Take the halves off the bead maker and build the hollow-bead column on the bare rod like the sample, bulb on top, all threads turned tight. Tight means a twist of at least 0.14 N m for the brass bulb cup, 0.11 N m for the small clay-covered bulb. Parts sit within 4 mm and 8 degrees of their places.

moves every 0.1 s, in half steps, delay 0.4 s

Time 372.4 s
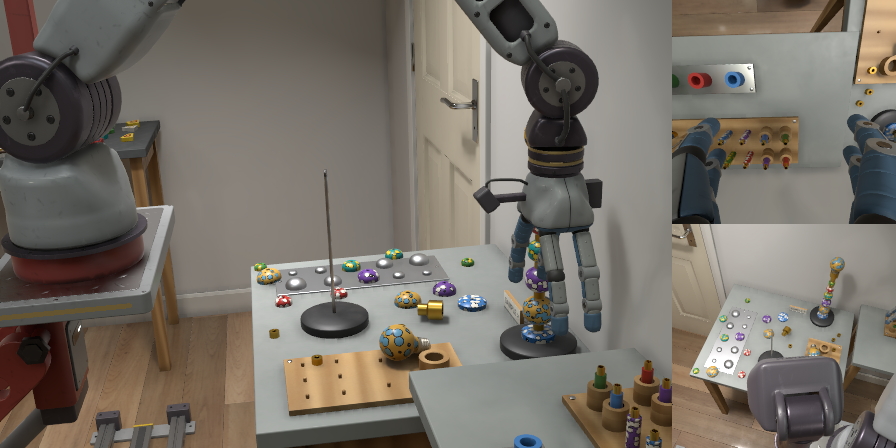C519 R552600467499600500490500599126t518426647i518574647m482574647r482426647e488468477

hold
R486494498
R463484496
R437472493
R418466491
R416466489
R429472492
R455482495
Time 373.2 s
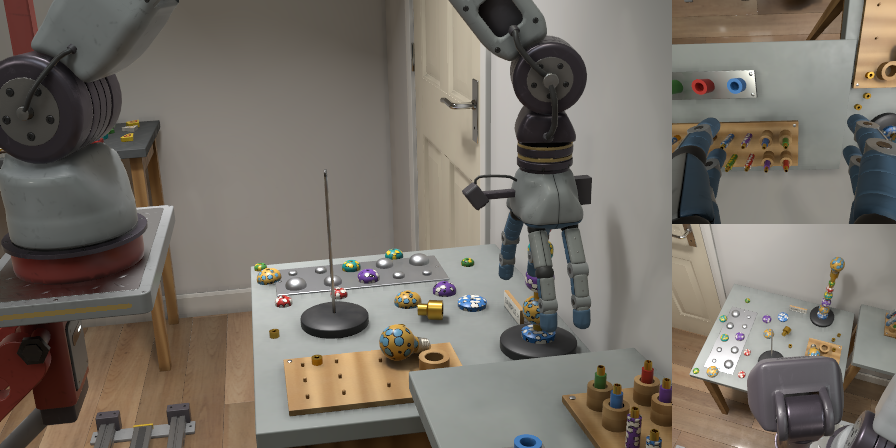C519 R547598466499600500490500599126t518426647i518574647m482574647r482426647e486466477

R480492498
hold
hold
hold
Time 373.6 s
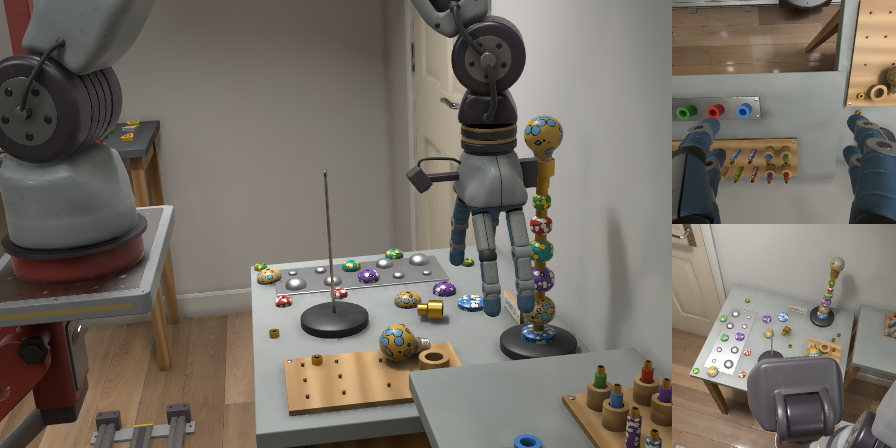C519 R532591465500600500490500599126t518426647i518574647m482574647r482426647e475456476

B500502500
B500507500
B500513500
B500521500
B500528500
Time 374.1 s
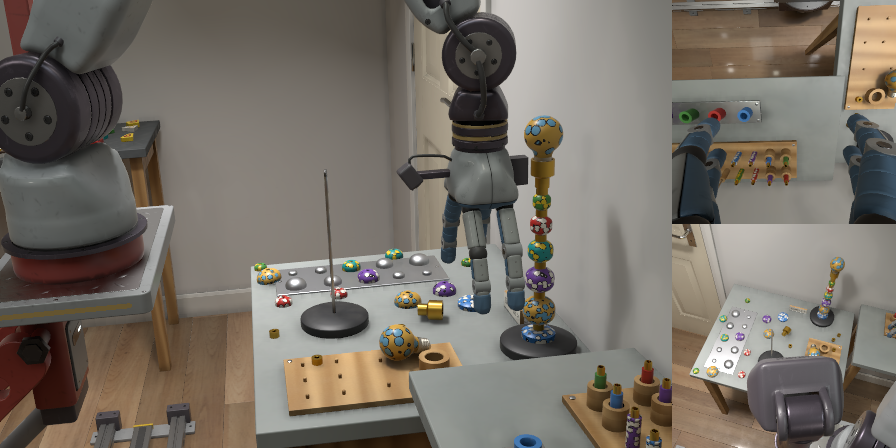C519 R531591465499600500490500599126t518426647i518574647m482574647r482426647e473454476

B500535500
B500541500
B500547500
B500553500
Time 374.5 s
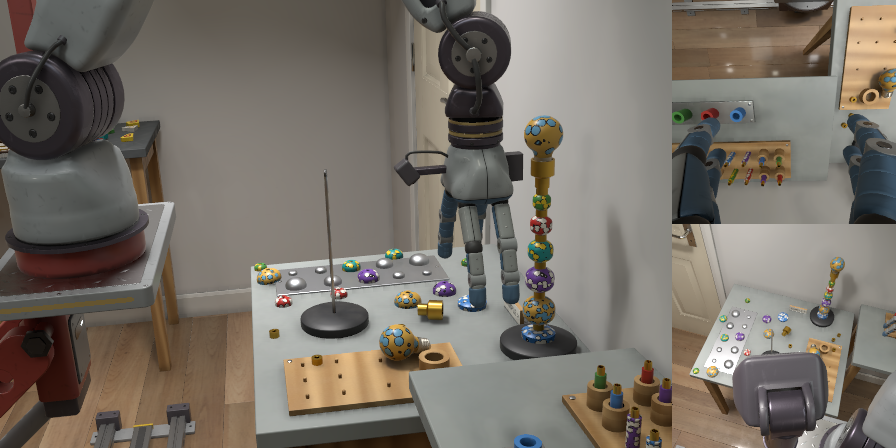C519 R530591470499600500490499599126t518426647i518574647m482574647r482426647e472454481

B500558500
B500563501
B500567501
B500571500
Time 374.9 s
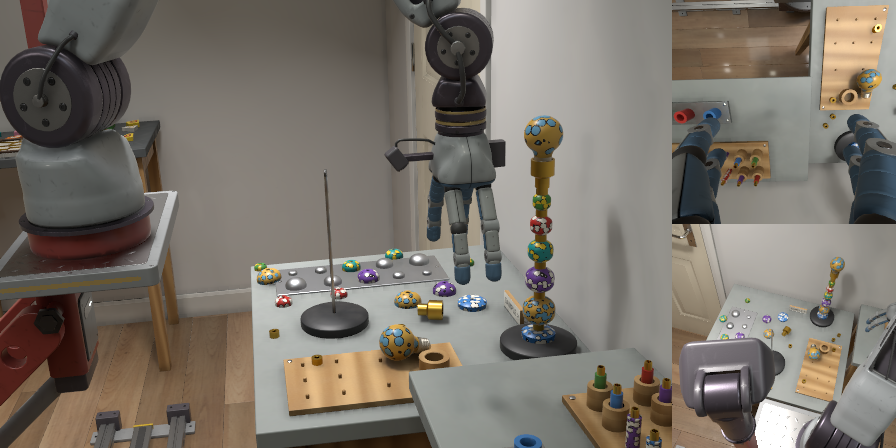C519 R528591488499600500490499599126t518426647i518574647m482574647r482426647e471454497

B500573500
B500575500
B500577501
B500579500
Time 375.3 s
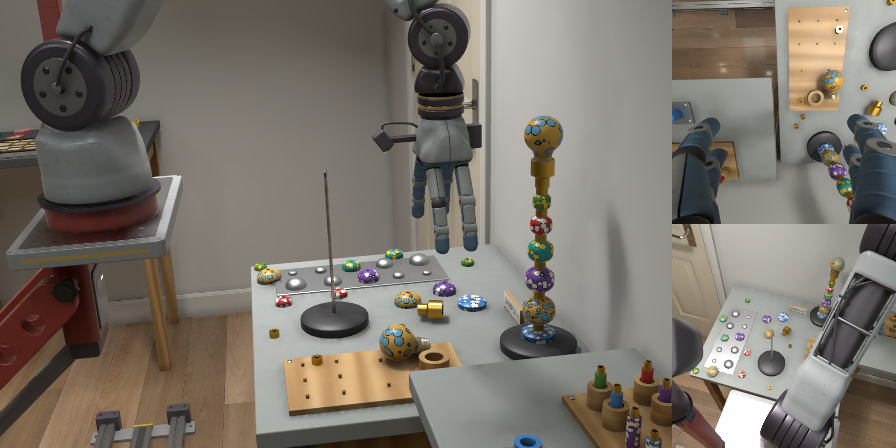C519 R526591514499600500489500599126t518426647i518574647m482574647r482426647e468454521

B500579500
B500578500
B500577500
B500576500
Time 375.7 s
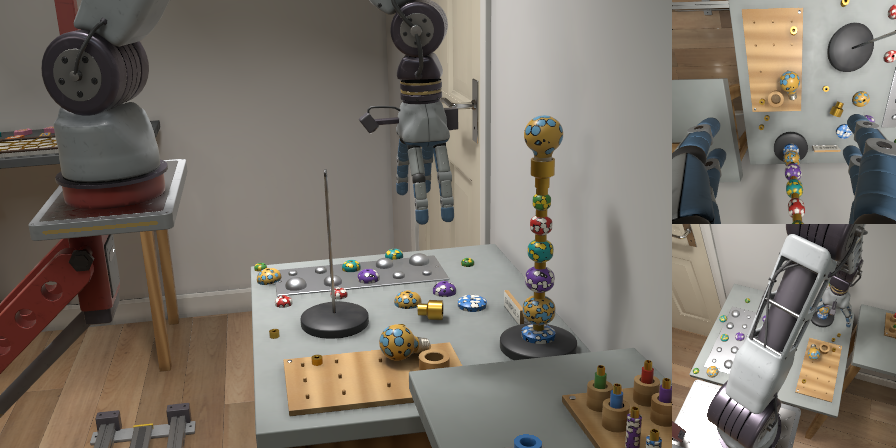C519 R522591544499600500489500599126t518426647i518574647m482574647r482426647e465454552

B500574500
B500571501
B500567501
B500563500
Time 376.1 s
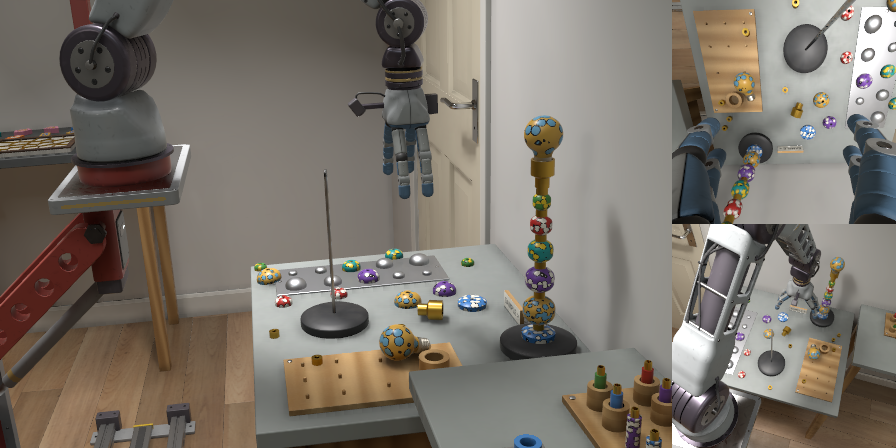C519 R519591575499600500489500599126t518426647i518574647m482574647r482426647e461454583

B501558500
B501553500
B500547500
B499541500
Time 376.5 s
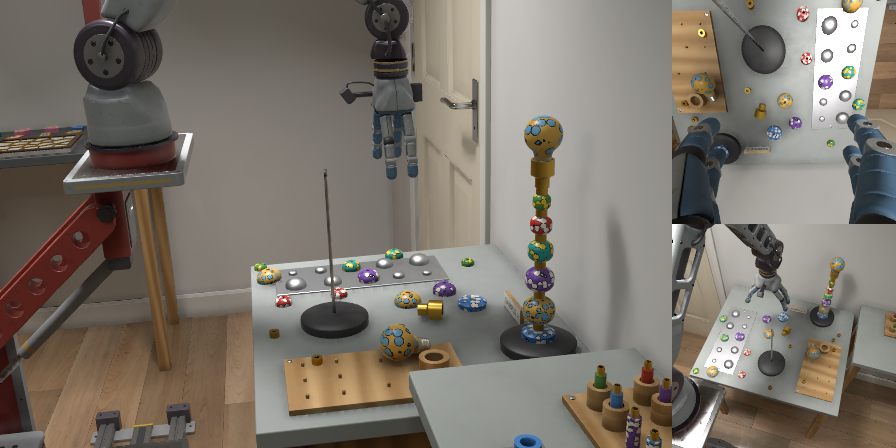C519 R516591604499600500489500599126t518426647i518574647m482574647r482426647e458454612

B500535500
B501529501
B500522500
B500514500
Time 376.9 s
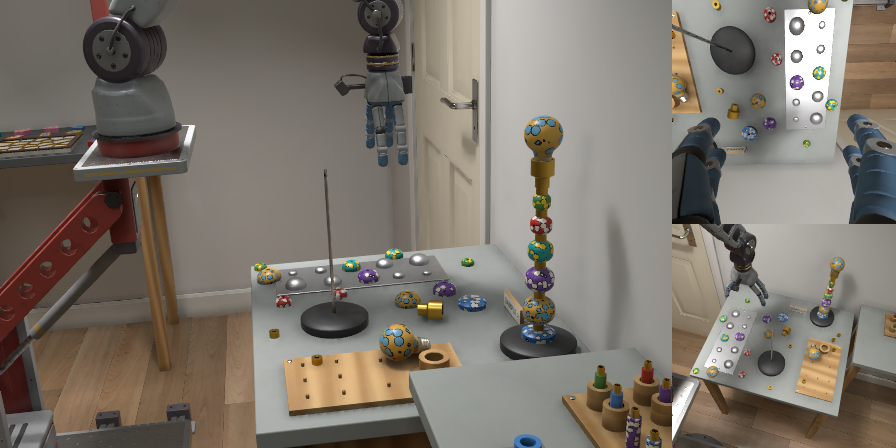C519 R514591625499600500489500599126t518426647i518574647m482574647r482426647e456454634

B500507500
hold
hold
hold
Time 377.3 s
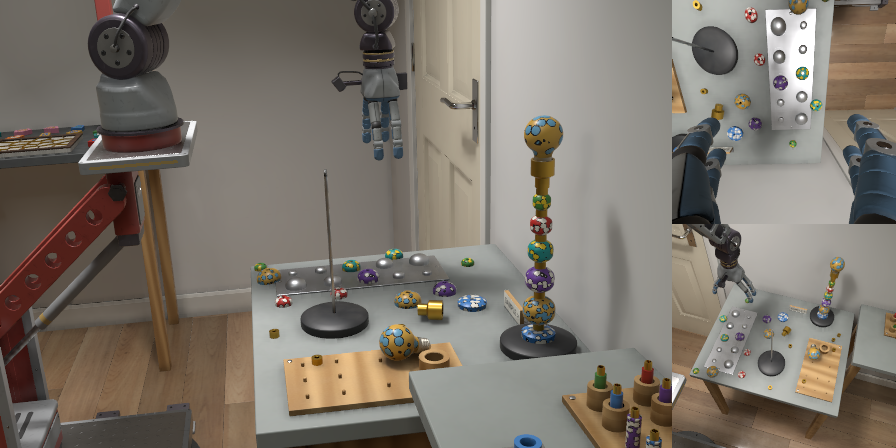C519 R512591636499600500489500599126t518426647i518574647m482574647r482426647e455454646

hold
hold
R513514492492490503500t500501500
R526530481485478506500t500504500i500496500m500496500r500504500
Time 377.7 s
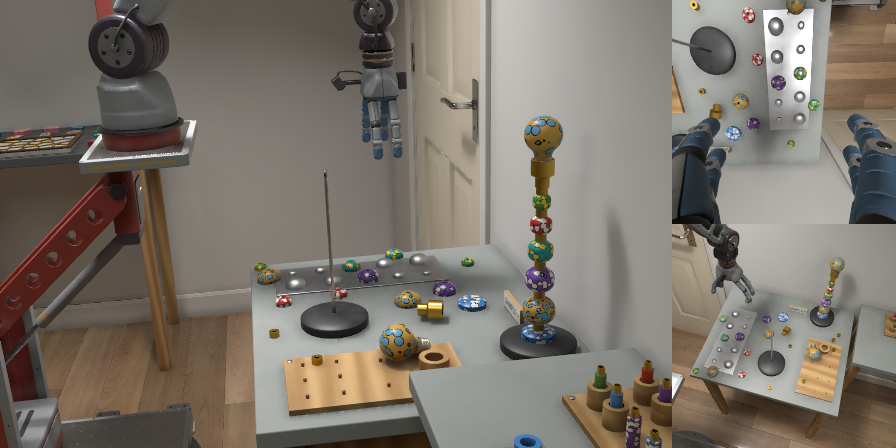C519 R513591637499600500489500599126t518426647i518574647m482574647r482426647e454454648

R539548471473462507500t500507500i500493500m500493500r500507500
R544554463467454508500t500510500i500490500m500490500r500510500
R550560462463448508500t500510500i500489500m500489500r500511500
R550560458461444508500t500509500i500489500m500489500r500511500
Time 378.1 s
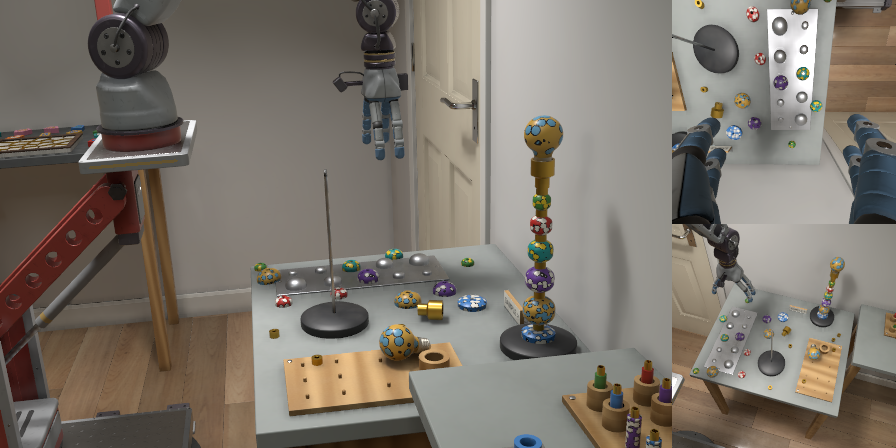C519 R514592636498600497485503599126t518427647i518574647m482574647r482426647e455455648

R546556463461442508500t500506500i500489500m500489500r500511500
R544554463463442510500t500505500i500489500m500489500r500511500
R543552467463442510500t500505500i500489500m500489500r500511500
R537552468463440512500t500507500i500489500m500489500r500511500
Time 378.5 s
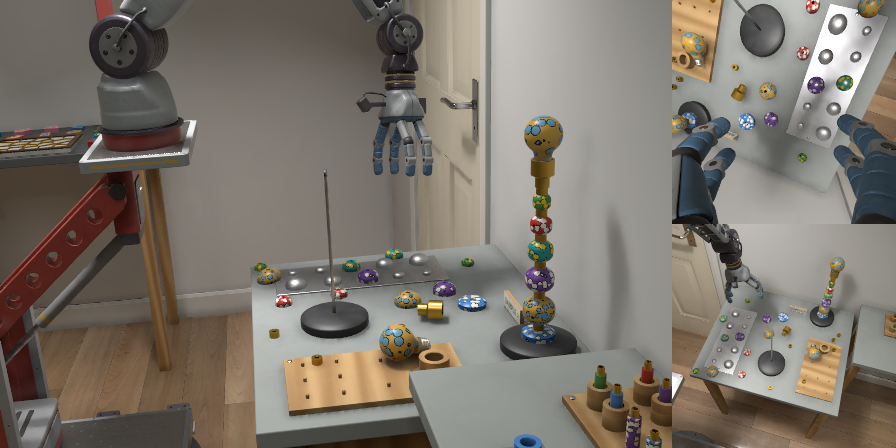C519 R523603627497597474454521586107t518438647i518561647m482561647r482439647e467465650

R533552468461438514500t500508500i500496500m500496500r500504500
R530554466460436517500t500508500i500496500m500496500r500504500
R528556463456434519500t500508500i500497500m500497500r500503500
R526558459452432521500t500499500i500494500m500494500r500506500
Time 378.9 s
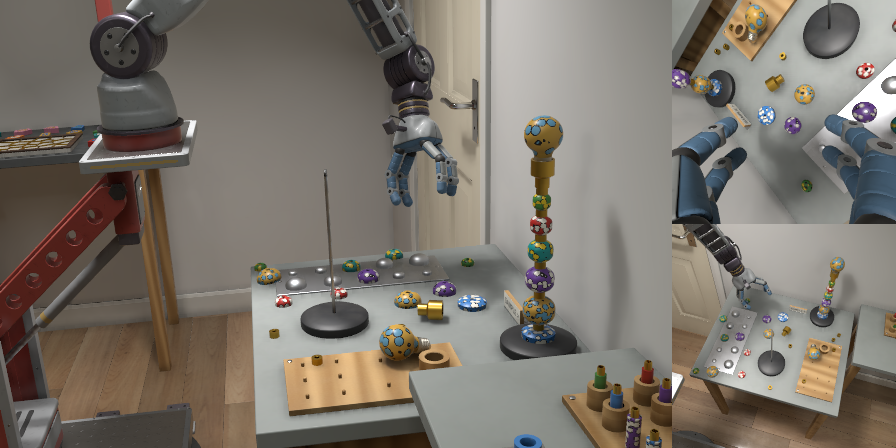C519 R532614619505587451423535553087t518445647i518549647m482549647r482451647e477477653

R525560455448434522500t500509499i500480497m500480497r500520497
R525560455446436520500t500499500i500499500m500499500r500501500
R527562457445438516500t500503500
R528564463449442514500t500502500i500507501m500507501r500493501
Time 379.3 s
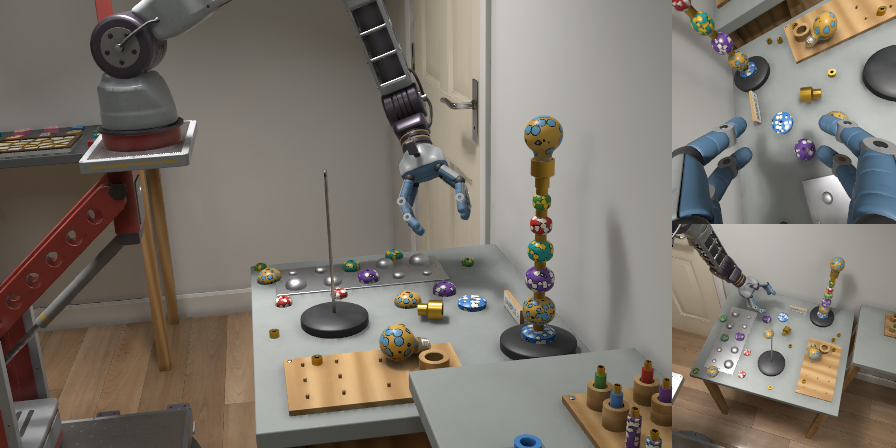C519 R538624611521572434405531505072t518455647i518543647m482543647r482457647e485490655

R523564469461458508500t500502500i500505500m500505500r500495500
R515554476476476503500
R508532485488490499500r500498500
Ri500501500m500501500
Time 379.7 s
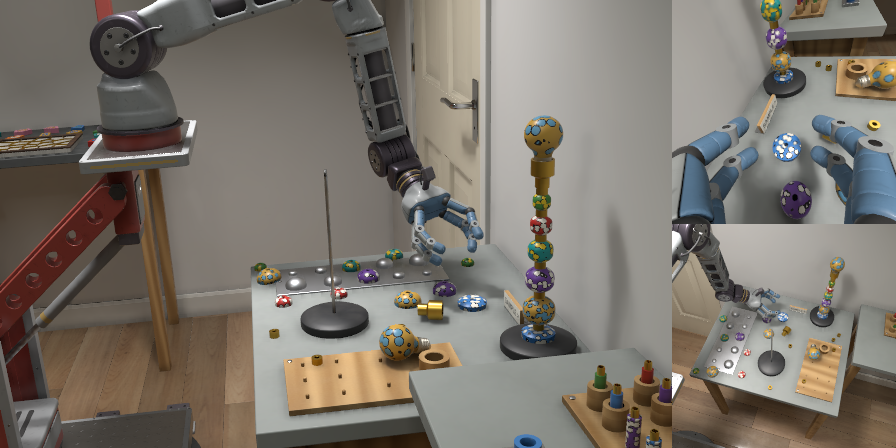C519 R544636602543551425411510456066t518457647i518539647m482539647r482461647e493509652

R500502498
hold
hold
hold
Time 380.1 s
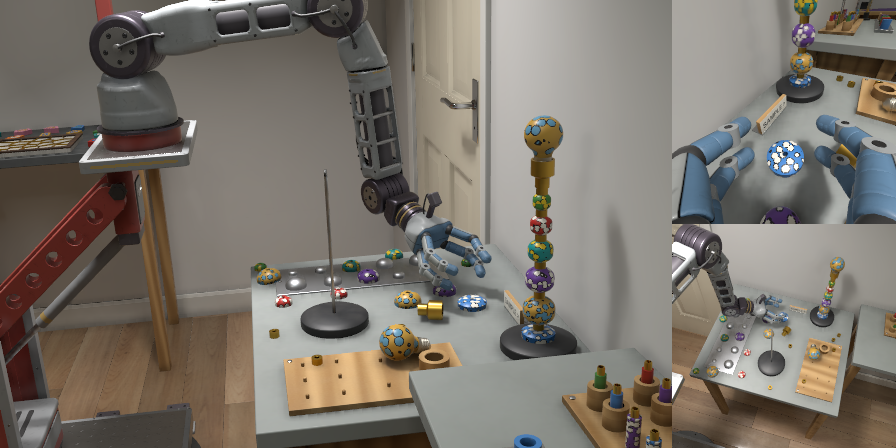C519 R548645598553541426419500442067t518459647i518541647m482541647r482459647e495526647

R507520489
R516538478t500502500i500498500m500498500r500502500
R516552478t500505500i500495500m500495500r500505500
R511544487500498500500t500509500i500491500m500491500r500509500
R503528494t500505500i500490500m500490500r500510500
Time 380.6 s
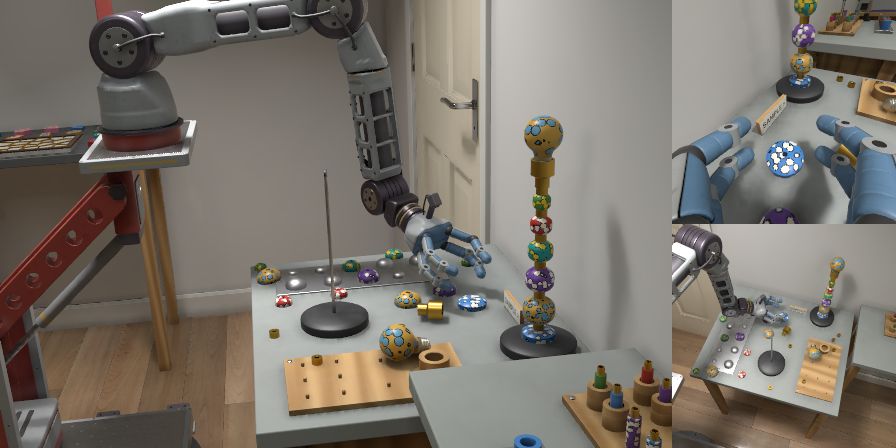C519 R547645598553540426419500442067t518459647i518542647m482542647r482458647e495526647

R502510498t500505500i500495500m500495500r500505500
Rt500501500i500499500m500499500r500501500
Rt500505499i500496499m500495499r500505499
Rt500508498i500490498m500489498r500511498
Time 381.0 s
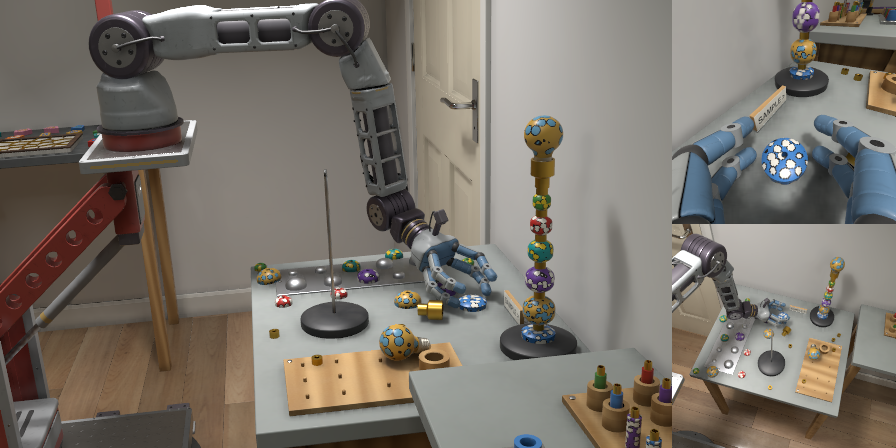C519 R550653595553540426419500441059t518463647i518538647m482538647r482462647e496535644

Rt500510498i500487497m500486497r500514497
hold
Rt500496501i500505501m500498500r500503500
Rm500497500
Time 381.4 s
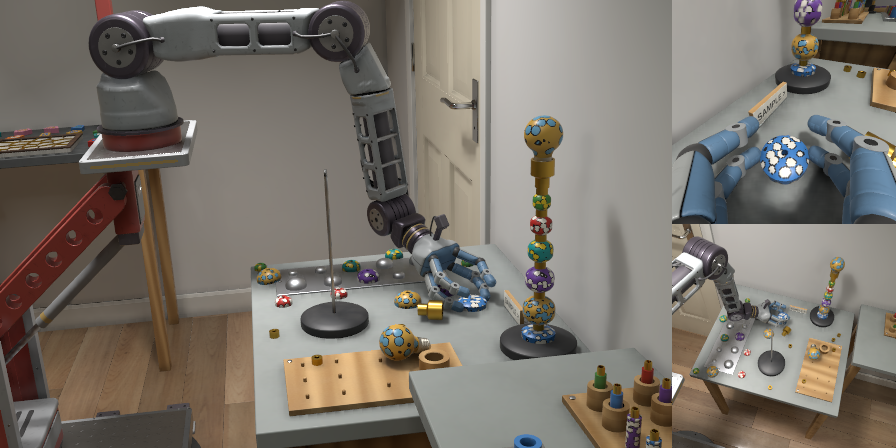C519 R550654594554540426419500441049t518468647i518532647m482533647r482467647e496536644

hold
Ri500504501m500496500r500504500
R500498498m500495500r500505500
R500478498
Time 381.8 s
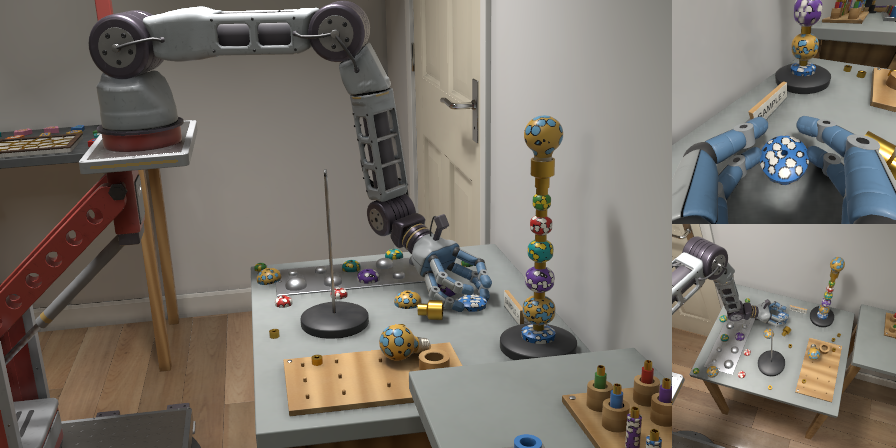C519 R550654594554540426419500441030t518476645i518521644m482532646r482468647e496536644

R498450498500502500500m500494499r500506499
R488418497500506500500
R473400493500510500500m500493499r500507498
R456390487500514500500
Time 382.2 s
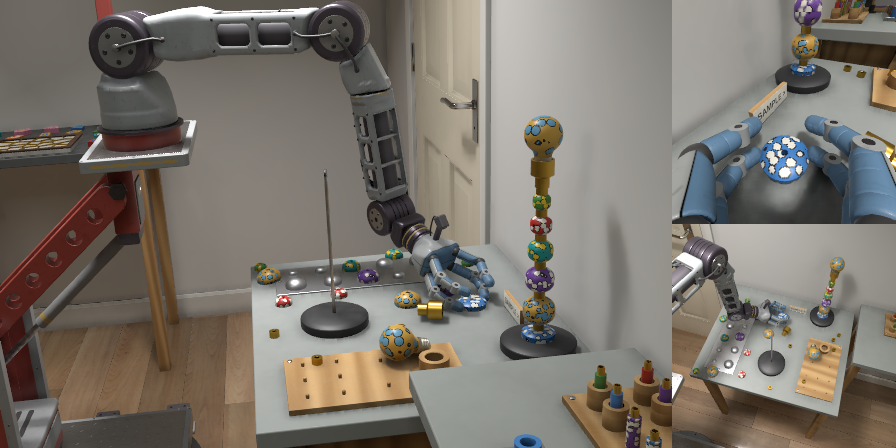C519 R550654594554541426419500441044t518470646i518530646m482533647r482467647e496536644

R446392484500518500500m500492498r500508498
R438394483500520500500
R434396481500522500500m500491498
R433396479498522500500r500509498
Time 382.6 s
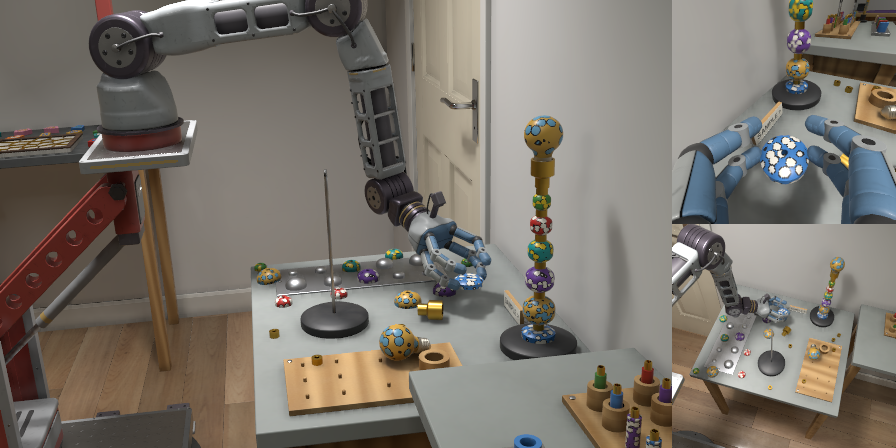C519 R548640594551541424417500444044t518470646i518530646m482532647r482468647e494522644

R433398479498522498500m500491498
R431400478496520498500m500490498r500510498
R429400476496520498500
R427402476496520498500m500489498
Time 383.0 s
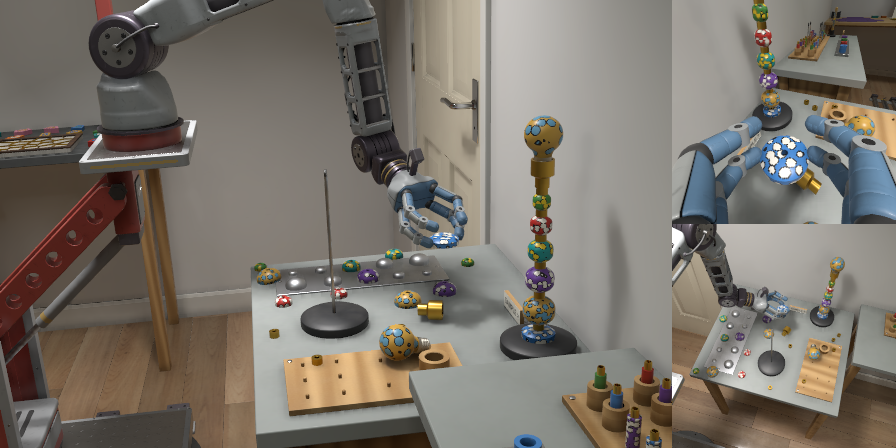C519 R535619590542541419411500455044t518470646i518530646m482532647r482468647e489500644

R425406476496522498500r500511498
R420412473496522500500
R416416471498524500500m500488498
R408426468500524502500r500512498
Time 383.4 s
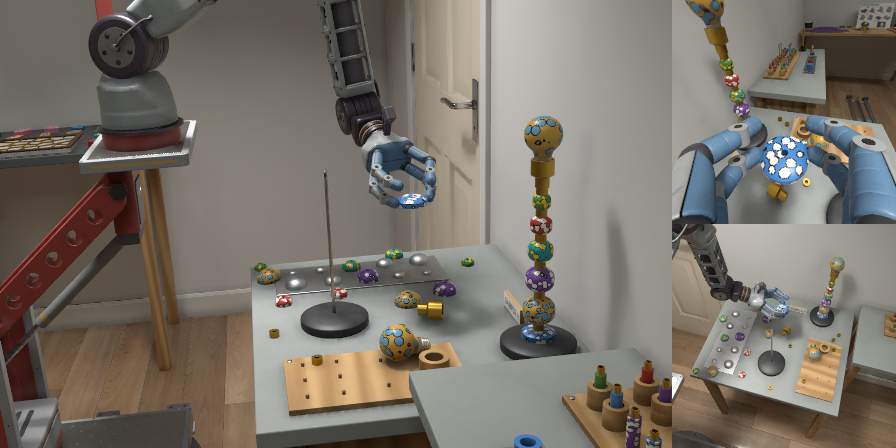C519 R521598586530539413406500467044t518470646i518530646m482532647r482468647e479482644

R408442468504524502500
R420474471504522502500m500487497r500513498
R439506477504518502500
R464536486502512502500
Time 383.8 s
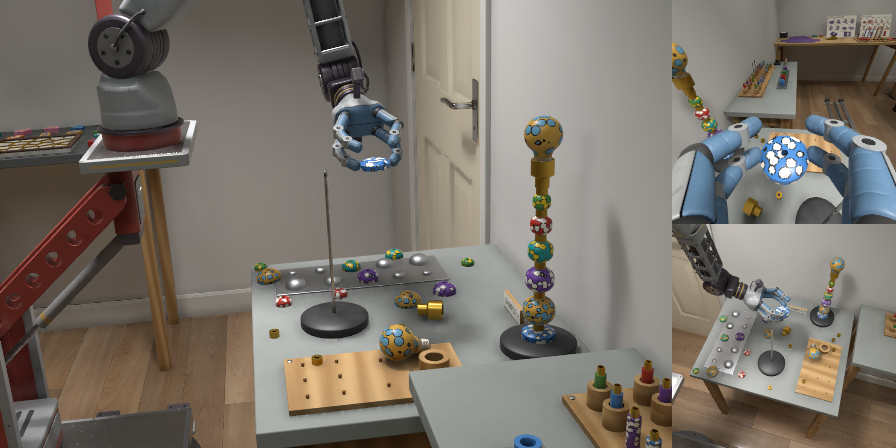C519 R505580580518537409402501481044t518470646i518530646m482532647r482468647e466466644

R483544494m500486497r500514497
R498534500
hold
R500502500502500500500m500485497r500515497
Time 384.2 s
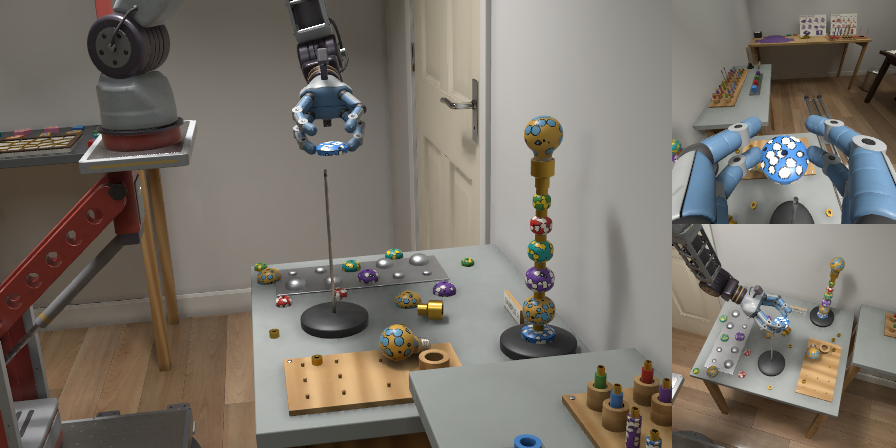C519 R488573575504540408400500496044t518470646i518530646m482532647r482468647e458458641

hold
hold
Rr500516496
R501498508m500484497
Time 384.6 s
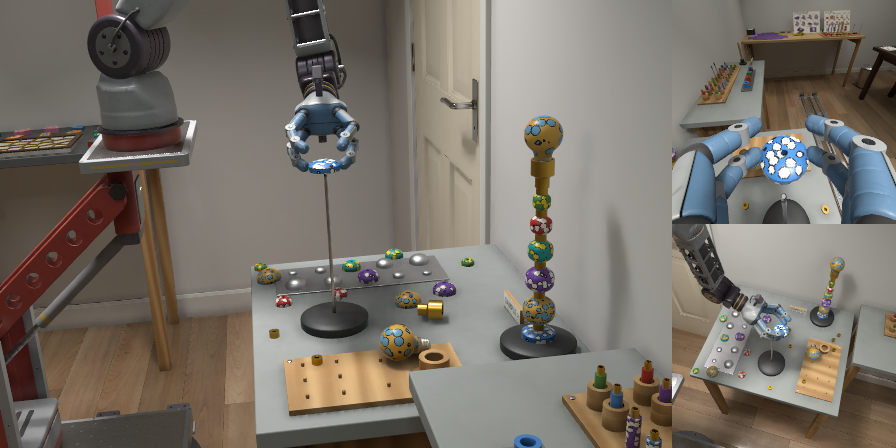C519 R486580574501540408400500498044t518470646i518530646m482531647r482468647e462463639

R500498520r500517496
R500498532
R500498536r500517496
R500502532m500483496
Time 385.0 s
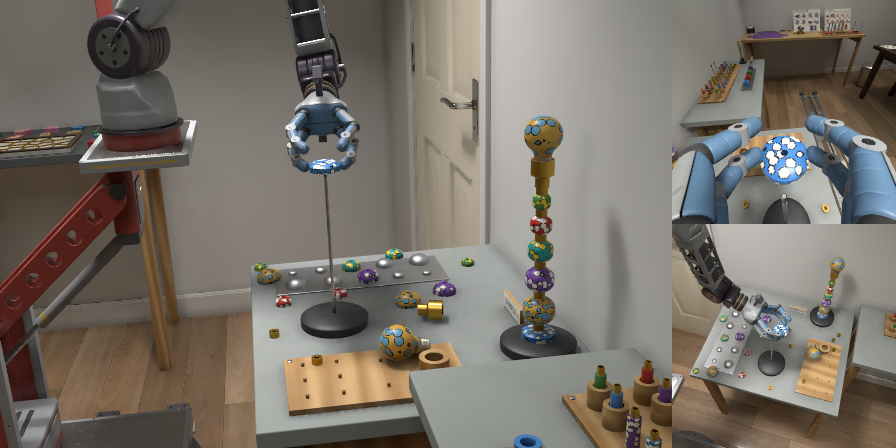C519 R486580574501541409400500498044t518470646i518530646m482531647r482468647e462462639

R501508524r500518496
R500514514m500482496
R499518506
R500516500
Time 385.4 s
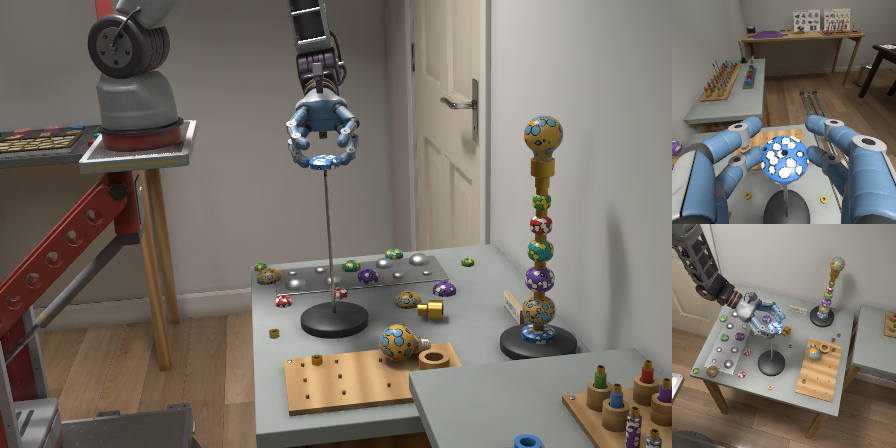C519 R486579580502541409400500498044t518470646i518530646m482532647r482469647e462462642

R500510500m500482495r500519495
Rm500481495
R500500500
hold
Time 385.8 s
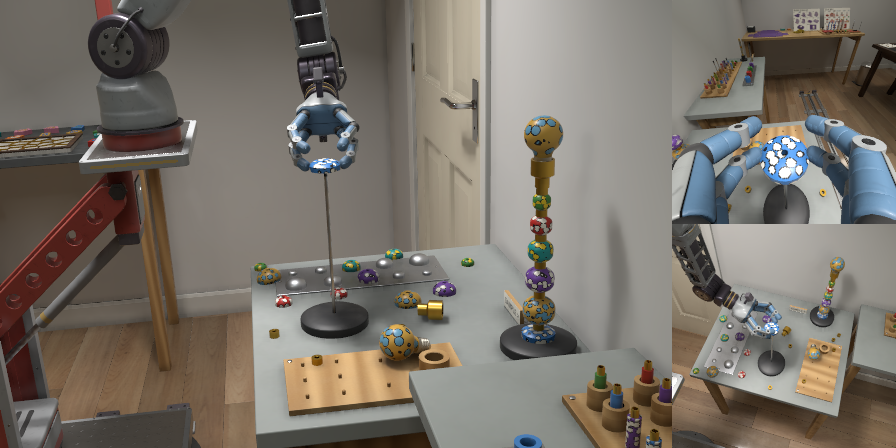C519 R486582583502541409400500498044t518470646i518530646m482532647r482469647e464463645

Rm500481495r500520495
Rm500480495
R500514500
R500538500
R500564500r500521494
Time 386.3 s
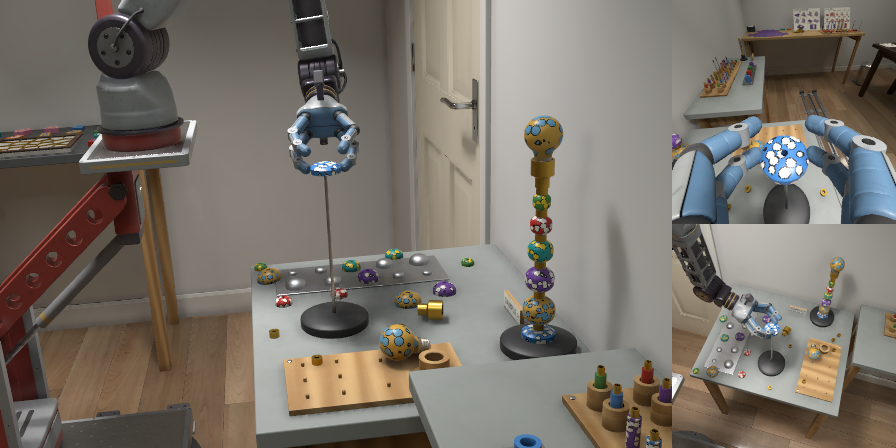C519 R486583583501541409400500498044t518470646i518530646m482531647r482469647e465465644

R500580500m500479494
R500588500
R500590500r500521494
R500590500r500522494
R500590500m500478494
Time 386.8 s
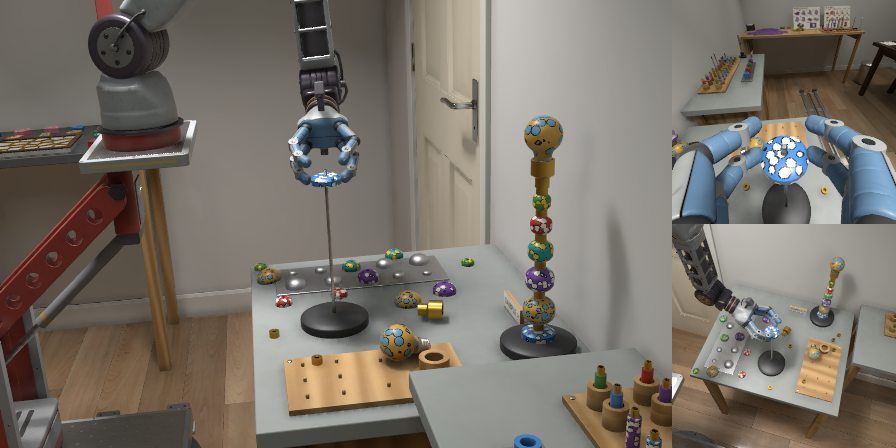C519 R486589583501541409400500498044t518470646i518530646m482531647r482469647e470470643

R500590500
R500590500
R498590500r500523494
R500588500m500477493
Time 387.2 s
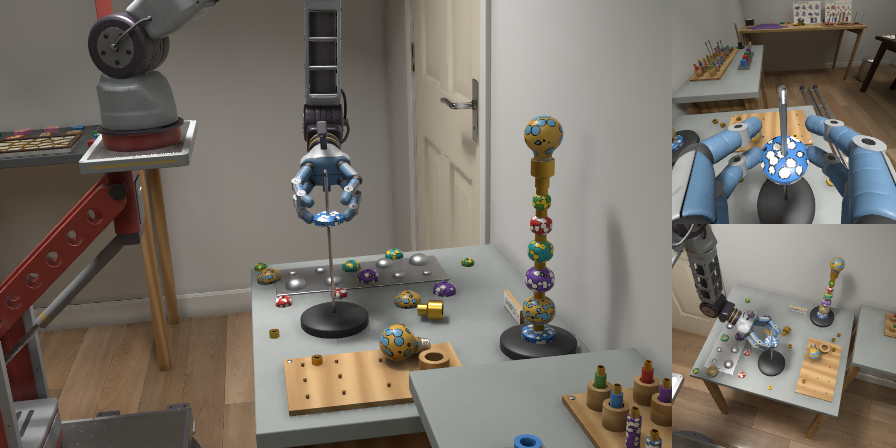C519 R486607583501540409400500498044t518470646i518530646m482531647r482469647e482487641

R500588500
R500588500
R498580500r500524493
R500564502m500477493
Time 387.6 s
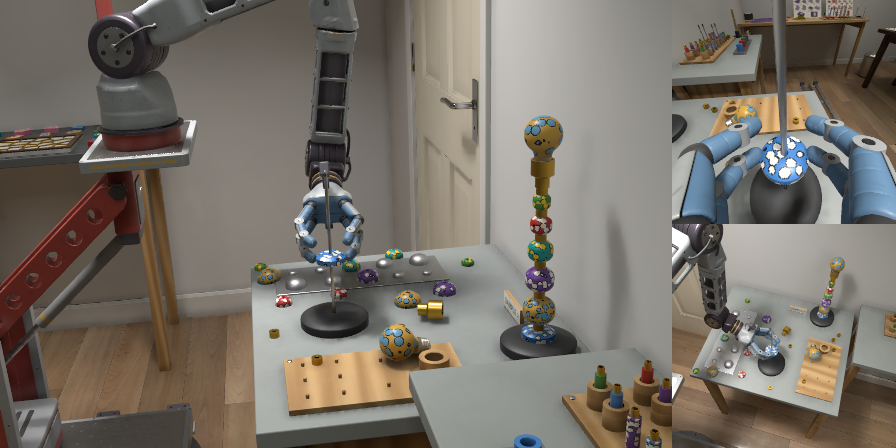C519 R486626583501540409400500498044t518470646i518530646m482531647r482469647e489506639

R500542502t500496500i500504500m500481494r500520494
Rt500492500i500508500m500485495r500516495
Rt500490500i500510500m500489496r500511496
R500500500m500491497r500509497
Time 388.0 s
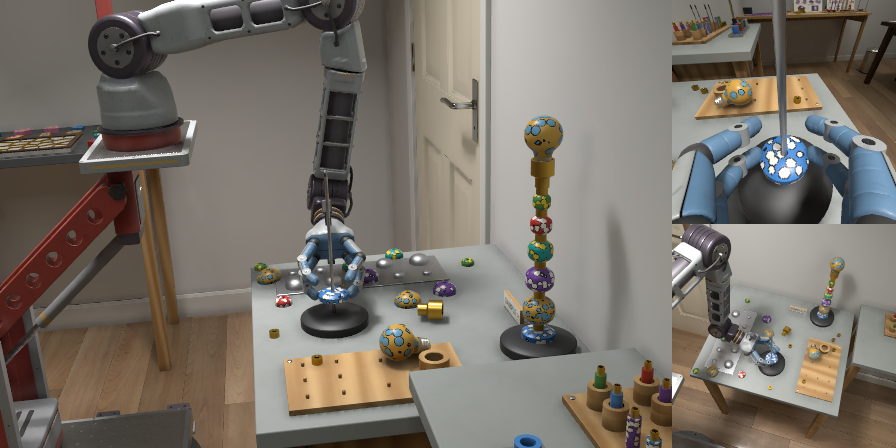C519 R486643583501540408400500498044t518470646i518530646m482531647r482469647e494523638

Rm500492497r500508497
Rm500494498r500506498
Rm500495498r500505498
Rm500497499r500503499
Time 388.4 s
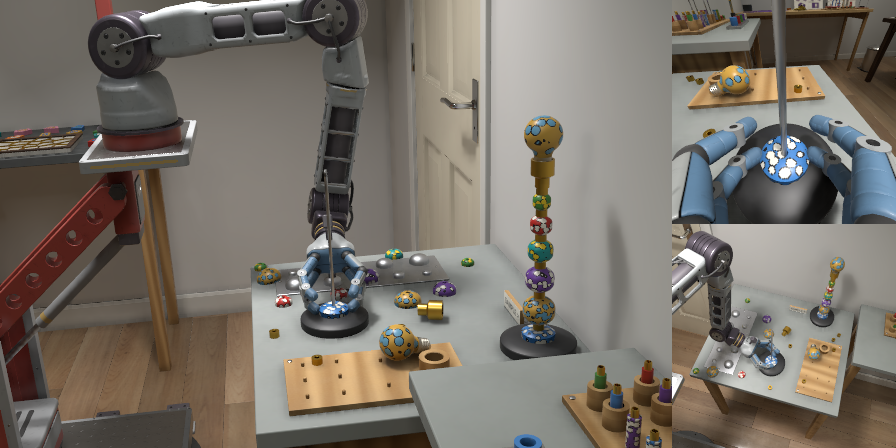C519 R486649583502540409400500498057t518463646i518536647m482532646r482469646e494529638

Rm500498500r500502500
Rm500499500r500501500
Rm500501500r500499500
Rm500502501r500498501
Rm500503501r500497501
Rm500505501r500495501
Rm500505500r500495500
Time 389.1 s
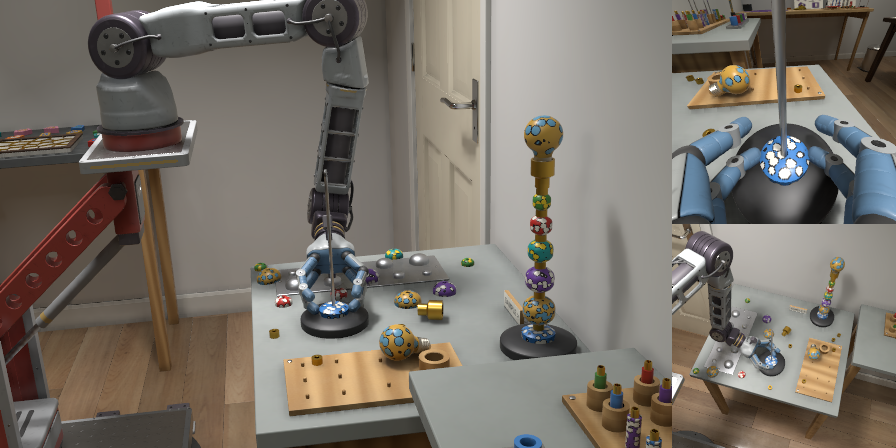C519 R486649583502540409400500498064t518460646i518540646m482533645r482467645e494529638

Rm500504500r500495500
hold
hold
R501492524
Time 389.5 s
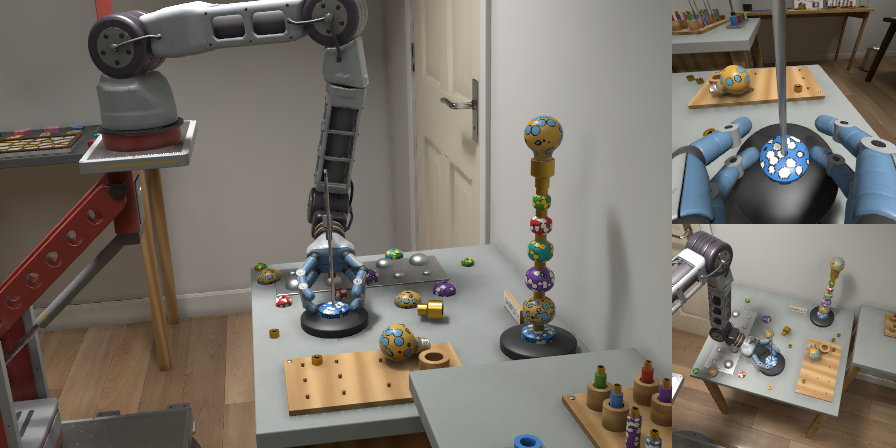C519 R486649583502541409400500498064t518460646i518540646m482537646r482464646e494529638

R505482548498502502500t500502500i500498500m500498500r500502500
R527464561499508512500t500505500i500495500m500495500r500505500
R550454553500516522500t500509500i500491500m500491500r500509500
R580448517500526518500t500511500i500489500m500489500r500511500
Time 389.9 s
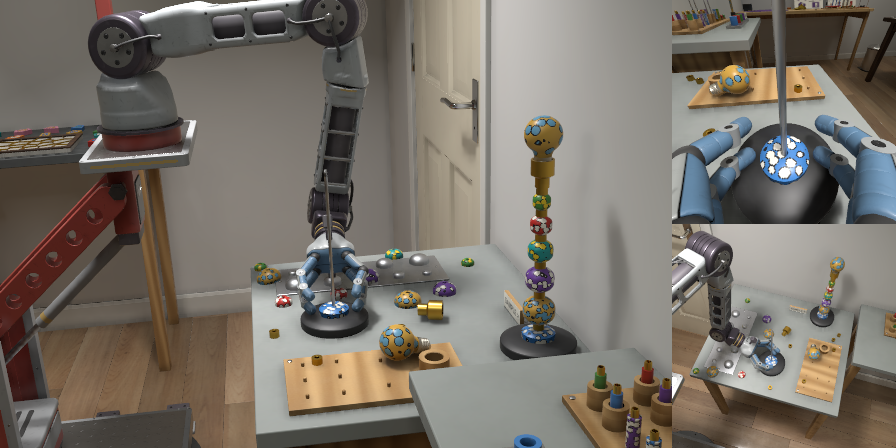C519 R486649583502541409400500498064t518460646i518540646m482540646r482460646e494529638

R591454472495536507500t500511500i500488500m500488500r500512500
R578460421492546497500t500502500i500497500m500497500r500503500
R547468394491550491500t500505499i500491498m500492498r500508498
R505476379495554489500t500502500i500499500m500499500r500501500
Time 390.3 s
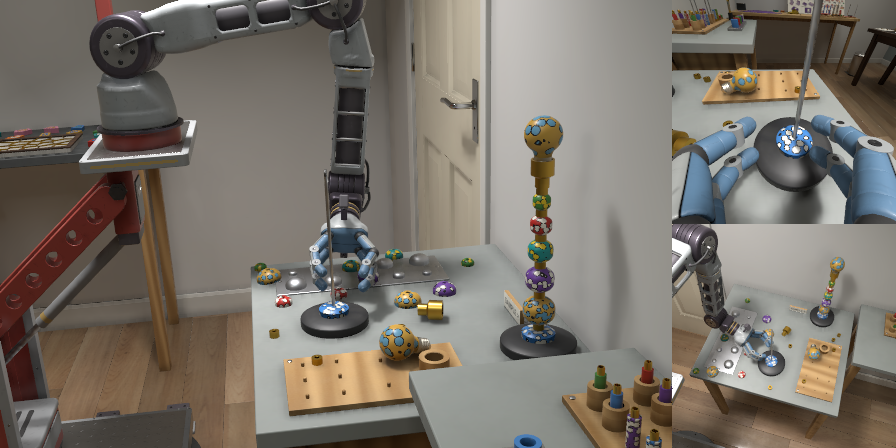C519 R492641594491540409401490505053t518466646i518534647m482534646r482465646e495522650

R474486378498556486500t500500501m500500501r500500501
R449498383505556487500t500503500i500496500m500496500r500504500
R433510391507552487500t500501500i500500501m500500501r500500501
R425522402509546487500i500499500m500498500r500502500
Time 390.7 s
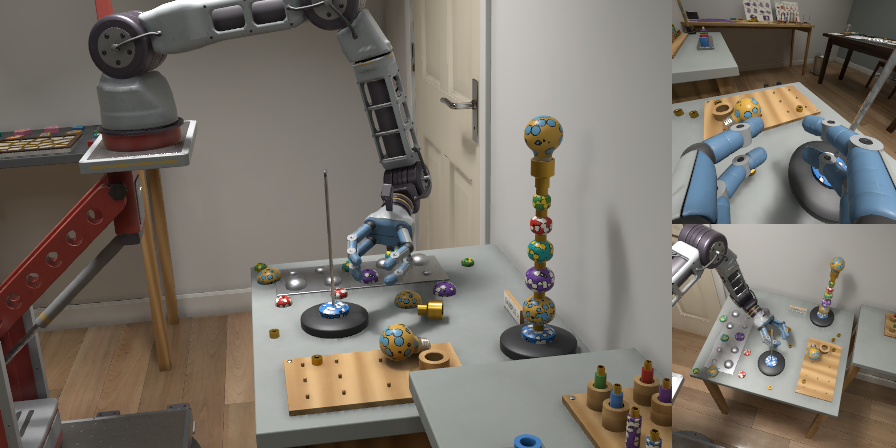C519 R504634578463536414407494537036t518473646i518525646m482525646r482474646e494522641

R426532414509540487500t500505499i500494499m500494499r500506499
R441538438507528491500t500501500i500498500m500498500r500502500
R459538460504516496500i500501500m500501500r500500501
R480524484502506498500r500498501
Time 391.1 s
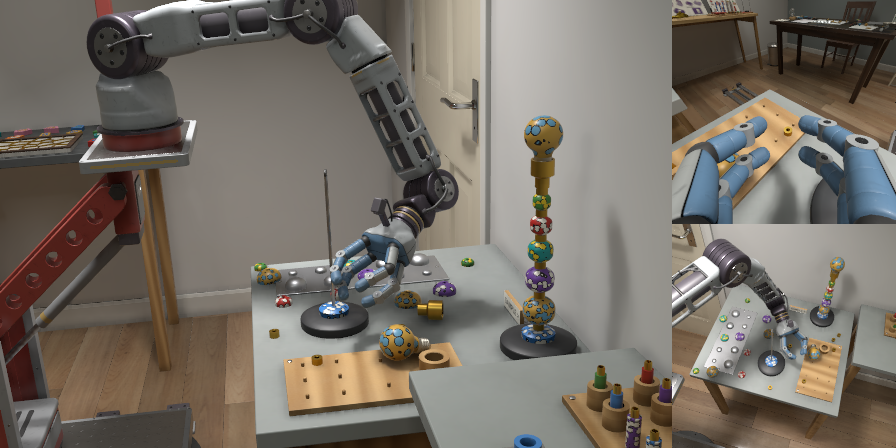C519 R493634556437543435428499569032t518476646i518523646m482524646r482476647e488525620

R491510495r500498500
Rm500501500
hold
hold
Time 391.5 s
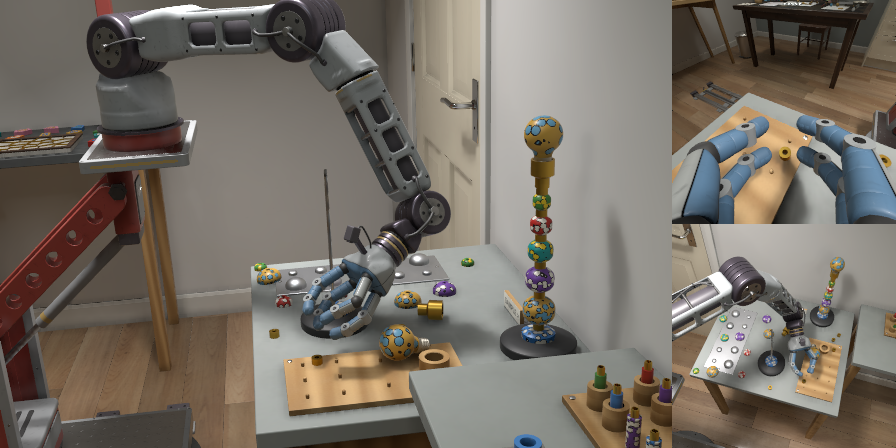C519 R481642545429549449441500581029t518477646i518522646m482522646r482478647e481531605

R491520493
R482542486t500501500i500499500m500499500r500502500
R480554486t500504500i500495500m500495500r500505500
R487546491t500508500i500492500m500492500r500509500
R495528494t500510500i500489500m500489500r500510500
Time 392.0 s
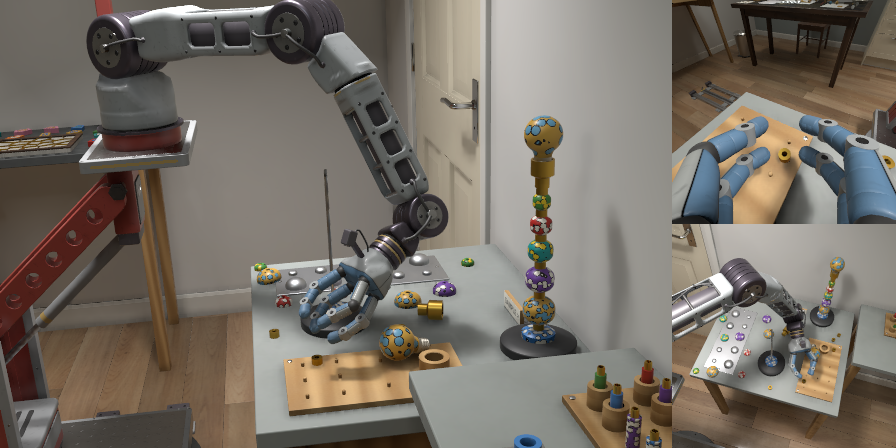C519 R481642545430550449441500581031t518477646i518524646m482524646r482476647e481532604

Rt500502500i500496499m500496499r500505499
R500502500t500499500i500499500m500499500r500501500
Rt500501500i500499500r500501500
Rt500501500i500499500m500499500r500502500
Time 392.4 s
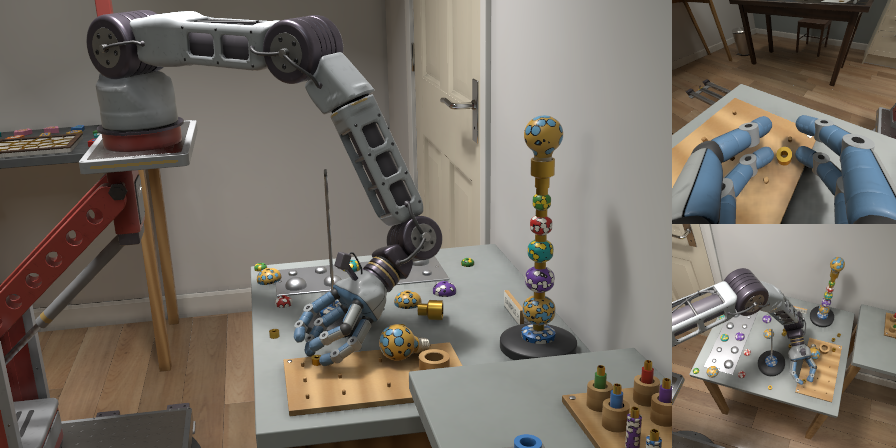C519 R478652542430550449441500581021t518482646i518519646m482519646r482482647e479539602

Rt500505499i500494498m500493498r500507498
Rt500507497i500489496m500488496r500512495
Rt500508497i500489495m500487495r500514494
Ri500492497
R500496500t500502499
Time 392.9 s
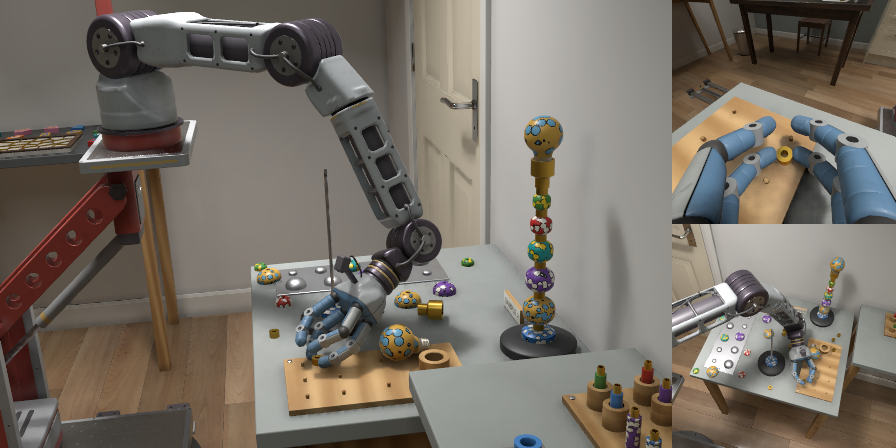C519 R478652542430550449441500581014t518485646i518515646m482516646r482484647e479541602

R500478500t500498500i500501501m500493497r500508497
R502452502t500495501i500506502m500497499r500504499
R507420505
R511398511t500501500i500501500m500492497r500508497
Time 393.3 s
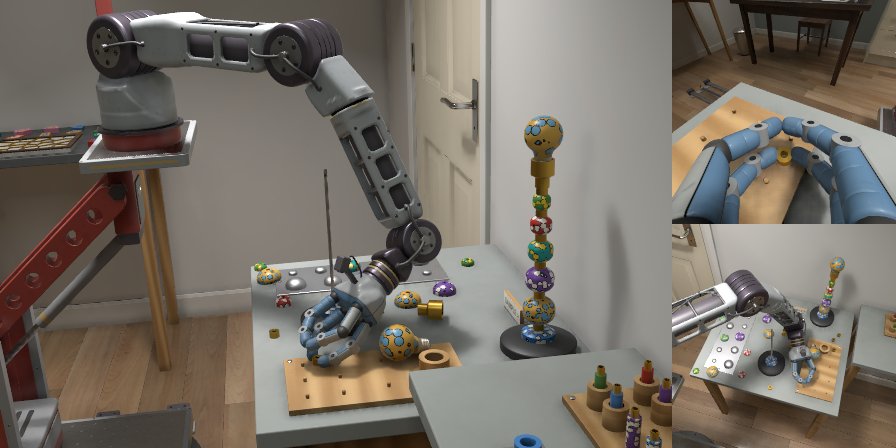C519 R478652542430550449441500581000t518492644i518505643m482514646r482486646e479541602

R512384517t500505498i500494497m500488495r500513495
R513380523i500493497
R511380529t500503499
R508382533
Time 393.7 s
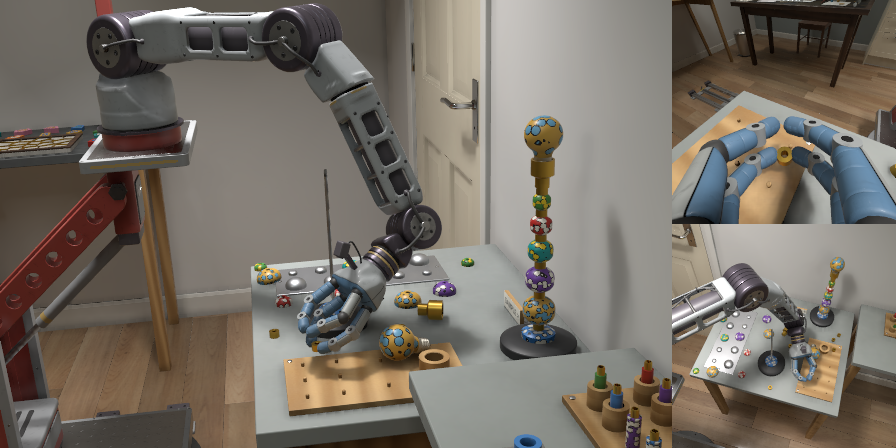C519 R478643543430550449441500581005t518488645i518509644m482515646r482486646e479532602

R506382538500500502500t500499501i500502501m500492497r500508497
R505384542502498502500t500496502i500506503m500497499r500503499
R505386546500496504500
R504388552500492504500t500499500i500499500m500492497r500508497
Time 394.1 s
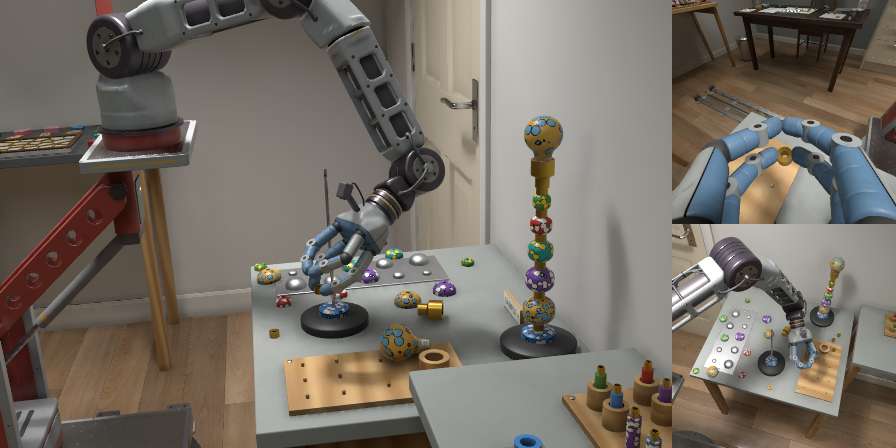C519 R481620547430550449441500581000t518492643i518505642m482514646r482486646e478510607

R507394562500488504500t500504498i500493497m500487495r500512495
R508400572498482502500t500505498
R512418585498472502500
R510438593500466500500i500498499m500488496
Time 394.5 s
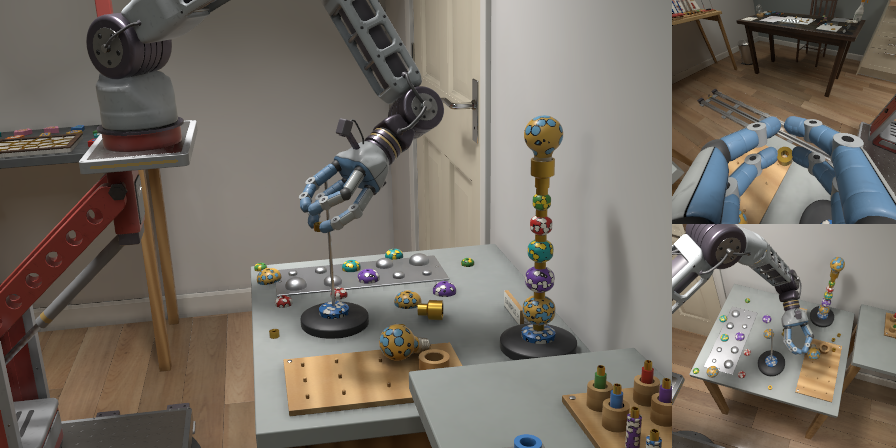C519 R482596555431550448439499580005t518489645i518509644m482515646r482486646e474490616

R506474588502468498500t500496501i500506502m500497499r500503499
R504508568502474496500
R500536540500486498500t500497501i500503501m500495498r500505498
R500546516500494500500t500503499i500496498m500489496r500511496
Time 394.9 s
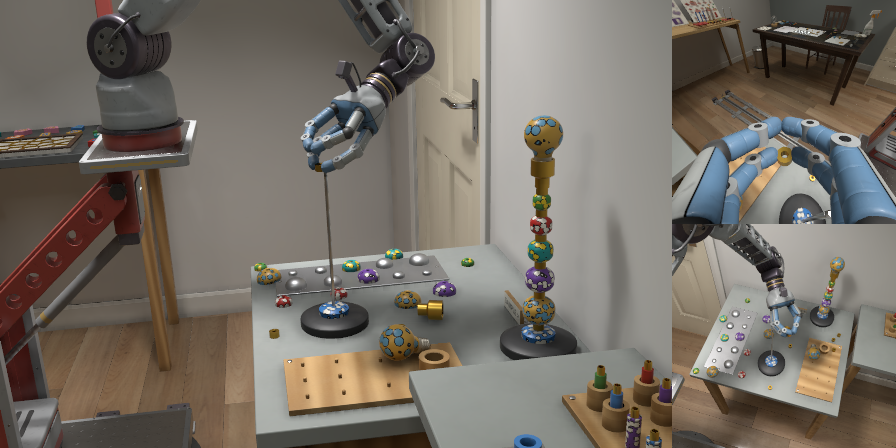C519 R484576569438548439429499571000t518492644i518505643m482514646r482486646e468472630

R500534502t500505498i500493497m500487495r500512495
hold
Ri500497499
Rt500499501i500502501m500492497r500508498
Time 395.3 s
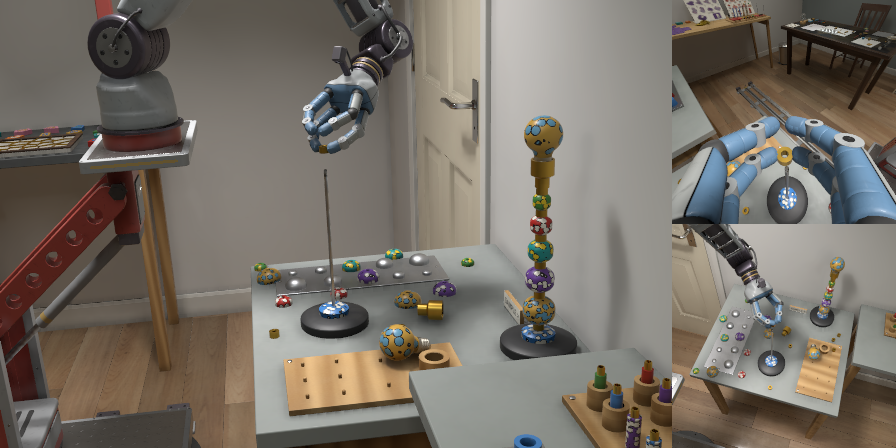C519 R485575583451549428417500556006t518488645i518510644m482515646r482486646e465465641

R500500500t500496502i500506503m500497499r500503499
R500502500
R500510498t500501500i500499500m500492497r500509497
R500516496t500503499i500495498m500490496r500511496
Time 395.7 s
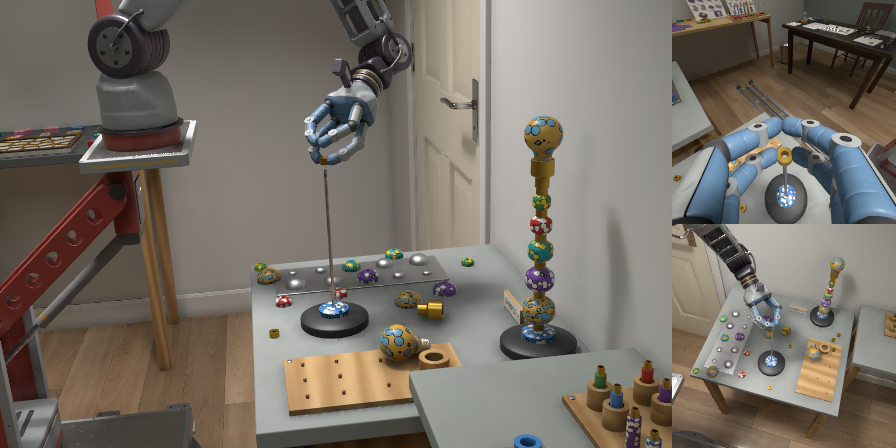C519 R485580583451549428417499556000t518492643i518505642m482514646r482486645e468468641

R500516498i500495498
R500512500i500498499m500490497r500509497
Rm500491497
hold
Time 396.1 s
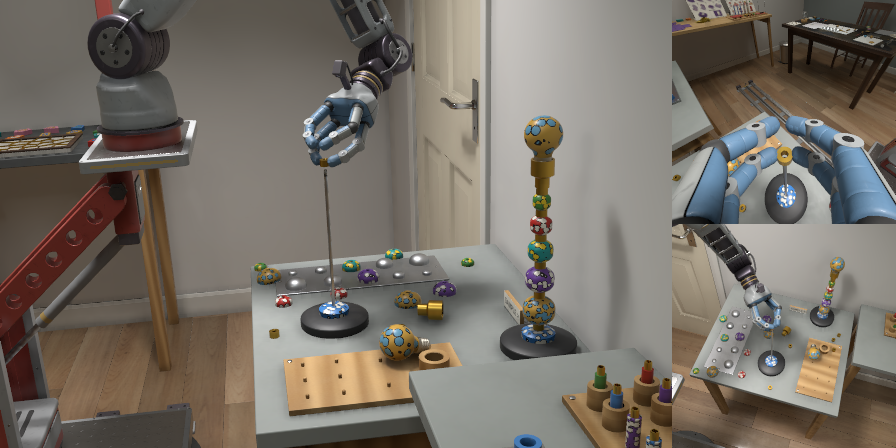C519 R485581583451550428417499556004t518489645i518509644m482515646r482486646e468468640

hold
R500524500t500499500r500508497
R500550500i500501500m500492497
R500574500
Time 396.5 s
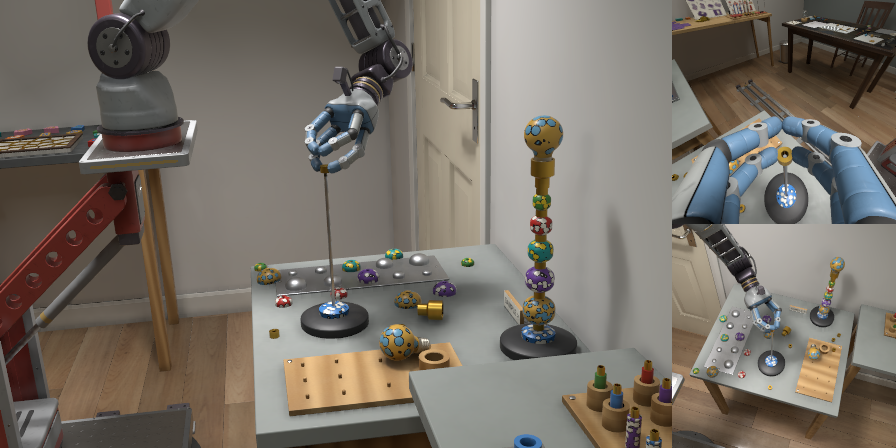C519 R485583583451550428417499556000t518491644i518506643m482515646r482486646e469470640

R498580500
R500586500r500507497
R500584500m500493497
R500586500
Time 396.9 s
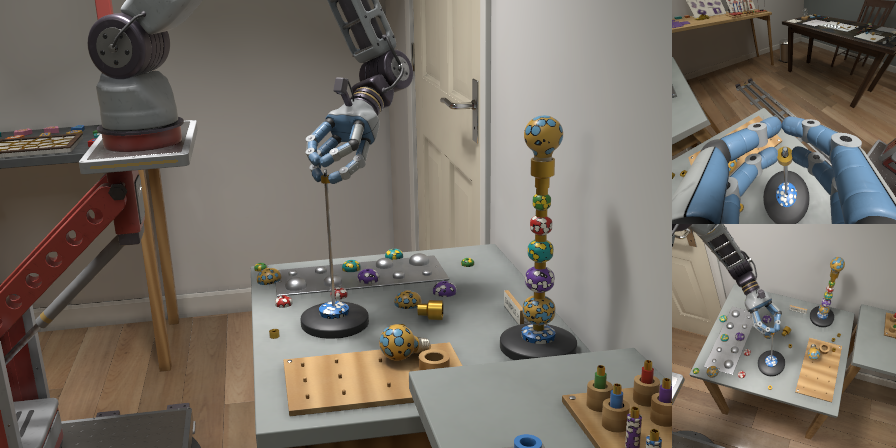C519 R485589583451549428417499556000t518490644i518506643m482515646r482486646e472473639

R500586500
R502586500i500501501m500493498r500507498
R500584500
R500584500
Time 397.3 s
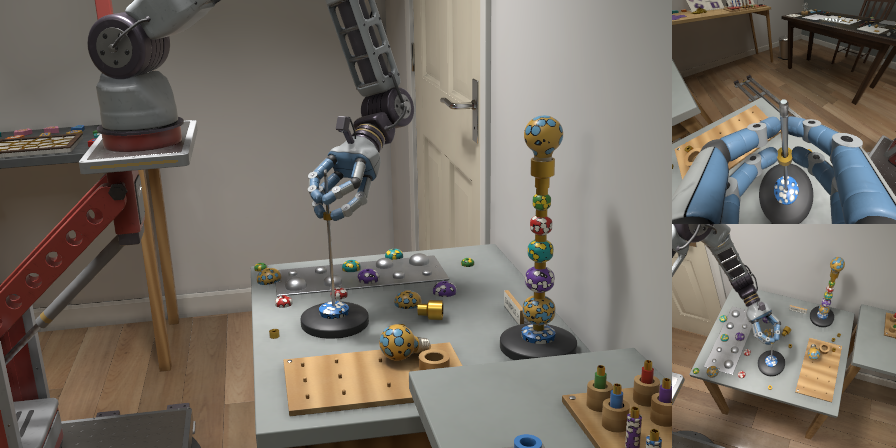C519 R485606583451549428417499556001t518490644i518507643m482515646r482486646e480486637

R500584500
R500584500
R500582500
R500568500
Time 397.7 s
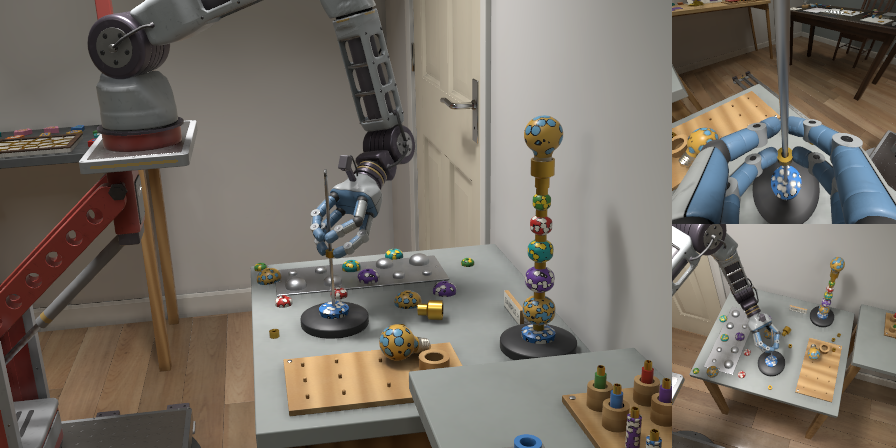C519 R485623583451549428417499556002t518490644i518508644m482515646r482486646e487500635

R500550500
R500526500t500497501i500503501m500496499r500503499
Rt500492502i500509502m500502500r500497500
Rt500489502i500513502m500506500r500493500
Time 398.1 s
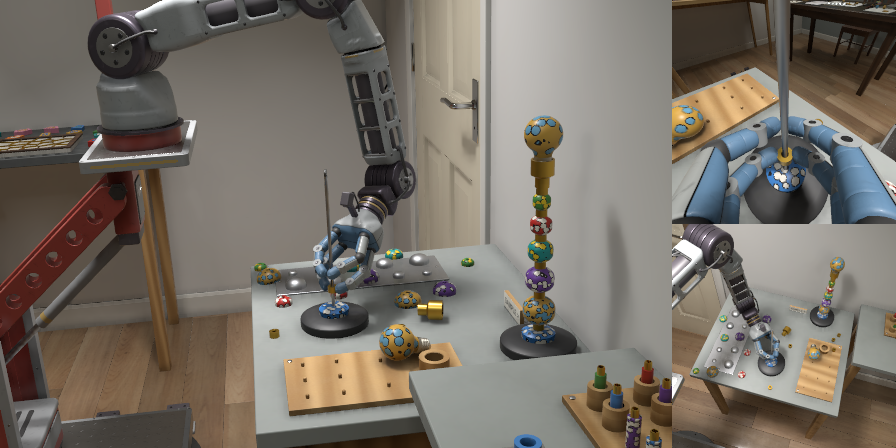C519 R485640583451549428417499556002t518490644i518508644m482515646r482486646e491516634

Rm500507500r500493500
R500500500i500507501
Rm500502500
hold
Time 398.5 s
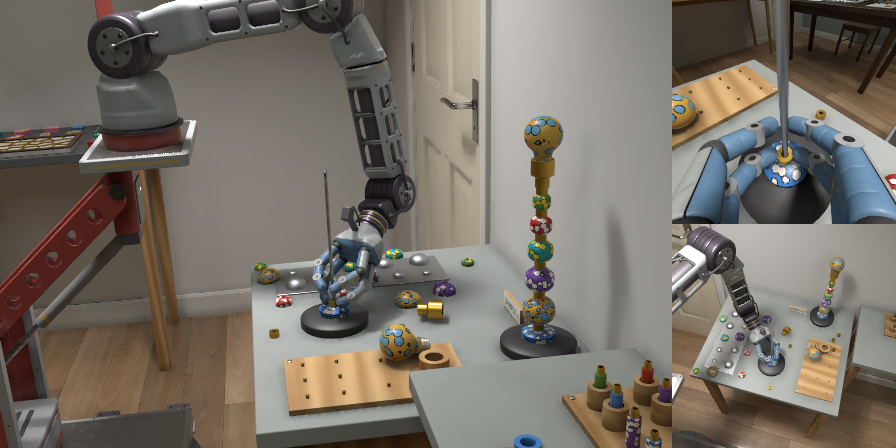C519 R485645583451549428417499556011t518485646i518512645m482516646r482485646e492522634

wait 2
R513492523500502498500
R523482548500506498500t500498500i500502500m500502500r500498500
R519470578498526496500t500494500i500506500m500505500r500494500
R501466597497550494500t500491500i500509500m500509500r500491500
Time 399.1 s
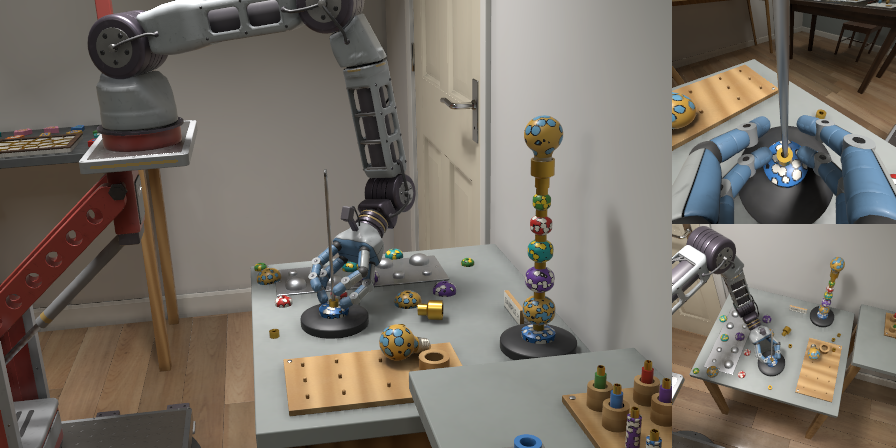C519 R485645583451549428417499556027t518479646i518521647m482522646r482479646e492522634

R478468609500568496500t500489500i500511500m500511500r500489500
R458474609502574500500t500489500i500512500m500512500r500488500
R439482605503576506500t500489500i500511500m500511500r500489500
R429488599505578509500i500508500m500508500
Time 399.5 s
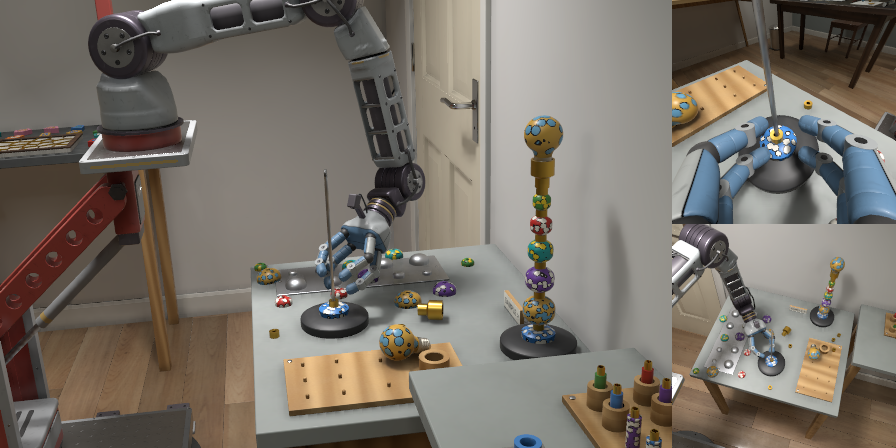C519 R488641594444550434424502565033t518475646i518524647m482524646r482475646e493520640

R421494585507578511500
R420500573507576511500
R420514561507574509500
R425528553507570507500
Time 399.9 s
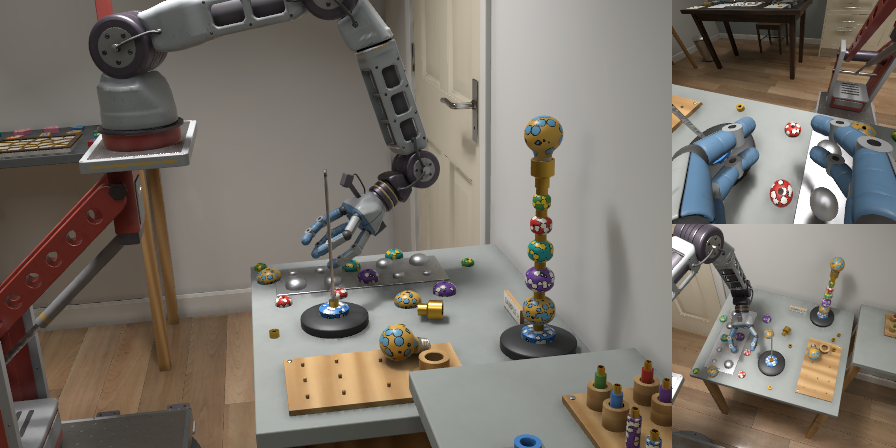C519 R478636616419549468464502593060t518462646i518537647m482537646r482463646e493517643

R438540539505550506500
R457542525502528504500
R475530513500512502500
hold
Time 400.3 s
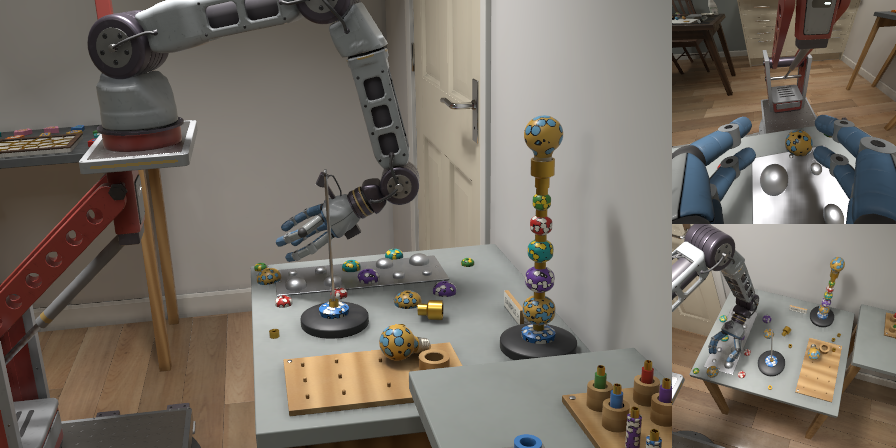C519 R463637632412545514514497599065t518459646i518540647m482540646r482460646e491518633

hold
hold
hold
R487520506
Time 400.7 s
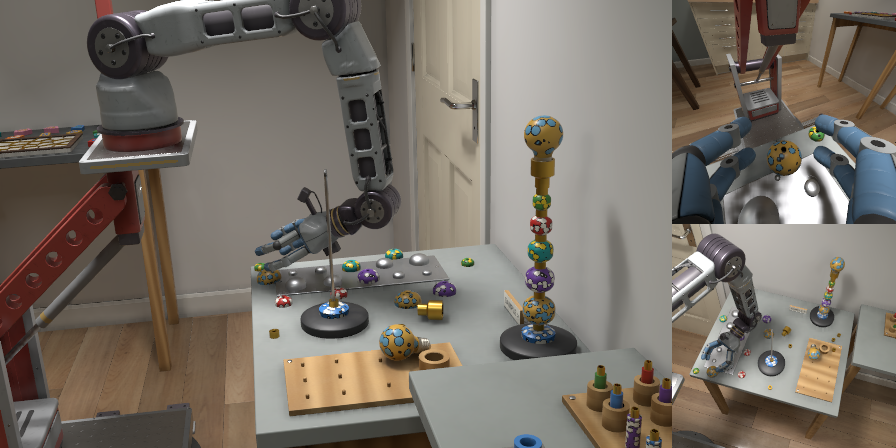C519 R455644638415542531532496595065t518459646i518540647m482540646r482460646e490524625

R475540509t500502500i500498500m500498500r500502500
R475552509t500505500i500495500m500495500r500505500
R485546506t500509500i500491500m500491500r500509500
R492530503t500507500i500494500m500494500r500506500
Ri500494499m500494499r500506499
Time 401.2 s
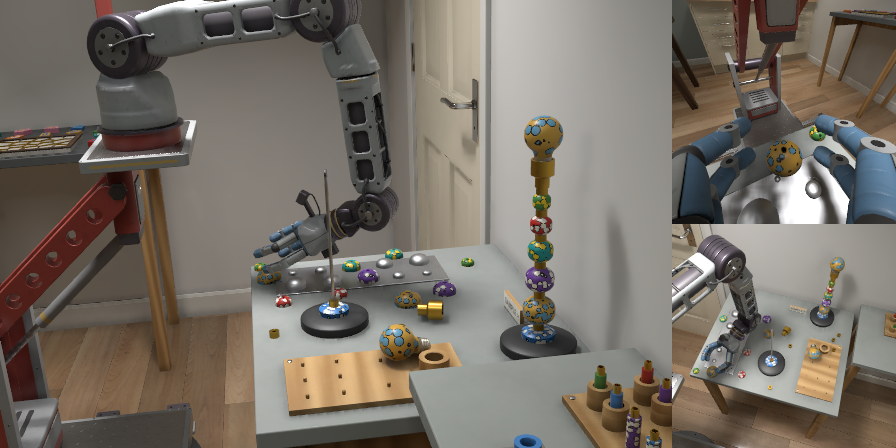C519 R454646638415542531532496595065t518459646i518540647m482540646r482460646e490525625

Rt500501500i500499500m500499500r500501500
Rt500503500i500496500m500496500r500503500
Ri500497500m500497500r500503500
Rt500506499i500492499m500491499r500508499
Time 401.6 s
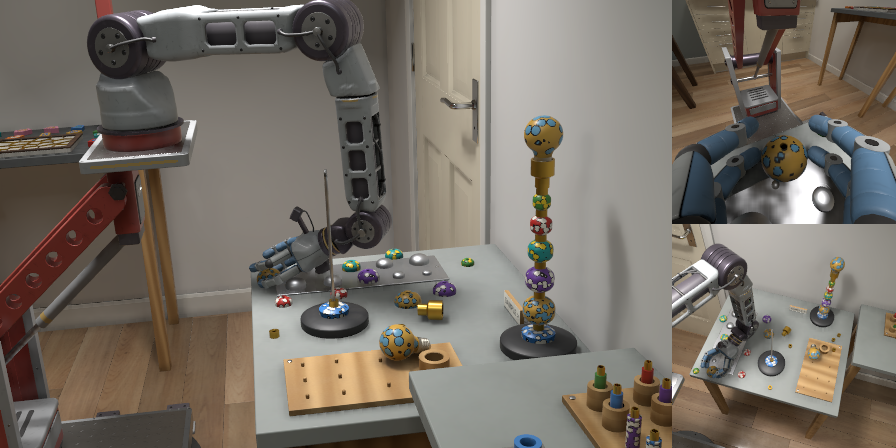C519 R451654639415542531532496595050t518467647i518533647m482533646r482467646e491533625

Rt500508498i500488497m500486497r500513497
Ri500489497r500513497
Rt500498501i500504501m500497500r500502500
Rm500496501r500502501
hold
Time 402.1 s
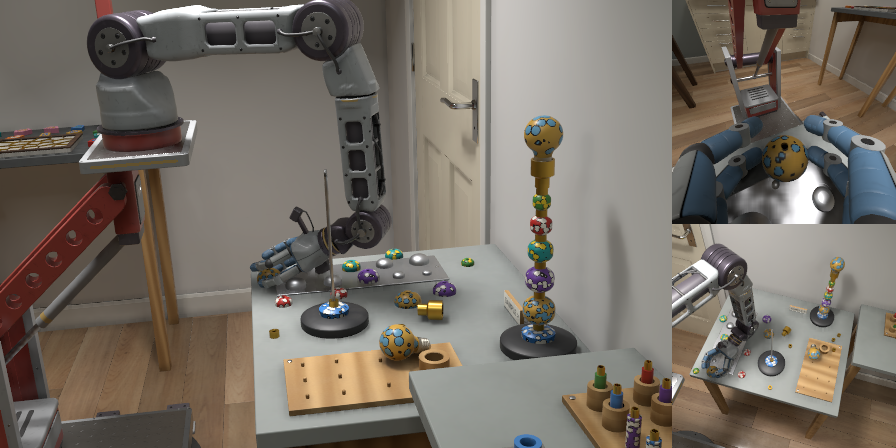C519 R451654639415542531532496595039t518472646i518527646m482532646r482469646e491533625

Rm500495500r500504500
Rt500499500m500494499
R500488500r500505499
R500466500m500493499r500506499
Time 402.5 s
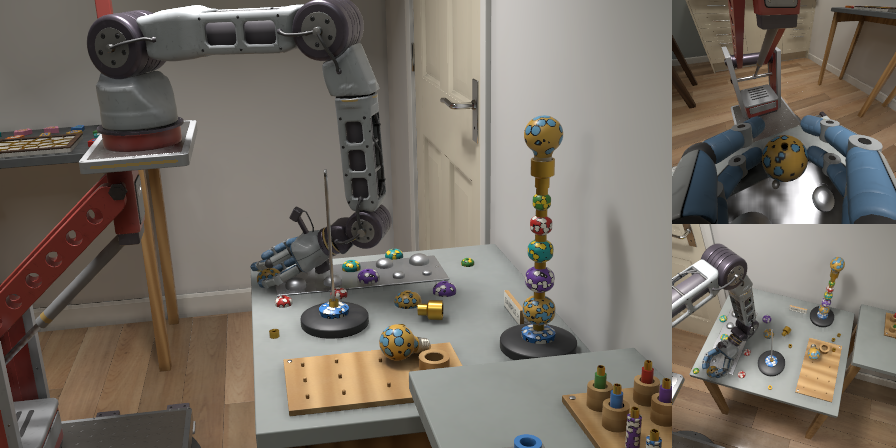C519 R451654639415542531532496595038t518473646i518527646m482532647r482469647e491533625

R506436495488498503500
R515410490467492508500m500493498r500507499
R522400483445486510500m500492498
R528404481431484510500r500508499
R530412477424484504500m500492498
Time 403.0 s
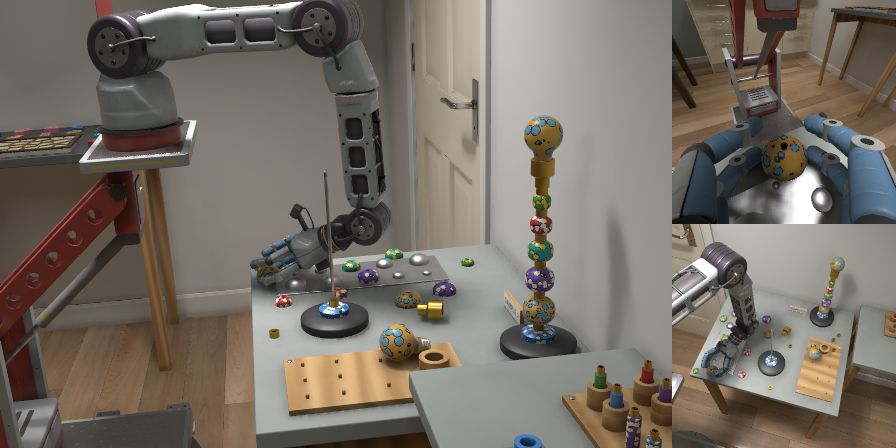C519 R451651639415542531532496595042t518471647i518529646m482531647r482468647e490530625

R530418477420486501500m500491498r500509498
R529422475419486495500r500510498
R529426471418488491500
R527426469418488485500m500491498r500511498
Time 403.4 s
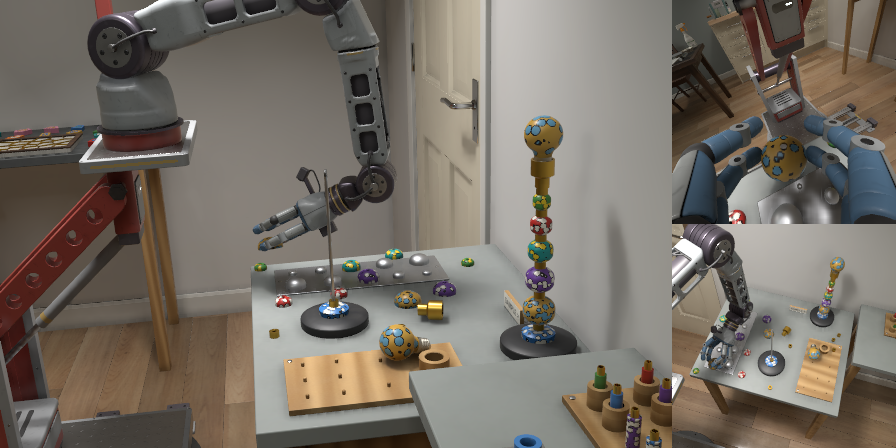C519 R455633636411544510524529593042t518471647i518529646m482531647r482468647e490512635

R524428465417488481500m500490498
R524430463419488479500
R524432459421488475500r500512497
R526434459420486471500m500489498
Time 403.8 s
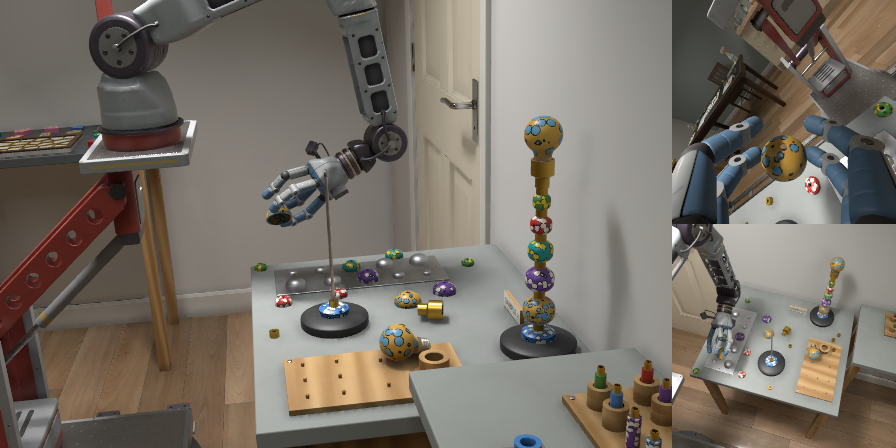C519 R461616629413542476518574565042t518471647i518529646m482530647r482469647e489499648

R525436457422484466500r500513497
R527438455424482464500
R527440453427480460500m500488498r500513497
R529446451429476460500
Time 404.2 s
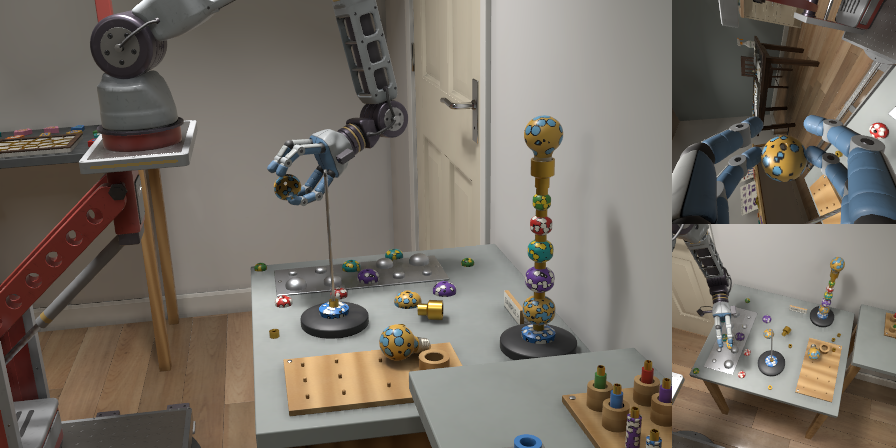C519 R466602621421532447527595518042t518471647i518529646m482531647r482469647e486491655

R530448446431474457500m500487497r500514497
R534454442433470457500m500486497
R533460438435468457500
R533472436437464457500r500514497
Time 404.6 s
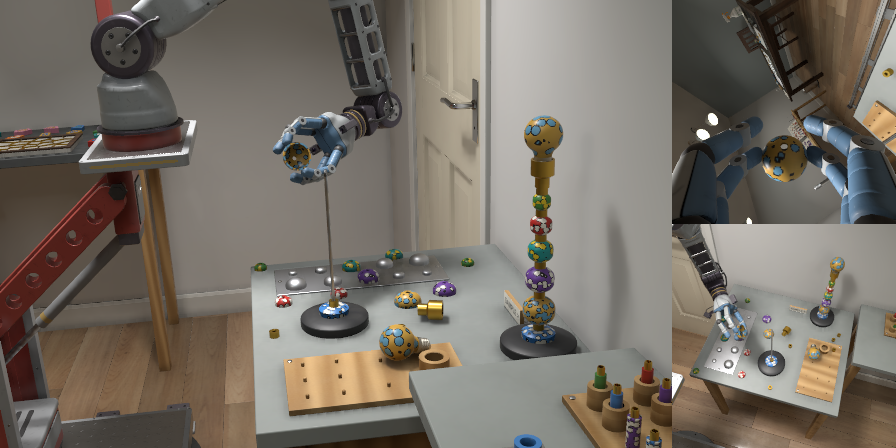C519 R471588611435516425550582474042t518471647i518529646m482531647r482469647e484488658

R531484432441460456500m500485497
R527502437449460459500r500515496
R522524447458462466500m500484496
R514542464471472477500
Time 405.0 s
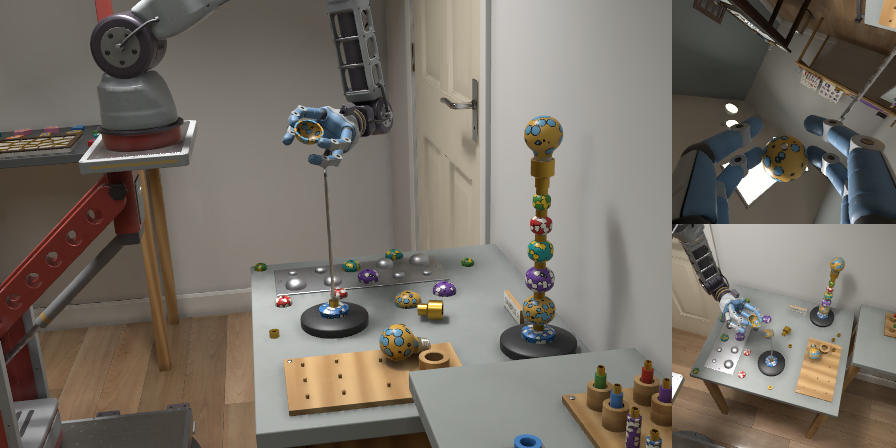C519 R479578599453493412577546456042t518471647i518529646m482531647r482470647e485490655

R506554481487484487500m500483496r500516496
R501544494496494496500
R500524498
R498506500500500500500m500482495
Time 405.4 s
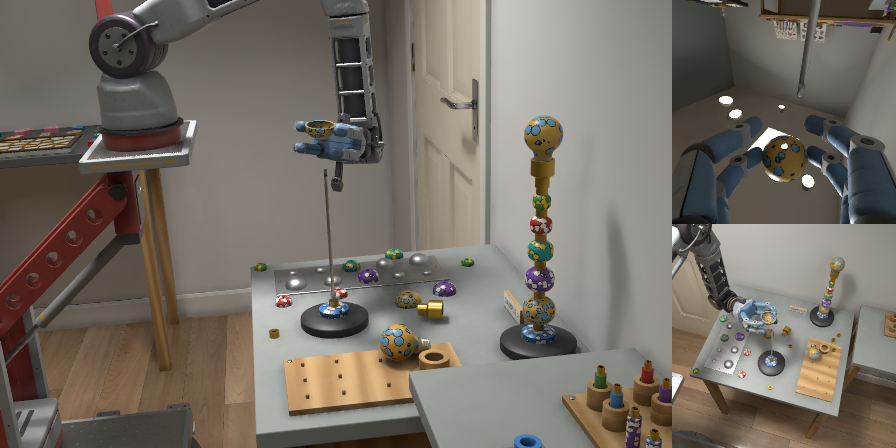C519 R485577586472470409595507469042t518471647i518529647m482531647r482470647e489502645

R500500500
Rr500517496
Rm500482495
R500506498m500481495
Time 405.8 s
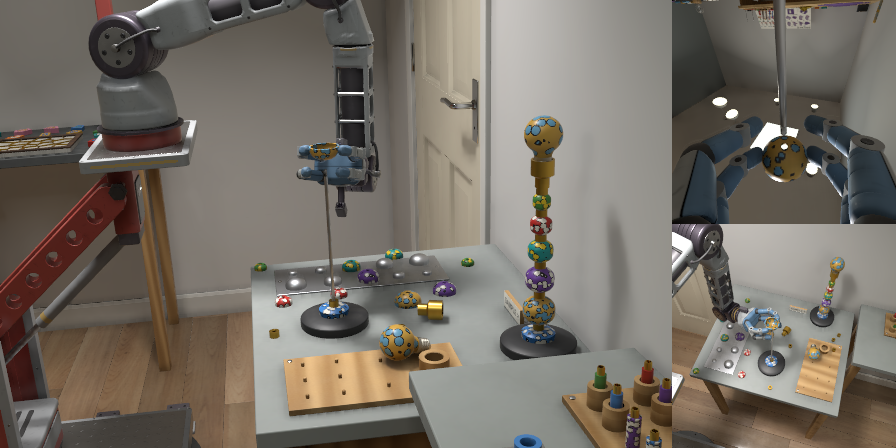C519 R486585584477465409597500476042t518471647i518529647m482531647r482470647e492512642

R500514498r500518496
R500518498
R498518498m500481495
R500514500m500480495r500519495
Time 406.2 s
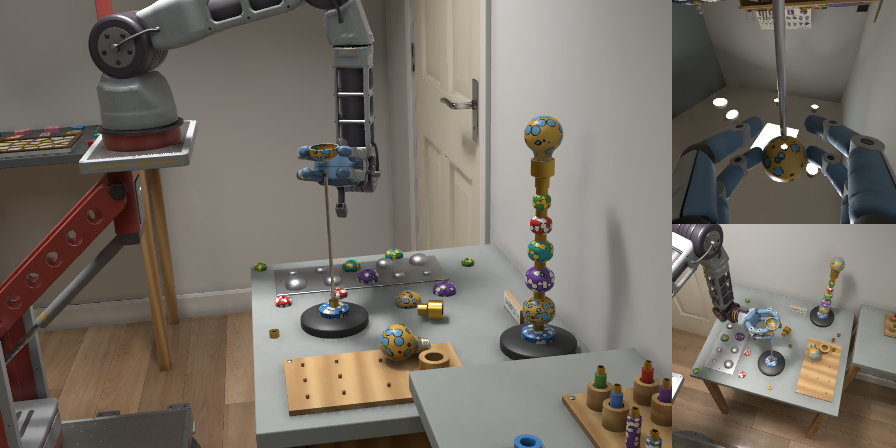C519 R486585584477466409597500476042t518471647i518529647m482531647r482470647e492512642

R500512504
R500508504
R500506502r500520495
R500504500m500479494
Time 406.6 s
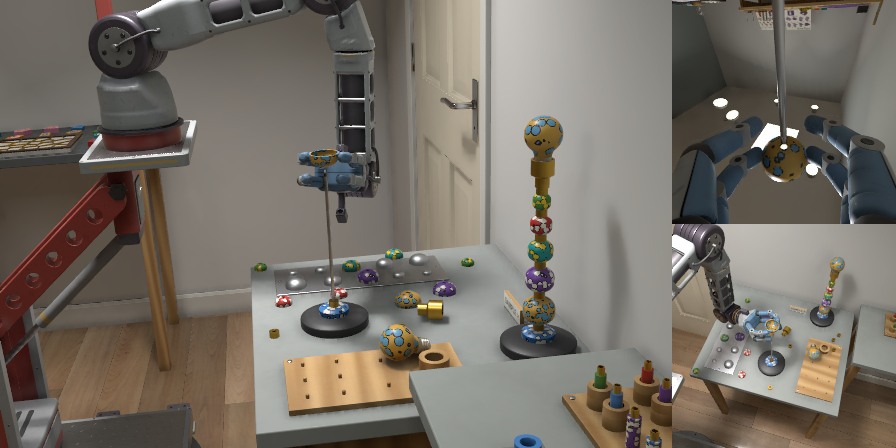C519 R486588583477466409597500476042t518471647i518529647m482530647r482469647e493515642

hold
Rr500521494
hold
Rm500478494
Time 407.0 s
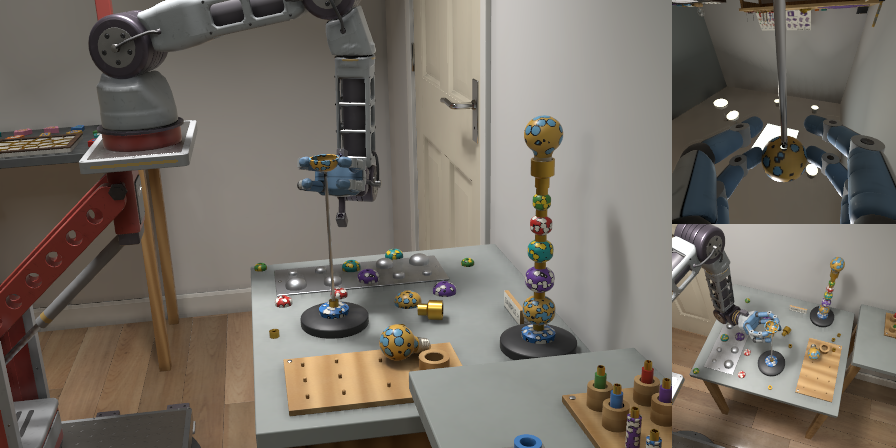C519 R486590584477466409597500476042t518471647i518529647m482530647r482469647e493517642

R500502500t500497500i500503500m500481495r500519495
R500516500t500496500i500504500m500482495r500517495
R500530500m500483495
R500538500r500516495
R500536500m500484495
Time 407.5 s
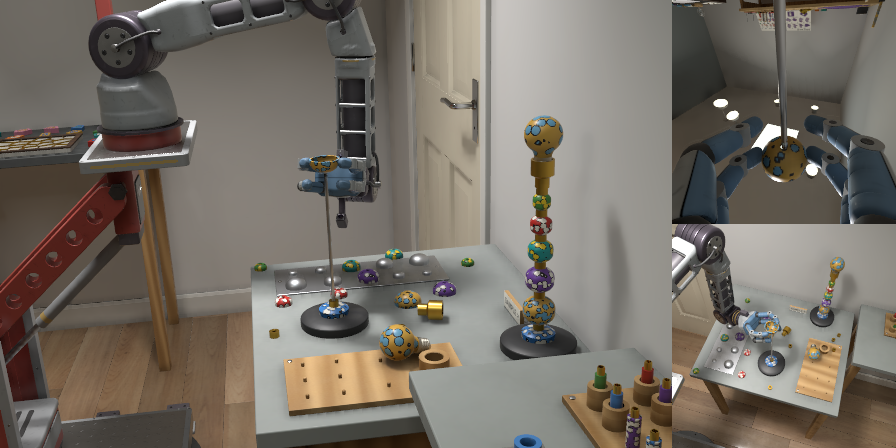C519 R486590584477466409597500476042t518471647i518529647m482530647r482470647e493517642

R500536500
R500538500m500485495r500515496
R500538500m500485496
R500538500r500514496
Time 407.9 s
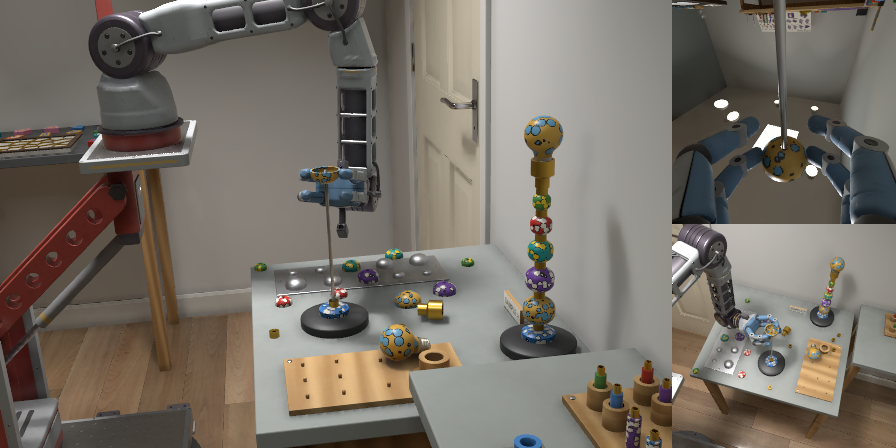C519 R486596584477466409597500476049t518468647i518532646m482530647r482470646e494522642

R500538500
R500536502504500500500m500486496
R500528504518500496500m500486497r500513497
R503518508533500492500m500487497
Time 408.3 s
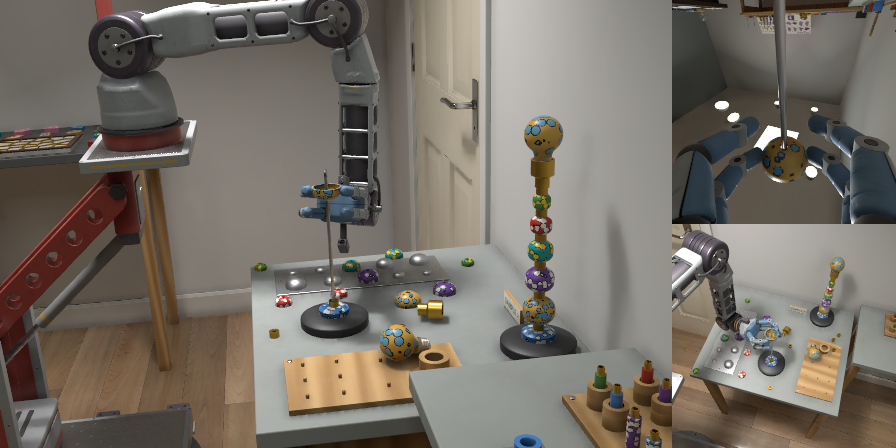C519 R486604584477466409597500476049t518467647i518532646m482531646r482470646e495530642

R503512510543500489500r500512497
R503512510547500489500
R503512508549500488500m500487497r500511498
R503510510549500488500m500488498
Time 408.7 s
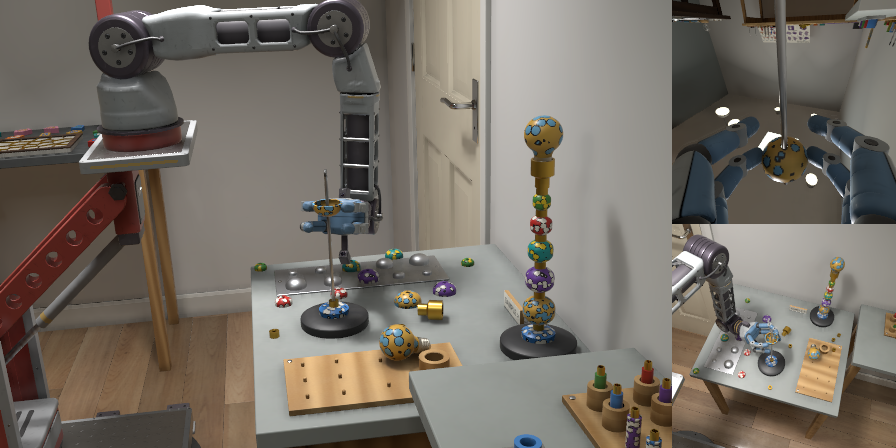C519 R486610584477473407597500476049t518467647i518532646m482531646r482470646e495534643

R501508508549500488500
R501510508549500488500m500489498r500510498
R500514504545500489500
R502524504537500492500m500490498
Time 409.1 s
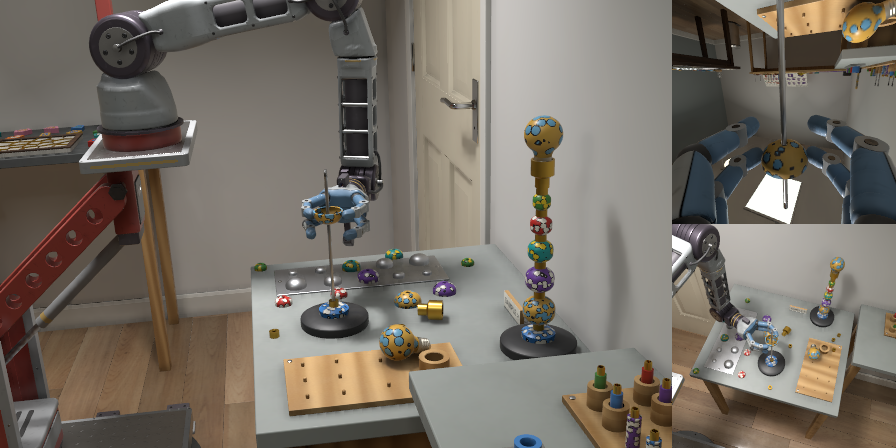C519 R486614585476506403597500476049t518467647i518532646m482531646r482469646e494518647

R502544504522500496500r500509498
R500566502r500509499
R500578502502500500500m500491498r500508499
R500578500
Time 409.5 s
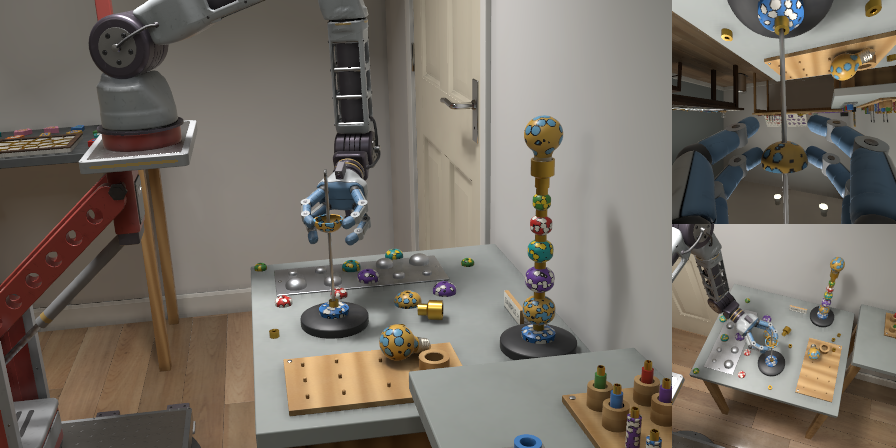C519 R486617587478537410597500476049t518467647i518532646m482531646r482469646e489501646

R500576500m500492499
R500576500r500508499
R500566502m500493499r500507499
R500552502t500498500i500502500m500495499r500505499
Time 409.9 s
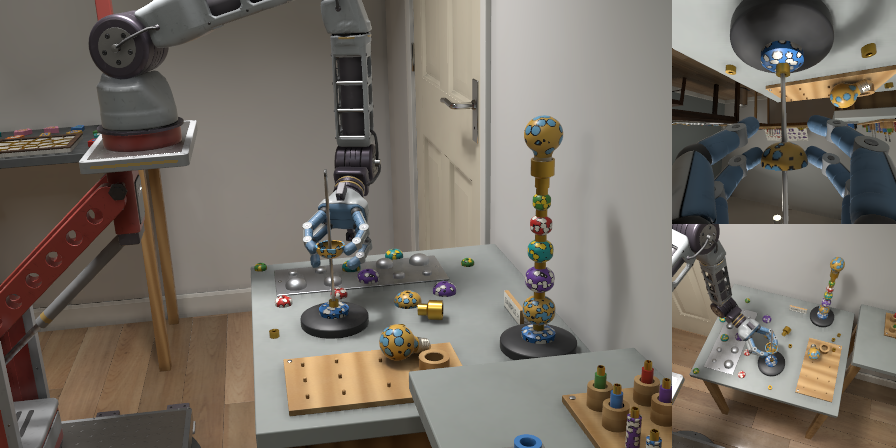C519 R487631587478543413597501476049t518467647i518532646m482530646r482469647e491507644

R500528500t500495500i500505500m500499499r500501499
Rt500493500i500507500m500503499r500498499
Rt500495500m500504499r500496499
Rm500505500r500495500
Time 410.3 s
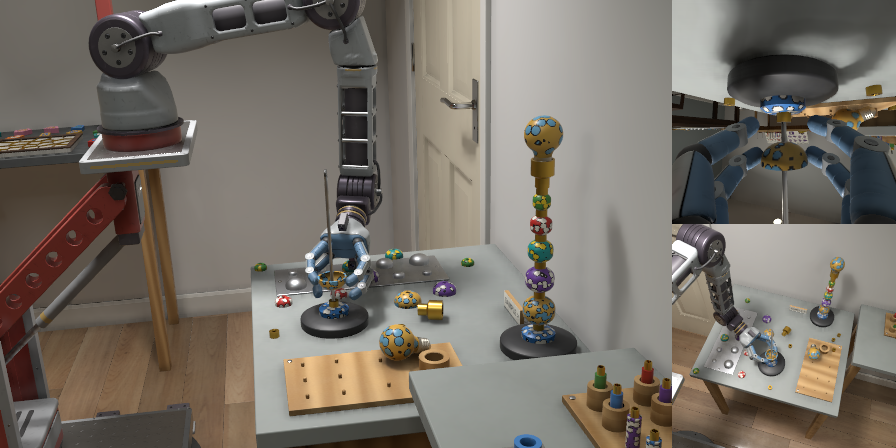C519 R487645587478543413597501476049t518467647i518532646m482531647r482469647e494522643

Rm500505500r500494500
Rm500505501r500495501
hold
hold
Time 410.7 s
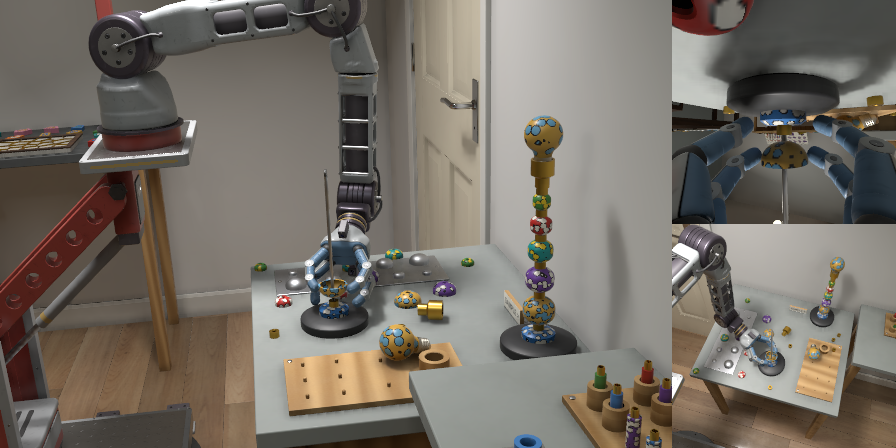C519 R487647587478544413597500476062t518461647i518539646m482534646r482466646e495525643

hold
R504492522500498504500t500499500i500501500m500502500r500499500
R511484541503492510500
R517478544505480528500
R518476532509466547500
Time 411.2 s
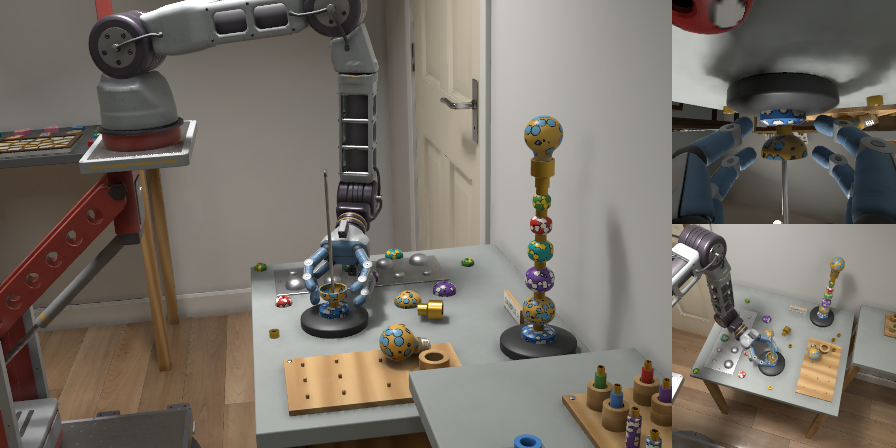C519 R487647587478544413597500476063t518461647i518539646m482539647r482461647e495525643

R517476522509454563500
R516474516510448571500
R515478510508446576500
R515478508507446578500
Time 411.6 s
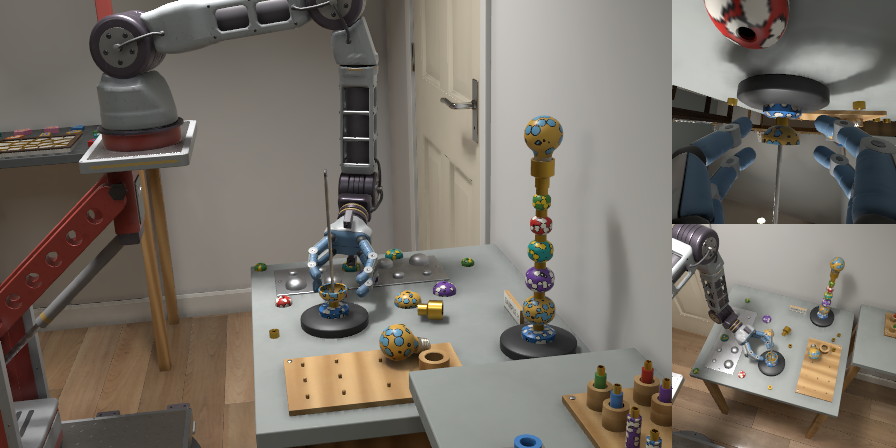C519 R489644594481543412598514485064t518460647i518540646m482540647r482460647e495522649

R515480508505444578500
R515480510502444576500
R515482510500444576500
R515482510497444577500
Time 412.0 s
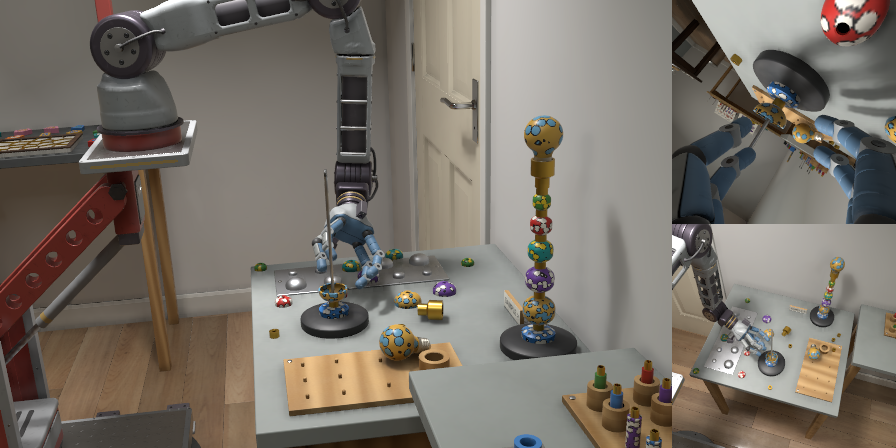C519 R493639597491543410578559521064t518460647i518540646m482540647r482460647e495518653

R515484510494444575500
R515484512494444575500
R518486514492444575500
R516486514488442576500
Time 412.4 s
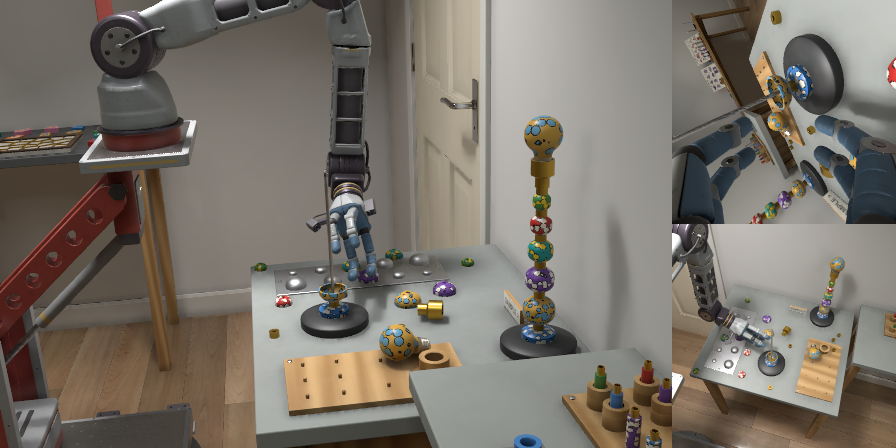C519 R496635599503544410524587543064t518460647i518540646m482541647r482460647e494513655

R518488516486442574500
R520488518484442572500
R529492521483442568500
R534498520481442565500
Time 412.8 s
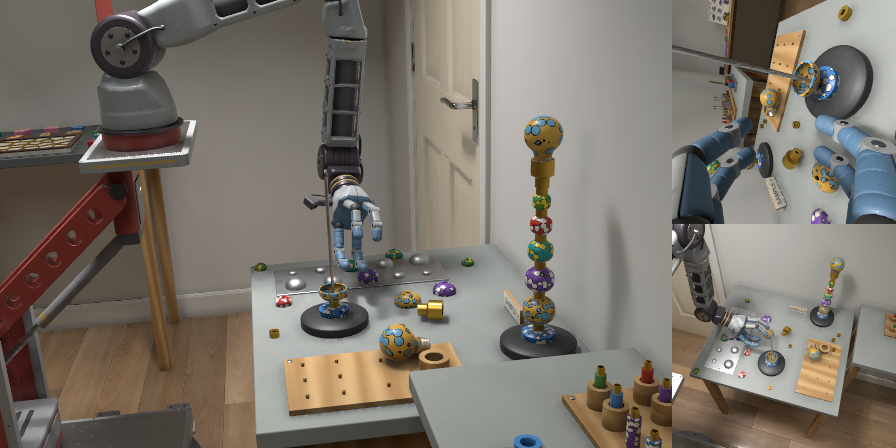C519 R500632602515545412461585536064t518460647i518540646m482541647r482460647e493509656

R548512517480446559500
R558528512480450555500
R553542504480454557500
R542550493480458557500
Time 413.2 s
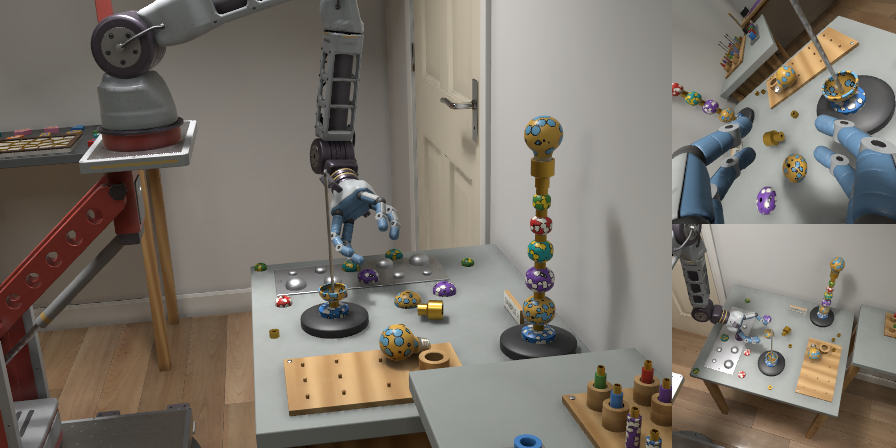C519 R505630605527546416417555503064t518460647i518540646m482541647r482460647e492506658

R528552485485468542500
R520548482493482523500
R509530489497492508500
R504512496
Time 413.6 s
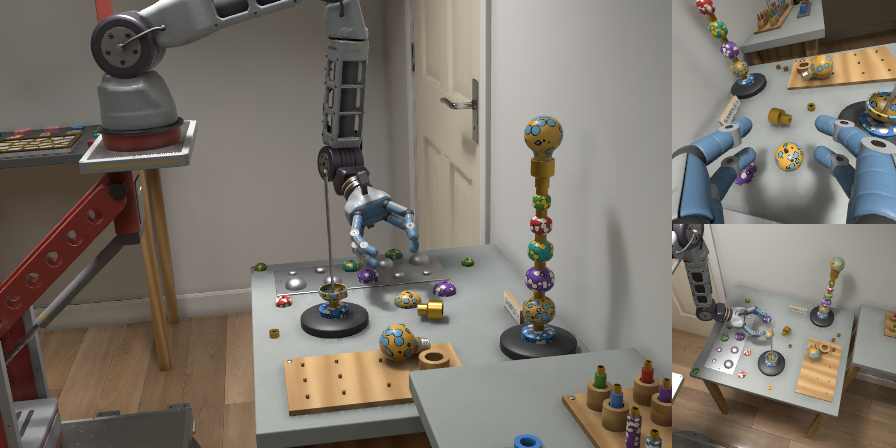C519 R516636607536548420407516468064t518460647i518540646m482541647r482460647e493510658

hold
hold
R505520489
R510542479t500502500i500498500m500498500r500502500
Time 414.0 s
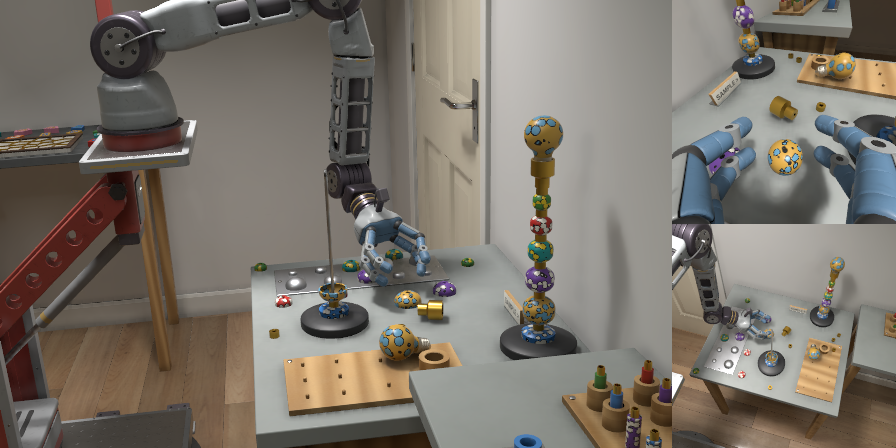C519 R519644604538550422410500456064t518460647i518540646m482541647r482460647e495518653

R511552477500500502500t500505500i500495500m500495500r500505500
R506546485t500509500i500491500m500491500r500509500
R503528494t500505500i500494500m500490500r500505500
R500512498t500505500i500495500m500495500r500505500
Rt500504500i500495500m500495500r500505500
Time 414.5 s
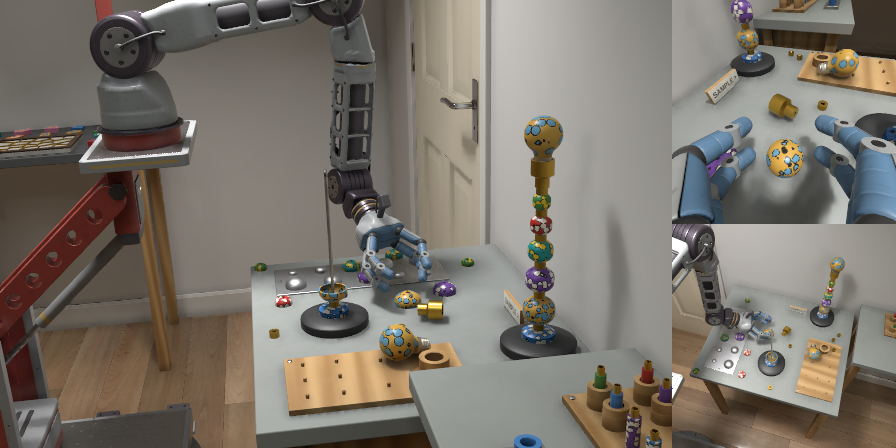C519 R520648602538550422410500456064t518460647i518540646m482540647r482460647e495522651

Rt500504499i500495499m500496499r500506499
Rt500507499i500490498m500490498r500512498
Rt500508498i500488497m500486497r500515497
hold
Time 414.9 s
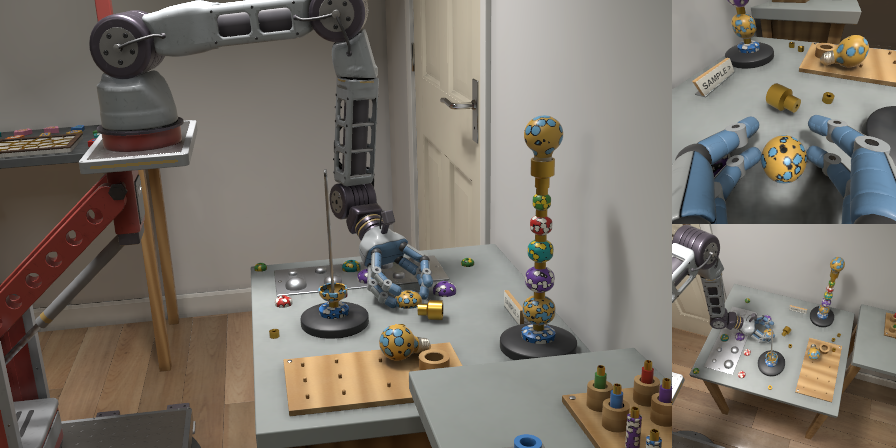C519 R521654601538550422410500456050t518467647i518533647m482532647r482467647e496528650

Rt500496501i500505502m500499500r500503500
Rt500494502r500504501
Rr500504500
Rm500497500r500505500
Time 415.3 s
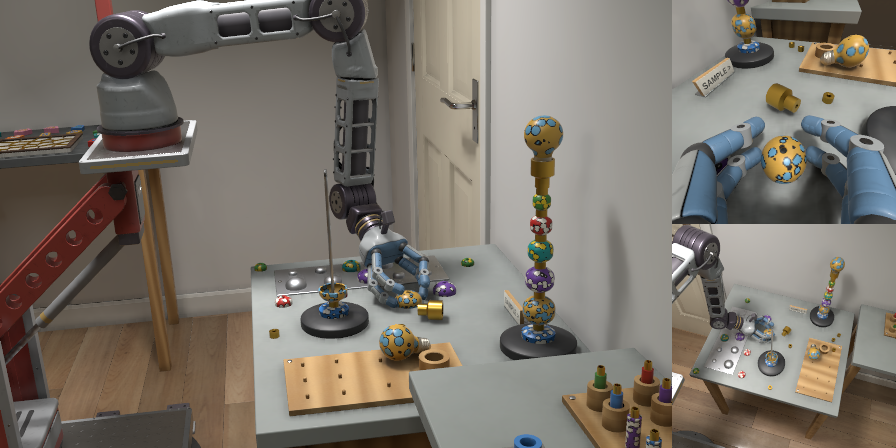C519 R521654600538550422410500456033t518475646i518524645m482530646r482468646e496528649

R500498500r500505500
R500480500m500496500r500506500
R500452498500502500500m500495500
R495418492502508500500r500506499
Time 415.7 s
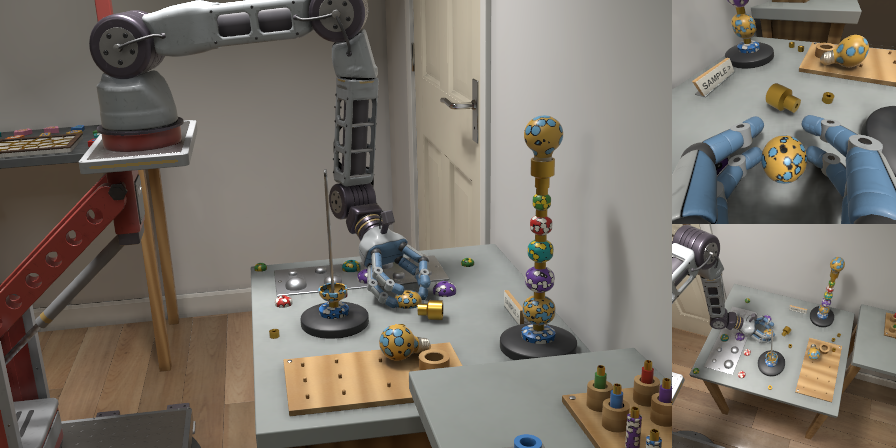C519 R521654601538550422410500456040t518472647i518527647m482531647r482468647e496528649

R490396487502514498500m500494500r500506499
R482384482504522498500m500493499r500507498
R474384481506528497500
R468382481508530495500m500492498
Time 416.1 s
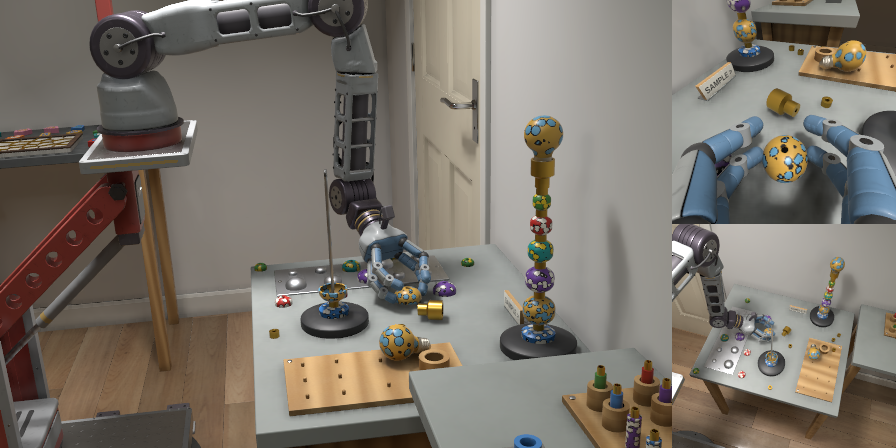C519 R521650600537550422410500457041t518471647i518528647m482532647r482469647e495524649

R462384484506530495500r500507498
R460382484504530496500m500491498
R458384485500528498500m500491498r500508498
R458384483496526498500
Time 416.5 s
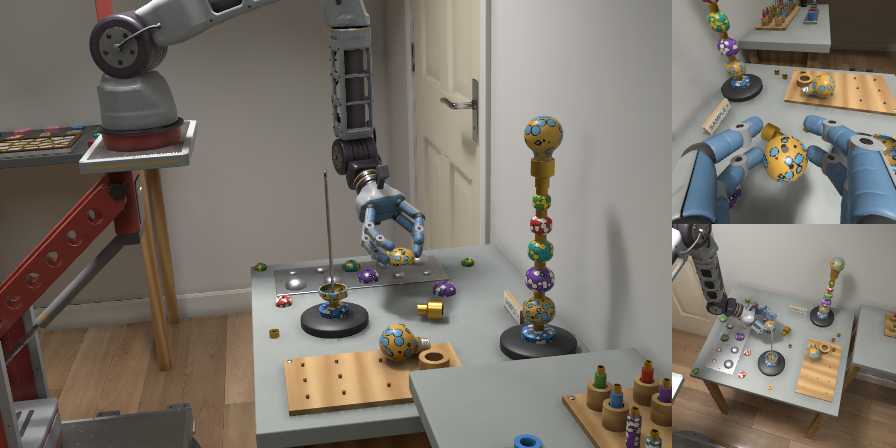C519 R517628597528552419405502469041t518471647i518528647m482532648r482470647e490501649

R456388483494526501500m500490498
R453390479492526503500r500509499
R449394476493528507500r500509498
R442404468495532509500m500489497r500510498
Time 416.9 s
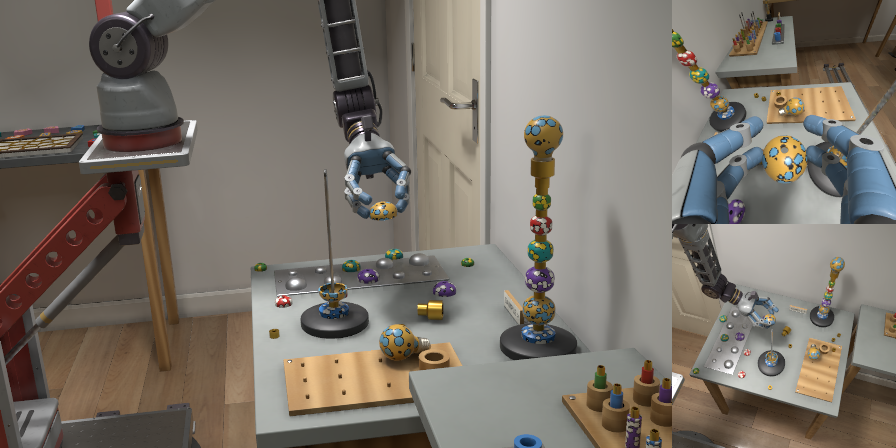C519 R509605594513554417401506489041t518471647i518528647m482531647r482469647e478479649

R437424463497538508500
R444464464501536506500r500511498
R456504471502530504500m500489497
R474534481502518502500
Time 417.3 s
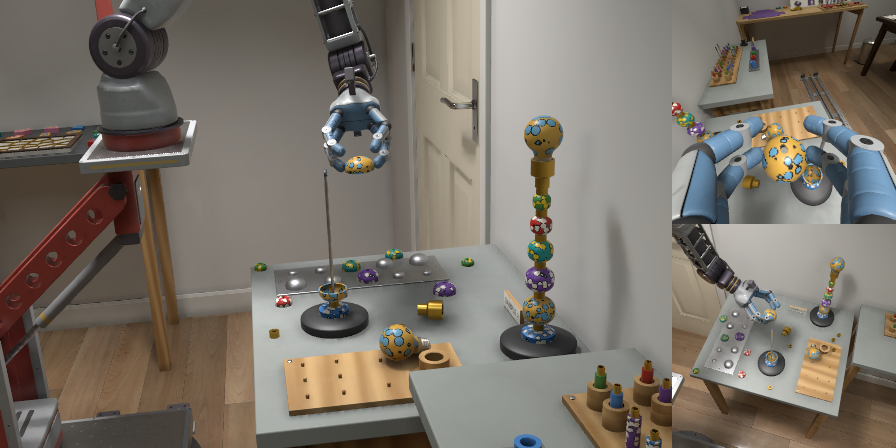C519 R499582590497550414400504506041t518471647i518528647m482531647r482469647e465463650

R489546491500508502500r500512498
R498534500m500488498
Rr500513497
hold
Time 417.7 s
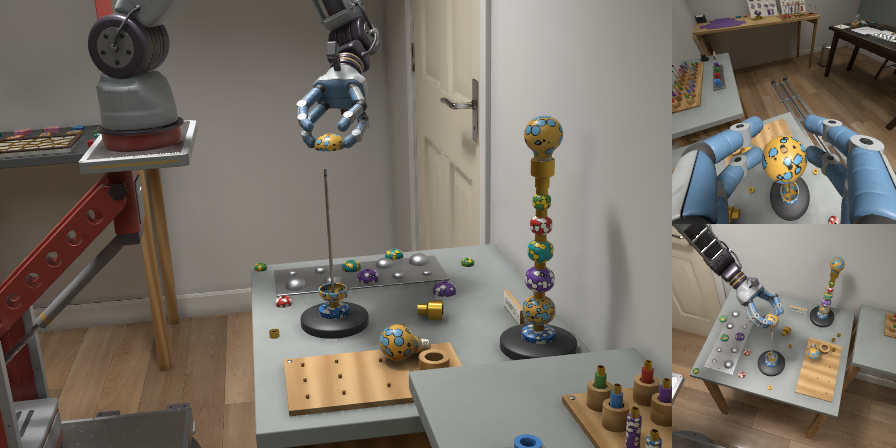C519 R487573584475550417404500529041t518471647i518528647m482530647r482469647e459458645

Rm500487497
Rr500513497
R500506500r500514497
R500518498
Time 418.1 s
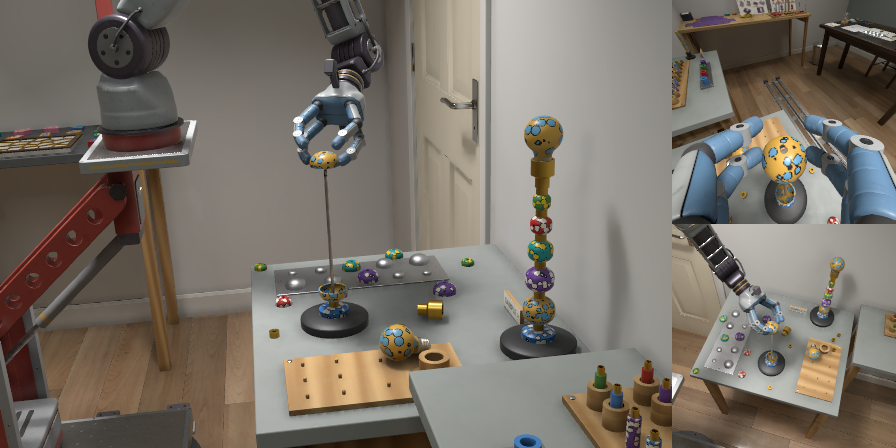C519 R485580583471550418405499533041t518471647i518528647m482530647r482469647e463463643

R500528498m500486497
R500532500
R500530500
R500524500m500485497r500515497
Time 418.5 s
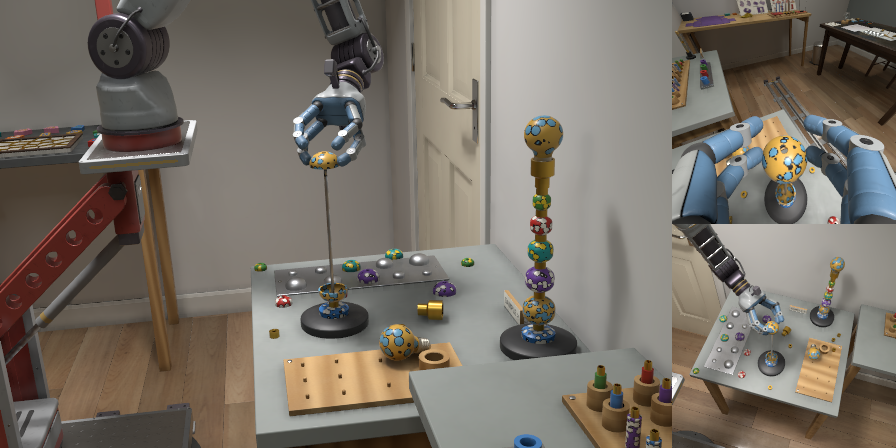C519 R485580583471550418405499533041t518471647i518528647m482530647r482470647e464463643

R500516500m500485496r500515496
hold
Rr500516496
R500500500m500484496
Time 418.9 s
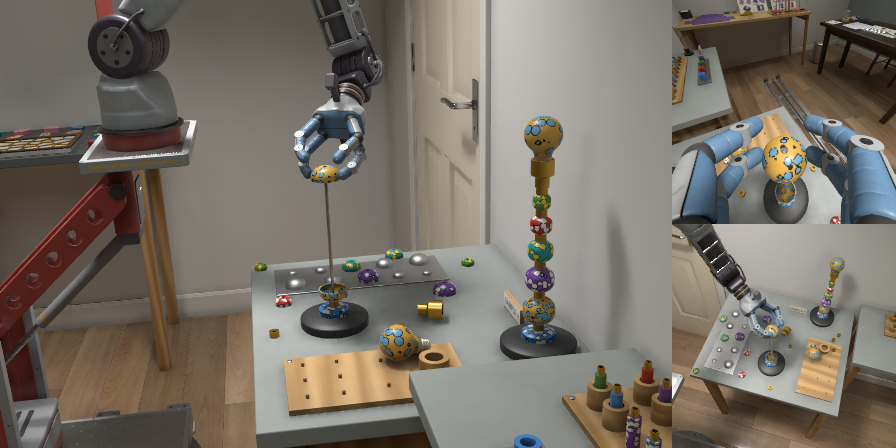C519 R485586582471550418405499533041t518471647i518528647m482530647r482470647e467467642

hold
R500504500
R500526500r500517496
R500554500m500483496
R500576500
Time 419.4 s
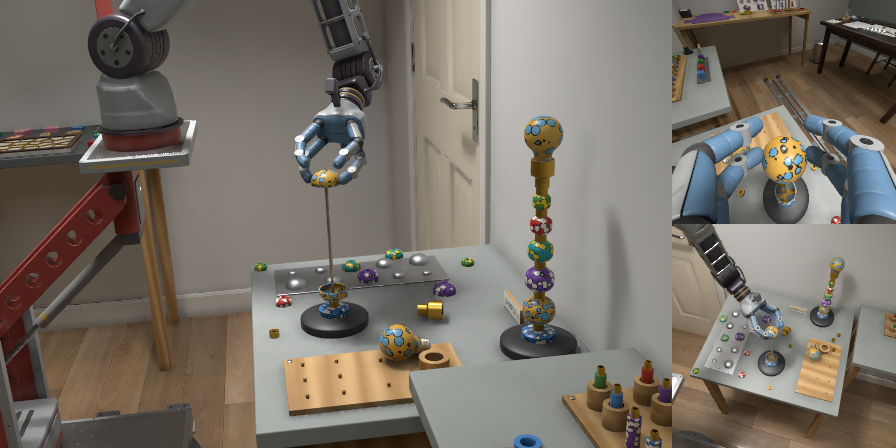C519 R485588582471550418405499533041t518471647i518528647m482530647r482470647e469469642

R500586500
R500592500r500518496
R500594500r500518495
R500592502m500482495
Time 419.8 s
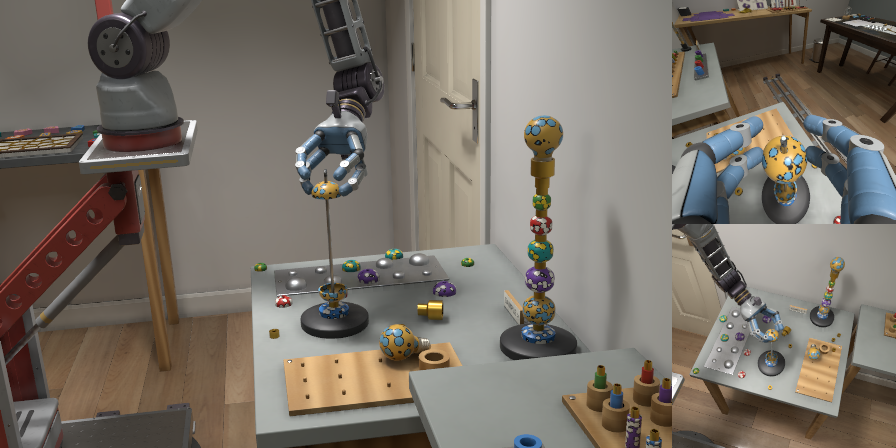C519 R485595582471550418405499533041t518471647i518528647m482530647r482470647e472472641

R500590502
R500590500r500518495
R500588500
R500576500m500481495r500519495
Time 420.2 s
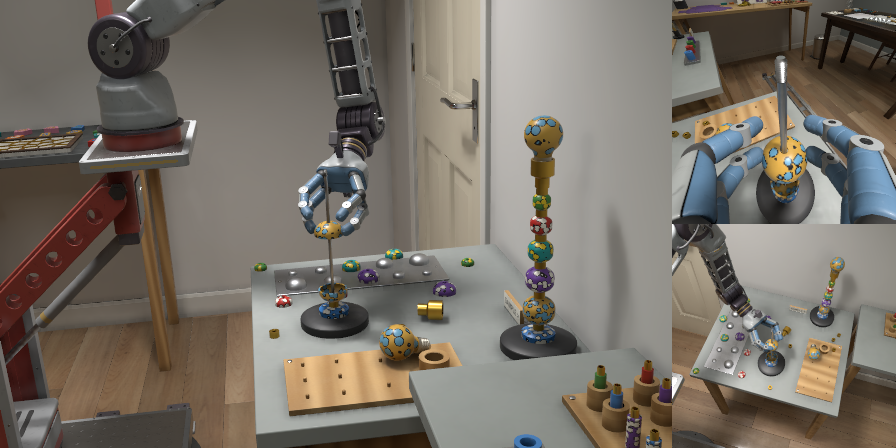C519 R485613582471549418406499533041t518471647i518528647m482530647r482470647e482488639

R500556502t500498500i500502500m500483495r500517495
R500530500t500495500i500506500m500486496r500513496
Rt500492500i500509500m500491497r500509497
R500502500t500491500i500510500m500495498r500505497
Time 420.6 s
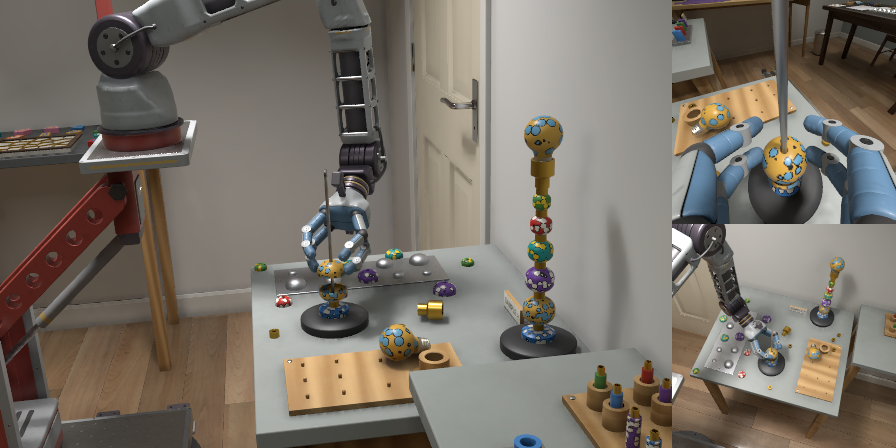C519 R485631583471549418405499533041t518471647i518528647m482530647r482470647e489504637

Ri500507500m500496498r500504498
Rm500498499r500502499
Rm500499499r500501499
Rm500500499r500500499
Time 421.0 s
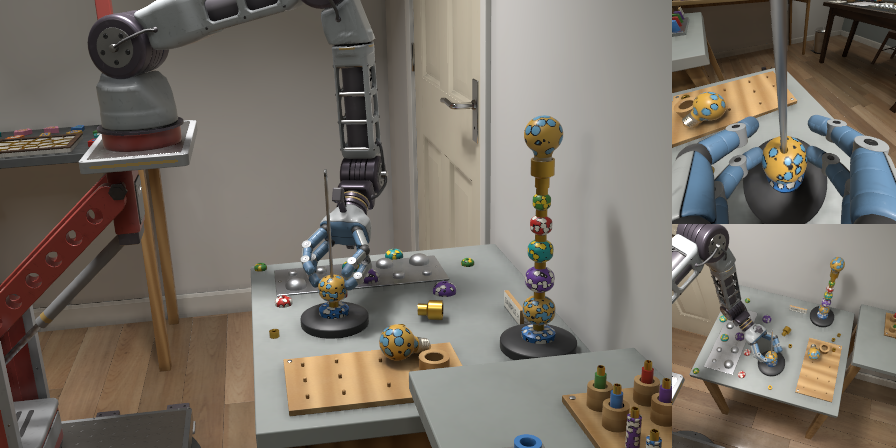C519 R485637583471549418405499533053t518466647i518534647m482530646r482470646e491511637

Rm500502500r500498500
Rm500503501r500497501
Rm500504501r500496501
Rm500505501r500495501
Rm500505501r500495501
hold
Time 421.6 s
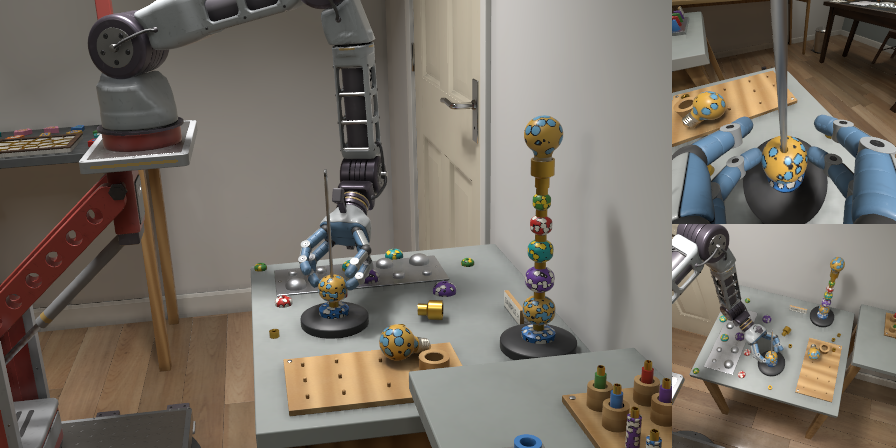C519 R485637583472550418405499532063t518461647i518539647m482532645r482468645e491512637

hold
Rm500501500
hold
hold
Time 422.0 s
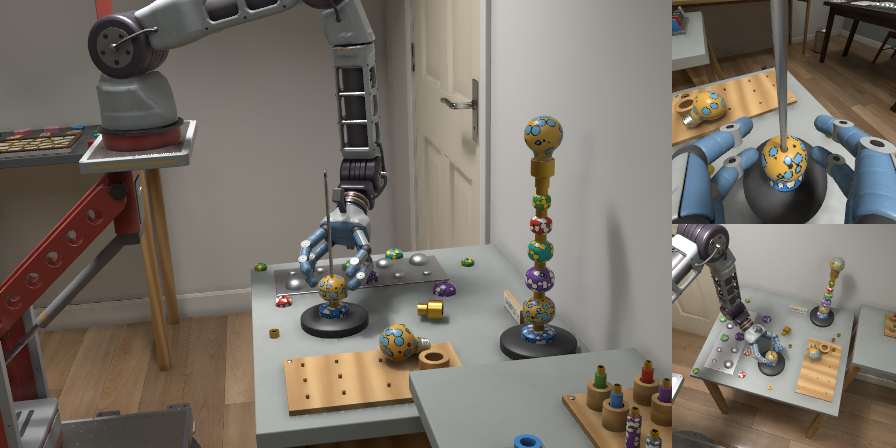C519 R485637583472550418405499532063t518461647i518539647m482537647r482463646e491512637

R508492521500502498500
R521484540500504498500t500502500i500498500m500498500r500502500
R545476543495516494500t500505500i500495500m500495500r500505500
R568476529491530491500t500509500i500491500m500491500r500509500
R589484504491540489500t500511500i500489500m500489500r500511500
R598494479495540491500t500511500i500488500m500488500r500511500
R595506453503534494500t500504499i500494499m500494499r500505499
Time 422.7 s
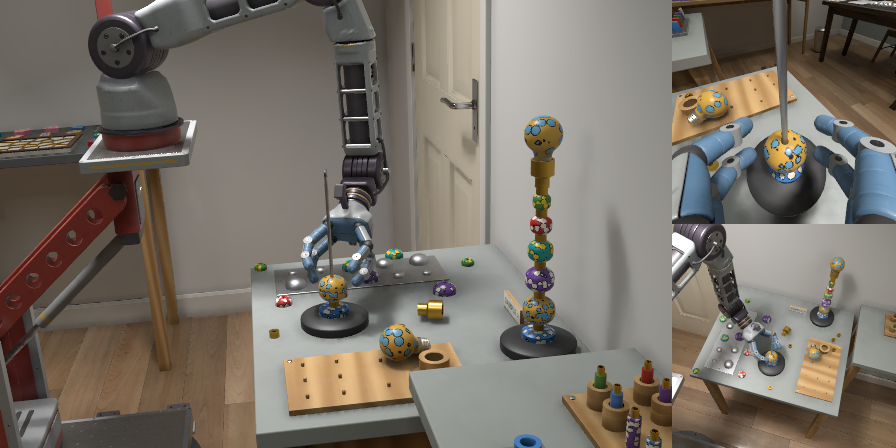C519 R487635586471550418406500533063t518461647i518539647m482539647r482461647e491510640

R586514444510528497500t500501500i500499500m500499500r500501500
R568530440516520500500t500502500i500498500m500498500r500502500
R546544445520516502500i500496499m500496499r500504499
R519552458516508500500t500506499i500491498m500490498r500509498
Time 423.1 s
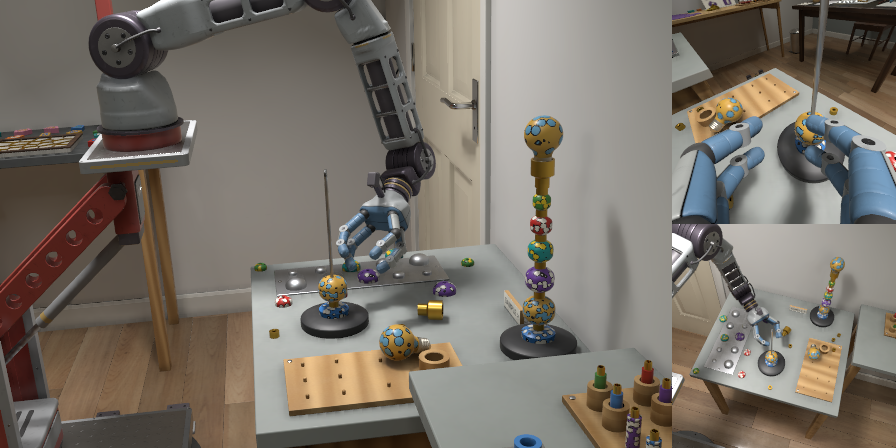C519 R503632588455548425417508555041t518472647i518529647m482529647r482472647e493515642

R501548472508504499500t500501500i500499500m500499500r500502500
R494530487i500501501r500499501
R497512494
hold
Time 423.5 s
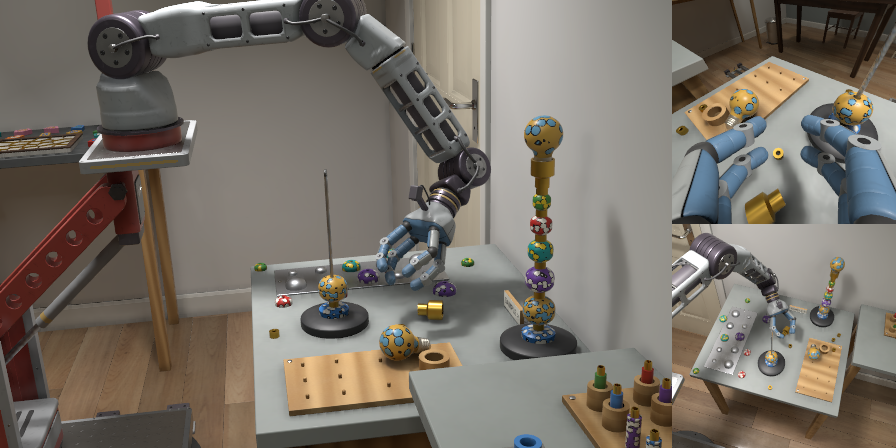C519 R516638578444555439427502568034t518475647i518525647m482525647r482475646e493531632

hold
hold
R493520491
R486542483t500502500i500498500m500498500r500502500
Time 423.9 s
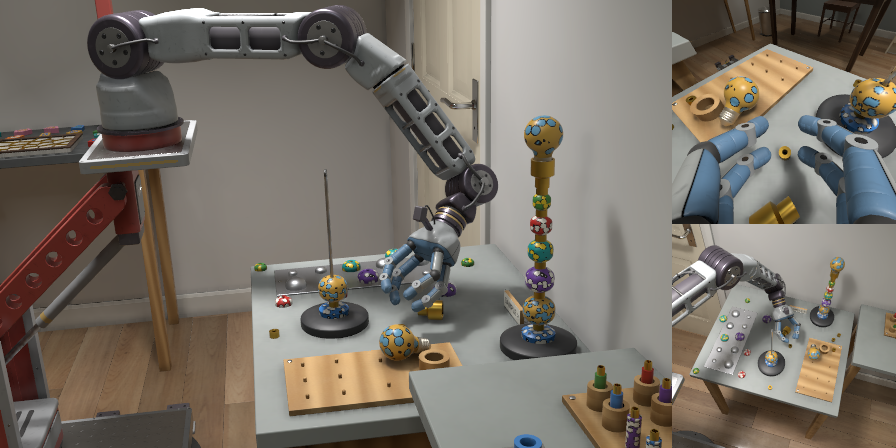C519 R516644574442557442429499570030t518477647i518523647m482523646r482477646e492537629

R484554484t500505500i500495500m500495500r500505500
R489546489t500509500i500491500m500491500r500509500
R495528494t500505500i500495500m500490500r500510500
R498512498t500505500i500495500m500495500r500505500
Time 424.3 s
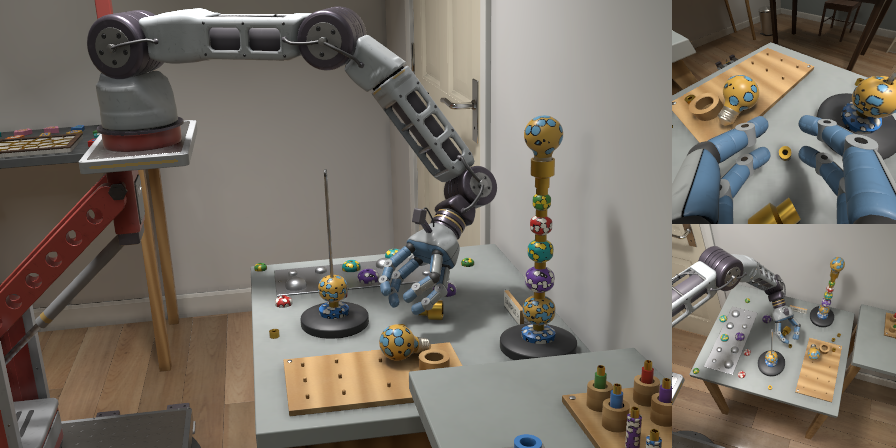C519 R515647573443557442428500570031t518477647i518523647m482524647r482477647e492538629

hold
Rt500504499i500494498m500495498r500505498
Rt500506497i500490496m500490496r500510496
Rt500508496i500488494m500487494r500513494
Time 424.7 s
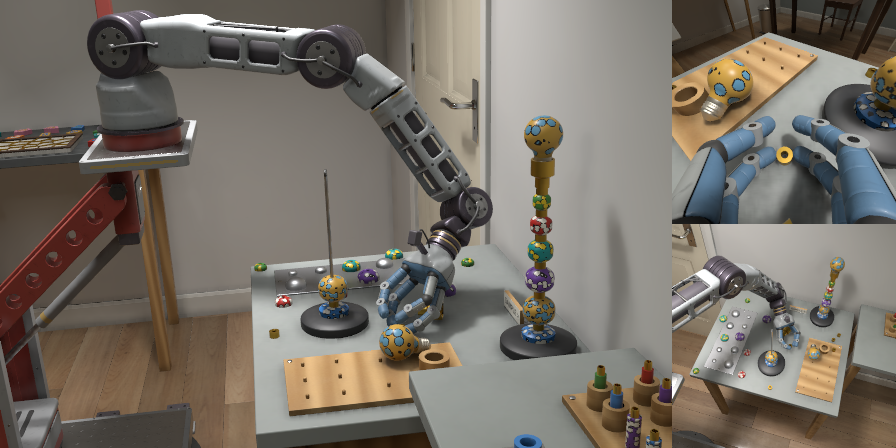C519 R514654571443557441428500570017t518484647i518516647m482516647r482485647e491546627

Ri500491496
Rt500503499m500488495
Rt500499501i500501501m500492497r500507497
R500498500t500496502i500506503m500497499r500503499
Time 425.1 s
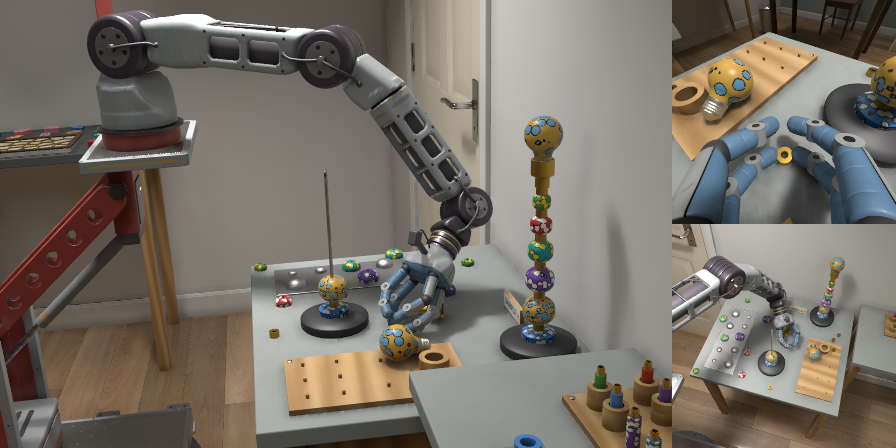C519 R513654571443557441428500570004t518489645i518509644m482515646r482486646e491546627

R500478500
R500452500t500500499i500499500m500492498r500508498
R502418500t500505498i500493497m500487496r500512496
R500398502500500502500t500505498m500488495r500512495
R494382503m500488495
R491380505t500499500i500501500m500492497r500508497
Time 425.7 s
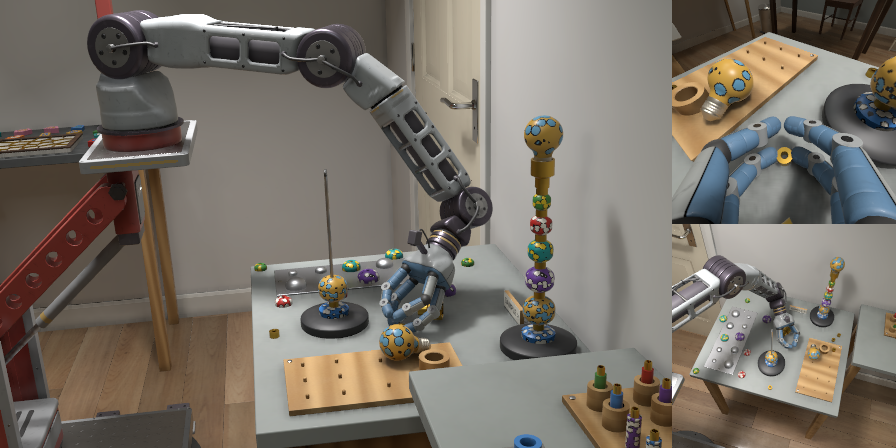C519 R513654571443557441428500570004t518489645i518509645m482515646r482486646e491545627

R485378506500502502500t500496502i500505502m500497499r500503499
R479380508i500505502
R471380509t500500501i500499500m500492497r500508497
R467382512t500505498i500494497m500488495r500513495
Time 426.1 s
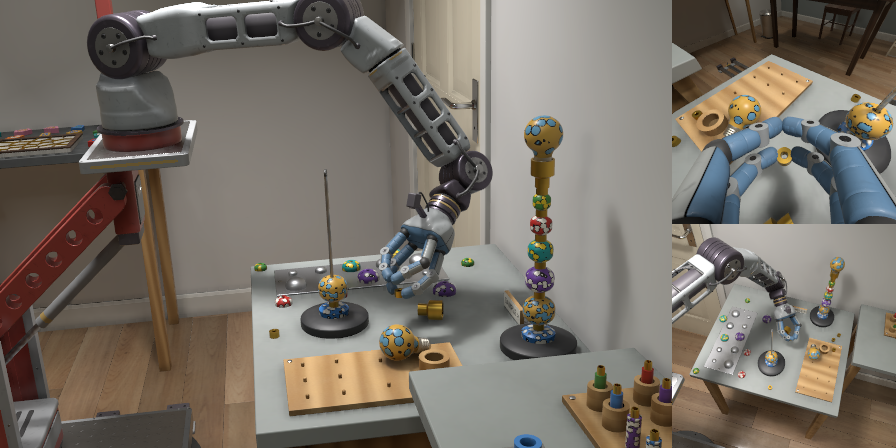C519 R513634571443557441428499569000t518492644i518505643m482514646r482486646e491526627

R463384514500502502500i500493497
R458386517t500503498r500512495
R452388517t500499500i500501500m500492497r500508497
R446394520500502500500t500496501i500506502m500497499r500503499
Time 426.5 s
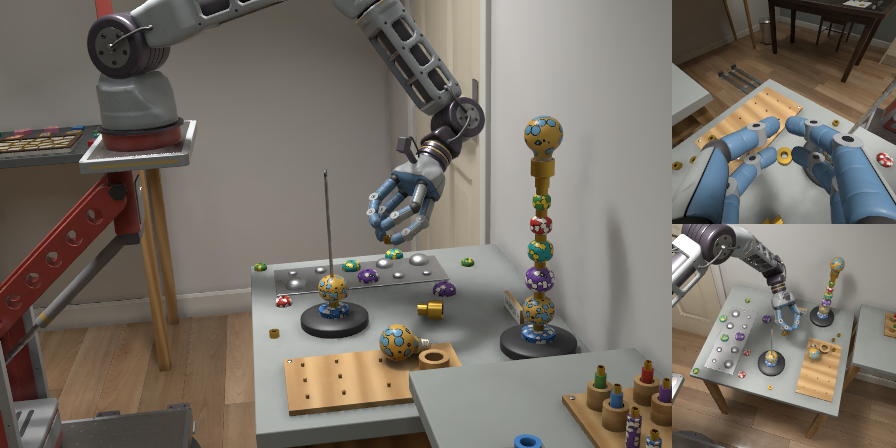C519 R509610573442557442428499570005t518489645i518509645m482515646r482485646e486503629

R438406525
R435424527500500498500t500501500i500500501m500492497r500508497
R440466525t500505498i500493497m500488495r500512495
R452508519500498500500
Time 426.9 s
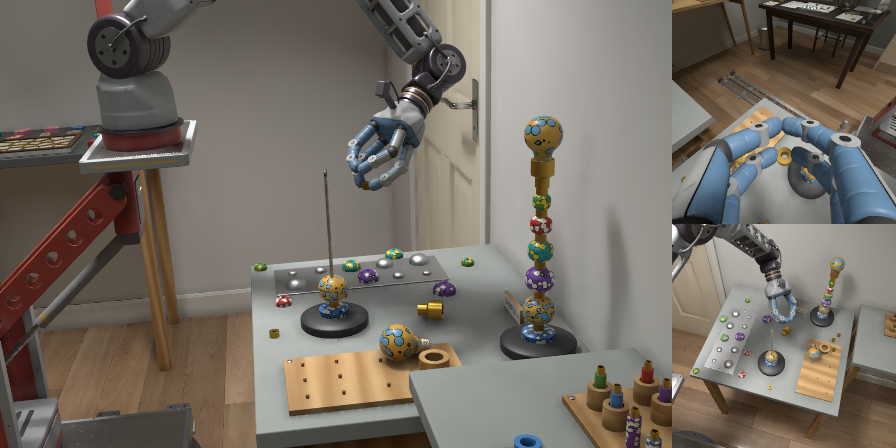C519 R501587576442557442429498570000t518492644i518505643m482514646r482486646e476481633

R473540511
R488546503t500499501i500501501m500492498r500508498
R500536500t500496501i500505502m500497499r500503499
Rt500496501i500505502
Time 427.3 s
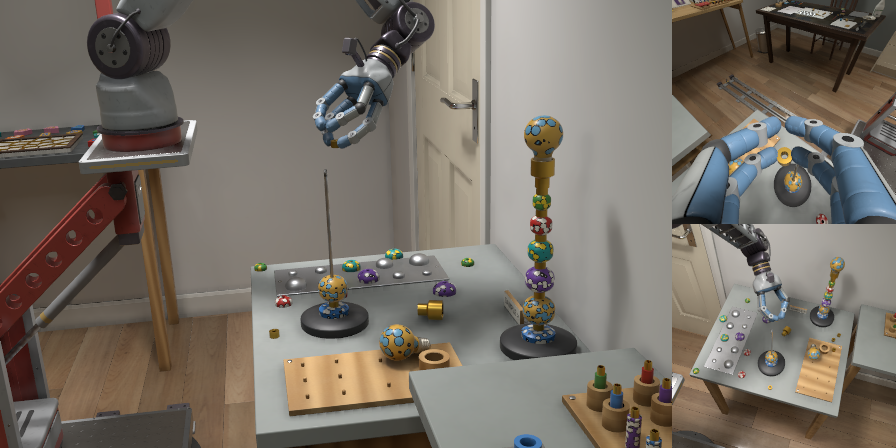C519 R488572581443558442428500570001t518491644i518508644m482514646r482486646e464465637

Rt500500499i500500499m500492497r500508497
Rt500505498i500494497m500488495r500512495
Ri500493497
R500502500t500502500i500496499m500489496r500511496
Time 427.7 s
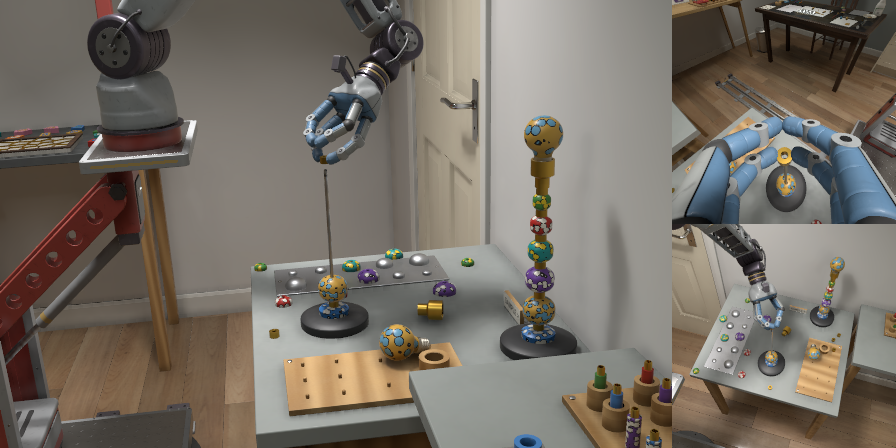C519 R485580583443557441428499569000t518491644i518507644m482514646r482486646e466468637

R498508498i500499500m500491497r500509497
R498514498t500496502i500505502m500497499r500503499
R498516498m500496499r500504499
R500512500t500501500i500499500m500491497r500509497
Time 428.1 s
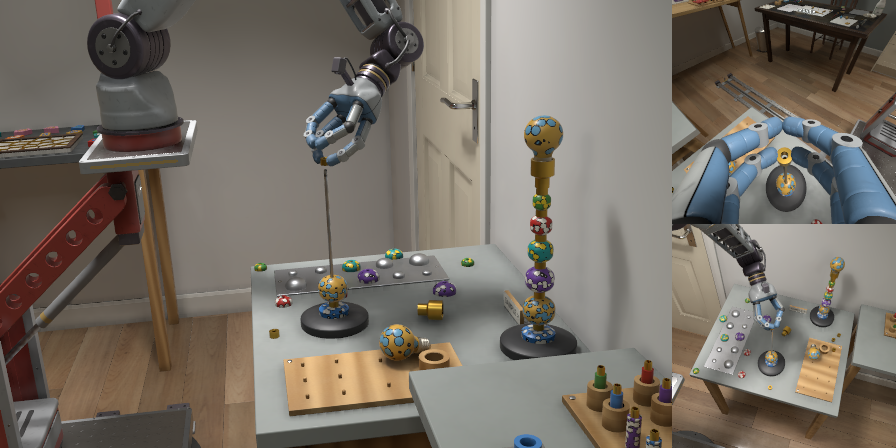C519 R485580583443557441428499569000t518492643i518506643m482514646r482486646e466468637

Ri500497499
R500502500
Rt500501499
hold
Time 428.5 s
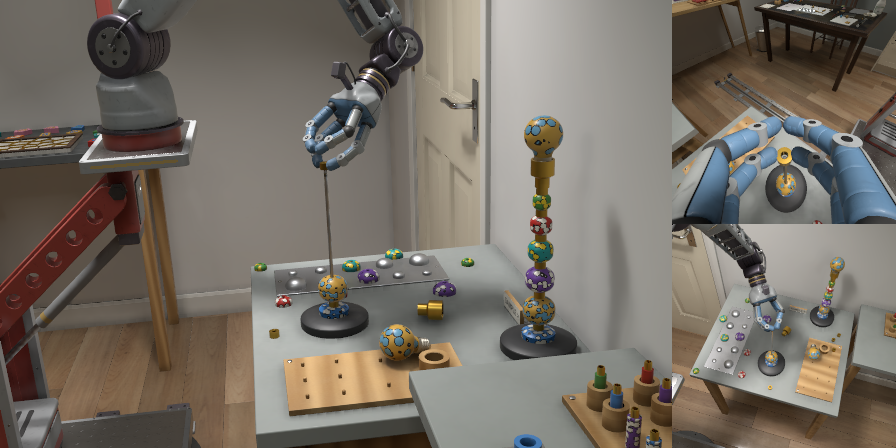C519 R485582582443557441428499570003t518489645i518508644m482515646r482485646e467469636

hold
R500518500t500499500i500500499m500492497r500508497
R500544500i500501500
R500570500
R500582500m500493497r500507497
R500590500
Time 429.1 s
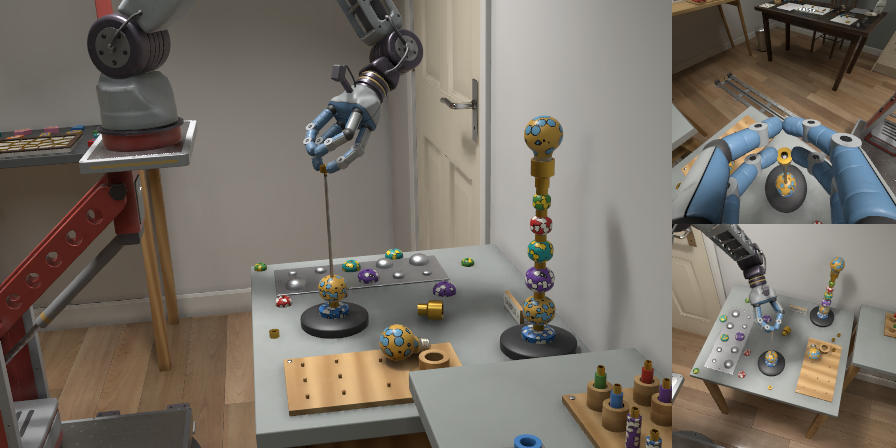C519 R484583582443557441428499570000t518492644i518506643m482514646r482486646e468470636

R500592500500500500500m500493498
R500590502r500507498
R500590500
R500590500
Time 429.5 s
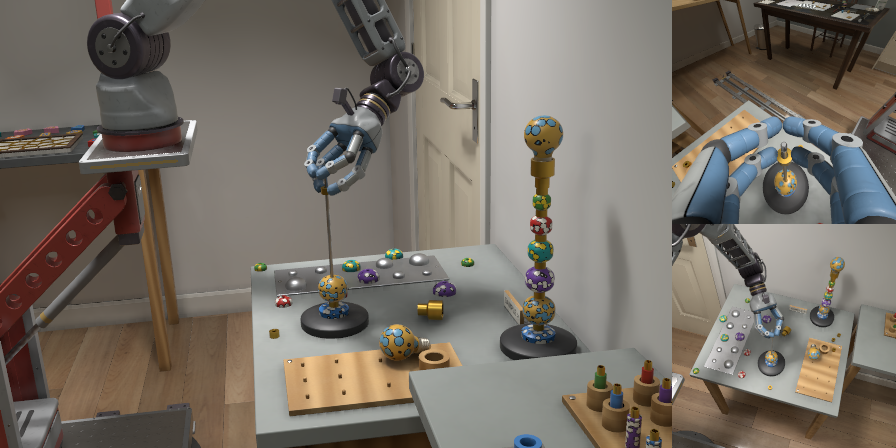C519 R484595582443557441428499570000t518491644i518507643m482514646r482486646e474478634

R500590500
R500578502
R500560500
R500536500t500498501i500502501m500495498r500505498
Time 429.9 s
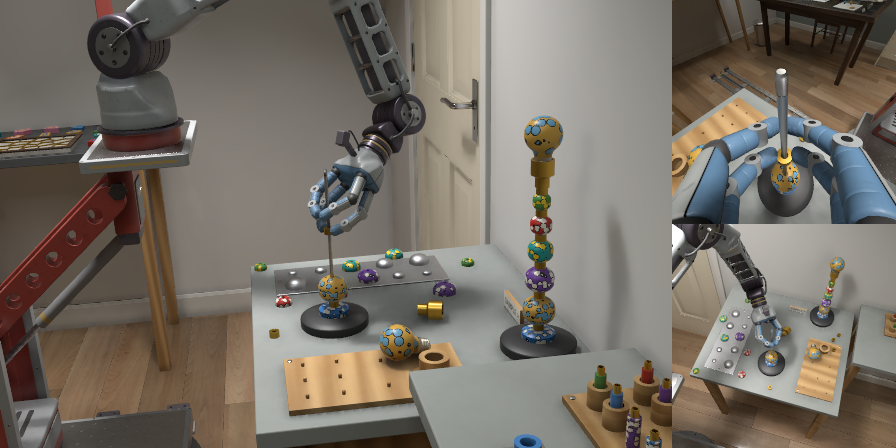C519 R484613582442557441428499570000t518491644i518507643m482514646r482486646e482492632

R500516500t500493501i500508502m500501499r500499499
Rt500489502i500513503m500506500r500494500
Rt500490502i500513503m500507501r500493501
Rm500506501r500494501
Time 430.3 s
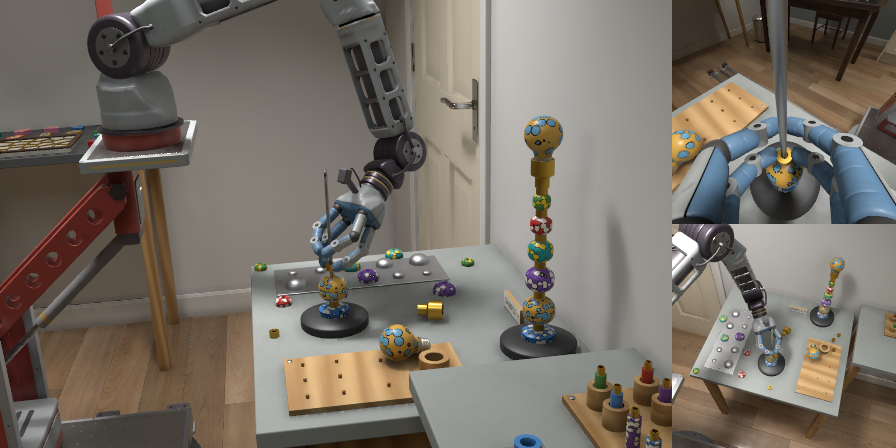C519 R484629583442557441428499570000t518491644i518507643m482514646r482486646e487505630

hold
Rm500501500r500499500
hold
hold
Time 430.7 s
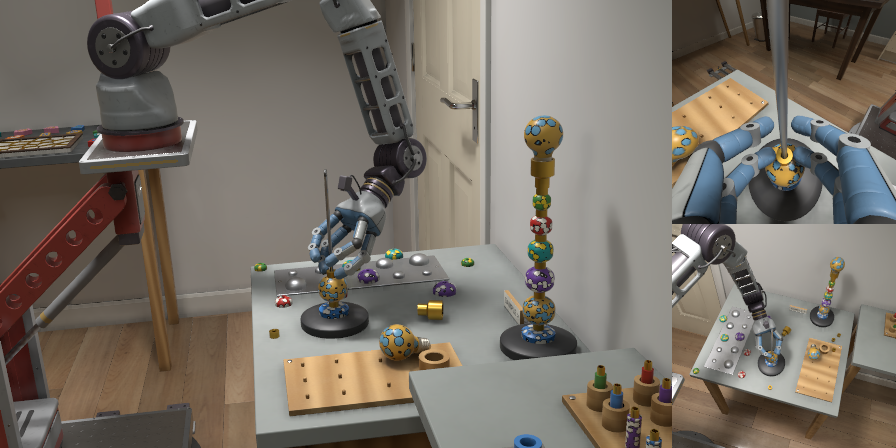C519 R484631582443557441428499570021t518481646i518517646m482518646r482482646e487507630

R516494516
R534488534498496502500t500498500i500501500m500501500r500499500
R561484556496484504500t500495500i500505500m500505500r500495500
R578488570495470507500t500492500i500508500m500508500r500492500
R590496581491456509500t500490500i500511500m500511500r500489500
R594504582487448510500t500489500i500512500m500512500r500488500
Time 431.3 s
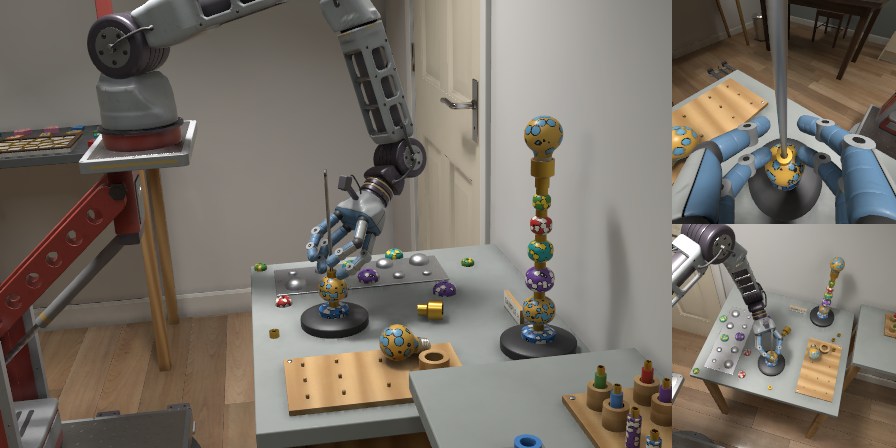C519 R485631583443557441428499570027t518479647i518522647m482521647r482479647e488507630

R593510580485446508500t500491500r500491500
R595514576484444504500
R597522572484442500500
R598530566483440496500
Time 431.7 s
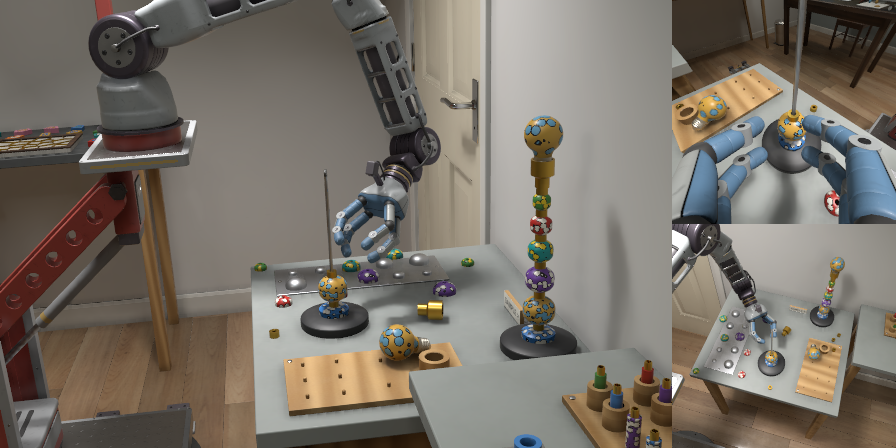C519 R500628596452552429417498555042t518471647i518528647m482528647r482472647e492509646

R590544550486442498500m500501500
R578556534488446499500
R553560510492462501500
R529552493496478500500
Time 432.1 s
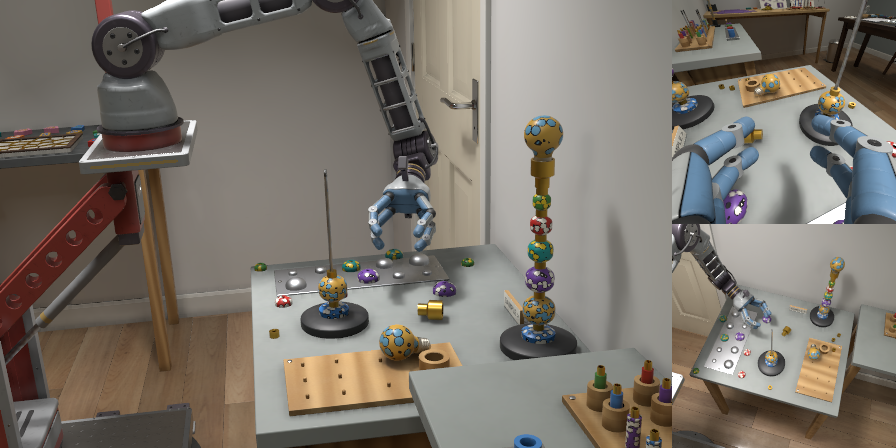C519 R520631611482542411402499520058t518463647i518537647m482537647r482463647e495517665

R511532487
hold
hold
R498500498
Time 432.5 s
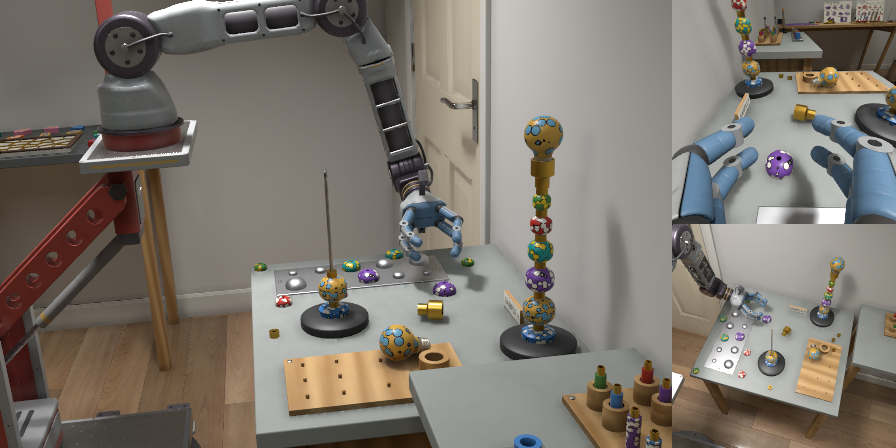C519 R537640618514534407401499485059t518462647i518537647m482537647r482463647e496529672

hold
hold
R502520486
R505542475t500502500i500498500m500498500r500502500
R503554473t500506500i500495500m500495500r500505500
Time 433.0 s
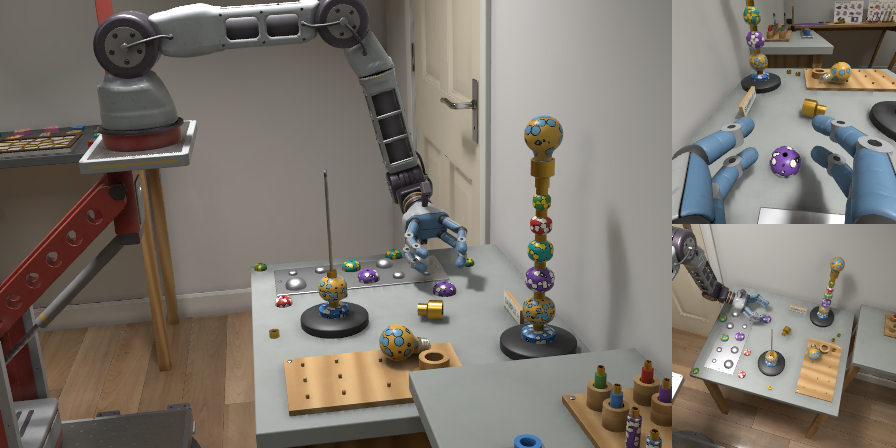C519 R538644616518534408402499481059t518462647i518537647m482537647r482463647e496533671

R502546484t500509500i500491500m500491500r500509500
R501528492t500505500i500495500m500490500r500505500
Rt500506500i500494500m500495500r500505500
Rt500502500i500498500m500499500r500501500
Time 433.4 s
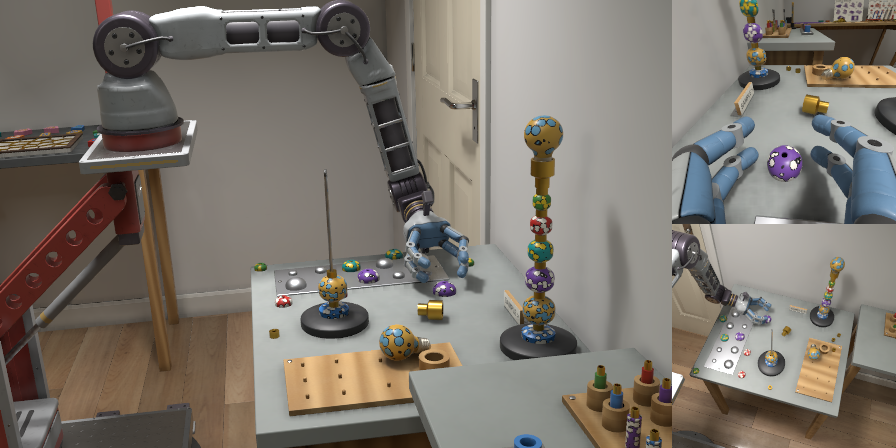C519 R539650613517534408402499481058t518463647i518536647m482537647r482464647e497537669

Rt500505499i500493499m500495499r500507499
Rt500507498i500489497m500490497r500512497
Rt500509497i500487496m500487496r500515496
Rt500506498
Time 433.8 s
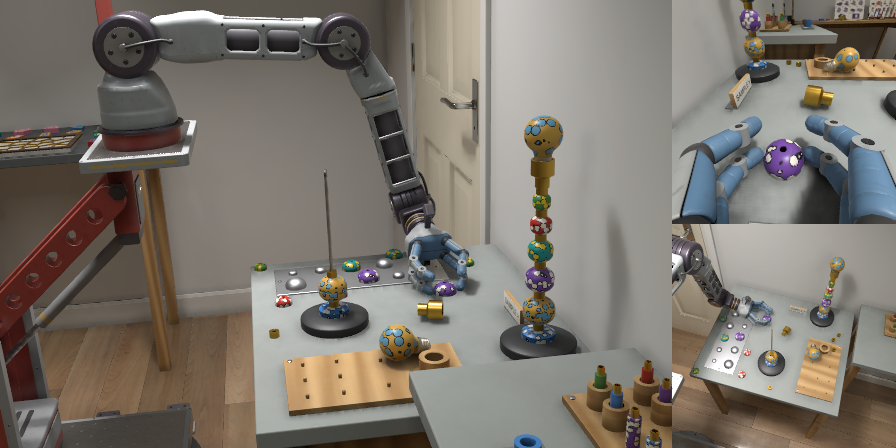C519 R539654612517534408402500481043t518471647i518529647m482528647r482469647e497544667

Rt500496502i500506502m500498501r500503501
Rt500494502
Rt500495502r500504501
Rm500496500r500505500
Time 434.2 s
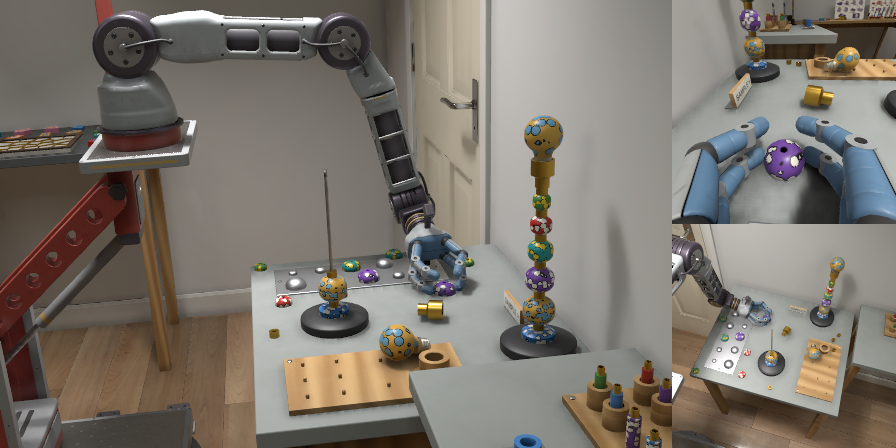C519 R539654612518534408402500481023t518479645i518518644m482527646r482472646e497543667

Rm500495499r500505499
hold
R500488500m500494499r500506498
R500464498500500498500
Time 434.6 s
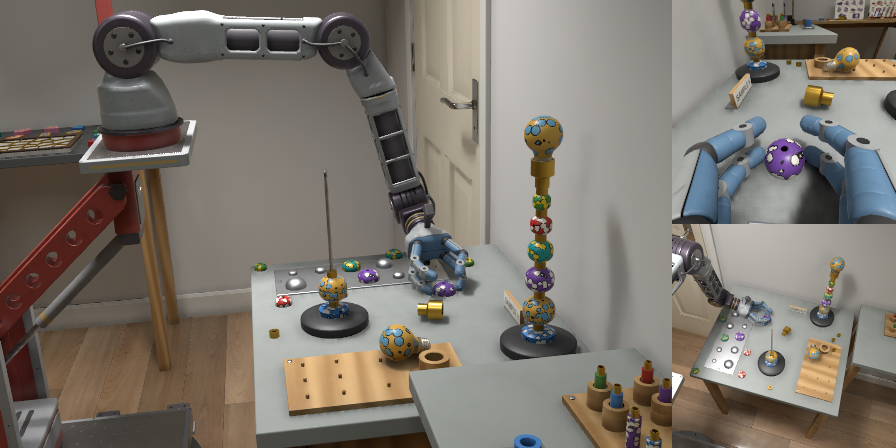C519 R539654612518534408402500481035t518474647i518525647m482529648r482472648e497543667

R496434496498506482500m500493498r500506498
R487408489495516458500r500507498
R476400487493522434500m500492498
R470402483489524419500m500492498
R466410484488522409500m500491498r500508498
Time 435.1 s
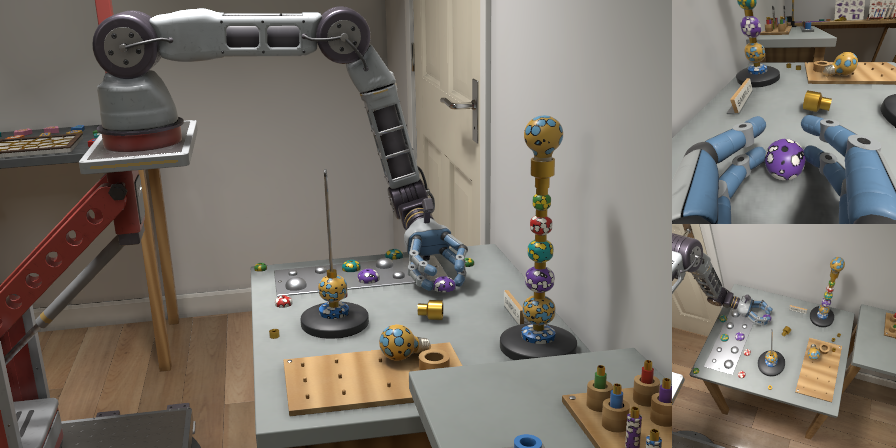C519 R539650612518534408402501481036t518474647i518526647m482529648r482472647e497540667

R466410484490520407500
R462410482489516405500r500509498
R457408479489514405500m500490498
R451406475489512405500m500490497
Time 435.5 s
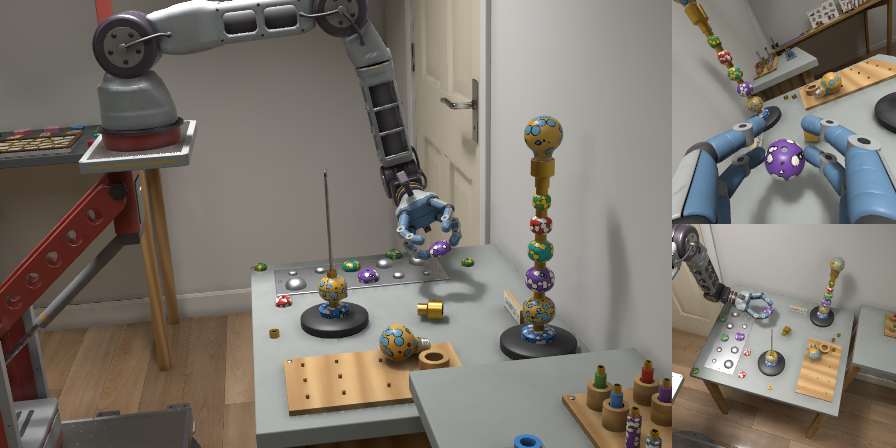C519 R534630609517520404411545493036t518474647i518526647m482528647r482472647e496528667

R445402472489510405500m500489497r500510498
R438402469489508405500
R432404465487508405500m500489497
R427408462485506403500r500511497
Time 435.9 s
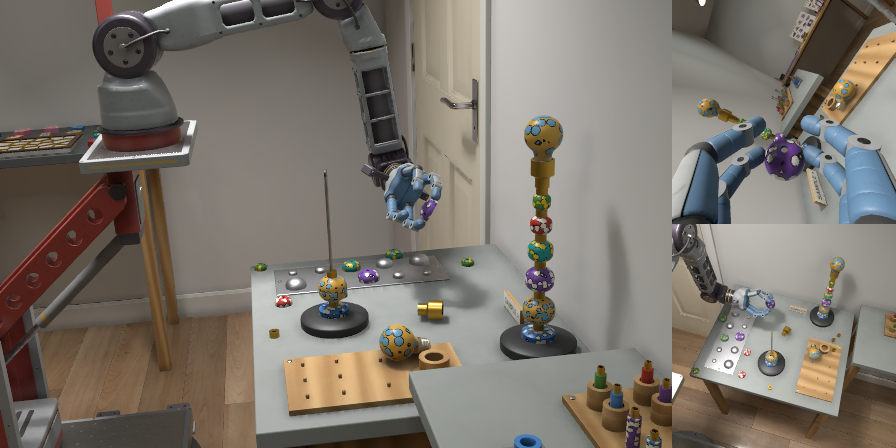C519 R526611605514502401457590495036t518474647i518526647m482528647r482472647e495519666

R425418462483504403500m500488497
R425432460483504405500r500512497
R429448460481502405500
R435466459477498406500m500487497r500513497
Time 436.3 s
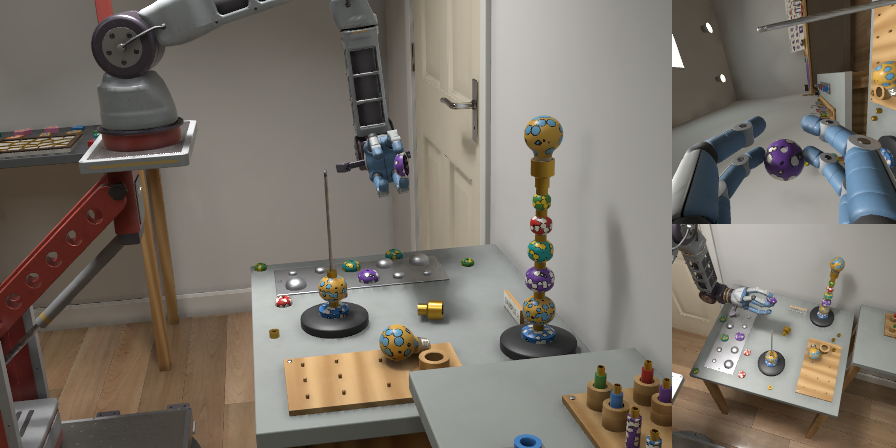C519 R513591599505487401521597488036t518474647i518526647m482527647r482472647e492507661

R439484461473496406500
R446504466474494414500
R454524471476494428500r500514497
R470540479482496450500m500486497
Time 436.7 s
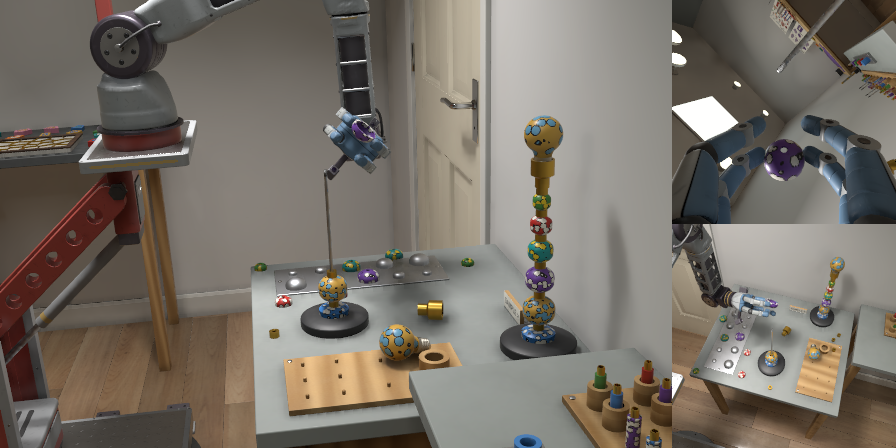C519 R498578591491475404575562477036t518474647i518526647m482527647r482472647e489500653

R485552488491498473500
R494544497497498488500r500515496
R498524500m500485496
R500506500
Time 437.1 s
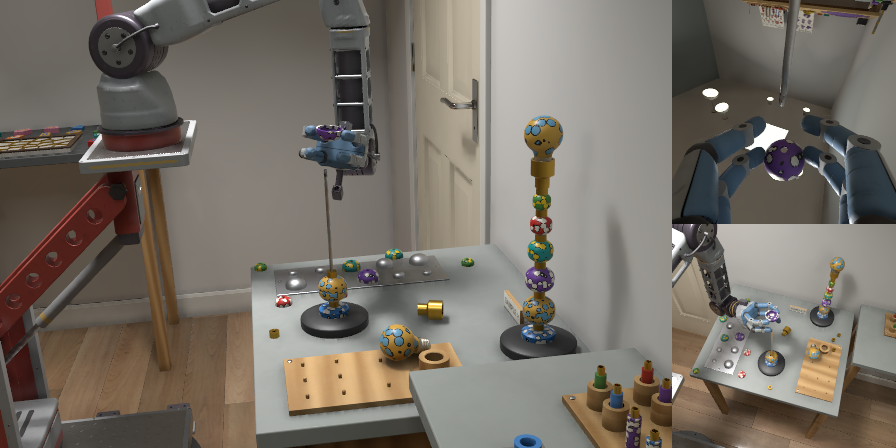C519 R487579584479466408596509475036t518474647i518526647m482527647r482472647e490504644

Rr500516496
Rm500484496
hold
R500506498
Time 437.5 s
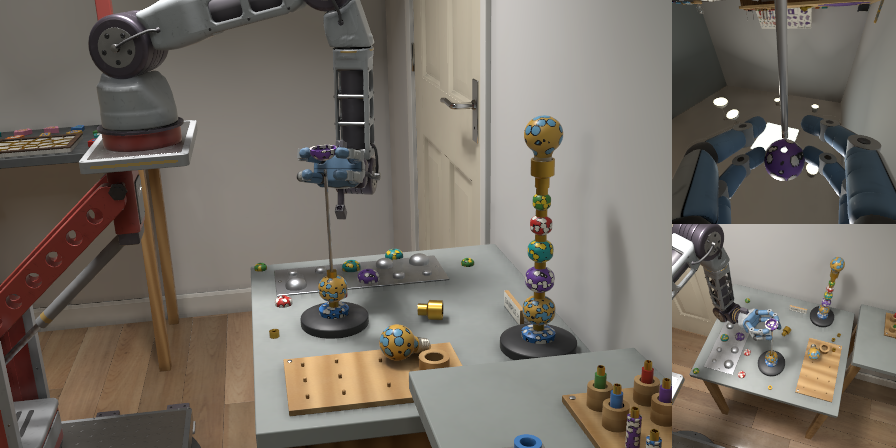C519 R486586584477465409597500476036t518474647i518526647m482527647r482472647e492513642

R500516496r500517496
R500520496m500483495r500517495
R500516498
R502512502
R502512504m500482495r500518495
hold
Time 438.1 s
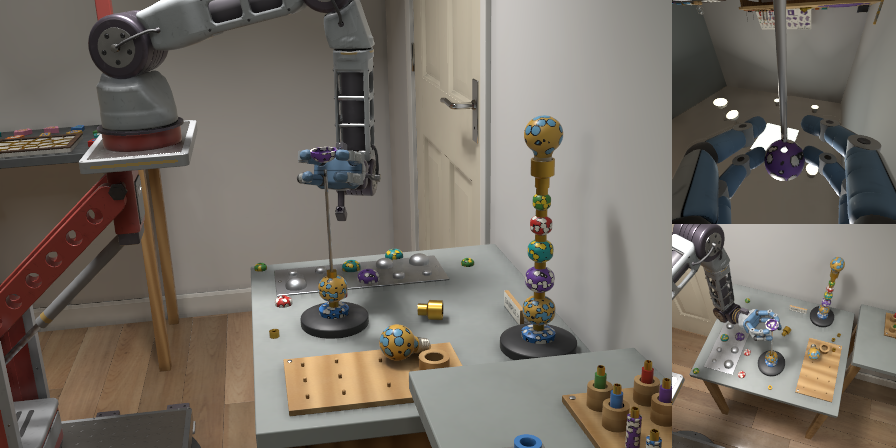C519 R486587583477466409597500476036t518474647i518526647m482527647r482473647e492514642

R498506500
Rm500481495
hold
Rr500519494
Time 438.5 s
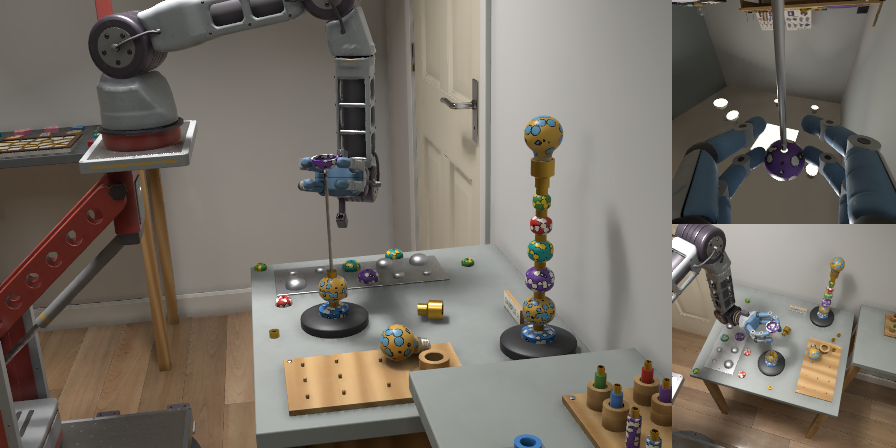C519 R486590583477466409597500476036t518474647i518526647m482527647r482473647e493517642

hold
Rm500480494
R500504500t500497500i500503500m500483495r500516495
R500514500t500496500i500504500m500484495r500515495
R500524500m500485495r500514495
R500528500
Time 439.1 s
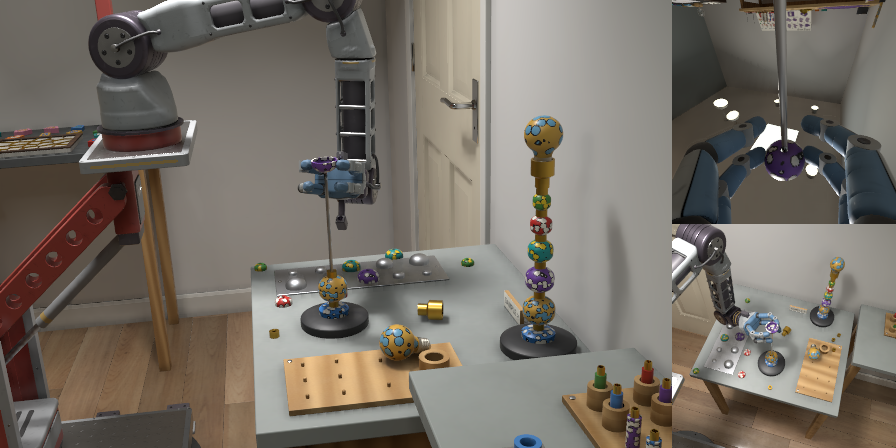C519 R486591583477466409597500476036t518474647i518526647m482527647r482473647e493518642

R500528500m500486495r500514495
R500528500
R500528500m500487496r500513496
R500528500
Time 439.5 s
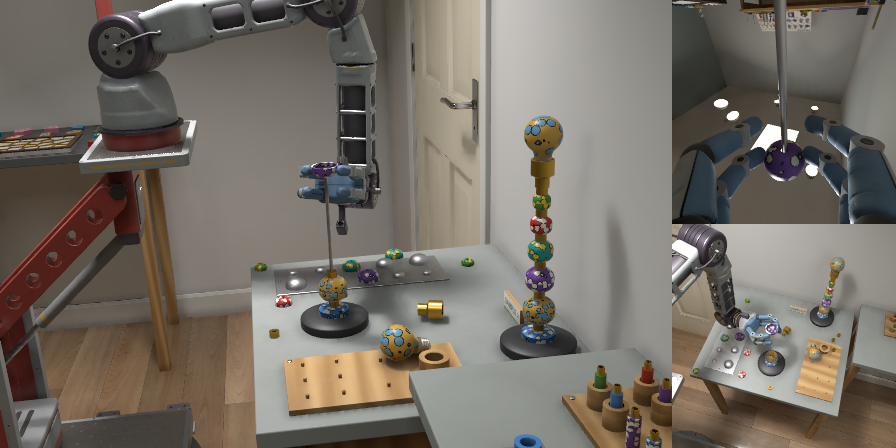C519 R486594583477466409597500476043t518471647i518529647m482527647r482472646e494520641

R500528500m500487496r500512497
R500530500m500488496
R500528500504500500500r500511497
R500528502514500498500m500489497
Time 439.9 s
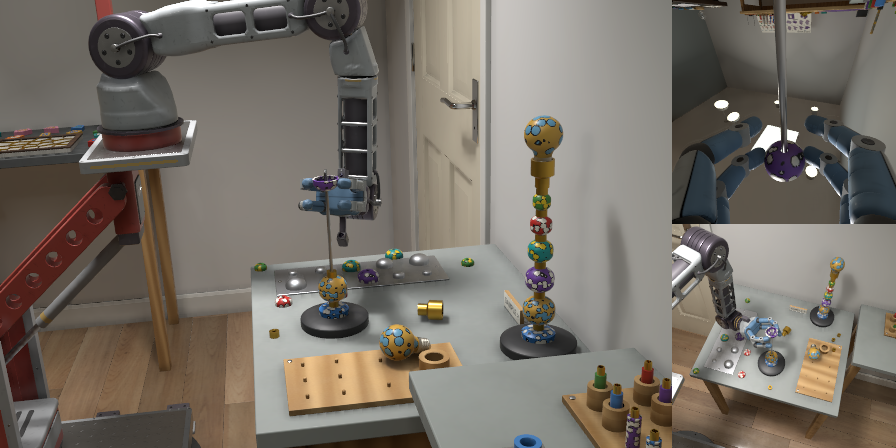C519 R486600583477465409597500475043t518470647i518529647m482528646r482473646e495526641

R503526506524500495500r500510498
R503526508535500492500
R501526508543500489500
R501526508545500489500m500490498r500509498
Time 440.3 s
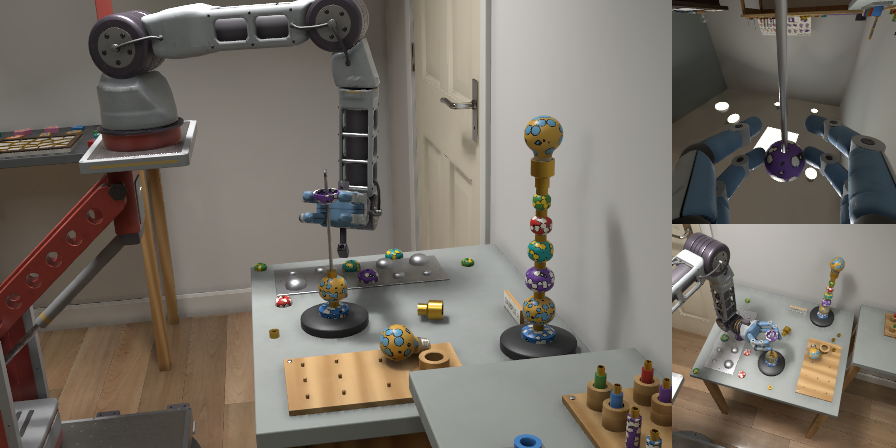C519 R485606583477467408597501475043t518470647i518529647m482528646r482473646e495532641

R501532508537500492500
R501546506524500495500
R500562502m500491499r500508499
R500572500
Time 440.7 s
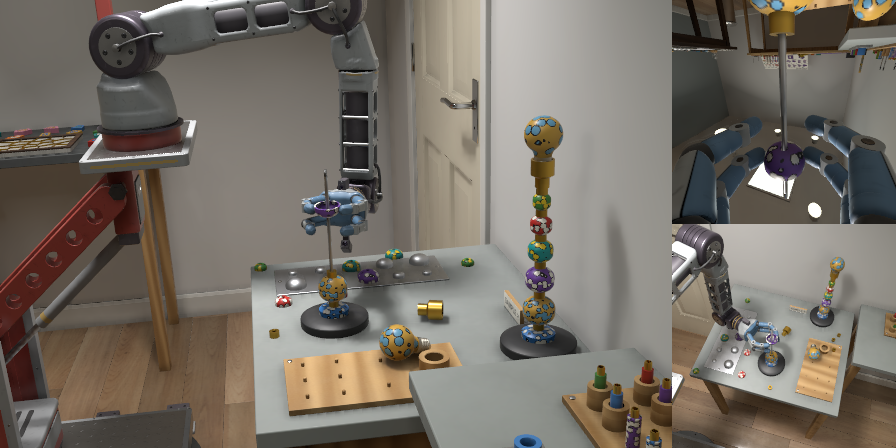C519 R486612584476492403597501476043t518470647i518529647m482528646r482472646e495524645

R500568500
R500558500m500492499r500507499
R500544500t500498500i500502500m500495499r500505499
R500524500t500497500i500504500m500497499r500503499
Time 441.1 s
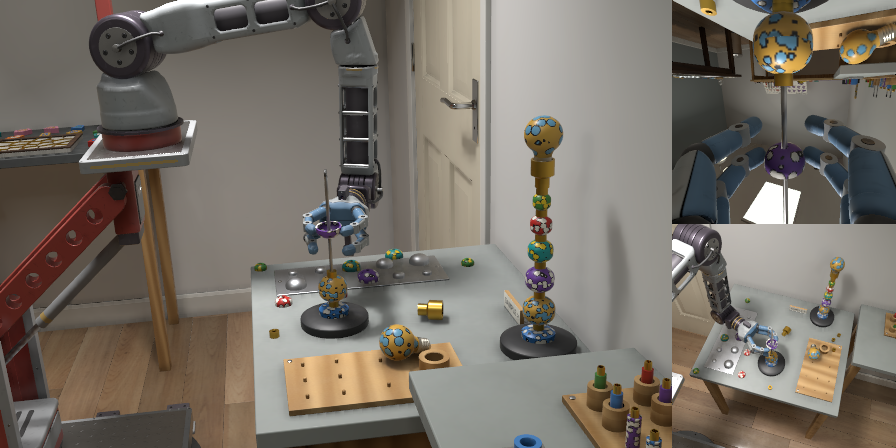C519 R486623585476506403597501476043t518470647i518529647m482528646r482472646e495522646

R500510500t500497500i500503500m500498499r500502499
Rm500498499r500501499
R500504500m500499499r500500499
Rt500496500i500504500m500504499r500496499
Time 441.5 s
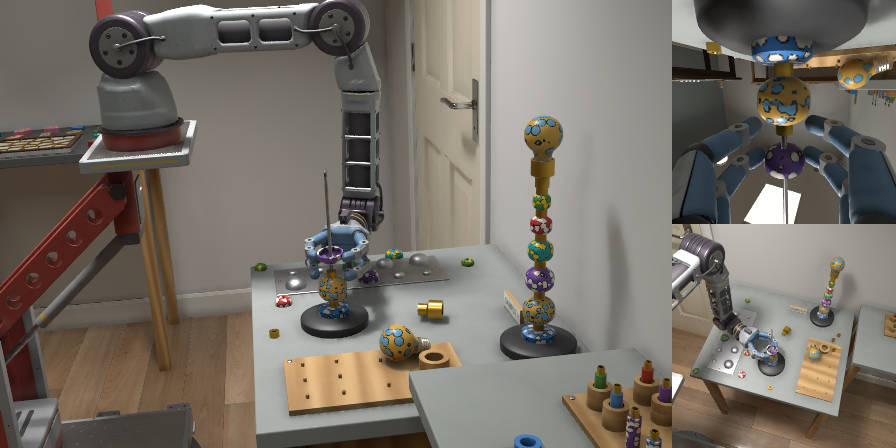C519 R486633585476506403597501476045t518470647i518530647m482528647r482472647e496534646

Rm500505499r500495500
Rm500506500r500494500
Rm500505501r500495501
hold
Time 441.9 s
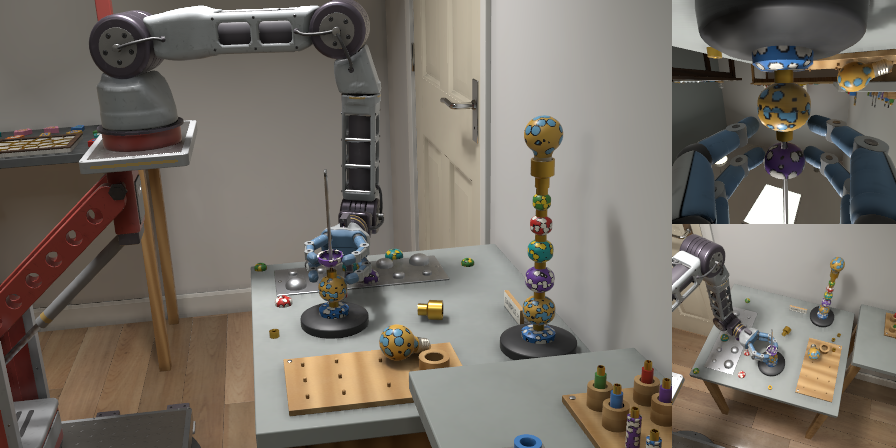C519 R486634585476506403597501476050t518467647i518532647m482529646r482471646e496535646

hold
Rm500501500
hold
hold
Rt500499500i500502500m500502500r500498500
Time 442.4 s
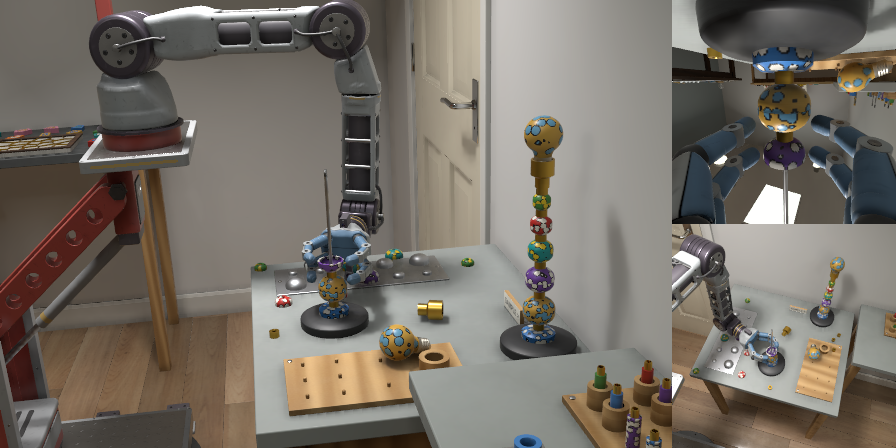C519 R486634585476506403597501476057t518464647i518536647m482536647r482464647e496536646

Rt500491502i500509502m500509502r500491502
Rt500479503i500522503m500522503r500478503
Rt500469501i500531501m500531501r500469501
Rt500472498i500529498m500529498r500471498
Rt500484498
Rt500491498
Ri500503499r500497499
hold
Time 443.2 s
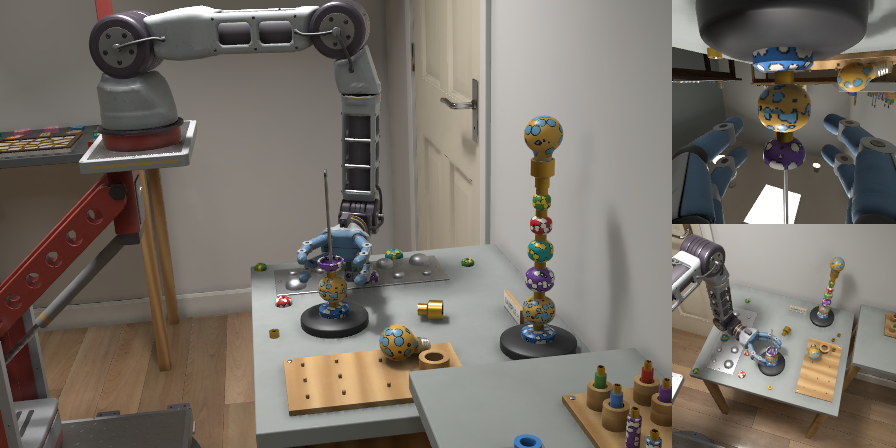C519 R486634585476506403597501476096t518444650i518555650m482555650r482445650e496536646

R503496510t500508500i500498500m500498500r500502500
R510492531t500512500i500494500m500494500r500506500
R519486558507502509500t500512500i500491500m500491500r500509500
R531482581521508528500t500509499i500490499m500489499r500510499
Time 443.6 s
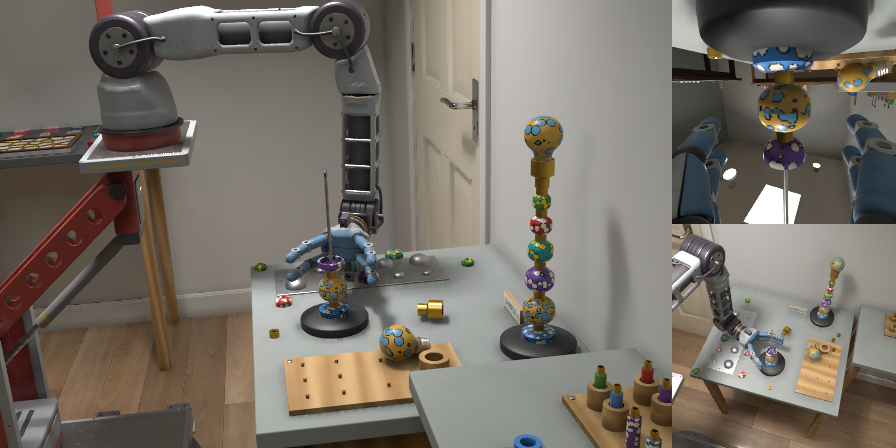C519 R486634585476506403597501476126t518426647i518573647m482573647r482427647e496536646

R541482594537510546500t500506499i500489499m500489499r500511499
R545488596549508559500t500505500i500489500m500489500r500511500
R544496592557504564500t500504500i500489500m500490500r500511500
R544502584564498565500t500505500i500489500m500489500r500511500
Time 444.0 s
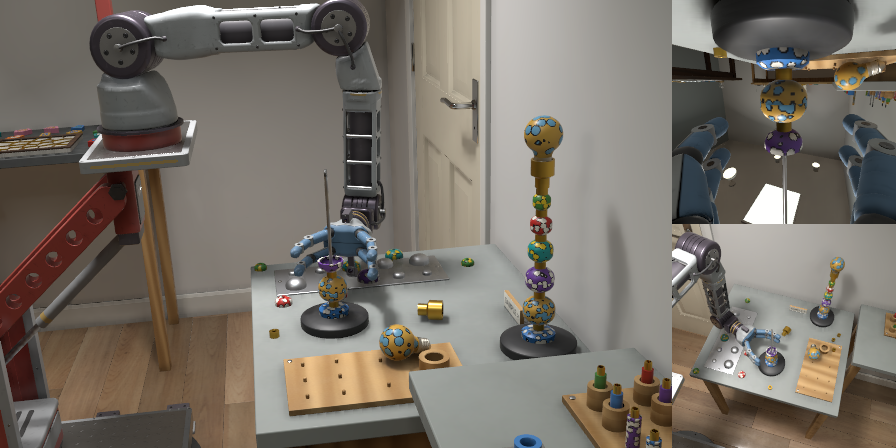C519 R487633591475507403597503476116t518436647i518567647m482567647r482433647e497534652

R541504576565492563500t500506500i500488499m500488499r500512499
R536506566565486563500t500507500i500488494m500488494r500512494
R530510555565482563500t500508500i500488489m500488489r500512489
R525512543565480563500t500509498i500495493m500495493r500506493
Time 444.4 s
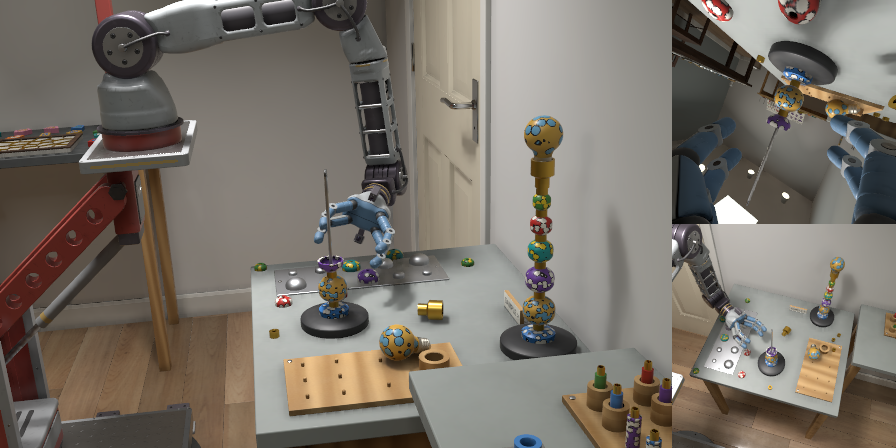C519 R496631610464525410586546478096t518443647i518554647m482554647r482446647e496523665

R520514534567478563500t500509494i500496493m500496493r500504493
R515512525567478563500t500509491i500498496m500498496r500502496
R510512517567478561500t500505494
R507512509569478559500t500504494
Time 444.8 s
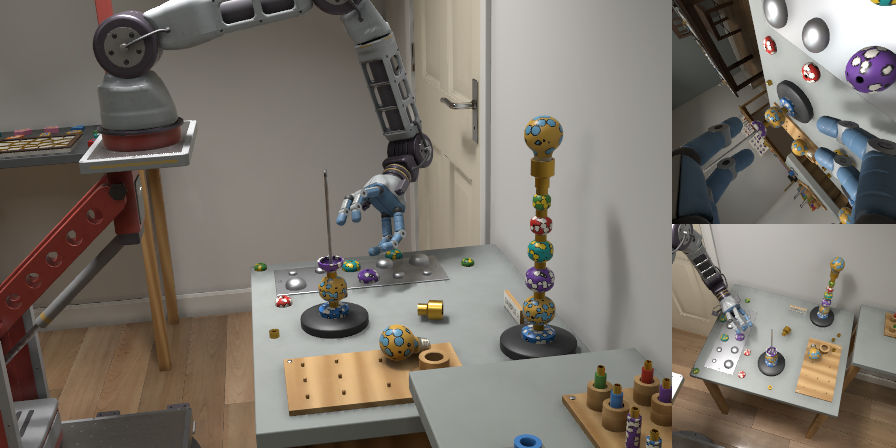C519 R503633624455546423558580514072t518451647i518539641m482539641r482461641e494517669

R505510506571478556500t500503497i500499500m500499500r500501500
R502510502574480552500t500499502i500499500m500499500r500501500
R500514502576480548500t500500499i500501500m500501500r500499500
R498518500575482542500t500501498i500501500m500501500r500499500
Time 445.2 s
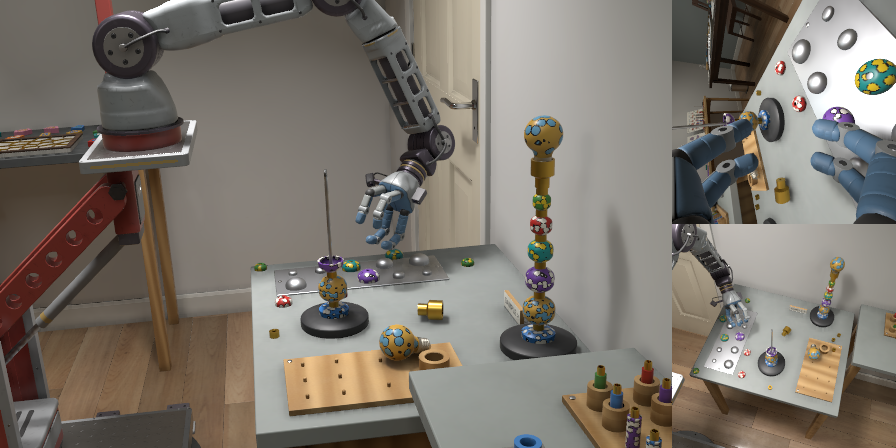C519 R506636630442556441517579559056t518463639i518534634m482534634r482466634e495518665

R492528499566484533500t500502497
R487536495549490521500t500501498
R485534496530494513500
R490520497515498506500
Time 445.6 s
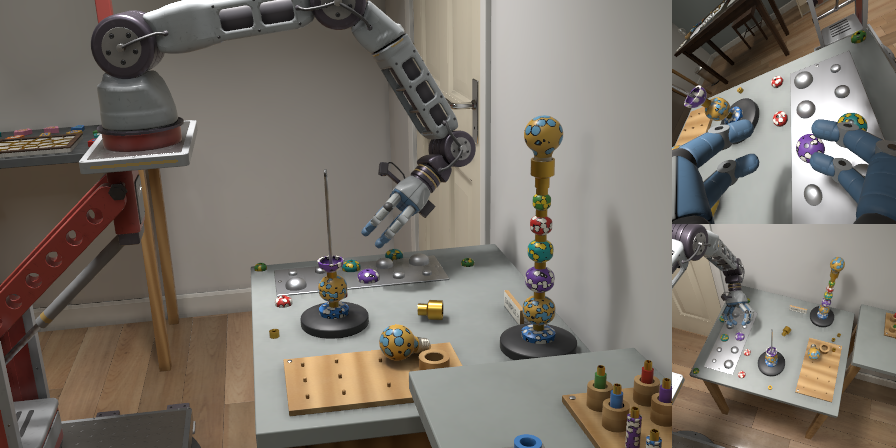C519 R506638632428558462484540590055t518463638i518534634m482534634r482466634e496524657

R496506500
R500500500500500498500
hold
hold
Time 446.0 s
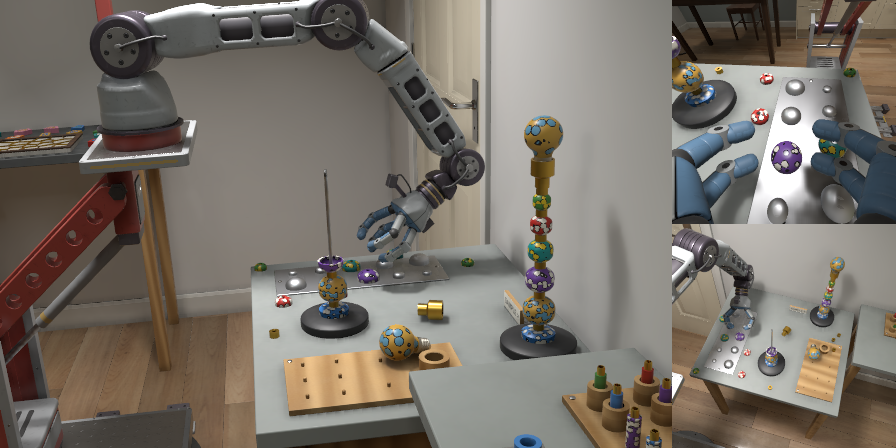C519 R504644632421557477473501596053t518465634i518535634m482535634r482466634e497533651

R487522495
R477542493
R477552493
R487544495t500502498i500498498m500498498r500502498
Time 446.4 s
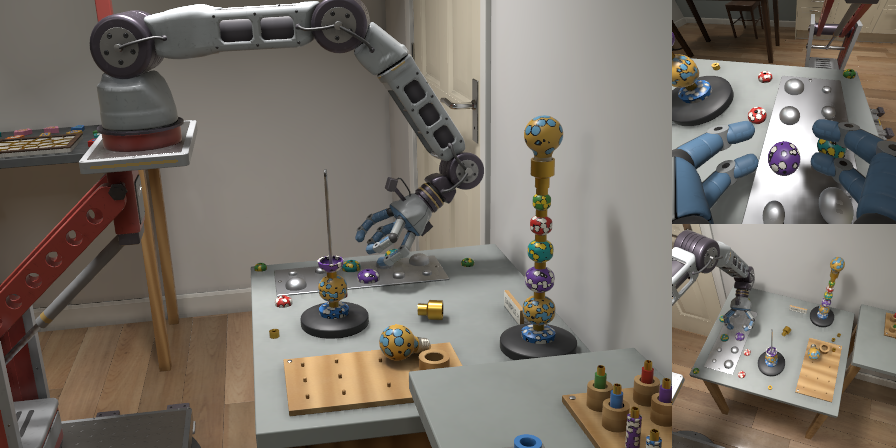C519 R503645632421557478473499596053t518465634i518535634m482535634r482466634e496533651

R494530499t500505497i500495497m500495497r500505497
Rt500508497i500495497m500495497r500505497
R500502500t500503498i500496498m500496498r500504498
Rt500501499i500497499m500497499r500503499
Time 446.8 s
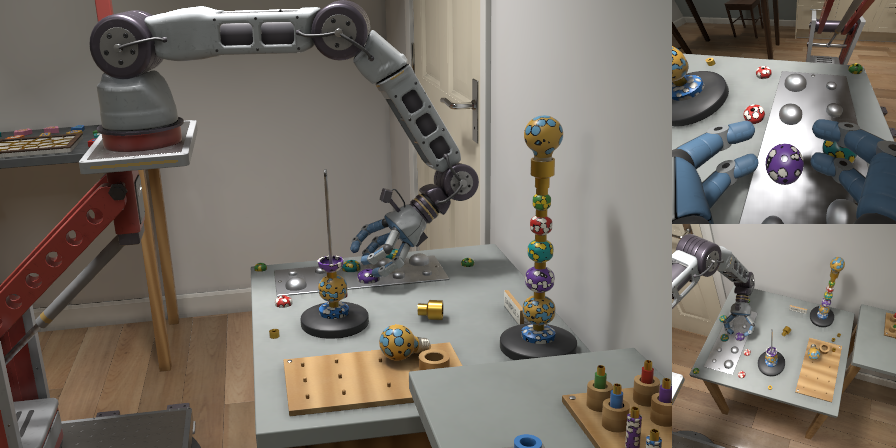C519 R500651631421557478473500596054t518465634i518535634m482535634r482466634e497537650

Ri500495500m500495500r500505500
Rt500502500
Ri500499500m500499500r500501500
Rt500504499i500498498m500496498r500504498
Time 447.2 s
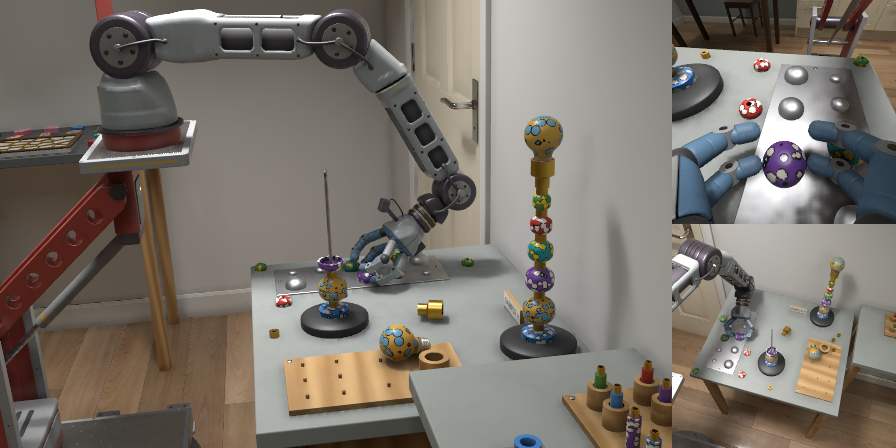C519 R499655631421557478473500596042t518472631i518530631m482530631r482470631e496541650

Rt500505498i500495497m500493496r500507496
Rt500505498i500493497m500491496r500509496
hold
R500496500
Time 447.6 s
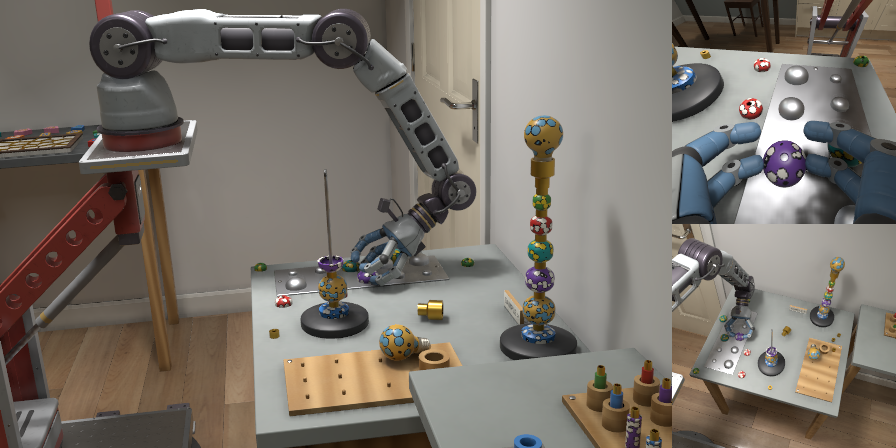C519 R499655631421557478473500596038t518472631i518526631m482528631r482472631e496541650

R500476500i500499500
R502448496
R500416486500498502500
R499396472t500497502i500505503m500497501r500503501
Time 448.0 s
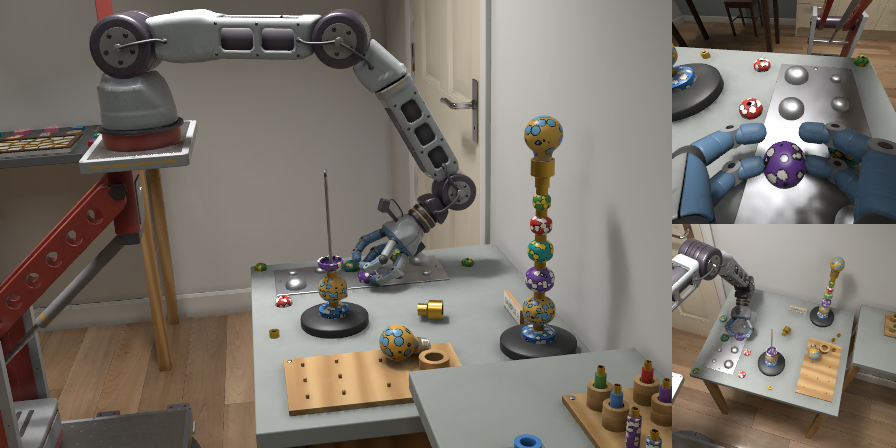C519 R499655631421557478473500596027t518478629i518520628m482527630r482473630e496541650

R494384460498498502500
R488382451498498502500m500496501
R484384447m500495499r500505499
R482386444500496504500i500501500
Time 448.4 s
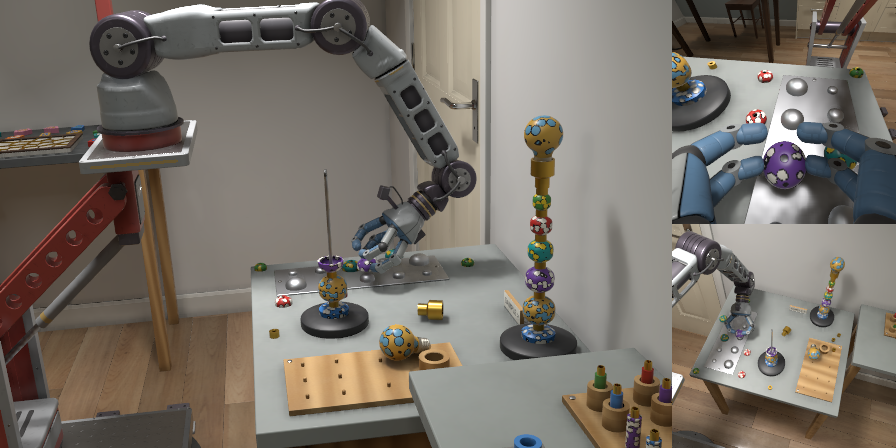C519 R499646629421557478472499596026t518478629i518519628m482527630r482473630e496532649

R478386444m500494498r500506498
R475388442498496502500
R473388441498496502500m500493498r500507498
R475390440500494502500m500493497
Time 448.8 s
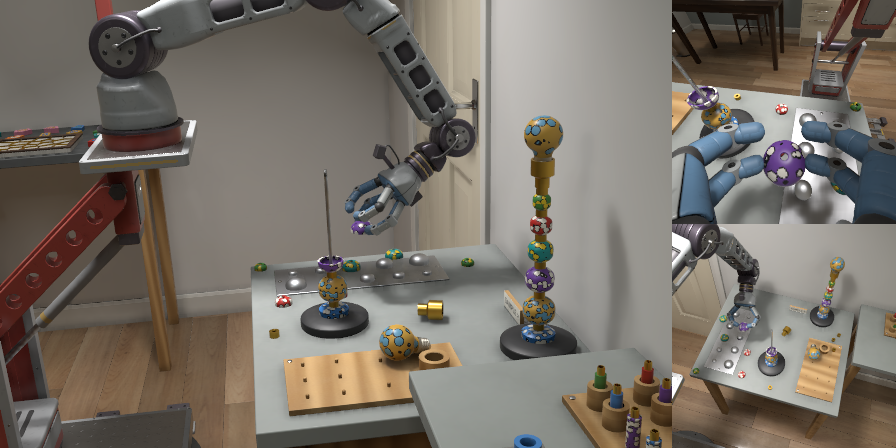C519 R497623620421556476471500596033t518475630i518524631m482528632r482472632e492511644

R475392436500494500500m500492497r500508497
R474396430500492500500
R471406423500490500500m500492497r500509497
R471422419500488498500m500491497
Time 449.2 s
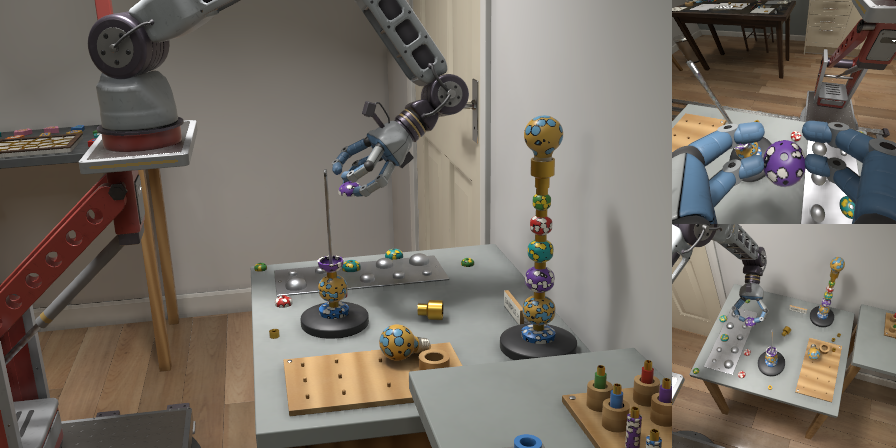C519 R492600609421555474468499595034t518475631i518524631m482527632r482472632e484492639

R472460427500488498500m500491496r500509496
R477502442500488500500r500510496
R488536465m500490496
R494548487500496500500r500510496
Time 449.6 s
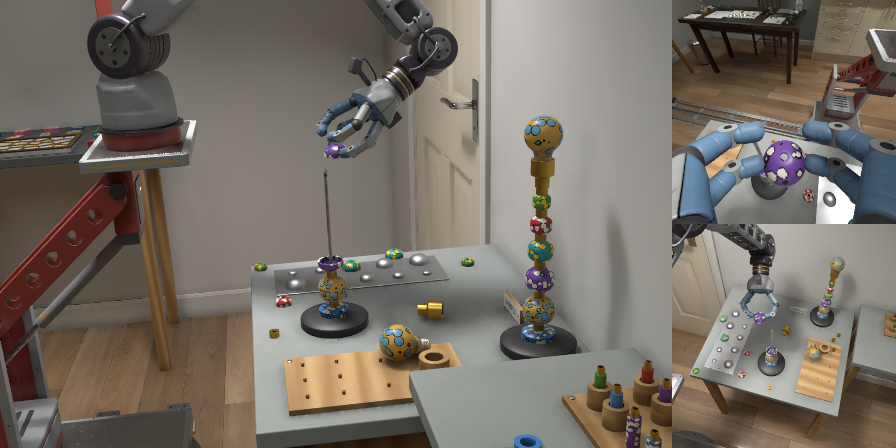C519 R487579595423556470463499593034t518475631i518524631m482527631r482473632e472476634

R500536498r500511496
Rm500489496
Rm500489495
Rm500488495r500512495
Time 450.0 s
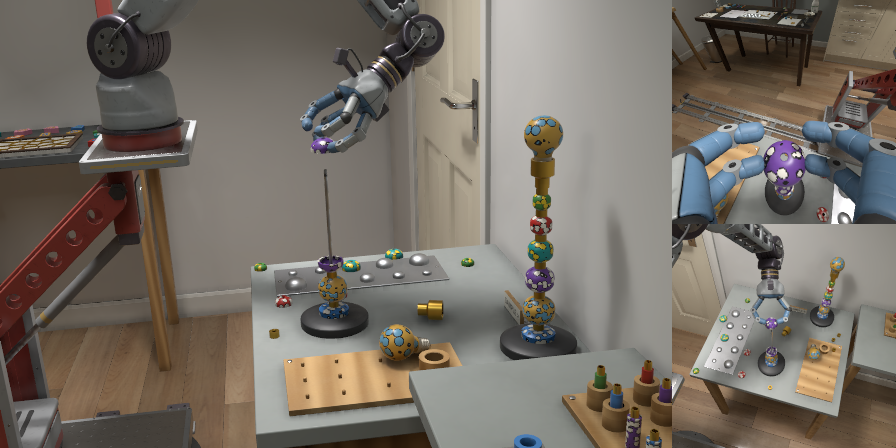C519 R482577583425557465457499590034t518475631i518524631m482527631r482473631e468473629

hold
R500506500r500513495
R502516500m500487495
R502526500
R502530502r500514494
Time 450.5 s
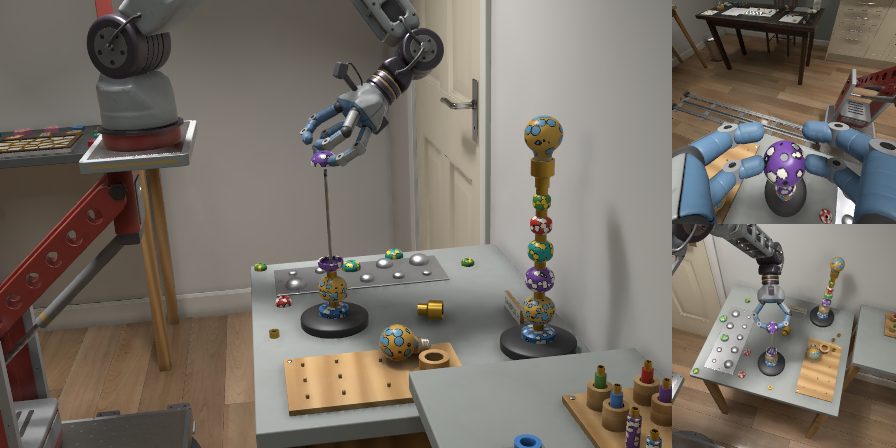C519 R482581582426557465456499590034t518475631i518524631m482527631r482473631e470475628

R500528500m500486494
R500524500
R500516500r500515494
Rm500485494
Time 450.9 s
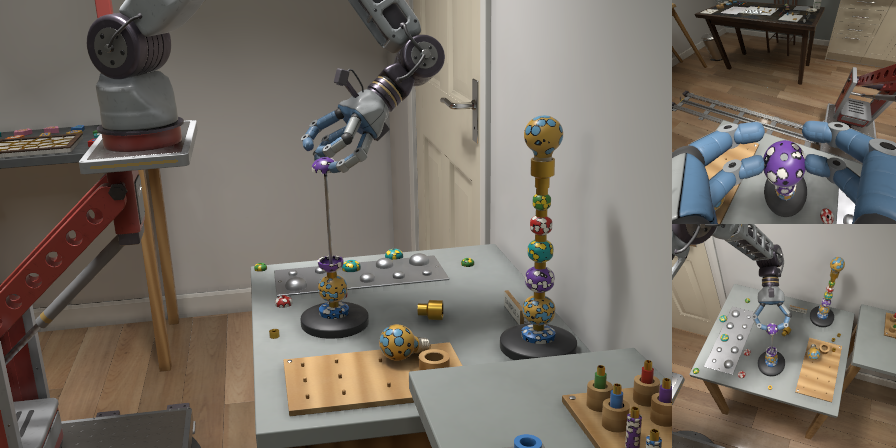C519 R483585582426557465456499590034t518475631i518524631m482527631r482473631e471477628

Rr500515493
Rr500516493
Rm500484493
R500504500
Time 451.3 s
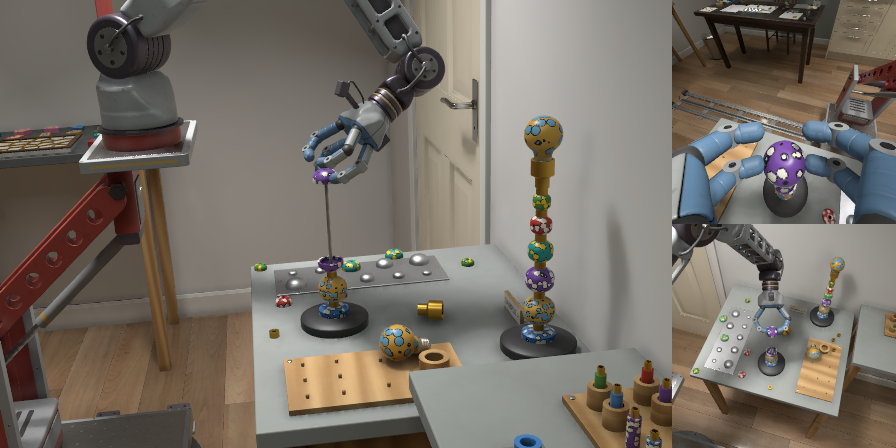C519 R483589582426557465456499590034t518475631i518524631m482527631r482473631e473480627

R500524500r500517493
R500548500m500483493r500517492
R500568500
R498578500m500482492r500518492
R500584500
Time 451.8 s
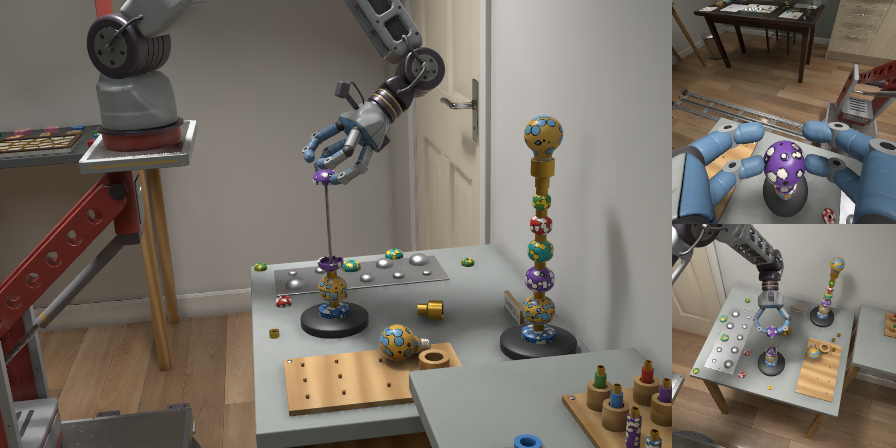C519 R483590582426557465456499590034t518475631i518524631m482527631r482473631e473480627

R500586500
R500584500
R500580500m500481491r500519491
R500568500
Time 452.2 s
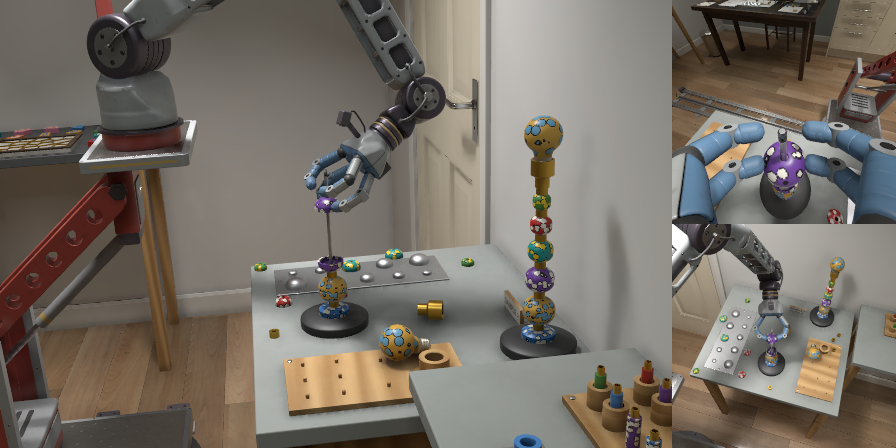C519 R482603582426557465456499590034t518475631i518524631m482527631r482473631e478489625

R500552500t500498500i500503500m500483492r500517492
R500526500t500494500i500506500m500487492r500513492
Rt500491503i500510503m500490497r500510497
R500500500t500491506i500510506m500493502r500507502
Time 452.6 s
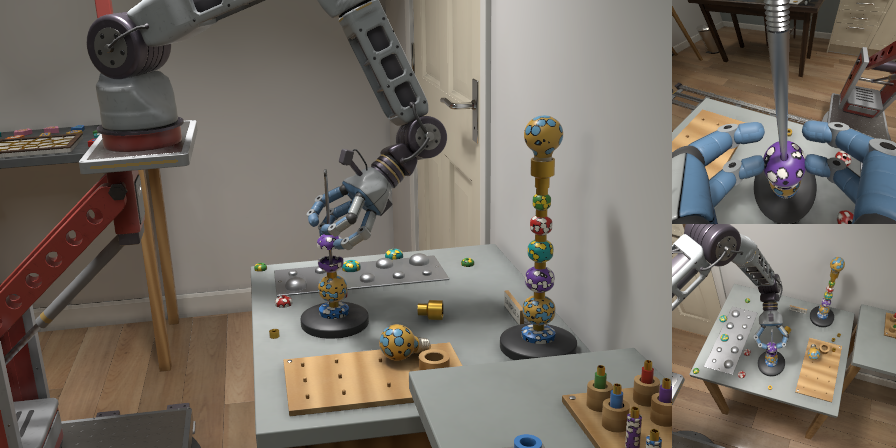C519 R483620582426557465456499590034t518475631i518524631m482527631r482473631e483502623

Rm500495504r500505504
Rt500497503m500497504r500504504
Rm500498503r500502503
Rm500500502r500500502
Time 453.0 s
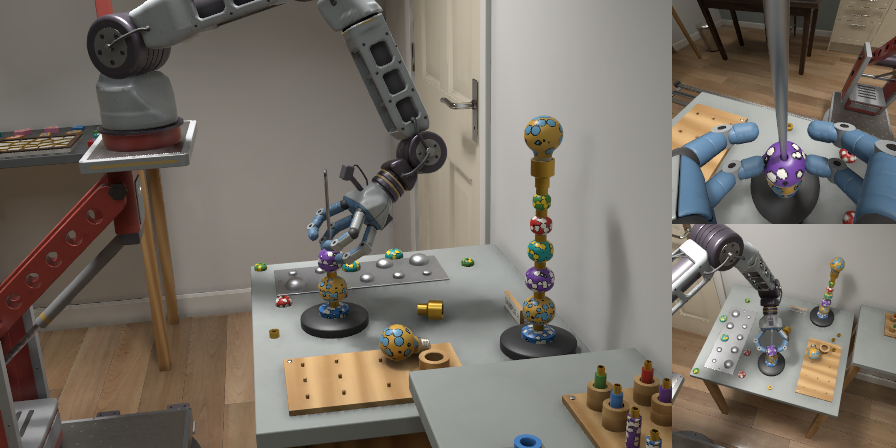C519 R483625582426557465456499590047t518468632i518531632m482527631r482473631e485507622

Rm500501502r500498502
Rm500503501r500497501
Rm500504501r500496501
Rm500505500r500495500
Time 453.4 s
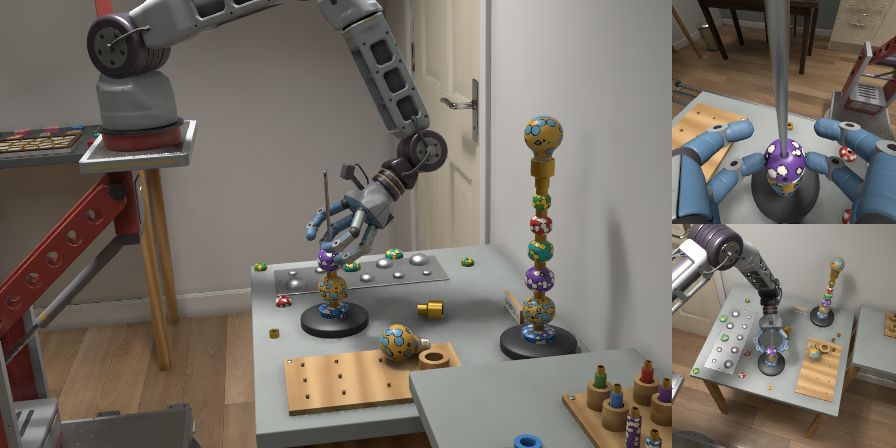C519 R483625583426557464456499590057t518464636i518537636m482528636r482473636e485507623

Rm500505500r500495500
Rm500504499r500495499
R500500500
hold
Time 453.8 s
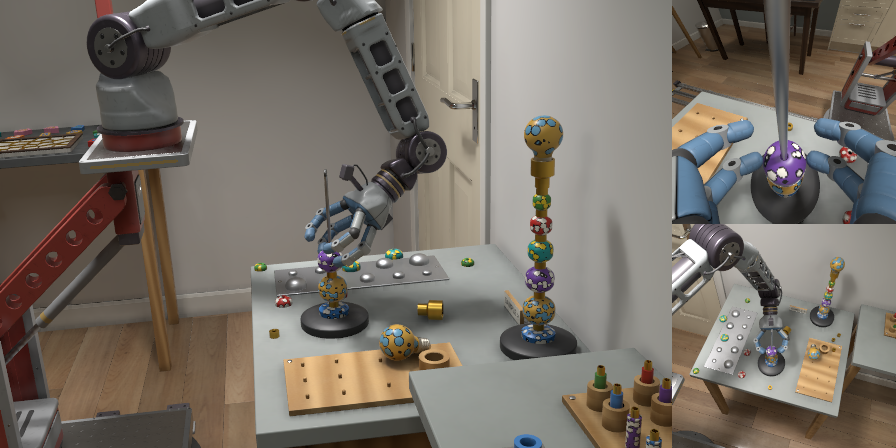C519 R482625582426557465456499590057t518464636i518537636m482531637r482469637e485507622

R511496505498502500500m500501500
R530490513
R546484511498516496500
R546482499497536492500
R538484480497554488500t500503495i500496495m500497495r500504495
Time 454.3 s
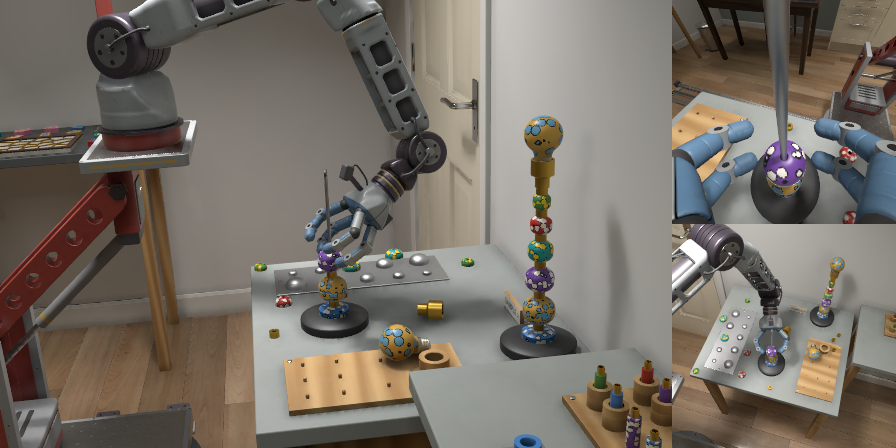C519 R482625582426557465456499590057t518464636i518537636m482536636r482464636e485507622

R529486469499566488500t500507494i500493494m500493494r500507494
R515490458500570486500t500510495i500490495m500491495r500510495
R507492453504572483500t500509498i500491498m500491498r500509498
R490494449506572481500i500497499m500497499r500504499
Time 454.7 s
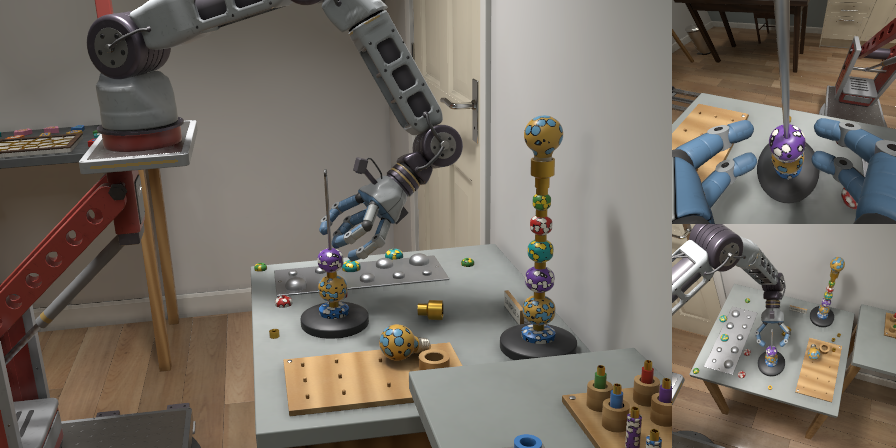C519 R490622584424558472467502594057t518464636i518537636m482536637r482463636e486509622

R476500444506570481500t500503500i500496500m500496500r500504500
R454510445504570483500t500497501i500494499m500494499r500505499
R434524453505572489500t500501500i500497500m500497500r500502500
R420534467508574495500i500499500m500499500
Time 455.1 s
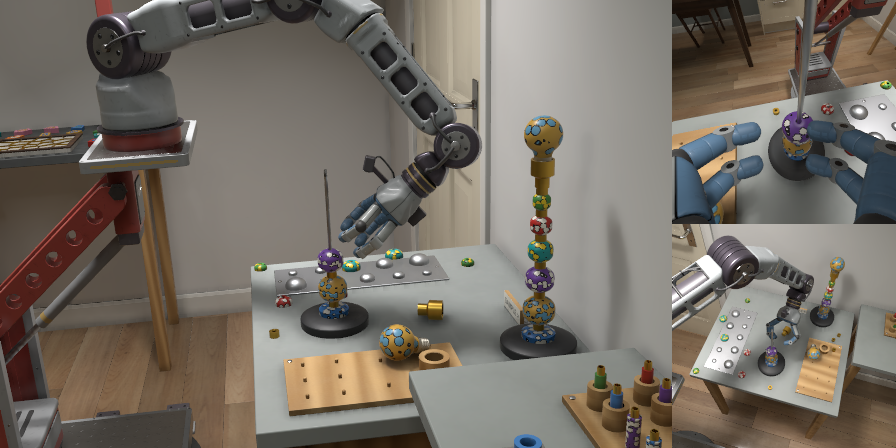C519 R494620578425566509514503599039t518473631i518528631m482528631r482473631e480516608

R413544482512574503500
R415550493517572508500
R418556503521572512500
R423560515524568515500
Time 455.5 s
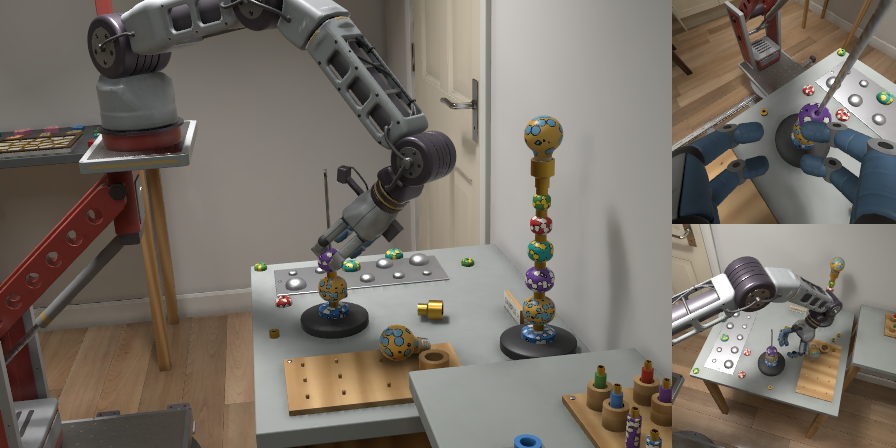C519 R486622568446572544560496580033t518474631i518522630m482522631r482477630e467516590

R430566522524564517500
R447564526522550514500
R465556526515534508500
R484540520506516503500
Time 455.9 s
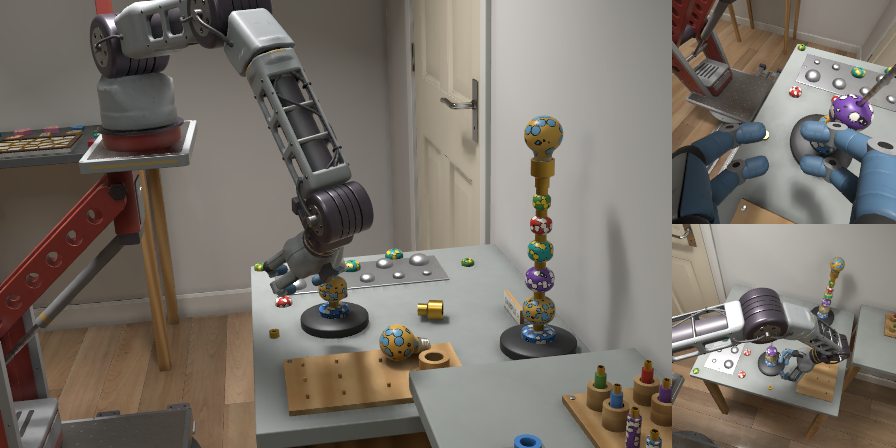C519 R470632567473564572591493540031t518477631i518523631m482523631r482477630e451522574

R493520511502506502500
hold
hold
hold
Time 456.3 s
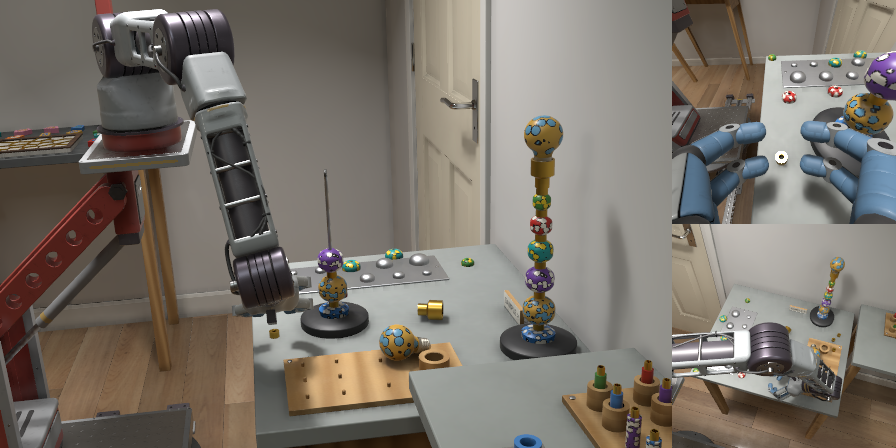C519 R460644573497550586600499504031t518477631i518523631m482523631r482477630e438533566

R501520512
R500542522t500501500i500498500m500498500r500501500
R501552524t500504500i500495500m500495500r500505500
R500546514t500508500i500491500m500491500r500508500
R499528508t500510500i500493500m500495500r500510500
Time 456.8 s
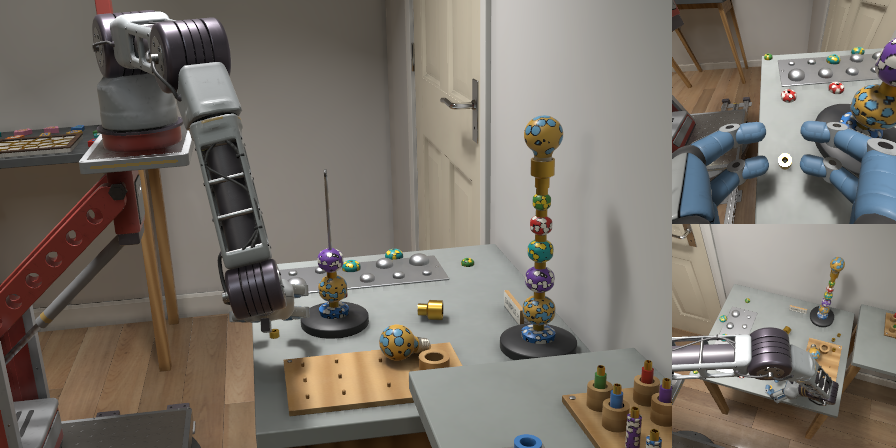C519 R459646574499549587600500501031t518477631i518523631m482523631r482477630e437535565

Rt500508500i500495500m500495500r500505500
R500500500t500501500i500495500m500495500r500505500
Rt500501500m500499500r500499500
Rt500497499i500499499m500498499r500502499
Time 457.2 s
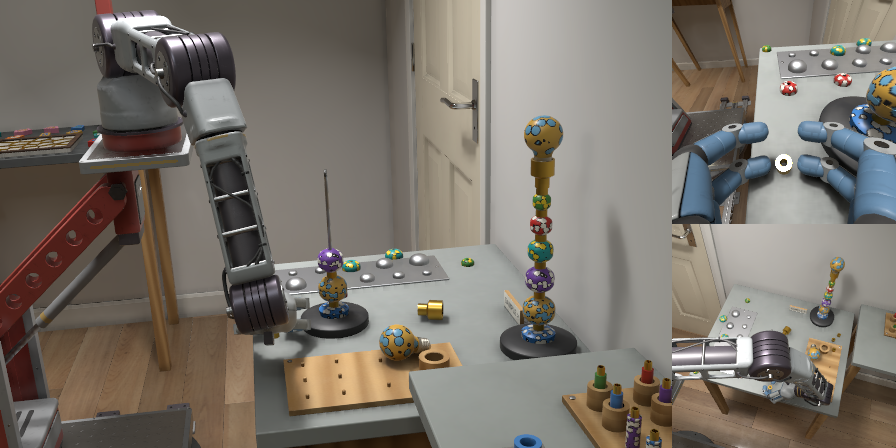C519 R459655578499549587600500502023t518480631i518519631m482519631r482480630e439542566

Rt500500498i500497498m500496497r500505497
Rt500502498i500495497m500492496r500509496
Rt500504498i500494497m500491496r500509496
Rm500492496
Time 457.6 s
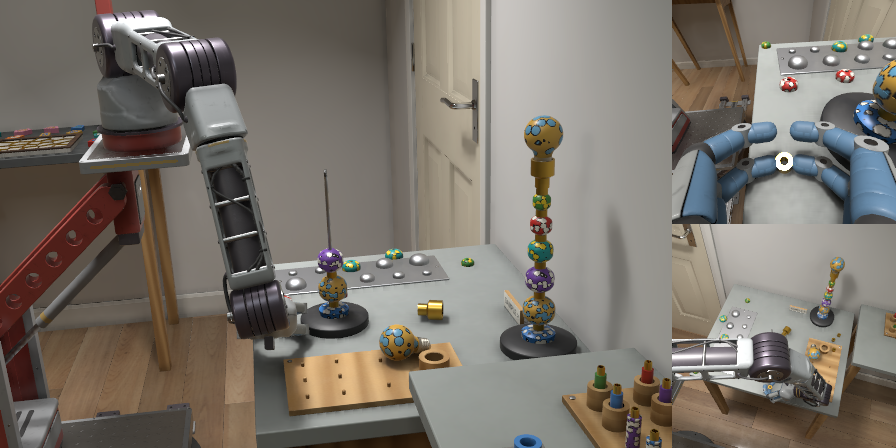C519 R459656578499549587600500502011t518486631i518513631m482515631r482485631e439543566

R500496500r500508496
R500474500
R502446500
R506412495502498500500
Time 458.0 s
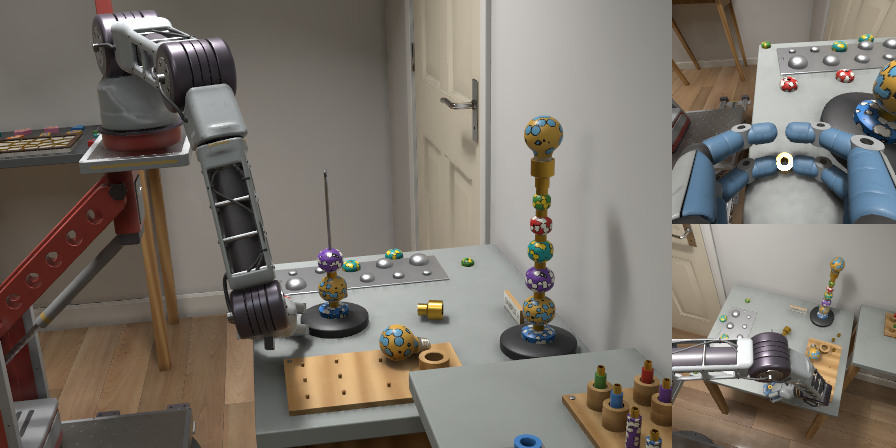C519 R459656578499549587600500502005t518488629i518508628m482514630r482486630e439543566

R510388497504498500500
R516372496506496497500
R518370498508496497500
R522370500510494497500t500499500
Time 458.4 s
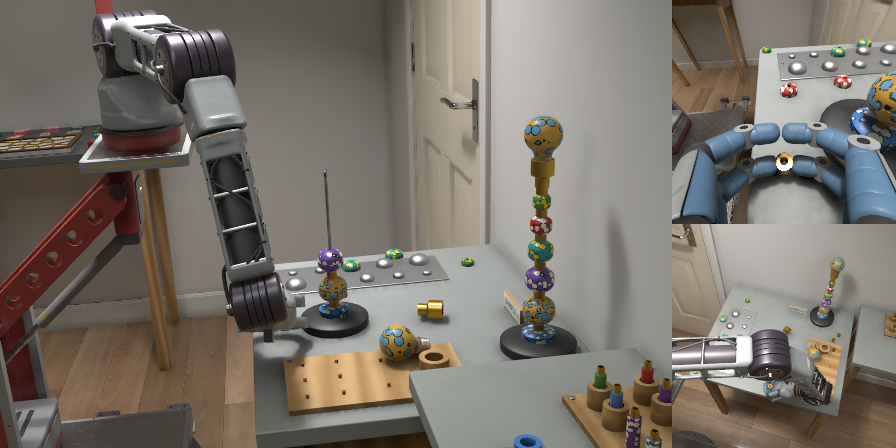C519 R459651578499549587600500502001t518489628i518506627m482514630r482486630e439538566

R523370504510494499500
R527370507508490499500
R529370509506488499500
R536372514504484500500
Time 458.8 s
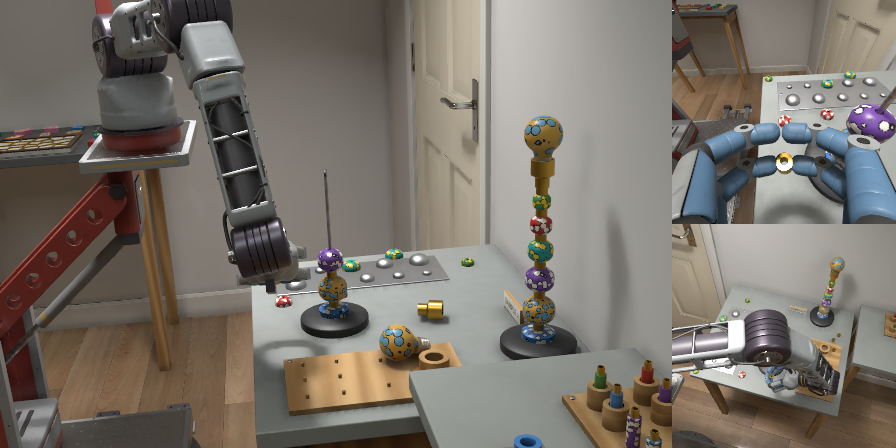C519 R462627577498547588600498504001t518489628i518506627m482514630r482486630e439518568

R540376518502478500500
R553386526496470500500
R564400535492464501500
R567442539490462501500
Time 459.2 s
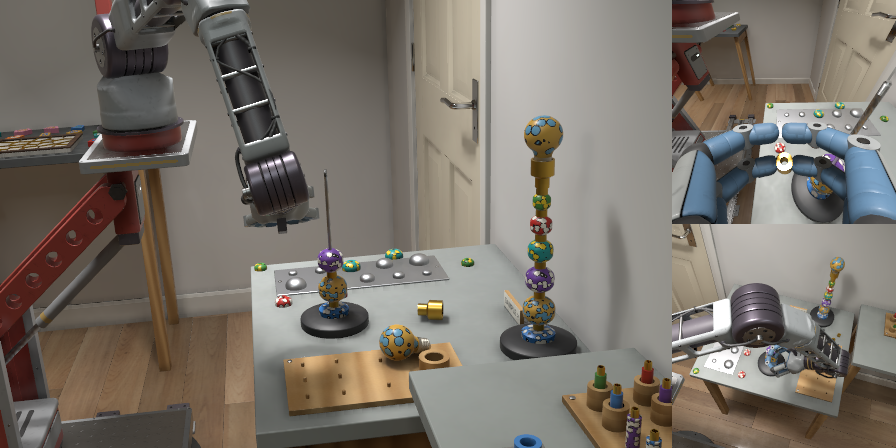C519 R467601579492543590599497510002t518489628i518506627m482514630r482486630e441501575

R558486532490466501500
R536528520492478501500
R515544508
R500538502
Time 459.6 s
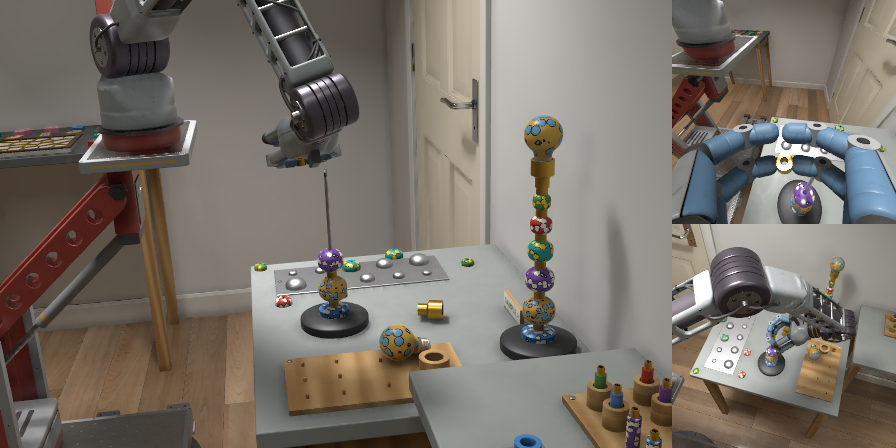C519 R477577583475545586596498529002t518489628i518506627m482514630r482486630e448488587

hold
hold
hold
R500508498
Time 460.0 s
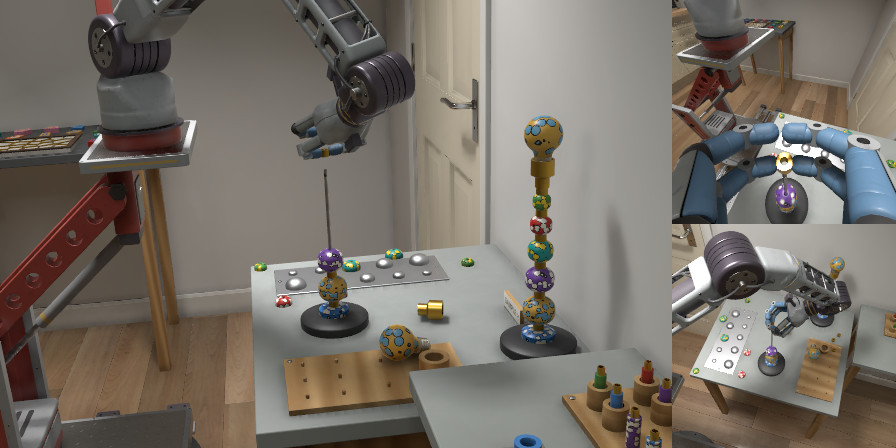C519 R485579588461550578590500544002t518489628i518506627m482514630r482486630e457490593

R502516498i500501500m500493497r500507496
R502518498m500494497
R500514500
hold
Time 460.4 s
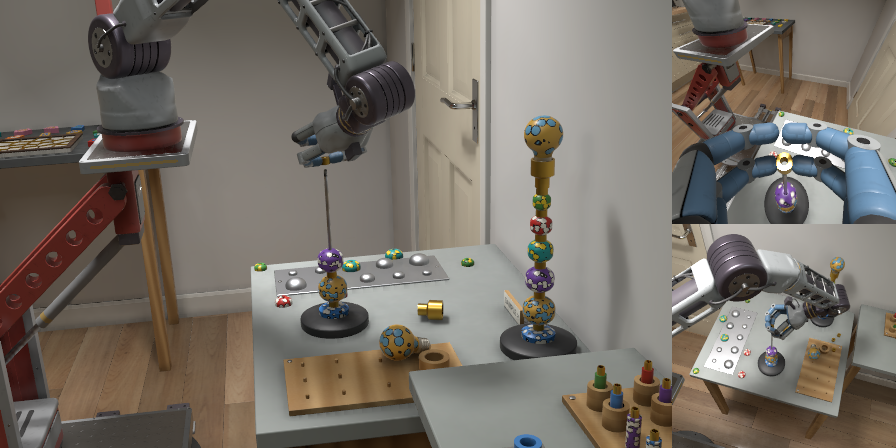C519 R484581588461550578590500544002t518489628i518506627m482514630r482486630e457491592

Rt500499501i500501501r500507497
Rr500506497
hold
hold
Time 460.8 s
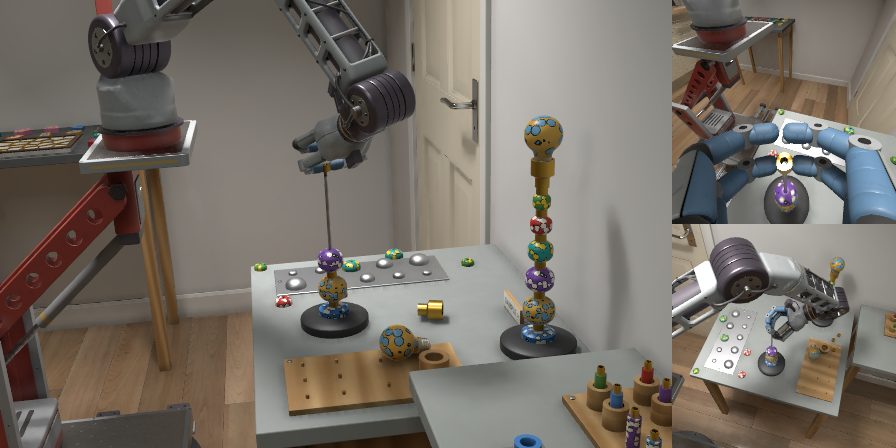C519 R484585587461549578590500544003t518489628i518507627m482514630r482486630e457493591

R500524500i500501500m500495498
R500548500
R500570500
R500576500r500505497
R500584500
R500584500
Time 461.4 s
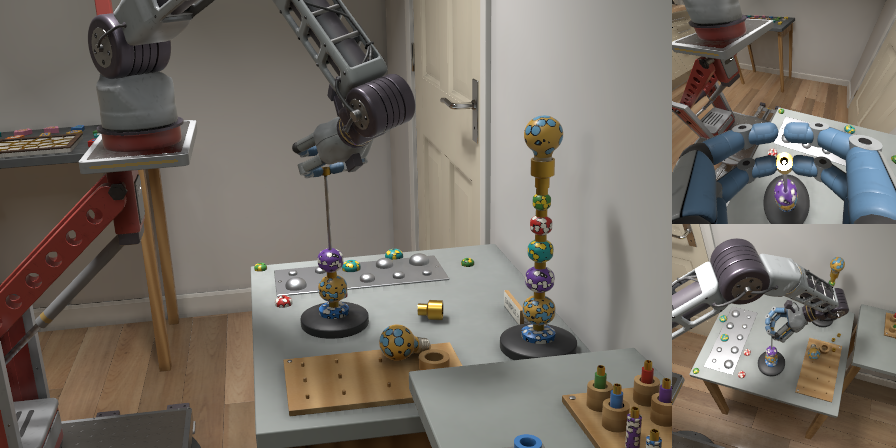C519 R484588587462550578590500544005t518488629i518508628m482514630r482486631e458494591

R500584500
R500580500
R500566500500500498500
R500548500t500499500m500496498
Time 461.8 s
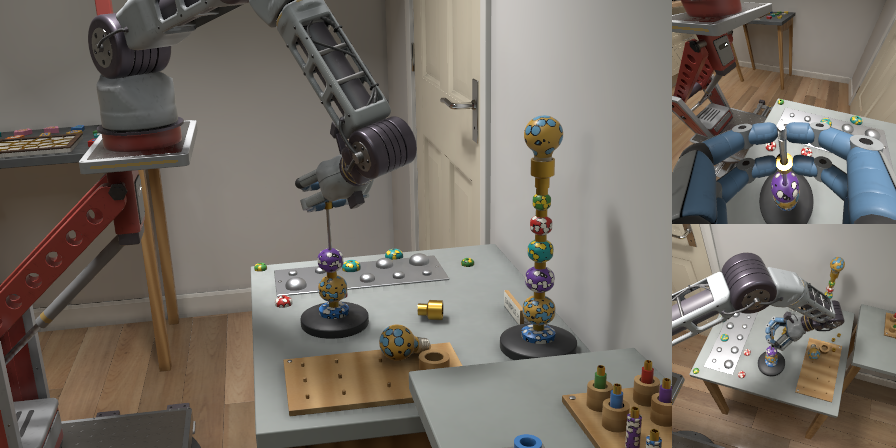C519 R484603588461549578590500544005t518488629i518509628m482514630r482486630e461505588

R500526500t500497500i500504501m500498498r500502498
Rt500494501i500509502m500503499r500497499
Rt500492501i500512502m500506500r500493500
Ri500510502m500507501r500493501
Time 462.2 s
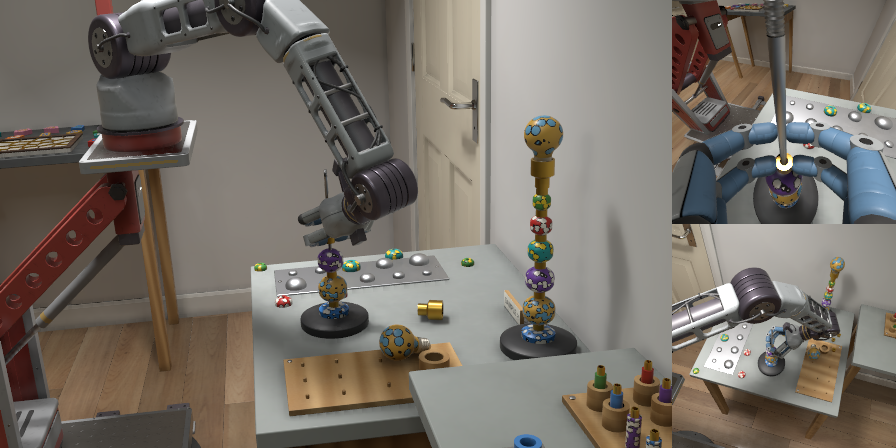C519 R484618588462549578590500544005t518488629i518509628m482514630r482486630e463517586

Rt500496501
hold
Rm500501500
hold
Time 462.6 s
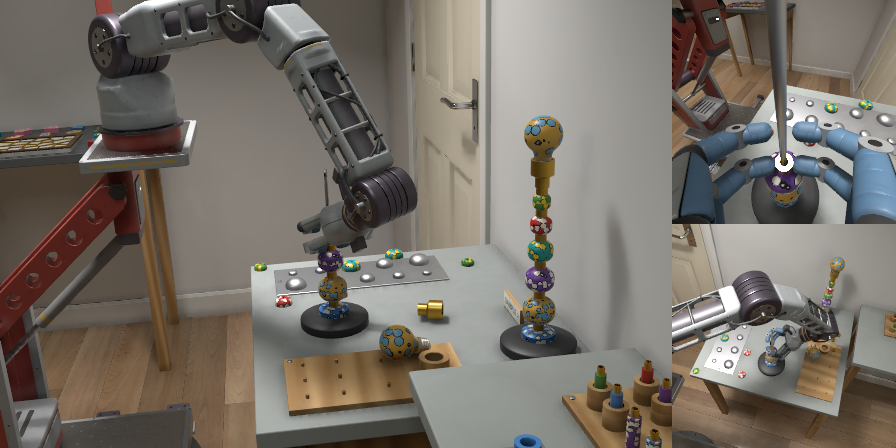C519 R484620588462549578590500544021t518481630i518517630m482518630r482482630e463520585

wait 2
R510494481
R524486463500498498500t500499500i500502500m500501500r500499500
R550484458498486486500t500495500i500505500m500505500r500495500
R570484476497472474500t500492501i500508500m500508500r500492500
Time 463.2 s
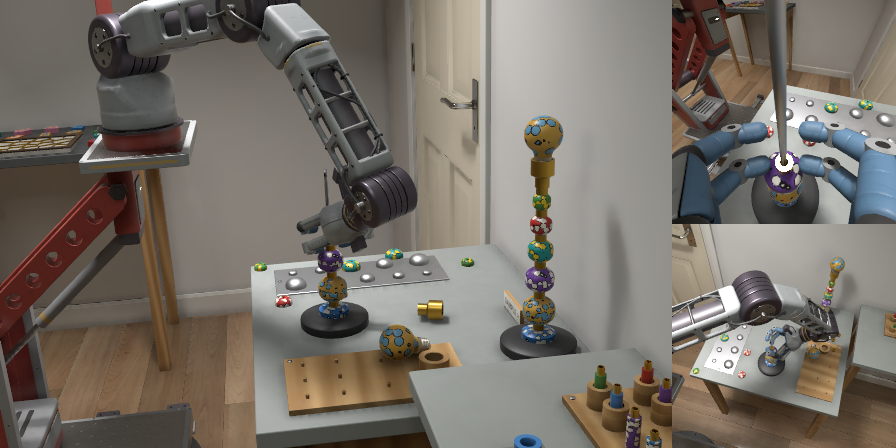C519 R484620588462550578590500544028t518478631i518521631m482522631r482478631e463520585

R579500521501460472500t500490502i500511502m500511502r500489502
R572514564504452477500t500492503i500509503m500509503r500491503
R555528598507452491500i500506503m500506503
R537532613508456503500
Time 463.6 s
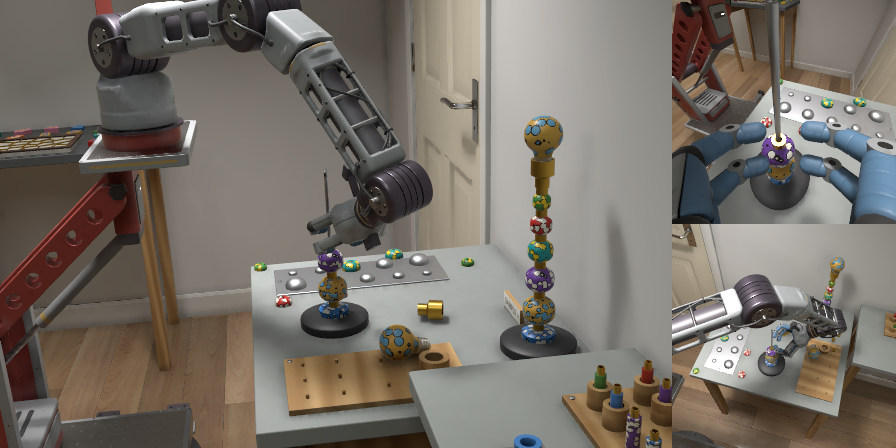C519 R491618581460553575587495549033t518475631i518524631m482524631r482476631e464524585

R519538619509462511500
R510538622506468513500
R499538621502474516500
R495538619498478516500
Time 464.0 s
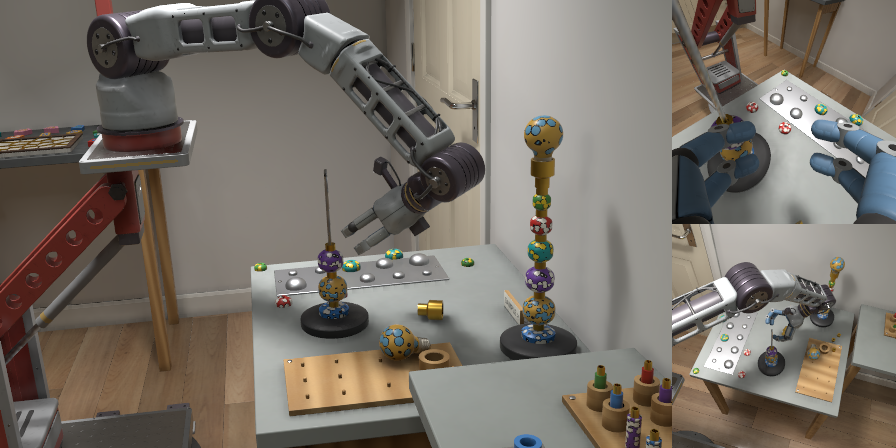C519 R504621594445556562566483573052t518466634i518534633m482534634r482466634e475528597

R487540618496482517500
R481544615492484515500
R474548606489490513500
R468554590489492509500
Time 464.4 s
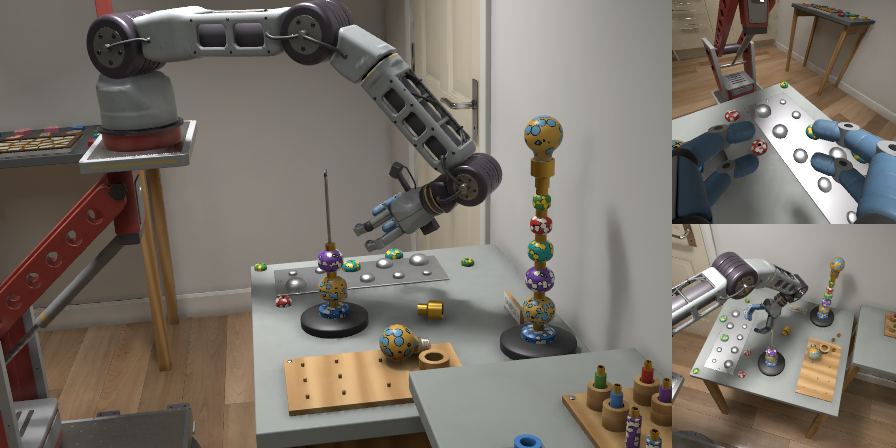C519 R505628618427548550550486586052t518466634i518534634m482534634r482466634e486534614

R469552564493496507500
R476544539
R486526516
hold
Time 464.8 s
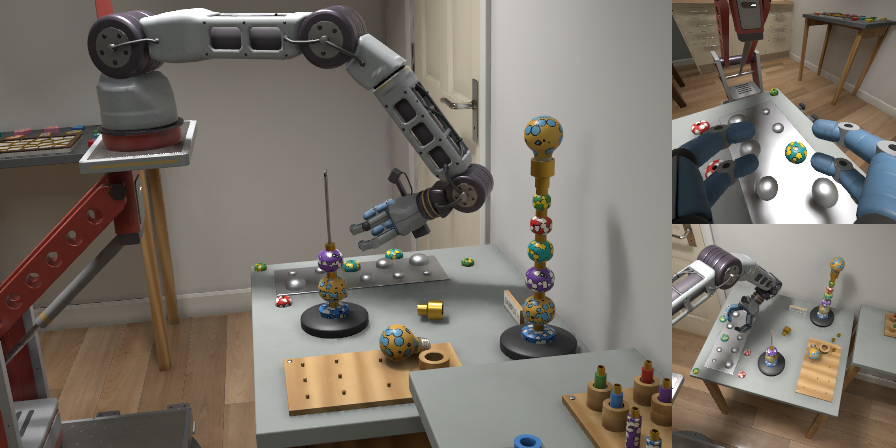C519 R500637640418542539542496591052t518466634i518534634m482534634r482466634e493538630

hold
hold
R500500498498500500500
R498504500
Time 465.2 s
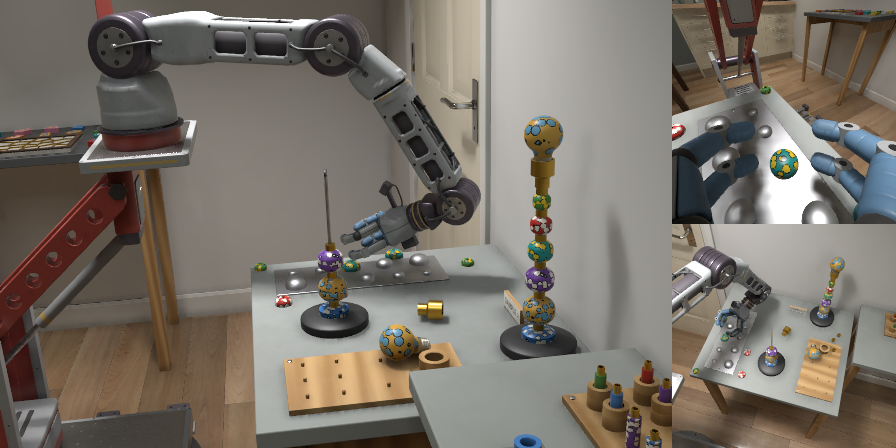C519 R496645647417541537540499591052t518466634i518534634m482534634r482466634e494542636

R489520505
R479540508t500501498i500498498m500498498r500501498
R477550509t500506497i500495497m500495497r500505497
R485546506t500509497i500492497m500492497r500508497
R492528503t500510498i500490498m500490498r500511498
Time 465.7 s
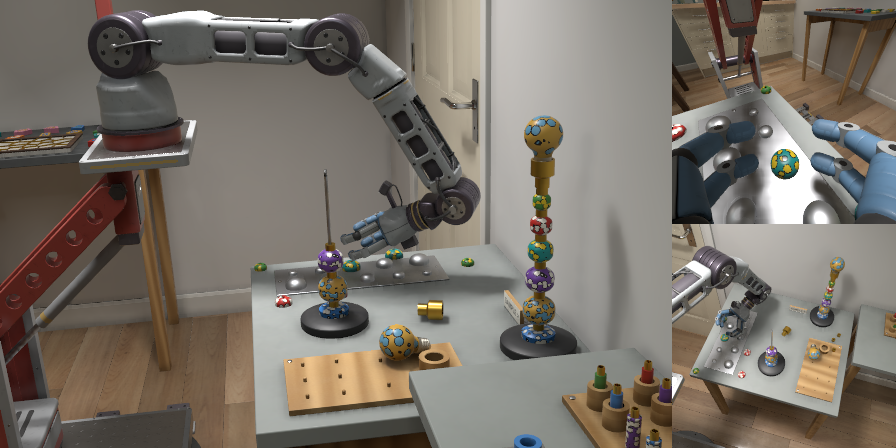C519 R496645647417541537541500591052t518466634i518534634m482534634r482466634e494542636

Ri500494499m500494499r500506499
Rt500504500i500495500m500495500r500505500
Rt500502500i500499499m500498499r500502499
Rt500503499i500496498m500494498r500505498
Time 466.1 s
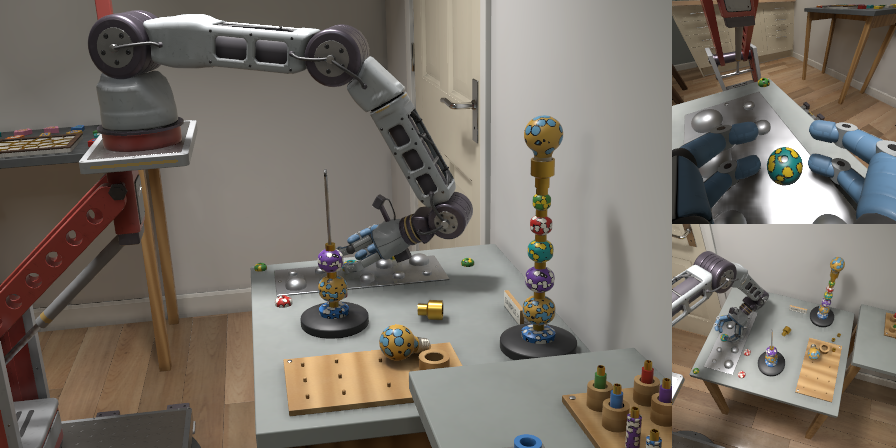C519 R492653649417541537540500591043t518471631i518530631m482530631r482470631e494548637

Rt500505498i500494497m500491496r500508496
hold
hold
hold
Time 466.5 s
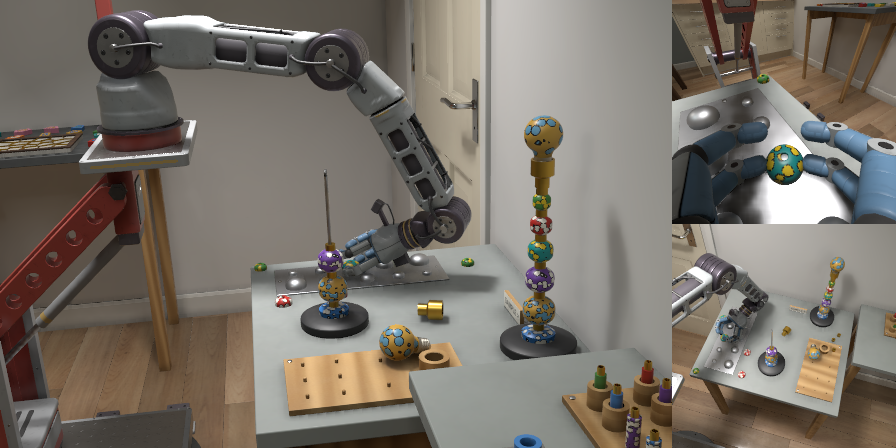C519 R492655649417541537540500591029t518478630i518523630m482525631r482475631e494549637

hold
Rt500495502i500504503m500497500r500503501
hold
Rm500496500r500504501
hold
Rm500494499r500506499
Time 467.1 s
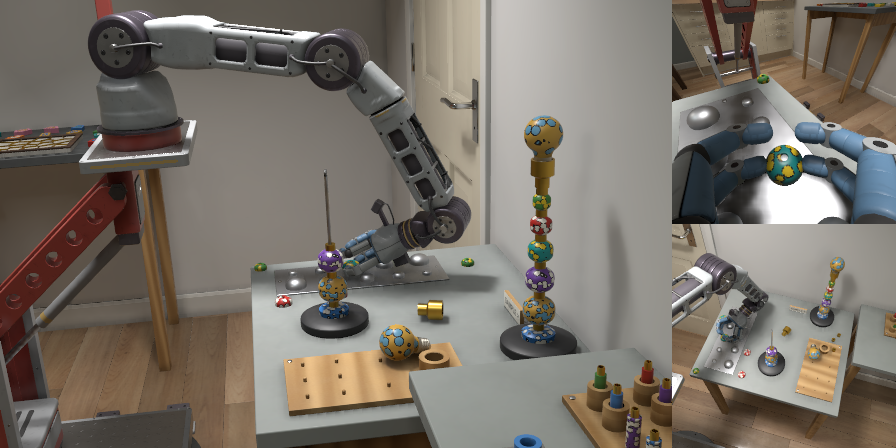C519 R492655649417541537541500591019t518483629i518518628m482524630r482476630e494549637

R500488500r500506498
R500462500498500500500m500493498
R500432496482496502500r500507497
R499410488458490505500m500492497
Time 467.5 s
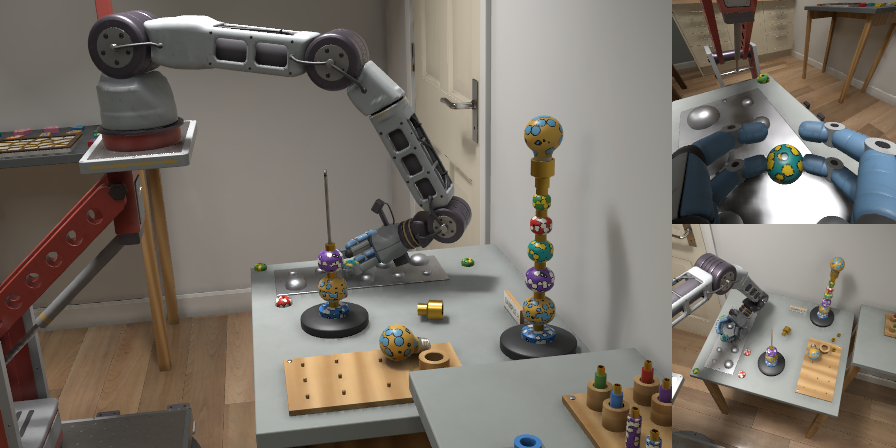C519 R492655649417541537541500591027t518478630i518521631m482525632r482475632e494549637

R498404482436484505500
R499410476424482504500m500491497r500508497
R501416472417482499500
R502418468417484493500m500490496r500508496
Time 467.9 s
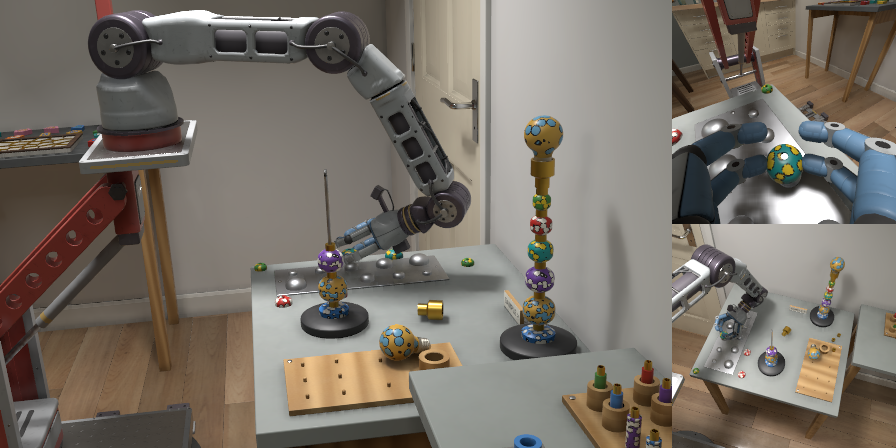C519 R492645648416543532539508592028t518478631i518521631m482525632r482476632e494541638

R502418464416484487500r500509496
R502420460416486485500m500489496
R499418454417486481500m500489495r500510496
R498418448417486477500r500510495
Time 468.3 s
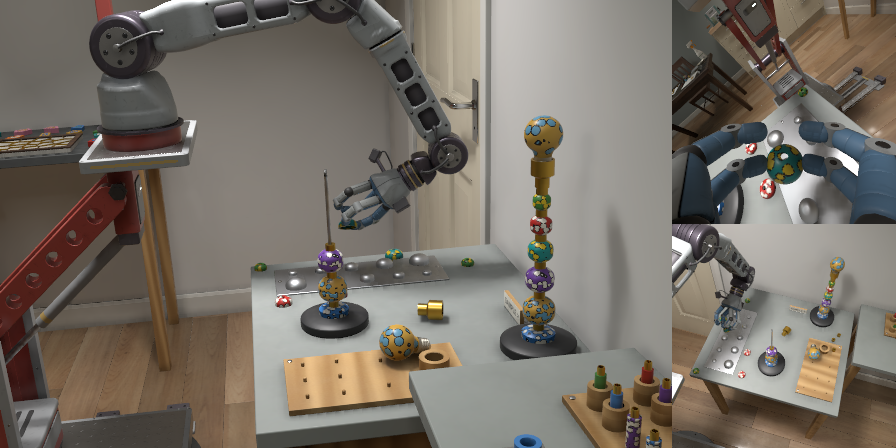C519 R491628642413550497528555579028t518478631i518521631m482524632r482476632e495519648

R496416442416486473500m500488495
R495418438418484469500m500488494r500511495
R493420434420484467500
R492422430420484465500m500487494r500512495
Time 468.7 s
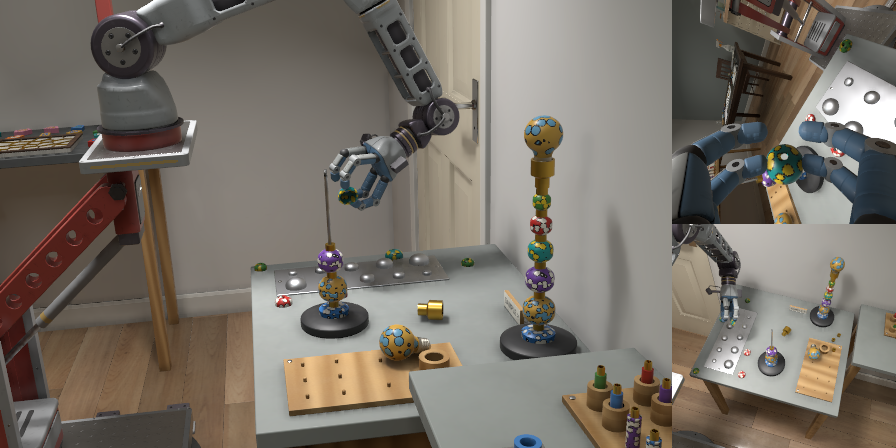C519 R491611632421546460531587539028t518478631i518521631m482524632r482476631e491503657

R492428426421482463500
R492434424423480460500r500513494
R489442421425478458500m500486493
R487452417425474458500r500514494
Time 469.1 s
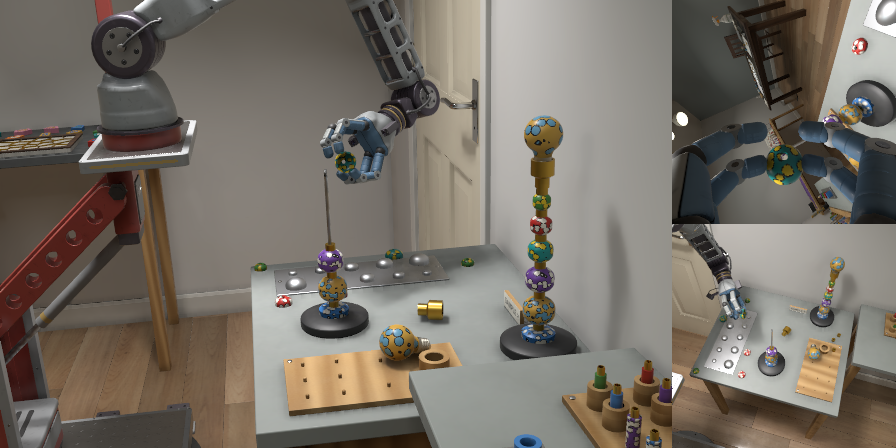C519 R491594618436530430549587493028t518478631i518521631m482524631r482476631e487492662

R484464415429470456500
R484478415432464453500m500485493r500515494
R481498424441462456500r500515493
R483522436449462461500r500516493
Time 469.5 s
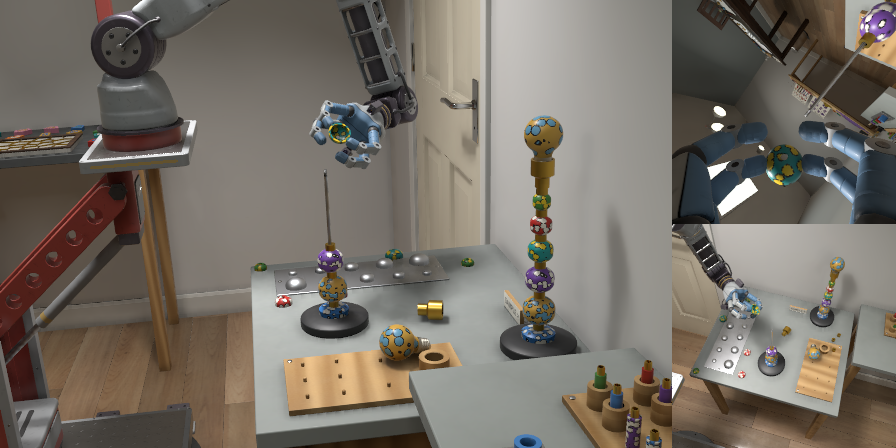C519 R489580602452503412573557462028t518478631i518521631m482524631r482476631e485490659

R487542455465470472500m500484492
R493556475482482484500
R497548492m500483492r500517493
R498526498500498498500r500517492
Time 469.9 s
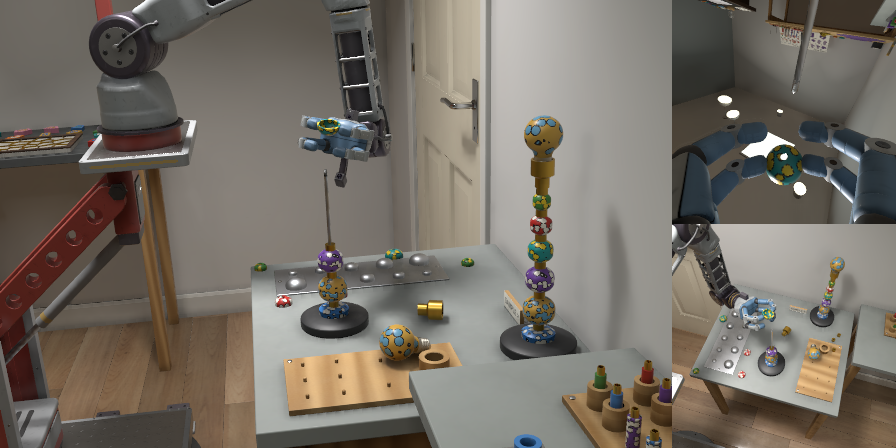C519 R486576586470474408593514466028t518478631i518521631m482524631r482476631e488497647

Rm500483491r500518492
Rm500482491
hold
Rr500519491
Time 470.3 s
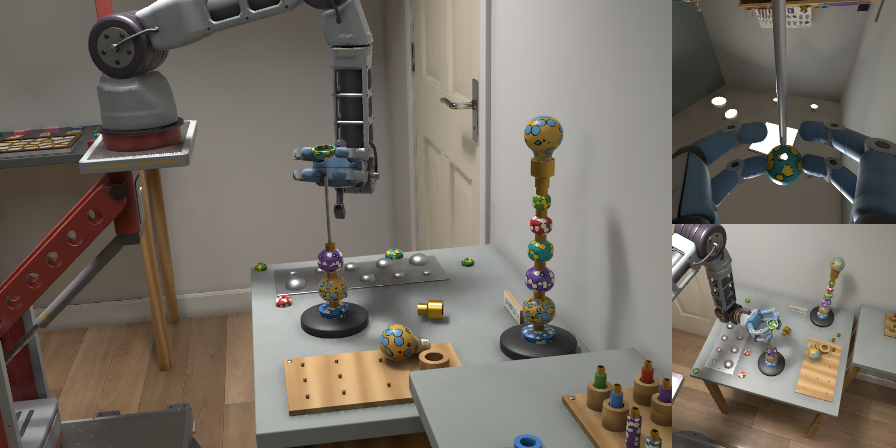C519 R485585581478465409597501476028t518478631i518521631m482524631r482476631e491512639

R502508500m500481490
R502514498r500520491
R500518498
R498514498r500520490
R500512502m500480489r500521490
R502510504
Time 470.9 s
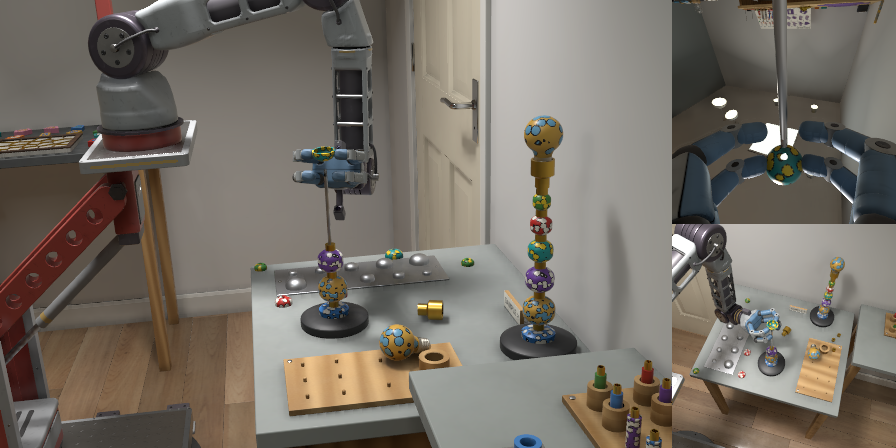C519 R485586581478465409597500476028t518478631i518521631m482524631r482476631e492513639

R502508504
R500506500m500479489r500522489
hold
Rm500479488
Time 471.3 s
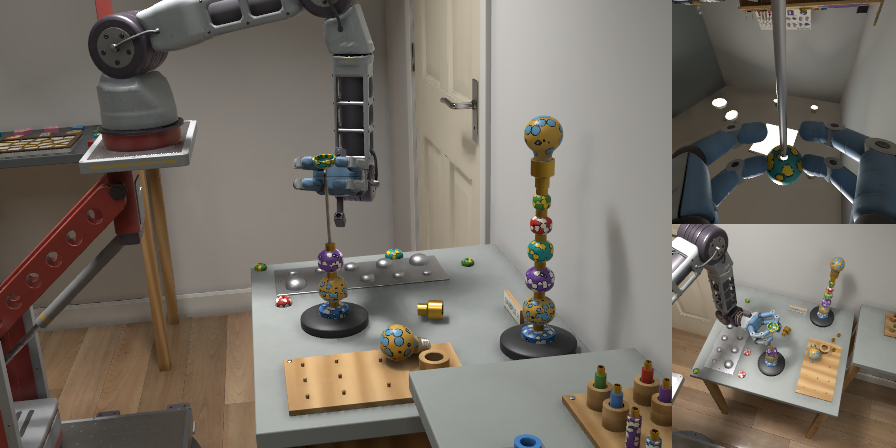C519 R485589581478465409597501476028t518478631i518521631m482524631r482476631e492516639

Rm500478488r500523488
hold
Rr500524488
R500514500m500477487
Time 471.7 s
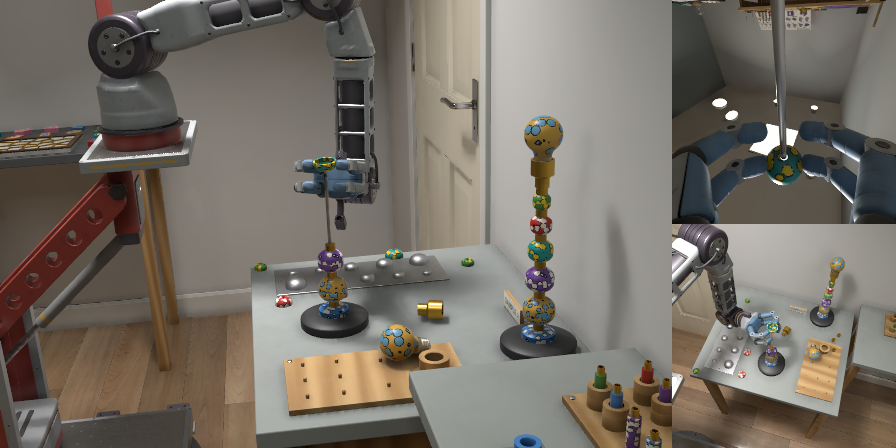C519 R485590581478465409597501476028t518478631i518521631m482524631r482476631e493517639

R500540500r500524487
R500564500
R500580500r500525487
R500588500m500476486
R500590500500500500500r500525486
R500580500r500526486
R500564498m500475486
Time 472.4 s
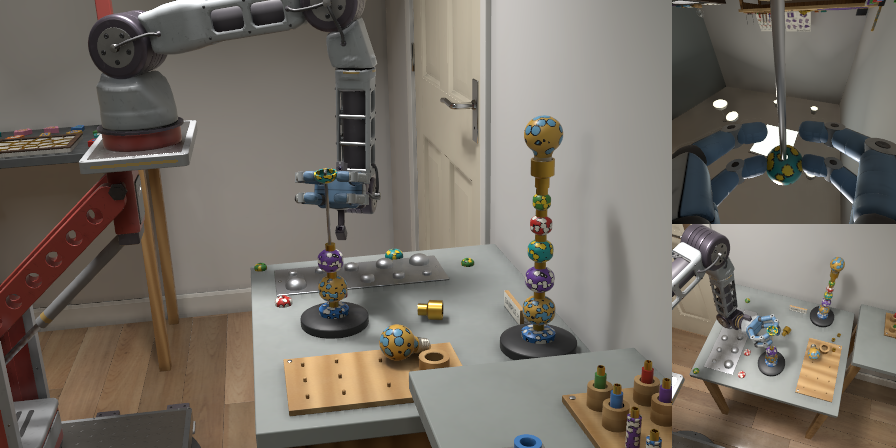C519 R485597581478465409597501476028t518478631i518521631m482524631r482476631e494524639

R498542498t500496500i500505500m500479487r500522487
R500522500t500493500i500508500m500483488r500518488
R500508500t500493500i500508500m500484488r500517488
R500506500m500485489r500516489
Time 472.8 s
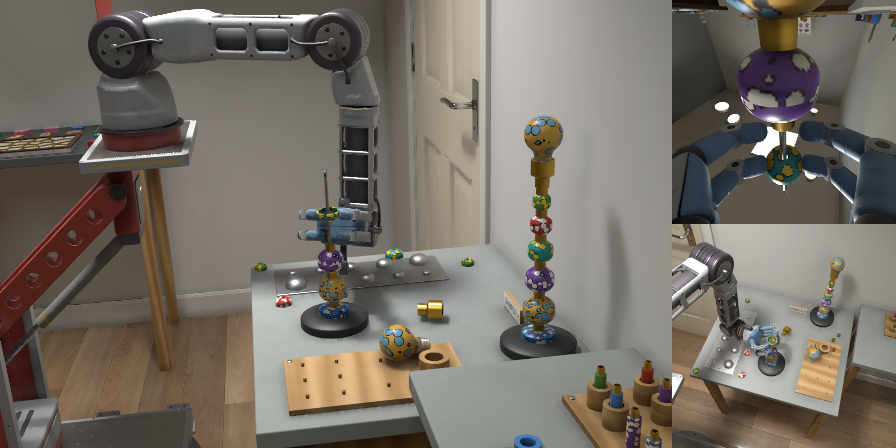C519 R485614581477465409597500476028t518478631i518521631m482524631r482476631e495542639

Rt500501500i500499500m500483489r500518489
Rt500498500i500502500m500487491r500514491
Rt500496502i500504502m500490495r500511495
Rm500491497r500509496
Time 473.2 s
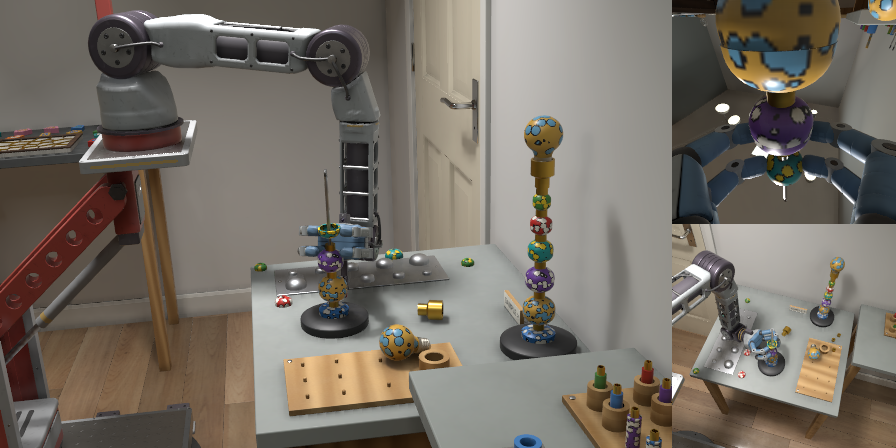C519 R485620581477465409597500476040t518472631i518528631m482525630r482476630e494547639

Rm500492498r500508497
Rm500494499r500506498
Rm500495500r500504499
Rm500497500r500503500
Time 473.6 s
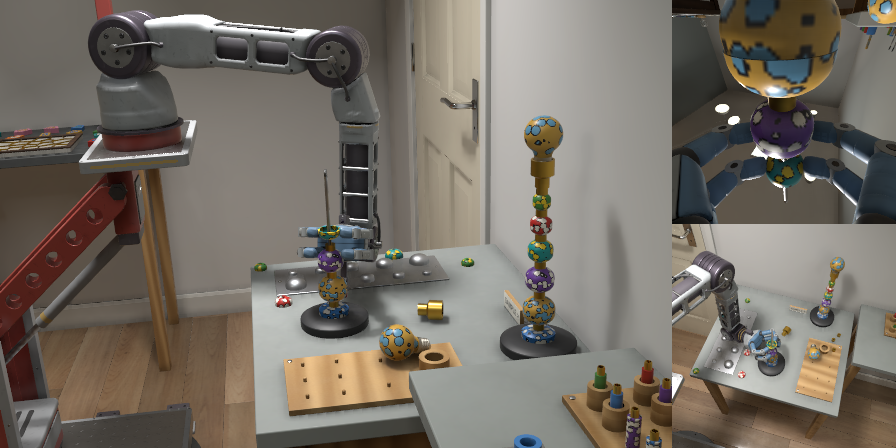C519 R485621581477465409597501476045t518470631i518530631m482525628r482476629e494548639

Rm500499501r500501501
Rm500500501r500499501
Rm500502502r500498502
Rm500503502r500497502
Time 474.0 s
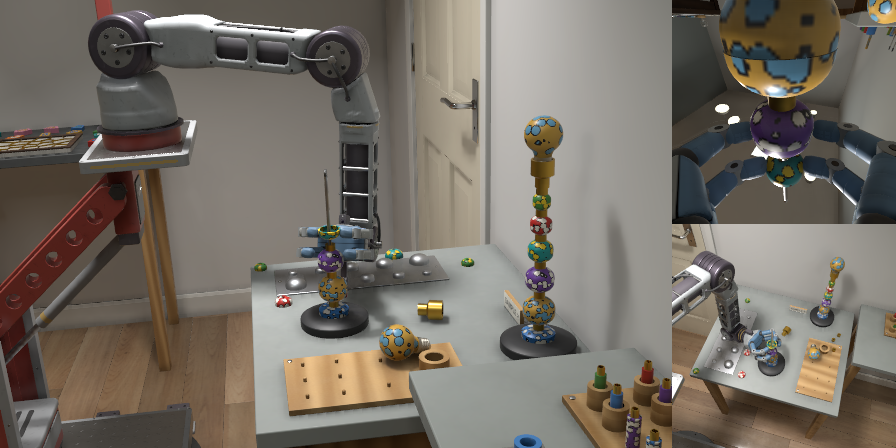C519 R485621581478465409597501476051t518467633i518533633m482525629r482476629e494548639

Rm500504502r500496502
Rm500506501r500494501
hold
Rm500504500r500496500
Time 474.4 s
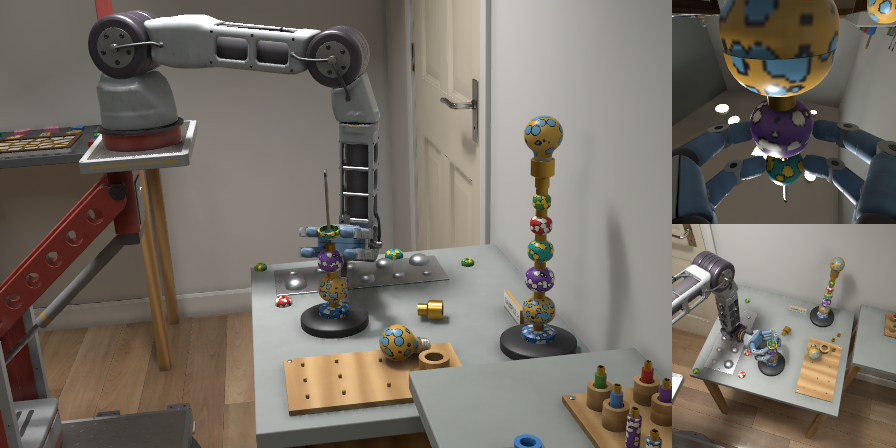C519 R485621581478465409597501476051t518467633i518533633m482526631r482474631e494548639

hold
hold
R507496523500500502500t500499501i500501501m500502501r500498501
R511488547503502506500
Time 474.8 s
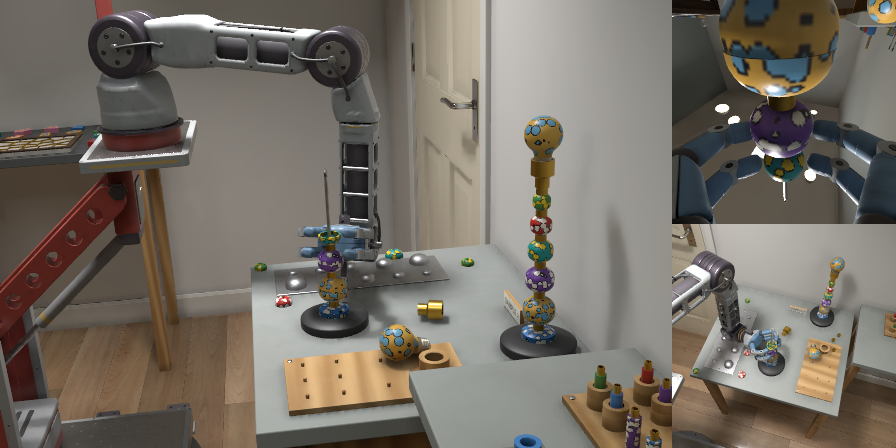C519 R485621581477465409597501476051t518467633i518533633m482531633r482469632e494548639

R518482572513506525500t500499501i500501501
R519480580523508548500r500499501
R519484584530510569500r500500501
R517488579531510581500
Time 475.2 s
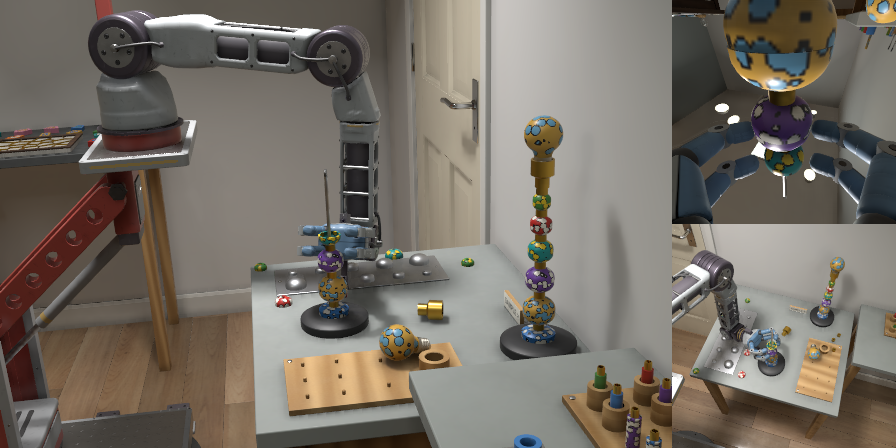C519 R486620584478465409597501476051t518466633i518534633m482534633r482466633e495548640

R519494578530508587500
R523496584528506589500
R529500593524502592500
R534502603522498592500
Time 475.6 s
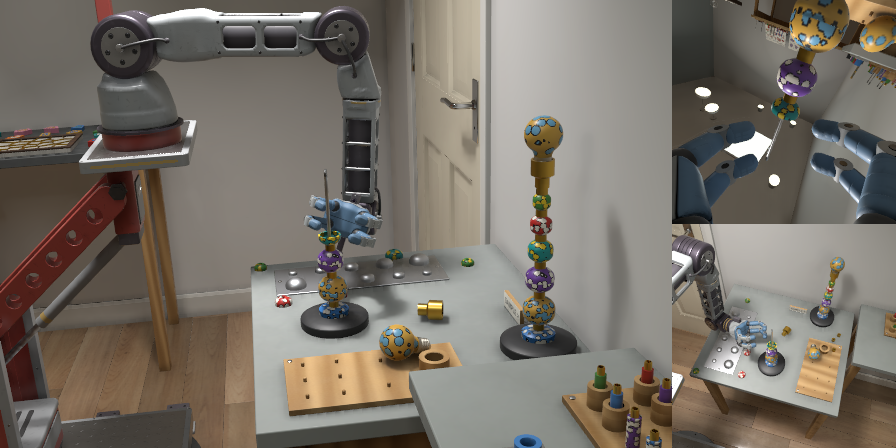C519 R490617599483474405588539474053t518466634i518534634m482534633r482465634e497540656

R535508611518494593500
R537512615514490593500
R537518615512486591500
R539520614512484591500
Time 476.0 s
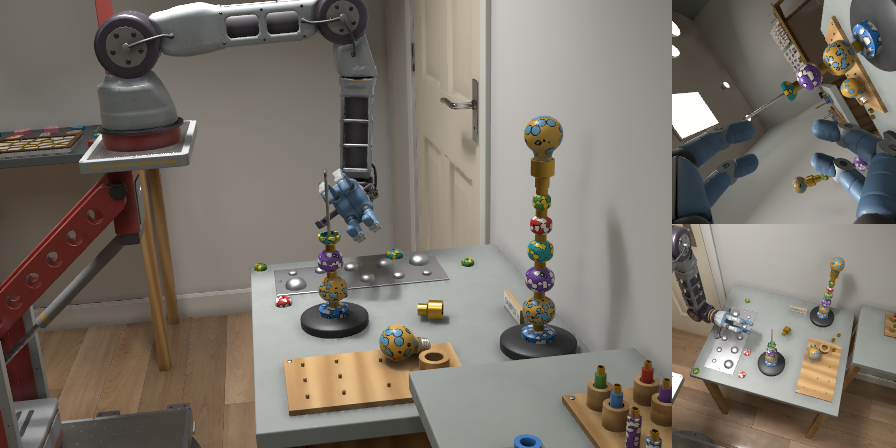C519 R495617617494485401546587484053t518466634i518534634m482534633r482466634e496532675

R538526606512482591500
R539532596512480589500
R537538580514480589500
R536540566514480589500
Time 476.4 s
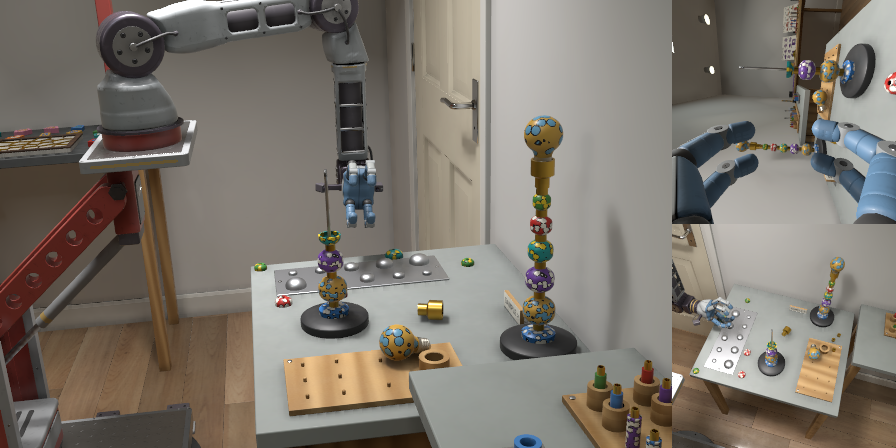C519 R503620639507496400485599495053t518466634i518534634m482534633r482466634e491528696

R530540549514482591500
R528542537514484589500
R525548521514484585500
R523554509515484577500
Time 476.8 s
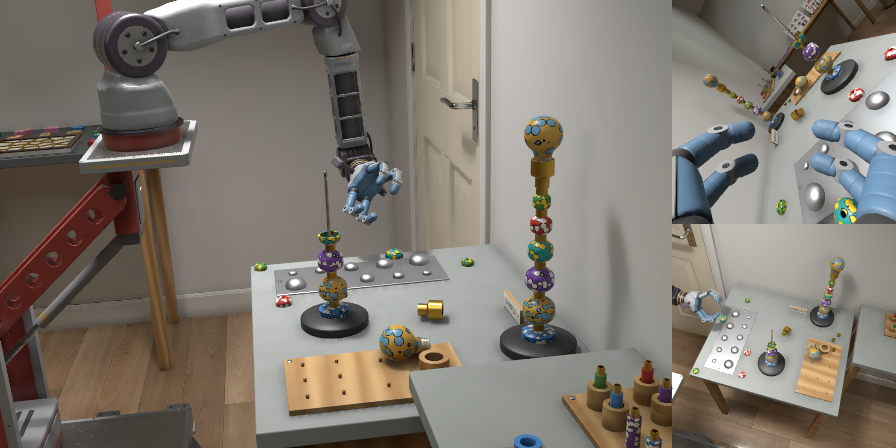C519 R511627658516514402430572498053t518466634i518534634m482534633r482466634e484526710

R516556496510488555500
R511550489508492533500
R505532487
R501510494
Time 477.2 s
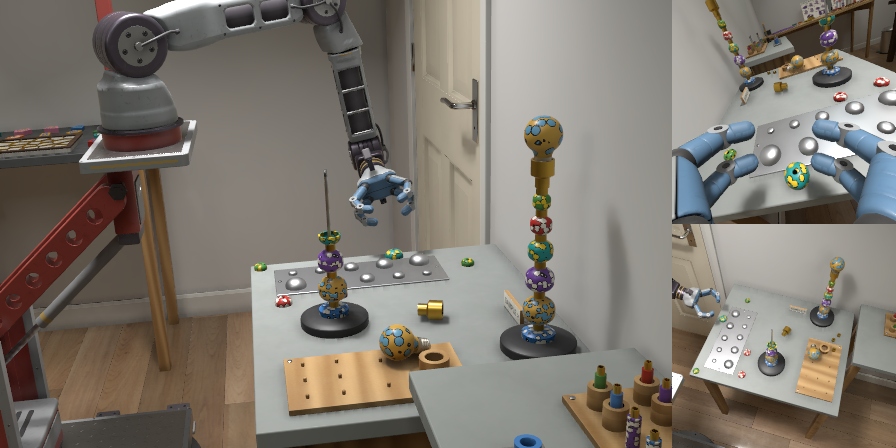C519 R516637665513533406402520494053t518466634i518534634m482534633r482466634e484525711

R500502500500500500500
hold
hold
R500520486
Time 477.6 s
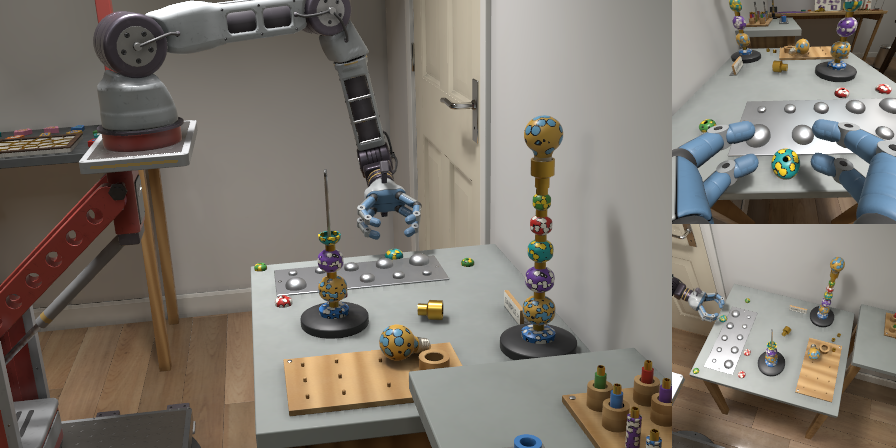C519 R518645663509540409401499490053t518466634i518534634m482534633r482466634e486530707

R501540476t500502498i500498498m500498498r500502498
R501552474t500505497i500495497m500494497r500505497
R500546484t500509497i500492497m500491497r500508497
R501530492t500510498i500490498m500489498r500510498
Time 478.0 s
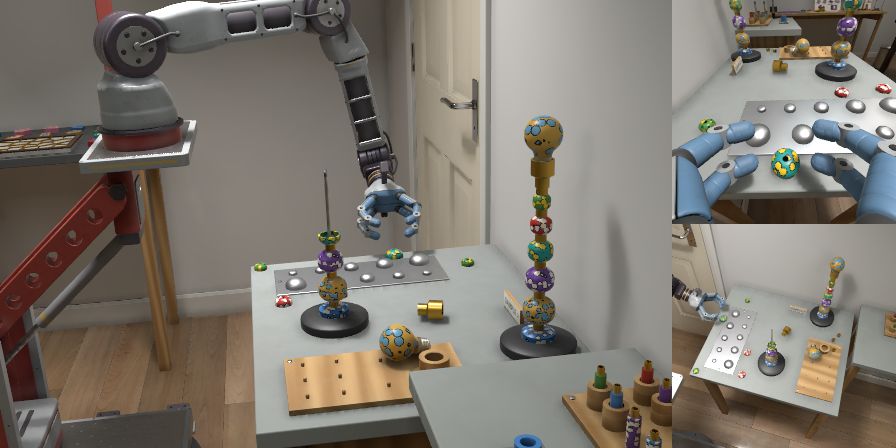C519 R518646663509540409401499490053t518466634i518534634m482534633r482466634e486531707

Ri500494499m500495499r500506499
Rt500504500i500495500m500495500r500506500
Ri500499499m500498499r500502498
Rt500503499i500496498m500495498r500506497
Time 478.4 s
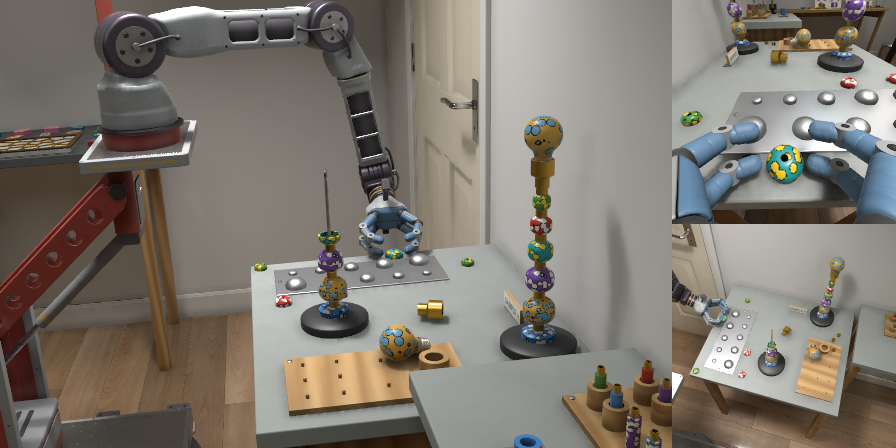C519 R518655659509539409401499490041t518472631i518529631m482528631r482471631e488539705

Rt500505498i500494497m500492497r500509496
Rm500492497
Rm500492497r500508497
hold
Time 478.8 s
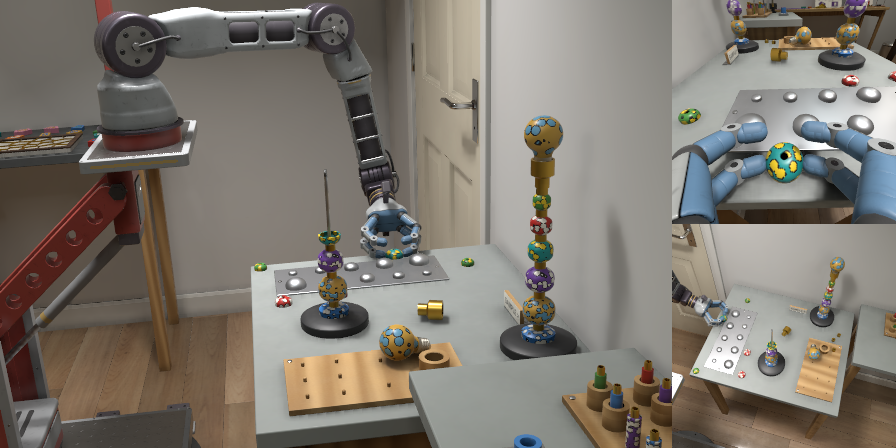C519 R518656659509540409401499490030t518478631i518523630m482525631r482474631e488540704

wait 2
R500496500t500495502i500504503m500496501r500503501
R500476498r500504501
R499452494500502500500
R496424480502510500500m500495499r500506499
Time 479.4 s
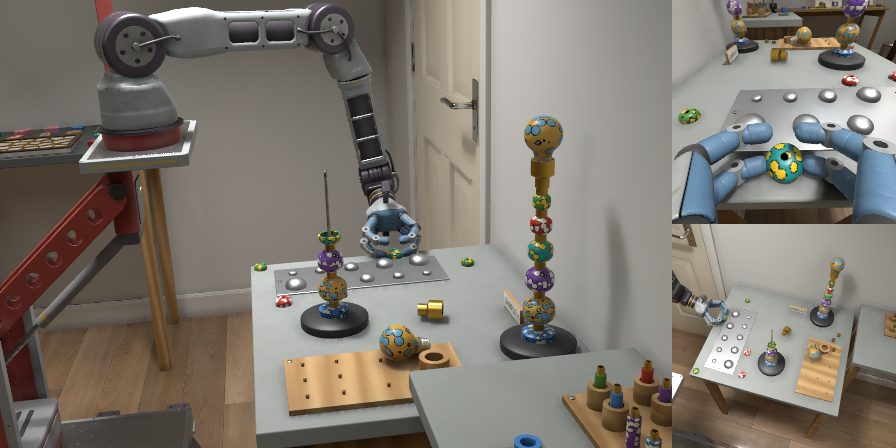C519 R518656659509540409401499490019t518483629i518518628m482525630r482476630e488540704

R490408463502518502500m500494498r500506498
R484398443502526502500m500493498r500507498
R476402432502530502500m500493497r500507497
R471404425502534502500m500492497
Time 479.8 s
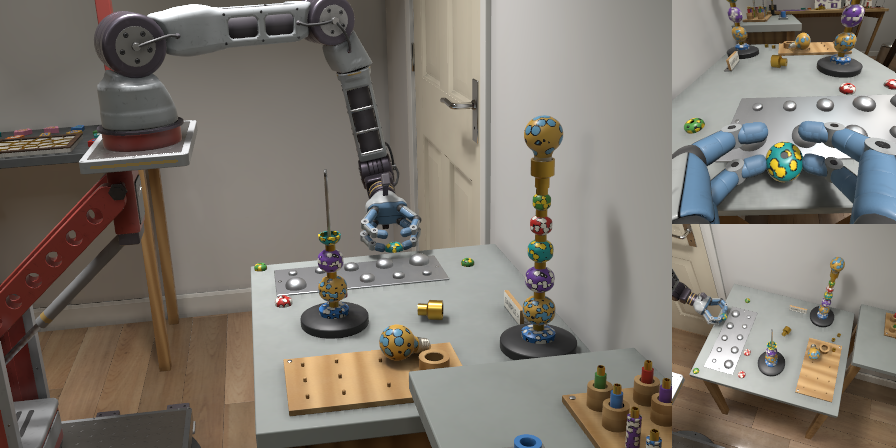C519 R518649658508540409400499491027t518478630i518521630m482525632r482475632e488535704

R467408425502534502500r500508497
R465408423502534502500m500492496r500508496
R465410423502534500500m500491496r500509496
R467410421504532500500
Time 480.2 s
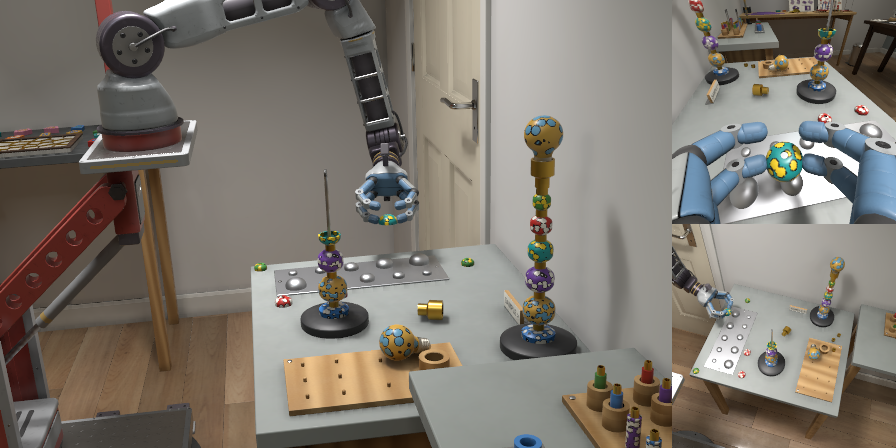C519 R514630646492542410400499508028t518478631i518521630m482525632r482475632e489516695

R467412419504530500500m500490496r500510496
R467412417502528500500
R467414417500526498500r500511495
R466414415500524496500m500489495
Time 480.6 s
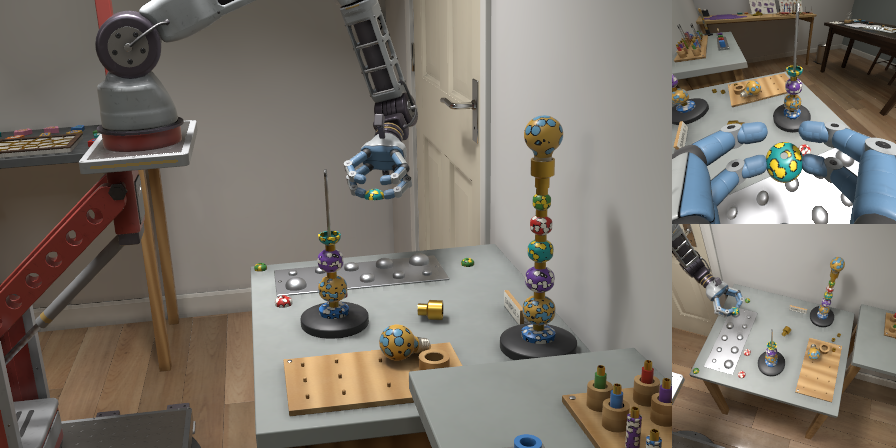C519 R506611631471544415405498531028t518478631i518521630m482524631r482476632e488499680

R464416413500522496500
R462422412500522498500m500488495r500512494
R460428410502522498500
R457436406502522498500m500488494r500513494
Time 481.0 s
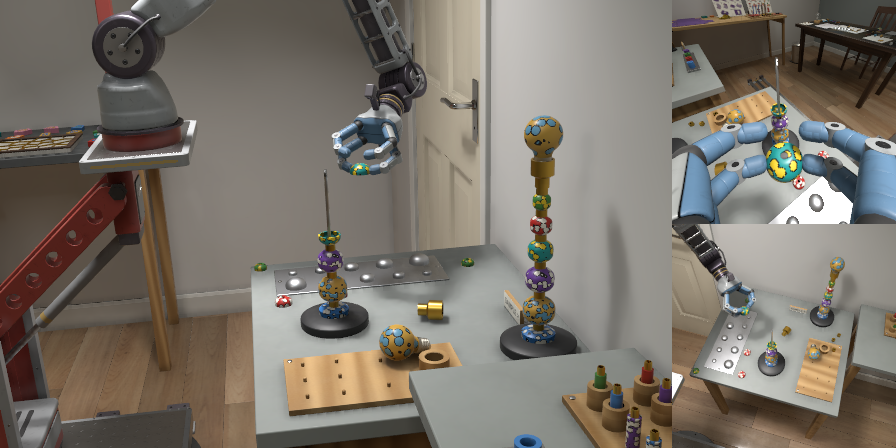C519 R499594615456546423413499549028t518478631i518521630m482524631r482476632e482483664

R457448404502520498500m500487494r500513494
R464482415502516500500
R473514435502510500500m500486494r500514493
R484540464500506500500
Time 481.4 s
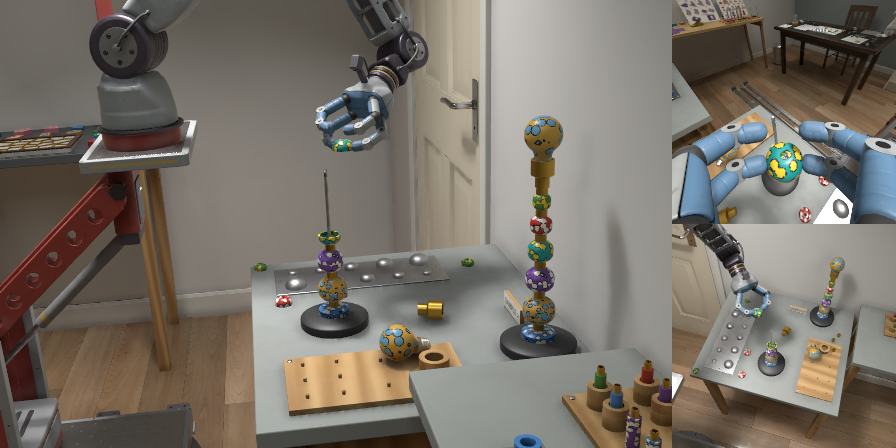C519 R491578597446548431421500562028t518478631i518521630m482524631r482476631e472471650

R492544485r500515493
R500534498500500500500m500485493
Rr500516492
Rm500484493
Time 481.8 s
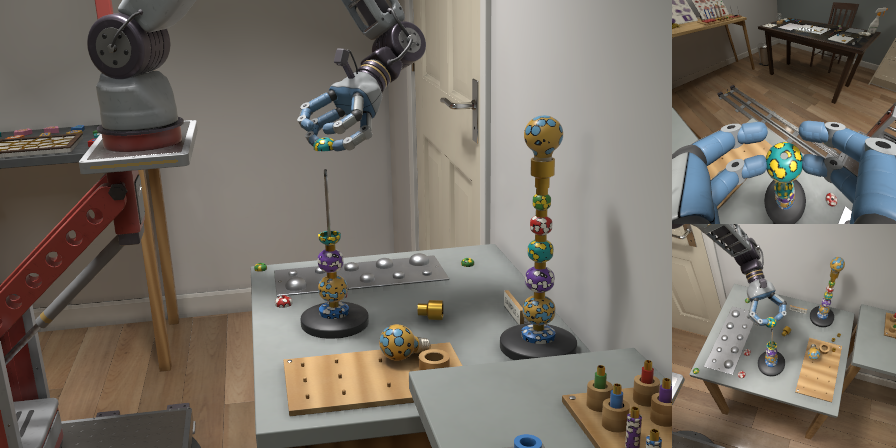C519 R484576582440550438428499569028t518478631i518521630m482524631r482476631e467468638

hold
Rm500484492r500517492
R502504502m500483492r500517491
R502514502
R502524504m500482492r500518491
R502528502m500482491
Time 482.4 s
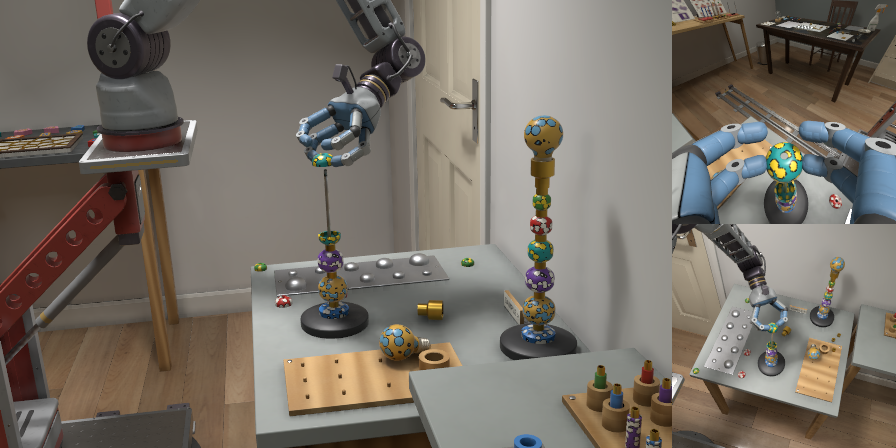C519 R483581581439550438428499570028t518478631i518521630m482524631r482476631e470472636

R502526502r500519490
R500522500m500481491
R500514500
Rr500520490
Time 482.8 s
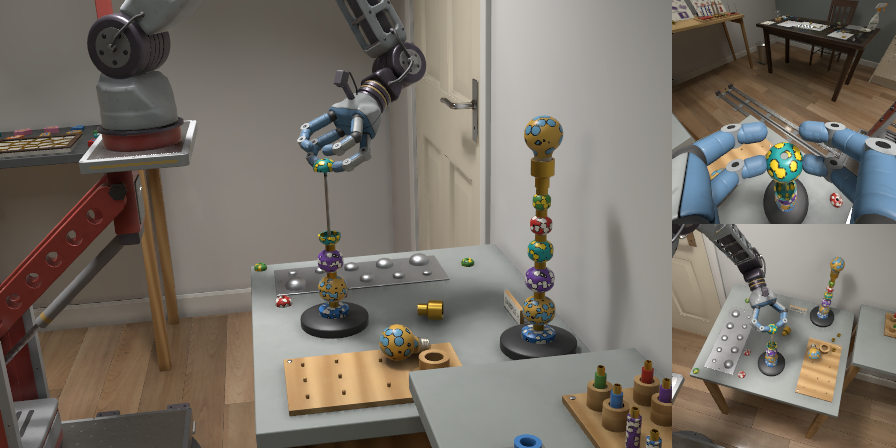C519 R483585582439550438428499570028t518478631i518521630m482524631r482476631e471474636

Rm500480490
Rr500520489
Rr500521489
R500502500m500479489
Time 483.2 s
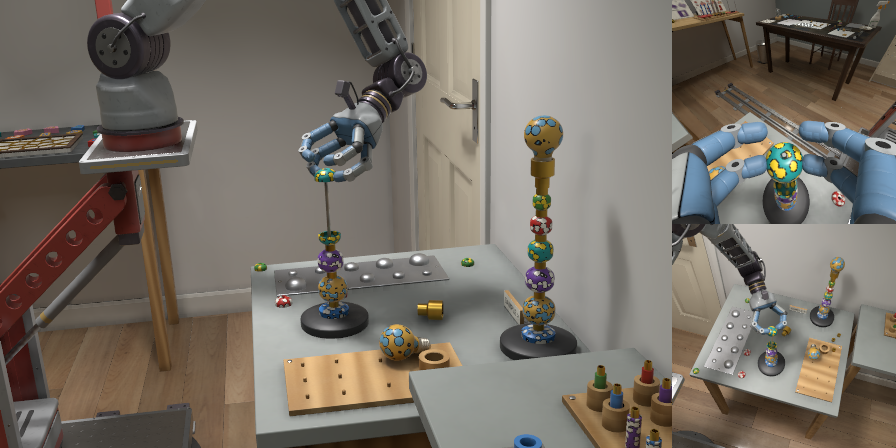C519 R484588582439550438428499570028t518478631i518521630m482524631r482476631e473477635

R500520500
R500542500m500478489r500522488
R500564500
R500572500m500478488
R500576500m500477488r500523487
R500572500
R500560500
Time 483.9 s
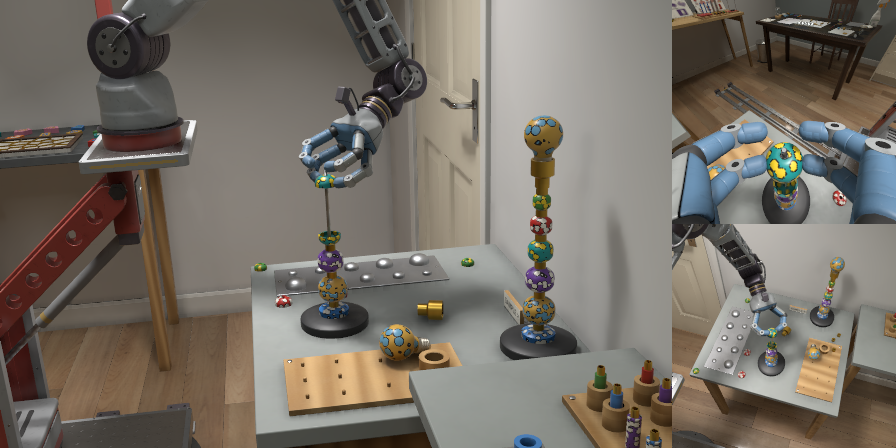C519 R484592582439550438428499570028t518478631i518521630m482524631r482476631e475480635

R500544500t500498500i500503500m500479488r500521487
R500522500t500494500i500507500m500483489r500518488
R500508500t500491500i500510500m500487490r500514490
Rt500491502i500510502m500489493r500511493
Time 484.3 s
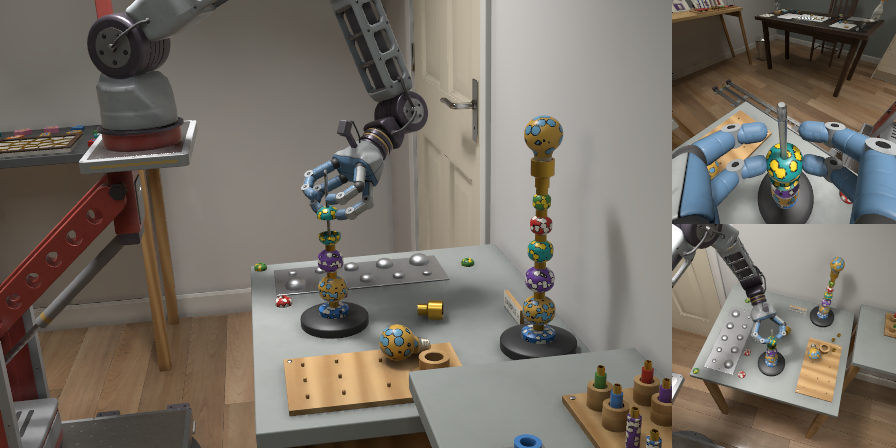C519 R483607582439549438428499570028t518478631i518521630m482524631r482476631e482491633

Rm500490495r500509495
Rm500492497r500508497
Rm500494498r500506498
Rm500495499r500505498
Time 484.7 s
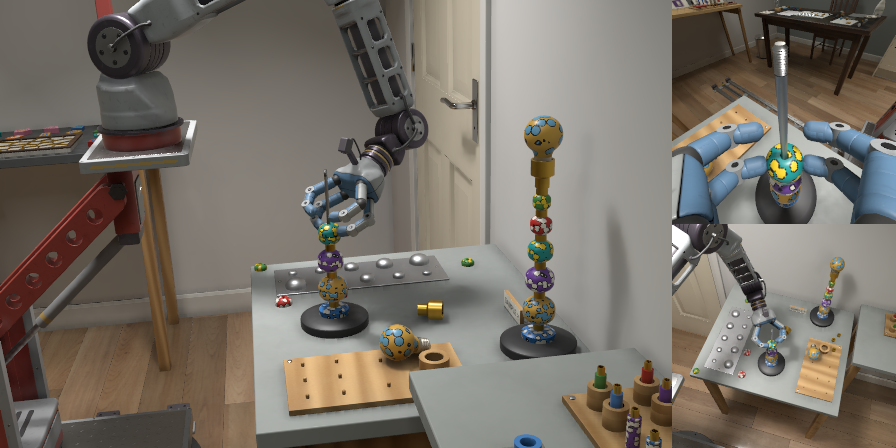C519 R483613582439549438428499570039t518473631i518527631m482525630r482476630e484496632

Rm500497500r500503499
Rm500498500r500502499
Rm500500501r500500501
Rm500501501r500498501
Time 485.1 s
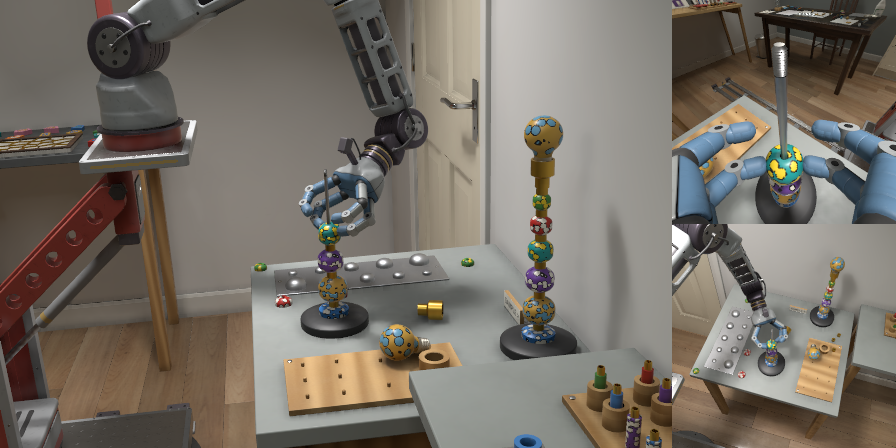C519 R483613581439550438428499570051t518467633i518533632m482525629r482475629e484495632

Rm500502501r500497501
Rm500504501r500496501
Rm500505501r500495502
Rm500506501r500495502
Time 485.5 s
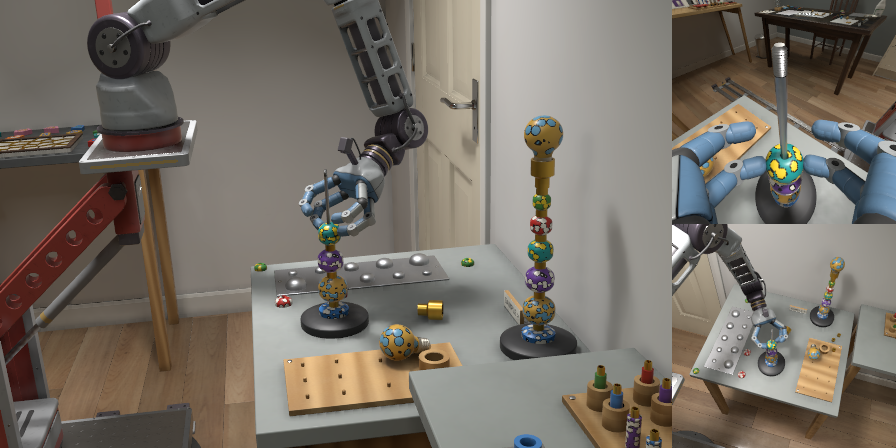C519 R484613582439550438428499570051t518467633i518533632m482526631r482475630e484495632

Rr500496501
hold
hold
Rr500499500
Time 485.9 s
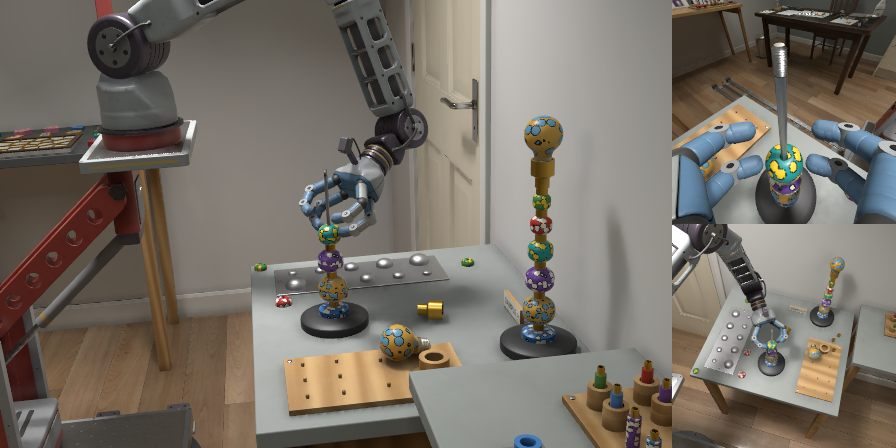C519 R484613582439550438428499570051t518467633i518533632m482530632r482470632e484495632

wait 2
R516494516
R535490528502498498500t500502498i500498498m500498498r500502498
R565492525507492489500t500505498i500495498m500495498r500505498
R581502503512486479500
R589514468511478475500i500496500m500495500r500504500
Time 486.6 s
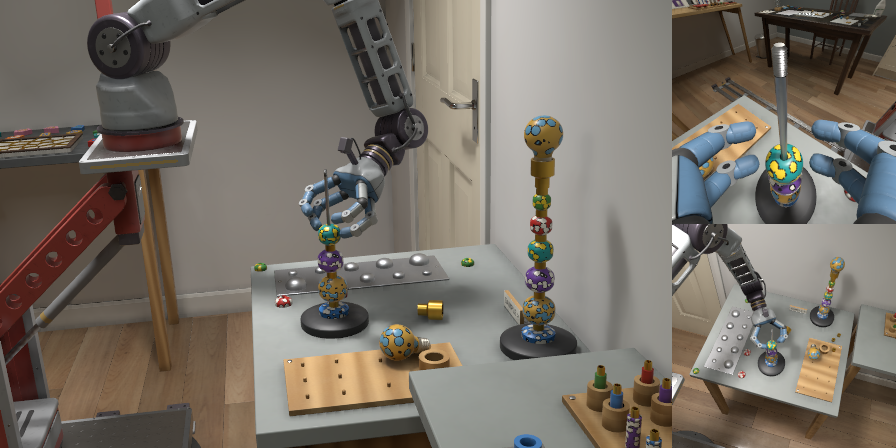C519 R484613582439550438428499570051t518467633i518533632m482533632r482467632e484495632

R581526435507472475500t500502500i500495500m500495500r500505500
R569536412500470480500t500505500i500495500m500495500r500505500
R557538401496468484500t500503499i500498499m500499499r500501499
R551542396495466491500t500504498i500496498m500496498r500504498
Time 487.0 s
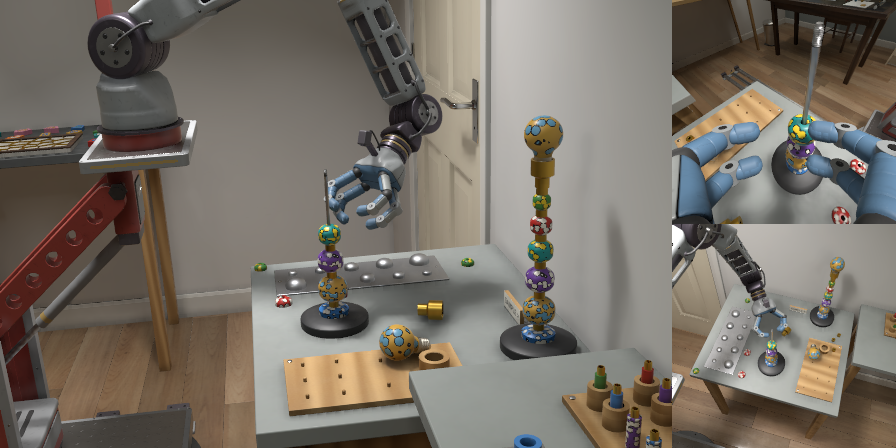C519 R497612585449558437424503565043t518471631i518529631m482529630r482471631e484494636

R547542394495462494500t500501500i500498500m500499500r500501500
R545546394496456498500t500498500i500499500r500501500
R542544393498452502500t500501500i500496499m500496499r500504499
R542546393503444506500t500499501i500500501m500501501r500500501
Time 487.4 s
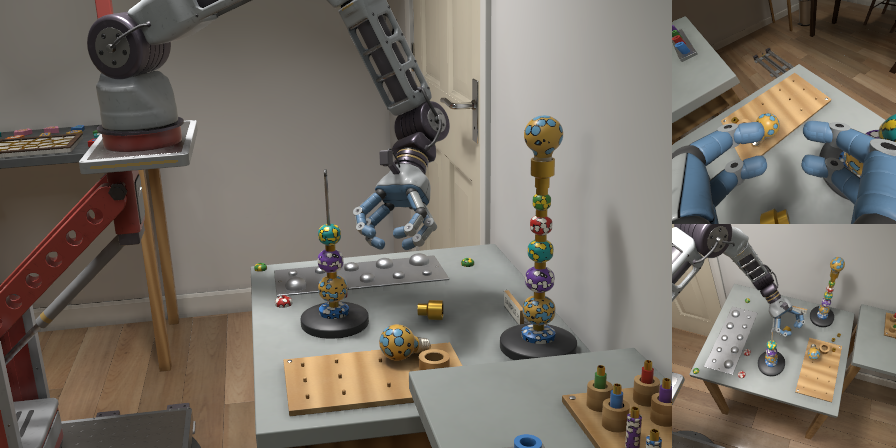C519 R511619567470563429413513548034t518475630i518525630m482525630r482475630e484498629

R541550395503438512500t500502500i500497500m500497500r500503500
R531558402506436517500t500501501i500502501m500502501r500499501
R524564411504440520500t500501500
R513560432504456514500
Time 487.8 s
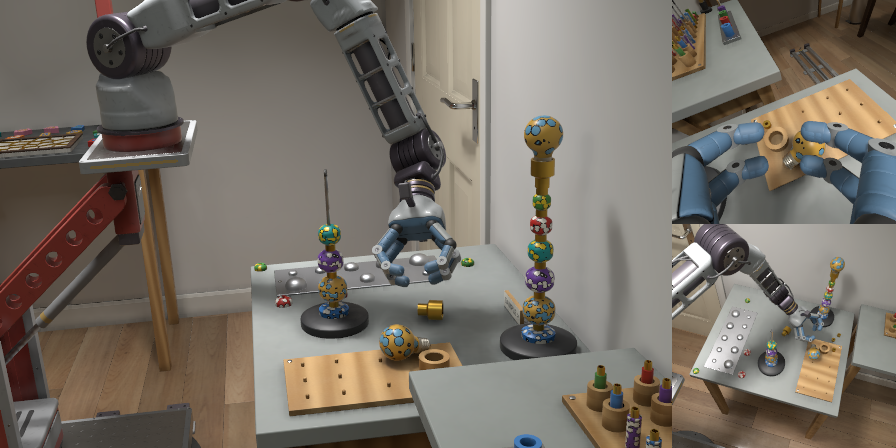C519 R521628545492562422403513520031t518476630i518522630m482522629r482478629e482507617

R507552457503474508500
R504530481
R499512492500496500500
hold
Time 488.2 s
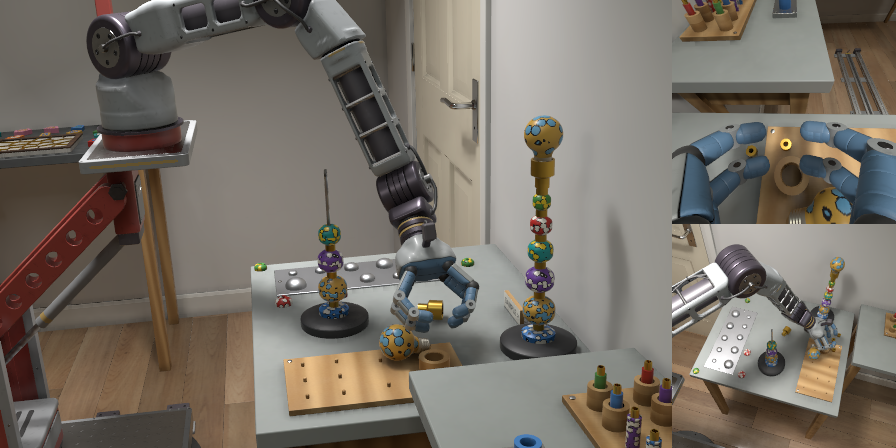C519 R528640526516566427402501480031t518477631i518523630m482523630r482478630e477516603

hold
hold
R505522489
R508542481t500502500i500499500m500499500r500501500
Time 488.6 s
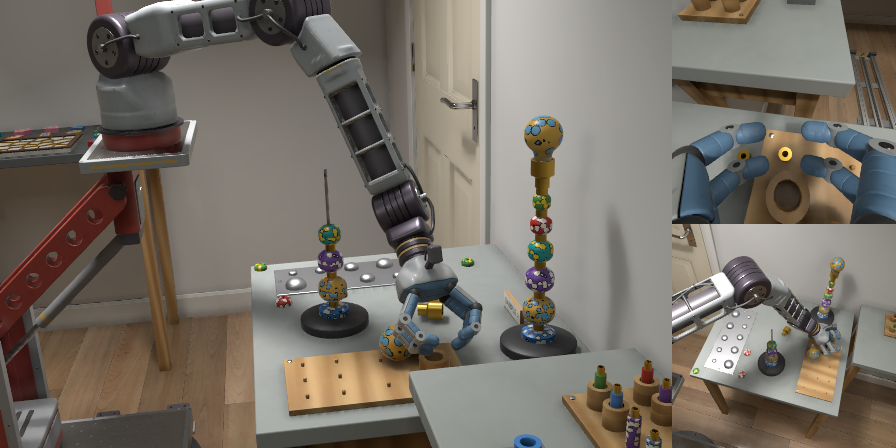C519 R529645523520567429404500473031t518477630i518524630m482523630r482477630e475523598

R506554481t500505500i500495500m500495500r500505500
R503544488t500509500i500492500m500492500r500508500
R501530494t500510500i500489500m500489500r500510500
Rt500500499i500498499m500498499r500502499
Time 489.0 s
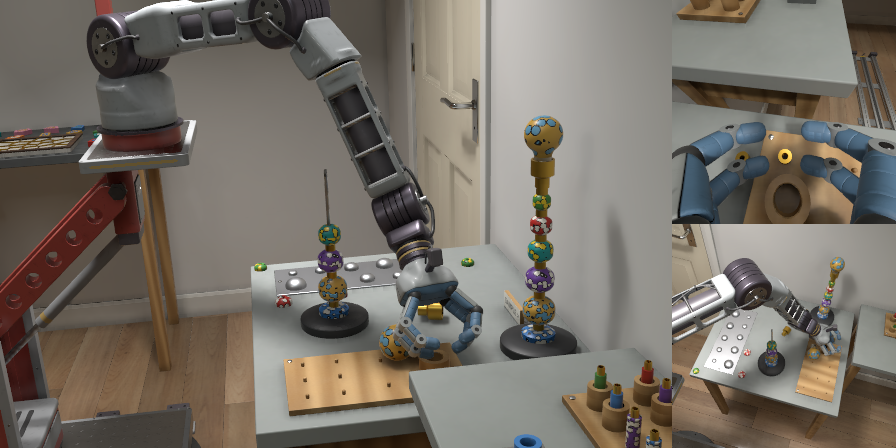C519 R529648521520567429404500473031t518477630i518524630m482523630r482477630e475524598

Rt500496500i500499500m500500501r500500501
Rt500498500i500498500m500501500
Rt500503501i500496501
Rt500505500
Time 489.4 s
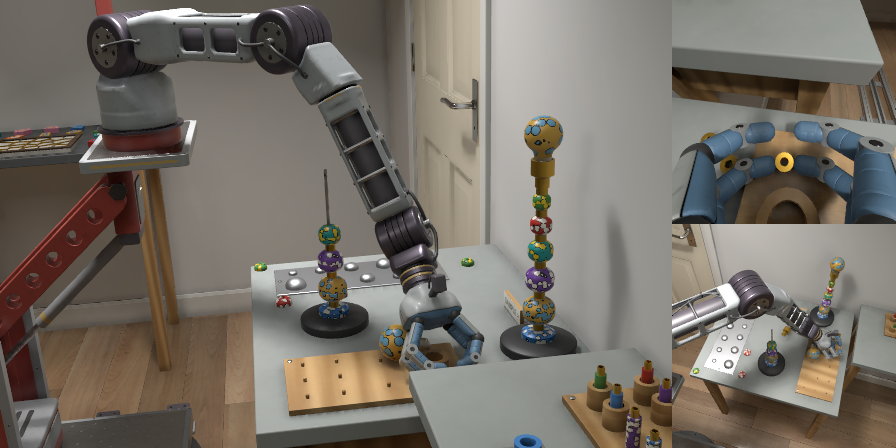C519 R530655519520567428404500473013t518486630i518515631m482515630r482485630e475534596

Rt500501500i500499500m500499500r500501500
Rt500501498i500497497m500496498r500504498
Rt500502498i500495496m500493497r500507497
R500496498t500504497i500494496m500492496r500508496
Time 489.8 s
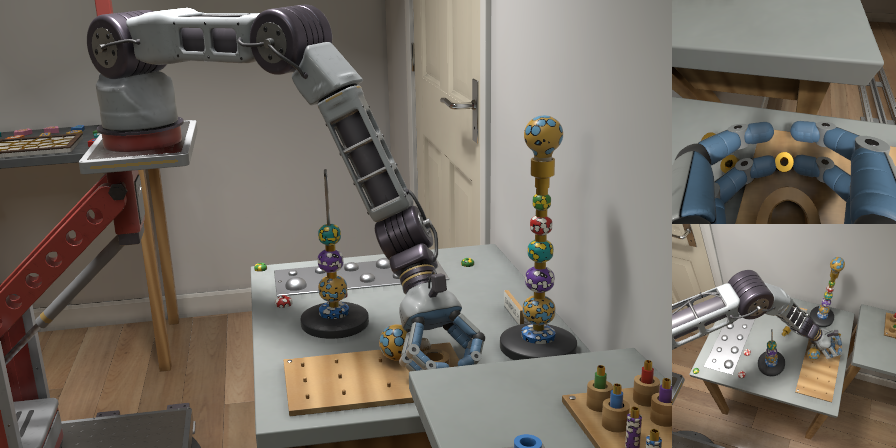C519 R530655519520567429404500473013t518485631i518513631m482516630r482484630e475534596

R500474500t500504499i500495498m500492497r500509497
R498448502500502500500
R491416513500514498500
R483398526499526494500r500508496
R471390544499538494500
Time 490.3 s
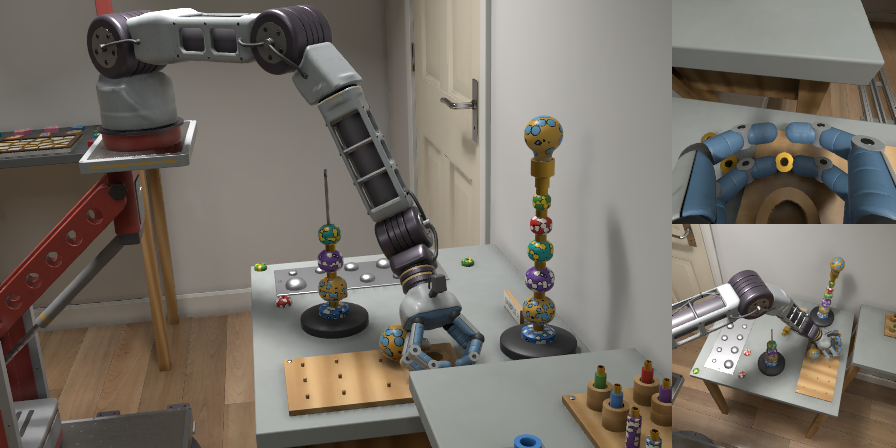C519 R530655519520567429404500473005t518488628i518509627m482515629r482486630e475534596

R460394555499544494500
R453400566500546496500t500498503i500506504m500497501r500502500
R449402570500542498500t500498502
R450404572500538500500t500498502m500496500r500503500
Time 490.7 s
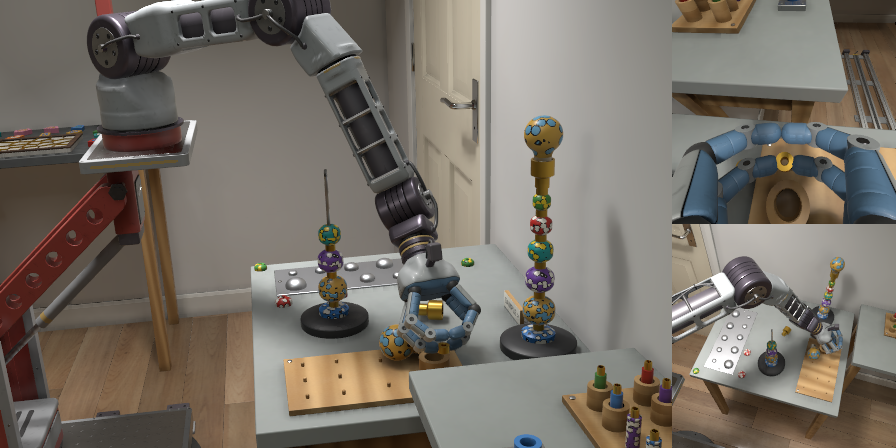C519 R528640521515566427402502481000t518490628i518506627m482515630r482486631e475520599

R450402572498534502500m500495499
R450404572496530504500m500495498
R448404572496526504500m500494498r500505498
R446408572498524504500
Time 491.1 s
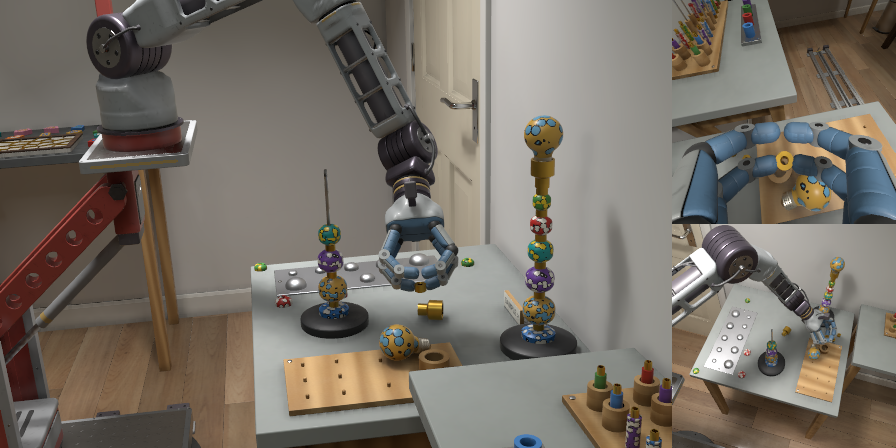C519 R519620533496566425401506510005t518489630i518509629m482515632r482486631e475500609

R444408573498524504500m500494497r500506497
R440412573500526504500
R436418576500530504500
R432428580504536504500m500493496r500507496
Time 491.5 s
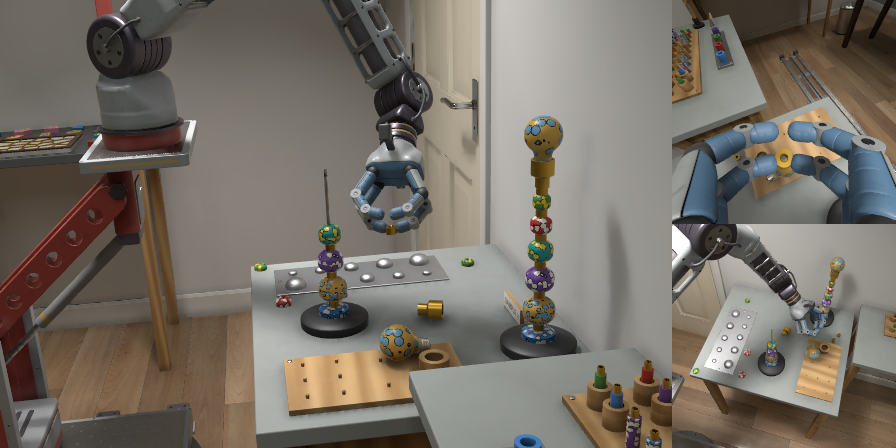C519 R508600548480564426405505529008t518488631i518512630m482514632r482486632e471483619

R433442584506540503500
R442472577508540501500r500508496
R457504563508534501500r500508495
R474534539506522501500m500492495r500509495
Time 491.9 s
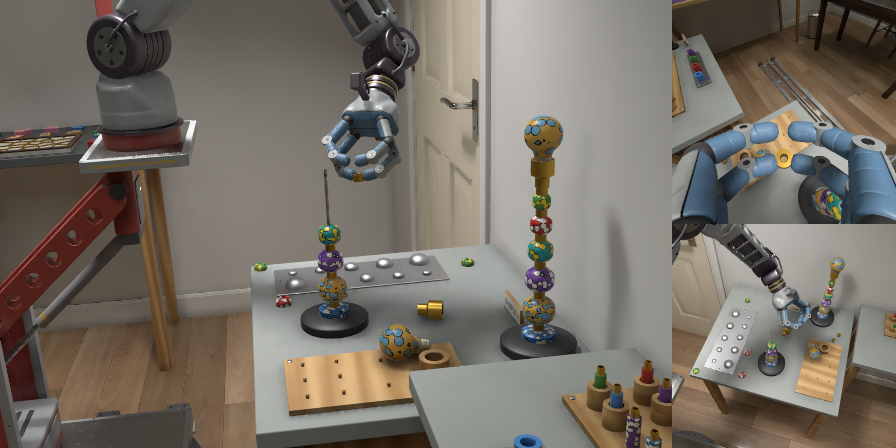C519 R496583563467563430411503545008t518488631i518512630m482514632r482486632e464468629

R488546517
R496536504r500509495
R500514500500502500500m500491494r500510494
hold
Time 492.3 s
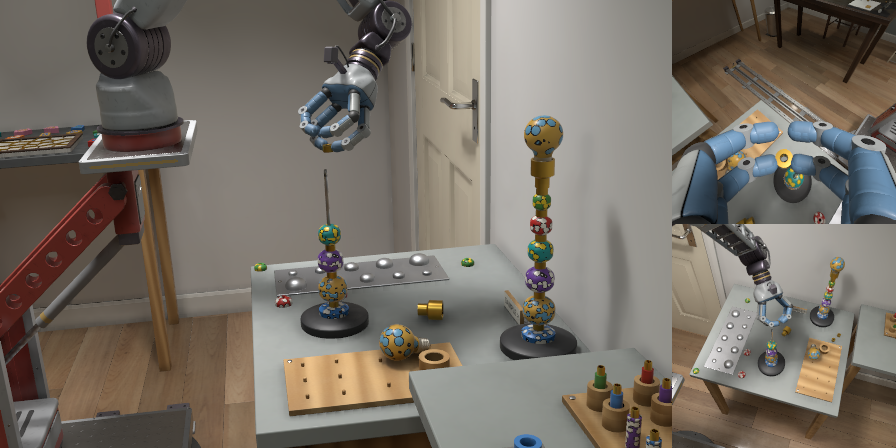C519 R484576578451566444425500566008t518488631i518512630m482514632r482486632e459461635

Rm500490494
Rr500511494
R500504502m500489494
R502512504r500511493
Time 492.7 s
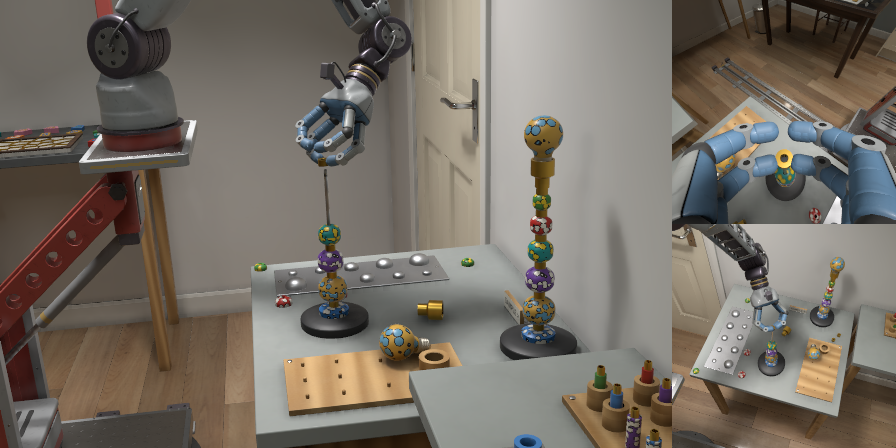C519 R483582581448567446428499569008t518488631i518512630m482514632r482486632e462464634

R502516504r500512493
R502516502m500488493
R500510500
Rm500487493r500513493
Rr500513492
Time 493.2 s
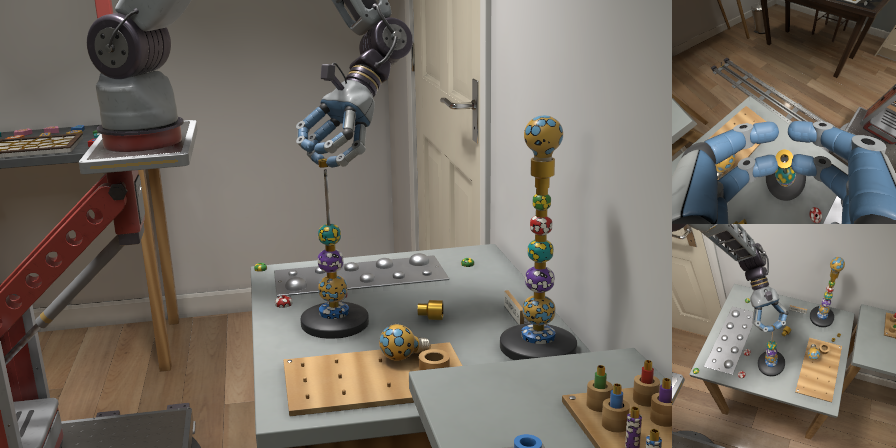C519 R483583581448567447428499570008t518488631i518512630m482514631r482486631e463465634

R500500500m500487492
Rm500486492r500514492
R500504500
R500520500r500514491
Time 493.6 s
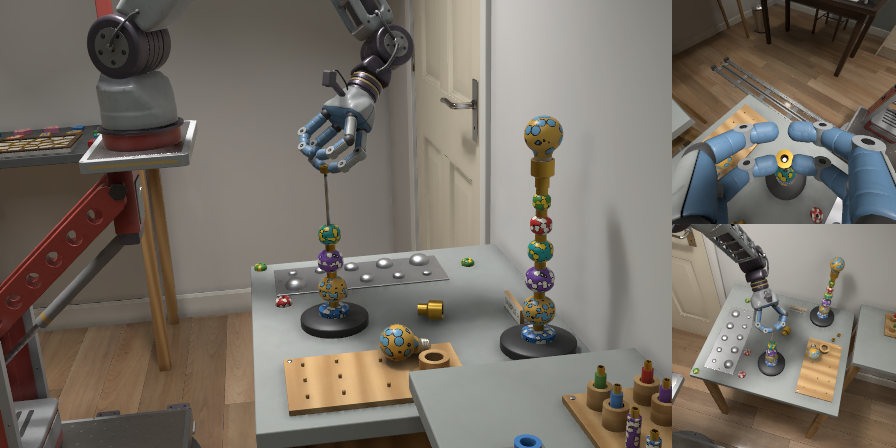C519 R483586581448567447428499570008t518488631i518512630m482514631r482486631e464467634

R500542500m500485491r500515491
R500560500
R500570500m500484491
R500572500r500516490
R500570500
R500558500m500483490
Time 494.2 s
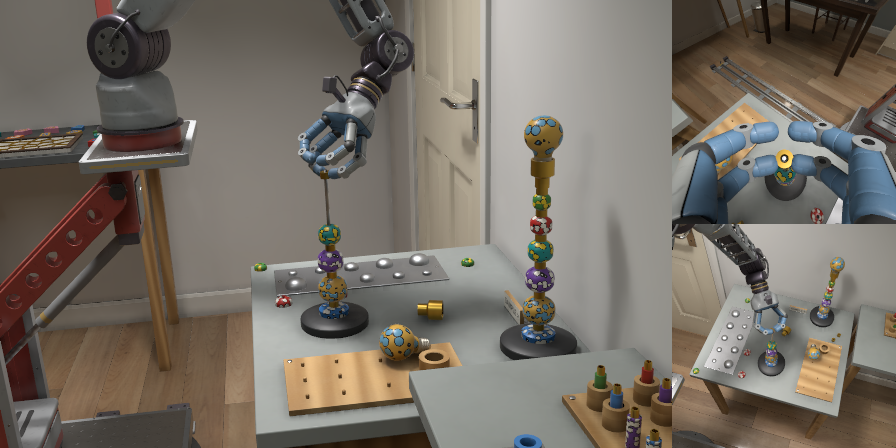C519 R483590581448566447428499570008t518488631i518512630m482514631r482486631e466469633

R500542502t500498500i500502500m500485490r500514490
R500522500t500494500i500506500m500489491r500511491
Rt500491500i500509500m500493492r500506491
Ri500508500m500495492r500505492
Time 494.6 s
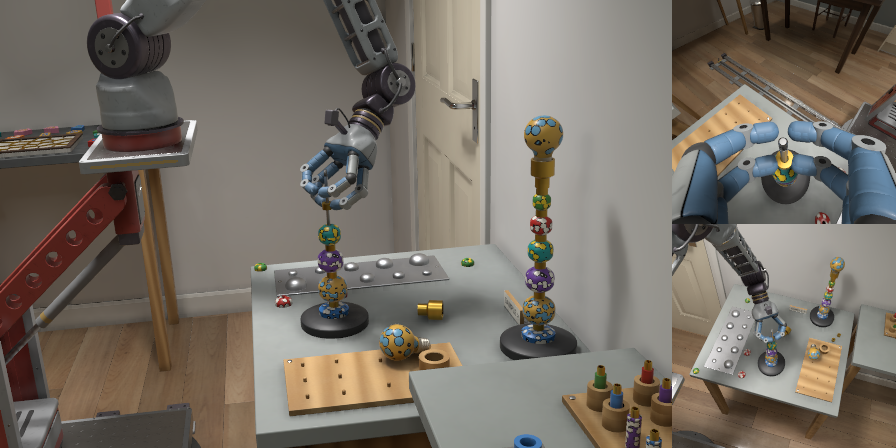C519 R483604581448566447428499570008t518488631i518512630m482514631r482486631e473479630

Rm500496493r500503493
Rm500498495r500502496
Rm500499498r500501498
Rm500501500r500499500
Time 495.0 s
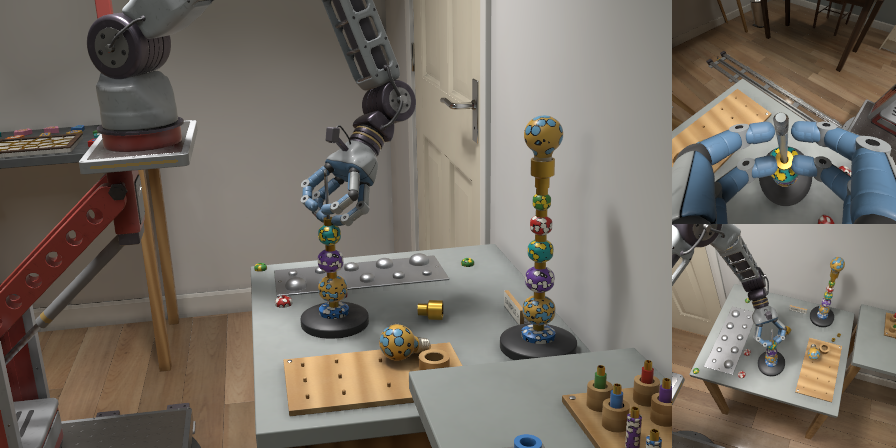C519 R483610581448566447428499570018t518483631i518516630m482514630r482486630e476483629

Rm500502501r500498501
Rm500503502r500497503
Rm500505504r500495505
Rm500505504r500495504
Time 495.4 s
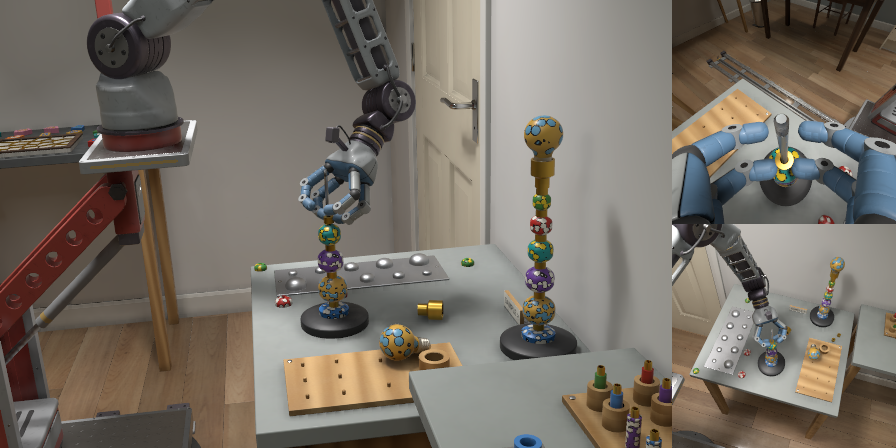C519 R483609581448566447428499570027t518479631i518521631m482514625r482485625e476483629

Rm500504503r500496503
hold
hold
R516494520
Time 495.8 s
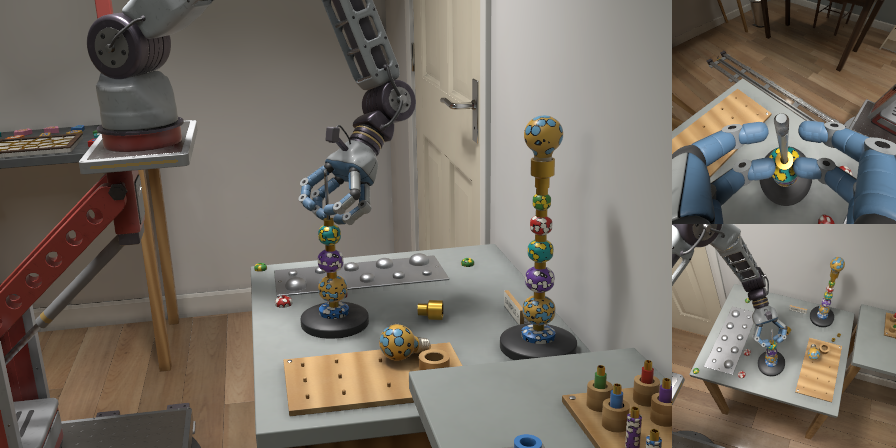C519 R483609581448566447428499570027t518479631i518521631m482517627r482483628e476483629

R531492543498496504500t500499500i500501500m500502501r500499500
R526510570490484517500t500495500i500505500m500505501r500495500
R503542582483474528500t500492500i500508500m500508500r500492500
R468568588477472525500t500491501i500509500m500509500r500491500
R439578581477474515500
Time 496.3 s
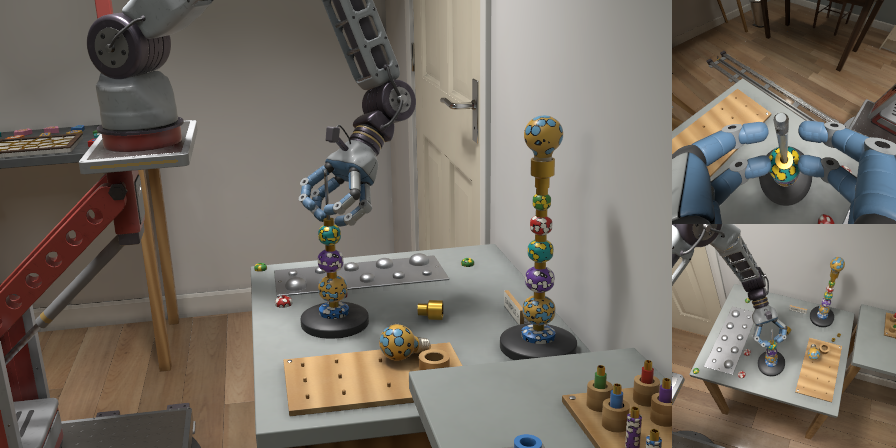C519 R484609582448566447428499570027t518479631i518521631m482521630r482479631e476483630

R419584571480476504500r500496500
R417588564486478500500t500499500
R417592548490482499500t500500499
R425594533494484501500
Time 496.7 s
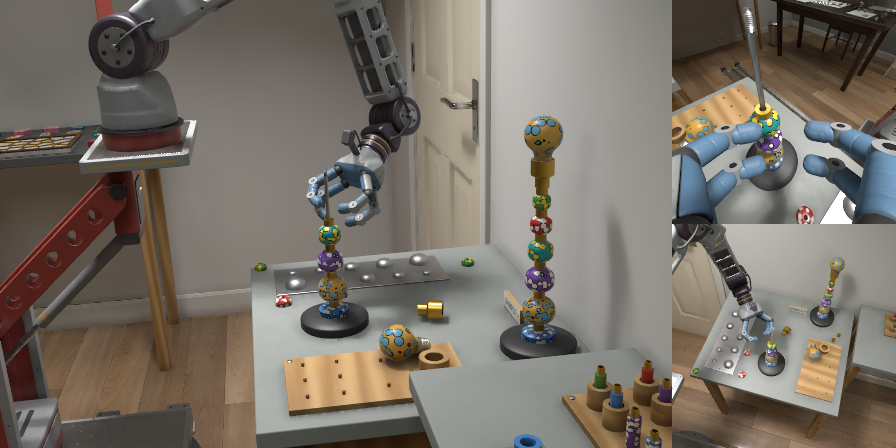C519 R485615597448553433419495559040t518472631i518528631m482528631r482472631e485493644

R445584510498488502500
R467564496
R487536489
R495514494
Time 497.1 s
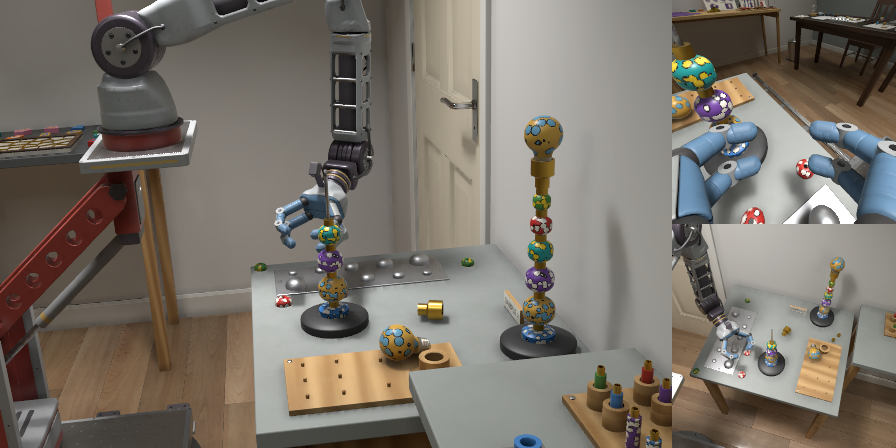C519 R469632609459543420411500546047t518468631i518531631m482531631r482469631e493510660

hold
R500498500500500500500
hold
R497510494
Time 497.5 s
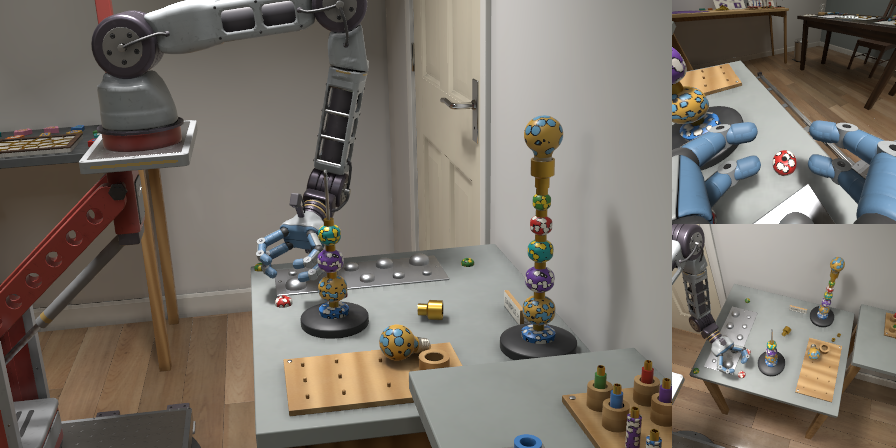C519 R461646610463542417409499541047t518469631i518531631m482531631r482469631e496525662

R494532483
R491546477t500502500i500496500m500496500r500504500
R492550481t500506500i500493500m500493500r500507500
R495538489t500509500i500490500m500490500r500510500
R497520494t500511500i500495500m500495500r500507500
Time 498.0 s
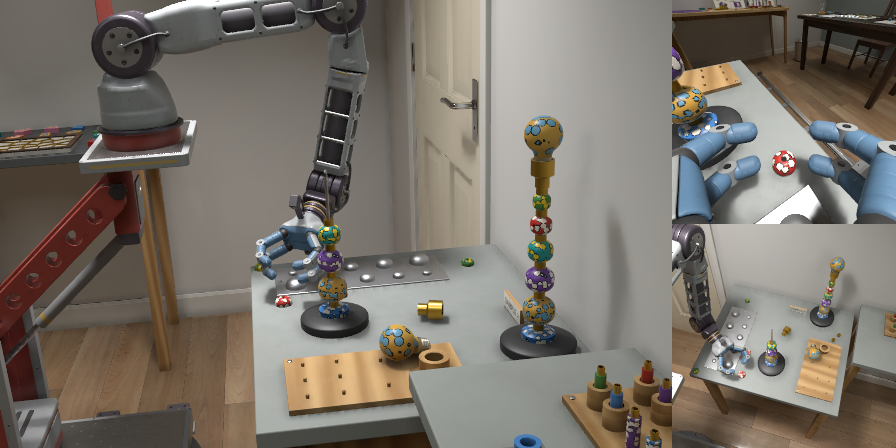C519 R461646609463542417409499541047t518469631i518531631m482531631r482469631e496526661

Rt500503500i500495500m500495500r500505500
Rt500501500i500496500m500496500r500505500
Rt500499500i500496500m500499500r500500499
Rt500502500
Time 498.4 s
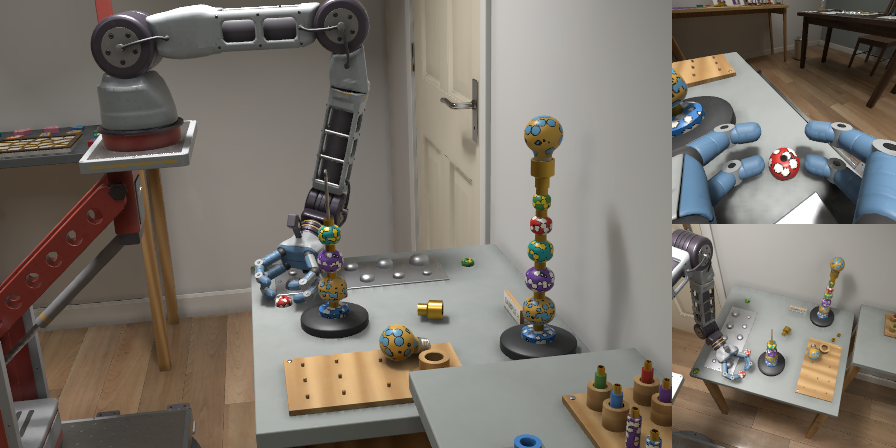C519 R460655606463542417409499541036t518474631i518525631m482525631r482474631e497535657

Rt500499500m500498499r500502499
Rt500501498i500497498m500494497r500506498
Rt500503498i500494497m500491496r500510497
Rt500504498i500493496m500490496r500510496
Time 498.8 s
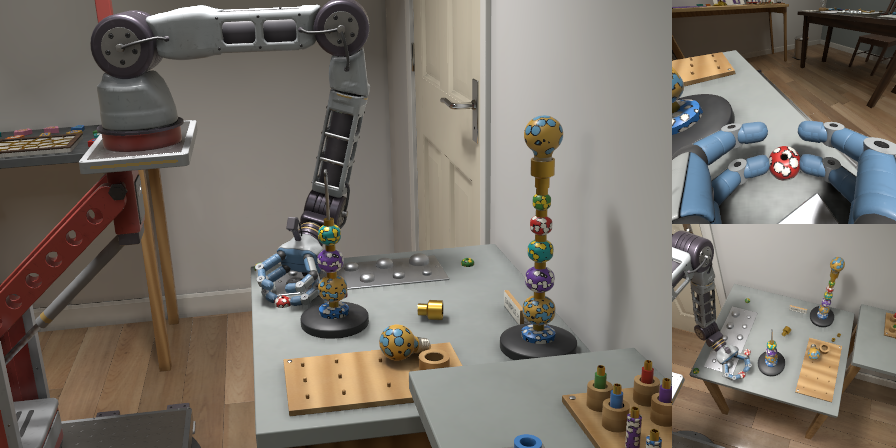C519 R459656605463542417409499541026t518478631i518520631m482522631r482478631e497536657

hold
Ri500497499
hold
R500496500
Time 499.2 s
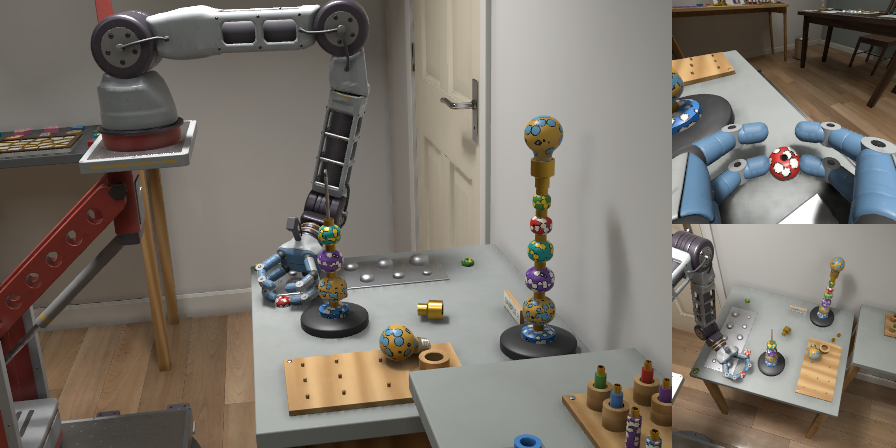C519 R459656605463542417409499541022t518479629i518517629m482522630r482478630e497536657

R502474500498500498500t500499500i500501501m500491497r500509497
R506448499495502492500t500499502i500507503m500497500r500503500
R516418496481510476500m500496500r500504500
R525398493465518458500i500506503
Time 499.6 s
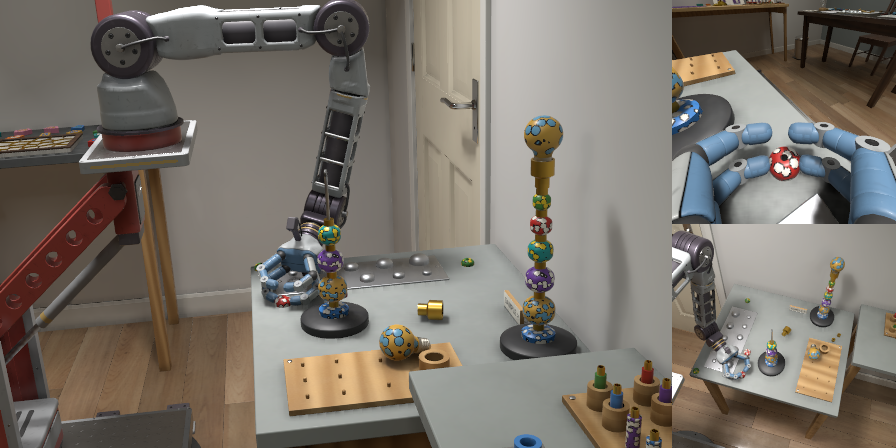C519 R459656605463542417409499541014t518482629i518512627m482522630r482478630e497536657

R533390492451522441500m500495499r500505499
R536394494444524432500
R536400496441522426500m500494498r500506498
R536402496443518424500
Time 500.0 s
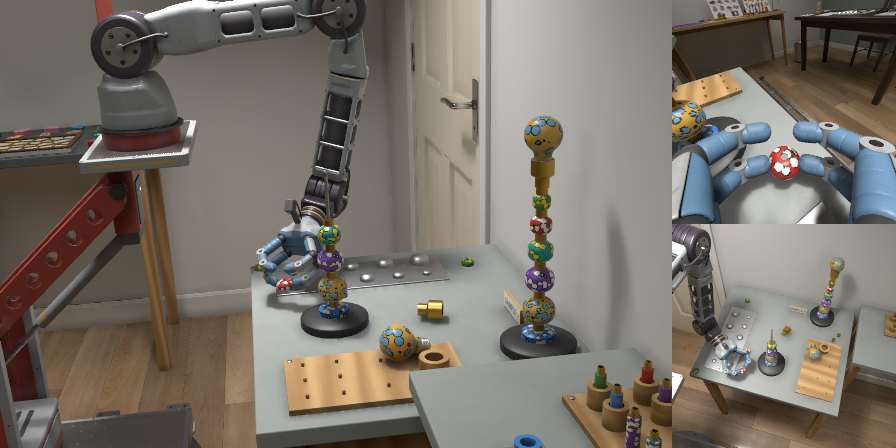C519 R461644605464539415411513544020t518481630i518517630m482522632r482478631e496527657

R534402496443514422500m500493498r500507498
R534402494445510420500m500493497
R533404492446504417500m500492497r500508497
R533404486450500415500
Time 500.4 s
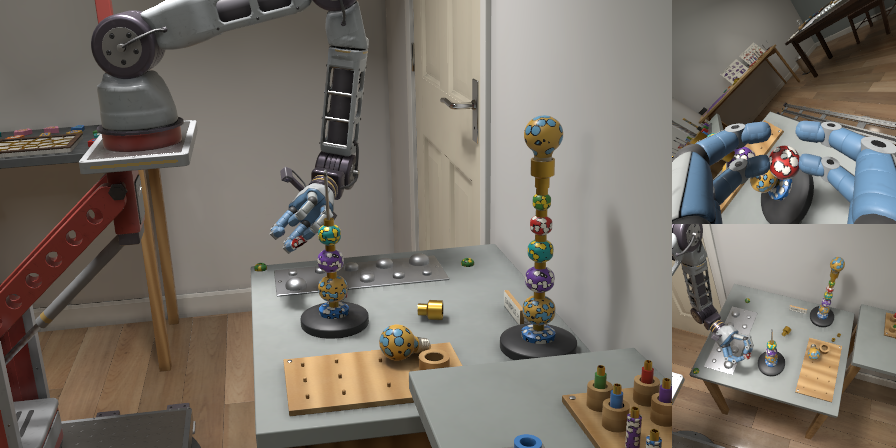C519 R468622604465522409437567541022t518481631i518519631m482522632r482479632e494514660

R534408480452494415500m500491496r500509496
R533412474454490413500
R531420468456486412500m500490496
R526426465458484412500m500490495r500510495
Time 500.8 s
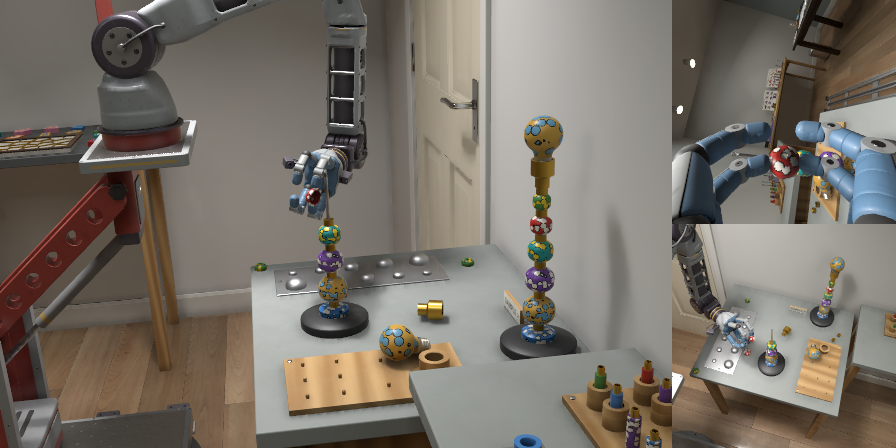C519 R475602602468506406487599511022t518481631i518519631m482521632r482479632e491504661

R522440459458482414500m500489495
R517454454456482414500r500511495
R513474450454482415500m500489494r500511494
R508490449455482419500m500488494r500512494
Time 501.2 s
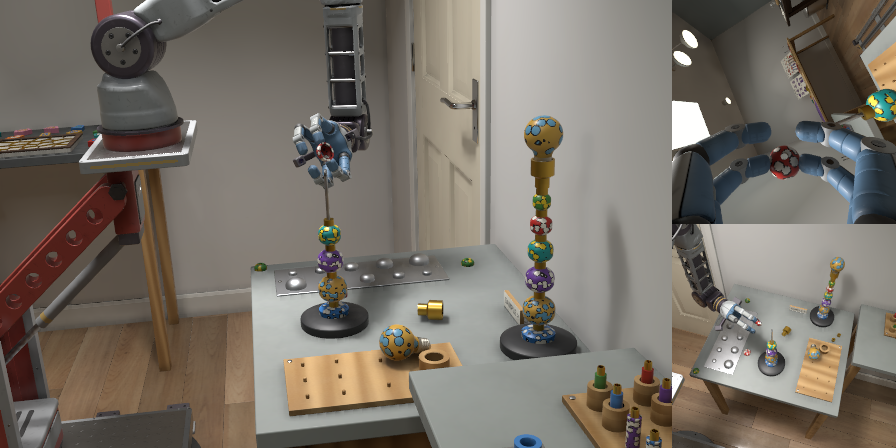C519 R482584597475494403547587482022t518481631i518519631m482521632r482479632e488495658

R503516455460482430500
R498536464468484445500m500487494r500512494
R498552478478490468500m500487493r500513493
R499554490490494485500
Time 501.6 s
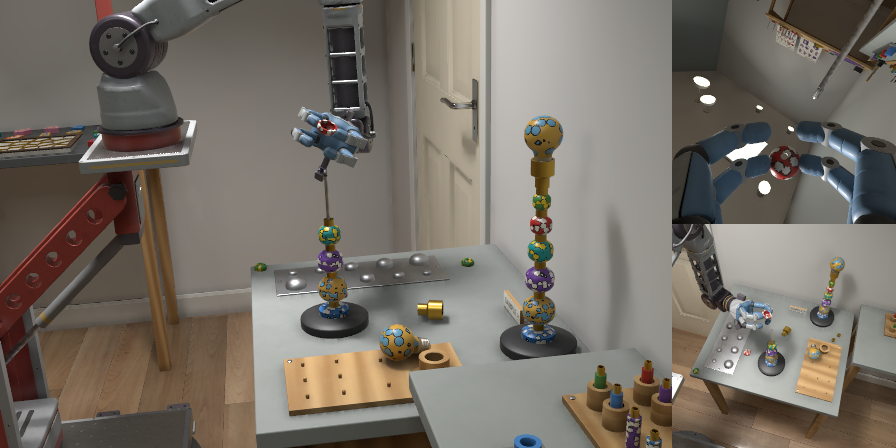C519 R485575587478477405588537471022t518481631i518519631m482521632r482479632e487494650

R500538498498498496500m500486493r500514493
hold
Rm500485492r500515492
hold
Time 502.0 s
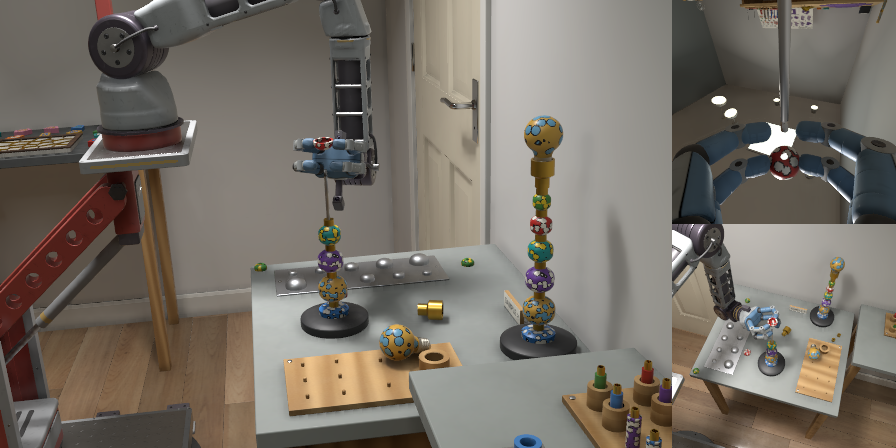C519 R485583581477465409597501475022t518481631i518519631m482521631r482479632e490508640

hold
R500506500m500484492r500516491
R500514500m500484491
R500516500m500483491r500517491
R500514500
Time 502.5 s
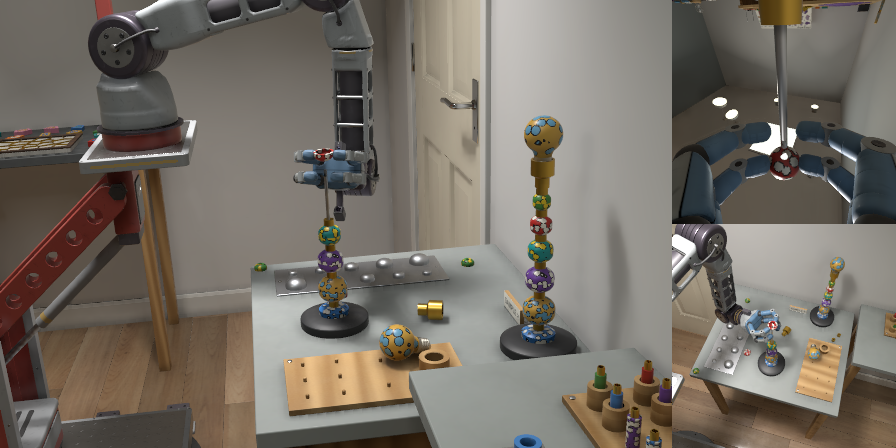C519 R485586581477465409597501476022t518481631i518519631m482521631r482479632e492513639

R500512502r500517490
R500512504m500482490r500518490
hold
R500504500m500481490r500518489
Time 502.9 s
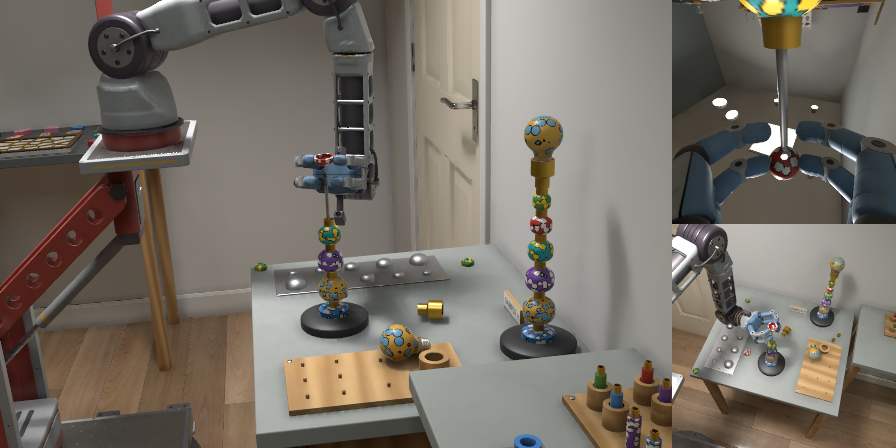C519 R485588581477465409597501476022t518481631i518519631m482521631r482479631e492515639

Rr500519489
R500502500m500481489
Rm500480489
Rr500520489
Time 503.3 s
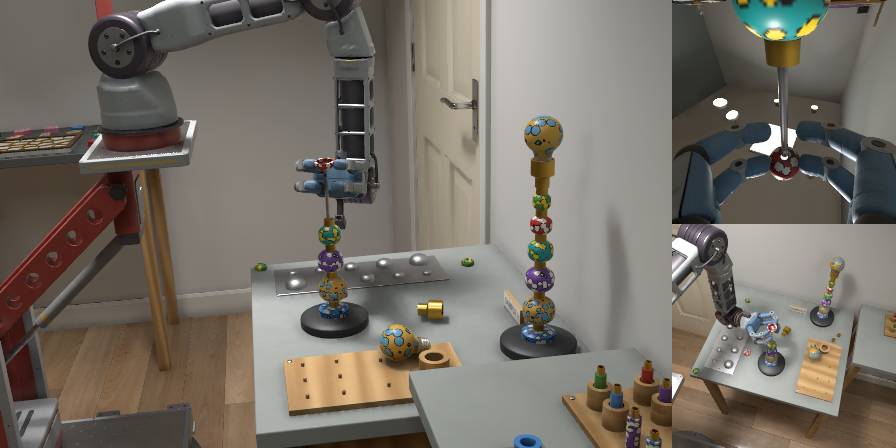C519 R485590581477465409597501476022t518481631i518519631m482521631r482479631e493517640

Rm500479488r500520488
R500512500r500521488
R500532500
R500554500m500478487r500521487
R500568500r500522487
R500566500
R500554500m500477487
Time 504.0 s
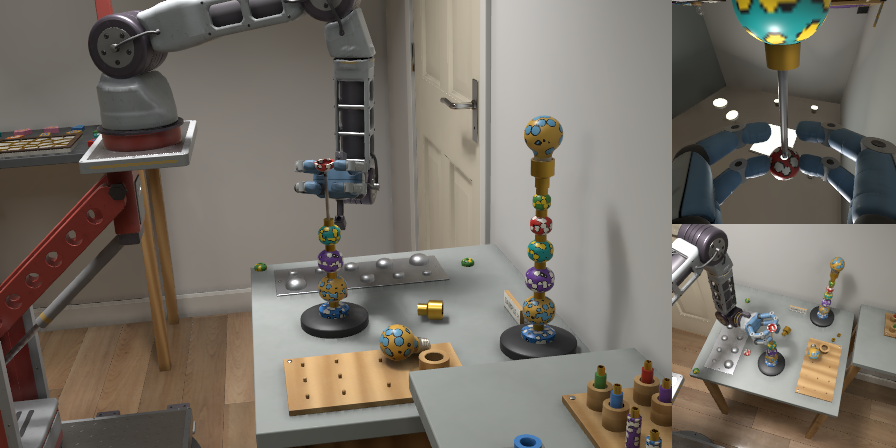C519 R485591581477465409597501476022t518481631i518519631m482521631r482479631e493518640

R500534500t500496500i500504500m500481487r500518487
R500518500t500492500i500508500m500485488r500515488
R500508500m500487489r500513489
R500508500t500495500r500512490
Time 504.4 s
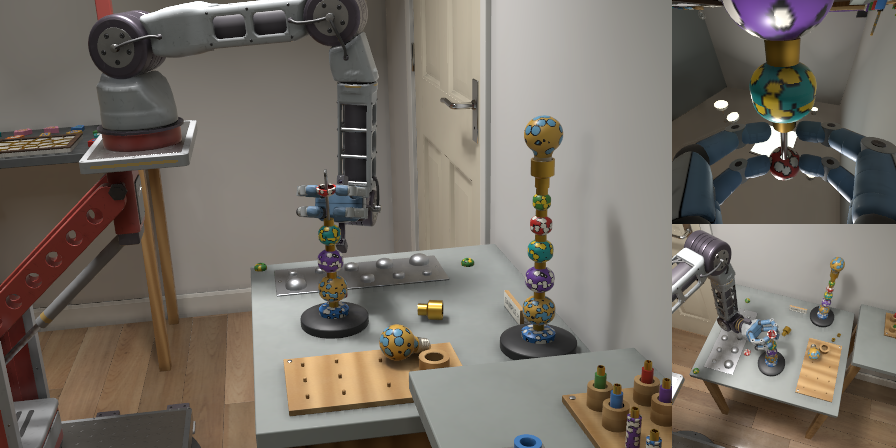C519 R485603581477465409597501475022t518481631i518519631m482521631r482479631e495530639

R500508500t500501500i500501500m500486491r500514491
Rt500498500i500502500m500489493r500510493
Rt500496501i500504500m500493494r500507495
Rt500495500m500494495r500505496
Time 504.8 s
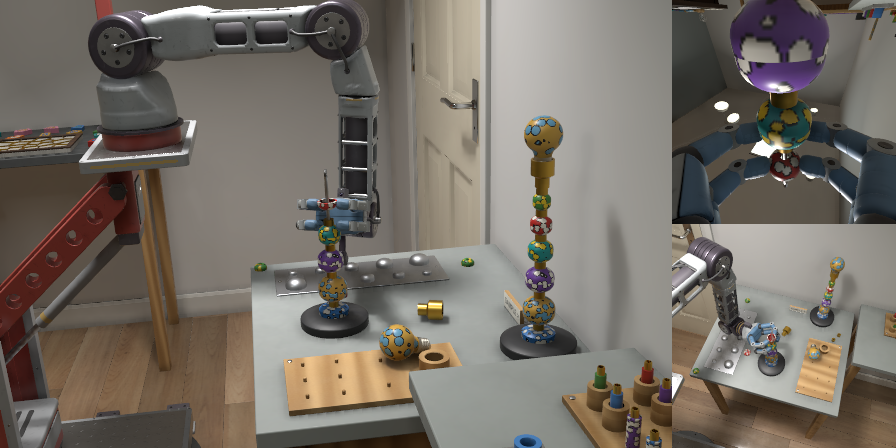C519 R485608581477465409597501476034t518475631i518525631m482522629r482478629e495535639

Rm500496496r500504497
Rm500497498r500503498
Rm500499499r500501499
Rm500501500r500499500
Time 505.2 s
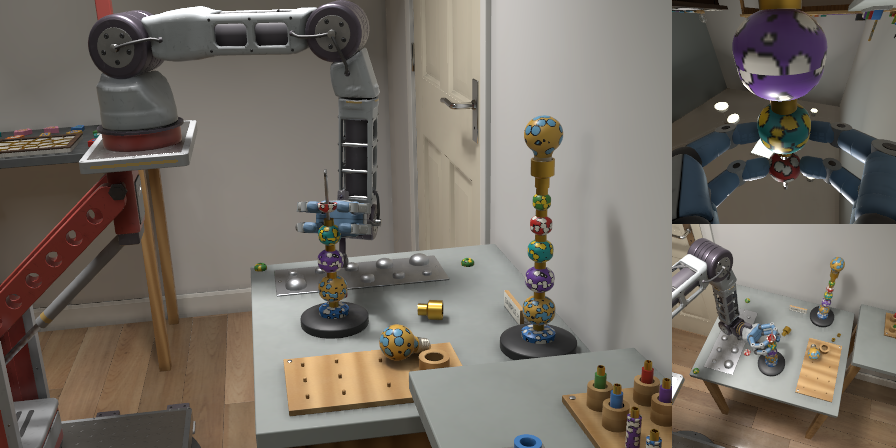C519 R485609581477465409597501476039t518472631i518527631m482522628r482478627e495536639

Rm500502501r500498501
Rm500503502r500496502
Rm500506503r500494503
Rm500506503r500494503
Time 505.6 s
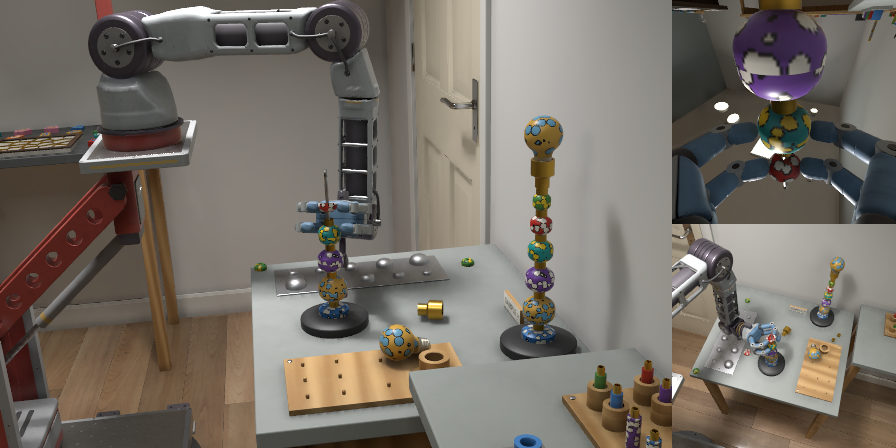C519 R485609581477465409597501476045t518469631i518530631m482522626r482478626e495536639

hold
Rm500503501r500497501
Rm500502501
hold
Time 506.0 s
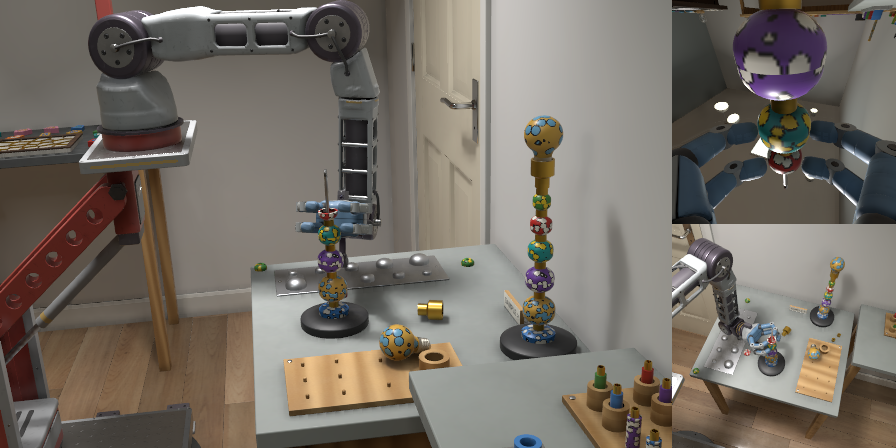C519 R485609581477465409597501476045t518469631i518530631m482525628r482474628e495536639

hold
R506494521500500502500
R511490545503502508500t500499500i500501500m500501500r500499501
R516496567513506527500
R512506573523510548500r500499500
R510516571530512569500
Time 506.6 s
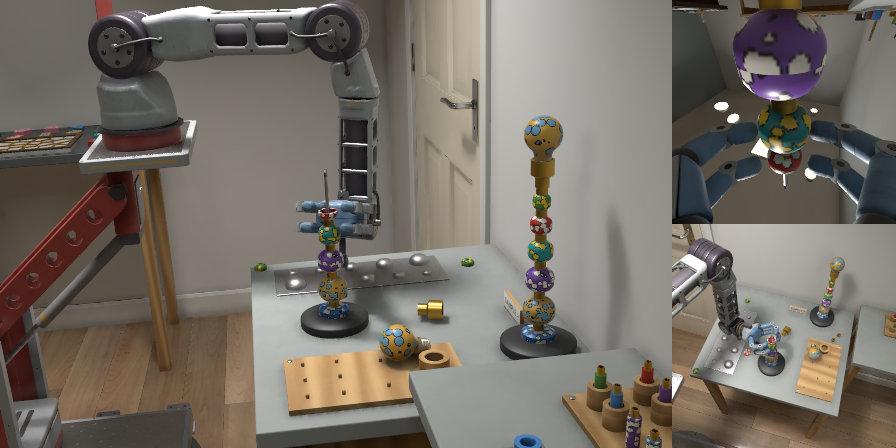C519 R485609581477465409597501476045t518469631i518530631m482531631r482470630e495536639

R505524560533514579500
R502530552534514585500
R501532548534510587500
R499534544534508587500
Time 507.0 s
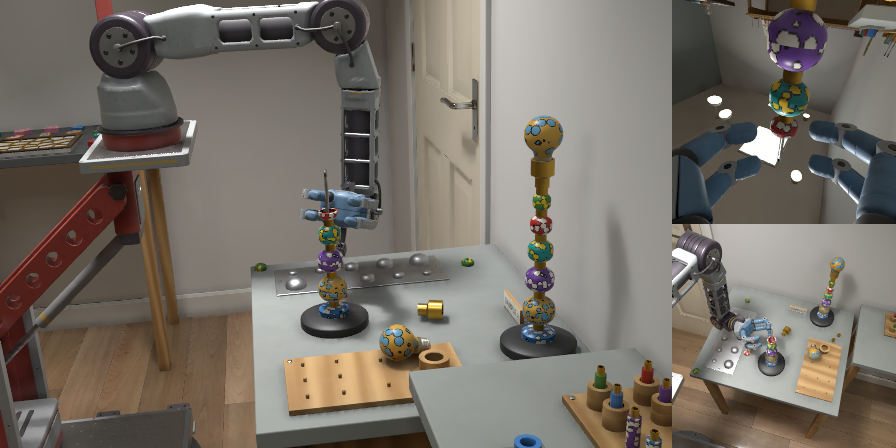C519 R488609593480469407594519473047t518468631i518531631m482531631r482469631e496533651

R498534540534506587500
R500536538536504585500
R502538536538500584500
R501538530539498582500
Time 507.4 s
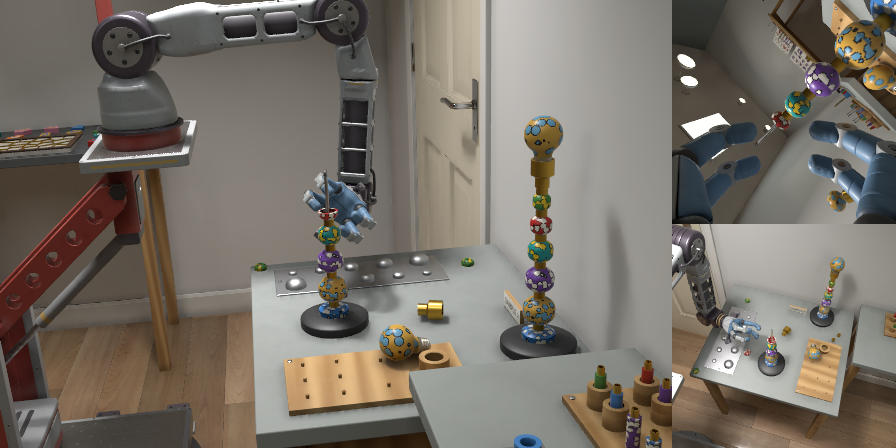C519 R489614604486482403565573477047t518468631i518531631m482531631r482469630e497531665

R503536526539496582500
R502532522539494582500
R502530520539490582500
R502528514539488582500
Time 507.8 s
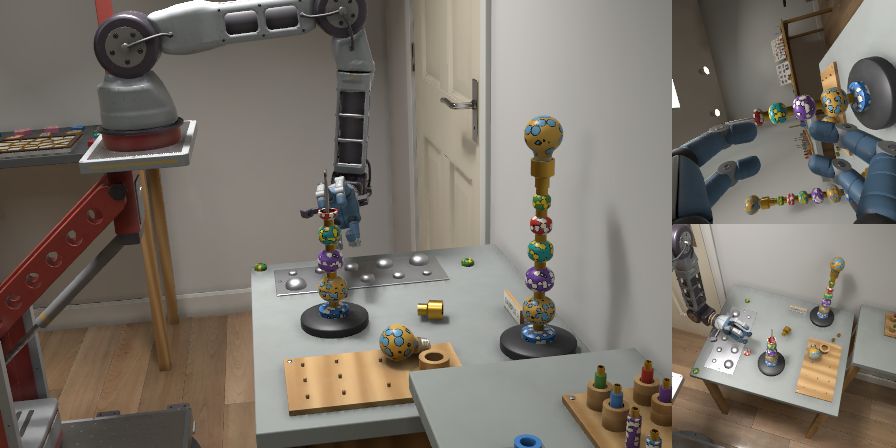C519 R489622612488499401512599498047t518468631i518531631m482531631r482469630e496528674

R501528510539484582500
R501528506541480580500
R498528504541476578500
R498532498538474574500
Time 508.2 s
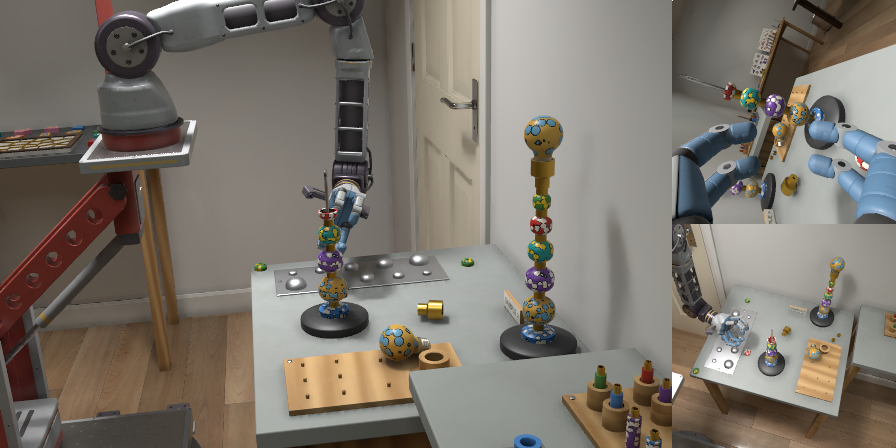C519 R489630616487520403456587524047t518468631i518531631m482531631r482469630e495522677

R497538494536474566500
R496544486528480549500
R496542484517486530500
R497528488508494513500
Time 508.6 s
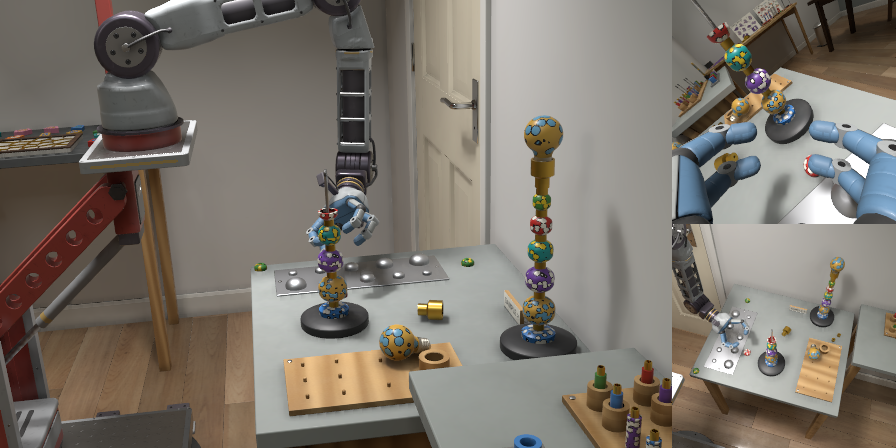C519 R489636618482538409415541534047t518468631i518531631m482531631r482469630e494517674

hold
R500502500500500500500
hold
hold
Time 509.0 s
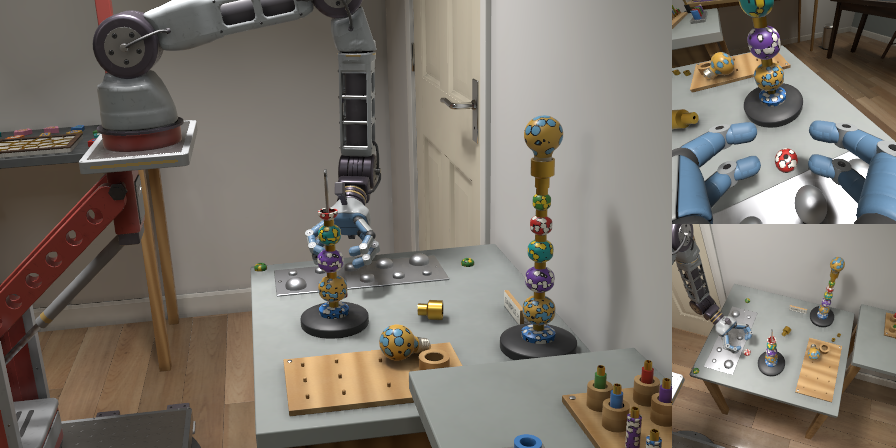C519 R488645616479549415403502525047t518468631i518531631m482531631r482469630e495519669

R497520488
R495540476t500501500i500498500m500498500r500502500
R495552474t500504500i500494500m500495500r500505500
R496546484t500508500i500491500m500491500r500508500
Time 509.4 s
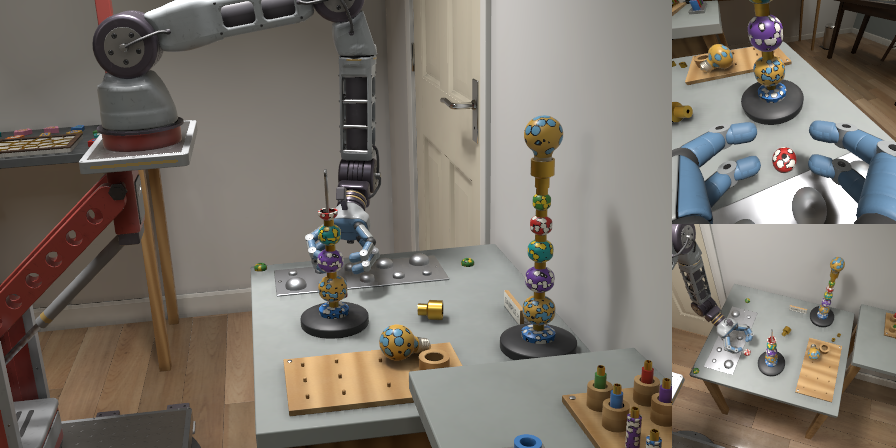C519 R488646616479549416403500524047t518468631i518531631m482531631r482469630e495520668

R497530492t500510500i500489500m500489500r500511500
Rt500509500i500495500m500495500r500505500
Rt500502500i500495500m500495500r500505500
Rm500500499r500499500
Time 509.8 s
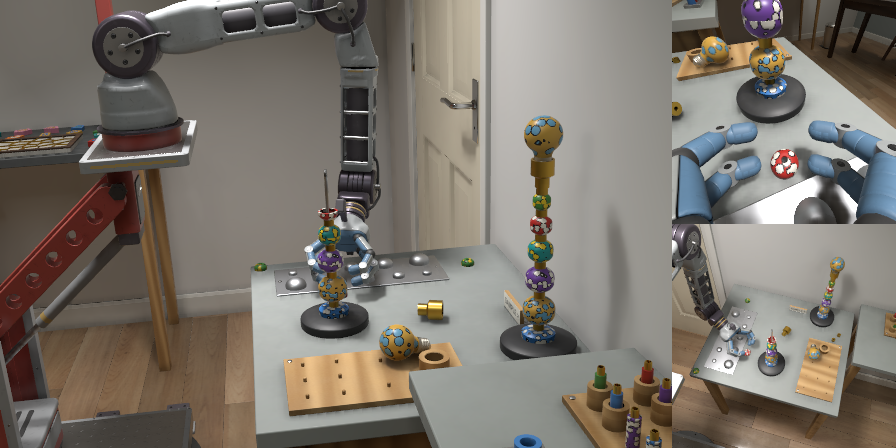C519 R487652612478549416403500525044t518469631i518529631m482530631r482470630e496527665

Rt500501500m500500499
Rt500503500r500499500
Rt500500499i500497498m500496499r500504499
Rt500501498i500494497m500493498r500508497
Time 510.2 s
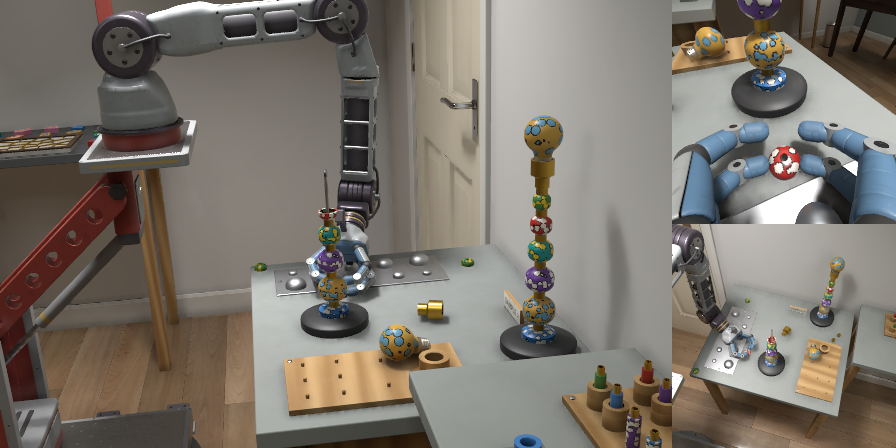C519 R487656611479549416403500524025t518480631i518521631m482523631r482477631e497530664

Rt500502498i500492496m500490497r500510496
hold
hold
R502496500
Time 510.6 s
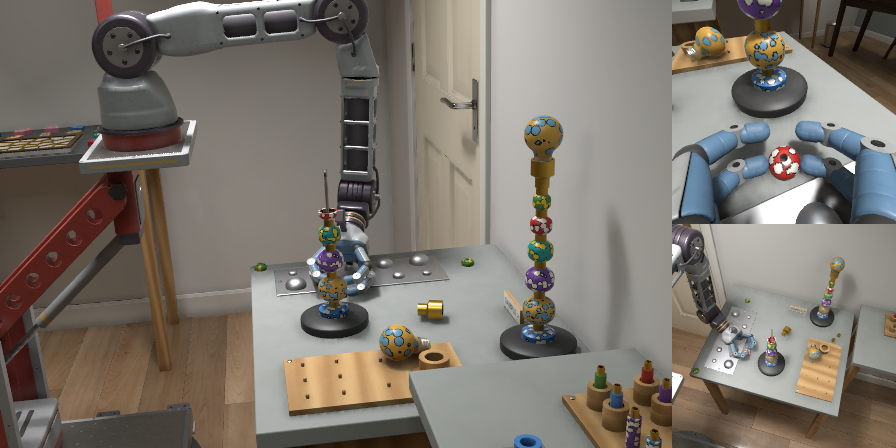C519 R487656611479549416403500524022t518480631i518518631m482523630r482477631e497530664

R502474500
R502444498
R505410491498504500500
R508388483496508500500m500491496
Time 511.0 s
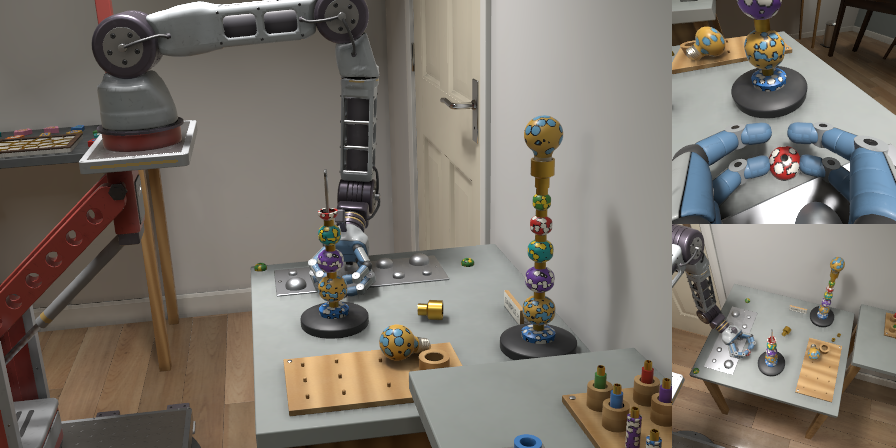C519 R487656611479549416403500524013t518482629i518511627m482522630r482478630e497530664

R509374475494512499500
R505370469494514499500
R500370466494518501500t500499502i500508504m500496500r500503500
R496370466494518501500r500504500
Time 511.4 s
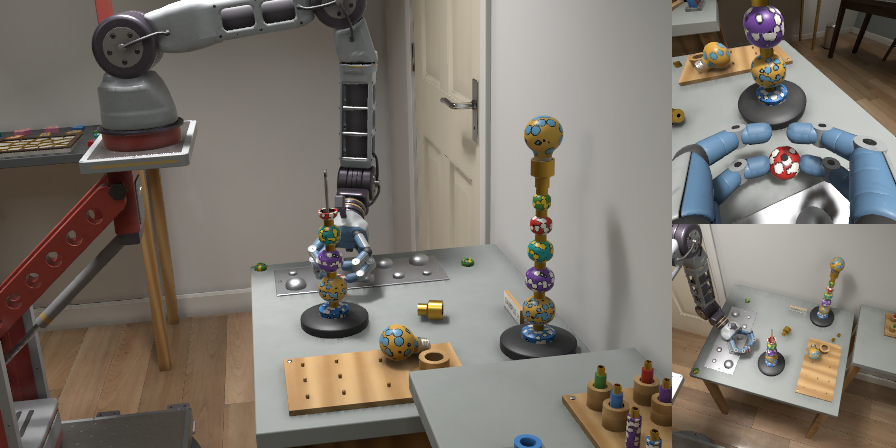C519 R487646611478549416403500525013t518482629i518510627m482522630r482478630e496521663

R492370465494520501500m500495500
R488370463494522501500r500505499
R487374459494524501500m500494499r500506499
R489376455496526498500i500501500m500494498
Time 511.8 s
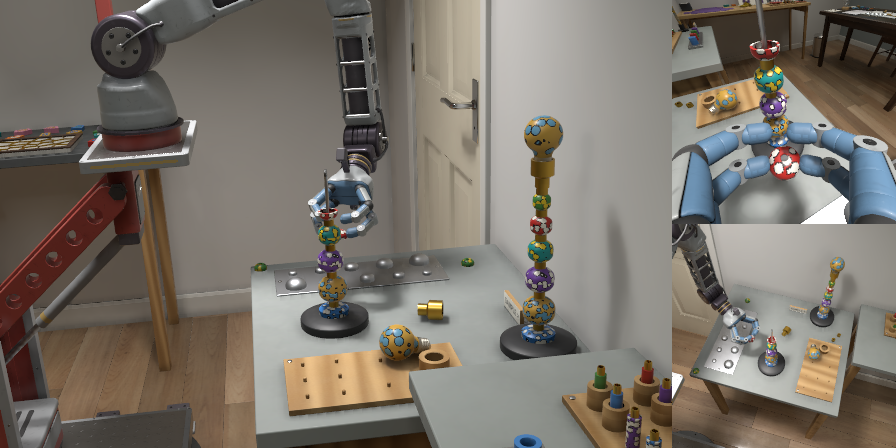C519 R488620605471547417406501534013t518482629i518511627m482522631r482478631e489498658

R492382443500530498500r500507498
R495396434506532499500m500493497r500508497
R496440432510530501500
R497486440512524499500r500508496
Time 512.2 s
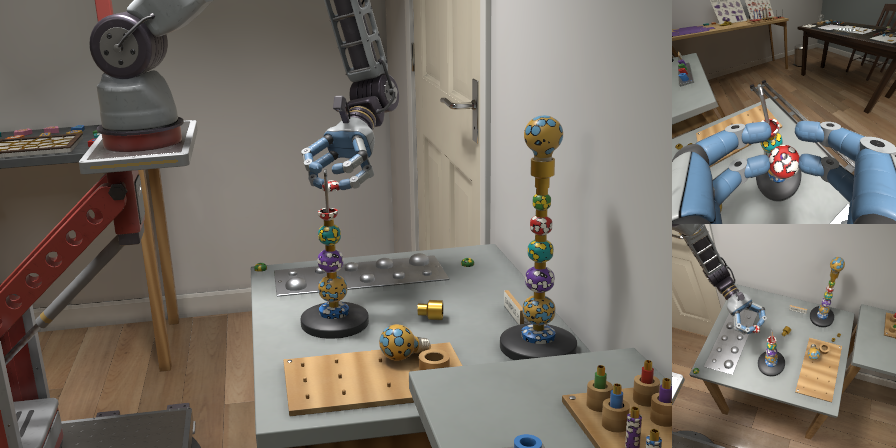C519 R486594598459544420412503547021t518481631i518518631m482521632r482478632e478478651

R500530460508514499500m500492496r500509496
R498546484
R500538498m500491495r500510495
hold
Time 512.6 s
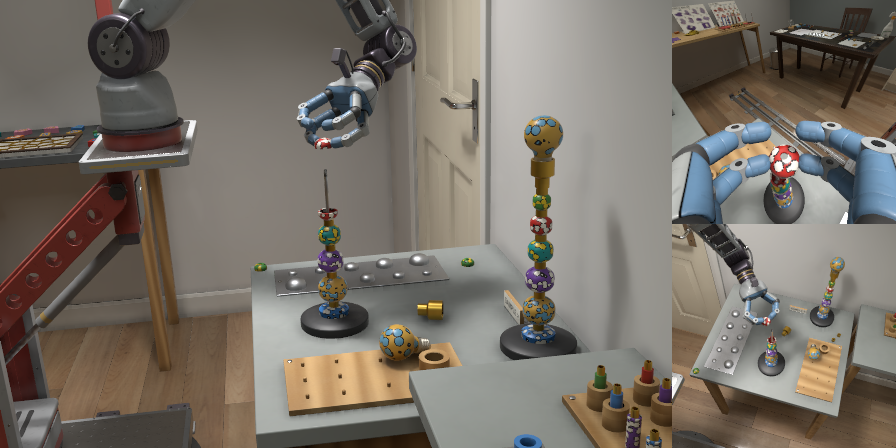C519 R484574586443547432424501565022t518481631i518519631m482521632r482478632e467467642

R500502500m500490495
Rr500511495
Rm500489495r500511494
R500504502r500512494
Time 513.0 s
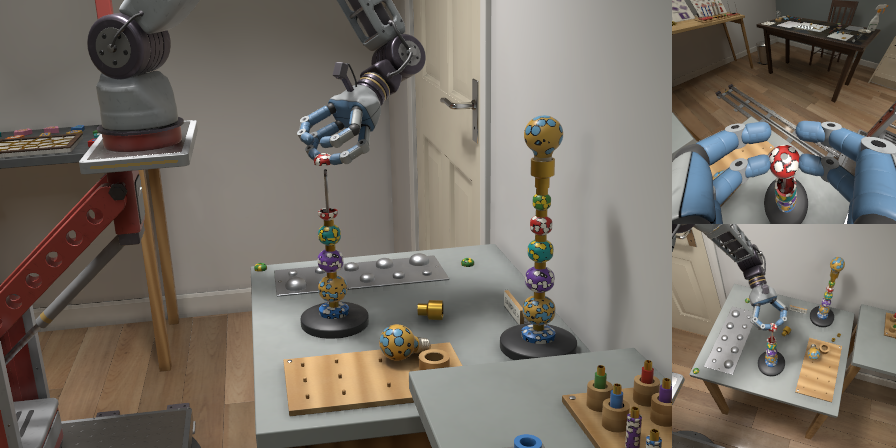C519 R483581581439550438428499570022t518481631i518519631m482521632r482479632e470472636

R502516504m500488494
R504528504r500512493
R502530502m500487494r500513493
R500524502m500487493
R500516502m500486493
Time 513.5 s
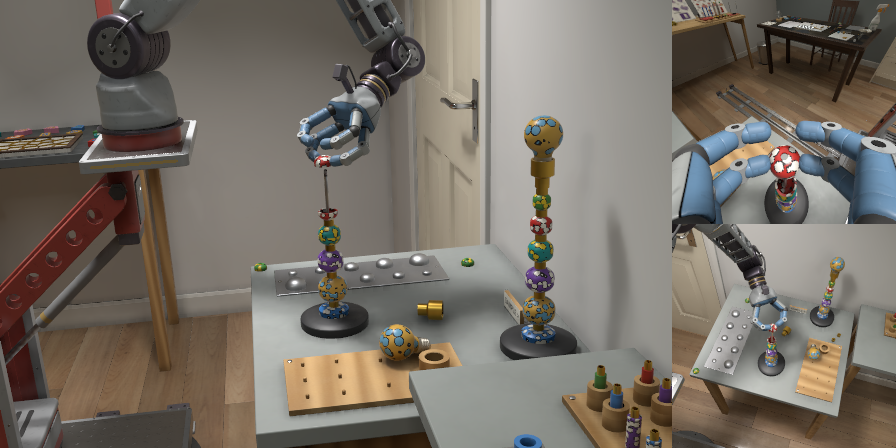C519 R483581581440550438428499569022t518481631i518519631m482522632r482479632e470472636

Rr500514493
Rr500514492
Rm500485492r500515492
hold
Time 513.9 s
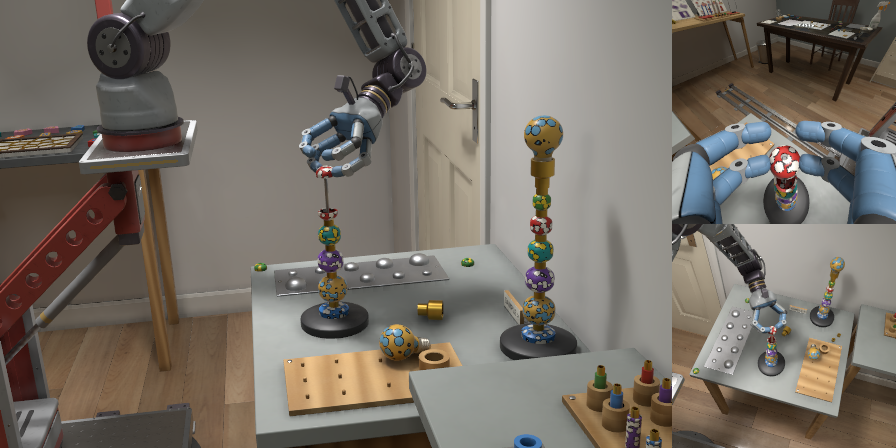C519 R484587582440550438428499569022t518481631i518519631m482522632r482479631e473475636

R500506498m500484492
R500522500m500484491r500516491
R500542500m500483491
R500556500r500517491
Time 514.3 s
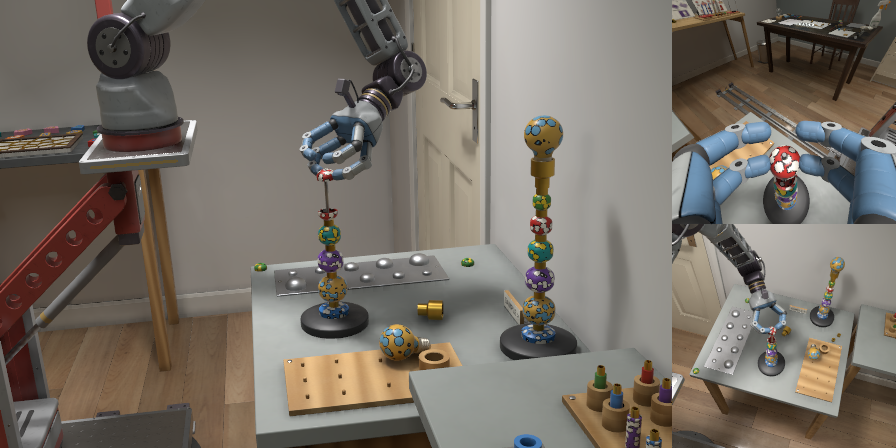C519 R484588582440550438428499569022t518481631i518519631m482522631r482479631e473476636

R500558500
R500548500m500482490
R500532500t500496500i500504500m500485491r500514491
R500514500t500493500i500507500m500489491r500510491
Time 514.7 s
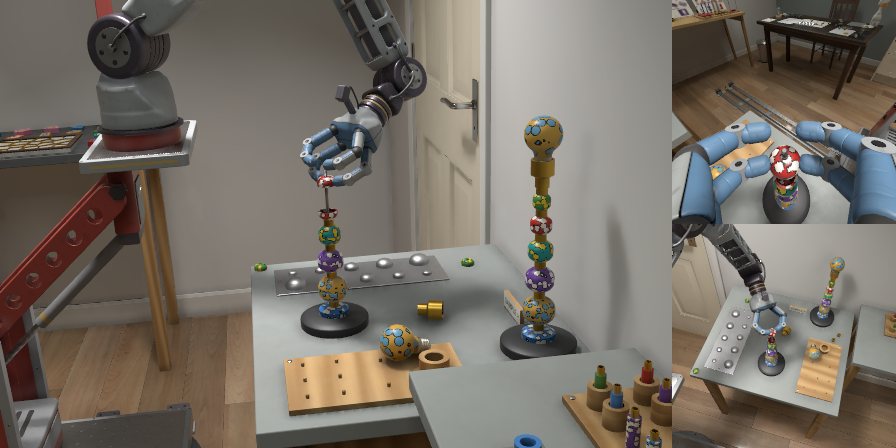C519 R484592582440550438428499569022t518481631i518519631m482522631r482479631e475479635

Rt500490500i500510500m500494492r500506492
Rt500491500i500509500m500496493r500503493
Rt500495500m500498495r500502496
Rm500499497r500501498
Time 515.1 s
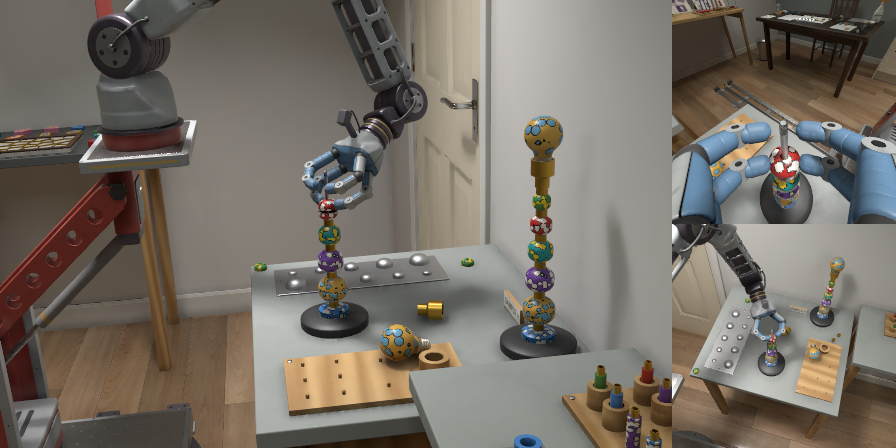C519 R484601582440550438428499569023t518481631i518519631m482521631r482479631e479486634

R500500500m500501499r500499500
Rm500502501r500498501
Rm500504502r500496502
Rm500507504r500494504
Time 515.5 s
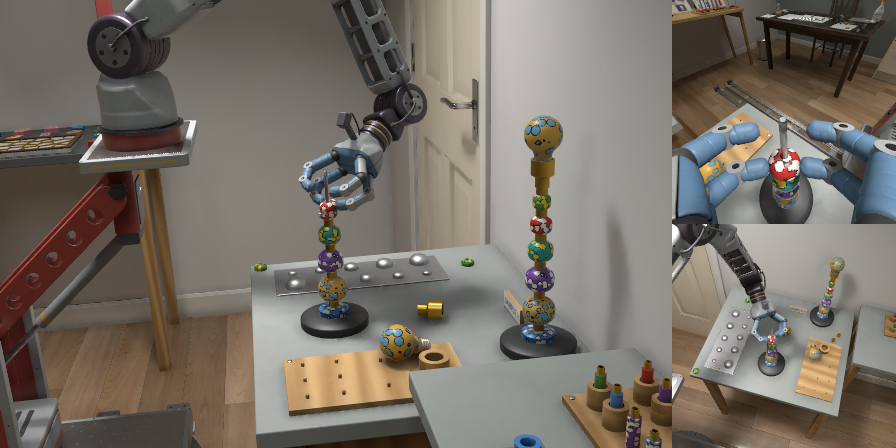C519 R484602582440550438428499569043t518470631i518529631m482522626r482478626e479486634

Rm500506504r500494504
Rm500505503
Rr500497501
hold
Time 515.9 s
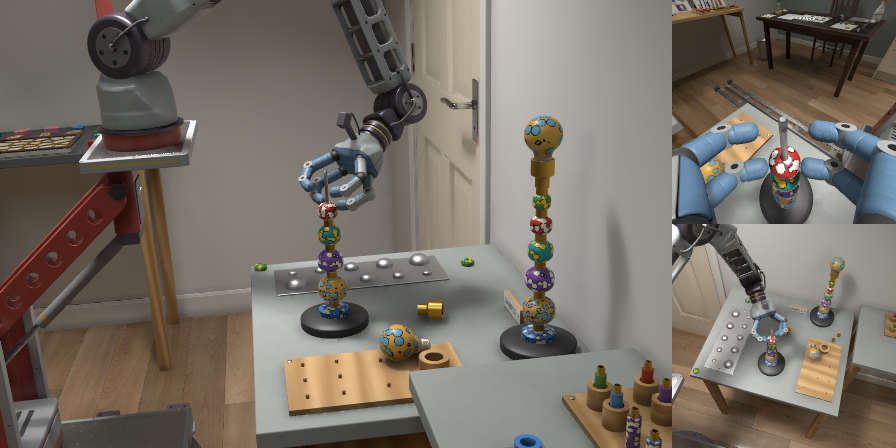C519 R484602582440550438428499569045t518470631i518530631m482524626r482476627e479486634

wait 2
R518494518
R540488532500496498500t500503500i500498500m500499500r500502500
R565492527501478494500t500506500i500495500m500495500r500505500
R581506503503462488500
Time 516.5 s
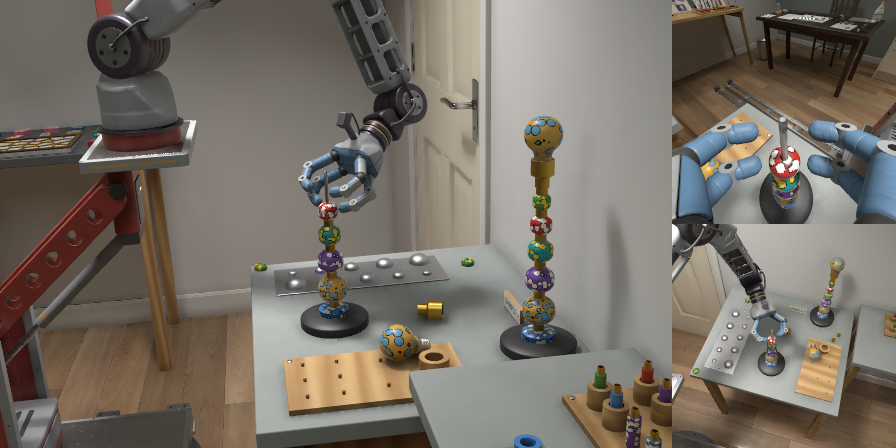C519 R484602582440550438428499569045t518470631i518530631m482530630r482470631e479486634

R587524466504454485500t500504500i500495500m500495500r500505500
R583540432505456487500t500498500i500499500m500499500r500501500
R572548405505460493500t500500499i500496498m500496499r500504498
R563548396504466496500t500499500i500499500m500498500r500502500
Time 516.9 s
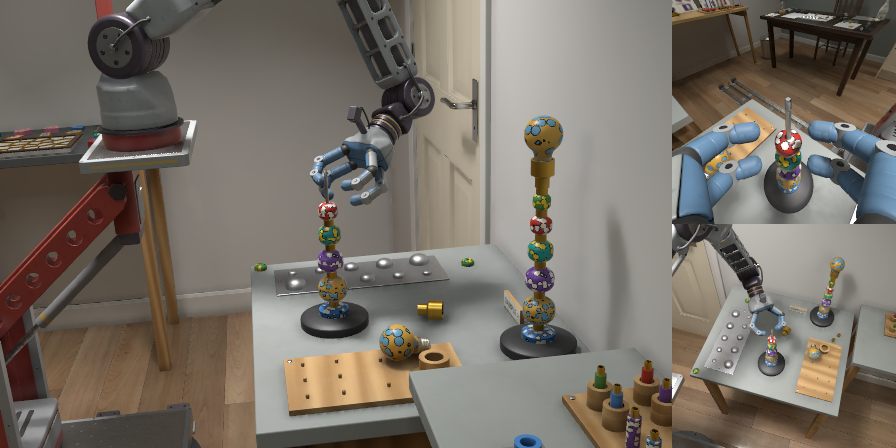C519 R491600586444551435424501565041t518472631i518529631m482529630r482471631e480486638

R554548389504470498500i500498500r500502500
R552550388502472500500t500502499i500495499m500496499r500505499
R550554388502472500500t500501500i500499500m500500501r500500501
R552556392504470502500t500502500i500501500
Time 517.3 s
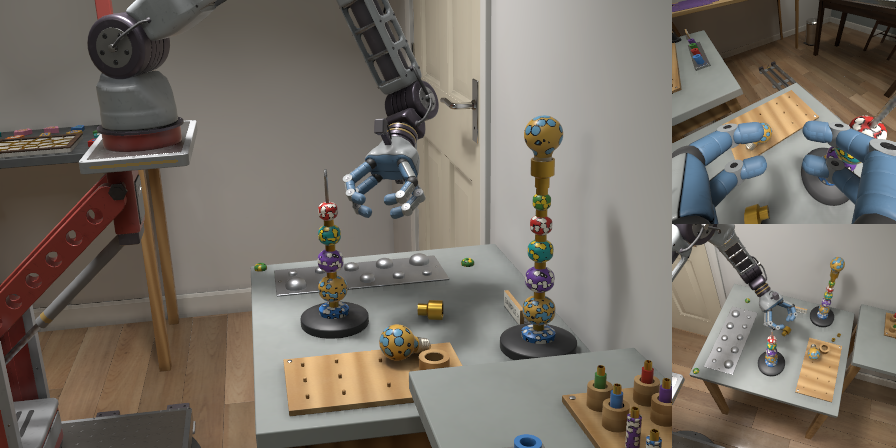C519 R508607574469557423409505541035t518474630i518525631m482525630r482475630e482490635

R557558397506466503500m500502501
R566562404506462503500
R575566415508456503500
R583568428511452505500
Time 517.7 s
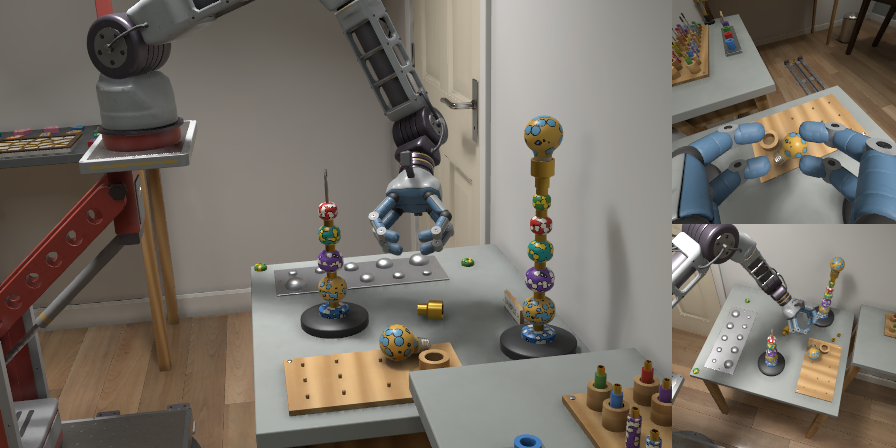C519 R519618552485558420403505522029t518476630i518521630m482522630r482479630e482501622

R586570442509450505500
R586570456506454503500
R565566467504466502500
R542554477502478500500
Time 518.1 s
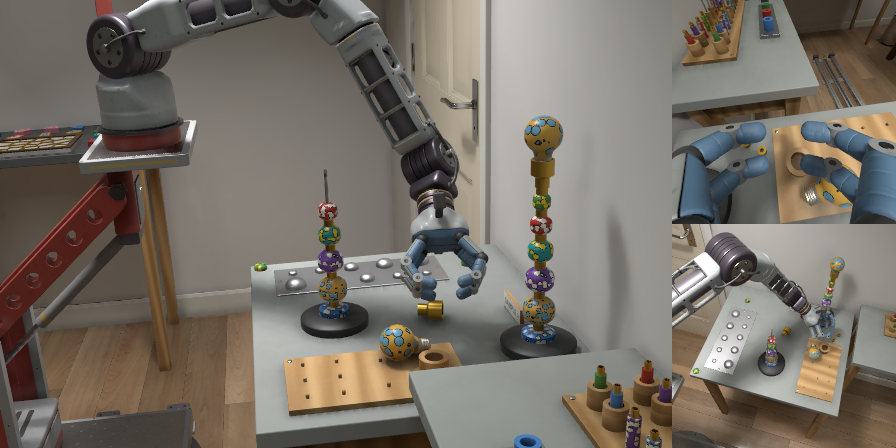C519 R533630533503562422400501498031t518477630i518523630m482523631r482477631e481515610

R517532486
R507512493
R502500498
hold
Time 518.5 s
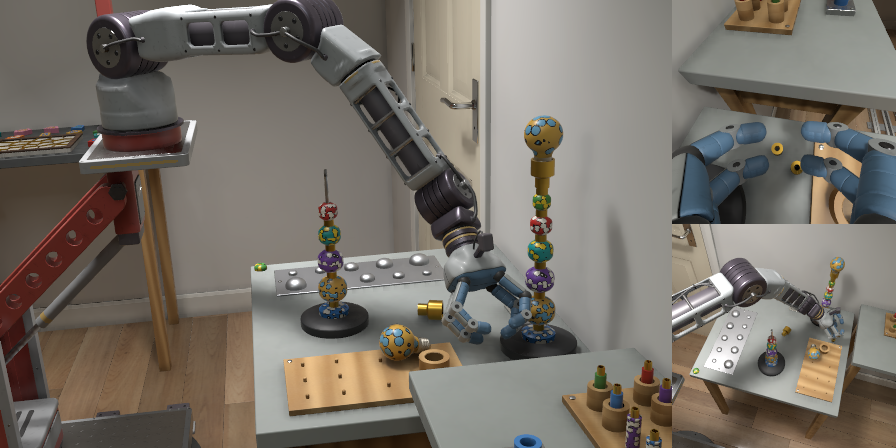C519 R550644524523567429405499469031t518477630i518523630m482524631r482477631e480533604

hold
R505522489
R508542481t500502501i500499501m500498500r500502500
R506554479t500506501i500495501m500495500r500506500
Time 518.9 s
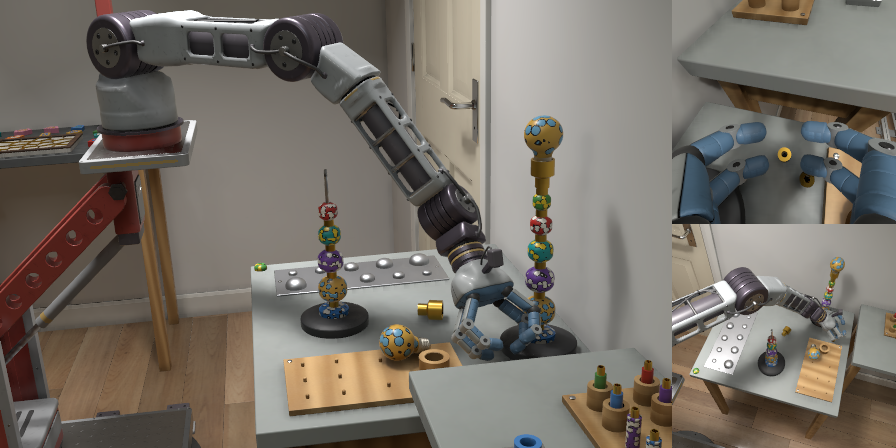C519 R552648522526567430406499465031t518477630i518523630m482524631r482477631e480539602

R505544487t500509500i500492500m500491500r500509500
R503528494t500509500i500489500m500490500r500505500
R502512498t500502500i500494500m500495500r500506500
Rt500501500i500495500m500495500r500504500
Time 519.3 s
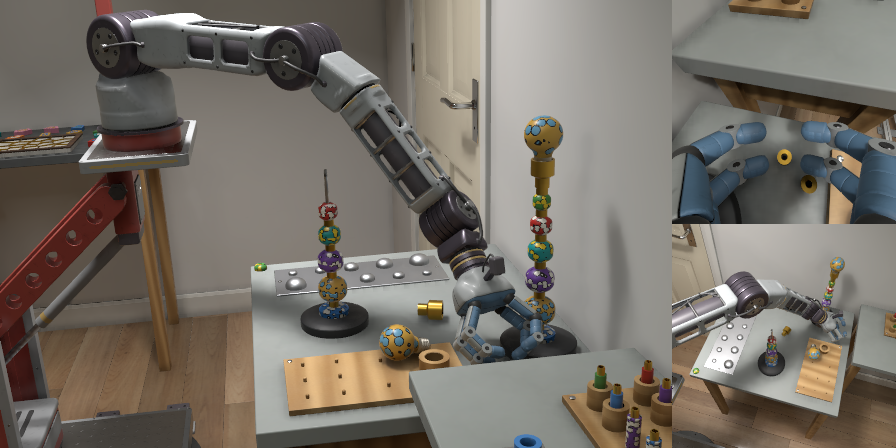C519 R553652520526567430406499465031t518477630i518523630m482523631r482477631e479544602

Rt500501500m500500499r500501500
Rt500503500
Rt500499498i500497498m500496498r500504498
Rt500501498i500495497m500493497r500507497
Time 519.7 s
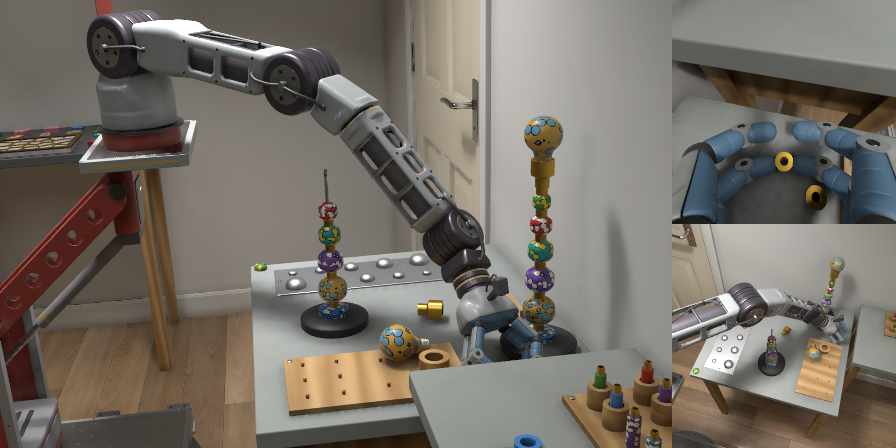C519 R553658519526567430406500465012t518486631i518514631m482515631r482484631e478553602

Rt500502497i500493496m500490496r500510496
Ri500494497m500491496r500509496
R500498500
R500476500
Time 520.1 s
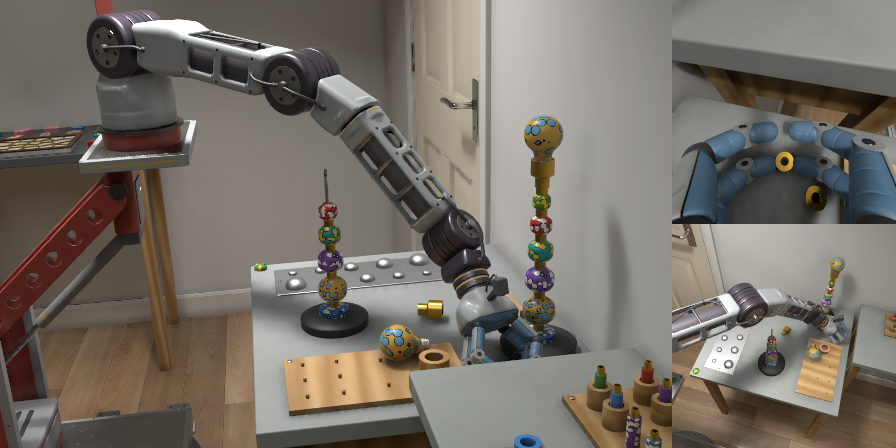C519 R553658519526567430406500465009t518487631i518512631m482515630r482485631e478553602

R498450502500502500500
R485416512498514500500
R471402525498528502500i500501500
R454394541494538505500t500499503i500507504m500498500r500503500
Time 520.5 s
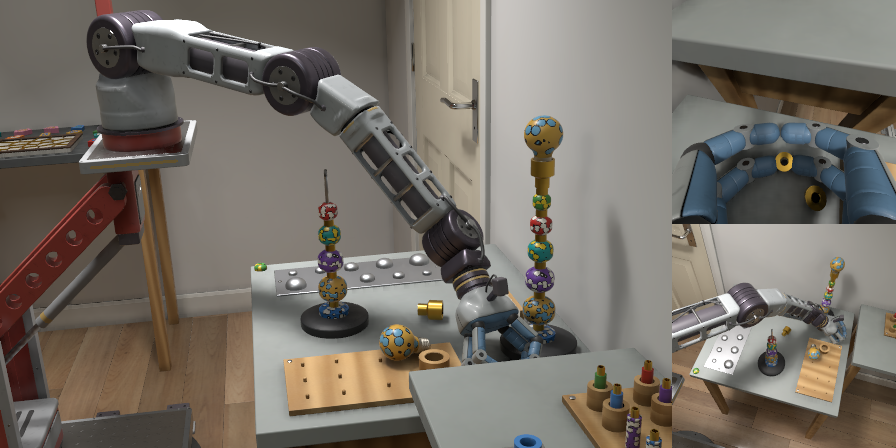C519 R553658519526567430406499465000t518489628i518505627m482514630r482486630e478553602

R441402551494544505500m500497500
R434406558492544505500
R432408558492544505500m500496499r500504499
R430410560493542507500m500495499r500505499
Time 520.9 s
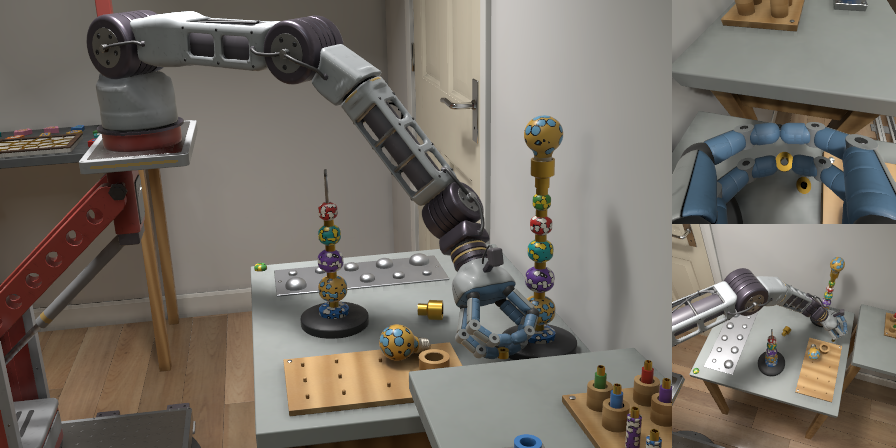C519 R550644521520566428404499473000t518489628i518505627m482514631r482486630e480537603

R430410560495540507500m500495498
R430410560496538504500m500494498r500506498
R430410560496538504500m500494497
R430412562498536504500r500507497
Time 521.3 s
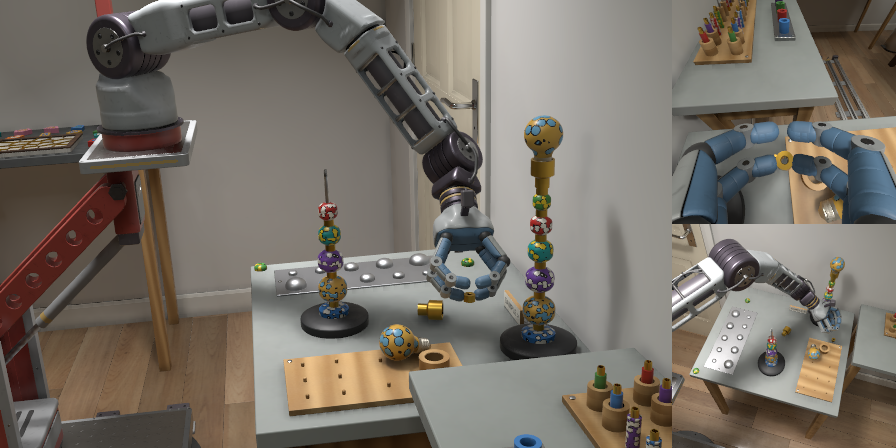C519 R537624531496563422400496501007t518488631i518511630m482514632r482485632e482516611

R431414564500534502500m500493497
R429416566502532500500m500493496r500507496
R427420571502532500500r500508496
R424424573504530498500m500492496
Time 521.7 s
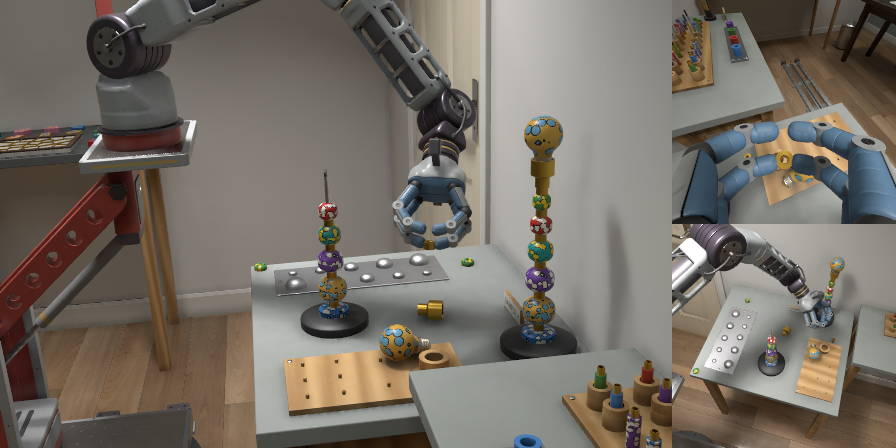C519 R523606543475560424404494527007t518488631i518511631m482514632r482486632e480499619

R422430575505530493500m500492495r500508495
R416438576505528491500
R416452576503528492500m500491495r500509495
R421476567503524492500m500491495r500509495
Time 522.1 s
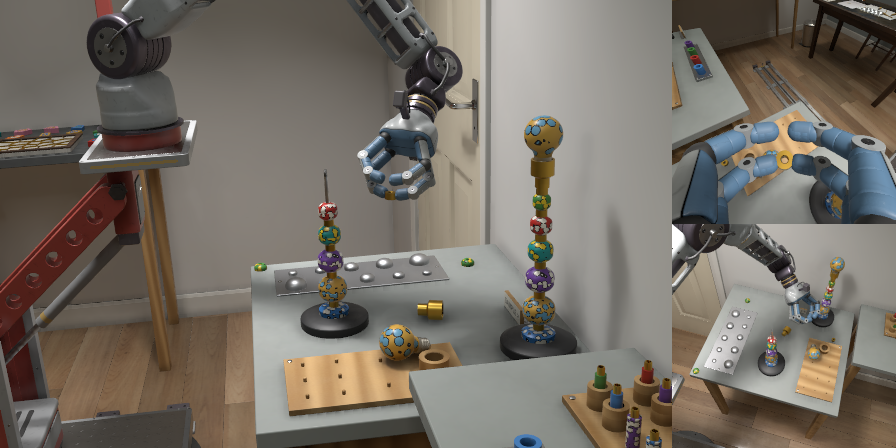C519 R508589557459560431412493547007t518488631i518511631m482514632r482486632e474483625

R436502555503520492500m500490494
R460528535504514496500
R482542516m500489494r500510494
R494536505
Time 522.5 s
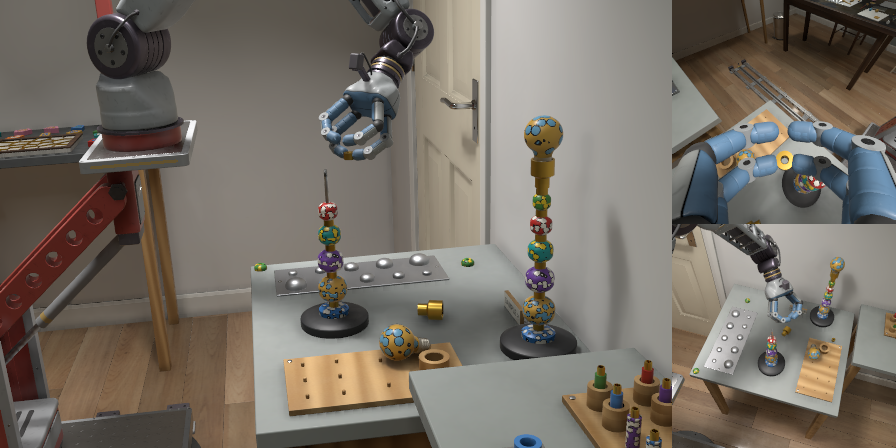C519 R492577572451564441422497562007t518488631i518511631m482514632r482486631e463466632

hold
Rm500488493r500511494
hold
hold
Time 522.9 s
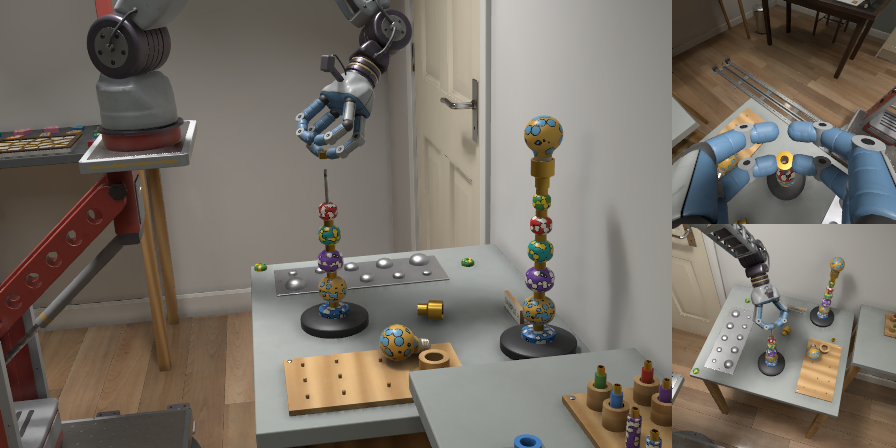C519 R483581580448567447428499569007t518488631i518511631m482514631r482486631e461464634

R504506500m500487493r500512494
R504514502m500487492r500512493
R504518502
R500514502498500498500m500486492r500513493
hold
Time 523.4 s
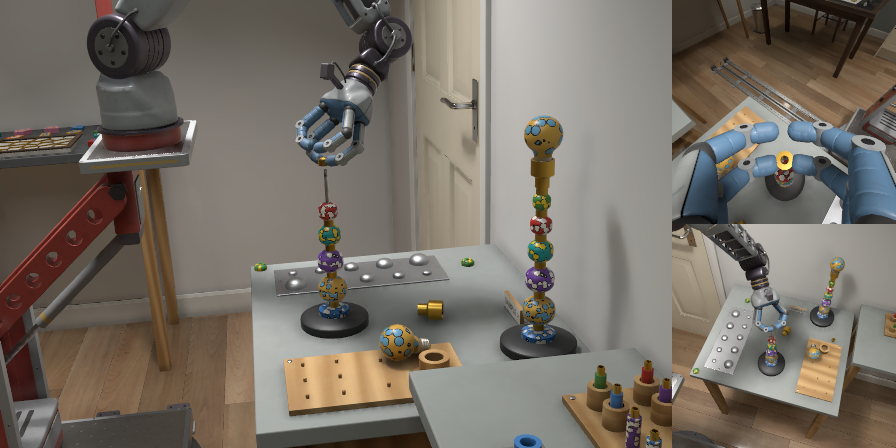C519 R483583581448567447428499569007t518488631i518511631m482514631r482486631e462465634

R500502500500500500500
Rm500485491r500514492
hold
hold
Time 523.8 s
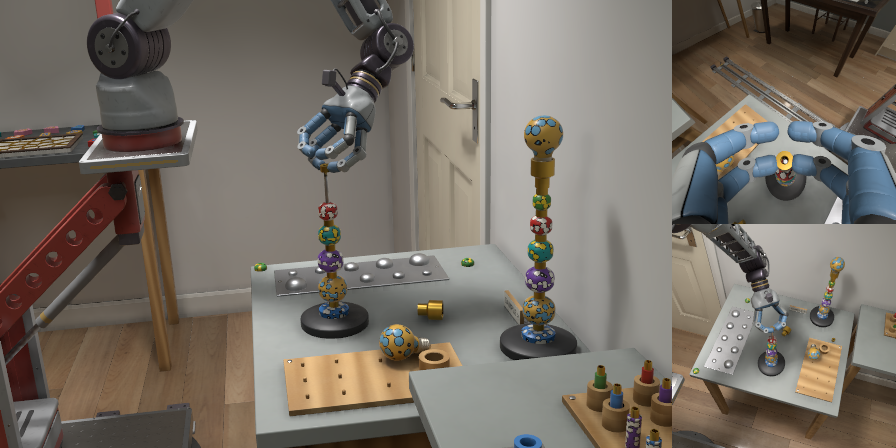C519 R483586581448567447428500570007t518488631i518511631m482514631r482486631e464466633

R500518500m500484490
R500536500r500515492
R500552500
R500554500m500483490
R500548500r500516491
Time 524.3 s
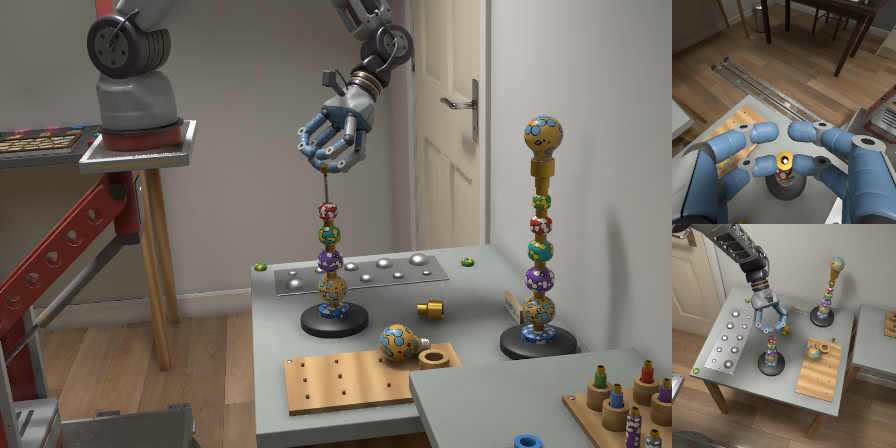C519 R483586581448567447428499569007t518488631i518511631m482514631r482486631e464467633

R500534500t500498500i500502500m500485490r500514492
R500518500t500494500i500506500m500488490r500510492
Rt500491500i500509500m500493491r500506493
Rt500492500i500508500m500495491r500504493
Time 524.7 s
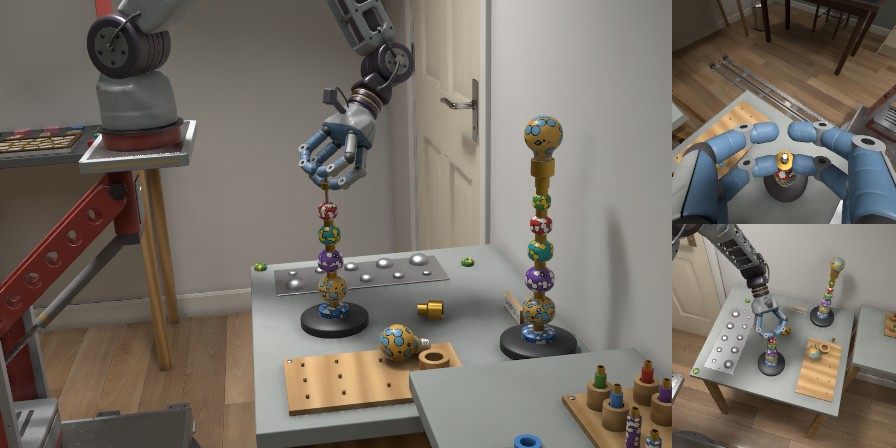C519 R483594581448566447428499569007t518488631i518511631m482514631r482486631e469472632

Rm500496493r500502495
Ri500503500m500497495r500501496
Rm500498498r500500498
Rm500500499r500499500
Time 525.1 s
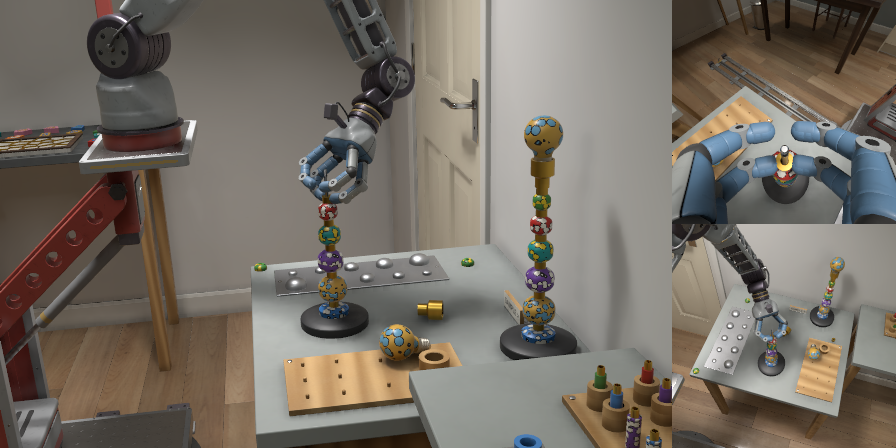C519 R483599581448567447428499569017t518483631i518516631m482514630r482486630e471476631

Rm500501501r500498501
Rm500503502r500496503
Rm500504503r500495504
Rm500505504r500495504
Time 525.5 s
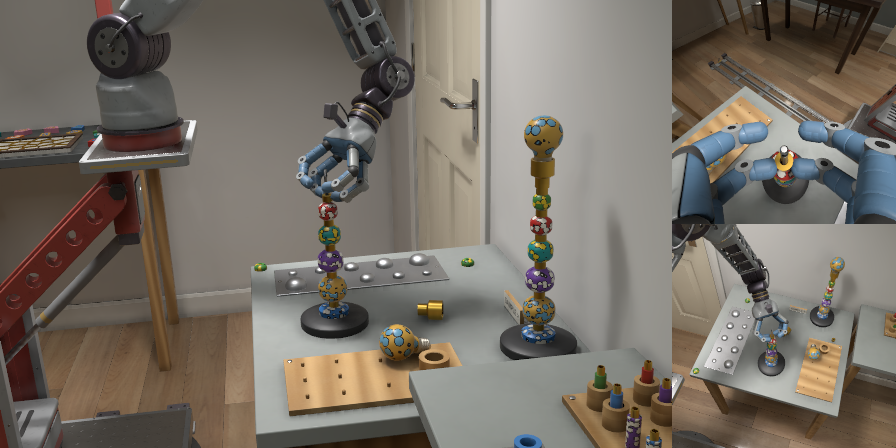C519 R483599581448567447428499569027t518478631i518521631m482514625r482485626e471475631

Rm500505504
hold
hold
R516494518
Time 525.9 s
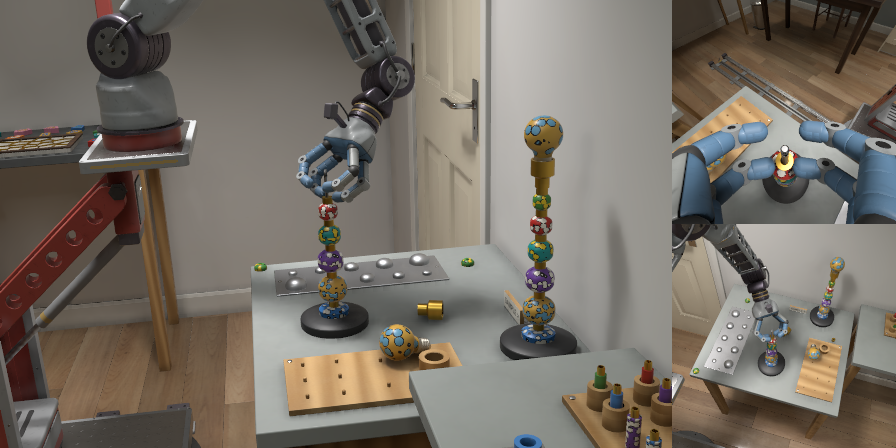C519 R483599581448567447428499569028t518478631i518522631m482516627r482482628e471475631

R532490539498498502500t500499500i500501500m500501500r500499500
R544500570491492509500t500496500i500504500m500505500r500495500
R540520592486486518500t500493500i500507500m500507500r500493500
R522540608484486520500
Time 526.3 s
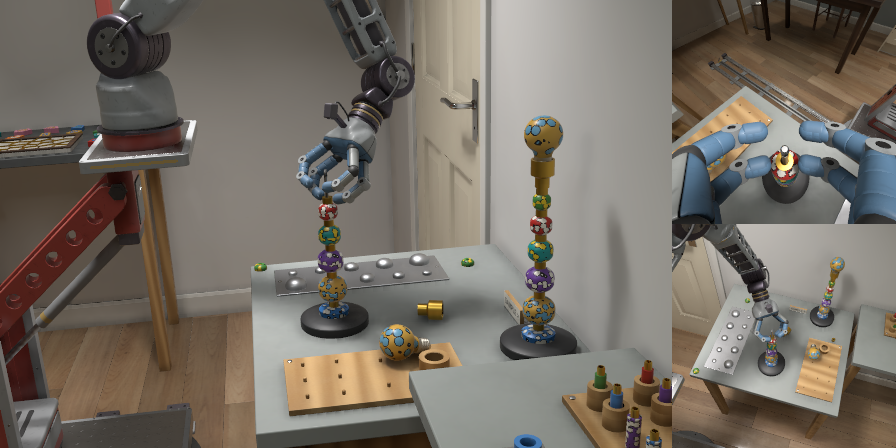C519 R483599581448567447428499570028t518478631i518522631m482521631r482479631e471475631

R492552612486488520500t500497500r500496500
R466554608490492515500
R449552604493494511500
R439548599497496508500
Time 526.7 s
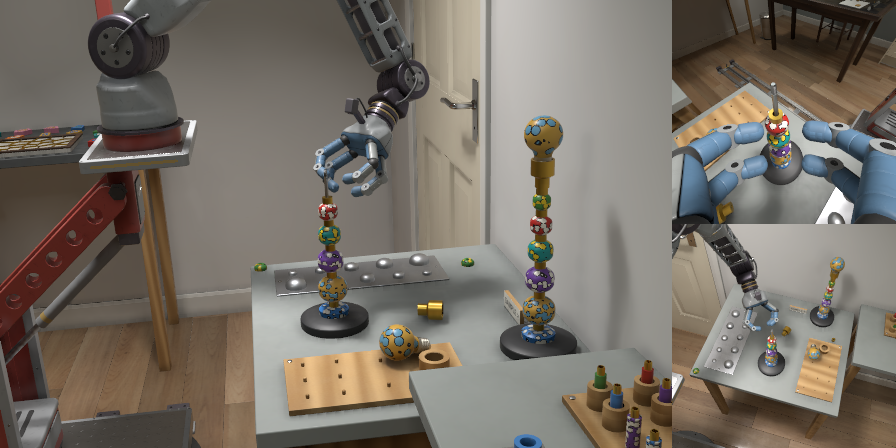C519 R491600596447559439424498565037t518473631i518526631m482526631r482474631e477479641

R434550598497498506500
R432550596495498507500
R430550594494496505500
R430552594492494505500
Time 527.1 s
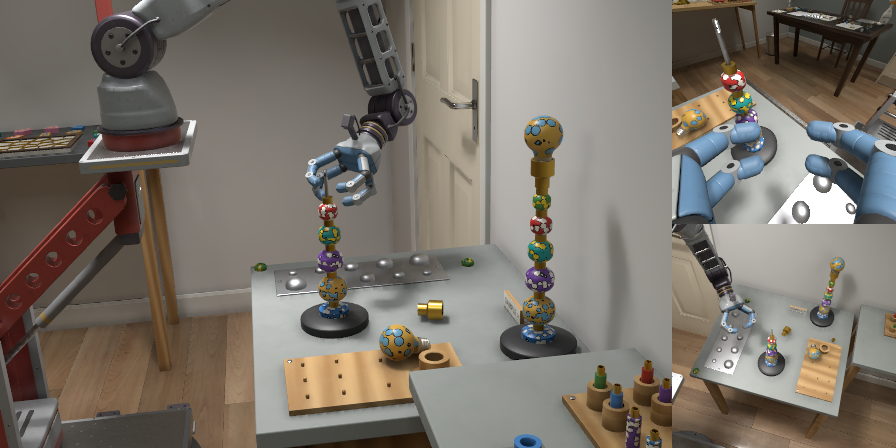C519 R484610617445549432420495560041t518472631i518529631m482528631r482472631e485490658

R432554592492494503500
R431560588490492501500
R429564582490490501500
R427572569490490501500
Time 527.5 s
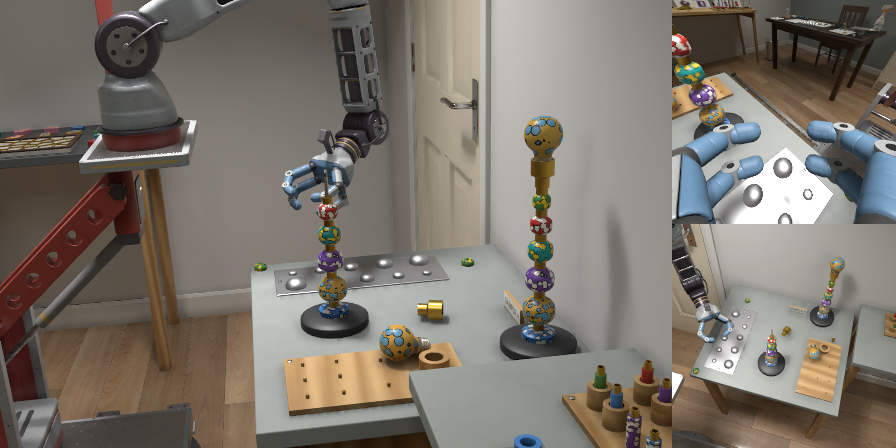C519 R471620636446544428419494558041t518472631i518529631m482528631r482472631e488498675

R429576550490490499500
R444568524494492499500
R464554506496496498500
R483530496
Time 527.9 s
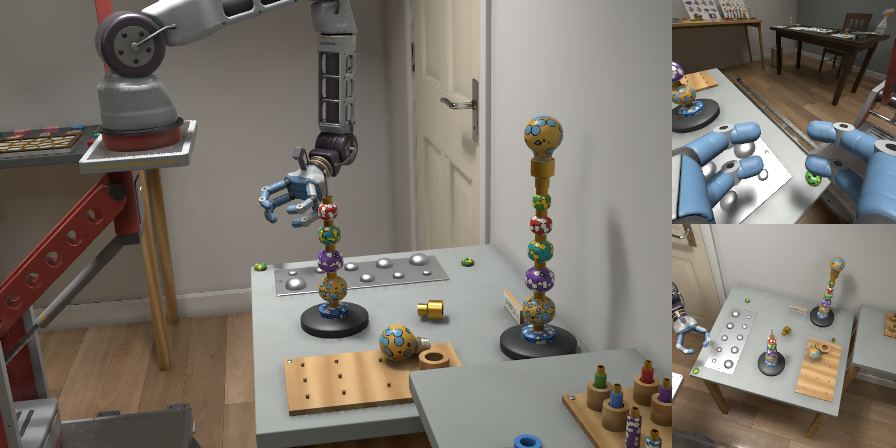C519 R457632654450537422415497552041t518472631i518529631m482528631r482472631e487512699

hold
hold
hold
hold
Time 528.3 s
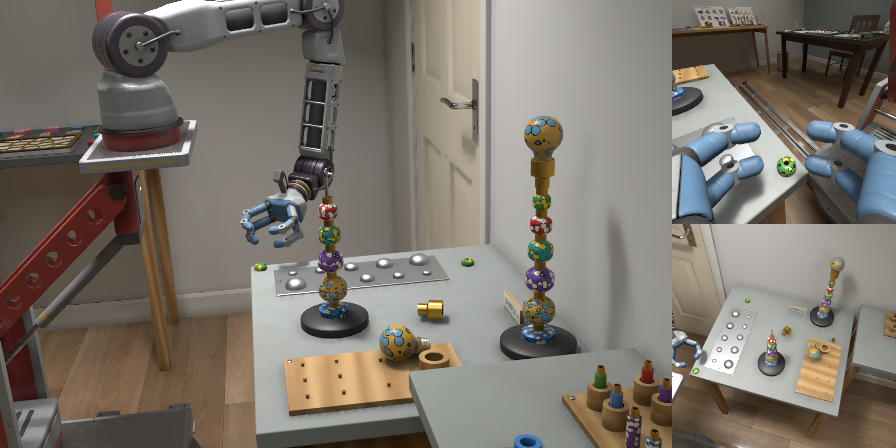C519 R447645658454533417413500548041t518472631i518529631m482528631r482472631e483528713

R495522489
R489542477t500504500i500498500m500498500r500502500
R487552475t500508500i500495500m500495500r500505500
R492546485t500509500i500491500m500491500r500509500
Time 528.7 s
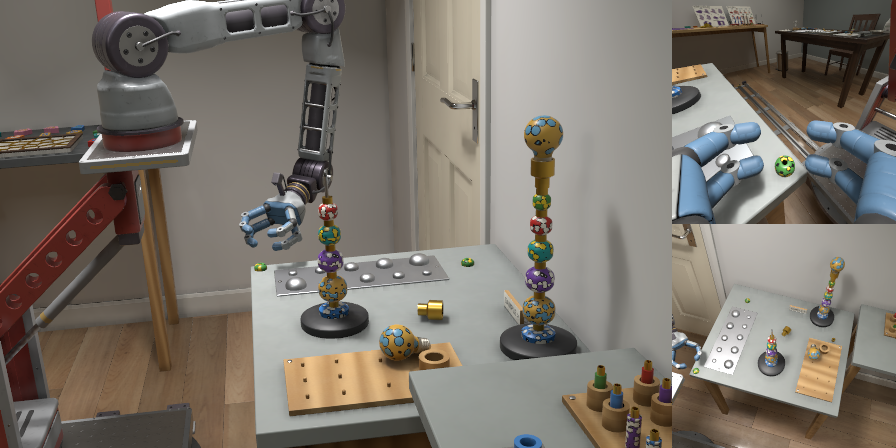C519 R446645658454533418413500549041t518472631i518529631m482528631r482472631e483530714

R495530492t500509500i500489500m500489500r500511500
Rt500498499i500498499m500498499r500502499
Rt500500499i500496498m500496498r500504498
Rt500501497i500495496m500494496r500506496
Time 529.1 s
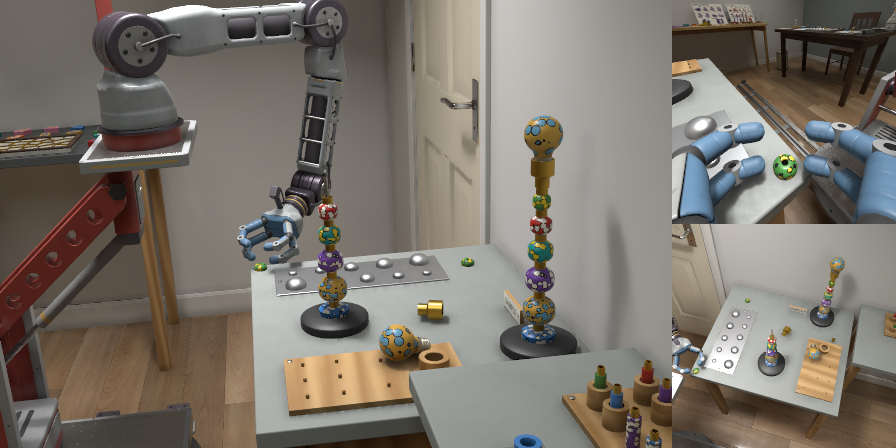C519 R445653654454533418413500549033t518477631i518526631m482526631r482474631e484537712

Ri500494497
Rt500504498i500494498m500492497r500508497
Rt500503500
hold
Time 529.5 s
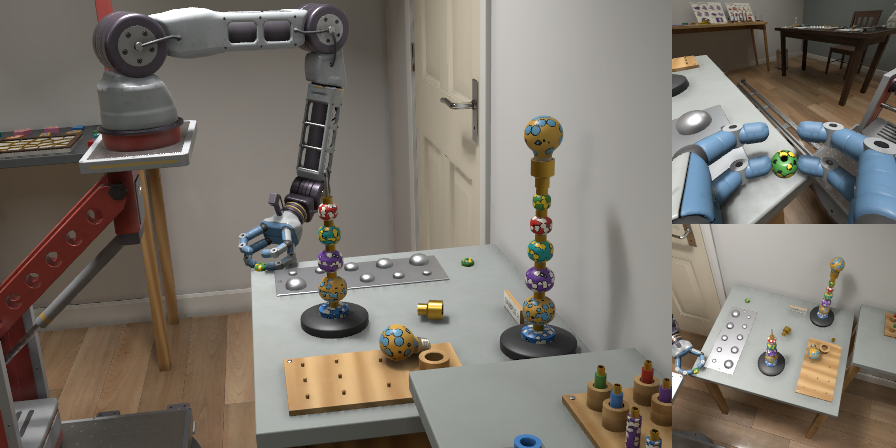C519 R444655653454533418413500549024t518480630i518519630m482520630r482480630e484540711

hold
hold
R502476500
R504448498496500496500m500493497r500507497
R513416487481506478500t500499500i500501501m500493498r500507498
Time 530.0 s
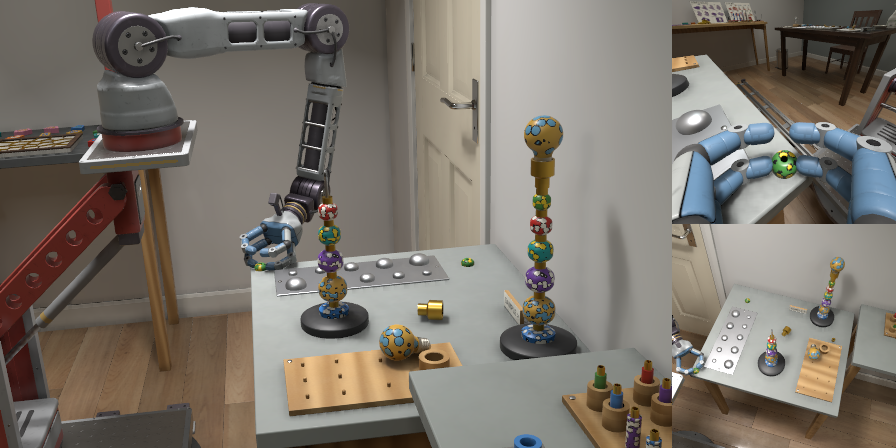C519 R444655653454533418413500549012t518485628i518513627m482519630r482481630e484540711

R523402473465512460500m500494498r500506498
R532398462451516441500
R537402456442514432500
R541408451441512424500
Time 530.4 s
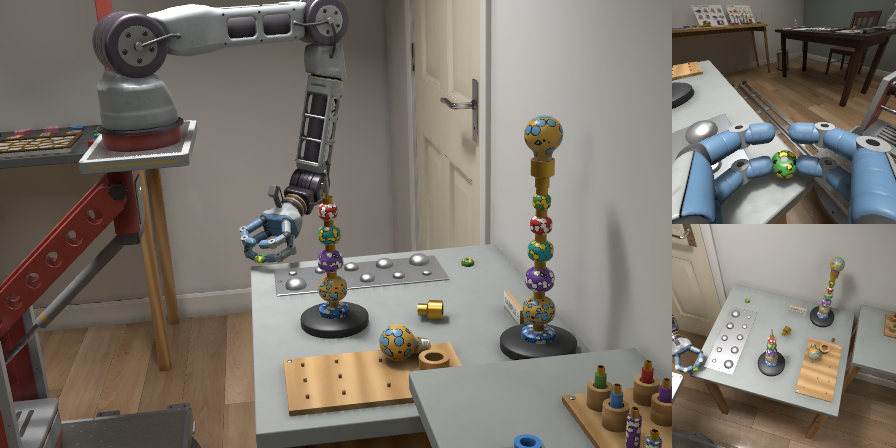C519 R445649653455533417413503549012t518485628i518512627m482519630r482481630e485536711

R545410449441508422500i500501500
R546410447445506420500
R546408445446504417500
R545406439450500415500
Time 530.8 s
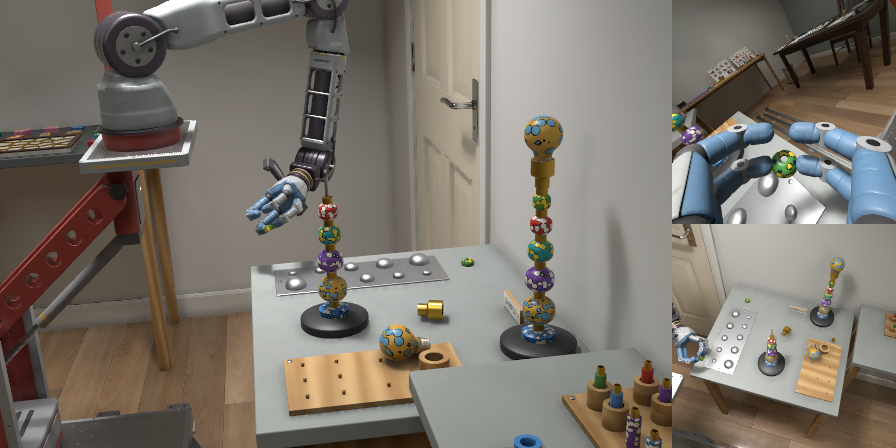C519 R451628645458522412430553547013t518484628i518513628m482519630r482481630e486522705

R547406434452496415500
R546406428454494413500
R544410423456494412500
R543416417458492412500
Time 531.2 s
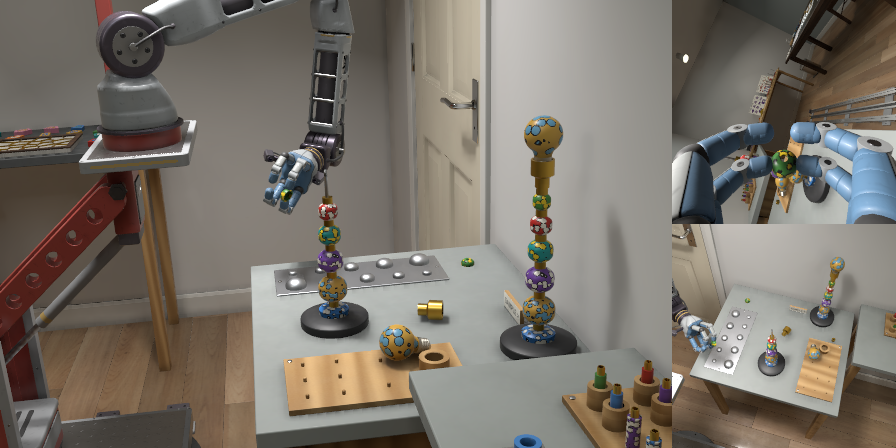C519 R461610634463510408475595520014t518484628i518514628m482519630r482481630e488510695

R543424413456488412500
R544438409454486415500
R543452403452484417500
R543468399451482421500
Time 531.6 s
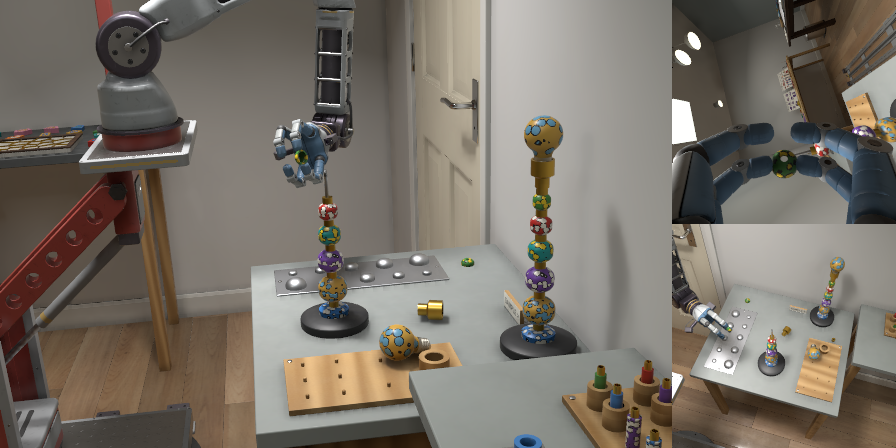C519 R470591619469500405534594489014t518484628i518514628m482519630r482481630e487497680

R541486397449480423500
R535512403452480433500
R525534419460480446500
R513552450476486468500
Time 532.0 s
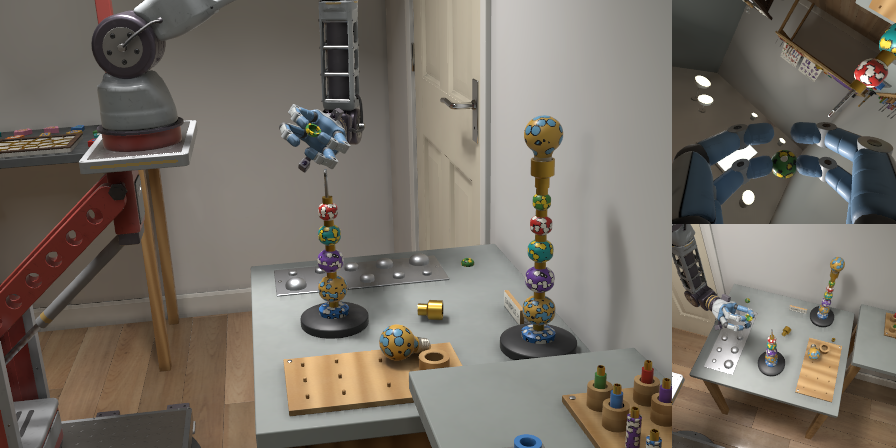C519 R479578600475486404580552471014t518484628i518514628m482519630r482481630e486492662

R504556479489492487500
R502538496
hold
R500502500
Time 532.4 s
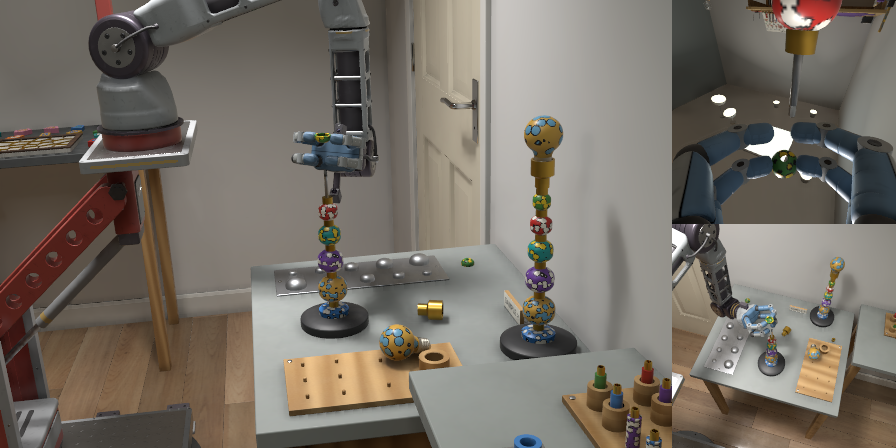C519 R485580582477467409596504474014t518484628i518514628m482519630r482481630e490504643

hold
hold
R498508500
R498516500
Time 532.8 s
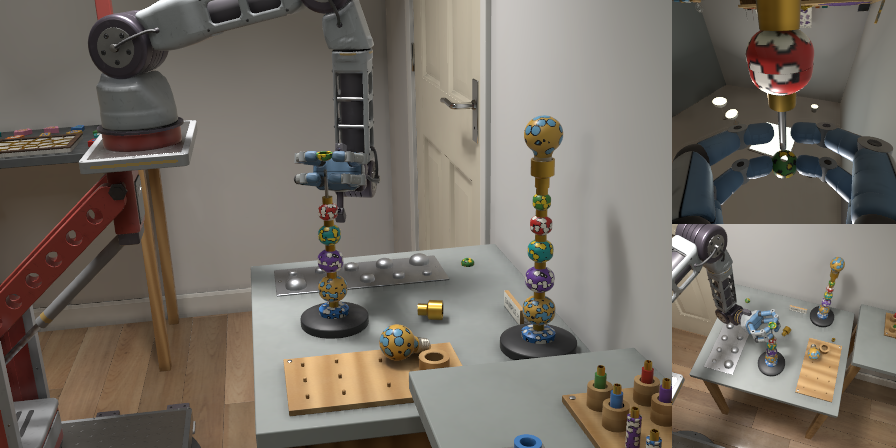C519 R485586581477465409597501476014t518484628i518514628m482519630r482481630e492514639

R500518500
R500514500500500498500
R500512502
R500512502
R502508502
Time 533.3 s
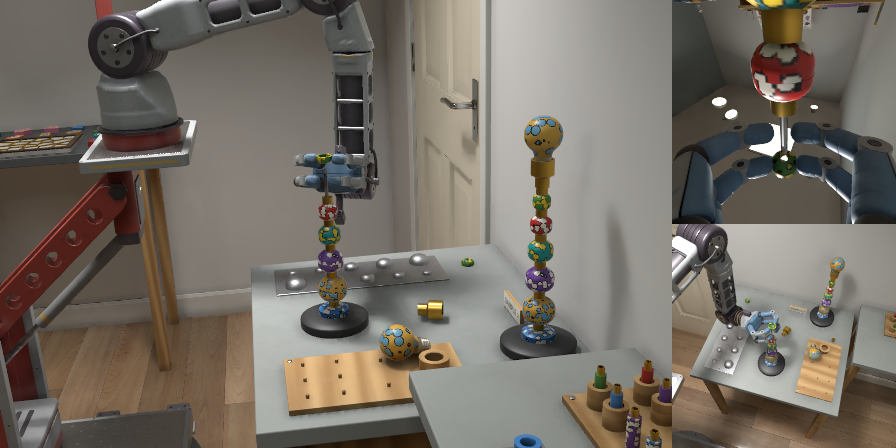C519 R485588581478465409597501476014t518484628i518514628m482519630r482481630e492515639

R502506500
R500502500
hold
hold
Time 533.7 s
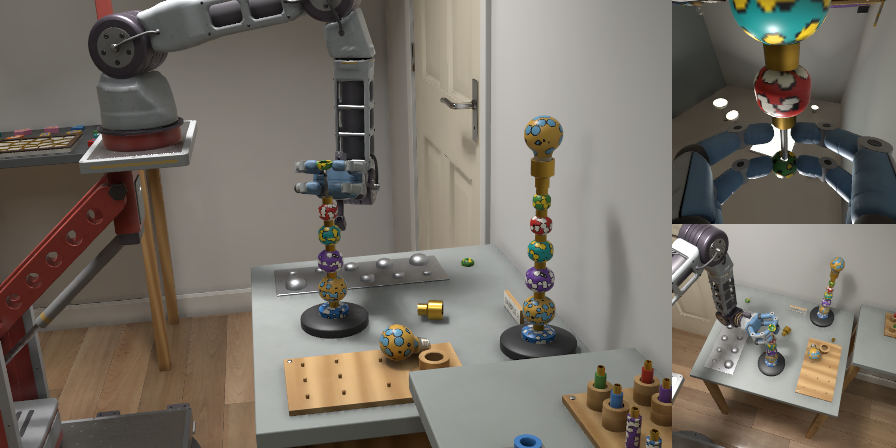C519 R485591581477465409597500476014t518484628i518514628m482519630r482481630e493518639

hold
R500514500
R500526500t500499501m500495498r500505498
R500530500i500501501
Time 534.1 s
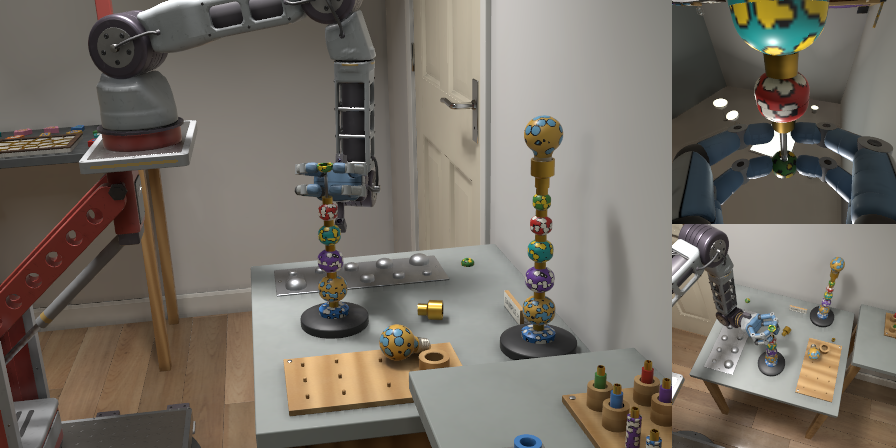C519 R485591581477465409597500476014t518484628i518514628m482519630r482481630e493519639

R500524500
R500516500t500498501i500502501m500497499r500503499
R500510500t500495501i500506502m500502500r500498500
R500508500t500493501i500509501m500505500r500496500
R500510500t500498501i500504501m500501500r500499500
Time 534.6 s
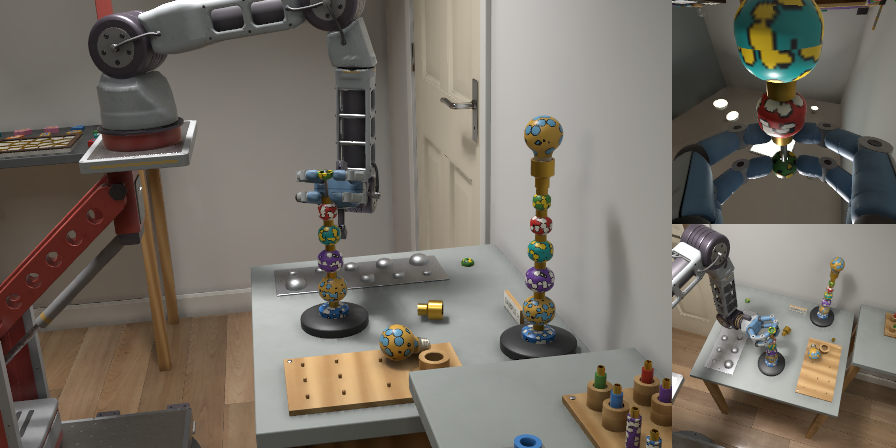C519 R485595581477465409597500476015t518483629i518514628m482519630r482481630e494522639

Rt500497501i500505501m500503501r500497501
Rt500495501i500506501m500505501r500494501
Rm500506500r500494500
Rt500496500i500504500
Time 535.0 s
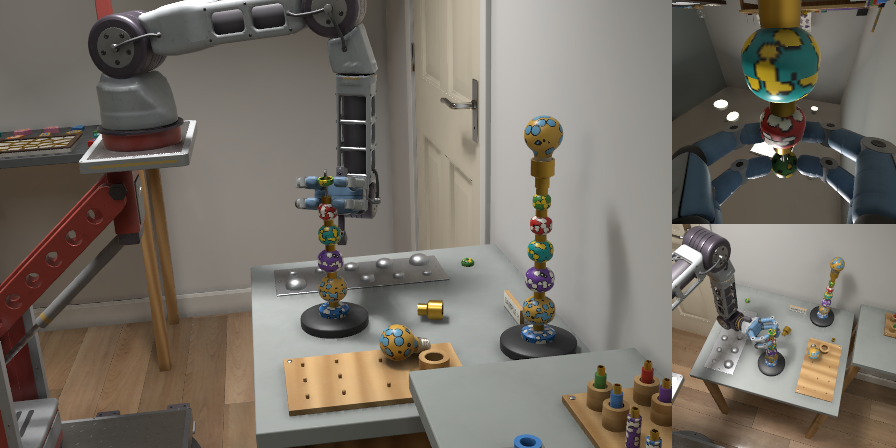C519 R485598581477465409597500476025t518479630i518519630m482521630r482479630e494525639

hold
hold
hold
hold
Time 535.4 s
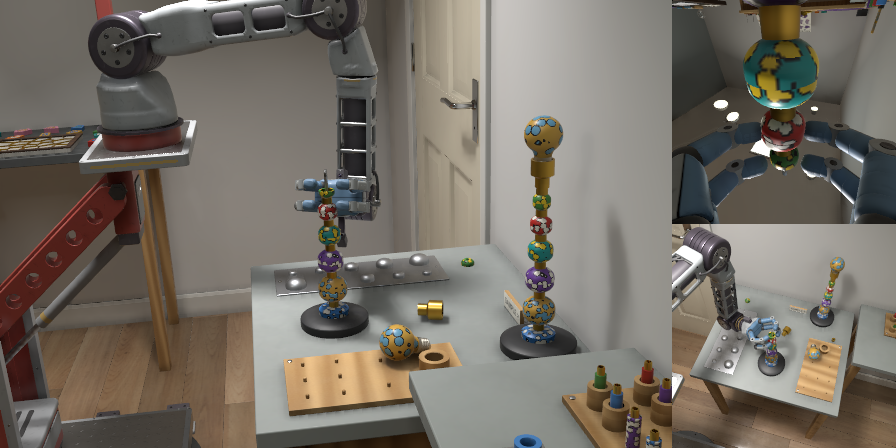C519 R485599581477465409597500476036t518474631i518526631m482525631r482474631e494526639

hold
R507494523502500502500t500499500i500501500m500501500r500499500
R516490551503500510500
R527490578510500533500
R536498585517500559500
R540506586519500580500
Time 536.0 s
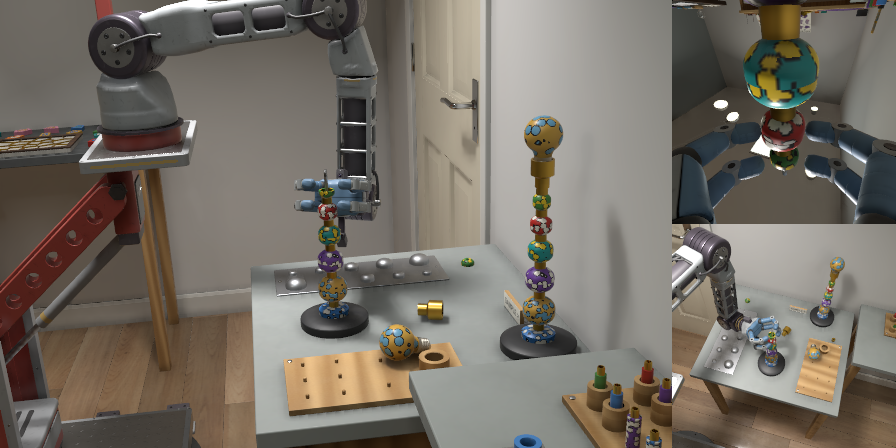C519 R485599581477465409597500476039t518472631i518527631m482528630r482473630e494526639

R541516578518500589500
R544522572516498593500
R548526571514496593500
R554530572510492593500
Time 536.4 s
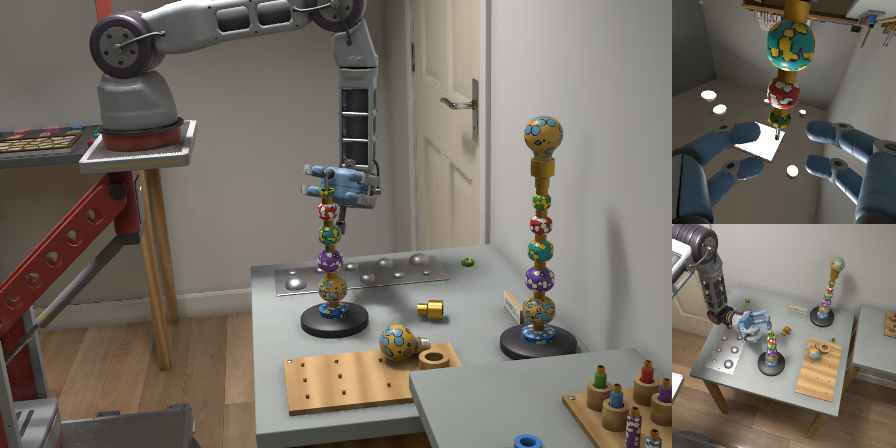C519 R490597594484467407595522476041t518471631i518528631m482528630r482472630e496523653

R563534575508490594500
R573538578508486594500
R580542582506484592500
R583544579504480590500
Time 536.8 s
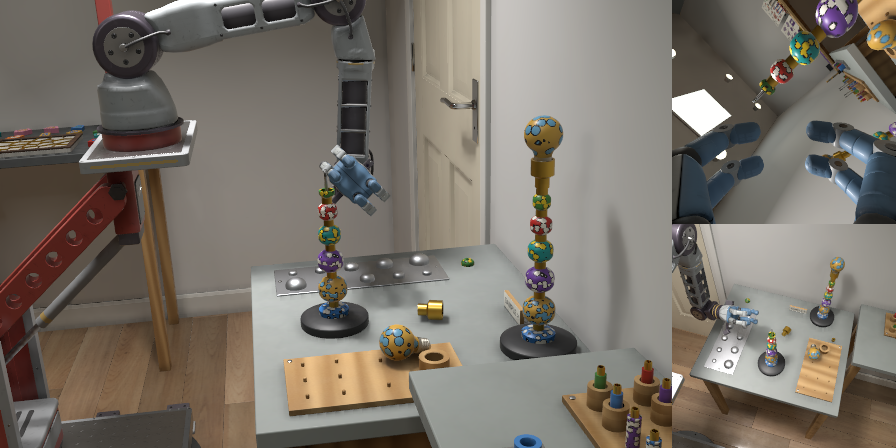C519 R500602609504476403563576483041t518471631i518528631m482528630r482472630e495522669

R585548577502478590500
R584548569500476591500
R580550564498474591500
R574552552498472591500
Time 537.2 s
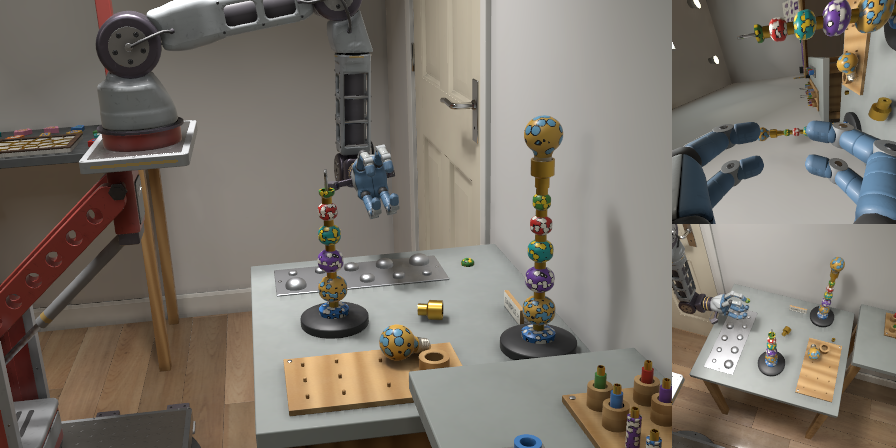C519 R514610625523491403505600492041t518471631i518528631m482528630r482472630e493521684

R569554545496470591500
R564554535494466589500
R562556529493462585500
R561562521495458581500
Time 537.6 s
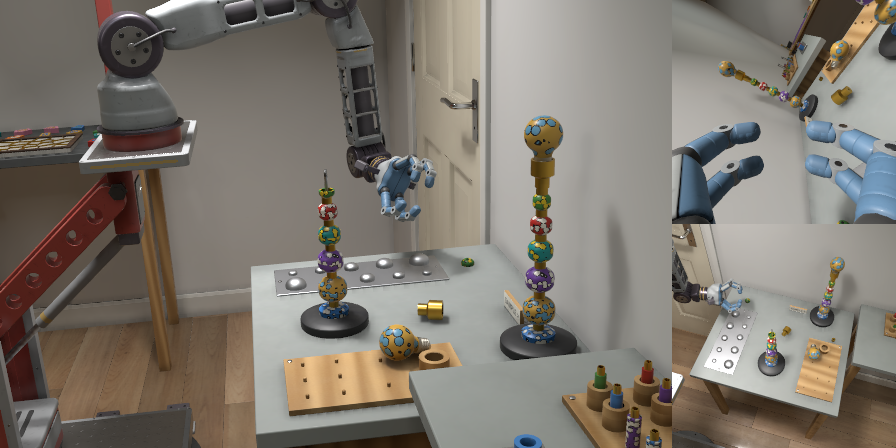C519 R532620639537511408447584489041t518471631i518528631m482528630r482472630e491520691

R558566514494458575500
R544562501496466555500
R532552494498478532500
R515532492500490514500
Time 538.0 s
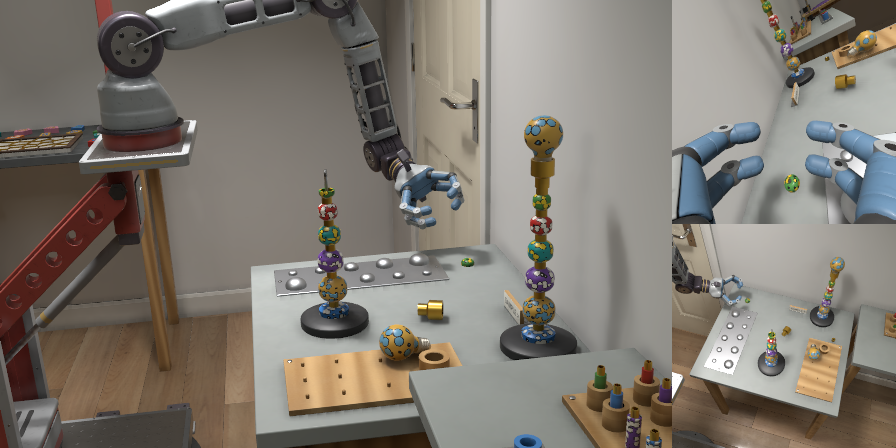C519 R545632647543534416412538471041t518471631i518528631m482528630r482472630e491520691

R506512495
hold
hold
R505522489
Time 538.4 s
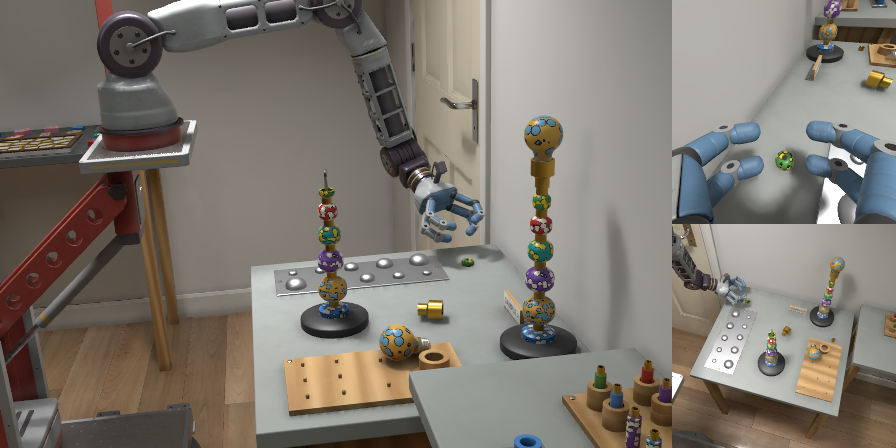C519 R555645648544549425413501450041t518471631i518528631m482528630r482472630e493526686

R510542481t500503500i500498500m500498500r500502500
R510554479t500506500i500495500m500495500r500505500
R507544487500498500500t500509500i500491500m500492500r500508500
R505528493t500510500i500489500m500489500r500511500
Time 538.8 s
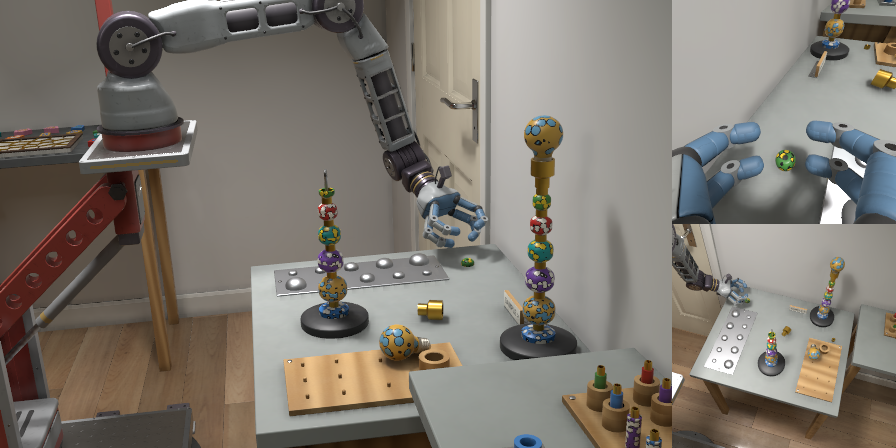C519 R556646647544550425414500449041t518471631i518528631m482528630r482472630e493527686

R502510498t500499499i500498499m500498499r500502499
Rt500500498i500496497m500496498r500504498
Rt500501497i500494496m500494496r500506496
R500500500t500504498i500493497m500493497r500507497
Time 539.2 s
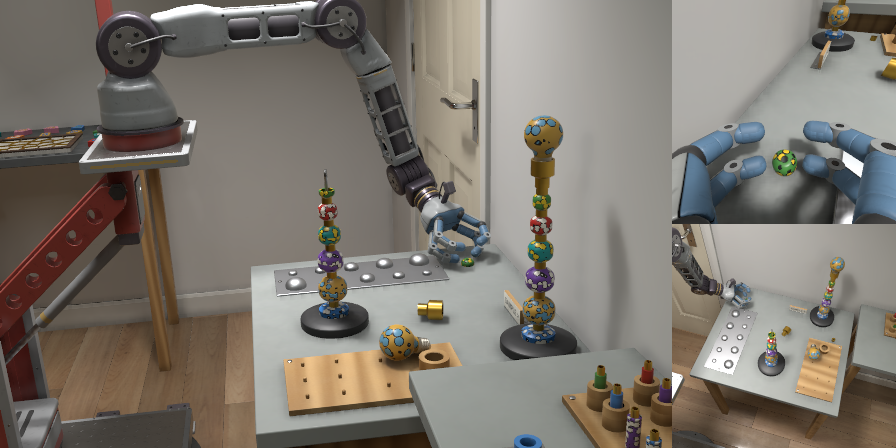C519 R557655644544550426414499449032t518477631i518524631m482524630r482476630e495536683

Rt500504499i500494499m500493498r500507498
Rt500503500
hold
Rm500493497r500507497
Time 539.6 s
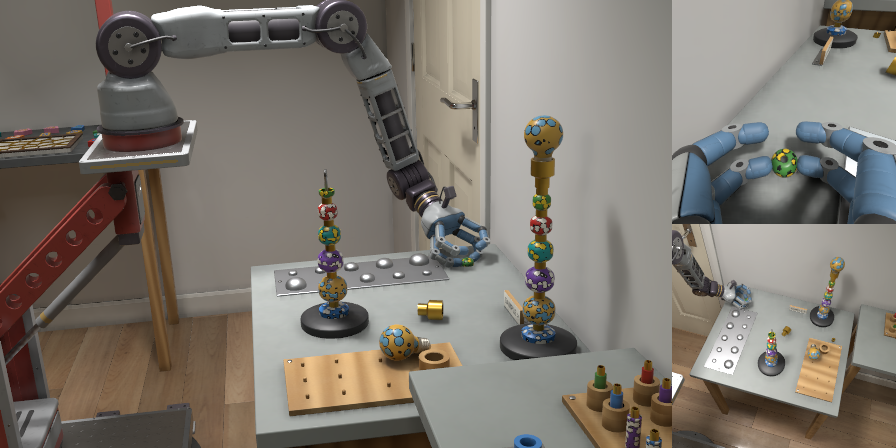C519 R558657644544550426414499448022t518480629i518518628m482519629r482481629e495537683

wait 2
R500496500
R500476498
R497448494500502500500
R484418482500510500500
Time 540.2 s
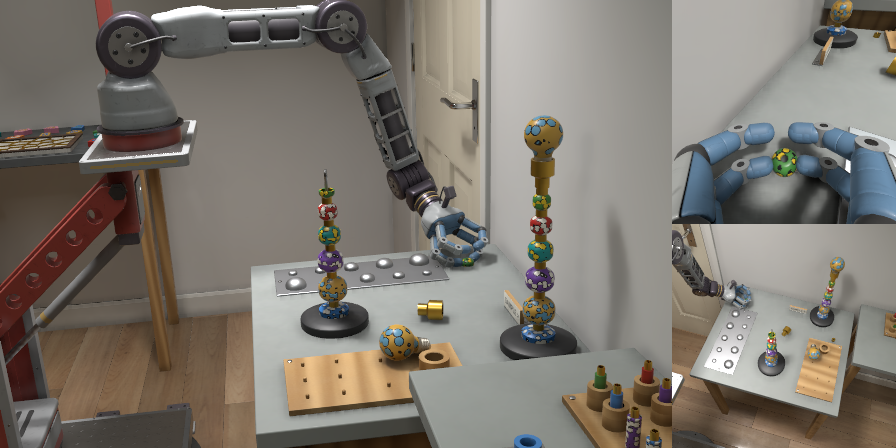C519 R558657644545550426414500448012t518484628i518512627m482519630r482481630e495537683

R468402467500518500500
R450398451498526498500
R439402444498530500500
R433406439498532500500
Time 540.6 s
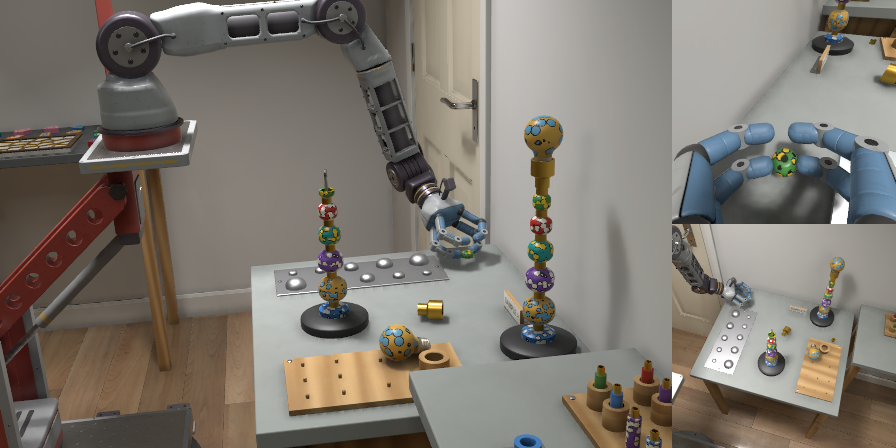C519 R557650643544550425414500449012t518484628i518512627m482519630r482481630e495532683

R431406439498530500500
R431410437498530500500
R428410436498528500500
R430412435498526500500
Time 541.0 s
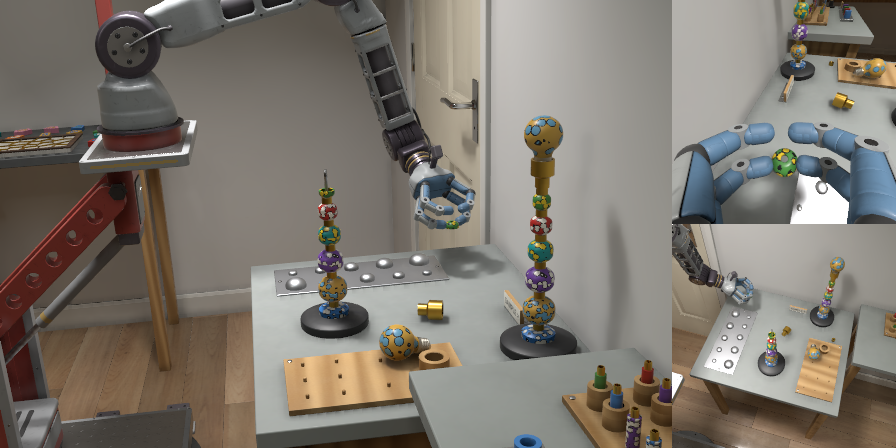C519 R546630633531550419406500465012t518484628i518512627m482519630r482481630e492513679

R430410433498526500500
R430412433498524500500
R428414432498522500500
R426418432498522500500
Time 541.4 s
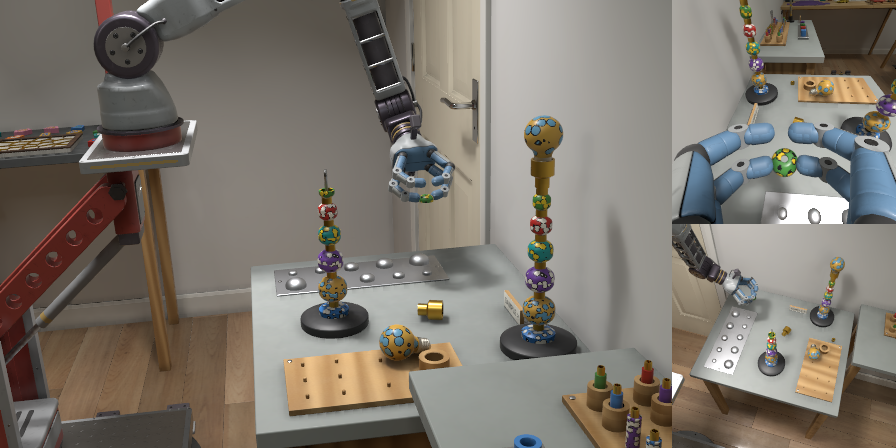C519 R532611621515549414401500483012t518484628i518512627m482519630r482481630e487495672

R424420430498522500500
R422422430498522500500
R420428428498522500500
R415438425500526502500
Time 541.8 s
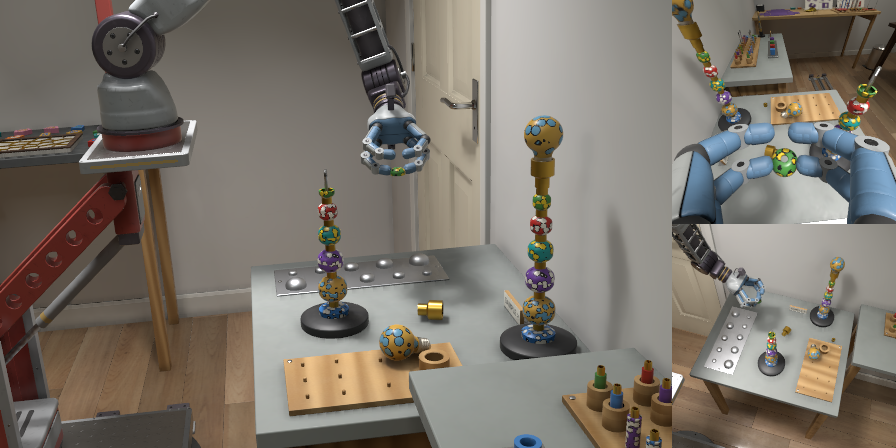C519 R517594607501548412400500499012t518484628i518512627m482519630r482481630e479479663

R415450423502528502500
R426478432504528500500
R442508446504524500500
R466538468502516500500
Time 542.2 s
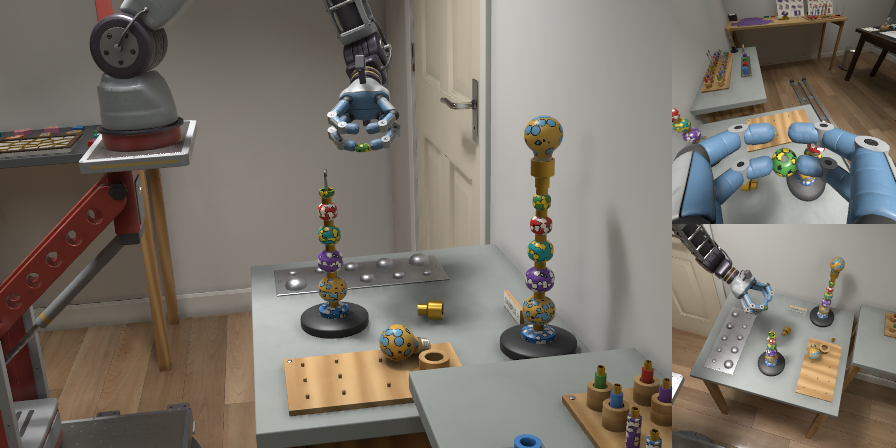C519 R500578593488548413401500514012t518484628i518512627m482519630r482481630e467465654

R484548486
R498536498
hold
hold
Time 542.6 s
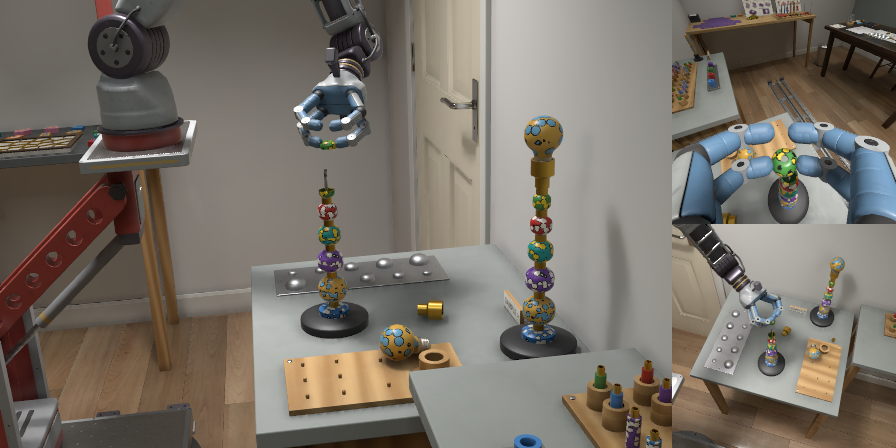C519 R486576581473550418405499531012t518484628i518512627m482519630r482481630e460460644

R500500500
hold
R500508500502500500500t500499500m500493497
R500520502504500500500i500501500m500494497
R500526502504500502500r500506497
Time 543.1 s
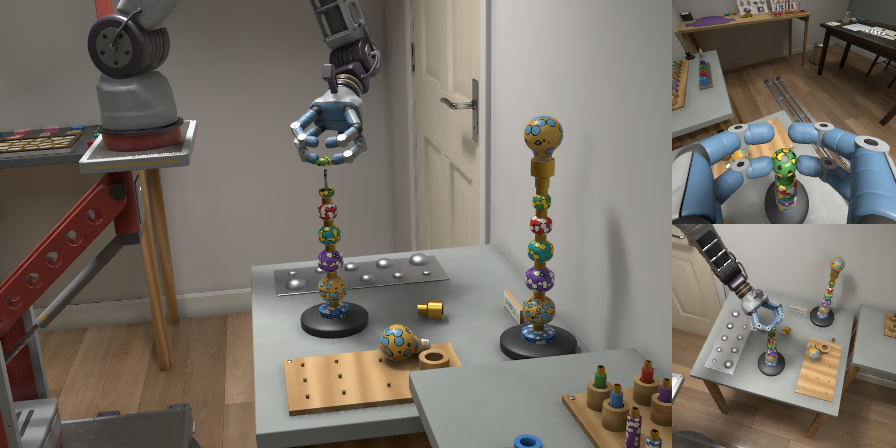C519 R485582580472550418405500533012t518484628i518512627m482519630r482481630e464464641

R500526502m500494498r500506498
R500518502502500500500
R500510502i500501501
R500502500m500495498r500505498
hold
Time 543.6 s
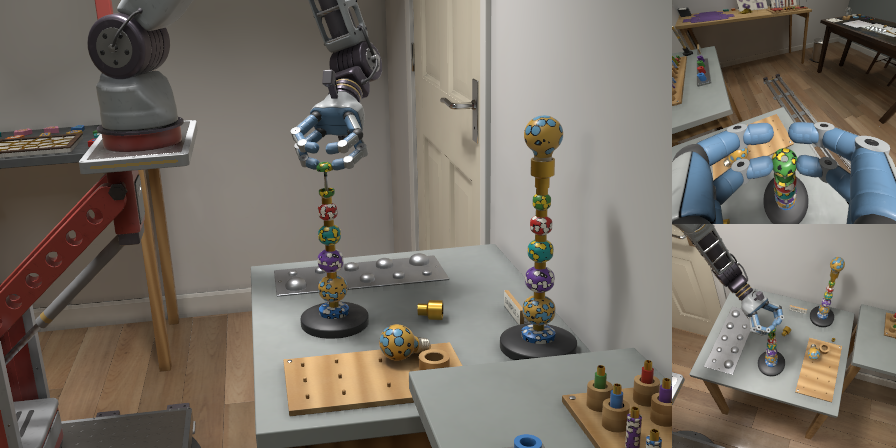C519 R485585580471551419405499533013t518484628i518512627m482519630r482481630e466466641

hold
R500512500
R500524500t500499501
R502530500i500501500
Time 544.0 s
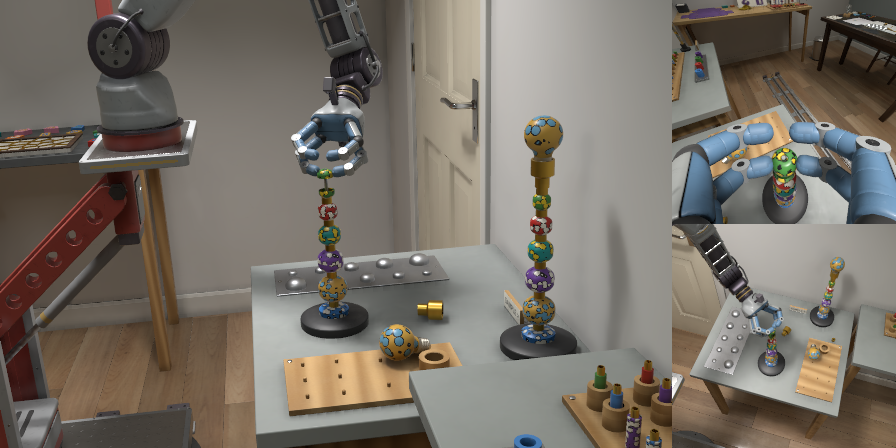C519 R485587580471552419405499533014t518484628i518513628m482519630r482481630e467467640

R500522500m500496498r500504498
R500514500t500497501i500504501m500499499r500501499
Rt500493501i500509502m500504500r500496500
Rt500490502i500513502m500508501r500492501
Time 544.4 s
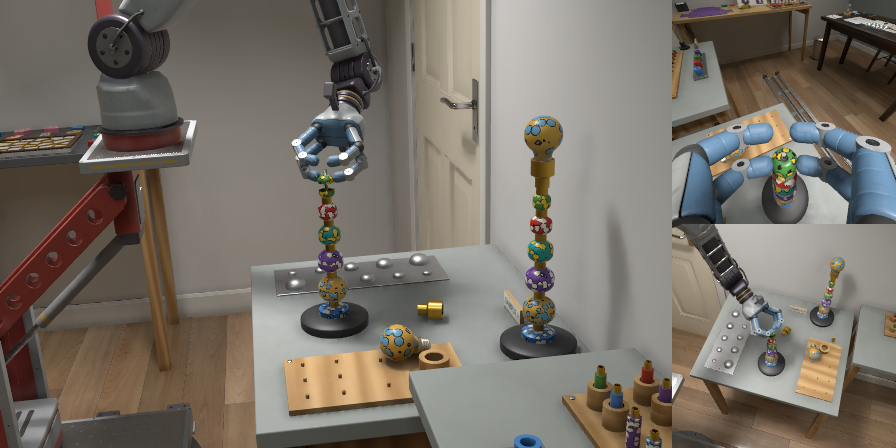C519 R485590580471552419405499533014t518483629i518513628m482519630r482481630e468469640

Rm500508501r500492501
hold
Rt500499500
hold
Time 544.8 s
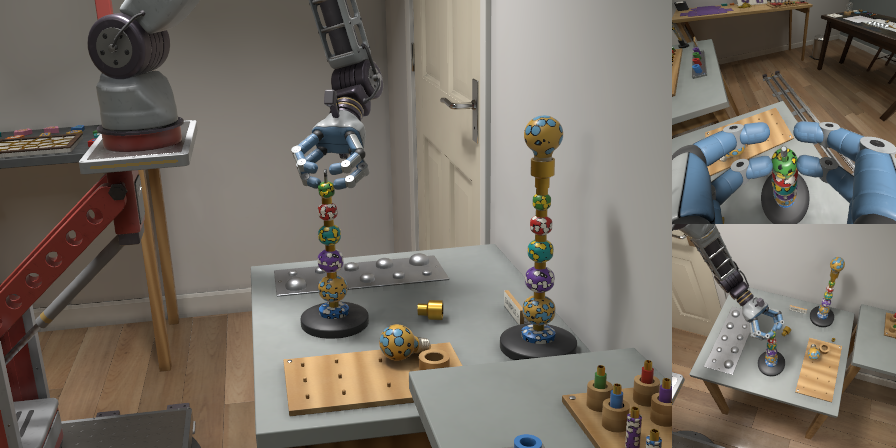C519 R485593580472552419405499533024t518478630i518519630m482520630r482480630e470471639

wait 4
R508492521500504498500
R517486540499510492500
R519484542502526480500
R517488524504542467500
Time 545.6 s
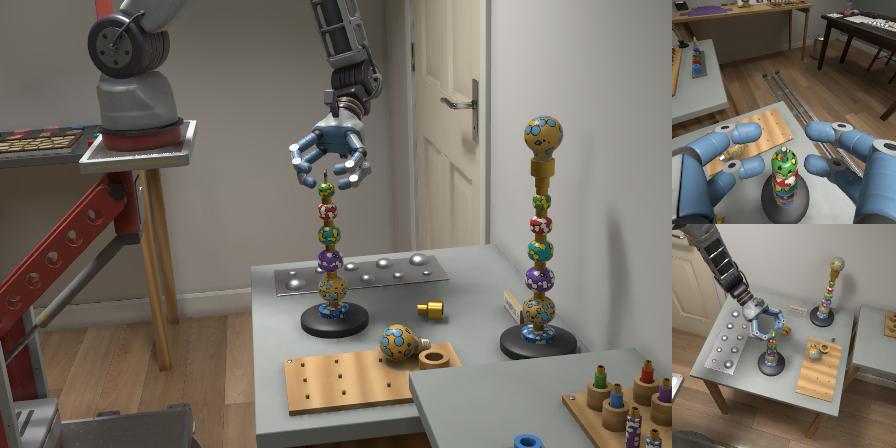C519 R485593580472552419405499533039t518473631i518527630m482527631r482473631e470471639

R517492510505560457500
R521498504507568451500t500502500i500498500m500498500r500502500
R522504498508574449500t500504499i500497499m500497499r500503499
R526506495510574449500t500505498i500496498m500495498r500505498
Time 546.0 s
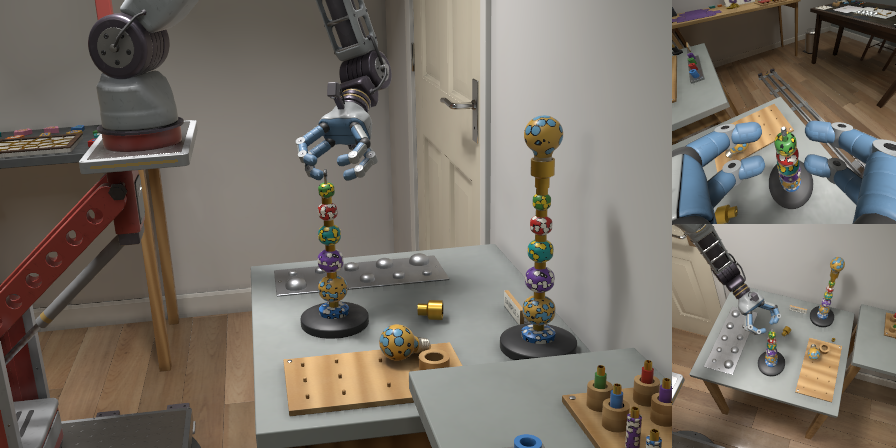C519 R487590587467555423410507544039t518473631i518527630m482527631r482473631e470470643

R529510493511574451500t500502500i500498500m500498500r500502500
R531510492513572452500t500499500i500498500m500498500r500502500
R533514486513572452500t500501499i500496499m500496499r500504499
R534514480513574452500t500498500i500501500m500500501r500500501
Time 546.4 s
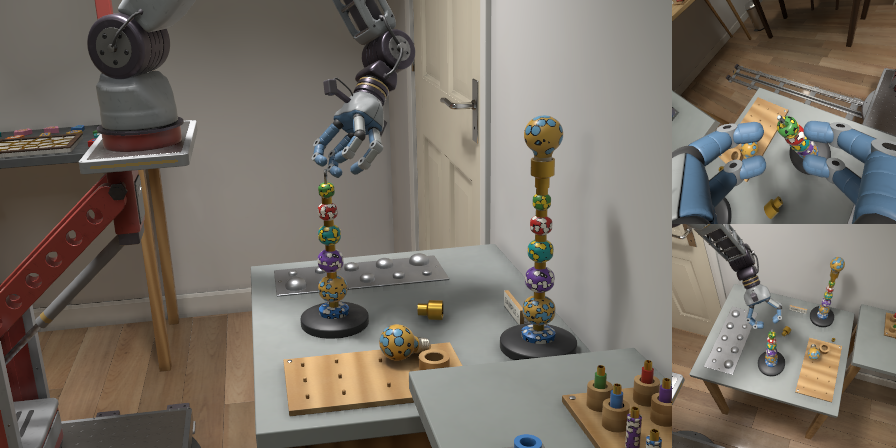C519 R491591588457571445447529580034t518475631i518525630m482525630r482475630e467468639

R533518472515574454500t500501500i500498500m500497500r500503500
R532522466515574456500t500500501i500502502m500502501r500498501
R534524458515576458500
R535528452516580460500i500501501
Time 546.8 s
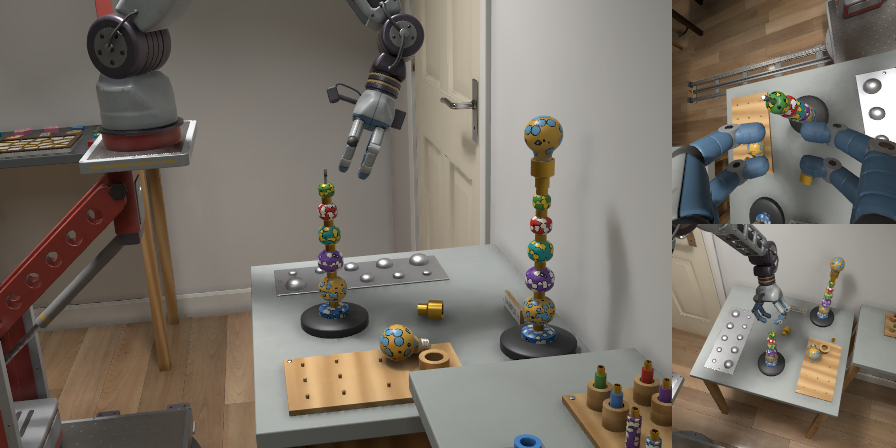C519 R498594587462588472504531595030t518477630i518522629m482522629r482478630e464467631

R536532444516582462500
R538538439516584464500
R539542435517584468500
R541546433519586472500
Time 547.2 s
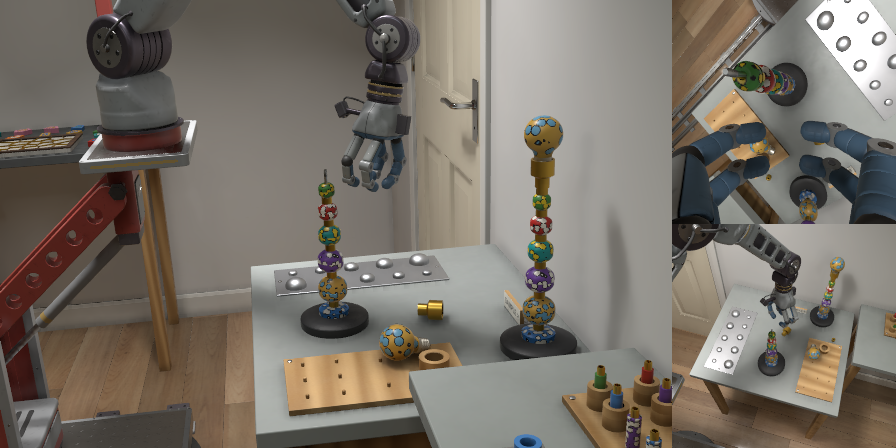C519 R506598581483598497559513580031t518477630i518523631m482523630r482477630e460469620

R543552431523586475500
R545556431528588477500
R549560430532586478500
R549564432534586478500
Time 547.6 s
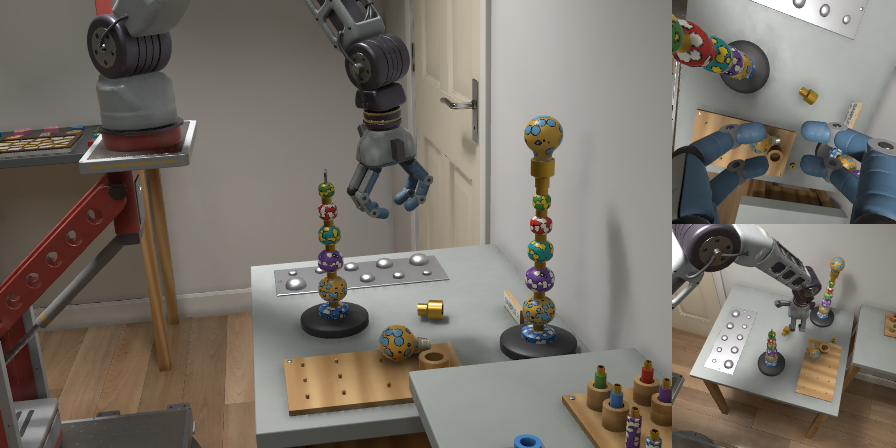C519 R514606569509599510594489533031t518477630i518523631m482523630r482477630e457475607

R551568432536584478500
R551568432540582477500
R551570430542580475500
R547574430543578475500
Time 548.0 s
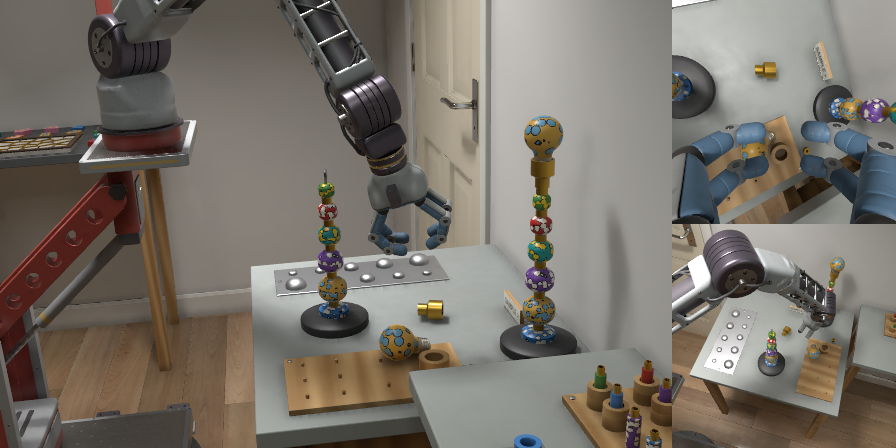C519 R524617555532593517592474470031t518477630i518523631m482523630r482477630e457489594

R545578433545574473500
R543580437543568473500
R535572456534550478500
R528560477523530485500
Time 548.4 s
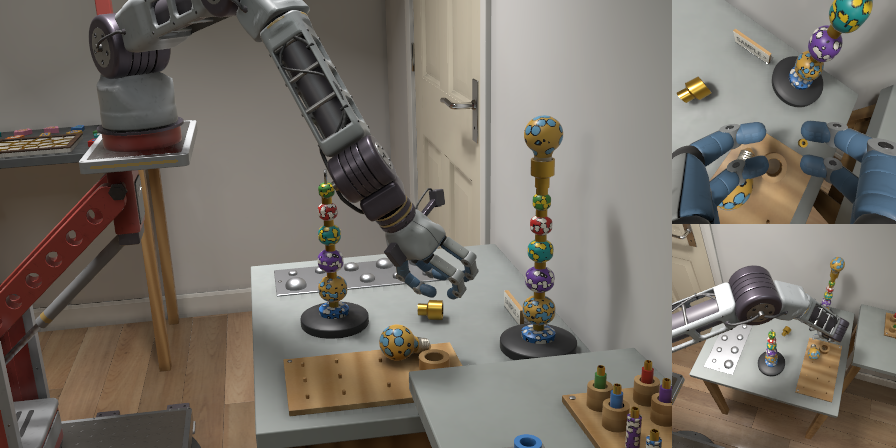C519 R535630540555582516555479419031t518477630i518523631m482523630r482477630e457509583

R515534492511514493500
hold
R502500502
hold
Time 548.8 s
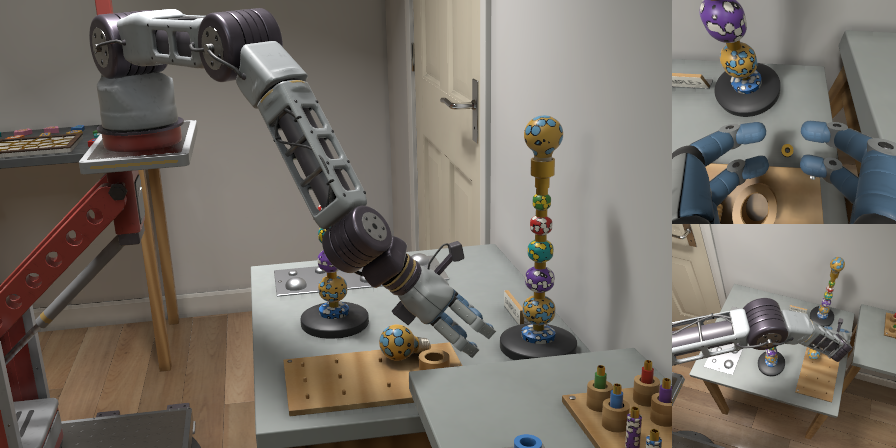C519 R543645528572569510515498401031t518477630i518523631m482523630r482477630e456534577

hold
hold
R510522501
R520542502t500502500i500498500m500499500r500501500
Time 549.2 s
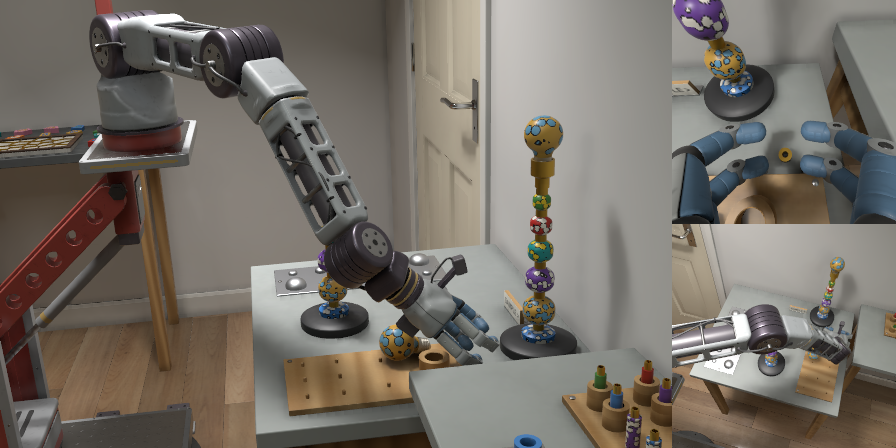C519 R544647528574567509511501401031t518477630i518523631m482523630r482477630e455540576

R520554502t500506500i500495500m500495500r500505500
R514544500498500498500t500509500i500491500m500492500r500508500
R506528501t500510500i500493500m500490500r500511500
R502512502t500500499i500497498m500498499r500502499
Rt500501498i500494497m500495497r500505497
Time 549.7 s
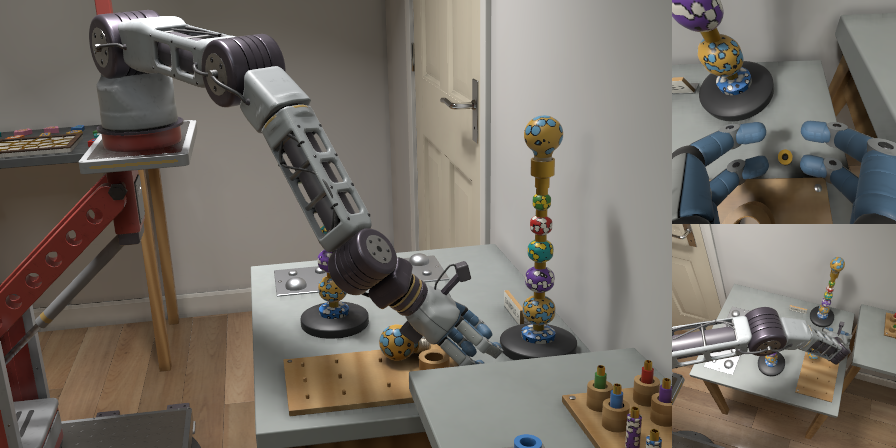C519 R546652528574567509511501401030t518477630i518523631m482523630r482477630e456546577

Rt500501498i500493496m500494496r500506496
hold
Rt500504499i500495498m500493498r500507498
hold
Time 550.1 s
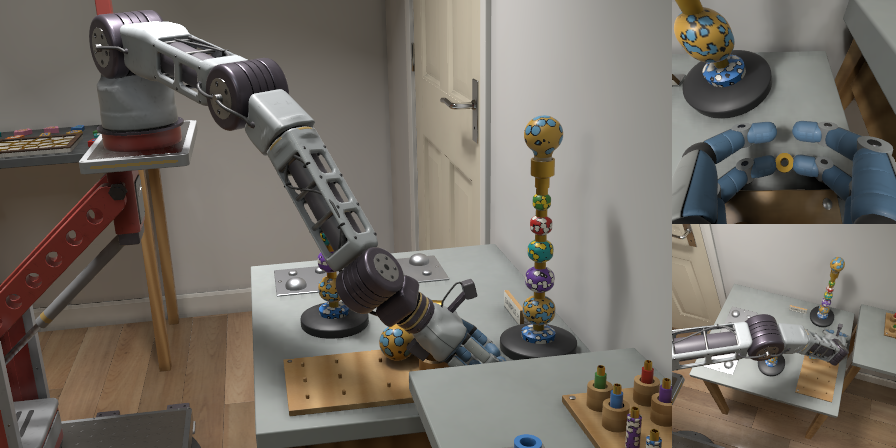C519 R548658528574567509511500401013t518486630i518516630m482515631r482485631e456554579

Ri500498500
hold
R500496500r500506497
R500474500
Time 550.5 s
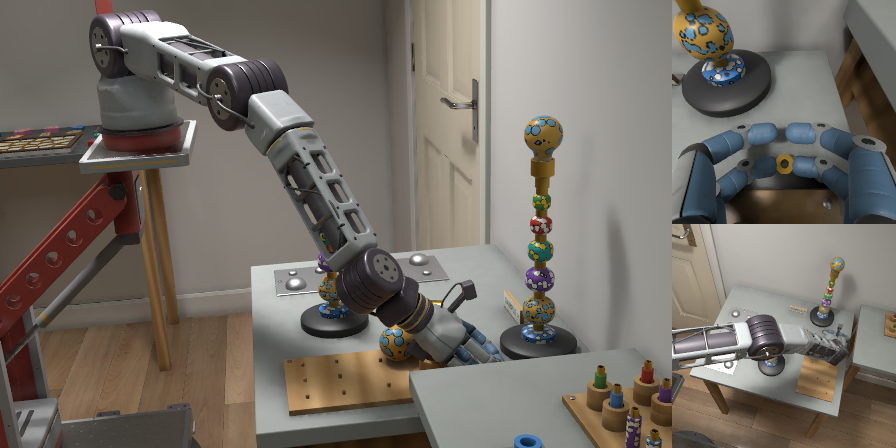C519 R548658528574567509511500401006t518488628i518509627m482514629r482486629e456554579

R498446502
R485414514502494500500
R469396530504486502500
R455388545504482502500
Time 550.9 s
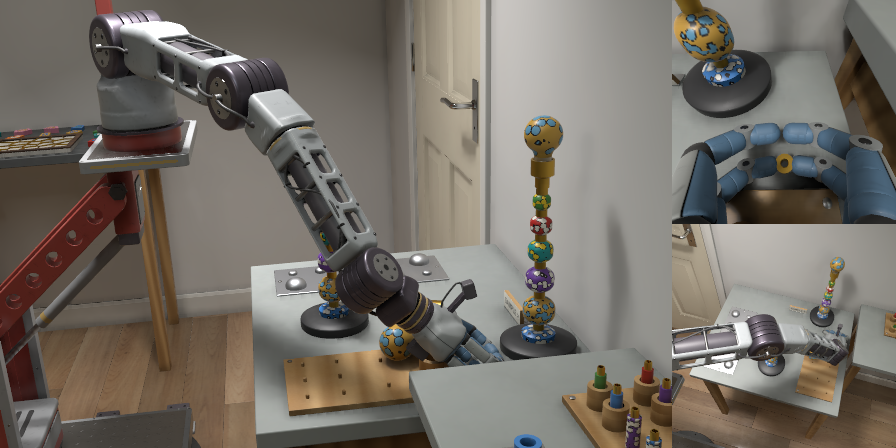C519 R548657528574567509511500401002t518490628i518507627m482514630r482486629e456553578

R448392556504480502500
R440398561504480500500
R436398561504482500500
R435400564504482498500
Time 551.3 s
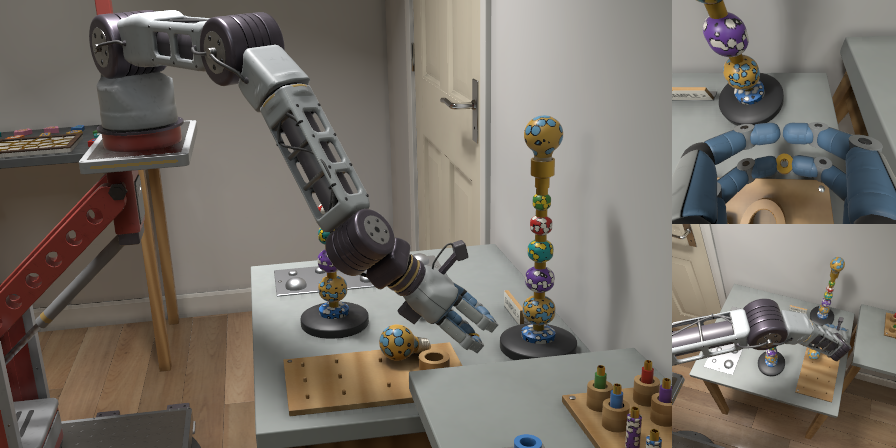C519 R544640532574566513516502401002t518490628i518507627m482514630r482486629e456535577

R437400563504484498500
R434402562504486498500
R433400564504488500500
R431402564502490500500
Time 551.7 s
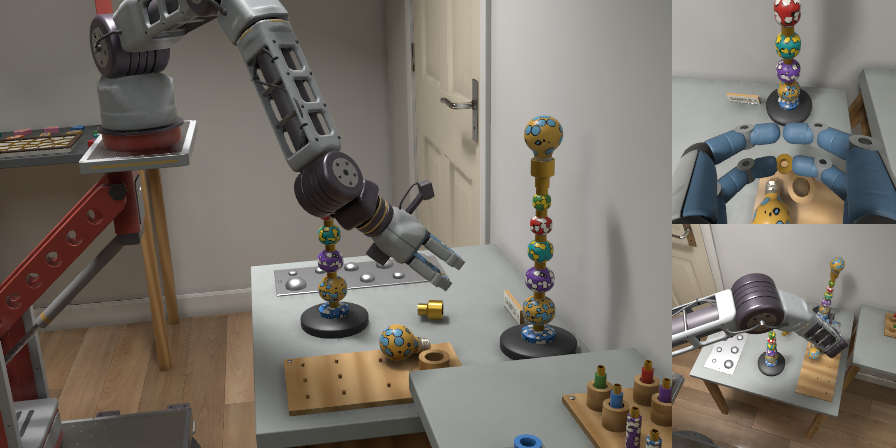C519 R532619544572566523528503404002t518490628i518507627m482514630r482486629e451508579

R431404566500490500500
R427410569500490500500
R426416573500492500500
R422424577498492500500
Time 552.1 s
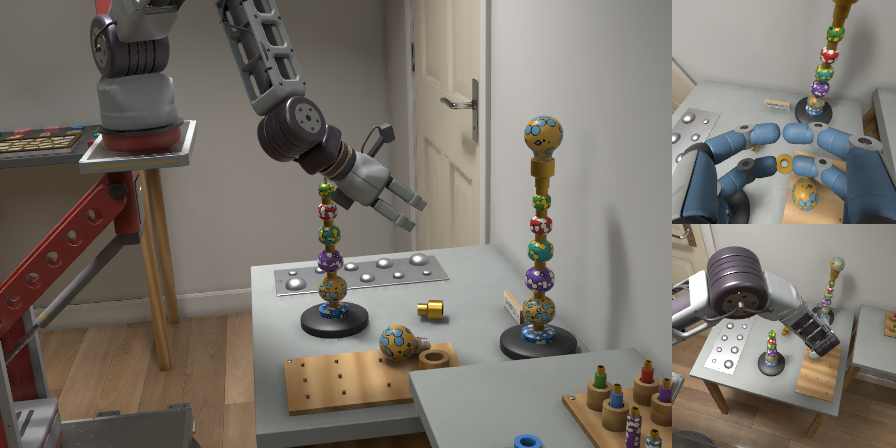C519 R519599557571564530536504407002t518490628i518507627m482514630r482486629e443486585

R420438579496492500500
R425468571494494503500
R440502559496494504500
R464534536498496504500
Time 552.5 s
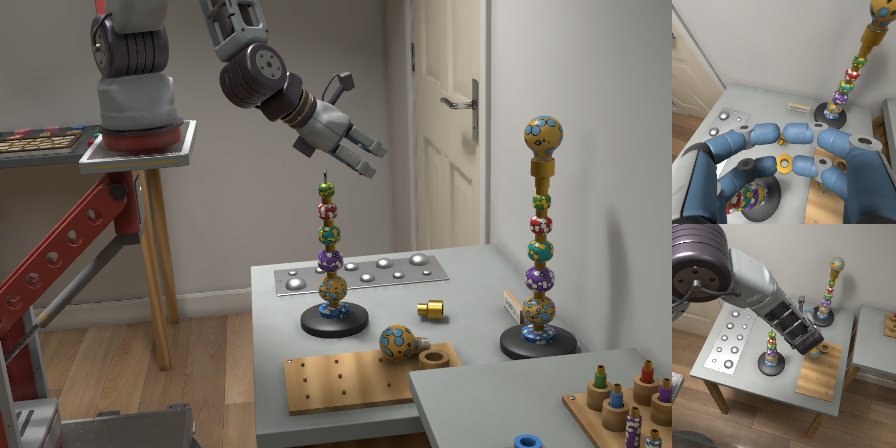C519 R505581571570564533540503408002t518490628i518507627m482514630r482486629e433466595

R485548514
R496536502
hold
R500502500
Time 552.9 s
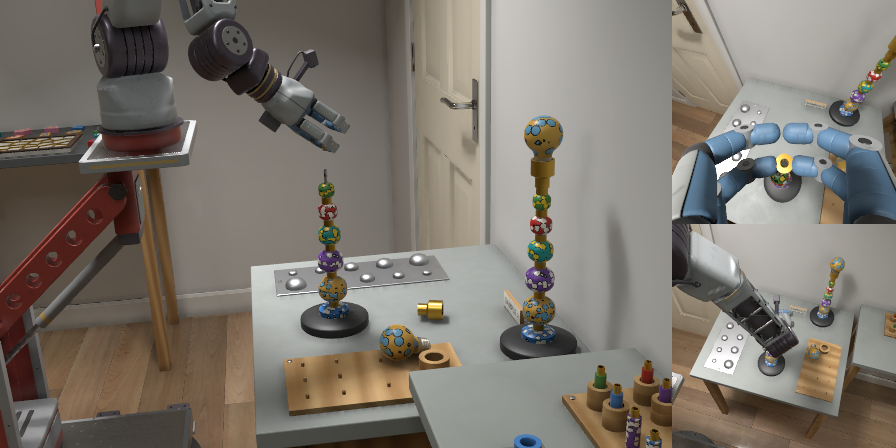C519 R491577585567566533544500410002t518490628i518507627m482514630r482486629e424454606

hold
R500500500
R500500500t500499500i500501500m500494497
R502508500i500501501r500505498
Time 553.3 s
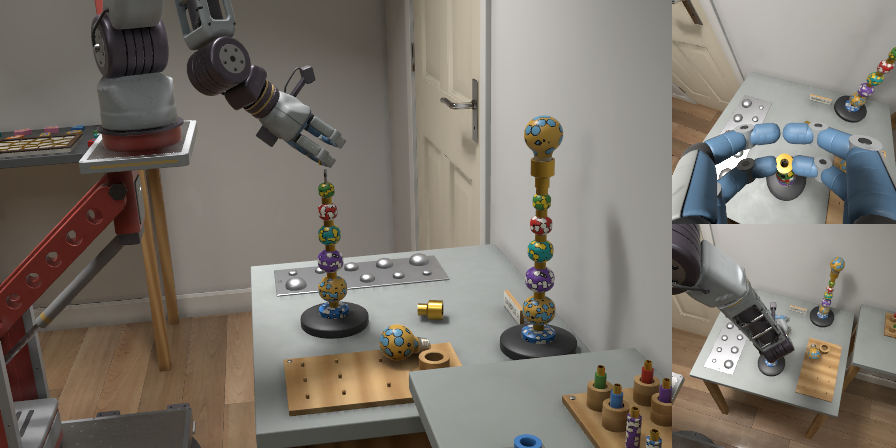C519 R490582586567566533544501410002t518490628i518507627m482514630r482486629e425456603

R502516500t500499501m500495498
R502516500i500501501
R500512500
R500506500i500501500
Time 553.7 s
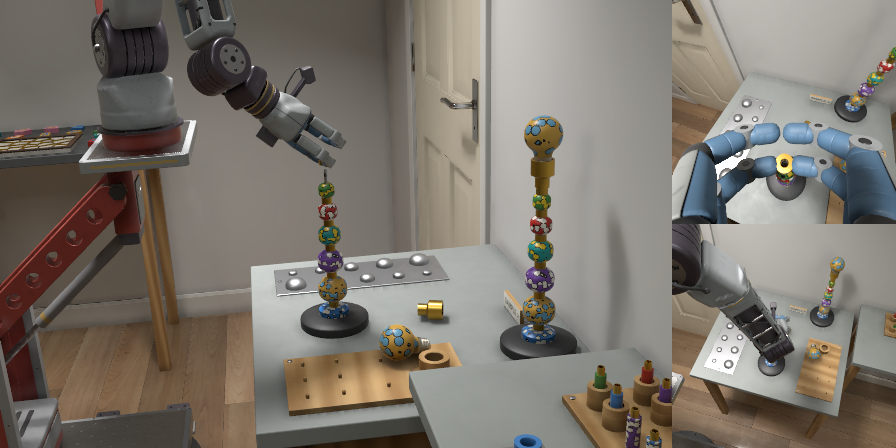C519 R490583586567567533544501410003t518489628i518507627m482514630r482486630e426457602

Rr500504498
R500500500
hold
Rt500499500m500496498
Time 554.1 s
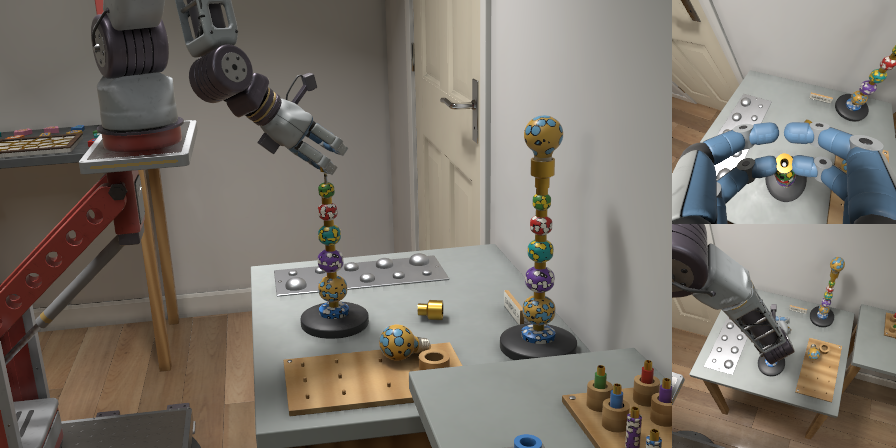C519 R491586586567567533544501410004t518488629i518508628m482514630r482486630e427458601

R500514500i500501500
R500530500
R500530500t500498500i500502501m500498499r500502499
R500516500t500495501i500507502m500502500r500498500
Rt500492502i500511503m500506501r500494501
R500500500t500493502m500507501r500493501
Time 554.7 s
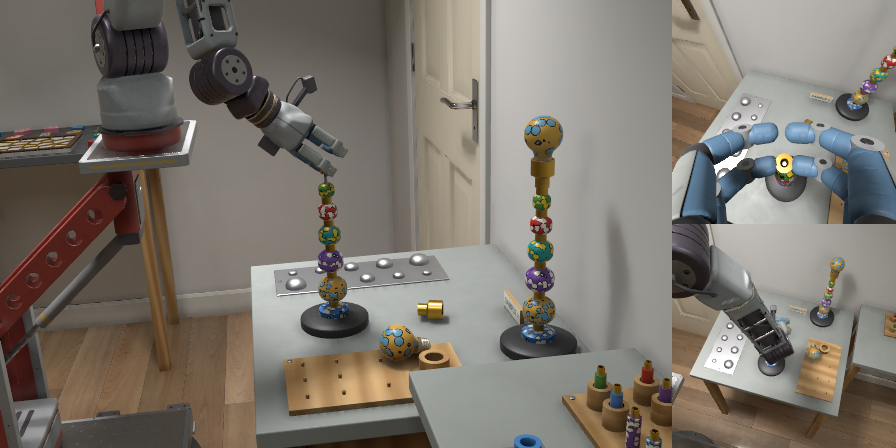C519 R490587586567567533544501410006t518488629i518509628m482514630r482486630e427459600

hold
Rt500498500i500503500r500497500
Ri500502500m500501500
hold
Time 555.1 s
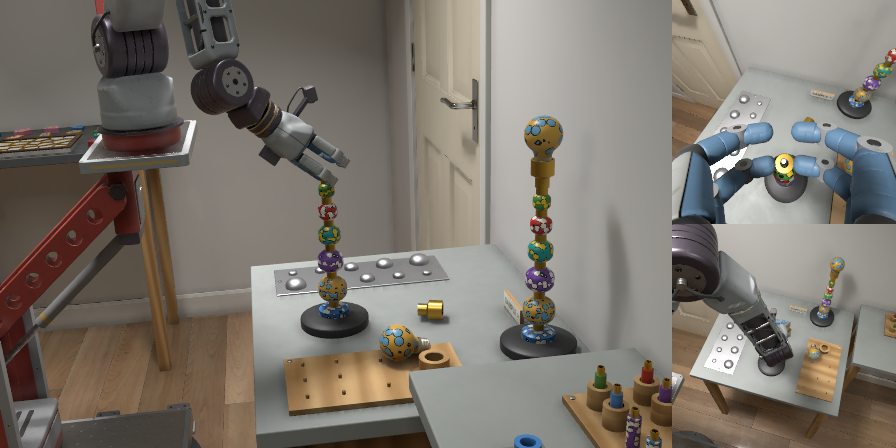C519 R491590586567567533544501410019t518482630i518517630m482518630r482482630e429462598

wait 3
Rt500499501i500501501m500501501r500499501
Rt500492508i500508508m500508508r500492508
Rt500476516i500526516m500526516r500474516
Rt500463516i500540516m500540516r500460516
Rt500460508i500543508m500543508r500457508
Rt500475502
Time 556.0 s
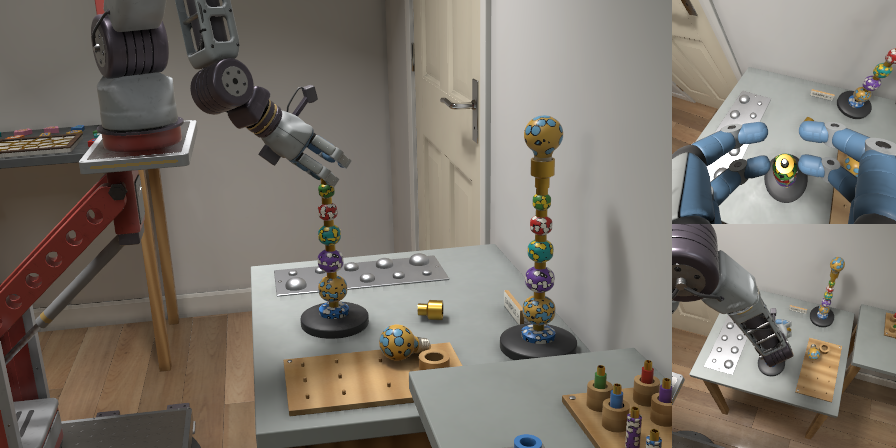C519 R490590586567567533544501410028t518478631i518522631m482522631r482478631e429462598

Rt500483498i500515498m500515498r500485498
hold
hold
R483492490t500506500i500498500m500498500r500502500
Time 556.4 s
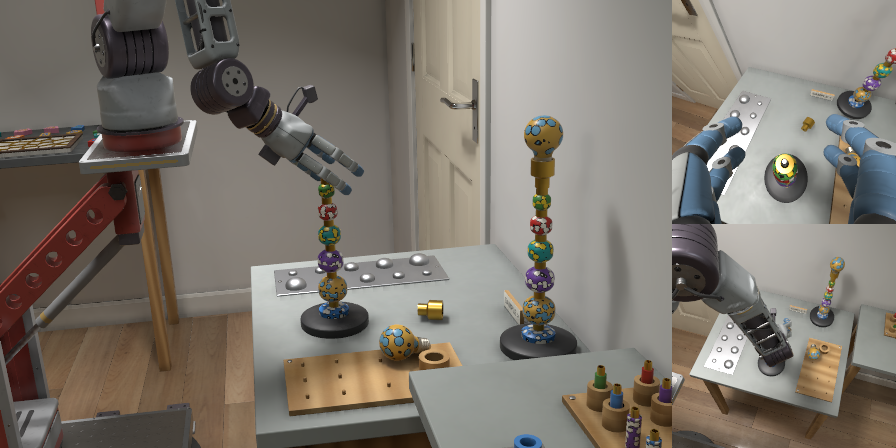C519 R490590586567567533544501410101t518443649i518559648m482559649r482441649e429462598

R470484483500502502500t500511500i500494500m500494500r500506500
R480480480501508512500t500512500i500491500m500491500r500509500
R509484489505514524500t500509500i500489500m500490500r500510500
R548496497506516534500t500507500i500489500m500490500r500511500
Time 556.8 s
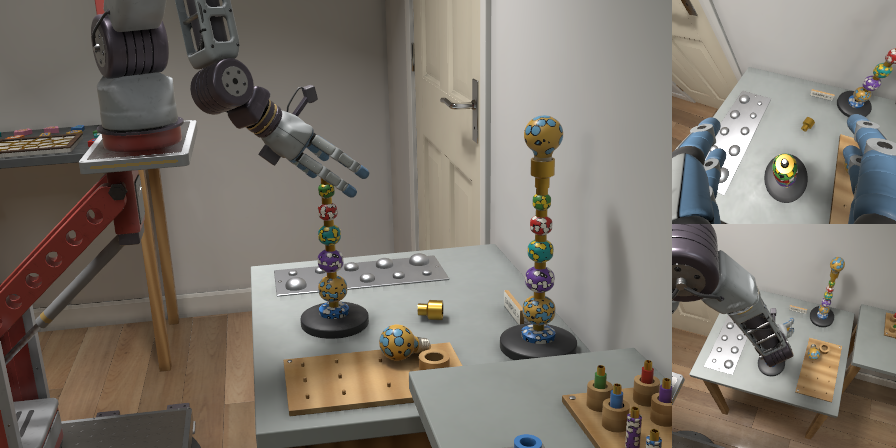C519 R490590586567567533544501410126t518426647i518574647m482574647r482426647e429462598

R579514503508514539500t500505500i500489500m500490500r500511500
R597542507509504543500t500504500i500489500m500490500r500511500
R597566505507496544500t500504500i500489500m500490500r500511500
R587584504503494542500t500506500i500489500m500490500r500511500
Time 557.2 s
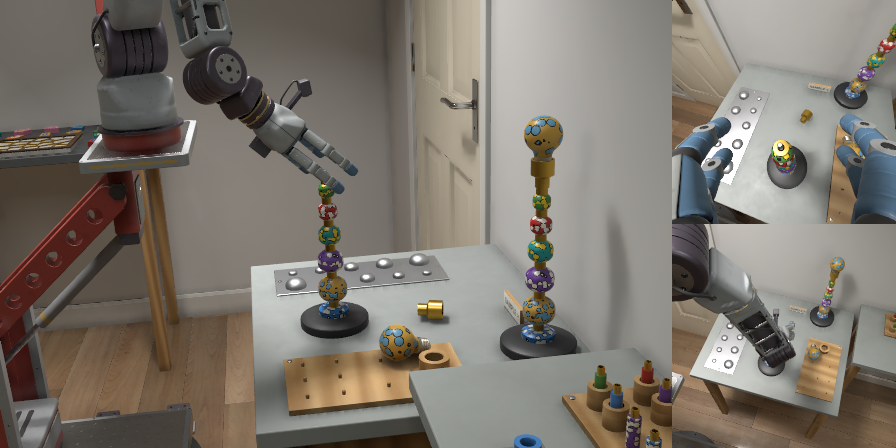C519 R488587583563571531539505408110t518439647i518564647m482565647r482435647e426458600

R577596503499496542500t500507500i500489500m500490500r500511500
R566602499495502541500t500508500i500489500m500489500r500511500
R562608495491508541500t500508500i500488500m500489500r500511500
R558608494488524538500t500508500i500495500m500489500r500505500
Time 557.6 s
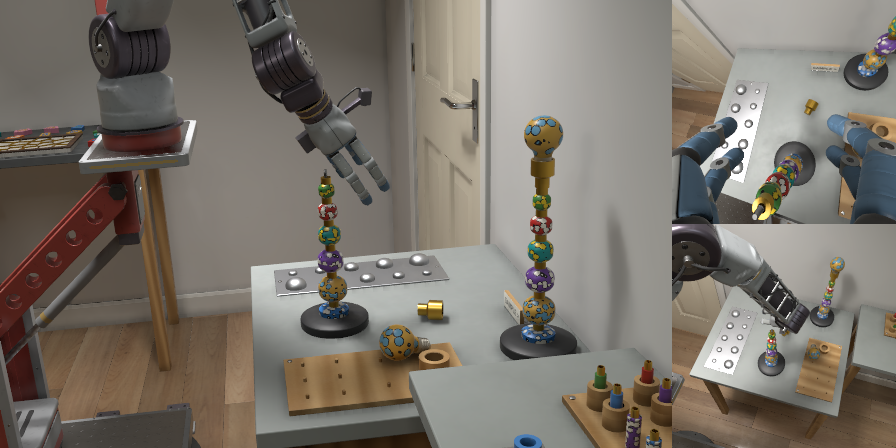C519 R504595584541585534532521408091t518445647i518551647m482553647r482448647e441464604

R556610496484538534500t500508500i500495500m500495500r500505500
R548606499485550526500t500508500m500495500r500504500
R542600501486554518500t500505500
R527582503491542509500t500505500
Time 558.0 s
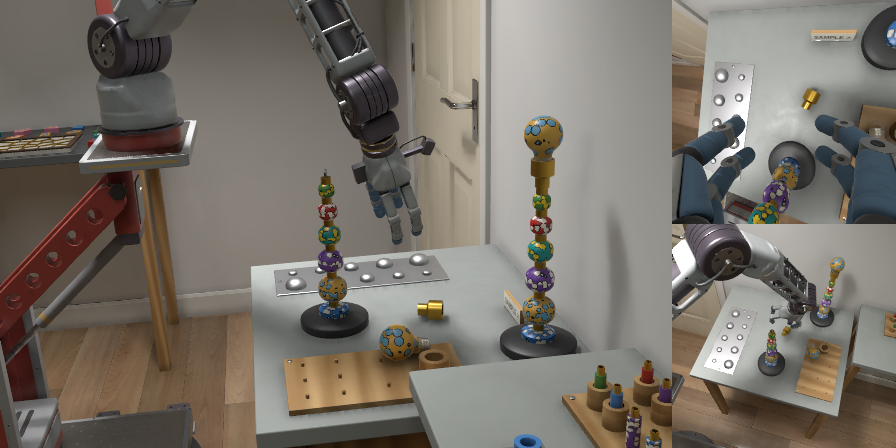C519 R517615583515594532525528407069t518454647i518538647m482541647r482461647e461484602

R515562504494524503500t500503499i500495499m500495499r500505499
R504534502498510500500t500507499i500490498m500491498r500509498
Rt500502500i500500499m500501500r500499500
Ri500503500m500503500
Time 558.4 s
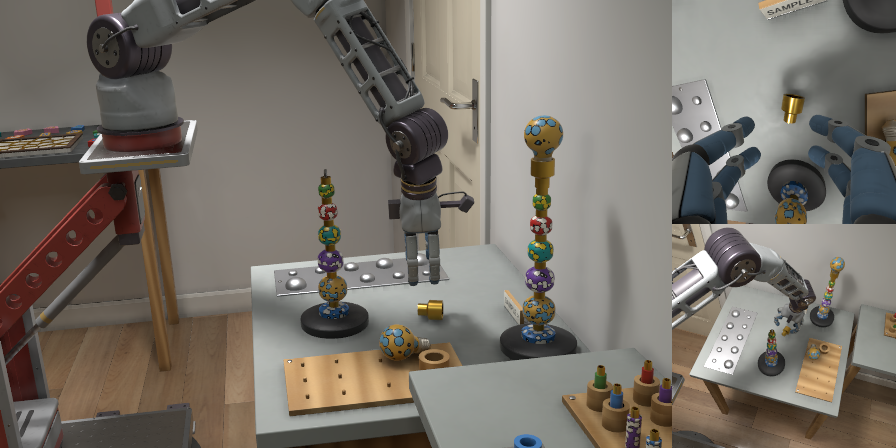C519 R527637582503598521491521403055t518463647i518534647m482534647r482466647e474504604

Rr500495501
Rt500499500
R500512502
R500532504
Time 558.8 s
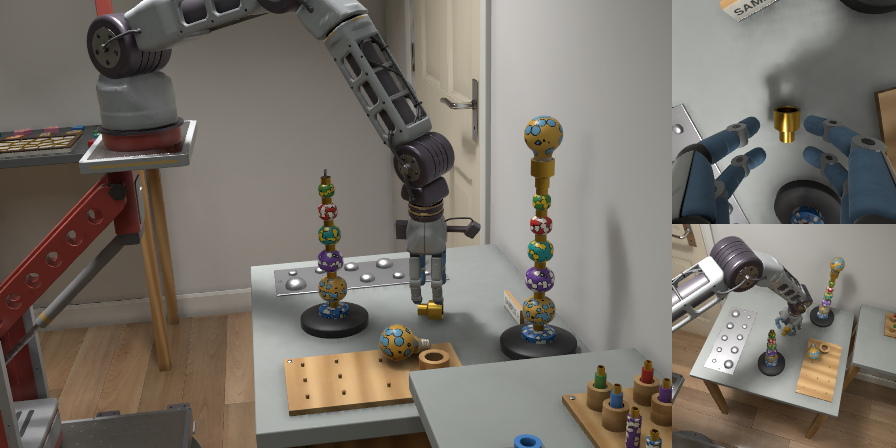C519 R529646583503598518480518404043t518469646i518528646m482528646r482472646e476511604

R498548504
R500548502500502500500
R498536502
hold
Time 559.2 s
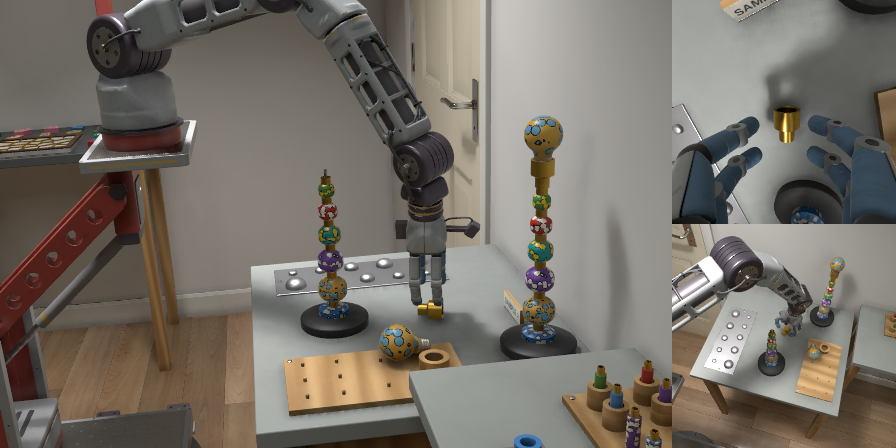C519 R529646583503598518480518404050t518467647i518533646m482533646r482468647e477511604

R500504500
hold
Rt500504500i500497500m500497500r500504500
Rt500507500i500494500m500493500r500507500
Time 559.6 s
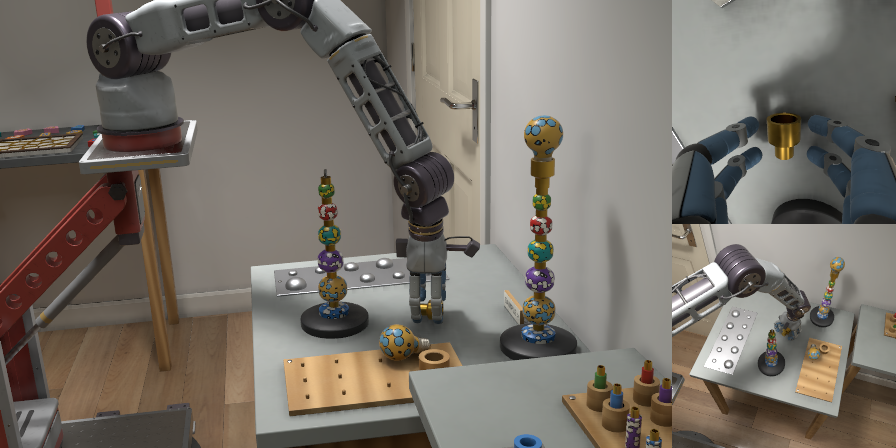C519 R529655584503598518479518404050t518467647i518533646m482533646r482468647e478518604

Rt500510500i500490500m500490500r500510500
Rt500511500i500489500m500488500r500512500
Rt500511500i500489500m500488500r500512500
Rt500501499i500499500m500498500r500502499
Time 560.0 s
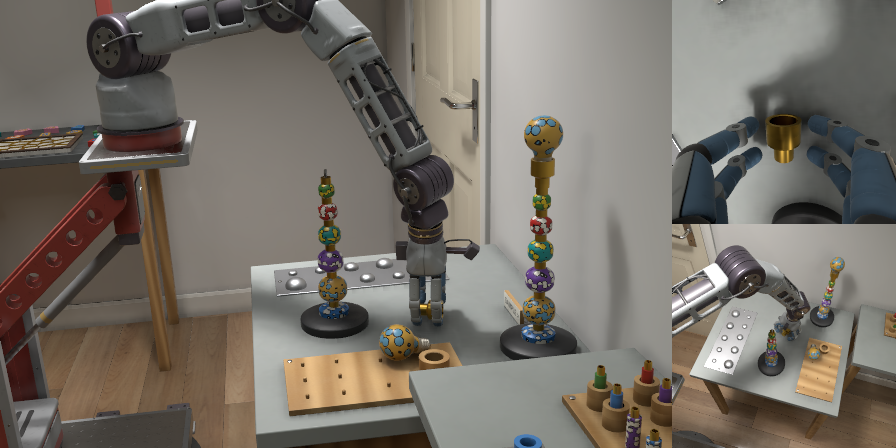C519 R529656584503598518479518404049t518468647i518532646m482532646r482468647e478519604

Rt500506497i500492497m500495497r500505497
Rt500511495i500484494m500490495r500511494
Rt500514494i500479492m500485493r500516493
Rt500514495i500480493m500487495r500513495
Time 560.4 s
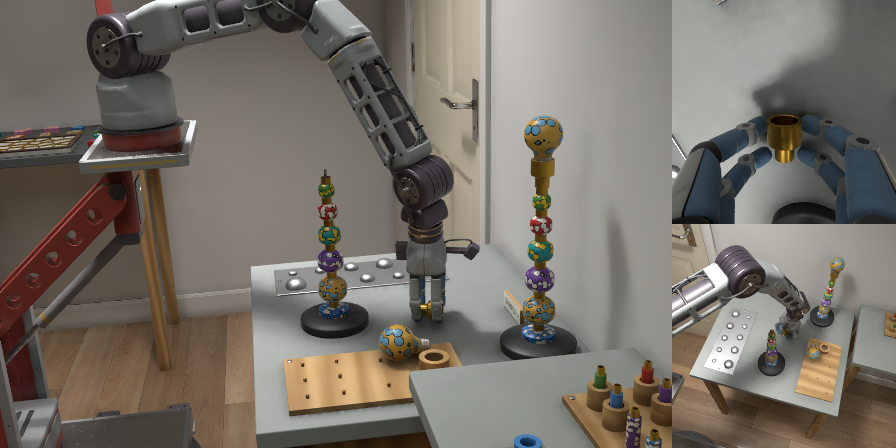C519 R529656584503598518479518404032t518477648i518525647m482520647r482480647e478518604

hold
Rm500488496r500511496
hold
hold
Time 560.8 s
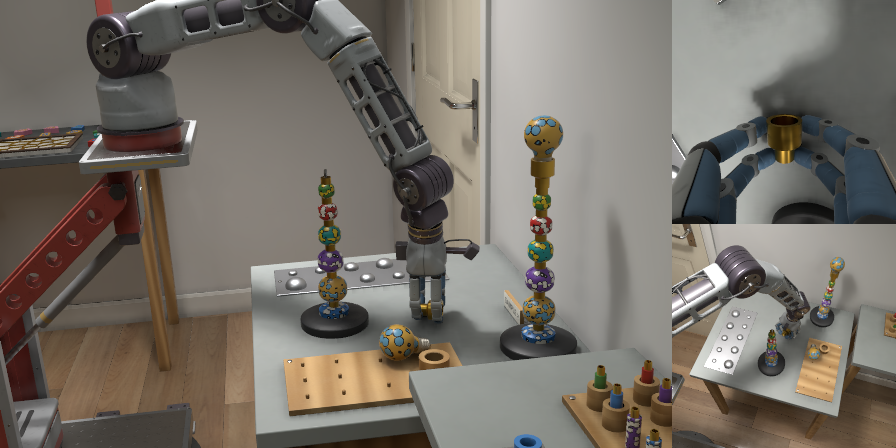C519 R529656584503598518479518404030t518478646i518524646m482517644r482484644e478519604

R500474500
R500446498502496500500
R497410494512484497500
R491394491525472491500
R485380490540460479500
R479382490547454469500
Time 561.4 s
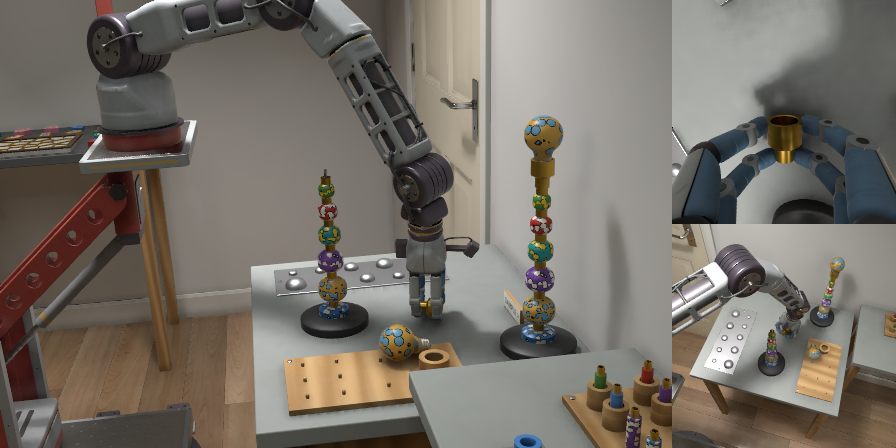C519 R529653584503598518479518404030t518478646i518524646m482517645r482484644e478517604

R471382495547458456500
R466382502544466447500
R458380503541476439500
R454382503535484436500
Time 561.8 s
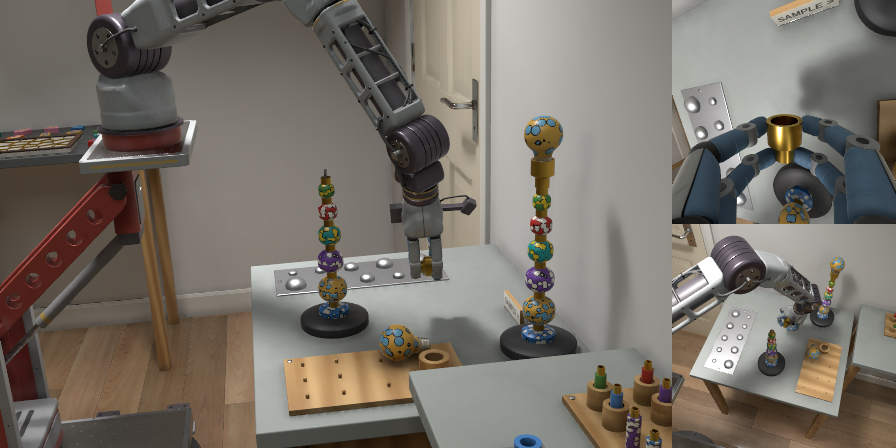C519 R527631583507592537502537407030t518478646i518524646m482517645r482484644e472506600

R446384500528492430500
R439390499524496427500
R427398496520496425500
R417408497516492424500
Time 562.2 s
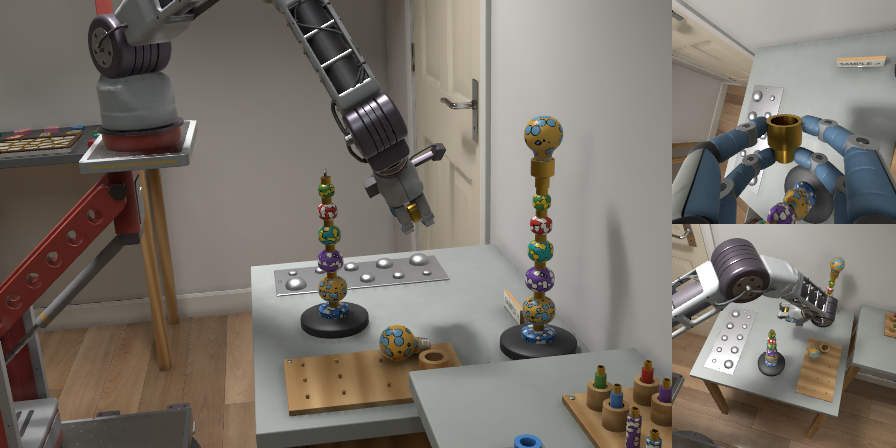C519 R521607584528571564539553425030t518478646i518524646m482517645r482484644e459495592

R405422497514488424500
R401442495514484426500
R409474496513482436500
R425502496511484451500
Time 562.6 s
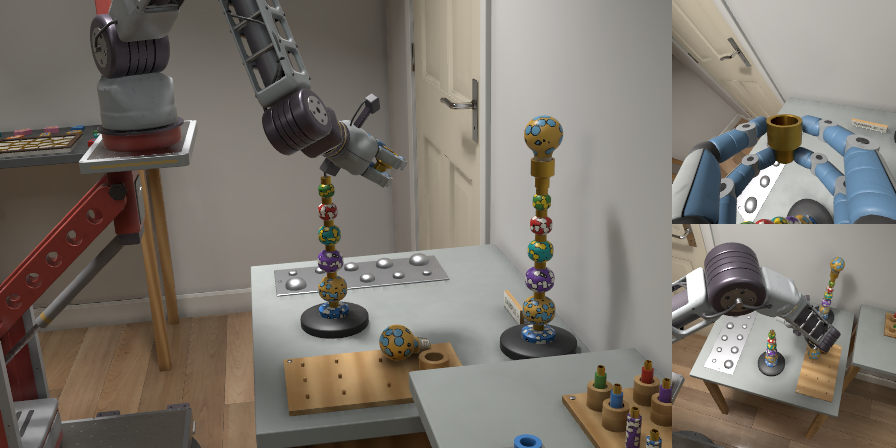C519 R508584584554540574565537433030t518478646i518524646m482517645r482484644e444485586

R453530497507490471500
R478544498505496487500
R496536500
hold
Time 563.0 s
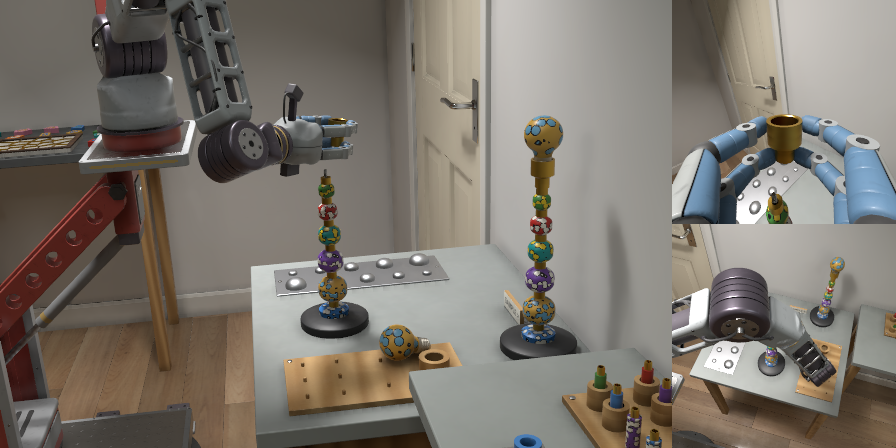C519 R490573583558506581581506442030t518478646i518524646m482517645r482484644e432487578

hold
hold
R500514500
R500526500
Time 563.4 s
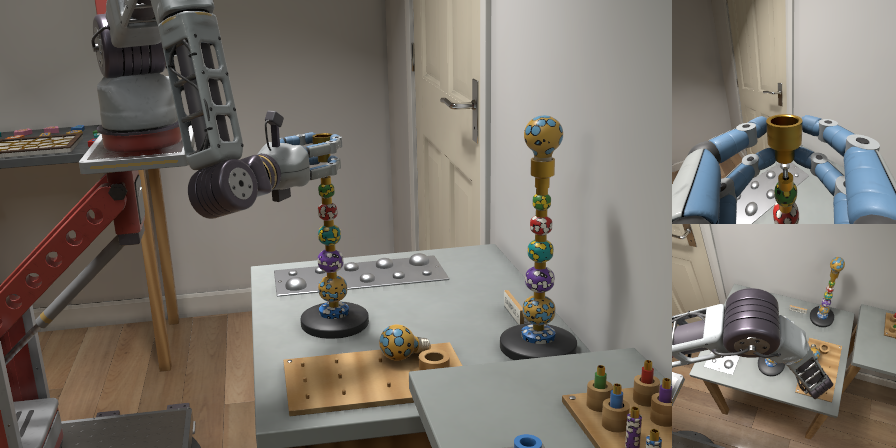C519 R485580583556499583583500444030t518478646i518524646m482517645r482484644e431497572

R500532500
R500524500500498500500
R500514500i500480492m500489496
hold
hold
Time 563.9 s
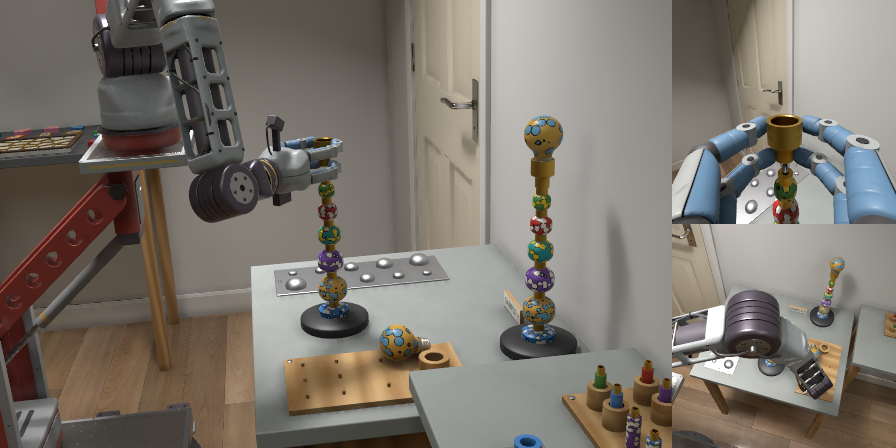C519 R486582583556499583583500444030t518478646i518524646m482517645r482484644e432499571

Rt500507498i500490497m500494498r500505498
Rt499500500i500500501m500499500r500501500
Rt500499500m500501500r500499500
R500502502i500501500
Rt500499500m500501500r500499500
Ri500501500m500501500r500499500
Rt500495500i500504500m500505500r500494500
Rt500492500i500510500m500512501r500487501
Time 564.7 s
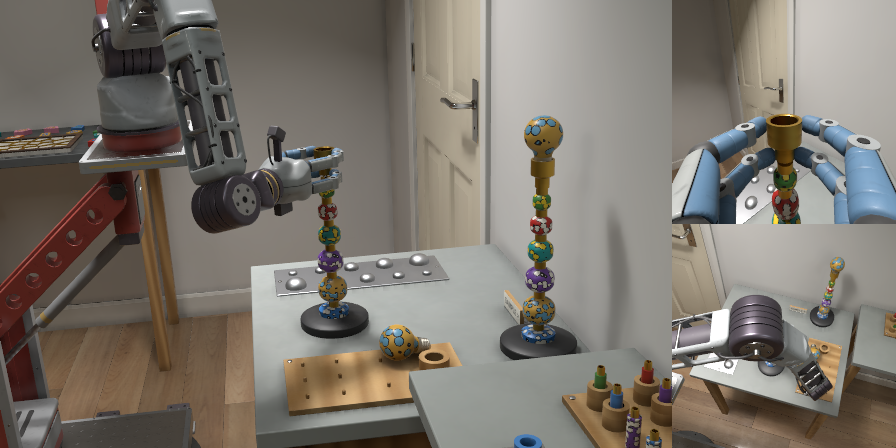C519 R485585583555499583583500445033t518476647i518525646m482518645r482483645e432502570

Ri500508500m500512501r500487502
Ri500505500m500509501
Ri500500501r500495501
Ri500499500
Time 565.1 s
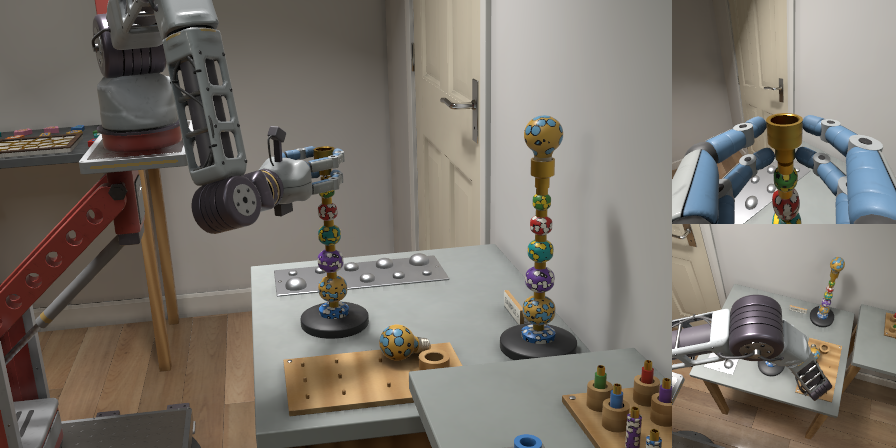C519 R486586583555499583583500445038t518473647i518527646m482521645r482480645e432502570

hold
Rm500501500r500499500
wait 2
R488494479
R475484460496500498500
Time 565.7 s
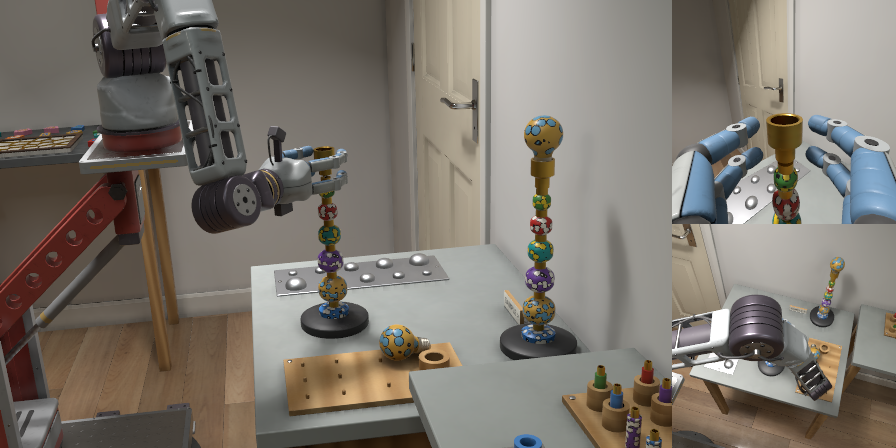C519 R486586583555499583583500445049t518468647i518533646m482532646r482468646e432502570

R470466451486494498500
R477450460471486495500t500502500i500499500m500499500r500501500
R492442479455478491500t500505500i500495500m500496500r500505500
R504444498442472484500
R513450513435466481500t500504500m500496500r500505500
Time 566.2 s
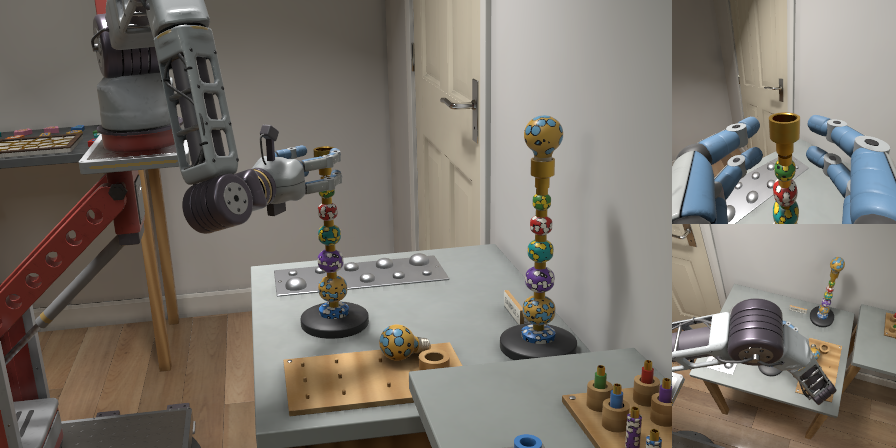C519 R482584578555500583583498445049t518468647i518533646m482532646r482468646e430501569

R514458517433462479500i500497500
R514466521435458477500t500506499i500492499m500492499r500508499
R512474521437454475500t500501500i500499500m500499500r500501500
R512480519439450475500t500499500r500499500
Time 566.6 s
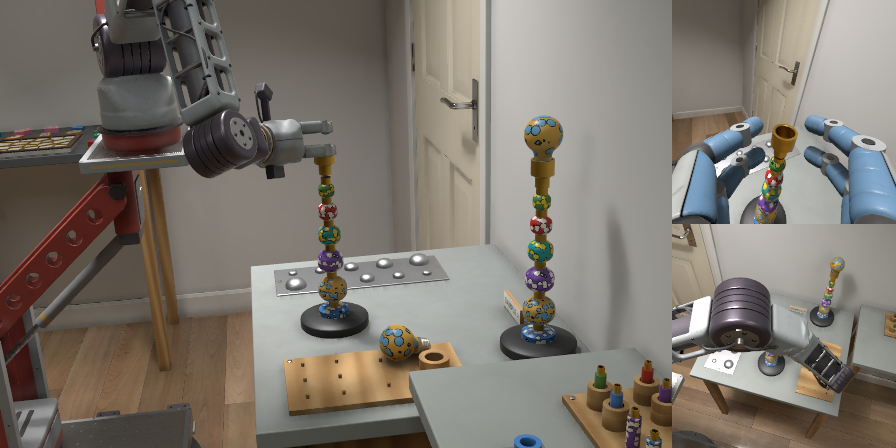C519 R481574575543525587590476463041t518472647i518529646m482529646r482472646e428488575

R510484517441446472500m500502501
R510488517445442472500
R508490515449438474500
R508494513451436475500
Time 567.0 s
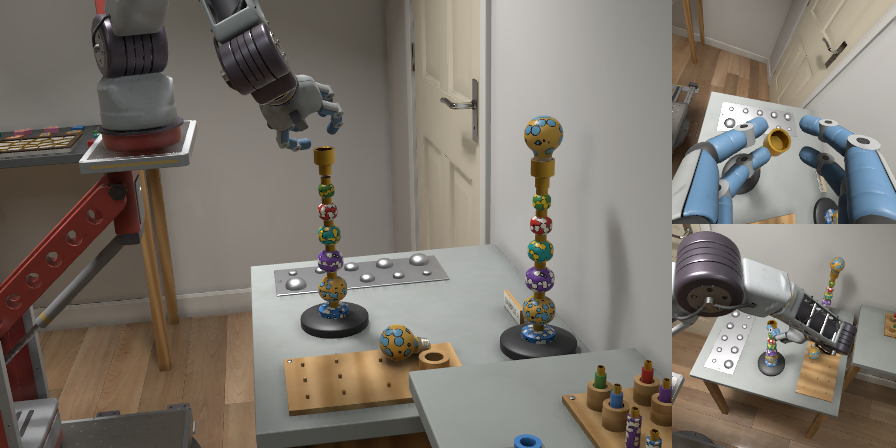C519 R483568579525558578588454506033t518476646i518524646m482525646r482476646e431471589

R505496511451432477500
R505498511453430479500
R505498509456426481500
R505500508458424483500
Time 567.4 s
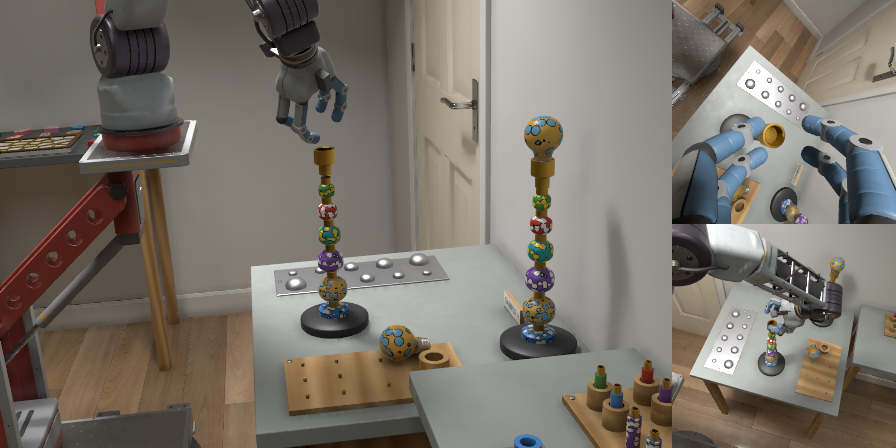C519 R484567581510581558565451558037t518473646i518526646m482526647r482474646e432459604

R505502509460424484500
R505508509462424488500
R505512509467428492500
R503522508473442495500
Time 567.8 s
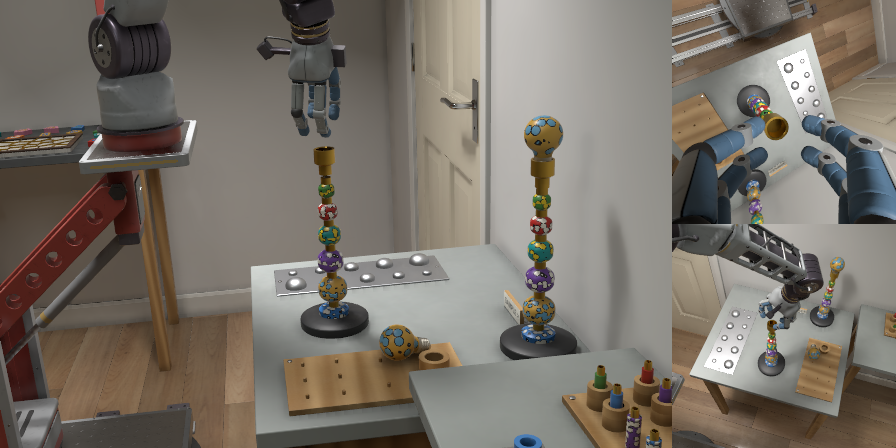C519 R485567582501595532520469593037t518473646i518526646m482526647r482474646e432451616

R503528508481460496500
R500522504492480497500
hold
R500500500500500500500
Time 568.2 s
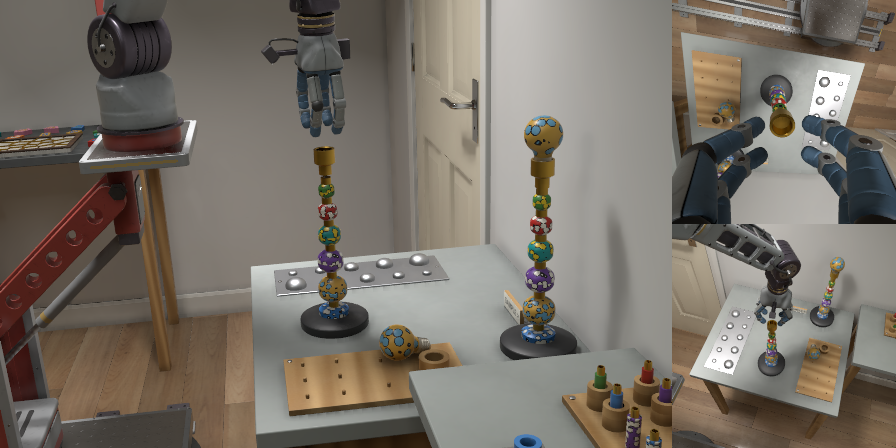C519 R486569583498600507468493595037t518473646i518526646m482526647r482474646e431446626

hold
hold
R500520500
R500540500
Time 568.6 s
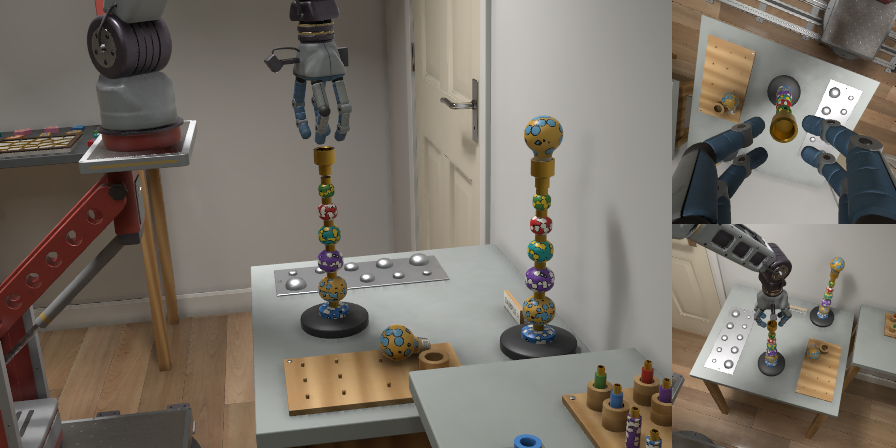C519 R486572584500600501456499590037t518473646i518526646m482526647r482474646e431446628

R500550500
R500540500
R500526500
hold
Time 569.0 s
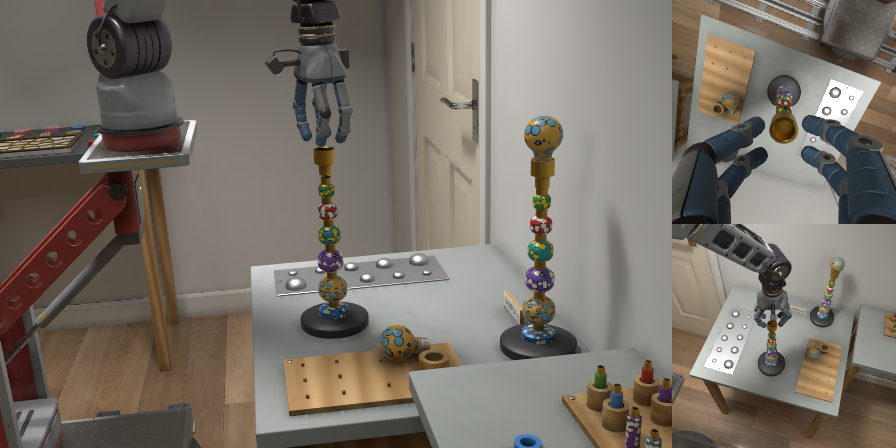C519 R486575584499600501456499590037t518473646i518526646m482526647r482474646e432446627

hold
Rt500501500i500499500m500498500r500501500
Rt500505500i500495500m500495500r500504500
Rt500508500i500492500m500491500r500508500
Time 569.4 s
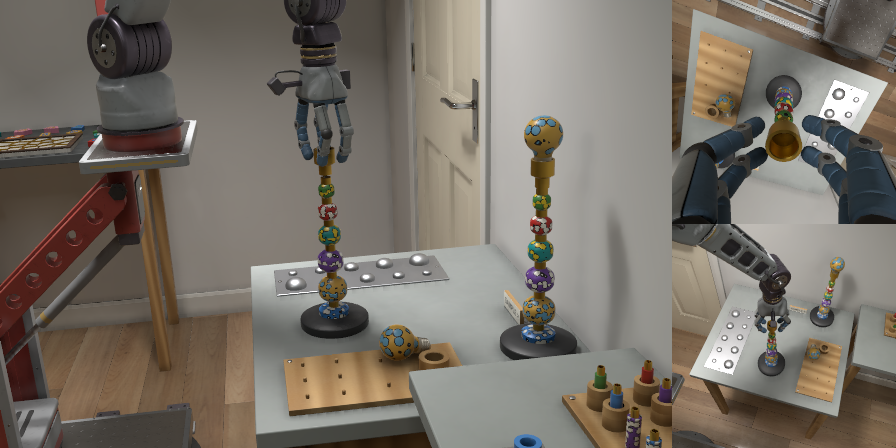C519 R486582584499600501456499590037t518473646i518526646m482526647r482474646e436449624

Rt500510500i500489500m500489500r500511500
Rt500504500i500496500m500495500r500506500
Rt500504500i500496500m500495500r500504500
Rt500502499i500497499m500497499r500502499
Rt500506498i500491497m500491497r500508497
Rt500507497i500490496m500490496r500510496
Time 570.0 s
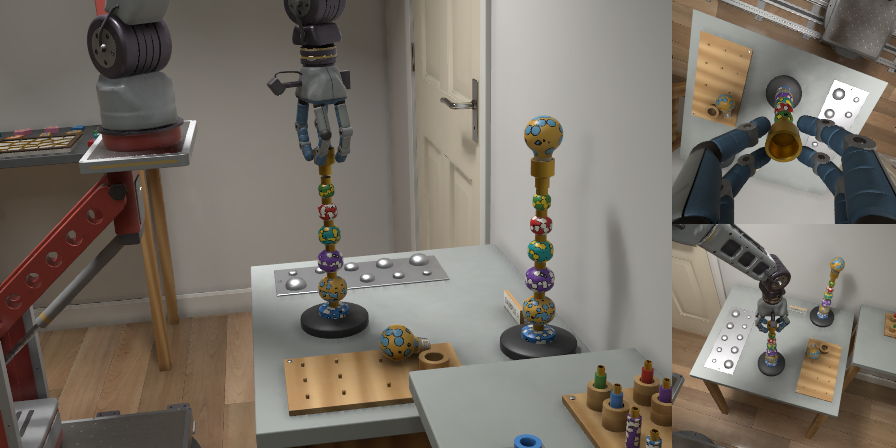C519 R486582584499600501456499590023t518481646i518520646m482519647r482480646e436449624

Rt500508497i500488496m500489496r500511496
Rt500510497i500487495m500488495r500512496
Rt500510496i500486494r500512495
Rm500488495
hold
R500500500
R500502500
R500504500500514500500
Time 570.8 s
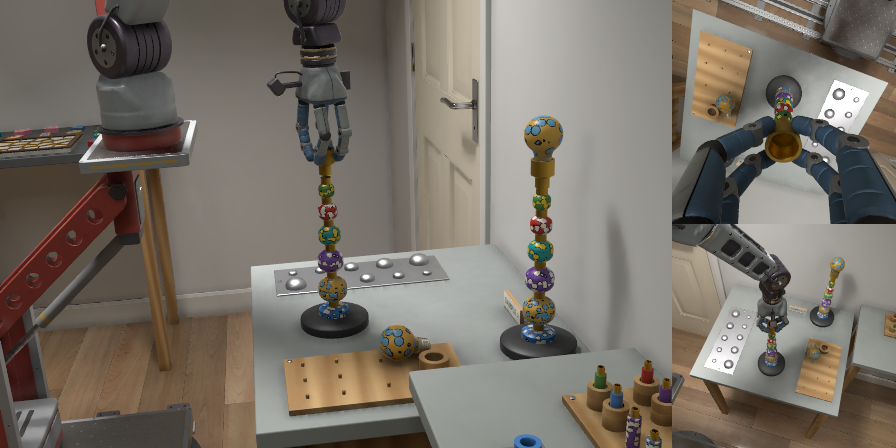C519 R486582584499600501456499590014t519485646i518515645m482512646r482486645e436449624

R500504500500538500500
R500504500500568500500i500485494m500487494r500512495
R500502500500596500500t499511495i500483493m500485493r500514494
R500502500500614500500t499512495i500481492m500483492r500517493
R500502500500620500500t499513494i500480491m500482491
R500502500500620500500m500482492
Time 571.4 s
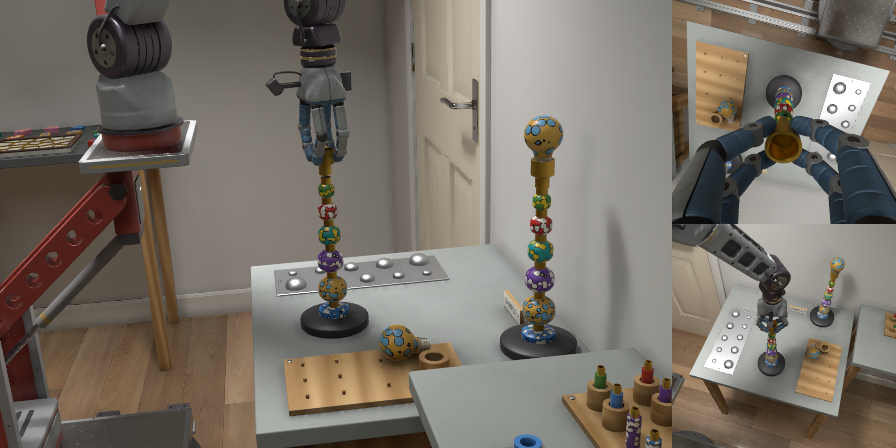C519 R486582584499600501471499596014t519485645i518515645m482512645r482487645e436450624

R498502500500618500500
R498502500500618500500
R498502500500620500500
R498502502500620500500
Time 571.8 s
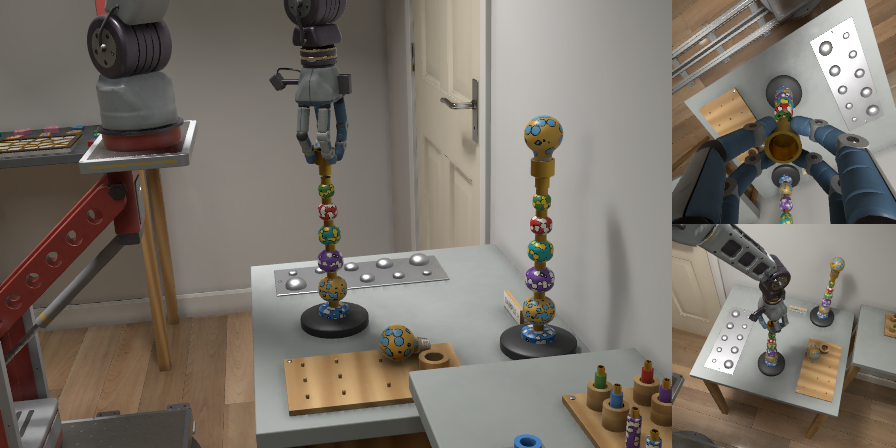C519 R486582584500600501546500589013t519486645i518514645m482512645r482487645e436450624

R500502502502620500500
R500502502502620500500
R500502502500620500500
R500500502500620500500
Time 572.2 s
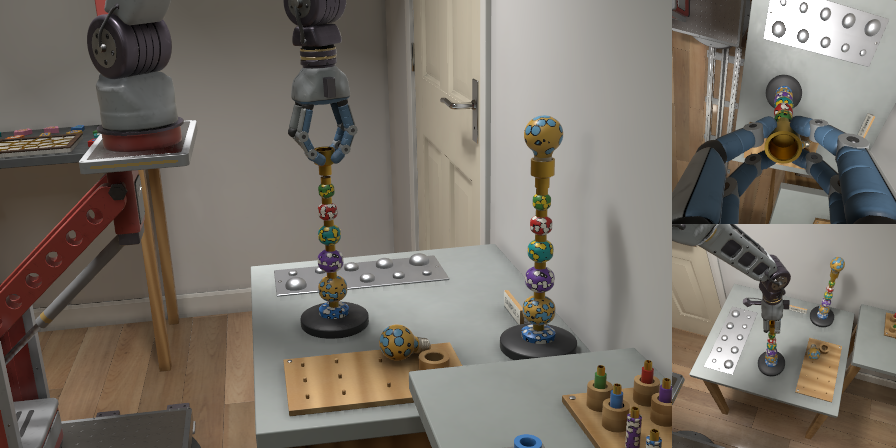C519 R486582584500600500597500526013t519486645i518514645m482512645r482487645e436450624

R500500502500620500500
R500500502500618500500
R500500502500618500500
R500500502500620498500
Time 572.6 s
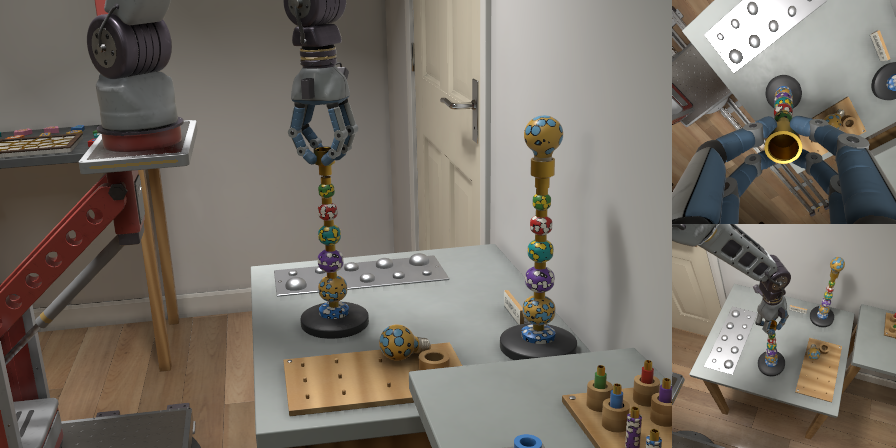C519 R486582584499600500584501446013t519486645i518514645m482512645r482487645e436450624

R502500502500620498500
R502500502500620500500
R502500502502620500500
R502500502500620498500
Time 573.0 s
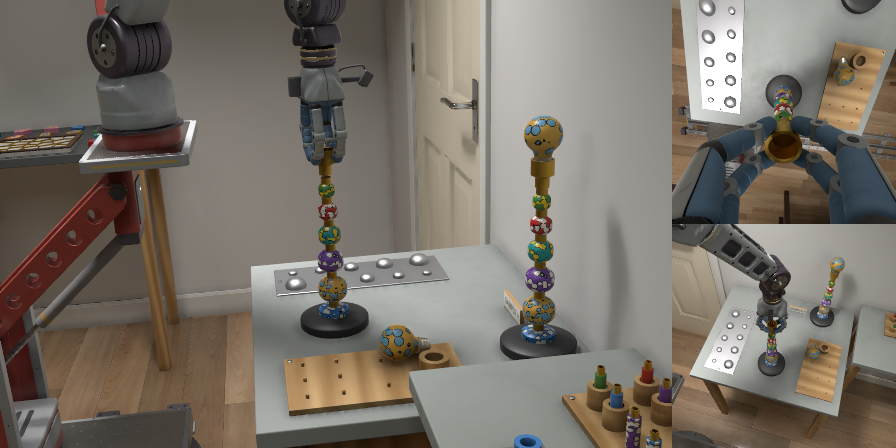C519 R486582584499600500517501402013t519486645i518514645m482512645r482487645e436450624

R502500500500618498500
R502500500500618500500
R502500500500620500500
R502500500500610500500t500506498i500490496m500490496r500509497
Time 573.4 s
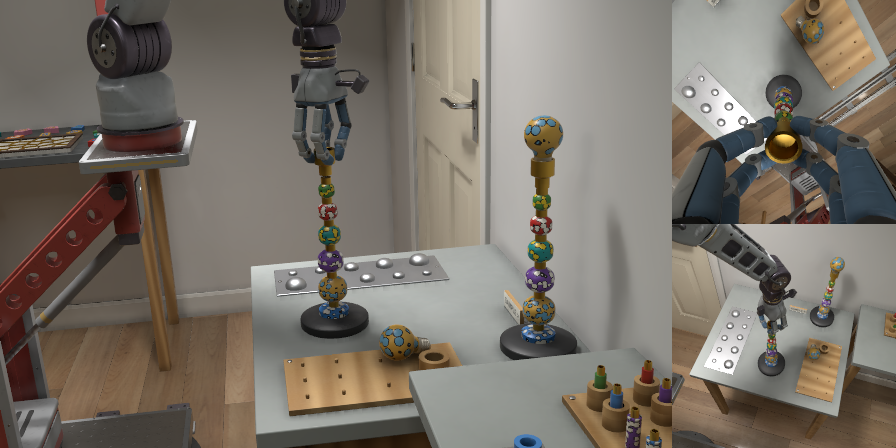C519 R486582584499600501439500421013t519486645i518514645m482512645r482487645e436450624

R502498500500592500500t500501500i500499500m500499500r500501500
R502498500500562500500t500499500i500501500m500501500r500499500
R502500500498530500500
Rt500499499i500500499m500500499r500499499
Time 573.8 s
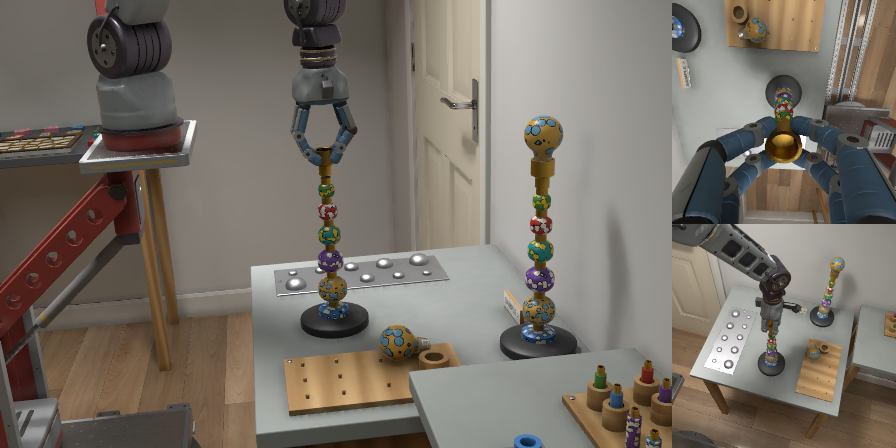C519 R486582584499600501400499491013t519486645i518514645m482512645r482487645e436450624

R500500500m500500499r500499500
Rt500495500i500504500m500505500r500494500
Rt499492501i500506501m500509501r500491501
R500500500500482500500t499491501i500507501m500511501r500490501
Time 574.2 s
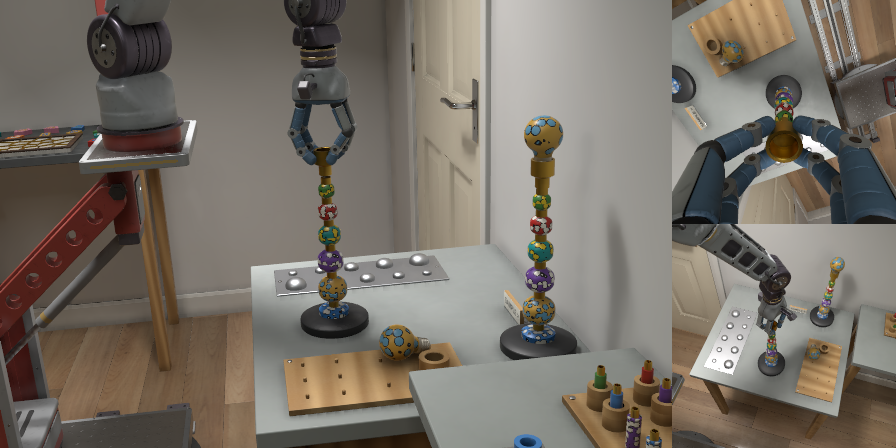C519 R486582584499600501404499528017t519484645i518517646m482514646r482486645e436450624

R500500500500458500500t500496501i500504501m500507501r500495501
R500500500500426500500t500500501m500502501
R500500500500402500500m500499500
R500500500500386500500m500499500
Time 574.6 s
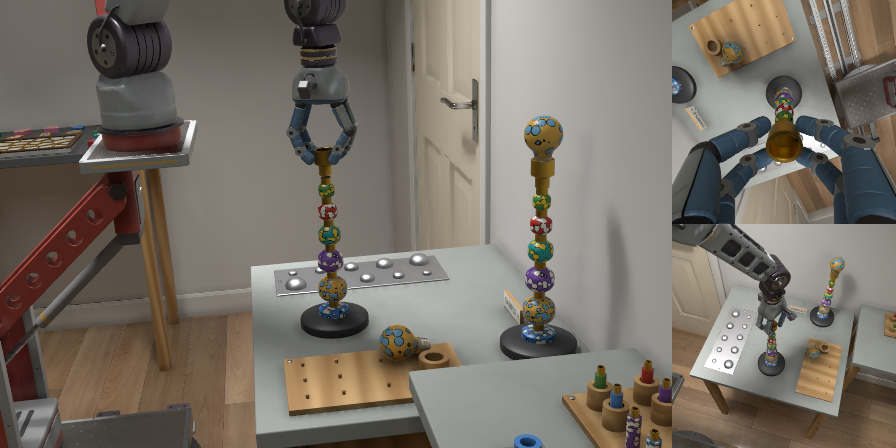C519 R486582584499600501404499527027t519478646i518521646m482520646r482480645e436450624

R500500500500382500500
R500500500500382500500
R500500500500382500500
R500500500500382500500
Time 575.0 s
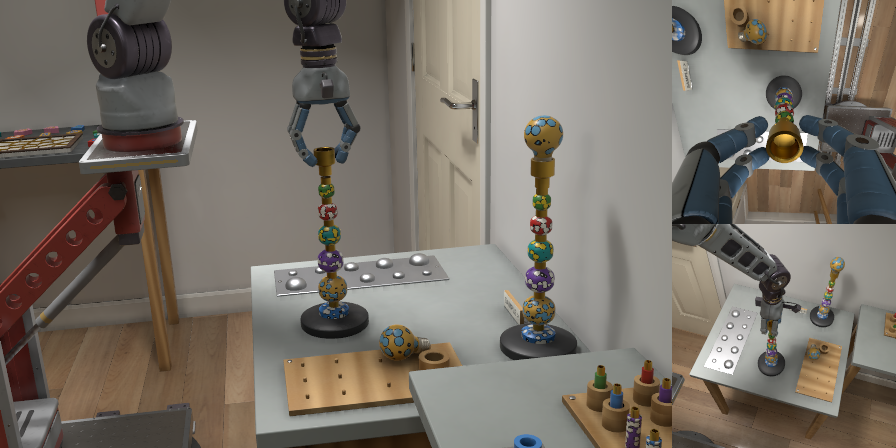C519 R486582584499600500404499473032t518477647i518524647m482524647r482476646e436450624

R500500500500382500500
R500500500500382500500
R500500500500382502500
R500500500500382502500
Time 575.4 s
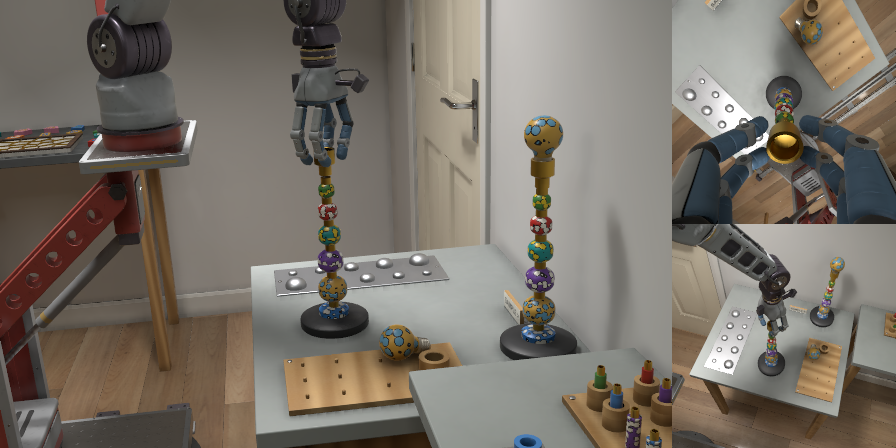C519 R486582584500600500455500411031t518477647i518524647m482524647r482476646e436449624

R500502500502382500500
R500500500502382500500
R500500500500382500500
R500500500500382500500
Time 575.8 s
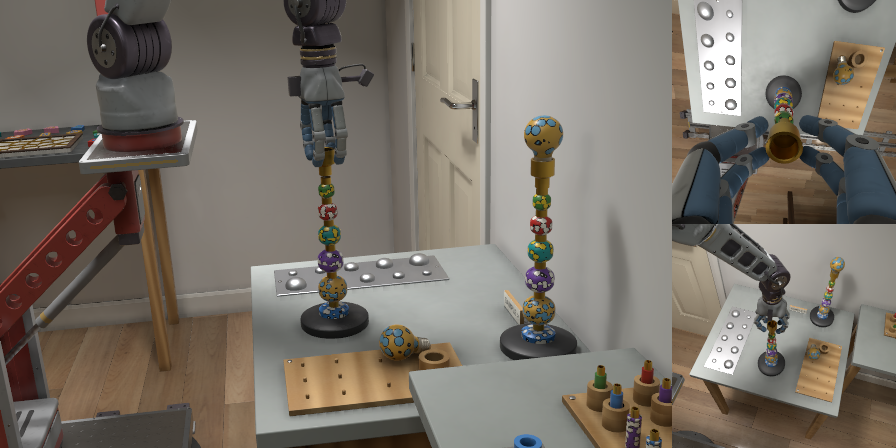C519 R486582584499600500534501406031t518477647i518524647m482524647r482476646e436449624

R500500500500382500500
R500500500500382500500
R500500500500382500500
R500500500500382500500
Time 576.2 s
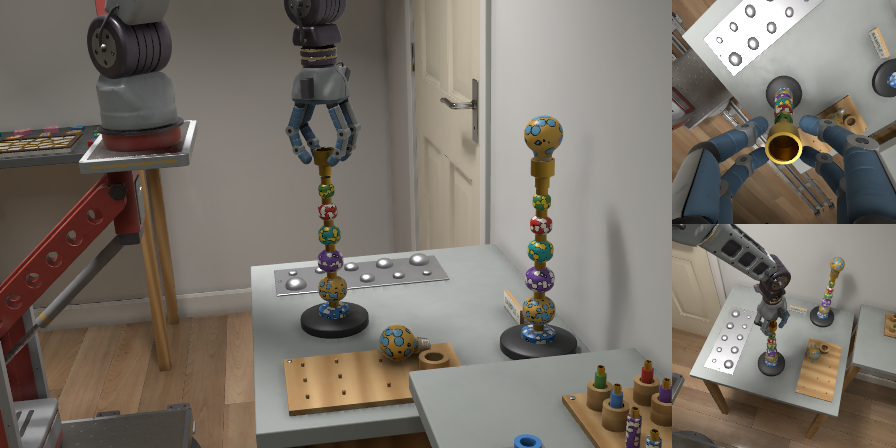C519 R486582584499600501592501461031t518477647i518524647m482524647r482476646e436450624

R500500500500382500500
R500500500500382500500
R500500500500382500500t500501500m500499500
R500500500500382500500t500504500i500496500m500496500r500503501
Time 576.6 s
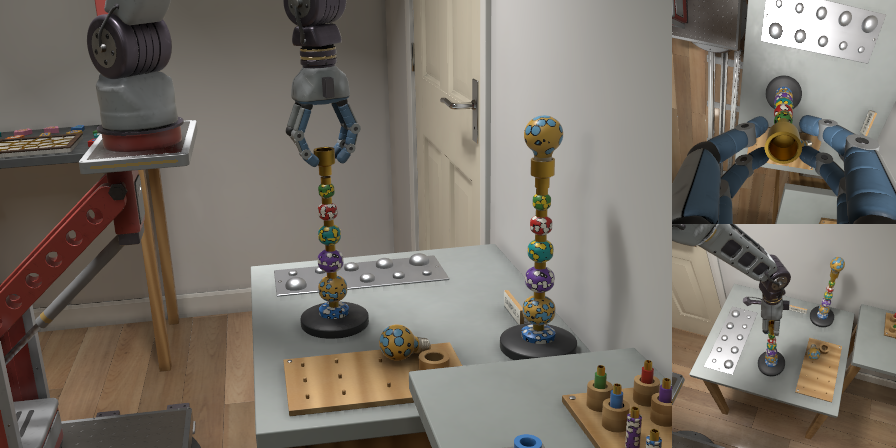C519 R486582584499600501591500541031t518477647i518524647m482524647r482476646e436450624

R500500500500384500500t500505500i500492500m500495500r500507501
R500500500500396500500t500505500i500495500m500495500r500510500
R500500500500414500500t500505500i500495500m500495500r500506500
R500500500500444500500t500505500i500496500m500495500r500505500
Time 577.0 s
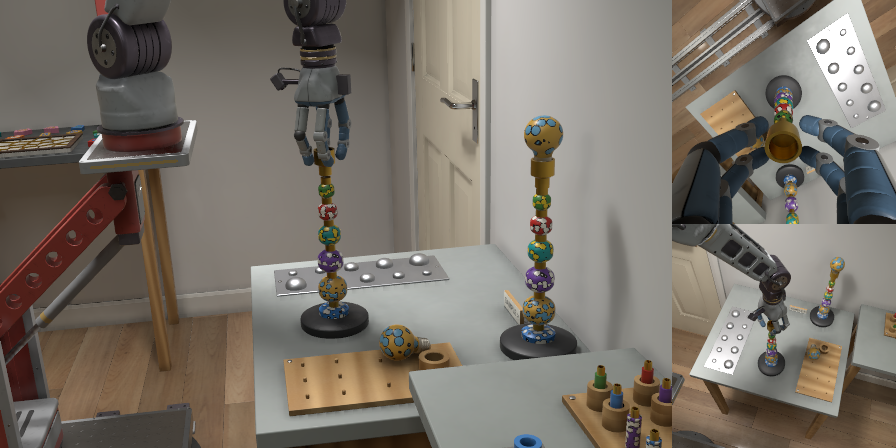C519 R486582584500600501532499595031t518477647i518524647m482523647r482476646e436450624

Rt500503499i500494498m500495498r500506498
Rt500507497i500487495m500488495r500515494
R500500500500500500500t500512494i500481491m500482491r500520490
Rt500510495i500484493m500484493r500517492
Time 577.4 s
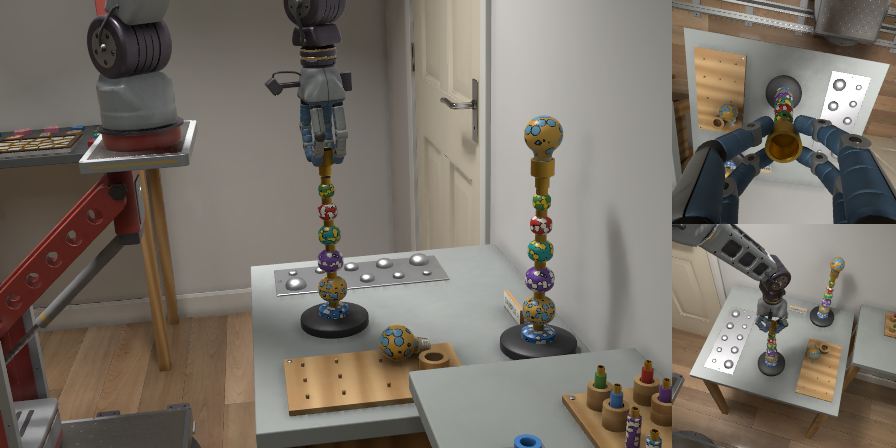C519 R486582584499600501466499594019t519483647i518518647m482518647r482483647e436450624

Rt499508496i500488495m500489495r500513494
Rt499507497i500488495m500489496
Rr500513494
R500496500
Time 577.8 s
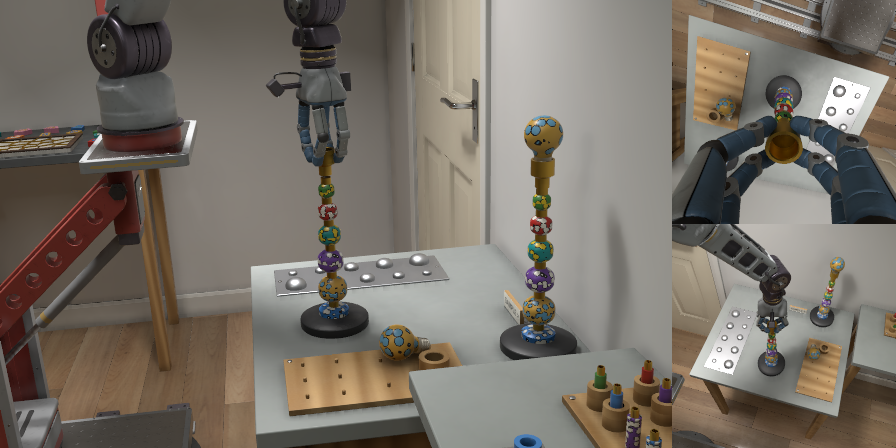C519 R486582584499600501461499592012t519486645i518514645m482514645r482487646e436450624

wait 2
R500496500500524500500t499509496i500485494m500486494r500516493
R500496500500554500500t499511496i500483493m500484493r500518492
R500496500500584500500t499512494i500481491m500482491r500520490
R500496500500604500500m500482492
R500496500500614500500
R500496500500618500500
R500496500500618500500
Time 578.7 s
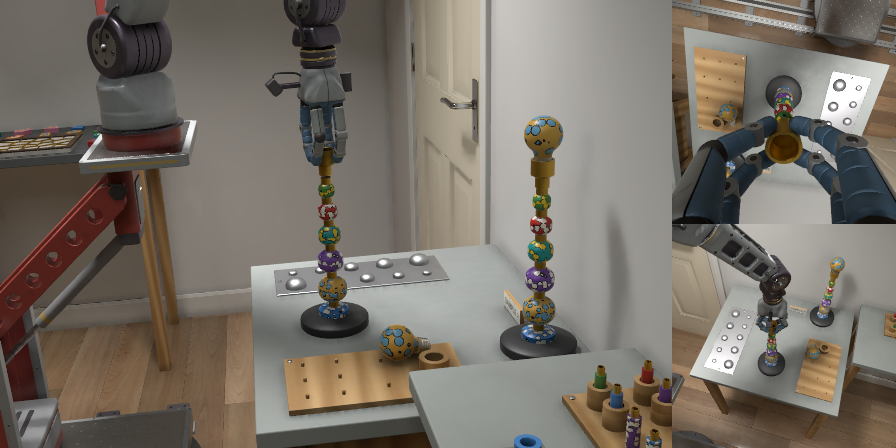C519 R486582584499600501477499597011t519486645i518514645m482514645r482487646e436450624

R500496500500618500500
R500496500500618500500
R500496500500618500500
R500496500500618500500
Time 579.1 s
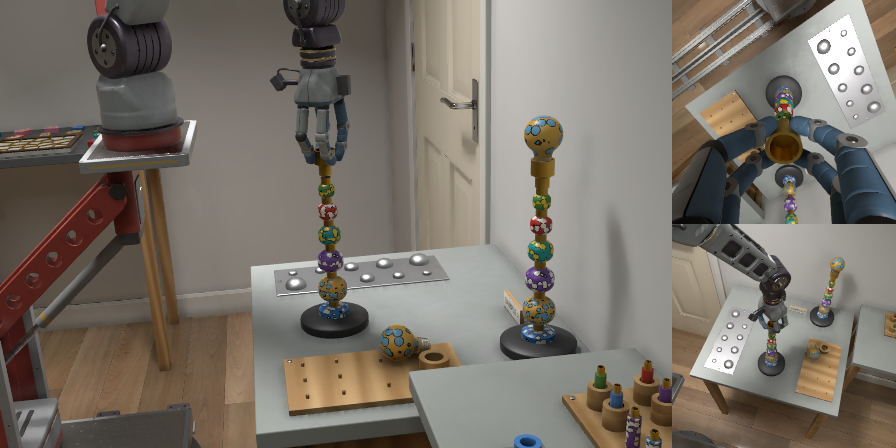C519 R486582584500600501550499586011t519487645i518513645m482513645r482487645e436450624

R500496500500618500500
R500496500500618500500
R500496500500620500500
R500496500500620500500
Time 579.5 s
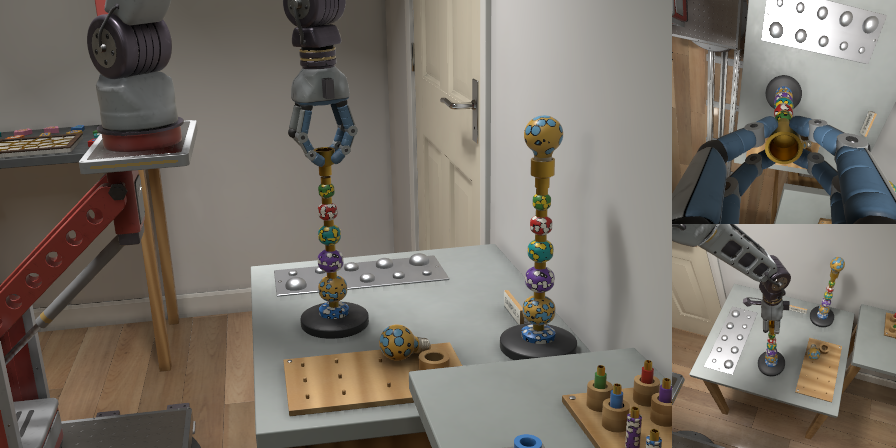C519 R486582584500600501597500522011t519487645i518513645m482513645r482487645e436450624

R500496500500618500500
R500496500500618500500
R500496500500618500500
R500496500500618500500
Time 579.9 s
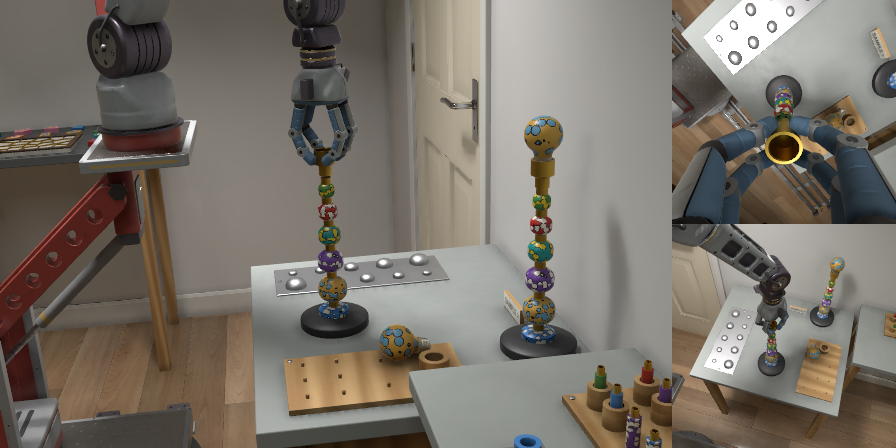C519 R486582584499600500583501444011t519487645i518513645m482513645r482487645e436450624

R500496500500618500500
R500496500500618500500
R500496500500618500500
R500496500500618500500
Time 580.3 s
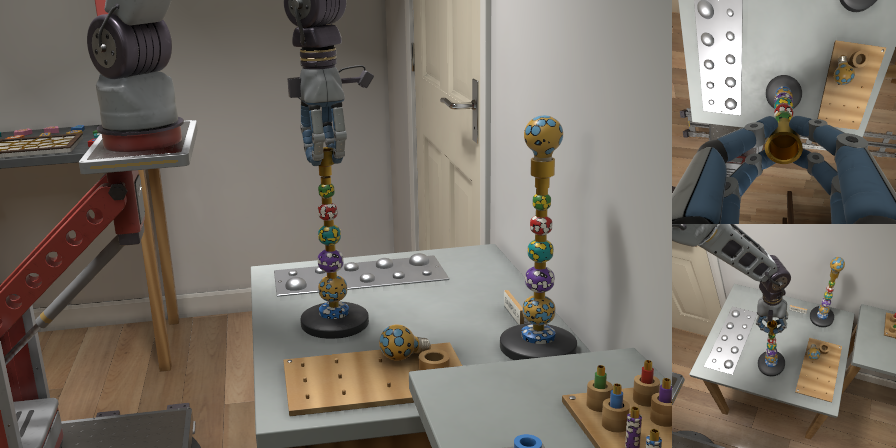C519 R486583584499600501515501401011t519487645i518513645m482513645r482487646e436450624

R500496500500618500500
R500496500500618500500
R500496500498616500500t500511495r500519491
R500496500498600500500t500506497i500488495m500489495r500513494
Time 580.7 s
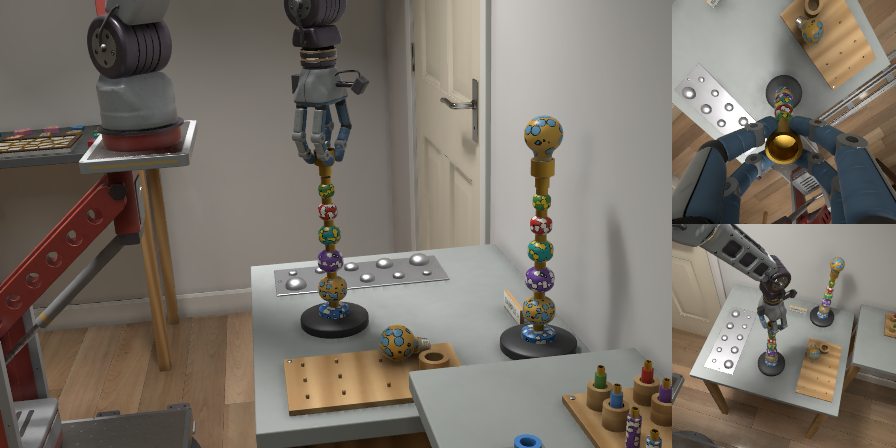C519 R486583584499600501438500421011t519487645i518513645m482513645r482487646e436450624

R502496500500578500500t499497500i500500499m500501500r500500499
R502496500500546500500t499490502i500509502m500509502r500491501
Rt499490502i500510502m500510502r500489501
Rt500490501i500510501m500510501r500489501
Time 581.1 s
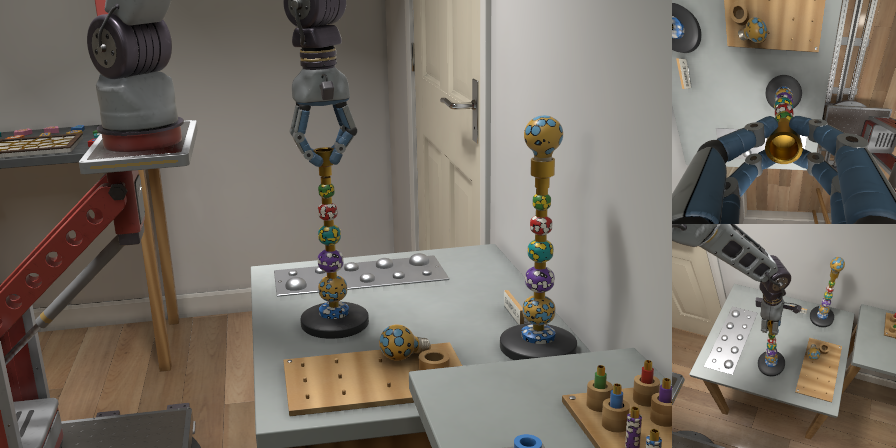C519 R486583584499600501400499491011t519487645i518513645m482513645r482487646e436450624

Rt500497500r500494500
Ri500502500m500502500r500499500
Ri500499500m500499500
R498502500
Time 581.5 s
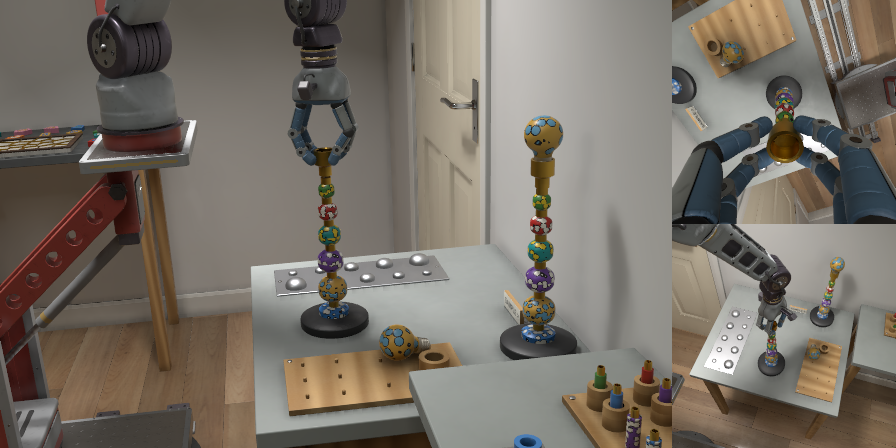C519 R486582584499600501404499528025t518479646i518520647m482520646r482481646e436450624

R498504500
hold
hold
hold
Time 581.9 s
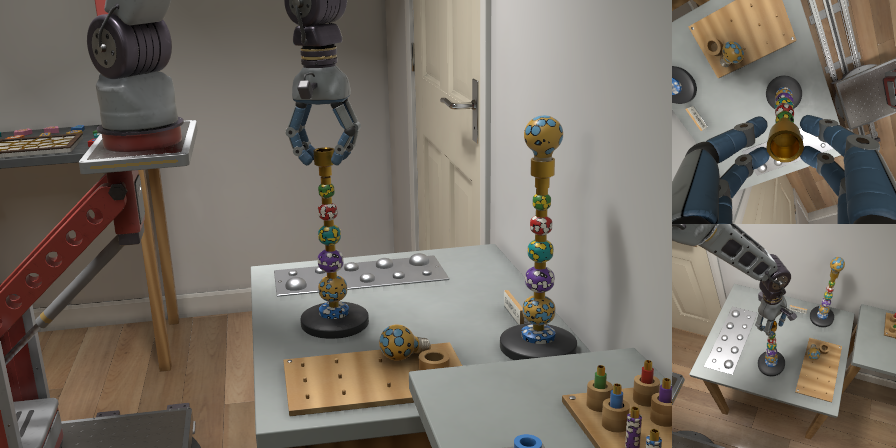C519 R486582584499600501404499527033t518476646i518524647m482524647r482476646e436450624

R500500500500476500500
R500500500500446500500
R500500500500416500500
R500500500500396500500
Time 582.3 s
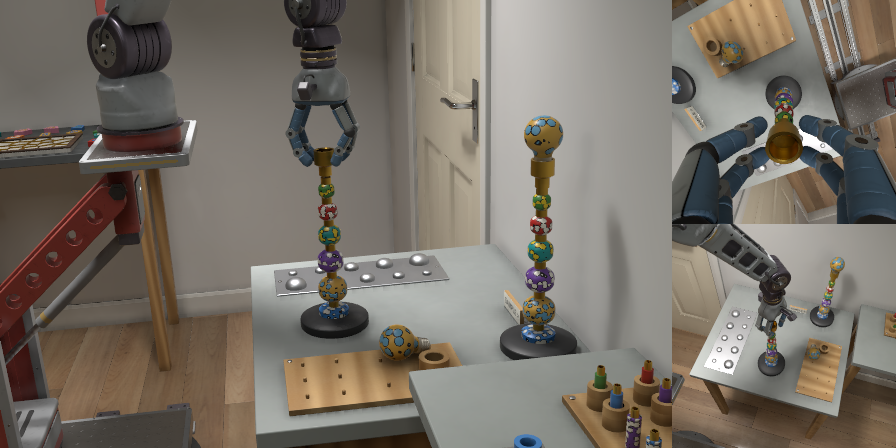C519 R486583584499600501404499527032t518476646i518524647m482524647r482476646e436450624

R500500500500386500500
R500500500500382500500
R500500500502382500500
R500500500502382500500
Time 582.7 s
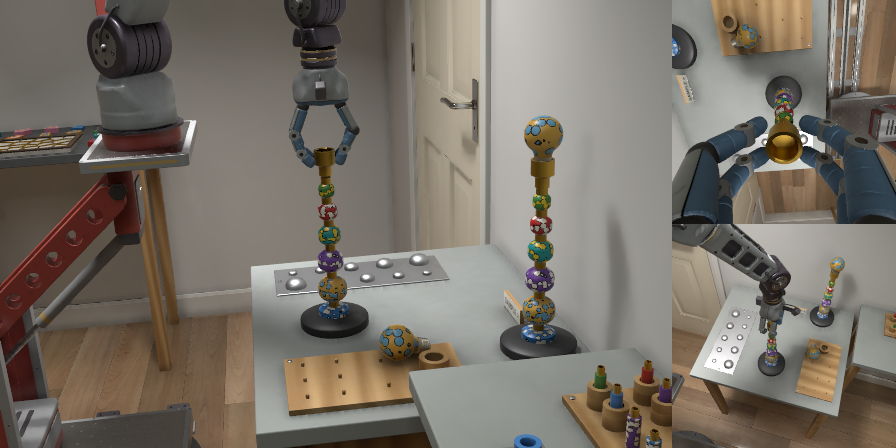C519 R486583584499600500401499486032t518476646i518523647m482524647r482476646e436450624

R500500500500382500500
R500500500500382500500
R500500500500382500500
R500500500500382500500
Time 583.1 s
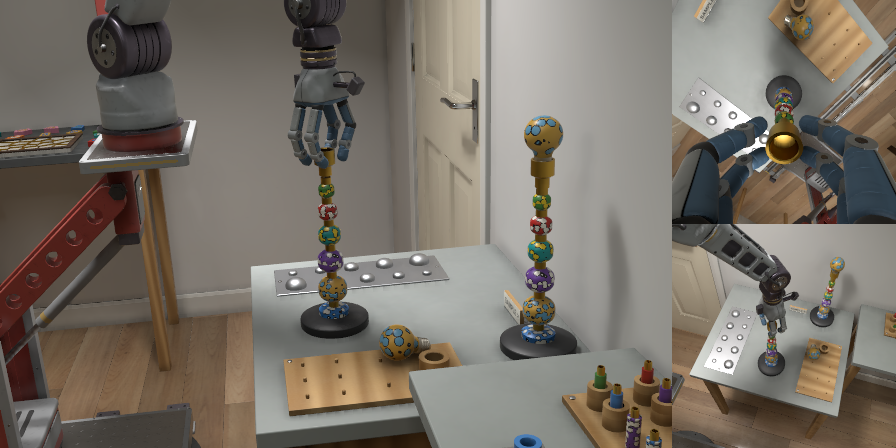C519 R486583584499600501442500418032t518476646i518523647m482524647r482476646e436450624

R500500500500382500500
R500500500500382500500
R500500500500382500500
R500500500500382500500
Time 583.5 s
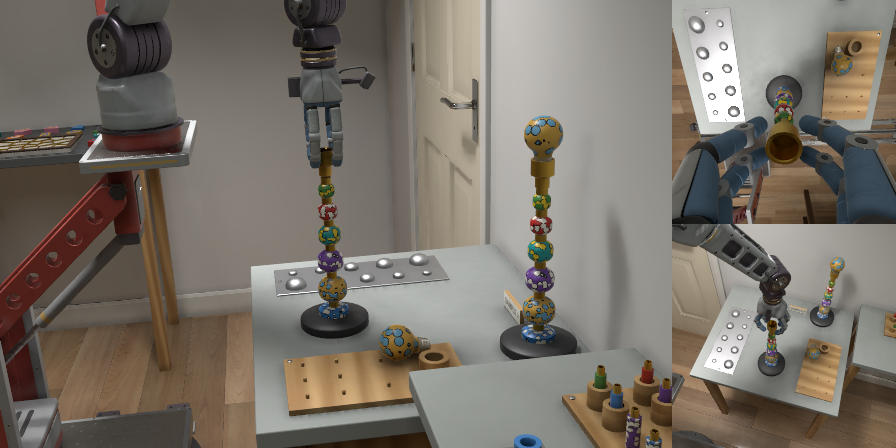C519 R486583584499600501520501402032t518476646i518523647m482524647r482476646e436450624

R500500500500382500500
R500500500500382500500
R500500500500382500500
R500500500500382502500
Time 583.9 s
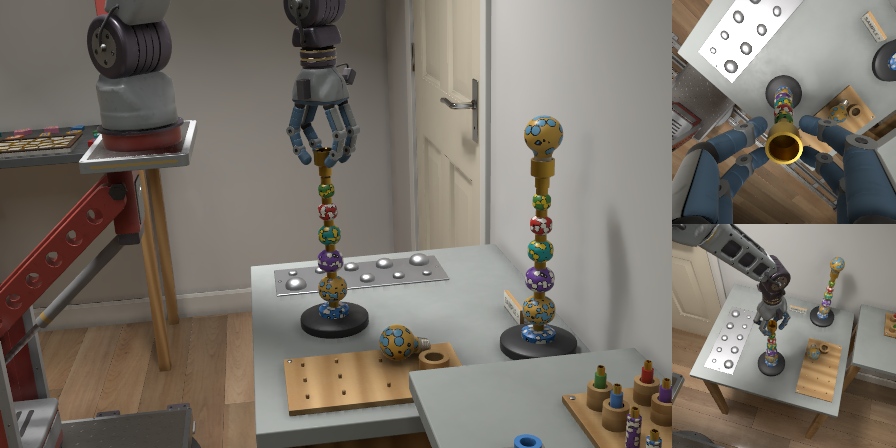C519 R486582584500600500585501448032t518476646i518523647m482524647r482476646e436450624

R500500500500382502500
R500500500500382500500
R500500500500382500500
R500500500500382500500t500501500i500498500m500498500r500501500
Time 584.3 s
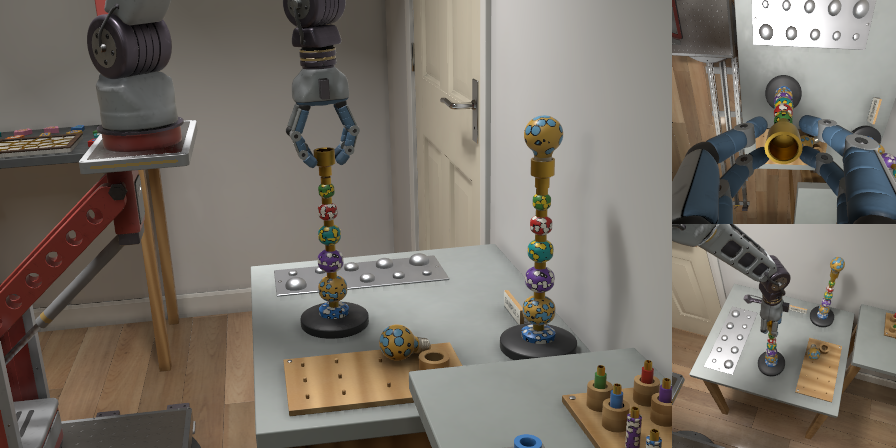C519 R486583584500600500596500527032t518476646i518523647m482524647r482476646e436450624

R500500502500382500500t500505500i500495500m500495500r500505500
R500500500500386500500t500508500i500495500r500508500
R500500500500400500500t500504500i500495500m500495500r500504500
R500500500500422500500t500505500i500495500m500495500r500505500
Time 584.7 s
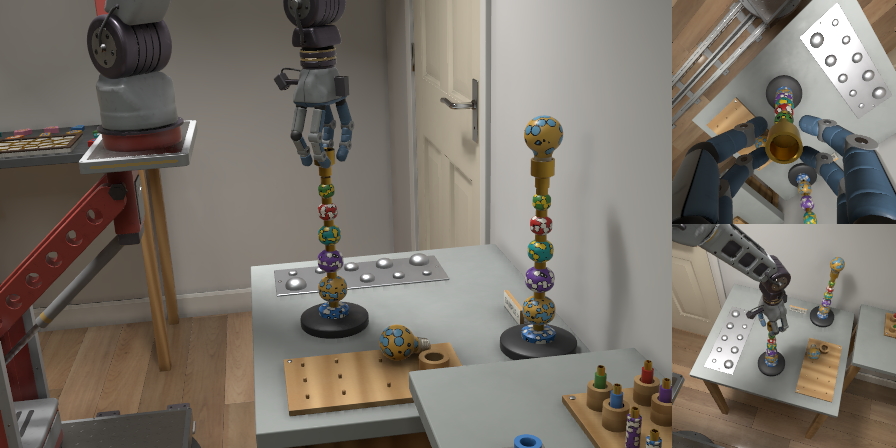C519 R486583584499600501546500589032t518476646i518523647m482524647r482476646e436450624

R500500500500454500500t500499500i500495500m500495500r500504500
Rt500505498i500493497m500493497r500508497
R500500500t500509496i500487494m500487494r500513494
Rt500511496i500485493m500486494r500514494
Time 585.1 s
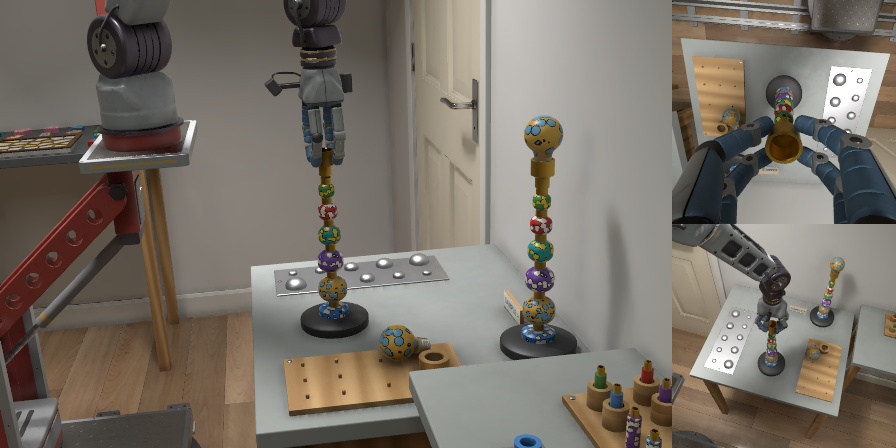C519 R486583584500600501474499596020t518482646i518518647m482518647r482482646e436450624

hold
Rr500513495
Rm500487495
R500496500t500509496i500486494
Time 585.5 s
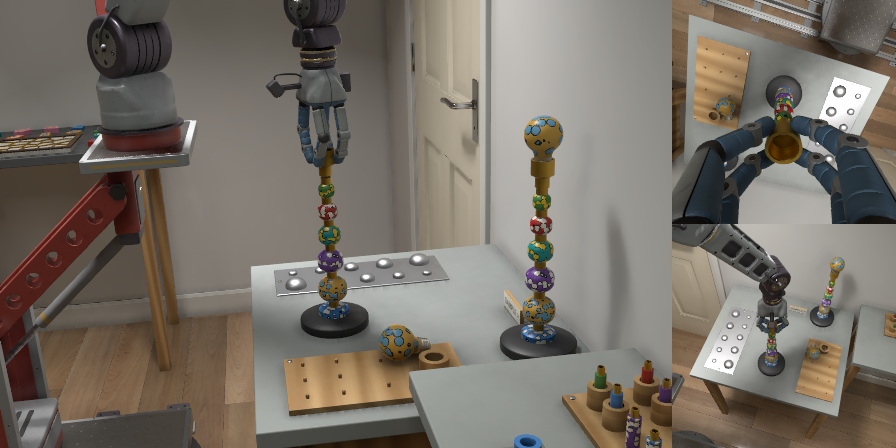C519 R486583584499600501461499592014t519485645i518514646m482514645r482486645e436450624

Rt500510496m500486494r500514494
Ri500485494
Rt499512495i500483493m500484493r500516493
Rt499513495i500481492m500482492r500518492
hold
R500496500500514500500
R500496500500538500500
R500496500500568500500
R500496500500594500500
R500496500500610500500
R500496500500616500500
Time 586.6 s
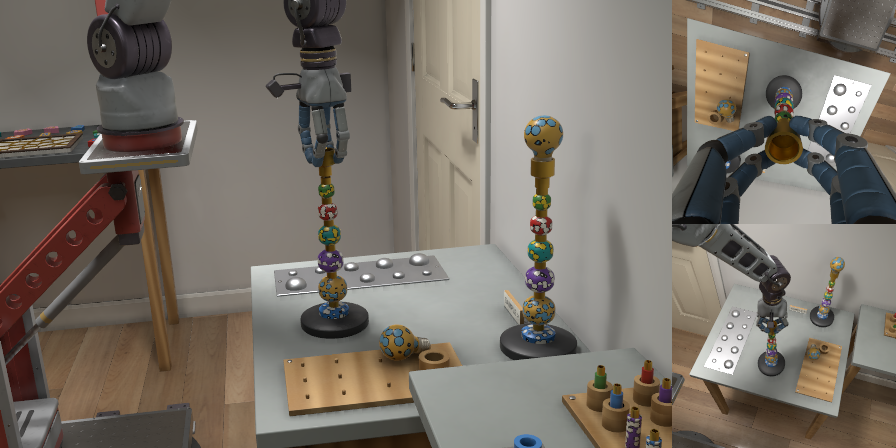C519 R486583584499600501467499594012t519486646i518514646m482514645r482487645e436450624

R500496500500618500500
R500496500500618500500
R500496500500618500500
R500496500500618500500
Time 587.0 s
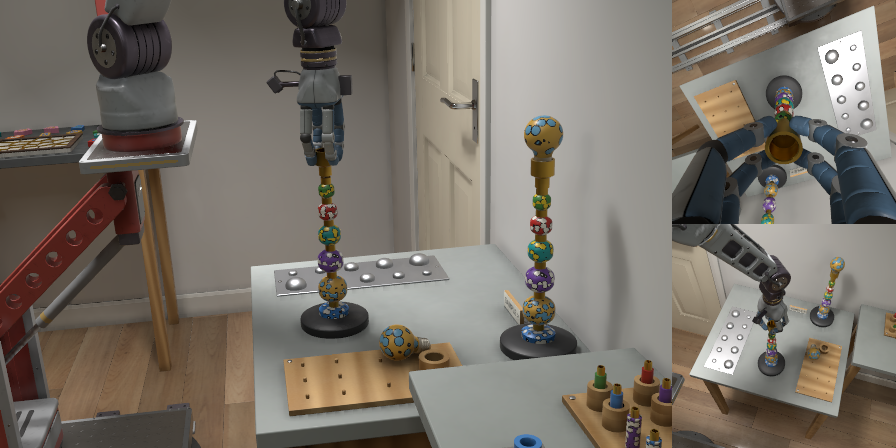C519 R486583584499600501532500595012t519486646i518514646m482514645r482487645e437450624

R500496500500618500500
R500496500500618498500
R500496500500618498500
R500496502500620500500
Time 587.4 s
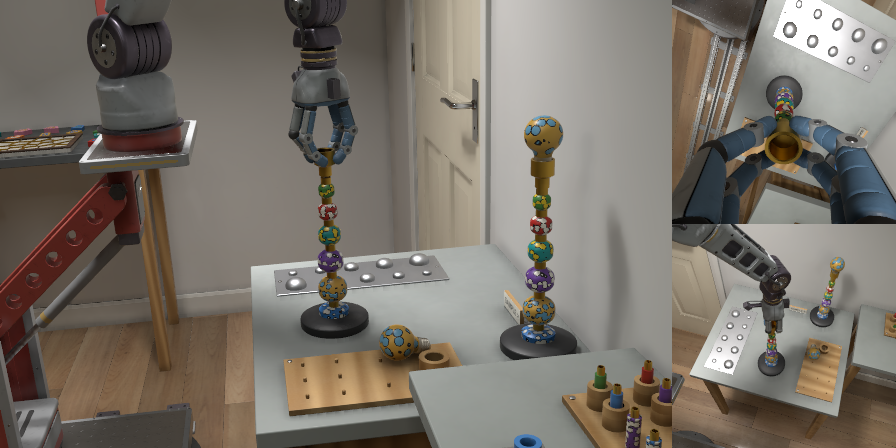C519 R486583584499600501591501542012t519486646i518513646m482513645r482487645e437450624

R500496502500620500500
R500496502500618500500
R500496500500618500500
R500496500500618500500
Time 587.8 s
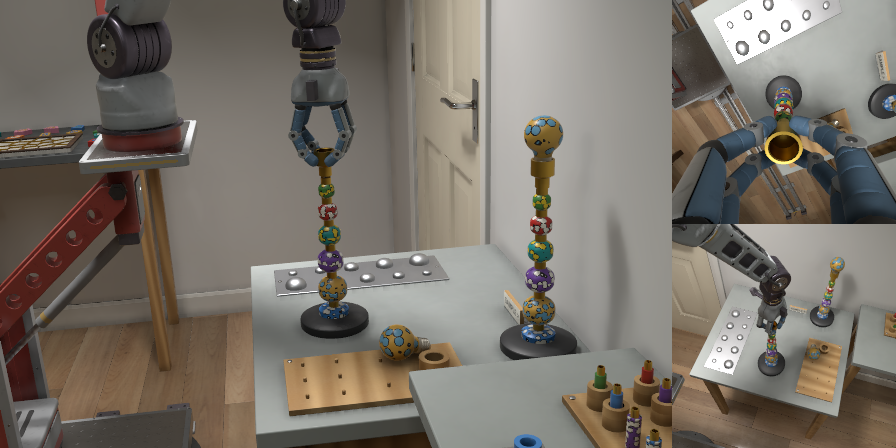C519 R486583584500600501593501462012t519486646i518513646m482513645r482487645e436450624

R500496500500618500500
R500496500500618500500
R502496500500618500500
R502496500498618500500
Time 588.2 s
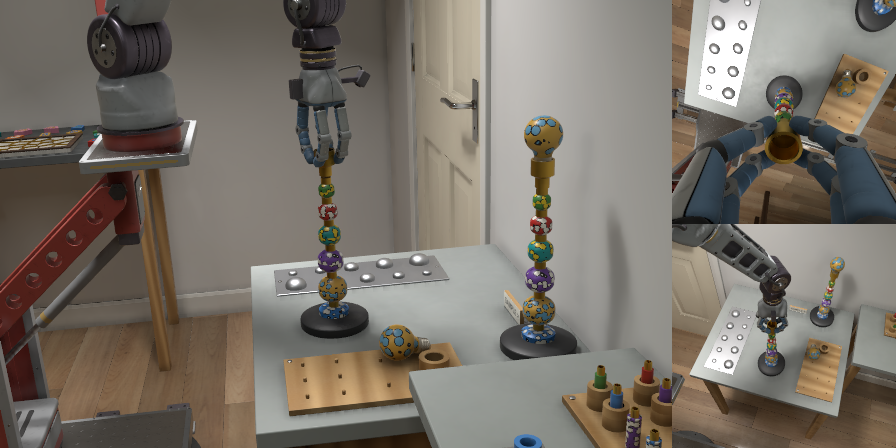C519 R486583584499600501535501406012t519486646i518513646m482513645r482487645e436450624

R502496500500618500500
R500496500500618500500
R500496500500618500500t499513494i501482491m501482492r501517492
R500496500500618500500
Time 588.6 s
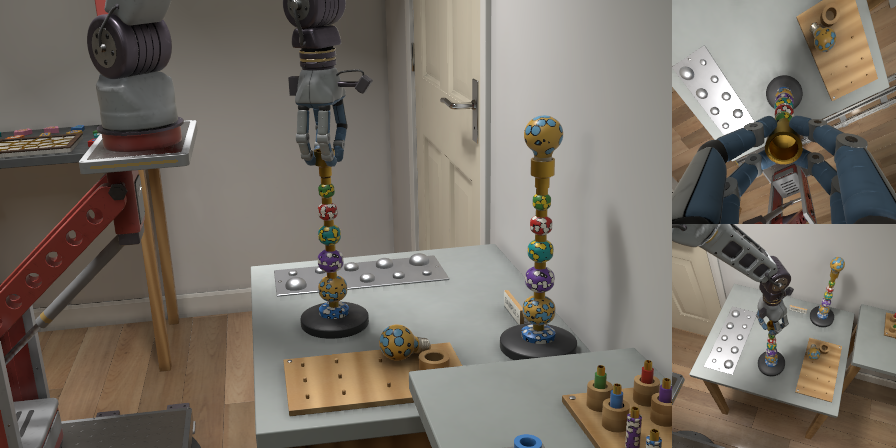C519 R486583584500600501455501410012t519486646i518514646m482514645r482487645e436450624

R500496500500608500500t500507497i500490496m500491496r500509496
R500496500500590500500t501500500i500499500m500499500r500500501
R500496500500562500500t500499500i500501500m500501500r500499500
R500498500500532500500
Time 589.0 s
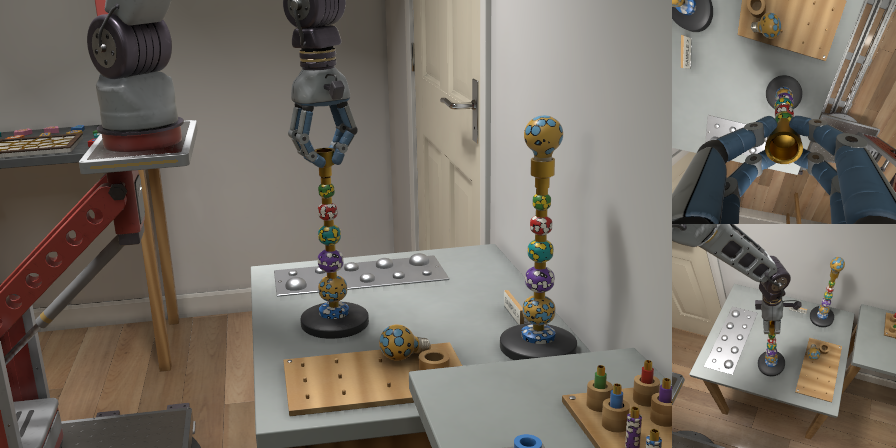C519 R486583584500600501404500471012t519486646i518514646m482514645r482487645e436450624

Rt499499499i500500499m500500499r500500499
Ri500500499m500500499r500499499
R500498500t500495500i500505500m500504500r500495500
Rt500492500i500508500m500507500r500492500
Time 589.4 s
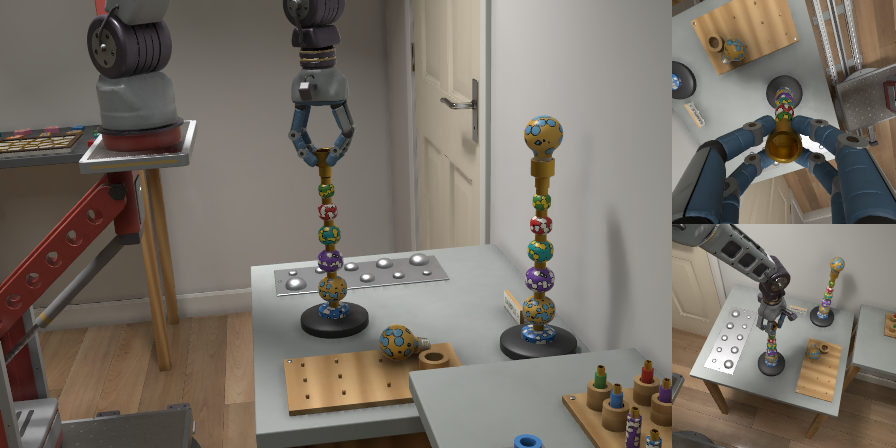C519 R486583584500600501404500526016t519484646i518516646m482516646r482485646e436450624

R500500500500482500500t500493501i500509501m500508501r500490501
R500500500500456502500t500497501i500505501m500505501r500495501
R500500500500426502500i500501501m500502501
R500500500500402500500i500499500
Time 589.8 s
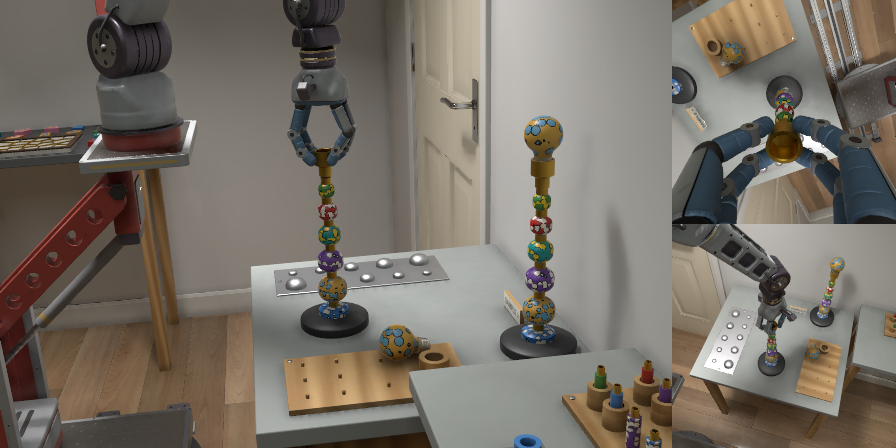C519 R486582584500600501404500528021t519481646i518518646m482518646r482483645e436450624

R500500500500386500500
R500500500500382500500
R500500500500382500500
R500500500500382500500
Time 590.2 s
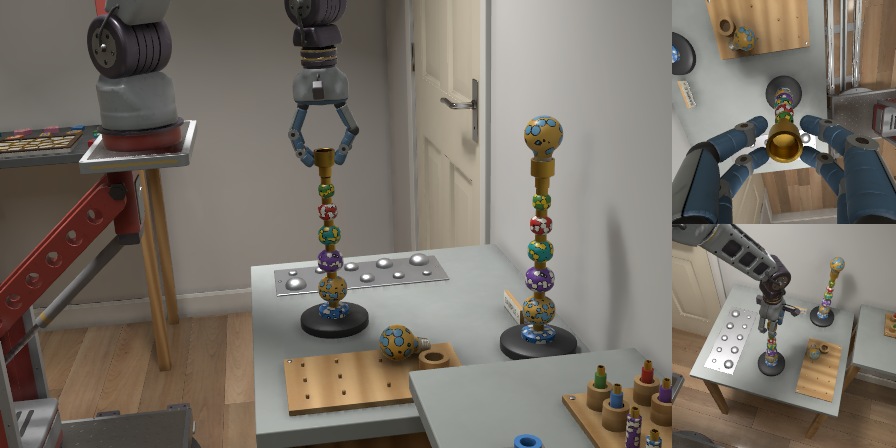C519 R486582584499600501400499492032t519476647i518524647m482524647r482476646e436450624

R500500500500382500500
R500500500500382500500
R498500500502382500500
R500500500500382500500
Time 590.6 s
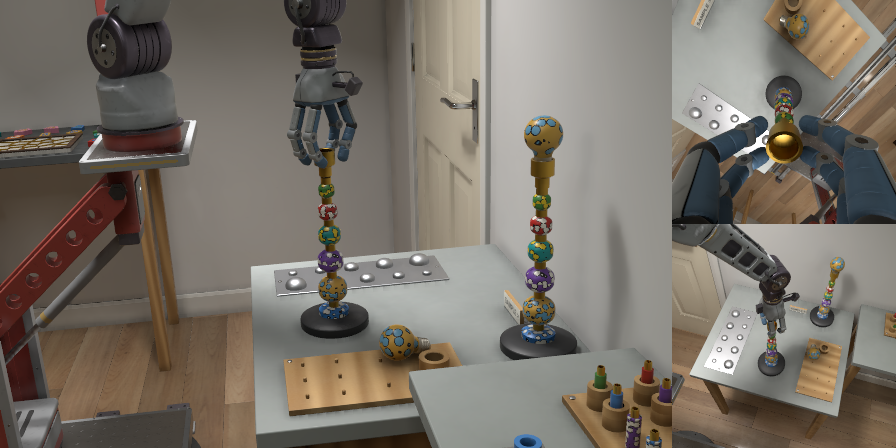C519 R486582584499600500437500422031t519477647i518523647m482524647r482476646e436450624

R500500500500382500500
R500500500500382500500
R500500500500382500500
R500500500500382500500
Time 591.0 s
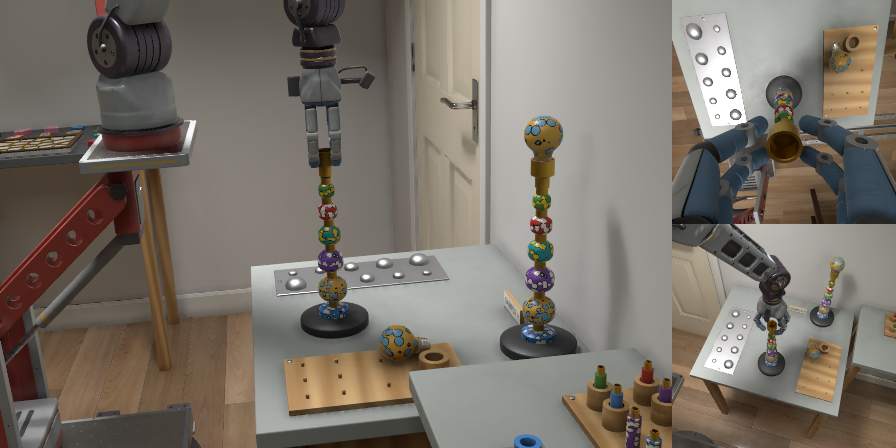C519 R486582584500600501514501401031t519477647i518523647m482524647r482476646e436450624

R500500500500382500500
R500500500500382502500
R500500500500382500500
R500500500500382500500
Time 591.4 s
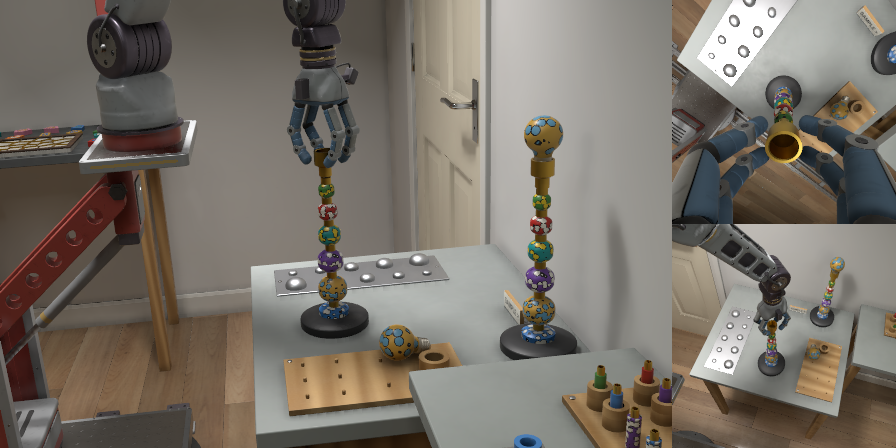C519 R486582584500600501582500443031t519477647i518523647m482524647r482476646e436450624

R500500500500382500500
R500500500500382500500
R500500500500382500500
R500500500500382500500t500501500i500499500m500499500
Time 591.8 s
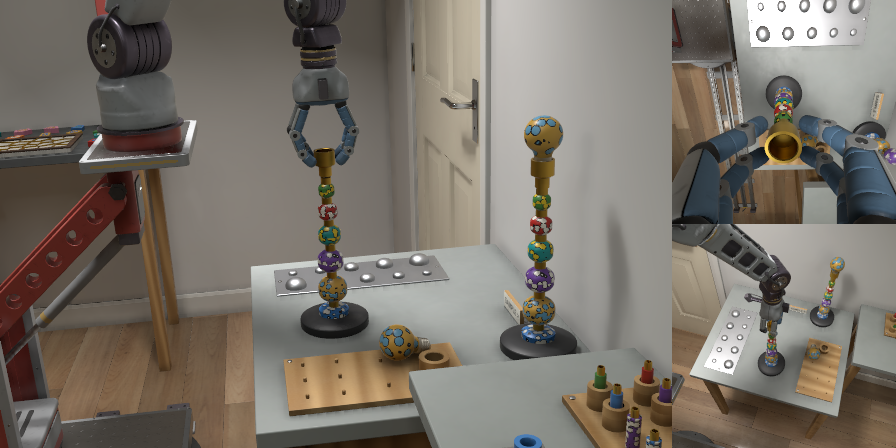C519 R486582584500600501598500521031t519477647i518523647m482524647r482476646e436450624

R500502500500382500500t500504500i500496500m500495500r500504500
R500500500500384500500t500505500i500495500m500494500r500507500
R500500500500396500500t500505500i500495500r500505500
R500500500500414500500t500505500i500495500m500494500r500505500
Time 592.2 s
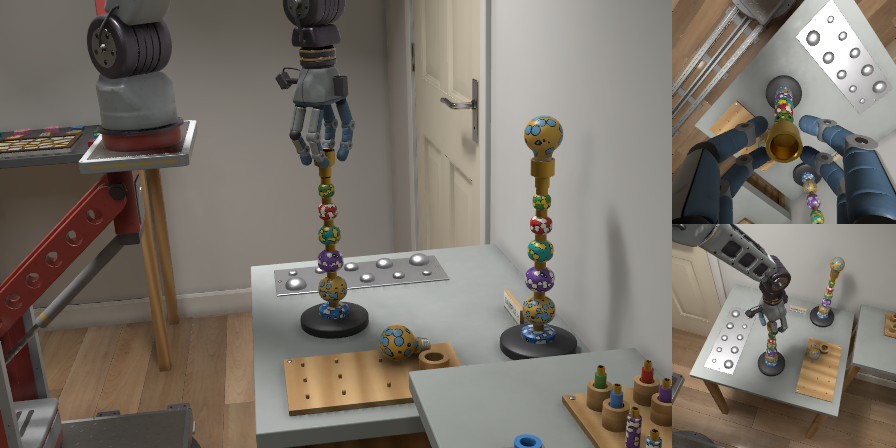C519 R486582584500600501551499586031t519477647i518523647m482524647r482476646e436450624

R500500500500444500500t500505500i500495500m500495500r500505500
Rt500503499i500495499m500495498r500505499
R500500500500494500500t500508497i500488495m500487495r500512495
R500500500t499513494i500480491m500480491r500519491
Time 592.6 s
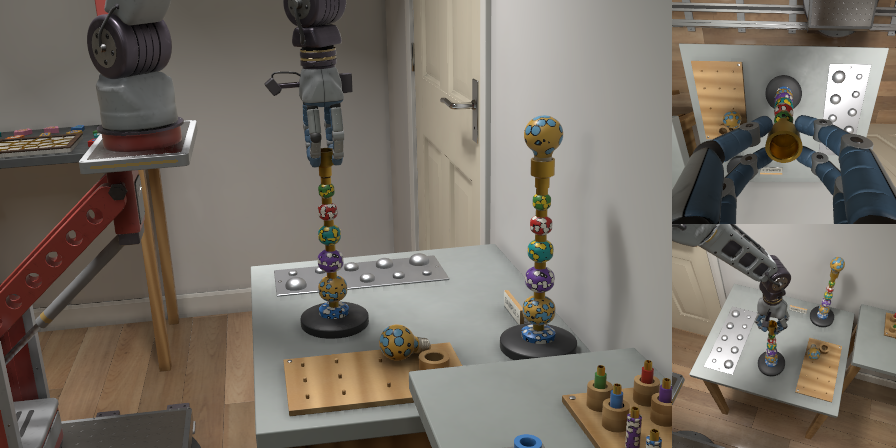C519 R486582584499600501478499598021t519482647i518519647m482519647r482482647e436450624

Ri500482492m500482492r500518492
R500498500498508500500t499508497i500487495m500488495r500513495
R500498500498530500500i500488495
R500498500500558500500r500512496
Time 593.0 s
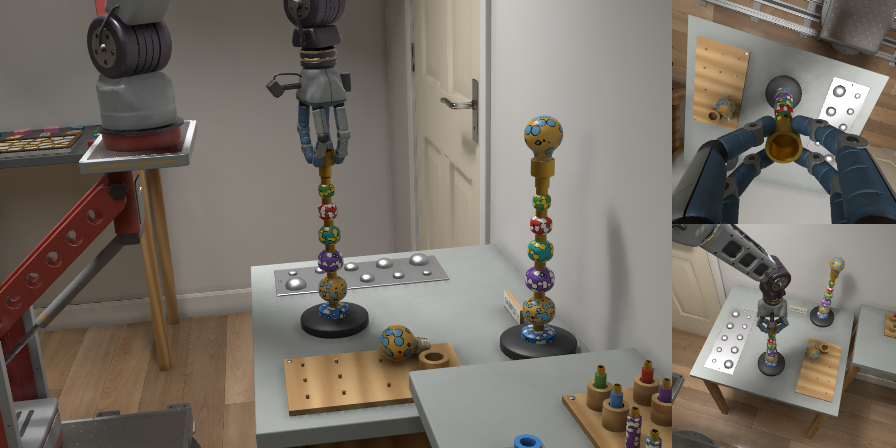C519 R486583584499600501461499592013t519486646i518515646m482514646r482485646e436450624

R500498500500588500500
R500498500500608500500
R500498500500616500500
R500498500500618500500t500510496i500487495m500487495r500514494
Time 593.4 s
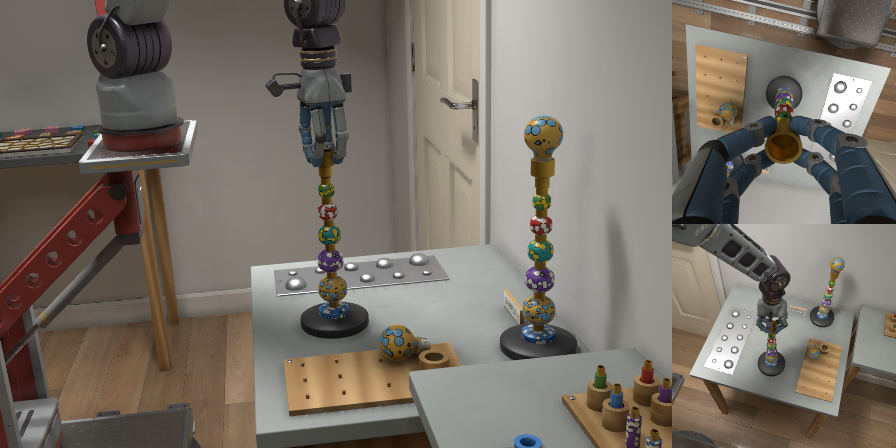C519 R486583584499600500473499596012t519486646i518514646m482513646r482486646e436450624

R500498500500618500500t500511495i500485493m500485493r500516493
R500498500500618500500i500484493m500484493
R500498500500618500500
R500498500500618500500r500516493
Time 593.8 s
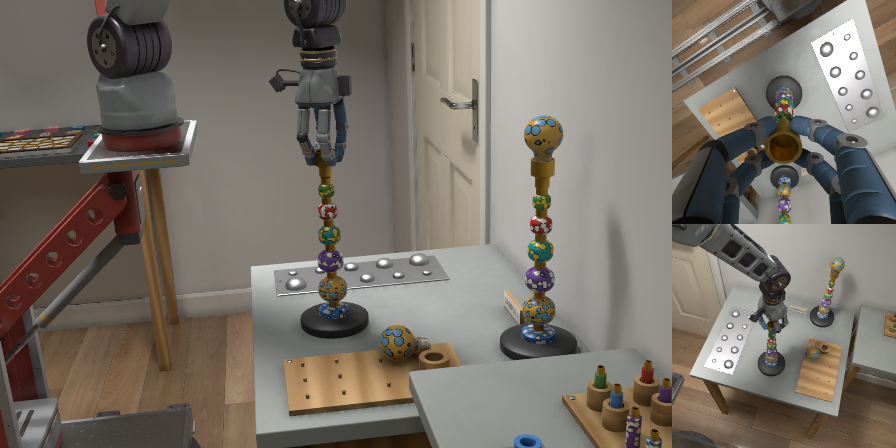C519 R486583584499600501545500589012t519486646i518514646m482514646r482486646e436450624

R500498500500618500500t499511495m500484493r500517493
R500498500500618500500
R500498500500618500500
R500498500500618500500
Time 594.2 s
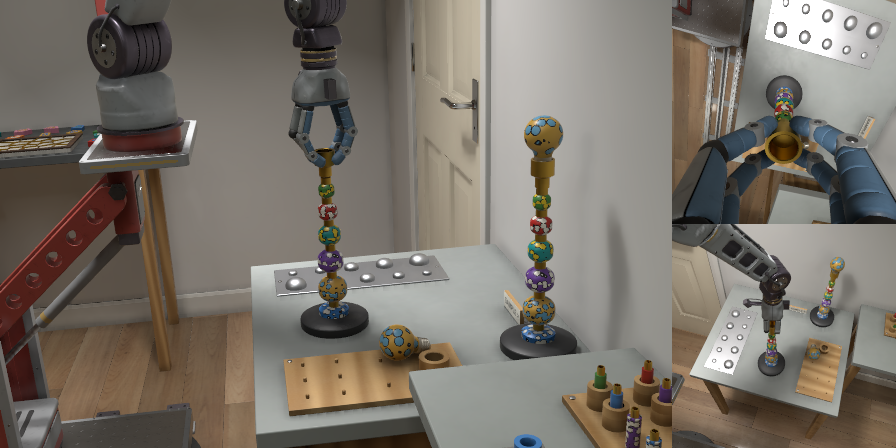C519 R486583584499600501596501528012t519486646i518514646m482513646r482486646e437450624

R500498500500618500500
R500498500500618500500
R500498500500618500500
R500498500498618500500
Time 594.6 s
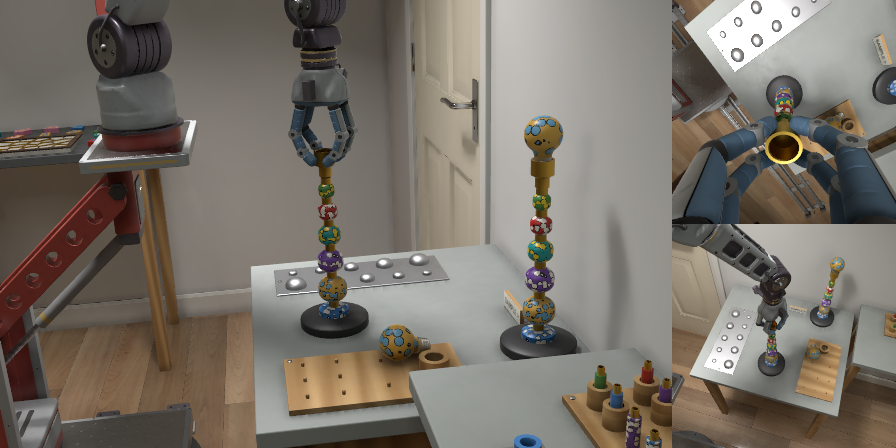C519 R486583584499600501586501449012t519486646i518514646m482513646r482486646e437450624

R500498500498618500500
R500498500500618500500
R500498500500620498500
R500498500500620500500
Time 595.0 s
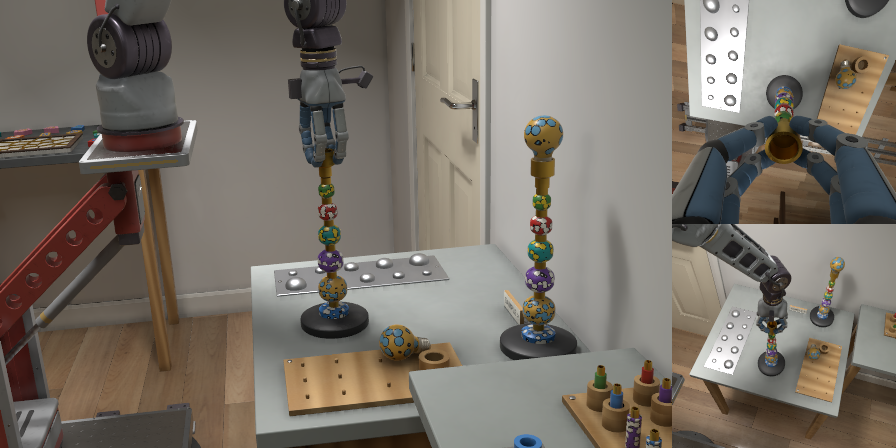C519 R486583584499600501522501402012t519486646i518514646m482513646r482486646e437450623

R500498500500618500500
R500498500500618500500
R500498500498618500500
R500498500500612500500t500507497i500489496m500489496r500511496
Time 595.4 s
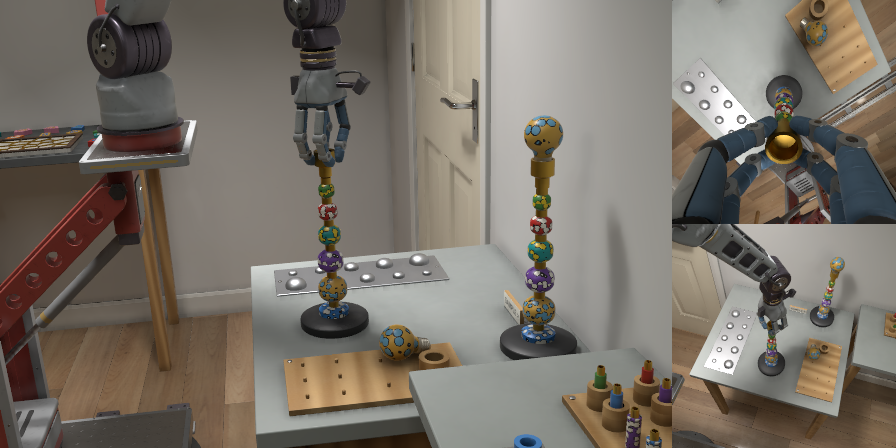C519 R486583584500600501443500418012t519487646i518514646m482513646r482486646e437450624

R500498500500596500500t500502499i500497499m500497499r500503499
R500498500500572500500t500499500i500501500m500501500r500499500
R502500500500540500500
R500500500t500499500i500501500r500499500
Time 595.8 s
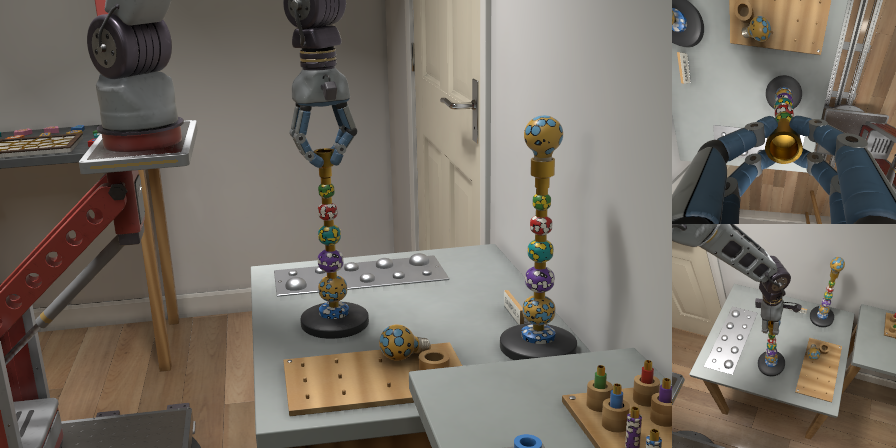C519 R486583584499600501401499485012t519487646i518514646m482513646r482486646e437450624

R500500500m500500499
Rt500496500i500503500m500503500r500496500
Rt499492500i500507500m500508500r500492500
Ri500509500m500509500r500491500
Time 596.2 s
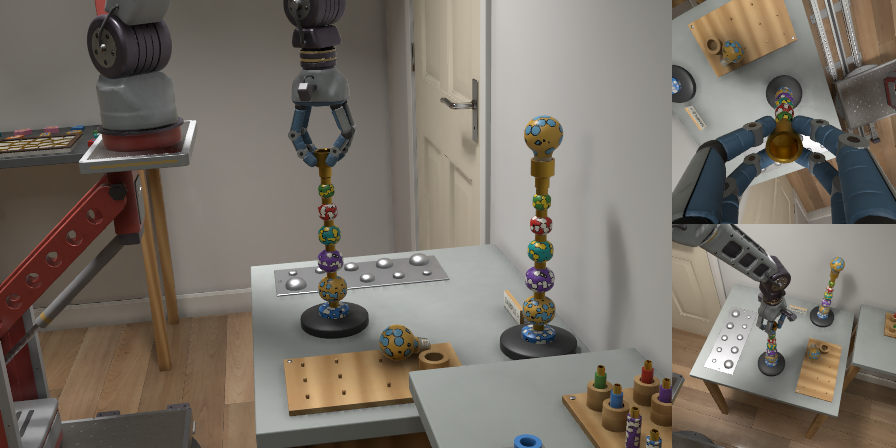C519 R486583584500600501404499528015t519485646i518516646m482516646r482485646e436450624

Ri500506500m500506500r500494500
R500502500i500502500m500502500r500498500
hold
Rt500500501
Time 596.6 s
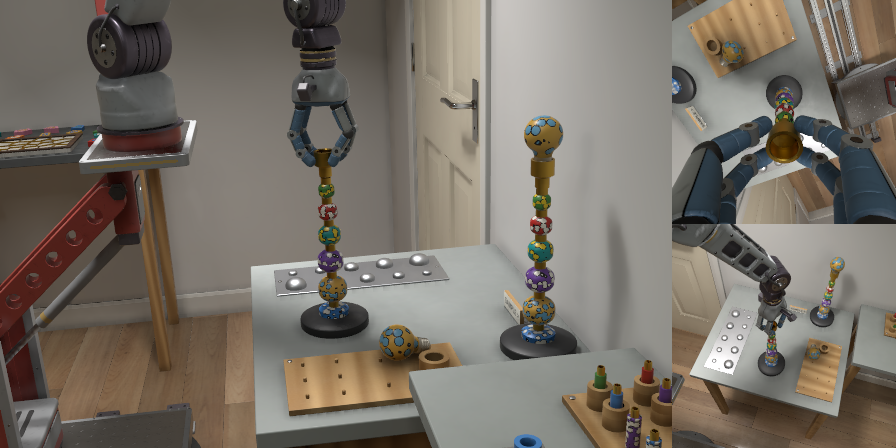C519 R486583584500600501404499528025t519479646i518520646m482520646r482480646e436450624

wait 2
R500500500500474500500
R500500500500446500500
R500500500500414500500
R500500500500394500500
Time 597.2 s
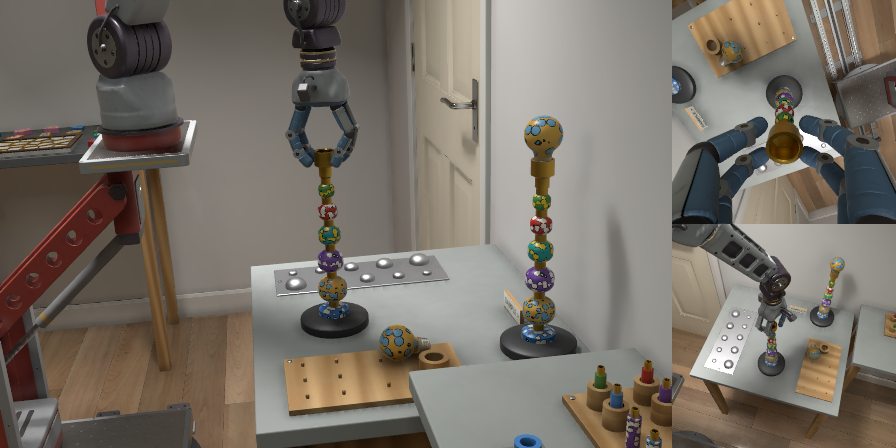C519 R486583584500600501404499528032t518476647i518524646m482524646r482476646e437450623

R500500500500384500500
R500500500500380500500
R500500500500380500500
R500500500500380500500
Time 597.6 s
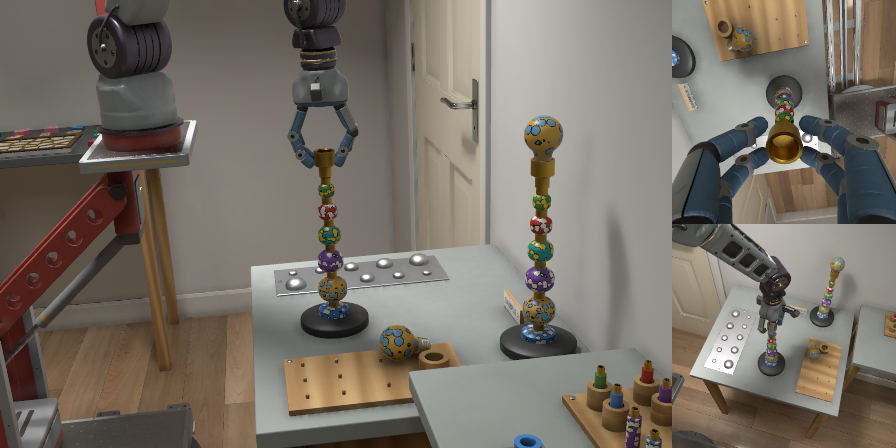C519 R486583584500600501400500495032t518476647i518524646m482524646r482476646e437450623

R500500500500380500500
R500500500500380500500
R500500500500380500500
R500500500500380500500
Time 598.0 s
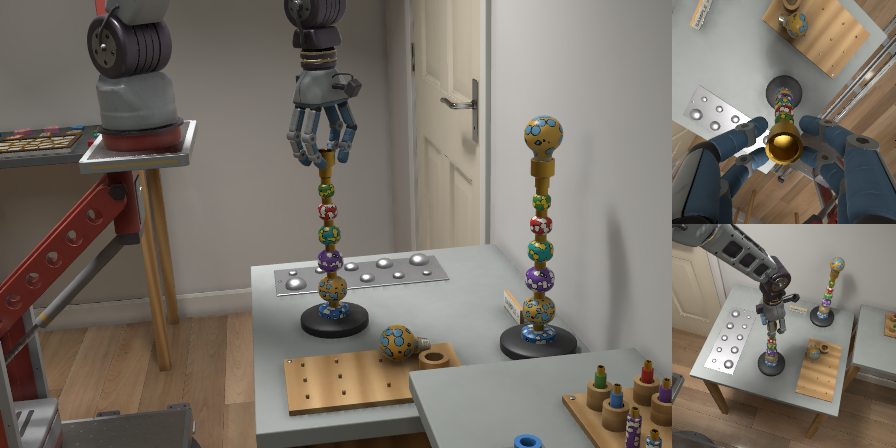C519 R486583584499600501436500423032t518476647i518524646m482524646r482476646e437450624

R500500500500380500500
R500500500500380500500
R500500500500380500500
R500500500500380500500
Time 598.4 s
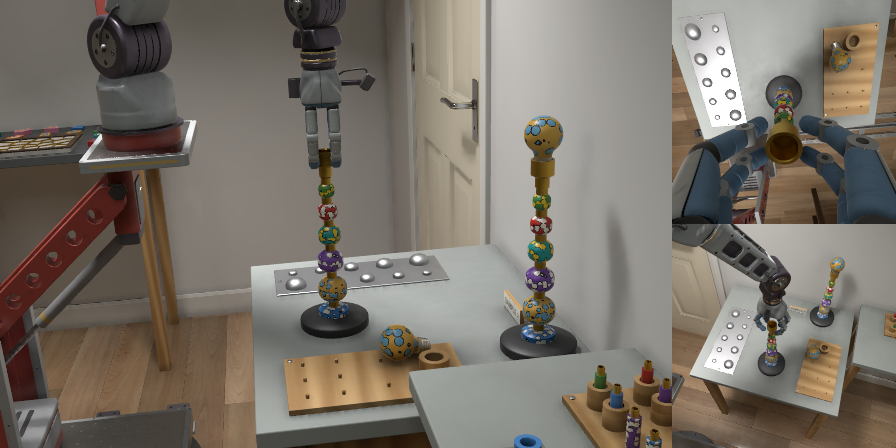C519 R486583584499600501514501401032t518476647i518524646m482524646r482476646e437450624

R500500500500380500500
R500500500500380500500
R500500500500380502500
R500500500500380502500
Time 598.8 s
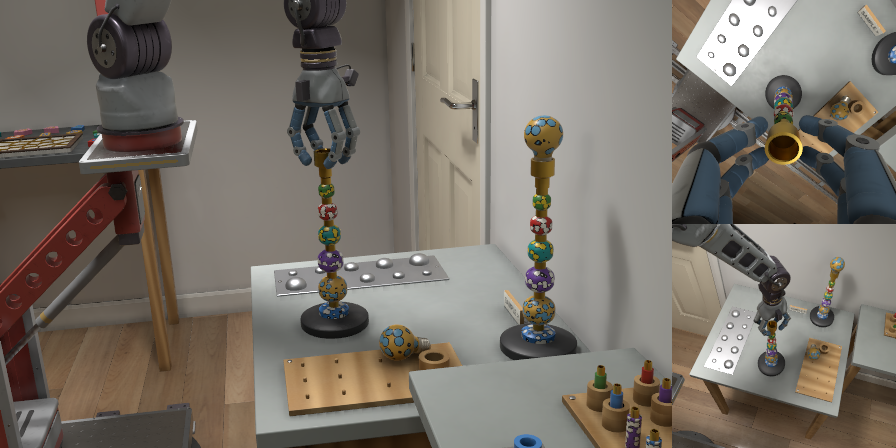C519 R486583584500600500583501444032t518476647i518524646m482524646r482476646e437450624

R500500500500380500500
R500500500500380500500
R500500500500380500500
R500500500500380500500t500503500
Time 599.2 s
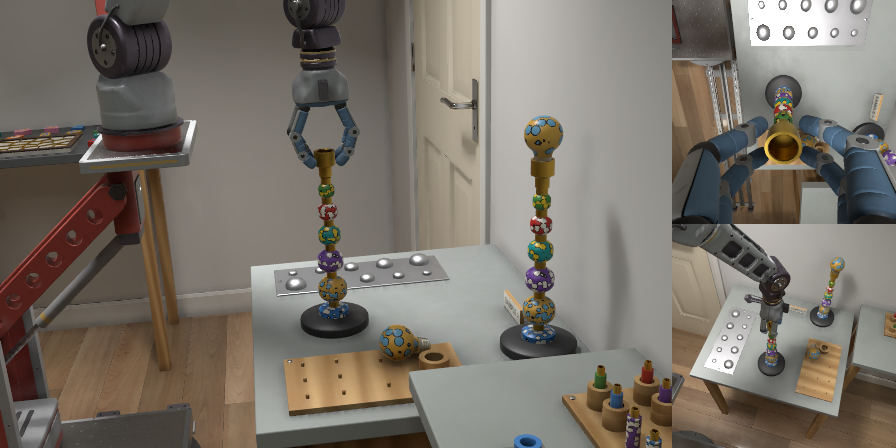C519 R486583584500600500597500523032t518476647i518524646m482524646r482476646e437450624

R500500500500380500500t500506500i500496501m500496501r500504501
R500500500500384500500i500492501m500492501r500508501
R500500500500398500500t500506499i500496500m500491500r500506500
R500500500500420500500t500505500i500495500m500495500r500505500
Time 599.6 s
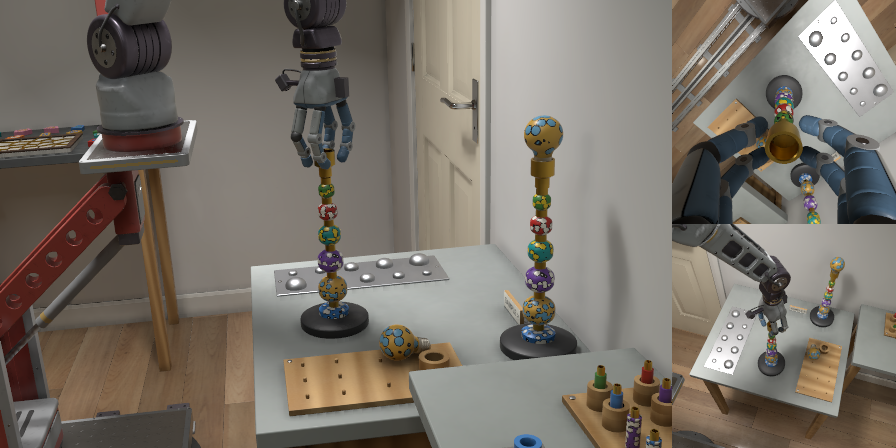C519 R486583584499600500548500588032t518476647i518524646m482524646r482476646e437450624

R500500500500454500500t500502499i500497499m500497499r500503499
Rt500506497i500489496m500491496r500510496
Rt500511495i500482493m500484493r500517493
hold
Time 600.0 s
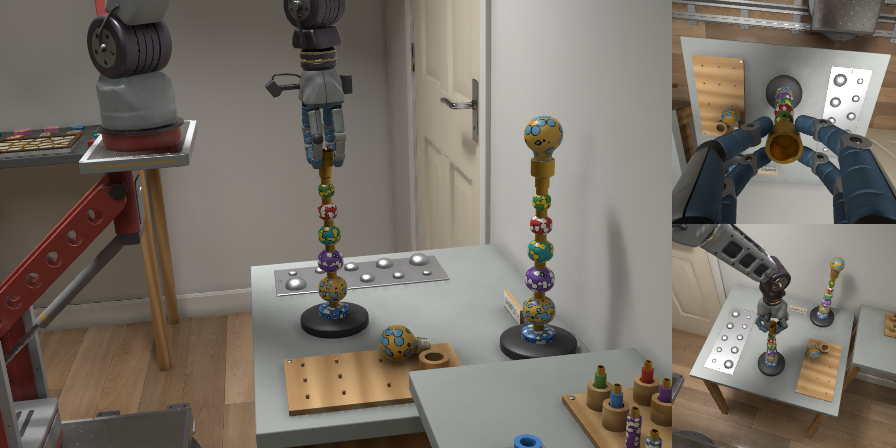C519 R486583584500600501472499596020t518482647i518518647m482518647r482482647e437450624

Rt500509497i500485495m500487495r500514495
Rr500513495
Ri500486494
R500496500
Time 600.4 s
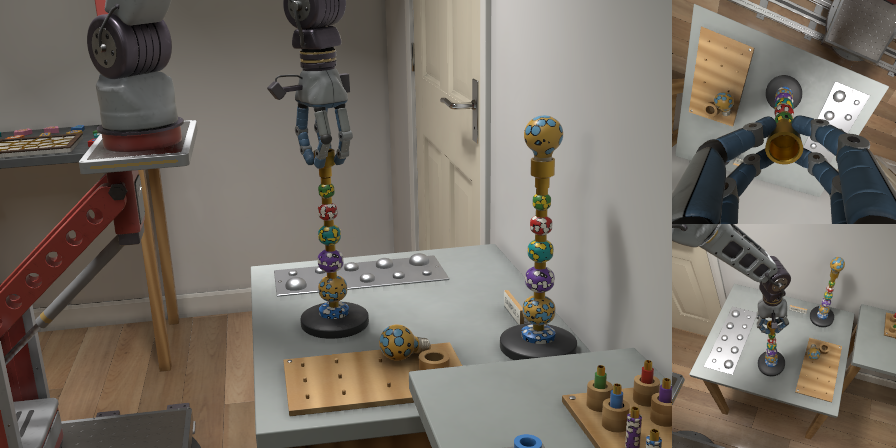C519 R486583584500600501453499588014t518486645i518515646m482514646r482485646e437450623

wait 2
R500498500500526500500t499507497i500489495m500490496r500510496
R500498500500556500500t499504499i500492497m500494498r500507498
R500498500500590500500t499503499i500494498m500496499r500505499
R500498500500610500500t500502499i500495498m500497499r500503499
R500498500500622500500t500502499i500497499m500498499r500503499
R500498500500626500500t500502499
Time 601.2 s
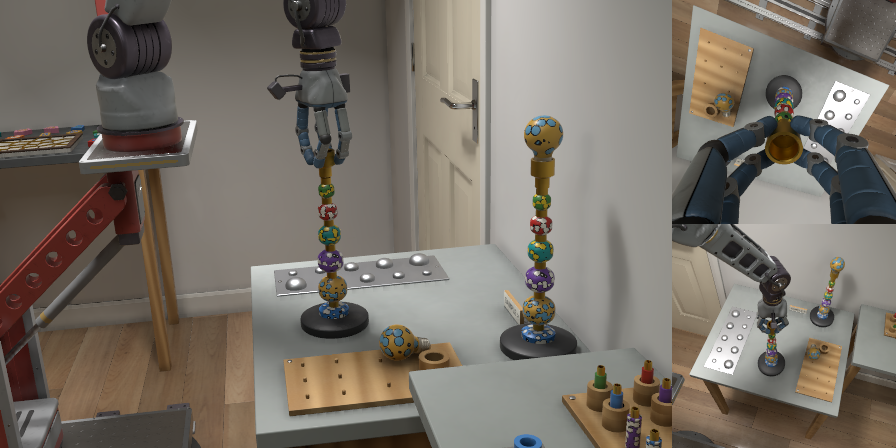C519 R486583584500600501458499591013t519486646i518515646m482513646r482486646e437450623

R500498500500626500500r500503499
R500498500500626500500
R500500500500624500500t500502499r500502499
R500500500500624500500i500497499m500498499
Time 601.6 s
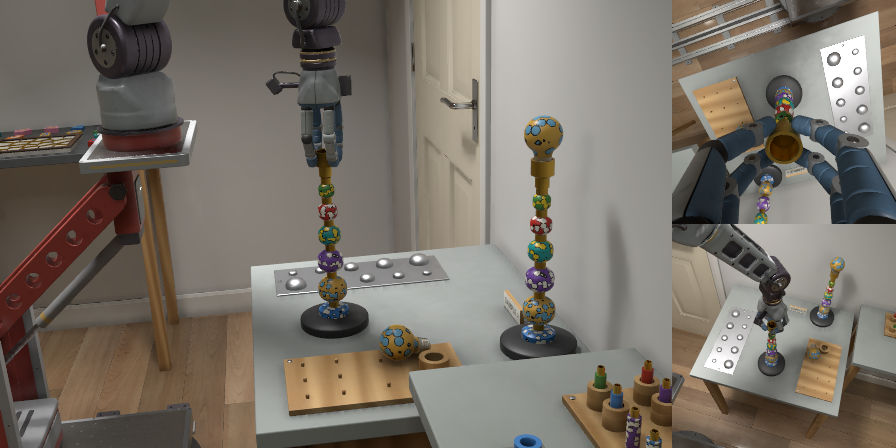C519 R486583584500600501527500596015t519485646i518516646m482515646r482485646e437450624

R500498500500626500500
R500498500500626500500i501498499
R500498500500626500500r501502499
R500500500500626500500i501498499
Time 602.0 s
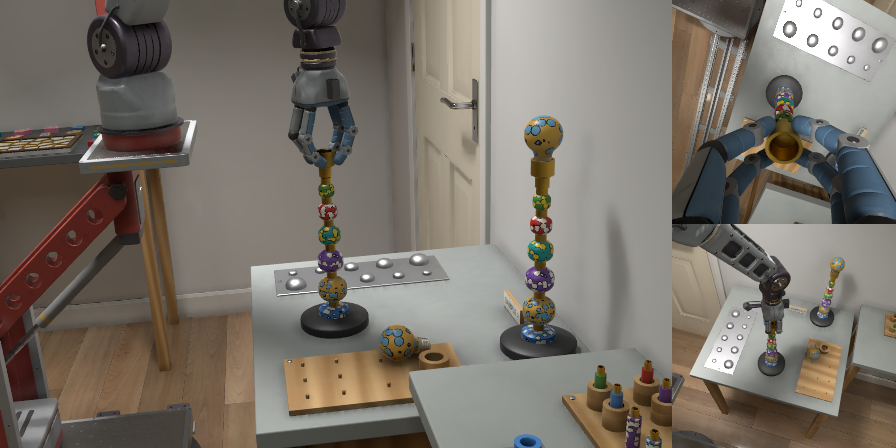C519 R486583584499600500591500541015t519485646i518516646m482515646r482485646e437450624

R500500500500626498500t499501500m501499500
R500498500500624498500m501499500
R500498500500624500500
R502500500500626500500
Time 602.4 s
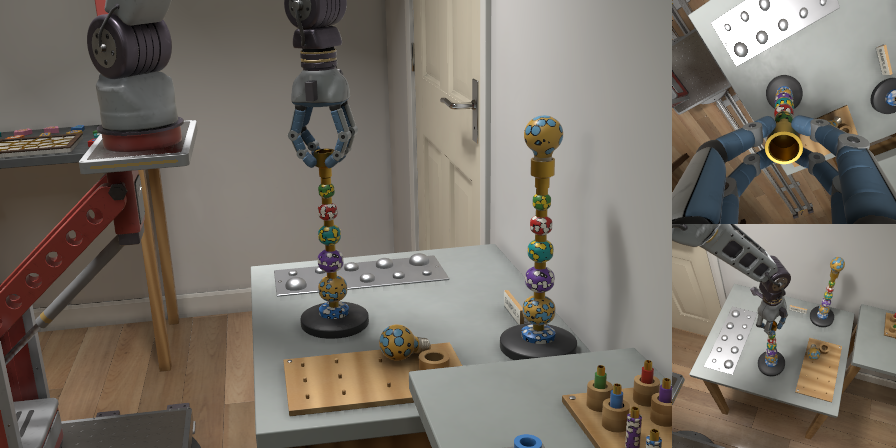C519 R486583584499600501590501457016t519485646i518516646m482515646r482484646e437450624

R502500500500626500500i501499500m501498499r501501500
R500500500500626500500
R500500500500626500500
R500500500500622500500t500504499i501500500m501496499r501499500
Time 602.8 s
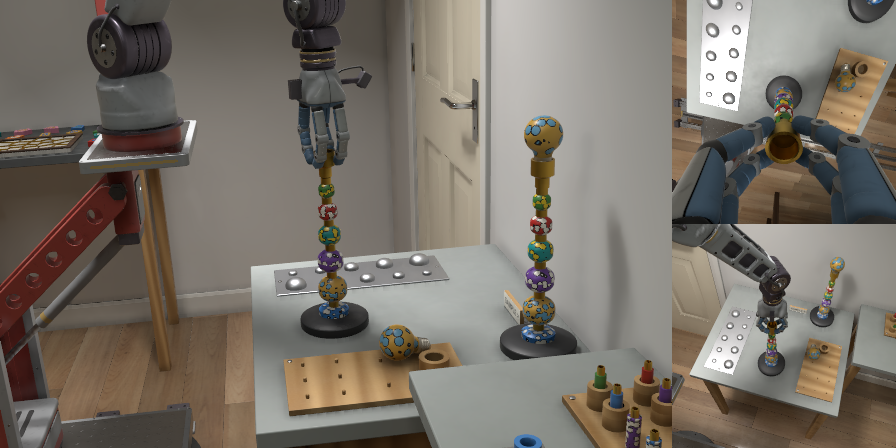C519 R486583584499600501526501403016t518484647i518516646m482516646r482484646e437450624

R500500500500606500500
R500500500500582500500r501501500
R500500500500546500500t500503499m501497499
R500500500500518500500r501502500
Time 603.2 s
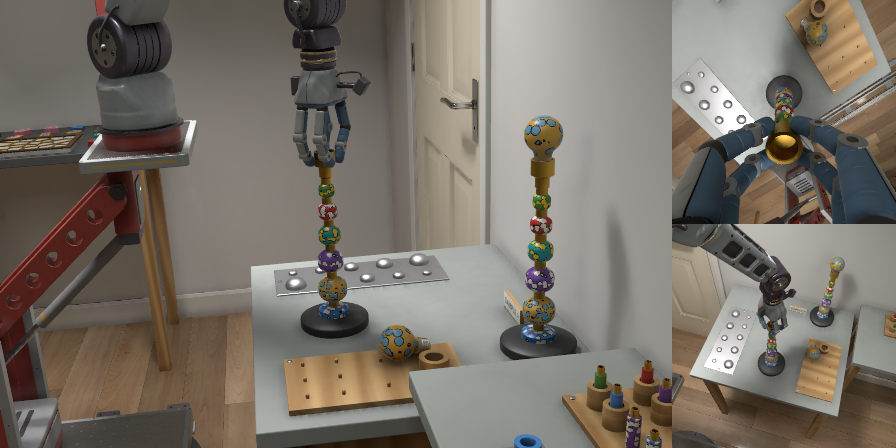C519 R486583584499600501443500418015t518484647i518514646m482516646r482486646e437450623

hold
hold
Rt500503499i501498500m501493498r501505499
Rt500507497i500492497m500486495r500511496
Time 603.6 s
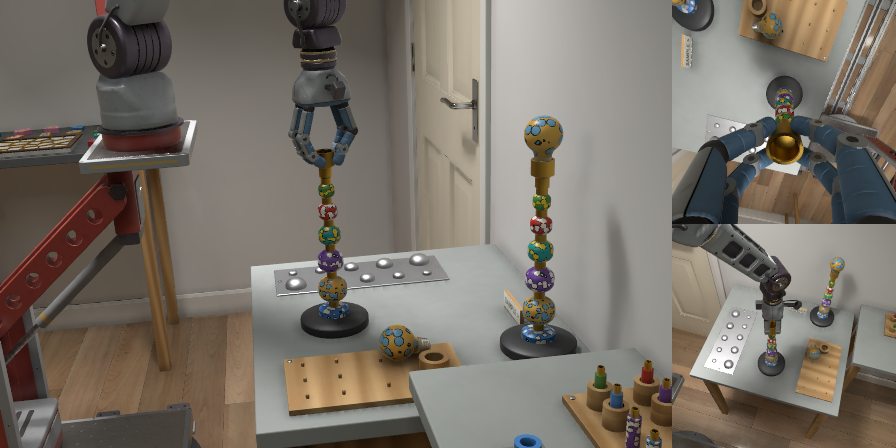C519 R486583584500600501407500462013t518485646i518514646m482517647r482484646e437450623

Rt500512495i500485494m500480492r500517493
R500500502500504500500i500484493m500480491r500518492
R500500502500522500500i500486495m500481492
R500500502500540500500t500509496i500488495m500484493r500516493
R500500500500552500500t500508496i500489496m500485494r500514494
R500500500500556500500i500490496
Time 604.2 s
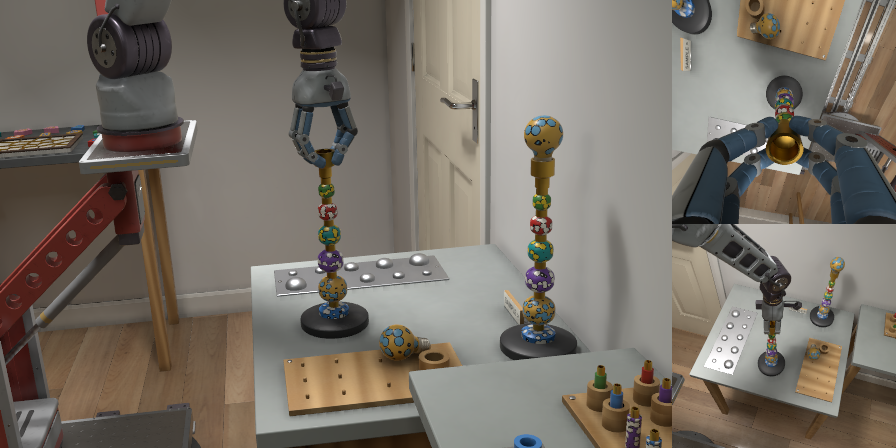C519 R486583584500600501407500464010t518487646i518513645m482515646r482485646e437450623

R500500500500556500500t500507497i500489495m500485494r500513495
R500500500500554500500i500489495m500484494
R500500500500536500500t500507497i500488495m500483493r500514494
hold
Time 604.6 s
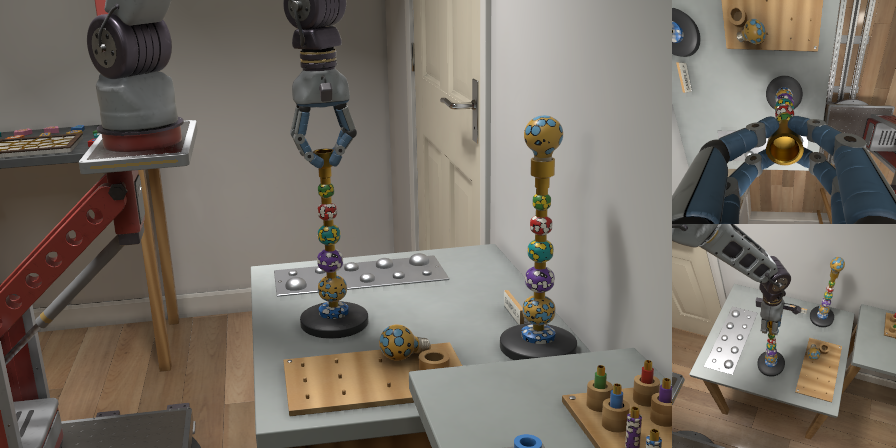C519 R486583584500600501401500489007t519488645i518511645m482516646r482486646e437450623

hold
hold
Rt499506498i500490495m500485494
hold
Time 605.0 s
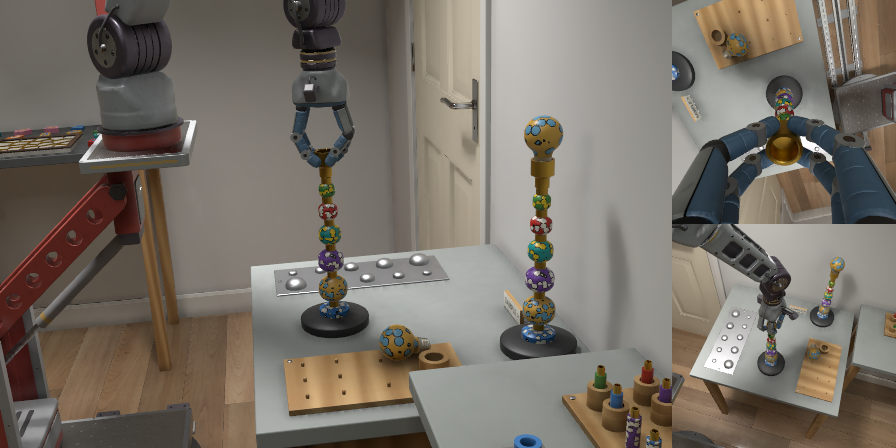C519 R486583584500600501401500517006t519489645i518511645m482516646r482486646e437450623

hold
Rt499505498i500491496m500486495r500513495
Rt499504498i500492496m500487495r500512495
Rt500503499i500493497r500511496
Rm500488496r500510496
Ri500494497m500489496
Rt499499500i500499499m500493498r500505498
Rt499491501i500508501m500502500r500496500
Rt499486501i500514501m500508500r500490500
Rt499486501i500514501m500510500r500489500
Rt500491501i500511501m500509500r500490501
Rt500497500i500504500m500504500r500495500
R500500500500502500500i500501500r500499500
Rt500501500r500501500
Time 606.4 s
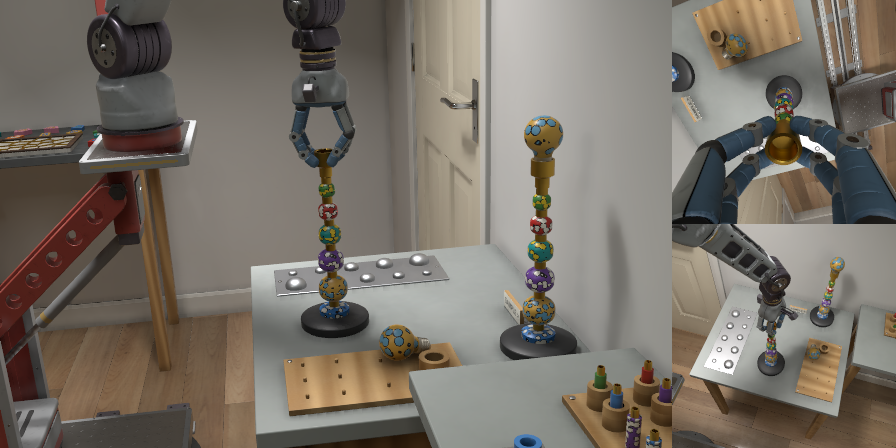C519 R486583584500600501402500517019t519482646i518516646m482518646r482482646e437450623

hold
hold
R500476500
R500450498500496500500t500498500i500502500m500502500r500498500
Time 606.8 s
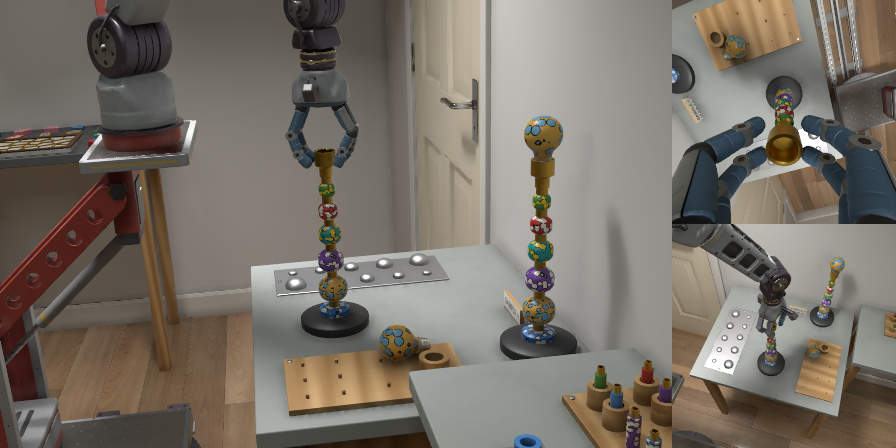C519 R486583584500600501402499519036t518474646i518526646m482526646r482474646e437450623

R497440490506488495500t500494500i500506500m500505500r500494500
R496454480513480489500t500498500i500502500m500502500r500498500
R494474466518468480500t500496500i500504500m500504500r500496500
R497490456519460472500t500495500i500506500m500506500r500494500
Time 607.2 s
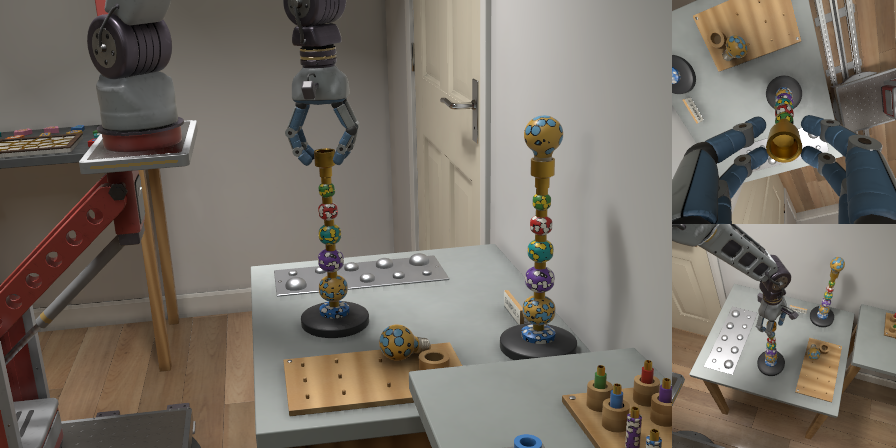C519 R486580584500600501402500519035t518475646i518526646m482526646r482475646e436450624

R500508446518456466500t500491500i500509500m500509500r500491500
R503522441516454460500t500492500i500508500m500508500r500492500
R511538436511454454500
R515552432507456451500r500497500
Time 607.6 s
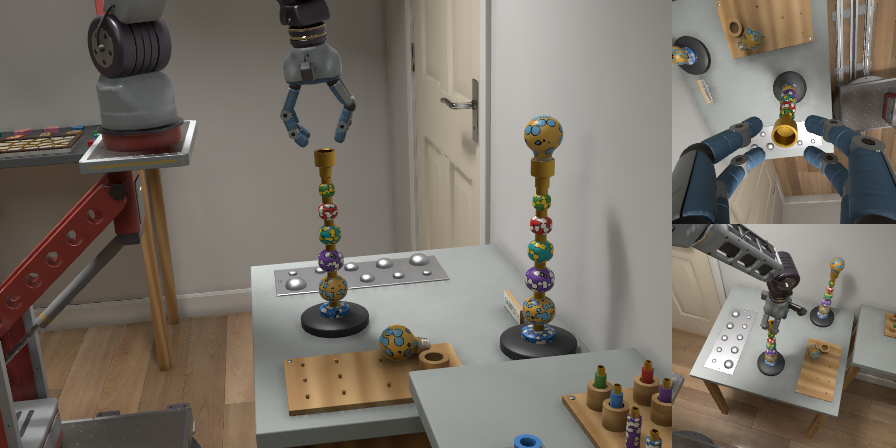C519 R486572580509599510400509502044t518470647i518530646m482530647r482470646e430447624

R518572430504458447500
R520588427500458442500
R522602431493460438500
R523610435487462435500
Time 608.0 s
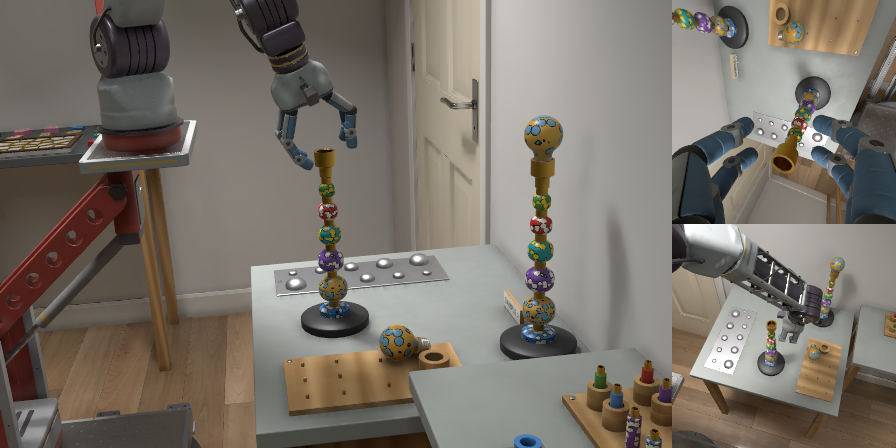C519 R488577568531591526411538475061t518462647i518538646m482538647r482462646e428453610

R522616445479464434500
R519614454468466433500
R518604464456468434500
R519596470447470436500
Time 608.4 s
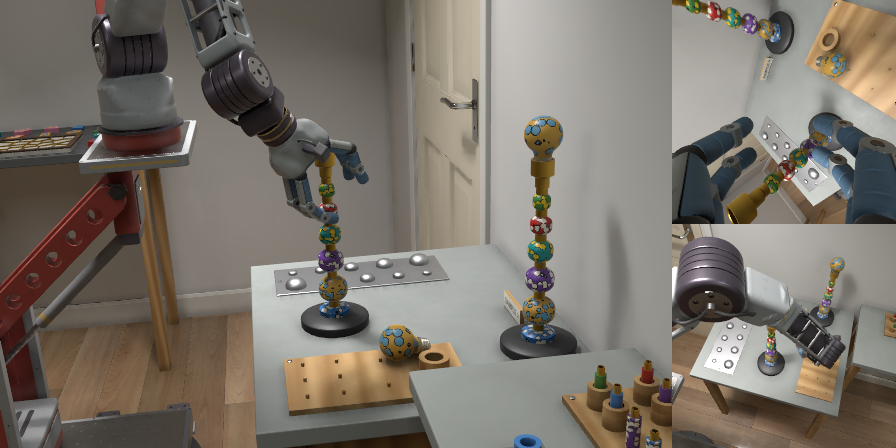C519 R493594554556574537443567453062t518461647i518538646m482538647r482461646e429472588

R520588478439472438500
R520582484431474443500
R523580489428476448500
R527578493428480452500
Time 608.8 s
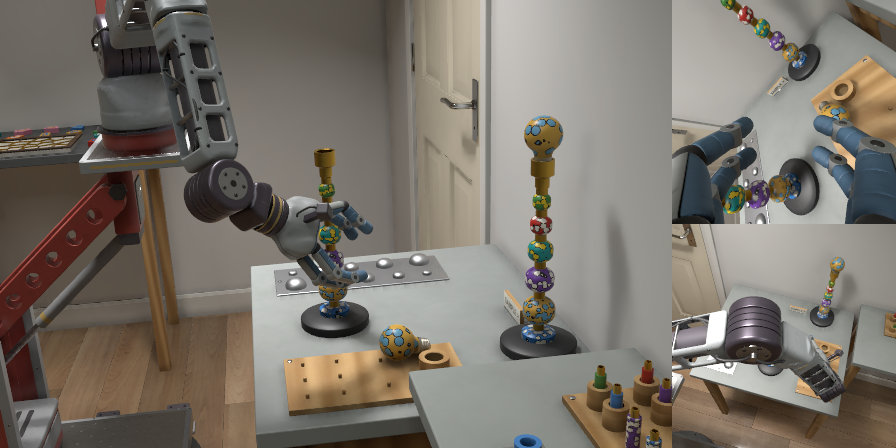C519 R497615545576553538489568427062t518461647i518538646m482538647r482461646e429499570

R528572499446486466500
R525556505466492480500
R517532504483498492500
R506514503
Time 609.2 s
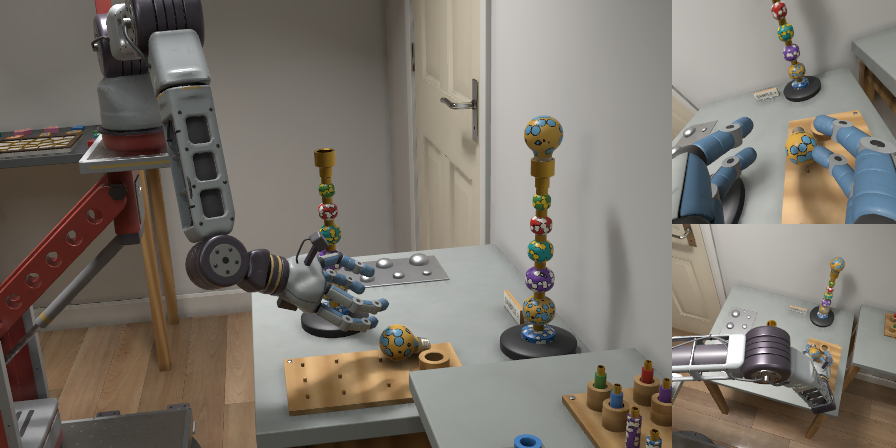C519 R502632541587537531523525406062t518461647i518538646m482538647r482461646e430522563

hold
hold
hold
R512518503500498500500
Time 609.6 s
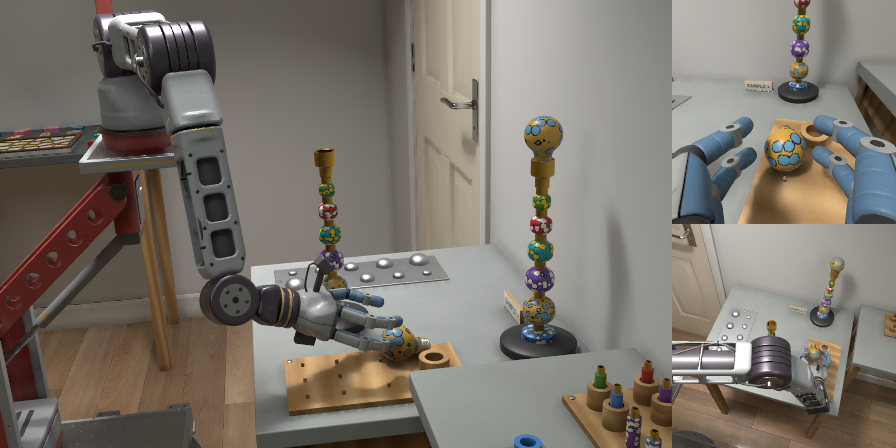C519 R506641541591532528529500404062t518461647i518538646m482538647r482461646e432536563

R525538505500496500500
R525552507
R517544504
R508528503500500500500
hold
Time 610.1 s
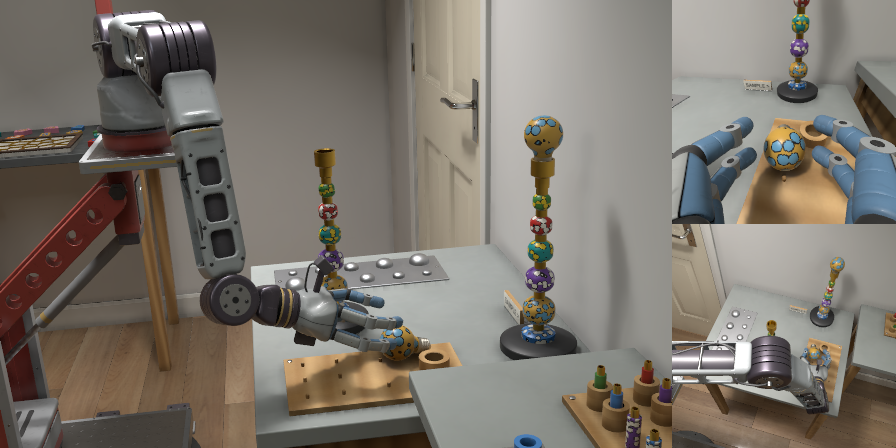C519 R506642541591532528529500404062t518461647i518538646m482538647r482461646e433537563

hold
Rt500502500i500498500m500498500r500502500
Rt500505500i500495500m500495500r500505500
Rt500509500i500491500m500491500r500509500
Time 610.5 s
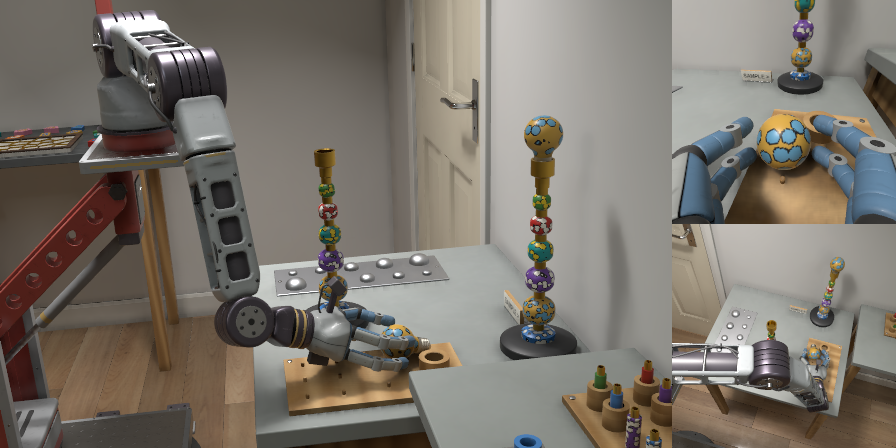C519 R510651543590532529531500405062t518461647i518538646m482538647r482461646e435547564

Rt500511500i500489500m500489500r500511500
Rt500503500i500496500m500496500r500504500
Rt500506498i500491498m500491498r500509498
Rt500509498i500486497m500486497r500513497
Rt500509498i500487497
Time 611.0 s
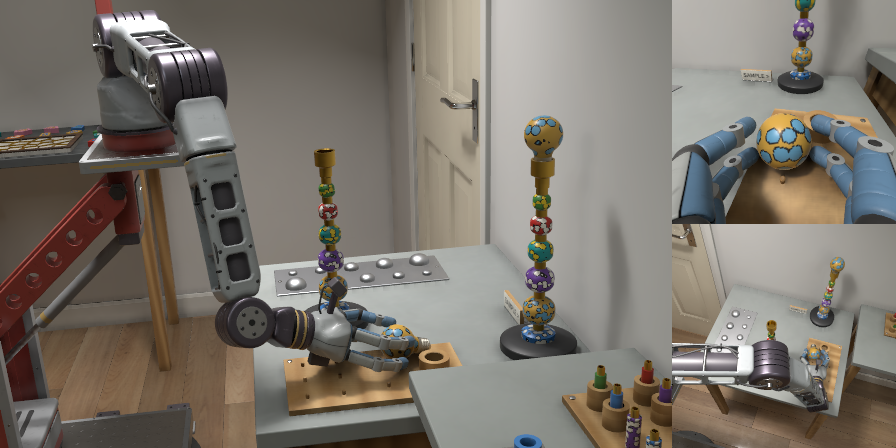C519 R510651543590532529531500405053t518466647i518535646m482535647r482465647e435547564

Rm500488497
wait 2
R500476500
R500448500496496500500
R502412504478484502500
R501394510460470506500
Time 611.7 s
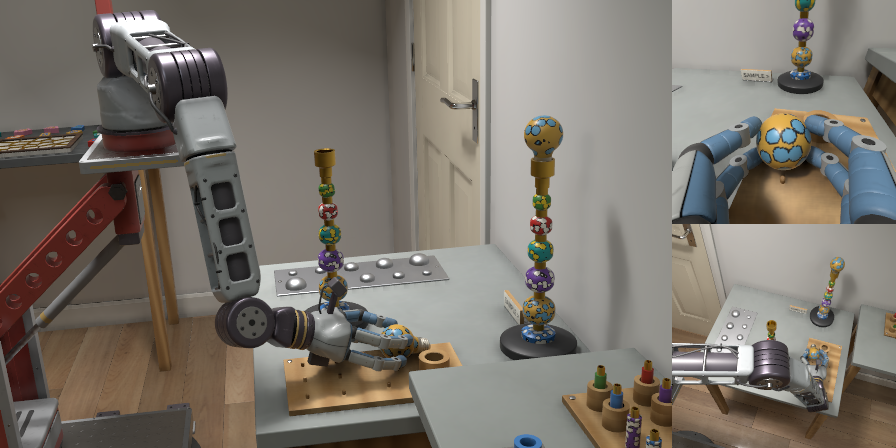C519 R510651543590532529531500405043t518470646i518529646m482529646r482470646e435547564

R500384516444458506500
R494386521434450507500
R491390525430444504500
R489388525432440502500
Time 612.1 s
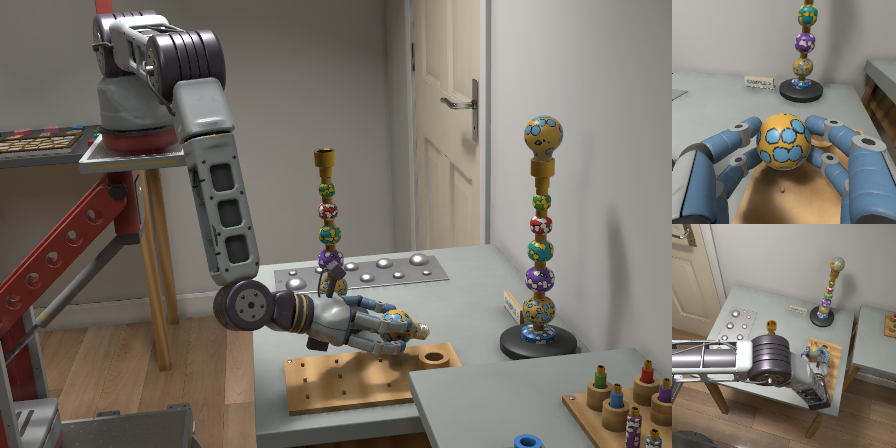C519 R510642543589534531534495406043t519470646i518529646m482529646r482470646e435537564

R487390528434436499500
R487386530436432499500
R485382532437430497500
R486380536441428497500
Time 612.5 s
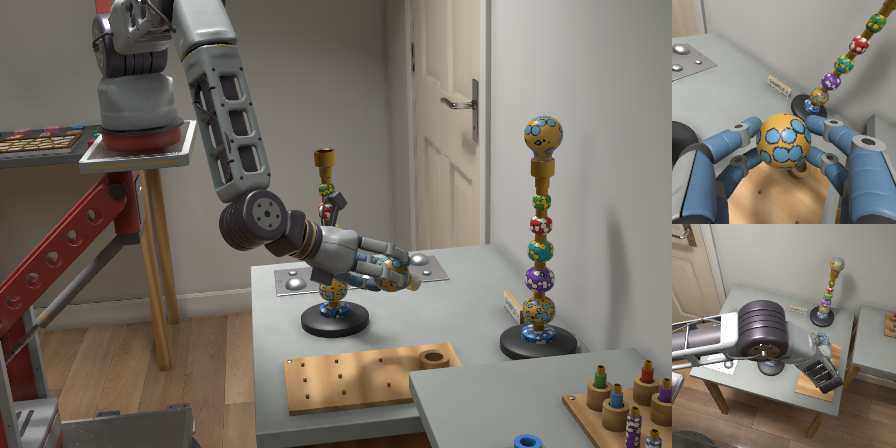C519 R509620547576553538562462431043t519470646i518529646m482529646r482470646e437507570

R484378540445424496500
R483380544449422496500
R477384547451420497500
R474392551454420501500
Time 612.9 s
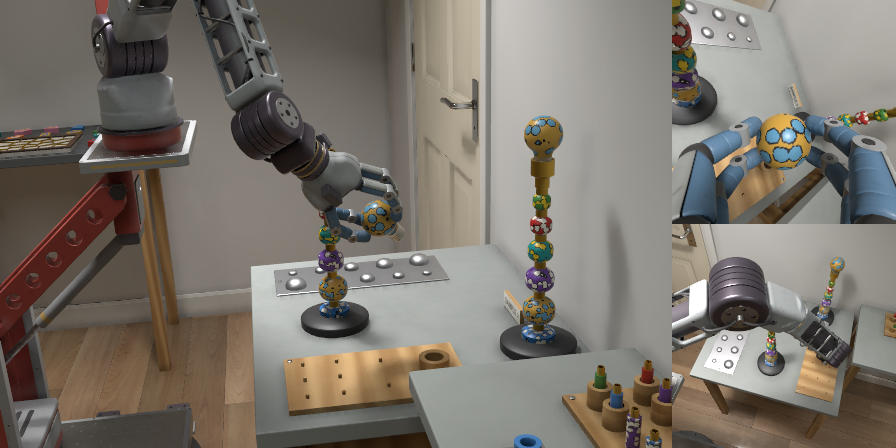C519 R506598553558571540580442487043t519470646i518529646m482529646r482470646e437483583

R472404553456420505500
R468416554458420507500
R466432554459420509500
R466448554461420508500
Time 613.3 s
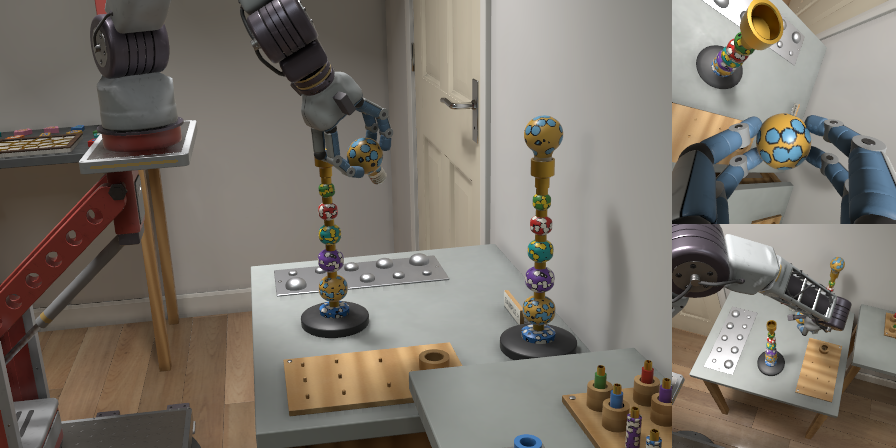C519 R501574562540584537568446549043t519470646i518529646m482529646r482470646e434463599

R468466554463420510500
R470482552465422512500
R475504545469432512500
R482524534477446509500
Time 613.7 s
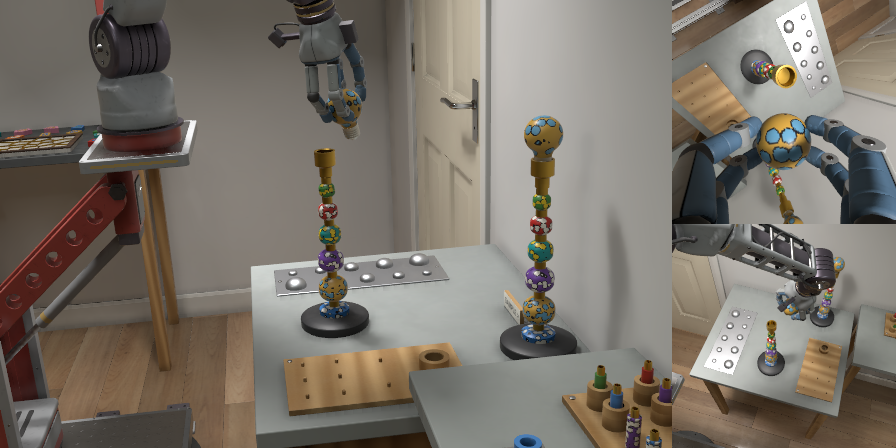C519 R494557572518595526529470591043t519470646i518529646m482529646r482470646e429449617

R488542519487466506500
R495548509
R498534502
R500514500500500500500
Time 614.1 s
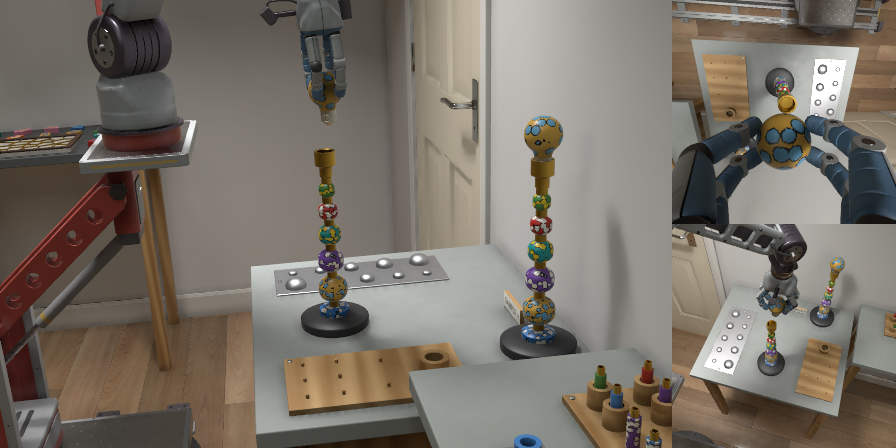C519 R488553582502600507479494598043t519470646i518529646m482529646r482470646e425442631

hold
hold
hold
R500512500
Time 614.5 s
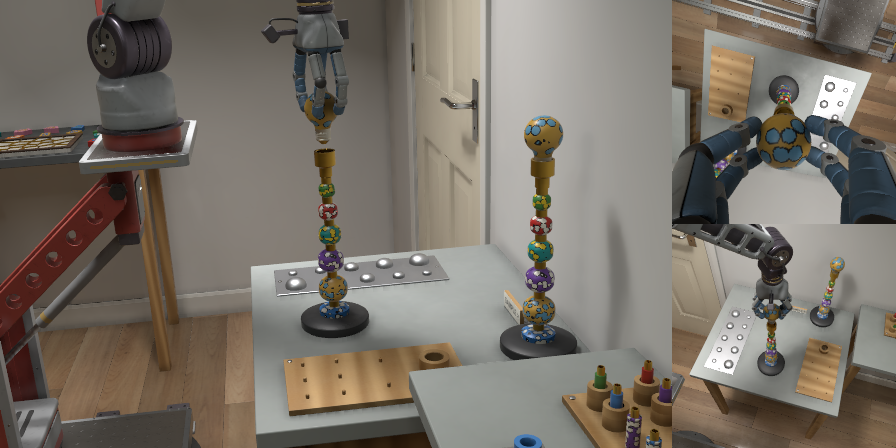C519 R486562584499600501464499593043t519470646i518529646m482529646r482470646e427443632

R500524500
R500528500
R500522502
R502512500
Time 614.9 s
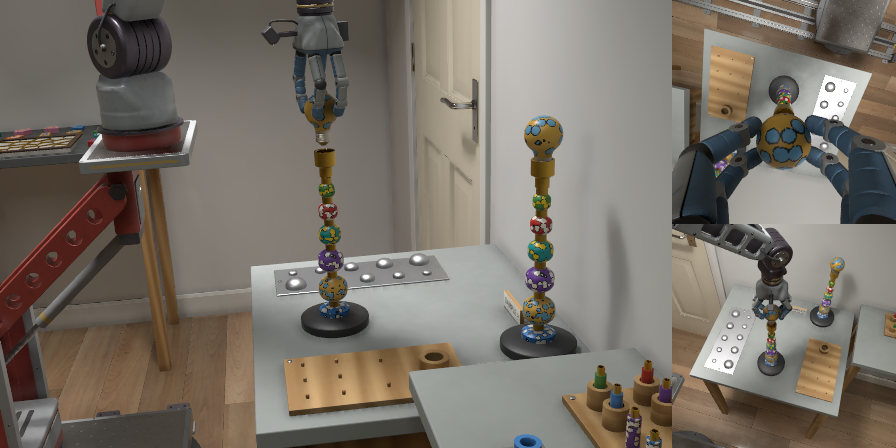C519 R486562584499600501464499593043t519470646i518529646m482529646r482470646e427443632

hold
R500500500
hold
hold
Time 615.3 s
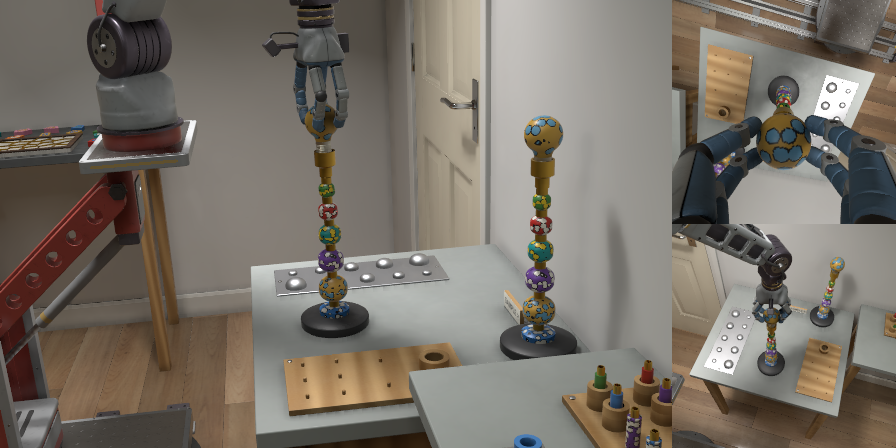C519 R486567584499600501464499593043t519470646i518529646m482529646r482470646e429444630

R500502500t500510497i500486496m500486496r500515496
R500502500500504500500i500485496m500485496
R500502500500524500500
R500502500500550500500
R500502500500582500500
R500502500500604500500
R500502500500614500500
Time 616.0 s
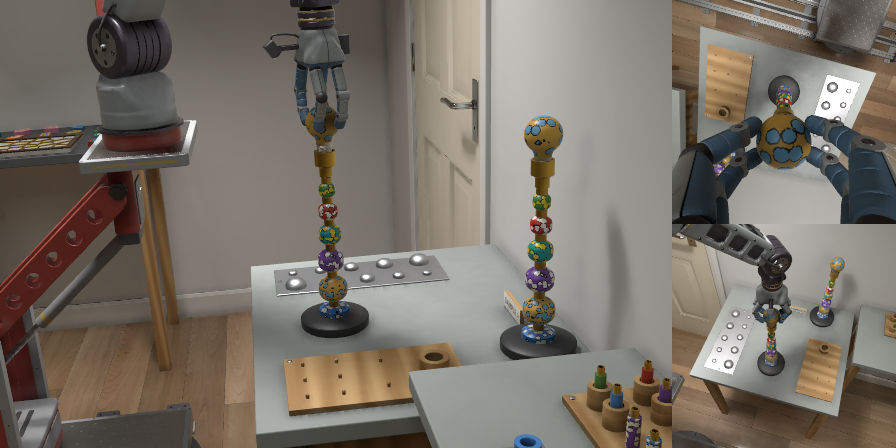C519 R486567584499600501465499594042t519471646i518529646m482529646r482471646e429444630

R500502500500616500500
R500502500500618500500
R500502500500618500500
R500502500500618500500
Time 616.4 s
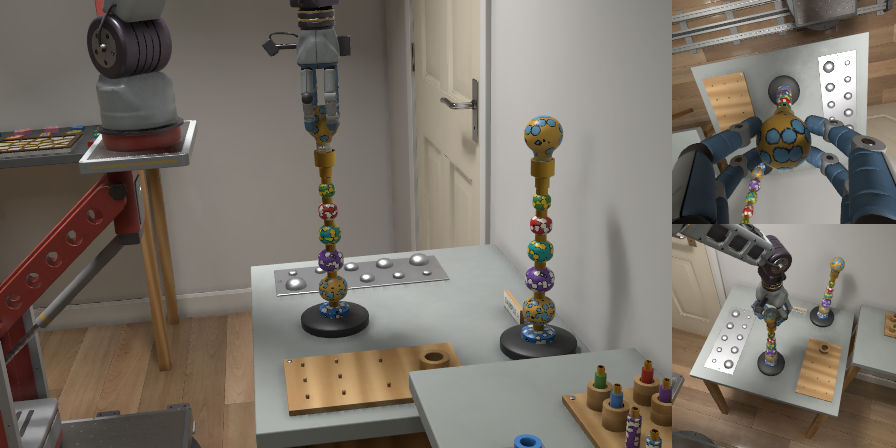C519 R486567584499600501515499599042t519471646i518529646m482529646r482471646e429444630

R500502500500618500500
R500502500500618500500
R500502500500616500500
R500502500500616500500
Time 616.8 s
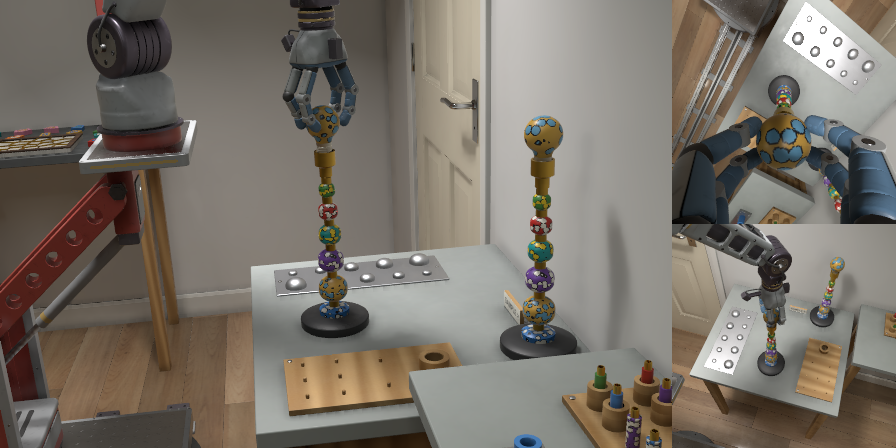C519 R486567584499600501582500557042t519471646i518529646m482529646r482471646e429444630

R500500500500618500500
R500500500500618500500
R500500500500618500500
R500500500500616500500
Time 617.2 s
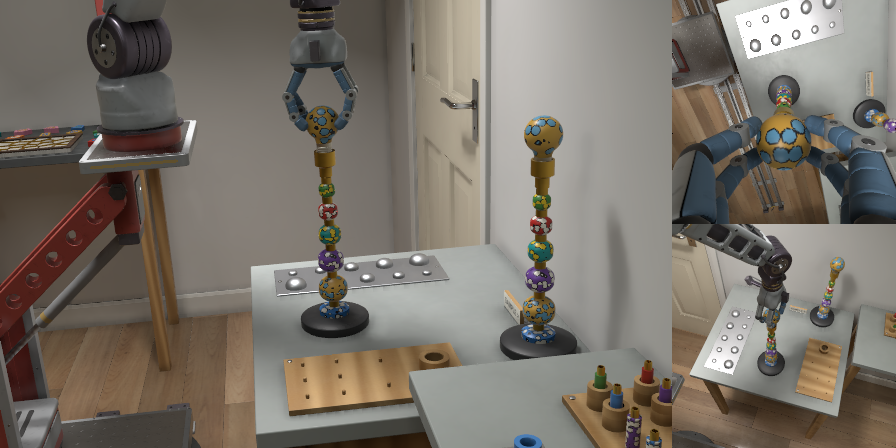C519 R486567584499600501598501480042t519471646i518529646m482529646r482471646e429444630

R500500500500616500500
R500500500500616500500
R500500500500618500500
R500500500500618500500
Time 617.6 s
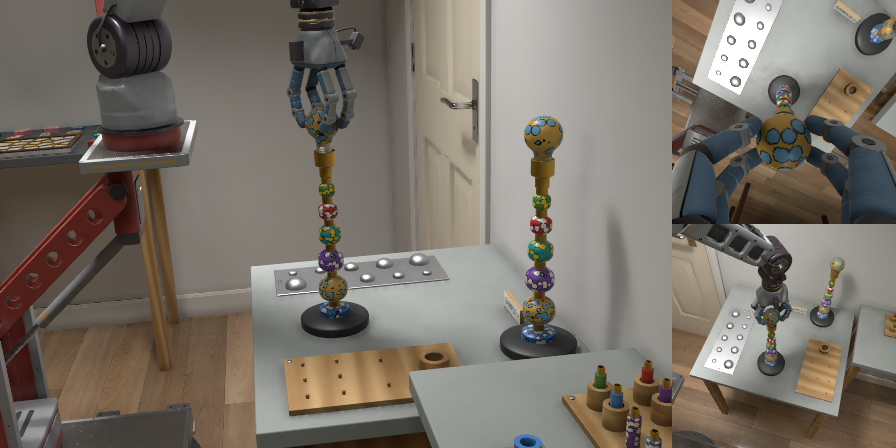C519 R486567584499600501552501415042t519471646i518529646m482529646r482471646e429444630

R500500500500618500500
R500500500500616500500
R500500500500616500500
R500500500500618500500
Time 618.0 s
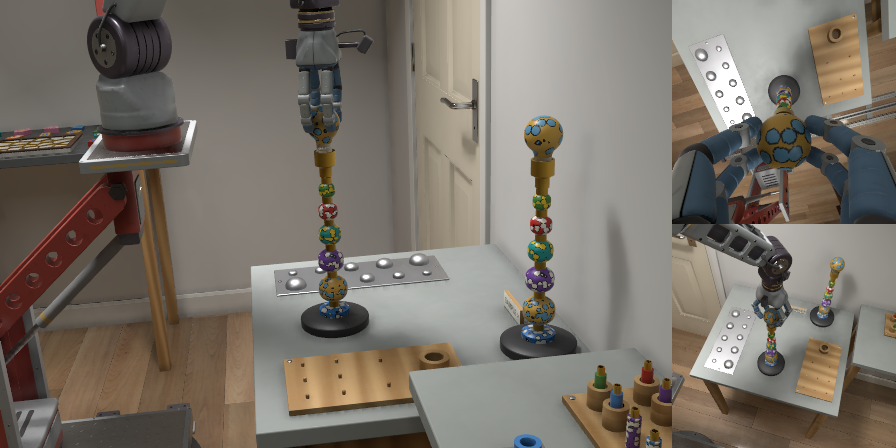C519 R486568584499600501474501403042t519471646i518529646m482529646r482471646e429444630

R500500500500616500500t500508498i501489497m501489497r501512497
R502500500500600500500t500503499i500496499m500496499r500504499
R502500500500578500500t500499500i500501500m500501500r500499500
R500500500500546500500
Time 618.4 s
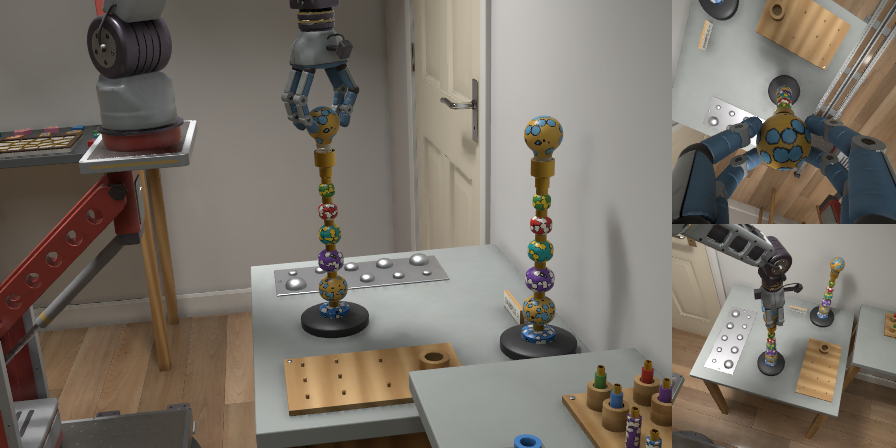C519 R486568584500600501412500452042t519471646i518529646m482529646r482471646e429444630

Rt500499500r500499500
Rt500499500i500501500m500501500r500499500
Rt500497500i500503500m500503500r500497500
Rt500493500i500507500m500507500r500493500
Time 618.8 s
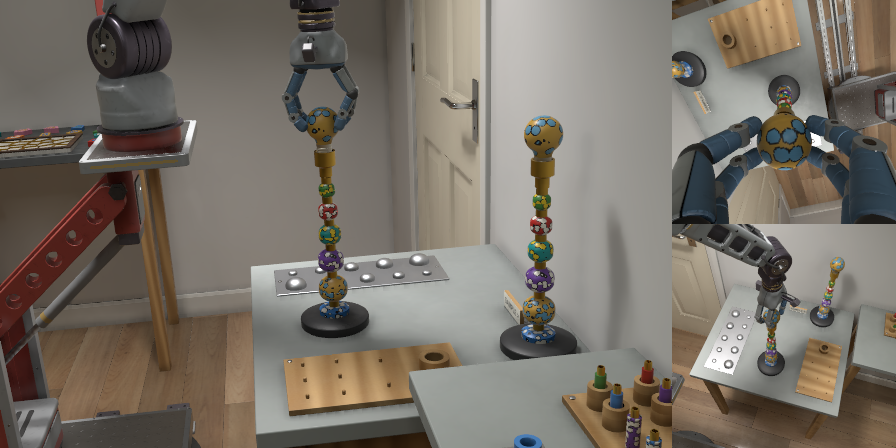C519 R486568584500600501402499520044t519470646i518530646m482530646r482470646e429444630

R500500500500494500500t500494500
R500500500500472500500m500504500r500496500
R500500500500444500500
R500500500500414500500
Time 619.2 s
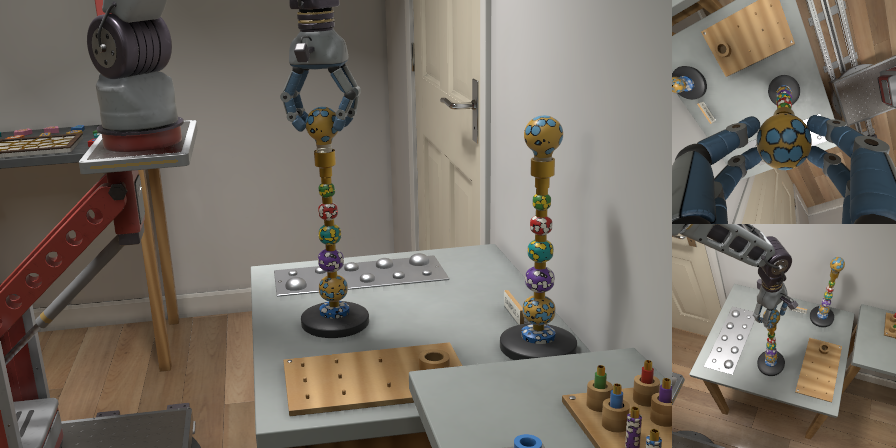C519 R486568584500600501404499528049t519468646i518532646m482532646r482468646e429444630

R500500500500392500500
R500500500500382500500
R500500500500380500500
R500500500500380500500t500500501
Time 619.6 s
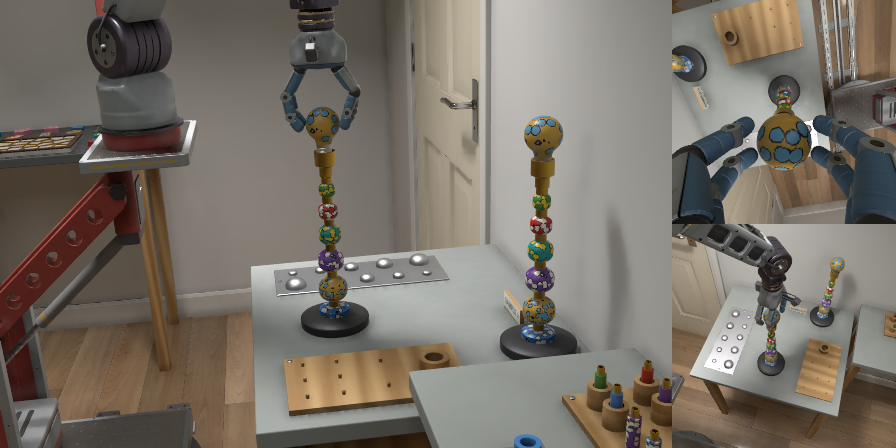C519 R486568584500600501400500502059t519463646i518537646m482537646r482463646e429444630

R500500500500380500500
R500500500500380500500
R500500500500380500500
R500500500500380500500
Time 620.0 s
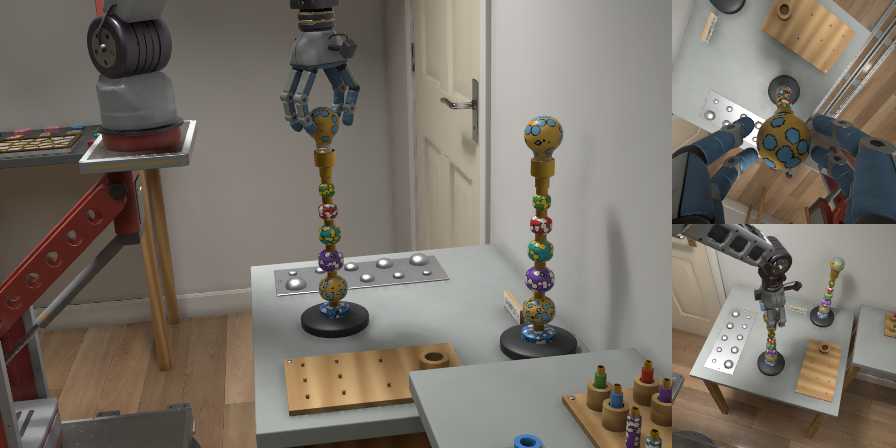C519 R486568584499600501430500429059t519462646i518538646m482537646r482463646e429444630

R500500500500380500500
R500500500500380500500
R500500500500378500500
R500500500500378500500
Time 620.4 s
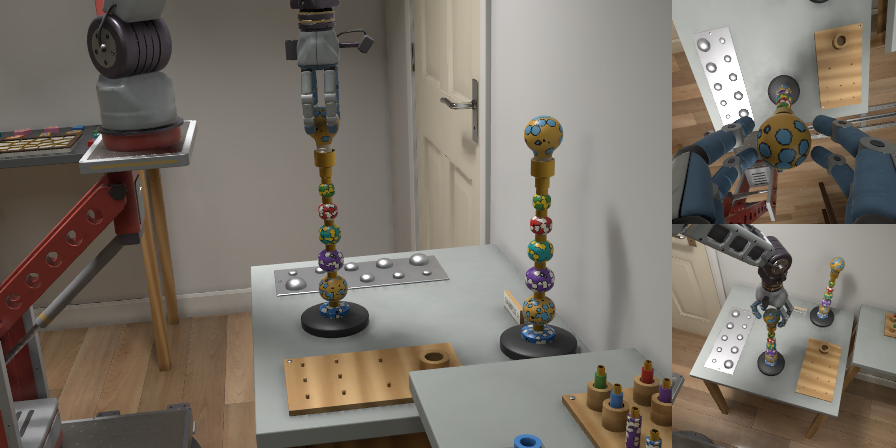C519 R486568584499600501506501400059t519462647i518538646m482537646r482463646e429444630

R500500500500380500500
R500500500500380500500
R500500500500380500500
R500500500500380500500
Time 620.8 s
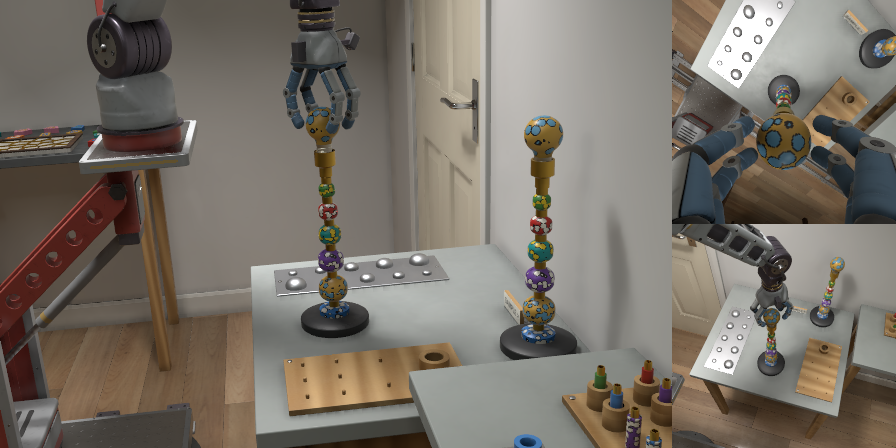C519 R486568584499600501578501438059t519462647i518538646m482537646r482463646e429444630

R500500500500380500500
R500500500500380500500
R500500500500380500500t500502500i500498501m500498501r500502501
R500500500500380500500t500506500i500495501m500495501r500505501
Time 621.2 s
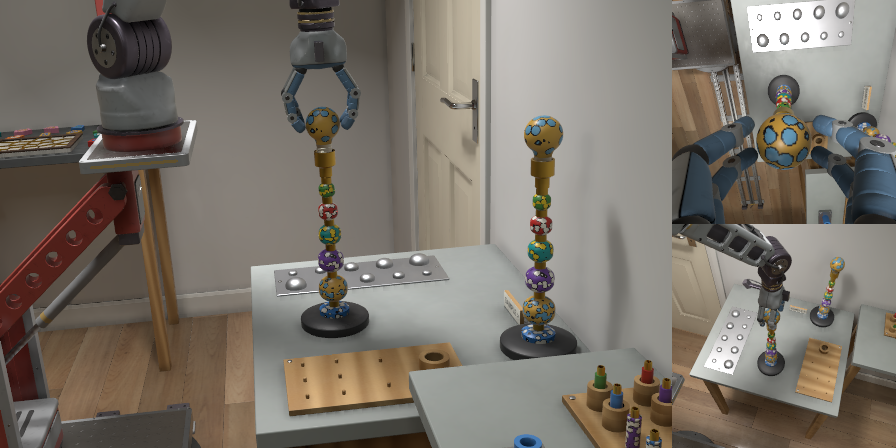C519 R486568584500600501599500516059t519462647i518538646m482537646r482463646e429444630

R500500500500384500500t500509499i500491500m500491500r500509500
R500500500500400500500t500506500i500490500m500495500r500505500
R500500500500424500500t500506500i500495500m500494500r500505500
R500500500500458500500t500501500i500499500m500498500r500502500
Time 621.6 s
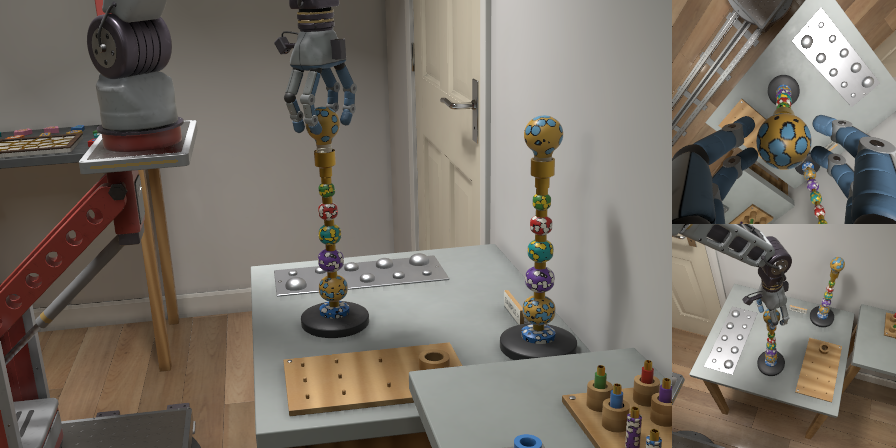C519 R486568584500600501554499584058t519463647i518537646m482537647r482463647e429444630

Rt500506498i500493498m500491498r500509498
Rt499510497i500485496m500485496r500515496
Rt499512497i500482495m500482495r500518495
hold
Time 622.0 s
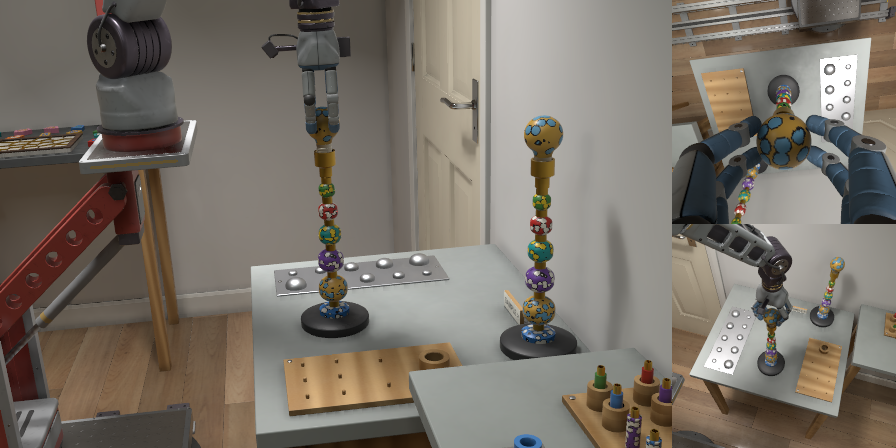C519 R486568584500600501494499600045t519470647i518531647m482531647r482469647e429444630

R500500500498516500500t500511497i500484496
R500500500500540500500r500516496
R500500500500572500500
R500500500500598500500
R500500500500614500500
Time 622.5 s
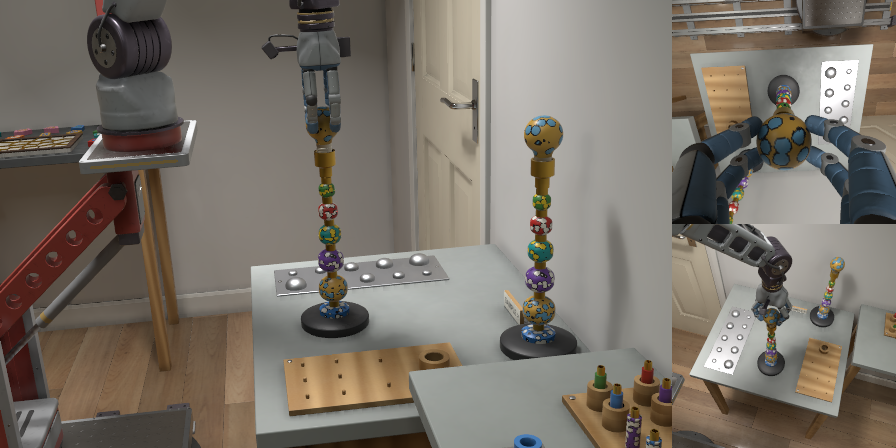C519 R486568584500600501492499600042t519471646i518529646m482529646r482471646e429444629

R500500500500620500500
R500500500500620500500
R500500500500620500500
R500500500500620500500
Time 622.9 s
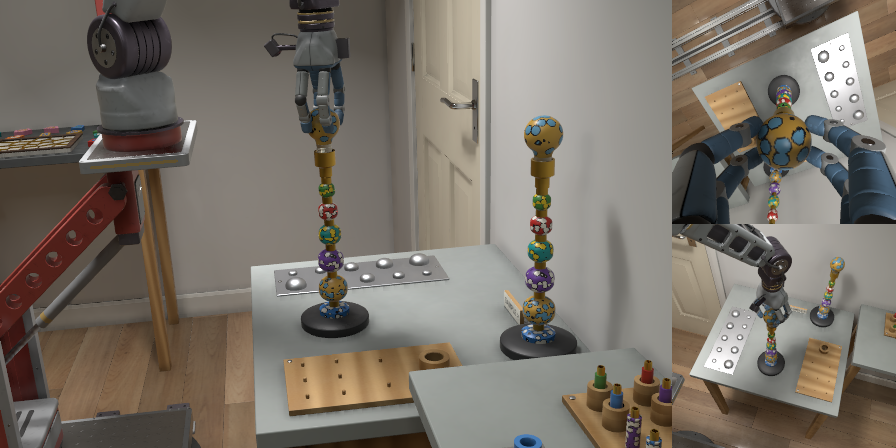C519 R486568584500600501535499594042t519471646i518529646m482529646r482471646e429444630

R500500500500622500500
R500500500500620500500
R500500500500620500500
R500500500500620500500
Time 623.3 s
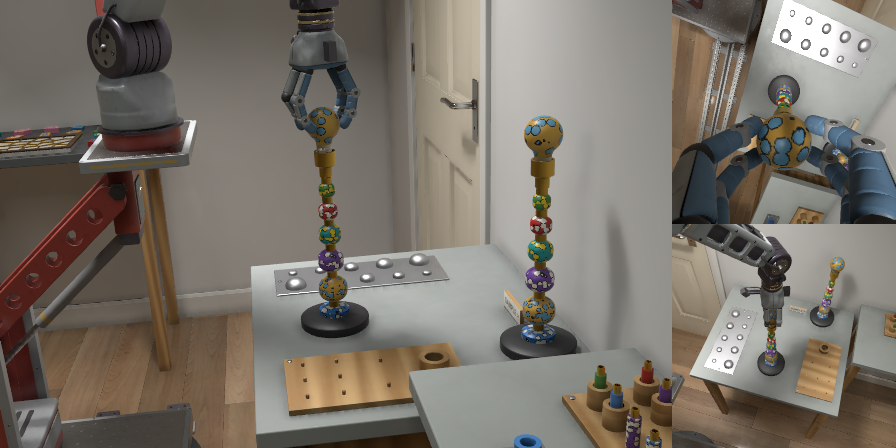C519 R486568584500600501593500537042t519471646i518529646m482529646r482471646e429444630

R500500500500620500500
R500500500500620500500
R500500500500622500500
R500500500500622500500
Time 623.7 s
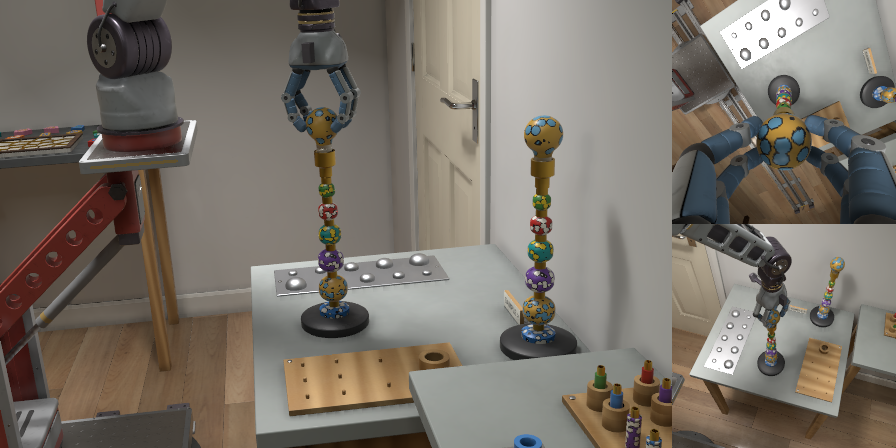C519 R486568584499600501590501456042t519471646i518529646m482529646r482471646e430444630

R500500500500620500500
R500500500500620500500
R500500500500620500500
R500500500500620500500
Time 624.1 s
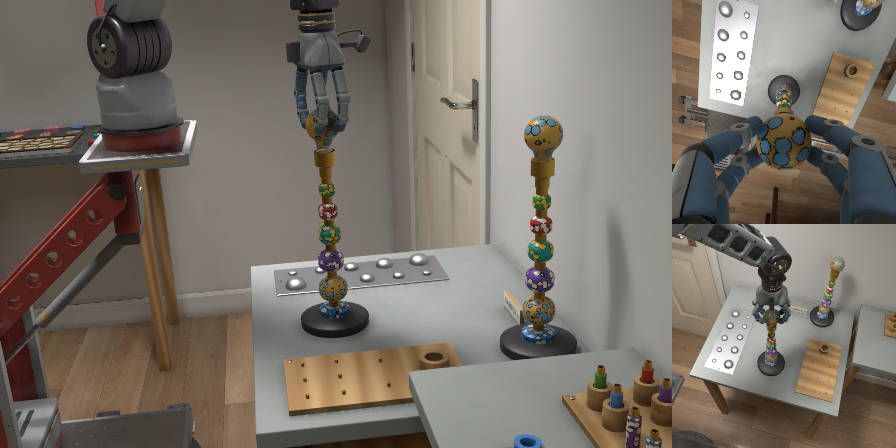C519 R486568584499600501527501404042t519471646i518529646m482529646r482471646e430444629

R500500500500620500500
R500500500500620500500
R500500500500620500500i500485496m500484496r500515496
R500498500500608500500t500505499i500493499m500492499r500507499
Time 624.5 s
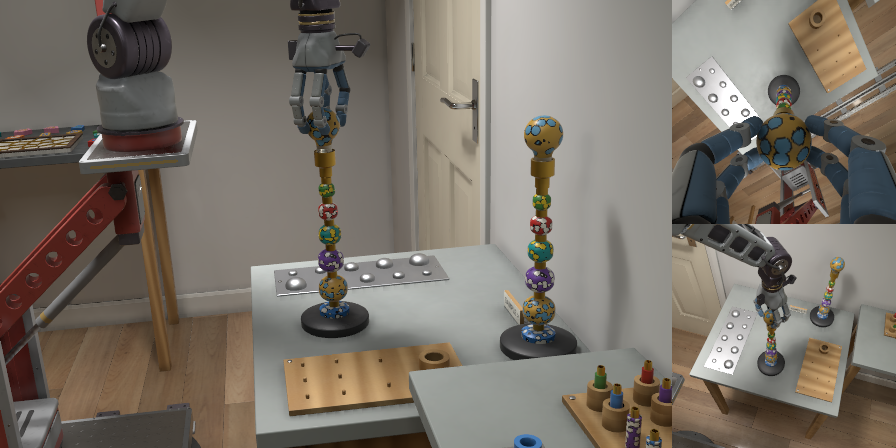C519 R486568584499600501447500415042t519471646i518529646m482529646r482471646e430445629

R500498500500590500500t500499500i500500501m500500501r500500501
R500498500500560500500i500501500m500501500r500499500
R500500500500528500500
Rt500499500i500501499m500501499r500499499
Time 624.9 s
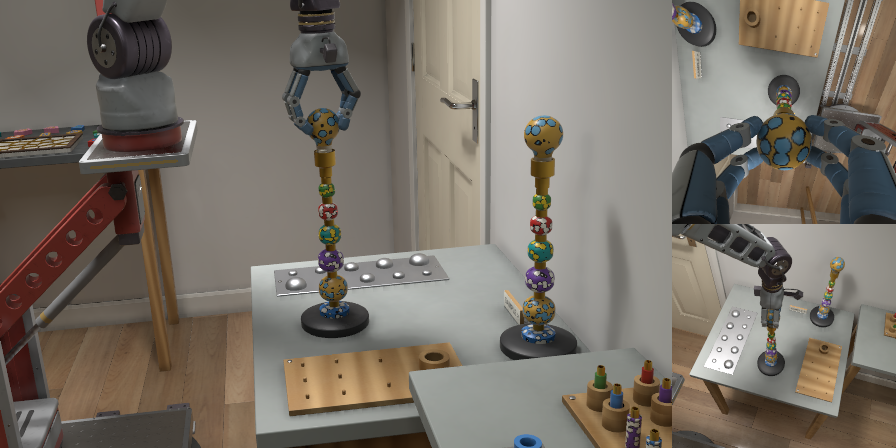C519 R486568584499600501402500483042t519471646i518529646m482529646r482471646e430445629

Ri500501500
Rt500495500i500505500m500505500r500495500
R500500500500498500500t500493500i500507500m500507500r500493500
R500500500500480500500i500506500m500506500r500494500
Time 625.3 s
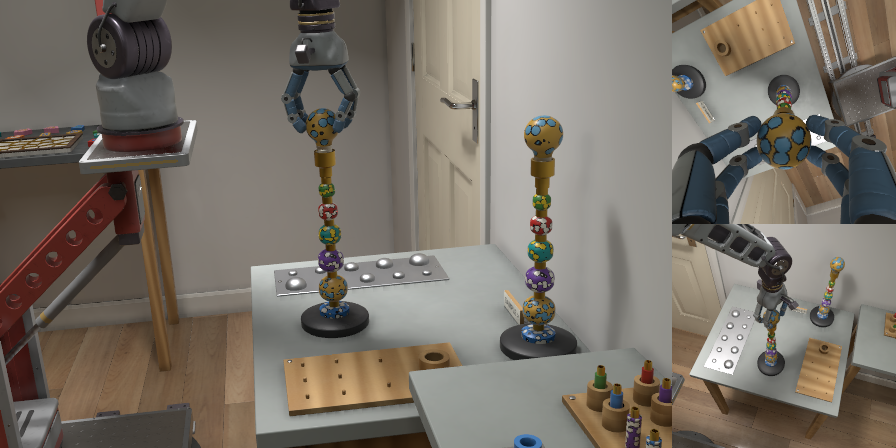C519 R486568584499600501404499527046t519470646i518531647m482531647r482469647e430445629

R500500500500454500500t499497500i500503500m500503500r500497500
R500500500500422500500
R500500500500396500500
R500500500500384500500
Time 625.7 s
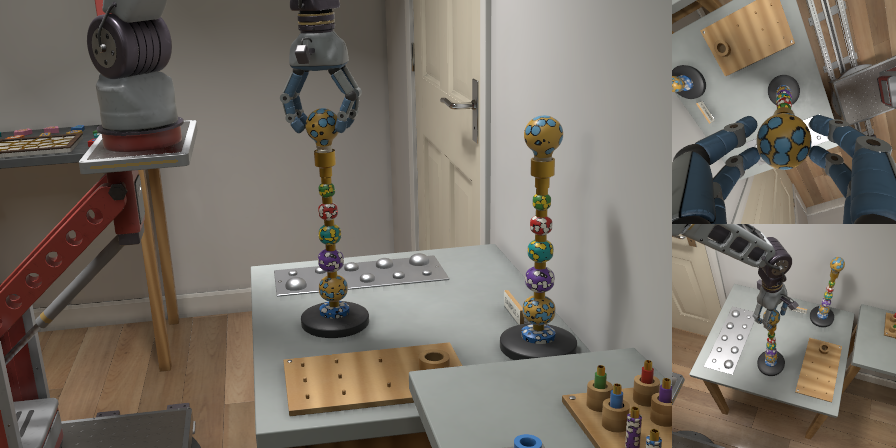C519 R486568584499600501403499526056t519464646i518536646m482536647r482464646e430445629

R500500500500380500500
R500500500500380500500
R500500500500380500500
R500500500500380500500
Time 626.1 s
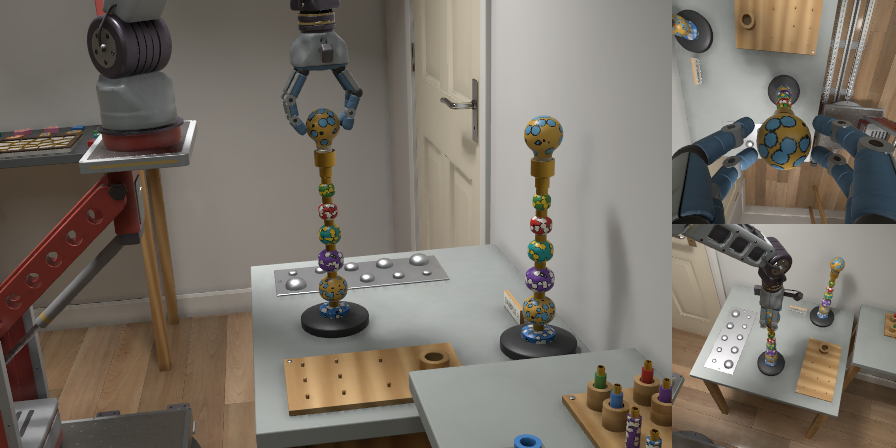C519 R486568584499600501405500469059t518462646i518537647m482538647r482463646e430445629

R500500500500380500500
R500500500500380500500
R500500500502380500500
R500500500502380500500
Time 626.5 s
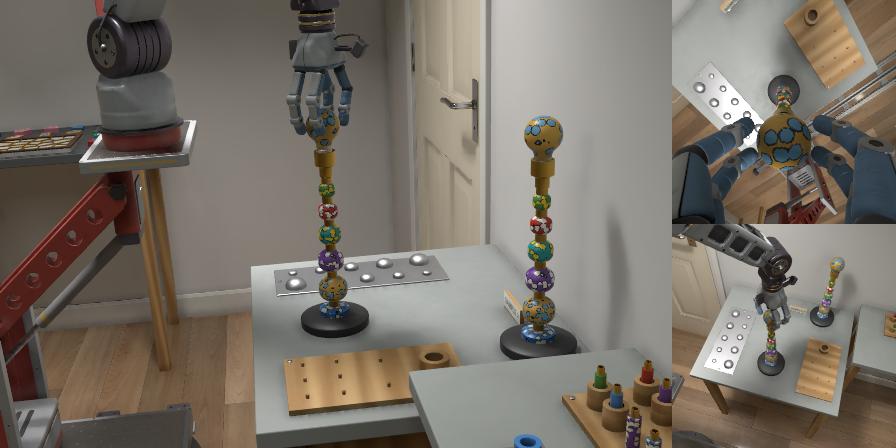C519 R486568584499600501459500409059t518462646i518537647m482538647r482463646e430445629

R500500500500380500500
R500500500500380500500
R500500500500378500500
R500500500500378500500
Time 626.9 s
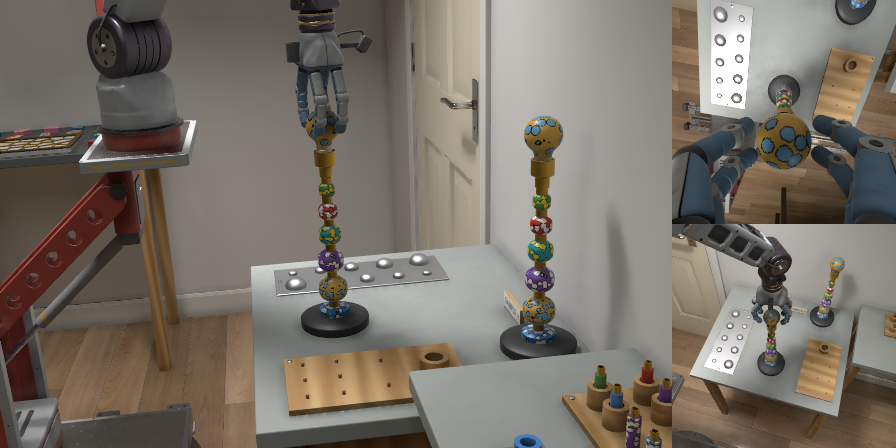C519 R486568584499600501540501408059t518462646i518537647m482538647r482463646e430445629

R500500500500380500500
R500500500500380500500
R500500500500380500500
R500500500500380500500
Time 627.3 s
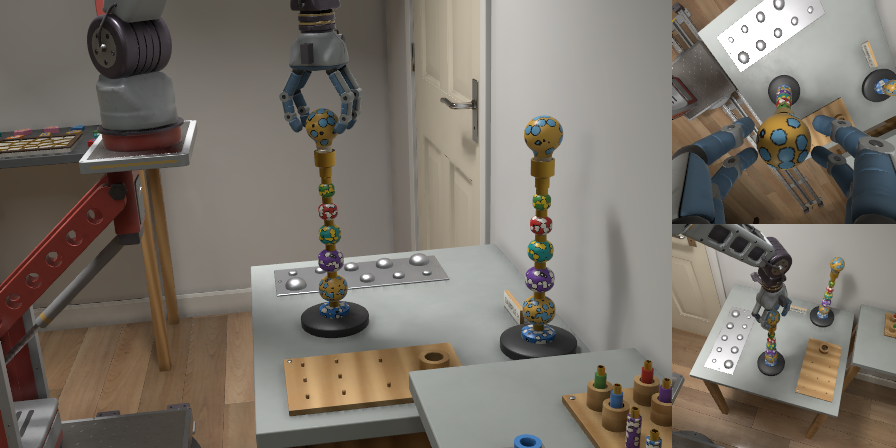C519 R486568584499600501595501469059t518462646i518537647m482538647r482463646e430445629

R500500500500380500500t500501500i500499500m500499500r500501500
R500500500500380500500t500504500i500496500m500495500r500504500
R500500500500382500500t500508500i500492500m500492500r500508500
R500500500500396500500t500510500i500489500m500489500r500511500
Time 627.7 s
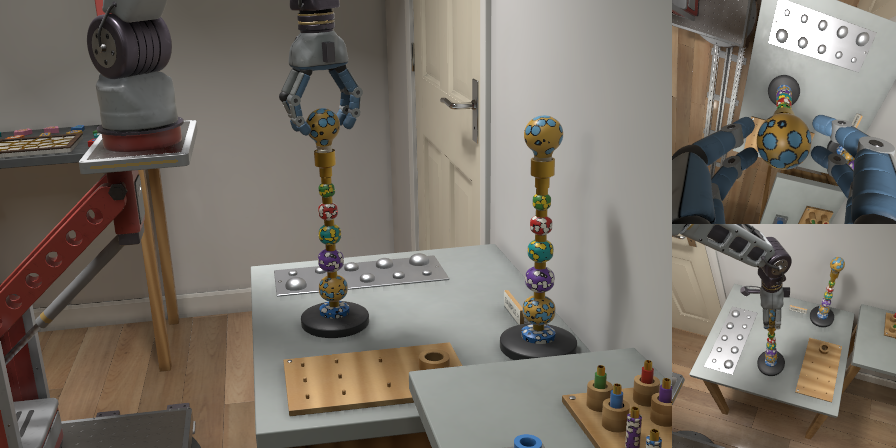C519 R486568584500600501587500550059t518462646i518537647m482538647r482463646e430444630

R500500500500416500500t500503499i500495499m500495499r500505499
R500500500500448500500t500506499i500490498m500490498r500510498
R500500500500476500500t500511497i500484496m500484496r500515496
Ri500484496m500484496r500516496
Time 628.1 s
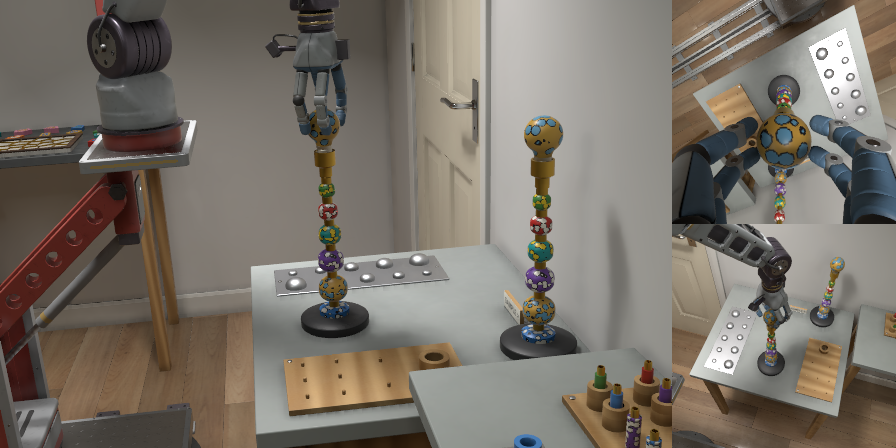C519 R486568584500600501523499597050t518468647i518533647m482533647r482467646e430444629

hold
hold
R500500500500526500500
R500500500500556500500
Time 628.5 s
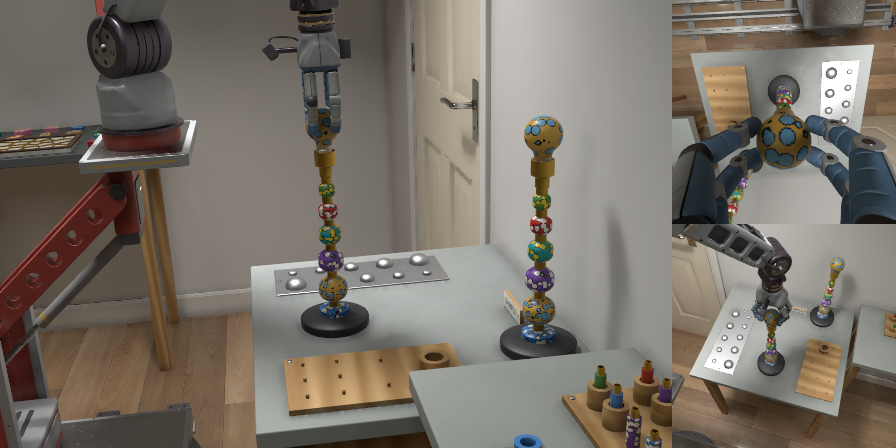C519 R486568584500600501491499600043t518470646i518529646m482529646r482471646e430445629

R500500500500586500500
R500500500500606500500
R500500500500618500500
R500500500500620500500
R500500500500620500500
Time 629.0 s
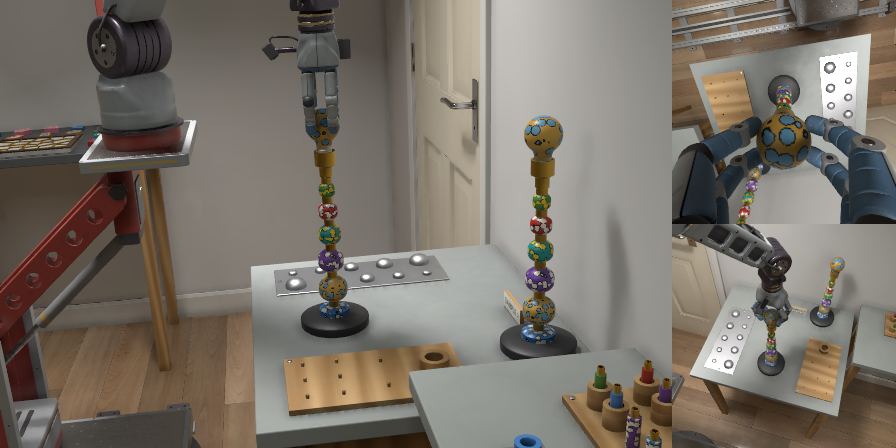C519 R486568584500600501509499600043t518471646i518529646m482529646r482471646e430445629

R500500500500620500500
R500500500500620500500
R500500500500620500500
R500500500500622500500
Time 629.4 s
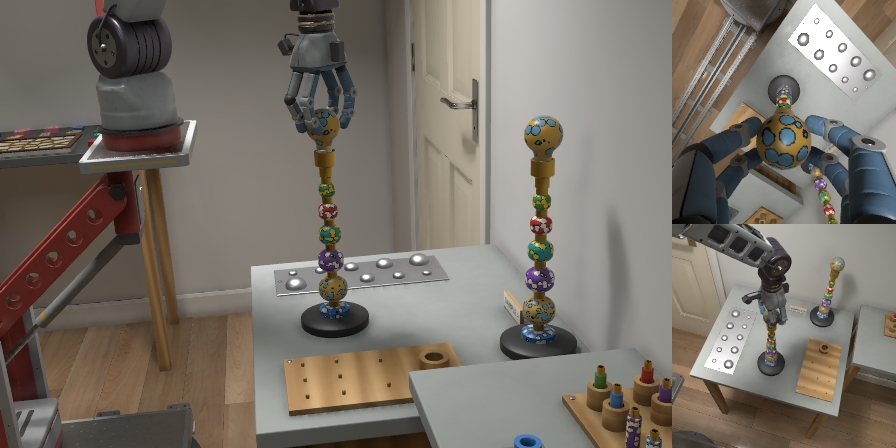C519 R486569584500600501576500565043t518471646i518529646m482529646r482471646e430445629

R500500500500622500500
R500500500500620500500
R500498500500620500500
R500498500500620500500
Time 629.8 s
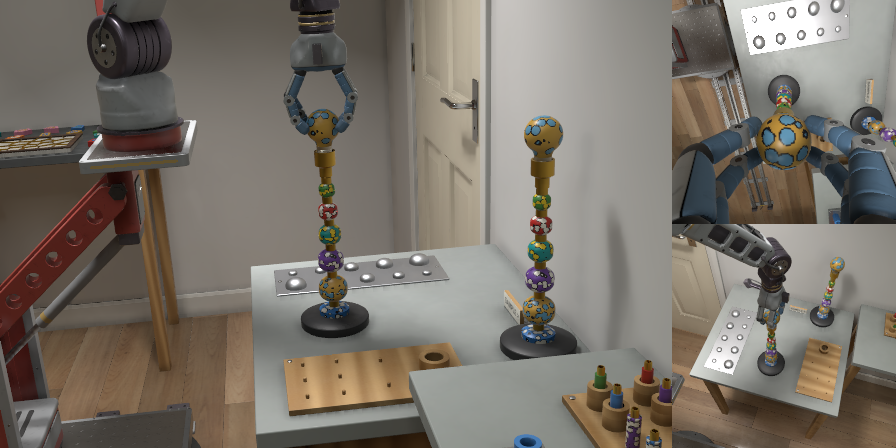C519 R486569584499600500599501488043t518471646i518529646m482529646r482471646e430445629

R500500500500620500500
R500500500500620500500
R500498500500620500500
R500498500500620500500
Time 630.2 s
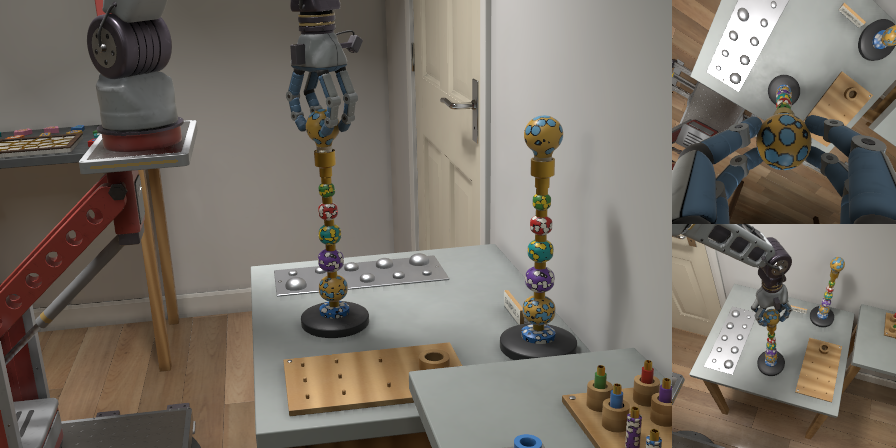C519 R486569584499600501557501418043t518471646i518529646m482529646r482471646e430445629

R500498500500620500500
R500500500500622500500
R500500500498622500500
R500498500498620500500
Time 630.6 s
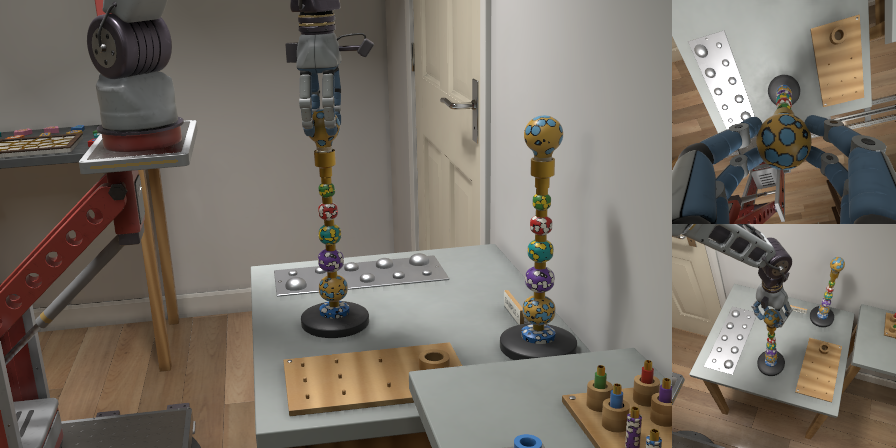C519 R486569584499600501478501403043t518471646i518529646m482529646r482471646e430445629

R502498500500616500500t500508498i500489497m500489497r500511497
R500498500500602500500t500503499i500496499m500496499r500504499
R500498500500580500500t500499500i500501500m500501500r500499500
R500498500500546500500
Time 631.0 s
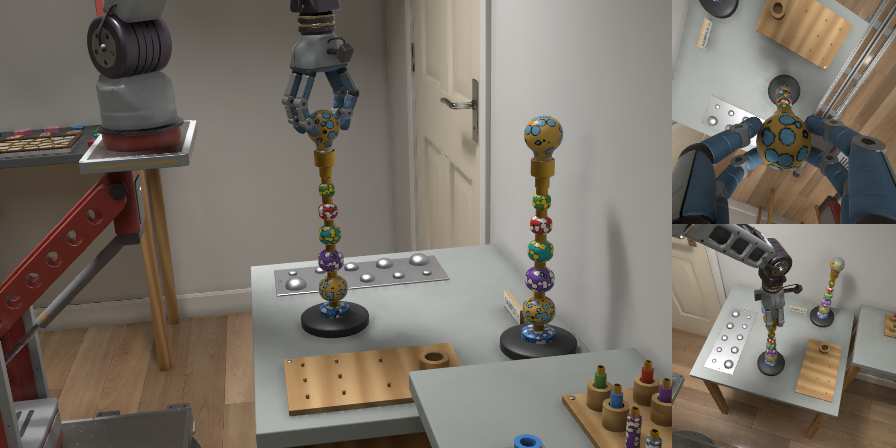C519 R486569584499600501412500452043t518471646i518529646m482529646r482471646e430445629

Rt500499500r500499500
Rt500499500i500501500m500501500r500499500
Rt500497500i500503500m500503500r500497500
Rt500494500i500507500m500507500r500493500
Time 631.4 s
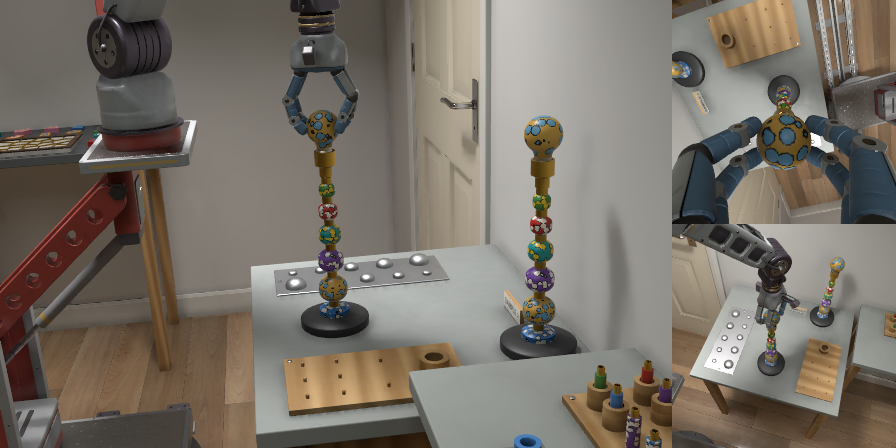C519 R486569584499600501402499520045t519470646i518530646m482530646r482470646e430445629

R500500500500490500500r500494500
R500500500500466500500i500504500m500504500
R500500500500438500500
R500500500500410500500
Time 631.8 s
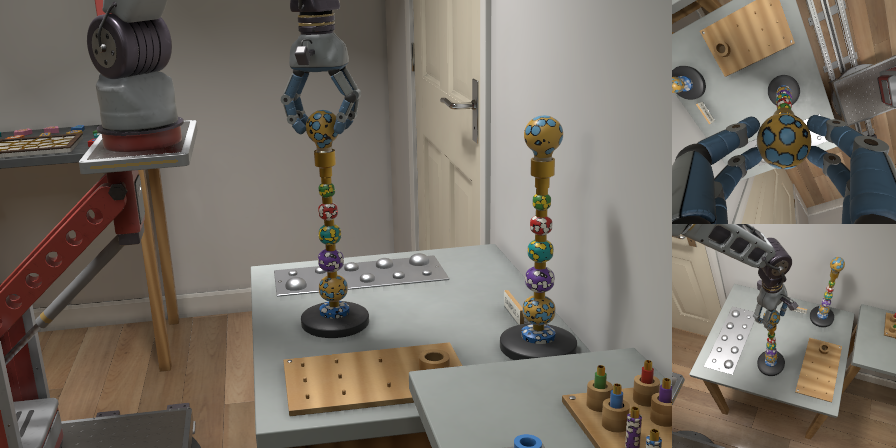C519 R486569584499600501404499527049t519467646i518532646m482532646r482468646e430445629

R500502500500390500500
R500502500500382500500
R500500500500380500500
R500498500500380500500
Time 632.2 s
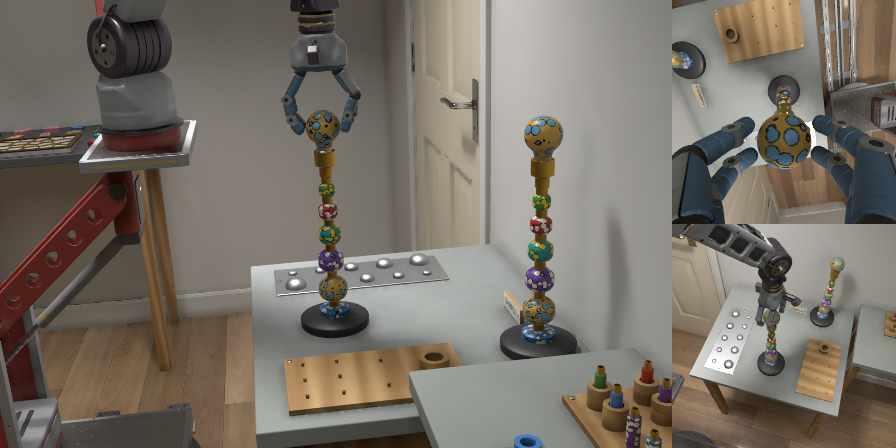C519 R486569584499600501400499498059t519463646i518537646m482537646r482463646e430445629

R500500500500380500500
R500500500500380500500
R500500500500380500500
R500500500500380500500
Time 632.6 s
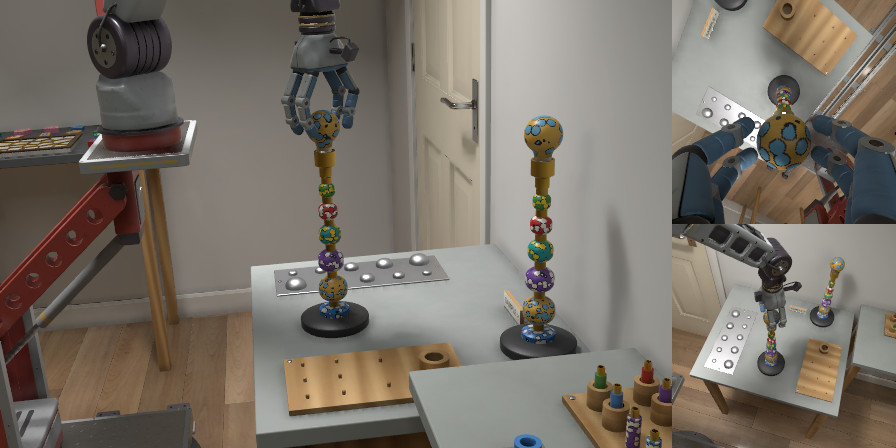C519 R486569584499600501433500426059t519463646i518537646m482537646r482463646e430445629

R500500500502380500500
R500500500502380500500
R500500500500380500500
R500500500500380500500
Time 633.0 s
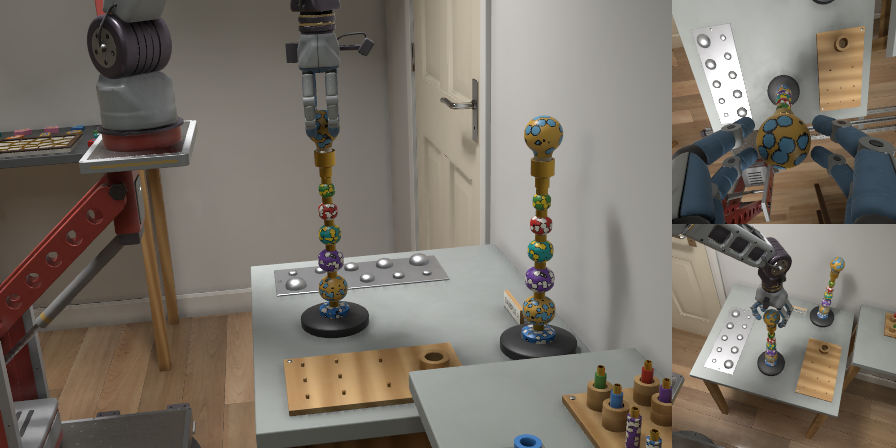C519 R486569584499600500510500400059t519463646i518537646m482537646r482463646e430445629

R500500500500380500500
R500500500500380500500
R500500500500380500500
R500500500500380500500
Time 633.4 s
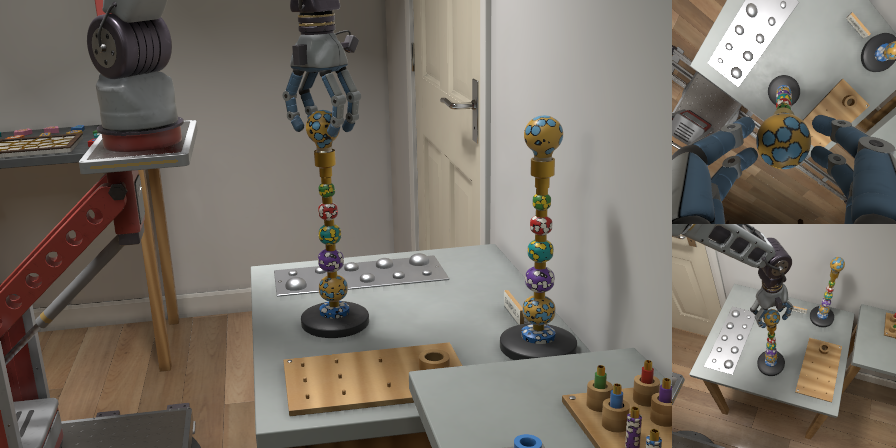C519 R486569584499600501580501440059t519463646i518537646m482537646r482463646e430445629

R500500500500380500500
R500500500500380500500
R500500500500380500500
R500500500500380500500
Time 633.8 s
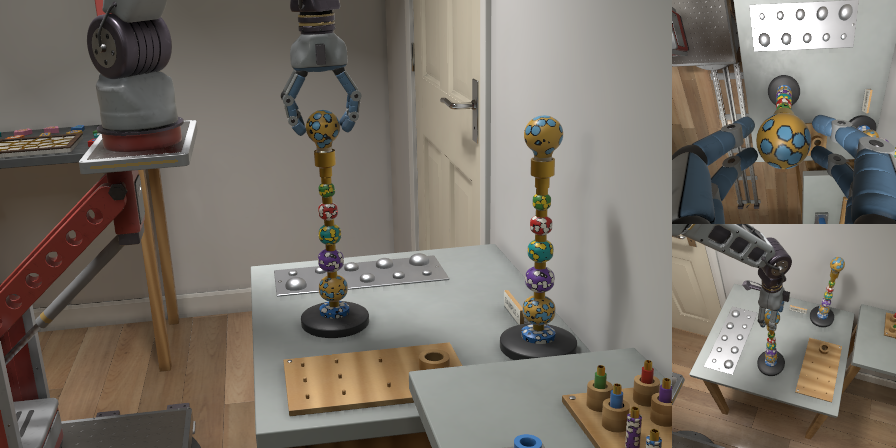C519 R486569584499600501598500519059t519463646i518537646m482537646r482463646e430445629

R500500500500380500500t500502500i500497500m500497500r500502500
R500500500500380500500t500506500i500494500m500494500r500506500
R500500500500388500500t500509500i500491500m500491500r500509500
R500500500500406500500t500501500i500499500m500499500r500501500
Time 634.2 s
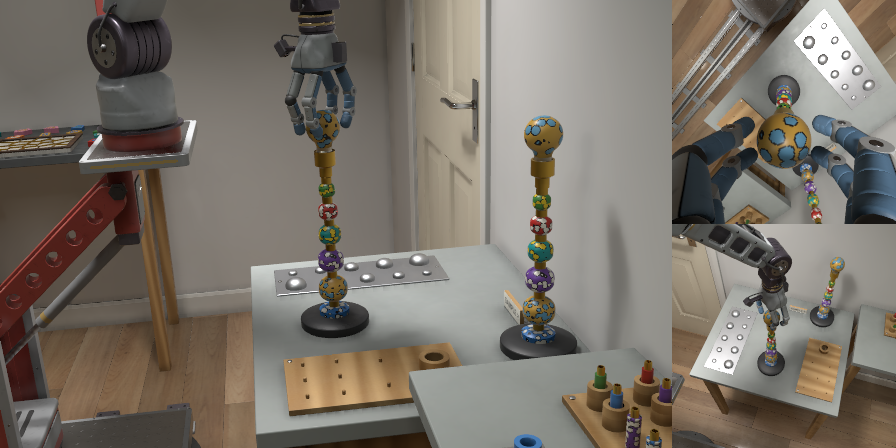C519 R486569584500600501551500586059t519463646i518537646m482537646r482463646e430445629

R500500500500430500500t500504499i500493499m500493499r500507499
R500500500500464500500t500508498i500487497m500487497r500512497
R500500500500488500500t500512498i500482496m500482496r500517496
hold
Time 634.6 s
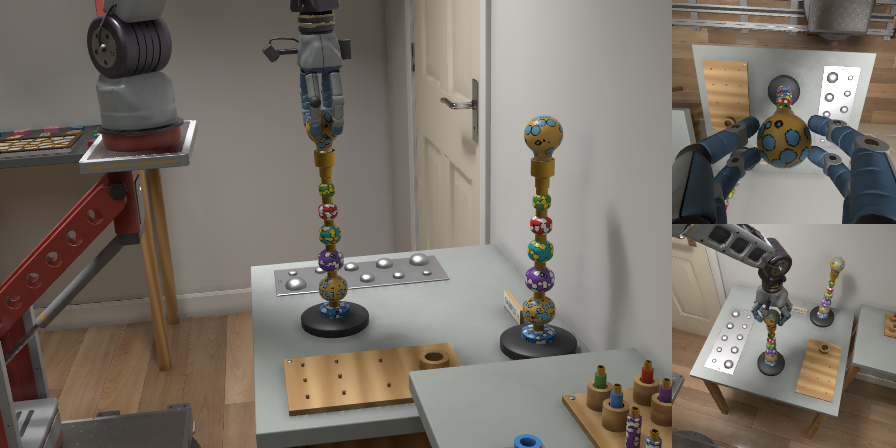C519 R486569584500600501475499597047t519469646i518531646m482531647r482468646e430445629

hold
R500500500500524500500
R500500500500552500500t500507498i500489497m500489497r500510498
R500500500500584500500t500504499i500492498m500492498r500507499
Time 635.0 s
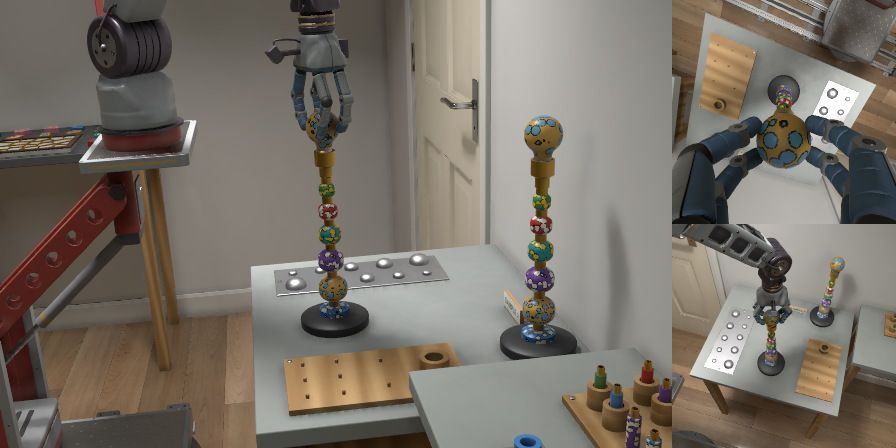C519 R486569584499600501453499588043t519471646i518529646m482529646r482471646e430445629

R500500500500602500500t500503499i500494499m500495499r500505499
R500500500500612500500t500502500i500496500m500496500r500503500
R500500500500616500500t500502500i500497500m500497500r500503500
R500500500500616500500t500501500i500498500m500498500r500502500
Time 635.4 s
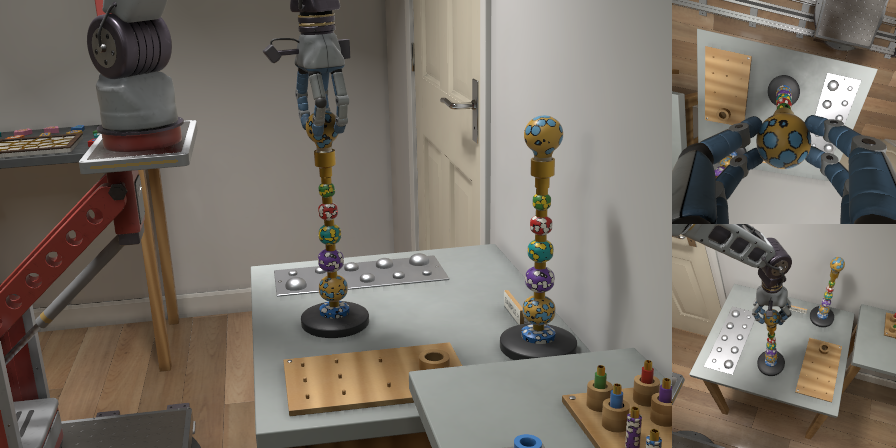C519 R486569584499600501474499597043t519471646i518529646m482529646r482471646e430445629

R500502500500616500500r500502500
R500502500500616500500m500499500r500501500
R500502500500616500500t499501500i500499500
R500502500500616500500
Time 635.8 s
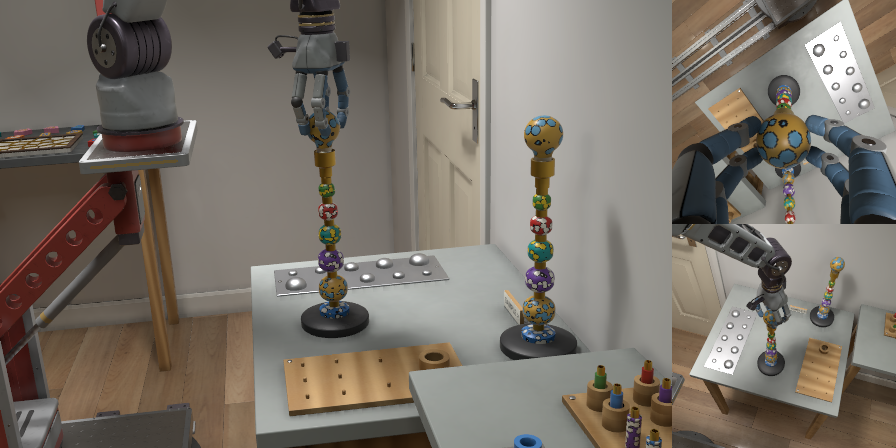C519 R486569584500600501550500587045t519469646i518530647m482530647r482470646e430445629

R500502500500616500500
R500502500500616500500t500501500r500501500
R500502500500614500500
R500500500500614500500
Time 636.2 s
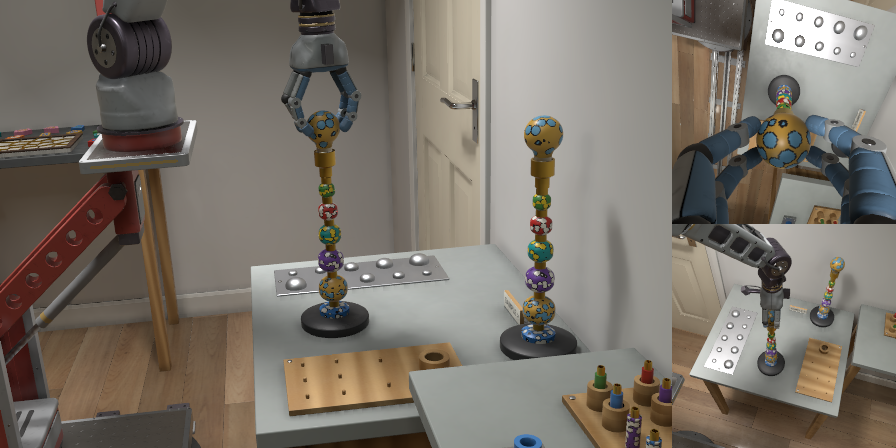C519 R486569584499600501597500525045t519469647i518530647m482530647r482469646e430445629

R500500500500616500500
R500502500500616500500
R500502500500616500500
R500502500500616500500
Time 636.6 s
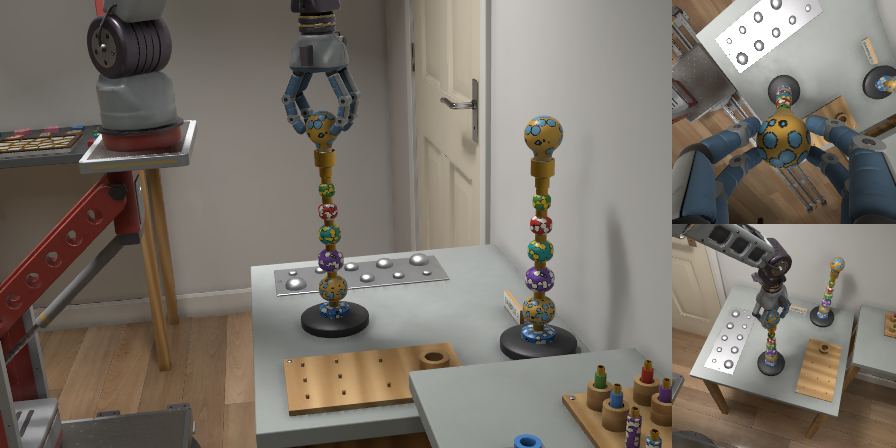C519 R486569584499600501585501448046t518469647i518530647m482530647r482469647e430445629

R500500500500616500500
R500502500500616500500
R500500500500612500500
R500500500500598500500
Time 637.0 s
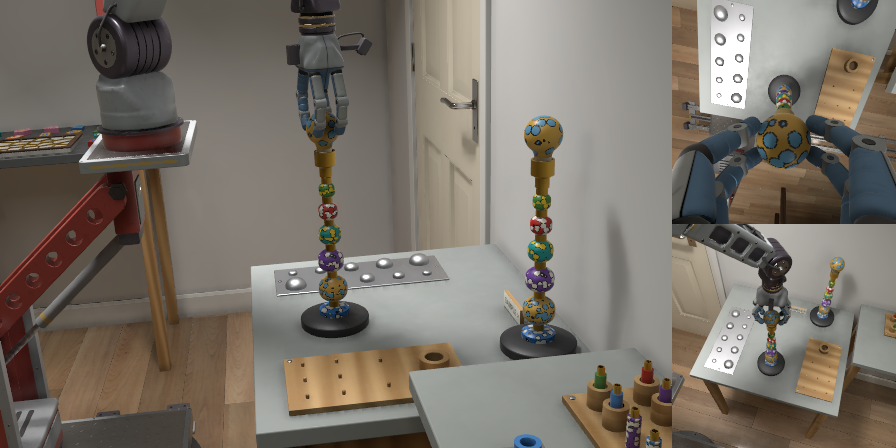C519 R486569584499600501521501402046t518469647i518530647m482530647r482469647e430445629

R500500500498578500500
R500500500498546500500
hold
hold
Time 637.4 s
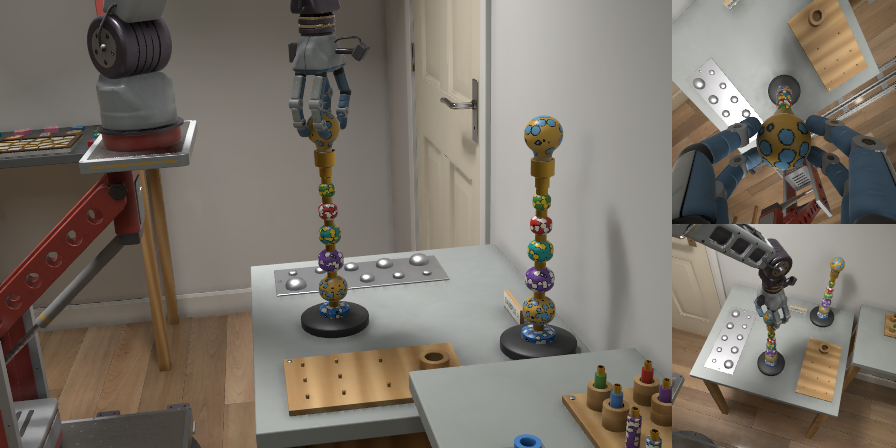C519 R486569584499600501446501416046t518469647i518530647m482531647r482469647e430445629

hold
Rt500504499i500495499m500494499r500506499
Rt500508498i500489497m500488497r500512497
Rt500511497i500484496m500483495r500516496
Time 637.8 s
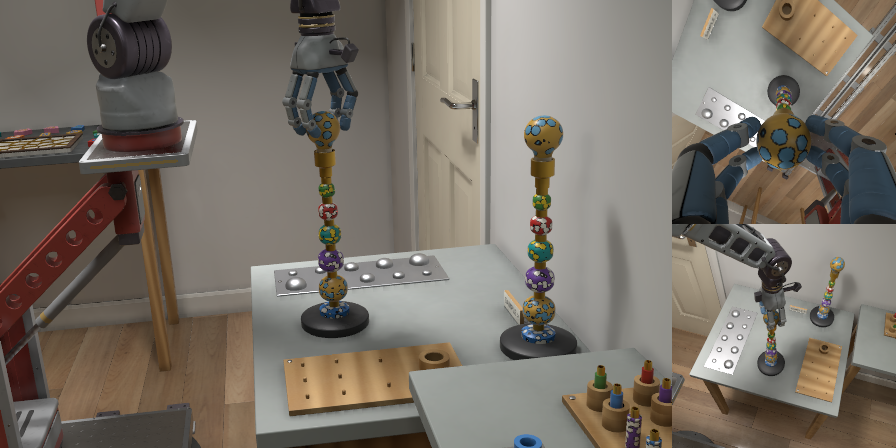C519 R486569584499600501425500434046t518469647i518530647m482531647r482469647e430445629

R500500500500504500500
R500500500500524500500
R500500500500544500500
R500500500500554500500m500485496
R500500500500556500500
R500500500500558500500
R502498500500554500500
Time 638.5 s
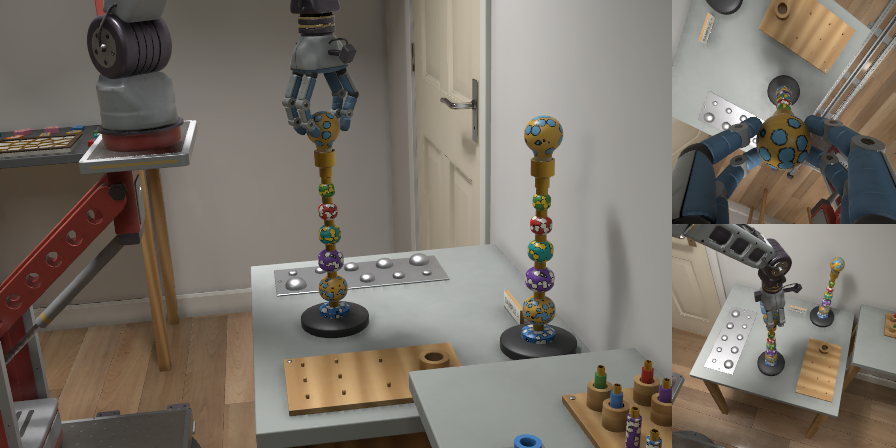C519 R486570584499600501419500441042t518470646i518529646m482529646r482470646e430445629

R502498500500536500500
hold
hold
R500500500500504500500
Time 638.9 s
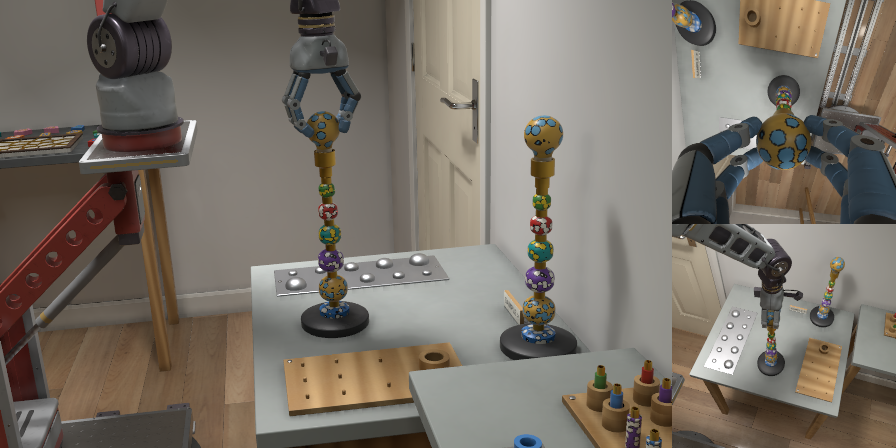C519 R486570584499600501403500476042t518470646i518528646m482529646r482471646e430445629

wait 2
Rt500505499i500493499m500492499r500508499
Rt500501500i500499500m500499500r500501500
Rt500499500i500501500m500501500r500499500
hold
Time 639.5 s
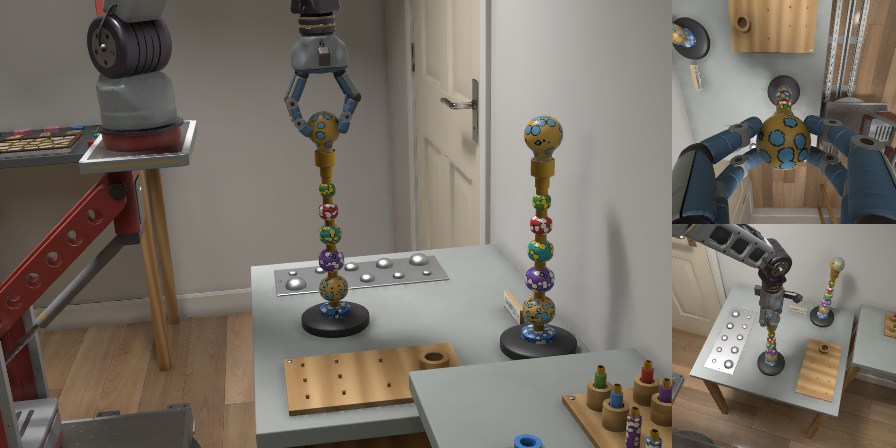C519 R486570584499600501401499485042t519471646i518528646m482529646r482471646e430445629

Rt500499500i500501500m500501500r500499500
Rt500499500
Rt500495500i500505500m500505500r500495500
Rt500492500i500511500m500508500r500491500
Rr500491500
Ri500506500r500495500
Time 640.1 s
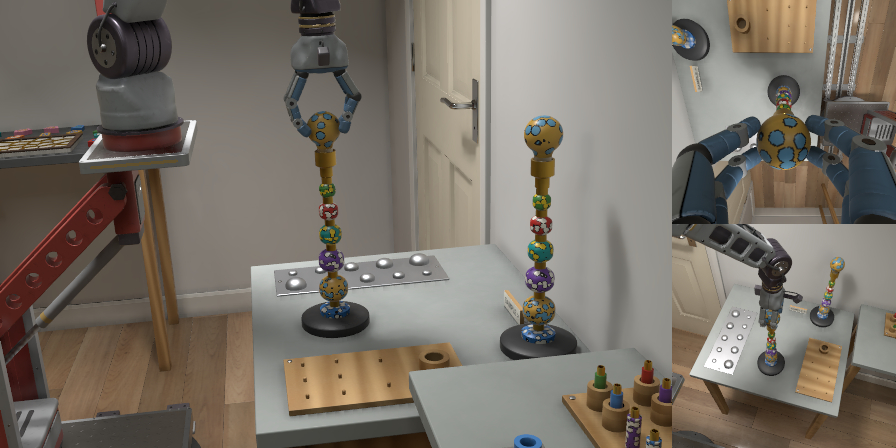C519 R486569584499600501401499487046t519469646i518530646m482531647r482468647e430445629

Rr500499500
hold
hold
hold
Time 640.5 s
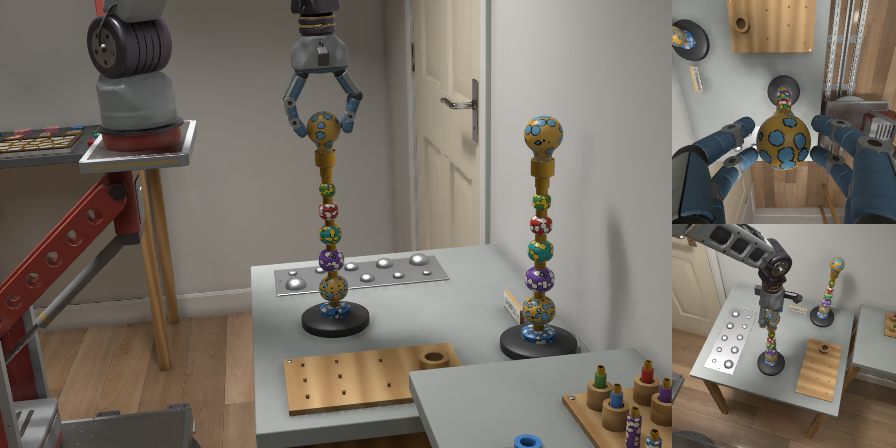C519 R486570584499600501401499487061t519462646i518538647m482537647r482462647e430445629

R498474500
R496448502
R489422509
R478418519
R454432537
R435456552
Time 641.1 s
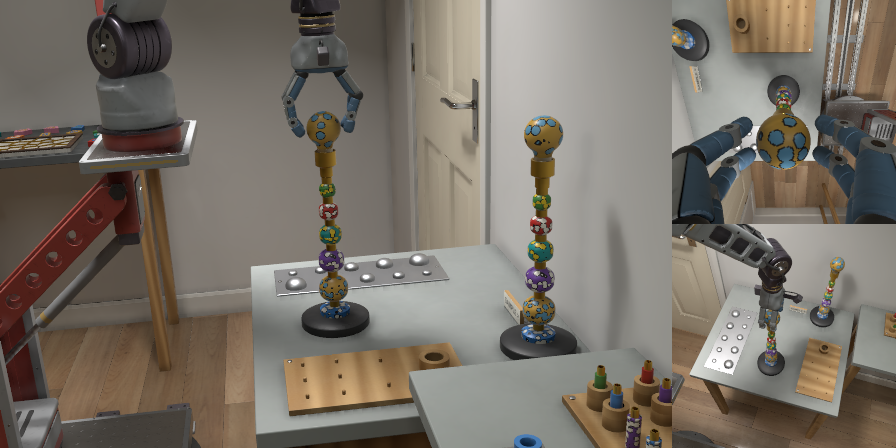C519 R486568584499600501401499487064t519461646i518540647m482539647r482460647e430445629

R422476561
R422488561
R432496554
R448498542
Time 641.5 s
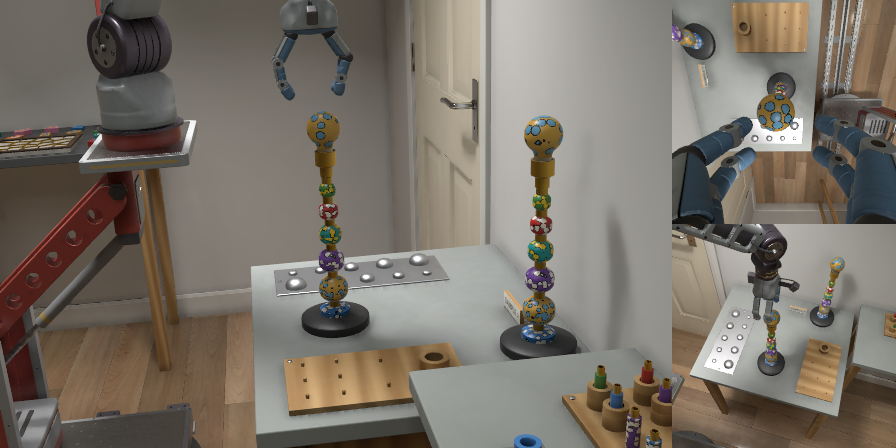C519 R481553588500600501401500487064t519460646i518540647m482539647r482460647e419439638

R470500523
R489500509
hold
hold
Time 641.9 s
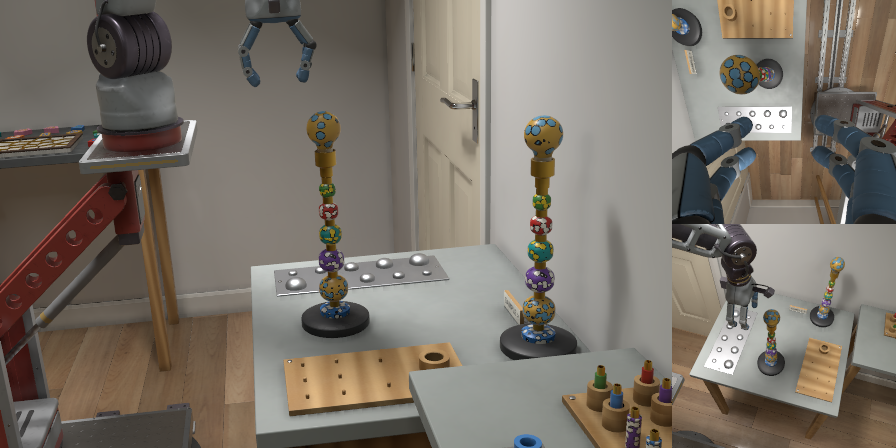C519 R467550600500600500401500487064t519460646i518540647m482539647r482460647e405434649

hold
hold
hold
hold
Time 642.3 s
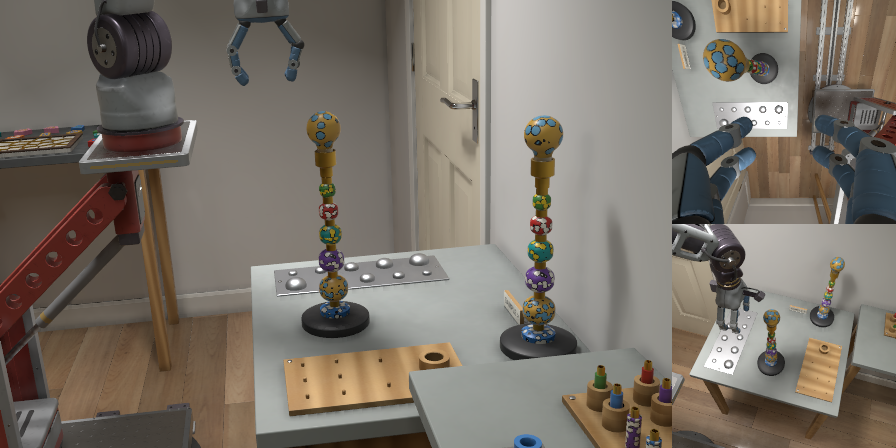C519 R463549603499600501401500487064t519460646i518540647m482539647r482460647e402433652

hold
hold
hold
hold
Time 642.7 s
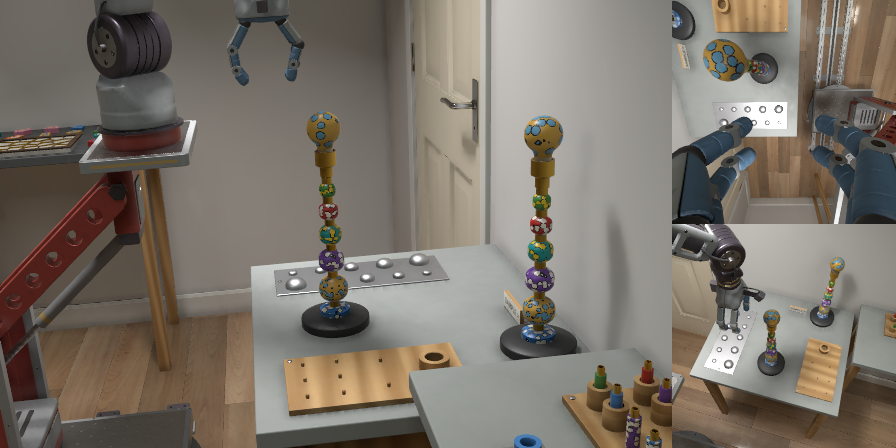C519 R463549603499600501401499487064t519460646i518540647m482539647r482460647e402433652

hold
hold
hold
hold
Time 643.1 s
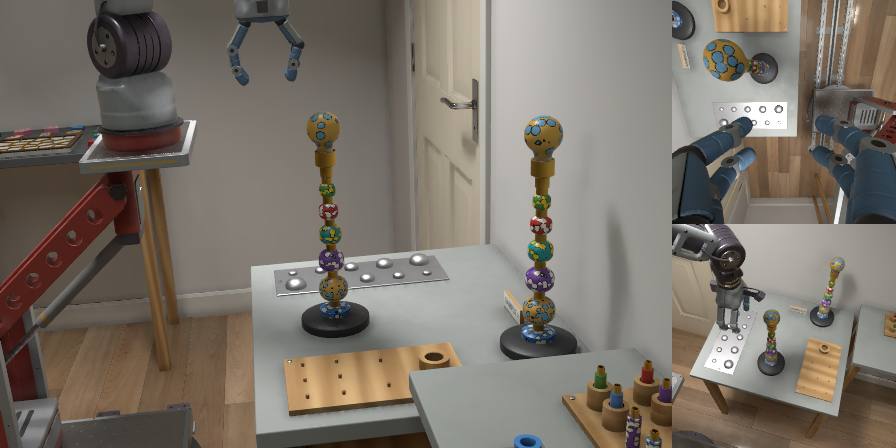C519 R463549603499600501401499487064t519460646i518540647m482539647r482460647e402433652

done
